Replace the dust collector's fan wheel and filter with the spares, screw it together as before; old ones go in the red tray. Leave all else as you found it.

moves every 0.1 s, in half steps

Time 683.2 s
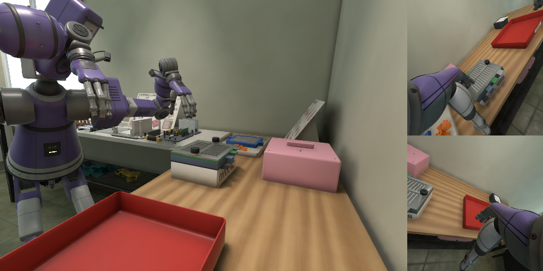C512 R432517396500600500567500426096t515488623i521606624m504606625r487607622e368479355 L478525470500600500433500574096t515512623i521394624m504394625r487393622e443526540

hold
Lm500502500
Li498500500m500519499r500511501
Li496500500m500544485r500542494
Li495500500m502556462r502564467
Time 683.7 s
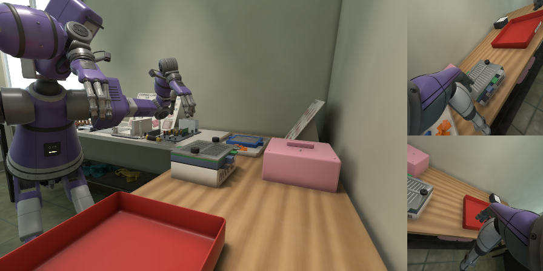C512 R432517396500600500567500426096t515488623i521606624m504606625r487607622e368479355 L478525470500600500433500574093t515512623i519394624m504415623r487409622e443526540

Lm502542456r503552448
Li498500500m502519468r503525455
Lr501503475
Lm500501494r500500492
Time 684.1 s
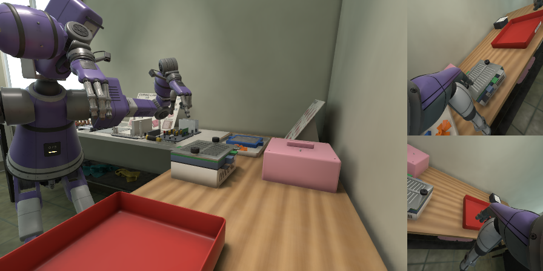C512 R432517396500600500567500426096t515488623i521606624m504606625r487607622e368479355 L478525470500600500433500574072t515512623i516395624m506457579r490460570e443526540

Lm500500495r500499496
Rm500498500 Lr500500498
Ri498500500m500481499r500489501
Ri496500500m500456485r500458494
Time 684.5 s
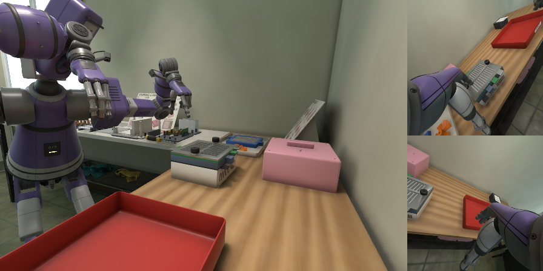C512 R432517396500600500567500426096t515488623i520606624m504595625r487600622e368479355 L478525470500600500433500574072t515512623i516395624m506457574r490460566e443526540

Ri495500500m502444462r502436467
Rm502458456r503448447
Ri498500500m502481468r502476456
Rr501496478
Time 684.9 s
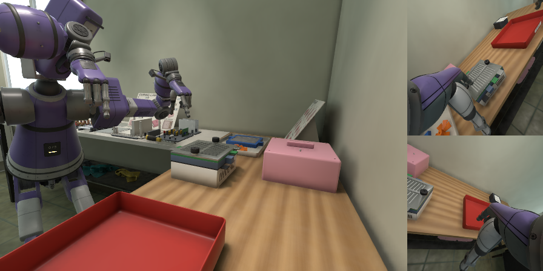C512 R432517396500600500567500426071t515488623i516604624m506544580r490540572e368479355 L478525470500600500433500574072t515512623i516395624m506457574r490460566e443526540

Rm500499494r500499493
Ri499499500m500500495r500500495
R493510493t500506501i499494501r500501496 Lt500494501i500505501
R481524480t500511501i500489501 Lt500489501i500511501
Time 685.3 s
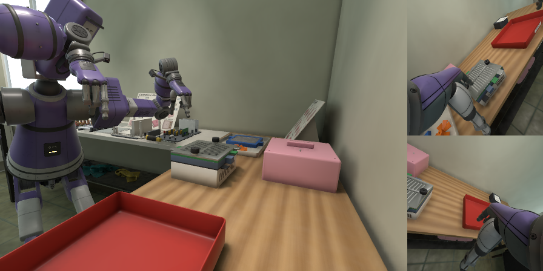C512 R431518395500600500567500426069t515489623i515603624m506544575r490540567e368479355 L478525470500600500433500574070t515511623i516396624m506457574r490460566e443526540

R469540464500504500500t500512501i500486499 Lt500489501i500511501
R459554453500510500500t500511499i500487493 Lt500489500i499513496
R459566451500512500500t500511493i500487485 Lt500489494i499513487
R462572457500510500500t500513486i501488485 Lt500488487i501514483
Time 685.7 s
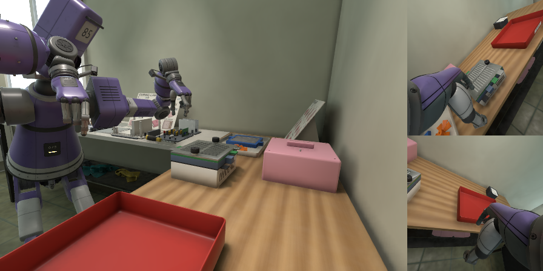C512 R423531385500600500562500422041t515507621i515582615m506544574r490540566e361486347 L478525470500600500433500574042t515493622i515417617m506457574r490460566e443526540

R471570467500508502500t500511484i501490490 Lt500489483i501510487
R486554484t501509488i501497496e490524485 Lt501491487i502508494
R495536493500502500500i500498499e497514494 Li500503498
R498514498i500497499e498502498 Li500503500
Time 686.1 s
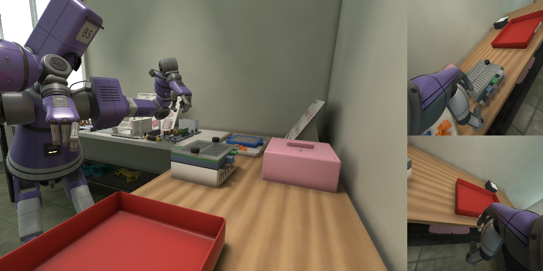C512 R420541382500600500560500420027t516518607i516575608m506544574r490540566e358492342 L478525470500600500433500574027t516482607i516426607m506457574r490460566e443527540

Rt500502500i500499500 Lt500497500i500501500
Rt500508499i501492498m500500499r500500499 Lt500493499i501506498m500500499r500500499
Rt500502500i500499500m501500500r500500501 Lt500498500i500501500m501500500r499500500
Rt500505499i501494499m500500499r500500499 Lt500496499i501505499m500500499r500500499
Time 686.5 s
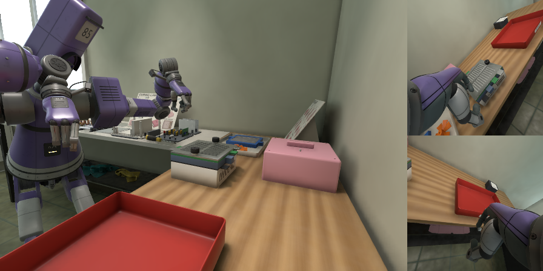C512 R419541382500600500560500420020t516523606i517570607m506544574r490540566e358492342 L478525470500600500433500574020t516478606i517429607m507457574r490460566e443526540

Rt500498500i499503501m500500501r500500501 Lt500501500i499498501m500500501r500500501
R500500500
hold
Ri500501500 Li500499500
R500496500e504510497 L500496500
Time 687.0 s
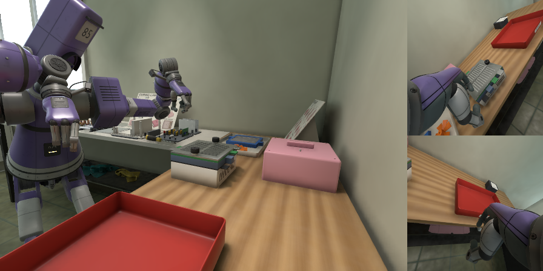C512 R419541382500600500560500420022t516521606i517573608m506544575r490540567e358492342 L478525470500600500433500574022t516479606i517428607m506457575r490460566e443526540

R500482500e511522494 L498482500e515500490
R500466500e514522496 L498466500e522492483
R500452500e514514500 L500452500e524480481
R500444500498500500500e514506502 L500444502500500500500e524468481
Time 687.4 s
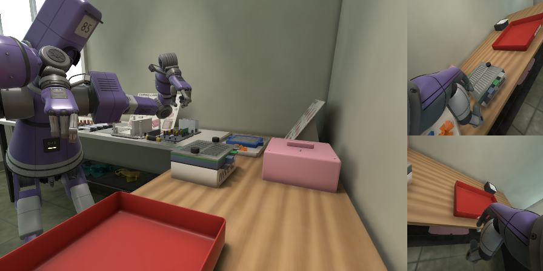C512 R419534382500600500560500420022t516521606i517573608m506544575r490540567e360495342 L478518470500600500433500574022t516479606i517428607m506457575r490460566e447524537

R500448500e513500504 L500448500e518466485
R500458500e509496505 L502458500e513468488
R500460500e503486506 L502460498e511468489
R500466500e499476504 L500462498e509470489
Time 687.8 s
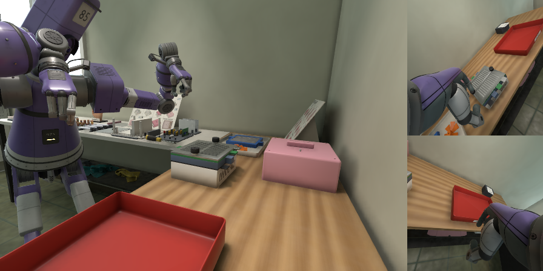C512 R419524382500600499560499420022t516521606i517573608m506544575r490540567e362494343 L478508470500600500433500574022t516479606i517428607m506457575r490460566e450517534

R500480500502500500500e494478503 L500476500e507482489
Le505498491
hold
hold
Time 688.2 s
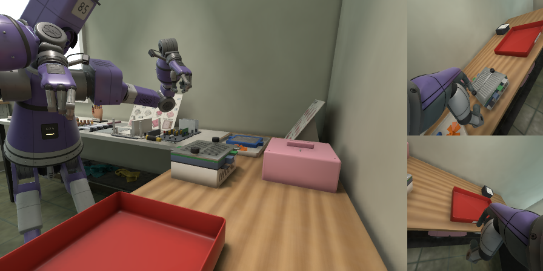C512 R419521382500600500560500420022t516521606i517573608m506544575r490540567e361491343 L478505470500600500433500574022t516479606i517428607m506457575r490460566e451515532

hold
L500500500
hold
L500502498500502502500
L500504498500504502500
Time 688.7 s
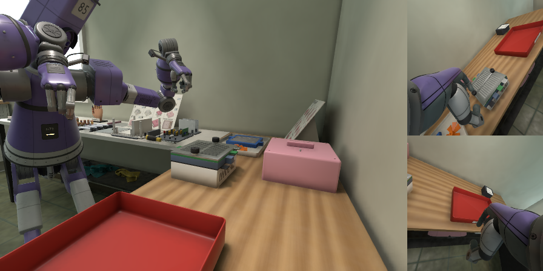C512 R419521382500600500560500420022t516521606i517573608m506544575r490540567e361491343 L478505470500600500433500574022t516479606i517428607m506457575r490460566e451515532

L501508496501506504500
L501512496501510504500e503512494
L501516494503514506500e507516489
L501520492501516506500e505516489
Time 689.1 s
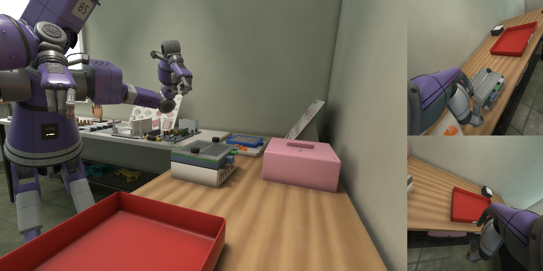C512 R419521382500600500560500420022t516521606i517573608m506544575r490540567e361491343 L478508469497600501439497579022t516479606i517428607m506457575r490460566e452517531

L501524490501520508500e505516489
L500526486501524508500e506520487
L502528482499528510500e508520483
L501532478497530510500e509524479
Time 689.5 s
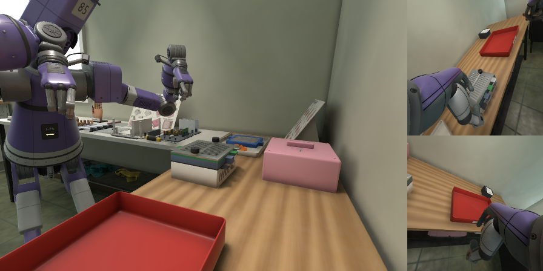C512 R419521382500600500560500420022t516521606i517573608m506544575r490540567e361491343 L478513466491600503454493588022t516479606i517428607m506457575r490460566e453521528

L499534474497534510500e511526476
L496536468497538508500e512526472
L495536462495542509500e514524468
L492536457493544509500e515526464
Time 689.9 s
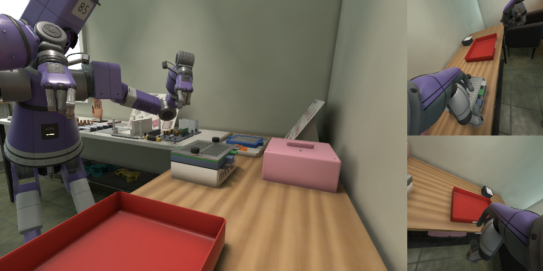C512 R419521382500600500560500420022t516521606i517573608m506544575r490540567e361491343 L477521459484599504479493598022t516479606i517428607m506457575r490460566e456526523

L489536451491548509500e517526459
L487534447489550508500e518522455
L486532441489552506500e520520451
L482530438487554506500e521516447
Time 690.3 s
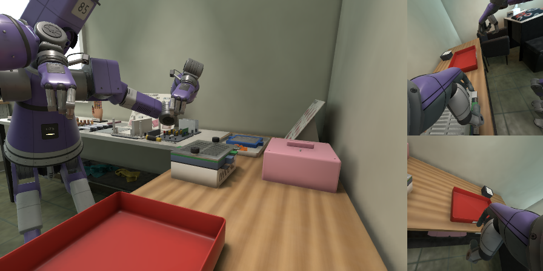C512 R419521382500600500560500420022t516521606i517573608m506544575r490540567e361491343 L474528448480598504516500599022t516479606i517428607m506457575r490460566e460531513

L479526434485556506500
L475524431484556504500
L472522427484556502500e524502438
L468518428484556500500e524494440
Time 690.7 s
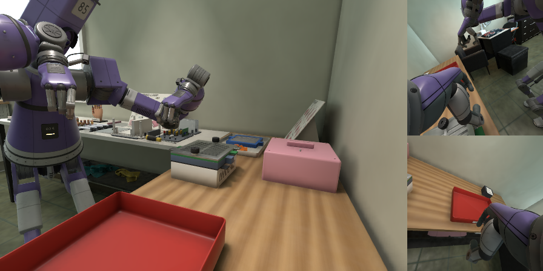C512 R419521382500600500560500420022t516521606i517573608m506544575r490540567e361491343 L470533436478598502550509586022t516479606i517428607m506457575r490460566e465533500

L466516430484558500500e524488438
L467514432484556500500e522484435
L465512432484554500500e520478435
L465512436486552498500e518472437
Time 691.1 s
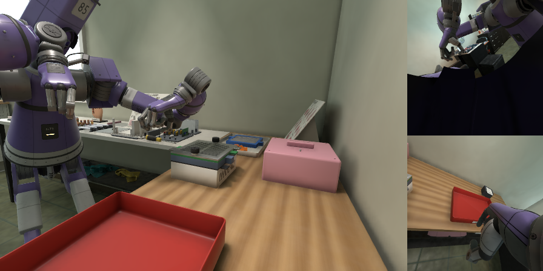C512 R419521382500600500560500420022t516521606i517573608m506544575r490540567e361491343 L463536421478598500581518556022t516479606i517428607m506457575r490460566e470529486

L466510442487550496500e516468439
L469508448489548495500e514462442
L471508451489546495500e513458444
L476508457491542495500e511454448
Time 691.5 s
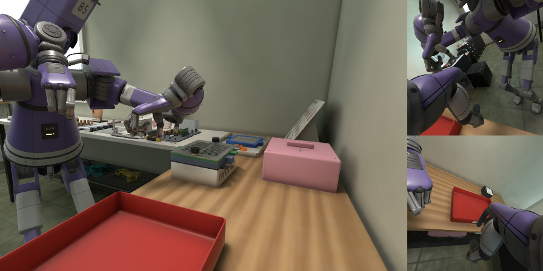C512 R419521382500600500560500420022t516521606i517573608m506544575r490540567e361491343 L456538407481598499597519518022t516479606i517428607m506457575r490460566e473521474

L481508462493540495500e508452451
L488506469495536493500e504452457
L493504475495532493500e503450463
L497504478495528493500e502452467
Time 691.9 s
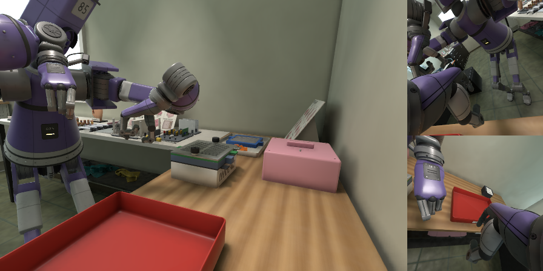C512 R419521382500600500560500420022t516521606i517573608m506544575r490540567e361491343 L453539400486599500599514491022t516479606i517428607m506457575r490460566e474511464

L504502481497526492500e500448468
L508502485499524492500e498446470
L511500489499520492500e497450474
L513498490499516490500e495456480
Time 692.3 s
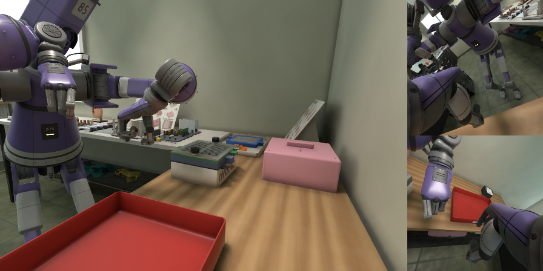C512 R419521382500600500560500420022t516521606i517573608m506544575r490540567e361491343 L454540397491600501596509473022t516479606i517428607m506457575r490460566e474501458

L515498494499514490500e496464482
L516498496499512492500e494464489
L516496498499510494500e495466491
L516494498499508494500e495468491
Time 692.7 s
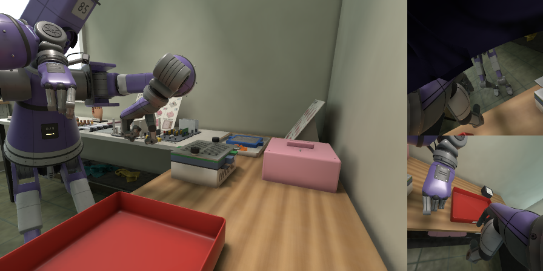C512 R419521382500600500560500420022t516521606i517573608m506544575r490540567e361491343 L458539396497600500593503465022t516479606i517428607m506457575r490460566e473493455

R500502500 L514498498499506496500e495478495
L512494498499506496500e497480492
L508496499499504496500
L504498499
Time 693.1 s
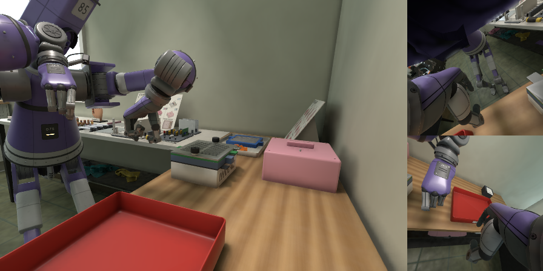C512 R419521382500600500560500420022t516521606i517573608m506544575r490540567e361491343 L460539396500600500592501461022t516479606i517428607m506457575r490460566e472489453

L502498500
hold
hold
hold
B503500507
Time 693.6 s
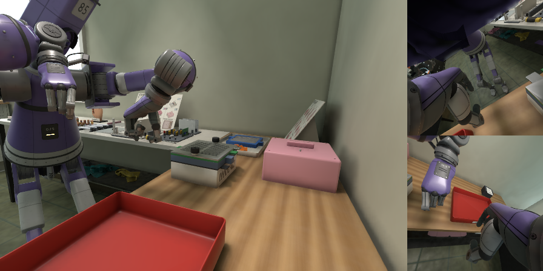C512 R419521382500600500560500420022t516521606i517573608m506544575r490540567e361491343 L461538396500600500592500461022t516479606i517428607m506457575r490460566e472489454

B511499521
B520498538
B528498552
B533498563
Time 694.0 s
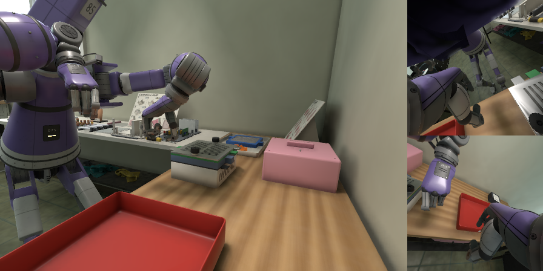C512 R434521384500600500569500428022t516521606i517573608m506544575r490540567e377491339 L473538403500600500596500472022t516479606i517428607m506457575r490460566e476489460

B536498569
B536498570
B534498566
B529498558
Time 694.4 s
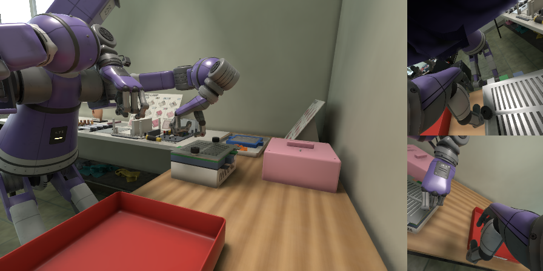C512 R455521390500600500581500441022t516521606i517573608m506544575r490540567e410491336 L490538416500600500599500490022t516479606i517428607m506457575r490460566e484489474

B522499544
B514499528
B506499513
B505497511
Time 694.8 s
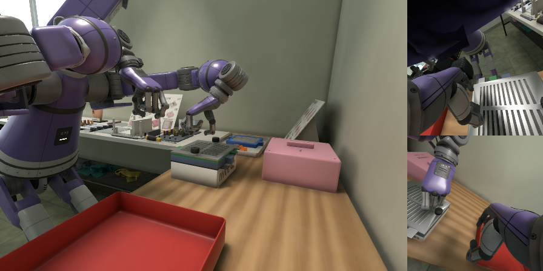C512 R465521395500600500586500449022t516521606i517573608m506544575r490540567e426491337 L498538424500600500600500499022t516479606i517428607m506457575r490460566e486489482

B511494523
B520490542
B527487556
B531485566
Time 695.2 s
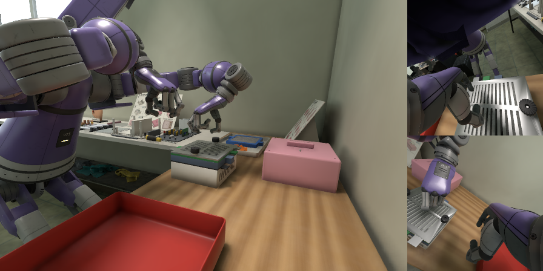C512 R476521400500600500592500461022t516521606i517573608m506544575r490540567e442491337 L505538433500600500599500512022t516479606i517428607m506457575r490460566e486489487

B533485569
B533485569
B530486563
B526488555
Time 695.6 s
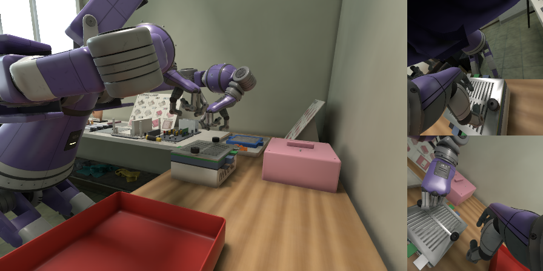C512 R492521411500600500598500480022t516521606i517573608m506544575r490540567e471491342 L514538449500600500595500531022t516479606i517428607m506457575r490460566e484489498

B519491541
B511494524
hold
hold
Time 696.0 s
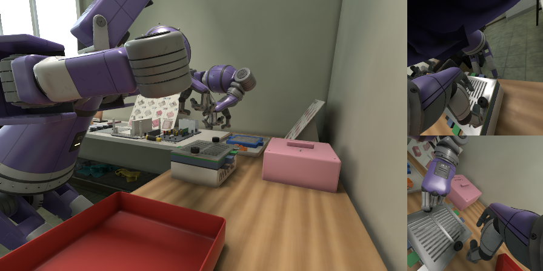C512 R497521415500600500599500486022t516521606i517573608m506544575r490540567e483491346 L516538454500600500593500537022t516479606i517428607m506457575r490460566e483489503

hold
hold
hold
hold
hold
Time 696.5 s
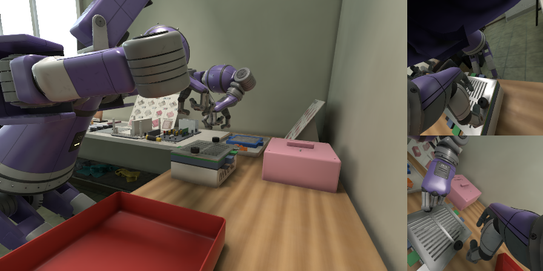C512 R496521415500600500599500486022t516521606i517573608m506544575r490540567e482491346 L516538454500600500593500537022t516479606i517428607m506457575r490460566e483489503

hold
hold
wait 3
R500528500500498500500t500501500i500499500e495492491 L500506500500512500500
R500556502500496500500e492488485 L500512502500526500500
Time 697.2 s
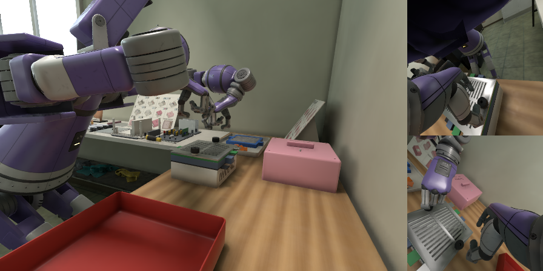C512 R496523415500600500599500486022t516521606i517572608m506544575r490540567e482491345 L516539454500600500594500534022t516479606i517428607m506457575r490460566e483489502

R500576500500492500500e491494481 L500518500500544500500
R500580500500488500500e493498479 L500520500500558500500e513502464
R500574500500490500500e496512488 L500518500500550500500e514490470
R500556500500494500500e499520496 L500510500502530500500e508488483
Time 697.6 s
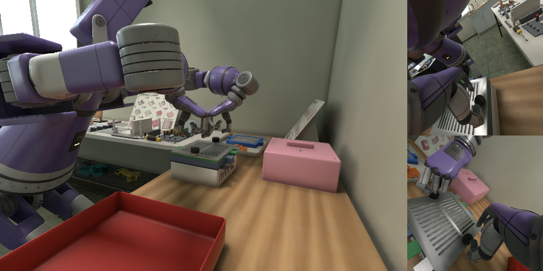C512 R496540415500600500600500493021t516522606i517572608m506544575r490540567e481490342 L516543454500600500600500498022t516479606i517428607m506457575r490460566e486489496

R498536500 L498508502502514500500e503498494
R500514500 Le502500498
L500500500
hold
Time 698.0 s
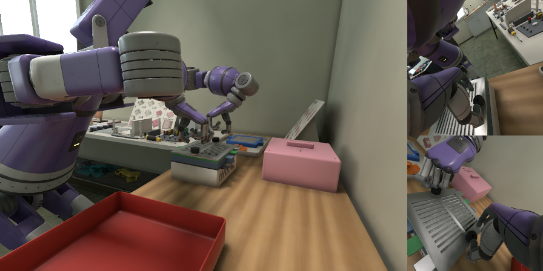C512 R496544415500600500600500494021t516522606i517572608m506544575r490540567e481493342 L516543454500600500600500494022t516479606i517428607m506457575r490460566e486488495

hold
hold
R500512498 L500516498
R498526498 L500530498
R500534498 L500536498
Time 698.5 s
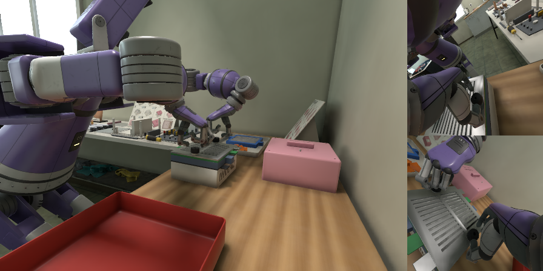C512 R496546415500600500600500494021t516522606i517572608m506544575r490540567e481495341 L516546454500600500600500494022t516479606i517428607m506457575r490460566e486490495

R500530500 L500530500498500500500
R500518500 L500518500
hold
hold
Rt500502500i500497500 Lt500498500i500502500
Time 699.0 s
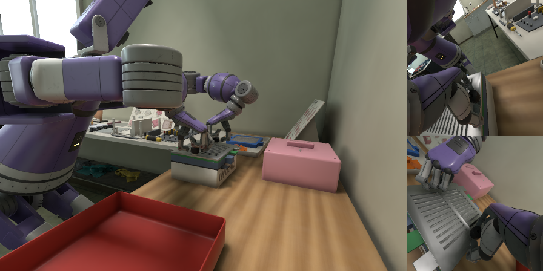C512 R496550415500600500600500494021t516522606i517572608m506544575r490540567e481498341 L516551454500600500600500494022t516479606i517428607m506457575r490460566e487492495

Rt501508500i501492500 Lt501492500i501508500
Rt501506501i500499500r500500499 Lt501494500i500501500
Rt501505499i501496498m500500498r500500498 Lt501495499i501504499m500500498r500500498
Rt501500500i500500499m500500499r500500499 Lt500493497i501507496m500500497r500500497
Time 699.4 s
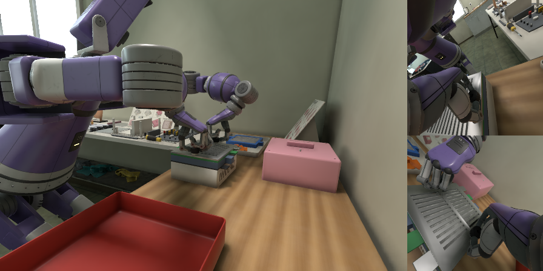C512 R496550415500600500600500494012t517528606i517567607m506544574r490540565e481498341 L515551454500600500600500494013t517472606i517432607m506457574r490460565e487492495

Rt500498499i501496499 Lt501490496i502512495m500500497r500500497
Rt500503498i501492498m500500498r500500498 Lm500500497r500500497
Rt500509496i502488495m500500497r500500497 L500500500t501490497i502512496m500500497r500500497
Ri502489495m500500497 Lt501490496m500500497r500500497
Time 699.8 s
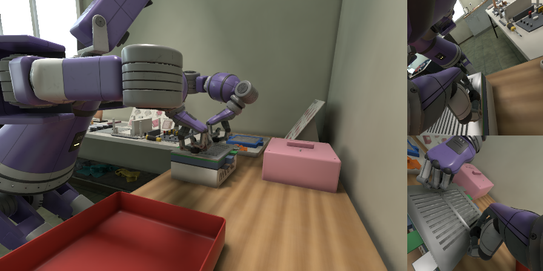C512 R496550415500600500600500494011t518528605i518565607m506544571r490540563e481498341 L515550454500600500600500494011t517470606i517433607m506456570r490460561e487492495

Rt501512496i502487495m500500497r500500497 Lt501489496i502513495m500500497r500500497
Rm500500497r500500497 Lm500500497r500499497
Rm500500497 Lm500500497
Ri503486494m500500497r500501497
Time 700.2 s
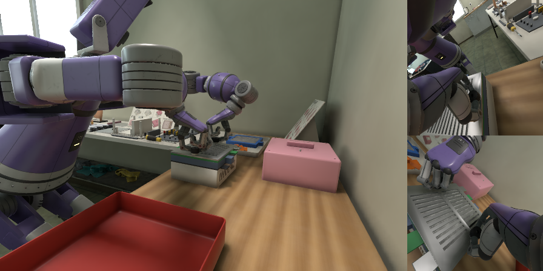C512 R496550415500600500600500494011t517529606i517565608m506544568r490540560e481497341 L515550454500600500600500494011t517470606i517433607m506456566r490459558e487492495

Rm500500497 Lm500500497r500499498
R498502500500496500500 L500502500500496500500
R498502500500490500500m500500497r500501498 L500502500500490500500
R498502500500478500500 L500502500500478500500m500499499r500499499e499494506
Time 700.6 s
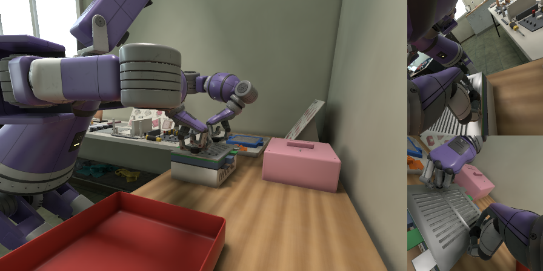C512 R496550415500600500600500498011t518529606i519565608m506544564r490542557e481497340 L515550454500600500600500499011t517470606i517434607m506456563r490458556e486492496

R500504500500462500500 L502502500500464500500
R500504502500434502500t500510495m500501499r500501499e468496438 L502502500500436500500
R500504502500408502500 L502502502500408500500
R500504500502396500500 L502502502500396500500
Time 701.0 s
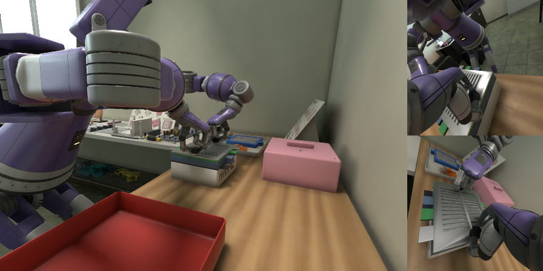C512 R496550415500600499588501548011t518529606i519565608m506545563r490543556e474497329 L516550454500600500588499548011t517470606i517434607m506455563r490457556e483492503

R500504500502398500500e458496441 L502502502498398502500e453502575
R500504502500404500500e473482465 L502502502498404500500
R500504502500410500500 L502502502500410500500
R500504502502412500500 L502502502500412500500
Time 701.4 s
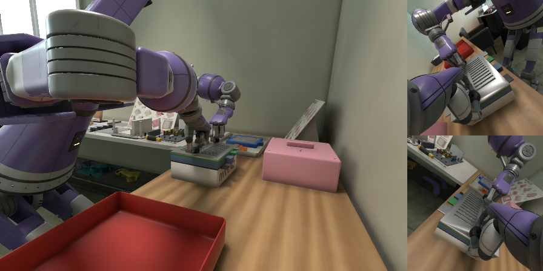C512 R497550415500600499538500592011t518529606i519565608m506545563r490543556e468494321 L516550454500600501538499593011t518471606i517434607m506455563r490457556e473491518

R500504502502414502500e509508509 L502502502498416500500
R502504502500414502500 L503502504498416500500e448486547
R502502502498410500500 L503502504500410500500
R500504502500410500500 L503502504500410500500
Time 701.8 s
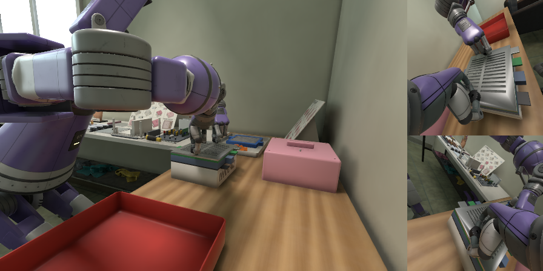C512 R497550415500600500484500599011t518529606i519565608m506545563r490543556e472497326 L516550454500600501484499599011t518471606i517434607m506455563r490457556e462488528

R500504502500416500500 L501502504498416500500e464474521
R500502502500422500500 L500502502498424500500e474478514
R500502502500424500500e532508560 L500502502500426500500e483500510
R500502502500424500500 L500502502502424500500e497530508
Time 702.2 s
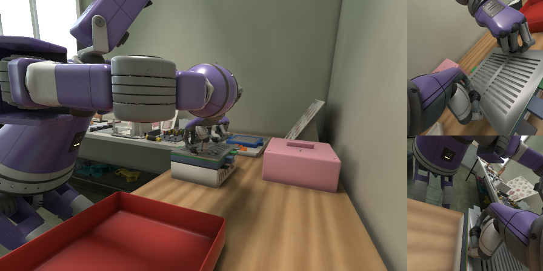C512 R497550416500600501428500569011t518529606i519565608m506545563r490543556e479502337 L515550455500600500428499570011t518471606i517434607m506455563r490457556e457485531

R500504502498420500500 L500502502500418500500e508536501
R500504502498412500500 L500502502498410500500
R500502502498406498500e525496583 L500502502500406500500
R500502502498430500500 L500502502500430500500
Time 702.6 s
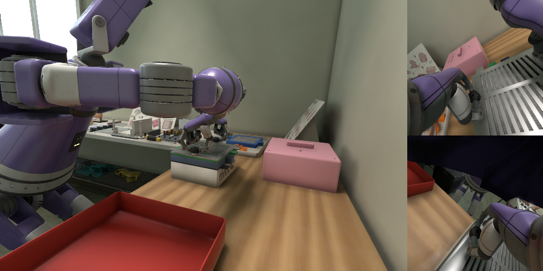C512 R496550416500600501401500513011t519529606i519565608m506545563r490543556e485502352 L515550455500600500401500514011t518471606i517434608m506455563r490457556e461489529

R500502502498468500500 L502502502500466498500
hold
hold
hold
L500500500500500500500
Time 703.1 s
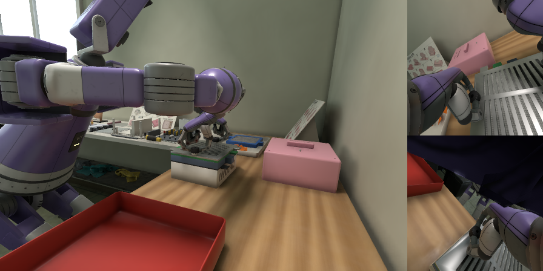C512 R496550416500600500400499506011t519529606i519565608m506545563r490543556e485501356 L515550455501600500400501506012t517471606i517434608m506455563r490457556e464489527

hold
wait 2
R500502502500500498500t500508497i501490495 L502502502t501492497i502509496
R500502502500498498500t500503499i500496498 L502502502500500502500t500497499i500503499
Rt500499500i500501500 L500502502500498502500t500501500i500499500
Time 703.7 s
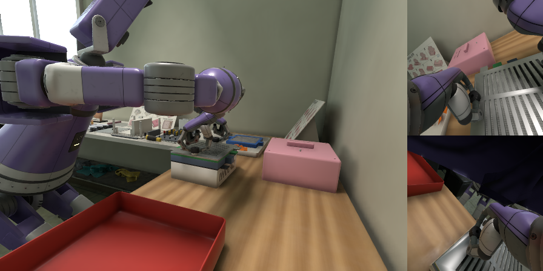C512 R496550416500600500400500506011t519528606i519565608m506545563r490543556e485501356 L515550455500600500400500506012t518471606i518435608m506455563r490457556e464489527

R502502500500506500500t500498500 L500502502500506500500i500498500
R502502500500544500500t499497500i500502500 L502502502500542500500t500502500i500497500
R502502500500582500500t499497500i500502500e483504434 L502502502500580502500t499503500e458502534
R502502498498592500500i500503500 L500500500500592500500t499503500i499498500
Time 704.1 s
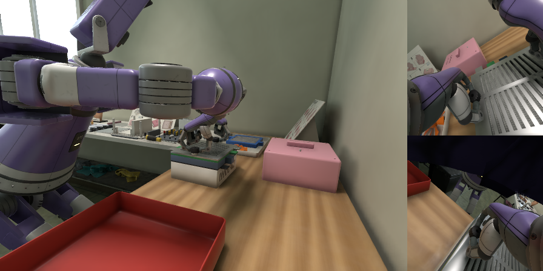C512 R496550416500600500406500534015t519526606i519567608m506545563r490543556e484502349 L515551455499600500406499534015t518473606i517432608m506455563r490457556e459489530

R501500496500586500500 L502498500498588498500
R502500498502582500500m500500501r500500501e468496428 L502500500498582500500e489500506
R502498498502582502500t499500500i499501500m500499506r500498505 L504500499500580500500m500500501r500500501
R502498498500580502500m500498507r500497506 L502498500500580498500m500501505r500501505e517500488
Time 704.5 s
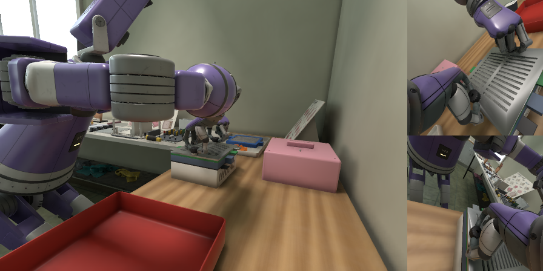C512 R497550416500600500443500582017t518525606i519570608m506544564r490542557e478501334 L516551455499600501442499581018t517475606i517431608m506455563r490457556e457490532

R499500496500582500500i498500499m500499507r500498507 L502500498500584500500m500502507r500503506
R499500496500588500500m500500506r500499505e462470444 L502500498500590500500m500501507r500502507
R500500498502592500500i499500500r500500504e466448458 L499500496498594500500m500500506r500501505
R500500498502590500500 L497500496498592500500
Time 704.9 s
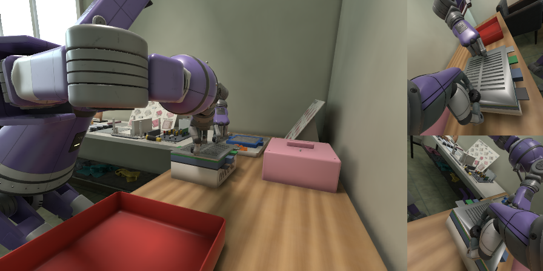C512 R497550415500600499502501600017t518525606i517570607m506543573r490540565e470495323 L516551455500600500501500600017t517475606i517430608m506457571r490460564e465492526

R498498498502584500500m500500501e482452486 L497500496498586500500
R498500498500578502500e492458497 L500500498500578500500m500500501r500500501
R500500500500580500500m500500501 L502500498502580498500m500500501
R500502500500582500500 L500502498502582500500r500500501
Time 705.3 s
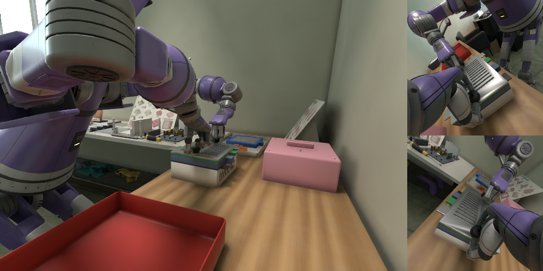C512 R496551414499600499557501582017t518525606i517570608m506543574r490540566e468487322 L516551454500600500558501582017t517475606i517430608m506457573r490460565e475495515

R500498500502590500500 L500500498500588500500e545496431
R500498500502602500500 L498502498500600500500
R500498502500608500500e552494586 L498500498502606498500
R500500502500610500500 L498500498502610498500e533490429
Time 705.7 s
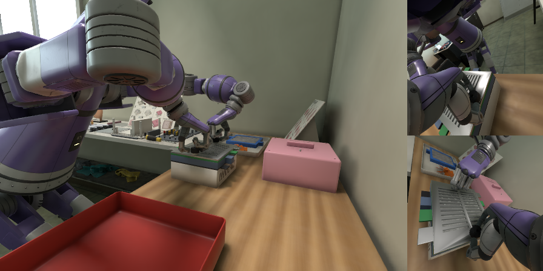C512 R496550414499600501594500535017t518525606i517570608m506543574r490540566e476487333 L515550454500600499594501535017t517475606i517430608m506457574r490460566e484495501

R500500500498594498500t500505500i501495500 L500498500502592500500t501495500i501505500e522472441
R498500500498552498500 L500500500502548500500
Ri501495500 Li501505500
R500502500t500499500i500499499 Lt500499500i500500499
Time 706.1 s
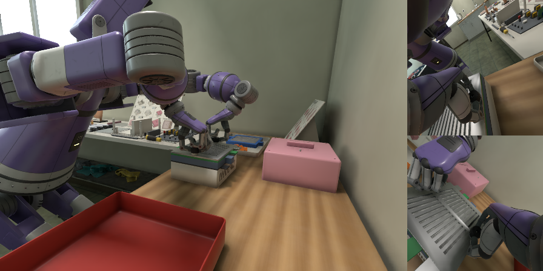C512 R496550414501600501599499483012t517528606i518566608m506543574r490540566e481487345 L515550453500600499599500484012t518472606i518434608m506457574r490460566e487491493

R502500500498478502500t500503498i500495497m500500498r500500499 L500500502500478500500t500499499i501504498r500500499
R502500500498436502500t500508497i501491496m500500497r500500497 L502500502500438500500t500494497i501508496m500500497r500500497
R502500500500402500500t501510496i502490495m500500497e455502405 L502500502500402500500t501491496i502512495e479506555
R502500498502390500500t501511496i502489496m500500497r500500497 L502500502500390500500m500500497r500500497
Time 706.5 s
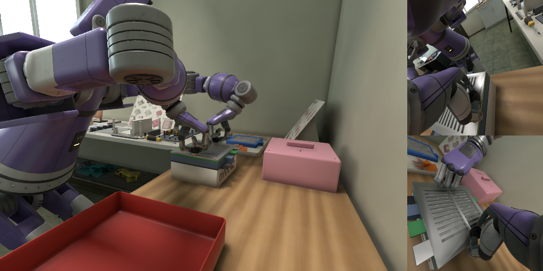C512 R496550415500600500599501512011t517528606i518565607m506543572r490540564e477487335 L515550454500600500599500512011t517471606i518434607m506457572r490460564e485492500

R502500498502390500500t501511496m500500497r500500497e447496420 L502500502500392500500t501489496i502512495m500500497r500500497e456496580
R500502500500404500500m500500497e461480451 L503500504500404500500m500500497
R500502500500412500500i502488495m500500497r500500497 L503500504500412500500m500500497r500500497
R500502500500418502500 L501500504498418500500m500500497r500499497
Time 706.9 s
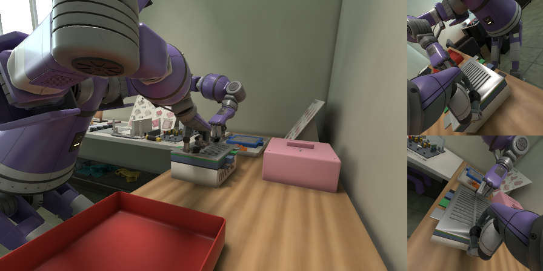C512 R497550415500600499559501581011t518529606i518565608m506543568r490540560e468484323 L516550454500600501559500581011t517471606i518435608m506457568r490460560e476492514

R502502500502424500500m500500497r500501497e495500493 L501500504498422500500e451492557
R502502500502426500500e506534497 L501500504500424500500m500500497r500499497
R502502500500420500500m500500497r500501498e519572508 L501500504500418500500
R502502500500410502500 L501502504500410500500
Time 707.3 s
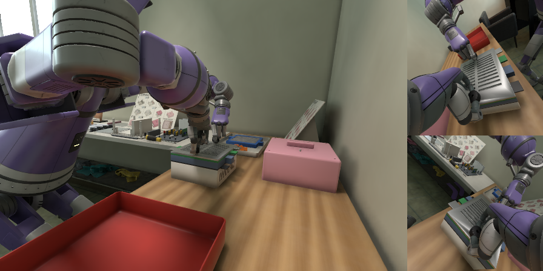C512 R497550415500600500515500599011t519529606i517565608m506543565r490541557e470491323 L516550454500600500515500599011t517471606i518434608m506457565r490458557e466489525

R500502500500406502500 L501502504500408500500m500499498r500499499
R500502500500414502500t499510495m500501499r500501499 L499502504500414500500
R500502500500420500500 L499502504500420500500
R500502500500424500500e532512556 L496502503500426500500e481492513
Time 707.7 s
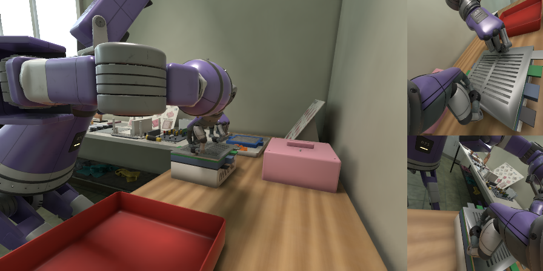C512 R497550415500600500447500585011t518529606i517566608m506544563r490542556e477500333 L515550455499600501447499585011t518471606i518434608m506456563r490457556e458484530

R500502500500424500500 L496502503500424500500e489518511
R500502500500422500500 L496502503498422500500e499536508
R500502500500416500500e528494575 L496502501500416498500e513540494
R500502500498404500500 L498502500500402500500
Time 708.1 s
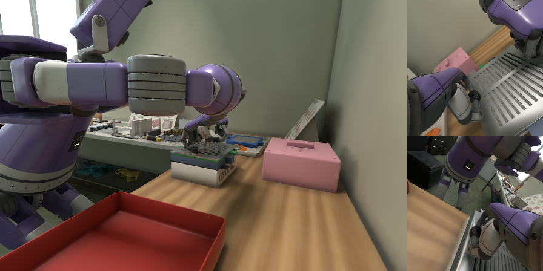C512 R497550416500600501414500550011t518529606i517566608m506544563r490542556e483500346 L515550455499600500414499551011t518471606i518434608m506456563r490457556e458490531

R500500500498416500500t500505498i501493498e520490572 L498500500500414498500t501495498i501507498
R502502500498454500500t501500500i500499500 L498500500500452498500t499500500i500501500
Rt500499500i500501500 Lt500501500i500499500
R502500498500498500500t500498500i500502500 Lt500502500i500498500
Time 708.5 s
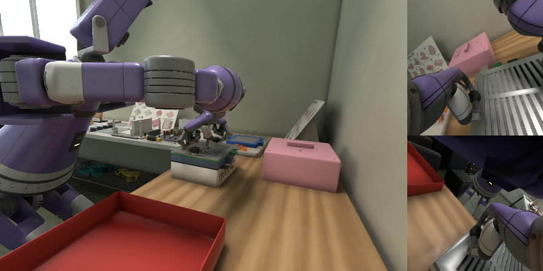C512 R496550416500600500400500506012t518529606i517567608m506544563r490542556e485499356 L515550455500600500400500505012t517472606i518434608m506456563r490457556e464490527

R502500498500522500500t499497500i500502500 L500502500500522500500t500503500i500498500
R502500500500564500500t500497500i500502500 L502502500500564502500i500497500
R500500500500592500500t500498500e478500422 L502500500500592502500t499502500e456504534
R500500498500592500500i500501499 L502498500500592500500m500500501
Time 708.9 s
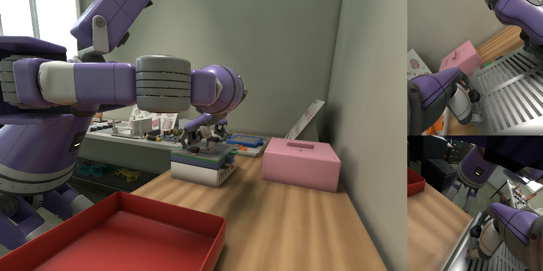C512 R497550416500600500409500542017t518525606i517569608m506544563r490542556e483499347 L515551455499600501409498542017t517474606i518430608m506456563r490457556e458491531

R502500498500588500500 L502498500498588498500m500501503r500501503
R502500498502582500500e466490430 L502500500498582498500t500501500i499500499m500500506r500501505e496502501
R500500498502582500500t499499500m500499504r500499504 L504500501498582498500m500500506r500501506
R500498498502582500500m500500506r500499505 L504498497500584498500m500500506r500501506
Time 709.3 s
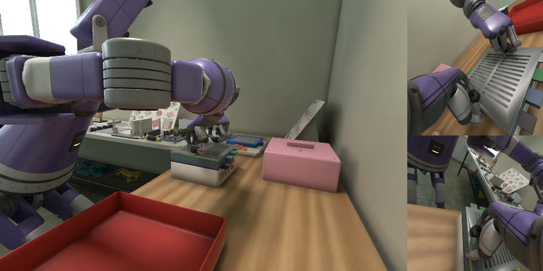C512 R497550415501600500450501587017t518525606i517570607m506544564r490542557e476497332 L515550455500600500450500586018t517476606i517430607m506456568r490459560e457492532

R500500498502586502500m500501507r500499505e463470446 L501500496500588500500m500500505r500501505e539534475
R500500498500590500500m500500506r500499506e466446460 L499500496500590500500m500500504
R500500498500586500500m500499505 L498500498498588500500
R498498500502580500500r500499504e478440489 L500498498498582500500r500500501
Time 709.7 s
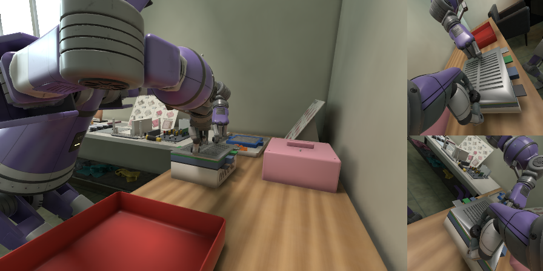C512 R497550415501600499511501599018t517524606i517570607m506544572r490540564e469488323 L516550454500600500510500599018t517476606i517430607m506456574r490460565e466497526

R498500498502574502500m500500502e485460492 L500502498500574500500
R498500498500574502500e496492497 L502502498502574500500
R498500500500578500500 L500500498502578500500
R500498500500582500500 L500500498500582500500
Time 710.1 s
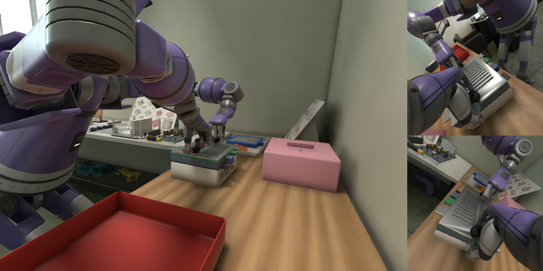C512 R496550414499600499560501580018t517524606i517570607m506544574r490540566e468484323 L516550454499600500561501579018t517476606i517430607m506456574r490460566e476499515

R500498500502594500500 L500502498500592498500e543490432
R500500502500604498500 L500500498502602498500
R500498502500610498500e553494592 L498498498502608498500e538480424
R500500502500612500500t500501500 L498502498502610500500t500499500i500501500e529464430
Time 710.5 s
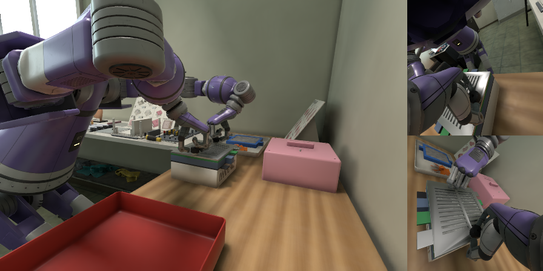C512 R496550414499600500598500520018t517524606i517570607m506544574r490540566e476484335 L515550453500600499598500519018t517476606i517430607m506456574r490460566e485497500

R500498500500580498500t500505500i500496500 L500500502502578500500t501495500i501505500e517456449
R498500500498534500500 L500498502502532500500
Ri500496500 Li501505500
Rt500497500i501496500 Lt500501500i500501500
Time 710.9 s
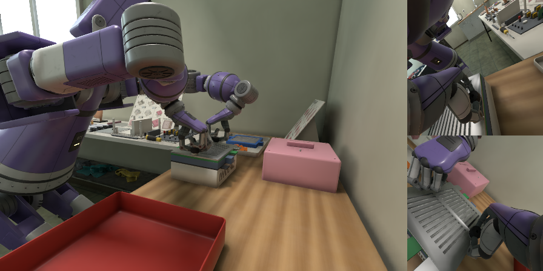C512 R496550414500600500599500484012t517528606i517567607m506544574r490540566e481484345 L515550454499600500599501484013t517472606i518434608m506456574r490460566e487491494

Rt500498500i500499500 Lt500498498i500504498m500500499r500500499
Rt501503498i501496498m500500498r500500499 Lt500493497i501508496m500500497r500500497
Rt501509497i501492496m500500497r500500497 Lt501490496i502510495
R500500500500496500500t501511496i502490495m500500497 L500500500500498500500m500500497r500500497
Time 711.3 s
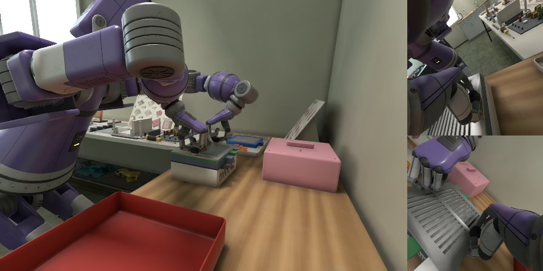C512 R496550414500600500599500484012t518528605i518565607m506544572r490540564e481484345 L515550454500600500599500485012t517472606i518435607m506456571r490459563e487491494

R500500500500492500500m500500497r500500497 L500500500500492500500t501489496i502512495m500500497r500500497
R500500500500462500500t501511497i502488496m500500497r500500497 L500500500500462500500m500500497
R502500502500422500500m500500497e466500428 L502500502500422500500m500500497r500500497
R502502502500396500500i502488495m500500497r500500497 L502502502500398500500m500500497r500499497e474506562
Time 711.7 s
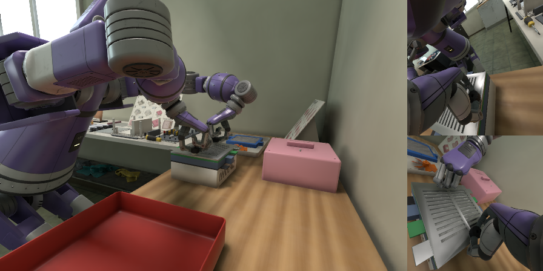C512 R496550414500600500598500522011t518528606i517565608m506544568r490540561e477484338 L515550454500600500598500522012t517472606i517435607m506456567r490459560e485493498

R500502500500390500500t500511496m500500497r500501497 L502502502500390500500
R500502500500396500500e455496435 L502502502500398500500m500500497r500499497e455496575
R500504500500408500500m500500497r500501498e469486464 L502502502498408500500
R500504500502420502500 L500502502498420500500
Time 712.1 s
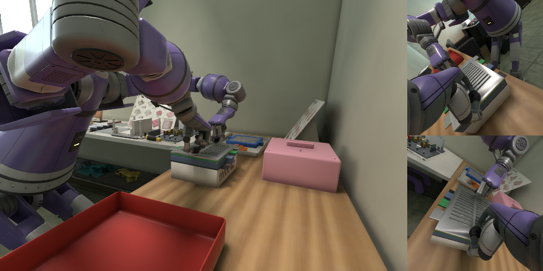C512 R497550415500600499560500580011t518529606i517565608m506544565r490541558e469483324 L516550454500600500560500580012t517471606i517435607m506456564r490458556e477492513

R500502500502424502500m500501498r500501498 L501502504500424500500m500499498r500499499e455494556
R500502500500426500500 L501502504500426500500
R500502500500426500500 L501502504500426500500
R500502500500420500500e522550511 L501502504500420500500e449488545
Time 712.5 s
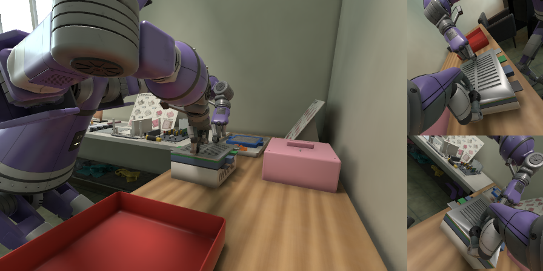C512 R497550415501600500510500600011t518529606i518566608m506545563r490542556e469485324 L516550454500600500509500600012t517471606i517435607m506455563r490457556e468491524

R500502500500414502500e530550528 L501502504500414500500
R500502500500412502500 L501502504500412500500
R500502500500416502500e535532548 L499502504500418500500e461468523
R500502500500422500500 L498502502500424500500e472476516
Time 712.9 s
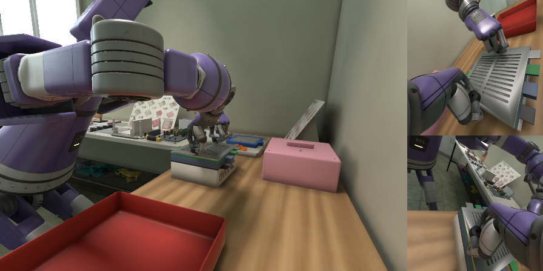C512 R497550415500600501451500587011t518529606i517566608m506545563r490542556e475494331 L515550455499600500451499587012t518471606i517435608m506455563r490457556e459486530

R500502500498424500500 L496502503500426500500e481500513
R500502500498422500500t500509496m500500499r500501500 L496502503500424500500e491524511
R500502498498422500500 L498502502500424500500e504534503
R500502498498412500500 L498502502502412500500e523542493
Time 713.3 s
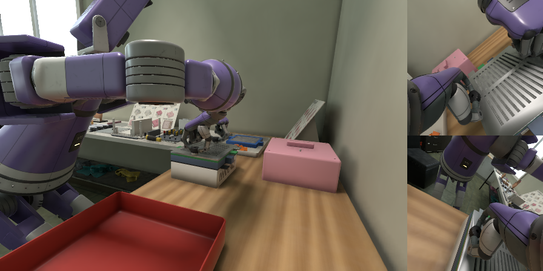C512 R497550416501600501412500548011t518529606i517566608m506545563r490543556e482496343 L515550455499600499412499548012t517471606i517434608m506455563r490457556e457489532

R500502498498400500500i502488494 L496502501502400500500t501491496i502511495
R500502498498422502500t500504498i501495498 L498502500500422498500t500496498i501505498
R500502498498464500500t500499500i500500501 L498502500502464498500t499500500i500501500
R502502498498490500500i500501500 L500502500502490500500t500501500i500499500
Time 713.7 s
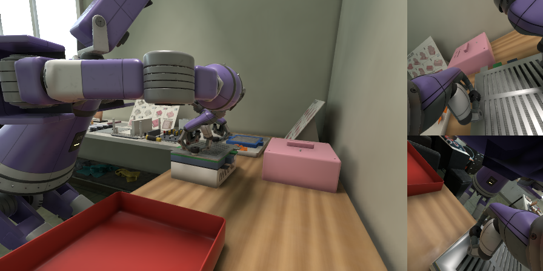C512 R496550416500600501400500506012t518529606i517566608m506545563r490543556e485497356 L515550455500600500400500505012t517471606i517434608m506455563r490457556e464492527

Rt500498500i500502500 L500502500502500500500t500503500i500498500
R500502498498530500500t500497500i500502499e495498476 L500502502500530500500t500503500i500498500
R500500498500572500500t500497500i500502500 L500502502500572500500t500503500i500497500
R502498498500592500500i500502500e478496422 L502500500500594500500e458496534
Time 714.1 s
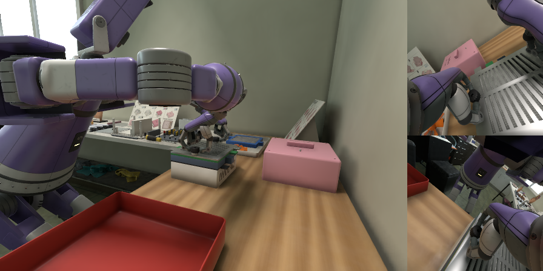C512 R497550415500600500407500538016t518526606i517569608m506545563r490543556e484497350 L515551455499600500407499537017t517475606i517431608m506455563r490457556e460493531

R502498498500590500500 L502498500500592500500
R500500498500586502500e470488429 L504496499500584500500
R500500498502584502500m500499503r500499502 L504498499498584498500m500501505r500502504
R500500498502582500500m500499506r500499505 L504498499498582498500m500501506r500503506
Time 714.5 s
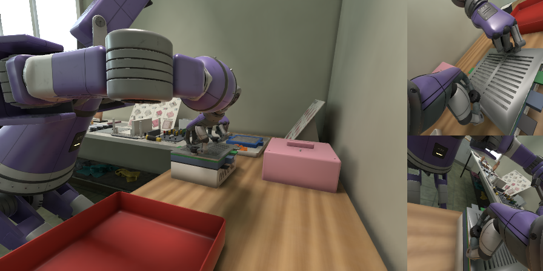C512 R497550415500600499441500580017t518525606i517570608m506544563r490543556e478495335 L515550455499600500440499580018t517475606i517430608m506455563r490458556e457493533

R500500498502584500500t499499500i500499500m500500507r500497507e462474442 L502500500500584500500m500500506r500503507e526528484
R500500498500590500500m500500506r500498506 L500500498500590500500m500500506r500501506
R502498498500590500500m500500506r500499505e466436468 L499502496498592500500m500500505
R500498500502584500500 L499500496498586500500m500501504r500499503
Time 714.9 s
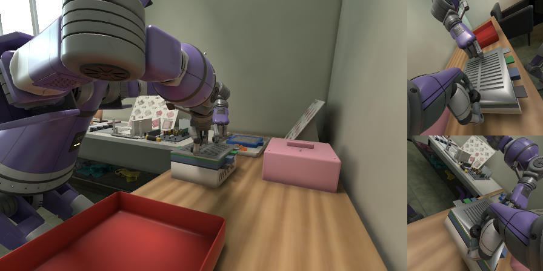C512 R497550414500600499508501600017t517524606i517569608m506544572r490540565e470486325 L516550454499600499507501600018t517475606i517430608m506456572r490460565e464498527

R498498500502572500500 L500500498500574500500
R496500499500566502500r500500501 L500500498500568498500m500500501
R496502499500570502500e498492498 L500500498500570498500m500500501e546500452
R498500500500574500500e509544491 L500500498502574500500
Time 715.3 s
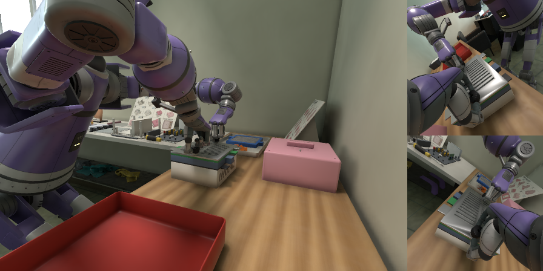C512 R496550415499600499554501584017t517524606i517570608m506544574r490540566e467477325 L516550454500600499555501583017t517475606i517430608m506457574r490460566e474500518

R502500500500582498500e520560499 L500500498502578500500
R504500499502594498500i500500499 L500502498502592500500e545488429
R502498502502604498500 L500500500502602500500
R500496502500612500500 L500498498500610498500e542476420
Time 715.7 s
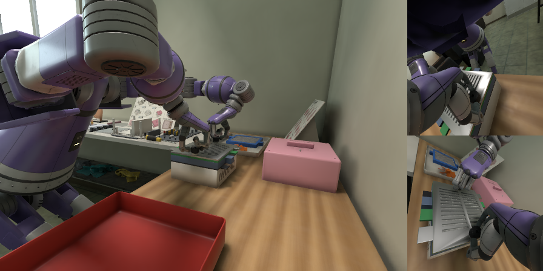C512 R496550414500600500596500529017t517524606i517569607m506544574r490540566e474484330 L515550454499600499596501529017t517475606i517430608m506457574r490460566e483498504

R498502500500610500500t500501500i500499500 L498506498502608500500t500499500i500501500e529460430
R498500500498580498500t500505500i500496500e535490584 L498498500502580498500t500495500i500505500e518454451
R498498500498536498500 L498496500502536500500
Ri500495500 Li500505500
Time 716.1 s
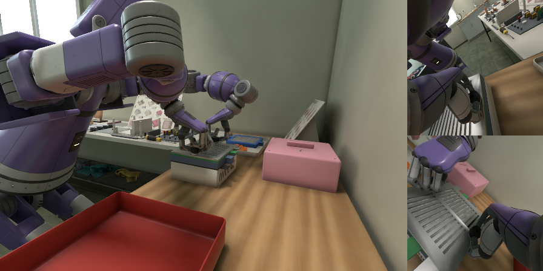C512 R496550414501600500599499484012t517528606i517567607m506544574r490540566e481483345 L515550454500600500599500484013t517473606i517434608m506457574r490460566e487491494

R500502502500498502500t500498500i500498500 L500502500500498500500t500501500i500501500
R500502502500466502500t500501499i500497499 L502502500500466500500t500497498i501505497m500500498r500500498e494500515
R502502500500424500500t501506497i501494497m500500497r500500497 L502502500500422500500t501492497i502509496m500500497r500500497
R502500498500396500500t501511496i502490495e453502403 L502502502500396500500t501490496i502511495m500500497e476502564
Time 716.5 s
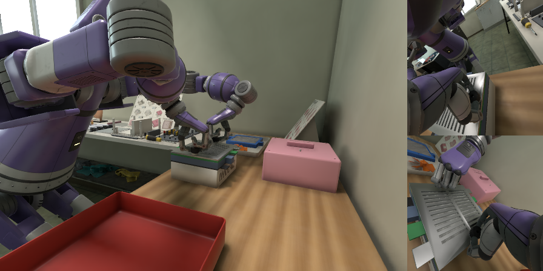C512 R496550414500600500598500520012t517528606i518565607m506544572r490540564e478484338 L515550454500600500598500520011t517472606i518435607m506457572r490460564e486492497

R502500498500390500500m500500497r500500497 L502500502500390500500m500500497r500500497
R502500500500398500500t500511496i502488495m500500497r500500497e455494437 L502500502500398500500t502489496i502512495m500500497r500500497
R500500500500408500500m500500497e467482462 L502500502498408500500m500500497
R500500500502416500500m500500497r500500497 L503500504498416500500t501489496m500500497r500500497e454492565
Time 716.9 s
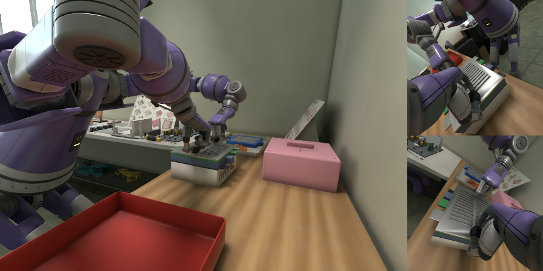C512 R497550415500600499562501579011t517529606i517565608m506544568r490540561e469482325 L516550454500600500562500578011t517471606i518435608m506457568r490460561e478492512

R502500500502424502500m500500497r500501497 L501500504500424500500
R502500500502426500500e501522496 L501500504500424500500m500500497r500499497
R502500500500428500500m500500497r500501497e509560493 L501502504500426500500
R502500500500420500500e519590504 L501502504500420500500m500500497r500499498e446486548
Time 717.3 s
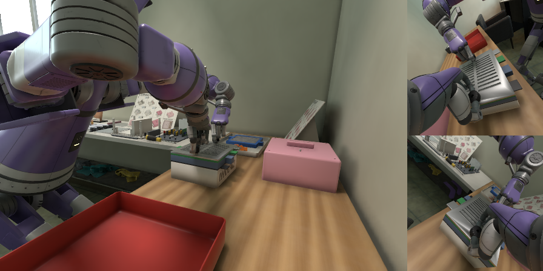C512 R497550415500600499512501599011t518529606i517566608m506544565r490541557e469486323 L516550454499600500512500599011t517471606i518435608m506456565r490459558e468491523

R502500500500410502500 L501502504500410500500
R502500500502410502500m500501498r500501499 L501502504500410500500
R500500500502414502500 L499502504500414498500m500499499r500499499e461470523
R500500500500422500500 L499502504500424498500
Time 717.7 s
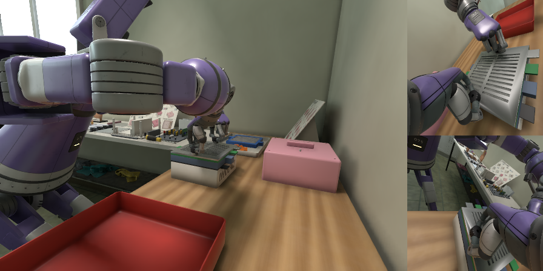C512 R497550415500600500459500591011t517529606i517566608m506545563r490542556e475499330 L516550455500600501458499591011t517471606i518435608m506456564r490458557e459486530

R500500500500424500500 L496502503500424500500e481498513
R500500500500424500500 L496502503500424500500e491524511
R500500500498422500500 L496502503500422500500e503538506
R500500500498414500500e531490579 L496502503500414500500e521538493
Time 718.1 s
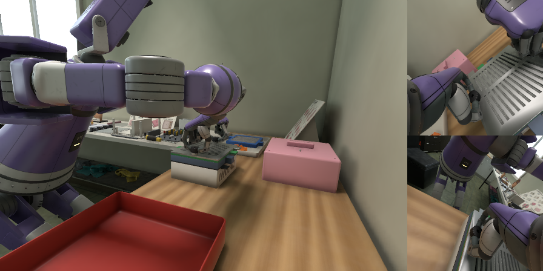C512 R497550415500600500413500549011t517529606i517566608m506545563r490542556e482501343 L515550455499600500413499549011t517471606i518434608m506456563r490457556e457488532

R500500500498402500500r500501500 L498502500500400500500t502490496i501512495r500499500
R500500500498418500500t500505498i501494497e517488568 L498502500500418498500t501495498i501506498
R500500500500460500500t501500500i500499500r500499500 L498502500500460498500t499500500i501500500r500501500
R500500500500488500500t500499500i500501500r500499500 L498502500500486500500t499501500i500499500r500501500
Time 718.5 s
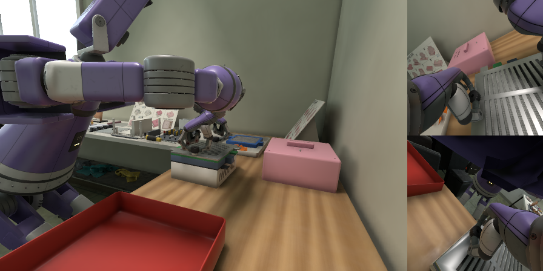C512 R496550416500600501400500505012t517529606i517566608m506545563r490542556e485499356 L515550455500600500400500506012t517471606i519434608m506456563r490457556e464490527

Rt500498500i500502500 Lt499502500i499498500
Rt500497500i500502500 L500500500t499503500i499498500
Rt499497500i499503500 Lt500503500i500497500
R500500500
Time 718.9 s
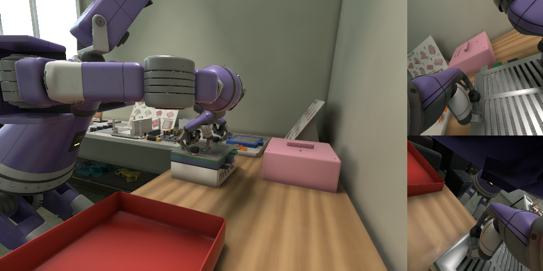C512 R497550416500600500400500505017t517525606i517569608m506545563r490542556e485499356 L515550455499600500400499505017t516474606i518431608m506456563r490458556e464490527

R500500500500502500500i500501500m500499502r500500502 L502500500500504498500i500499500m500501502r500500502
R500500500500506500500t500499500m500499506r500499505 L502500500500508498500t500501500m500501506r500501505
R500500500500532500500m500498507r500498506 L500500500500532500500r500501505
R502500500500570500500m500499507r500498506e487502445 L500500500500568502500m500500506r500501506
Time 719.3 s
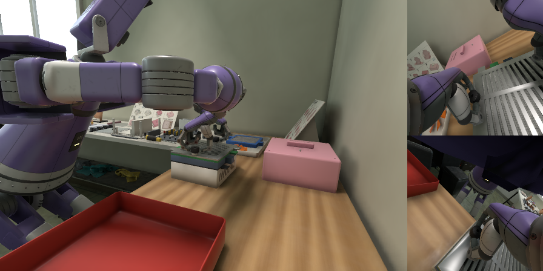C512 R497550416500600500402500521017t517524606i517570608m506543569r490541561e485499354 L515550455500600500402500521017t517476606i518430608m506457569r490459561e462491528

R502500498500590500500m500500506r500499505 L500500502500590502500m500500506r500501505
R502500498500590500500e471496421 L502500502500590500500r500501504e470500518
R502500498502584502500 L502500500498584498500
R502500498502582502500 L504498499498582498500r500500501
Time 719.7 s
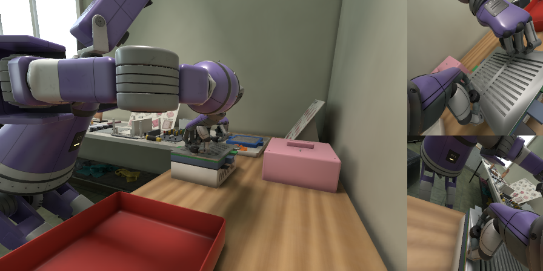C512 R497550415500600500434500576017t517524606i517570608m506543574r490540565e480499339 L515550455500600500434500575018t517476606i518430608m506457574r490460565e456491533

R500500498500582500500r500500501e465486434 L504500499500582500500e517504492
R500500498500582500500 L502500498500582500500
R500500498502586500500e463468446 L500500498500586500500
R500500498502586500500e466448460 L500500498498588500500
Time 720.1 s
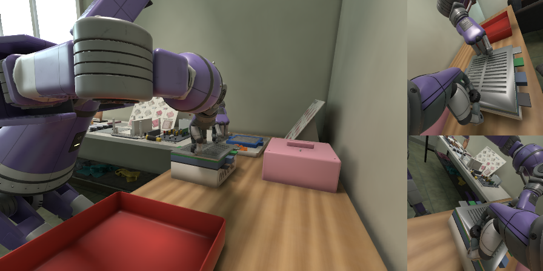C512 R497550415500600500482500598017t517524606i517570608m506543574r490540566e472494326 L516550455500600501480499598018t517476606i518430608m506457574r490460566e461493529

R500498498500584500500 L499500496498586500500
R500498498500580500500e478438489 L499500496500582500500e552506451
R498500498500574502500e487464494 L500500498500576500500
R496500499502576502500e496492499 L500500498500576500500
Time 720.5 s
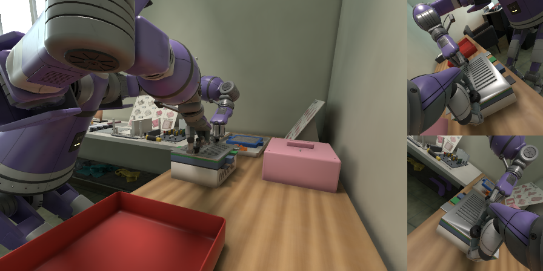C512 R497550414499600499544501590017t517524606i517570608m506543574r490540566e468483323 L516550454499600499545501589018t517476606i518430608m506457574r490460566e472495520

R498500500500580500500 L500502498500578500500
R500498500500584498500 L500500498502582498500
R502500500502594498500i500499499 L500500498502592498500e545496429
R500500502502604500500 L498500500502602500500
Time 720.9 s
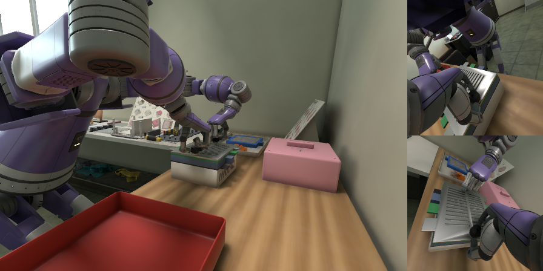C512 R496550414500600500589500546017t517524606i517569608m506543574r490540566e471484327 L515550454500600499589500546018t517476606i518430608m506457574r490460566e481496507

R500498502500608500500e553496592 L498500498502608500500e535490427
R498500502500610500500t500502500i500499500 L498502498502608500500t501499500i500502499e529472430
R498500500498576498500t501505500i501495500 L500500500502574500500t501495500i500505499e516468453
R498500500498534500500 Li500505500
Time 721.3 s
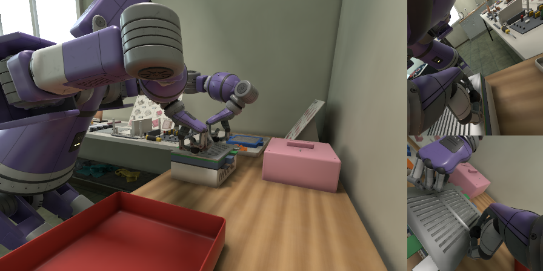C512 R496550414500600500599500484013t517527607i517567608m506543574r490540566e480484344 L515550454499600500599500484014t517473606i518433607m506457574r490460566e487492494

Ri501495500 Li500505500
R500502500500496500500t500499499i500499499 L500500500500496500500t500501500i500501500
R500502500500462500500t500503498i500495498m500500499r500501498 L502500500500462500500t500498499i501505498m500500499r500500499
R502502500500420500500t500508497i501491496m500500497r500500497e466500424 L502502500500420498500t500493497i501508496m500500497r500500497e484504545
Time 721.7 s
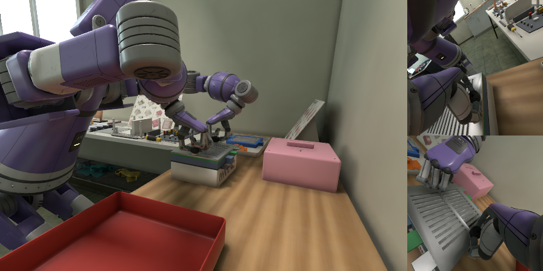C512 R496550414500600500600500502012t517528606i518565607m506543573r490540565e480484342 L515550454500600500600500503012t517472606i518434608m506457573r490460565e487492495

R502500500500396500500t501510496i502490495 L502502502500396500500t501490496i502511495e470498564
R500500500500390500500t501511496i502489495m500500497r500500497 L502500502500390500500m500500497r500500497
R500500500500398500500t501511496i502488495m500500497r500500497e455494437 L502500502498398500500t501489496i502512495m500500497r500500497
R500500500500410500500m500500497 L503500504498410500500m500500497
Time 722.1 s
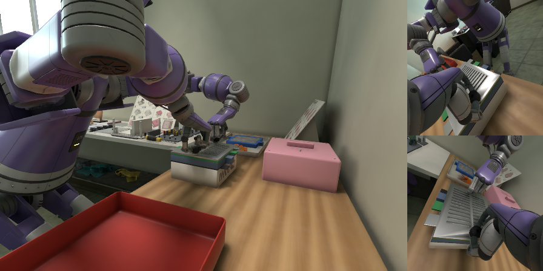C512 R497550414500600499572500570011t518528606i517565608m506543569r490540561e470484325 L515550454500600500572500570011t517471606i518435608m506457569r490460561e480492509

R500500500500418500500m500500497r500500497 L503500504498418500500m500500497r500500497e456492562
R500500500502424502500 L502500502500422500500m500500497r500499497
R500500500502426502500m500500497r500501497 L500500502500426500500
R502502500500426500500e511520509 L501500504500426500500m500500497r500499498
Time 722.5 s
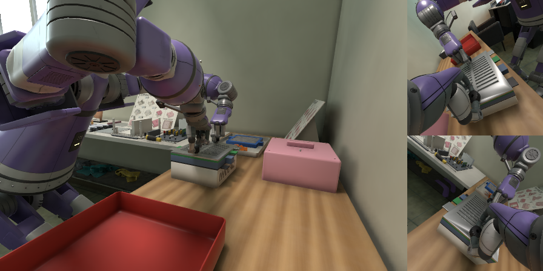C512 R497550415500600500525500597011t518529606i517565608m506543566r490541558e468483323 L516550454500600500525500597011t517471606i517435608m506457566r490459558e470491521

R502502500500420500500m500500497r500501498 L501500504500420500500e449484545
R500500500500412500500 L501500504500412500500m500499498r500499498
R500500500502412502500 L501502504500412500500
R500500500500418502500t499510495m500501499r500501499e534534546 L499502504500418498500e461470523
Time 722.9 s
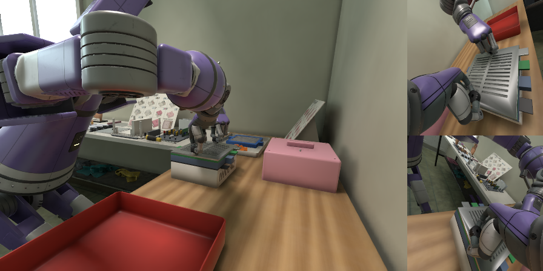C512 R497550415500600500471500596010t518529606i517566608m507543564r490542557e473492328 L516550454499600501471499596011t518471606i517434608m506456564r490458556e460487529

R500500500500424500500 L499502504500424498500e472478516
R500500500500424500500 L498502502498426500500e481500513
R500500500500424500500 L496502503498424500500e491520509
R500500500498422500500 L496502503500422500500e503532504
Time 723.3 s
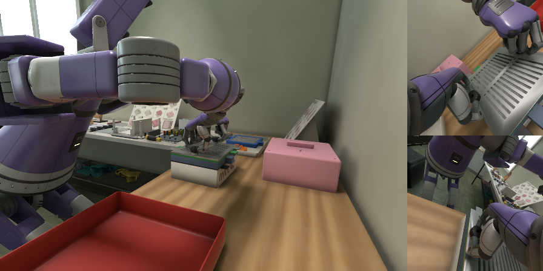C512 R497550415500600501421500561011t517529606i517566608m506544563r490542556e480496340 L515550455500600500421500561011t518471606i517434608m506456564r490458556e456486532

R500500500498414500500 L498502502500414500500e519540493
R500500500498400500500t500510496m500501500r500501500e525500585 L498502500500400500500m500499499r500499500
R500500500500418500500t500505498i501494497 L498500500500416500500t500495498i501506498e544510470
R500500500500462500500t501500500i500499500m500499500r500499500 L498500500500460498500t499500500i500500501m500501500r500501500
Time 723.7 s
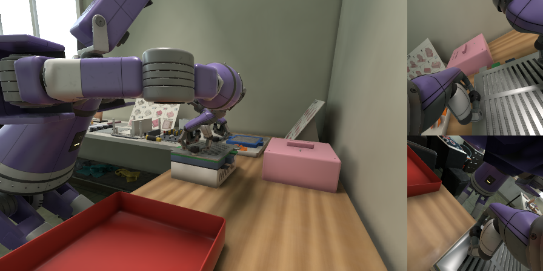C512 R496550416500600501400500507011t517529606i517566608m506545563r490543556e485496355 L515550455500600499400500507012t517471606i517434608m506455563r490457556e463490528

Rt500499500i500501500m500499500r500499500 Lt500501500i500499500m500501501r500501500
Rt500498500i500502500 Lt500502500i500498500
R502502500500526500500t500497500i500502500 L500502500500526502500t500503500i500498499
R502502498500568500500t500496501i500503500 L502502500500568502500t500503500i500497500
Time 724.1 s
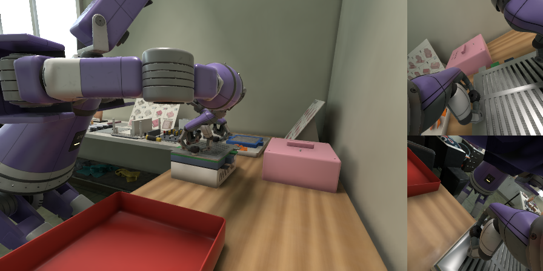C512 R497550416500600500402500519015t517526606i517568608m506544563r490542556e485496355 L515550455499600500402499519015t517474606i517432608m506456564r490458556e463491528

R502500498500592500500t500498500e478500422 L502500502500592500500e454496530
R500498498500590500500 L502498500500590498500
R500498498500586502500 L502498500500586498500m500500502r500500502
R502498498502584502500m500500503r500499502e466488430 L504498499500584500500m500501505r500501505
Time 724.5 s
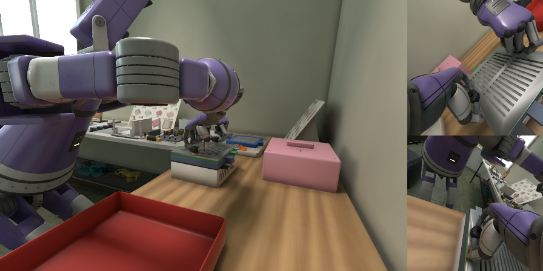C512 R497550415500600499434500575017t517525607i517570608m506544563r490542556e480496339 L515550455499600501433499575018t517475606i517430608m506456565r490458557e456491533

R502500498502584500500m500500506r500499505 L504500501500584500500i500501499m500501507r500502507e513504490
R500500498502582500500t500499500m500499508r500500506 L502500498498584500500m500500506r500502506
R500500498500586500500i500499499m500499507r500499506 L500500498498588500500m500500505r500501505e537512475
R500500498500590500500m500500505r500499505e465440466 L499500496498590500500
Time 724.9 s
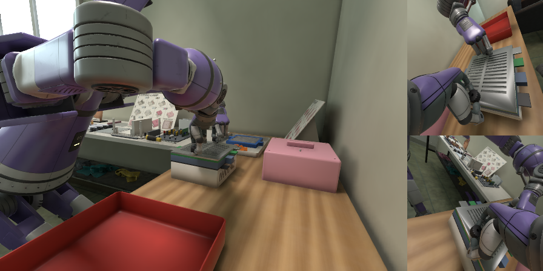C512 R497550415500600499490501599017t517524606i517570608m506543572r490541563e472491327 L516550455500600500489500599017t517475606i517431607m506457572r490460564e461493529

R500500500500586500500 L499498496500586500500m500500502
R498498500502574500500r500500502e478428499 L500500498500576498500r500500501
R498500500502566500500m500500501e486450504 L500500500500568498500
R496500499500568502500e496492499 L500500498500568500500m500500501
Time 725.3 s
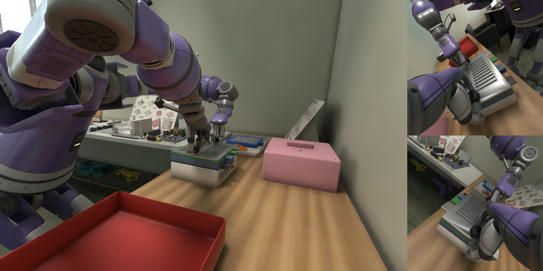C512 R497550414500600499541500591017t517524607i517569607m506543574r490540566e467477325 L516550454500600499542500591017t517475606i517431607m506457574r490460566e471496521

R498500500500576502500e507536491 L500500498500574500500
R502500500500584500500e518558500 L500502498502582500500e548502435
R502498500502590498500 L500502498502588500500
R500498500502602498500 L500500498502600500500e546494421
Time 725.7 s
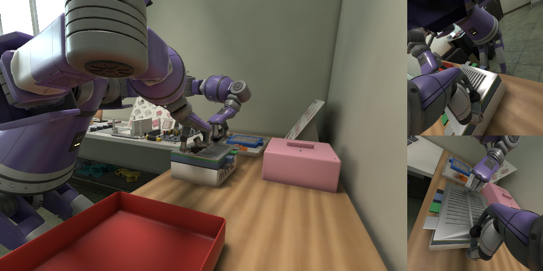C512 R496550414499600500587500550017t517524607i517569607m506543574r490540566e471485326 L515550454500600499587501549017t517475606i517431607m506457574r490460566e481496508

R500500502500610498500 L498502498502608500500
R500500502498612500500t500501500e554492606 L498500498502612498500e529470430
R498500502498582500500t500505500i500495500e536482586 L500500500500582500500t500495500i500505500e515462450
R498500500498538498500 L500498500500538500500
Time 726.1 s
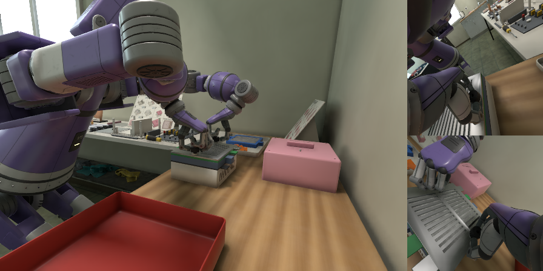C512 R496550415500600501599500489016t517525607i517568607m506543574r490540566e480484344 L515550454500600499599500488016t517474606i517432607m506457574r490460566e487491494

R500500498498510500500
R500500500t500499500i500499500 Lt500502500i500501500
Rt500502498i501496498m500500499r500500499 Lt500497498i501504498m500500498r500499499
Rt501507496i502492496m500500497r500500497 Lt500492496i501508496m500500497r500500497
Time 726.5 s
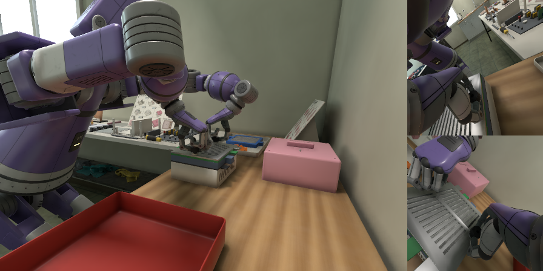C512 R496550414500600500599500484012t517527606i518565607m507543574r490540565e481483346 L515550454500600499599500484012t518472606i518434607m506457573r490460565e487491494

Rt501511496i502489495 Lt501489496i502511495m500500497
R500500500500472500500m500500497r500500497 L500500500502472500500m500500497r500500497
R502500500500428500500t501511496i502488495m500500497r500500497e470502427 L502500502500428500500t501489496i502512496m500500497r500500497
R502500500500400500500m500500497 L502500502500400500500m500500497
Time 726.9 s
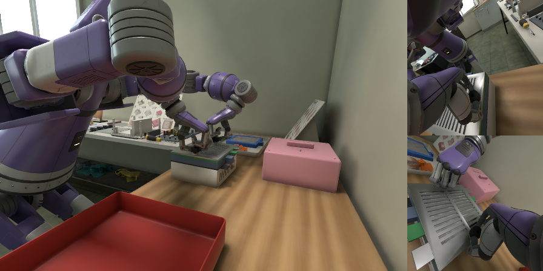C512 R496550414500600500599500517011t518528606i518565608m507543569r490541561e478483339 L515550454500600500598500517011t517471606i518435608m506457569r490460561e486492497

R502500500500388500500m500500497r500500497e447504406 L502500502500390500500m500500497r500500497e464500575
R500502500500396500500m500500497r500501497e452494430 L503500504500396500500i502511495m500500497
R500502500502410500500e464482458 L503500504500410500500m500500497r500499497
R500502500502418502500m500500497r500501498 L503500504498416500500
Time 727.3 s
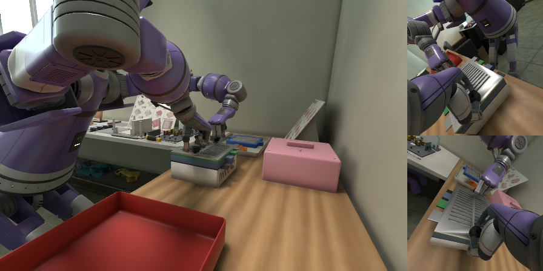C512 R497550415500600500563500578011t518529606i518565608m507543566r490541558e469482325 L516550454500600500563500578011t517471607i518435608m506457566r490459558e478491512

R500502500500422502500 L501500504498422500500m500500497r500499498
R500502500500428500500m500501498r500501498e500500498 L501500504500426500500e455492552
R500500500500428500500e509554493 L501500504500428500500
R500500500500422500500e520598499 L501502504500422500500m500499499r500499499e451484545
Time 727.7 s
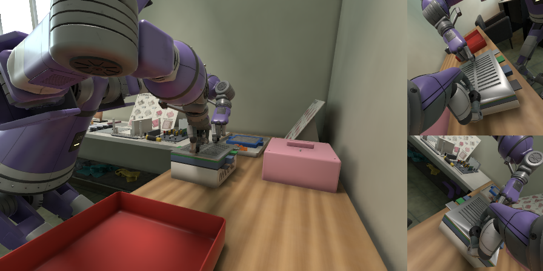C512 R497550415501600500514500599011t518529606i518565608m507544564r490542556e469485323 L516550454500600500514500599011t517471607i518435608m506456563r490459557e468490523

R500502500500410502500m500501499r500501500 L501502504500410500500
R500502500500408502500 L499502504500410500500
R500500500500416502500 L499502504500418500500e461468523
R500500500500422500500 L499502504500424500500e470472516
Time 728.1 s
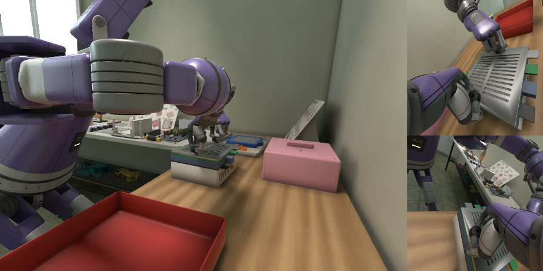C512 R497550415500600501453499588011t518529606i518565608m507545563r490543556e475499330 L516550455499600500453499588012t518471607i518435608m506456563r490458556e459485530

R500500500500426500500 L496502503500426500500e480500515
R500500500498424500500 L496502503500426500500e489520511
R500500498498424500500 L496502501500424500500e501528506
R500500498498416498500e528494573 L496502501502416500500e518538496
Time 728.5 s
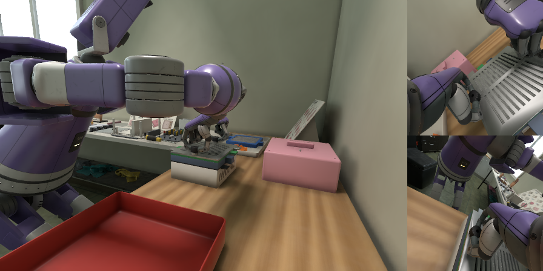C512 R497549416500600501414499551011t518529606i518566608m507545563r490543556e481501343 L515550455499600500414499551011t517471607i518435608m506456563r490458556e457487532

R500502498498402498500e528484587 L496502501502402500500
R500500498498416500500t500505498i501493497 L498500500500414498500t501494498i501506498
R500500498498454500500t501500500i500499500 L498500500500452498500t499500500i500501500
R502500498498486498500t500499500i500501500 Lt500501500i500499500
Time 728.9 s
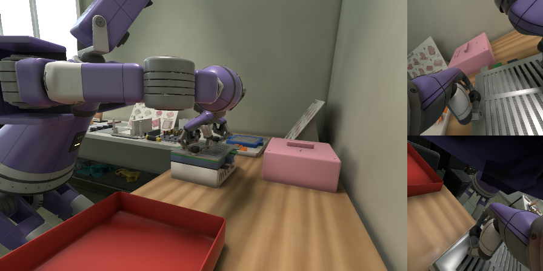C512 R496549416500600501400499506012t518529606i518566608m507545563r490543556e485499356 L515550455500600499400500505012t517472607i518434608m506456563r490458556e463490527

Rt500498500i500502500 L500502500502498500500t500502500i500498500
R502502498498522500500t500497500i500502500 L500502500502522500500t500503500i500498500
R502502498500564500500t500497500i500502500e487500447 L502502500500564500500t500503500i500497500
R502500498500592500500i500502500 L502500500500592500500
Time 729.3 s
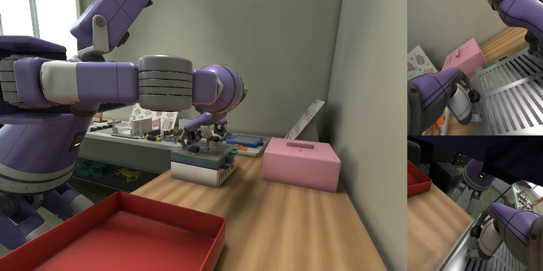C512 R497550415500600500406500533017t518525606i518569609m507545563r490543556e484499351 L515550455499600500406499533017t517475607i518431608m506456563r490458556e460490530

R500498500500592500500i500502500e473498421 L500498500500592500500m500500501r500500501
R500500500500588500500 L502498500500588500500m500501505r500501505
R502500498502584500500m500499502r500499501e466490428 L504498499498584500500m500502507e498500500
R502498498502584500500t499499500i499500499m500499505r500498505 L504498499498584498500m500501507r500501505
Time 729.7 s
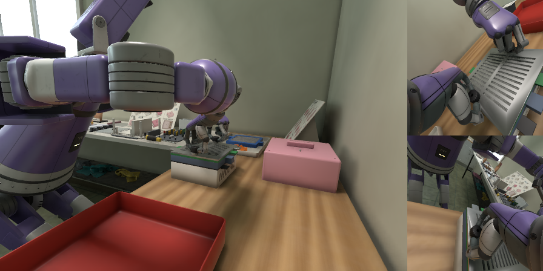C512 R497550415500600500444501583018t518525606i518571608m507545564r490543557e478498336 L515550455499600500443499582017t517475607i518430608m506457568r490459560e457491532

R500498498502582500500i499499499m500498507r500497507e477492463 L502498500498584498500i499500500m500500506r500501505e524504483
R500500498500586500500m500499507r500498507e462472444 L502500498500588500500m500499504r500501505
R500500498502588500500m500500506r500499505e464444456 L501500496500588500500m500499503
R497500496502586500500 L499500496498586500500
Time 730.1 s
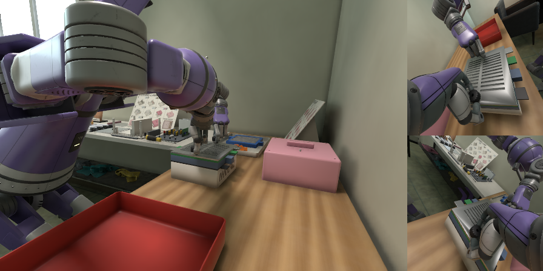C512 R497550415500600499503501600018t517524606i517570608m507543572r490540565e471491325 L516550454500600500503500600018t517475607i517430608m506456574r490460565e464493527

R498498498502580500500e476438485 L500500498498582500500
R498500498500576502500m500500501r500500501e487464496 L500502498500578500500
R498500500500576502500e498494498 L500500498502576500500
R500500500500580500500 L500500498502578498500
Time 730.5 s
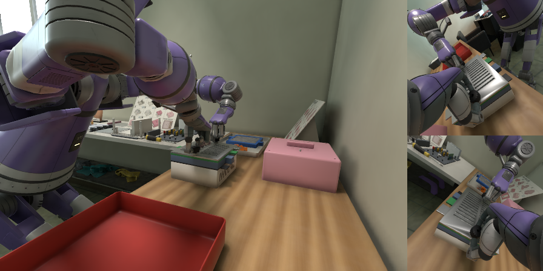C512 R496550414499600499556501583018t517524606i517570608m506544574r490540566e468484323 L516550454500600500556500583018t517475607i517430608m506456574r490460566e474495517

R500500500502584498500 L500502498500582500500
R500500500502594498500 L498502498500592500500e545498429
R500498502500606500500 L498500498502604500500
R500498502500612500500e553490594 L498500498502612498500e538488422
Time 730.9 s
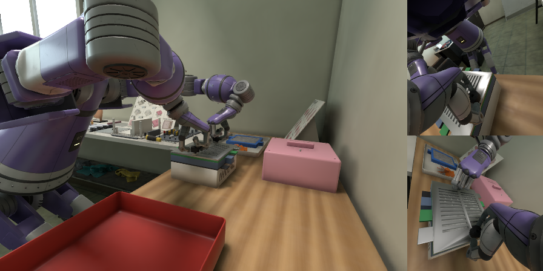C512 R496550414499600500596501528018t517524606i517570608m506544574r490540566e474485331 L515550454500600499596501527018t517475607i517430608m506456574r490460566e483495503

R500500500500608500500t500502500i500498500 L500502500502608498500t500498500i500502500e526470434
R498500500500578498500t500505500i500495500 L500500500502576500500t501495500i501505500e514466454
L500498500i501505500
Ri500495500 Lt500497500i501506500
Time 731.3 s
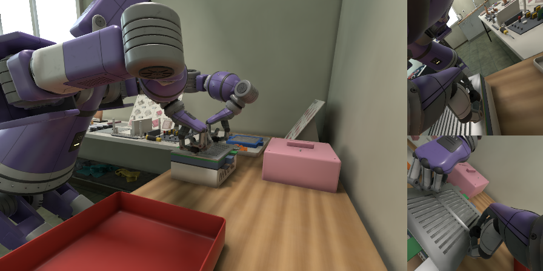C512 R496550414501600501599500484012t517528607i517566608m507544574r490540566e481484345 L515550454499600500599501484013t518472607i517434609m506456574r490460566e487491493

R500500500498496502500t500499500i500499500 L500500500500496498500t499501499i500502499
R502500500498462502500t500502498i501495498m500500499r500500499 L500500502500464498500t500497498i501506497m500500498r500500498
R502500500500420500500t501507496i502491495m500500497r500500497e466502424 L502500502500420500500t501492496i502510495m500500497r500500497e485504542
R502500500500394500500t501510496i502489495 L504500501500394500500t501490496i502511495m500500497
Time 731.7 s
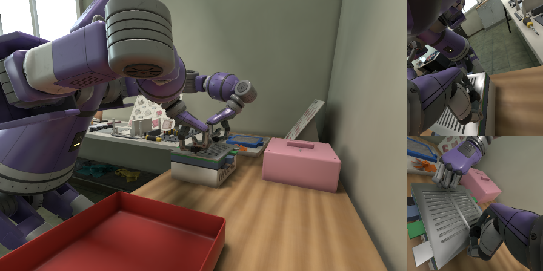C512 R496550414499600500599501511012t518528606i518565607m507544573r490540565e478484338 L515550454500600500599500511012t517472606i518435608m506456572r490460564e485491498

R500500500500390500500m500500497r500500497e448506410 L504498501500390500500t501489496i502512495m500500497r500500497e465500571
R500500500500398500500t500511496i502488495m500500497r500500497e455494433 L502498502498396500500m500500497r500500497
R500500500502412500500m500500497e467482462 L502500502498410500500m500500497
R500500500502416502500m500500497r500500497 L502500502498416500500i502513494m500500497r500500497
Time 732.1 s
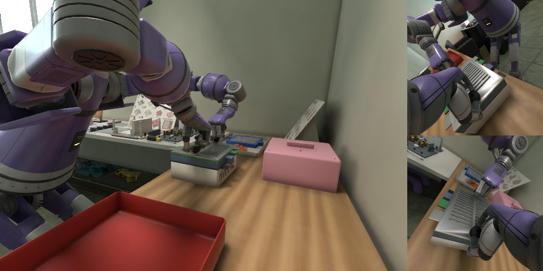C512 R497550415500600499561501579011t518529606i517565608m507544568r490540561e469483324 L515550454500600500561500579011t518471606i518435608m506456568r490460560e477491512

R500500500502422500500m500500497r500501497 L502500502500422500500m500500497
R502500500500424500500e499504494 L502500502500424500500e453490553
R502500500500424500500m500500497r500501498 L501500504500422500500m500500497r500499498
R502500500500420500500 L501500504498418500500
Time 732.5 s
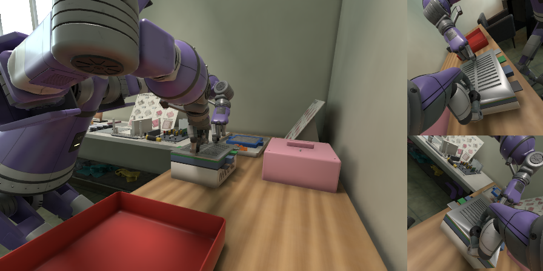C512 R497549415500600499510501599011t518529606i517565608m507544565r490541558e469484324 L515550454500600500509500600011t517471606i518435608m506456565r490459558e468490523

R502500500502410502500m500501498r500501498e530554526 L501500504500410500500e447476541
R500500500502412502500 L501500504500412500500m500499498r500499499
R500500500500418502500 L501500504500420500500
R500500500500422500500e533522552 L499500504500424500500
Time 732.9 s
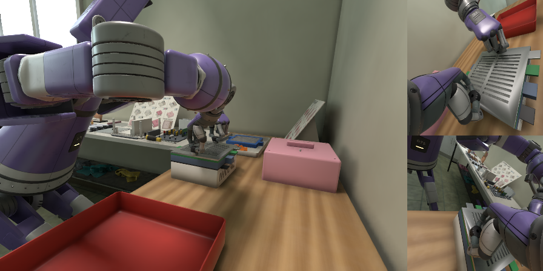C512 R497549415500600500457500590011t518529606i517566608m507545564r490542556e475494331 L515550454499600501456499590011t518471607i518435608m506455563r490458557e459485530

R500500500500426500500 L498502502500426500500r500499499e483502512
R500500500500424500500 L498502502500424500500e492530513
R500500500498422500500 L498502502500422498500e503536506
R500500500498414500500 L498500502500412498500e519536493
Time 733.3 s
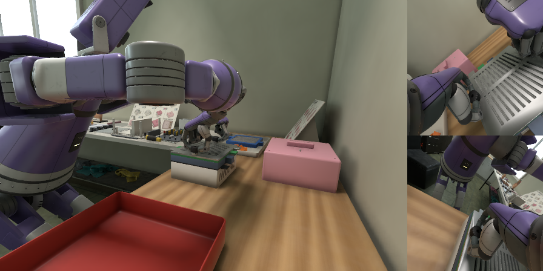C512 R497549415500600500412500548011t518529606i517566608m507545564r490542556e482496343 L515550455499600500413499549012t518471606i518435608m506455562r490457556e457488532

R500500500498402500500t500509496m500500499r500501500 L498500502500400500500t501490496i501511495
R500500500500420500500t500504499i501494498 L498500502500420498500t500496498i500506498
R500500500500462500500t501500500i500500501m500500501r500499500 L498500500500460498500t499500500i501500500
R502500500500490500500t500499500i500501500m500500501r500499500 L500500500500488500500t499501500i500499500
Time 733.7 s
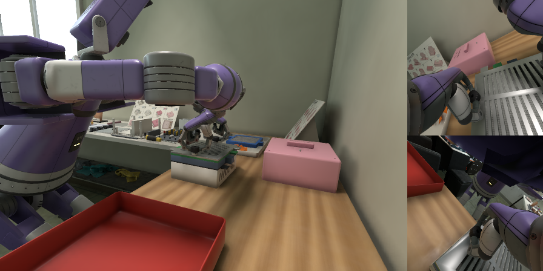C512 R496549416500600500400500505012t518529607i517566609m507545563r490542556e485497356 L515550455500600500400500505012t518471607i518434609m506455562r490457556e464490527

Rt500498500i500502500 Lt499502500i500498500
R500502500t500497500i500502499 Lt500503500i500498500
Rt500496500i500503499e500494500 Lt500504500i500497499
Rt500498500 Li500497500m500500501r500500501
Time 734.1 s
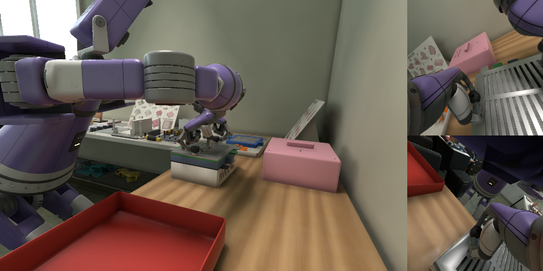C512 R497550415500600500400500505017t518525607i517569608m507545564r490542556e485497356 L515550455500600500400500505018t517475607i518431608m506455562r490457556e464490527

Rm500499502r500499502 Lt500501500i499498500m500501505r500502505
R500500500500502500500m500499506r500499505 L500500500500502500500i499500500m500501506r500503506
R500500500500532500500t499499500i500499500m500499507r500499505 L500500500500532500500m500500506r500502507
R502500500500572500500m500500506r500499506e484498440 L500500500500572500500m500500506r500501505
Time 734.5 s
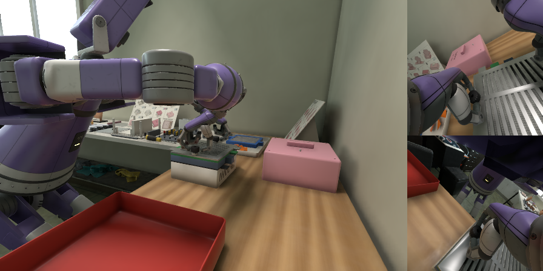C512 R497550416500600500402500521017t517524607i517570608m507543570r490541561e485497354 L515550455499600500402499521018t517476607i517430608m506456569r490460563e462491528

R502498498500592500500m500500505r500500505 L500500502500592500500m500500505r500500504
R502498498500590500500r500500504 L502500502500590500500m500501504
R502500498500584500500e470492425 L502502500498584500500e489494510
R502500498502584500500 L504500499498584500500
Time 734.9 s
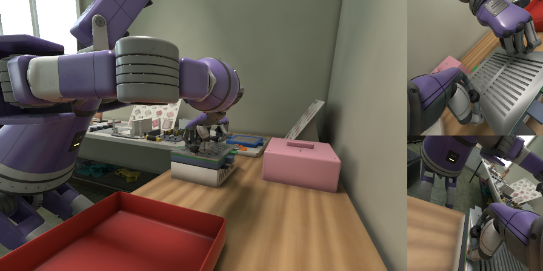C512 R497549415500600499434501575017t517524607i517569608m507543574r490540565e480496339 L515550455499600500434499575017t517476607i517430608m506457574r490460565e456491533

R500500498502584500500 L504498499500584498500
R500500498502584500500e462472441 L502498498500586498500e526508480
R500500498500586500500 L500500498498588500500
R500498498500588500500e465438466 L500500498498588500500
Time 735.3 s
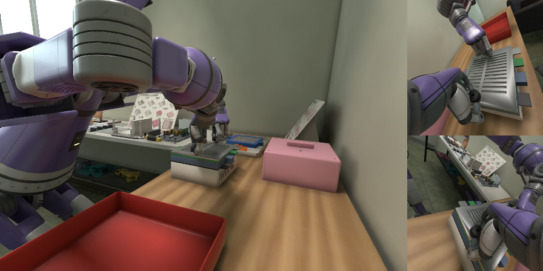C512 R497550415500600499490501600017t517524607i517569608m507543574r490540565e472490327 L516550455500600500489500599017t517476607i517430608m506457574r490460566e461492529

R500500498502584500500 L500502498500586500500
R500498500502576500500e478428499 L500498498500576500500e549506455
R498500500502570502500e486450504 L499500496500572500500
R496500501500570502500e496492497 L500500498500572500500
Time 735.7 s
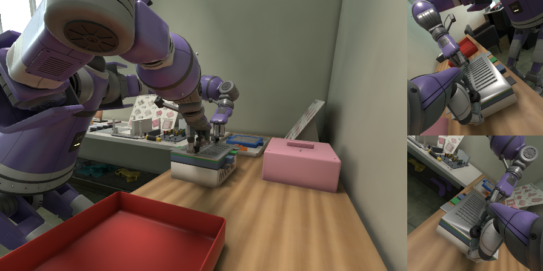C512 R497550415500600500542500591017t517524607i517569608m507543574r490540565e467477325 L515550454500600499543501590017t517476607i517430608m506457574r490460566e471495520

R498500498500576502500e509544495 L500500498502576500500
R500500498500584500500e521562503 L500500498502580500500
R502498500502594498500 L500500498500590498500
R500500502500602498500 L498504498500602500500
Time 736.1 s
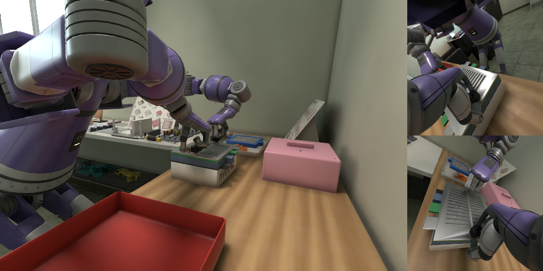C512 R496550414499600500582501557017t517524607i517570608m507543574r490540565e471486326 L515550454500600499583501556017t517476607i517430608m506457574r490460566e481495508

R500498502500612498500e555494592 L500500498502612500500e538494422
R500500502500614500500t500501500i500499500e553480610 L500500498502612498500t500499500i500502500e533470427
R500500500500582500500t501505500i501495500 L500498500502580498500t500495500i501505500e516460452
R498498500498538498500 L498498500502536500500i501505500
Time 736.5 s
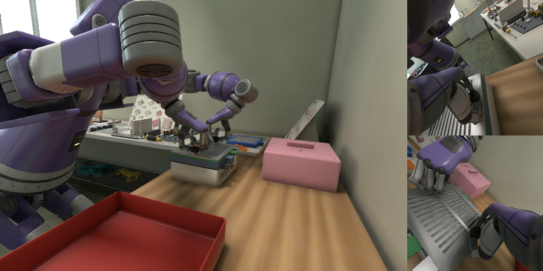C512 R496549414500600501599500485014t517526607i518567608m507543574r490540565e480483344 L515549454500600500599500485014t517473607i517433608m506457574r490460566e487491494

Ri501495500 Li500501500
R500502500498498500500t500498499i500499499 L500502500500498500500t500501500i500502499
R500502500498466502500t500503498i501495497m500500499r500500499 L502502500500466500500t500497498i501506497m500500499r500500499
R502502500500424502500t500508497i501491496m500500497r500500497e468502426 L502502502500424500500t501493496i502510495m500500497r500500497e487506542
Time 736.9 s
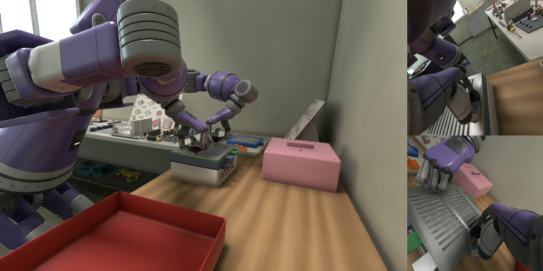C512 R496550414500600500600500500012t518528606i518565607m507543573r490540565e480483343 L515550454500600500600500500012t517472606i518434608m507457573r490460565e487491495

R502500500500398500500t501510496i502489495 L502500502500398500500t501490496i502512495
R500500500500388500500m500500497r500500497e447506408 L502498502500388500500m500500497r500500497e462500578
R500500500500396500500t500511496i502488495m500500497r500500497e453490434 L503498504500396500500t501489496i502512495m500500497r500500497
R500500500502408500500m500500497 L503500504500406500500m500500497
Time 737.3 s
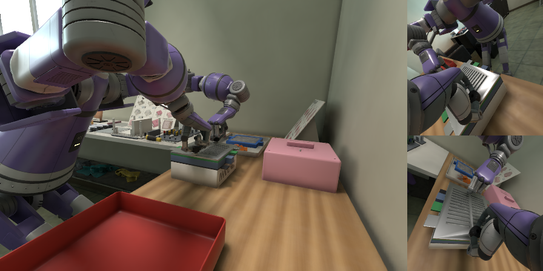C512 R497549414500600499578501563011t518528606i518565607m507543570r490540562e470483326 L515550454500600501578500562011t517472606i518435608m507457570r490460562e480491508

R500500500502418500500i502487495m500500497r500500497 L503500504498418500500m500500497r500500497e456496564
R500502500500424502500m500500497r500501497 L503500504498424500500m500500497r500499497
R502502500500428500500e503502504 L501500504500426500500
R502502500500428500500i502487494m500500497r500501498 L501500504500426498500m500500497r500499498
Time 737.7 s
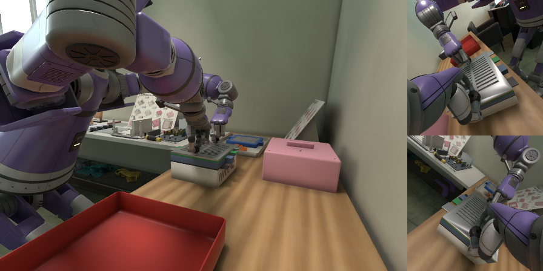C512 R497549415501600500526500597011t518529606i518565608m507544566r490541558e468482323 L516550454500600500526500597011t517471606i518435608m507457566r490459558e471490520

R502502500500422500500 L501500504500420498500e448484547
R500502500500414502500 L501500504500414500500
R500502500500412502500m500501498r500501499 L501500504500412500500m500499499r500499499
R500500500500416502500e534534546 L499500504500418500500e461470523
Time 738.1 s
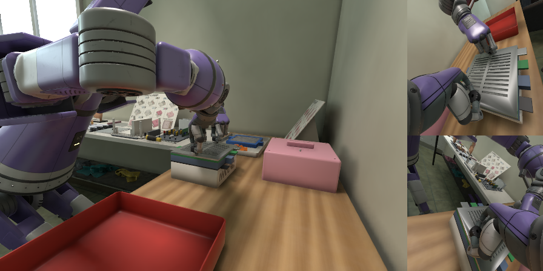C512 R497549415501600500466500594011t518529606i518565608m507544563r490542556e473492328 L516550454500600501465499594011t518471606i518435608m507456564r490458557e461487529

R500500500500422502500 L499500504498422500500
R500500500500424500500 L496500503500426500500e480494513
R500502500500424500500 L496500503500426500500e489520511
R500500500498424500500 L496500503500424500500e501532506
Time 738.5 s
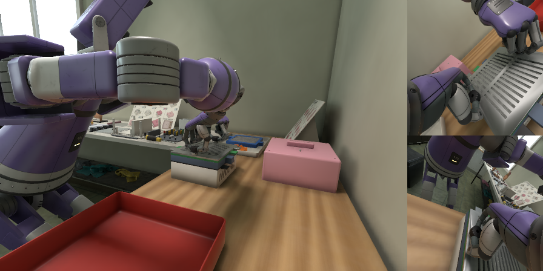C512 R497549416501600501422500562011t518529606i518565608m507545563r490543556e480496339 L515550455499600500422499563011t517471606i518435608m507456563r490458556e457485531

R500500500498416500500e528502575 L496502501500416500500e518540496
R500502500498400500500 L496500501500400500500
R500500500498414500500t500505498i501493497 L498500500500412498500t501495498i501507498
R502500498498456500500t500499500i500499500e509494539 L498500500500454498500t499500500i500501500
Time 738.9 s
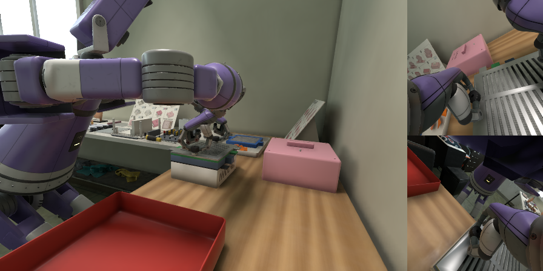C512 R496549416500600501400500508011t518529606i518565608m507545563r490543556e485497354 L515550455500600500400500508011t517471606i518435608m507456563r490458556e463490528

Ri500501500 Lt500501500i500499500
Rt500498500i500502500 Lt500502500i500498500
R500502500498520502500t500497500i500502500 L500500500502520500500t500503500i500498500
R500502500500554502500t500497500i500502500 L502500500500556500500t500503500i500497500
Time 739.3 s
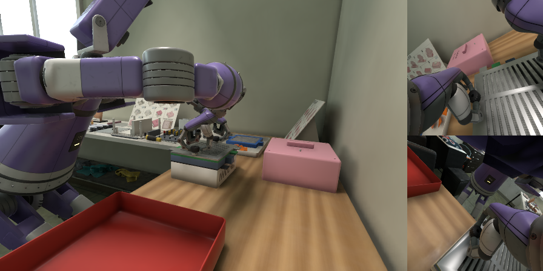C512 R497549416500600500401500516015t518526606i518568608m507545563r490543556e485496355 L515550455500600500401500516015t517474606i518432608m507456563r490458556e463490528

R502500498500580500500i500502500e481502430 L502502500500582500500
R502498498500590500500m500500501r500500501 L500500500500588500500m500500502r500501501
R500498498500590500500e469492421 L502500500500590500500m500501506r500501505
R500500498502588502500 L504498499498588500500i499500499m500500506
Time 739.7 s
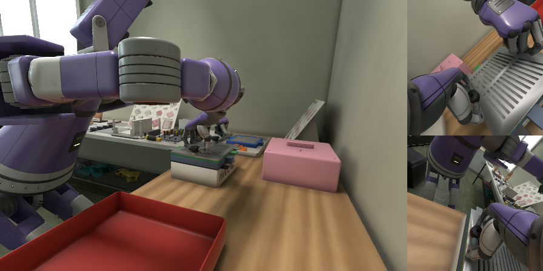C512 R497549415501600499430501571018t518525606i518570608m507545563r490543557e480496340 L515550455499600501429499571017t517475607i518430608m507456567r490459559e456492533

R500500498502584502500m500499505r500498504e465482434 L504498499498584498500m500500506r500501506
R502500498500586500500i499500499m500500506r500498506 L502498500498588498500m500500505r500501505
R500498498500588500500t499500500m500500506r500498506 L502500498500590500500m500500504r500501504
R500500498502590500500m500500506r500499505e462452457 L500500498500592500500r500500503e546510466
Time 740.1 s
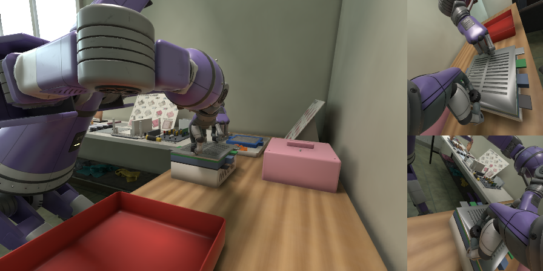C512 R497550415500600499486501599017t517525606i517570608m507544570r490540563e473491327 L516550455500600500485500599018t517475607i517430607m507456573r490460565e461494530

R500500498502584500500t500503500i500496500m500499505r500500504e469432478 L499500496500586500500t500497500i500503500
R498498500502550500500t501505500i501495500 L500498498498550500500t500495500i500505500m500500501
L500502500500518500500
Rt500503500i500501500 Li500505500
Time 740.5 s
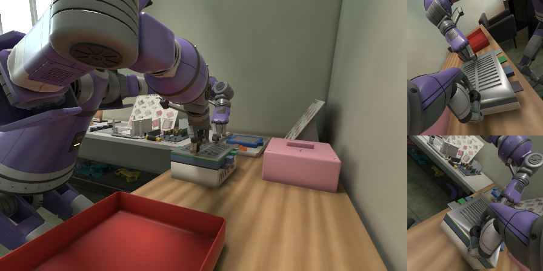C512 R497549415500600500516500599012t518528607i518567608m507543574r490540566e469482324 L516550454500600500516500599012t517472607i517433608m507456574r490459566e467495525

R500500500500490500500t499499499i500498499 L500500500500490500500t499502500i500501500
R500500502500458500500t500503498i501493497m500500498r500500498e515546504 L500500502500458500500t500498498i501505498m500500498r500500498
R502500502500428500500t501507496i502488495m500500497r500500497 L501500504502428500500t501492496i502509495m500500497r500500497
R500498502500412502500t501509496i502488495m500500497 L501498504500414500500t501490496i502511495m500500497
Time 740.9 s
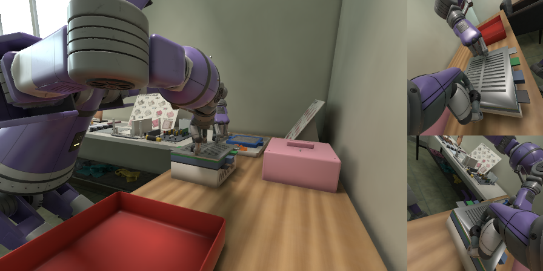C512 R497549415500600500481500598011t518529606i517566607m507543572r490541564e471489326 L516549455499600501481499598011t518471606i518434608m507456572r490459564e463494528

R498498502500412500500t500510496i502488495m500500497r500500497 L498498502498412500500m500500497r500500497
R498498502500412500500m500500497r500500497e538524559 L498498502500412498500t500490497i502513495m500500497r500500497e468478520
R500500500500414500500m500500497 L496498503500414498500t500490496m500500497
R500498500500414500500t501511496m500500497r500500497 L496498501500414500500m500500497r500500497e495496505
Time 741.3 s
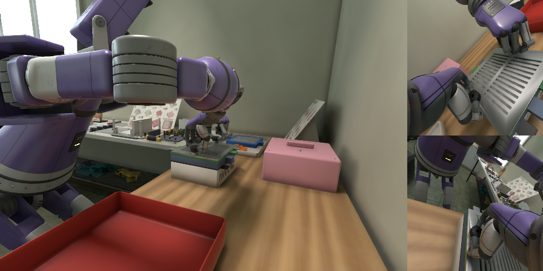C512 R497549415500600501427499568011t517529606i517566608m507543568r490541561e479496337 L515549455500600500427499568011t518471606i517434608m507456568r490459561e456490533

R500500500500412498500m500500497 L498498500498412500500m500500497
R498498500500408498500e526494577 L498498500500408498500
R498498500498412498500i502488494m500500497r500501497e523482580 L498498500500410498500m500500497r500499497
R500498500498438500500 L498498498500436498500
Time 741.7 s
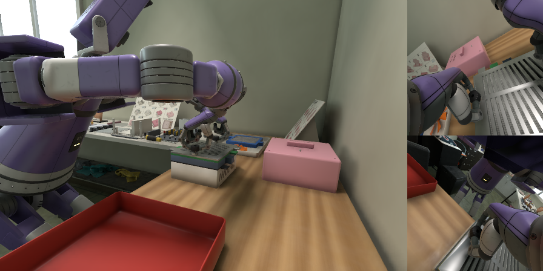C512 R497548416500600500401500511011t517529606i517566608m507543565r490541558e485495353 L515549455500600500401500512011t517471606i518435608m507456565r490459558e461490529

L500498498500474500500
R500502500500494500500t502510495m500501499r500501499 L500500498500494500500i502512494m500499498r500499499
R500500500
L500500500
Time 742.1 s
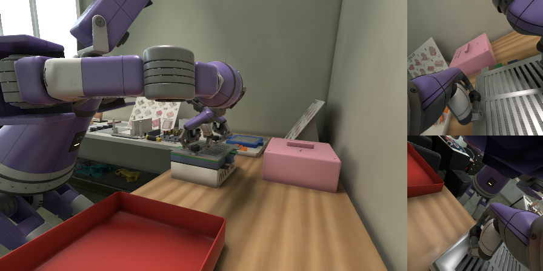C512 R497548416500600500400500506011t518529606i517565608m507544563r490542556e485495356 L515549455500600500400500506012t517471606i517435608m507455563r490458556e464490527

hold
R500488498 L500486500
R500472498 L500472500
R496462488500502500500 L507462507500502500500
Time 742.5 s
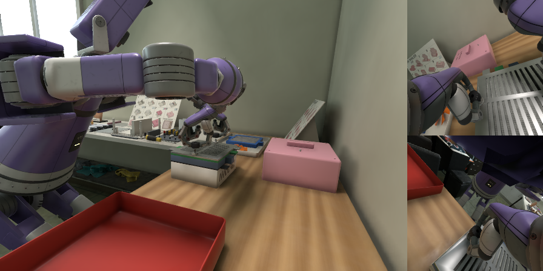C512 R496545415500600500400500506011t518529606i517565608m507544563r490542556e485494356 L515545455500600500400500506012t517471606i517435608m507455563r490458556e463489527

R489464477500506500500e492476473 L518466516500506502500
R480490454500522500500e481486436 L534492532500522502500
R471522435500540500500e466504400 L550522544500540500500
R469548432500556500500 L550550546500556500500
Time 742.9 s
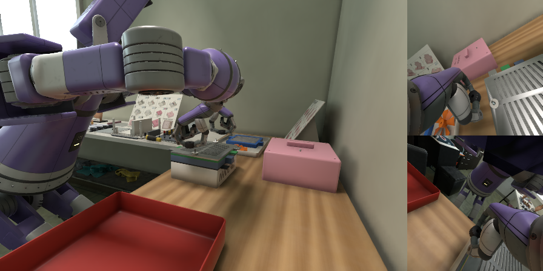C512 R492545405501600500404501526011t518529606i517565608m507544563r490542556e481492343 L523545462499600500404499526012t517471606i517435608m507455563r490458556e459489531

R472564439500564502500 L543568539500564500500
R480576456500566502500 L532580530500566498500
R486590468500566500500e450538426 L523590523500566498500
R491594479500552500500e463536452 L516592516500552498500
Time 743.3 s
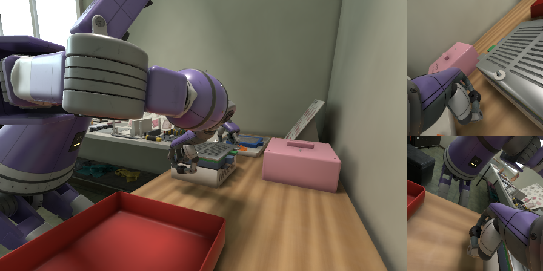C512 R488560397500600500423500564011t518529606i517565608m507544563r490542556e471499324 L529560467499600500423499563012t517471606i517435608m507455563r490458556e457497532

R494590487500532500500e478536475 L509588509500534498500
R497570494500516500500e491532491 L503570504500518498500
R500546498t500509496i502490496m500501499r500501500e498522500 L500546500t500491497i502510495r500499500
R502520502t500504499i501496499m500501500 L500520500t500496499i501505498
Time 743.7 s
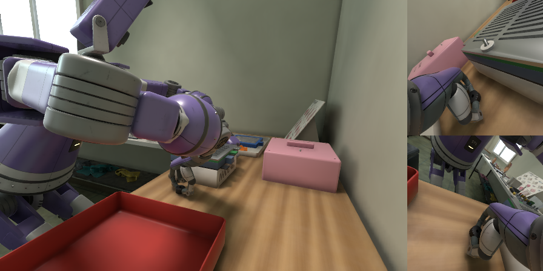C512 R487575395500600500434500575012t518529606i518565608m507545563r490543556e468506321 L530575468500600500434500575012t517472606i517435608m507455563r490457556e460502530

Rt500499500i500501500m500499500r500499500 Lt500501500i500499500r500501500
R500502500m500499501r500499500 Lr500501500
Rt500498500i499502500 Lt500502500i500498500
Rt500497500i500502500 Lt500503500i500498500
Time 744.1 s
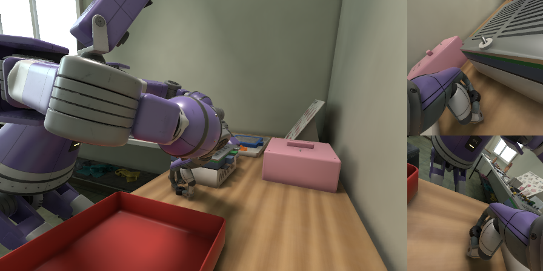C512 R487576395500600500434500575014t518527606i517567608m507544564r490542556e468506321 L530576469500600500434500575014t517473606i517433608m507455563r490458556e460502530

Rt500495501i500504500 Lt499506501i499495500m500500501
Rt500496500m500500501r500500501 Lt499504500m500501505r500501505
Rt499498500m500499505r500499505 Lt500502500m500502507
Rm500499507 Li500499499m500502508r500501505
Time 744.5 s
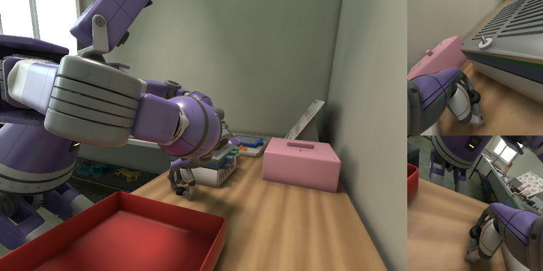C512 R487576395500600500434500575019t517523606i517571608m507543567r490541559e468506321 L530576469500600500434500575020t517478607i517429608m507457568r490459560e460502530

Rm500499507r500499506 Lm500500506r500501505
Rm500501505r500499505 Lm500499504r500501505
Rm500501504r500499504 Lm500499503
Rr500500503
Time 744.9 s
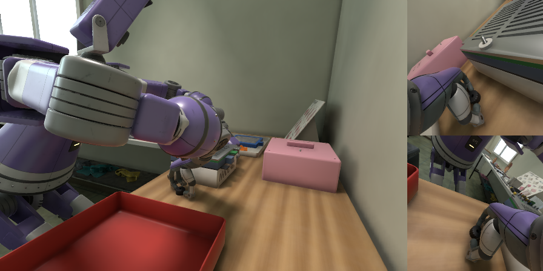C512 R487576395500600500434500575019t517523606i517571608m507544574r490540565e468506321 L530576469500600500434500575020t517477607i517429607m507456574r490460566e460502530

hold
R500498500 L500498500t500499500i500501500
R500486500 L500486500
R500466500 L500468500
R500438502500508500500 L498442498500508500500
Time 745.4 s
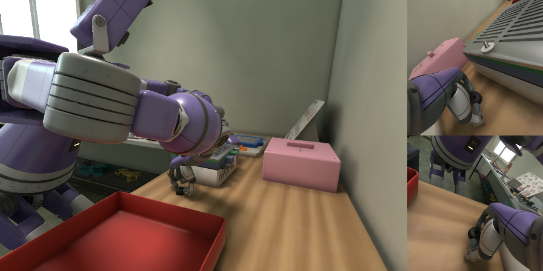C512 R487572395500600500434500575020t517523606i517571608m507544574r490541566e468505320 L530573468500600500434500575019t517477607i517429607m507456574r490460566e460502531

R503414506500520500500e488456483 L496422497500520500500
R508404515500540500500e481448478 L493414493500540500500e504476497
R511404525502558500500e477450479 L486416486500558502500e513480490
R517418538502566502500e484450488 L476426475500566502500e522486483
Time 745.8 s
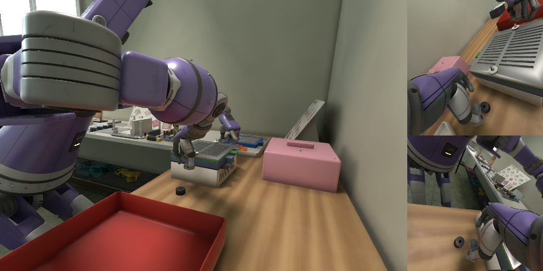C512 R489553398501600500456501590020t517523606i517571608m507544574r490541566e464495316 L528556467500600500456500590019t517477607i517429607m507456574r490460566e460497531

R525432551500568502500 L465436466500570500500e527484478
R531452565500560500500 L458454457500562500500
R534470572502550500500 L453470452500550500500
R525498555502532500500 L458492457500532502500
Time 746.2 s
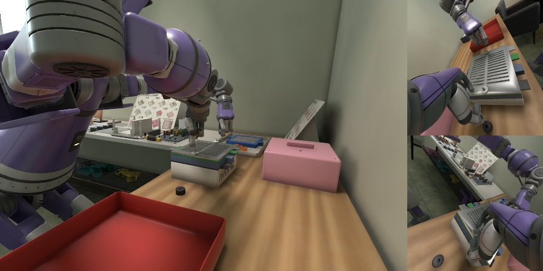C512 R495542410500600500498500600020t517523606i517571608m507544574r490541566e466485320 L520545459501600500499500600019t517477607i517429607m507456574r490460566e464495527

R517522534500516500500 L468504468
R508524513 L484508484
R503512504 L495504495
hold
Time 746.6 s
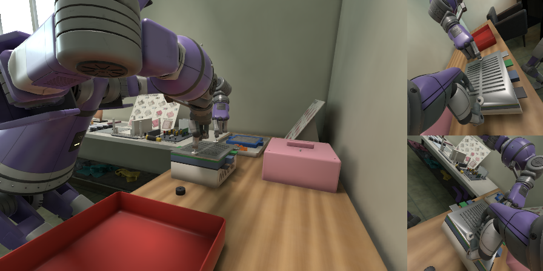C512 R497546415500600500505500600020t517523606i517571608m507544574r490541566e469485324 L516546454500600500505500600019t517477607i517429607m507456574r490460566e465495526

hold
hold
R498514500 L500514500500502500500
R498528500 L500526502
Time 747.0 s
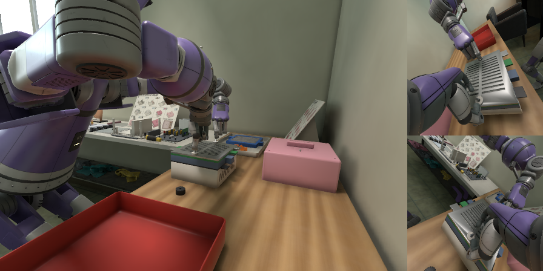C512 R497548415500600500505500600020t517523606i517571608m507544574r490541566e469486324 L516548454500600500505500600019t517477607i517429607m507456574r490460566e465496526

R498534500 L500532502
R500530500 L500530502
R500518500e503502504 L500518500
L500506500
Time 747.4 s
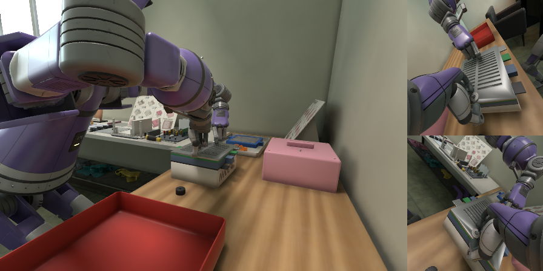C512 R497552415500600500505500600019t517523606i517571607m507544574r490541566e470488324 L516553454500600500506500600019t517477607i517430607m507456574r490460566e465498526

R500502498
Ri499500501
Li500500501
L500502500
hold
L500504500i500499501
Rt500503500i500497500 Lt500497500i500502501
Rt501509500i501492500 Lt501492500i501508501
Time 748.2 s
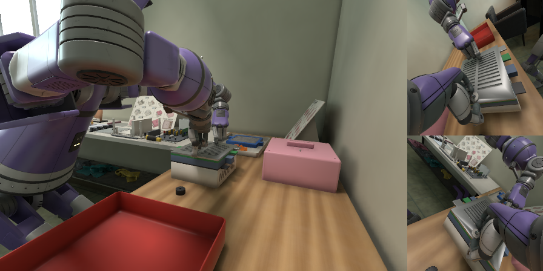C512 R497552415500600500505500600019t517523606i517570607m507544574r490541566e470488324 L516552454500600500505500600018t517476607i517430607m507456574r490460566e465498526

Rt501512500i502489500 Li500505500
Rt500503500i500499500 Lt500498499i500502499m500500499r500500499
Rt500501499i500498499m500500498r500500498 Lt500495498i501504498m500500497r500500497
Rt500504497i500495497m500500497r500500497 Lt500493496i501508496
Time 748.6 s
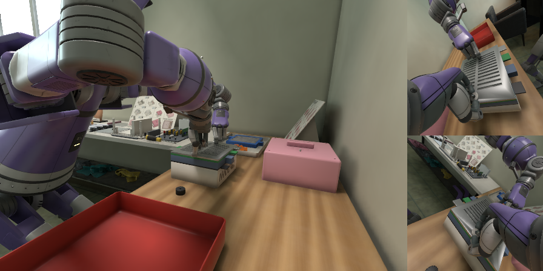C512 R497552415500600500505500600008t517531607i518564607m507544574r490541566e470488324 L516553454500600500506500600010t518470606i518435607m507456574r490460565e465498526

Rt501507496i502492496m500500497 Li501508497m500500497r500500497
R500502500i501494497m500500497r500500497 L500502500t501492497i501508498m500500497r500500497
Rt501509497i502491497m500500497r500500497 Li501508497m500500497
R500502500i501491497m500500497 Lt501491497i501509497m500500497r500500497
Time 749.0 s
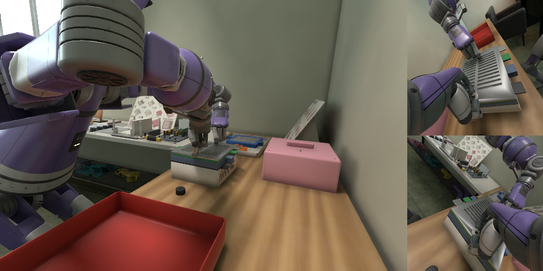C512 R497553415500600500505500600007t518531606i518563606m507544570r490541562e470488324 L516553454500600500506500600007t518468606i518437607m507456569r490460561e465498526

Rm500500497r500500497 Lt501491496m500500497r500499497
Rm500500497
Lm500500497r500499498
Rm500500497r500501497
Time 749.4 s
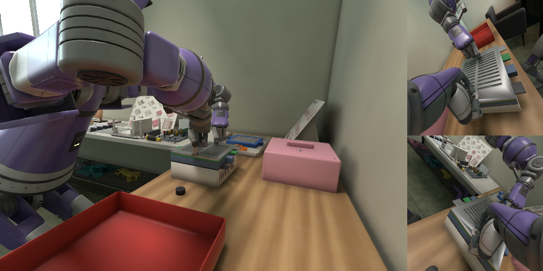C512 R497552415500600500505500600007t518531606i518562607m507544566r490541559e470488324 L516553454500600500506500600007t518468606i518437607m507456566r490459558e465498526

Li502509496m500500497r500499498
hold
Rm500501498r500501499
Lm500499499r499499499
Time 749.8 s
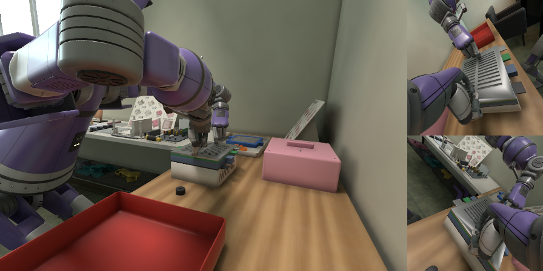C512 R497552415500600500505500600007t518531606i518562607m507544563r490542556e470488324 L516553454500600500505500600007t518468606i518437607m507456563r490458556e465498526

R500498500 L500498500
R500492500 L500492500
R500488500t501510496i502490496r500501500 L500488500
R500486500 L500486500
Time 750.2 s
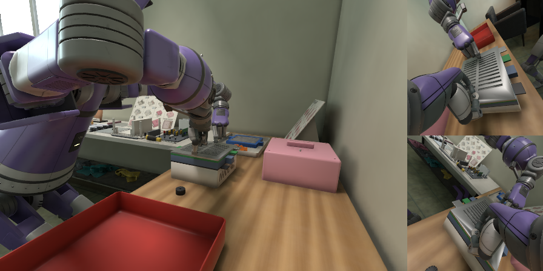C512 R497551415500600500505500600007t518531607i518562608m507545563r490543556e470487324 L516551454500600500506500600007t518468606i518437607m507455563r489457555e465498526

R500486500 L500486500
R500484500 L500484500
R500480500 L500480500
R498474498 L500474502
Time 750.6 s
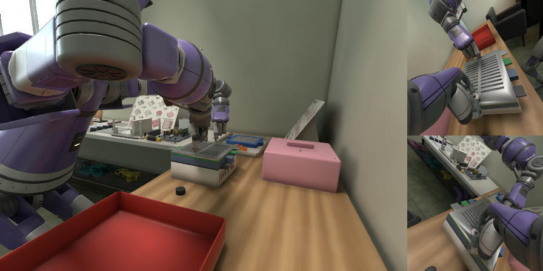C512 R497547415500600500505500600007t518531607i518562608m507545563r490543556e469486324 L516547454500600500506500600007t518468606i518437607m507455563r489457555e465497526

R491472491 L501470510
R480476483500498500500 L503470524
R461502467500490500500e471502465 L507492550
R446530455500480500500e466520458 L509522571
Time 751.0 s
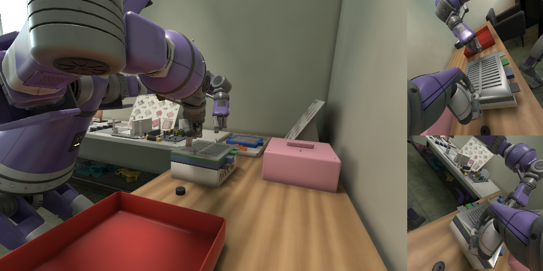C512 R491545410501600500500500600007t518531607i518562608m507545563r490543556e466485320 L517544462500600500505500600007t518468606i518437607m507455563r489457555e463496528

R439554448500472502500e464536454 L511550579
R439566450500466502500e469546462 L510570573e482520515
R443580453500462502500e476552473 L508588557
R455586462500466500500e486550486 L507594539
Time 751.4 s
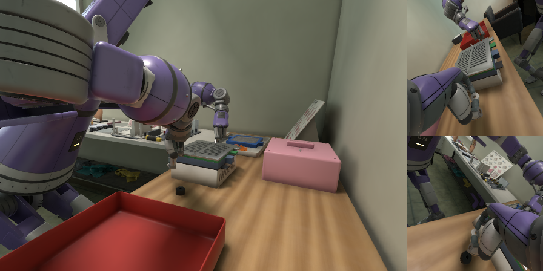C512 R478560400500600501476499597007t518531607i518562608m507545563r490543556e459494312 L518559476500600500506500600007t518468606i518437607m507455563r489457555e459500532

R468590474500474500500e495542493 L503598524
R482584484500486500500 L501588510
R493562493498494500500 L501564504
R498538498t500508496i501492496 L500538500t500493497i500507497
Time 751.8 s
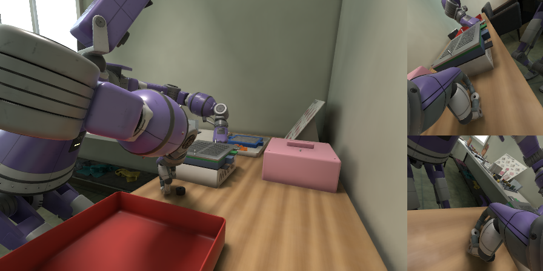C512 R475574397500600500467500594007t518531607i518562608m507545563r490543556e458502311 L519574478499600500506500600007t518468606i518437607m507455563r489457555e460507531

Rt500503499i500497499 L500516500t500498499i500502499
Rt500499500i500501500 Lt500501500i500499500
Rt500499500 Lt500501500
Rt500498500i500502500 Lt500502500i500498500
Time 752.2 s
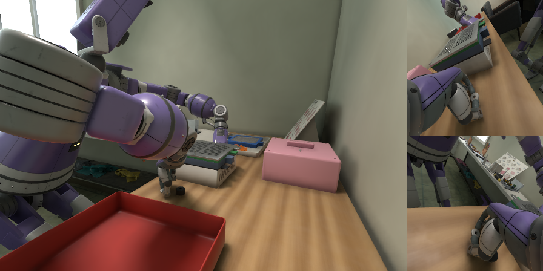C512 R475576397500600500467500594009t518530607i518563608m507545563r490543556e459503311 L519576478500600500506500600009t518469606i518436607m507455563r489457555e460507530

Rt500497500i500503500 Lt500503501i500497500
Rt499493501i499507500m500499502r500499501 Lt500507501i500494500m500500502r500501502
Rt499494500i499509500m500499506r500498505 Lt499507501i499494500m500501506r500501505
Ri498508500m500498507r500497507 Lt499507501m500502507r501502508
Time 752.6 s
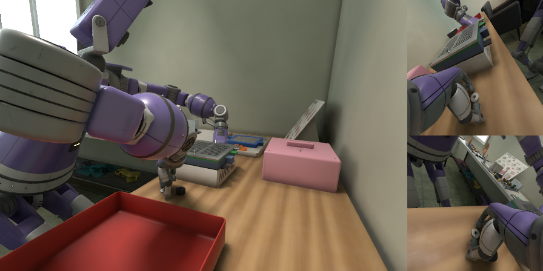C512 R475576397500600500467500594017t517525607i518569608m507544565r490542557e459503311 L519576478500600500506500600017t518475607i518431607m507456565r489458557e460507530

R502498500t500498499i499505500m500499507r500498507 L500498500t499505500m500501507r501502506
R502490500t500498500i499504500m500500506r500499505 L500492500t499505499i499499500m500500506r500501505
R500478500i500501500r500500503 L500478500t499502499r500500503
R499456504500504502500i500499500 L501446496500502498500t500499500
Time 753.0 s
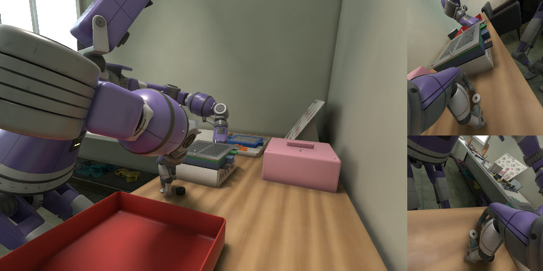C512 R475573397500600500467500594022t517522607i516574608m507543573r490540565e459502311 L519573478500600500506500600023t516480606i517429607m507456573r490460565e460507531

R501434508500512502500i500498500r500500501 L503416492499506496500
R502420518501526504500i500498500e493456495 L506400483499514494500r500500501e506462497
R502420528499540508500e496450499 L512402470499520494500e522462485
R506426546500552512500e508448511 L523412446497526490500e538470471
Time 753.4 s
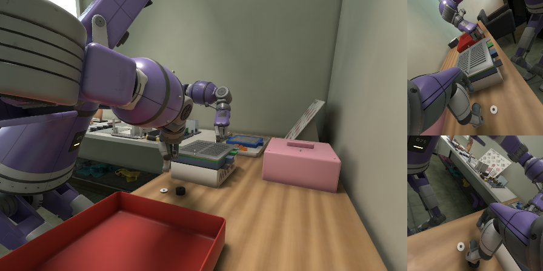C512 R475557401496600500488500599022t517521607i517572608m507543574r490540566e457494310 L521553473505600499516500599021t517478607i517428607m507456574r490459566e461500530

R506440562502560514500e520448526 L529434428495530491500e549480457
R506454576504562512500 L537462410494532489500
R507470580504558512500 L542488406495528491500
R507482582505550509500m499500501 L542504404497524492500
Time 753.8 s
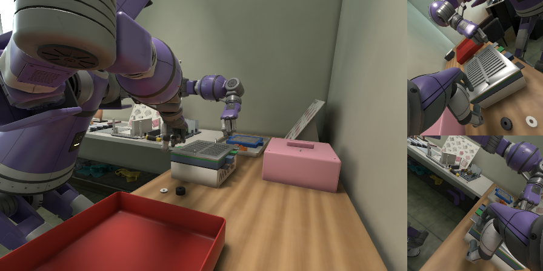C512 R476548417488599505531499595022t517521607i517572608m507543574r490540566e464483318 L529546454511599493538502593021t517478607i517428607m507456574r490459566e473498519

R505488582505540507500 L540510404497520492500e554504424
R503496566504524503500 L532508421497510494500e542502436
R502506548502510502500 L525504442e526502454
R501508526 L512504470e513502476
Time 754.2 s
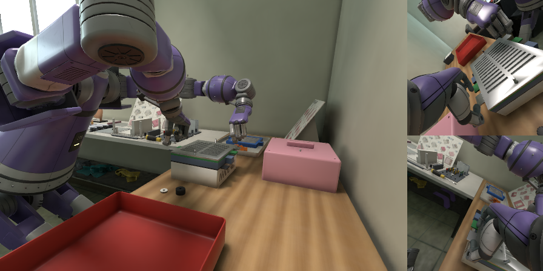C512 R477548430487599509544498590021t517521607i517572608m506543574r490540566e473480331 L535548439513599492544502590021t517478607i517428607m507456574r490459566e483499505

hold
hold
L500500500
hold
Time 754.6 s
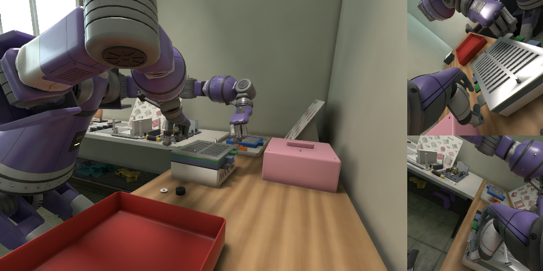C512 R477548431487599509544498590021t517521607i517572608m506543574r490540566e473481332 L535548438513599491544502590021t517478607i517428607m507456574r490459566e483499504

hold
hold
R500512498 L500514500
R499526496 L500526500
R500532498 L502532500
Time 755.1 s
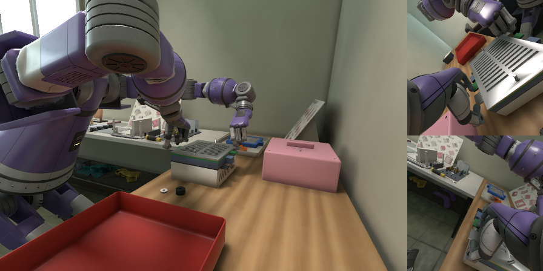C512 R477551430487599509544498590021t517521607i517572608m506543574r490540566e474483332 L536551438513599491544502590021t517478607i517428607m507456574r490459566e483500504

R500528500 L502528500
R498518500 L500518500
hold
hold
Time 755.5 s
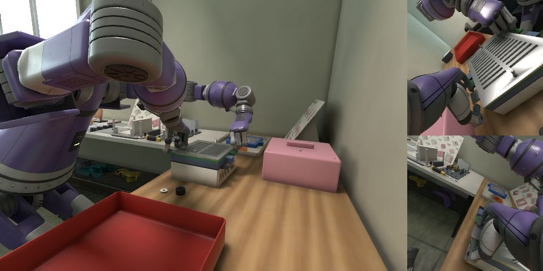C512 R477554430487599509544498590021t517521607i517572607m506543574r490540566e475486332 L536554438513599491544502590021t517478607i517428607m507456574r490459566e483502503

Rt500503499i500498500 Lt500497500i500502501
Rt501508499i501492500 Lt501492500i501508501
R502500500t500512500i501488501 Lt501488500i502511501
Rt500510500i501490500 Li501505500
Rt500502500i501499499 Lt499500499i500502498
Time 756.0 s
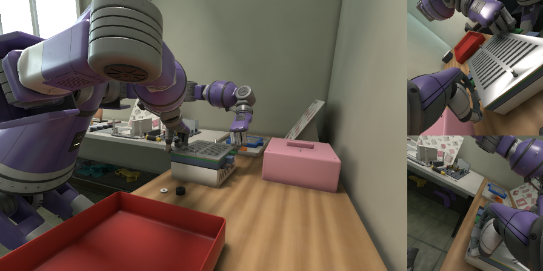C512 R477554430487599509544498590012t517528607i517566609m506543574r490540566e475486332 L536554438513599491544502590013t517472607i518434609m507456574r490459566e483502503

Rt500502497i501494495m501500498r500500498 Lt500497496i501507495m500500498r500500498
Rt501507495i502490493m501500497r500500497 Lt501493495i502512493m500500497r500500497
Rt501509495i502488494 L500500500t501491495m500500497
Rt501510496i502487495m500500497r500500497 Lt501488496i502513495m500500497r500500497
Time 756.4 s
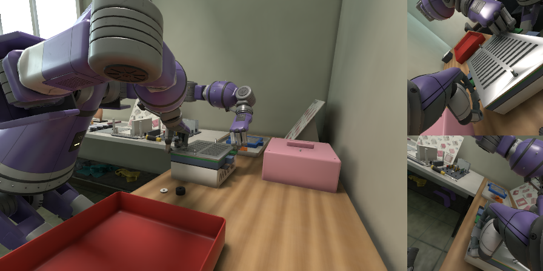C512 R477554430487599509544498590012t517528606i518565607m507543572r490540563e475486332 L536554438513599491544502590012t518473606i518435607m507456571r490459563e483502503

Rt501511496m500500497r500500497 Lm500500497r500500497
Rm500500497 Lm500500497
Rm500500497r500500497 Lm500500497r500500497
hold
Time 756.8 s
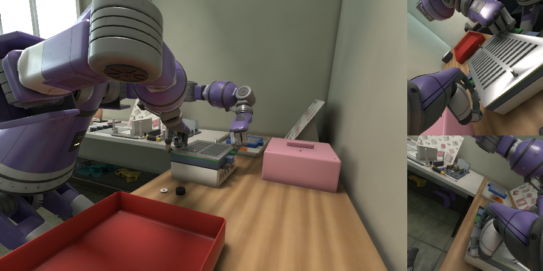C512 R477554430487599509544498590011t517528606i517565608m507543568r490540560e475486332 L536554438513599491544502590012t518472606i517435608m507456567r490459560e483502503

R500496500m500500497r500501497 L500496500m500500497r500499497
R500482500e496480499 L500482500
R500462500m500500497r500501498e490462501 L500462500
R498448500 L500448500m500499498r500499498e498472502
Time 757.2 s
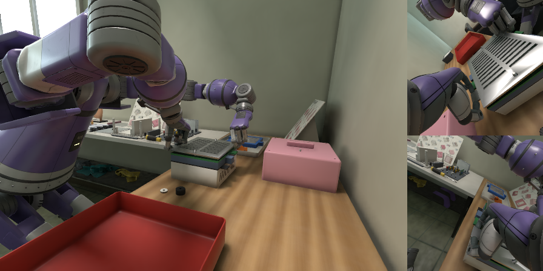C512 R477551430487599509544498590011t518528606i517565608m507543565r490541557e474482332 L536551438513599491544502590012t518472606i517435608m507456565r490458557e483501504

R501442496 L501442496e501470496
R514444470m500501499r500501499 L514444472e516472468
R529452442500498500500 L527454446e526480440
R539458416500492500500 L535458431500494500500e527476430
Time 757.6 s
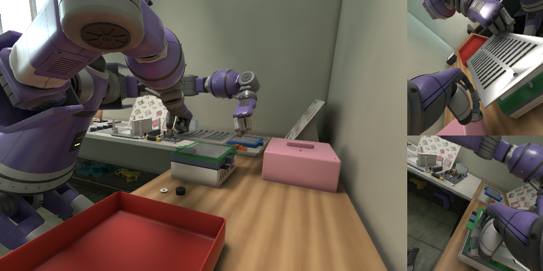C512 R479541426487599509544498590012t517528606i517565608m507544564r490542556e467475325 L538541435513599491544502590012t518472606i517435608m507455563r490458556e486495498

R546464403500484500500 L537462432500484500500
R545470399500478500500 L535468441500478500500
R547472397500474502500 L533470447500474500500
R549474397500472502500 L530474452500472498500
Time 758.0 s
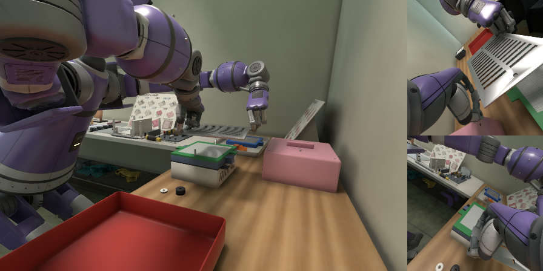C512 R489533403486599507531497595012t518528606i517565608m507544563r490542556e456483311 L546533420514599494530502595012t518472606i517435608m507455563r490458556e490491485

R549478399498470500500 L528476454500470498500
R551486398498468500500e488518487 L526484454500470500500
R553498398498468500500e500510498 L524496454498470500500
R553516400498468500500 L521514457498468498500
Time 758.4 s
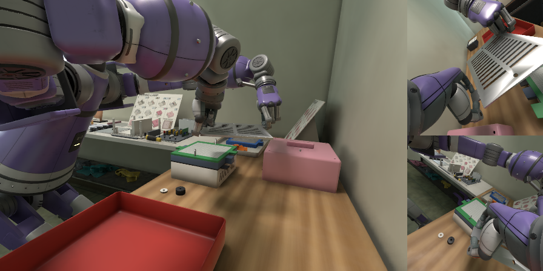C512 R500529382485599504509497600012t518528606i517565608m507544563r490542556e453488308 L552530411515599497509502600012t518472606i517435608m507455563r490458556e491489478

R554532404498468500500 L517530461500468498500e500496488
R551554413498466500500 L510550468500468500500
R548572423498466500500 L505568475500468500500
R544590436496466501500 L498588484500466500500
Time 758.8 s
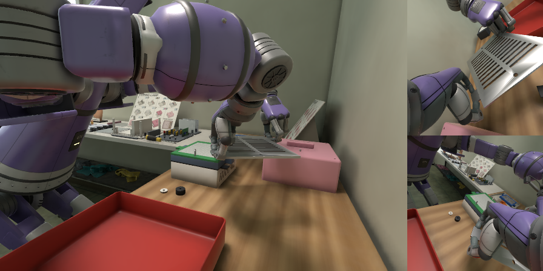C512 R509537365484599502488497599012t518528606i517565608m507544563r490542556e458493311 L554537404515599500489502599012t518472606i517435608m507455563r490458556e491490476

R540598448496468501500 L493592491500468498500e498514516
R533606459498472500500 L488600498500472498500e500516512
R526610470498476500500 L488604502498476500500e503526504
R516606484498486498500 L494602501498486500500e503538494
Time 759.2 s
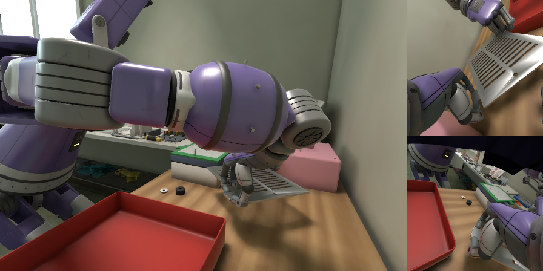C512 R518560354484599498466496594012t518528606i517565608m507544563r490542556e467503320 L552560403515599504465502594012t518472606i517435608m507455563r490458556e491495478

R505600493498494498500 L498596500
R501570496 L500566498
R500544498t501508497i502490496r500501500 L498542500t501491496i502510495r500499500
R500516500t500503499i500496499r500501500 Lt500497499i501504499r500499500
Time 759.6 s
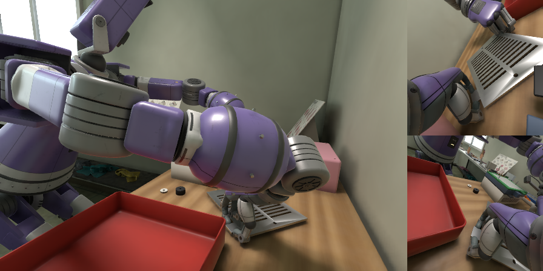C512 R519576353485599497463497593012t518528606i517565608m507544563r490542556e470511323 L552576402515599504463502593012t518472606i517435608m507455563r490457556e491503476

R498502502t500499500i500501500r500499500 L498502500t500501500i500499500r500501500
Rt500498500r500499500 L500498500t500502500r500501500
Rt500498500i500501499 Lt499502500i499498500
Rt500497500i500502499 Lt499503500i499498500
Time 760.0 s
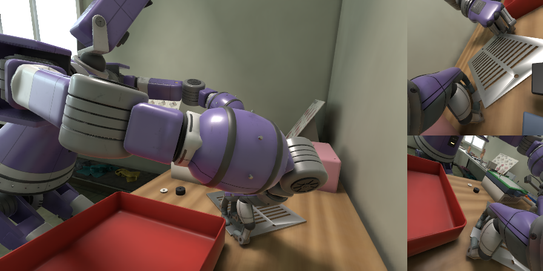C512 R518576353485599497463498593014t518526606i517567608m507544563r490542556e469511323 L552576403515599504463502593015t518474607i517434608m507455563r490458556e491503476

Rt499494500i499506499m500500502r500500502 Lt499505500i499494500m500500502r500500502
Rt499494501m500499506r500499505 Lt500504500m500501506r500501505
Rt499495500i500503500m500500506r500499506 Lr500502506
R500500498t499496500m500500506r500499506 Lm500500506r500502506
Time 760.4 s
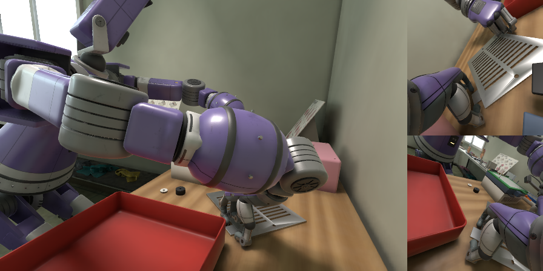C512 R518576353485599497463498593022t517521606i517572607m507544568r490541560e469511323 L552576403515599504463502593022t517479607i517428608m507456568r490459560e491503476

R500492498m500500505r500499505e504488499 L500490500i500500499m499500506r500501505
R500478500m500500504r500499504 L500480500r500500504
R499448506t500502500 L498470500
R496424513t501503500m500500502 L496466503m500500501
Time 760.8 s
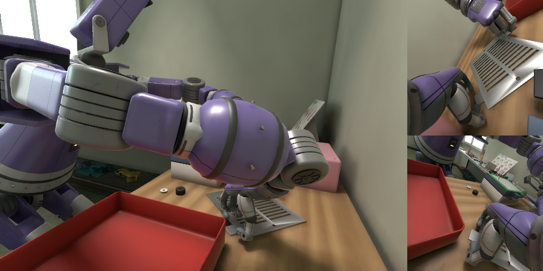C512 R518571354485599497463498593024t516519606i517572607m507544573r490540565e469507322 L552572403515599504463502593022t517479607i517428607m506456574r490460565e491501477

R488408530500506500500 L495458507500506502500
R480408547500514498500e474454469 L491458511500514502500
R470416566501522496500t500501500e469456466 L488458518499522504500
R464434581501526496500e466466468 L485460520499526506500
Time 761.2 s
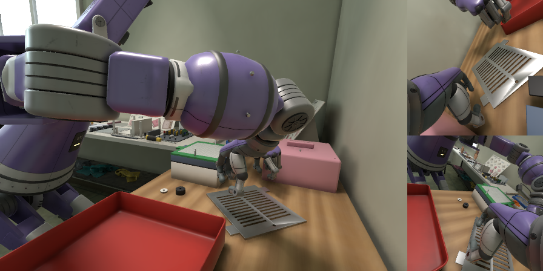C512 R514552363487599497472499596022t517521606i517572607m507544575r490540566e464498316 L550564405514599502472502596022t517479607i517428607m506456574r490460566e491498481

R460450592503532496500e468476472 L483464524499530506500
R459464598503534496500e475480479 L479470527499534506500
R457476603503536494500e482480486 L478474531499536508500
R455484603501538494500e491478495 L476474531499538508500
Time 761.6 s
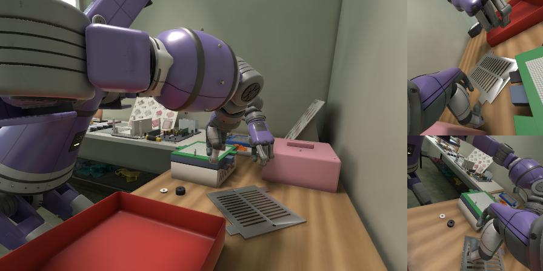C512 R506544383491600501495499600021t517522606i517572607m507544575r490540566e459493312 L546557410510600498495502600022t517479607i517428607m506456574r490460566e490500485

R455488605501538494500e501474504 L476474531499538508500
R455496605501538494500e512466517 L474482532501538508500
R456500609501536494500e524452531 L474482534503536508500
R454500609501534494500e537446552 L472482534503534506500
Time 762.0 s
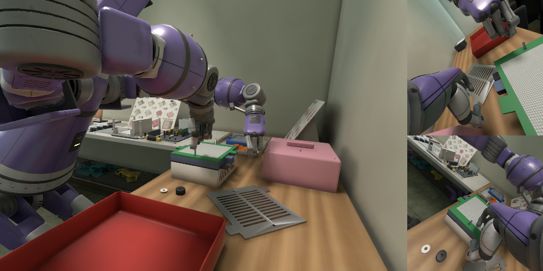C512 R497542405496600502522499597021t517522606i517572607m507544575r490540566e461485315 L540552417504600497523502597022t517479607i517428607m506456574r490460566e490500486

R454502607499532494500 L472484536503530506500
R455506605499528494500 L474486536503526506500
R457510605501520496500 L474486534503520504500
R459518598502514498500 L472492532501514504500
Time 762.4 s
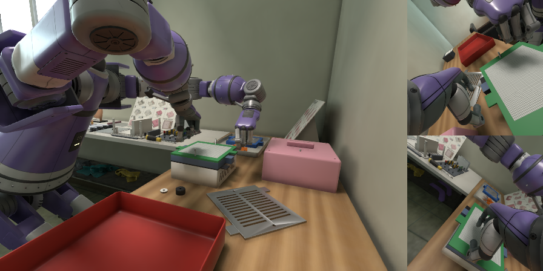C512 R487544428500600502540498592021t517522606i517572607m507544575r490540566e472476332 L534549424500600498541502591022t517479607i517428607m506456574r490460566e489499489

R468526579 L477498527
R479530553500504500500e532518558 L484504518e495494521
R489520526e516512530 L493504509
R497508508e505502509
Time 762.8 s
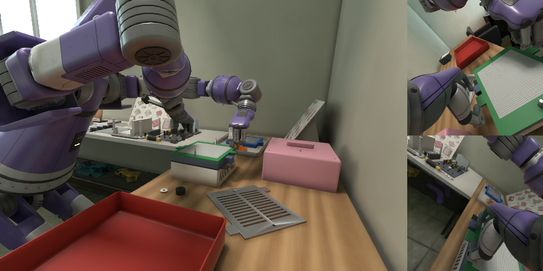C512 R482549440501600501544498590021t517522606i517572607m507544575r490540566e479478345 L531549429499600498544503590022t517479607i517428607m506456574r490460566e487498494

R500500500502500500500 L498500500
hold
L500502500
hold
hold
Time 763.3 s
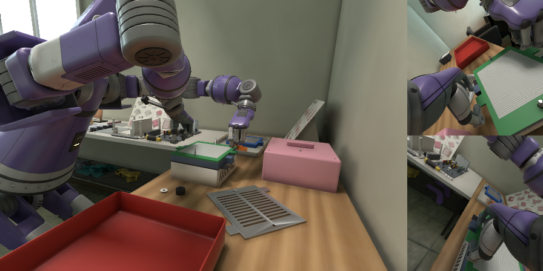C512 R482549440501600502544498590021t517522606i517572607m507544575r490540566e479478345 L530549429499600498544503590022t517479607i517428607m506456574r490460566e487498494

hold
R502516500 L500514500
R502530500 L502528500502500500500
R502536500 L502534500
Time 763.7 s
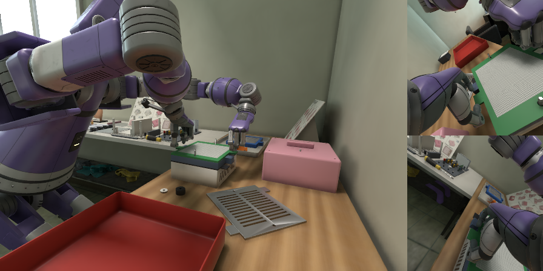C512 R482553440501600502544498590021t517522606i517572607m507544575r490540566e480481345 L531552429499600498544502590022t517479607i517428607m506456574r490460566e487500494

R500532500 L500530500
R500518500 L500520500
R500506500
hold
R500502500498500500500t500502500i500498500 Lt500497500i500502501
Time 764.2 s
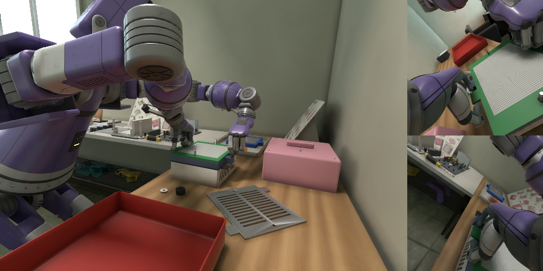C512 R482556440501600502544497590021t517522606i517572607m507544575r490540566e481485345 L531556429499600498543502590022t517479607i517428607m506456574r490460566e487502494

Rt501508500i501492500 Lt500491500i501508501
Rt501511500i501489500 Lt500488500i501511501
Rt501510500i501490501 Li501507500
Rt500501500i500499500 Lt500499499i500502498
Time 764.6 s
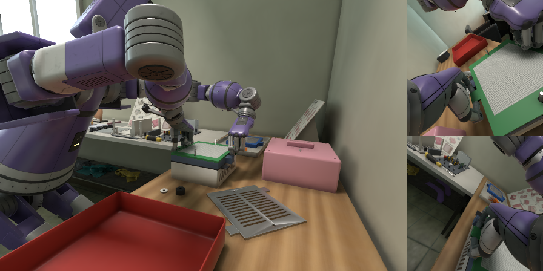C512 R482556440501600502544498590013t517527607i518566608m507544575r490540566e481484346 L531556429499600498544502590013t517472608i517434609m506456574r490460566e488502494

Rt500502497i501495496m500500497r500501498 Lt500498497i501507496m500500498r500500498
Rt500507495i502490493r500500497 Lt501493495i502512493m500500497r500500497
Rt501510495i502489494m500500497 Lt501491495i502512494m500500497
Rt501512496i502488496m500500497r500500497 Lt501488495i502513494m500500497r500500497
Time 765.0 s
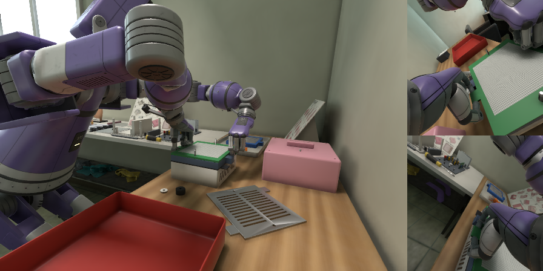C512 R482556440501600502544498590012t517528606i518565606m507544572r490540563e481484346 L531556429499600499543502590012t517473606i518435607m506456571r490460563e488502494

Ri502488496m500500497r500500497 Li502513495m500500497r500500497
Rm500500497 Lm500500497
Ri502488495m500500497r500500497 Lm500500497r500500497
hold
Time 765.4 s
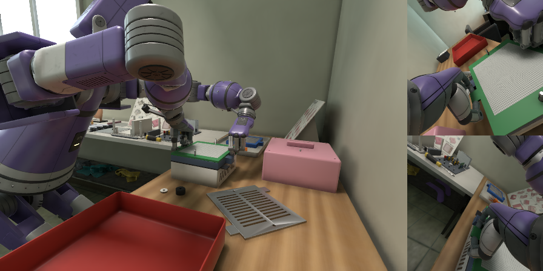C512 R482556440501600502544498590012t517528606i518565607m507544568r490540560e481484346 L531556429499600498543502590012t517472606i517435608m506456568r490460560e488502494

R500496500m500500497r500501497 L500496500m500500497r500499497
R500478500 L500478500
R500458500m500500497 L500456500m500500497r500499498
R500442500r500501499e485450494 L498442500
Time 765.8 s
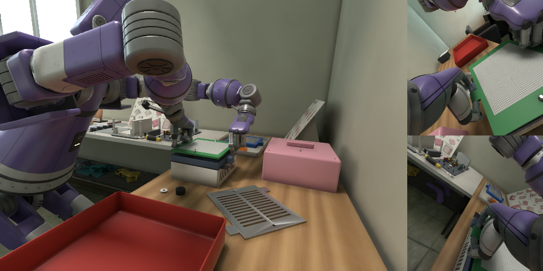C512 R482553440501600502544498590012t517528606i518565607m507544565r490541557e480481345 L531553429499600498544502590012t517472606i517435608m506456565r490459557e487500494

R501440496e481446490 L501440496
R514448472m500501499r500501499 L512450472m500499499r500498499
R527464446500498500500 L525464448500498500500
R536476419500490500500 L538474434500490500500e517482427
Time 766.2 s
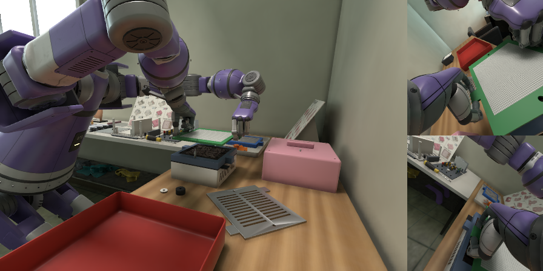C512 R485541434501600502543498590012t518528607i518565607m507545563r490542556e475473339 L533541424499600498543502590012t517472606i517435608m506455563r490457556e489495488

R538482404500480500500 L542480438500480500500
R537484400500472500500 L541486446500472500500
R537488398500468500500 L540488452500468498500
R539490396500464502500 L539488459500466498500
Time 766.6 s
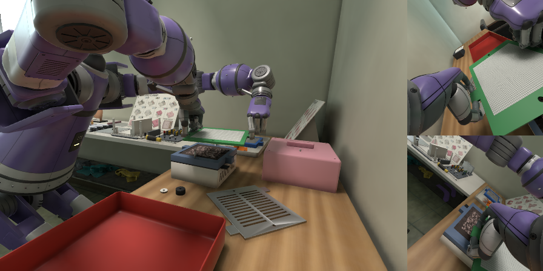C512 R492537414501600502526498596012t518528607i518565607m507545563r490542556e464478320 L542537412499600498526502596012t517472606i517435608m506455563r490457556e491493475

R539492396500462502500 L535490461500462498500
R541496396498460500500e471540464 L531496464500460498500
R543502397498460500500e478530475 L530504466500460500500
R543512401498460500500e495528491 L526512466500460500500
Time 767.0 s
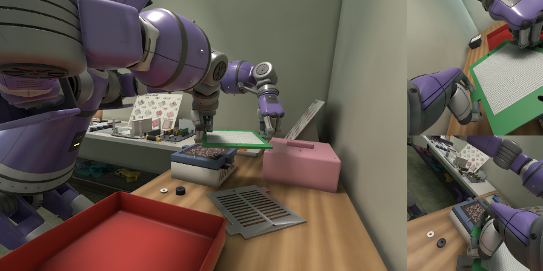C512 R499536395500600502502498600012t518528607i518565607m507545563r490542556e457488311 L548536405500600498502502600012t517472606i517435608m506455563r490457556e492492470

R546522403498460500500e504528497 L522522467500460498500
R546536405498460500500e515528508 L518536469500460498500
R545550411498460500500e524528517 L513548474500460498500e499498506
R542566424498460500500e531530524 L506564481500460498500e500502512
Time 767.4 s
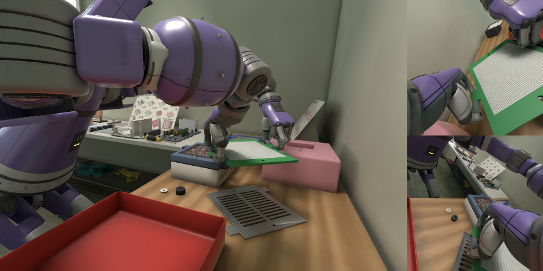C512 R509541375500600503474497596012t518528607i518565607m507545563r490542556e459494311 L552542399500600499474501597012t517472606i517435608m506455563r490457556e492492469

R540576434498460500500e539534533 L502574488498460498500e502506512
R535590447498464500500e541540537 L497590494498464500500e499514508
R529598460498470500500e539544539 L494598499500470500500e502518498
R517600476496480501500e529544533 L494598499500482500500e503530490
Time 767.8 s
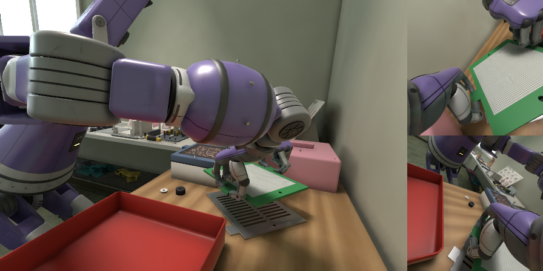C512 R517558362499600503449497586012t518528607i518565607m507545563r490542556e466502318 L553558396501600499449502586012t517472606i517435608m506455563r490457556e492494471

R507590489e517540522 L498584498
R501568496e508530513 L500566498500498498500
R500540498t500509496i502490496r500501500 L500538500t501492497i502511495
Rt500503499i501497499r500501500 L500514500t500497499i501504499
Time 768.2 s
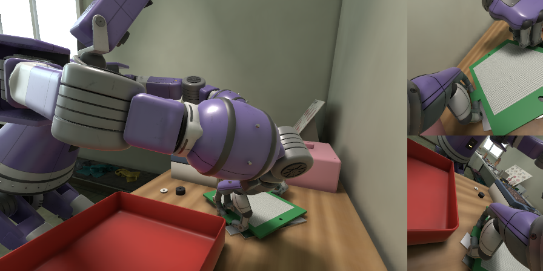C512 R518575360499600502444498583012t518528606i518565607m507545563r490542556e469508322 L552575396502600498444502583012t517472606i517435608m506455563r490457556e492501468

R500502502t500499500i500501500r500499500 L500502502t500501500i500499500
Rt500498501r500499500 Li500499500
Rt500497500i500501499 Lt500502500i500499500
Rt499497500i499501499 Lt500503500i500499500
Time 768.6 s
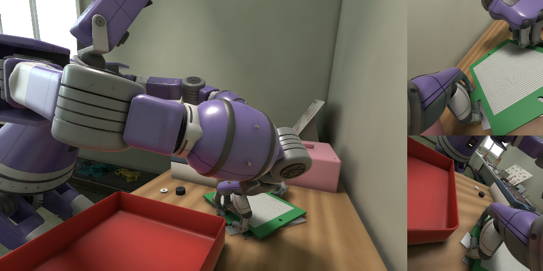C512 R518575360499600501444498583015t518526606i517567608m507545563r490542556e469508322 L552575396502600498444502583015t517473606i517433609m506455563r490457556e492501468

Rt499494500i499505500m500500502r500500502 Lt499507501i499495499m500500502r500501502
Rt499494500i499505500m500499506r500499505 Li499494499m500501506r500501505
Rr500498506 Lt499505500i499496499m500502507r500501505
R500500500t499497501i500501500m500500506r500498506 L500500500i500499500m500501507r500501505
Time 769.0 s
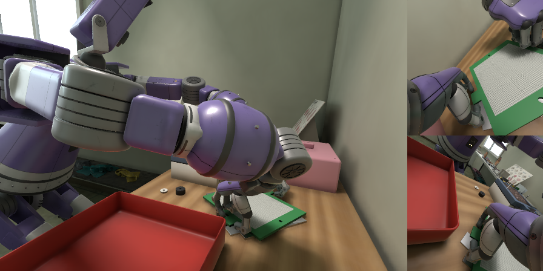C512 R518575360499600501444499583022t517521606i517572607m507544568r490541560e469508322 L552575396502600499444502583023t517480607i517427608m506456568r490458560e492501468

R500492500m500500506r500499505 L500492500m500500506r500501505
R500478500 L498478500t500499500r500501504
R501456504t500501500 L493448507t500498500r500501503
R501438510502502500500t501502500 L482424515500504500500m500500501r500501502
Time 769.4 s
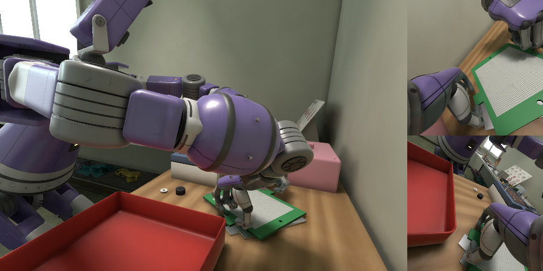C512 R518572360499600501444498583024t516519607i517572607m507544573r490540565e468506321 L552572396502600499444502583024t516480607i517428608m506457573r490459564e492498470

R503432522504512497500r500500501e492466487 L462418531500514500500t500498500
R505434536503524494500 L444430546500524502500
R505444552505534491500t500501500 L433444557500534502500
R506454564505542489500 L424458563500542502500
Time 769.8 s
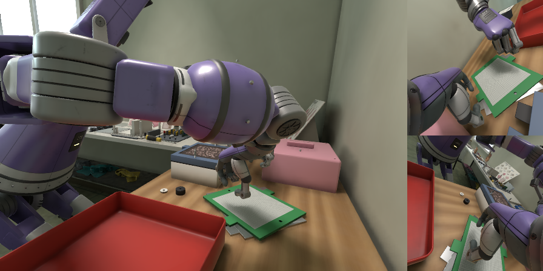C512 R519558366503600503455499589022t517521607i517572607m507544574r490540566e465500317 L543556404502600499455502589022t516478607i517428608m506457574r490460566e489488486

R509468569504546487500 L420472565500546502500e473500588
R510476575504550485500e488490487 L416480570500550502500e469506583
R508486578502554486500e489476489 L415488572500554502500e466514575
R509492580502554486500e498466500 L414496570501554504500e467520569
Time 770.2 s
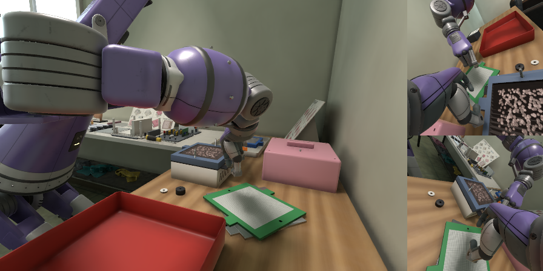C512 R522552383514599502492500600021t517522607i517572607m507544574r490540566e462496314 L524550419502600498492502600021t516478607i517428608m506457574r490460566e482489504

R511494581502550484500 L416496570500552502500e466516561
R511498583500548484500 L416496570500550502500
R509500586498546486500 L415498572500548502500
R509500582498540488500 L416500570501542504500
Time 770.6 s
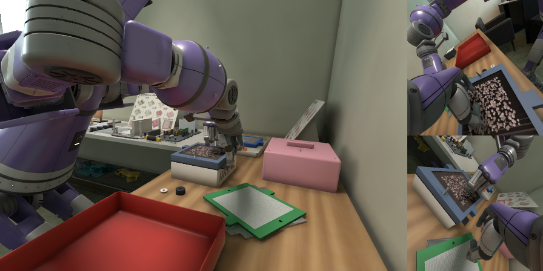C512 R524551400524597494527499596021t517522607i517572607m507544574r490540566e466486320 L506549434501600498527502596021t516478607i517428608m506457574r490460566e474492517

R511500581499530490500 L418502569500532502500
R511498579499522494500 L420506567500522502500e441504558
R508500563 L434510553500512502500
R508500547500504498500 L451512539
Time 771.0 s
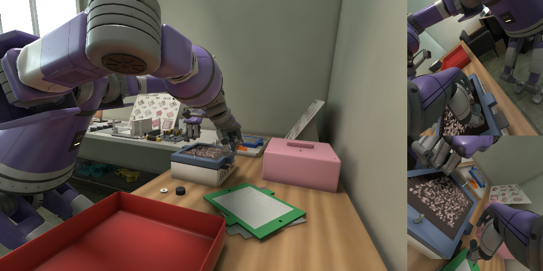C512 R526550416527596489543498591021t517522607i517572607m507544574r490540566e475483333 L490549447500600498543502590021t516478607i517428608m506457574r490460566e462494528

R505500524 L474510520
hold
hold
hold
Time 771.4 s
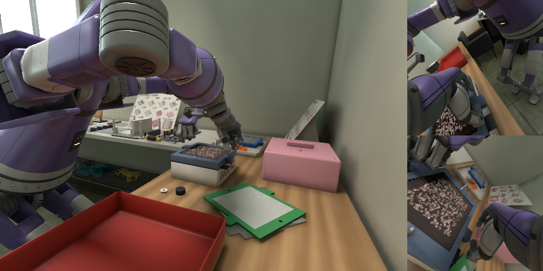C512 R527550418527596489543498590021t517522607i517572607m507544574r490540566e476483336 L487551450500600498543502590021t516478607i517428608m506457574r490460566e459495531

hold
R500514500 L500514500
R500528500e505510505 L500528500
R500536500 L500534500
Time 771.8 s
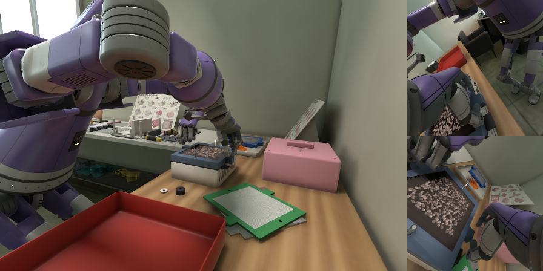C512 R527553418527596489543498590021t517522607i517572607m507544574r490540566e477485336 L487553450499600498543502590021t516478607i517428608m506457574r490460566e460496531

R500530500 L500530500
R498518498 L500518500
hold
hold
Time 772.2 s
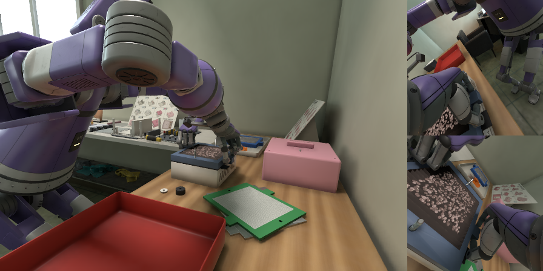C512 R526557418527596489543498590021t517522607i517572607m507544574r490540566e477487336 L487557450499600498543502590021t517478607i517428608m506457574r490460566e460498531

Rt500502500i500497500 Lt500498500i500503500
Rt501508500i501492500 Lt501492500i501508500
Rt501512500i501488501 Lt501489500i502512500
Ri501495500 Lt501490500i501505500
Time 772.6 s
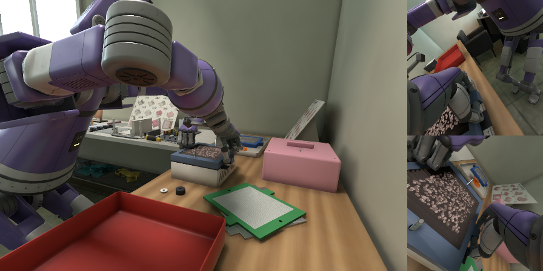C512 R526557418527596489543498590013t517527608i517566609m507544574r490540566e477487336 L487557450499600498543502590013t517473607i518434609m506457574r490460566e460498531

Rt500500499 Lt500499499i500502498
Rt500503496i501494495m500500498r500501498 L500502500t500498497i501506496m500500498r500500498
Rt501507495i502488494m500500497r500500497 Lt500494495i502512494m500500497r500500497
Rt501510495i502488494m500500497 Lt500491495m500500497
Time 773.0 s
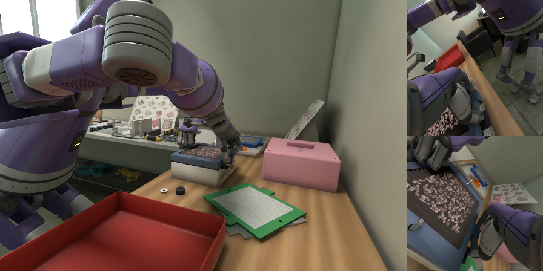C512 R526557418527596489543498590013t517527606i517566607m507544572r490540564e477487336 L487558450499600498543502590013t517473606i518434607m506457572r490460564e460498531

R500500500t501512495i503486494m500500497r500500497 Lt501488495i502514494m500500497r500500497
Rm500500497r500500497 Lm500500497r500500497
Rm500500497 Lm500500497
Rm500500497r500500497 Lt501488495m500500497r500500497
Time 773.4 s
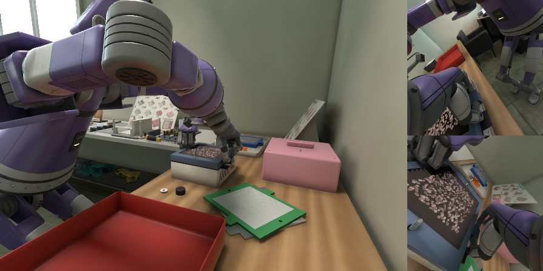C512 R527557418527596489543498590013t518527606i519565608m507544568r490540561e477487336 L487557450499600498543502590013t517473606i517434608m506457569r490460561e460498531

hold
R500498502t500512495m500500497r500501497 L500498500m500500497r500499497
R500482502 L500482500
R500462500500500500500m500500497r500501498 L500462500m500500497r500499498e498482500
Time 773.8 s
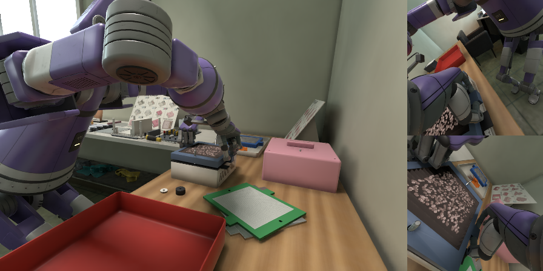C512 R527555418527596489543498590013t518527607i519565608m507544565r490541558e477486336 L487555450499600498544502590013t517473607i517434608m506457565r490459557e460497531

R498446500 L500446500e498474500
R498438500 L500440500
R498440500m500501499r500501499 L500442500m500499499r500499499
R499442496e487466496 L501444494
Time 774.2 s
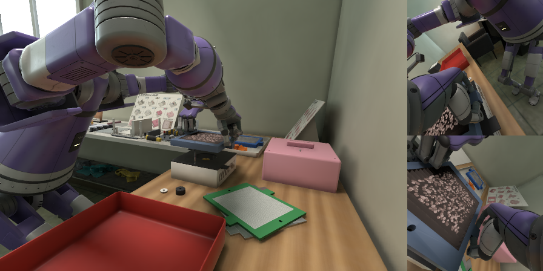C512 R526543418527596489543498590013t518527607i519565608m507544563r490542556e475480335 L487543450500600498544502590013t517473607i517434608m506456563r490458556e459493531

R498458472e479476477 L498458470
R495474444500498500500e468488454 L494472442500498502500
R494486424500494500500 L488484413500494502500
R497492418500488500500 L487492399500488500500e553474445
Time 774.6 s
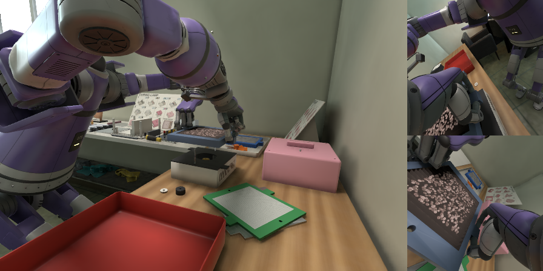C512 R526537406528596490541498591013t518527607i519565608m507545563r490542556e469477327 L485538436499600498541502591013t518473607i517435608m506456563r490458556e465488525

R500496421500482500500 L484496397500484500500e552472439
R500498423500480500500 L482498395500480500500e550470435
R500498425500478500500 L482498393498478500500e547466427
R498500426500478500500 L482500393498478500500e542462424
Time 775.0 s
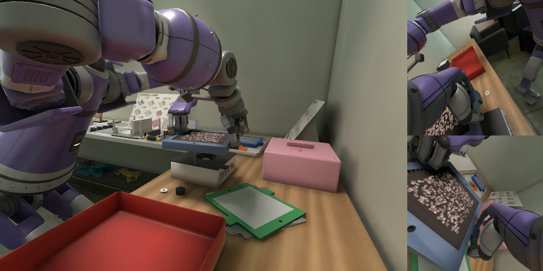C512 R526537390529596494527498596013t518527607i519565608m507545563r490542556e460482315 L481537414499600499528501596013t518473607i517435608m506456563r490458556e476482511

R499500430500478500500 L482500397498478498500e535454415
R499502430498478500500 L484500395498478498500
R496502428498478500500 L486500395498478500500
R496500426498480500500 L486500395500480500500e518456391
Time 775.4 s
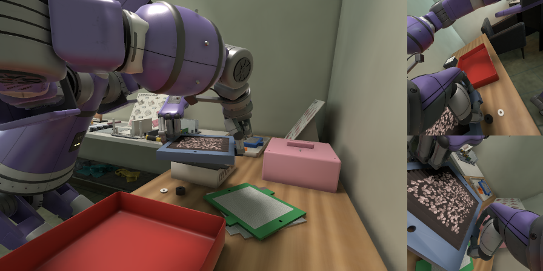C512 R526537375529596499512498599013t518527607i519565608m507545563r490542556e454489308 L478538392500600498512502599013t518473607i517435608m506456563r490458556e483472491

R494500422500484500500 L488500397500484500500e508456390
R493500420500488500500 L489500403498488500500e507480398
R493500428 L491500418498492500500e510506424
R495500444 L494500442e509516446
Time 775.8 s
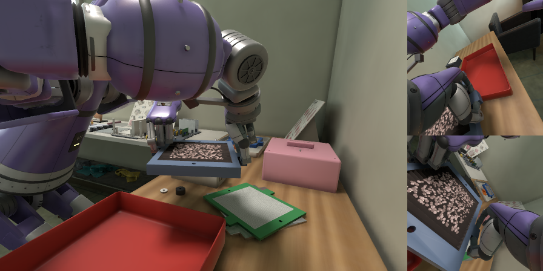C512 R524537360529596501505497600013t517527607i519565608m507545563r490542556e447492304 L475538373500600498505502600013t518473607i517435608m506456563r490458556e485468470

R498500470 L498500472
L501500490
hold
hold
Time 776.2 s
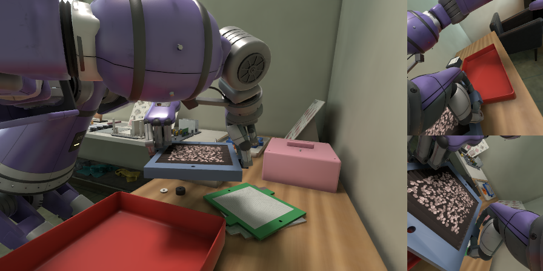C512 R524537357529596501505498600013t517527607i519565608m507545563r490542556e446492303 L475538370500600498505502600013t518473607i517435608m506456563r490458556e486469466

Rt502512495r499501500 B500500499
B500500491
B499499476
B498498458
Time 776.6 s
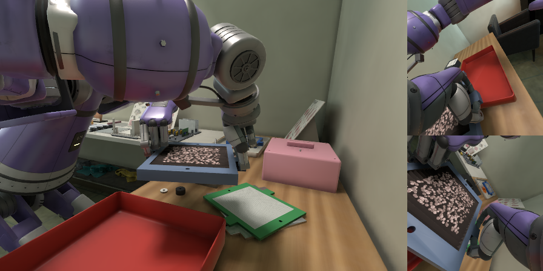C512 R522537353529596500508498600013t518527607i519565608m507545563r489543556e442492301 L474538368500600498508502600013t518473607i517435608m506456563r490458556e487469464

B497497444
B497497434
B497498432
B497498433
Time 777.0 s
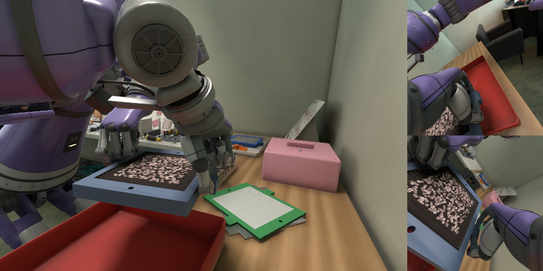C512 R504537327528596494528498596013t518527607i519565608m507545563r489543556e418492293 L460538351499600498528502596013t518473607i517435608m506456563r490458556e492469444

L500498502 B498498441
B498498452
B499499469
B500499487
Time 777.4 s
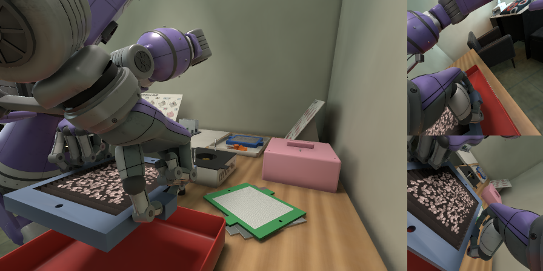C512 R491537313528596490539498592013t518527607i519565608m507545563r489543556e399492289 L450538342499600498540502592013t518473607i517435608m506456563r490458556e493469429

hold
hold
hold
hold
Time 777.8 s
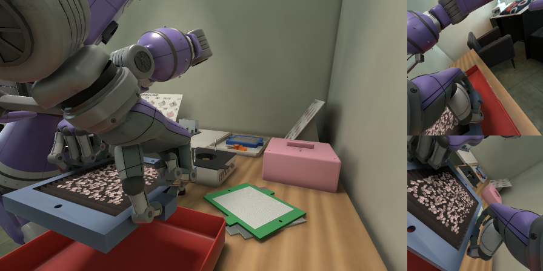C512 R491537313527596490539498592013t518527607i519565608m507545563r489543556e399492289 L450538342499600498540502592013t518473607i517435608m506456563r490458556e493469429

hold
hold
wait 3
R501534504 L501534504
R501570508500498500500 L501570506
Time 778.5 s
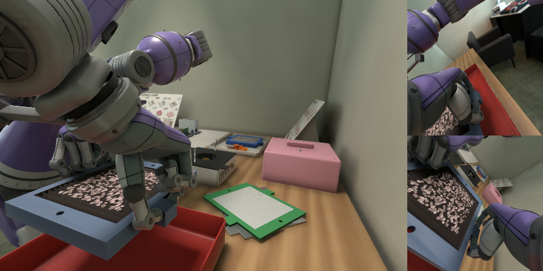C512 R491540313528596490539498592013t518527607i519565608m507545563r489543556e399493289 L450540343499600498539502592013t518473607i517435608m506456563r490458556e494470428

R501598508500496500500 L501596504500498500500e503532475
R501604508 L500604502e500534470
R499588504 L498586502498498500500e503542475
R498566502 L500564502e511554489
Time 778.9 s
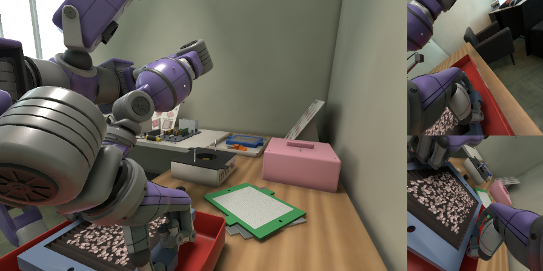C512 R492561315528596491538498593013t518527607i519565608m507545563r489543556e401500289 L450562343499600498538502592013t518473607i517435608m506456563r490458556e494478423

R500552500 L500550502e514560496
R500544500 L502544500e512552498
R500540500 L500540500e506544497
R500532500t502509496i501490495 L500532500t500491496i502511495r500499500
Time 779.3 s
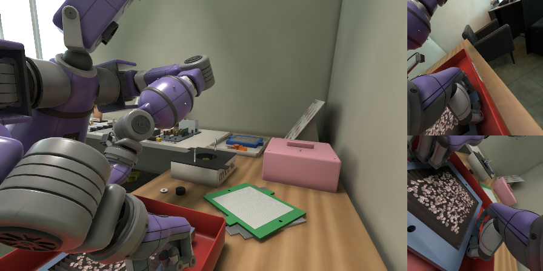C512 R492571315527596491538498593013t518527607i519565608m507545563r489543556e402504289 L450571344499600498538503592013t518473607i517435608m506456563r490458556e497488422

R498518500t501503499i500496499 L500518500t500497499i501504499r500499500
Rt500499500i500501500e504494501 Lt500501500i500499500r500501500
Rt499498500 Lt500502500r500501500
Rt499498500i500502500 Lt499502500i499498500
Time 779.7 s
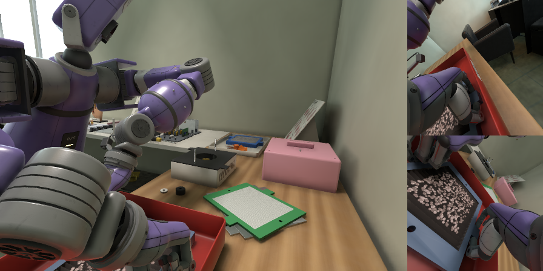C512 R492572315528596491538498593016t518525607i519567609m507545563r489543556e402504290 L450572343499600498538503592016t518475607i517433609m506456563r490458556e497490422

Rt500497500i500502500 Lt499503500i499498500
R500498500t499494500i499506499m500499502r500499501 Lt499505500i499494500m500500502r500500502
Rt500496499m500499506r500499505 Li499495499m500501506r500501505
Rt499499499i498503499m500498507r501497507 Li500497499m500502507r500501505
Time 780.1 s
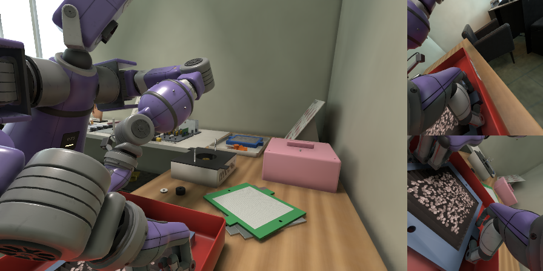C512 R492572315528596491538498593023t517520607i518572608m507544566r489542559e402504290 L450572343499600497538503592023t517479607i517428608m506456567r490459559e497490422

Rm500499507r501498507 Lt500500499m500501507r500501506
Rm499500506r500499505 Lm500500505r500501505
Rr500500503 Lm500499504r500501504
Rr500500502
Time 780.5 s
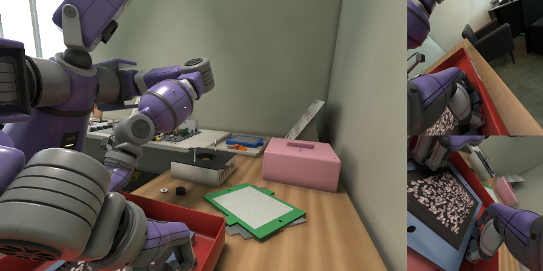C512 R492572315528596491538498593021t517521606i517572607m506543573r490540565e402504290 L450572343499600497538503592022t517479606i517428608m506457574r490460565e497490422

Lr500500501
Lr500500501
R500498500 L500498500
R500486500m500500501 L500486500
R500472502 L500470502
R503462508 L505448509t500499500
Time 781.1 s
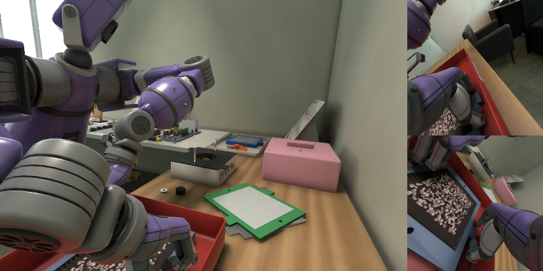C512 R492570315528596491538498593021t517522606i517572607m506543574r490540566e402503290 L450570343499600497538503592022t517479606i517428608m506456574r490460566e497488423

R506456515500502502500 L513432522502504500500
R510452529503508506500 L531432550502510500500
R516456544503514510500 L544446575500514500500
R520464556506518511500 L557462591500518500500
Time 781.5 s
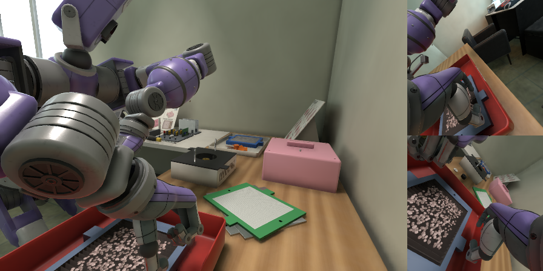C512 R493560320524597491543498590021t517522606i517572607m506543574r490540566e404499290 L456556353500600498543502590022t517478606i517428608m506456574r490460566e499477435

R522470562508520513500e538470509 L562480599500520502500
R522476560508518511500 L560492599502518502500
R520476560505516509500 L559494597502516500500e508540622
R516482548503510506500 L549496578502510500500e496524593
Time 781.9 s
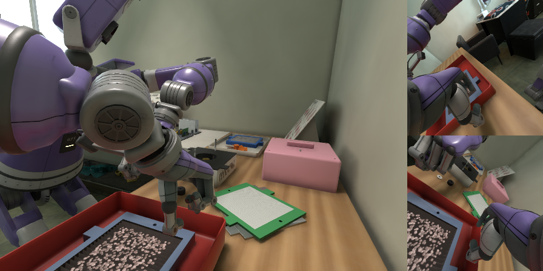C512 R497555331515599493553498585021t517522606i517572607m506543574r490540566e411493292 L467553371499600498553503585022t517478606i517428608m506456574r490460566e503484461

R513486537e521488509 L538498559e494518573
R504496518 L519502534502502502500e495508539
Le497496510
R498504500
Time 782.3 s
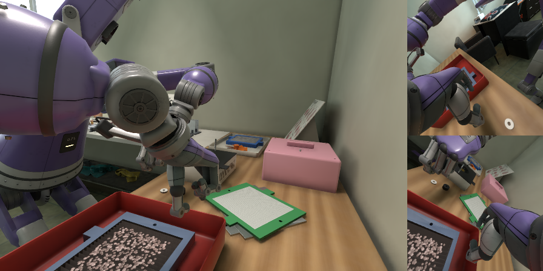C512 R499552338513599493556499583021t517522606i517572607m506543574r490540566e414491293 L473552382499600498556503583022t517478606i517428608m506456574r490460566e502486471

L500500498
hold
hold
B500500504
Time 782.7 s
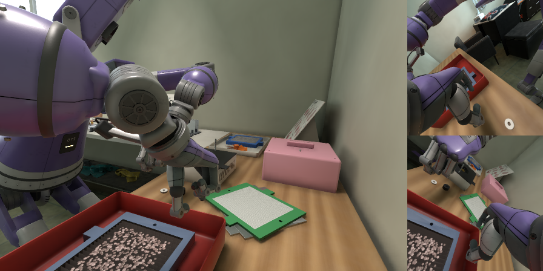C512 R499552338514599493556498583021t517522606i517572607m506543574r490540566e414491293 L473552381499600498556502583022t517478606i517428608m506456574r490460566e502486471

B501501516
B501502533
B501504549
B501504561
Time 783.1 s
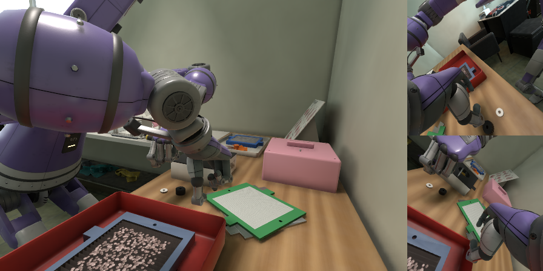C512 R508552351514599495546498589021t517522606i517572607m506543574r490540566e425491296 L478552391499600498547502588022t517478606i517428608m506456574r490460566e497486481

B502505568
B502505567
B502504562
B501503554
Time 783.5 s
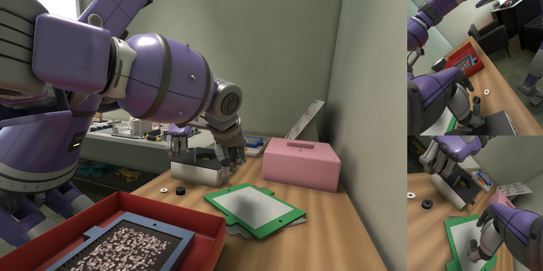C512 R520552377515599497529499596021t517522606i517572607m506543574r490540566e450491307 L483552411499600498529502596022t517478606i517428608m506456574r490460566e485486503

B501503539
B500502521
hold
hold
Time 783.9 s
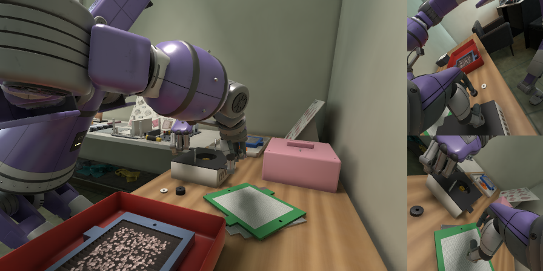C512 R522552385515599498523499597021t517522606i517572607m506543574r490540566e459491313 L483552416499600498524502597022t517478606i517428608m506456574r490460566e478486510

hold
hold
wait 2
L500500500
hold
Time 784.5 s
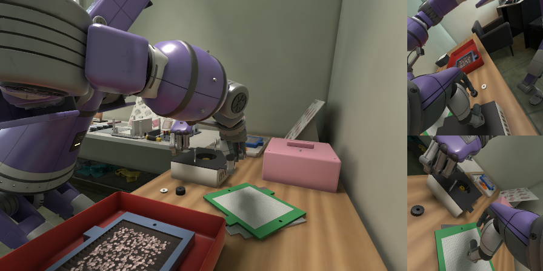C512 R522552385515599498523498597021t517522606i517572607m506543574r490540566e458491313 L483552416499600498524502597022t517478606i517428608m506456574r490460566e479486510

hold
R500502514 L505502524
R498502529500502502500 L511502551500502500500
R498504545501508506500 L514504579500508500500
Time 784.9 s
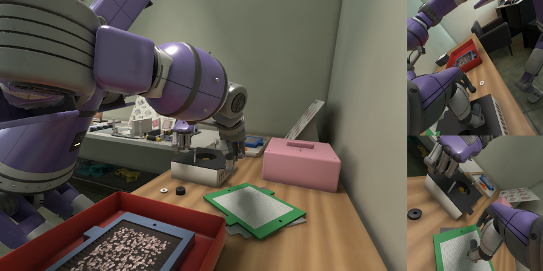C512 R522553387515599498524498597021t517522606i517572607m506543574r490540566e460491314 L484553421499600498525502597022t517478606i517428608m506456574r490460566e476488515

R499504553503514510500 L518506592500514500500e452524561
R499506557506518511500 L519506600500518500500e449520557
R499506557506520513500 L522506604502520500500e450520551
R499506555506520513500 L521506600502520500500e455518542
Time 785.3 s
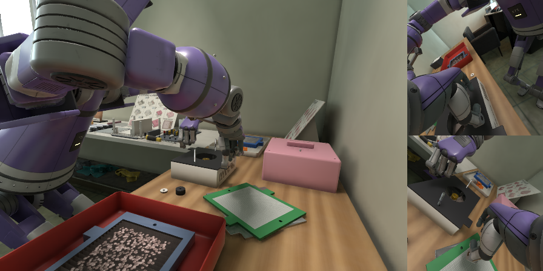C512 R522554399506600500536498593021t517522606i517572607m506543574r490540566e466489321 L488554441499600498536503593022t517478606i517428608m506456574r490460566e465493527

R499506553506518511500 L519508598502516500500e458512536
R500504544 L517506580500510500500
R498504533500504502500e515490522 L512502557
R498500518e508490513 L506502531
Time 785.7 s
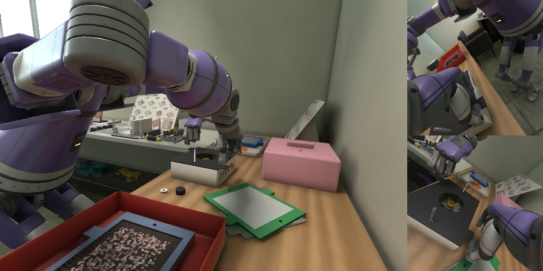C512 R521555409501600502544498590021t517522606i517572607m506543574r490540566e471487327 L492555459499600497543503590022t517478606i517428608m506456574r490460566e457495534

Re503498504
hold
hold
L500500500
hold
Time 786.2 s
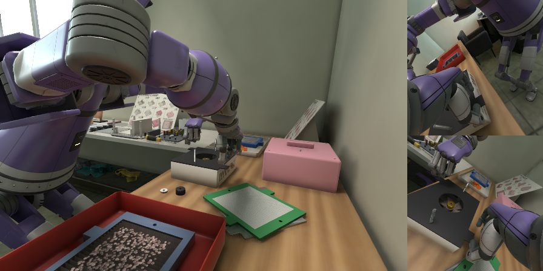C512 R521555409501600502544498590021t517522606i517572607m506543574r490540566e471487327 L492555460499600498543502590022t517478606i517428608m506456574r490460566e457495534

hold
hold
R502514498 L502514500
R502528498 L502528500502502500500
R500536500e504514501 L502534500
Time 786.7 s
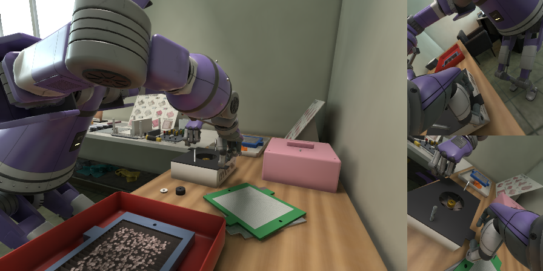C512 R521557409501600502544498590021t517522606i517572607m506543574r490540566e471489327 L492557460499600498543502590022t517478606i517428608m506456574r490460566e458496533

R500530500502500500500e504508503 L500530500
R500518500e500504502 L500518500
Re500500500
hold
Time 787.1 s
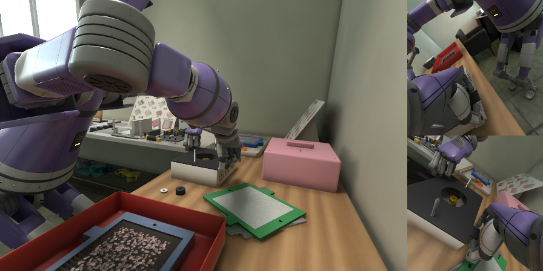C512 R521562409501600503544497590021t517522606i517572607m506543574r490540566e472490328 L492562460499600499544502590022t517478606i517428608m506456574r490460566e458497533

Rt500503500i500497500 Lt500498500i500503500
Rt501508500i501492500 Lt501492500i501508500
Rt501512500i502488500 Lt500489500i501512500
Ri501493500 Lt500490500i500505500
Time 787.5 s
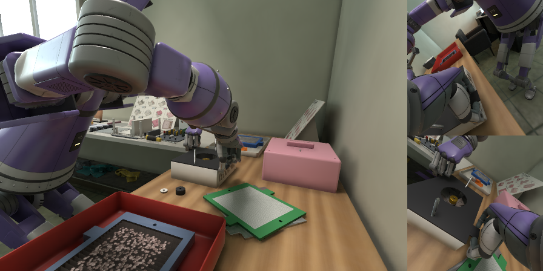C512 R521562409501600502544497590013t517527607i517566608m506543574r490540566e472490328 L492562460499600499544502590013t517473606i517434608m506456574r490460566e458497533

Rt500501500i500499499 Lt499499500i500502499
Rt500502497i501494496m500500497r500500498 L500502500t500498498i501506496m500500498r500499498
R500502500t501507495i502489493r500500497 Lt500494496i502512494m500500497r500500497
Rt501509495i502488494m501500497 Lt501491496i502512494m500500497
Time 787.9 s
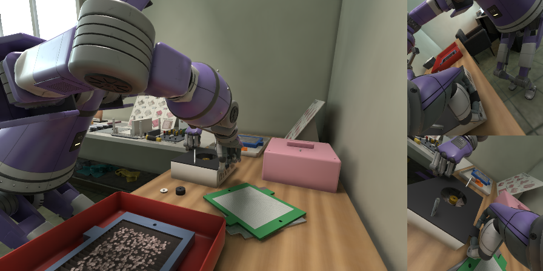C512 R521562409501600502544497590013t517527606i518566607m506543573r490540565e472490328 L492562460499600499544502590013t517473606i517434608m506456573r490460565e458497533

Rt501511496i502487495m501500497r500500497 Lt501488496i502513495m500500497r500500497
Rm500500497r500500497 Lm500500497r500500497
Rm500500497 Lm500500497
Rt501511496m500500497r500500497 Lm500500497r500500497
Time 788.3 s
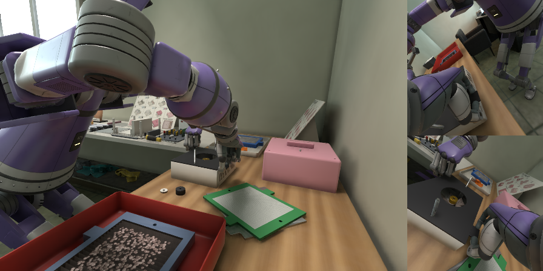C512 R521562409501600502544497590011t518528606i518564607m506543569r490540561e472490328 L492562460499600499544501590011t517472606i518436608m506456568r490460561e458497533

hold
R500500500m500500497r500501497 L500500500t502489495m500500497r500499497
R500484500 L500484500
R500464500m500500497r500501498 L500462500m500500497r500499498
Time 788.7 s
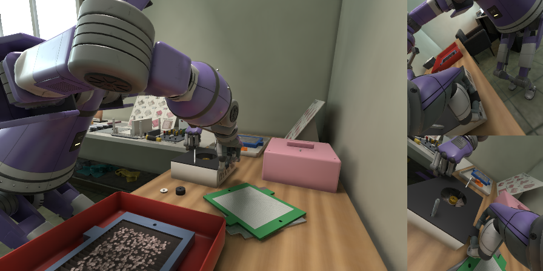C512 R521561409501600502544498590011t518528606i518565608m506544565r490541558e472489328 L492560460499600499544501590011t517472606i517435608m506456565r490459558e458497533

R500444500 L500446498t501492496i502511495m500499498r500499499
R500438500 L500440500t501495498i502508497m500499500
R500434500m500501499r500501499 L500434500t501498499i501505498m500500502r500500501
R501438496t500508497i502490496 L501438496m500501504r500500503
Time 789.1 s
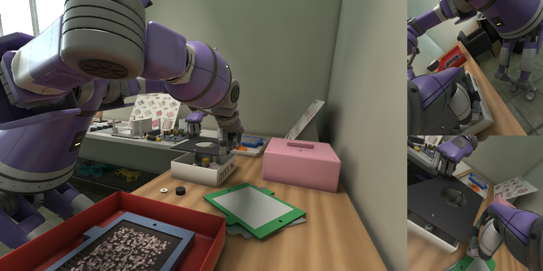C512 R521548409501600502544497590011t518528606i518565608m507544563r490542556e470485326 L492548460500600499544501590012t518472607i518435608m506456564r490458557e457493534

R509448479t500505497i501493497m500501501r500501501e487480490 L509448479e513476488
R521460457t500502498i501495498m500500503r500500502 L521460457m500500503r500501503e535474471
R529480432500502500500m500500504r500499503 L533480433500502502500e554480454
R537496412500506500500 L544496418500506500500e572488434
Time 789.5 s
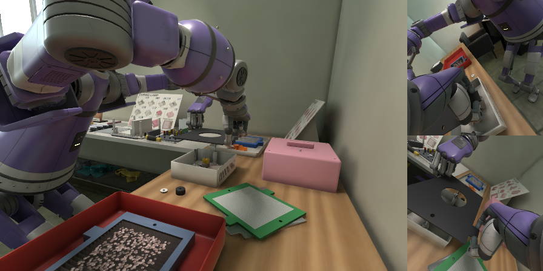C512 R525540401501600502544497590012t518528606i518565608m506544566r490542558e466483323 L496540452499600499544502590012t518472607i518435608m506456568r490459560e463489528

R537510402500508500500m500500502r500499503 L551508411500508500500m500500501r500500501e576492421
R535514401500510500500 L553516410500508500500e572498416
R533518403498510500500 L551520413498510500500e563506415
R534520405498512500500 L551522413498512498500e561512409
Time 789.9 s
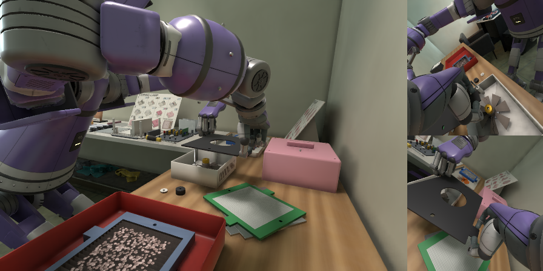C512 R532542380501600502550497587012t518528606i518565608m506544568r490541561e461487316 L506542433498600499550502586012t518472607i518435608m506456569r490459561e479488511

R532528403500512500500 L553528414500512498500e553516400
R530532407500512500500 L551534417500510498500
R528542409498512500500 L550542419500510498500
R527550418498510500500 L547552425500510498500
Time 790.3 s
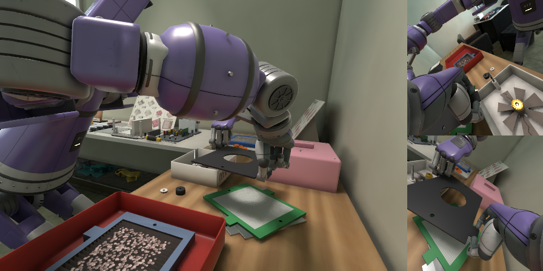C512 R539549360501600502557498582012t518528606i518565608m506544568r490541561e458493313 L517549415498600499557502582012t518472607i518435608m506456569r490459561e489493489

R523564428500508500500 L542566436500508500500
R520576441500508498500e506536503 L535578445500506498500e510550412
R515584460e509536507 L523586463500504498500e505546429
R509578479e511536511 L513582480500502498500
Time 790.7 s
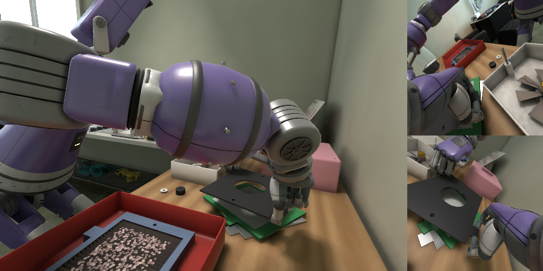C512 R543562348501600502561498579012t518528606i518565608m506544568r490541561e459501313 L524562404498600499561502579012t518472607i518435608m506456569r490459561e492503470

R503562492e509530509 L505564493
R502536498500500500500t500502499i501496498m500500501 L502538500t500498499i501504499
Rt500501500i500498500 L500516502t500499500i500501500
R500500500t500499500i500501500m500500499 Lt500501500i500499500
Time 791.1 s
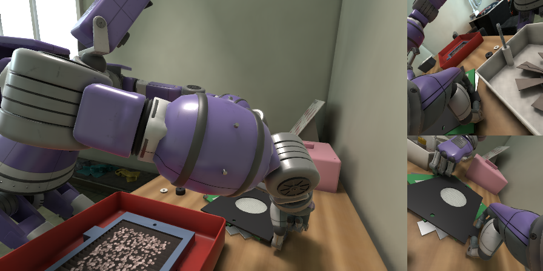C512 R543574346501600502561498579012t518528606i518566608m506544568r490541561e461506315 L525573402498600498562502579012t518472607i518435608m506456569r490459561e491509467

Rt500498500m500500499 L500500500t500502500
Rt500498499i500502499 L500500500t500502500i500498500
Rt500497500i500502500 Lt500503500i500497500
Rt499495500i499506500m500500501r500500501 Lt499505500i499493500m500500501r500500501
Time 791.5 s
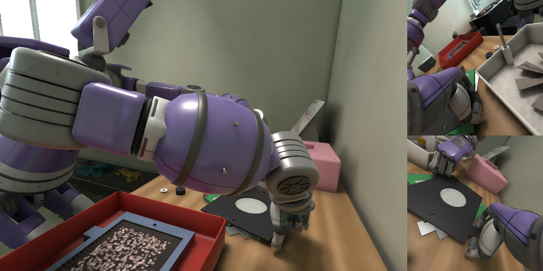C512 R543573346501600502561498579016t518525606i518568608m506544567r490541561e461506315 L525573402499600499561502579016t518475607i518433608m506456569r490459561e491509467

Rt499496500i499504500m500499504r500499503 Lt499504499i499495499m500500503r500500503
Rm500499505r500499504 Lm500500504r500501503
R500498500m500500505 L500498500t500499500i500501500r500501503
R500490500r500500502 L500490500t500498500m500500502
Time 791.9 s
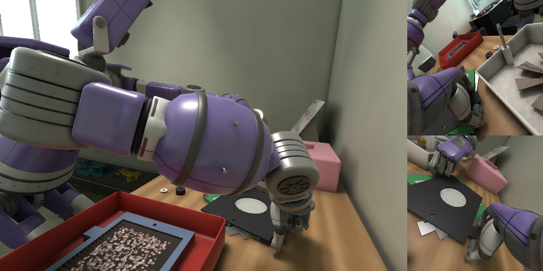C512 R543573346501600502561498579021t517522606i517572608m506543572r490540564e461506315 L525573402499600499561502579022t517479606i517428608m506456573r490460565e491509467

R496478503m500500502 L500478500
R477458511r500500501 L498456502500502500500m500500501r500500501
R453444522500498500500 L495436507
R428442534500494500500 L488424520500506500500
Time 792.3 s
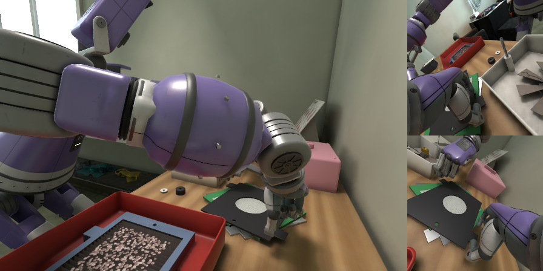C512 R540567348502600502561498579021t517522606i517572608m506543574r490540566e456501310 L525567402499600499562502578019t517477606i517429608m506456574r490460566e492504469

R413452544500490502500e443466463 L480428535500510500500e498454547
R404458549500486502500e443470465 L469442553502512500500e494456563
R398462550498484502500e443480469 L460464566502514500500e488468576
R398468550498484502500e446488473 L455490575502514500500e484486581
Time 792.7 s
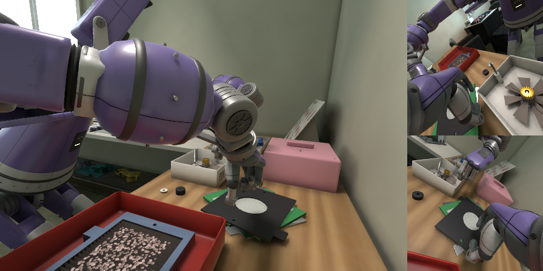C512 R519556358501600501554499584021t517522606i517572608m506543574r490540566e444495303 L519553413500600499568501573019t517477606i517429608m506456574r490460566e491496482

R398468550498484502500e450492476 L454506579502514500500e481496581
R400470550500486502500e453496482 L456516576502512500500e478502576
R403470547500488502500e455496484 L459520572500510502500e475504570
R417476541 L465524559500506502500e479504553
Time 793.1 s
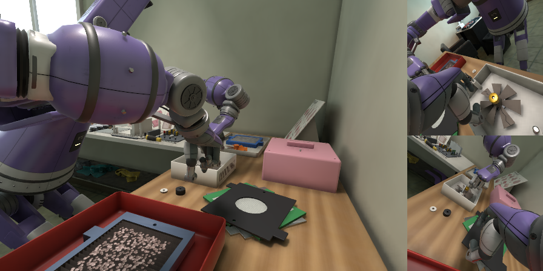C512 R498549368501600500545499589021t517522606i517572608m506543574r490540566e433494298 L509555429500600500574500567019t517477606i517429608m506456574r490460566e486495499

R441484530 L477524537
R468492514 L488516518
R490498503500498502500 L497506506
R500500500
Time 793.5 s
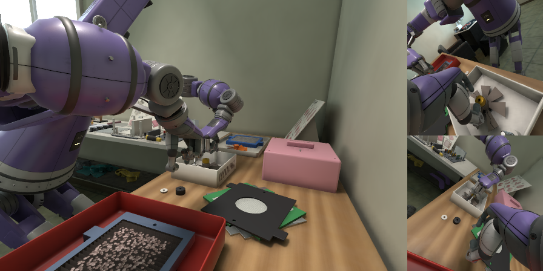C512 R490547372501600500544500590021t517522606i517572608m506543574r490540566e429494297 L506558434500600500575500566019t517477606i517429608m506456574r490460566e483496504

hold
hold
L500514500
L500530500
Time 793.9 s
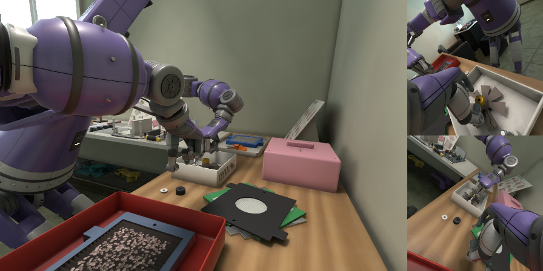C512 R490547372500600500544500590021t517522606i517572608m506543574r490540566e429493297 L506559434500600500575500566019t517477606i517429608m506456574r490460566e484497504

L500536500
L500530500
L500518500
hold
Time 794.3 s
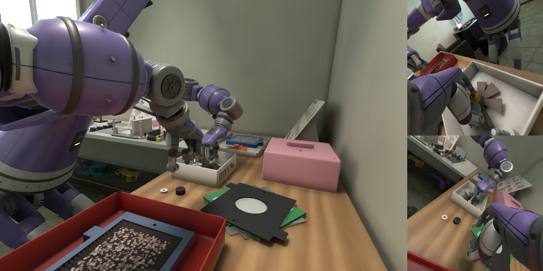C512 R490547372500600500544500590021t517522606i517572608m506543574r490540566e429494297 L506565434500600500575500566019t517477606i517429608m506456574r490460566e484500503

hold
Lt500498500i500503500
Lt501492500i501509500
Lt501491501i501507500
Lt500494498i501506497m500500499r500500499
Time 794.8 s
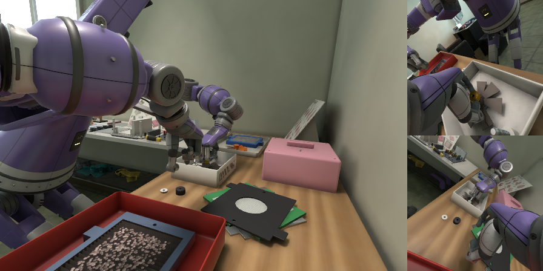C512 R490547372500600500544500590021t517522606i517572608m506543574r490540566e429493297 L506566434500600500575500566011t518471607i517435609m506456574r490460566e484500503

Lt501488494i503512492m500500497r500500497
Lt502481489i504520487
Lt502479488i504521486m500500497r500500497
Lt502477487i504524485m500500497r500500497
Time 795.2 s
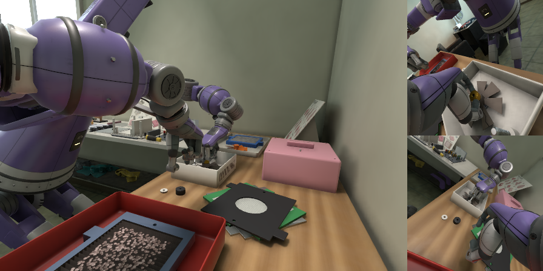C512 R490547372500600500544500590021t517522606i517572608m506543574r490540566e429493297 L506566434500600500575500566009t518469606i519435607m506456571r490460563e484500503

Lt502477487m500500497
Lm500500497r500500497
Lm500500497r500499497
L500500500500498500500
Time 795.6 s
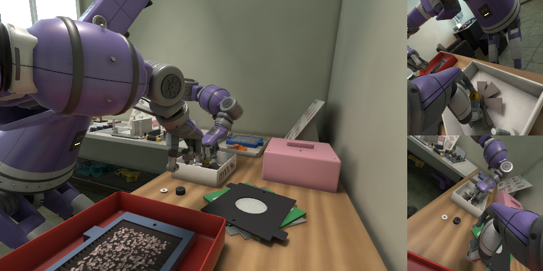C512 R490547372500600500544500590021t517522606i517572608m506543574r490540566e429493297 L506565434500600500575500566008t518469607i518435608m506456567r490460559e484500503

L500500500500484500500t503477486m500500497r500499498
L500500502500470500500
L500500502500464500500m500499497r500499498e484490530
L502500500500462500500
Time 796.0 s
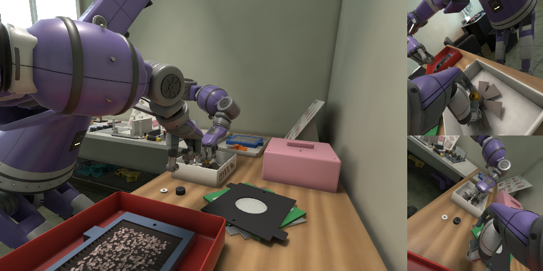C512 R490547372500600500544500590021t517522606i517572608m506543574r490540566e429494297 L506565434500600501563500578008t516469607i519435608m506456564r490459557e482500507

L502500500498460500500
L502500502498460498500t505476485r500499499
L502500502500460500500
L500500500500464500500e485486522
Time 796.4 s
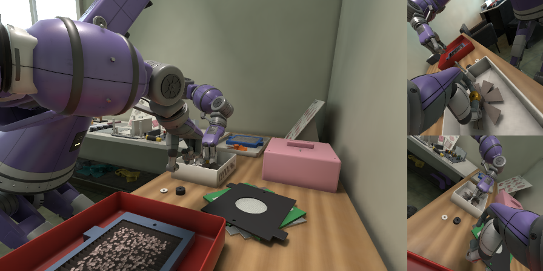C512 R490547372500600500544500590021t517522606i517572608m506543574r490540566e429494297 L506565434500600500539500592009t516469607i519435608m506455563r490457556e478499513

L500500500500476500500
L500500500500490500500
hold
hold
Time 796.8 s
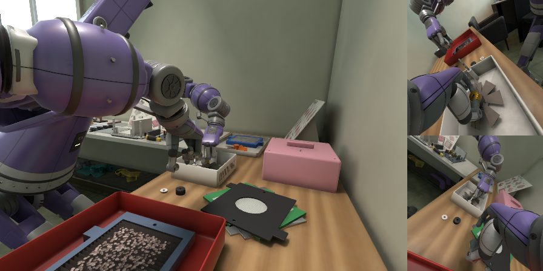C512 R490547372500600500544500590021t517522606i517572608m506543574r490540566e429494297 L506565435500600500528500596009t517469607i518435608m506455563r490457556e477497515

L500502500500462500500t504478487i504523486
L500502502502424500500t504481489i503520488e474460530
L500502502500418500500t503484491i503517491
L500502502500430500500t502485492i502516492
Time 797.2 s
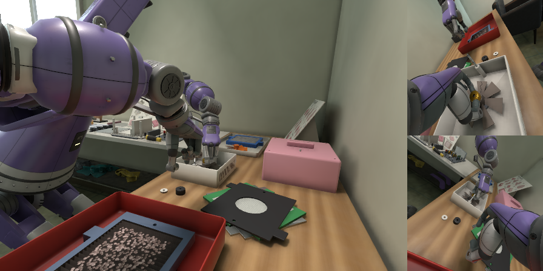C512 R490547372500600500544500590021t517522606i517572608m506543574r490540566e429494297 L507565435500600501489499599009t518469607i520436608m506455563r490457556e473491519

L496502501500438500500t502486492i500515492e490464503
L494502501500442500500t502487493i499514492e491498509
L498500500500438500500i502513493
L498500500498432500500
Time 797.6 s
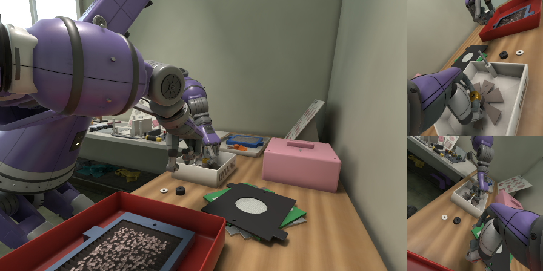C512 R490547372500600500544500590021t517522606i517572608m506543574r490540566e429494297 L506566435500600501448499585009t519470606i518436608m506455563r490457556e471488521

L496500499500424500500t501487494
L498500498500412500500t501488494i502512494
L498500498500402500500e538530455
L498500498500398498500
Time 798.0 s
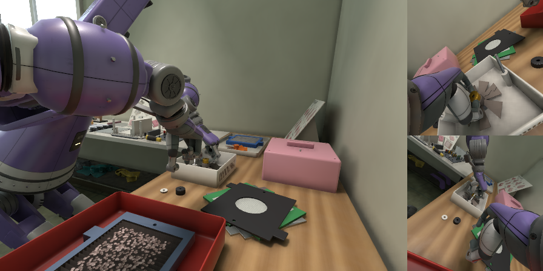C512 R490547372500600500544500590021t517522606i517572608m506543574r490540566e429494297 L506565435499600500408499539010t518470606i518436608m506455563r490457556e475495517

L499500496500398498500e556518418
L499500496500398500500
L499500496500398500500e548518403
L499500496502396502500e541506402
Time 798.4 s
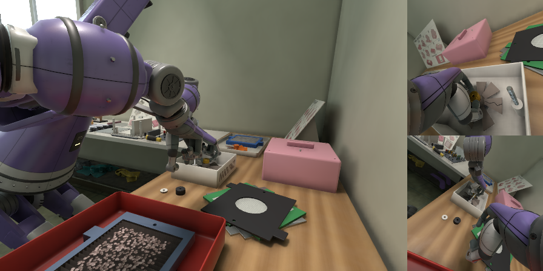C512 R490547372500600500544500590021t517522606i517572608m506543574r490540566e429494297 L505565435500600499406500467010t518470606i518436608m506455563r490457556e485499501

L499500496502416502500e529486417
L500500498502454500500
hold
hold
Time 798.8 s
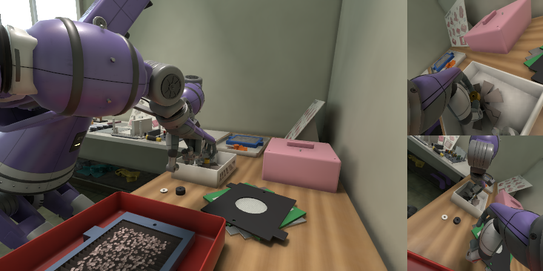C512 R490547372500600500544500590021t517522606i517572608m506543574r490540566e429494297 L505565435501600499425500434010t518470606i518436608m506455563r490457556e489498490

hold
hold
Lt501493497i501507497e501486492
L502500498502498502500t500499500i500501500
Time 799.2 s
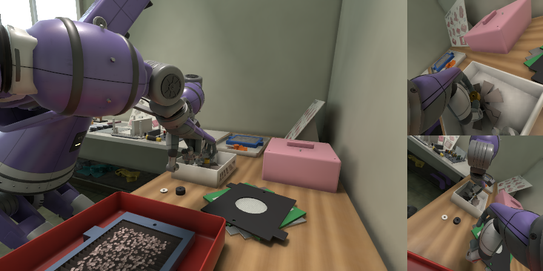C512 R490547372500600500544500590021t517522606i517572608m506543574r490540566e429494297 L505565435501600500425500434010t518470606i518436608m506455563r490457556e489497490

Lt500501500i500499500e501482492
L502500500500506502500t500502500i500498500e498482500
L500500502500544502500t500503500i500498500e489472526
L500500502500586502500t500503500i500497500
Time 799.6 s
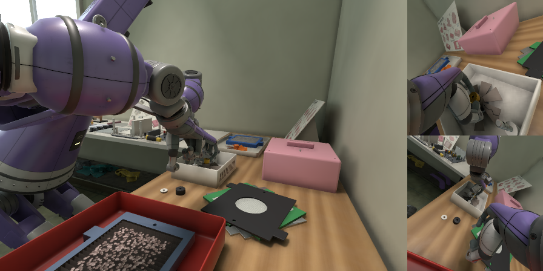C512 R490547372500600500544500590021t517522606i517572608m506543574r490540566e429493297 L505566435500600500413500451013t518472606i517434608m506455563r490457556e488492491

L500502502500608502500t500503500
L502498502500610500500t500501500m500500501r500500501
L502500502500612500500i500499499m500501505r500501505
L502498502500612500500i500500499m500500506r500503506e443482584
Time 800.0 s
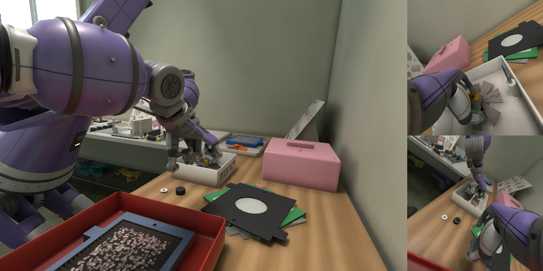C512 R490547372500600500544500590021t517522606i517572608m506543574r490540566e429494297 L506566435499600501404499528016t518474606i517432608m506456566r490458558e479490510

L500500502500610500500m500500506r500503507
L500500500500602502500m500500506r500501505
L502500500498582502500m500501505r500500504e484452504
L504496497496562501500m500501504
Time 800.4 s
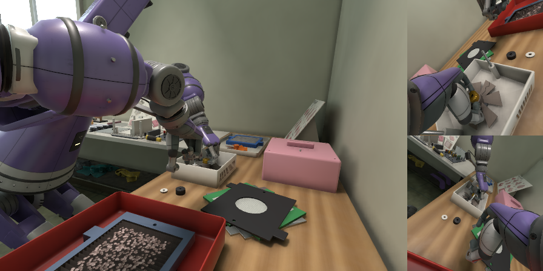C512 R490547372500600500544500590021t517522606i517572608m506543574r490540566e429494297 L506566435499600501443499582015t518474606i517432608m506456573r490460565e472483518

L504498499498548500500
L504498499500544500500r500500501e506482485
L506500499500544498500e502528512
L502502498500554500500e502578528
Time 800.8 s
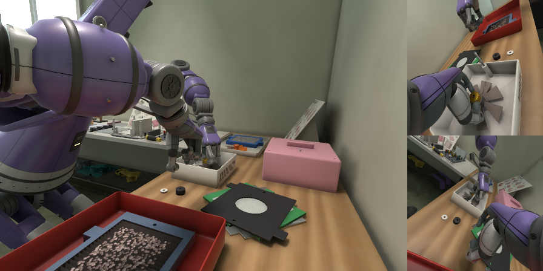C512 R490547372500600500544500590021t517522606i517572608m506543574r490540566e429494297 L506565434500600500468500595015t518474606i517432608m506457574r490460566e473480516

Re500498500 L500502500500566502500e505596522
L500500500500572500500e509590507
L500500498500584500500
L499500496500600500500
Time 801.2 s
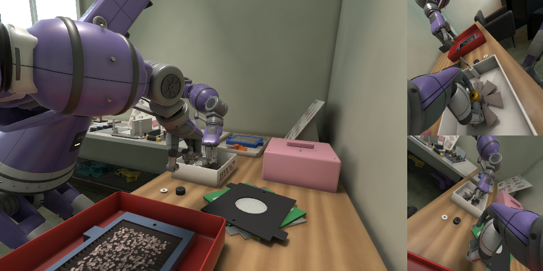C512 R490547372500600500544500590021t517522606i517572608m506543574r490540566e429494297 L506565434500600501529499596015t518474606i517432608m506457574r490460566e476498516

L499498496498610500500
L499500496500610500500t500499500i500501500e549514415
L498500498500582500500t500495500i500505500
L500500498
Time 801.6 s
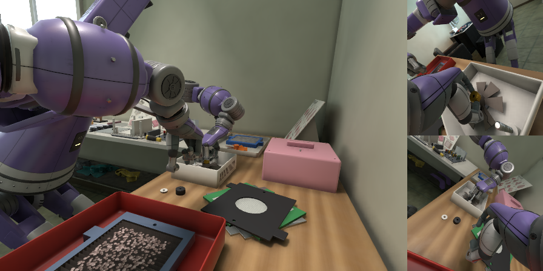C512 R490547372500600500544500590021t517522606i517572608m506543574r490540566e429494297 L506565434499600499581501559012t518472606i517434608m506457574r490460566e484502502

Li501505500
Lt500502500i500501500
L500502502502468500500t500497498i501505498m500500498r500500498
L502502502502424500500t501493496i502509495m500500497r500500497e468490561
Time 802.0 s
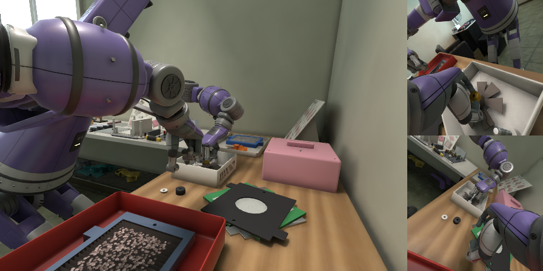C512 R490547372500600500544500590021t517522606i517572608m506543574r490540566e429494297 L506566434500600500571500570010t517471606i518436608m506457573r490460565e484502503

L503500504502394500500t501489496i502510495m500500497
L501498506500388498500m500500497r500500497e450472577
L501498504498398498500t501489496i501512495m500500497r500500497
L499500504498414500500m500500497e469450536
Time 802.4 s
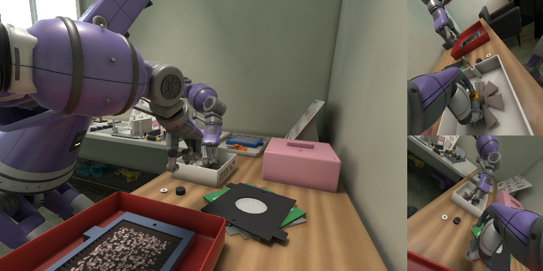C512 R490547372500600500544500590021t517522606i517572608m506543574r490540566e429494297 L507565434500600501512499599009t517470606i518436608m506457570r490460562e475497517

Re500502500 L500500502498422500500m500500497r500500497
L500500502500432500500i502512494m500500497
L498500502500438500500m500500497r500499497e492452499
L496500501500442500500
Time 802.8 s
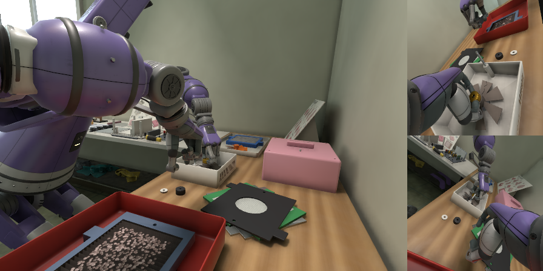C512 R490547372500600500544500590021t517522606i517572608m506543574r490540566e429494297 L506565435500600501457499590009t517470606i518436608m506457566r490459558e472486519

L496500501500440500500m500499497r500499498
L496500501500430500500
L496500501500416500500
Re502500500 L496500501498404500500t502489495m500499499r500499499e529534472
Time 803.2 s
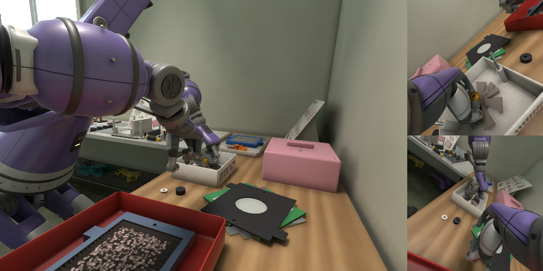C512 R490547372500600500544500590021t517522606i517572608m506543574r490540566e429494297 L506565435499600501417499556009t517470606i518436608m506456563r490459557e472491519

L496500499500394498500
L497500496500390498500e558518418
L497500496500390500500
L497500496500388500500e551526400
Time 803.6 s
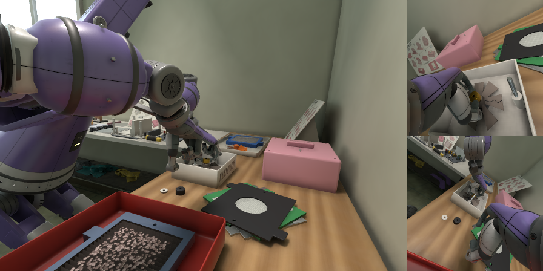C512 R490547372500600500544500590021t517522606i517572608m506543574r490540566e429494297 L506565435500600499400500490010t516470606i518437608m506455563r490458556e483495505

L497500496502388500500e545520395
L497500494502406500500t501494497i501507497e532500409
L499500496502450502500t500499500i500501500
Lt500501500i500499500
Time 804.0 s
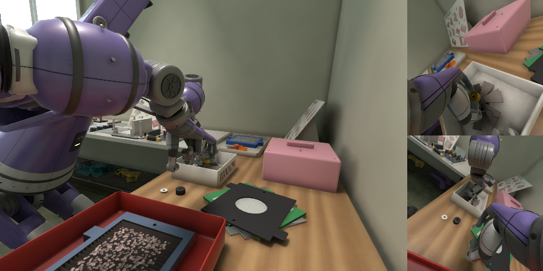C512 R490547372500600500544500590021t517522606i517572608m506543574r490540566e429494297 L505565435500600500425500434010t516470607i518436608m506455563r490458556e489497490

Lt501502500i500498500
L500500500500520502500t501503500i500498500
L500500500500562502500t500503500i499497500e484480547
L500500502500596500500t500503500
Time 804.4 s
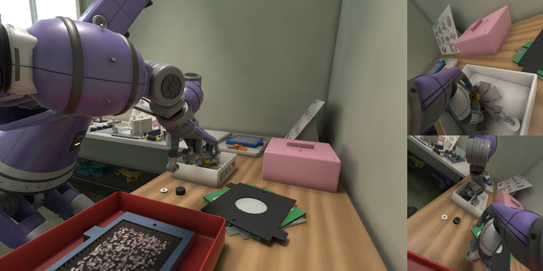C512 R490547372500600500544500590021t517522606i517572608m506543574r490540566e429494297 L506565434500600500414500450014t516473607i517434608m506455563r490458556e488495493

L500500502500608500500t500501500m500501504r500501503e460474592
L500502502500614500500i500499499m500501506r500501505
L502498502500612500500r500502508e444482594
L502498502500608500500t501500500m500500506r500501506
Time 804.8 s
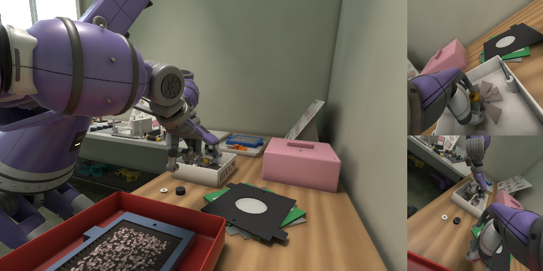C512 R490547372500600500544500590021t517522606i517572608m506543574r490540566e429494297 L506565435500600501407500536016t516474607i517432608m506456568r490460562e478491512

L500500502500602502500m500500506r500501505e458470548
L500502500498594502500
L502498498496574501500e489444495
L504498499498554500500
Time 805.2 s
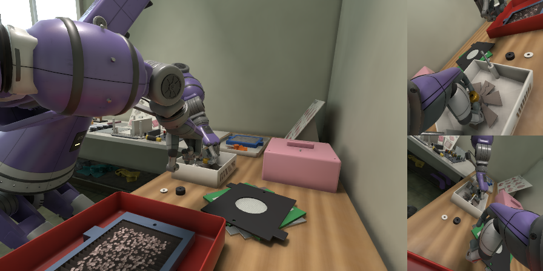C512 R490547372500600500544500590021t517522606i517572608m506543574r490540566e429494297 L506565435500600500444500583016t517474607i517432607m506456574r490460566e472483518

L504498501500546500500e506452471
L504500499500544500500e505490489
L504500499500544500500e502538514
L502500500500556500500e502580528
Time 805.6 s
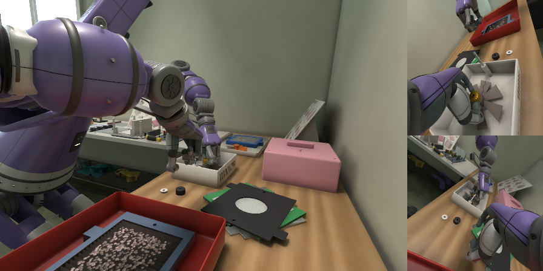C512 R490547372500600500544500590021t517522606i517572608m506543574r490540566e429494297 L507565435500600501474499597016t517474607i517432607m506456574r490460566e473480516

Re500498498 L500500498500566500500e507598521
L498500498500574502500e512594502
L498502500500588502500
L500500498498604500500
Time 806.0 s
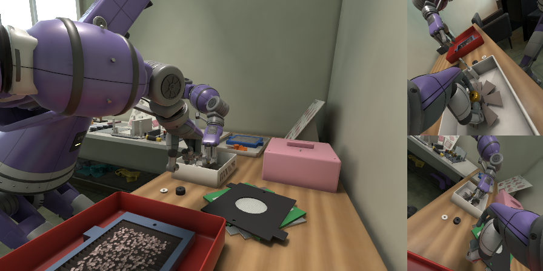C512 R490547372500600500544500590021t517522606i517572608m506543574r490540566e429494297 L506565434500600501532500595016t517474607i517432607m506456574r490460566e476498516

L499500496498610500500e549522425
L499500496500608500500t500498500i500502500
L500498498502572500500t500495500i500505500
hold
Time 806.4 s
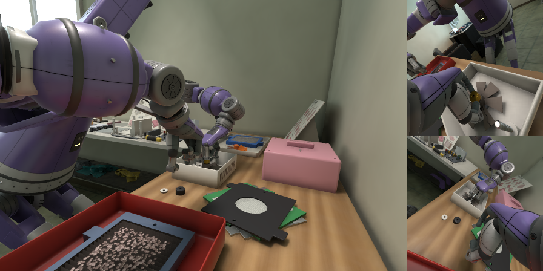C512 R490547372500600500544500590021t517522606i517572608m506543574r490540566e429494297 L506565434499600500581501559012t517472607i517434608m506456574r490460566e485503502

Li500505500
Lt500502500i500501500
Lt501499498i501504498r500499499
Lt501494497i502508496m500500497r500500497
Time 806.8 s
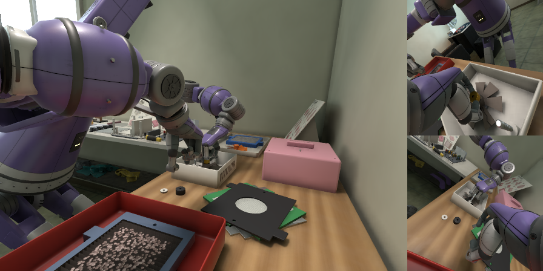C512 R490547372500600500544500590021t517522606i517572608m506543574r490540566e429494297 L506565434500600500581500559010t518471606i518435608m506456574r490460565e485502501

L500502500500496500500t501490495i502511494
L502502502500460500500t501491497m500500497r500500497e482492535
L503500504500416498500t501490496i502512495m500500497r500500497
L503500504500394498500m500500497r500500497e452482581
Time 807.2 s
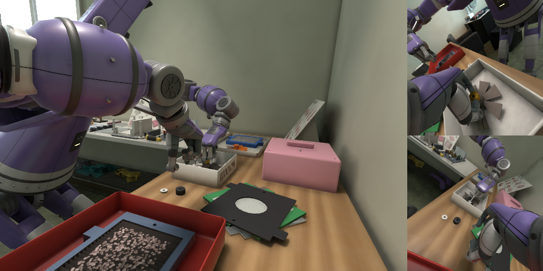C512 R490547372500600500544500590021t517522606i517572608m506543574r490540566e429494297 L506565434500600501552499585009t518470606i518436607m506456569r490460561e482501507

L501500504500390500500m500500497r500500497
L501502504498402500500m500500497r500499497e460460552
L501502504498416500500
L501502504500424500500m500500497r500499498
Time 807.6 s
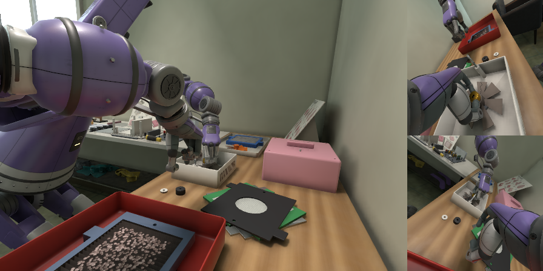C512 R490547372500600500544500590021t517522606i517572608m506543574r490540566e429494297 L506565434500600501488499599009t518470606i518436608m506456566r490459558e473494519

L501502504500432500500e488448504
L499502504498440500500e492450499
L498502502498442500500m500499498r500499499
L496502503500442500500
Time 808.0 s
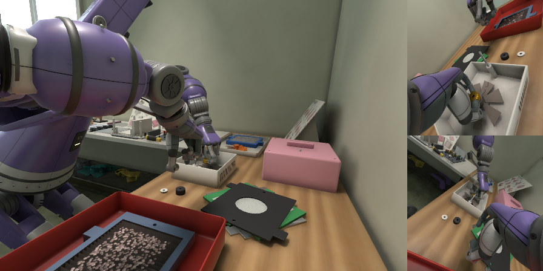C512 R490547372500600500544500590021t517522606i517572608m506543574r490540566e429494297 L506565434500600500447500585010t518470606i518436608m506455563r490458557e472485519

L496502503502430500500
L498502502500416500500
L498502502500404500500e530532468
L498502500500392498500
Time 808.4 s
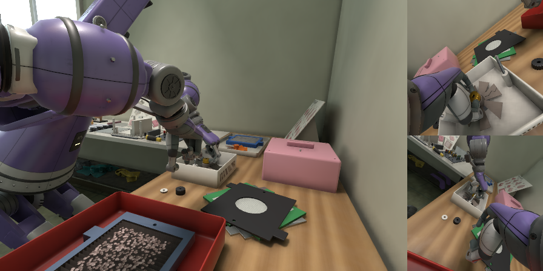C512 R490547372500600500544500590021t517522606i517572608m506543574r490540566e429494297 L506565435499600500407499538010t518470606i518436608m506455563r490458556e474492518

L498502500500388498500e557516416
L498502498500388500500
L498502498500386500500e551524400
L498502498502388500500e541520402
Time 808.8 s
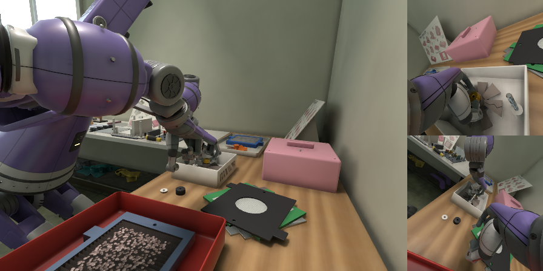C512 R490547372500600500544500590021t517522606i517572608m506543574r490540566e429494297 L505565435500600499409500459010t518470606i518436608m506455563r490458556e485496500

L498502498502412500500t501495498i501506497e528498420
L500502498502454500500t501500500i500501500
Lt500501500i500499500
Lt500502500i500498500
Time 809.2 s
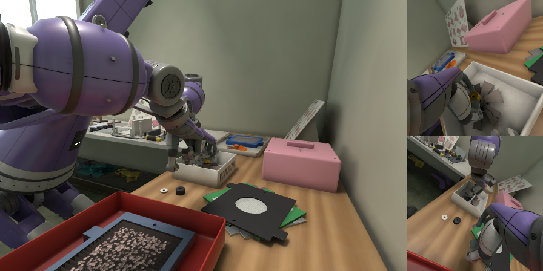C512 R490547372500600500544500590021t517522606i517572608m506543574r490540566e429493297 L505565435500600500425500434011t518471606i518435608m506455563r490458556e489496489

L500502500500524502500t500503500i500497500
L502500502500566502500t500503500i500497500e484476547
L501500504500598500500m500500501
L500498502500610500500i499499500m500501505r500501504e458474592
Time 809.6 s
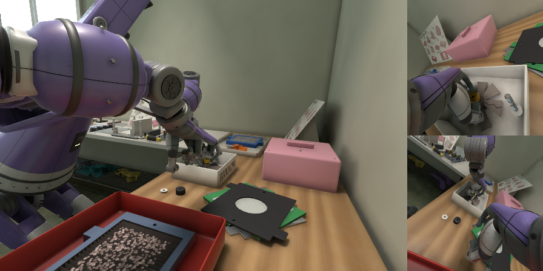C512 R490547372500600500544500590021t517522606i517572608m506543574r490540566e429494297 L505565435500600501402500478016t518474606i518432608m506455563r490458556e486493498

L502498502500614500500m500501506r500501505
L502500500498612500500m500500506r500501505e442482592
L502500500498610500500m500500506r500501505
L500498500498602500500m500501505r500501505
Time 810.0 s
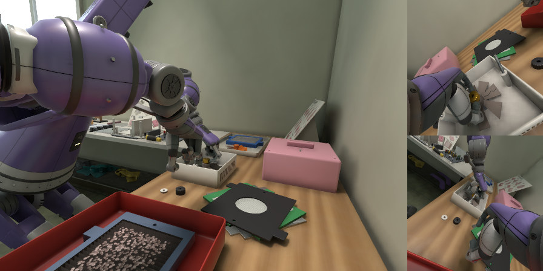C512 R490547372500600500544500590021t517522606i517572608m506543574r490540566e429494297 L506565435500600501416499554015t518474606i517432608m506456571r490459563e475489516

L500500500498592502500m500501504e476458517
L504498499498572500500e492442489
L506496499498554500500
L502498500500544500500e505452473
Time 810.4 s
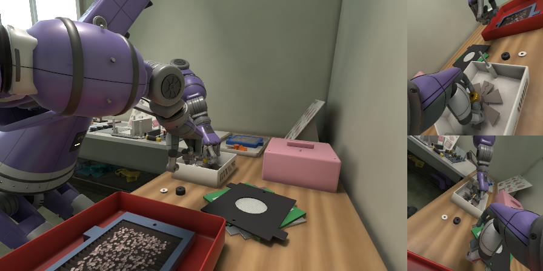C512 R490547372500600500544500590021t517522606i517572608m506543574r490540566e429494297 L506565435499600501449499586015t518474606i517432608m506457574r490460566e472479516

L504500499500542500500e505492491
L504502499500546500500e504542514
L502502498500556500500e502584530
Re500502498 L498500500500568500500e505600524
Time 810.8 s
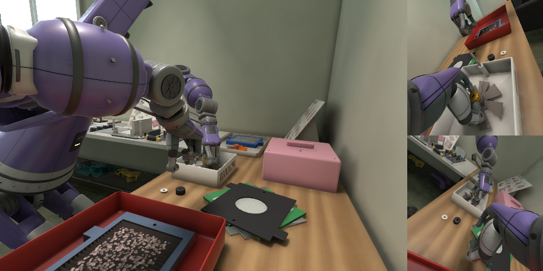C512 R490547372500600500544500590021t517522606i517572608m506543574r490540566e429494297 L507565434500600501486499599015t518474606i517432608m506457574r490460566e473485517

L498498500500574500500e511592505
L500500500500588500500
L500502498500602500500
L499500496498612500500e550524423
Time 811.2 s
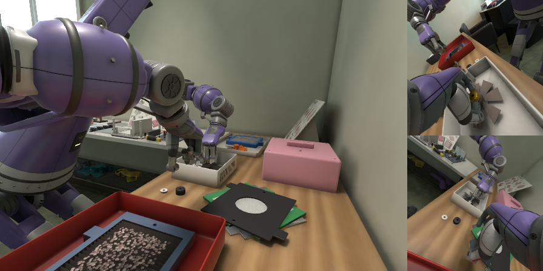C512 R490547372500600500544500590021t517522606i517572608m506543574r490540566e429494297 L506565434500600500551500586015t518474606i517432608m506457574r490460566e478500513

L499500496500606502500t500498500
L500498498500570500500t500495500
L500500498502530500500
hold
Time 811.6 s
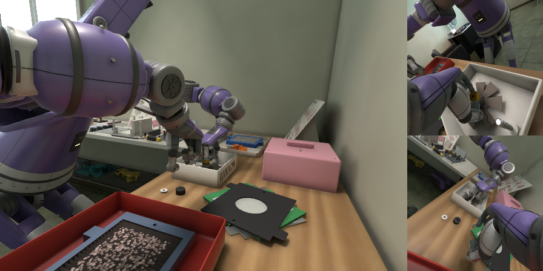C512 R490547372500600500544500590021t517522606i517572608m506543574r490540566e429494297 L506565434500600500581501558011t518470606i517432608m506457574r490460566e485502501

L500502502502494500500t500502500i500501499
L500500502500458500500t500500499i501504498m500500499r500500499e482492535
L500500502500416498500t500496498i501508497m500500497r500500497
L501500504500394498500t501490496i502511496e452480581
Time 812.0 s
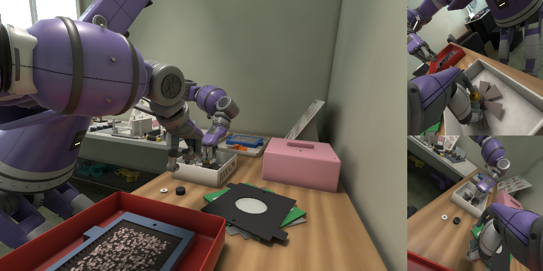C512 R490547372500600500544500590021t517522606i517572608m506543574r490540566e429494297 L506565434500600501552499585010t517470605i518435607m506457572r490460564e481501508

L501500504500390500500t501490496m500500497r500500497
L501500504500404500500i502511496m500500497r500500497e462460549
L501500504500418500500t501490496m500500497
Re498498500 L498502502498424498500m500500497r500500497e480444517
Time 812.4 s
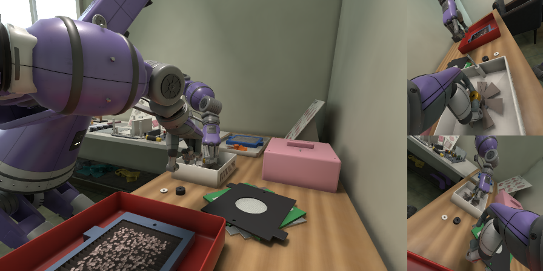C512 R490547372500600500544500590021t517522606i517572608m506543574r490540566e429493297 L507565434500600501495499600009t518469606i518435607m506457569r490460561e473493519

L498502502498432498500m500500497r500500497
L498502502500438500500m500500497e494452497
L496502503500442502500m500500497r500499498
L496502501500442500500
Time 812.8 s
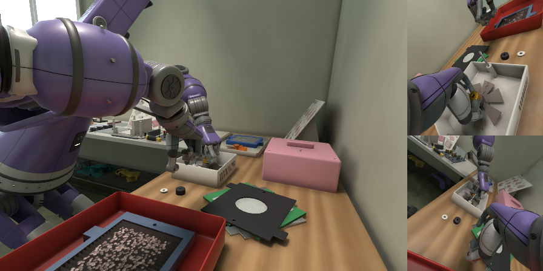C512 R490547372500600500544500590021t517522606i517572608m506543574r490540566e429494297 L506565435500600501447499585009t517469606i518435607m506456565r490459558e472485519

L496502501500430500500m500499498r500499498
Re500498500 L498502500500416500500e515536490
L498502500500404500500
L498502500500394500500m500499499r499498499e547524441
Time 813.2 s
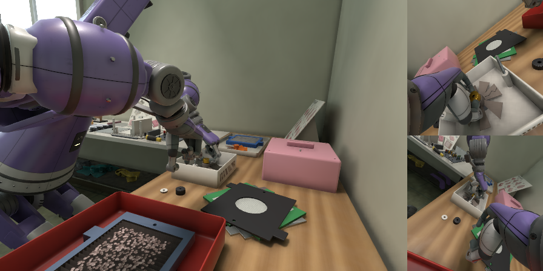C512 R490547372500600500544500590021t517522606i517572608m506543574r490540566e429494297 L506565435499600500407499538010t517469606i518435607m506455563r490458556e474492517

L498502498500390498500
L498502498502388498500e559518399
L498500498502390500500
L497502496502386502500e543518399
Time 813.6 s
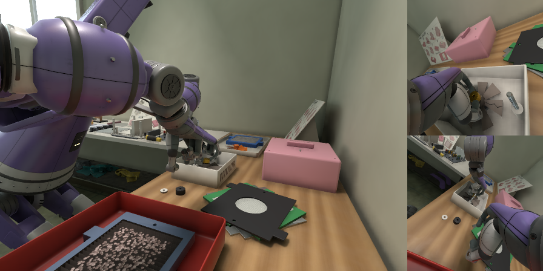C512 R490547372500600500544500590021t517522606i517572608m506543574r490540566e429494297 L505565435500600500408500460010t517470606i518435607m506455563r489457555e485496500

L499502496502408500500t501495498i501505498e530502419
L500500498502452500500t501500500i500501500
Lt501501500i500499500
Lt500502500i500498500
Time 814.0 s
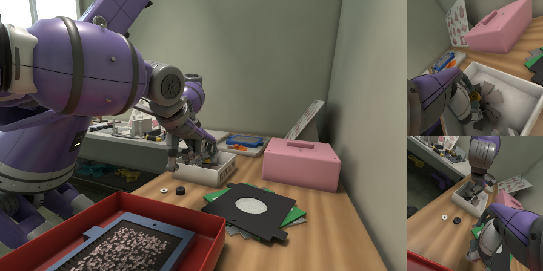C512 R490547372500600500544500590021t517522606i517572608m506543574r490540566e429493297 L505565435500600500425500433012t517471606i518435608m506455563r489457555e489496489

Lt500503500i500497500
hold
L500502500500498500500
Lt500501500m500501504r500502503
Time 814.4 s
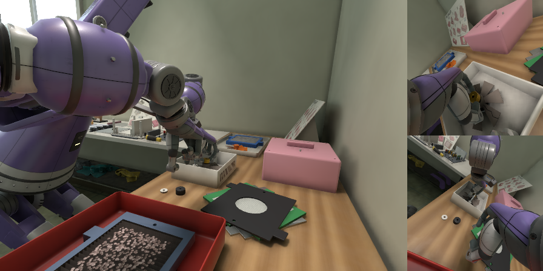C512 R490547372500600500544500590021t517522606i517572608m506543574r490540566e429493297 L505565435500600500426500433015t517473606i518432608m506455563r489457555e489496489

Li499500500m500501506r500501505
L500500500500526500500r501501505e494486517
Re500502500 L502500500500568500500m500500506r501501506
L502498502500600500500m500500505r500501505e470468577
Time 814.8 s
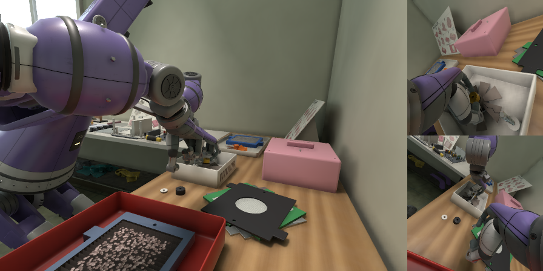C512 R490547372500600500544500590021t517522606i517572608m506543574r490540566e429493297 L506565434500600500409500459015t517474606i517432608m506456570r490459562e488494493

L501500504500612502500m500501505r500501505
L500498502500614500500e445482602
L500500502500614500500
L502500502498608500500e445480574
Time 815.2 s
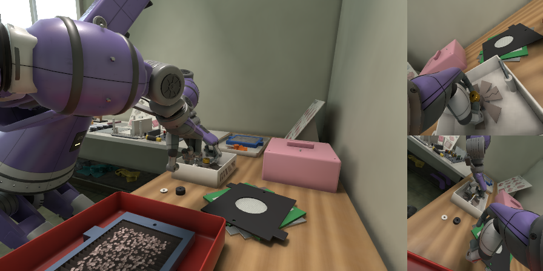C512 R490547372500600500544500590021t517522606i517572608m506543574r490540566e429494297 L506565435500600501408499539015t517474606i517432608m506457574r490459566e478490513

L502500502498600502500
L502498500498590500500e476458517
L502498498498572500500e492442489
L504498497498554500500
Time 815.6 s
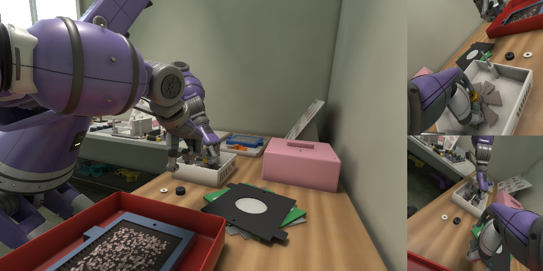C512 R490547372500600500544500590021t517522606i517572608m506543574r490540566e429494297 L506565435500600501445499584015t517474606i517432608m506457574r490459566e472481517

L504498499500544500500e505454473
L504498501500540500500e503490492
L504500499500542500500
L500502498500554500500e504582528
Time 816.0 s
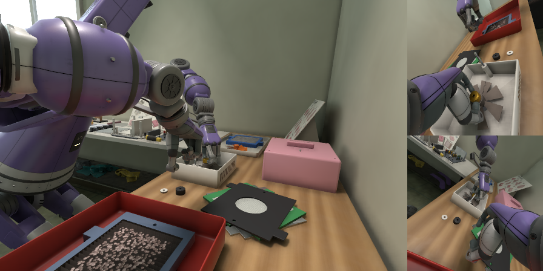C512 R490547372500600500544500590021t517522606i517572608m506543574r490540566e429494297 L507565434500600501473499596015t517474606i517432608m506457574r490459566e473478515

Re500498500 L498502498500566500500e506604527
L498500502500574500500e511598507
Re500502498 L500500500500588500500
L500500498498602500500
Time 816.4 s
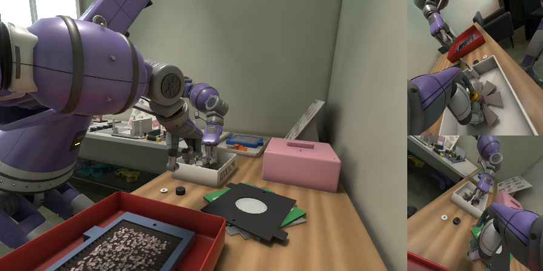C512 R490547372500600500544500590021t517522606i517572608m506543574r490540566e429493297 L506565434500600501530499595015t517474606i517432608m506457574r490459566e476497516

L499500496500610502500
L499498496500610500500t500498500i500502500e549518415
L499500496500576500500t501495500i501505500
hold
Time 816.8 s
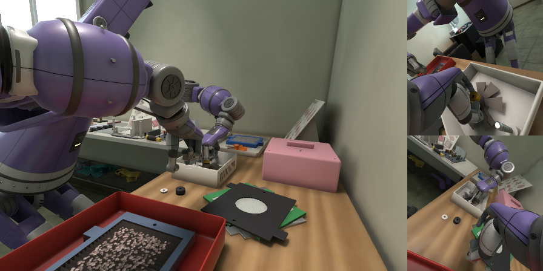C512 R490547372500600500544500590021t517522606i517572608m506543574r490540566e429494297 L506565433499600499581501559011t517471606i518435608m506457574r490459566e485502502

Li500505500
L500500502502496498500t500501500i500502499
L500500502502464498500t500497498i501506497m500500498r500500498
L503502504502422500500t501492496i502510495m500500497r500500497e466488563
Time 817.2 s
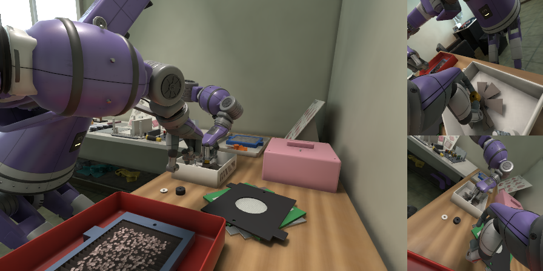C512 R490547372500600500544500590021t517522606i517572608m506543574r490540566e429494297 L506565434500600501570499572010t517471606i518436608m506457573r490459565e484502503

L503500506500394500500t501489495i502511494m500500497
L503500506498390500500t501489496i502512495m500500497r500500497e448472580
L501500506498400498500m500500497r500500497
L501500504500414500500i502513494m500500497e469450536
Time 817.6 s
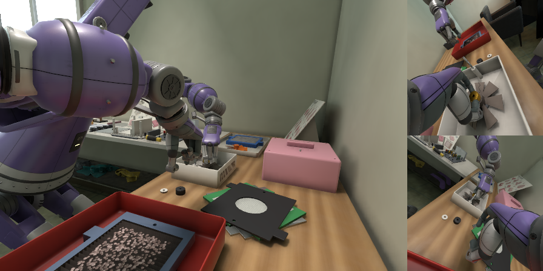C512 R490547372500600500544500590021t517522606i517572608m506543574r490540566e429494297 L507565434500600501504499600009t518470606i518436608m506457569r490459561e475496517

L499500504500424500500m500500497r500500497
L499500504500430500500m500500497e488442502
L499500504498436500500e492448497
L496500503498442500500m500500497r500499497
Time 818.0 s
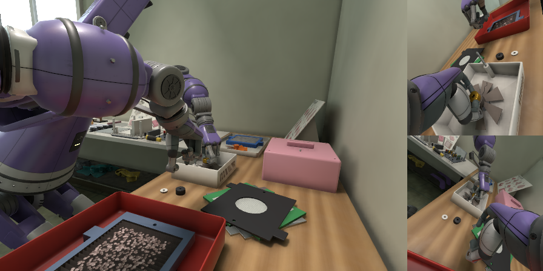C512 R490547372500600500544500590021t517522606i517572608m506543574r490540566e429494297 L506565435500600501456499590009t518470606i517436608m506457566r490459559e472485519

L496502503500444500500
L496502503500432500500
L496502501500416500500m500499499r500499499
L496500501500404500500e527534474
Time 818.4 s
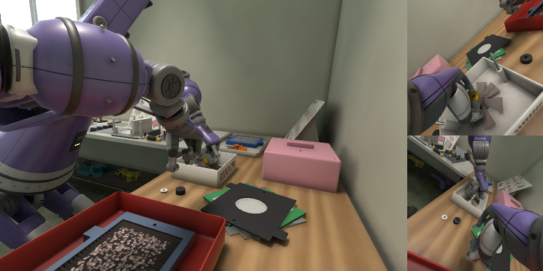C512 R490547372500600500544500590021t517522606i517572608m506543574r490540566e429494297 L506565435499600501417499556009t518470606i517436608m506456564r490458556e473490519

L496500501500396500500e545520444
L496500499500390498500
L496500499500386498500e558516406
L498500498500388498500
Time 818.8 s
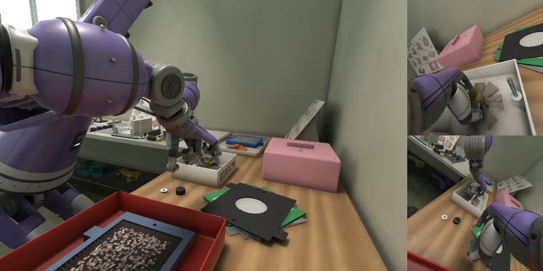C512 R490547372500600500544500590021t517522606i517572608m506543574r490540566e429494297 L506565435500600500402500480009t518470606i518436608m506456563r490457556e483494505

L497500496500388500500e543514397
L497500496500408500500t500494498i501507497e529498415
L499500496502452500500t500499500i500501500
L500500498502482500500t501501500i500499500
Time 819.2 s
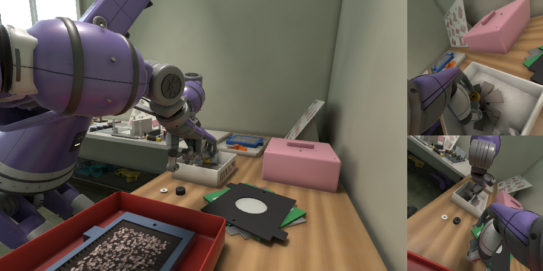C512 R490547372500600500544500590021t517522606i517572608m506543574r490540566e429494297 L505565435500600500425500434010t517470607i517436609m506456563r490457556e489495489

Lt501502500i500498500
L500502500500520500500t501503500i500498500
L502502500500562500500t500503500i500497499e486480544
L502500502500596500500
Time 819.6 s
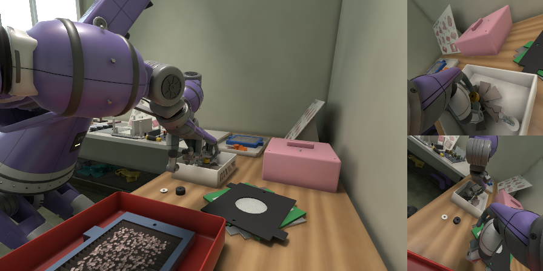C512 R490547372500600500544500590021t517522606i517572608m506543574r490540566e429494297 L506565434500600500410500457015t518474607i517433608m506456563r490457556e488494493

L501498504500610500500m500501503r500501503e457474599
L500498502498612500500m500500506r500501505
Re500494502 L502500500498614500500m500501507r500501505e442480594
L502502502500612500500m500500506r500501506
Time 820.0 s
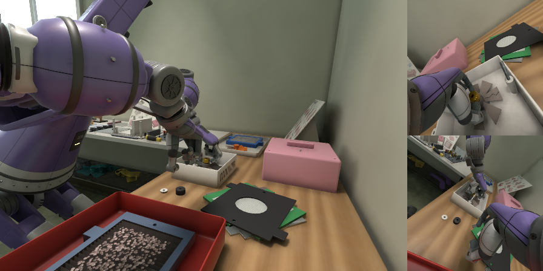C512 R490547372500600500544500590021t517522606i517572608m506543574r490540566e429493297 L506565435500600501407499536015t517474607i517432608m506457570r490459561e478489512

L502498502500606500500m500500505r500501505e455470554
L502498500498594500500r500501504
L502498498496572501500e491442491
L502498498498552500500m500500501
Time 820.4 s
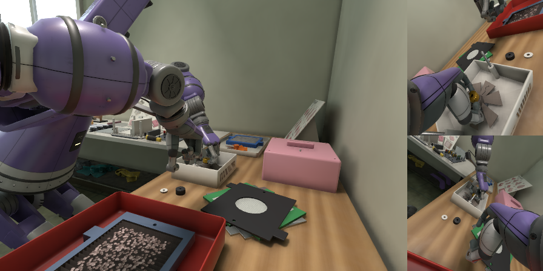C512 R490547372500600500544500590021t517522606i517572608m506543574r490540566e429493297 L506565435500600500445500583016t517474607i517432608m506456573r490460566e472481517

L504496499500544500500e506448467
L504500501500542500500e504486487
L504500499500542500500e502532514
L502502498500552502500e502582532
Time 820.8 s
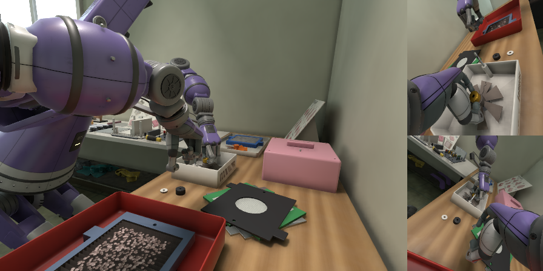C512 R490547372500600500544500590021t517522606i517572608m506543574r490540566e429493297 L506565434500600501473499596016t517474607i517432608m506457574r490460566e473478515

L500500498500564502500e506604529
L500500500500572500500e511596507
Re500504498 L500500500500584500500
L500500498498600500500
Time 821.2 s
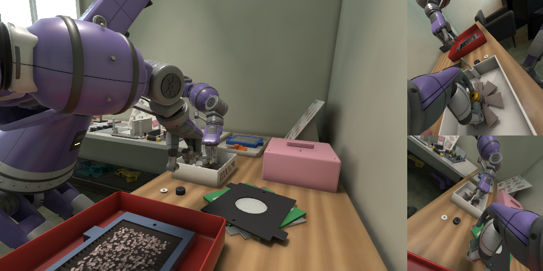C512 R490547372500600500544500590021t517522606i517572608m506543574r490540566e429493297 L506565434500600501528499596016t517474607i517432608m506457574r490460566e476496516

L497500496498612500500
L499500496500610500500t500499500i500501500e547518417
L500500498502580500500t500495500i500505500
L500500498502536500500
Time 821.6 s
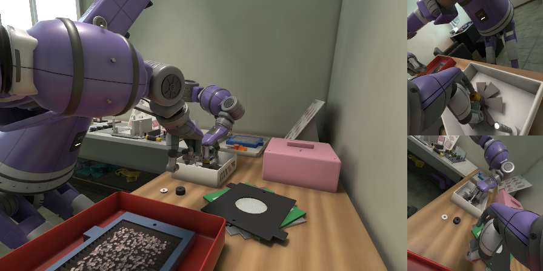C512 R490547372500600500544500590021t517522606i517572608m506543574r490540566e429494297 L506565434499600500581501559012t517472607i517434608m506457574r490460566e485502502

Li500505500
Lt500502499i500501499
Lt501498498i501505498m500500499r500500499
Lt501493496i502509495m500500497r500500497
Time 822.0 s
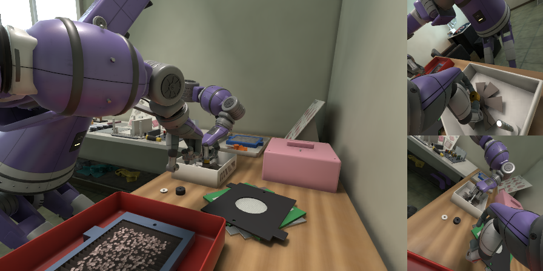C512 R490547372500600500544500590021t517522606i517572608m506543574r490540566e429494297 L506565434500600500581500558010t518471606i518436607m507457573r490460565e485502501

L500500502500498500500t501490496i502511495
L502500502500468500500m500500497r500500497
L503500504500424498500t501490496i502512495m500500497r500500497e468488563
L503500504500396498500m500500497
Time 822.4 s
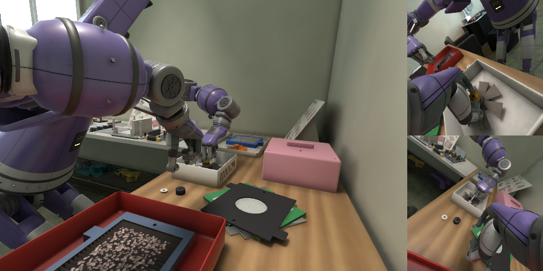C512 R490547372500600500544500590021t517522606i517572608m506543574r490540566e429494297 L506565434500600501565500576009t518470606i518436607m507457570r490460562e482501506

L501500506500388500500m500500497r500500497e450472577
L501500504500400500500m500500497r500499497
L501500504500414500500e469450536
L501500504498424500500m500500497r500499498
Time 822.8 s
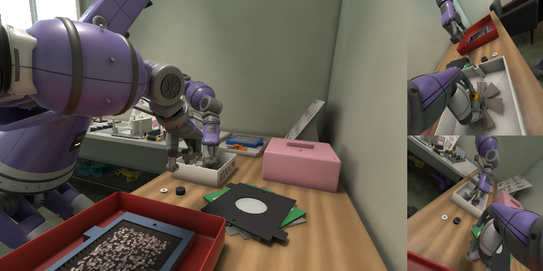C512 R490547372500600500544500590021t517522606i517572608m506543574r490540566e429494297 L506565434500600501498499600009t518470606i518436608m507456566r490459558e474494518

L499500504498430500500
L497500504498436500500e485476512
L496502503500440500500i502512494m500499498r500499499e490516515
L496502503500438500500
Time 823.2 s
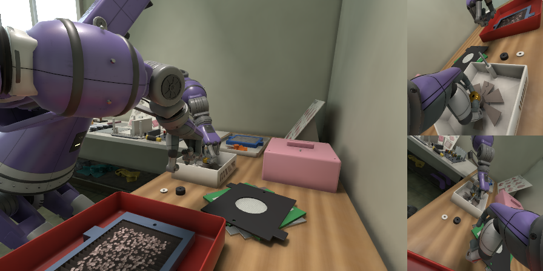C512 R490547372500600500544500590021t517522606i517572608m506543574r490540566e429494297 L506565434500600500448499585009t518470606i518436608m507456563r490458557e471489521

L496502503500426500500
L496502503500414500500
L498500500500406500500
L498500500500394500500e548524439
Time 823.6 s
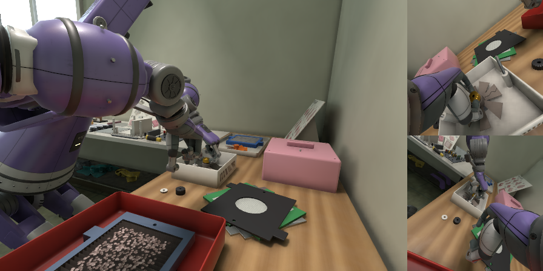C512 R490547372500600500544500590021t517522606i517572608m506543574r490540566e429494297 L506565435499600500408499538009t518470606i518436608m507455563r490458556e474496519

L496500501500388500500
L498500498500386498500e560518401
L498500498502388500500
L497500496502388500500e546496391
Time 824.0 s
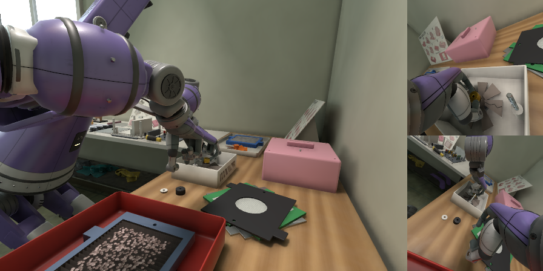C512 R490547372500600500544500590021t517522606i517572608m506543574r490540566e429494297 L505565435499600500409499459010t518470606i518436608m507455563r490458556e485500501

L497500496502410500500t500495498i501506497e532468409
L498500498502454498500t501500500i500501500e515464448
L500500498500486500500t501501500i500499500
L500500500t501502500i500498500e501484490
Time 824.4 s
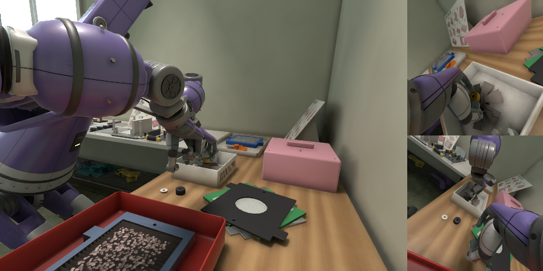C512 R490547372500600500544500590021t517522606i517572608m506543574r490540566e429494297 L505565434500600500425500434011t518471606i517435608m507455563r490458556e489495489

L500500500500522502500t500503500i500498500e495476509
L502500500500566500500t500503500i500497500
L503500504500600500500
L501500504500612500500m500501503r500501503
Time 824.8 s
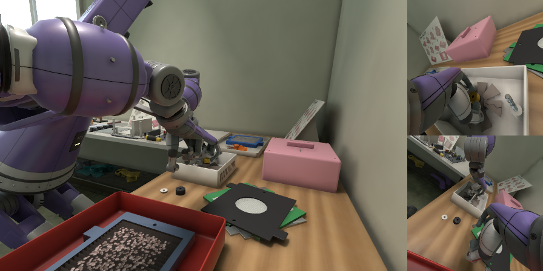C512 R490547372500600500544500590021t517522606i517572608m506543574r490540566e429494297 L506565435500600500402500478016t518474606i517432608m507455563r490458556e486491498

L500498502500612500500t499500500m500501507r500501505
L502500500500614500500t499500500m500502507r500501505e442484594
L502500502500612500500m500500506r500501506
L502500502498604500500m500500505r500501505
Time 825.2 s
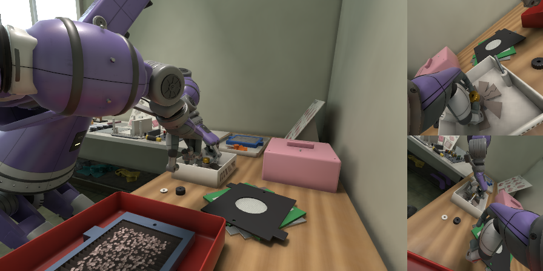C512 R490547372500600500544500590021t517522606i517572608m506543574r490540566e429494297 L506565435500600501416499555015t517474606i517432608m507457571r490459563e475488516

L502500500498592500500e475462522
L502498500498574500500
L504496497498556500500
L504498499498548500500e502470486
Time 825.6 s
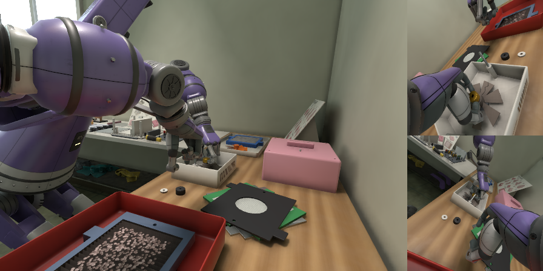C512 R490547372500600500544500590021t517522606i517572608m506543574r490540566e429494297 L506565435500600501450499586015t517474606i517432608m507457573r490460566e472480516

L504500499500546500500m500500501e502508502
L502500500500550500500e501554520
L500500498500562500500e505586522
L498502500500570500500e508592511
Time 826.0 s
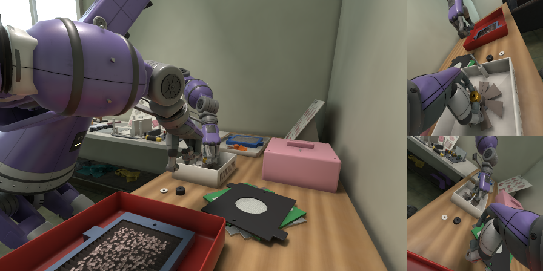C512 R490547372500600500544500590021t517522606i517572608m506543574r490540566e429494297 L507565434500600501484499599015t517474606i517432608m507457574r490460566e473488518

L500500500500580500500e520580485
L500500498500594500500
L499500496500608500500
L499502496500612500500e551520417
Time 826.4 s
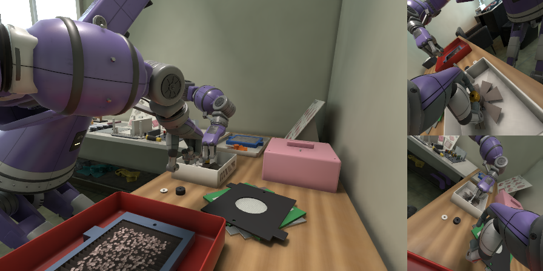C512 R490547372500600500544500590021t517522606i517572608m506543574r490540566e429494297 L506565434500600500557500582015t517474606i517432608m507457574r490460566e479501511

L499500496500596500500t500496500i500505499
L500500498502554500500t500495500
Li500505500
Lt501500500i500500501
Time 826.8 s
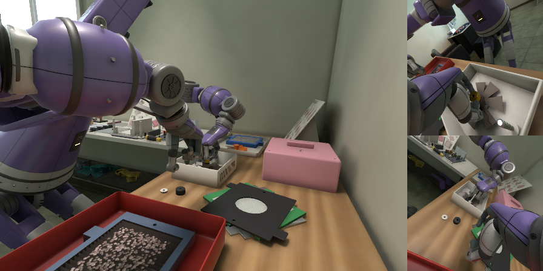C512 R490547372500600500544500590021t517522606i517572608m506543574r490540566e429494297 L506565434500600500581500558010t517470606i517435608m507457574r490460566e485503501

L500500502500482500500t501499499i501504498m500500499
L500500502500440500500t501495497i502508496m500500497r500500497e476492550
L501500504500406500500t501490496i502511494
L501500506500390500500m500500497r500500497e450476581
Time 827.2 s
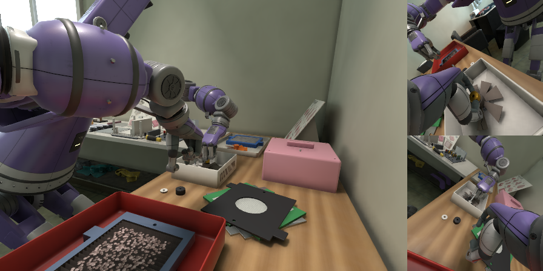C512 R490547372500600500544500590021t517522606i517572608m506543574r490540566e429494297 L506565434500600501547500588009t517470606i518436607m507457572r490460563e481502509

L501500506500392500500t501489496i502512495m500500497r500500497
L501500504500404498500m500500497e460456550
L501500504500420498500t501490496m500500497r500500497
Re500500500 L499500504498430500500m500500497r500499497e482450515
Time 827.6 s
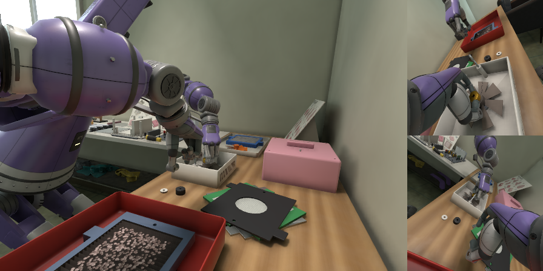C512 R490547372500600500544500590021t517522606i517572608m506543574r490540566e429494297 L507565434500600501483499599009t518470606i518436608m507457568r490460560e473493519

L498500502498434500500
L496500503500436500500m500500497r500499498e494462499
L496500503500438500500
L496502501500434500500m500499497r500499498
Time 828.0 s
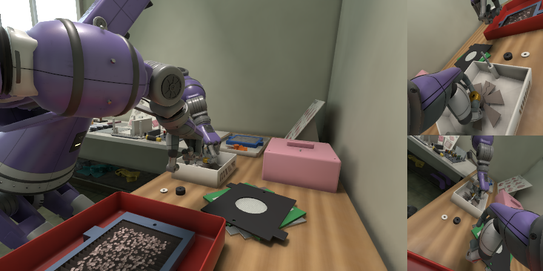C512 R490547372500600500544500590021t517522606i517572608m506543574r490540566e429495297 L506565435500600501442499581009t517469606i518436608m507457565r490459557e471487520

L496502501500420500500
L496502501500408500500e523534479
L496500501500400500500e540522452
L496500499500390500500
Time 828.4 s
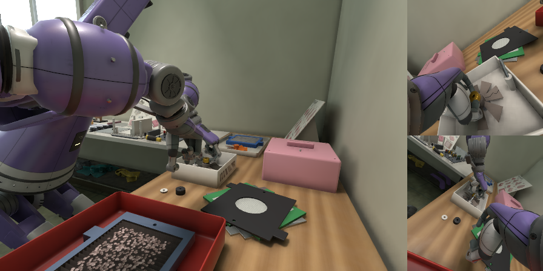C512 R490547372500600500544500590021t517522606i517572608m506543574r490540566e429494297 L506565435499600500404499527009t517470606i518436608m507456563r490458556e476493516

L498500498500390498500e558516408
L497500496500388498500
L497500496502388500500e547516399
L497500496502398500500t501492497i501509496m500499500r500499500e535490402
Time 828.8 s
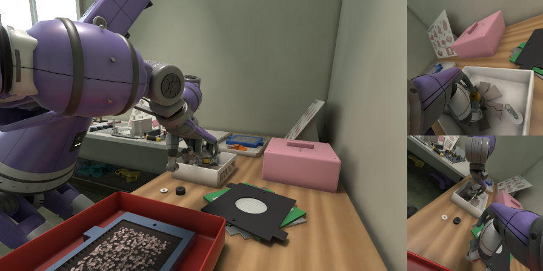C512 R490547372500600500544500590021t517522606i517572608m506543574r490540566e429494297 L505565435500600500414500449009t517470606i518436608m507456563r490458556e487497497

L497500496502436500500t500498499i500503499m500499500r500499500
L500500498502476500500t500501500i500499500m500501500r500501500e507492475
Lt500502500i500499500m500501500r500501500
Lt500503500i500498500
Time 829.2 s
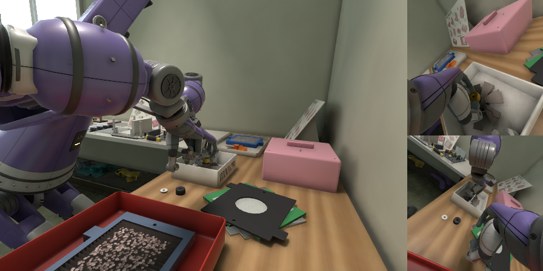C512 R490547372500600500544500590021t517522606i517572608m506543574r490540566e429494297 L505565435500600500425500433011t517471606i518435608m507456563r490458556e489495489

Lt500503500i500498500
Lt500503500i500497500
L500500500500510500500t500501500m500500502r500500502
L500500500500548500500m500500506r500501505e489484538
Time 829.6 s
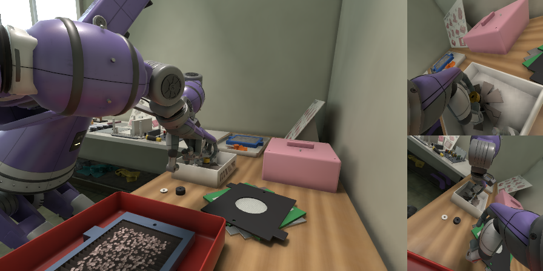C512 R490547372500600500544500590021t517522606i517572608m506543574r490540566e429494297 L505565434500600500421500438016t517474606i518432608m507456564r490458557e489495489

L502500502500588502500i499500499m500501507r500501506
L503500504500608502500m500501507r500501506e462470594
L500500502498612500500m500500505r500501505
L500498500498616500500m500499504e441482603
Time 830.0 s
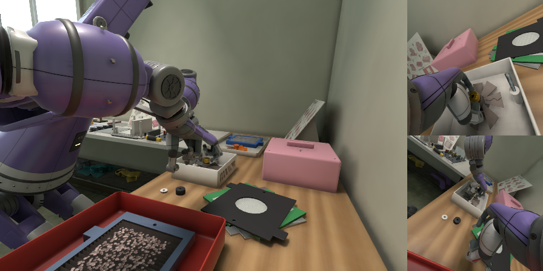C512 R490547372500600500544500590021t517522606i517572608m506543574r490540566e429494297 L506565435499600501400499500015t517474606i517432608m507457572r490460564e482490506

L502498500498612500500r500500502
L502500502500604500500e453476559
L502500500498598500500r500500501
L502498498498582500500e486448500
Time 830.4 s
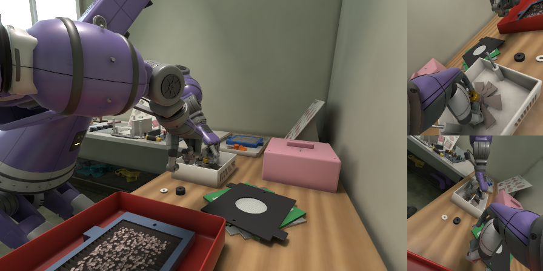C512 R490547372500600500544500590021t517522606i517572608m506543574r490540566e429494297 L506565435500600501434499575015t517474606i517432608m507456574r490460566e473485518

L504498499498558500500e497438480
L504498499498546500500
L504498499498542500500e505468477
L504498499500540500500e503516506
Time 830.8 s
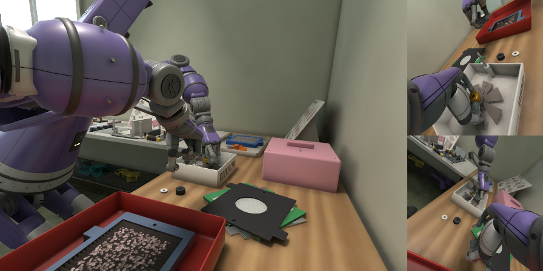C512 R490547372500600500544500590021t517522606i517572608m506543574r490540566e429494297 L506565435500600500462500593015t517474606i517432608m507456574r490460566e473475513

L502502498500546500500e503568526
L500502500500562500500e502600534
L498500500500572500500e508604515
L500500500500582500500
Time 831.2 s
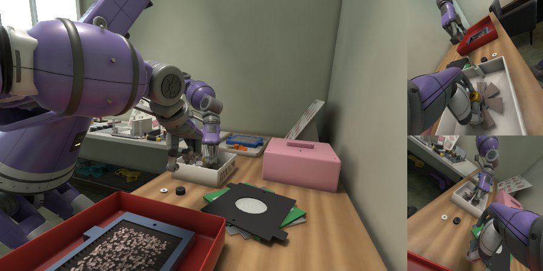C512 R490547372500600500544500590021t517522606i517572608m506543574r490540566e429494297 L506565434500600501499499600015t517474606i517432608m507456574r490460566e474492518

L500502498500596500500
L499498496500608500500
L497500496500612500500
L499500496500594500500t501495500i501505500e540510424
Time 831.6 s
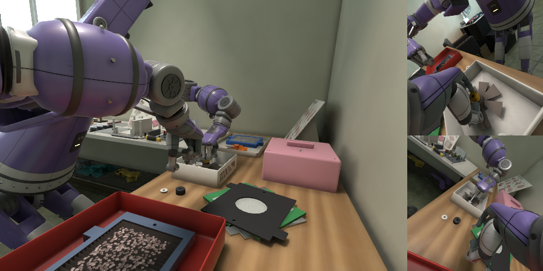C512 R490547372500600500544500590021t517522606i517572608m506543574r490540566e429495297 L506565434500600499573500568015t517474606i517432608m507456574r490460566e482501506

L500500498502548500500
Li501505500
Lt500501500i500501500
L500502502500478500500t500497498i500505498m500500498r500500498
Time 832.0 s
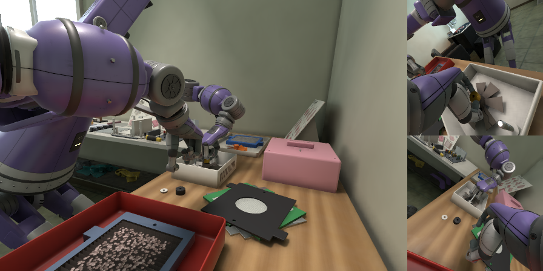C512 R490547372500600500544500590021t517522606i517572608m506543574r490540566e429494297 L506564434500600500581500559011t517471607i518435608m507456574r490460566e485501501

L503502504500436500500t501492496i501509495m500500497r500500497
L503500504500402500500t501490495i502510494m500500497e458486576
L501500506500390500500t501490496i502512495m500500497r500500497
L501500504500396498500t501490496m500500497r500500497e452464567
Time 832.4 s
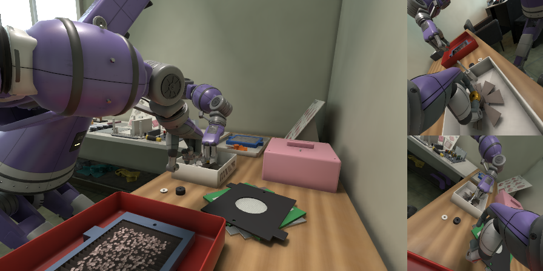C512 R490547372500600500544500590021t517522606i517572608m506543574r490540566e429494297 L506565434500600501526499597009t517470606i518436608m507456570r490460562e478499513

Re500504500 L501500504500408498500m500500497e463452543
L501500504498420500500m500500497r500500497
L499500504498430500500i502512494m500500497e481446513
L499500504500434500500m500500497r500499497e491438495
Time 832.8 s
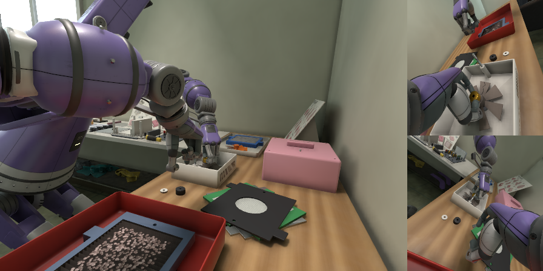C512 R490547372500600500544500590021t517522606i517572608m506543574r490540566e429495297 L506565434500600501470500595009t517470606i518436608m507456566r490460559e472489520

Re500496500 L498502502500440500500
L496502503500444500500m500500497r500499498
L496502503500438500500
L496502503500424500500
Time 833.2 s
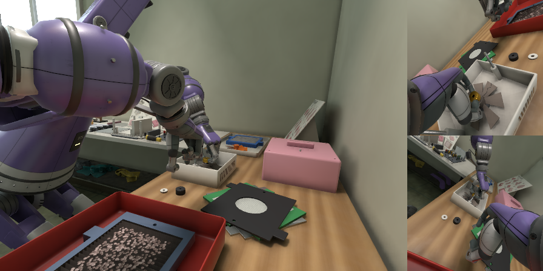C512 R490547372500600500544500590021t517522606i517572608m506543574r490540566e429494297 L506565435500600501432499573009t517470606i518436608m507456563r490459557e472486519

L496500501500410500500m500499499r500499499e522538485
L496500501500400500500e538528455
L496500499500392500500e553518428
L498500498500386500500
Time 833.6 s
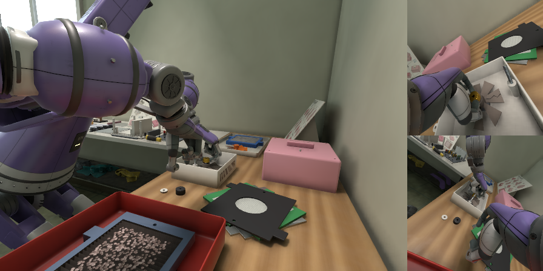C512 R490547372500600500544500590021t517522606i517572608m506543574r490540566e429495297 L506564435499600500402499519010t517470606i518436608m507455563r490458556e478492512

L498500498502388500500e555518400
L498500498502388500500e547520399
L497500496502396500500t501492497i502509496r500499500e536502404
L497500496502434500500t501497499i501503499r500499500
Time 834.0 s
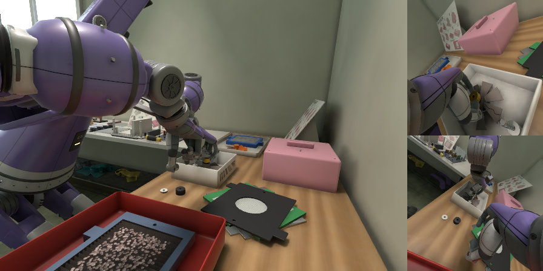C512 R490547372500600500544500590021t517522606i517572608m506543574r490540566e429494297 L505564435500600499422500438010t517470606i518436608m507455563r490457556e488495493

L500500498502472500500t500501500i500499500r500501500e508492471
Lt500502500r500501500
L500500500502504502500t500503500i499498500
L500500500500536502500t500503500i499497500
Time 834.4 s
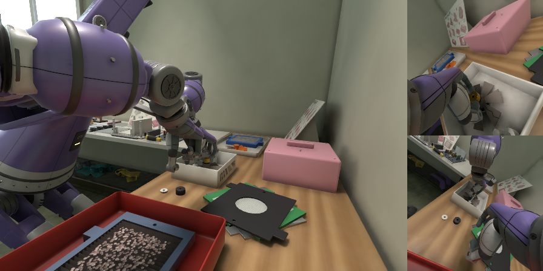C512 R490547372500600500544500590021t517522606i517572608m506543574r490540566e429494297 L505564435500600500425500434012t516472606i517435608m507455563r490458556e489494489

L500500500500572500500e481482555
L500500502500590500500m500501502r500500502
L502500502500592500500m500501506r500501505e466478579
L502502502500592500500t501500500m500502507r500501505
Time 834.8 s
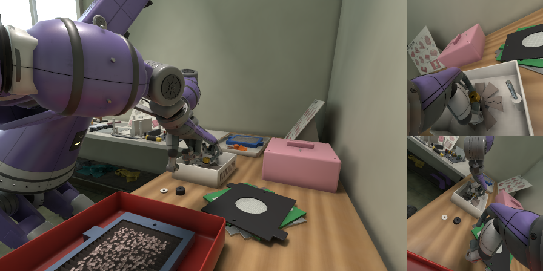C512 R490548372500600500544500590021t517522606i517572608m506543574r490540566e429494297 L506565435500600501400500495015t516474606i517432608m507456566r490459559e484490502

L500498502500592500500m500501507r500501506e452488581
L502496502498592500500m500500506r500501505
L502500502498592502500r500501504e455482556
Re498496500 L502502500500590502500
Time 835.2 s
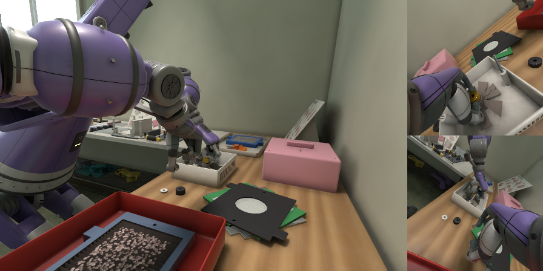C512 R490547372500600500544500590021t517522606i517572608m506543574r490540566e429495297 L506565435499600501419499558015t517474606i517432608m507457573r490460565e474487517

L502500500500586500500t500498500i500503500m499500501r500500501
L504496499498556498500t500495500i501505500r500500501
Li501505500
Li500501499e499510504
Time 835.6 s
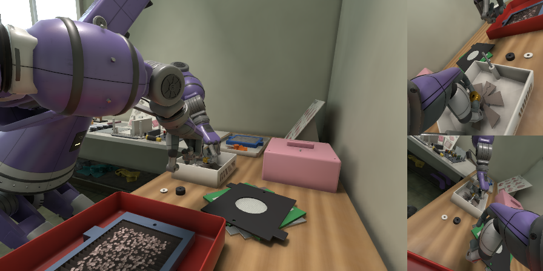C512 R490547372500600500544500590021t517522606i517572608m506543574r490540566e429494297 L506564435500600500442500582010t517471607i518435609m506457574r490460566e472481518

L500500500500494502500t500501500i500502499e499524508
L498502500500466502500t500497498i501507497m500500498r500499498e500548514
L498500500500432500500t501492496i502511495m501500497r500500497
L498500502500412498500t501490495i502512494m501500497
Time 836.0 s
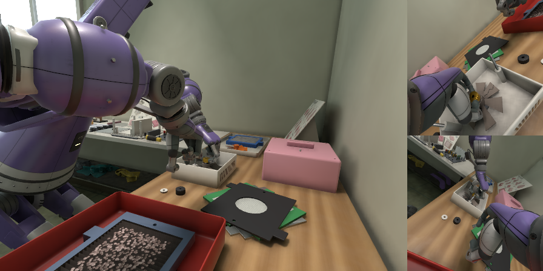C512 R490547372500600500544500590021t517522606i517572608m506543574r490540566e429494297 L506564435499600501424499566009t517470606i518435608m506457572r490459564e472489520

L498498500500406498500t501490496i502513494m500500497r500500497
L498498500500404498500m500500497r500500497e546516439
L498498500500406498500m500500497
L498498498500408498500m500500497r500500497e548506419
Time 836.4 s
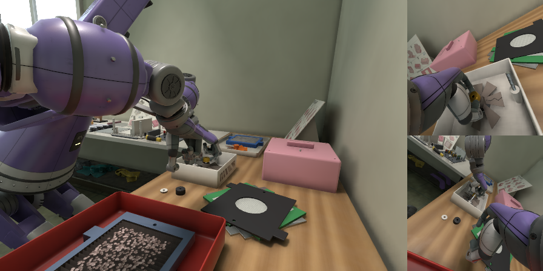C512 R490547372500600500544500590021t517522606i517572608m506543574r490540566e429494297 L506564435500600500400500504009t518470606i518436608m506457568r490460561e481494509

L498498498500408500500e543500414
L498496498502408500500m500500497r500499497e537504414
L497498496502412500500e530492419
L498500498502440500500
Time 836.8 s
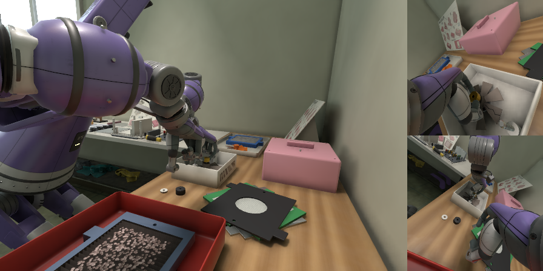C512 R490547372500600500544500590021t517522606i517572608m506543574r490540566e429494297 L505564435500600500422500437009t518470606i518436608m506457565r490459558e488494492

L500498498m500499498r500499498e506488473
hold
L500498500500500500500
Lm500499499r499499499
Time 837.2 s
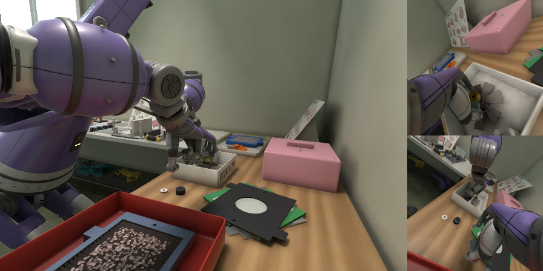C512 R490547372500600500544500590021t517522606i517572608m506543574r490540566e429494297 L505564435500600500425500434009t518470606i518436608m506456563r490458556e489493489

hold
hold
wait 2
Rt500501500i500499499 L500486500
R501500504 L500468500e498466498
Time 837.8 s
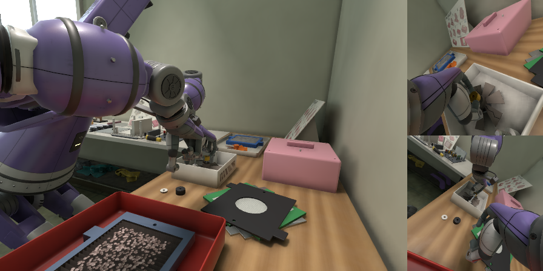C512 R490547372500600500544500590021t517522606i517571607m506543574r490540566e429494297 L505562435500600500425500434010t518470606i518436608m506455563r489457555e489492489

R505496526i500499500 L501450504e490444503
R513494553e551480517 L504438512e485444512
R520490578500504500500e573470531 L508430533e477450539
R527490593500506500500e586462543 L513428555500502500500
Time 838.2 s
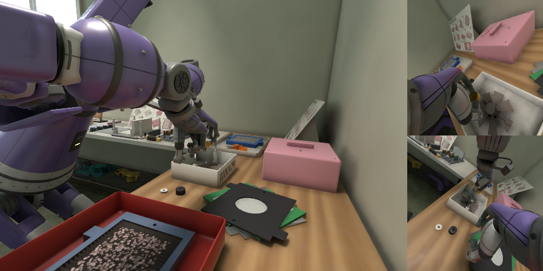C512 R493546384500600500545500589020t517522606i517571608m506543574r490540566e439490301 L506549439500600500425500434010t518470606i518436608m506455563r489457555e486481493

R525492598500508500500 L516446577500504500500
R527488599500510500500 L522460590500504500500
R526488602502512500500 L523478598500506500500
R525488600502512500500 L523492600500506500500
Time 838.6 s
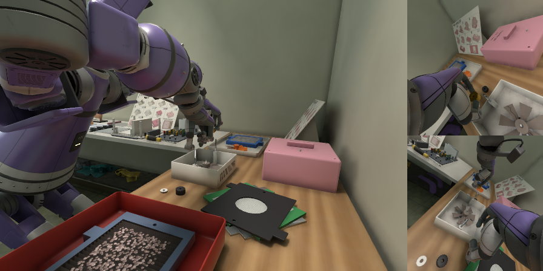C512 R499543405500600500552500586020t517522606i517571608m506543574r490540566e457484314 L511541458500600500422500437010t518470606i518436608m506455563r489457555e476479511

R527490599502512500500e574472583 L524500604502504500500e435516587
R527494597500512498500e566474586 L524506602502504500500e434524579
R525512594500512498500e562492587 L523508600500506500500
R521536584500510500500e555512581 L523510598
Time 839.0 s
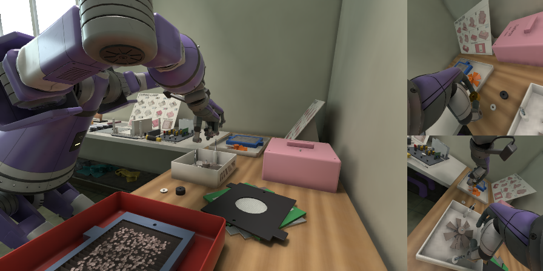C512 R504544426500600500559500581020t517522606i517571608m506543574r490540566e472480332 L516543479499600500420499440010t518470606i518436608m506455563r489457555e461484529

R517562564502508500500e543528563 L523508598500504498500
R511578541 L523508594
R507572519 L516506575
R503554508 L513502553502500500500
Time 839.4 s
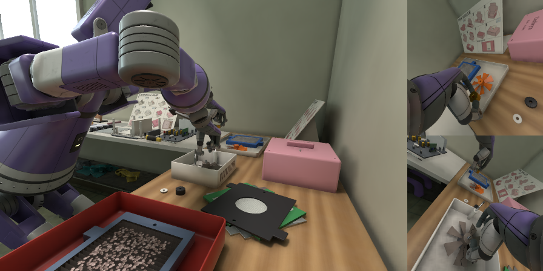C512 R506559434500600500561500580020t517522606i517571608m506543574r490540566e480488343 L520544497500600500419500441010t518470606i518436608m506455563r489457555e449490538

R500532500500502500500 L506504527
L501502510
L500500502
hold
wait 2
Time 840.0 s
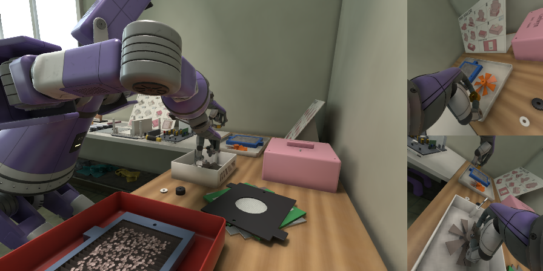C512 R506561434500600500561500579020t517522606i517571608m506543574r490540566e480491343 L520544500500600500419500441010t518470606i518436608m506455563r489457555e447491539

hold
R500516500 Le500490500
R502530498500500498500
R500538498
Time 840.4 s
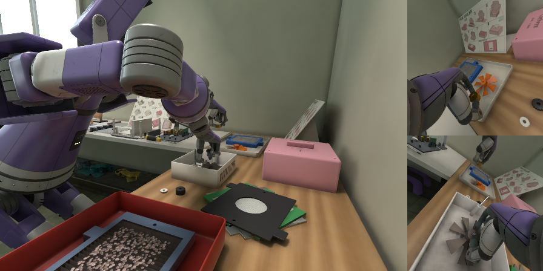C512 R506565433500600500561500579020t517522606i517571608m506543574r490540566e480492344 L520544500500600501419500441010t518470606i518436608m506455563r489457555e447490539

R500536500
R500520502
hold
hold
Rt500502500i500497500
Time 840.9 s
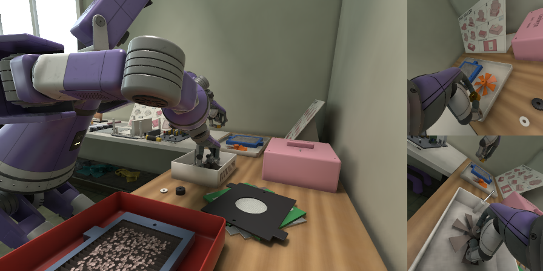C512 R506569434500600500561500579020t517522606i517571608m506543574r490540566e481496344 L520544500500600501419500441010t518470606i518436608m506455563r489457555e447490539

Rt500508500i501492500
Rt500511500i501489500
Rt500502500i500498499
Rt501503498i501497497m500500497r500500498
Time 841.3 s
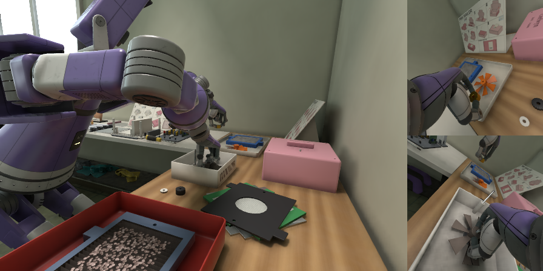C512 R506569434501600500561500579012t517527607i517566608m506543574r490540566e481496344 L520544500500600500419500441010t518470606i518436608m506455563r489457555e447490539

Rt501506496i501494495r500500497
Rt501507497m500500497
Rt501509497i502491497m500500497r500500497
Rm500500497r500500497
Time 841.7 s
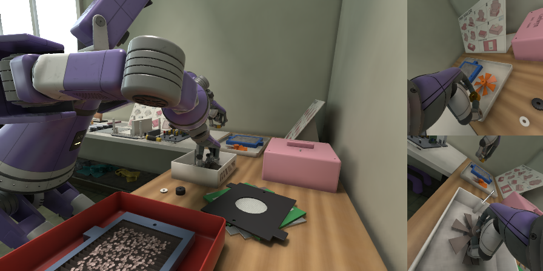C512 R506569434501600500561500579011t517528606i518565607m507543570r490540563e481496344 L520544500500600500419500441010t518470606i518436608m506455563r489457555e447490539

Rm500500497
Rm500500497r500500497
R500496500m500500497
R500478500
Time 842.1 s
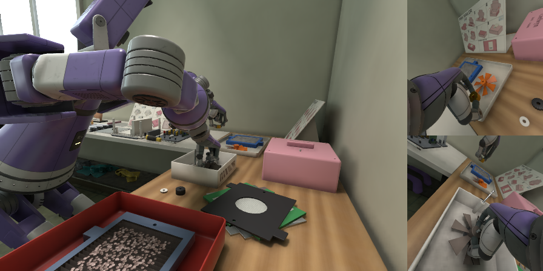C512 R506568434500600500561500579011t517528606i518565608m507544566r490540559e481496344 L520544500500600500419500441010t518470606i518436608m506455563r489457555e447490539

R500456500m500500497r500501498
R500438500e493454495 Le500502500
R500430498e491448493 Le500504500
R497414492m500501499r500501499e484442488
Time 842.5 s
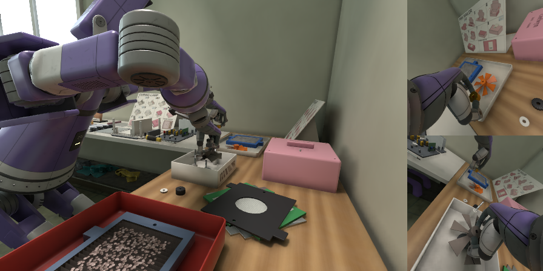C512 R506557433501600500561500579011t517528606i518565608m507544564r490541557e480487343 L520544500500600500419500441010t518470606i518436608m506455563r489457555e447490539

R494406483e477442479
R487406463e464442458
R480414442500498502500r500501499
R472436423500496502500
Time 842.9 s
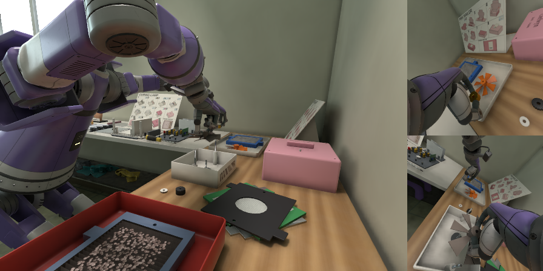C512 R503536424500600500561499579011t517528606i518565608m507544563r490543556e472476334 L520545500500600500419500441010t518470606i518436608m506455563r489457555e447491539

R468454407500496500500
R465476400500496500500e426508411
R464490396498494502500e420518414
R464504396498494502500e412530415
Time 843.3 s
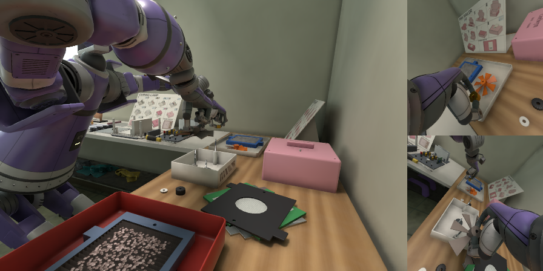C512 R497531406501600501558499581011t517528606i518565608m507544563r490543556e457477316 L520544500500600500419500441010t518470606i518436608m506455563r489457555e447490539

R463512392500494502500e403540420
R462516394500492502500
R462518396498492500500
R464520396498492500500
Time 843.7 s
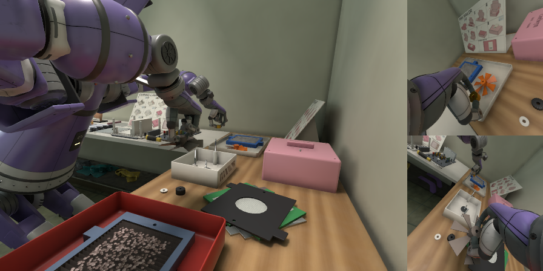C512 R488534381501600501554499584011t517528606i518565608m507544563r490543556e436487300 L520544500500600500419500441010t518470606i518436608m506455563r489457555e447491539

R464520394498492502500
R463520392498492502500
R464520394498494500500
R464520394498494500500
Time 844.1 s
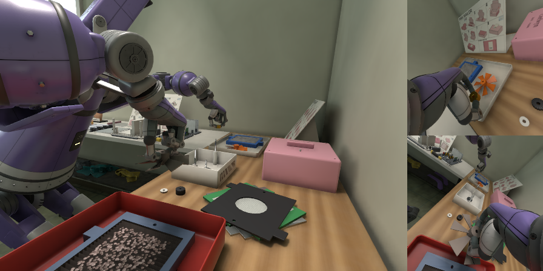C512 R480538359501600501549499587011t517528606i518565608m507544563r490543556e413497294 L520544500500600500419500441010t518470606i518436608m506455563r489457555e447491539

R464520396498492502500
R464520396498492502500e424538508
R464520394498494502500
R466520394498494502500
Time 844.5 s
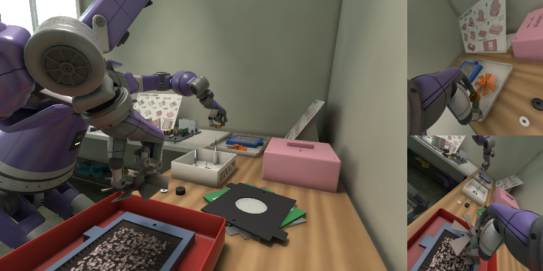C512 R472542337501600501544499590011t517528606i518565608m507544563r490543556e396505295 L520544500500600500419500441010t518470606i518436608m506455563r489457555e447490539

R466520394498494502500
R464520394498494500500
R464518394498494500500e471518510
R463520392498496502500e483512506
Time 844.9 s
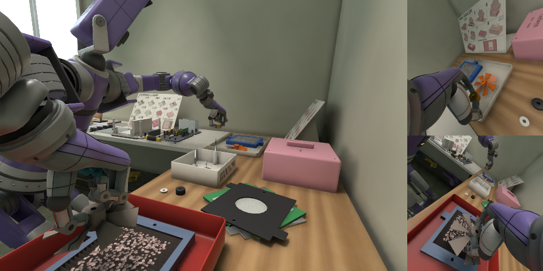C512 R465546316501600501540498592011t517528606i518565608m507544563r490543556e387509298 L520544500500600500419500441010t518470606i518436608m506455563r489457555e447490539

R463520392e490506503
R463520392496498503500e492504503
R465518400e502500500
R471516415e508496497
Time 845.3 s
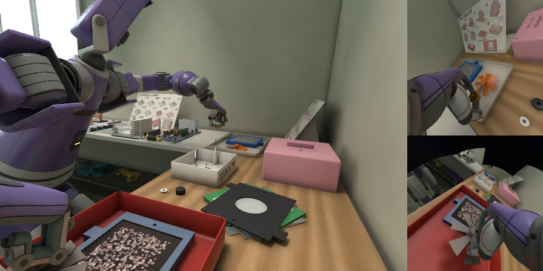C512 R458549297501600501539499592011t517528606i518565608m507544563r490543556e385510299 L520544500500600500419500441010t518470606i518436608m506455563r489457555e447490539

R477512434
R489506463
hold
hold
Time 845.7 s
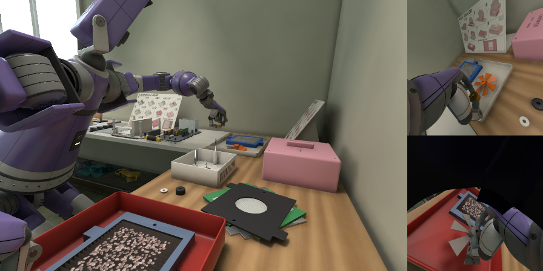C512 R455551288501600500539500592011t517529606i518565608m507544563r490543556e386510298 L520544500500600500419500441010t518470606i518436608m506455563r489457555e447490539

Rt502509496i500492497
hold
hold
R500518498
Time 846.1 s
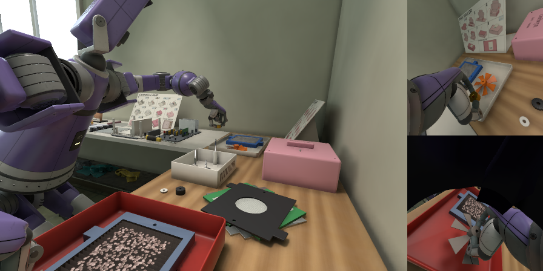C512 R455551288500600500539500592011t519529606i517565608m507544563r490543556e386510298 L520544500500600500419500441010t518470606i518436608m506455563r489457555e447490539

R500536498
R500552498
R500558498
R498560500
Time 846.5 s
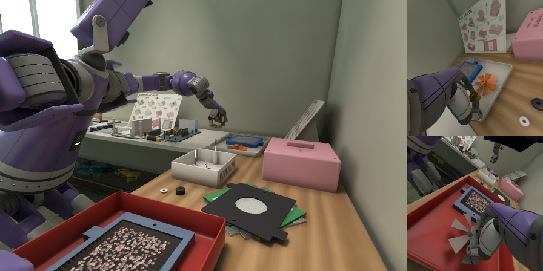C512 R455562288500600500539500592011t519529606i517565608m507544563r490543556e386510298 L520544500500600500419500441010t518470606i518436608m506455563r489457555e447490539

R498556500e504510499
R500548500
R502540500t500507497i501493498
R500524500t500502499i500498499 Lt499490495
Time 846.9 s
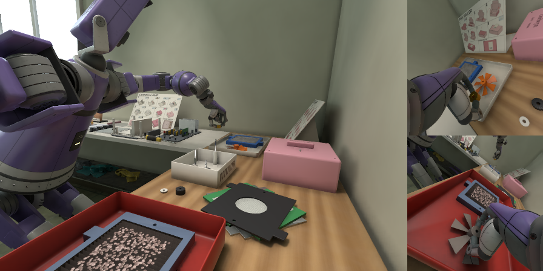C512 R455572288500600500539500592011t518529606i517565608m507544563r490543556e387511298 L520544500500600500419500441010t518470606i518436608m506455563r489457555e447491539

Rt500499500i500501500
Rt500498500
Rt500497500i500502500
Rt500497500i500502500
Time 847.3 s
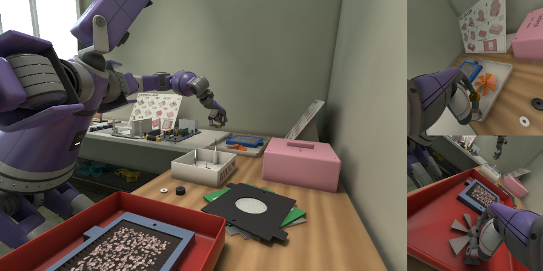C512 R455572288500600500539500592014t518527606i517567607m507544563r490543556e387511298 L520544500500600500419500441010t517470606i518436608m506455563r489457555e447491539

Rt499496500i499505500
Ri499505500
hold
hold
Ri500501500
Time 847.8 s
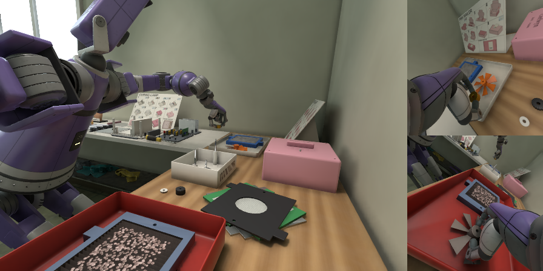C512 R455572288500600500539500592021t518523606i517572607m507544563r490543556e387511298 L520544500500600500419500441010t517470606i518436608m506455563r489457555e447491539

hold
Ri500499500
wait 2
R500484500m500499505r500498504
R503470506m500500506r500497506
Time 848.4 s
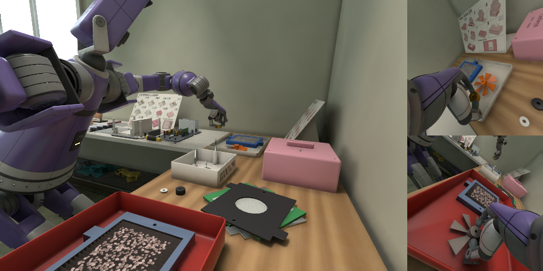C512 R455570288500600500539500592020t518523606i517571607m507544566r490542558e387511298 L520544500500600500419500441010t517470606i518436608m506455563r489457555e447491539

R516464530m500500507r500497507
R534466556t499500500m500500506r500499506
R547470579502502500500m500499505r500500504e504500499
R553472592502506500500r500501503e514500496
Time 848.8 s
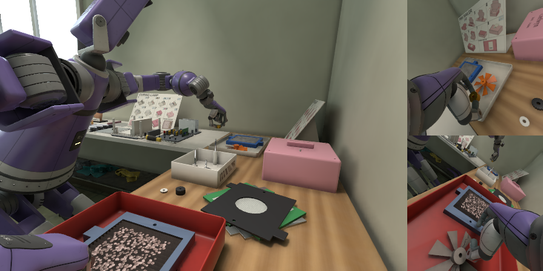C512 R463563301500600500540500592020t517523606i517571607m507543573r490540565e387510298 L520544500500600501419500441010t517470606i518436608m506455563r489457555e447490539

R558472599502510500500e519492493
R555476598500512500500e523492493
R556476600500516500500
R558476601502518498500
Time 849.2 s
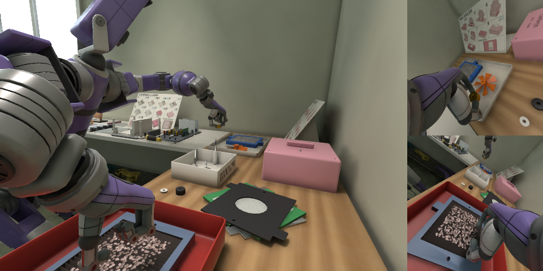C512 R473558319500600499548501588019t517523606i517571607m507543574r490541566e392508297 L520544500500600501419500441010t517470606i518436608m506455563r489457555e447490539

R556478600502520498500
R558476601502522498500
R558476601502524500500
R557478597502524500500
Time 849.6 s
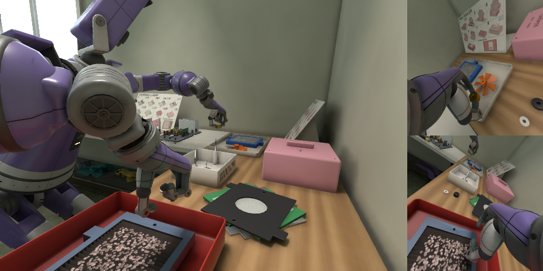C512 R485554340500600500560500580019t517523606i517571607m507543574r490541566e403503294 L520544500500600501419500441010t517470606i518436608m506455563r489457555e447490539

R558478601500524498500
R558478599500524498500
R558478601502524500500e603458517
R560478599502522500500e611450528
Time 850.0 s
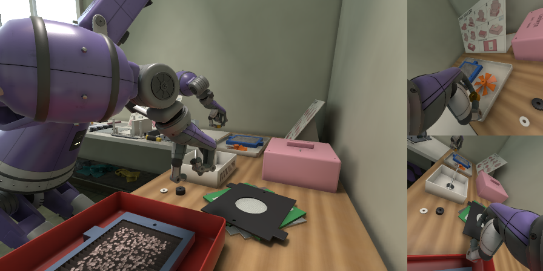C512 R498548363499600500574500567019t517523606i517571607m507543574r490541566e423495296 L520544500500600501419500441010t517470606i518436608m506455563r489457555e447490539

R560478599502522498500
R558478599500522498500
R558476601502520498500
R558478599502520500500
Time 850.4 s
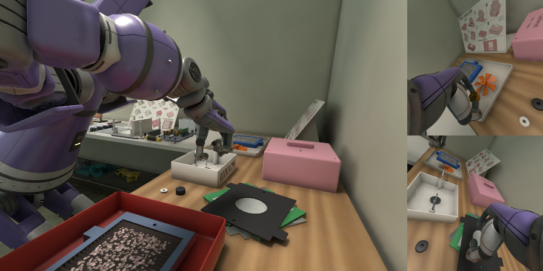C512 R510544384500600500583500555019t517523606i517571607m507543574r490541566e447485306 L520544500500600501419500441010t517470606i518436608m506455563r489457555e447491539

R555480596500518500500e593464576
R556478600500514500500e588464587
R558478599500510498500e576472587
R553480594e564482584
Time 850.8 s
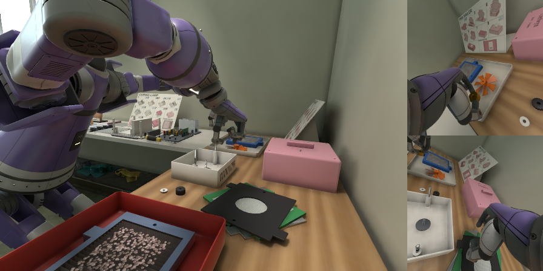C512 R522539405500600500588500547019t517523606i517571607m507543574r490541566e466478324 L520545500500600501419500441010t517470606i518436608m506455563r489457555e447490539

R545484579e548488572
R534486558e531494552
R518492532e516494530
Re505500509
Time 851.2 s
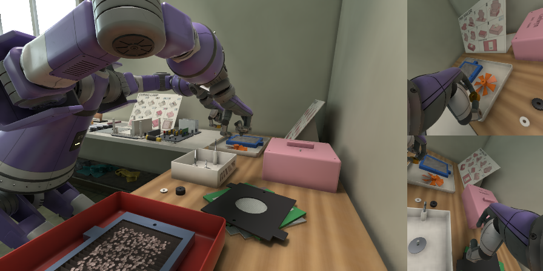C512 R528537416500600500588500547019t517523606i517571607m507543574r490541566e474476337 L520544500500600501419500441010t517470606i518436608m506455563r489457555e447491539

hold
R500502498502500500500
hold
Lt501490496i503513493
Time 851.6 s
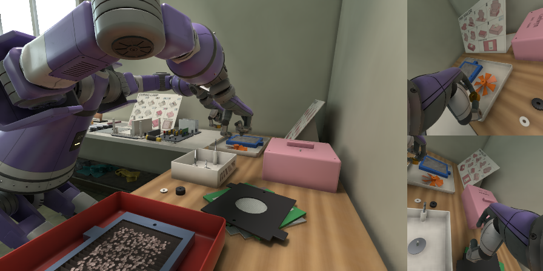C512 R528537416500600500588500547019t517523606i517571607m507543574r490541566e474477337 L520544500500600500419500441010t517470606i518436608m506455563r489457555e447491539

B500500501
B502502508
B506505522
B510508538
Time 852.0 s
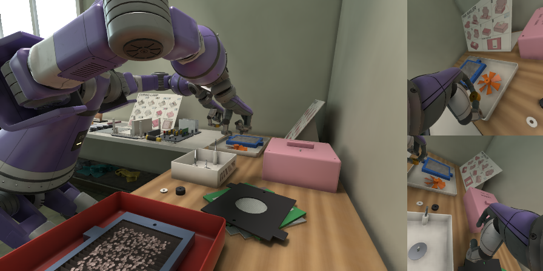C512 R530537422500600501586499551019t517523606i517571607m507543574r490541566e477477339 L518544506500600501422500438010t518470606i519437608m506455563r489457555e445491541

B514511552
B516514562
B517515569
B518516573
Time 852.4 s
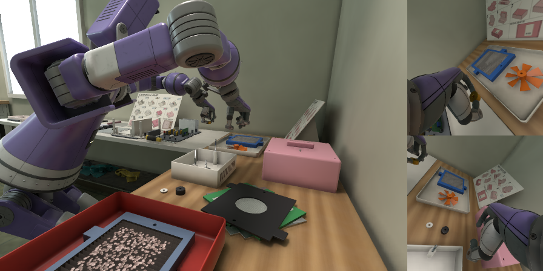C512 R534537454500600500575500566019t517523606i517571607m507543574r490541566e497477361 L507544534500600500435500424010t518470606i519437608m506455563r489457555e430491554

B518516571
B517514565
B514512556
B511509545
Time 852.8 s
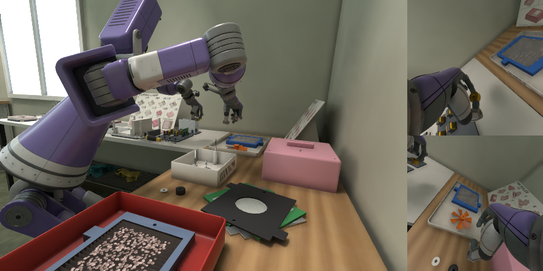C512 R533537486500600500562500579019t517523606i517571607m507543574r490541566e513477389 L492545559500600500450500414010t518470606i519437608m506455563r489457555e411491565

B507506530
B503503512
R499498496
hold
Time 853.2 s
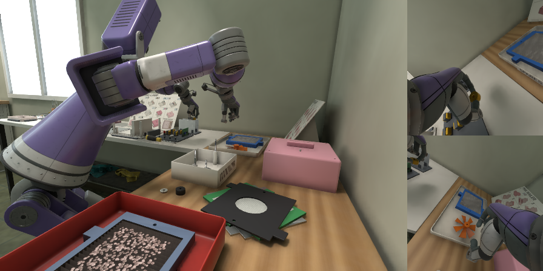C512 R532537492500600500559500581019t517523606i517571607m507543574r490541566e517477397 L488544564500600500453500412010t518470606i519437608m506455563r489457555e405491568

hold
hold
hold
R512510515
R524522531
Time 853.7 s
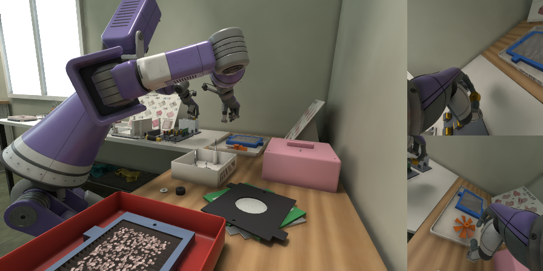C512 R533537492500600501559499581019t517523606i517571607m507543574r490541566e517477398 L488544564500600500453500412010t518470606i519437608m506455563r489457555e405491568

R535534550
R542540561500502500500
R547552564
R544560559500502498500e499540569
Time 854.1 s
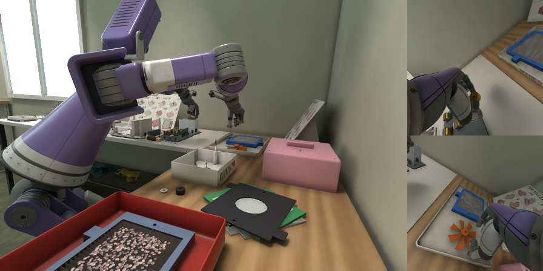C512 R541546504499600500560500580019t517523606i517571607m507543574r490541566e518484411 L488544564500600500453500412010t518470606i519437608m506455563r489457555e405491568

R534570546500502498500e496540561
R525574533
R513568519500502500500
R505550507
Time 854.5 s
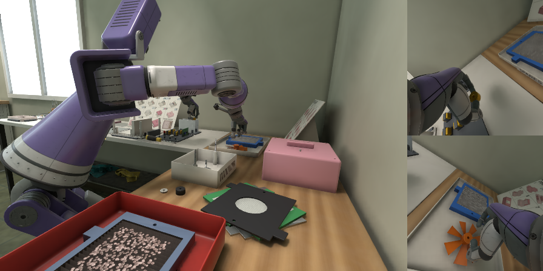C512 R546560512499600499561501580019t517523606i517571607m507543574r490541566e518493421 L488545564500600500453500412010t518470606i519437608m506455563r489457555e405490568

R502528502
hold
hold
hold
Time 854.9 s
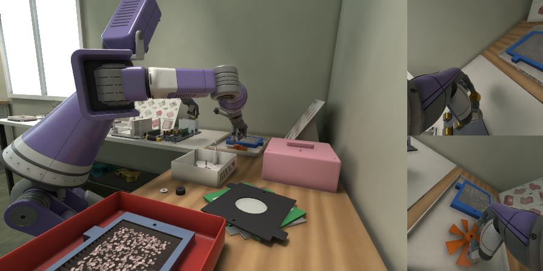C512 R547564512500600500561500579019t517523606i517571607m507543574r490541566e518496421 L488544564500600500453500412010t518470606i519437608m506455563r489457555e405490568

Lt502490496
hold
hold
R500516498
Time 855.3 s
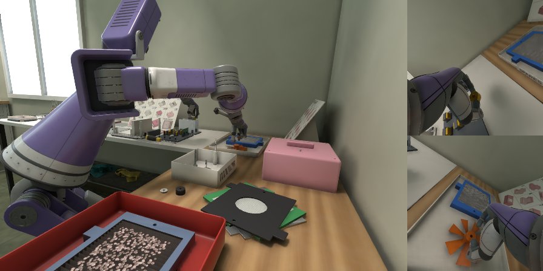C512 R547564512500600500561500579019t517523606i517571607m507543574r490541566e518495421 L488544564500600500453500412010t519470606i519437608m506455563r489457555e405490568

R500530498
R500538498
R500532500
R500520500
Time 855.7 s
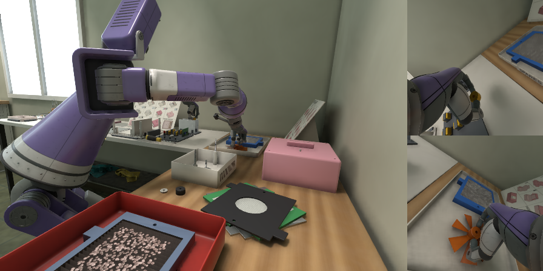C512 R547571512500600500561501579019t517523606i517571607m507543574r490541566e518499422 L488544564500600500453500412010t519470606i519437608m506455563r489457555e405490568

hold
R500500500
Rt500502500i500498500
Rt501508500i501492500
Rt501509501i501493501
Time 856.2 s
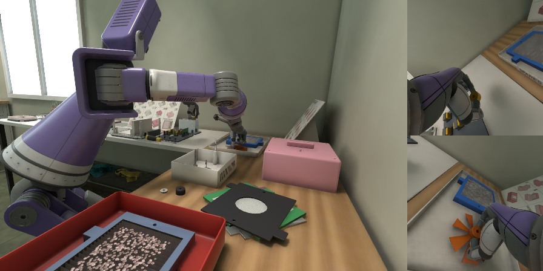C512 R547571512500600500561500579013t517527606i517567608m507543574r490541566e518500422 L488544564500600500453500412010t519470606i519437608m506455563r489457555e405490568

Rt500502499i500498499r500500499
Rt500503498i500497498m500500497r500500497
Rt500507496i501493495
Rt501507497i501493497m500500497r500500497
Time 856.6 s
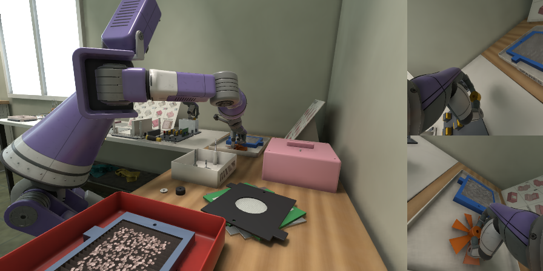C512 R547571512500600500561500579011t517528606i518566606m507543571r490541563e518500422 L488544564500600500453500412010t519470606i519437608m506455563r489457555e405490568

Rt501509497i501492497m500500497r500500497
Rm500500497
Rm500500497r500500497
Rm500500497r500500497
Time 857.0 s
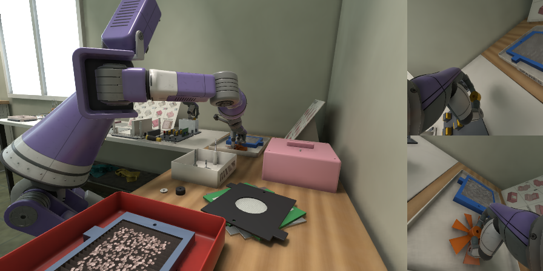C512 R547571512500600500561500579011t517529606i517566607m507543568r490541560e518500422 L488544564500600500453500412010t519470606i519437608m506455563r489457555e405490568

R500496500
R500474500m500500497r500501497e500476498
R498450500
R490426497502498500500
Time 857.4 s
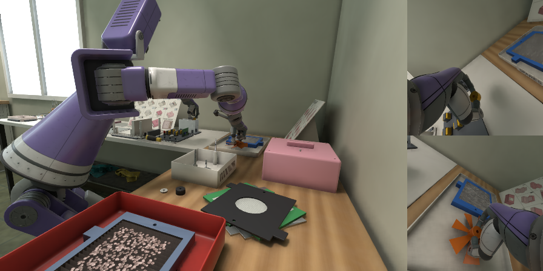C512 R547566512500600500561500579011t517529606i517566607m507543565r490541557e518496422 L488544564500600500453500412010t519470606i519437608m506455563r489457555e405490568

R479414491500494500500t502509497m500501498r500501499
R459414483500488500500
R439422480500484500500e499442460
R422434474500482500500
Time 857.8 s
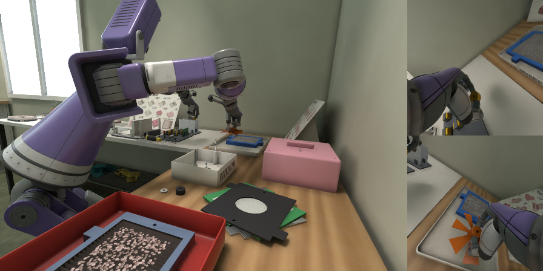C512 R538549509500600501555499584011t517529606i517566607m507544563r490542556e518486414 L488545564500600500453500412010t519470606i519437608m506455563r489457555e405490568

R415446471498480500500
R413454469498482502500
R415458469498484502500e494466467
R430466473e492468473
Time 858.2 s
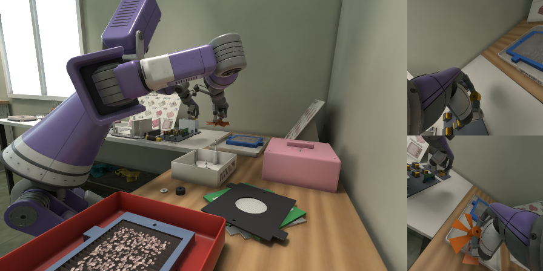C512 R519537502501600500543500590011t517529606i517566607m507544563r490542556e517477406 L488545564500600500453500412010t519470606i519437608m506455563r489457555e405491568

R447476481500496502500e494478483
R471488492
R490496497
hold
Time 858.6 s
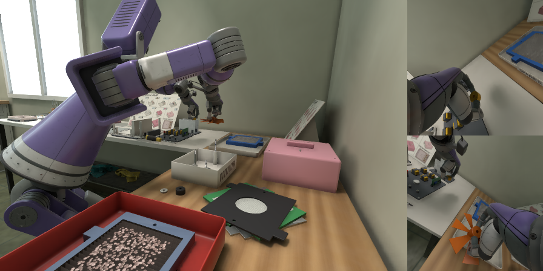C512 R513535500500600500542500591011t517529606i517566607m507544563r490542556e516474404 L488544564500600500453500412010t519470606i519437608m506455563r489457555e405491568

hold
B500500499
B498498491
B494495478
B489492462
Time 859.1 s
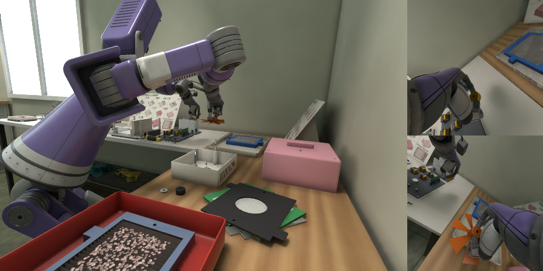C512 R515535496500600500544500590011t517529606i517566607m507544563r490542556e515474400 L491545561500600500450500413010t519470606i519437608m506455563r489457555e408491566

B485490448
B482488437
B480486429
B480486428
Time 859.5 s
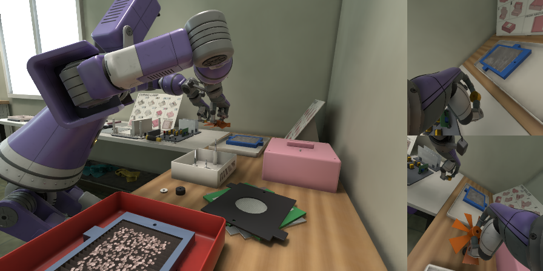C512 R518535469500600500559500580011t517529606i517566607m507544563r490542556e501474374 L506545536500600500436500423010t519470606i519437608m506455563r489457555e426491557

B481486429
B482488435
B485490446
B488492458
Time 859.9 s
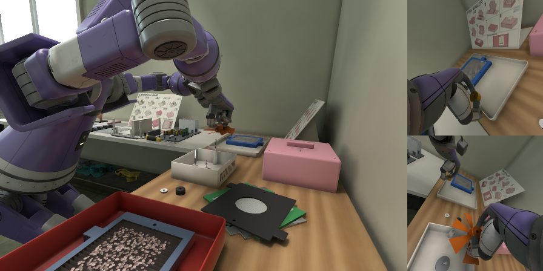C512 R517535438500600501574500567011t517529606i517566607m507544563r490542556e482475349 L518544507500600501422500437010t519470607i519437608m506455563r489457555e443491543

B493494473
R502500500498500500500 B497498488
hold
hold
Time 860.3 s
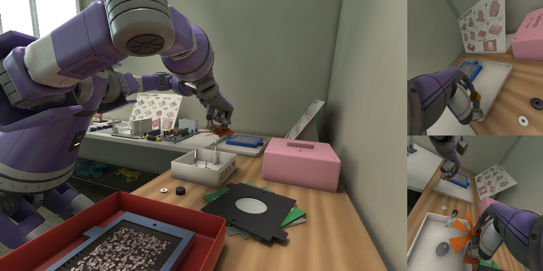C512 R515535430500600500577500564011t517529606i517566607m507544563r490542556e476474343 L520544499500600501419500441010t519470607i519437608m506455563r489457555e447491539

R500500502
hold
hold
hold
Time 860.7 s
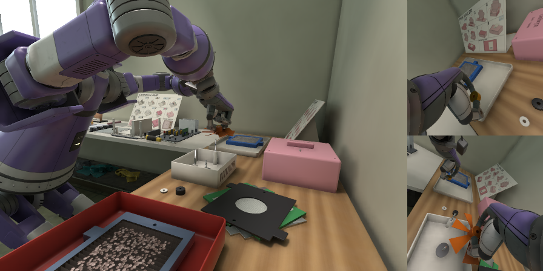C512 R515535431500600500577500564011t517529606i517566607m507544563r490542556e477474343 L520544500500600501419500441010t519470607i519437608m506455563r489457555e447491539

R488516504500498500500
R475534507500492500500
R465556511500480500500
R461568511500472500500
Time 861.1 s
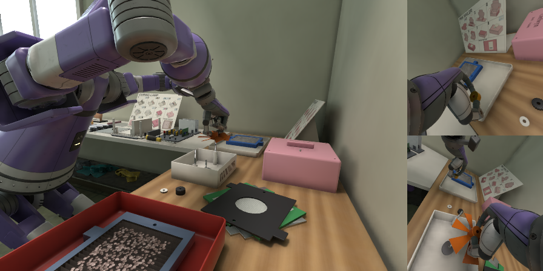C512 R512540432500600500574500567011t517529606i517566607m507544563r490542556e478478343 L520544500500600500419500441010t519470607i519437608m506455563r489457555e447491539

R467576508500474500500e510538497
R478574505500480500500
R490558503502488500500
R496540501
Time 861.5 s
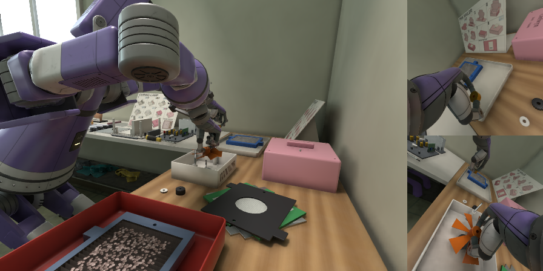C512 R506556434500600500561500579011t517529606i517566607m507544563r490542556e480486343 L520544500500600500419500441010t519470607i519437608m506455563r489457555e447491539

R500518500 Lt500489495
hold
R500500500
hold
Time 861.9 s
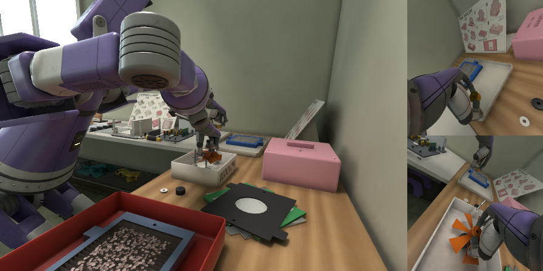C512 R506559434500600500561500579011t517529606i517566607m507544563r490542556e480488343 L520544500500600500419500441010t519470606i519437608m506455563r489457555e447491539

hold
R502502500
R502506498t501509495i501492498m500501500r500501500
R502510498
R500512498
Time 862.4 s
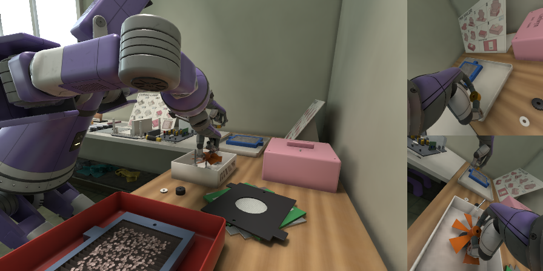C512 R506560433500600500561500579012t517529606i517566608m507545563r490543556e480489343 L520544500500600500419500441010t519470606i519437608m506455563r489457555e447491539

R500512500
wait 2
R500500500
hold
R500502500
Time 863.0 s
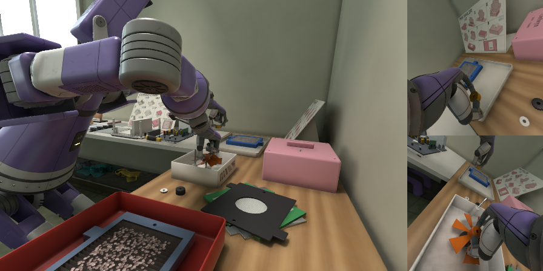C512 R506561433500600500561500579012t517529606i517566608m507545563r490543556e480490343 L520544500500600500419500441010t519470606i519437608m506455563r489457555e447491539

R500516500
R500530500
R500536500
R500532500t501507498i501494498e503516504
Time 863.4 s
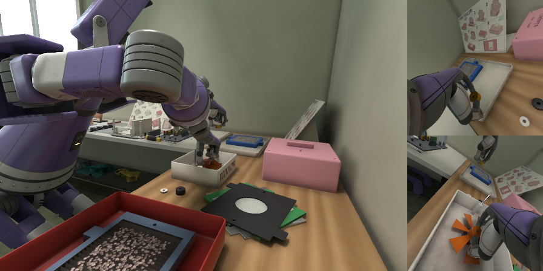C512 R506566433500600500561500579012t517529606i517566608m507545563r490543556e481494343 L520544500500600500419500441010t519470606i519437608m506455563r489457555e447491539

R500520500t500502499i500498499
R500508500t500499500i500501500
Rt500499500
Rt500498500i500502500
Rt500497500i500502500
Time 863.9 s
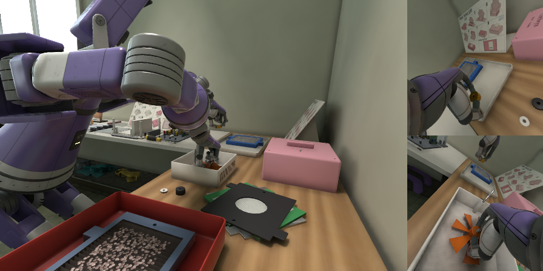C512 R506569433500600500561500579014t517528606i517568608m507545563r490543556e481495344 L520545500500600501419500441010t519470606i519437608m506455563r489457555e447490539

Rt499496500i499504500
Ri499503500m500499502r500499501
Rt500498500m500499505r500499505
Rm500498507r500497507
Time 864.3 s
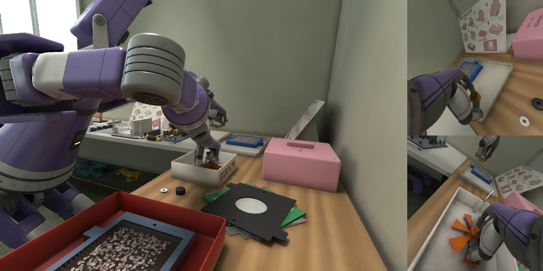C512 R506569433500600500561500579019t517524606i517571608m507544565r490542557e481495344 L520544500500600500419500441010t519470606i519437608m506455563r489457555e447490539

Rm500499507r500498507
Rm500500506r500499505
Rt500499501r500500503
Rm500500503r500500502
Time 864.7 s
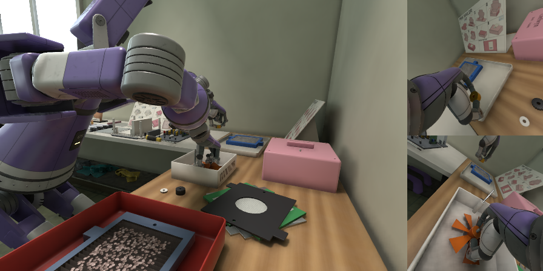C512 R506569433500600500561500579020t517523606i517572608m507544573r490541565e481495344 L520544500500600500419500441010t519470606i519437608m506455563r489457555e447490539

hold
R500496500
R500474500
R500450500 L499500496
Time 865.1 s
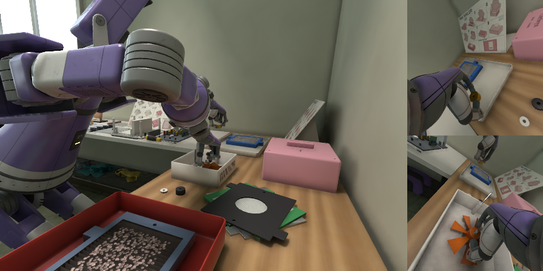C512 R506565433500600500561499579020t517523607i517572608m507543574r490540566e481493343 L520544500500600500419500441010t519470606i519437608m506455563r489457555e447490539

R500438498 L492496473
R497428494 L487494445
R495420480498496500500i500499500e479440477 L482492422500498500500
R491412465498494500500e469440466 L480492408
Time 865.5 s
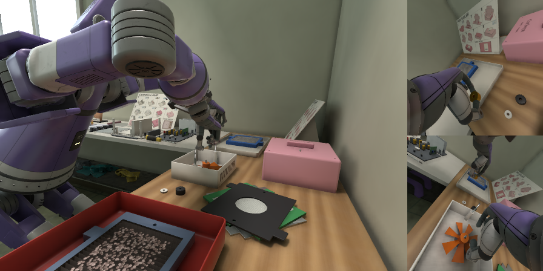C512 R506550431501600500560500580020t517522607i517571608m507543574r490540566e478484341 L517543487500600500420500440010t519470606i519437608m506455563r489457555e453488536

R487422445500492502500e456452443 L477490404500496500500
R482440426500490502500 L477490402500494500500
R478464408500490502500 L476492398500494502500e571470430
R475484402500488500500 L477494400500494502500e568470422
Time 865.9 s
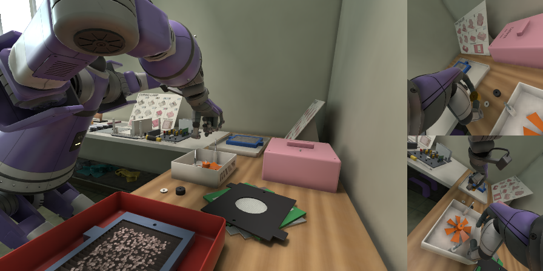C512 R502539414500600500554500584019t517522607i517571608m507543574r490540566e467477326 L512541466500600501422500437010t519470606i519437608m506455563r489457555e467483523

R475504400500488500500 L477496402500494500500
R475516400498488500500 L477504402498494500500e559478410
R474524398498488502500 L479516402498494500500e553474400
R474524398498490502500 L480528408500494500500e548486403
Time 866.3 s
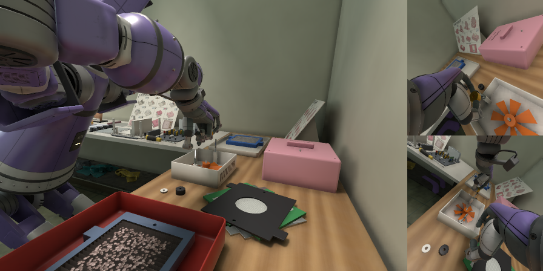C512 R497541396500600500548500588019t517522607i517571608m507543574r490540566e452484309 L508543449500600500425500434010t519470606i519437608m506455563r489457555e480478504

R475524400500492500500 L482550422500496500500e543516412
R475522404500492500500 L486568437498496502500e536538425
R479518418 L491570461e525542448
R484516438 L496560482
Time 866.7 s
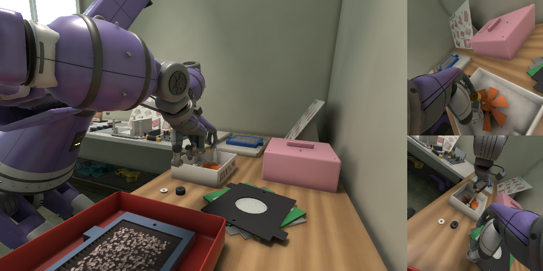C512 R491546375500600501543499590019t517522607i517571608m507543574r490540566e434492299 L505557435499600500427500432010t519470606i519437608m506455563r489457555e487484489

R491510465 L499542496
L500526500
L500512500
hold
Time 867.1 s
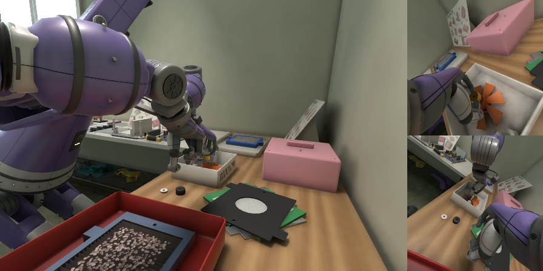C512 R491547372500600500543500590019t517522607i517571608m507543574r490540566e430493297 L505562434499600500427499432010t519470606i519437608m506455563r489457555e489488487

hold
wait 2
L500502502
L498506502
L498510502
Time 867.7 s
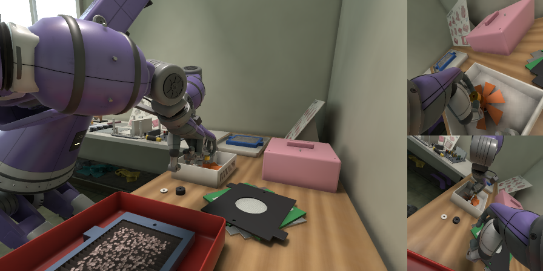C512 R491547372500600500543500590019t517522607i517571608m507543574r490540566e430493297 L505562435499600500427499432010t519470606i519437608m506455563r489457555e489488487

L500510500
L500510500
hold
hold
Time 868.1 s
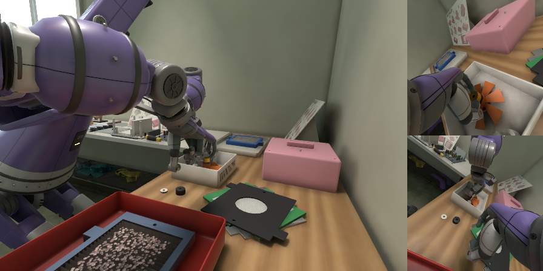C512 R491547372500600500543500590019t517522607i517571608m507543574r490540566e430493297 L505564435499600500427499432010t518470606i519437608m506455563r489457555e489490487

hold
L500500498500504498500
L500500498502514498500
L500500500500550500500e488482532
L502498500500588500500
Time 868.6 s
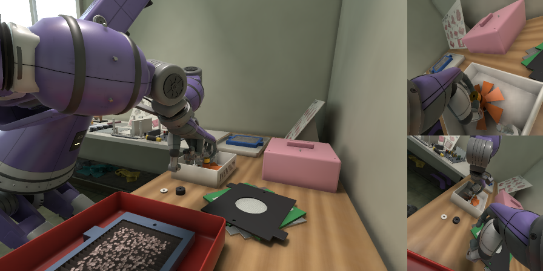C512 R491547372500600500543500590019t517522607i517571608m507543574r490540566e430493297 L505564435500600500417500444010t518470606i519437608m506455563r489457555e488488490

L502498500500608500500e463478590
L502498500500608500500e454480595
L502498500500610500500
L500498500500610500500e446482580
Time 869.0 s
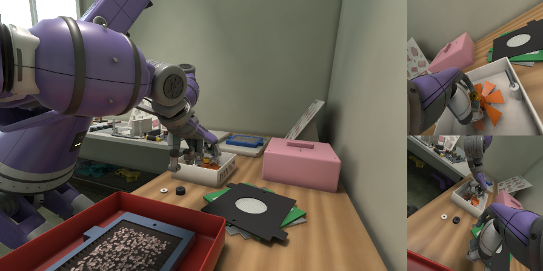C512 R491547372500600500543500590019t517522607i517571608m507543574r490540566e430494297 L506564435500600500402500519010t518470606i519437608m506455563r489457555e479485509

L500500500500610500500
L500500498500606500500e470452520
L500498500498578500500
L500498500498546500500
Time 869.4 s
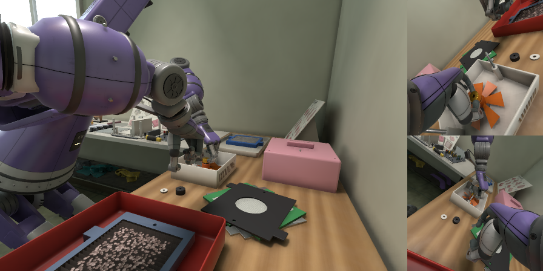C512 R491547372500600500543500590019t517522607i517571608m507543574r490540566e430493297 L506564435500600501435500576010t518470606i519436608m506455563r489457555e472476514

L500498500500532502500
L500498500502530500500e505454461
L502498502502528500500e503480479
L502498500500528500500
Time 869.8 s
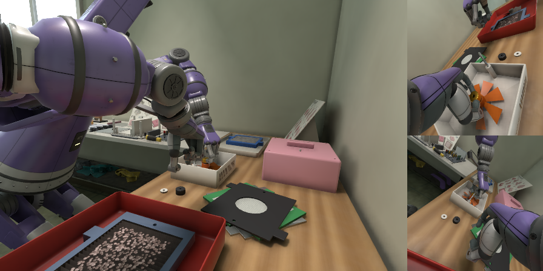C512 R491547372500600500543500590019t517522607i517571608m507543574r490540566e430493297 L506564435500600501458500591010t519470606i519436608m506455563r489457555e473469509

L502498500500532500500
L502498498500546500500e498600559
L502498500500562500500e502622548
R500500500e500502498 L502498500500572500500e509610521
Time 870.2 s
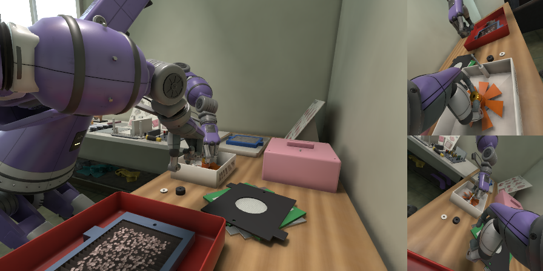C512 R491547372500600500543500590019t517522607i517571608m507543574r490540566e430493297 L506564434500600501489499599010t519470607i519437608m506455563r489457555e473485517

Re500500500 L502500500500586500500
L502500500500602500500
L502498500500608500500
L502498500500606500500t500491496i501510495e548520419
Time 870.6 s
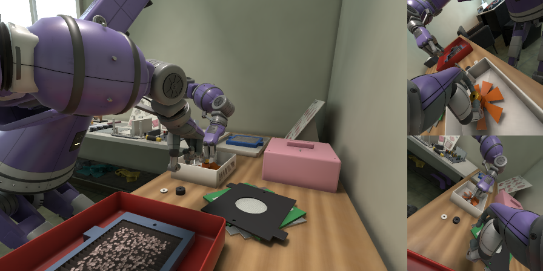C512 R491547372500600500543500590019t517522607i517571608m507543574r490540566e430493297 L506564434500600500555500584010t519470607i519437608m506455563r489457555e480499509

L502498498500574500500t500496498i500505498
L502498498502534500500t500501500i500499500
hold
L502500500502500500500t499502500i500498500
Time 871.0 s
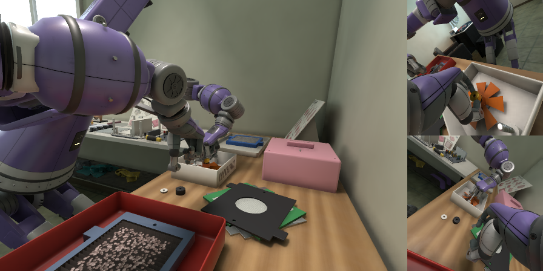C512 R491547372500600500543500590019t517522607i517571608m507543574r490540566e430493297 L506564434500600499579500561011t520471607i519435609m506455563r489457555e485500501

L502500502502464500500t499503500i500498500
L501500504502420500500t499504500i500497500e466490565
L501500506500396500500e454478579
L499502504500392498500t500501500m500500501r500500501
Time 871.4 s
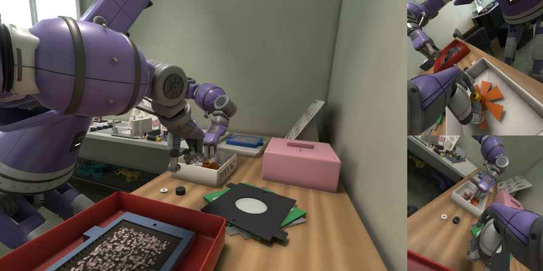C512 R491547372500600500543500590019t517522607i517571608m507543574r490540566e430494297 L507564434500600501543499590017t519475607i519432609m506455563r489457555e479497511

L500500500498404498500t499500500i499499499m500501505r500501505e460462550
Re498490500 L498500500498420500500t499499500i499500499m500502507e471448528
L500500502498432500500i499500499m500502508r501501505
L498502502500436500500m500500506r501501505
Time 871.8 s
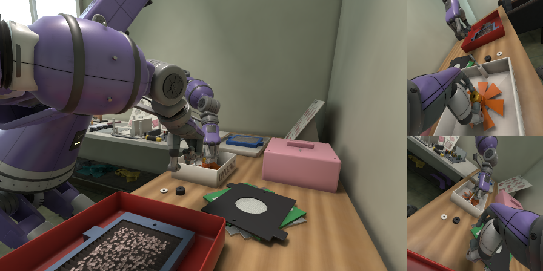C512 R491547372500600500543500590019t517522607i517571608m507543574r490540566e430493297 L507565435500600501483499599016t518475607i518432608m506457569r490458560e473488518

L498498500500442500500m500500504r500501505e490466503
L496498499498444500500m500499503r500501504e491510511
L498500500498442500500
L500500502500436500500m500500501
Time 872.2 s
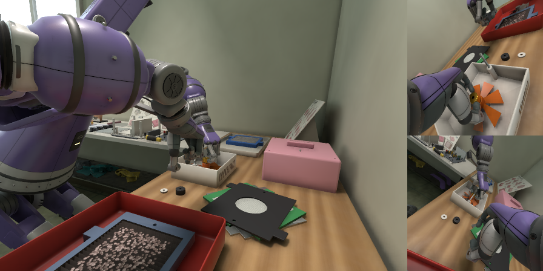C512 R491547372500600500543500590019t517522607i517571608m507543574r490540566e430493297 L506564435500600500445500584016t518474607i518432608m506456574r490460565e471487520

L500502502500422500500
L502498500500412498500
L502498498500402498500e542524450
L500500498500392498500
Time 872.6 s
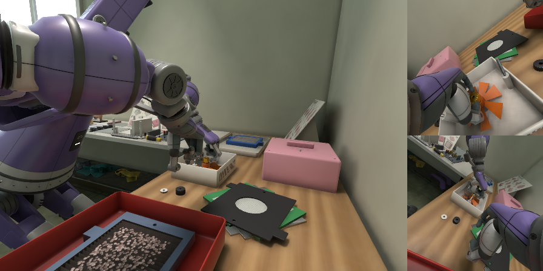C512 R491547372500600500543500590019t517522607i517571608m507543574r490540566e430493297 L506564435500600500407500536015t518474607i518432608m506457574r490460566e476494516

L500500498500390498500e559516410
L498500498500388500500
L498500498500386500500e547520399
L496502499502392502500t500498500i500502500e537496400
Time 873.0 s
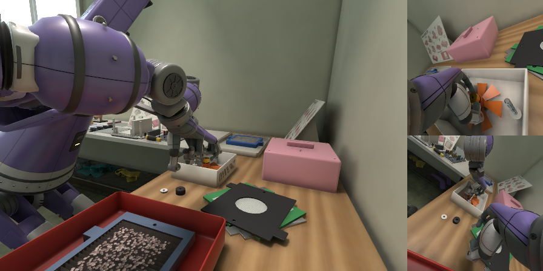C512 R491547372500600500543500590019t517522607i517571608m507543574r490540566e430493297 L506564435501600499410500457015t518474607i518432608m506457574r490460566e486498497

L498500498502430502500t500495500i500505500e521472431
L500500498502470500500e509470464
Li500505500
L498502500502506502500t500500499i500501500e500482498
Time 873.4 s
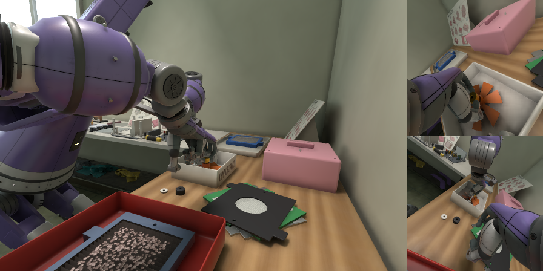C512 R491547372500600500543500590019t517522607i517571608m507543574r490540566e430493297 L506564434501600500427500431010t518471607i517435608m506457574r490460566e489494488

Re500500500 L500500500500542502500t500499498i501504498m500500499e491472521
L500502502500582500500t500494496i502508495m500500497r500500497
L501502504500606500500t500490496i502512494
L500498502500612500500m500500497r500500497
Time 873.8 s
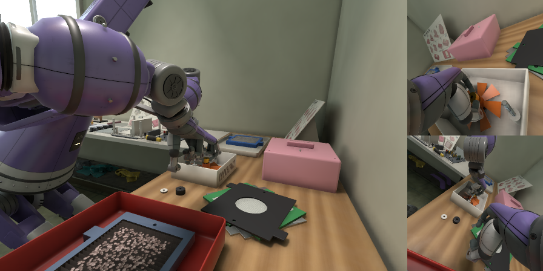C512 R491547372500600500543500590019t517522607i517571608m507543574r490540566e430493297 L506565434500600500404500473010t518471606i518436607m506457572r490460563e485489498

L502498502500614500500t500489496i502512495m500500497r500500497
L503498504500612500500m500500497e441486590
L504500503500610500500m500500497r500500497
L504500503500604500500t500488495m500500497r500499497e463462537
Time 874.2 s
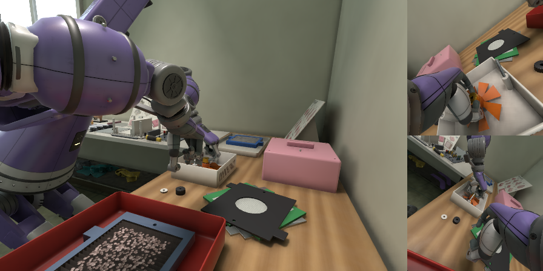C512 R491547372500600500543500590019t517522607i517571608m507543574r490540566e430493297 L506565434499600501414499550010t518471607i518437608m506457568r490460560e475486516

L504500503498588500500
L506500501498562498500m500500497r500499497
L506500501500546498500
L506500501500540500500e505466477
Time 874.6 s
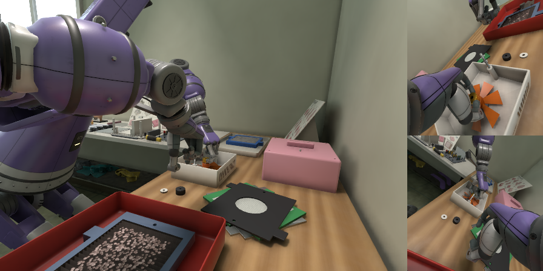C512 R491547372500600500543500590019t517522607i517571608m507543574r490540566e430493297 L505565434500600501450500586009t519471607i518437608m506457565r490458557e472477515

L508500501500540500500m500499498r500499499e503498496
L510500501500546500500e502544518
L508500499500554500500e504584528
Re500498500 L506500499498562500500e505598522
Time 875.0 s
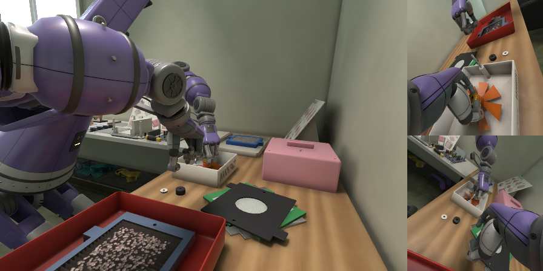C512 R491547372500600500543500590019t517522607i517571608m507543574r490540566e430493297 L506565434500600501481499598010t519471607i518437608m506456563r490457556e473484517

L506500499498570500500e512588502
L506500497500584500500
L504500497500600502500
L503500496498610502500
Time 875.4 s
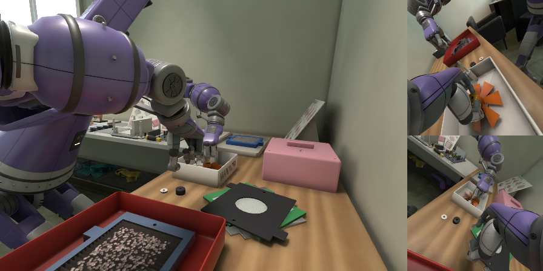C512 R491547372500600500543500590019t517522607i517571608m507543574r490540566e430493297 L506565435501600501540499592010t519471607i518437608m506456563r490457556e478498513

L503500496498606502500t499491496i501509496e547516417
L503500494500570502500t499497499i500503499
L503500494500528502500t500501500i500499500
L501500496500506500500t499502500
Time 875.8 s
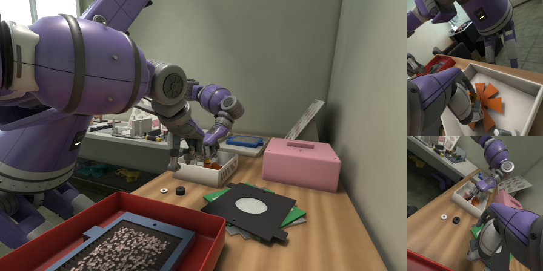C512 R491547372500600500543500590019t517522607i517571608m507543574r490540566e430493297 L506565434500600500579500561011t520471607i518437608m506456563r490457556e484500502

Lt499502500i500498500
Lt499503500i500497500
Lt500503500i500497500
L500498500500492502500
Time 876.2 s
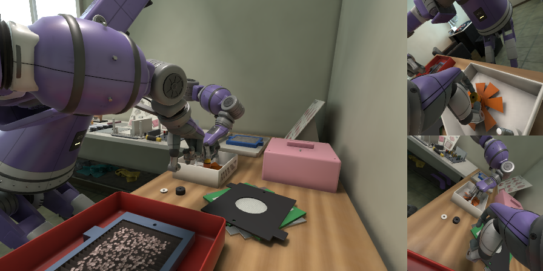C512 R491547372500600500543500590019t517522607i517571608m507543574r490540566e430493297 L507565434501600500580499561016t519475607i518433608m506456563r490457556e485500501

L500500502500454500500t499500500m500501503r500501502
L500500502500414500500m500500506r500501505e463490569
L499500504498394500500t498499499i499499499m500502507r500503506
L501498504498392500500m500500506r500502506e451472571
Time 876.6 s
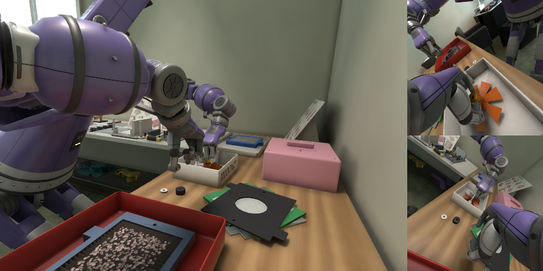C512 R491547372500600500543500590019t517522607i517571608m507543574r490540566e430493297 L507565434500600501540499591016t518475607i518432608m506456568r490459560e478499512

L500498502498404500500m500500505r500501505e462452547
L500498500498422498500m500499504
L498500500500432498500r500499502
L496500503500434500500
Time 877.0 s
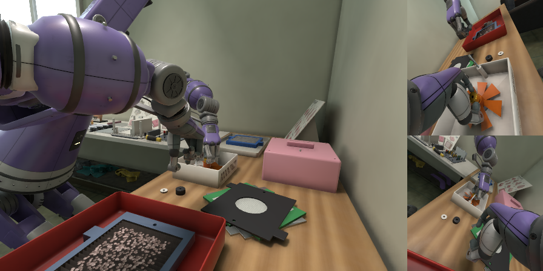C512 R491547372500600500543500590019t517522607i517571608m507543574r490540566e430493297 L507565434501600501480499598016t517475606i517431607m506456574r490460565e472489519

L498498502498438502500r500500501e489486510
L498500500498440500500
L500502500500436500500
L500498500500426500500
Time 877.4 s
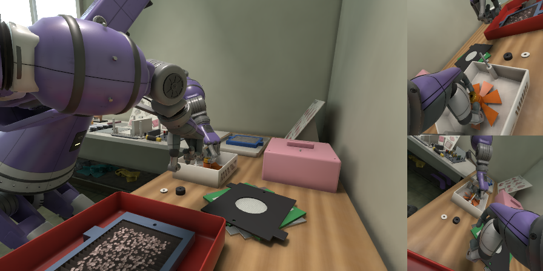C512 R491547372500600500543500590019t517522607i517571608m507543574r490540566e430493297 L506565435500600501440499580016t517475606i517431607m506456574r490460566e471489521

L500500500500410498500
L502498500500400498500i500501500e535526463
L502498498498392498500
L500500498500388498500e559514415
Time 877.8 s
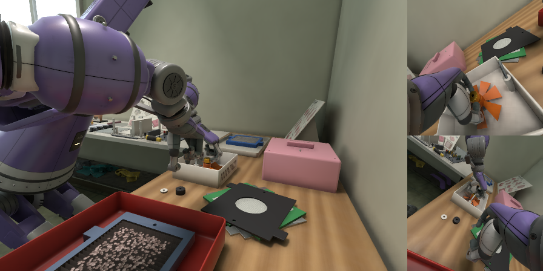C512 R491547372500600500543500590019t517522607i517571608m507543574r490540566e430493297 L506564435500600500403500524016t517475606i517432607m506456574r490460566e477495514

L496502499500384500500
L498500498502388500500e551518394
L498502498502388502500e542490392
L498500498502416500500t500495500e527472416
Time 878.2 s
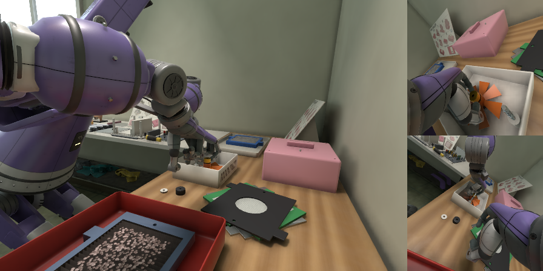C512 R491547372500600500543500590019t517522607i517571608m507543574r490540566e430493297 L506564435500600499411500454016t517475606i517432608m506456574r490460566e488497493

L498500498502460500500
L498500500
hold
L500500500500528500500t500499500
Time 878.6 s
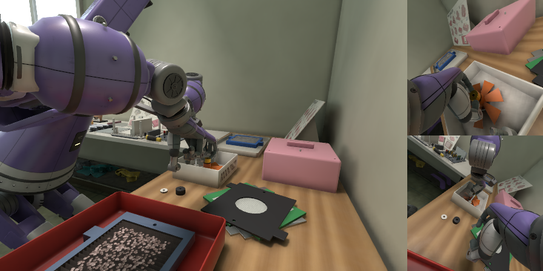C512 R491547372500600500543500590019t517522607i517571608m507543574r490540566e430493297 L505564434500600500427500431011t517470606i517432608m506456574r490460566e489495488

L502502500500572500500t500499500e483474551
L500500502500602500500t500498500
L500498502500610500500t500501500e458474592
L502500502500612500500t501498498i501505498m500500499r500500499
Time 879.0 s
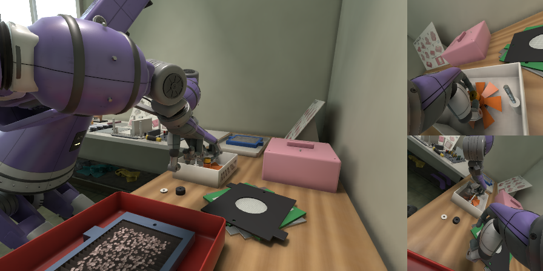C512 R491547372500600500543500590019t517522607i517571608m507543574r490540566e430493297 L506565435500600500401500488010t517469606i517431608m506456574r490460566e483490502

L502500502500612500500t501494497i502509497m500500497r500500497e442484594
L500500502500612500500t501491496i502511496
L500500500500608502500m500500497r500500497e458468548
L500500500500592502500t500490496i501511496m500500497r500500497
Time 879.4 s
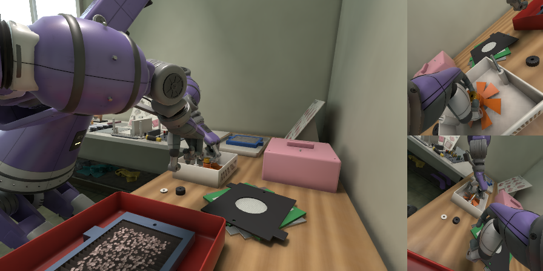C512 R491547372500600500543500590019t517522607i517571608m507543574r490540566e430493297 L506565435500600501422499562009t518468606i518433607m507456571r490460563e473485517

L502500500498566500500m500500497
L502500498498546500500m500500497r500500497e501452480
L502500500500540500500t501490495m500500497r500499497
L502500500500538500500t501491496i502509496m500500497e505468477
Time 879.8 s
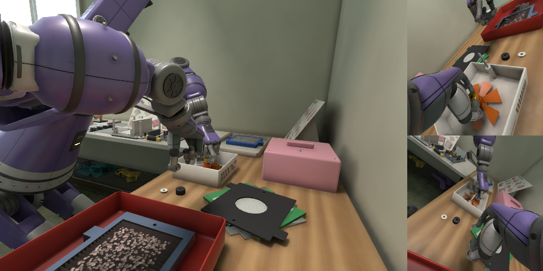C512 R491547372500600500543500590019t517522607i517571608m507543574r490540566e430493297 L506565435500600501450499587009t517469606i517434608m507456568r490460560e473475514

L504500499500538498500t501492496i501508496m500500497r500499497
L504500497500546498500t501490496i502509496m500500497r500499498e502566528
L502500498500560500500t501489495i502510495m500499498e503602536
Re500500500 L502500498500566502500i502509496m500499498r500499499e507602519
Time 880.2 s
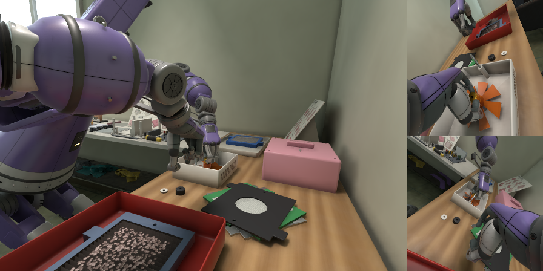C512 R491547372500600500543500590019t517522607i517571608m507543574r490540566e430493297 L506565434501600501479499598010t518470606i518435607m507456564r490458557e473486517

L502500498500574500500r500499499
L500500498500592500500t500489495
L499500496500606502500t500488495
L499500494500614502500e551528417
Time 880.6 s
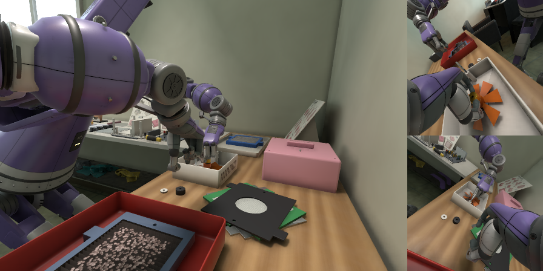C512 R491547372500600500543500590019t517522607i517571608m507543574r490540566e430493297 L507565434501600501546499589010t519470606i518435607m507455562r490457556e479498511

L499500494500594502500t500493497i501505498
L497500494500552500500t500499500i500501500
Lt500501500i500499500
Lt499502500i500498500
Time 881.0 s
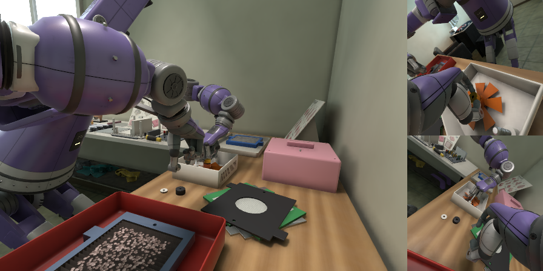C512 R491547372500600500543500590019t517522607i517571608m507543574r490540566e430493297 L507564434501600499579500561011t520471607i518435608m507455562r490457556e484500502

L500502502502480502500t499502500i500497500
L500502502502438502500e474492550
L501500504500404500500t499501500
L499498506500390498500t500501500m500500501r500500501e450476579
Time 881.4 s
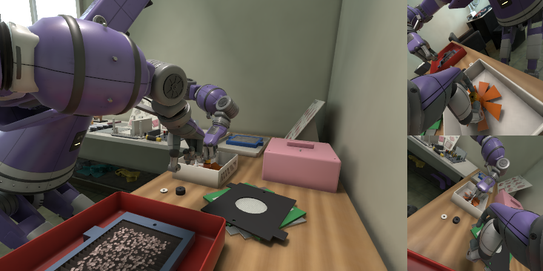C512 R491547372500600500543500590019t517522607i517571608m507543574r490540566e430493297 L507565434500600501550499586014t519473607i518432608m507455562r490457556e480499510

L501498504498396500500t499501500i499500500m500501505r500502505e456464560
L500498502498414500500m500502507r500501505e469452536
L500498500500428498500m500502507r500501505
L498502502500434500500m500500505r500501504
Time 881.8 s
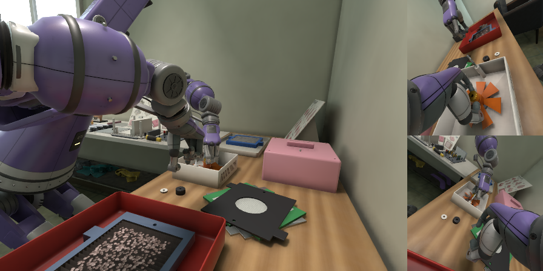C512 R491547372500600500543500590019t517522607i517571608m507543574r490540566e430493297 L507565434500600501488499599015t518474607i517432608m507457569r490459561e473490519

L498498500498436500500e489466506
L496500501498440500500e490506513
L498500500498442500500e491540521
Re500500500 L500500502500436500500e494554515
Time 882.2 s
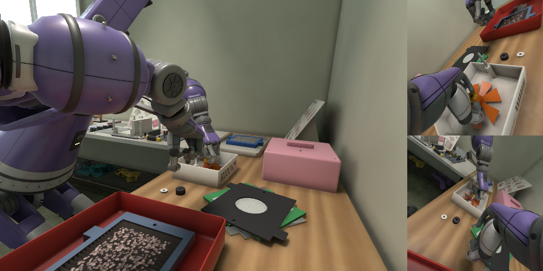C512 R491547372500600500543500590019t517522607i517571608m507543574r490540566e430493297 L506565434500600500451500587015t518474607i517432608m507456572r490460563e471490521

L500500502500422500500
L502498502500410498500
L500500500500398498500i500502499e540526454
L500500500500394498500
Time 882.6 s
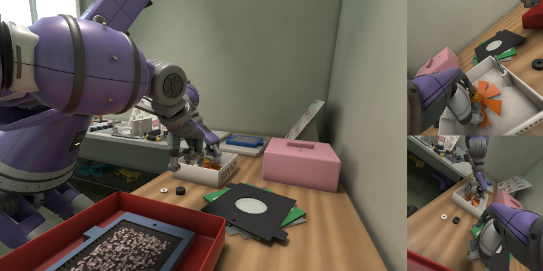C512 R491547372500600500543500590019t517522607i517571608m507543574r490540566e430493297 L506565435500600500407500538016t518474607i517431608m507456572r490460563e475498517

L498500498500390498500i500502499e559520411
L498500498500388500500
L498502498500388502500e550502392
L496502497502390502500t500499499i500502500m500500503r500500503e544472389
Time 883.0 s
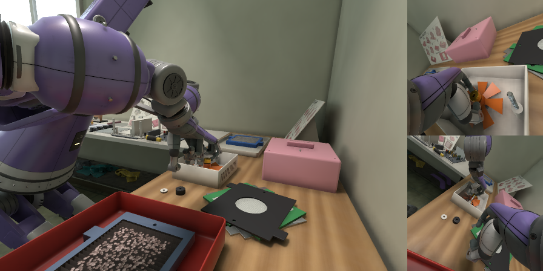C512 R491547372500600500543500590019t517522607i517571608m507543574r490540566e430493297 L506565435500600499405500469015t518474607i517432607m507456572r490460563e486502499

L497500496504424499500t500495499i500500501e528458420
Lr500500502e511468460
L498500502t500496500i500499500
hold
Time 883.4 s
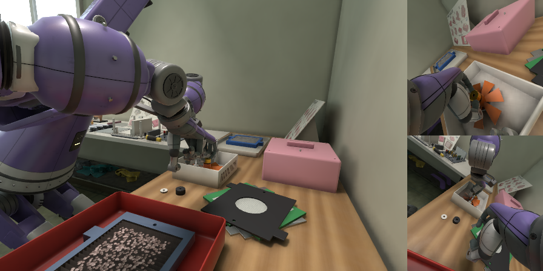C512 R491547372500600500543500590019t517522607i517571608m507543574r490540566e430493297 L505565434501600500427501432011t518470606i517432608m507456574r490460566e489496488

Lt500500499i501504498m500500499
Lt500496498i501508497m500500497r500500497
L502500500500502500500t501492496i502512495
L502500500500536500500t501491496m500500497r500500497
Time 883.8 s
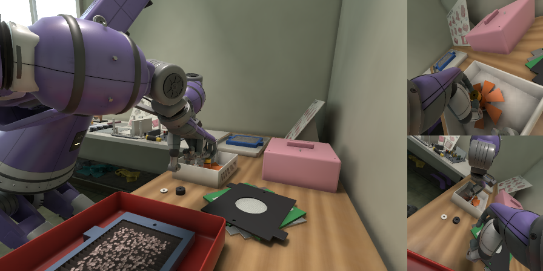C512 R491547372500600500543500590019t517522607i517571608m507543574r490540566e430493297 L505565435500600501427501432009t518469606i518435607m507456572r490460564e489496488

L502500500500580500500t501490496i502510496m500500497r500500497e480476561
L502500502500604500500m500500497r500500497
L502500500500610500500m500500497r500500497e456474595
L500500500500612502500i502511496m500500497r500500497
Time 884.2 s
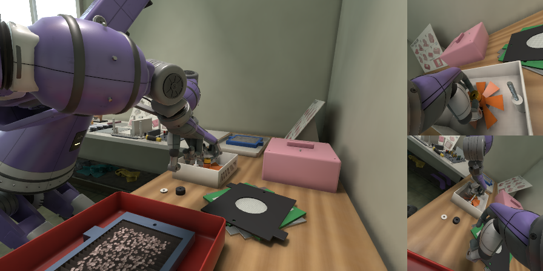C512 R491547372500600500543500590019t517522607i517571608m507543574r490540566e430493297 L506565435501600500400501492009t517469606i518435607m507456569r490460560e483491504

L500500498500612502500e443482588
L498502498500610502500m500500497r500499497
L497502496500604502500e465464537
L498502498500586500500m500500497
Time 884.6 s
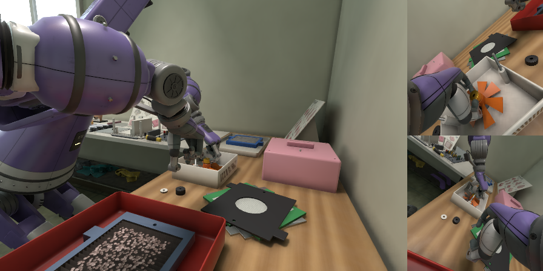C512 R491547372500600500543500590019t517522607i517571608m507543574r490540566e430493297 L507565435500600501424499564008t517468606i518435608m507456565r490459557e473486518

L496502499498564500500m500499498r500499499e496448484
L496502499500548502500
L498500498500542502500e506456473
L502500500500540500500e505496491
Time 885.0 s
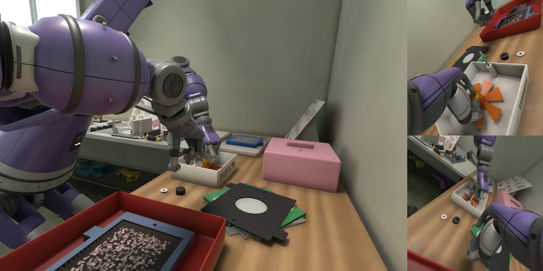C512 R491547372500600500543500590019t517522607i517571608m507543574r490540566e430493297 L506565435500600500455500590009t517468606i518435608m507455563r490458556e473475514

L502502500502544500500e502544518
L500502498502554500500e504584528
L498502500500562500500e507592521
L498502500500568500500e509586507
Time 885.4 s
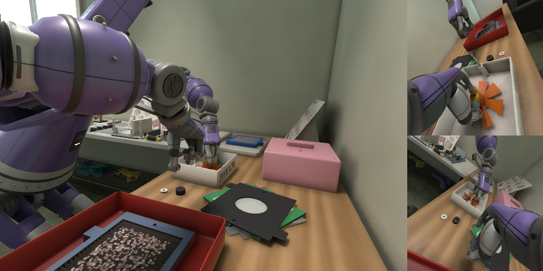C512 R491547372500600500543500590019t517522607i517571608m507543574r490540566e430493297 L507565434500600500490500600009t517469606i518435608m507455563r490458556e473489518

L498502500502584500500
L498502500502602500500
L498502500500610500500e549530427
L498502498500608500500t502492497i501509496r500499500
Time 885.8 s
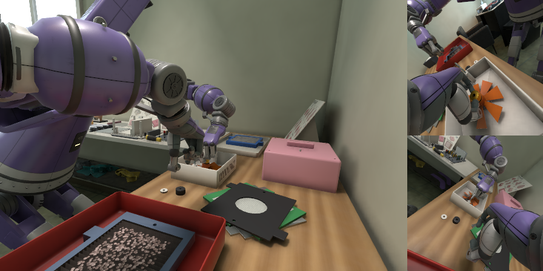C512 R491547372500600500543500590019t517522607i517571608m507543574r490540566e430494297 L507565434500600500547500588009t517469606i518435608m507455563r490458556e481500509

L498500500500572500500t501497499i501504499
L500500502502532500500t500501500i500499500r500501500
Lr500501500
L501502504502496500500t500502500i500498500e498492502
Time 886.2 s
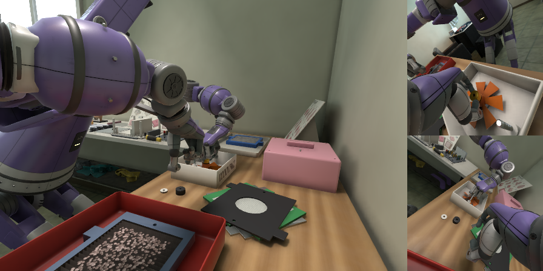C512 R491547372500600500543500590019t517522607i517571608m507543574r490540566e430493297 L506565434500600500580500560011t517470606i518433608m507455563r490458556e485502501

L500502502500458500500t500503501i500498500e482488535
L502500502500416498500t500503500
L501500504500394498500e451484583
L501498504498392498500m500500501r500500501
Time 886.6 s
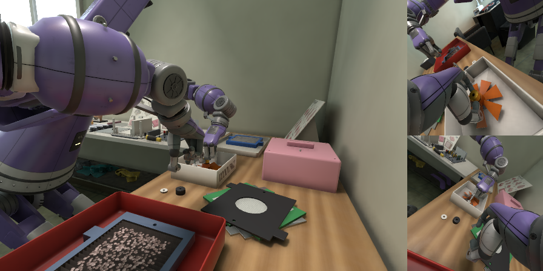C512 R491547372500600500543500590019t517522607i517571608m507543574r490540566e430493297 L507565434501600501542499591015t517473606i518431608m507455563r490458556e479499512

L500498502498404500500e460458552
L500498500498420500500
L498498500498430498500t500501500i500501499m500501505r500501504e481442513
L498498500498436498500m500500506r500501505e487452506
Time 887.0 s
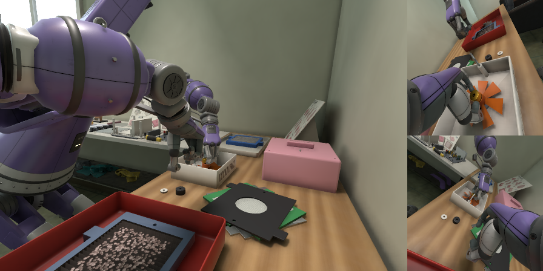C512 R491547372500600500543500590019t517522607i517571608m507543574r490540566e430493297 L507565435501600501481499598015t517473606i518431608m507456565r490458558e472489519

L498500500498438500500m500500506r500501506e491484507
L496504501500438502500m500500505r500501505
L500498500500438500500m500501504r500500504
L500500500500426500500
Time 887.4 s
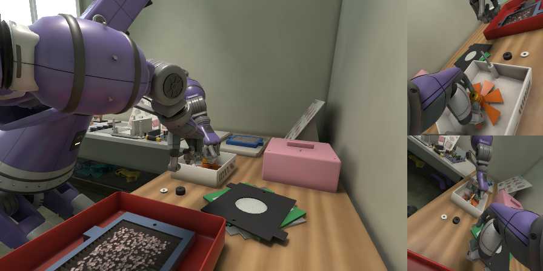C512 R491547372500600500543500590019t517522607i517571608m507543574r490540566e430493297 L506565435500600501441499581015t517474606i518432607m507456572r490460565e471489521

L500498500500412498500m500500502
L500498500498402498500r500500501e532526466
L500498498498394498500
L500500498500388498500e559520415
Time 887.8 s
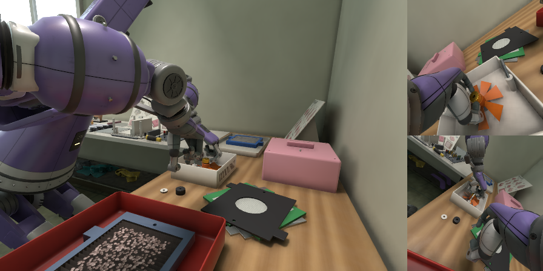C512 R491547372500600500543500590019t517522607i517571608m507543574r490540566e430493297 L506565435500600500403500525015t517474606i518432607m507456574r490460566e477495514

L500500498502386500500
L500500498502386500500e553518396
L498500498502390500500e542490394
L498500498502410500500i500504500e529472413
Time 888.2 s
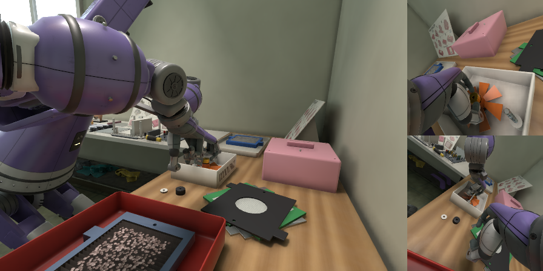C512 R491547372500600500543500590019t517522607i517571608m507543574r490540566e430493297 L506565435501600499416500447015t517474606i518432607m507456574r490460566e488498494

L498500498502456502500
Li500504500
Li501505500
L502500500500526500500t500497499i500502499m500500499r500500499e496486513
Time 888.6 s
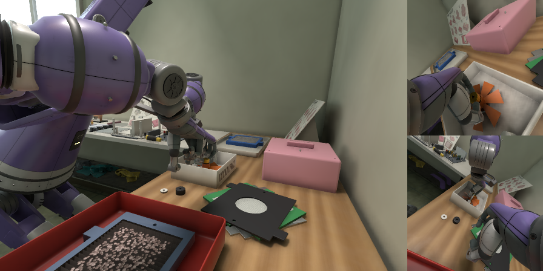C512 R491547372500600500543500590019t517522607i517571608m507543574r490540566e430493297 L505565434500600500427500431013t517474606i518436608m507456574r490460566e489495488

L502500500500568500500t501493498i501505497m500500497r500500497
L500500502500598500500t501489496i502508495e472470574
L501498504502610500500i502509495m500500497r500500497
L503498504502614500500t500488496i502511496m500500497r500500497e449482602
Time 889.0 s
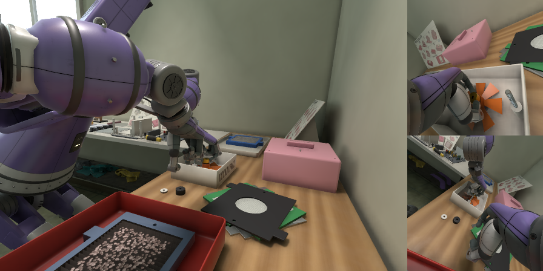C512 R491547372500600500543500590019t517522607i517571608m507543574r490540566e430494297 L506565434500600500401500486011t519472606i518437607m507456571r490459563e484490501

L503500504500612500500i501511495m500500497e442486596
L504500503500612500500m500500497r500500497
L503502504500606500500m500500497r500500497e456470550
L504502503498592500500
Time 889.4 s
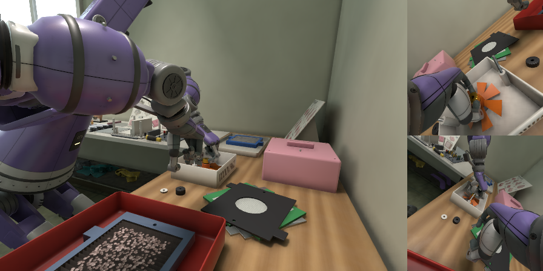C512 R491547372500600500543500590019t517522607i517571608m507543574r490540566e430493297 L506565434500600501421499561010t519471607i518437608m507456568r490459560e474486517

L504500503498568500500t499489495m500500497r500499497
L504500503498548500500
L504502503500540500500m500500497
L506500503500538500500m500499498r500499499
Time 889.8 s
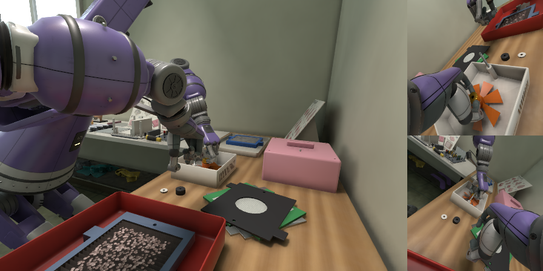C512 R491547372500600500543500590019t517522607i517571608m507543574r490540566e430493297 L506565434500600500452499588010t518471607i518436608m507456564r490458557e473477515

L508500503500538498500e503494494
L508500503500544498500e499554526
L504502499500554500500e501598538
Re500496500 L504500499500564502500e507602523
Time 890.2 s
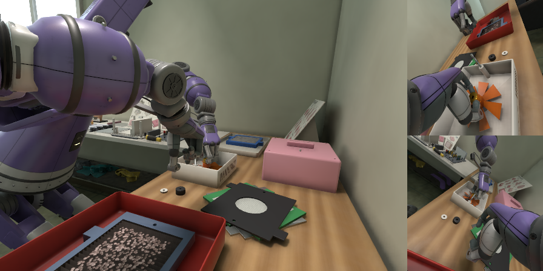C512 R491547372500600500543500590019t517522607i517571608m507543574r490540566e430493297 L506565434501600501483499599011t518471607i518436608m507455563r490458556e473485517

L504500499498572502500
L504502499498588502500
L504502497500604500500
L504500497500610500500
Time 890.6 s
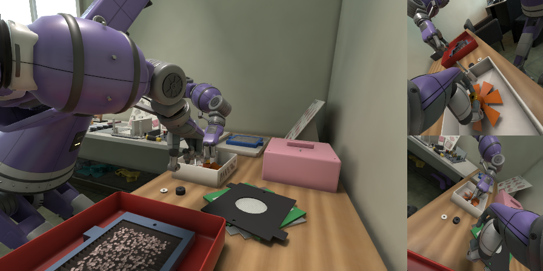C512 R491547372500600500543500590019t517522607i517571608m507543574r490540566e430493297 L506565434501600501544499590010t518471607i518436608m507455563r490458556e479498512

L503500496498598502500t499493497i501508497e544518422
L501500496498562502500t500498499i501502499
L501500496500522502500t500501500i500499500
Lt500502500i500498500
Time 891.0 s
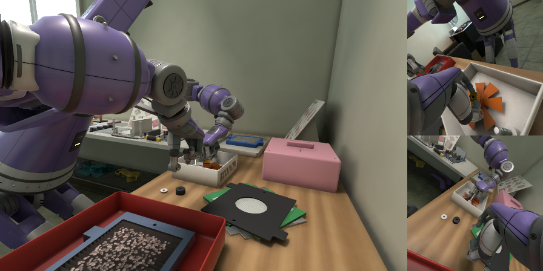C512 R491547372500600500543500590019t517522607i517571608m507543574r490540566e430493297 L506565434501600500580500561011t519471607i518436608m507455563r490458556e484500502

Lt499503500i499498500
Lt499503500i499497500
hold
L500500500500486500500m500501502r500501502
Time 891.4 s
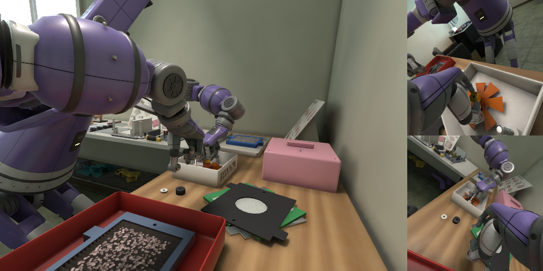C512 R491547372500600500543500590019t517522607i517571608m507543574r490540566e430493297 L506565434500600500580500560016t518475607i517433608m507455563r490458556e485500501

L500500502500446500500m500501506r500501505
L501500504500408500500m500502507r500502506e459488574
L501500504500392498500t499499500m500501507r500501506
L500498502498394498500m500500505r500501505e452464567
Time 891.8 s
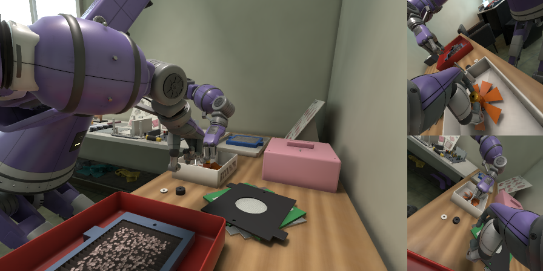C512 R491547372500600500543500590019t517522607i517571608m507543574r490540566e430493297 L507565434501600501535498593015t518475607i517432608m507457570r490460562e478498513

Re500502500 L500498502498410500500m500499504e465450541
L500498502498424500500r500500502
L498500502498432500500
L496500501498438500500e489464506
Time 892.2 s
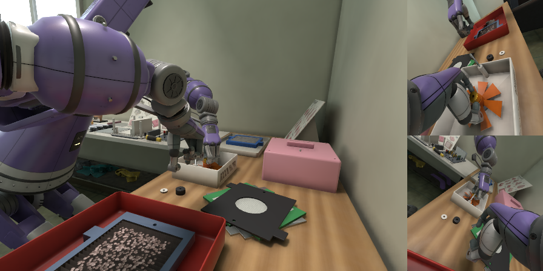C512 R491547372500600500543500590019t517522607i517571608m507543574r490540566e430493297 L507565435500600501483499599015t517474607i517432608m507456574r490460565e472488519

L496498501500440500500e491496509
L498500498500442500500e492532517
Re500504500 L502500500500438500500e494552515
L502502502500426500500
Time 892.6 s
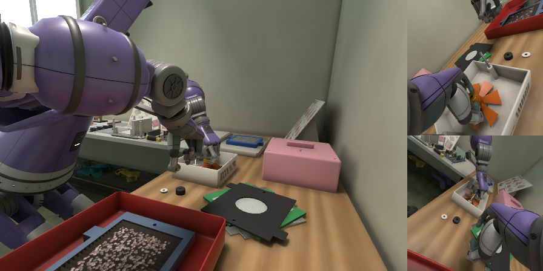C512 R491547372500600500543500590019t517522607i517571608m507543574r490540566e430493297 L506565435499600501439499579015t517474607i517432608m507456574r490460566e471492522

L502498502500414498500
L500500498500404498500
L500498498500392498500e552522435
L500500498500388498500
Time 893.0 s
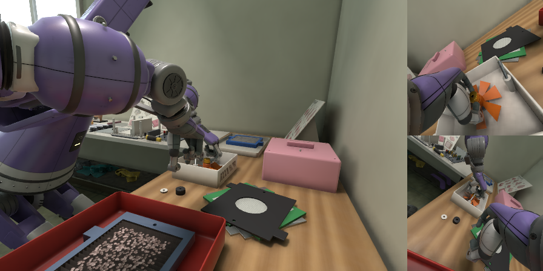C512 R491547372500600500543500590019t517522607i517571608m507543574r490540566e430493297 L506565435500600500403500523015t517474607i517432608m507456574r490460566e477499514

L498500498500388498500e558522402
L496502499500386500500e553512394
L498502498502388502500i500501500e544478391
L498500498502416502500t501495500i501505500e529460415
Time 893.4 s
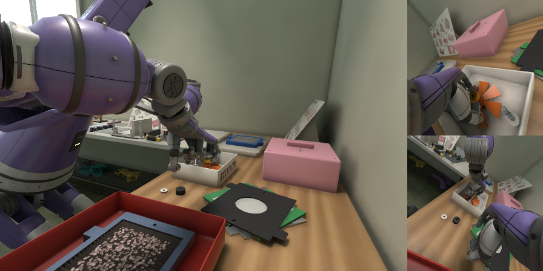C512 R491547372500600500543500590019t517522607i517571608m507543574r490540566e430493297 L506565434500600499417500445015t517474607i517432608m507456574r490460566e488500494

L498500498502460500500i500501500e512468456
L498500500e504478483
L498500500502500502500i500499499e502480488
L500500500502530502500e495476511
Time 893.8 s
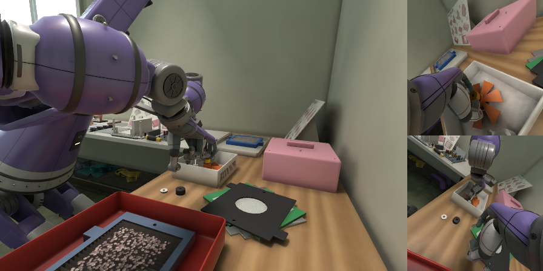C512 R491547372500600500543500590019t517522607i517571608m507543574r490540566e430493297 L505565434501600499428500431010t518469607i517433608m507456574r490460566e489495488

L502500502500572500500t500499500
L503498504500602500500t500498500
L501502504500612500500t499499499i500503499
L502500502500614500500t500495496i501508497m500500497r500500497
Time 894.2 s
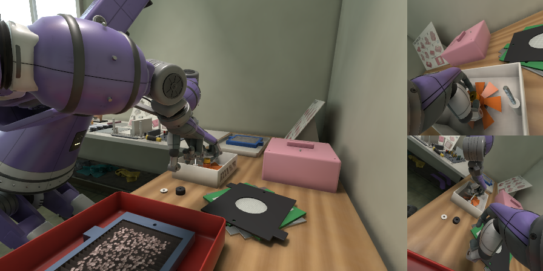C512 R491547372500600500543500590019t517522607i517571608m507543574r490540566e430493297 L506565435500600500401500488010t518469607i517433607m507456574r490460566e483491503

L502500502500612500500t501490494i502511495e442484592
L502500500500608500500i502510496m500500497r500500497
L502500500500606500500t501489495i502510496m500500497r500500497e458468548
L502498500498592500500m500500497
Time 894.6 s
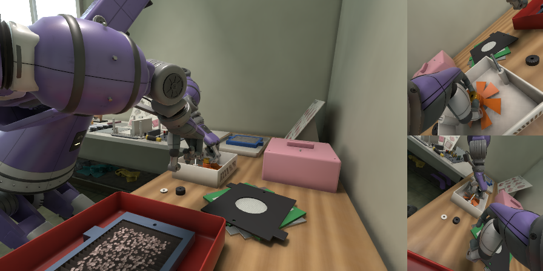C512 R491547372500600500543500590019t517522607i517571608m507543574r490540566e430493297 L506565435500600501422499562009t518469606i518434607m507456570r490460562e473486517

L502498498498566500500m500500497r500500497
L502498498498550500500m500500497r500500497
L502498498500544500500
L502498498502542498500m500500497r500499498
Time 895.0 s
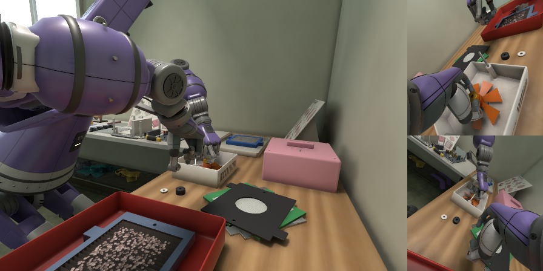C512 R491547372500600500543500590019t517522607i517571608m507543574r490540566e430493297 L506565435500600500454500589009t518469606i518435607m507456567r490460558e472478515

L504498497502544498500t500491496i501508497m500500497r500499498e504518503
L501500496500552500500t500490495i501509496e503572526
L502500498500560502500t500489495m500499498r500499499e506596527
L500500498500568502500
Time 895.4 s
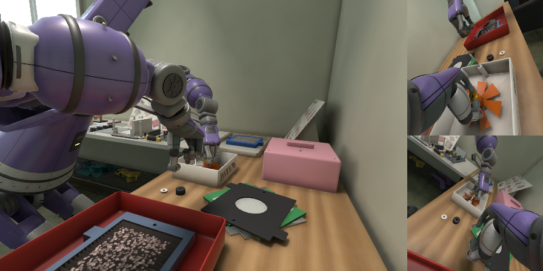C512 R491547372500600500543500590019t517522607i517571608m507543574r490540566e430493297 L507565435500600501489499599009t518469607i518435607m507456564r490459557e473488518

L500500498500580500500r500498499
L499500496500598500500
L499500496500608502500
L499500496500610502500t500490495e549524417
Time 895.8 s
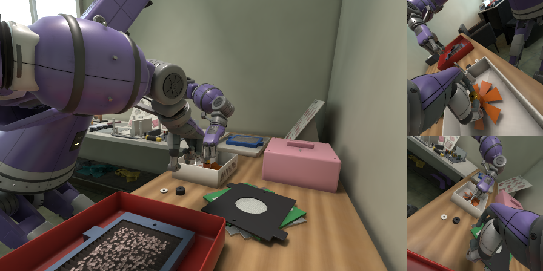C512 R491547372500600500543500590019t517522607i517571608m507543574r490540566e430493297 L507565434501600500552499585009t519469607i518435607m507455563r490457556e480499510

L497500496500580502500t500495498i501504498
L497498496500538502500t499500500i500499500
Lt500501500
L498500500502502500500t499502500i499498500
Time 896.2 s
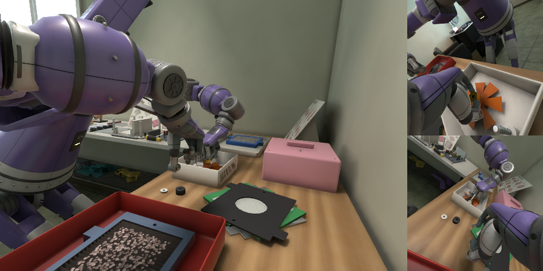C512 R491547372500600500543500590019t517522607i517571608m507543574r490540566e430493297 L507565434500600499579500561011t519471607i518435607m507455563r490457556e485500501

L498502500502468500500t500502500i500498500
L500500502502424500500i500498500e469488559
L501500506500398500500t499501500i500499500
L499500504500388500500t499501499e451470573
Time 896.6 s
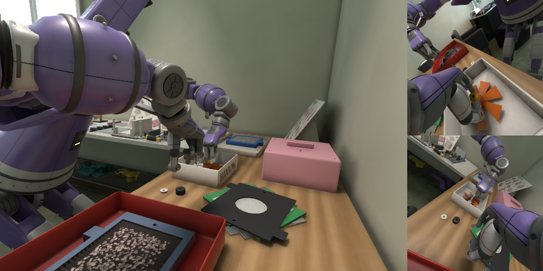C512 R491547372500600500543500590019t517522607i517571608m507543574r490540566e430493297 L507565434501600501554499584014t519473607i517433607m507455563r490457556e479498511

Re502504500 L498500502498400500500m500501503r500501503e459460556
L500498500498420498500m500501505r500502504
L500500502500432498500m500501507r500501505e483446510
L498498502500436500500m500500506r500501505
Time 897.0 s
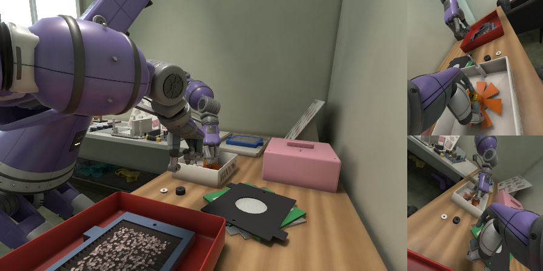C512 R491547372500600500543500590019t517522607i517571608m507543574r490540566e430493297 L507565434501600501490499600015t518473606i517433607m507456567r490458559e473489518

L496500501498440500500m500500505r500501505e490468503
L496500501498442500500m500500504r500501504e488512518
L500500500498442500500
L502500502500438500500
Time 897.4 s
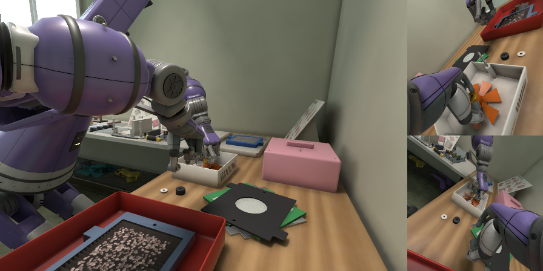C512 R491547372500600500543500590019t517522607i517571608m507543574r490540566e430493297 L506565435500600500446500584015t518473606i517432607m507456573r490459565e471488520

L500500500500424500500
L500498500500410498500
L500498500500396498500
L500500500498392498500t499501500i499500500e553520426
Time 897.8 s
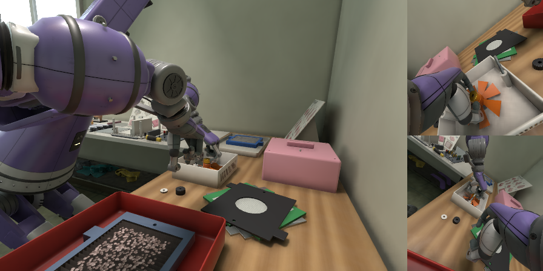C512 R491547372500600500543500590019t517522607i517571608m507543574r490540566e430493297 L506565435500600501407500537015t518473606i517432607m507456574r490459565e475495516

L498502498498386498500
L498500498500386500500e555522400
L498500498502388502500i500500501e548512393
L498500498502392502500t500498500i500502500r500501501e539482396
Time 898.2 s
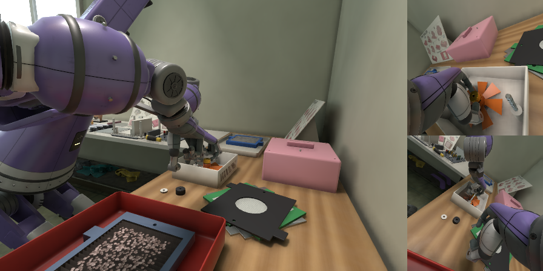C512 R491547372500600500543500590019t517522607i517571608m507543574r490540566e430493297 L506565435500600499406500467016t517474606i517432608m507456574r490459565e486499497

L498502498502428500500t501495500i501505500e523474428
Li501505500
Li500501500
Li500499499
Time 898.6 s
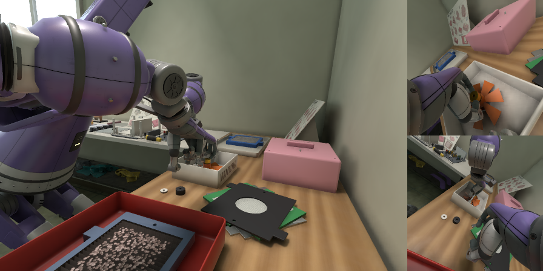C512 R491547372500600500543500590019t517522607i517571608m507543574r490540566e430493297 L506565435501600500427501431010t518470606i518435608m507456574r490460566e489496488

Lt499501500i500503499
Lt500497498i501508497m500500498r500499498
L500500500500504500500t500492496i502512495m500500497r500500497
L500500500500540500500t501491496i502512494m500500497
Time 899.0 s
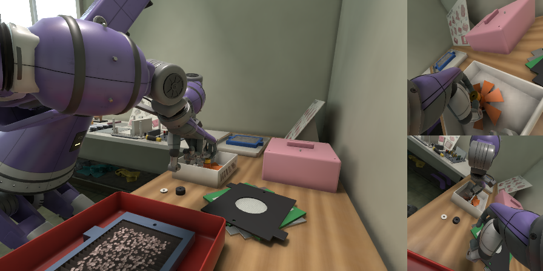C512 R491547372500600500543500590019t517522607i517571608m507543574r490540566e430493297 L506565435501600500426500432009t518470606i518436608m507456572r490460564e489496489

L500500500500582500500t501490496i502513494m500500497r500500497e478476563
L500500500500606500500m500500497r500500497
L500500500500612500500m500500497e454476597
L500500498500612502500m500500497r500500497
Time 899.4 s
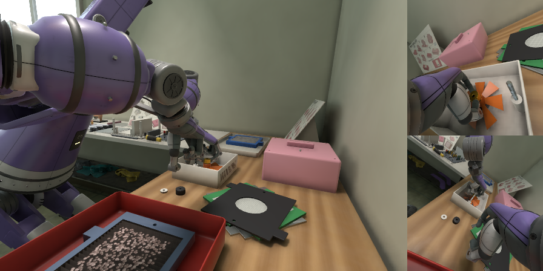C512 R491547372500600500543500590019t517522607i517571608m507543574r490540566e430493297 L506565435500600500400500493009t518469606i517436608m507456568r490460561e483491504

L500500498502612502500m500500497e445478584
L500500498500610500500
L498502498500602500500m500500497r500499498e465462537
L498500498498584500500
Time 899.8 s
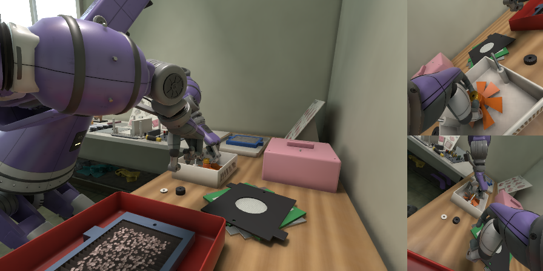C512 R491547372500600500543500590019t517522607i517571608m507543574r490540566e430493297 L507565435500600501419500559009t518469606i517435608m507456566r490460559e473486518

L498500498498562500500
L498500498500546502500m500499499r500499499e505448473
L498500500500538502500
L500500500500538500500e506476481
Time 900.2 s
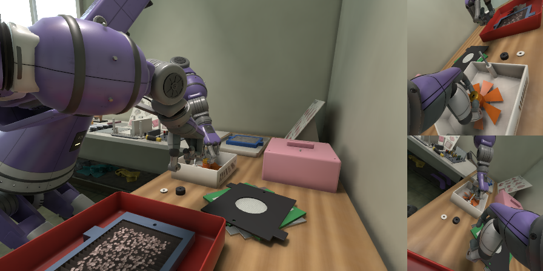C512 R491547372500600500543500590019t517522607i517571608m507543574r490540566e430493297 L506565434500600500452500588009t518469606i517436608m507456563r490458557e473475513

L502500500500540500500r499499499e502532514
L502500500502550500500e501580534
L500500500502562500500e504598530
L500500500500568500500e509592509
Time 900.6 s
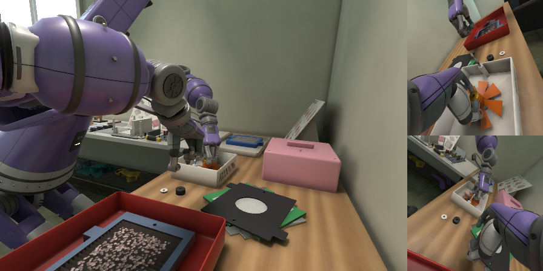C512 R491547372500600500543500590019t517522607i517571608m507543574r490540566e430493297 L507565434500600501489499599010t518470606i518436608m507455563r489457556e474488517

L500500500500580500500
L500502500500596500500
L500500500500610500500
L500500500500612500500t500491496i502511495e548520419
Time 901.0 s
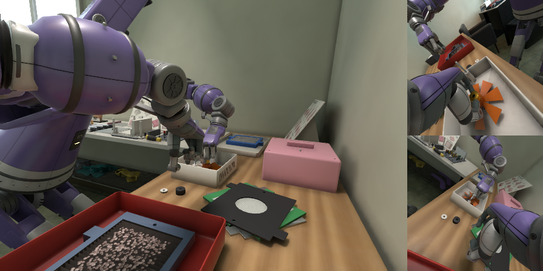C512 R491547372500600500543500590019t517522607i517571608m507543574r490540566e430493297 L507565434500600501552500585009t518470606i518436608m507455563r489457556e480500509

L500500500500582500500t500496498i501505498
L500500500500538500500t500501500i500501500
L500500502500510498500i500499500
Lt500502500i500498500
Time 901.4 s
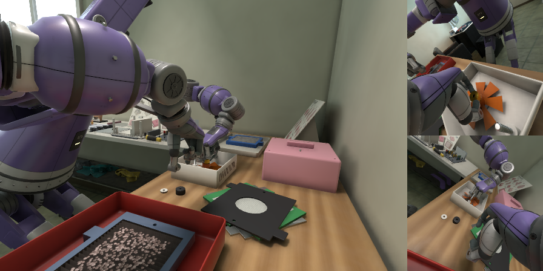C512 R491547372500600500543500590019t517522607i517571608m507543574r490540566e430493297 L506565434500600500579500561011t518471606i517435609m507455563r489457556e485501501

L500500502502468500500t500503500i500498500
L502502502502422500500t500503500i500498499e470490561
L501500504500394498500
L499500504498386498500e449470575
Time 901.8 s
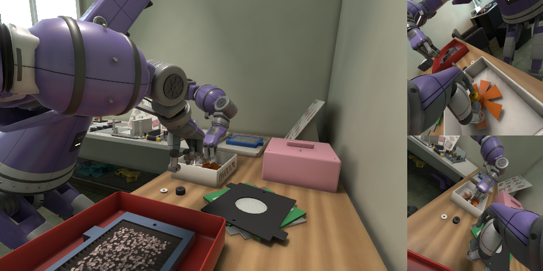C512 R491547372500600500543500590019t517522607i517571608m507543574r490540566e430494297 L507566434501600502544498590015t518474606i517432608m507455563r489457556e479499511

L500498502498402500500i500499500
L500498500498422500500m500500501r500500501e474450530
L498500500498432500500t499500500m500501505r500501505
L498498500498436498500m500502507r501503506
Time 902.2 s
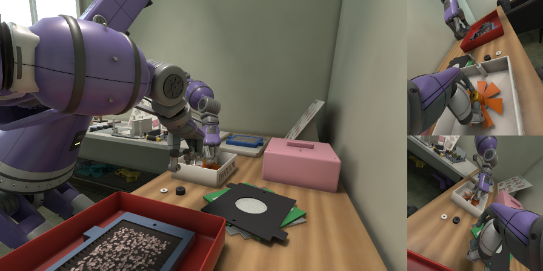C512 R491547372500600500543500590019t517522607i517571608m507543574r490540566e430493297 L507565434500600501484499599016t518474606i517431608m507456564r489457557e473490519

L496500501498440500500m500501507r501503507e489472508
L496500501498442500500i500501500m499500506r500501505e491512511
Re500498500 L500500500500440500500r500500504e490544519
L500498500500434500500m500500503e494564517
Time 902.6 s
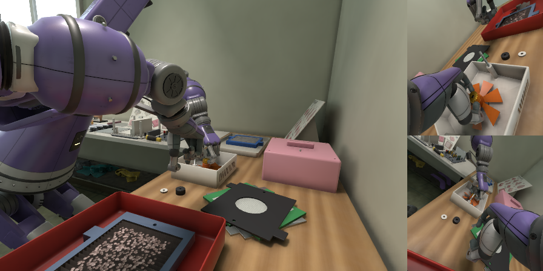C512 R491547372500600500543500590019t517522607i517571608m507543574r490540566e430493297 L506565434500600501445499583015t518474606i517432608m506457573r490460565e471490521

L500500502500414500500e506576499
L502500502500396498500
L502498500500386498500
L500500498500400498500t500496500i500504500
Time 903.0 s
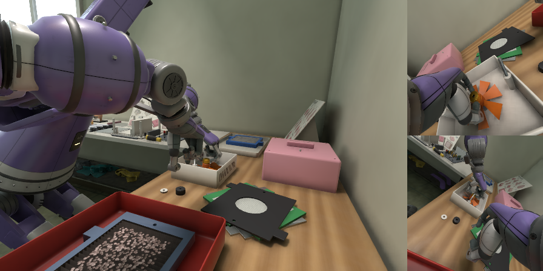C512 R491547372500600500543500590019t517522607i517571608m507543574r490540566e430493297 L506565435499600500404499528015t518474606i517432608m506457574r490460566e475503517

L498500498500442498500t500495500i500505500
Li501505500
L500500500t500501500i500501500
L502500500502514500500t500497498i501504497m500500498r500500499
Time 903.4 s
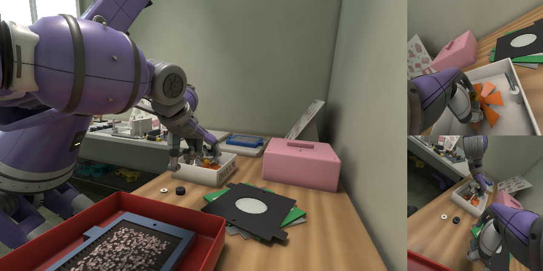C512 R491547372500600500543500590019t517522607i517571608m507543574r490540566e430493297 L506565435500600500400500503010t518471607i518436608m507457574r490460566e479505511

L502502500502554500500t500492496i501508495m500500497r500500497e473484540
L500502500500592502500t501489496i502510495m500500497
L500500502500604502500t501490496m500500497r500500497
L502502502500600500500t501488496i502511496m500500497r500500497e467460539
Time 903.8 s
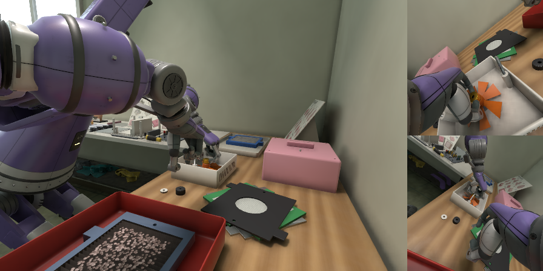C512 R491547372500600500543500590019t517522607i517571608m507543574r490540566e430493297 L506565435500600501411499546009t518471606i518436607m507457571r490460563e472502521

L502502502500590500500t500489495m500500497
L502500502498580500500m500500497r500500497
L502502502498570500500
L504502501500570500500m500500497r500499497
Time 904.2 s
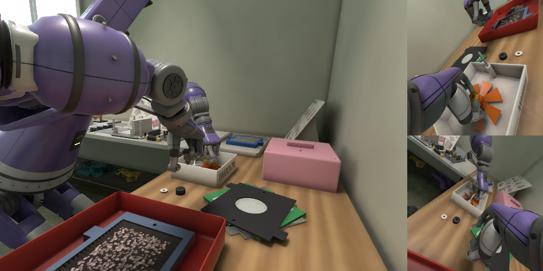C512 R491547372500600500543500590019t517522607i517571608m507543574r490540566e430493297 L506565434500600501460500591009t518470606i518436608m507457567r490460559e470494522

L504502499500572500500e513532488
L504502499500574500500i502512495m500500497r500499498e514558486
L502502500500584500500
L502502500500600502500
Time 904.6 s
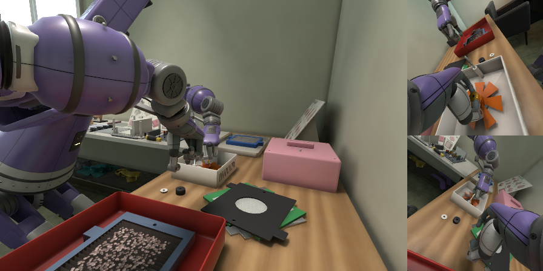C512 R491547372500600500543500590019t517522607i517571608m507543574r490540566e430493297 L506565434501600501513499599009t519470606i518436608m507457564r490459557e474503518

L502502500500610502500m500499499r500499499
L502502498500614502500
L502500498500584500500
L502500500498544500500
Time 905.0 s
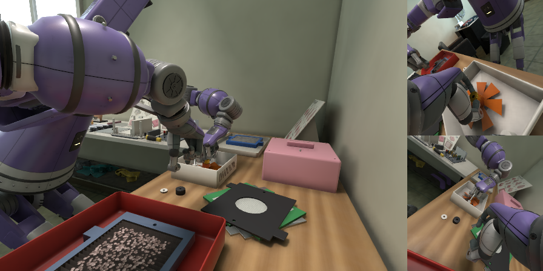C512 R491547372500600500543500590019t517522607i517571608m507543574r490540566e430493297 L506565434500600500576499565009t519470606i518436608m507456563r490458556e483507504

hold
hold
Lm500499500r500499500
Lt500495498i501506498
L502500500502500500500t500501500i500501500m500501500r500501500
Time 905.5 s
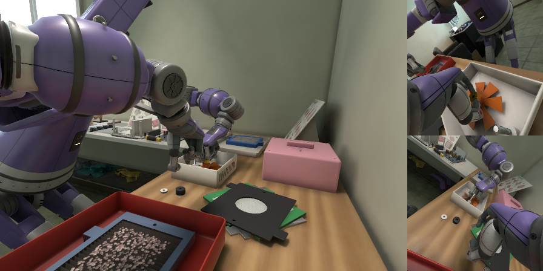C512 R491547372500600500543500590019t517522607i517571608m507543574r490540566e430493297 L506565434500600500579500561010t519470606i518436608m507455563r490457556e484508503

Li500499500m500501500r500501500
L502502500500494500500t500502500i500498500
L502502502500456500500t500503500i500498500e482494535
L502502502500416500500i500497500
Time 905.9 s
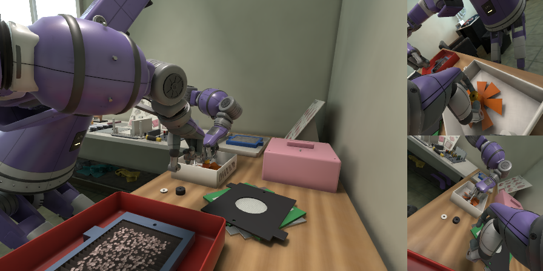C512 R491547372500600500543500590019t517522607i517571608m507543574r490540566e430493297 L507565434501600501565499576013t519473606i518434608m507456563r490458556e482507505

L503498504500394500500e450486581
L501500504498392500500
L500498502498398498500e456472560
L498500500498412498500t499500500m500500504r500501504
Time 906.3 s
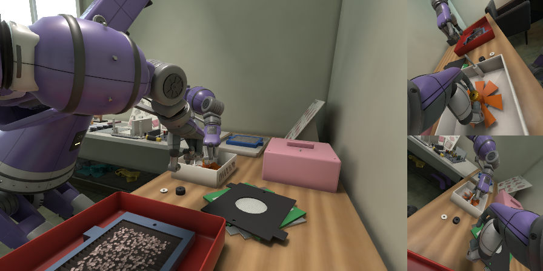C512 R491547372500600500543500590019t517522607i517571608m507543574r490540566e430493297 L507565435501600501496499600015t519474607i518432608m507456563r490458556e473503519

L498498500498420500500i499500500m500500506r500501505
L496500501498420500500m500499507r500502506e479504523
L496500501498420500500t499500500m500500506r500501506e482534517
L498500500498416500500m500500505e490564501
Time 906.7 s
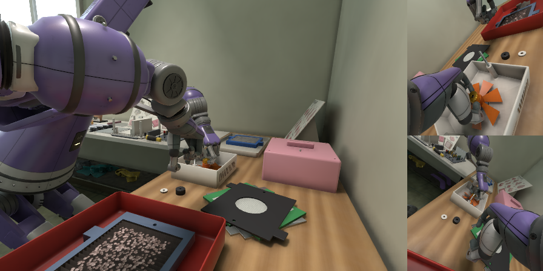C512 R491547372500600500543500590019t517522607i517571608m507543574r490540566e430493297 L506565435500600501443499582016t518474607i517432608m507456571r490460563e468504524

L500500500500402500500r500500503e504572485
L500500500500390498500m500500502
L502498500499388496500r500500501
L502498500500412498500
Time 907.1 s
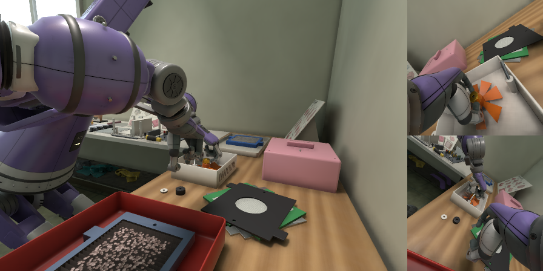C512 R491547372500600500543500590019t517522607i517571608m507543574r490540566e430493297 L506565435500600500402500521015t517474607i517432608m507456574r490460566e472516518

L500500500500454498500
L500500500
hold
hold
hold
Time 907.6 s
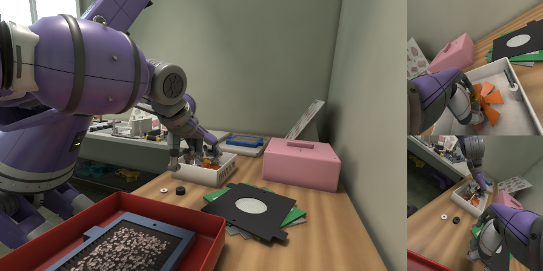C512 R491547372500600500543500590019t517522607i517571608m507543574r490540566e430493297 L506565435501600500400501509015t517474607i517432608m507456574r490460566e475519513

Lt500495500i501506500
hold
Li501506500
Lt500500499i500502498
Lt501495497i501506496m500500498r500499498
Lt501490495i502511494m500500497r500500497
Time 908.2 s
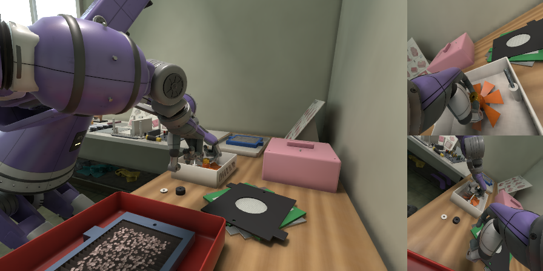C512 R491547372500600500543500590019t517522607i517571608m507543574r490540566e430493297 L506565435501600500400501510010t517471606i518437607m507456573r490459565e475519513

Lt501488495i502511494m500500497
Lt501487494i502513494m500500497r500500497
L500500500500508500500t501487494m500500497r500500497
L500500500500524500500m500500497
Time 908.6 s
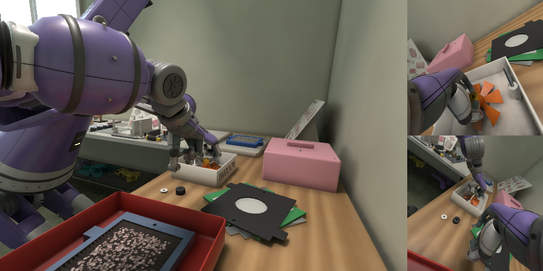C512 R491547372500600500543500590019t517522607i517571608m507543574r490540566e430493297 L506565435501600500401501514010t518471606i518437608m507456569r490460561e475519514

L500500500500538500500m500500497r500500497e482484529
L500500500500542500500
L502500500500542500500m500500497r500499497
L502500500500542502500
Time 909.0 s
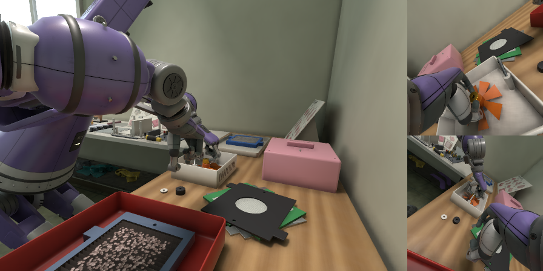C512 R491547372500600500543500590019t517522607i517571608m507543574r490540566e430493297 L506565435501600500408501539009t518470606i518437608m507456566r490459558e471516520

L502500500500542500500m500500497r500499498
L502500500500542500500
L502500500500542500500e490480515
L502500500500542500500m500499499r500498499
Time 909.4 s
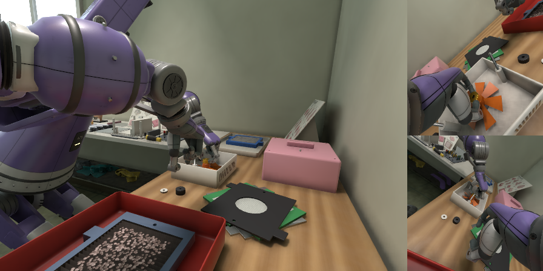C512 R491547372500600500543500590019t517522607i517571608m507543574r490540566e430493297 L506565435500600500427500568009t518471607i518437608m507456563r490458556e468513524

L502500500500542500500
L500500500500542500500
L500500500500542500500
L502500500500542500500
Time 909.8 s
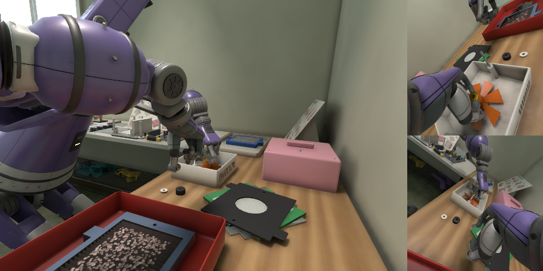C512 R491547372500600500543500590019t517522607i517571608m507543574r490540566e430493297 L506565434500600500448500585010t518470607i518437608m507455563r490457556e467510525

L502500500500542500500
L502500500502544500500
L502500500502542500500
L500500500500544500500
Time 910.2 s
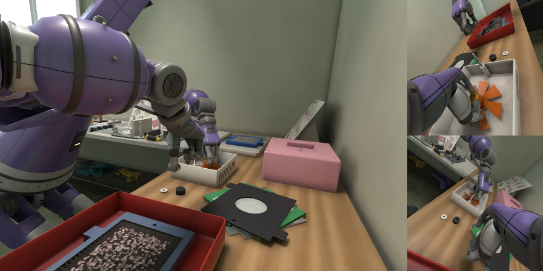C512 R491547372500600500543500590019t517522607i517571608m507543574r490540566e430493297 L506565434500600500480500598010t519470607i518437608m507455563r490457556e469510523

L500500500500544500500e513498488
L500500500500544500500
L502500500500542500500
L502500500500542500500
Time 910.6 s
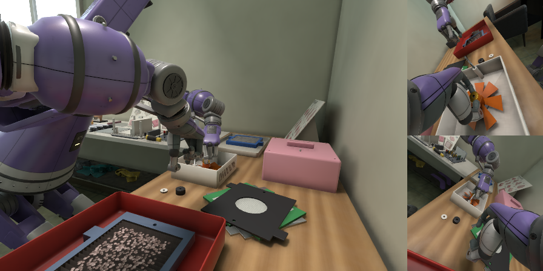C512 R491547372500600500543500590019t517522607i517571608m507543574r490540566e430493297 L506565434500600500511500599010t519470607i518437608m507455563r490457556e472510520

L502500500502542498500
L502500500502544498500
L500500500500544500500
L502500502500544500500
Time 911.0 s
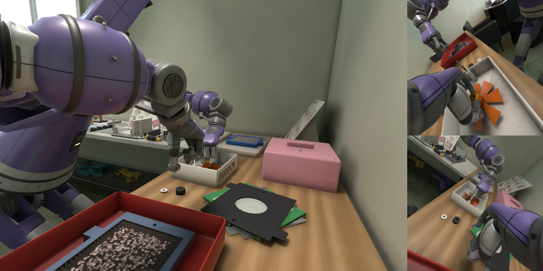C512 R491547372500600500543500590019t517522607i517571608m507543574r490540566e430493297 L506565434500600499541500591010t519470607i518437608m507455563r490457556e476512514

L502500500502544500500e522498467
L502500500502542500500
L502500500502542500500
L500500500500542500500
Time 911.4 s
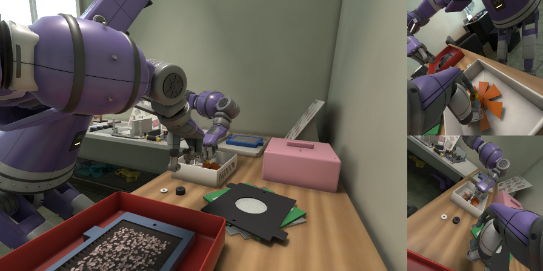C512 R491547372500600500543500590019t517522607i517571608m507543574r490540566e430493297 L506565434500600500566500575010t519470607i518437608m507455563r490457556e480512508

L500500500502544500500
L500500502502544500500t498487493i503514493
L500500502502534500500
L500500502500516500500
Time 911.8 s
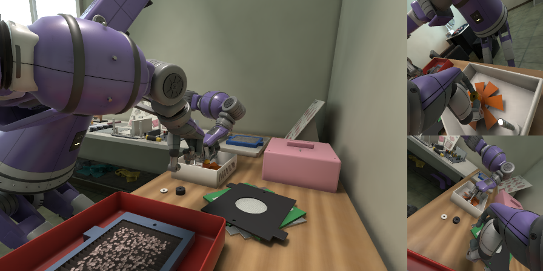C512 R491547372500600500543500590019t517522607i517571608m507543574r490540566e430493297 L506565433500600500583500556010t520470607i518436608m507455563r490457556e484513501

L500500500500490500500
hold
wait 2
L500500500500502500500
Lt499482490i503518489
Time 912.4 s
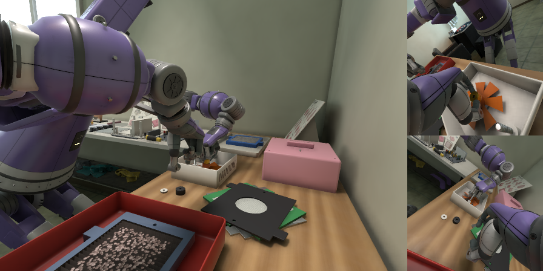C512 R491547372500600500543500590019t517522607i517571608m507543574r490540566e430493297 L506565433500600500580500560010t519470607i518437608m507455563r490457556e483513502

Lt499481489i503519488
L500500500500506500500t499480489i503521488
L500500500500516500500
L500500500502524500500
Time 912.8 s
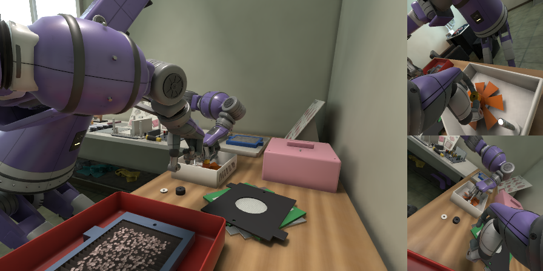C512 R491547372500600500543500590019t517522607i517571608m507543574r490540566e430493297 L506565433500600499584500554010t519470607i520437609m507455563r490457556e484513501

L500500500502526500500
L500500502500526500500
L498502502500528500500
L498502502500522500500
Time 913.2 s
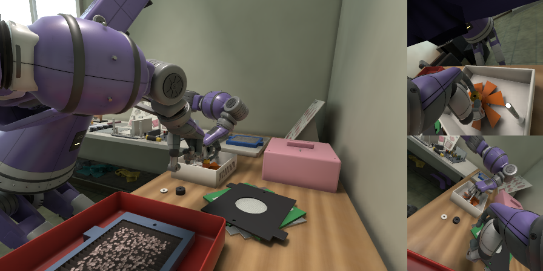C512 R491547372500600500543500590019t517522607i517571608m507543574r490540566e430493297 L506565433500600500591500541010t521470607i519436609m507455563r490457556e485513496

hold
L500502502500506500500
hold
hold
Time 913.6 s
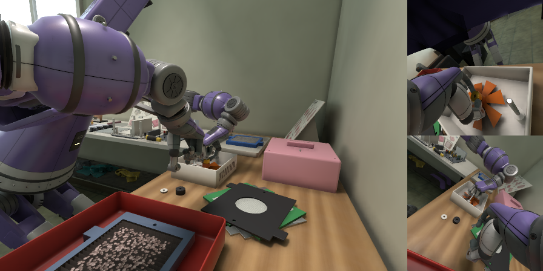C512 R491547372500600500543500590019t517522607i517571608m507543574r490540566e430493297 L506565433500600499593500537010t522470607i519436609m507455563r490457556e486513495

L500502502502500500500t497489495i501512494
L500502502502498500500t499500500i500501500
L500502502500498500500t500501500i500499500
L500502500500498500500t501502500i501498500e500494502
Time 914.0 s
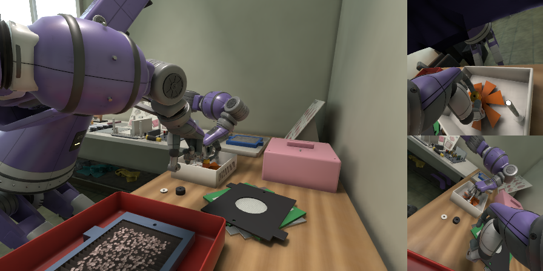C512 R491547372500600500543500590019t517522607i517571608m507543574r490540566e430493297 L506565434500600500592500538011t522471607i519436609m507455563r490457556e486513496

Lt500503500i500498500
Lt500503500i500497500
Lt498505500i499494499m500501504r500502504
Lt496503500i498495499m500501506r500503506
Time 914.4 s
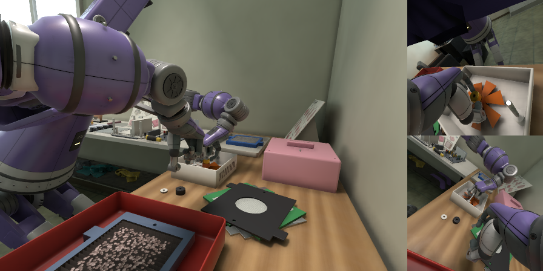C512 R491547372500600500543500590019t517522607i517571608m507543574r490540566e430493297 L506565433500600500592500539018t521476607i519431609m507456565r490458558e486513496

Li498498499m500500506r500502507
Lt497500499m500500506r500501506
Lm500500505r500500504
Lm500501504r500500503
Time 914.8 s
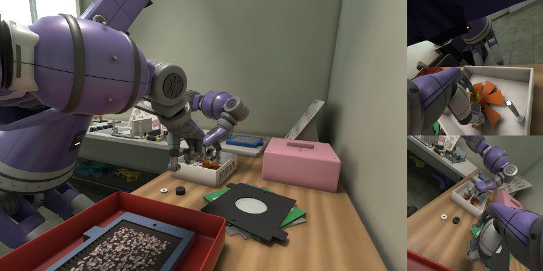C512 R491547372500600500543500590019t517522607i517571608m507543574r490540566e430493297 L506565433500600500592500539019t517476606i517430608m507456572r490459565e486513496

Rt500499500i500501500 L500496500t499502500i500498499
L500482500m500500502
R504502497 L502466500
R526508486 L503450496500498500500
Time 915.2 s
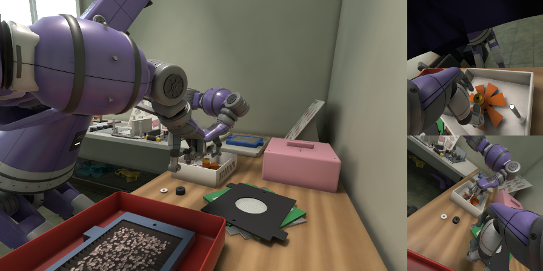C512 R492547371500600500543500590021t517522607i517572608m507543574r490540566e430493297 L506560433500600500592500539022t517478606i517428607m507456574r490459566e486511496

R553518475500502500500 L508444487498496500500
R576524464500506500500 L522448465496488499500
R589530458500510500500 L533458443494476497500e514480466
R597532453502514498500 L543478428491468495500e513488460
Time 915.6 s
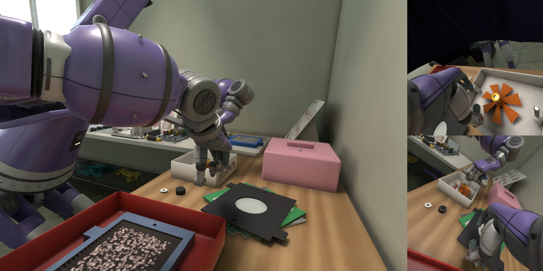C512 R508552364499600500548500588021t517522607i517572608m507543574r490540566e437493300 L512550425502600497587500550022t517478606i517428607m507456575r490459566e488507492

R598532451502516498500 L546500423489464495500e511498460
R600532450502518498500 L548520421489460493500
R597534453500518498500e554508529 L547532425489460493500
R597536453500516498500 L540550434489466493500
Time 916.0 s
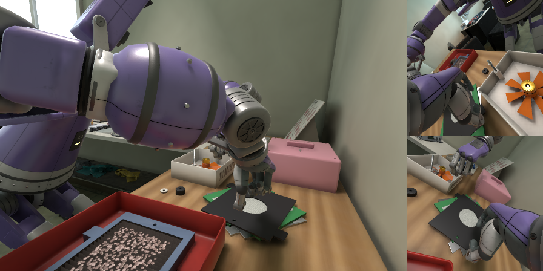C512 R529559353500600502558499581021t517522607i517572608m507543574r490540566e448495305 L521554408507599491570502571022t517478606i517428607m507456575r490459566e490508483

R593536455500512498500 L531566447491472493500
R576538464 L520568465495482495500
R551532475 L510554485
R526520486500502498500 L503532496
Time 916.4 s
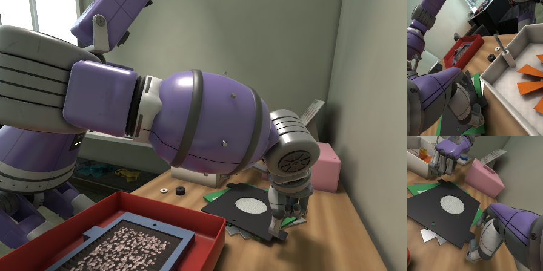C512 R543567347500600502561498579021t517522607i517572608m507543574r490540566e459501313 L525567402511599489562502578022t517478606i517428607m507456575r490459566e490515478

hold
L500500500
R500500500
hold
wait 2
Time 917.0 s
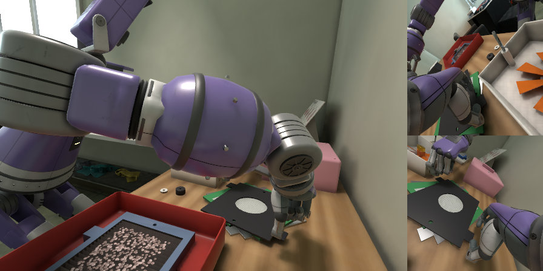C512 R543567346501600502562498579021t517522607i517572608m507543574r490540566e460502313 L525567402511599489562502578022t517478606i517428607m507456575r490459566e489516478

R500514500 L500514500
R498528500 L500530502
R498534500 L500536500
R500530500 L500532500
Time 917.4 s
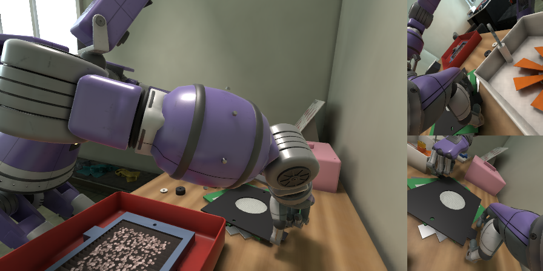C512 R543571346501600502562498579021t517522607i517572608m507543574r490540566e460504314 L525572402511599489562502578022t517478606i517428607m507456575r490459566e489518477

R500520500 L500518500
Re504498501
Li500500501e503494504
Rt500503500i500497500 Lt500497500i500502501
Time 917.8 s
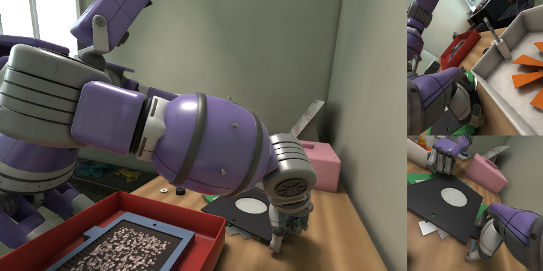C512 R543574346501600502562498579021t517522607i517572608m507543574r490540566e461505314 L525574402511599488562502578021t517478606i517428606m507456575r490459566e489519477

Rt501509500i501491500 Lt501492500i501507501
Rt501510500i501493500 Lt501488500i501511501
Rt500503498i501497498m500500499r500500499 Li501510501
Rt500505497i501495496m500500497r500500497 Lt500501499i500500499m500500499
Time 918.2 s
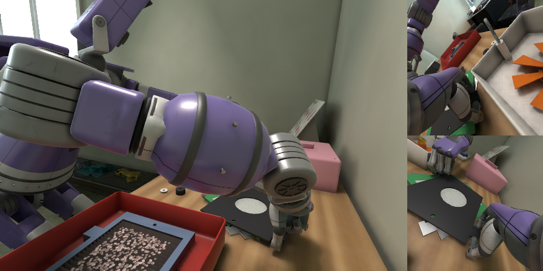C512 R543574346501600502562498579013t517527607i517567608m507543574r490540566e460505314 L525573402511599488562502578013t517472608i517433608m507456575r490459566e489518477

Rt501509495i502490494 Lt500500498i501502498m500500497r500500498
Rt501510496m500500497r500500497 Lr500500497
Rt501512496i502489496m500500497r500500497 Lt500497499i500504500m500500497
Rm500500497 Lm500500498r500500498
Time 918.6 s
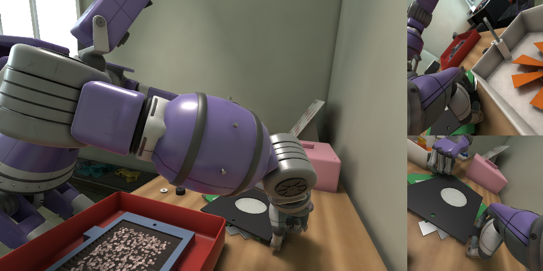C512 R543574346501600502562498579011t518529605i518566607m507543570r490541562e460505314 L525574402511599488562502578013t517473606i518434606m507456572r490459563e489518477

Ri502488496m500500497r500500497 Li500504500m500500498
Ri502488495m500500497r500501497 Lt501495498i501505499r500500498
L502502500m500500498
R500492500m500500497r500501497 L502494500t501494498i501506498r500499498
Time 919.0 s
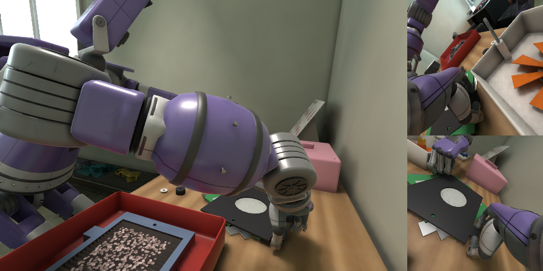C512 R543574346501600502562498579010t517529606i518566608m507543567r490541558e460505314 L525574402511599488563502578013t518473606i518434607m507456569r490459561e489518477

R500478502 L500478502
R497448508 L497448506t500492497i501508497m500500498r500499498
R494422517500498500500m500501498r500501499 L490422515500498500500t500493497i501507497m500500497r500499498
R486414534500496500500e489450491 L480414533500496500500t500493498i501506498r500499497
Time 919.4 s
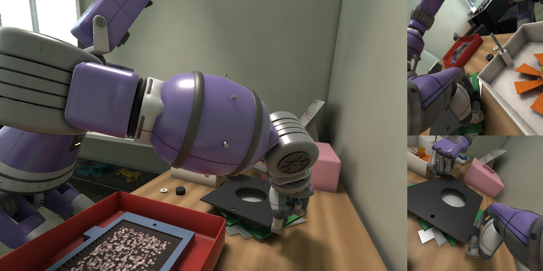C512 R542564348501600502561498579011t517529606i518565608m507543564r490542556e459501313 L525564403511599489562502578013t518473607i518434607m507456567r490458559e489514480

R481418553500494500500 L472416550500494500500t500492497i501508497m500500497
R477430570500492500500 L464430565500492500500t500491496i501509496r500499498e481462587
R474446580500492500500 L457446574500492502500t501489496i502510496m500499498
R469456589500490500500 L452458581498492502500t501488495i502511495
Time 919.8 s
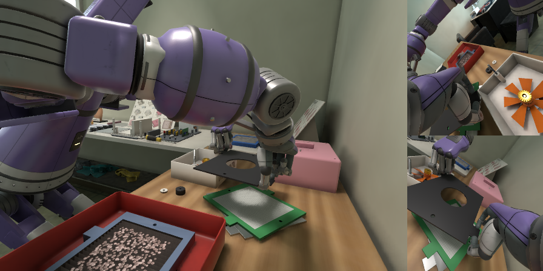C512 R538549362501600502558498582011t517529606i518565608m507544563r490543556e458492312 L517549416512599490558501582013t517473607i517434608m507456564r490457557e486507498

R468464593500488500500e512472515 L451466585498490502500t501487495i502512495
R468472595500488500500e517470520 L449474587500490502500t501486494i502513494
R467480597500490502500e519472524 L447480588500490502500m500500499
R466486595502490502500e522480525 L449484587500490502500
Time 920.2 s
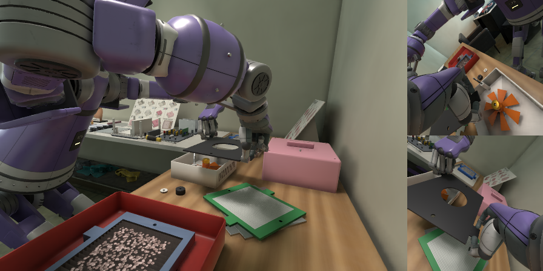C512 R532544379501600501552498586011t517529606i518565608m507544563r490543556e461486316 L508544432513599490553502585013t517473607i517434608m507455563r490457556e475505517

R466486595502490500500e522474529 L451486589500492500500
R464490596500492500500e525476533 L451492589500494502500
R462498592500494500500e527476539 L453500587500494502500
R470514575e522486531 L465516573
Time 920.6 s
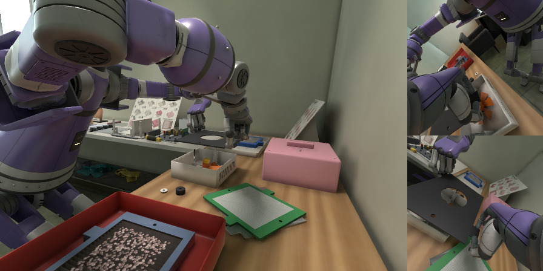C512 R523541401501600501546498589011t518529606i518565608m507544563r490543556e466480323 L496541453513599491547502588013t517473607i518434608m507455563r490457556e458503533

R477528554 L477528554
R487528526 L489530526
R495522509 L497522508
L500512500
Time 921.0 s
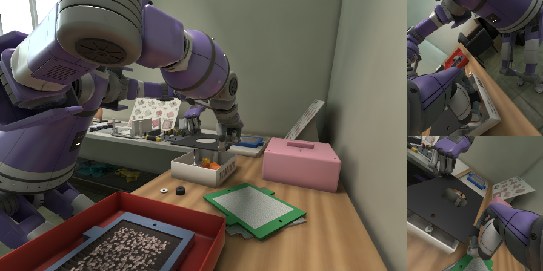C512 R520547408501600502546498589011t518529606i518565608m507544563r490543556e469480327 L493546460513599491547502588013t517473607i518434608m507455563r490457556e451504537

R500504500 L500504500
hold
L500500500
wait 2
R500500500 L500502500
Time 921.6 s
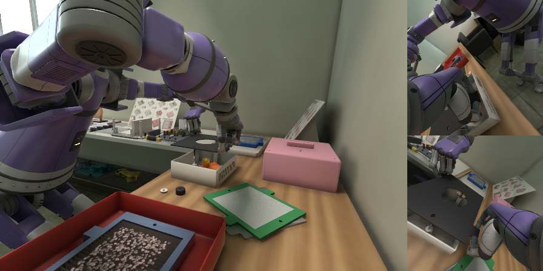C512 R520547409501600502546498589011t518529606i518565608m507544563r490543556e469481327 L493547460513599491547502588013t517473607i518434608m507455563r490457556e451505537

R502502500498498502500 L500504498498498502500
R502506500 L500506498499498504500
R502508500 L500508498498498502500
R500510498 L500508500
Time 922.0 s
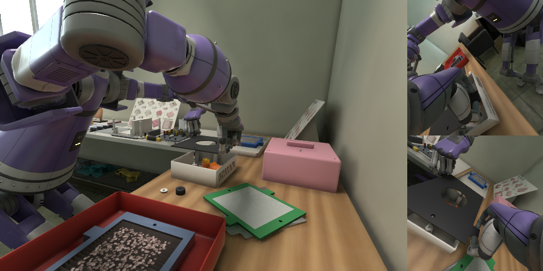C512 R521548408500600501545499589011t518529606i518565608m507544563r490543556e470482327 L493549460512599490546504589013t517473607i518434608m507455563r490457556e451505537

R498508500 L500508500
R500506500 L500508500
R500504500
hold
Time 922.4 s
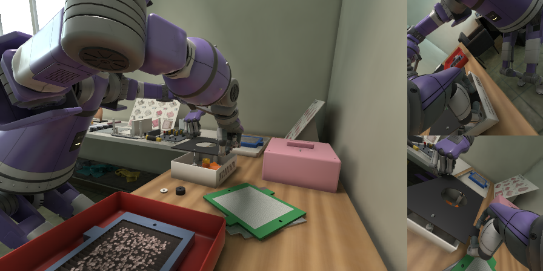C512 R520550408500600501545499589011t518529606i518565608m507544563r490543556e470482327 L493550460512599490546504589013t517473607i518434608m507455563r490457556e451506537

hold
hold
R500522500 L500522500
R500544500 L500544500
R500554500e511516511 L500554500
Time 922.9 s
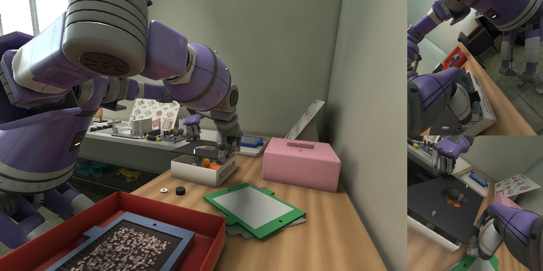C512 R520554408500600501545499589011t518529606i518565608m507544563r490543556e471485327 L493554460512599490546504589013t517473607i518434608m507455563r490457556e451507537

R500550500498500500500t501509496i501491496m500501500e509512509 L500550500t501490496i502510495
R500530500t500503499i500497499m500501500 L500532500t500496499i500504499
Rt500499500i500501500m500499500 Lt500501500i500499500
Rt500499500m500499500 Lt500502500
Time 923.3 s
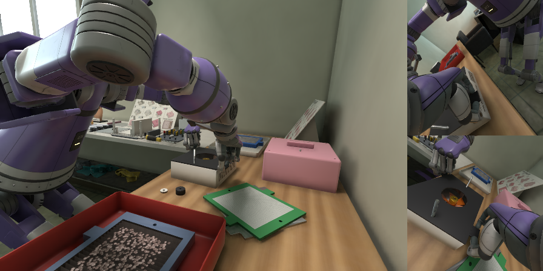C512 R520561408500600500545500589012t518528607i517566608m507545563r490543556e472486329 L493561460512599490546504589014t517473607i517434608m507455563r490457556e451509537

R500498500t500498500i500502500 Lt500502500i500497500
Rt500497500i500502500 Lt500503500i500497500
Rt499495500i499505500m500500502r500499502 Lt499504500i499495500m500500502r500501501
Rm500499506r500499505 L500498500m500501506r500502505
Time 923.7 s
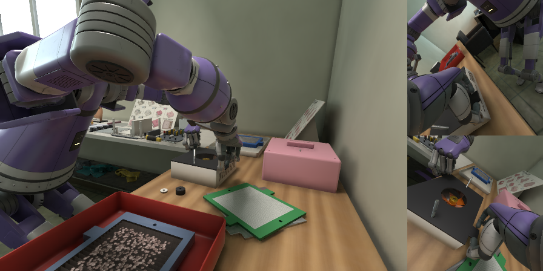C512 R520561408500600500545500589017t517525607i517569608m507544563r490542556e472486329 L493561460512599490546504589019t517477607i517431608m507455563r490457556e451509537

Rm500500506r500499505 Lm500502507r500503507
Rt500499500m500500506r500499506 Lm500501507r500502507
Rm500500505r500499505 Lm499500506r500501505
R500494500m500500504r500499504 L500494500
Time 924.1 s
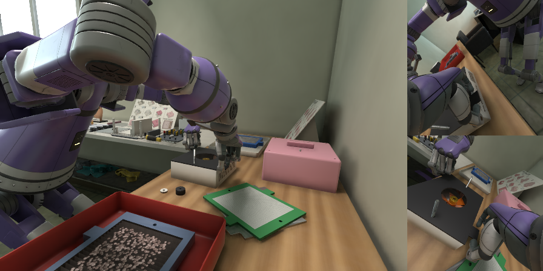C512 R520561408500600500545500589021t517522607i517572608m507543571r490541563e472486329 L493561460512599490546504589021t516478607i517428608m507457571r490460564e451509537

R500482500m500500503 L500484500
R511468505500502500500r500500502 L500468502500502500500m500500501
R532456512500506498500r500500501 L504454501500506500500e506482499
R557446523497512494500 L517446506500512500500e519480491
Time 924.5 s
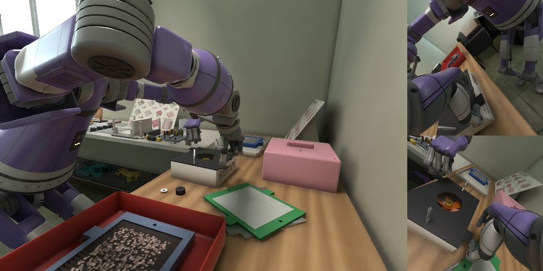C512 R523555409500600500547500588021t517522607i517572608m507543574r490540566e472484330 L493554460512599490547504588022t516479607i517428608m506457574r490460566e451507537

R577444530495520491500 L532446512500520500500
R581452532495520491500e524470559 L538450515500520500500
R568462525497514492500e521484550 L536462513502514500500
R545476516e515494534 L525476509
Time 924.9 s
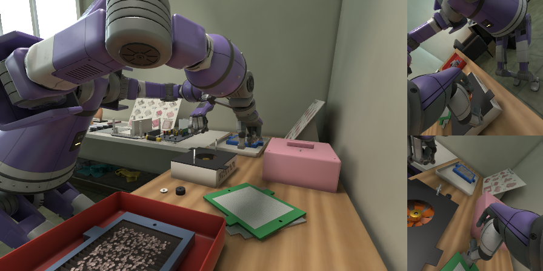C512 R539545415506600497557499582021t517522607i517572608m507543574r490540566e477479341 L500545463510599488558503581022t516479607i517428608m506457574r490460566e458504533

R521488505 L513490504
R504496501500500498500 L502498502
hold
hold
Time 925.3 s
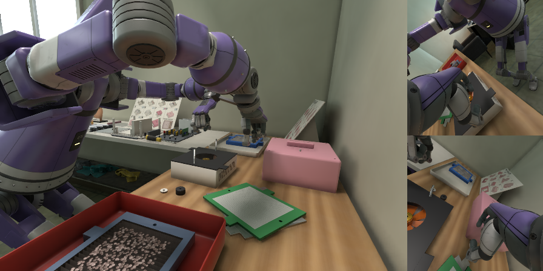C512 R541543416506600496558499582021t517522607i517572608m507543574r490540566e478479343 L501543463510599489558503581022t516479607i517428608m506457574r490460566e459504532

B501502501
B504507505
B508514511
R503502504 B511521516
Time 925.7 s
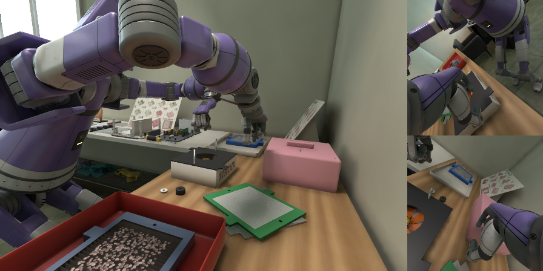C512 R543543420507600497557499582021t517522607i517572608m507543574r490540566e481479347 L502543467511599489557503582022t516479607i517428608m506457574r490460566e459504536

B514527520
B517532523
B518534525
B518535525
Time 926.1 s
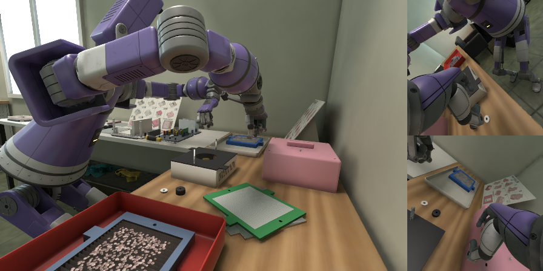C512 R549543440507600497552499586021t517522607i517572608m507543574r490540566e493479365 L506543484511599490552503585022t516479607i517428608m506457574r490460566e458504553

B517532524
B516529522
B513524519
B509518513
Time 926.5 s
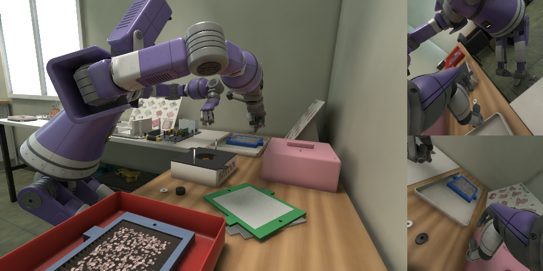C512 R556543466507600497545499589021t517522607i517572608m507543574r490540566e503479384 L509543507512599490546503589022t516479607i517428608m506457574r490460566e457504569

B505510507
B503505504
B505506505
B510512510
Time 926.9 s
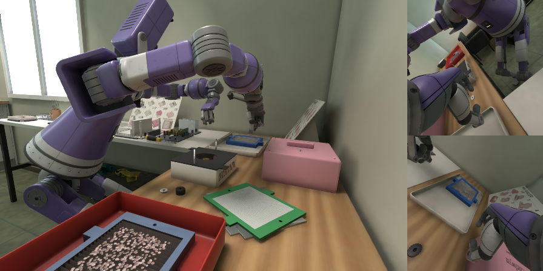C512 R557543472507600498544499590021t517522607i517572608m507543574r490540566e506479390 L510543512512599491544503590022t516479607i517428608m506457574r490460566e456504574

B517521517
B522528523
B525533527
B526534528
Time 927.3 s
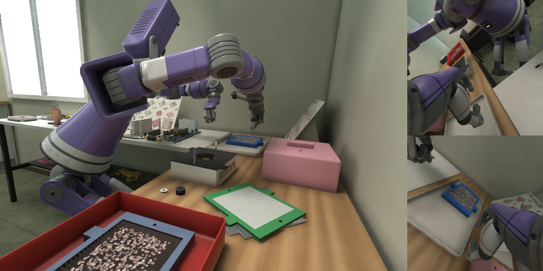C512 R562543493507600498538499592021t517522607i517572608m507543574r490540566e517479408 L513543530513599492539503592022t516479607i517428608m506457574r490460566e456504588

B525533526
B523530524
B519525520
B515519516
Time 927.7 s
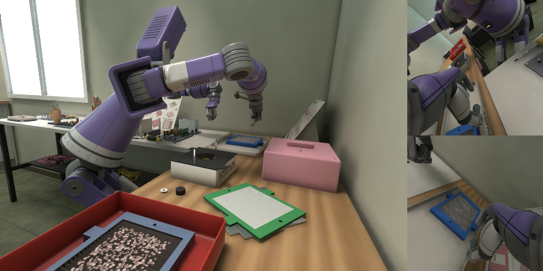C512 R567543518507600498531499595021t517522607i517572608m507543574r490540566e528479430 L515543552513599492532503595022t516479607i517428608m506457574r490460566e454504605

B509511510
hold
hold
hold
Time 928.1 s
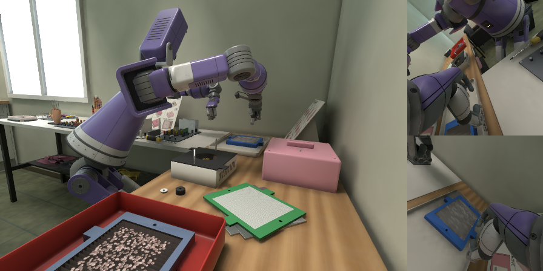C512 R568543524507600499530499596021t517522607i517572608m507543574r490540566e530479435 L516543556513599493530503595022t516479607i517428608m506457574r490460566e453504609

hold
hold
hold
hold
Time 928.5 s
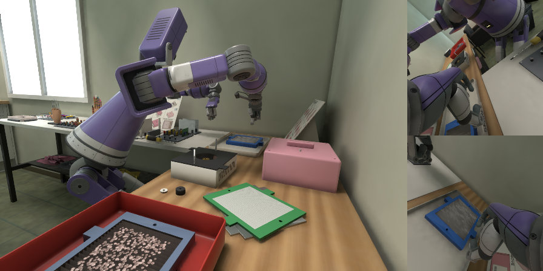C512 R568543524507600499530499595021t517522607i517572608m507543574r490540566e530479434 L516543556513599493530503595022t516479607i517428608m506457574r490460566e453504609

R511510509 L519508508
R525520519500502500500 L542520515500502500500
R540534529500506498500 L566532524500506500500
R549540534499510494500 L578536528500510500500
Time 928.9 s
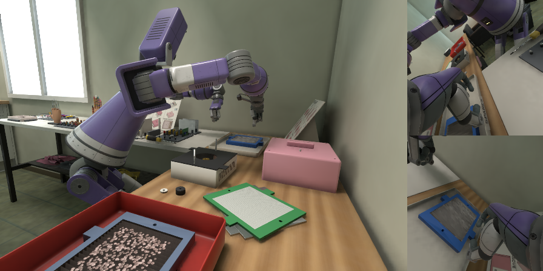C512 R572546526507600499531499595021t517522607i517572608m507543574r490540566e532483439 L521546558513599492531503595022t516479607i517428608m506457574r490460566e460506607

R549544536499514492500 L585540531502512500500
R549548536499514490500 L585544531502514498500e581510453
R543554533497514490500 L578550528502514498500e578510447
R536556528497512492500 L570556525502512498500e571516442
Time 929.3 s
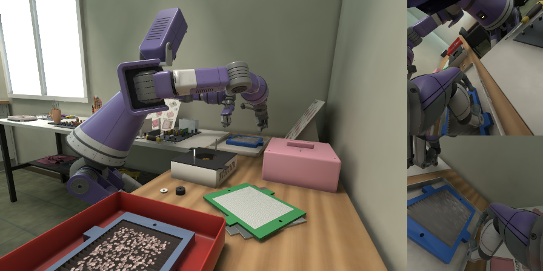C512 R583557534513599496540499591021t517522607i517572608m507543574r490540566e532490452 L541556565513599491541503591022t516479607i517428608m506457574r490460566e476509597

R524550517499508494500 L549554518e552518453
R513538508 L525546509e529516472
R502522502 L509526505e511508490
L502510502
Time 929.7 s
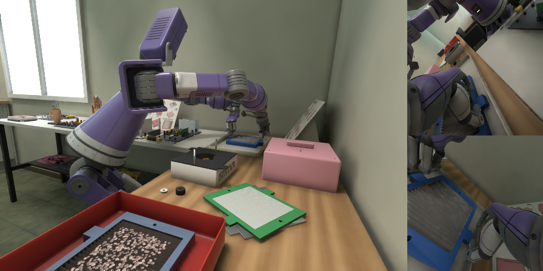C512 R586565537515599495544498590021t517522607i517572608m507543574r490540566e532495457 L547565568513599491544503590022t516479607i517428608m506457574r490460566e484512590

hold
hold
hold
R500514500 L500514500500502500500
R502528500 L502526500
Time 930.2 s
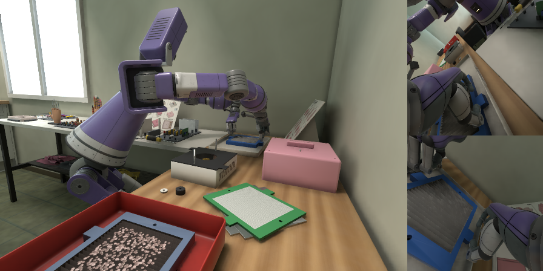C512 R586565537515599495544498590021t517522607i517572608m507543574r490540566e532496457 L547566568513599491544502590022t516479607i517428608m506457574r490460566e484512590

R500536500 L502534500
R500530500e499512510 L500530500
R500518500 L500518500
hold
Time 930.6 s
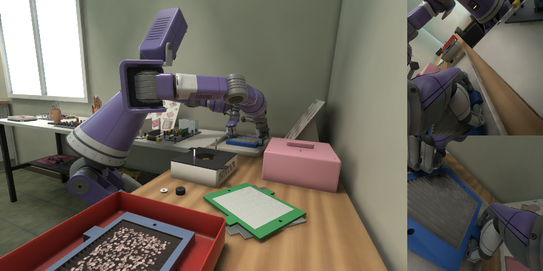C512 R586572536515599495544498590021t517522607i517572608m507543574r490540566e531499459 L548572568513599491544503590022t516479607i517428608m506457574r490460566e485515588

hold
Rt500503500i500497500 Lt501497500i501503500
Rt501509500i501491500 Lt501491500i501509500
Rt500509500i501493500 Lt501488500i501512500
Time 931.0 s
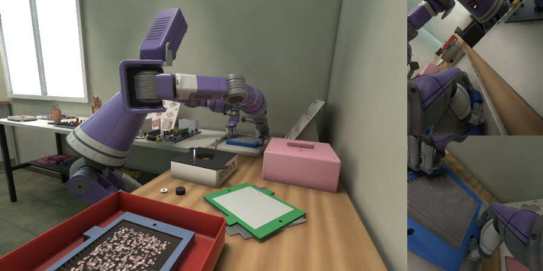C512 R586572537515599495544498590016t517525607i517569608m507543574r490540566e531499459 L548572568513599491544502590017t517476607i517431608m506457574r490460566e485515588

Rt500503499i500497499m500500499r500500499 Lt501490499i501505499
Rt500506497i501494496m500500497r500500497 Lt500501498
Rt501510495i502490494 Lt500497496i501507495m500500498r500500498
Rm500500497r500500497 Lt501493495i502513493m500500497r500500497
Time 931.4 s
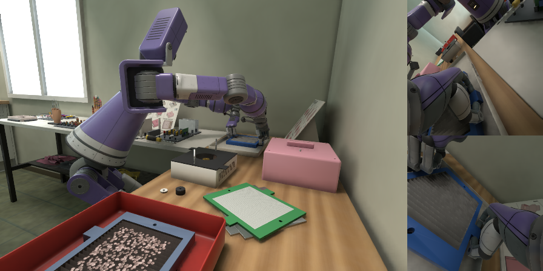C512 R587572537515599495544498590012t517528606i517567607m507543572r490540564e531499459 L548572568513599491544502590014t517474606i518434608m506457574r490460565e485515588

Rt501512495i502488495m500500497r500500497 Lt501490496m500500497
Rm500500497 Lt501488495i502514494m500500497r500500497
Rm500500497r500500497 Lm500500497r500500497
Rt501512495m500500497r500500497 Lt501488495m500500497
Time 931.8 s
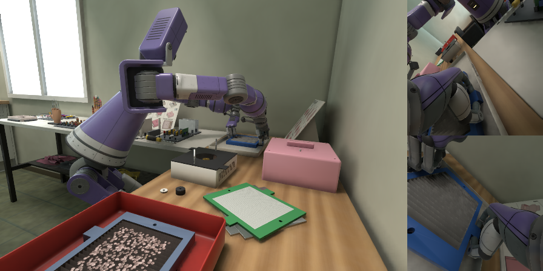C512 R587572537515599495544498590012t517528606i517567608m507544568r490540560e531499459 L548572568513599491544502590013t517473607i517435608m506457569r490460561e485515588

Lm500500497r500499497
Rm500500497r500501498
R500496500 L500494500m500500497r500499497
R500470500 L500470500
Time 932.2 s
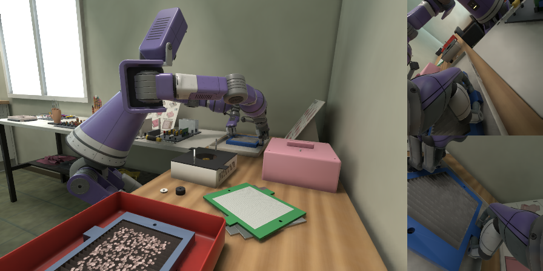C512 R586572537515599495544498590012t517528606i517567608m507544564r490541557e531499459 L548571568513599491544502590013t517473607i517435608m506456566r490459558e485515588

R498440500m500501498r500501499 L498440498
R492420497500498500500 L489420495500498500500m500499498r500499499
R481412494500496500500 L476412489500496500500e472460534
R464420487500494500500r499501499 L457420478500492500500
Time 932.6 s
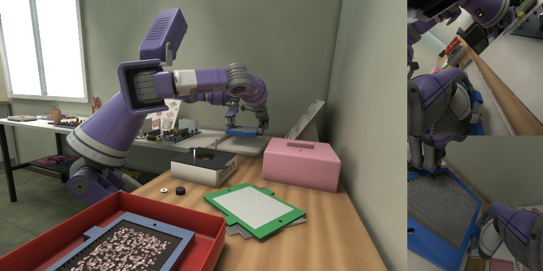C512 R584555536515599495542498591013t517528606i517567608m507545563r490542557e532490455 L544555566513599492543502590013t517473607i517435608m506456563r490458556e481509593

R449430481500490500500e494432452 L439430468500490500500
R436446476500488502500e491438451 L424446460500488500500
R430456475500488502500 L418456456498488500500
R426466474498488500500 L413464455498488502500
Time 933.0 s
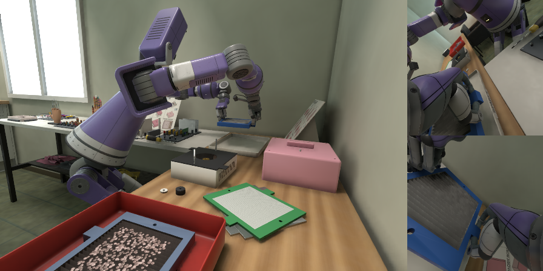C512 R572545531516599497535497594013t517528607i517567608m507545563r489543556e530477444 L531545559515599493536501593013t517473607i517435608m506456563r490458556e467504603

R426470472498490500500 L418470458498490502500
R436474474500494502500 L431476467
R451482478 L448482475
R474492487 L472490488
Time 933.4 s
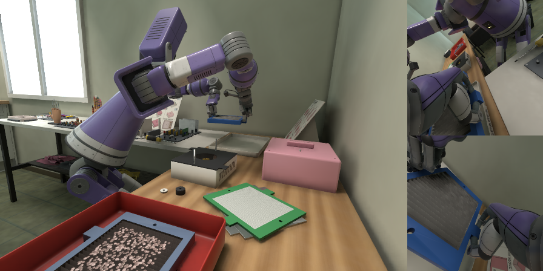C512 R558539526516599498530497595013t517528607i517567608m507545563r489543556e527469435 L515539551515599494532501595013t517473607i517435608m506456563r490458556e456503608

hold
R500500500 L500500500
hold
B499499500
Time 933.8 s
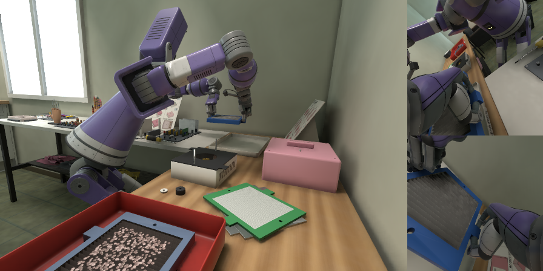C512 R558539525515599497530498595013t517528607i517567608m507545563r489543556e527469435 L515539551514599494532502595013t517473607i517435608m506456563r490458556e455503608

B497496497
B492489491
B485482484
L499498494 B480475479
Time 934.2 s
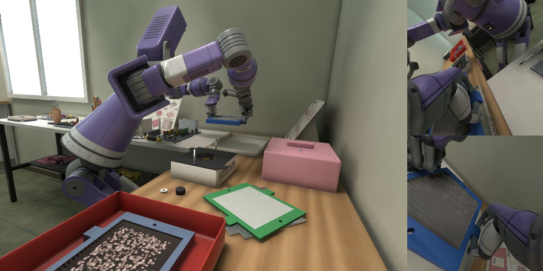C512 R556539515515599497533498594013t517528607i517567608m507545563r489543556e524469428 L514539542514599493535502594013t517473607i517435608m506456563r490458556e456503603

B476470475
B474468473
L500500498500498500500 B473468472
B475470474
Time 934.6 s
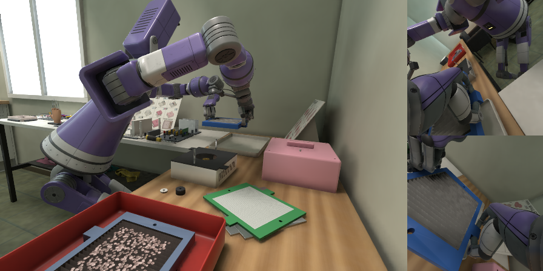C512 R551539488515599496541498591013t517528607i517567608m507545563r489543556e512469404 L511539518513599492541502591013t517473607i517435608m506456563r490458556e458503584

B478473477
B483479482
B489486488
B495493494
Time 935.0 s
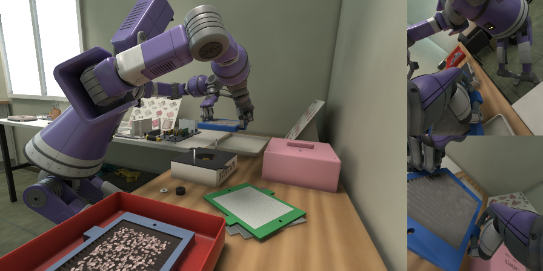C512 R547539472515599495545497589013t517528607i517567608m507545563r489543556e502469388 L508539504513599492546502589013t517473607i517435608m506456563r490458556e459503571

B497496496
L503500504 B495492494
R500498500 B491484488
B487476483
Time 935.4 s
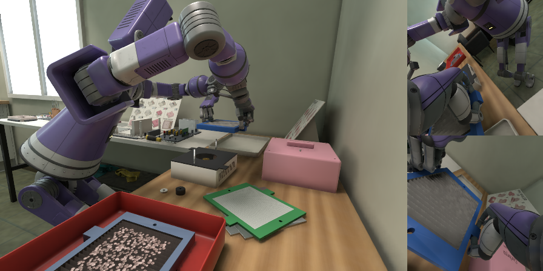C512 R545539465514599494547498588013t517528607i517567608m507545563r489543556e499469383 L508539498513599491548502588013t517473607i517435608m506456563r490458556e459503566

B484471479
B481468477
B480466475
B480467475
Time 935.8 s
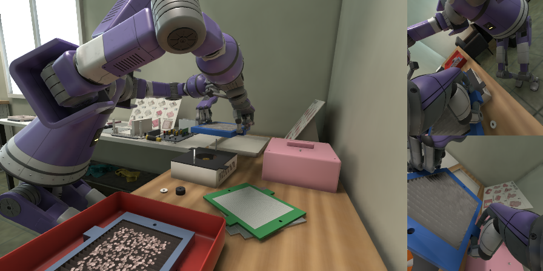C512 R540539445514599494552498585013t517528607i517567608m507545563r489543556e488469364 L505539479512599490553502585013t517473607i517435608m506456563r490458556e461503549

B481468476
L500500500 B484472480
B488478484
B492485489
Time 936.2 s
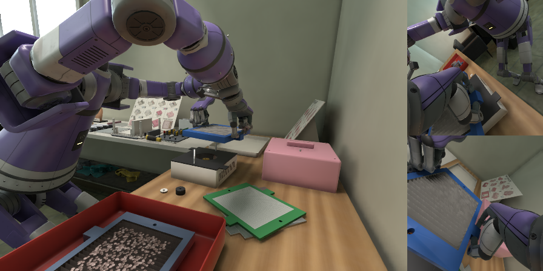C512 R533539422514599493558497581013t517528607i517567608m507545563r489543556e477469346 L500539459512599490558502581013t517473607i517435608m506456563r490458556e461503533

B495492494
hold
hold
hold
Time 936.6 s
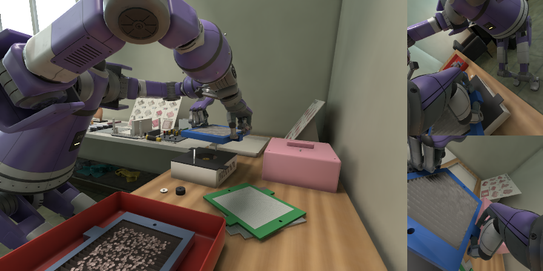C512 R532539420514599493558498581013t517528607i517567608m507545563r489543556e475469343 L499539458511599489559502581013t517473607i517435608m506456563r490458556e460503531

hold
hold
hold
hold
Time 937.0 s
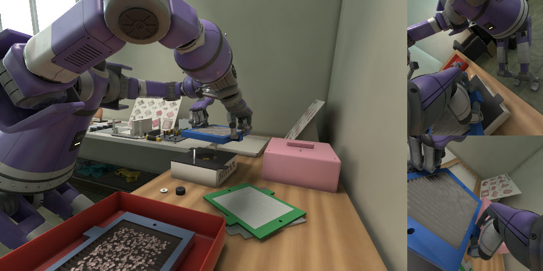C512 R532539420514599493558498581013t517528607i517567608m507545563r489543556e475469343 L499539458511599489559502581013t517473607i517435608m506456563r490458556e460503531

R485500494500492500500 L476500485500492500500
R470502488500486500500 L454502470500486500500
R466510488500482500500 L443510465500482500500
R471520492500480500500 L449522466498480500500
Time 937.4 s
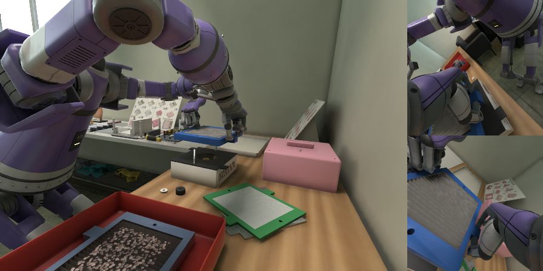C512 R527540418515599494550498587013t517528607i517567608m507545563r489543556e473470339 L490540452513599491550502586013t517473607i517435608m506456563r490458556e457503533

R483524496500486500500 L469526480498486500500
R494520499 L489520491
R500512500 L500510500
hold
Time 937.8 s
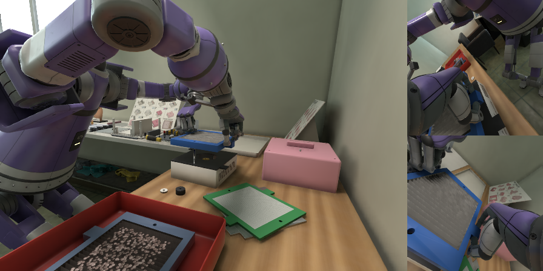C512 R526544418515599495546498589013t517528606i517567608m507545563r489543556e474473337 L488544450513599491547502588013t517473607i517435608m506456563r490458556e455505534

R500500500
L500500500
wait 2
R500502500 L500502500
R500504500 L500504498
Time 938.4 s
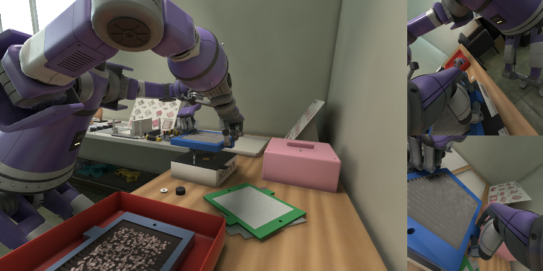C512 R526544418515599495546498589013t517528606i517567608m507545563r489543556e474473337 L488544450513599491547502588013t517473607i517435608m506456563r490458556e455505534

R500508500 L500508498
R498508500 L500510500
R498510500 L500510500
R500508500 L500508500
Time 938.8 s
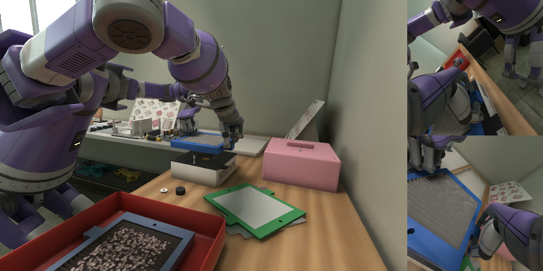C512 R526546418515599495546498589013t517528606i517567608m507545563r489543556e474474337 L488546450513599491547502588013t517473607i517435608m506456563r490458556e455505534

R500506500 L500506500
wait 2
R500500500
hold
R500512500e503498508 L500510500
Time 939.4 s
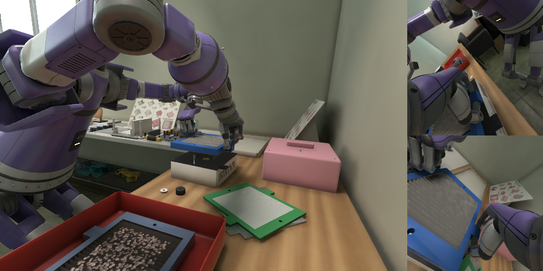C512 R526547418515599495546498589013t517528606i517567608m507545563r489543556e474474337 L488547450513599491547502588013t517473607i517435608m506456563r490458556e455506534

R500530500 L500530500
R500544500 L500546500
R500550500 L500550500
R500538500t501506498i501494498 L500538500t500494498i501507497e498506500
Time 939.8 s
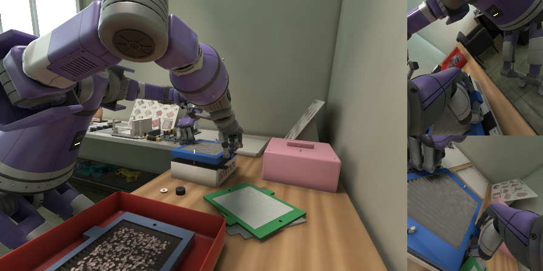C512 R526555418515599495546498589013t517528606i517567608m507545563r489543556e476477339 L488555450513599491547502588013t517473607i517435608m506456563r490458556e454509534

Rt499500500i500499500 Lt501500500i500501500
Rt500499500i500501500 Lt500501500i500499500
Rt500498500i500502500 Lt500502500i500498500
Rt500498500i500503500 Lt500503500i500498500
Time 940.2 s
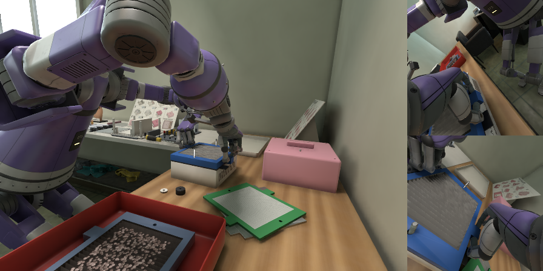C512 R526557418515599495546498589015t517526607i517569608m507545563r489543556e477478339 L487557450513599491547502588016t517475607i517433609m506456563r490458556e454508534

R500500500t500497500 Lt499503500i499497500
Rt499496500i499503500m500500501 Lt499504499i499495499m500501504r500501504
Rm500499505r500498504 Lt499502499m500500506r500501505
Rt500498500m500499506r501497506 Lm500500506r500501505
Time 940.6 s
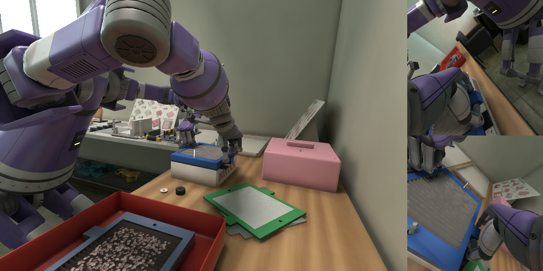C512 R526557418515599495546498589020t516522607i517572608m507544566r489542558e477478339 L487557450513599491547502588022t516479606i517428608m506456568r490459560e454508534

Rm500500506r501498508 Lm500500506r500501505
Rm500500506 Lm500501505r500501505
Rm500500505r500500504
Lm500500502
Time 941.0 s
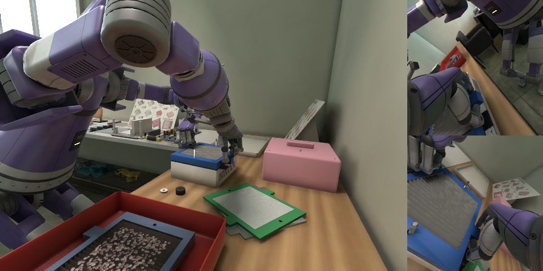C512 R526557418515599495546498589021t517522607i517572608m507544572r490540565e477478339 L487557450513599491547502588022t516479606i517428608m506457573r490460565e454508534

hold
Rm500500501
R500494500 L500494500
R500482500 L500484500
R499470492 L509472491
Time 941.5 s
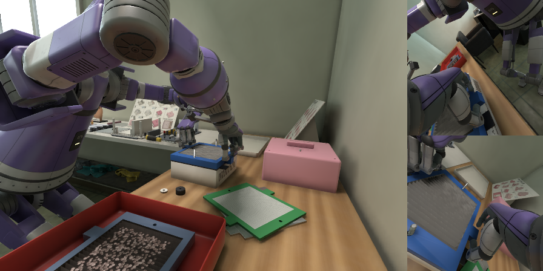C512 R526555418515599495546498589021t517522607i517572608m507543574r490540566e476478339 L488555450513599491547502588022t516479606i517428608m506457574r490460566e454508534

R497464478 L527462474
R494464456500492500500 L551464457500494502500
R491472435500482502500 L571472440502482502500
R491482418501472504500 L583482428503472504500e571490440
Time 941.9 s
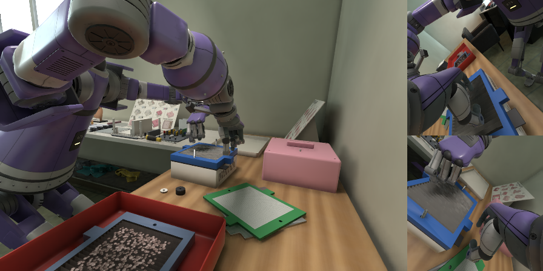C512 R524548410515599496541498591021t517522607i517572608m507544574r490540566e471477330 L497549442513599492542502591022t516479606i517428608m506457574r490460566e464507527

R491490414501464506500 L585490424503462504500
R491496414501456508500e469552446 L585494428501456506500
R490498413501448508500e477550461 L587498428501448506500
R493502416501446508500e487540478 L587500428501446506500
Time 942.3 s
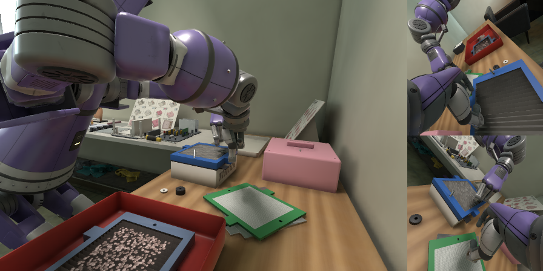C512 R522547391511599501512498599021t517522607i517572608m507544574r490540566e464488318 L515547427509600497512502599022t516479606i517428608m506456574r490460566e477505513

R491506416499444508500e497530492 L587504426499446506500
R491512416497444508500 L587508426499444506500
R491520418497446508500 L587516428499444506500
R492532424497448508500 L586524430499448504500
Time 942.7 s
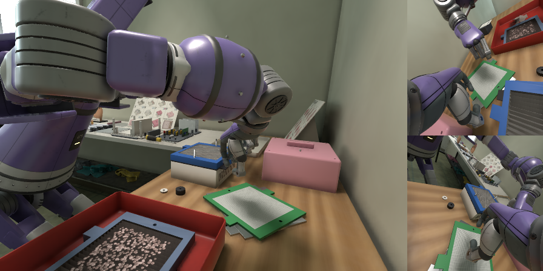C512 R520550372504600504468497595021t517522607i517572608m507544574r490540566e464494317 L535549409503600500468501595022t516479606i517428608m506456574r490460566e486503497

R493542430497452506500 L584534432496454503500
R494556442495462507500 L575550440496462503500
R496568456495472505500e519526520 L564568449498472502500
R496568472496482503500e512522515 L546576464498482500500
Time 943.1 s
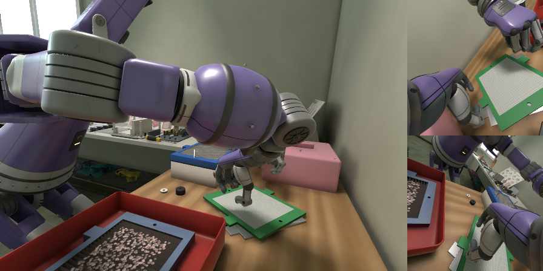C512 R518562361499600503445497584021t517522607i517572608m507544574r490540566e467500320 L550560397500600499446501584022t516479606i517428608m506456574r490460566e491507478

R498556484 L526570480
R499538494 L511550494
hold
hold
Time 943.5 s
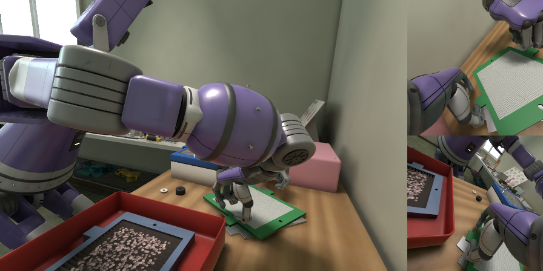C512 R518569359499600502444497583021t517522607i517572608m507544574r490540566e468503321 L552569396501600498444502583022t516479606i517428608m506456574r490460566e491513472

hold
L500502500
hold
hold
hold
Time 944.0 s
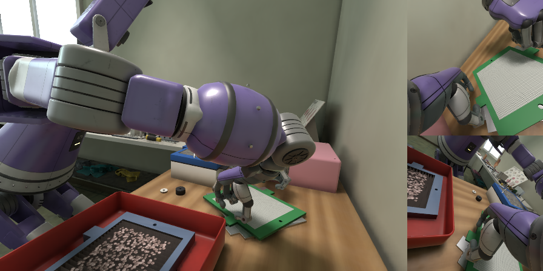C512 R518568359499600502444498583021t517522607i517572608m507544574r490540566e468503321 L552569396501600498444502583022t516479606i517428608m506456574r490460566e491513472

R500514500 L500514500500498500500
R500530500 L500526500e499506496
R502536502 L500534500
R500530502 L500528500
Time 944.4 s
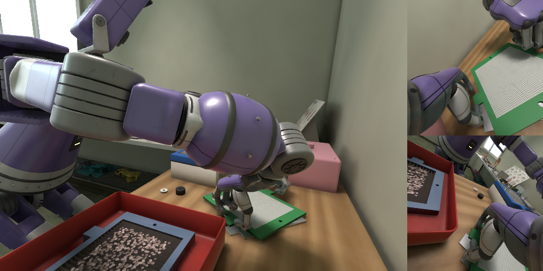C512 R518573359499600502444498583021t517522607i517572608m507544574r490540566e469506322 L552573396501600498444502583022t516479606i517428608m506456574r490460566e490515472

R500518500 L498518500
L500506500
Lt501500501
Rt500502501i500497500 Lt501498501i500503500
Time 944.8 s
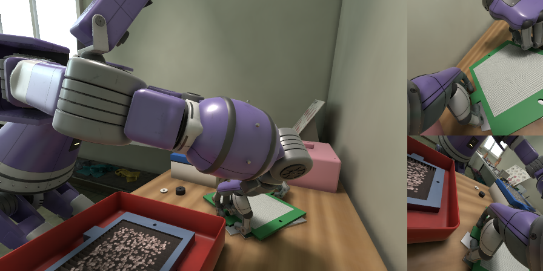C512 R518575360499600502444498583021t517522606i517572608m507544574r490540566e469507323 L552575396501600498444502583022t516478606i517428608m506456574r490460566e490516471

Rt501508501i501491500 L500504500t501492501i501508500
Rt501511501i502488500 Lt501488500i501512500
Rt501510500i501494499 Li501507500
Rt500502500 Lt500498500i500501499
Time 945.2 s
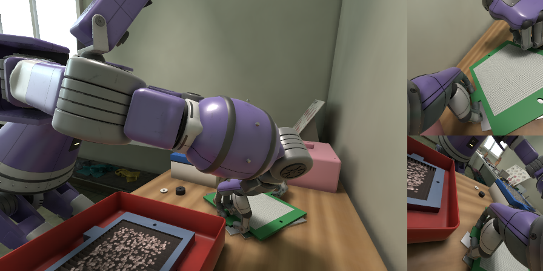C512 R518575359500600502444498583013t517527607i517566609m507544574r490540566e469506323 L552575396501600498444502583013t516473607i517434609m506457574r490460566e490516471

Rt500503497i501493495m500500498r500500498 Lt500498498i501506496m500500498r500500498
Rt500507496i502488493m500500497r500500497 Lt501494496i502511494m500500497r500500497
Rt501509496i502487493m500500497 Lt501492496i502512494m500500497
Rt501511496i503485493m500500497r500500497 Lt501490496i502514494m500500497r500500497
Rm500500497r500500497 Lt502489496m500500497r500500497
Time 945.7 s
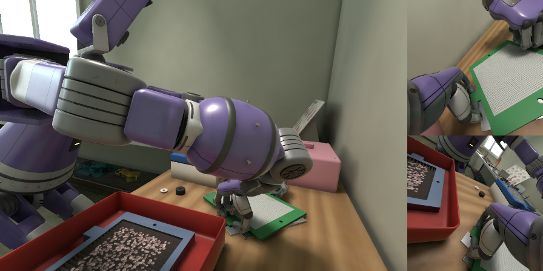C512 R518575359499600502444498583013t517527606i517566608m507544571r490540562e469507323 L552575396501600498444502583013t517473606i517434608m506456570r490460563e490516471

Rm500500497 Lm500500497
Rm500500497r500501497 Lm500500497r500500497
R498506500
R498504500m500500497r500501497 L500502500i503514494m500500497r500499497
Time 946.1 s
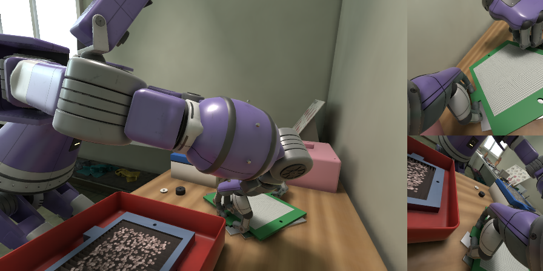C512 R518575360499600502444498583013t517527606i518566608m507544567r490541559e469507323 L552575396501600498444502583013t517473606i517434608m506456567r490460559e490516471

R498496500 L500494500
R498480500m500500497r500501498 L500478502m500500497r500499498
R498444502e495468491 L500442502500502500500
R495412509500502500500e490452485 L500412502500504500500
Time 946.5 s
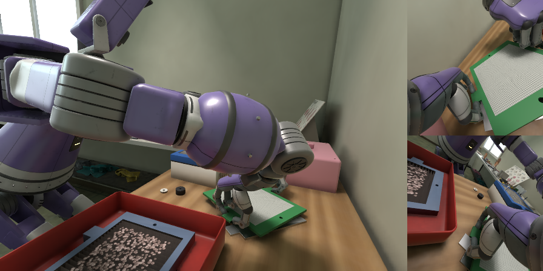C512 R518570360499600502444498583013t518527607i518565608m507544564r490542556e468504322 L552570396501600498444502583013t518473607i519435609m506456564r490458557e491513473

R485394522500514500500i502486493m500501499r500501499e480448474 L503394504500514500500t500488495m500499499r500499499
R474398536500526502500e467454466 L503398504500526500500
R466404551500534502500e459456463 L503402506500534500500
R462414564500538500500e464460469 L499414510500538500500
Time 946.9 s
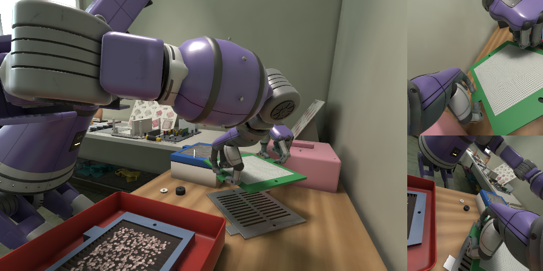C512 R513549367499600501458499591013t518527607i518565609m507545563r490543555e462493315 L553549397501600498458502591013t518473607i519435609m506455563r490458556e492504472

R458426578502540500500e467462476 L494428517500540500500
R455440587502540502500e474468483 L487442524500540500500
R454454595502540502500e483468492 L482454529500540500500
R455466601502542500500e492468501 L478466533500542500500
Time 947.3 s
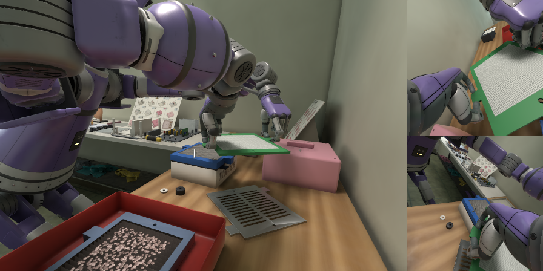C512 R504536384500600501485499599013t518527607i518565608m507545563r490543555e457486311 L550535402500600498486502599013t517473607i519435609m506455563r490458556e492498470

R456478607502542500500e501462510 L474476536500542500500
R458486606502540500500e514452526 L471486538500540500500
R462494606502540500500 L469494540500538500500
R460500610502540500500e534446556 L463500543502540500500
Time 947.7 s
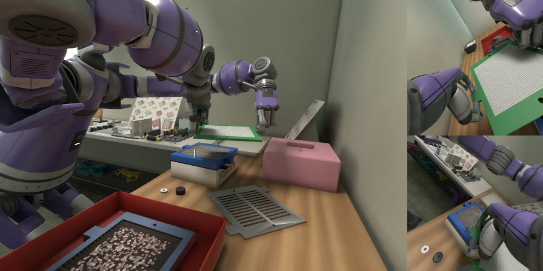C512 R495532406501600501515499599013t518527607i518565609m507545563r490543555e459476317 L544532409500600498515502599013t518473607i519435609m506455563r490458556e492497473

R460506610502538500500e542448571 L460504546502538500500
R462512610502534500500e551464584 L458510548500534500500
R464522608502530500500e555474596 L457522554500530502500
R465534603502526500500 L457534556500526502500
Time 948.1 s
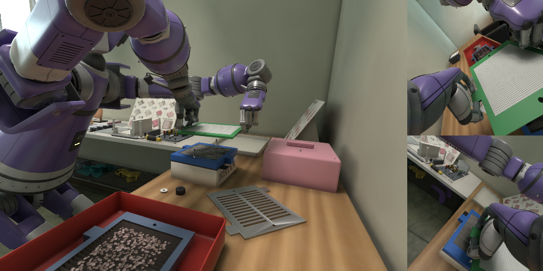C512 R487535429501600501539499592013t517527607i518565609m507545563r490543555e469467334 L535534420500600498540502592013t518473607i519435609m506455563r490458556e491501482

R472550578502516500500 L466552549500516500500
R479564551 L477564539
R491554523 L491552521
R499532508 L499530506
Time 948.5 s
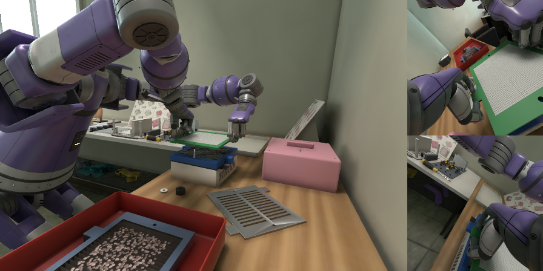C512 R482545441501600501546498589013t517527607i518565609m507545563r490543555e477471347 L530545428500600498546502589013t518473607i519435609m506455563r490458556e488508492

R500514500 L500514498
hold
hold
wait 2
R502502502 L502502500
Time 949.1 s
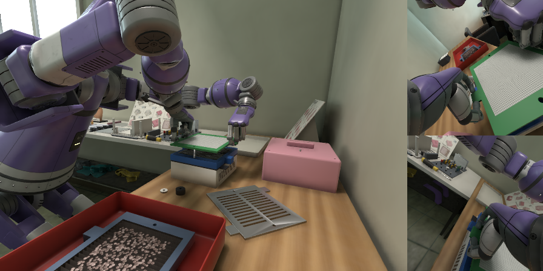C512 R482547441501600502546498589013t517527607i518565609m507545563r490543555e478473348 L530547428500600499546501589013t518473607i519435609m506455563r490458556e488509492

R504506501498502500500 L504506501498500502500
R502510502e503496510 L504508501496500503500e500500500
R502510502 L502510500e500500500
R500510502 L500510500
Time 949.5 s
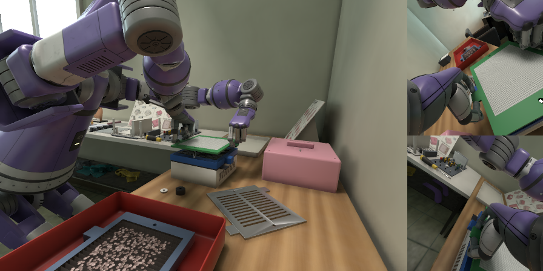C512 R483549441501600500547499588013t517527607i518565609m507545563r490543555e479473349 L531548428499600497546503589013t518473607i519435609m506455563r490458556e488509492

R500510500 L500512500
R500512500 L500512500
R500510500 L500512500
R500510500 L500512500
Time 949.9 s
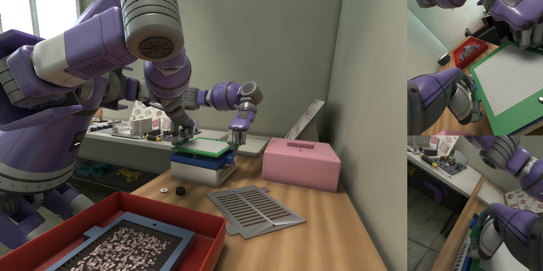C512 R483551441501600501547499588013t517527607i518565609m507545563r490543555e480475349 L531551428499600497546503589013t518473607i519435609m506455563r490458556e487510492

R500510500 L500510500
R500512500 L500510500
R500512500 L500510500
R500510500 L500512500
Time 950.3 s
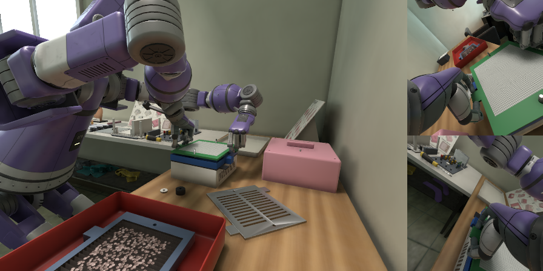C512 R483554441501600501547499588013t517527607i518565609m507545563r490543555e480477349 L531553428499600497546503589013t518473607i519435609m506455563r490458556e487512492

R500510500 L500510500
R500508500t500506497i501493497 L500508500t500494498i500507497
Rt499500500i500499500 Lt501500500i500501500
R500498500t500499500i500501500 L500500500t500501500i500499500
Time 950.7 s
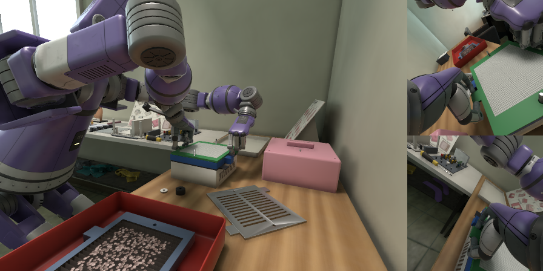C512 R483555441501600501547499589013t517527607i518565609m507545563r490543555e481478350 L531555428499600497546503589013t517473607i518435609m506455563r490458556e487512491

Rt500498500i500502500 Lt500502500i500498500
Rt500497500i500502500 Lt499503500i500497500
Rt500497500i500503500 Lt499503500i500497500
Rt499495500i499505499m500499504r500498504 Lt499504499i499494499m500501504r500501504
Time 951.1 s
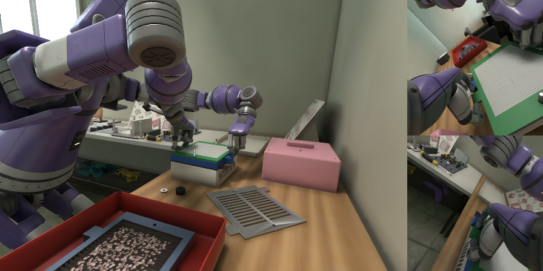C512 R483555441501600501547499589018t517523607i517569609m507545563r490543555e481478349 L531554428499600497546503589019t517476607i518431609m506455563r490458556e487512491

Rt499498500m500498507r500499505 Li499496499m500502507r500501505
Rm500499509r500499506 Lm500502508r500500506
R500494500r500499506 L500494500m500500506r500501506
R500484500m500501504r500499505 L500482500m500499505r500501505
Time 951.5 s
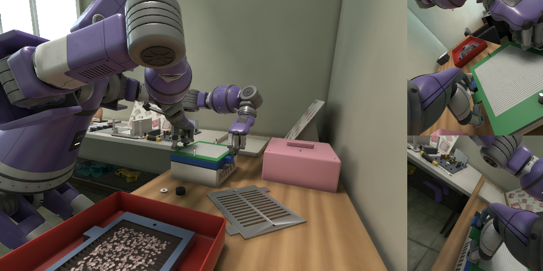C512 R483554441501600501547499588021t516522607i517572608m507543572r490541563e481478349 L531554428499600497546503589022t517479606i517428608m506457571r490459563e487512491

R503466492r500499504 L502472498t500499500
R511448474m499500502 L505468493
R521446447500496500500e458450443 L514474484500496498500r500500501
R532460419500488502500m500500501 L523484473500490498500
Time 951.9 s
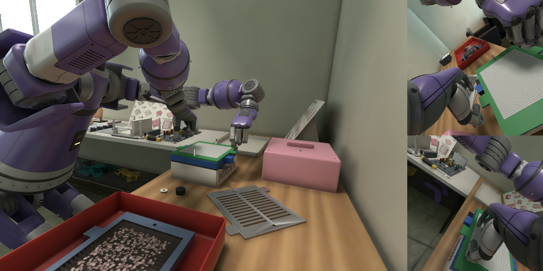C512 R486544433501600501545499589021t516522607i517572608m506543574r490540566e475471343 L533548426499600497544503590021t517478606i517428608m506456574r490459566e488509490

R541474402501482504500e444502396 L528494466500482498500
R545488395503476506500e450548394 L529502462499476496500
R545498395501470506500e455570403 L529508464499470494500
R543504395501464506500e462570426 L530512466497466492500e500500500
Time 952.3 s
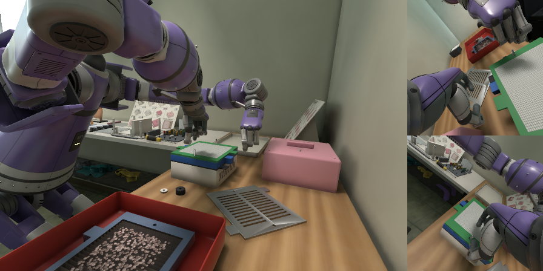C512 R495542411497600502528499596021t516522607i517572608m506544574r490540566e465477322 L539549418503600497527503596021t517478606i517428608m506456574r490459566e489509485

R543508397501462506500e469562448 L528516466497464492500
R543512397501460506500e479554466 L528518466499462492500
R543516395501458508500e489546481 L526522466501460494500
R543518397501458508500e504534497 L526522468499460492500
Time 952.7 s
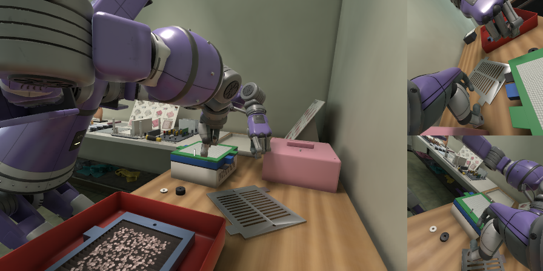C512 R503544392492600502504498600021t516522607i517572608m506544574r490540566e459489313 L544552412508600498503502600021t517478606i517428608m506456574r490459566e489509485

R543522399499460506500e511524507 L524526469501462492500
R543528399497462506500 L522530471501462494500
R541536402497464506500 L521534473501466494500
R540546406497468504500 L517538478501470494500
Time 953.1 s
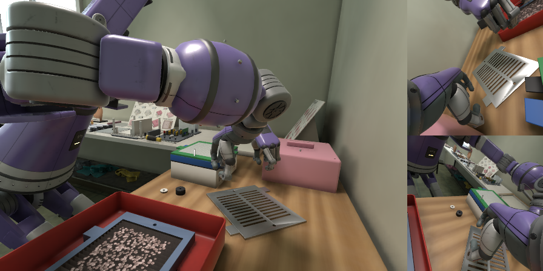C512 R512551368486599500474497597021t516522607i517572608m506544574r490540566e463495315 L550559405513599502474502596021t517478606i517428608m506456574r490459566e490510483

R537558416496474503500 L514540482501476494500
R533572427496480503500 L510544487499482496500
R523578446496488503500e526534531 L507542491500490498500
R514572470496494501500e519526524 L503534496
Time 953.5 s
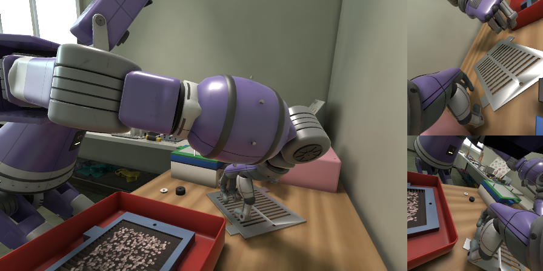C512 R518566354484599497463497593021t516522607i517572608m506544574r490540566e468503321 L552568402515599504463502593021t517478606i517428608m506456574r490459566e490514480

R507548489 L500522498
R504522497
hold
hold
R500500500 L500500500500498500500
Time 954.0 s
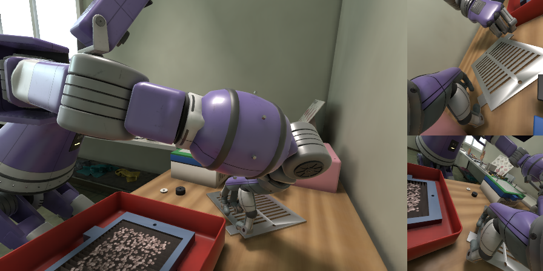C512 R519570353485599496463498593021t516522607i517572608m506544574r490540566e470505323 L552570402515599504463502593021t517478606i517428608m506456574r490459566e489516479

hold
hold
R500514500 L500514500
R500528500 L500528500
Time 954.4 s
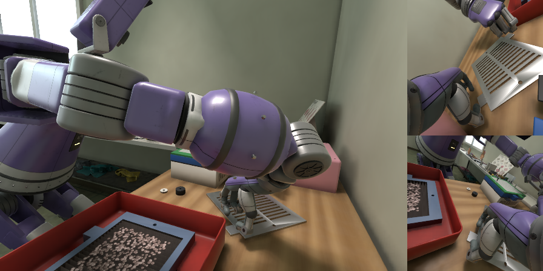C512 R519570353485599496463498593021t516522607i517572608m506544574r490540566e470506323 L552570402515599504462502592021t517478606i517428608m506456574r490459566e489516479

R500536500 L498536500
R500530500 L500530500
R498518500 L500518500e499502496
L500506500i499500500
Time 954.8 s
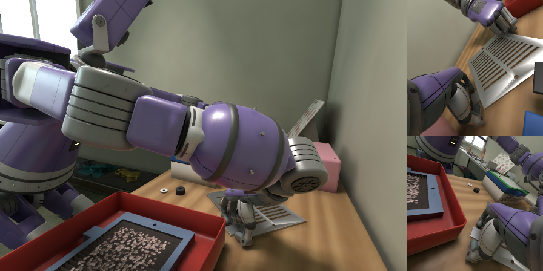C512 R519576353485599496463498593021t516522606i517572608m506544575r490540566e470509325 L552576402515599504462502592021t517478606i517428607m506456574r490459566e489519478

hold
Rt501503500i501497500 Lt501498500i500502500
Rt501508500i501491500 Lt501492501i501508501
Rt501512500i501488500 Lt501489501i501511501
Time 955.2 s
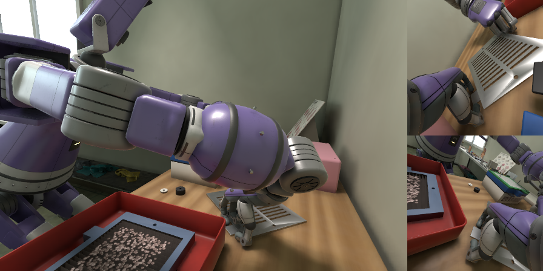C512 R519576353485599496463499593018t517523606i517569608m506544574r490540566e470508324 L552576402515599504462503592018t517476606i517430607m506456574r490459566e489518478

Ri500495500 Lt501490500i501510500
Rt500503501i500499499 Lt500501499i500500499
R500508500t500501498i501495496m500500498r500500499 Lt501499497i501502497m500500498r500500498
Rt500505497i502489495m500500497r500500497 Lt501497497i501505497m500500497r500500497
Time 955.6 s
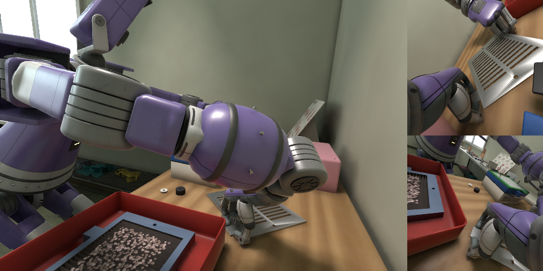C512 R519576353485599496463498593013t517528606i517567608m507544574r490540566e470508325 L552576402515599504462503592014t517473606i517434607m506456574r490459566e489518478

Rt500508496i502487493m500500497 Li501505499m500500497
Ri502487495m500500497r500500497 Lm500500497r500500497
Rt501511496i503486494m500500497r500500497
Rm500500497 Lt501495498i501506498m500500497r500499498
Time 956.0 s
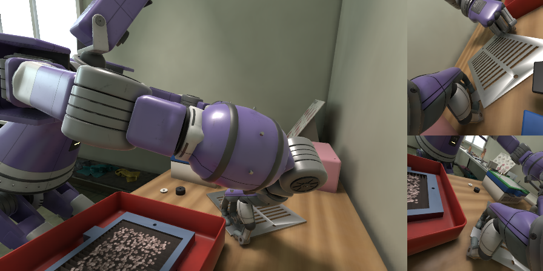C512 R519576353485599496462498593013t518527606i517566608m507544570r490540562e470509325 L552576402515599504462503592013t517473606i518434607m506456570r490459562e489518478

Rm500500497r500500497 Lt501494498i501508498r500499498
hold
R498504498t499511496m500500497r500501497 L500504502t500493498i501509497m500500498r500500498
R498496498 L500494502t500492497
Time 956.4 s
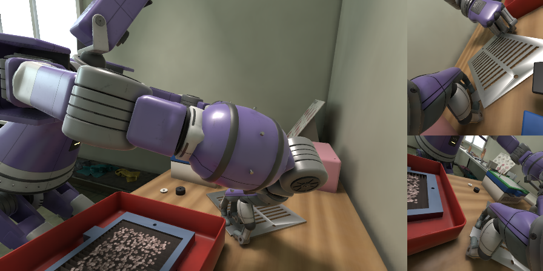C512 R519576353485599496463498593013t518527606i519566608m507544567r490540559e470509325 L552576402515599504462503592013t517473606i518434608m506456568r490458560e489518478

R498480498m500500497r500501498 L500480502
R498446500 L502444502t501490496i502510495m500499499r500499499
R496412503i501486493m500501498r500501499e487454481 L502412502500502500500t501489496i502512495m500499498r500499498
R489394510500508500500e478444471 L506394501500510500500
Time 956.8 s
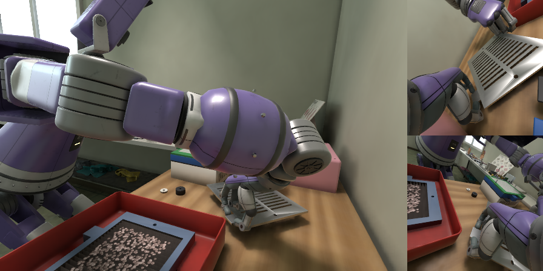C512 R518566353485599496463498593013t517527607i518565609m507544564r490542557e469504322 L552566402515599504463502593013t517473607i518434608m506456565r490458558e490514480

R482392517500518500500e471448464 L510390497500518500500t501488495i502513494
R477396523500524500500e461452461 L513394494500524500500
R472398530502528500500e457452461 L515396494500526500500t501487494m500500499r500499499
R467402541502530500500 L512402498500530500500
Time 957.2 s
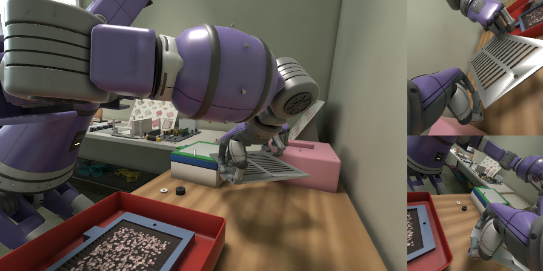C512 R514544358485599498478499597013t516527607i517566609m507545563r490542556e461493314 L554544401516599501478502597013t518473607i518435608m506455564r490457557e491503476

R462408551502532502500 L507408505500532500500
R458424566502532502500 L500424516500532500500
R454442579502532500500 L494442527500530500500
R451472589500532500500e476480487 L487474536500530500500
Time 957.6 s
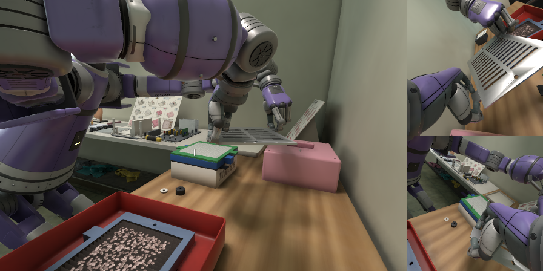C512 R506530369485599501497498600013t517527607i517565609m507545563r490542556e453487309 L555529403516599498498502600013t518473607i517435608m506455564r490457556e492496470

R450500593500530502500e485480494 L481502543500530500500
R450518597502530502500e494486499 L480518545500528500500
R453524599502530500500e505486507 L478522543502528500500
R454524597502528500500e514482514 L476524544502528500500
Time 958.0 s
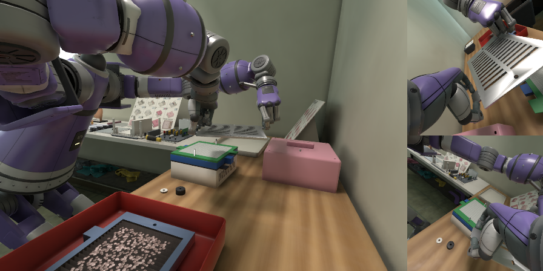C512 R495530392485599505522499598013t516527607i517565609m507545563r490542556e452483309 L550530413515599494522502598013t518473607i518435608m506455564r490457556e492498476

R453526599502526500500e526472527 L472526546500528500500
R455526599502526500500e536464542 L470528550500524500500
R457528599500524500500e544452555 L469528555500522500500
R458530596500520500500e552454572 L465530559500518500500
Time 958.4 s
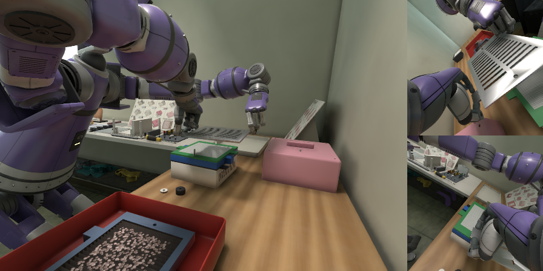C512 R486536412487599507540499592013t516527607i517566609m507545563r490542556e459475317 L544536423514599492540502592013t518473607i518434608m506455564r490457556e490503485

R456534597502514500500e561478577 L462532564500516502500e480520565
R461538584502508500500e560504573 L464538565
R468540565e551514562 L471540556
R481536537 L482536535
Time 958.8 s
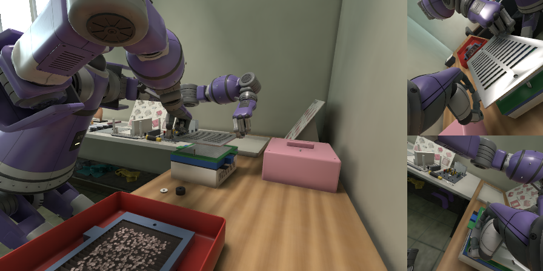C512 R478543429487599509546498589013t516527607i517566609m507545563r490542556e471473332 L537543436513599490547503588013t518473607i518434608m506455564r490457556e485508499

R492526515 L494526513
L502512500
R502506500
hold
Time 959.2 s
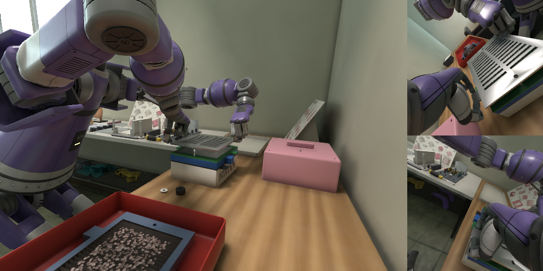C512 R477546431487599509546498589013t516527607i517566609m507545563r490542556e473475334 L536546437512599490547503588013t518473607i518434608m506455564r490457556e484510501

R500502500
hold
Rt502511494r500501499
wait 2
R500504500500500500500 L502502500502500500500
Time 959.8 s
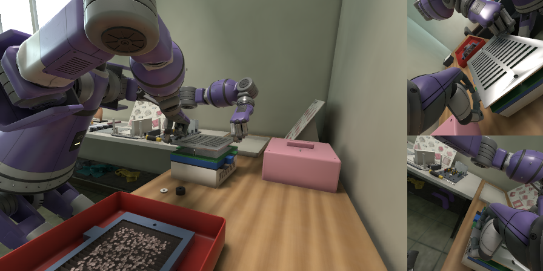C512 R477546431487599509546498589013t517527607i517566609m507545563r490543556e473475334 L536546438512599491547503588013t518473607i518434608m506455564r490457556e484510501

R502508502502502500500 L504506497
R502510502 L504510497502500500500
R502512500 L504512497
R502512500 L502510498
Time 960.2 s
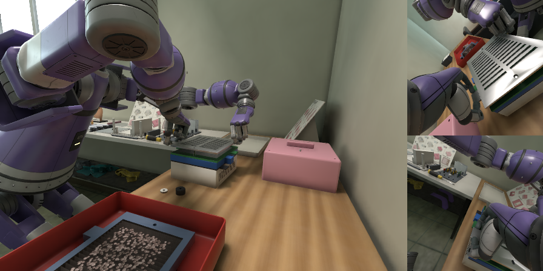C512 R477548431487599510547497588013t517527606i517566609m507545563r490543556e473477333 L536548437512599491548502588013t518473607i518434608m506455564r490457556e484510500

R502512500 L502510500
R502512500 L502512500
R502514500 L502512500
R500514500 L502512500
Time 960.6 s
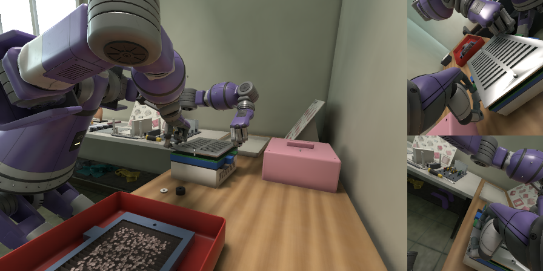C512 R477551431487599510547497588013t517527606i517566609m507545563r490543556e474479333 L536551437512599491548502588013t518473607i518434608m506455564r490457556e484511500

R500512500 L502512500t499487494i502514493m500500499
R500512500 L502510500
R500512500 L502510500
R500510500t501506498i501492497 L502508500t500493497i502507497
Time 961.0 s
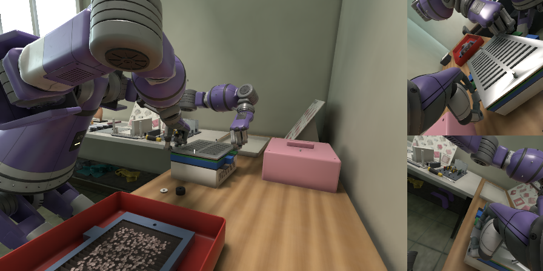C512 R477553431487599510547497588013t517527606i517566609m507545563r490543556e474481333 L536553437512599491548502588013t518473607i517434608m506455563r490457556e484513500

Rt499500500i500499500 Lt501500500i500501500m500500501
R502502500t500499500i500501500 Lt500501500i500499500
Rt500498500i500502500 Lt499502500i499498500
Rt500497500i500503500 Lt499503500i499497500
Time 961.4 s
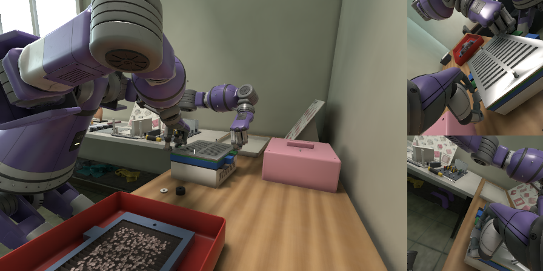C512 R477553431487599510547497588014t517527607i517567609m507545563r490543556e475482334 L536553437512599491547502588015t518474607i517434608m506455564r490457556e484513500

Rt500496500i500505500m500500502r500499502 Lt499504500i499495500m500500501r500501501
Rt500496500i499505499m500499505r500499505 Lt500504500i500495500m500501505r500502505
Rm500498507r500499505 Li500497499m500500506r500503507
Rm500499507r500499505 Lm500500506r500502507
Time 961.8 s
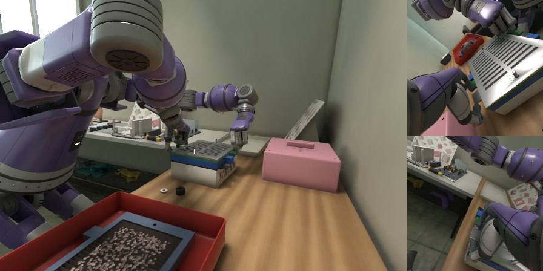C512 R477553431487599510547497588021t517522607i517572608m507543568r490542560e475482334 L536553437512599492547502588021t517478607i517428608m506456568r490459561e484513499

R500494500t500501500i500499499m500500506r500499505 L500494500t500499500i500501500m500500506r500501505
R500484500r500499504 L500482500i500501500
R499476490r500499503 L495468509
R498476470500498500500i500499500r500499502e474474473 L489462526m500500501r500500501
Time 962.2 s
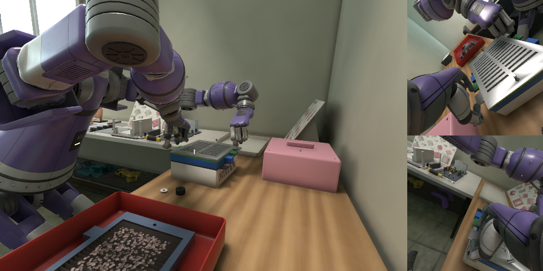C512 R477550430487599510547497588020t517523607i517571608m507543574r490541565e474480333 L536549439512599492547502588020t517477607i517429608m506456574r490460565e484511500

R497482446498488498500e458466455 L479466551502494502500
R496490424495470495500e445480439 L466480579503484506500e459490574
R495498416495454493500e446524425 L458496596505476507500
R495506418495444491500e451564422 L460506596505470509500
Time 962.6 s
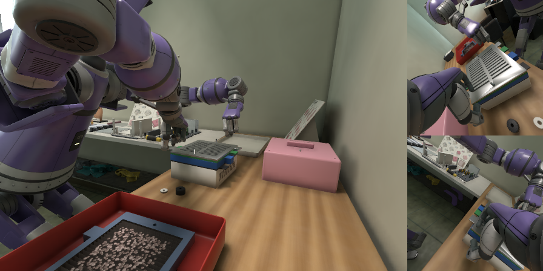C512 R476548414490599505525498597019t517523607i517571608m507543574r490540566e463478320 L528545456510599496535500594020t517477607i517429608m506456574r490460566e476509514

R493520420495440491500e460572441 L461522590504468512500
R494538424496436488500e468562460 L463540590504468512500
R494558436498436488500 L467558583503468510500
R496576454499444490500 L474580564503472510500
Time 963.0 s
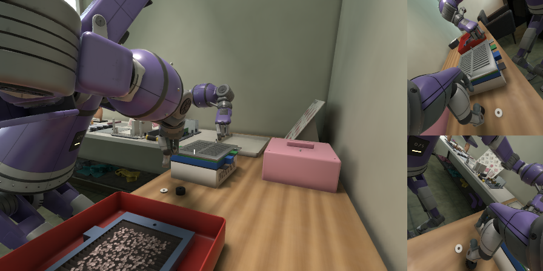C512 R475557399498600501481499598019t517523607i517571608m507543574r490540566e456491310 L521555473503600500512500599020t517477607i517429608m506456574r490460566e462511528

R498580470499458492500 L484590545501478508500
R500568484499476496500 L491580523
R499546494e509518509 L497556510
R500524498 L498528502
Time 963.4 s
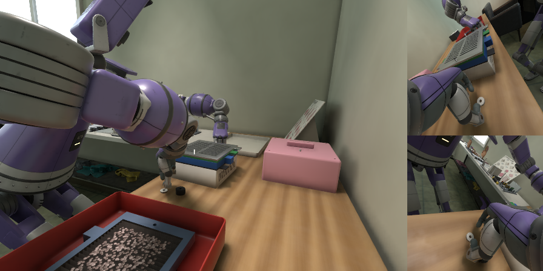C512 R475570397500600500466500594019t517523607i517571608m507543574r490540566e457499311 L519569478500600500505500600020t517477607i517429608m506456574r490460566e457516531

hold
R500500500
hold
hold
R500512500 L500512500
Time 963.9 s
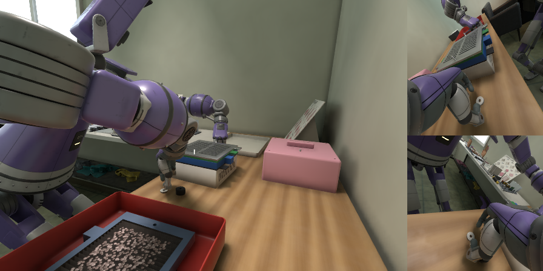C512 R475570396500600500466500594019t517523607i517571608m507543574r490540566e458499311 L519570478501600500506500600020t517477607i517429608m506456574r490460566e457516531

R500526500 L500526498500500502500
R500532500 L500532498
R500528500 L500528500
R500518500 L500518500
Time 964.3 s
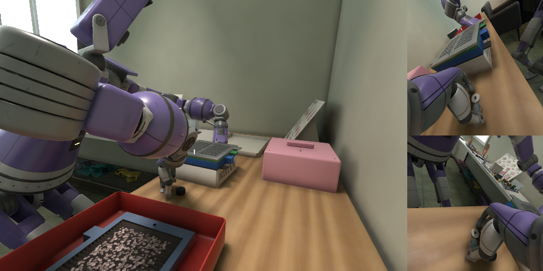C512 R475576396500600500466500594019t517523607i517571608m507543574r490540566e458502311 L519576478500600500506500600020t517477607i517429608m506456574r490460566e457518530

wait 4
L500502502
hold
R500502500 L500504500
Rt501505500i501495501 Lt500495499i500505500
Rt501511500i501489501 Lt500489500i501511501
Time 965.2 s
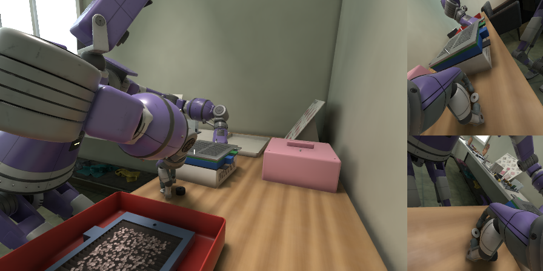C512 R475576397500600500466500594016t517525607i517568607m507543574r490540566e458503312 L519576478500600500506500600016t517475606i517432607m506456574r490460566e457519530

Rt501511500i501489501 Lt500489500i501511501
Rt500508500i500495500 Lt500492500i500504501
Rt500499499i500499499 Lt500500499i500501499
Rt500499497i501495497m500500498r500500498 Lt501501497i501505497m500500498r500500498
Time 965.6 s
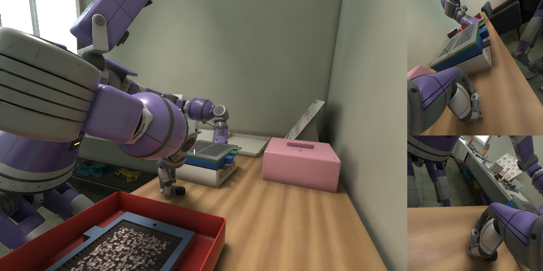C512 R475576396500600500466500594008t517531607i518563608m507543574r490540566e458503312 L519576478500600500506500600008t517469607i518437608m506456574r490460566e457518530

Rt501503496i502491495m500500497r500500497 Lt501498497i502509496m500500497r500500497
Rt501505497m500500497 L500502500t501495497i502509496m500500497
R500500500t501509497i502490497m500500497r500500497 Lt500493497i501510497m500500497r500500497
Ri502489496m500500497r500500497 Lt500491496i501511496m500500497r500500497
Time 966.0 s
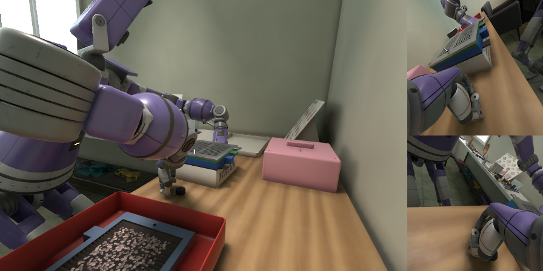C512 R475576396500600500466500594007t518530606i519561608m507544570r490540562e458503312 L519576478500600500506500600008t518470606i518439607m506456570r490460562e457519530

Rm500500497 Lm500500497
Rm500500497r500500497 Li502511495m500500497r500500497
hold
R500498500m500500497r500501497 L500498500m500500497r500499497
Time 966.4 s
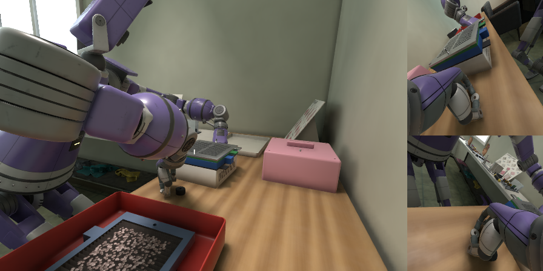C512 R475576396500600500466500594007t518530607i519561608m507544567r490540559e458502312 L519576478500600500506500600008t518470607i518439608m506456567r490460559e457519530

R500492500 L500492500
R503468504500502500500 L500466500m500500497r500499498
R509434507500508500500t500508495m500501498r500501499 L500432498
R518412518500516500500 L499406492
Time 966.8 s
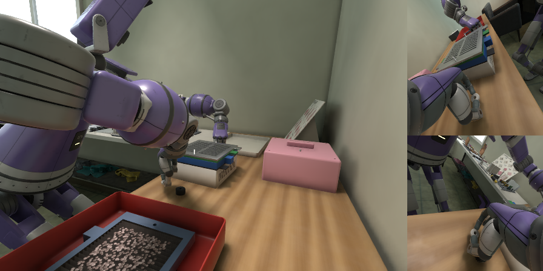C512 R476567398500600500470500595007t518531607i519561608m507544564r490542557e458500311 L519566477500600500506500600008t518470607i518439608m506456563r490459557e457516531

R532406530500528500500e510446511 L500392484500502500500m500499499r500499499
R546412540498536500500i501489494m500501499r500501499 L498396468
R553422547500540500500 L495410450500502500500e523470489
R559434551500538500500 L493436432500502500500
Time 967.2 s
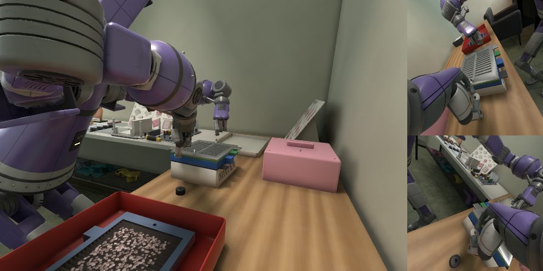C512 R486549406500600500496500600008t519530607i518561608m507545563r490543556e461489315 L518546469500600500507500600008t518470607i518439608m506455563r490458556e460510530

R561446552500532500500 L493466416500502500500
R555468547500522500500 L493492416
R539498533 L496510436
R520518517 L497518464
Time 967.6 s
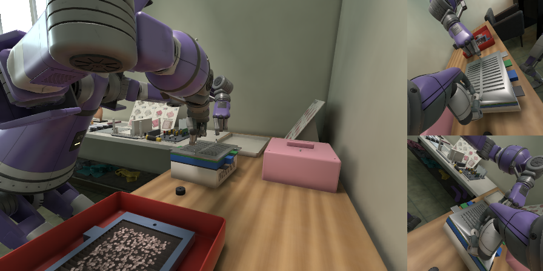C512 R496544415499600499509501600008t519530607i518561608m507545562r490543556e468484323 L517545455500600501508499600008t518470607i518439608m506455563r490458556e467510525

R507522507 L498520484
R502516502 L499516496
hold
hold
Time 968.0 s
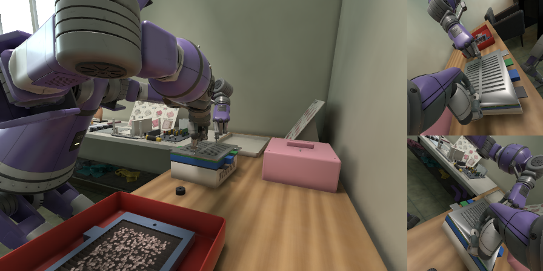C512 R496547415500600499508501600008t519530607i518561608m507545562r490543556e469485324 L516547453500600500508500600008t518470607i518439608m506455563r490458556e467511524

hold
hold
L500500502500502500500
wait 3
R500504500 L500502500
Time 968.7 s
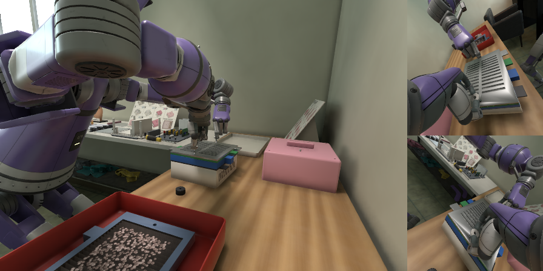C512 R496547415500600499508501600008t519530607i518561608m507545562r490543556e469485324 L517547454500600500509500600008t518470607i518439608m506455563r490458556e467511524

R500508502 L498508500
R500510502 L498510500
R500510502e503500504 L500512500
R500512500e500496500 L500512500
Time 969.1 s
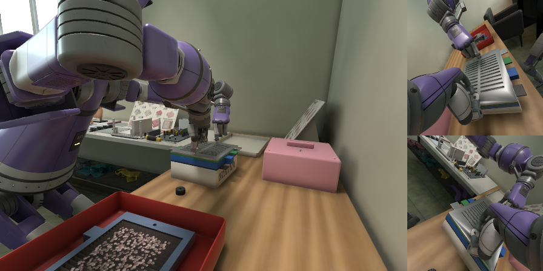C512 R496549416500600499508501600008t519530607i518561608m507545562r490543556e470486325 L516549454500600500509500600008t518470607i518439608m506455563r490458556e467512524

R500512500 L500512500
R500510500 L500510500
R500512500 L500512500t498492495r500499500
R500510500t500504498i501494497 L500508500t499496498i501506498
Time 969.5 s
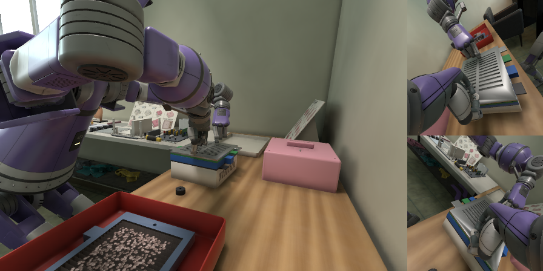C512 R496551416500600499508501600008t519530607i518561608m507545562r490543556e470486325 L516551454500600500508500600008t518470607i518439608m506455563r490458556e466513524

R500504500t499500500i500499500 Lt501500500i500501500r500501500
Rt500499500i500501500 Lt501501500i500499500r500501500
R500498500t500498500i500502500 L500498500t501502500i500498500
Rt500497500i500503500 Lt500503500i500497499
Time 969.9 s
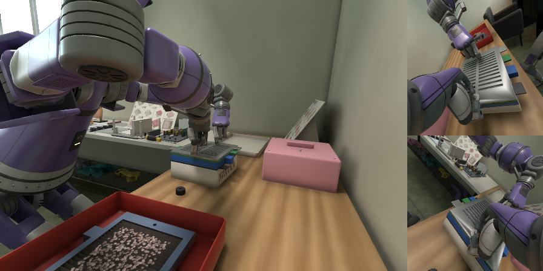C512 R496551416500600499508501600010t518529607i518563608m507545562r490543556e470486325 L516552454500600500508500600010t518471607i518437609m506455563r490458556e466513524

Rt500496500i500503500 Lt500504500i500497500
Rt499493500i499508500m500499505r500499504 Lt499506500i499493500m500501504r500501504
Rt499496499i499507499m500499506r500499505 Li499494500m500501506r500501505
Ri499505499m500500506r500499505 Lm500500506r500502506
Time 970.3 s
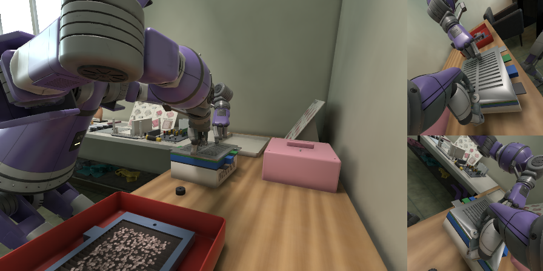C512 R496551416500600499508501600019t518523607i517570608m507544567r490542560e470486325 L516552454500600500509500600019t517477607i517430608m506456567r490459560e466513524

Rm500500506r500499505 Lm500500506r500501506
R500490500t499498500i499502500m500499505r500499505 L500492500t499502499i500497499m500500506
R500470500m500499504r500499504 L500470500r500500503e502482502
R497458494 L503456504500498500500i500498500
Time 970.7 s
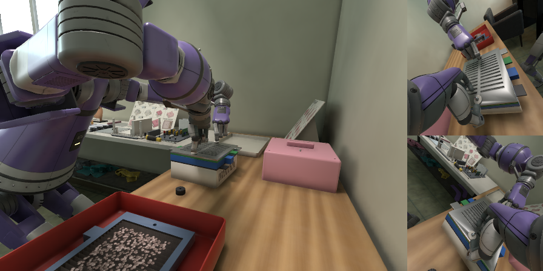C512 R497547416500600499508501600022t517521606i517572608m507544573r490540565e470485325 L517547454500600500508500600022t517479606i517428607m506456574r490460565e467512524

R491460481500496500500m500500501 L512458515500494500500r500500501
R483480464500482500500 L524480525500482500500
R477510447500460500500 L538512539500462500500
R471538437500442500500 L545538547500442500500
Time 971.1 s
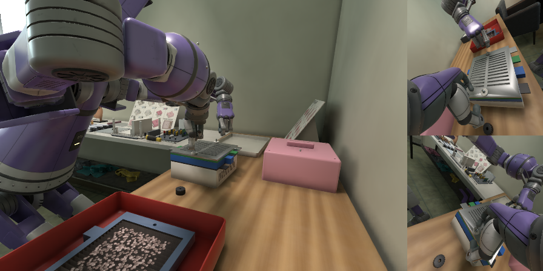C512 R493546407501600499489501599022t517521606i517572608m507544574r490540566e465487319 L522546460500600500489500599023t516479606i517427608m506456574r490460566e465510526

R474552439500432500500e492550483 L541552547500432500500
R477562447500430502500e504542497 L533562538500430500500e460508530
R480574456500430502500e514542512 L526574531500430500500e467508523
R486580468500440500500e518540518 L521576521500440498500e472512516
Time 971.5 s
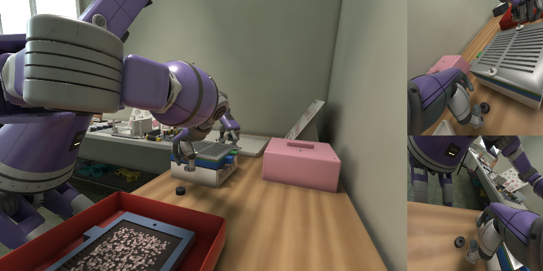C512 R488560396500600501443500582022t517521606i517572608m507544574r490540566e465497318 L529560468499600500442499582023t516479606i517427608m506456574r490460566e458512531

R491574481498462500500 L510572511500464498500e487516506
R497552492498484500500 L505552505500484498500
R498526498 L500526502
hold
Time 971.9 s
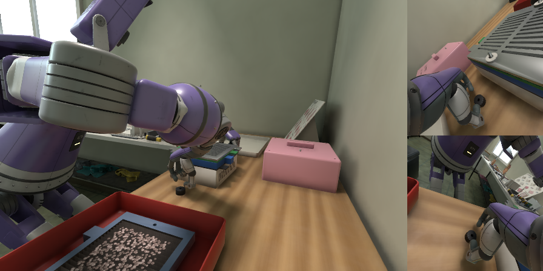C512 R487569395500600500434500575022t517521606i517572608m507544574r490540566e467503320 L530568469500600500433500574023t516479606i517427608m506456574r490460566e456514532

R500500500
hold
hold
hold
R500514500 L502514500
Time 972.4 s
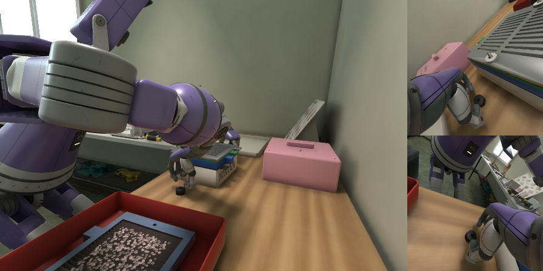C512 R487569395500600500434500575022t517521606i517572608m507544574r490540566e467503320 L530569469500600500433500575023t516479606i517427608m506456574r490460566e456514532

R500528500500498500500 L502528500
R500534500 L502534500
R500528500 L500530500
R500518500 L500518500
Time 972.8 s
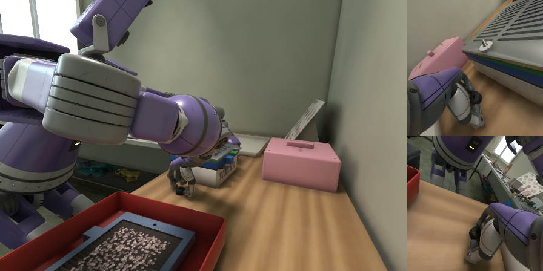C512 R487575395500600500433500575022t517521606i517572608m507544574r490540566e468506321 L530575469500600500433500575023t516479606i517427608m506456574r490460566e456517531

hold
hold
Rt500503500i500497500 Lt500498501i500503500
Rt501508500i501492500 Lt501492501i501509500
Ri501496500 L500500500t501491501i501507500
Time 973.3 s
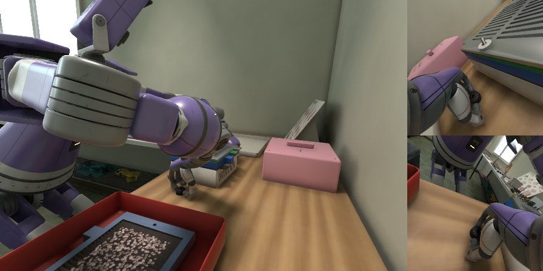C512 R487575395500600500433500575015t517526606i517568608m507544574r490540566e468506321 L530575469500600500433500575016t517475607i517433608m506456574r490460566e456517531

Rt500503499i500498499 Lt500497499i500502499
Rt499497500i500498500 Lt500505500i500501500
Rt500498499i501496499 Lt500502498i501504498
Rt500503499i501493498m500500497r500500497 Lt500497498i501508497m500500497r500500497
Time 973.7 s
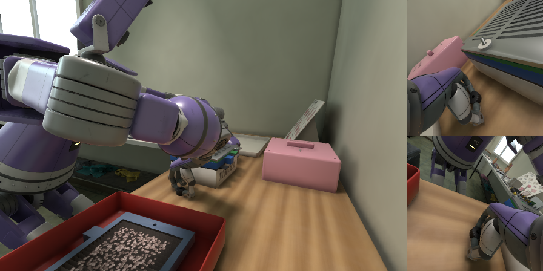C512 R487575395500600500433500575014t517525606i518565607m507544574r490540566e468506321 L530575469500600500433500575015t517475606i518436607m506456574r490460566e456517531

Rt501508497i502490496 Lt501491497i502510496
Rt501508498m500500497r500500497 Lm500500497r500500497
Rt501509498i501491497m500500497r500500497 Lt501492498i502509497m500500497r500500497
Rm500500497 Lt500492497i501510496m500500497r500500497
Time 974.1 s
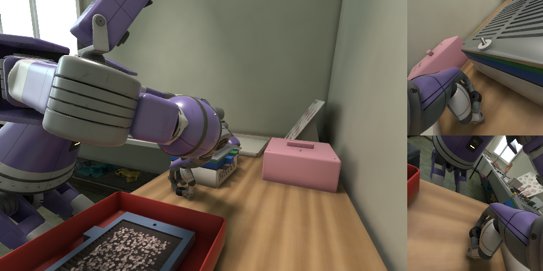C512 R487575395500600500433500575012t517527606i518564608m507544569r490540561e468506321 L530575469500600500433500575012t518473607i519436607m506456570r490460562e456517531

Rt500508497i501490496m500500497r500500497 Lm500500497
Rm500500497r500500497 Lm500500497r500499497
hold
Rm500500497r500501498 Lm500500497r500499497
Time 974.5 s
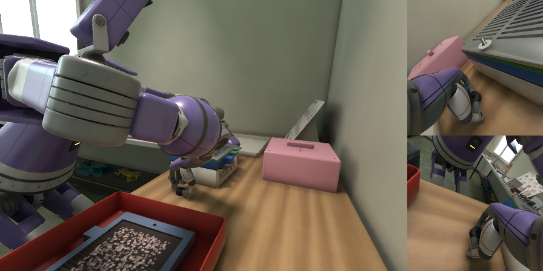C512 R487575395500600500433500575011t517528607i518564608m507544566r490540558e468506321 L530575469500600500433500575012t518473607i518436608m506456566r490459558e456517531

R500500500 L500500500
R500494500 L500494500
R500480502m500501498r500501499 L500480500m500499498r500499499
R503448504500492500500e504472501 L500448498500492500500
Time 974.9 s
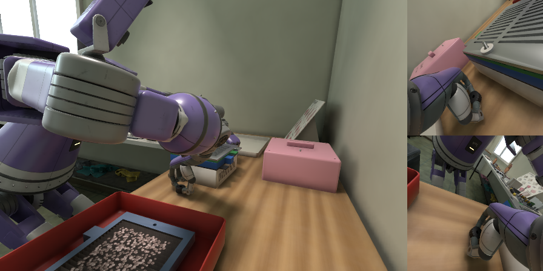C512 R487574395500600500433500575011t517528607i518564608m507544564r490542557e467506321 L530573469500600500433500575012t518473607i518436608m506456564r490459557e456516531

R503418508500478500500e514458512 L498418498500478500500
R506400517500456500500r499501499e529454535 L493400495500458500500
R512400529500440500500e544456561 L489398489500440500500
R518410544500432500500e553462584 L481406480500432502500
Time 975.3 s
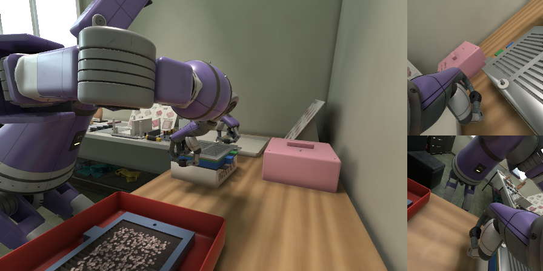C512 R489552399500600500412500548012t517528607i518564608m507545563r489543556e473497327 L528552467500600501412500548012t518473607i518436608m506455563r490458556e455510533

R522424558500430500500e556464604 L470418470498430502500
R527442567498440500500e549468613 L458446455500438500500
R527462569498452500500 L448476446500452500500
R522492556500472500500 L453500452500470500500
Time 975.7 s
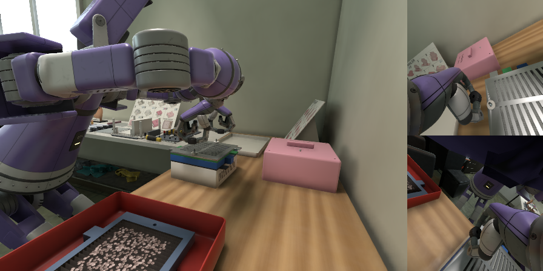C512 R494541411500600500401500512012t517528607i518564608m507545563r489543556e483490350 L520542459500600500401500512012t518473607i518436608m506455563r490458556e462507529

R515520534500490500500 L465516466
R508528515 L481520480
R503522504 L493518493
R500512500 L498512498
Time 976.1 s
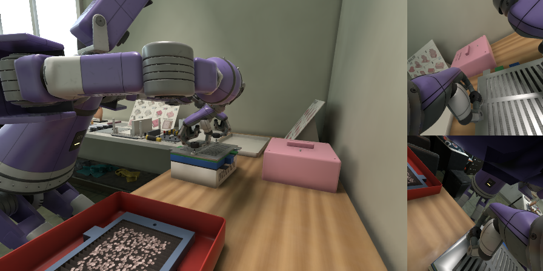C512 R496546416500600500400500507012t517528607i518564608m507545563r489543556e485494356 L516546454500600500400500507012t518473607i518436608m506455563r490458556e465509527

hold
hold
Lt498493496i502511495r500499499
hold
hold
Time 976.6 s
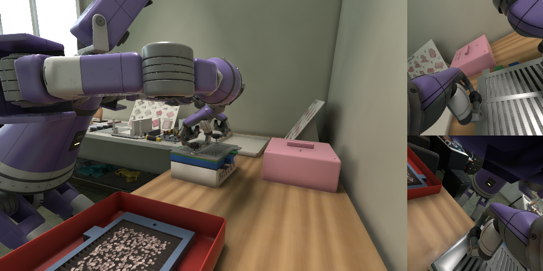C512 R496546416500600500400500507012t517528607i518564608m507545563r489543556e485494356 L516546454500600500400500507012t517472607i518436608m506455563r490457555e464509527

R500502500 L500502502
R498506500 L503506504500498500500
R498508502 L503508504
R500510500 L502510502
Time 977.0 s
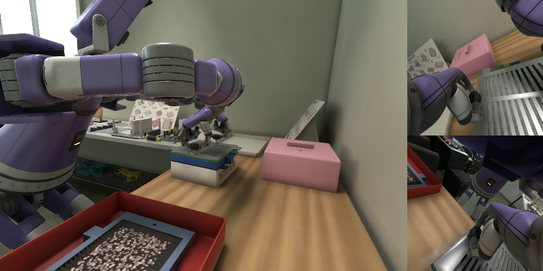C512 R496547416500600500400500507012t517528607i518564608m507545563r489543556e485494356 L516547455500600500400500507012t517472607i518436608m506455563r490457555e464509527

R500510500 L500510500
R500512500 L500512502
L500508502
R500504500
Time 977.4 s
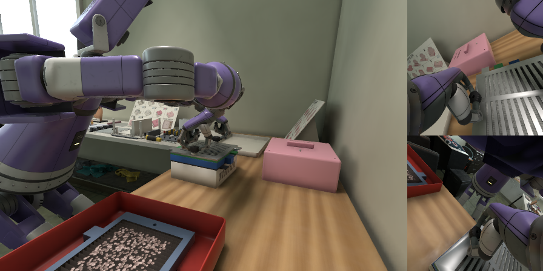C512 R496549416500600500400500507012t517528607i518564608m507545563r489543556e485495356 L516549455500600500400500507012t517472607i518436608m506455563r490457555e464510527

R500500502 L500500502
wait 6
L500502502
R500502502 L500502502500502500500
hold
hold
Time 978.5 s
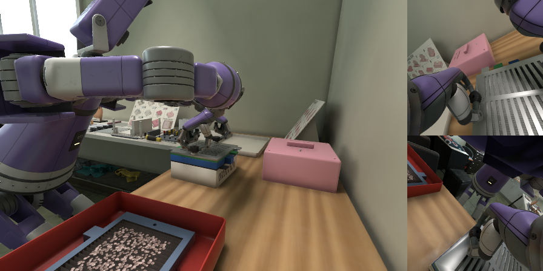C512 R496549416500600500400500507012t517528607i518564608m507545563r489543556e485495356 L516549455500600500400500508012t517472607i518436608m506455563r490457555e464510527

R500502502500504500500 L500502502498504500500
R500502502500514500500t499510495i502488494 L500502502498514500500t500491496i503513493
R500502502500550500500 L500502502500550502500i503514493
R502502500500586500500e478498426 L502504502500586502500
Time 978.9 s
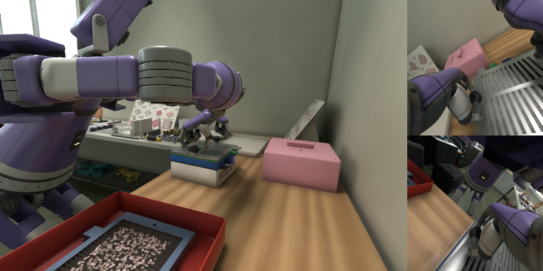C512 R496549416500600500405500531012t517528607i518564608m507545563r489543556e484496352 L516549455499600500405499532012t517472607i519436608m506455563r490457555e461510529

R502502500500604500500 L500504502500602500500i501513493
R502502500500602500500 L500502502498602498500
R502502500500600502500e459486417 L500502502498600500500
R502502498500600502500 L500502502500600500500
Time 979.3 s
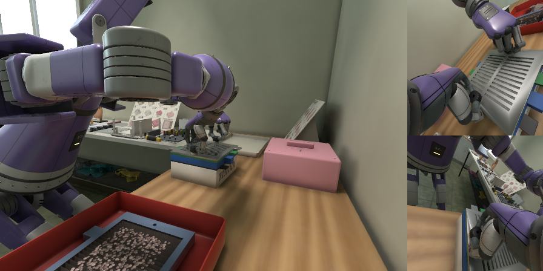C512 R496549416500600500443501582012t516528607i518564608m507545563r489543556e477494335 L516549454499600500443500582012t518472607i517435608m506455563r490457555e458509532

R502502498500596500500e457462437 L500502502500596500500
R500502498502592500500 L500502502498592500500
R500502498502588500500e466434472 L500502502498588500500
R500502498500580500500 L501502504500580500500
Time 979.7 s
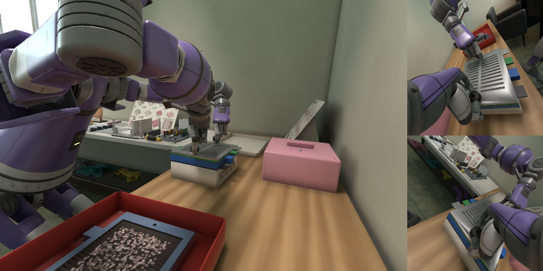C512 R496549415500600500513500599012t516528607i517565608m507545563r489543556e470484325 L516549454500600500513500599012t518472607i517435608m506455563r490457555e466511525

R497502496500572500500 L501502504500572500500e543500456
R497502496500566502500e489480495 L501502504500568500500
R496502499500572502500e503534490 L501502504502574500500
R496502499500582500500e516566496 L501502504502582500500
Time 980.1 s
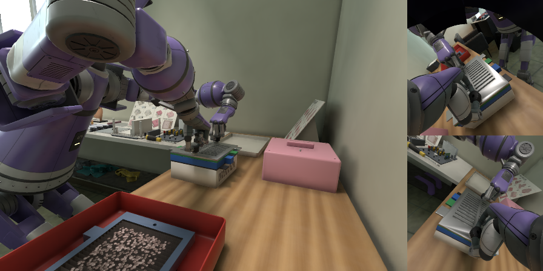C512 R496549415500600500559500581011t515529606i517565608m507545563r489543556e468479324 L516549453500600500560500580012t517471606i517435608m506455563r490457555e475511515

R498502498500592500500 L501502504500590500500
R496502499500602500500 L500502502500600498500e545468431
R496502499500608500500 L500502502502608498500e542438434
R496502501500612500500e554494600 L500502502502612498500e534424437
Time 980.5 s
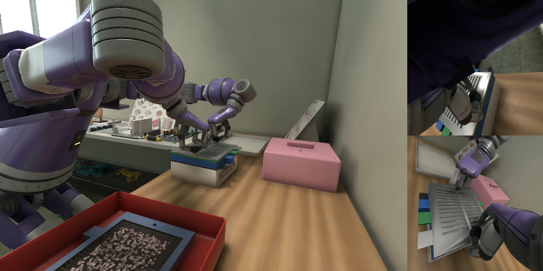C512 R496549415500600501598500520011t516529606i517565608m507545563r489543556e475485333 L516549453500600499598500519012t517472607i517435608m506455563r490457555e484505501

R496502501500598500500t501506497i502491496e543486599 L501502504502598500500t499495498i502510496e523430446
R496502501498558500500t500501499i500498499 L501502504502556500500t500499499i501502499e512450468
R496502501498522500500t500499500i500501500 L503500504502520500500t500501500i500499500
Rt500498500i500501500 L502500502500506500500t501502500i500498500
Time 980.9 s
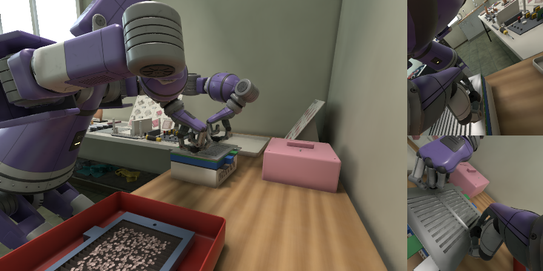C512 R495549415500600500599500484012t516528606i517567608m507545563r489543556e481483346 L516549454500600500599500484013t516472606i518434608m506455563r490457555e487494494

R498500500500488500500t500497500i500502500 L502500502500488500500t500503500i499498500
R500500500500446500500t499497500i499502500 L502502500500446500500t500503500i500498500
R502500500500408500500i499502500e458500411 L502502500500408500500i500498500e480506549
R502500498500390500500 L502500502500392500500i500498500
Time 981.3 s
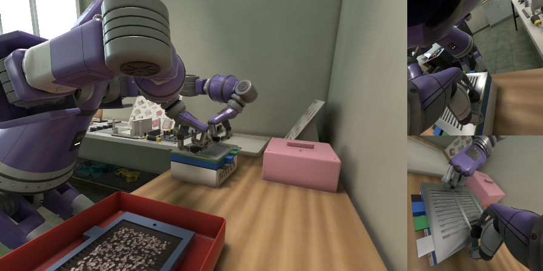C512 R496550415500600500596501529017t515525606i517569608m507545563r489543556e477484337 L516550454500600500596500528018t517475606i517431608m506455563r490457555e485496499

R502498500500392500500i500501500e449500416 L500498502500394500500e458498578
R502498500502404500500t501499500m500499505r500498504e459488447 L500498502498404500500
R504498499502412500500m500498507r500499505 L502500502498412500500m500501503r500501503
R504500499502420500500t502500500m500498508r501499505 L500500502498420500500m500501506r500503506
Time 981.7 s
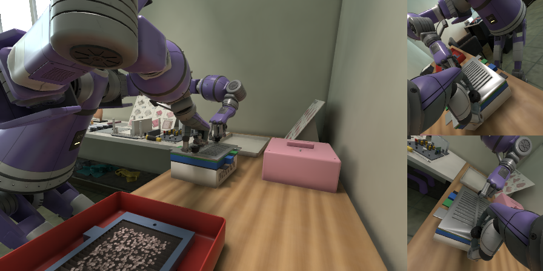C512 R496550415500600499556501583017t516524606i517570608m507543568r489542560e468482324 L516549454500600500557500582018t517476607i517430608m506456564r490458557e477495514

R504500499502426500500t501500500i500499499m500500506r501499506 L500500502498426500500r500503506
R504498501502426500500m500501504e504506503 L500500502498428500500m500500506r500501505e456492550
R504500501500424500500m500501503r500499504 L500500502500426500500m500500504r500500503
R500500502500418500500 L500498502500418500500m500500504r500500503
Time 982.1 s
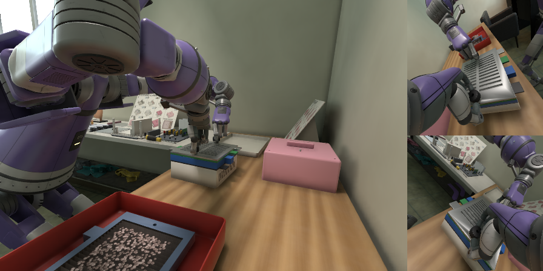C512 R496549415500600499506501600017t516524606i517569607m507544574r490540565e469484324 L516549454500600500506500600018t517476607i517430608m506456571r490460563e467494525

R498500502500412500500e532554530 L498498502500412500500r500500503
R498500502502412500500 L498500502498414500500m500500502e456480532
R499500504500416500500 L498500502500418500500i500501500
R500500502500420500500e536516560 L498500500500420500500
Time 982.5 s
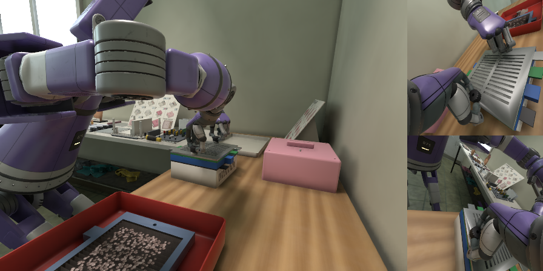C512 R496549416500600500453500588017t516524606i517569607m507544574r490540566e476493332 L516549455500600501453499588018t517476607i517430608m506456574r490460565e458490532

R500500502500420500500 L498500500500420500500
R500500502500420500500 L498500500500420500500e500508502
R498500502500416500500 L500500500500416498500e514526496
R498502500498408498500 L500500500500406498500
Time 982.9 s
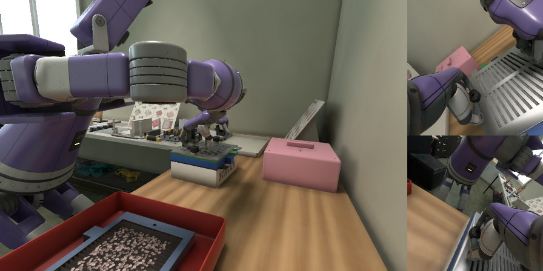C512 R496549416499600501408499540017t516524606i517569607m507544574r490540566e482496346 L516550455499600501409499541018t517476607i517431608m506456574r490460565e458492532

R498502500498410498500t501503500i500497500e523496580 L500498500498408498500t501497500r500500501
R500498500498442498500t501505500i500496500 L502496500498440498500t501495500
R500500500500480498500i501496500 L502500500
R500502500i500495500
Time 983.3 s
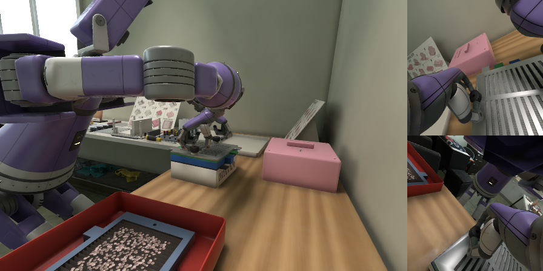C512 R496549416500600500400500505012t517527606i518566607m507544574r490540566e485495356 L516549455500600499400500506014t517472607i517431608m506456574r490460566e464492528

R500500500500510500500t500500499i500498499 L500500498502510500500t500501499i500502499
R502500500498548500500t500505498i501495498m500500497r500500498 L502500500502548500500t500498498i501506498m500500499r500500498
R502502498500584500500t501510496i502491495r500500497e480504428 L502502500500584502500t501493497i502510496m500500497r500500497
R502500498500594500500m500500497 L502500502500594502500t501490496i502511495
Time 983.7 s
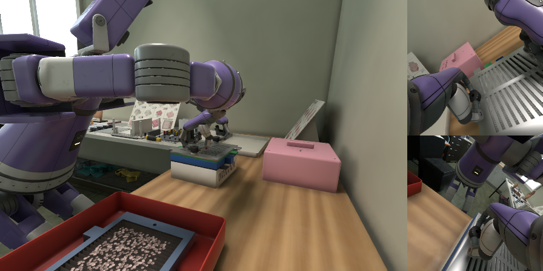C512 R496549416500600500410501544011t516528606i518565607m507544571r490540564e483496349 L516550455499600501411499545012t518471606i518434607m506456572r490459564e459492531

R502500498500592500500t502512496i502489496m500500497r500500497e469490421 L502500500498590500500i502510496m500500497r500500497e478498515
R499500496502588500500m500500497r500500497 L502500500498586498500t501490496i502511496m500500497r500500497
R499500496502588500500m500500497 L502500500498586498500m500500497
R499502496500586502500m500500497r500500497e461478437 L502500500500586500500m500500497r500500497e524506487
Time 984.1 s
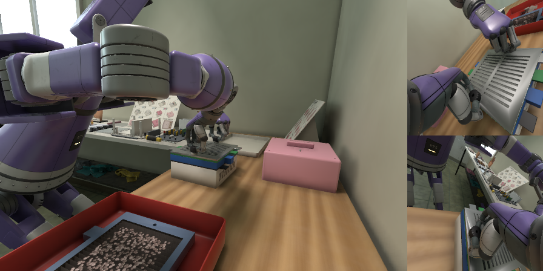C512 R497549416500600500454500589011t516528606i518565608m507544568r490540560e477494334 L516549455500600500454500589011t518470606i518434607m506456568r490459561e458493532

R497502496500590500500 L500500498500590500500m500500497
R497502496500592500500m500500497r500501497e462444459 L500500498500592500500
R497502496502588500500e467426478 L500500498498590500500m500500497r500499497
R496502497502578500500i501488495m500500497r500501498 L498500500498578498500
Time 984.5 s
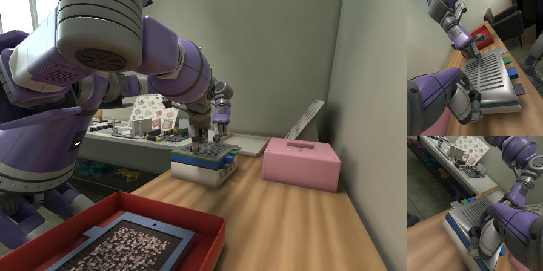C512 R497549415500600500515500599011t517529606i518565608m507544565r490541557e469483325 L517549454499600500515501599011t517470606i518434608m506456565r490459558e467495525

R494502499500570500500e484450500 L498500500500570498500e541504458
R494502499500568502500e493492495 L498500500502568500500m500499498r500499499
R492504499500572502500m500501499r500502499e505536491 L498500500502574500500
R494504499500578500500e514542500 L498500500500578498500
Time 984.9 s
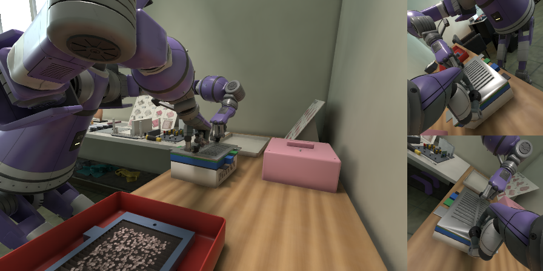C512 R496549415499600500562501579011t516529606i517565608m507544563r490543556e468480324 L517549454500600499562501578011t517470606i518434608m506455563r490458556e476496515

R494502501500586498500 L498500500500586498500
R494502501500600500500 L498500500502598500500e543500426
R494502503500610500500 L498500502502608500500
R494502503500610500500e554498604 L496500503502610500500e533474427
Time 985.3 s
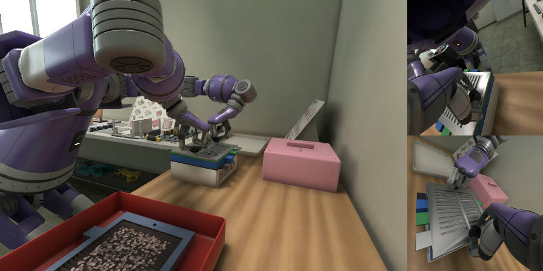C512 R496549415499600500596501528011t517529607i517565608m507545563r490543556e475483334 L516549453500600499596500527011t517470606i518434608m506455563r490458556e485497501

R495502505500594498500 L498500502500594500500e519454443
R497502504500554498500 L499500504500552500500
L501500504
hold
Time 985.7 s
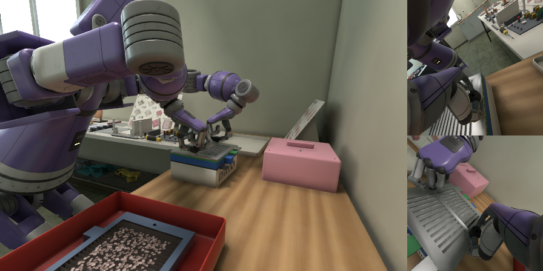C512 R496549415501600500599500484011t517529606i517565608m507545563r490543556e481482346 L516549453499600500599501484012t517471606i518434608m506455563r490458556e487491493

hold
R500500502500500500500 L500500502500500500500
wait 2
L500500502
R500500500 L500500500500500500500
hold
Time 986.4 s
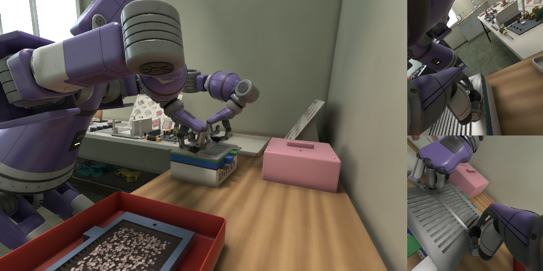C512 R496549415501600500599500484011t517529607i517565608m507545563r490543556e480482346 L516549453499600500599501483012t517471606i518434608m506455563r490458556e488491493

hold
hold
R500502502t502509496i502490495 L501500504t502492497i501509496
R499502504t501503499i501496499 L501500504500498498500t500497499i500504499
Rt500499500i500501500 Lt500501500i500499500
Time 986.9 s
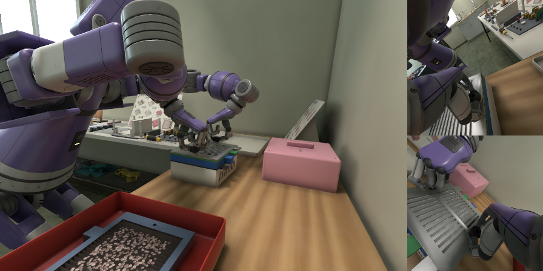C512 R496549415501600500599499484011t517528606i518565608m507545563r490543556e481483346 L516549453500600500599500483012t517471606i518434608m506455563r490458556e487491493

R498502502500494502500 L503500504500492500500
R500502502498456502500t500498500i500502500 L502500502500456500500t500502500i500498500
R502502500498414500500t500497500i500502500e463502418 L502502502500414500500t500503500i500498500e480506547
R500500500500394500500t500496500i500503499 L502500502498394500500i500498500
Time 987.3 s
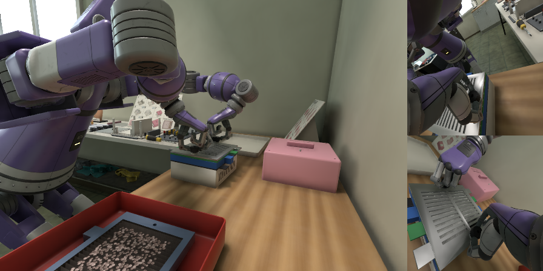C512 R496550415500600499599501515015t517526606i517568608m507545563r490543556e477483338 L516550454500600500599500515015t517473606i518432608m506455563r490458556e486492498

R500498500502392500500t499497500e448504412 L502498502498392500500e464500577
R502500500502400500500i499502500m500500501r500499501e456490439 L502500502498400500500i500499499
R504500497502412500500t500501500i499500500m500499506r500498505 L500500502498412500500m500500501
R502500500500420500500t501501500r500497506 L500500502498420500500t500501500i500501500m500501503r500501502
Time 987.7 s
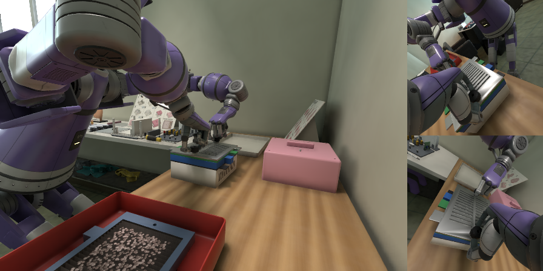C512 R496549415500600499564501577019t516524606i517570608m507544564r490542557e469481325 L516549454500600500565500576018t517475606i518430607m506455563r490458556e477491513

R502500500500424500500i500499500m500500506r500498507 L500502502500424500500i500501500m500501507r500501505
R504498501502426500500m500500506r500499505e502508502 L500498502500426500500i499501500m500502507r500502506e455490552
R504500501502426500500r500500504 L500498502498426500500m500500506r500501505
R500500502500420500500m499500504e522544515 L500500502498422500500m500500503e471496528
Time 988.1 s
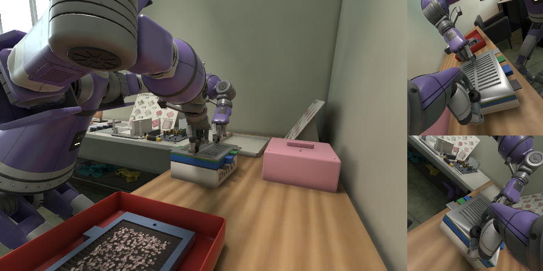C512 R496550415500600500522500597017t517524606i517569608m507544571r490540564e469484324 L516550454500600501522499598017t517476606i517431607m506457570r490459562e468490524

R498498502500412500500 L500500502500416500500m500500502r500500502e449478541
R498500502500412500500r500500501 L498500502500412498500m500500502r500500502
R498500502500418500500 L496498503498418498500r500500502
R500500502500422500500e533520552 L496498501498424500500
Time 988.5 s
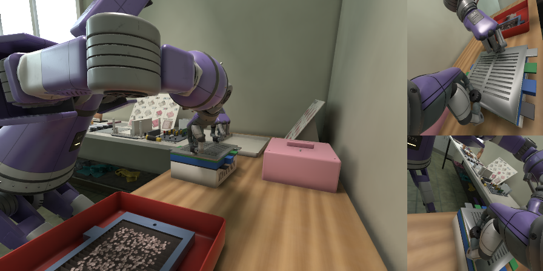C512 R496549416500600500463500593017t517525606i517569608m506544574r490540566e475493331 L516550455500600501463499593017t517476606i517431607m506457573r490460564e459486530

R500500502500424500500 L498500500498426502500m500500501r500500501e485498510
R500502502500424500500 L500500498500424500500e495522509
R498502502498422500500 L500502500500420500500e506536503
R498500500498414500500 L500500500500412500500e523542493
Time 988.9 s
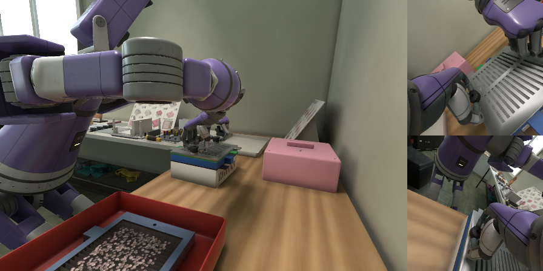C512 R496549416500600500416500554017t517525606i517569608m506544574r490540566e482495344 L516550455499600500416499555017t517476606i517431607m506457574r490460566e458488532

R498500500500400498500t500501500i500499500 L500498500500398498500t500499500i500501500
R500502500500424500500t500505500i500495500 L502498500500422498500t500495500i500505500
R500502500498464500500 L502498500500464498500
Ri501495500 Li500505500
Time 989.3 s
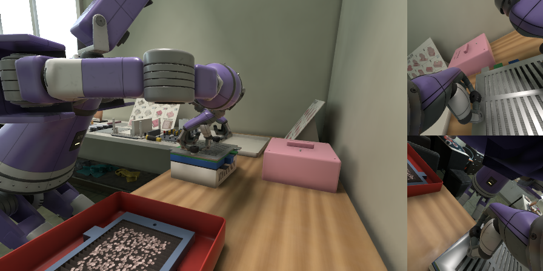C512 R496549416499600500400499506012t517528607i517567608m506544574r490540566e485496356 L516549455500600500400500506013t517473606i517434608m506457574r490460566e464491527

R500500500500502498500t500498499i500499499 Lt500501500i500501500
R500500500500534498500t500503498i501495497m500500499r500500498e495492474 L500502500500532500500t501497498i501505497m500500499r500500499
R502500500500574500500t501508496i502491495m501500497r500500497 L502502500500574502500t501492496i502509495m500500497r500500497
R502500498500592500500t501511496i502489495 L500502500500592502500t501490496i502510495
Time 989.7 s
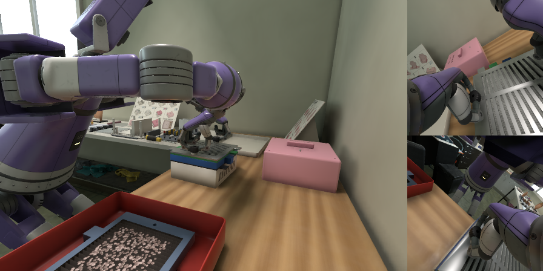C512 R496550416500600500404500529011t517528606i518565607m506544573r490540564e484496351 L516550455499600500405499530012t518472606i518435607m507457573r490460564e460492530

R502500498500592500500m500500497r500500497e471494421 L500500500500590500500t500489496i502511495m500500497r500500497e472494516
R502500498500586500500t501511496i501488495m500500497r500500497 L500500500500584498500i502512495m500500497r500500497
R502500498502584500500i502488495m500500497 L502500500500584498500m500500497
R500500498502584500500m500500497r500500497e463480434 L502500500498584500500m500500497r500500497e517506490
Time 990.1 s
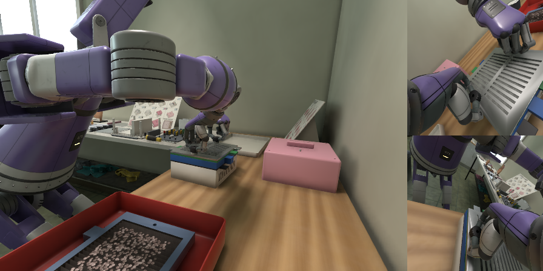C512 R496549416501600500440501580011t517529606i517565608m506544569r490540561e478494335 L516549455500600501441499581011t518471606i518435607m507456569r490460561e457492532

R500500498502584500500m500500497 L502500500498584500500
R499500496500588502500e461458451 L502500500500588500500m500500497r500499497e540508470
R499500496500590500500m500500497r500501498e463432467 L500500500500590500500
R499500496500586500500 L500500500500586500500
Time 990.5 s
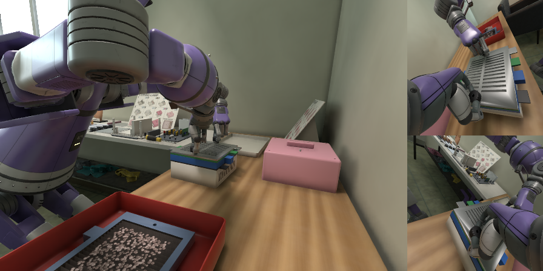C512 R496549415500600499499501600011t517529606i518565608m506544566r490541559e470485326 L516549454500600500499500600011t518471606i517435608m507456565r490459557e465494527

R498500498502574500500 L500500500500576500500m500499498r500499499
R496502499500568500500t502510496m500501498r500501498e488464500 L500500500500570500500
R496502499500568502500e497508492 L500502500500570502500
R496502499500576502500e507540489 L500502500500576502500m500499499r500499499
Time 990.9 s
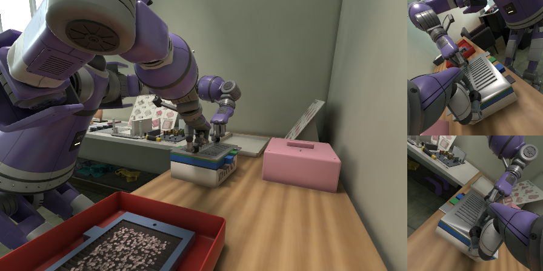C512 R496549415500600499543501590011t517529606i518565608m506544563r490542557e467478325 L516549454501600499544500590011t518471606i517434608m507456564r490458557e474496518

R496502499500582500500 L500500500502580500500e544498438
R496502501500592498500 L500502500502590500500
R496502501500602498500 L498502502502602500500
R496502501500612500500 L498502502502612500500e538490422
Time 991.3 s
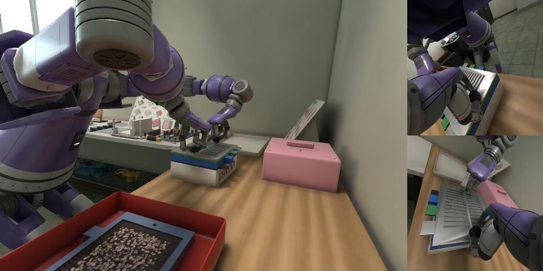C512 R496549415500600500592500539011t518529606i518565608m506545563r490542556e473482331 L516549453500600499592500539012t518471606i517434608m507455563r490457556e483496503

R496500503500610500500t501509496i501489495r500501500 L500502500502610500500t500491496i502512495e528458426
R496500503500580498500t500504498i500495498 L500500502502580502500t500496498i501505498e515456448
R498500502500536498500t499500500i501500500r500499500 L500500502502536502500t500501500i500500501
Rt500499500i500501500r500499500 Li500499500
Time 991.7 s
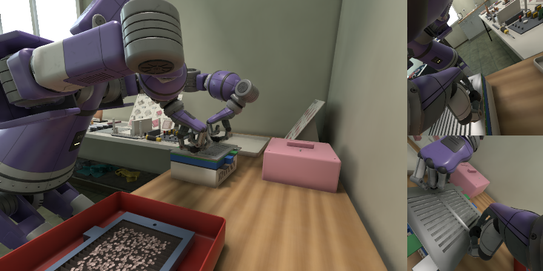C512 R495549415500600501599500484012t517529606i517566608m506545563r490543556e480482346 L516549453500600500599500484012t517471606i517434608m507455563r490457556e487490493

Rt500498500i500502500 Lt500502500i500498500
R500500500498468500500t500497500i500502500 L502500502500468500500t500503500i500498499
R500502500500424500500t500496500i500503499 L502500502500424500500t500503500i500498500e485504540
R502500500500396500500t500498500i500502500 L502500502500396500500i500498500
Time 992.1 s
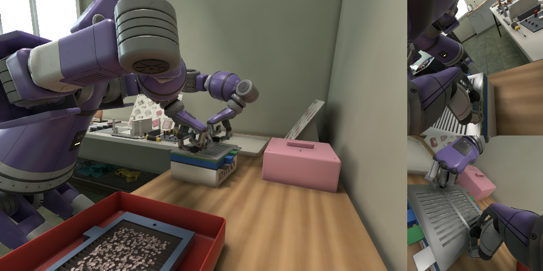C512 R496550415500600500600500508016t517526606i518568608m506545563r490542556e478482340 L516550454500600500600500508017t517474606i517431608m507455563r490457556e486491496

R502500498500388500500t500499500m500500501r500500501e445504404 L502500500500390500500e463500573
R502500500500396500500m500499504r500499504e452492430 L502500502498398500500
R502498500502408500500m500499506r500499505e462478457 L501498504498408500500m500501503r500501503
R502498502502418502500m500500506r500499505 L500498502498420500500m500502507r500501505
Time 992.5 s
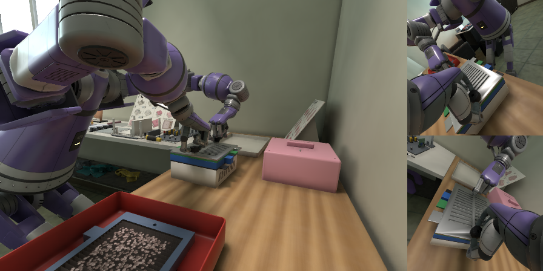C512 R496550415500600499568501574017t517525606i518570608m506544566r490541559e469481325 L516550454500600500568500573018t517475606i517430608m507455563r490457556e478490511

R502498500502424502500m500500506r500499506 L500500502500424500500m500502507r500501505
R504498501502430500500m500500505e497500494 L500500502500430500500m500501507r500501506e456492552
R504500501502428498500e512556496 L498500502498430500500m500500504
R503500504500420500500m500500502r500500502e522598499 L500500502498422498500m500499503r500501504
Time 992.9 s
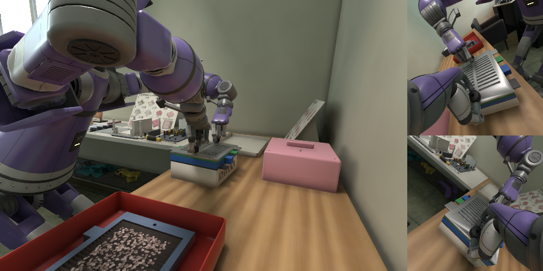C512 R496549415500600500521500598017t517524606i518570608m506544573r490540565e468484324 L516550454500600500521500598017t517475606i517430608m507457572r490459563e469489522

R500502500500412500500 L500500502500412500500
R498500500500408500500m500500501 L498500502500410500500m500500501
R498498502500416500500 L498498502500418500500m500500501e464468521
R499500504500424500500 L498500500498426500500
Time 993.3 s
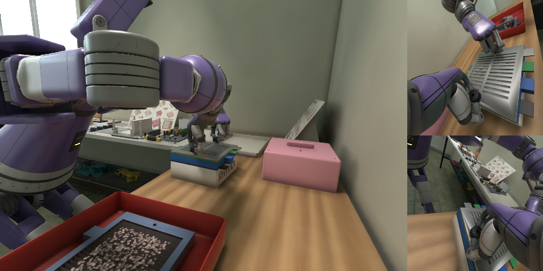C512 R496549415500600500466500594017t517524606i518570608m506544574r490540566e475497330 L516550455500600501466499594017t517475606i517430608m507456574r490459565e459484530

R500502502500428500500 L498500498498428500500r500500501e483486508
R500502502500428500500 L498500500500428500500e491514509
R500500502500426500500 L500500500500426500500e501532508
R498500502500424498500 L502500500500422500500e514538500
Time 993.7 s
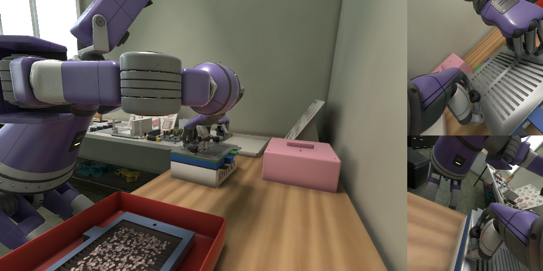C512 R496549416500600501422499563017t517524606i518570608m506544574r490540566e481500342 L516550455499600501423499564017t517475606i517430608m506456574r490459566e457485531

R498502500500410498500e526488577 L500500500500408500500
R500502500498412500500t500504500i500495499 L500498500500408498500t500496500i500504500
R500498502498444500500t500505500 L502496500499442496500t500495500i500505500
R500500500i500495500 Li500505500
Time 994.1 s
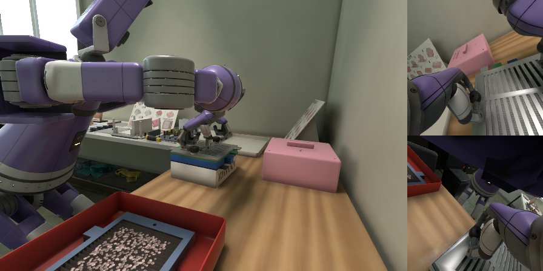C512 R496549416499600500400499507013t517527606i517567608m506544574r490540566e485499356 L516549455500600500400500508014t517473606i517433608m507456574r490459566e464487527

Ri499500500 Lt500501500
Rt500500499i501497499r500500499 Lt500498499i501504498m500500499r500500499
Rt500505497i501493496m500500497r500500497 Lt501493497i502508496m500500497r500500497
Rt501509496i502488495 Lt501489496i502510495
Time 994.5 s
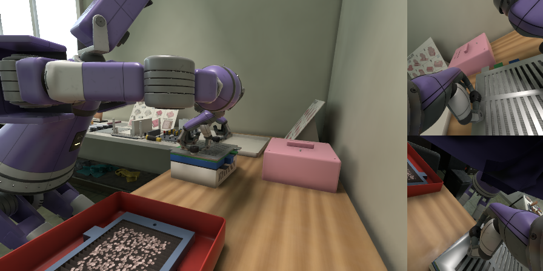C512 R496550416500600500400500506012t517528606i518566608m506544574r490540565e485499356 L516550455500600500400500507012t517472606i518435608m507456573r490459565e464487527

R500500500500512500500i502489495m500500497r500500497 L500500500500512500500m500500497r500500497
R502500498500548500500t501511496i502488495m500500497r500500497e488494457 L500500500500548502500t501488496i502512495m500500497r500500497
R502500498500582500500m500500497 L500500500500582502500m500500497r500500497
R502500498500590500500m500500497r500500497 L500502500500590500500m500500497r500500497
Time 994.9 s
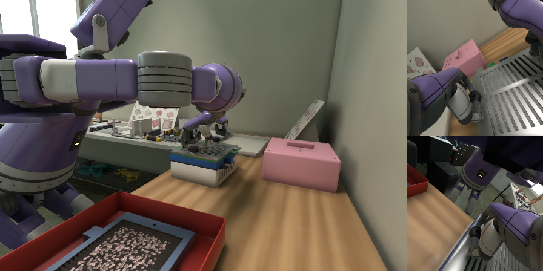C512 R496550416500600500404500528011t516528606i517565608m506544570r490540562e483498349 L516549455499600500404499528011t518471606i518435608m507456569r490459562e460488530

R502500498502586500500m500500497r500500497e472496425 L500502500500586500500m500500497r500500497
R502500498502582500500 L500502500500582500500
R502500498500582500500m500500497r500501498 L500502500498580500500m500500497r500499497
R500500498500582500500e463482436 L502502498498580500500
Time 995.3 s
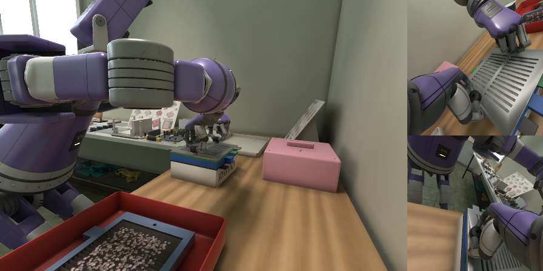C512 R496549416500600500438500578011t516528606i517565608m506544566r490540558e477497334 L516549455500600501438499579011t518471607i518434608m507456566r490459558e458490532

R499500496500582500500t502511495m500500497r500501498e475484465 L500502498500582500500e530530482
R499500496502586500500e463466450 L500502498500588500500m500499498r500499499
R499502496502588500500e465440462 L500502500500590500500
R497502496502584500500m500501499r500502499 L498502500500584500500
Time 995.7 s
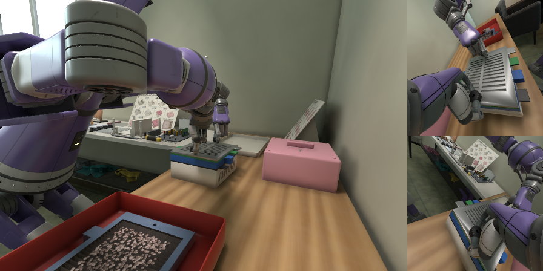C512 R496550415500600500502500600011t517529606i517565608m506544563r490541556e470489324 L517549454500600500502500600011t518471607i518434608m507455563r490458556e465495527

R498502498500576500500 L498502500500576500500
R496502499500572502500e489474493 L498502500500574502500
R496502499500574502500e500500500 L498502500502576500500e549500443
R496502499500580500500 L498502500502580500500
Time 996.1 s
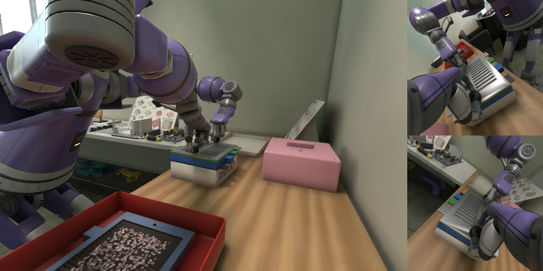C512 R496550415499600500553501585012t517529606i517565608m506545563r490543556e468482323 L516549454500600499554501584011t518471607i518434608m507455563r490458556e475497517

R496502499500586498500 L498502500502586500500e544490434
R496502501500596498500 L498502502502596500500
R496502501500606500500e548498576 L498502502502604498500e539490426
R496502501500612500500 L498502502502610498500e536480425
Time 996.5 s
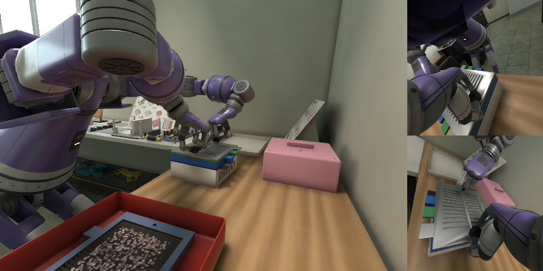C512 R496550415499600500594500533012t517529606i517565608m506545563r490543556e474483333 L516549453500600499595500532011t518471607i518434608m507455563r490458556e484496502

R496500503500604498500t501508497i502491496 L500502502502602500500t500493497i501509496e524462434
R496500503498566498500t500502499i500497499 L500502502502564500500t500498499i500503499
R498500502498524500500t500499500i500501500 Lt500501500i500499500
Rt500498500 L502502502500504498500t500502500
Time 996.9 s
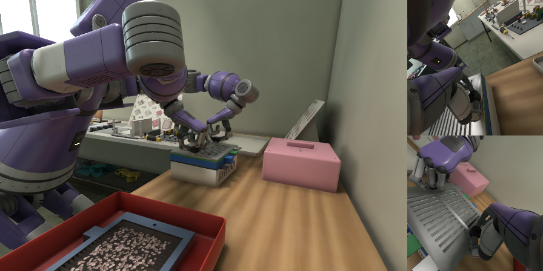C512 R495550415500600500599500484012t517529606i517566608m506545563r490543556e481483346 L516550453500600500599500484012t517471606i517434609m507455563r490458556e487491493

R500500500500490500500t500497500i500502500 L502502502500492500500t500502500i500498500
R500500500500452500500t500497500i500502500 L502500502500452500500t500503500i500498500
R502502500500412500500i500502500e462502414 L502500502500410498500t500503500i500497500e481504553
R502500500500392500500i500502500 L502500500500392498500
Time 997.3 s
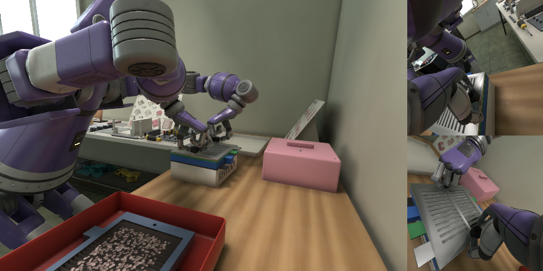C512 R496550415499600500599501516017t517525606i517569608m506545563r490543556e477483337 L516550454500600500599500516017t517474606i517431609m507455563r490458556e486492498

R502498500500390500500e448502414 L500498500498390500500i500498499e460500580
R502500500502400500500m500499505r500498504e456486441 L500500502498400500500m500500501
R502500500502412500500m500499506r500499505 L503500504498412500500i500500499m500501505r500501505
R502498500502420500500m500500506r500499505 L500500502498420500500i500501500m500502507
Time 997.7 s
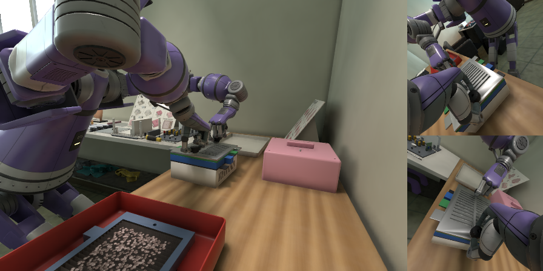C512 R495550415500600499563501578017t517525606i517570608m506544566r490542559e468481325 L516550454500600501563499577019t517476606i518429608m507455564r490458557e477492513

R504498499502426500500m500500506r500499506e493496493 L500500502498424500500m500502508r500501505e455492556
R504500501500428500500m500500505r500499505 L500498500498428500500m500500506r500501505
R504500501500426500500m500499504r500499504e515530510 L500498502498428500500m500499504r500501505
R500500502500418500500 L500500502500420500500
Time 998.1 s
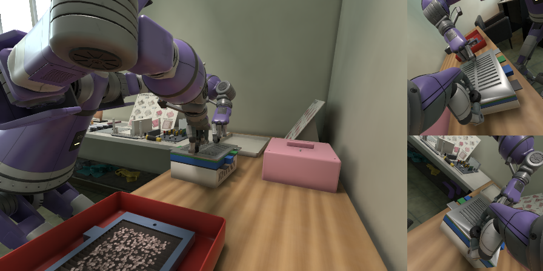C512 R496550415500600499515501599017t517525606i517570608m506544573r490541565e469484324 L516550454500600500515500599018t517476606i518430608m507457573r490460564e468490524

R498500502502412500500m500500501 L498500502500412500500e449478541
R498500502502414500500 L498500502500416500500m500500501e457462528
R498500502500420500500m500500501 L498498502498422500500
R500500502500424500500e533520554 L498500500498426500500e474476514
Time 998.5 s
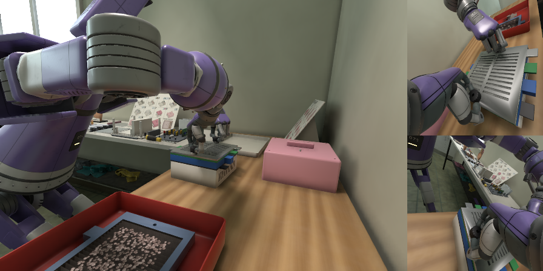C512 R496550415500600500456500590017t517525606i517570608m506544574r490540566e475493331 L516550455500600501456499590018t517475606i518430608m507456574r490460566e459484530

R500500502500426500500 L498500498500428500500e487504510
R500500502500426500500 L498500500500426500500e495524509
R500502502500426498500 L500500502500424500500e504534503
R498502502498416498500 L500500502500414500500e521540491
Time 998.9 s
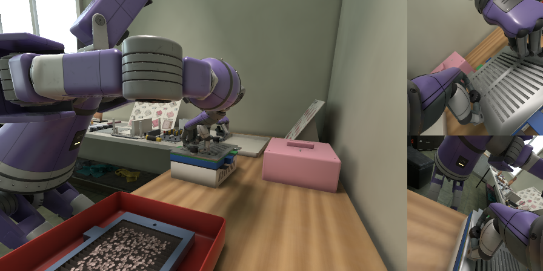C512 R496549416500600501416499554017t517525606i517570608m506543574r490540566e481495344 L515550455499600500417499555018t517475606i518430608m507456574r490460566e458487532

R498502500498402498500i500499500 L500500500500402498500i500501500
R500498502500418500500t500505500i500495500e517496568 L502496500499418496500t500495500i500505500
R500500500500462500500 L502496498500458498500i500505500e526502480
R500500498498492498500t501504500i501495500 Li500505500
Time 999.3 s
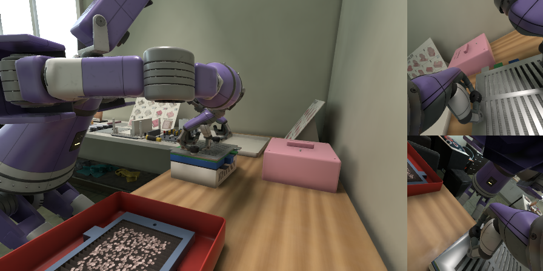C512 R496549416499600501400499506014t517527606i517567608m506543574r490540566e485496356 L516549455500600500400500508014t517473607i518433608m507456574r490460566e464490527

Rt500498500i500499499 L500502500t500502499i500501499
R500500500500528500500t501502498i501495497m500500498r500500499 L502502500500530500500t501498498i501505497m500500498r500500499
R502502500500570500500t501507496i502491495m500500497r500500497e484502442 L502502500500570500500t501492497i502509496m500500497r500500497
R502500498500594500500t501511496i502489495m500500497 L500500500500592500500t501489496i502510495m500500497
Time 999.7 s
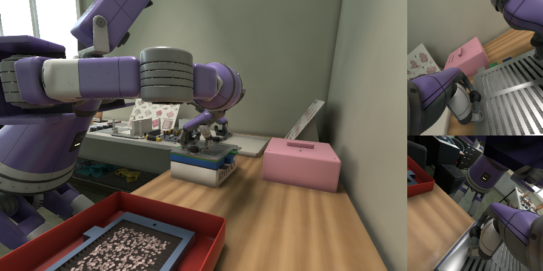C512 R496550416500600500402500519012t517528606i518565607m506543573r490540565e484496351 L516550455500600500402500521012t518473606i518435607m507456573r490460565e460492530

R502498498500590500500t501509497m500500497r500500497e471492421 L500500500500590500500m500500497r500500497e472494520
R502498498502586500500t501511496i501488495m500500497r500500497 L500500500500586500500t501489496i502512495m500500497r500500497
R502500498502584500500i502488495m500500497e467484432 L502500500500582500500t500489496m500500497
R502500498502586500500m500500497r500500497 L502500500498584500500m500500497r500500497
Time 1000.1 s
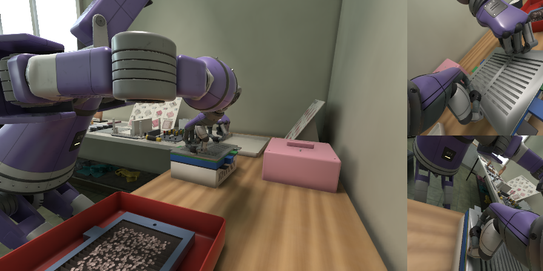C512 R496550416501600500439501579011t517529606i517565608m506543569r490541561e478494336 L516550455500600501439499579011t518471606i518435608m507456569r490460561e457491532

R500500498500586500500m500500497r500501497 L502500500498586500500m500500497r500500497e528512482
R499500496500590502500 L500502500500590500500
R499500496502592500500m500500497r500501498e463436465 L500502500500590500500m500500497r500499498e548512463
R499500496502586500500 L500502500500584500500
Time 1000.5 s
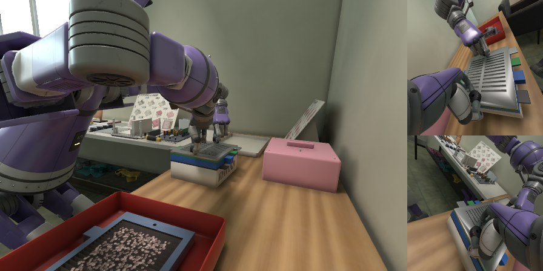C512 R496550415500600499499501600011t517529606i518565608m507543566r490542558e470485326 L516550454500600500499500600011t518471606i518434608m507456566r490459558e465494527

R498500498502572500500m500501498r500501498 L500502500500572500500
R498500498500564502500e486456500 L500502500500566500500m500499498r500499499
R496502499500564502500e495498495 L500502500500566500500e538500455
R496502499500574500500t502510496m500501499r499501500e507544491 L500502500502574500500
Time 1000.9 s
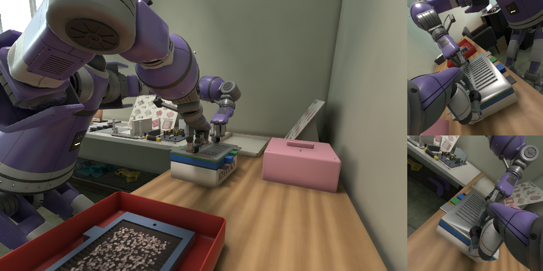C512 R496550415500600499546501589011t517529606i518565608m506544564r490542556e467477325 L516550454500600499547501588011t517471606i518434608m507455563r490458557e474496518

R496502499500580500500e516554498 L500502500502580500500r499499499
R496500499502592500500 L500502500502590500500
R496500501500602500500 L498502500502600498500e543498426
R496500501500608498500 L498502502502606498500
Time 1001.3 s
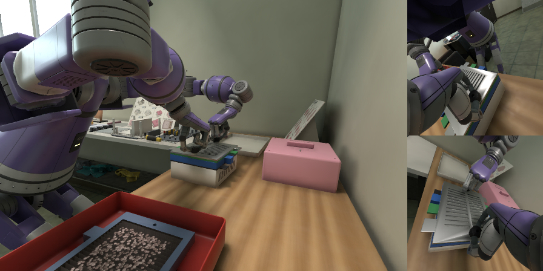C512 R496550415499600500590501543011t518529606i518565608m506545563r489543556e473484330 L516550453500600499591500542011t517471607i518434608m507455563r489457556e483496504

R496500503500612498500 L498502500502612500500e529476428
R496500503500590498500t500505498i501493497e538490590 L500502502502588500500t501495498i501507498e517468445
R498500502500546498500t500501500i500499500 L500500502500546500500t501500500i500500501
R498500502500514500500t500499500i500501500 Lt500501500i500499500
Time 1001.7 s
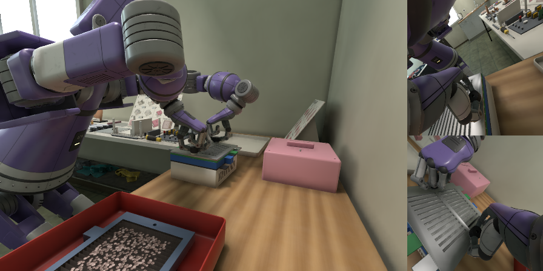C512 R495550415500600500599500485012t517529606i518565608m506545563r489543556e481482346 L516550453500600500599500484012t517471607i518434608m507455563r489457556e487492493

Rt500498500i500502500 L502502502t500502500i500498500
Rt500497500i500502500 Lt500503500i500498499
Rt500497500i500503499 Lt500503500i500498500
Li500498500
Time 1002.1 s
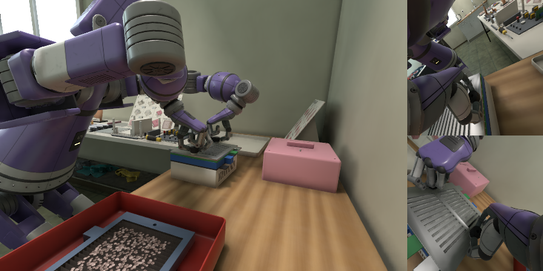C512 R495550415500600500599500483015t517526606i518568608m506545563r489543556e481482347 L516550454500600500599500483016t517474607i518432608m507455563r489457556e487492493

R500500500500476500500m500499502r500499501 L500500500500476500500e495496511
R502500500500432500500i499500500m500499505r500499505e471496435 L500500500500432500500m500501505r500502504
R502500498500402500500m500498507r501497507 L502500500500400500500m500502507r501503506
R502500498500388500500m500499507r501498507e446506400 L502500502500388500500m500501509r501503507e467502573
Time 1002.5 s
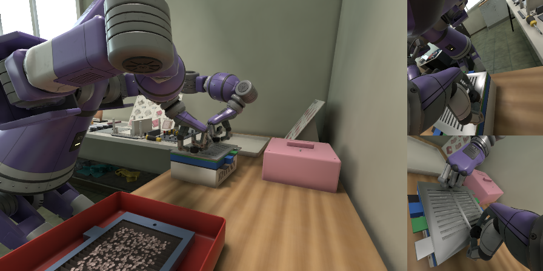C512 R495550415499600499597501525017t517525606i517570607m506544568r489542560e476483335 L516550454500600500597500525017t517475607i518430608m507456567r490459559e485493500

R502498500502394500500m500500506r501499505e450494424 L502498502500396500500r500501506
R502498500502404500500r500500503e459480451 L502498502498406500500m500499504r500500504
R502500500502416500500 L500500502498416500500m500500502
R502498502502424500500m500500501 L500498502498422500500m500500502r500500501e456494560
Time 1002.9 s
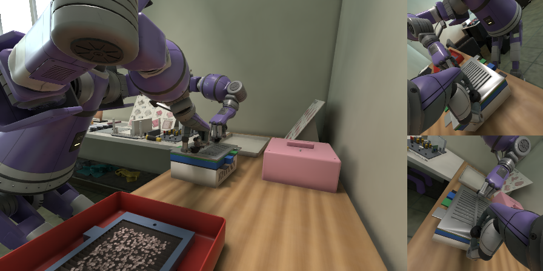C512 R496550415500600499559501581017t517525606i517570608m506544573r490540565e468480325 L516550454500600501560500580017t517475607i518430608m507456573r490460565e477492514

R504498501502426500500e499508496 L500498502498426500500r500500501
R504500501500428500500e509544495 L500500502498430500500
R502502502500424500500e518584498 L500502502500424500500
R500500502500410500500 L501500504500410500500
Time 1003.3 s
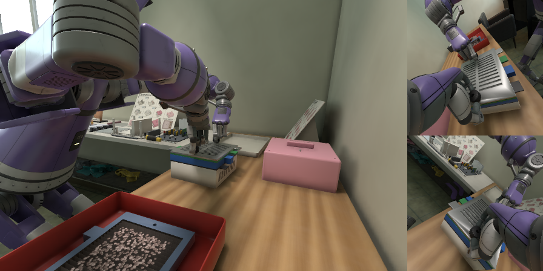C512 R496550415500600499509501600017t517525606i517569608m506543574r490540565e469488324 L517550454500600500508500600017t517475607i518430608m507457574r490460566e467490525

R498500502500406500500 L498500502500408500500
R498500502500412500500 L498500502500414500500e461472525
R498500502500420500500 L498498500498422500500
R500500502500422500500 L498498498498424500500e480490513
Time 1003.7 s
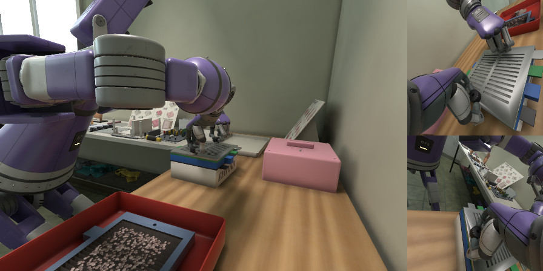C512 R496550416500600500448500585017t517525606i517569608m506543574r490540565e476498333 L516550455500600501448499586017t517475607i518430608m507457574r490460566e458485531

R500502502500424500500 L498500500500424500500e489516511
R500502502500424500500 L498502502500422500500e501532506
R498500500500418500500 L500500502500416498500e516540496
R498500500500402498500e527488585 L500498500500402498500
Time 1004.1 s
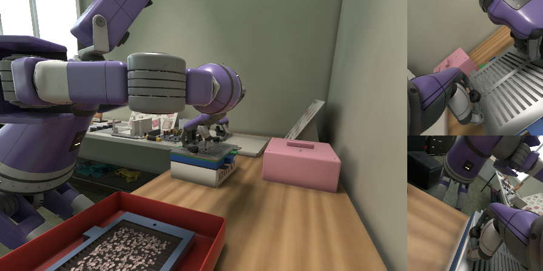C512 R496550416500600501410499543017t517525606i517569608m506543574r490540565e483500346 L515550455499600500411499545017t517475607i518430608m507457574r490460566e458490532

R498502502498414498500t500505500i500495500 L502498500500412498500t500495500i500506500e546512468
R500498502498452498500 L502496498500448498500
Li500506500
Rt500499499i500499499 L500500498500500500500t500501500i500502499
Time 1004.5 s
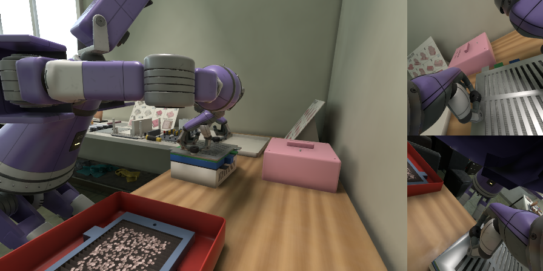C512 R496550416500600500400500506012t517528607i517566608m506543574r490540565e485498356 L516550455500600500400500506012t517472607i517434609m507457574r490460566e464491527

R500500498500520500500t500503498i501494497m500500498r500500499 L500502500500522500500t500496498i501506497m500500498r500500498
R502502498500560500500t501508496i502490495m500500497r500500497e487500449 L502502500500562502500t501492496i502510495m500500497r500500497
R502500498500588500500t501510496i502489495m500500497 L500500500500590502500t501490495i502511494m500500497
R502500498500592500500t502511496i502489495m500500497r500500497e473496421 L500500500500592500500t501489495i502512494m500500497r500500497e471490522
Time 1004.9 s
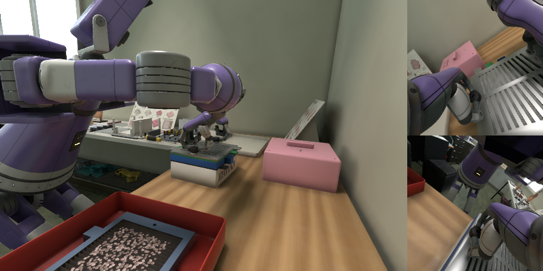C512 R496550416500600500408500540011t517528606i518565607m507544571r490541563e483498348 L516550455499600500409499541011t518471606i517435608m507456572r490460563e459492531

R502500498500590500500m500500497r500500497 L500500500500588498500i502513494m500500497r500500497
R501500496500586500500m500500497 L500500500500584498500t500489496m500500497
R499500496502584500500i502488495m500500497r500500497e465486434 L500500500498582500500m500500497r500500497
R499500496502584500500m500500497r500501497 L502500500498584500500e526508484
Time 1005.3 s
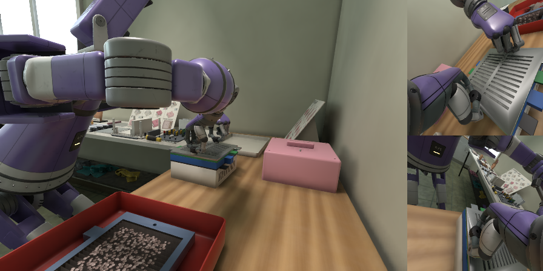C512 R496550416500600499443501582011t517529606i518565607m507544568r490541560e476496333 L516550455500600500443500582011t518471606i517434608m507456568r490460561e458492532

R499500496502586500500 L500500500500586500500m500500497r500499497
R499500496500588500500m500500497r500501498e466454456 L500500500500588500500
R499500496500588500500e468434470 L500500498500586500500m500500497r500499498
R497500496502582500500 L500500500500582500500
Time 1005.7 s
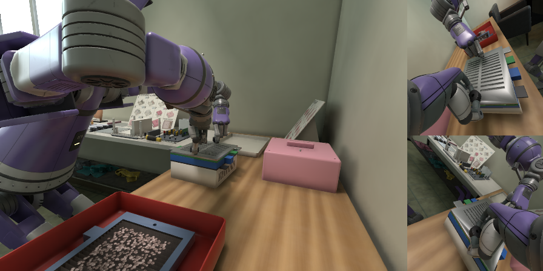C512 R496550415501600499501501600011t518529606i517565608m507544565r490542557e470487324 L516550454500600500502500600011t518471606i517434608m507456565r490459557e467495525

R496502499502574502500m500501499r500501499 L500500500500576500500
R496502499500572502500e496490497 L500500500500574500500i503514493m500499499r500498499e546502450
R496502499500576500500 L500500500500574500500
R496502499500580500500 L500500500502578500500
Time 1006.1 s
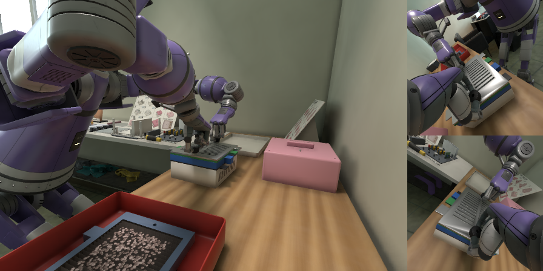C512 R496550415500600499559501581011t518529606i517566608m507545563r490543556e468482324 L516550454500600499560500580011t518471606i518434608m507456563r490457556e476496515

R496502501500588500500 L498500500502586500500e545500431
R496502501500600500500 L498500502502598500500
R496500501502608498500e551498584 L498500502500608500500e540494424
R496500503500612498500 L498500500500612500500e531478427
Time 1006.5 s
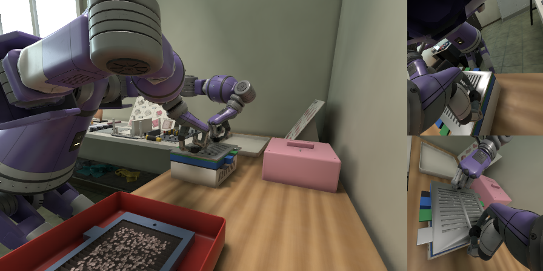C512 R496550415500600500597500524011t518529606i517565608m507545563r490543556e476483335 L516550453500600499597500523011t517471606i518434608m507455563r490457556e485496500

R496500503500588498500t500505498i501494498 L500500502502586500500t501495498i501507497e517466447
R498500502500548500500t500501500i500499500 L500500502502546500500t500499500i500500501
R498500502500514500500t500499500i500501500 L502500502500512498500t500501500i500499500
Rt501498500i500502500 L500500502500502498500t500502500i500498500
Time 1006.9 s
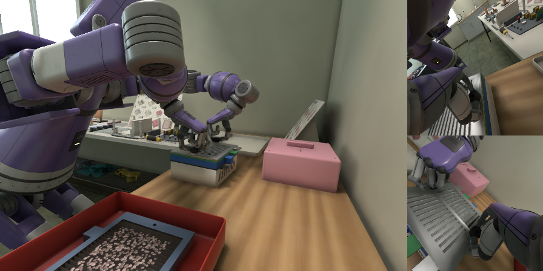C512 R495550415500600500599500484012t517528606i517566608m507545563r490543556e481483346 L516550453500600500599500483012t517471607i518433609m507455563r490457556e487492493

R500500502500476500500t501497500i500502500 L500502502500476500500t500503500i500498499
R502502500500432500500t500497500i500502500 L502502502500432500500t500504500i500498499e486500534
R502500498500400500500i500502499 L502500500500400500500i500497500m500500501
R500500498500390500500m500500502r500499501e447504404 L502498500500390500500i500499500m500501504r500502504
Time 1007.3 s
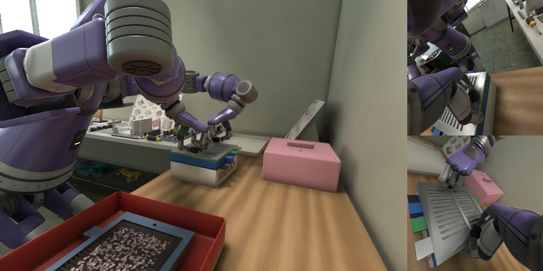C512 R496550415500600500597501525017t518525606i517569608m507545563r490543556e476483335 L516550454500600501597500525018t517475607i518430608m507455563r490457556e485492499

R502500500500396500500m500499506r500499505e452496430 L500500502498396500500
R502500500502406500500m500498507r500498506e461480453 L503498504498406500500m500500506r500502506e458496576
R502498500502416500500m500499507r500498506 L502498502498416500500m500500506r500501505
R502498500502422500500m500500505r500499505 L500500500498422498500i499500499m500500506r500501505
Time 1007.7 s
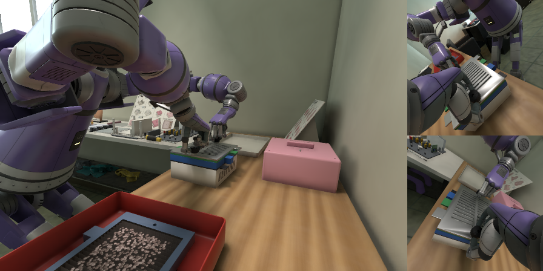C512 R496550415500600499559501581017t517525606i517570607m507543570r490540562e468481324 L516550454500600501559500581018t517476607i518430608m507456570r490459562e477492514

R504500501502426500500 L500500502498426498500e455492556
R504500501500428500500e508534497 L500500502498428500500r500500502
R502500502500426500500m500500501r500500501 L500500502500426500500
R500500500500416500500 L498500502500418500500r500500501
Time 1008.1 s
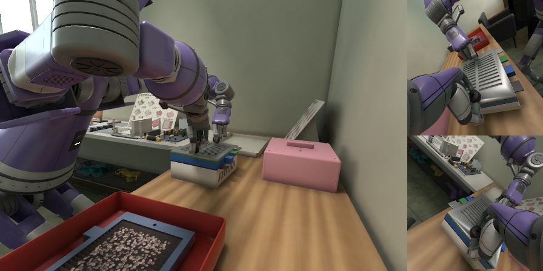C512 R496550415500600499517501599017t517525606i517570607m507543573r490540565e469486324 L516550454500600500516500599018t517476607i517430608m507456573r490460565e467490525

R498498502502410500500 L498498502500412500500m500500501e449474539
R499500504500412500500 L498500502498416500500
R498500502500418500500 L498500500498422500500
R500500502500422500500 L498500500498424500500e480490513
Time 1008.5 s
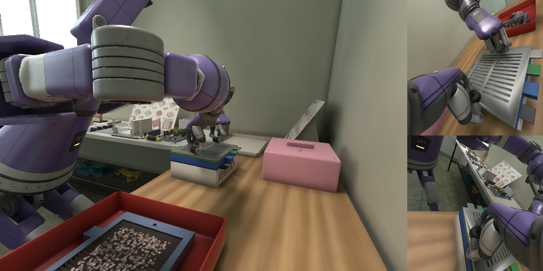C512 R496550416500600500450500587017t517525606i517570607m507543574r490540566e476496332 L516550455500600500451500587018t517476607i517430607m507456574r490460566e458485531

R500502502500424500500 L498500500500424500500e489508510
R500500502500424500500 L500500500500422500500e501530506
R498502500498418500500 L500500500500416500500e514538498
R498500502498408498500 L502498502500406500500e532532484
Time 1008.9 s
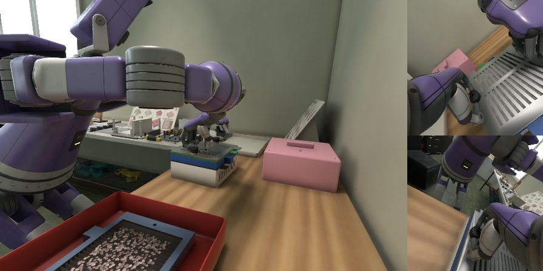C512 R496550416500600501411499547017t517525606i517570607m507543574r490540566e482498346 L516550455499600500412499548018t517476607i517430607m507456574r490460566e458489532

R498502502498408498500t500504500i500497500 L500500500500406498500t500496500i500504500
R500500500500446500500t500505500i500496500 L502498500500444498500t501495500i501505500
R500500500500482500500i500496500
Rt500498500i501496501 L500500500500498500500t500499500i500505500
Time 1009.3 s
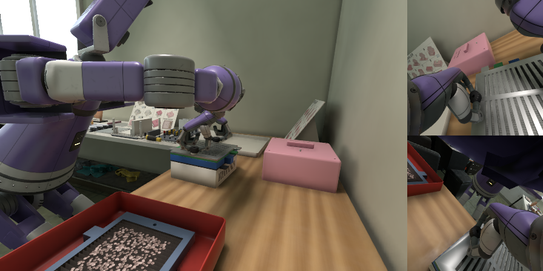C512 R496550416499600501400499506012t517528606i517567607m507543574r490540566e485498356 L516550455500600500400500507013t517473607i518434608m507456574r490460566e464492527

R500500500t500500499i500498499 Lt500499499i500502499m500500499
Rt500505497i501494497m500500498r500500498 Lt500494497i501506497m500500497r500500497
Rt501511496i502491495m500500497r500500497 Lt501490495i502510494
R502500500500514500500m500500497e496490488 L500500498500512500500i502510495m500500497r500500497
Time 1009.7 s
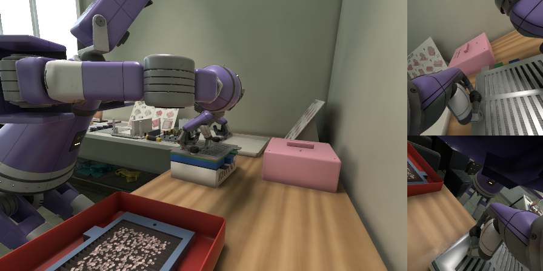C512 R496550416500600500400500506011t517528606i518565607m507543573r490540565e485498356 L516550455500600500400500507012t517472606i518435607m507456572r490460564e464492527

R502500498500552500500t501511496i502489496m500500497r500500497 L500500498500552502500t501489496i502512495m500500497r500500497
R502500498500584500500m500500497r500500497 L500500498502586502500m500500497
R502500498500592500500m500500497e473500421 L500502500500592500500m500500497r500500497e463492523
R502500498500588500500t502511496m500500497r500501497 L500502500500586500500m500500497r500499497
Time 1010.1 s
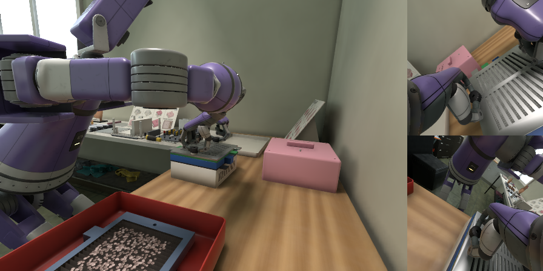C512 R496550416500600500414500552011t517529606i518565607m507543568r490540560e482497345 L516550455499600500415499553011t517471606i517435607m507456568r490460560e458492532

R500500498500586500500 L500502500500584500500
R500500498500584502500m500500497r500501497e465486432 L500502500500584500500m500500497r500499497
R499502496502584502500 L500502500498584500500e522510487
R499502496502586500500 L500502500498586500500
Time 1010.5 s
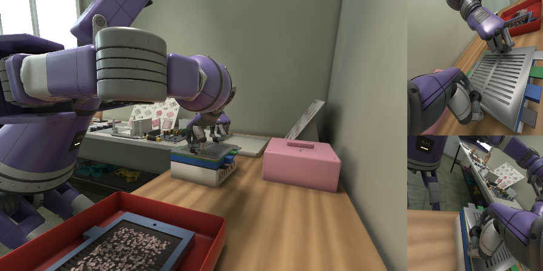C512 R496550416500600500460500592011t517529606i518565608m507543565r490541557e475494331 L516550454500600500461500592011t518471606i517435608m507456565r490459557e459492531

R500502498500588500500m500501498r500501499e466456454 L500502500500586500500m500499498r500499499
R500502498500586500500e468434470 L500502500500586500500
R498502498500582500500 L498502500500582500500e547506457
R498502498502574500500 L498502500500574500500
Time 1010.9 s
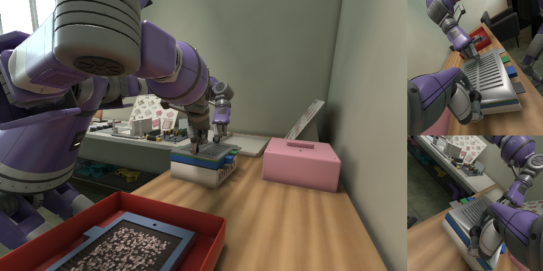C512 R496550415500600499520501598011t517529606i518565608m507544563r490542556e469483324 L516550454500600499520501598011t518471606i517435608m507455563r490458556e468495524

R496502499500570502500e493492493 L500502502502572500500
R496502499500574502500e505536493 L500502502502576500500
R496502499500582500500 L500502502502582500500
R496502499500592498500 L498502502502590500500
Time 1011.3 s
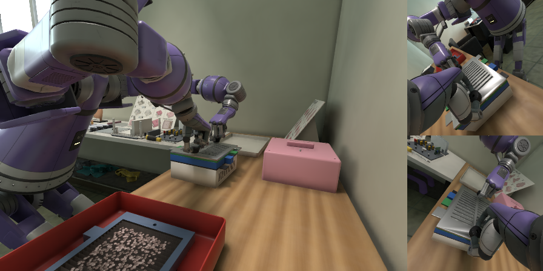C512 R496550415500600499568501573011t517529606i518566608m507544563r490542556e469484324 L516550453500600499569501573011t518471606i517434608m507455563r490458556e478496512

R496502501500602500500e542506557 L498502502502600500500e546502423
R496502501502610500500 L498502502502610500500
R496502503500610500500e554498602 L500502502502610498500e533480427
R498502502498594498500t501506497i501493497 L500502502502594498500t500494498i501507497e522464441
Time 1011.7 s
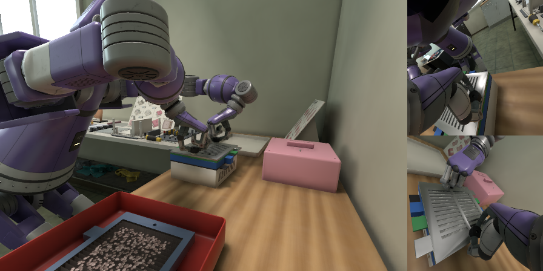C512 R496550415500600501599500517011t517529606i518566608m507544563r490542556e478485339 L516550453499600499599501516012t517471606i517435608m507455563r490458556e486495497

R498500502498552498500t500501500i500499500 L501502504502552498500t500499500i500501500
R498500502500518500500t500499500i500501500 L503502504t500501500i500499500
Rt500498500i500502500 L502500502502502500500t500502500i500498500
R500502500498480500500t500497500i500502500 L502500502502480500500t500503500i500498500
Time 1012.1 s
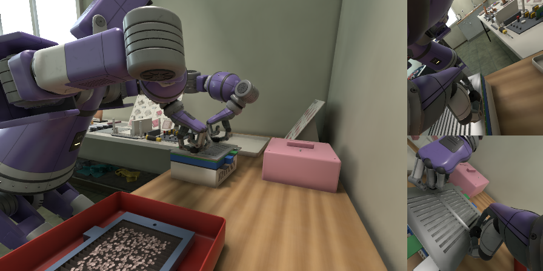C512 R495550415500600501599500483013t516528607i518567608m507544563r490542556e481485346 L516550453500600499599500483014t517472607i517433608m507455563r490458556e487492493

R502502500498438500500t500497500i500503500 L502502502500438500500t500503500i500498500e490502530
R502500498500402502500 L502502502500402500500i500498500
R500500498500388500500m500500502r500499502e444502400 L502498502500388500500e469500571
R502500500500392500500i499500500m500499506r500499505 L502498502500392500500
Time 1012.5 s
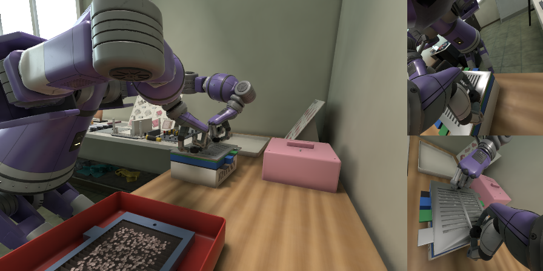C512 R496550415500600499591501542017t517525607i518570608m507544563r490542557e474485330 L516550454500600500591500541018t517475607i517430608m507455563r490458556e483492503

R502500500500404500500m500498507r500499505e461484453 L500498502498404500500m500501504r500501503
R502498500502412500500m500499507r500499506 L500500502498412500500m500500506r500501505
R502498500502418500500m500500505r500499505 L500500502498418500500m500500506r500500506e452494565
R502498502502424502500 L500500502500424500500m500500506r500501506
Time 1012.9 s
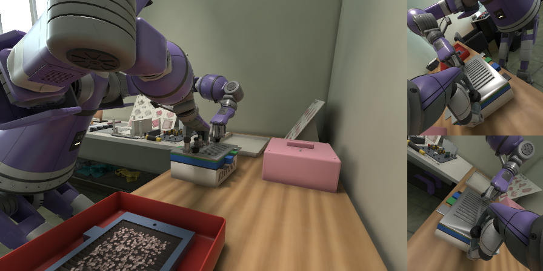C512 R496550415500600499547501588017t516525607i517570608m507543572r490540564e468483323 L516550454500600500548500588018t517475607i517430608m507456568r490459561e474492517

R504498501502426500500e507510505 L500500502500426500500m499501505r500501505
R504500501500422500500m500501501r500500501 L500500502498424498500
R500500502500416500500 L498500502498418498500m500500502
R499500504502412502500 L498500502500414500500r500500501e452478537
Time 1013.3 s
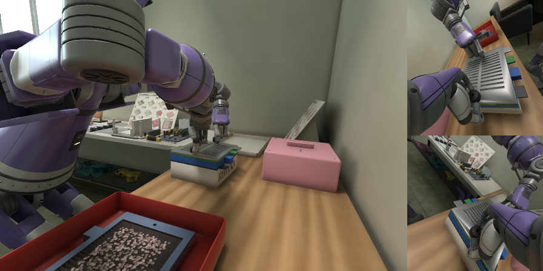C512 R496550415500600499500501600017t516525607i517570608m507543574r490540566e471489326 L516550454500600500500500600017t517475607i517430608m506457573r490460565e464490527

R498500502502418500500e534536544 L500498502500418500500m500500501
R498500502500422500500 L500498500498424500500
R500500502500424498500 L498500500498426500500e481488511
R500500502500424500500 L496500501500424500500e489510510
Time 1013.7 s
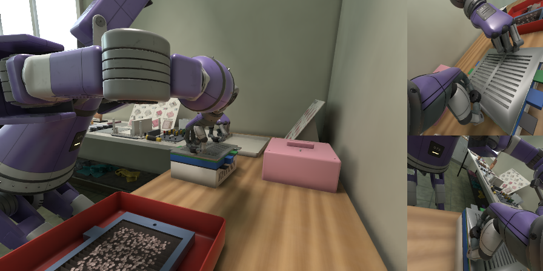C512 R496550416500600500438500579017t516525607i517570608m507544574r490540566e478495336 L516550455500600500439500580017t517475607i517430608m506457574r490460566e458485531

R500500502500426500500 L498500500500424500500e501526504
R498502500498420500500e528502571 L500500500500418500500e512538498
R498500500498406498500 L502498500500404500500e534534483
R500500502500408498500t501504500i501496500 L502498500498406498500t500496500i500505500
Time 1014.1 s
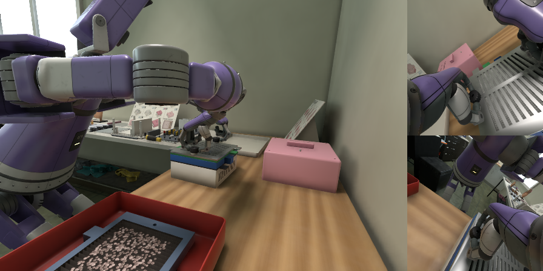C512 R496550416500600500408500539017t516525607i517570608m507544574r490540566e484496350 L515550455499600500408499540017t517475607i517430608m506457574r490460566e460491530

R500502502500442500500t501505500i501494500 L502500500500442498500t500495500
R500500500 Li500506500
Ri500500499 Lt500501499i500501499
R500500498498514498500t500501499i500496498e496490488 L500500500500514500500t500497498i501505497m500500498r500500498
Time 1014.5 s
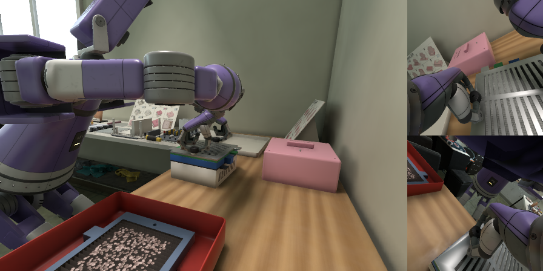C512 R496550416500600501400500505012t517528607i518566609m507544574r490540566e485497356 L516550455500600500400500506013t517473607i517434609m506457574r490460566e464492527

R502502498498552500500t500505497i501492496m500500497r500500497 L500502500500552500500t501492496i502509495m500500497r500500497
R502500498500586500500t501509495i502488494e480496428 L500502500500586500500t501489496i502511495m500500497e460500536
R502500498502594500500t501509496m500500497r500500497 L500500500500592500500m500500497r500500497
R502500498502590500500t502511496i502488495m500500497r500500497 L500500500500588500500t500489496i502512495m500500497r500500497
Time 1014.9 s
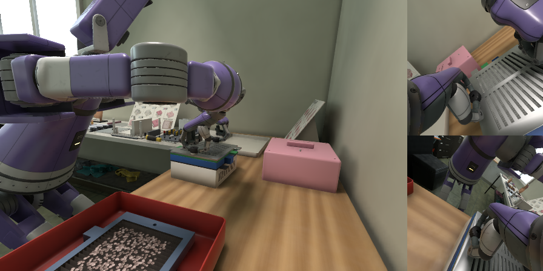C512 R496550416500600500415500552011t517528606i517565607m507544571r490540563e482496344 L516550455500600500415500553011t518471606i517435608m506457571r490460563e458492532

R502500498500584500500m500500497e468488430 L500502500500584500500m500500497e499498504
R502500498500582500500m500500497r500500497 L502502500498582500500m500500497r500500497
R501500496502584500500m500500497r500500497 L502502500498582500500e522506487
R499500496502588500500 L502502500500586500500m500500497r500499497
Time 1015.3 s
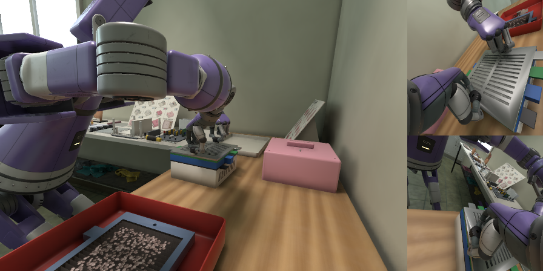C512 R496550416500600499452501588011t517528606i517565608m507544568r490540560e475493331 L516550455500600500453500588011t518471606i517434608m506457567r490460560e459492531

R499500496500590500500m500500497r500501497e462450455 L500502500500588500500
R499500496500588500500e466426474 L500502500500588500500m500500497r500499498e547510459
R500500498502576500500 L500500500500578502500
R497500496502572500500m500501498r500501499e482446498 L500502500500572502500
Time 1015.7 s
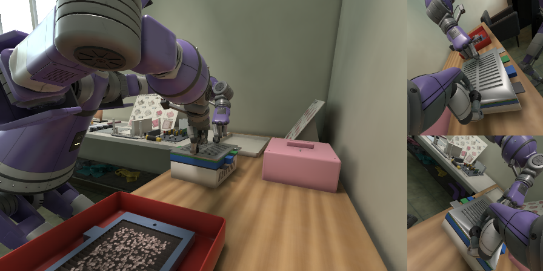C512 R496550415501600499513501599011t518529606i517565608m507544565r490541557e469481325 L516550454501600500513500599011t518471606i517434608m506456564r490458557e469494524

R496502497500568502500e491486495 L500502500500568500500m500499499r500499499
R496502499500570502500e503534492 L500502500500572500500
R496502499500578500500e514558496 L500502500502578500500
R496502499502588500500 L500502500502588500500
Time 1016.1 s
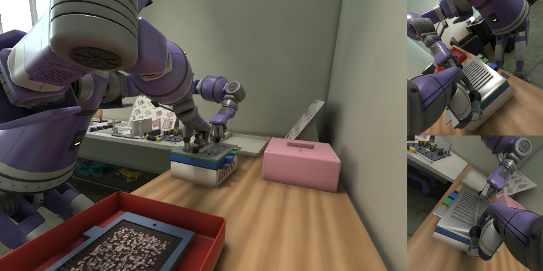C512 R496550415499600499565501576011t517529606i517565608m507545563r490542556e469484324 L516550454500600499566500575011t518471606i517434608m506456563r490457556e478496513

R496502501502600500500 L498502500502598500500
R496502501500608500500 L498502502502606500500e542498422
R496502501500610500500e553496598 L500502502502610500500e531480427
R496500501498600498500e546484603 L500502502502600500500e524466436
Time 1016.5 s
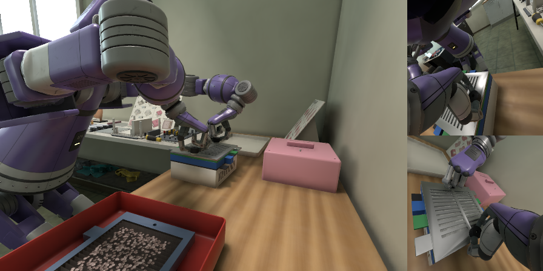C512 R496550415499600501599501510012t517529606i517565608m507545563r490542556e478486338 L516550453500600499600500509011t518471606i517434608m506456563r490457556e486495497

R496500503498558498500 L500500502502558500500
hold
R498500500
hold
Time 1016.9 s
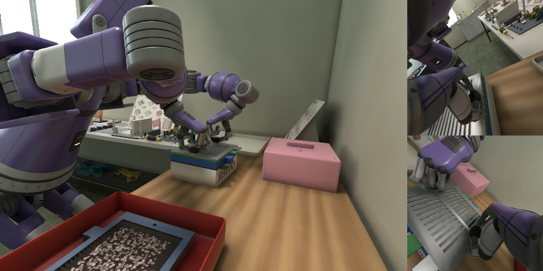C512 R495550415500600500599500485011t517529606i517565608m507545563r490542556e481485346 L516550453499600500599501483011t518471606i517434608m506456563r490457556e487492493

L500500500500500500500
hold
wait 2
R498500502500502500500t501508497i502490496r500501500 L500500502t500493497i502510496
Rt500503499i500496499 L503500504500500498500t500497499i501504499e500492500
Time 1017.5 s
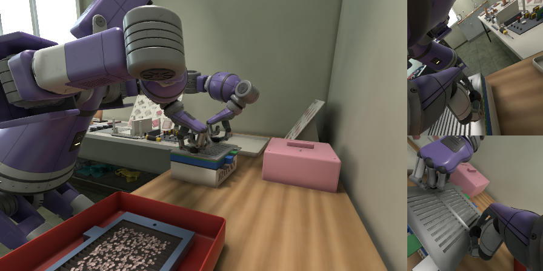C512 R495550415500600500599500484011t517529606i517565608m507545563r490542556e481485346 L516550453499600500599501483011t518471606i517434608m506456563r490457556e487492493

Rt500499500i500501500r500499500 Lt500501500i500499500e500486498
R500500500500494500500t500498500r500499500 L502502502500494498500t500502500i500499500
R500502500500456500500t500497500i500502500 L502502502500456500500t500502500i500498500e492496519
R502502500500416502500t500497500i500502500 L502502502500416500500t500503500i500498500
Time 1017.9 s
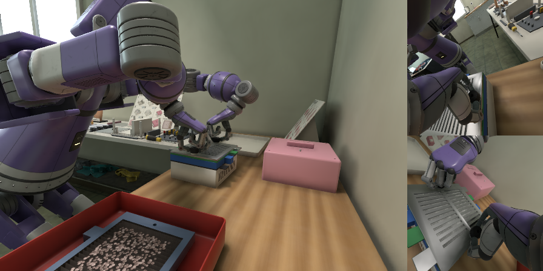C512 R495550415500600500600500496014t517527606i517567608m507545563r490542556e480485343 L516550454500600500600500495014t518473606i517432608m506456563r490457556e487490494

R502500500500394500500i500503500e449500402 L502498502500394500500t500503500i500497500
R502498500500392500500 L502500500498392500500i499498499
R500498500500398500500m500499502r500500502e455492435 L502498502498398500500e458502578
R502498500502408500500i500500499m500499505r500499505e467480462 L500498502498408500500m500501505r500501504
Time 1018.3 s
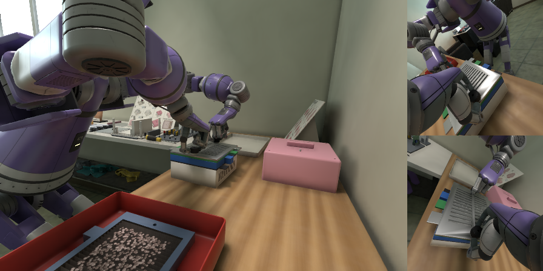C512 R495550415500600499571501571018t517525607i517570609m507544564r490542557e470484326 L517550454500600501571499571018t518475606i517430608m506456563r490457556e480492509

R504498499502416500500m500498507r500499506 L500500502498416500500t499500500i500501500m500500506r500501505
R504498501502420500500m500499507r500499506 L500502502498422500500m500499507r500501505
R504498501502426500500m500500505e504526497 L500498502498428500500m500500506r500501506e455488552
R504500501502424500500m500501504r500500503e514570498 L500500502500424500500m500501505r500501505
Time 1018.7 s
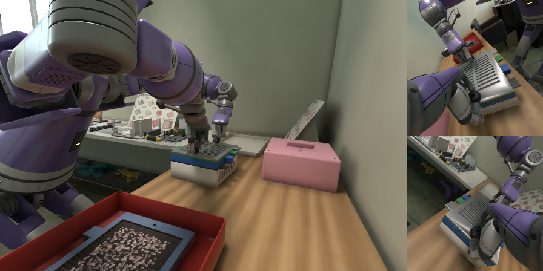C512 R496550415500600500521500598017t517525607i517570608m507543572r490540564e468484323 L516550454500600500521500598018t517475606i517430608m506456572r490459563e470490521

R500500502500416500500r500500502e524590511 L498500502500418500500r500501504
R498502502500410500500r500500502 L498500502500412500500m500500502
R498500502500416500500 L498498502498416500500
R500500502500422500500 L498500502498424500500
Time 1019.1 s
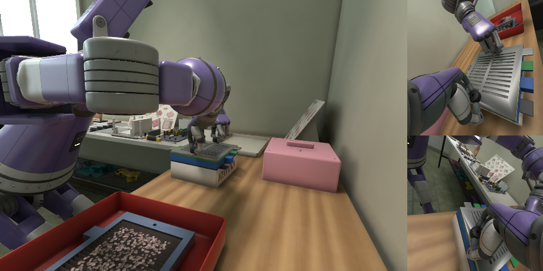C512 R496550416500600500461500592017t517525607i517570608m507544574r490540566e474498328 L516550455500600500461500592017t517475606i517430608m506456574r490460566e460486529

R500500502500430500500e531512552 L498500500500432500500
R500500502500456500500 L500500500500456500500e489488506
L502498500
L500500500
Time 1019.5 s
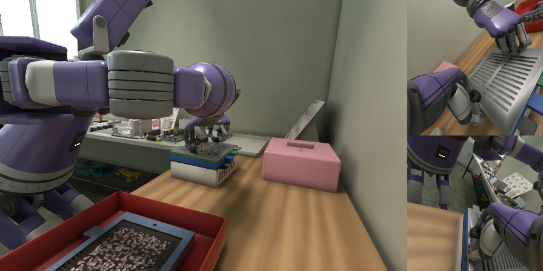C512 R496550416500600500438500579017t517525607i517570608m507544574r490540566e478500336 L516550455500600500439500579017t517475606i517430608m506456574r490460566e458483531

hold
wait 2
Rt501505500i500495500 Lt501495500i501505500
hold
Ri501495500 Li501505500e499510504
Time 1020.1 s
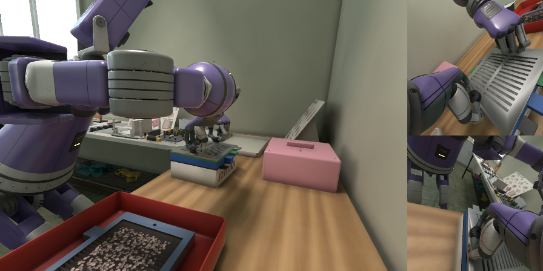C512 R496550416500600500438500579014t517527607i517567608m507544574r490540566e478500336 L516550455500600500439500579014t517473606i517433608m506456574r490460566e458483531

Rt500498500i500499500 Lt500499500i500499500
Rt500502498i501496498m500500499r500500499 Lt500498499i501504498m500500499r500500499
Rt500507496i501491495m500500497r500500497 Lt500494497i501509496m500500497r500500497
Rt501512495i502489494 Lt501490495i502513494
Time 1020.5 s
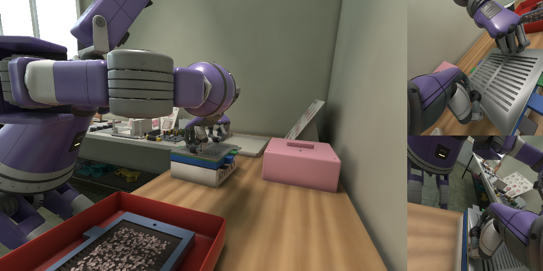C512 R496550416500600500438500579012t517528606i518565607m507544573r490540565e478500336 L516550455500600500439500579011t517471606i518434608m506456573r490460565e457485531

Rm500500497r500500497 Lm500500497r500500497
Rt501512496i502488495m500500497r500500497 Lt501489495i502513494m500500497r500500497
Rm500500497 Lm500500497
R500500500500512500500m500500497r500500497 L500500500500512500500m500500497r500500497
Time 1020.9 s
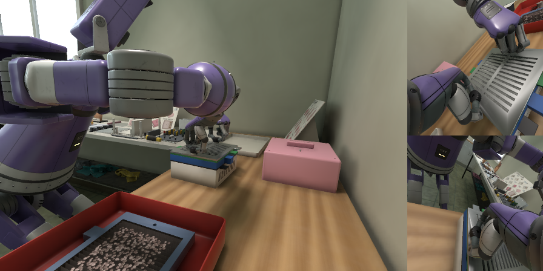C512 R496550416500600500438500579011t517528606i517565608m507544569r490541561e478500336 L516550455500600500439500579011t517471606i517434608m506456569r490460561e458485531

R500500500500534500500m500500497r500501497 L500500500500534500500m500500497r500499497
R502500498500560500500 L500500500500558500500e516534496
R502500498500578500500m500500497r500501497 L500500500500578500500m500500497r500499498
R502500498500588500500e463468446 L500500500500588500500
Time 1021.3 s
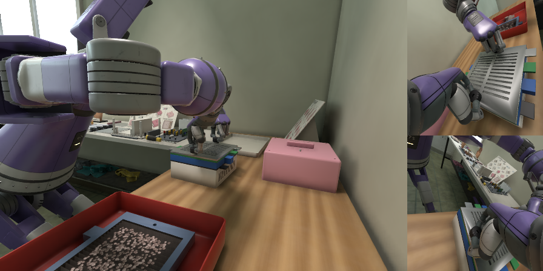C512 R496550416500600499465501594011t517529606i517565608m507544566r490541558e473498328 L516550455500600500464500593011t519471606i517434608m506456566r490459558e461490530

R500500498502588500500 L500500498500588500500m500500497r500499498
R500500498502584500500m500501498r500501499 L500500498500584500500
R500500498502574500500e484462486 L498500500500576500500
R500500498500562500500 L498500500500562500500i503514494m500499499r500499499
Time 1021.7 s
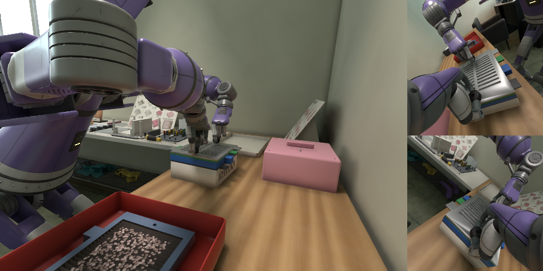C512 R496550415500600500531500595012t515529606i518565608m507545563r490543556e468490322 L517550454500600500531500595011t519471606i517434608m506456563r490458556e471494521

R500500498500554500500 L498500500500552500500
R500500498500552500500 L498500500500552500500
R500500498500542500500 L498500502500544498500e524496469
R500500498500530500500 L498500502502530498500
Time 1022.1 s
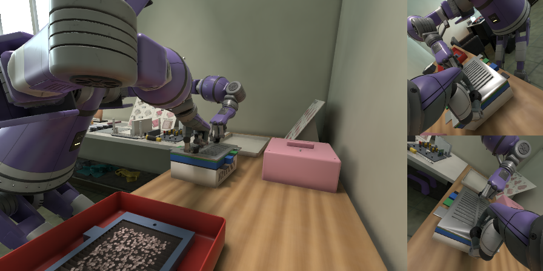C512 R496550415500600500561500579012t515529606i518565608m507545562r490543556e469489323 L516550454499600499562501578011t520471606i518435608m506455562r490457555e477495514

R500500498500522500500t505512495 L498500502502520500500
R500500498500520502500 L500502502502518500500
R500500498500518502500 L501502504502518498500
R500500498498518500500 L499500504502518498500t497489495i502514493
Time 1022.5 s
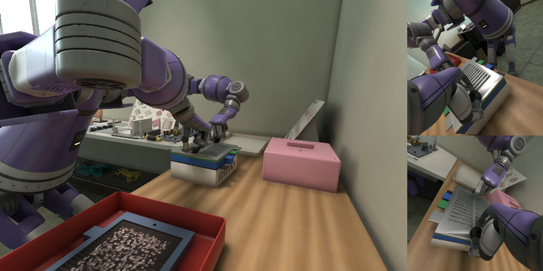C512 R496550415500600501572499570012t515529606i518565608m507545562r490543556e469489324 L516550453500600499573501569012t520471606i518435608m506455562r490457555e479495511

R500500498498518500500 L501502504502516500500
R500500498500518500500e503492510 L501502504500516500500
R500500498500518500500 L501502504500518498500
R500500498498518500500 L500502502502518498500
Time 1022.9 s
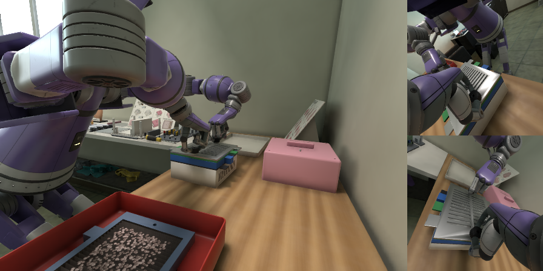C512 R496550415501600501580499561012t515529606i518565608m507545562r490543556e471489325 L516550453500600499580501560012t520471606i517435608m506455562r490457555e481495508

R500500498498518502500 L500502502502518500500
R500500498500518502500 L501502504502518500500
R498500498500520500500 L501502504502518498500e506488487
R500500500500496500500 L500500500500496500500e497500504
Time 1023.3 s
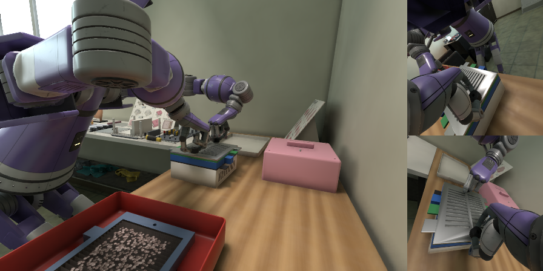C512 R496550415500600501586499552012t515529606i518565608m507545562r490543556e472489327 L516550453499600500586501551012t520471606i517435608m506455562r490457555e482495505

hold
hold
hold
hold
R500500500498502500500 L500500500500506498500
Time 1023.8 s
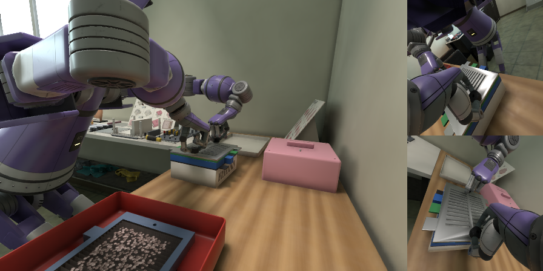C512 R496550415500600501583499555012t516529606i517565608m507545562r490543556e471489326 L516550453499600499584501554012t519471606i517435608m506455562r490457555e482496506

Rt505512495 L500500500502512498500
L500500500502522500500
L500500500500532500500
L500500500500528500500t496489495i503514492
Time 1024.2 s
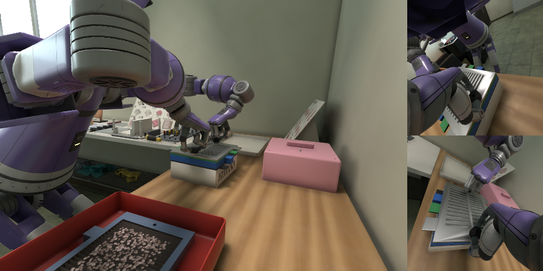C512 R496550415500600500584500555012t516529606i518565608m507545562r490543556e472489327 L516550453500600500591500541012t520471606i517435608m506455562r490457555e483496503

R500500500500500500500 L500500500500500500500
hold
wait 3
Rt505511495 Li503513493
R500500500500500500500t503506498i501494498 L500500500500500500500t498495498i502507497
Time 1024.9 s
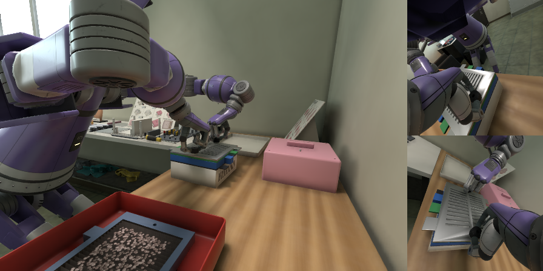C512 R496550415500600500583500555012t516528606i518565608m507545562r490543556e472489326 L516550453500600500591500542012t520471606i517435608m506455562r490457555e483496504

R500500500500498500500t500499500i500500501 L500500500500498500500t500501500i500501500
R500500500500496500500i500501500 L500500500500496500500i500499500
R500500502498496500500t500498500i500502500 L500500502500496500500t499502500i499498500
Rt500498500i500503500 Lt499502500i499497500
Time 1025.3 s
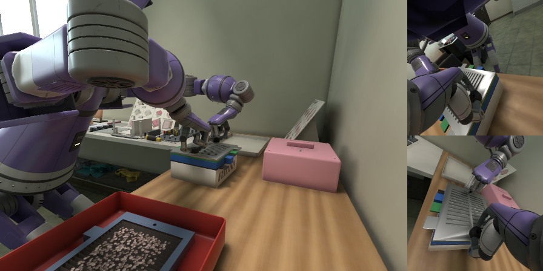C512 R496550415500600500582500557014t516527607i518566608m507545562r490543556e471489326 L516550453500600500590500544014t520473607i517433609m506455562r490457555e483496504

R500500500t499496500i499504499 L500500500t499504500i499497499
Rt500494500i499505499m500499505r500499504 Lt499504500i500495499m500501505r500502504
Rt500496500m500499506r500498506 Lt499503500m500502507r500503506
Rt501499500m500500506r500497507 Lt498502500i500498500m500502508r500502508
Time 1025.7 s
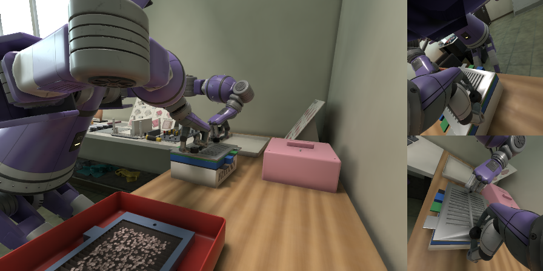C512 R496550415500600500582500558021t516521607i517571607m507544566r490541559e471489326 L516550453500600500590500545020t518477607i517428608m506457566r490459559e483496504

Rm500500506r500499506 Lm500500506
Rm500500505 Lt499500500m500499505r500500504
Rm500499504r500500503 Lr500500503
R500498500t500497500i500503500m499500503 L500498500t499503500i499497500
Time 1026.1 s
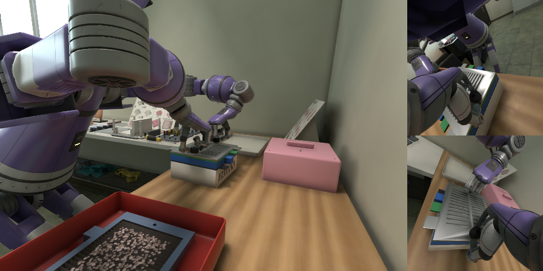C512 R496550415500600499582500558021t517522607i517572607m507544573r490540565e471489326 L516550453500600500590500544021t517478607i517428608m506456573r490460565e483496504

R500482500t499494500i499505500r500500501 L500484500t499506500i499494500
R500464498500498500500m500500501 L501464504500498500500
R496442484500490500500 L497440521500488500500e485468522
R490428467500482500500t500499500i500501500 L493426539500474500500t500501500
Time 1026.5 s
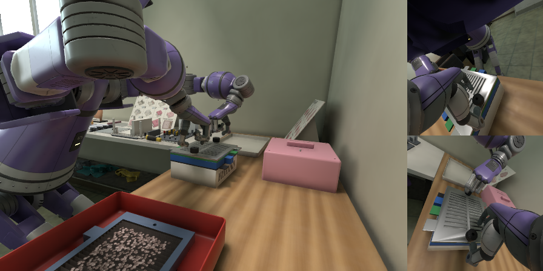C512 R496543414500600499580500560029t516517607i516577607m506544574r490540566e469485324 L516543455500600500588500547029t516483607i516423608m506456574r490460566e482493506

R483428450502468500500 L488428560500456500500
R480442438500458502500 L485442573500442502500
R480448428500454500500 L487450584498436500500
R480454426500458500500 L487456584498440500500e425490574
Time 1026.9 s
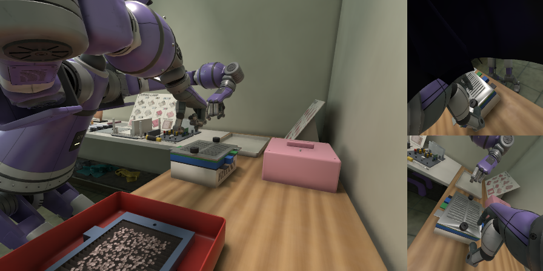C512 R492530402500600500561500579029t516516607i516577607m506544574r490540566e455482311 L513530469500600500564500577030t516484607i516422608m506456574r490460566e470489522

R481462434500470502500 L488462574500458500500e440486552
R485472450500484502500 L489472556500480502500
R492486471 L494486531
R499494490
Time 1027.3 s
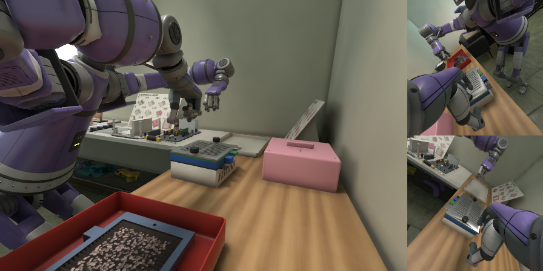C512 R489524391500600501549499587029t516516607i516577607m506544574r490540566e444485304 L511524481500600500548501588030t516484607i516422608m506456574r490460566e461487529

hold
hold
hold
hold
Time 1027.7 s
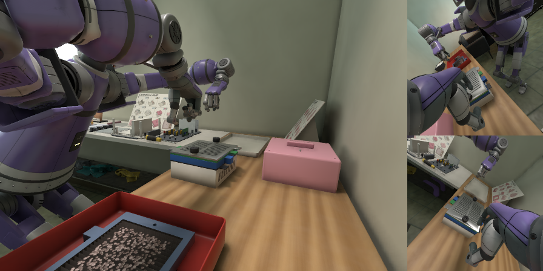C512 R489524391500600500549500587029t516516607i516577607m506544574r490540566e444485304 L511524481500600500548500588030t516484607i516422608m506456574r490460566e461487529

hold
hold
hold
hold
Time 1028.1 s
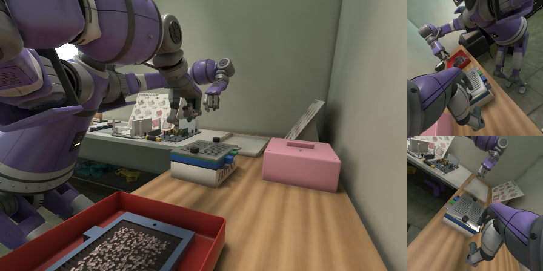C512 R489524391500600500549500587029t516516607i516577607m506544574r490540566e444485304 L511524481500600500548500588030t516484607i516422608m506456574r490460566e461487529

done
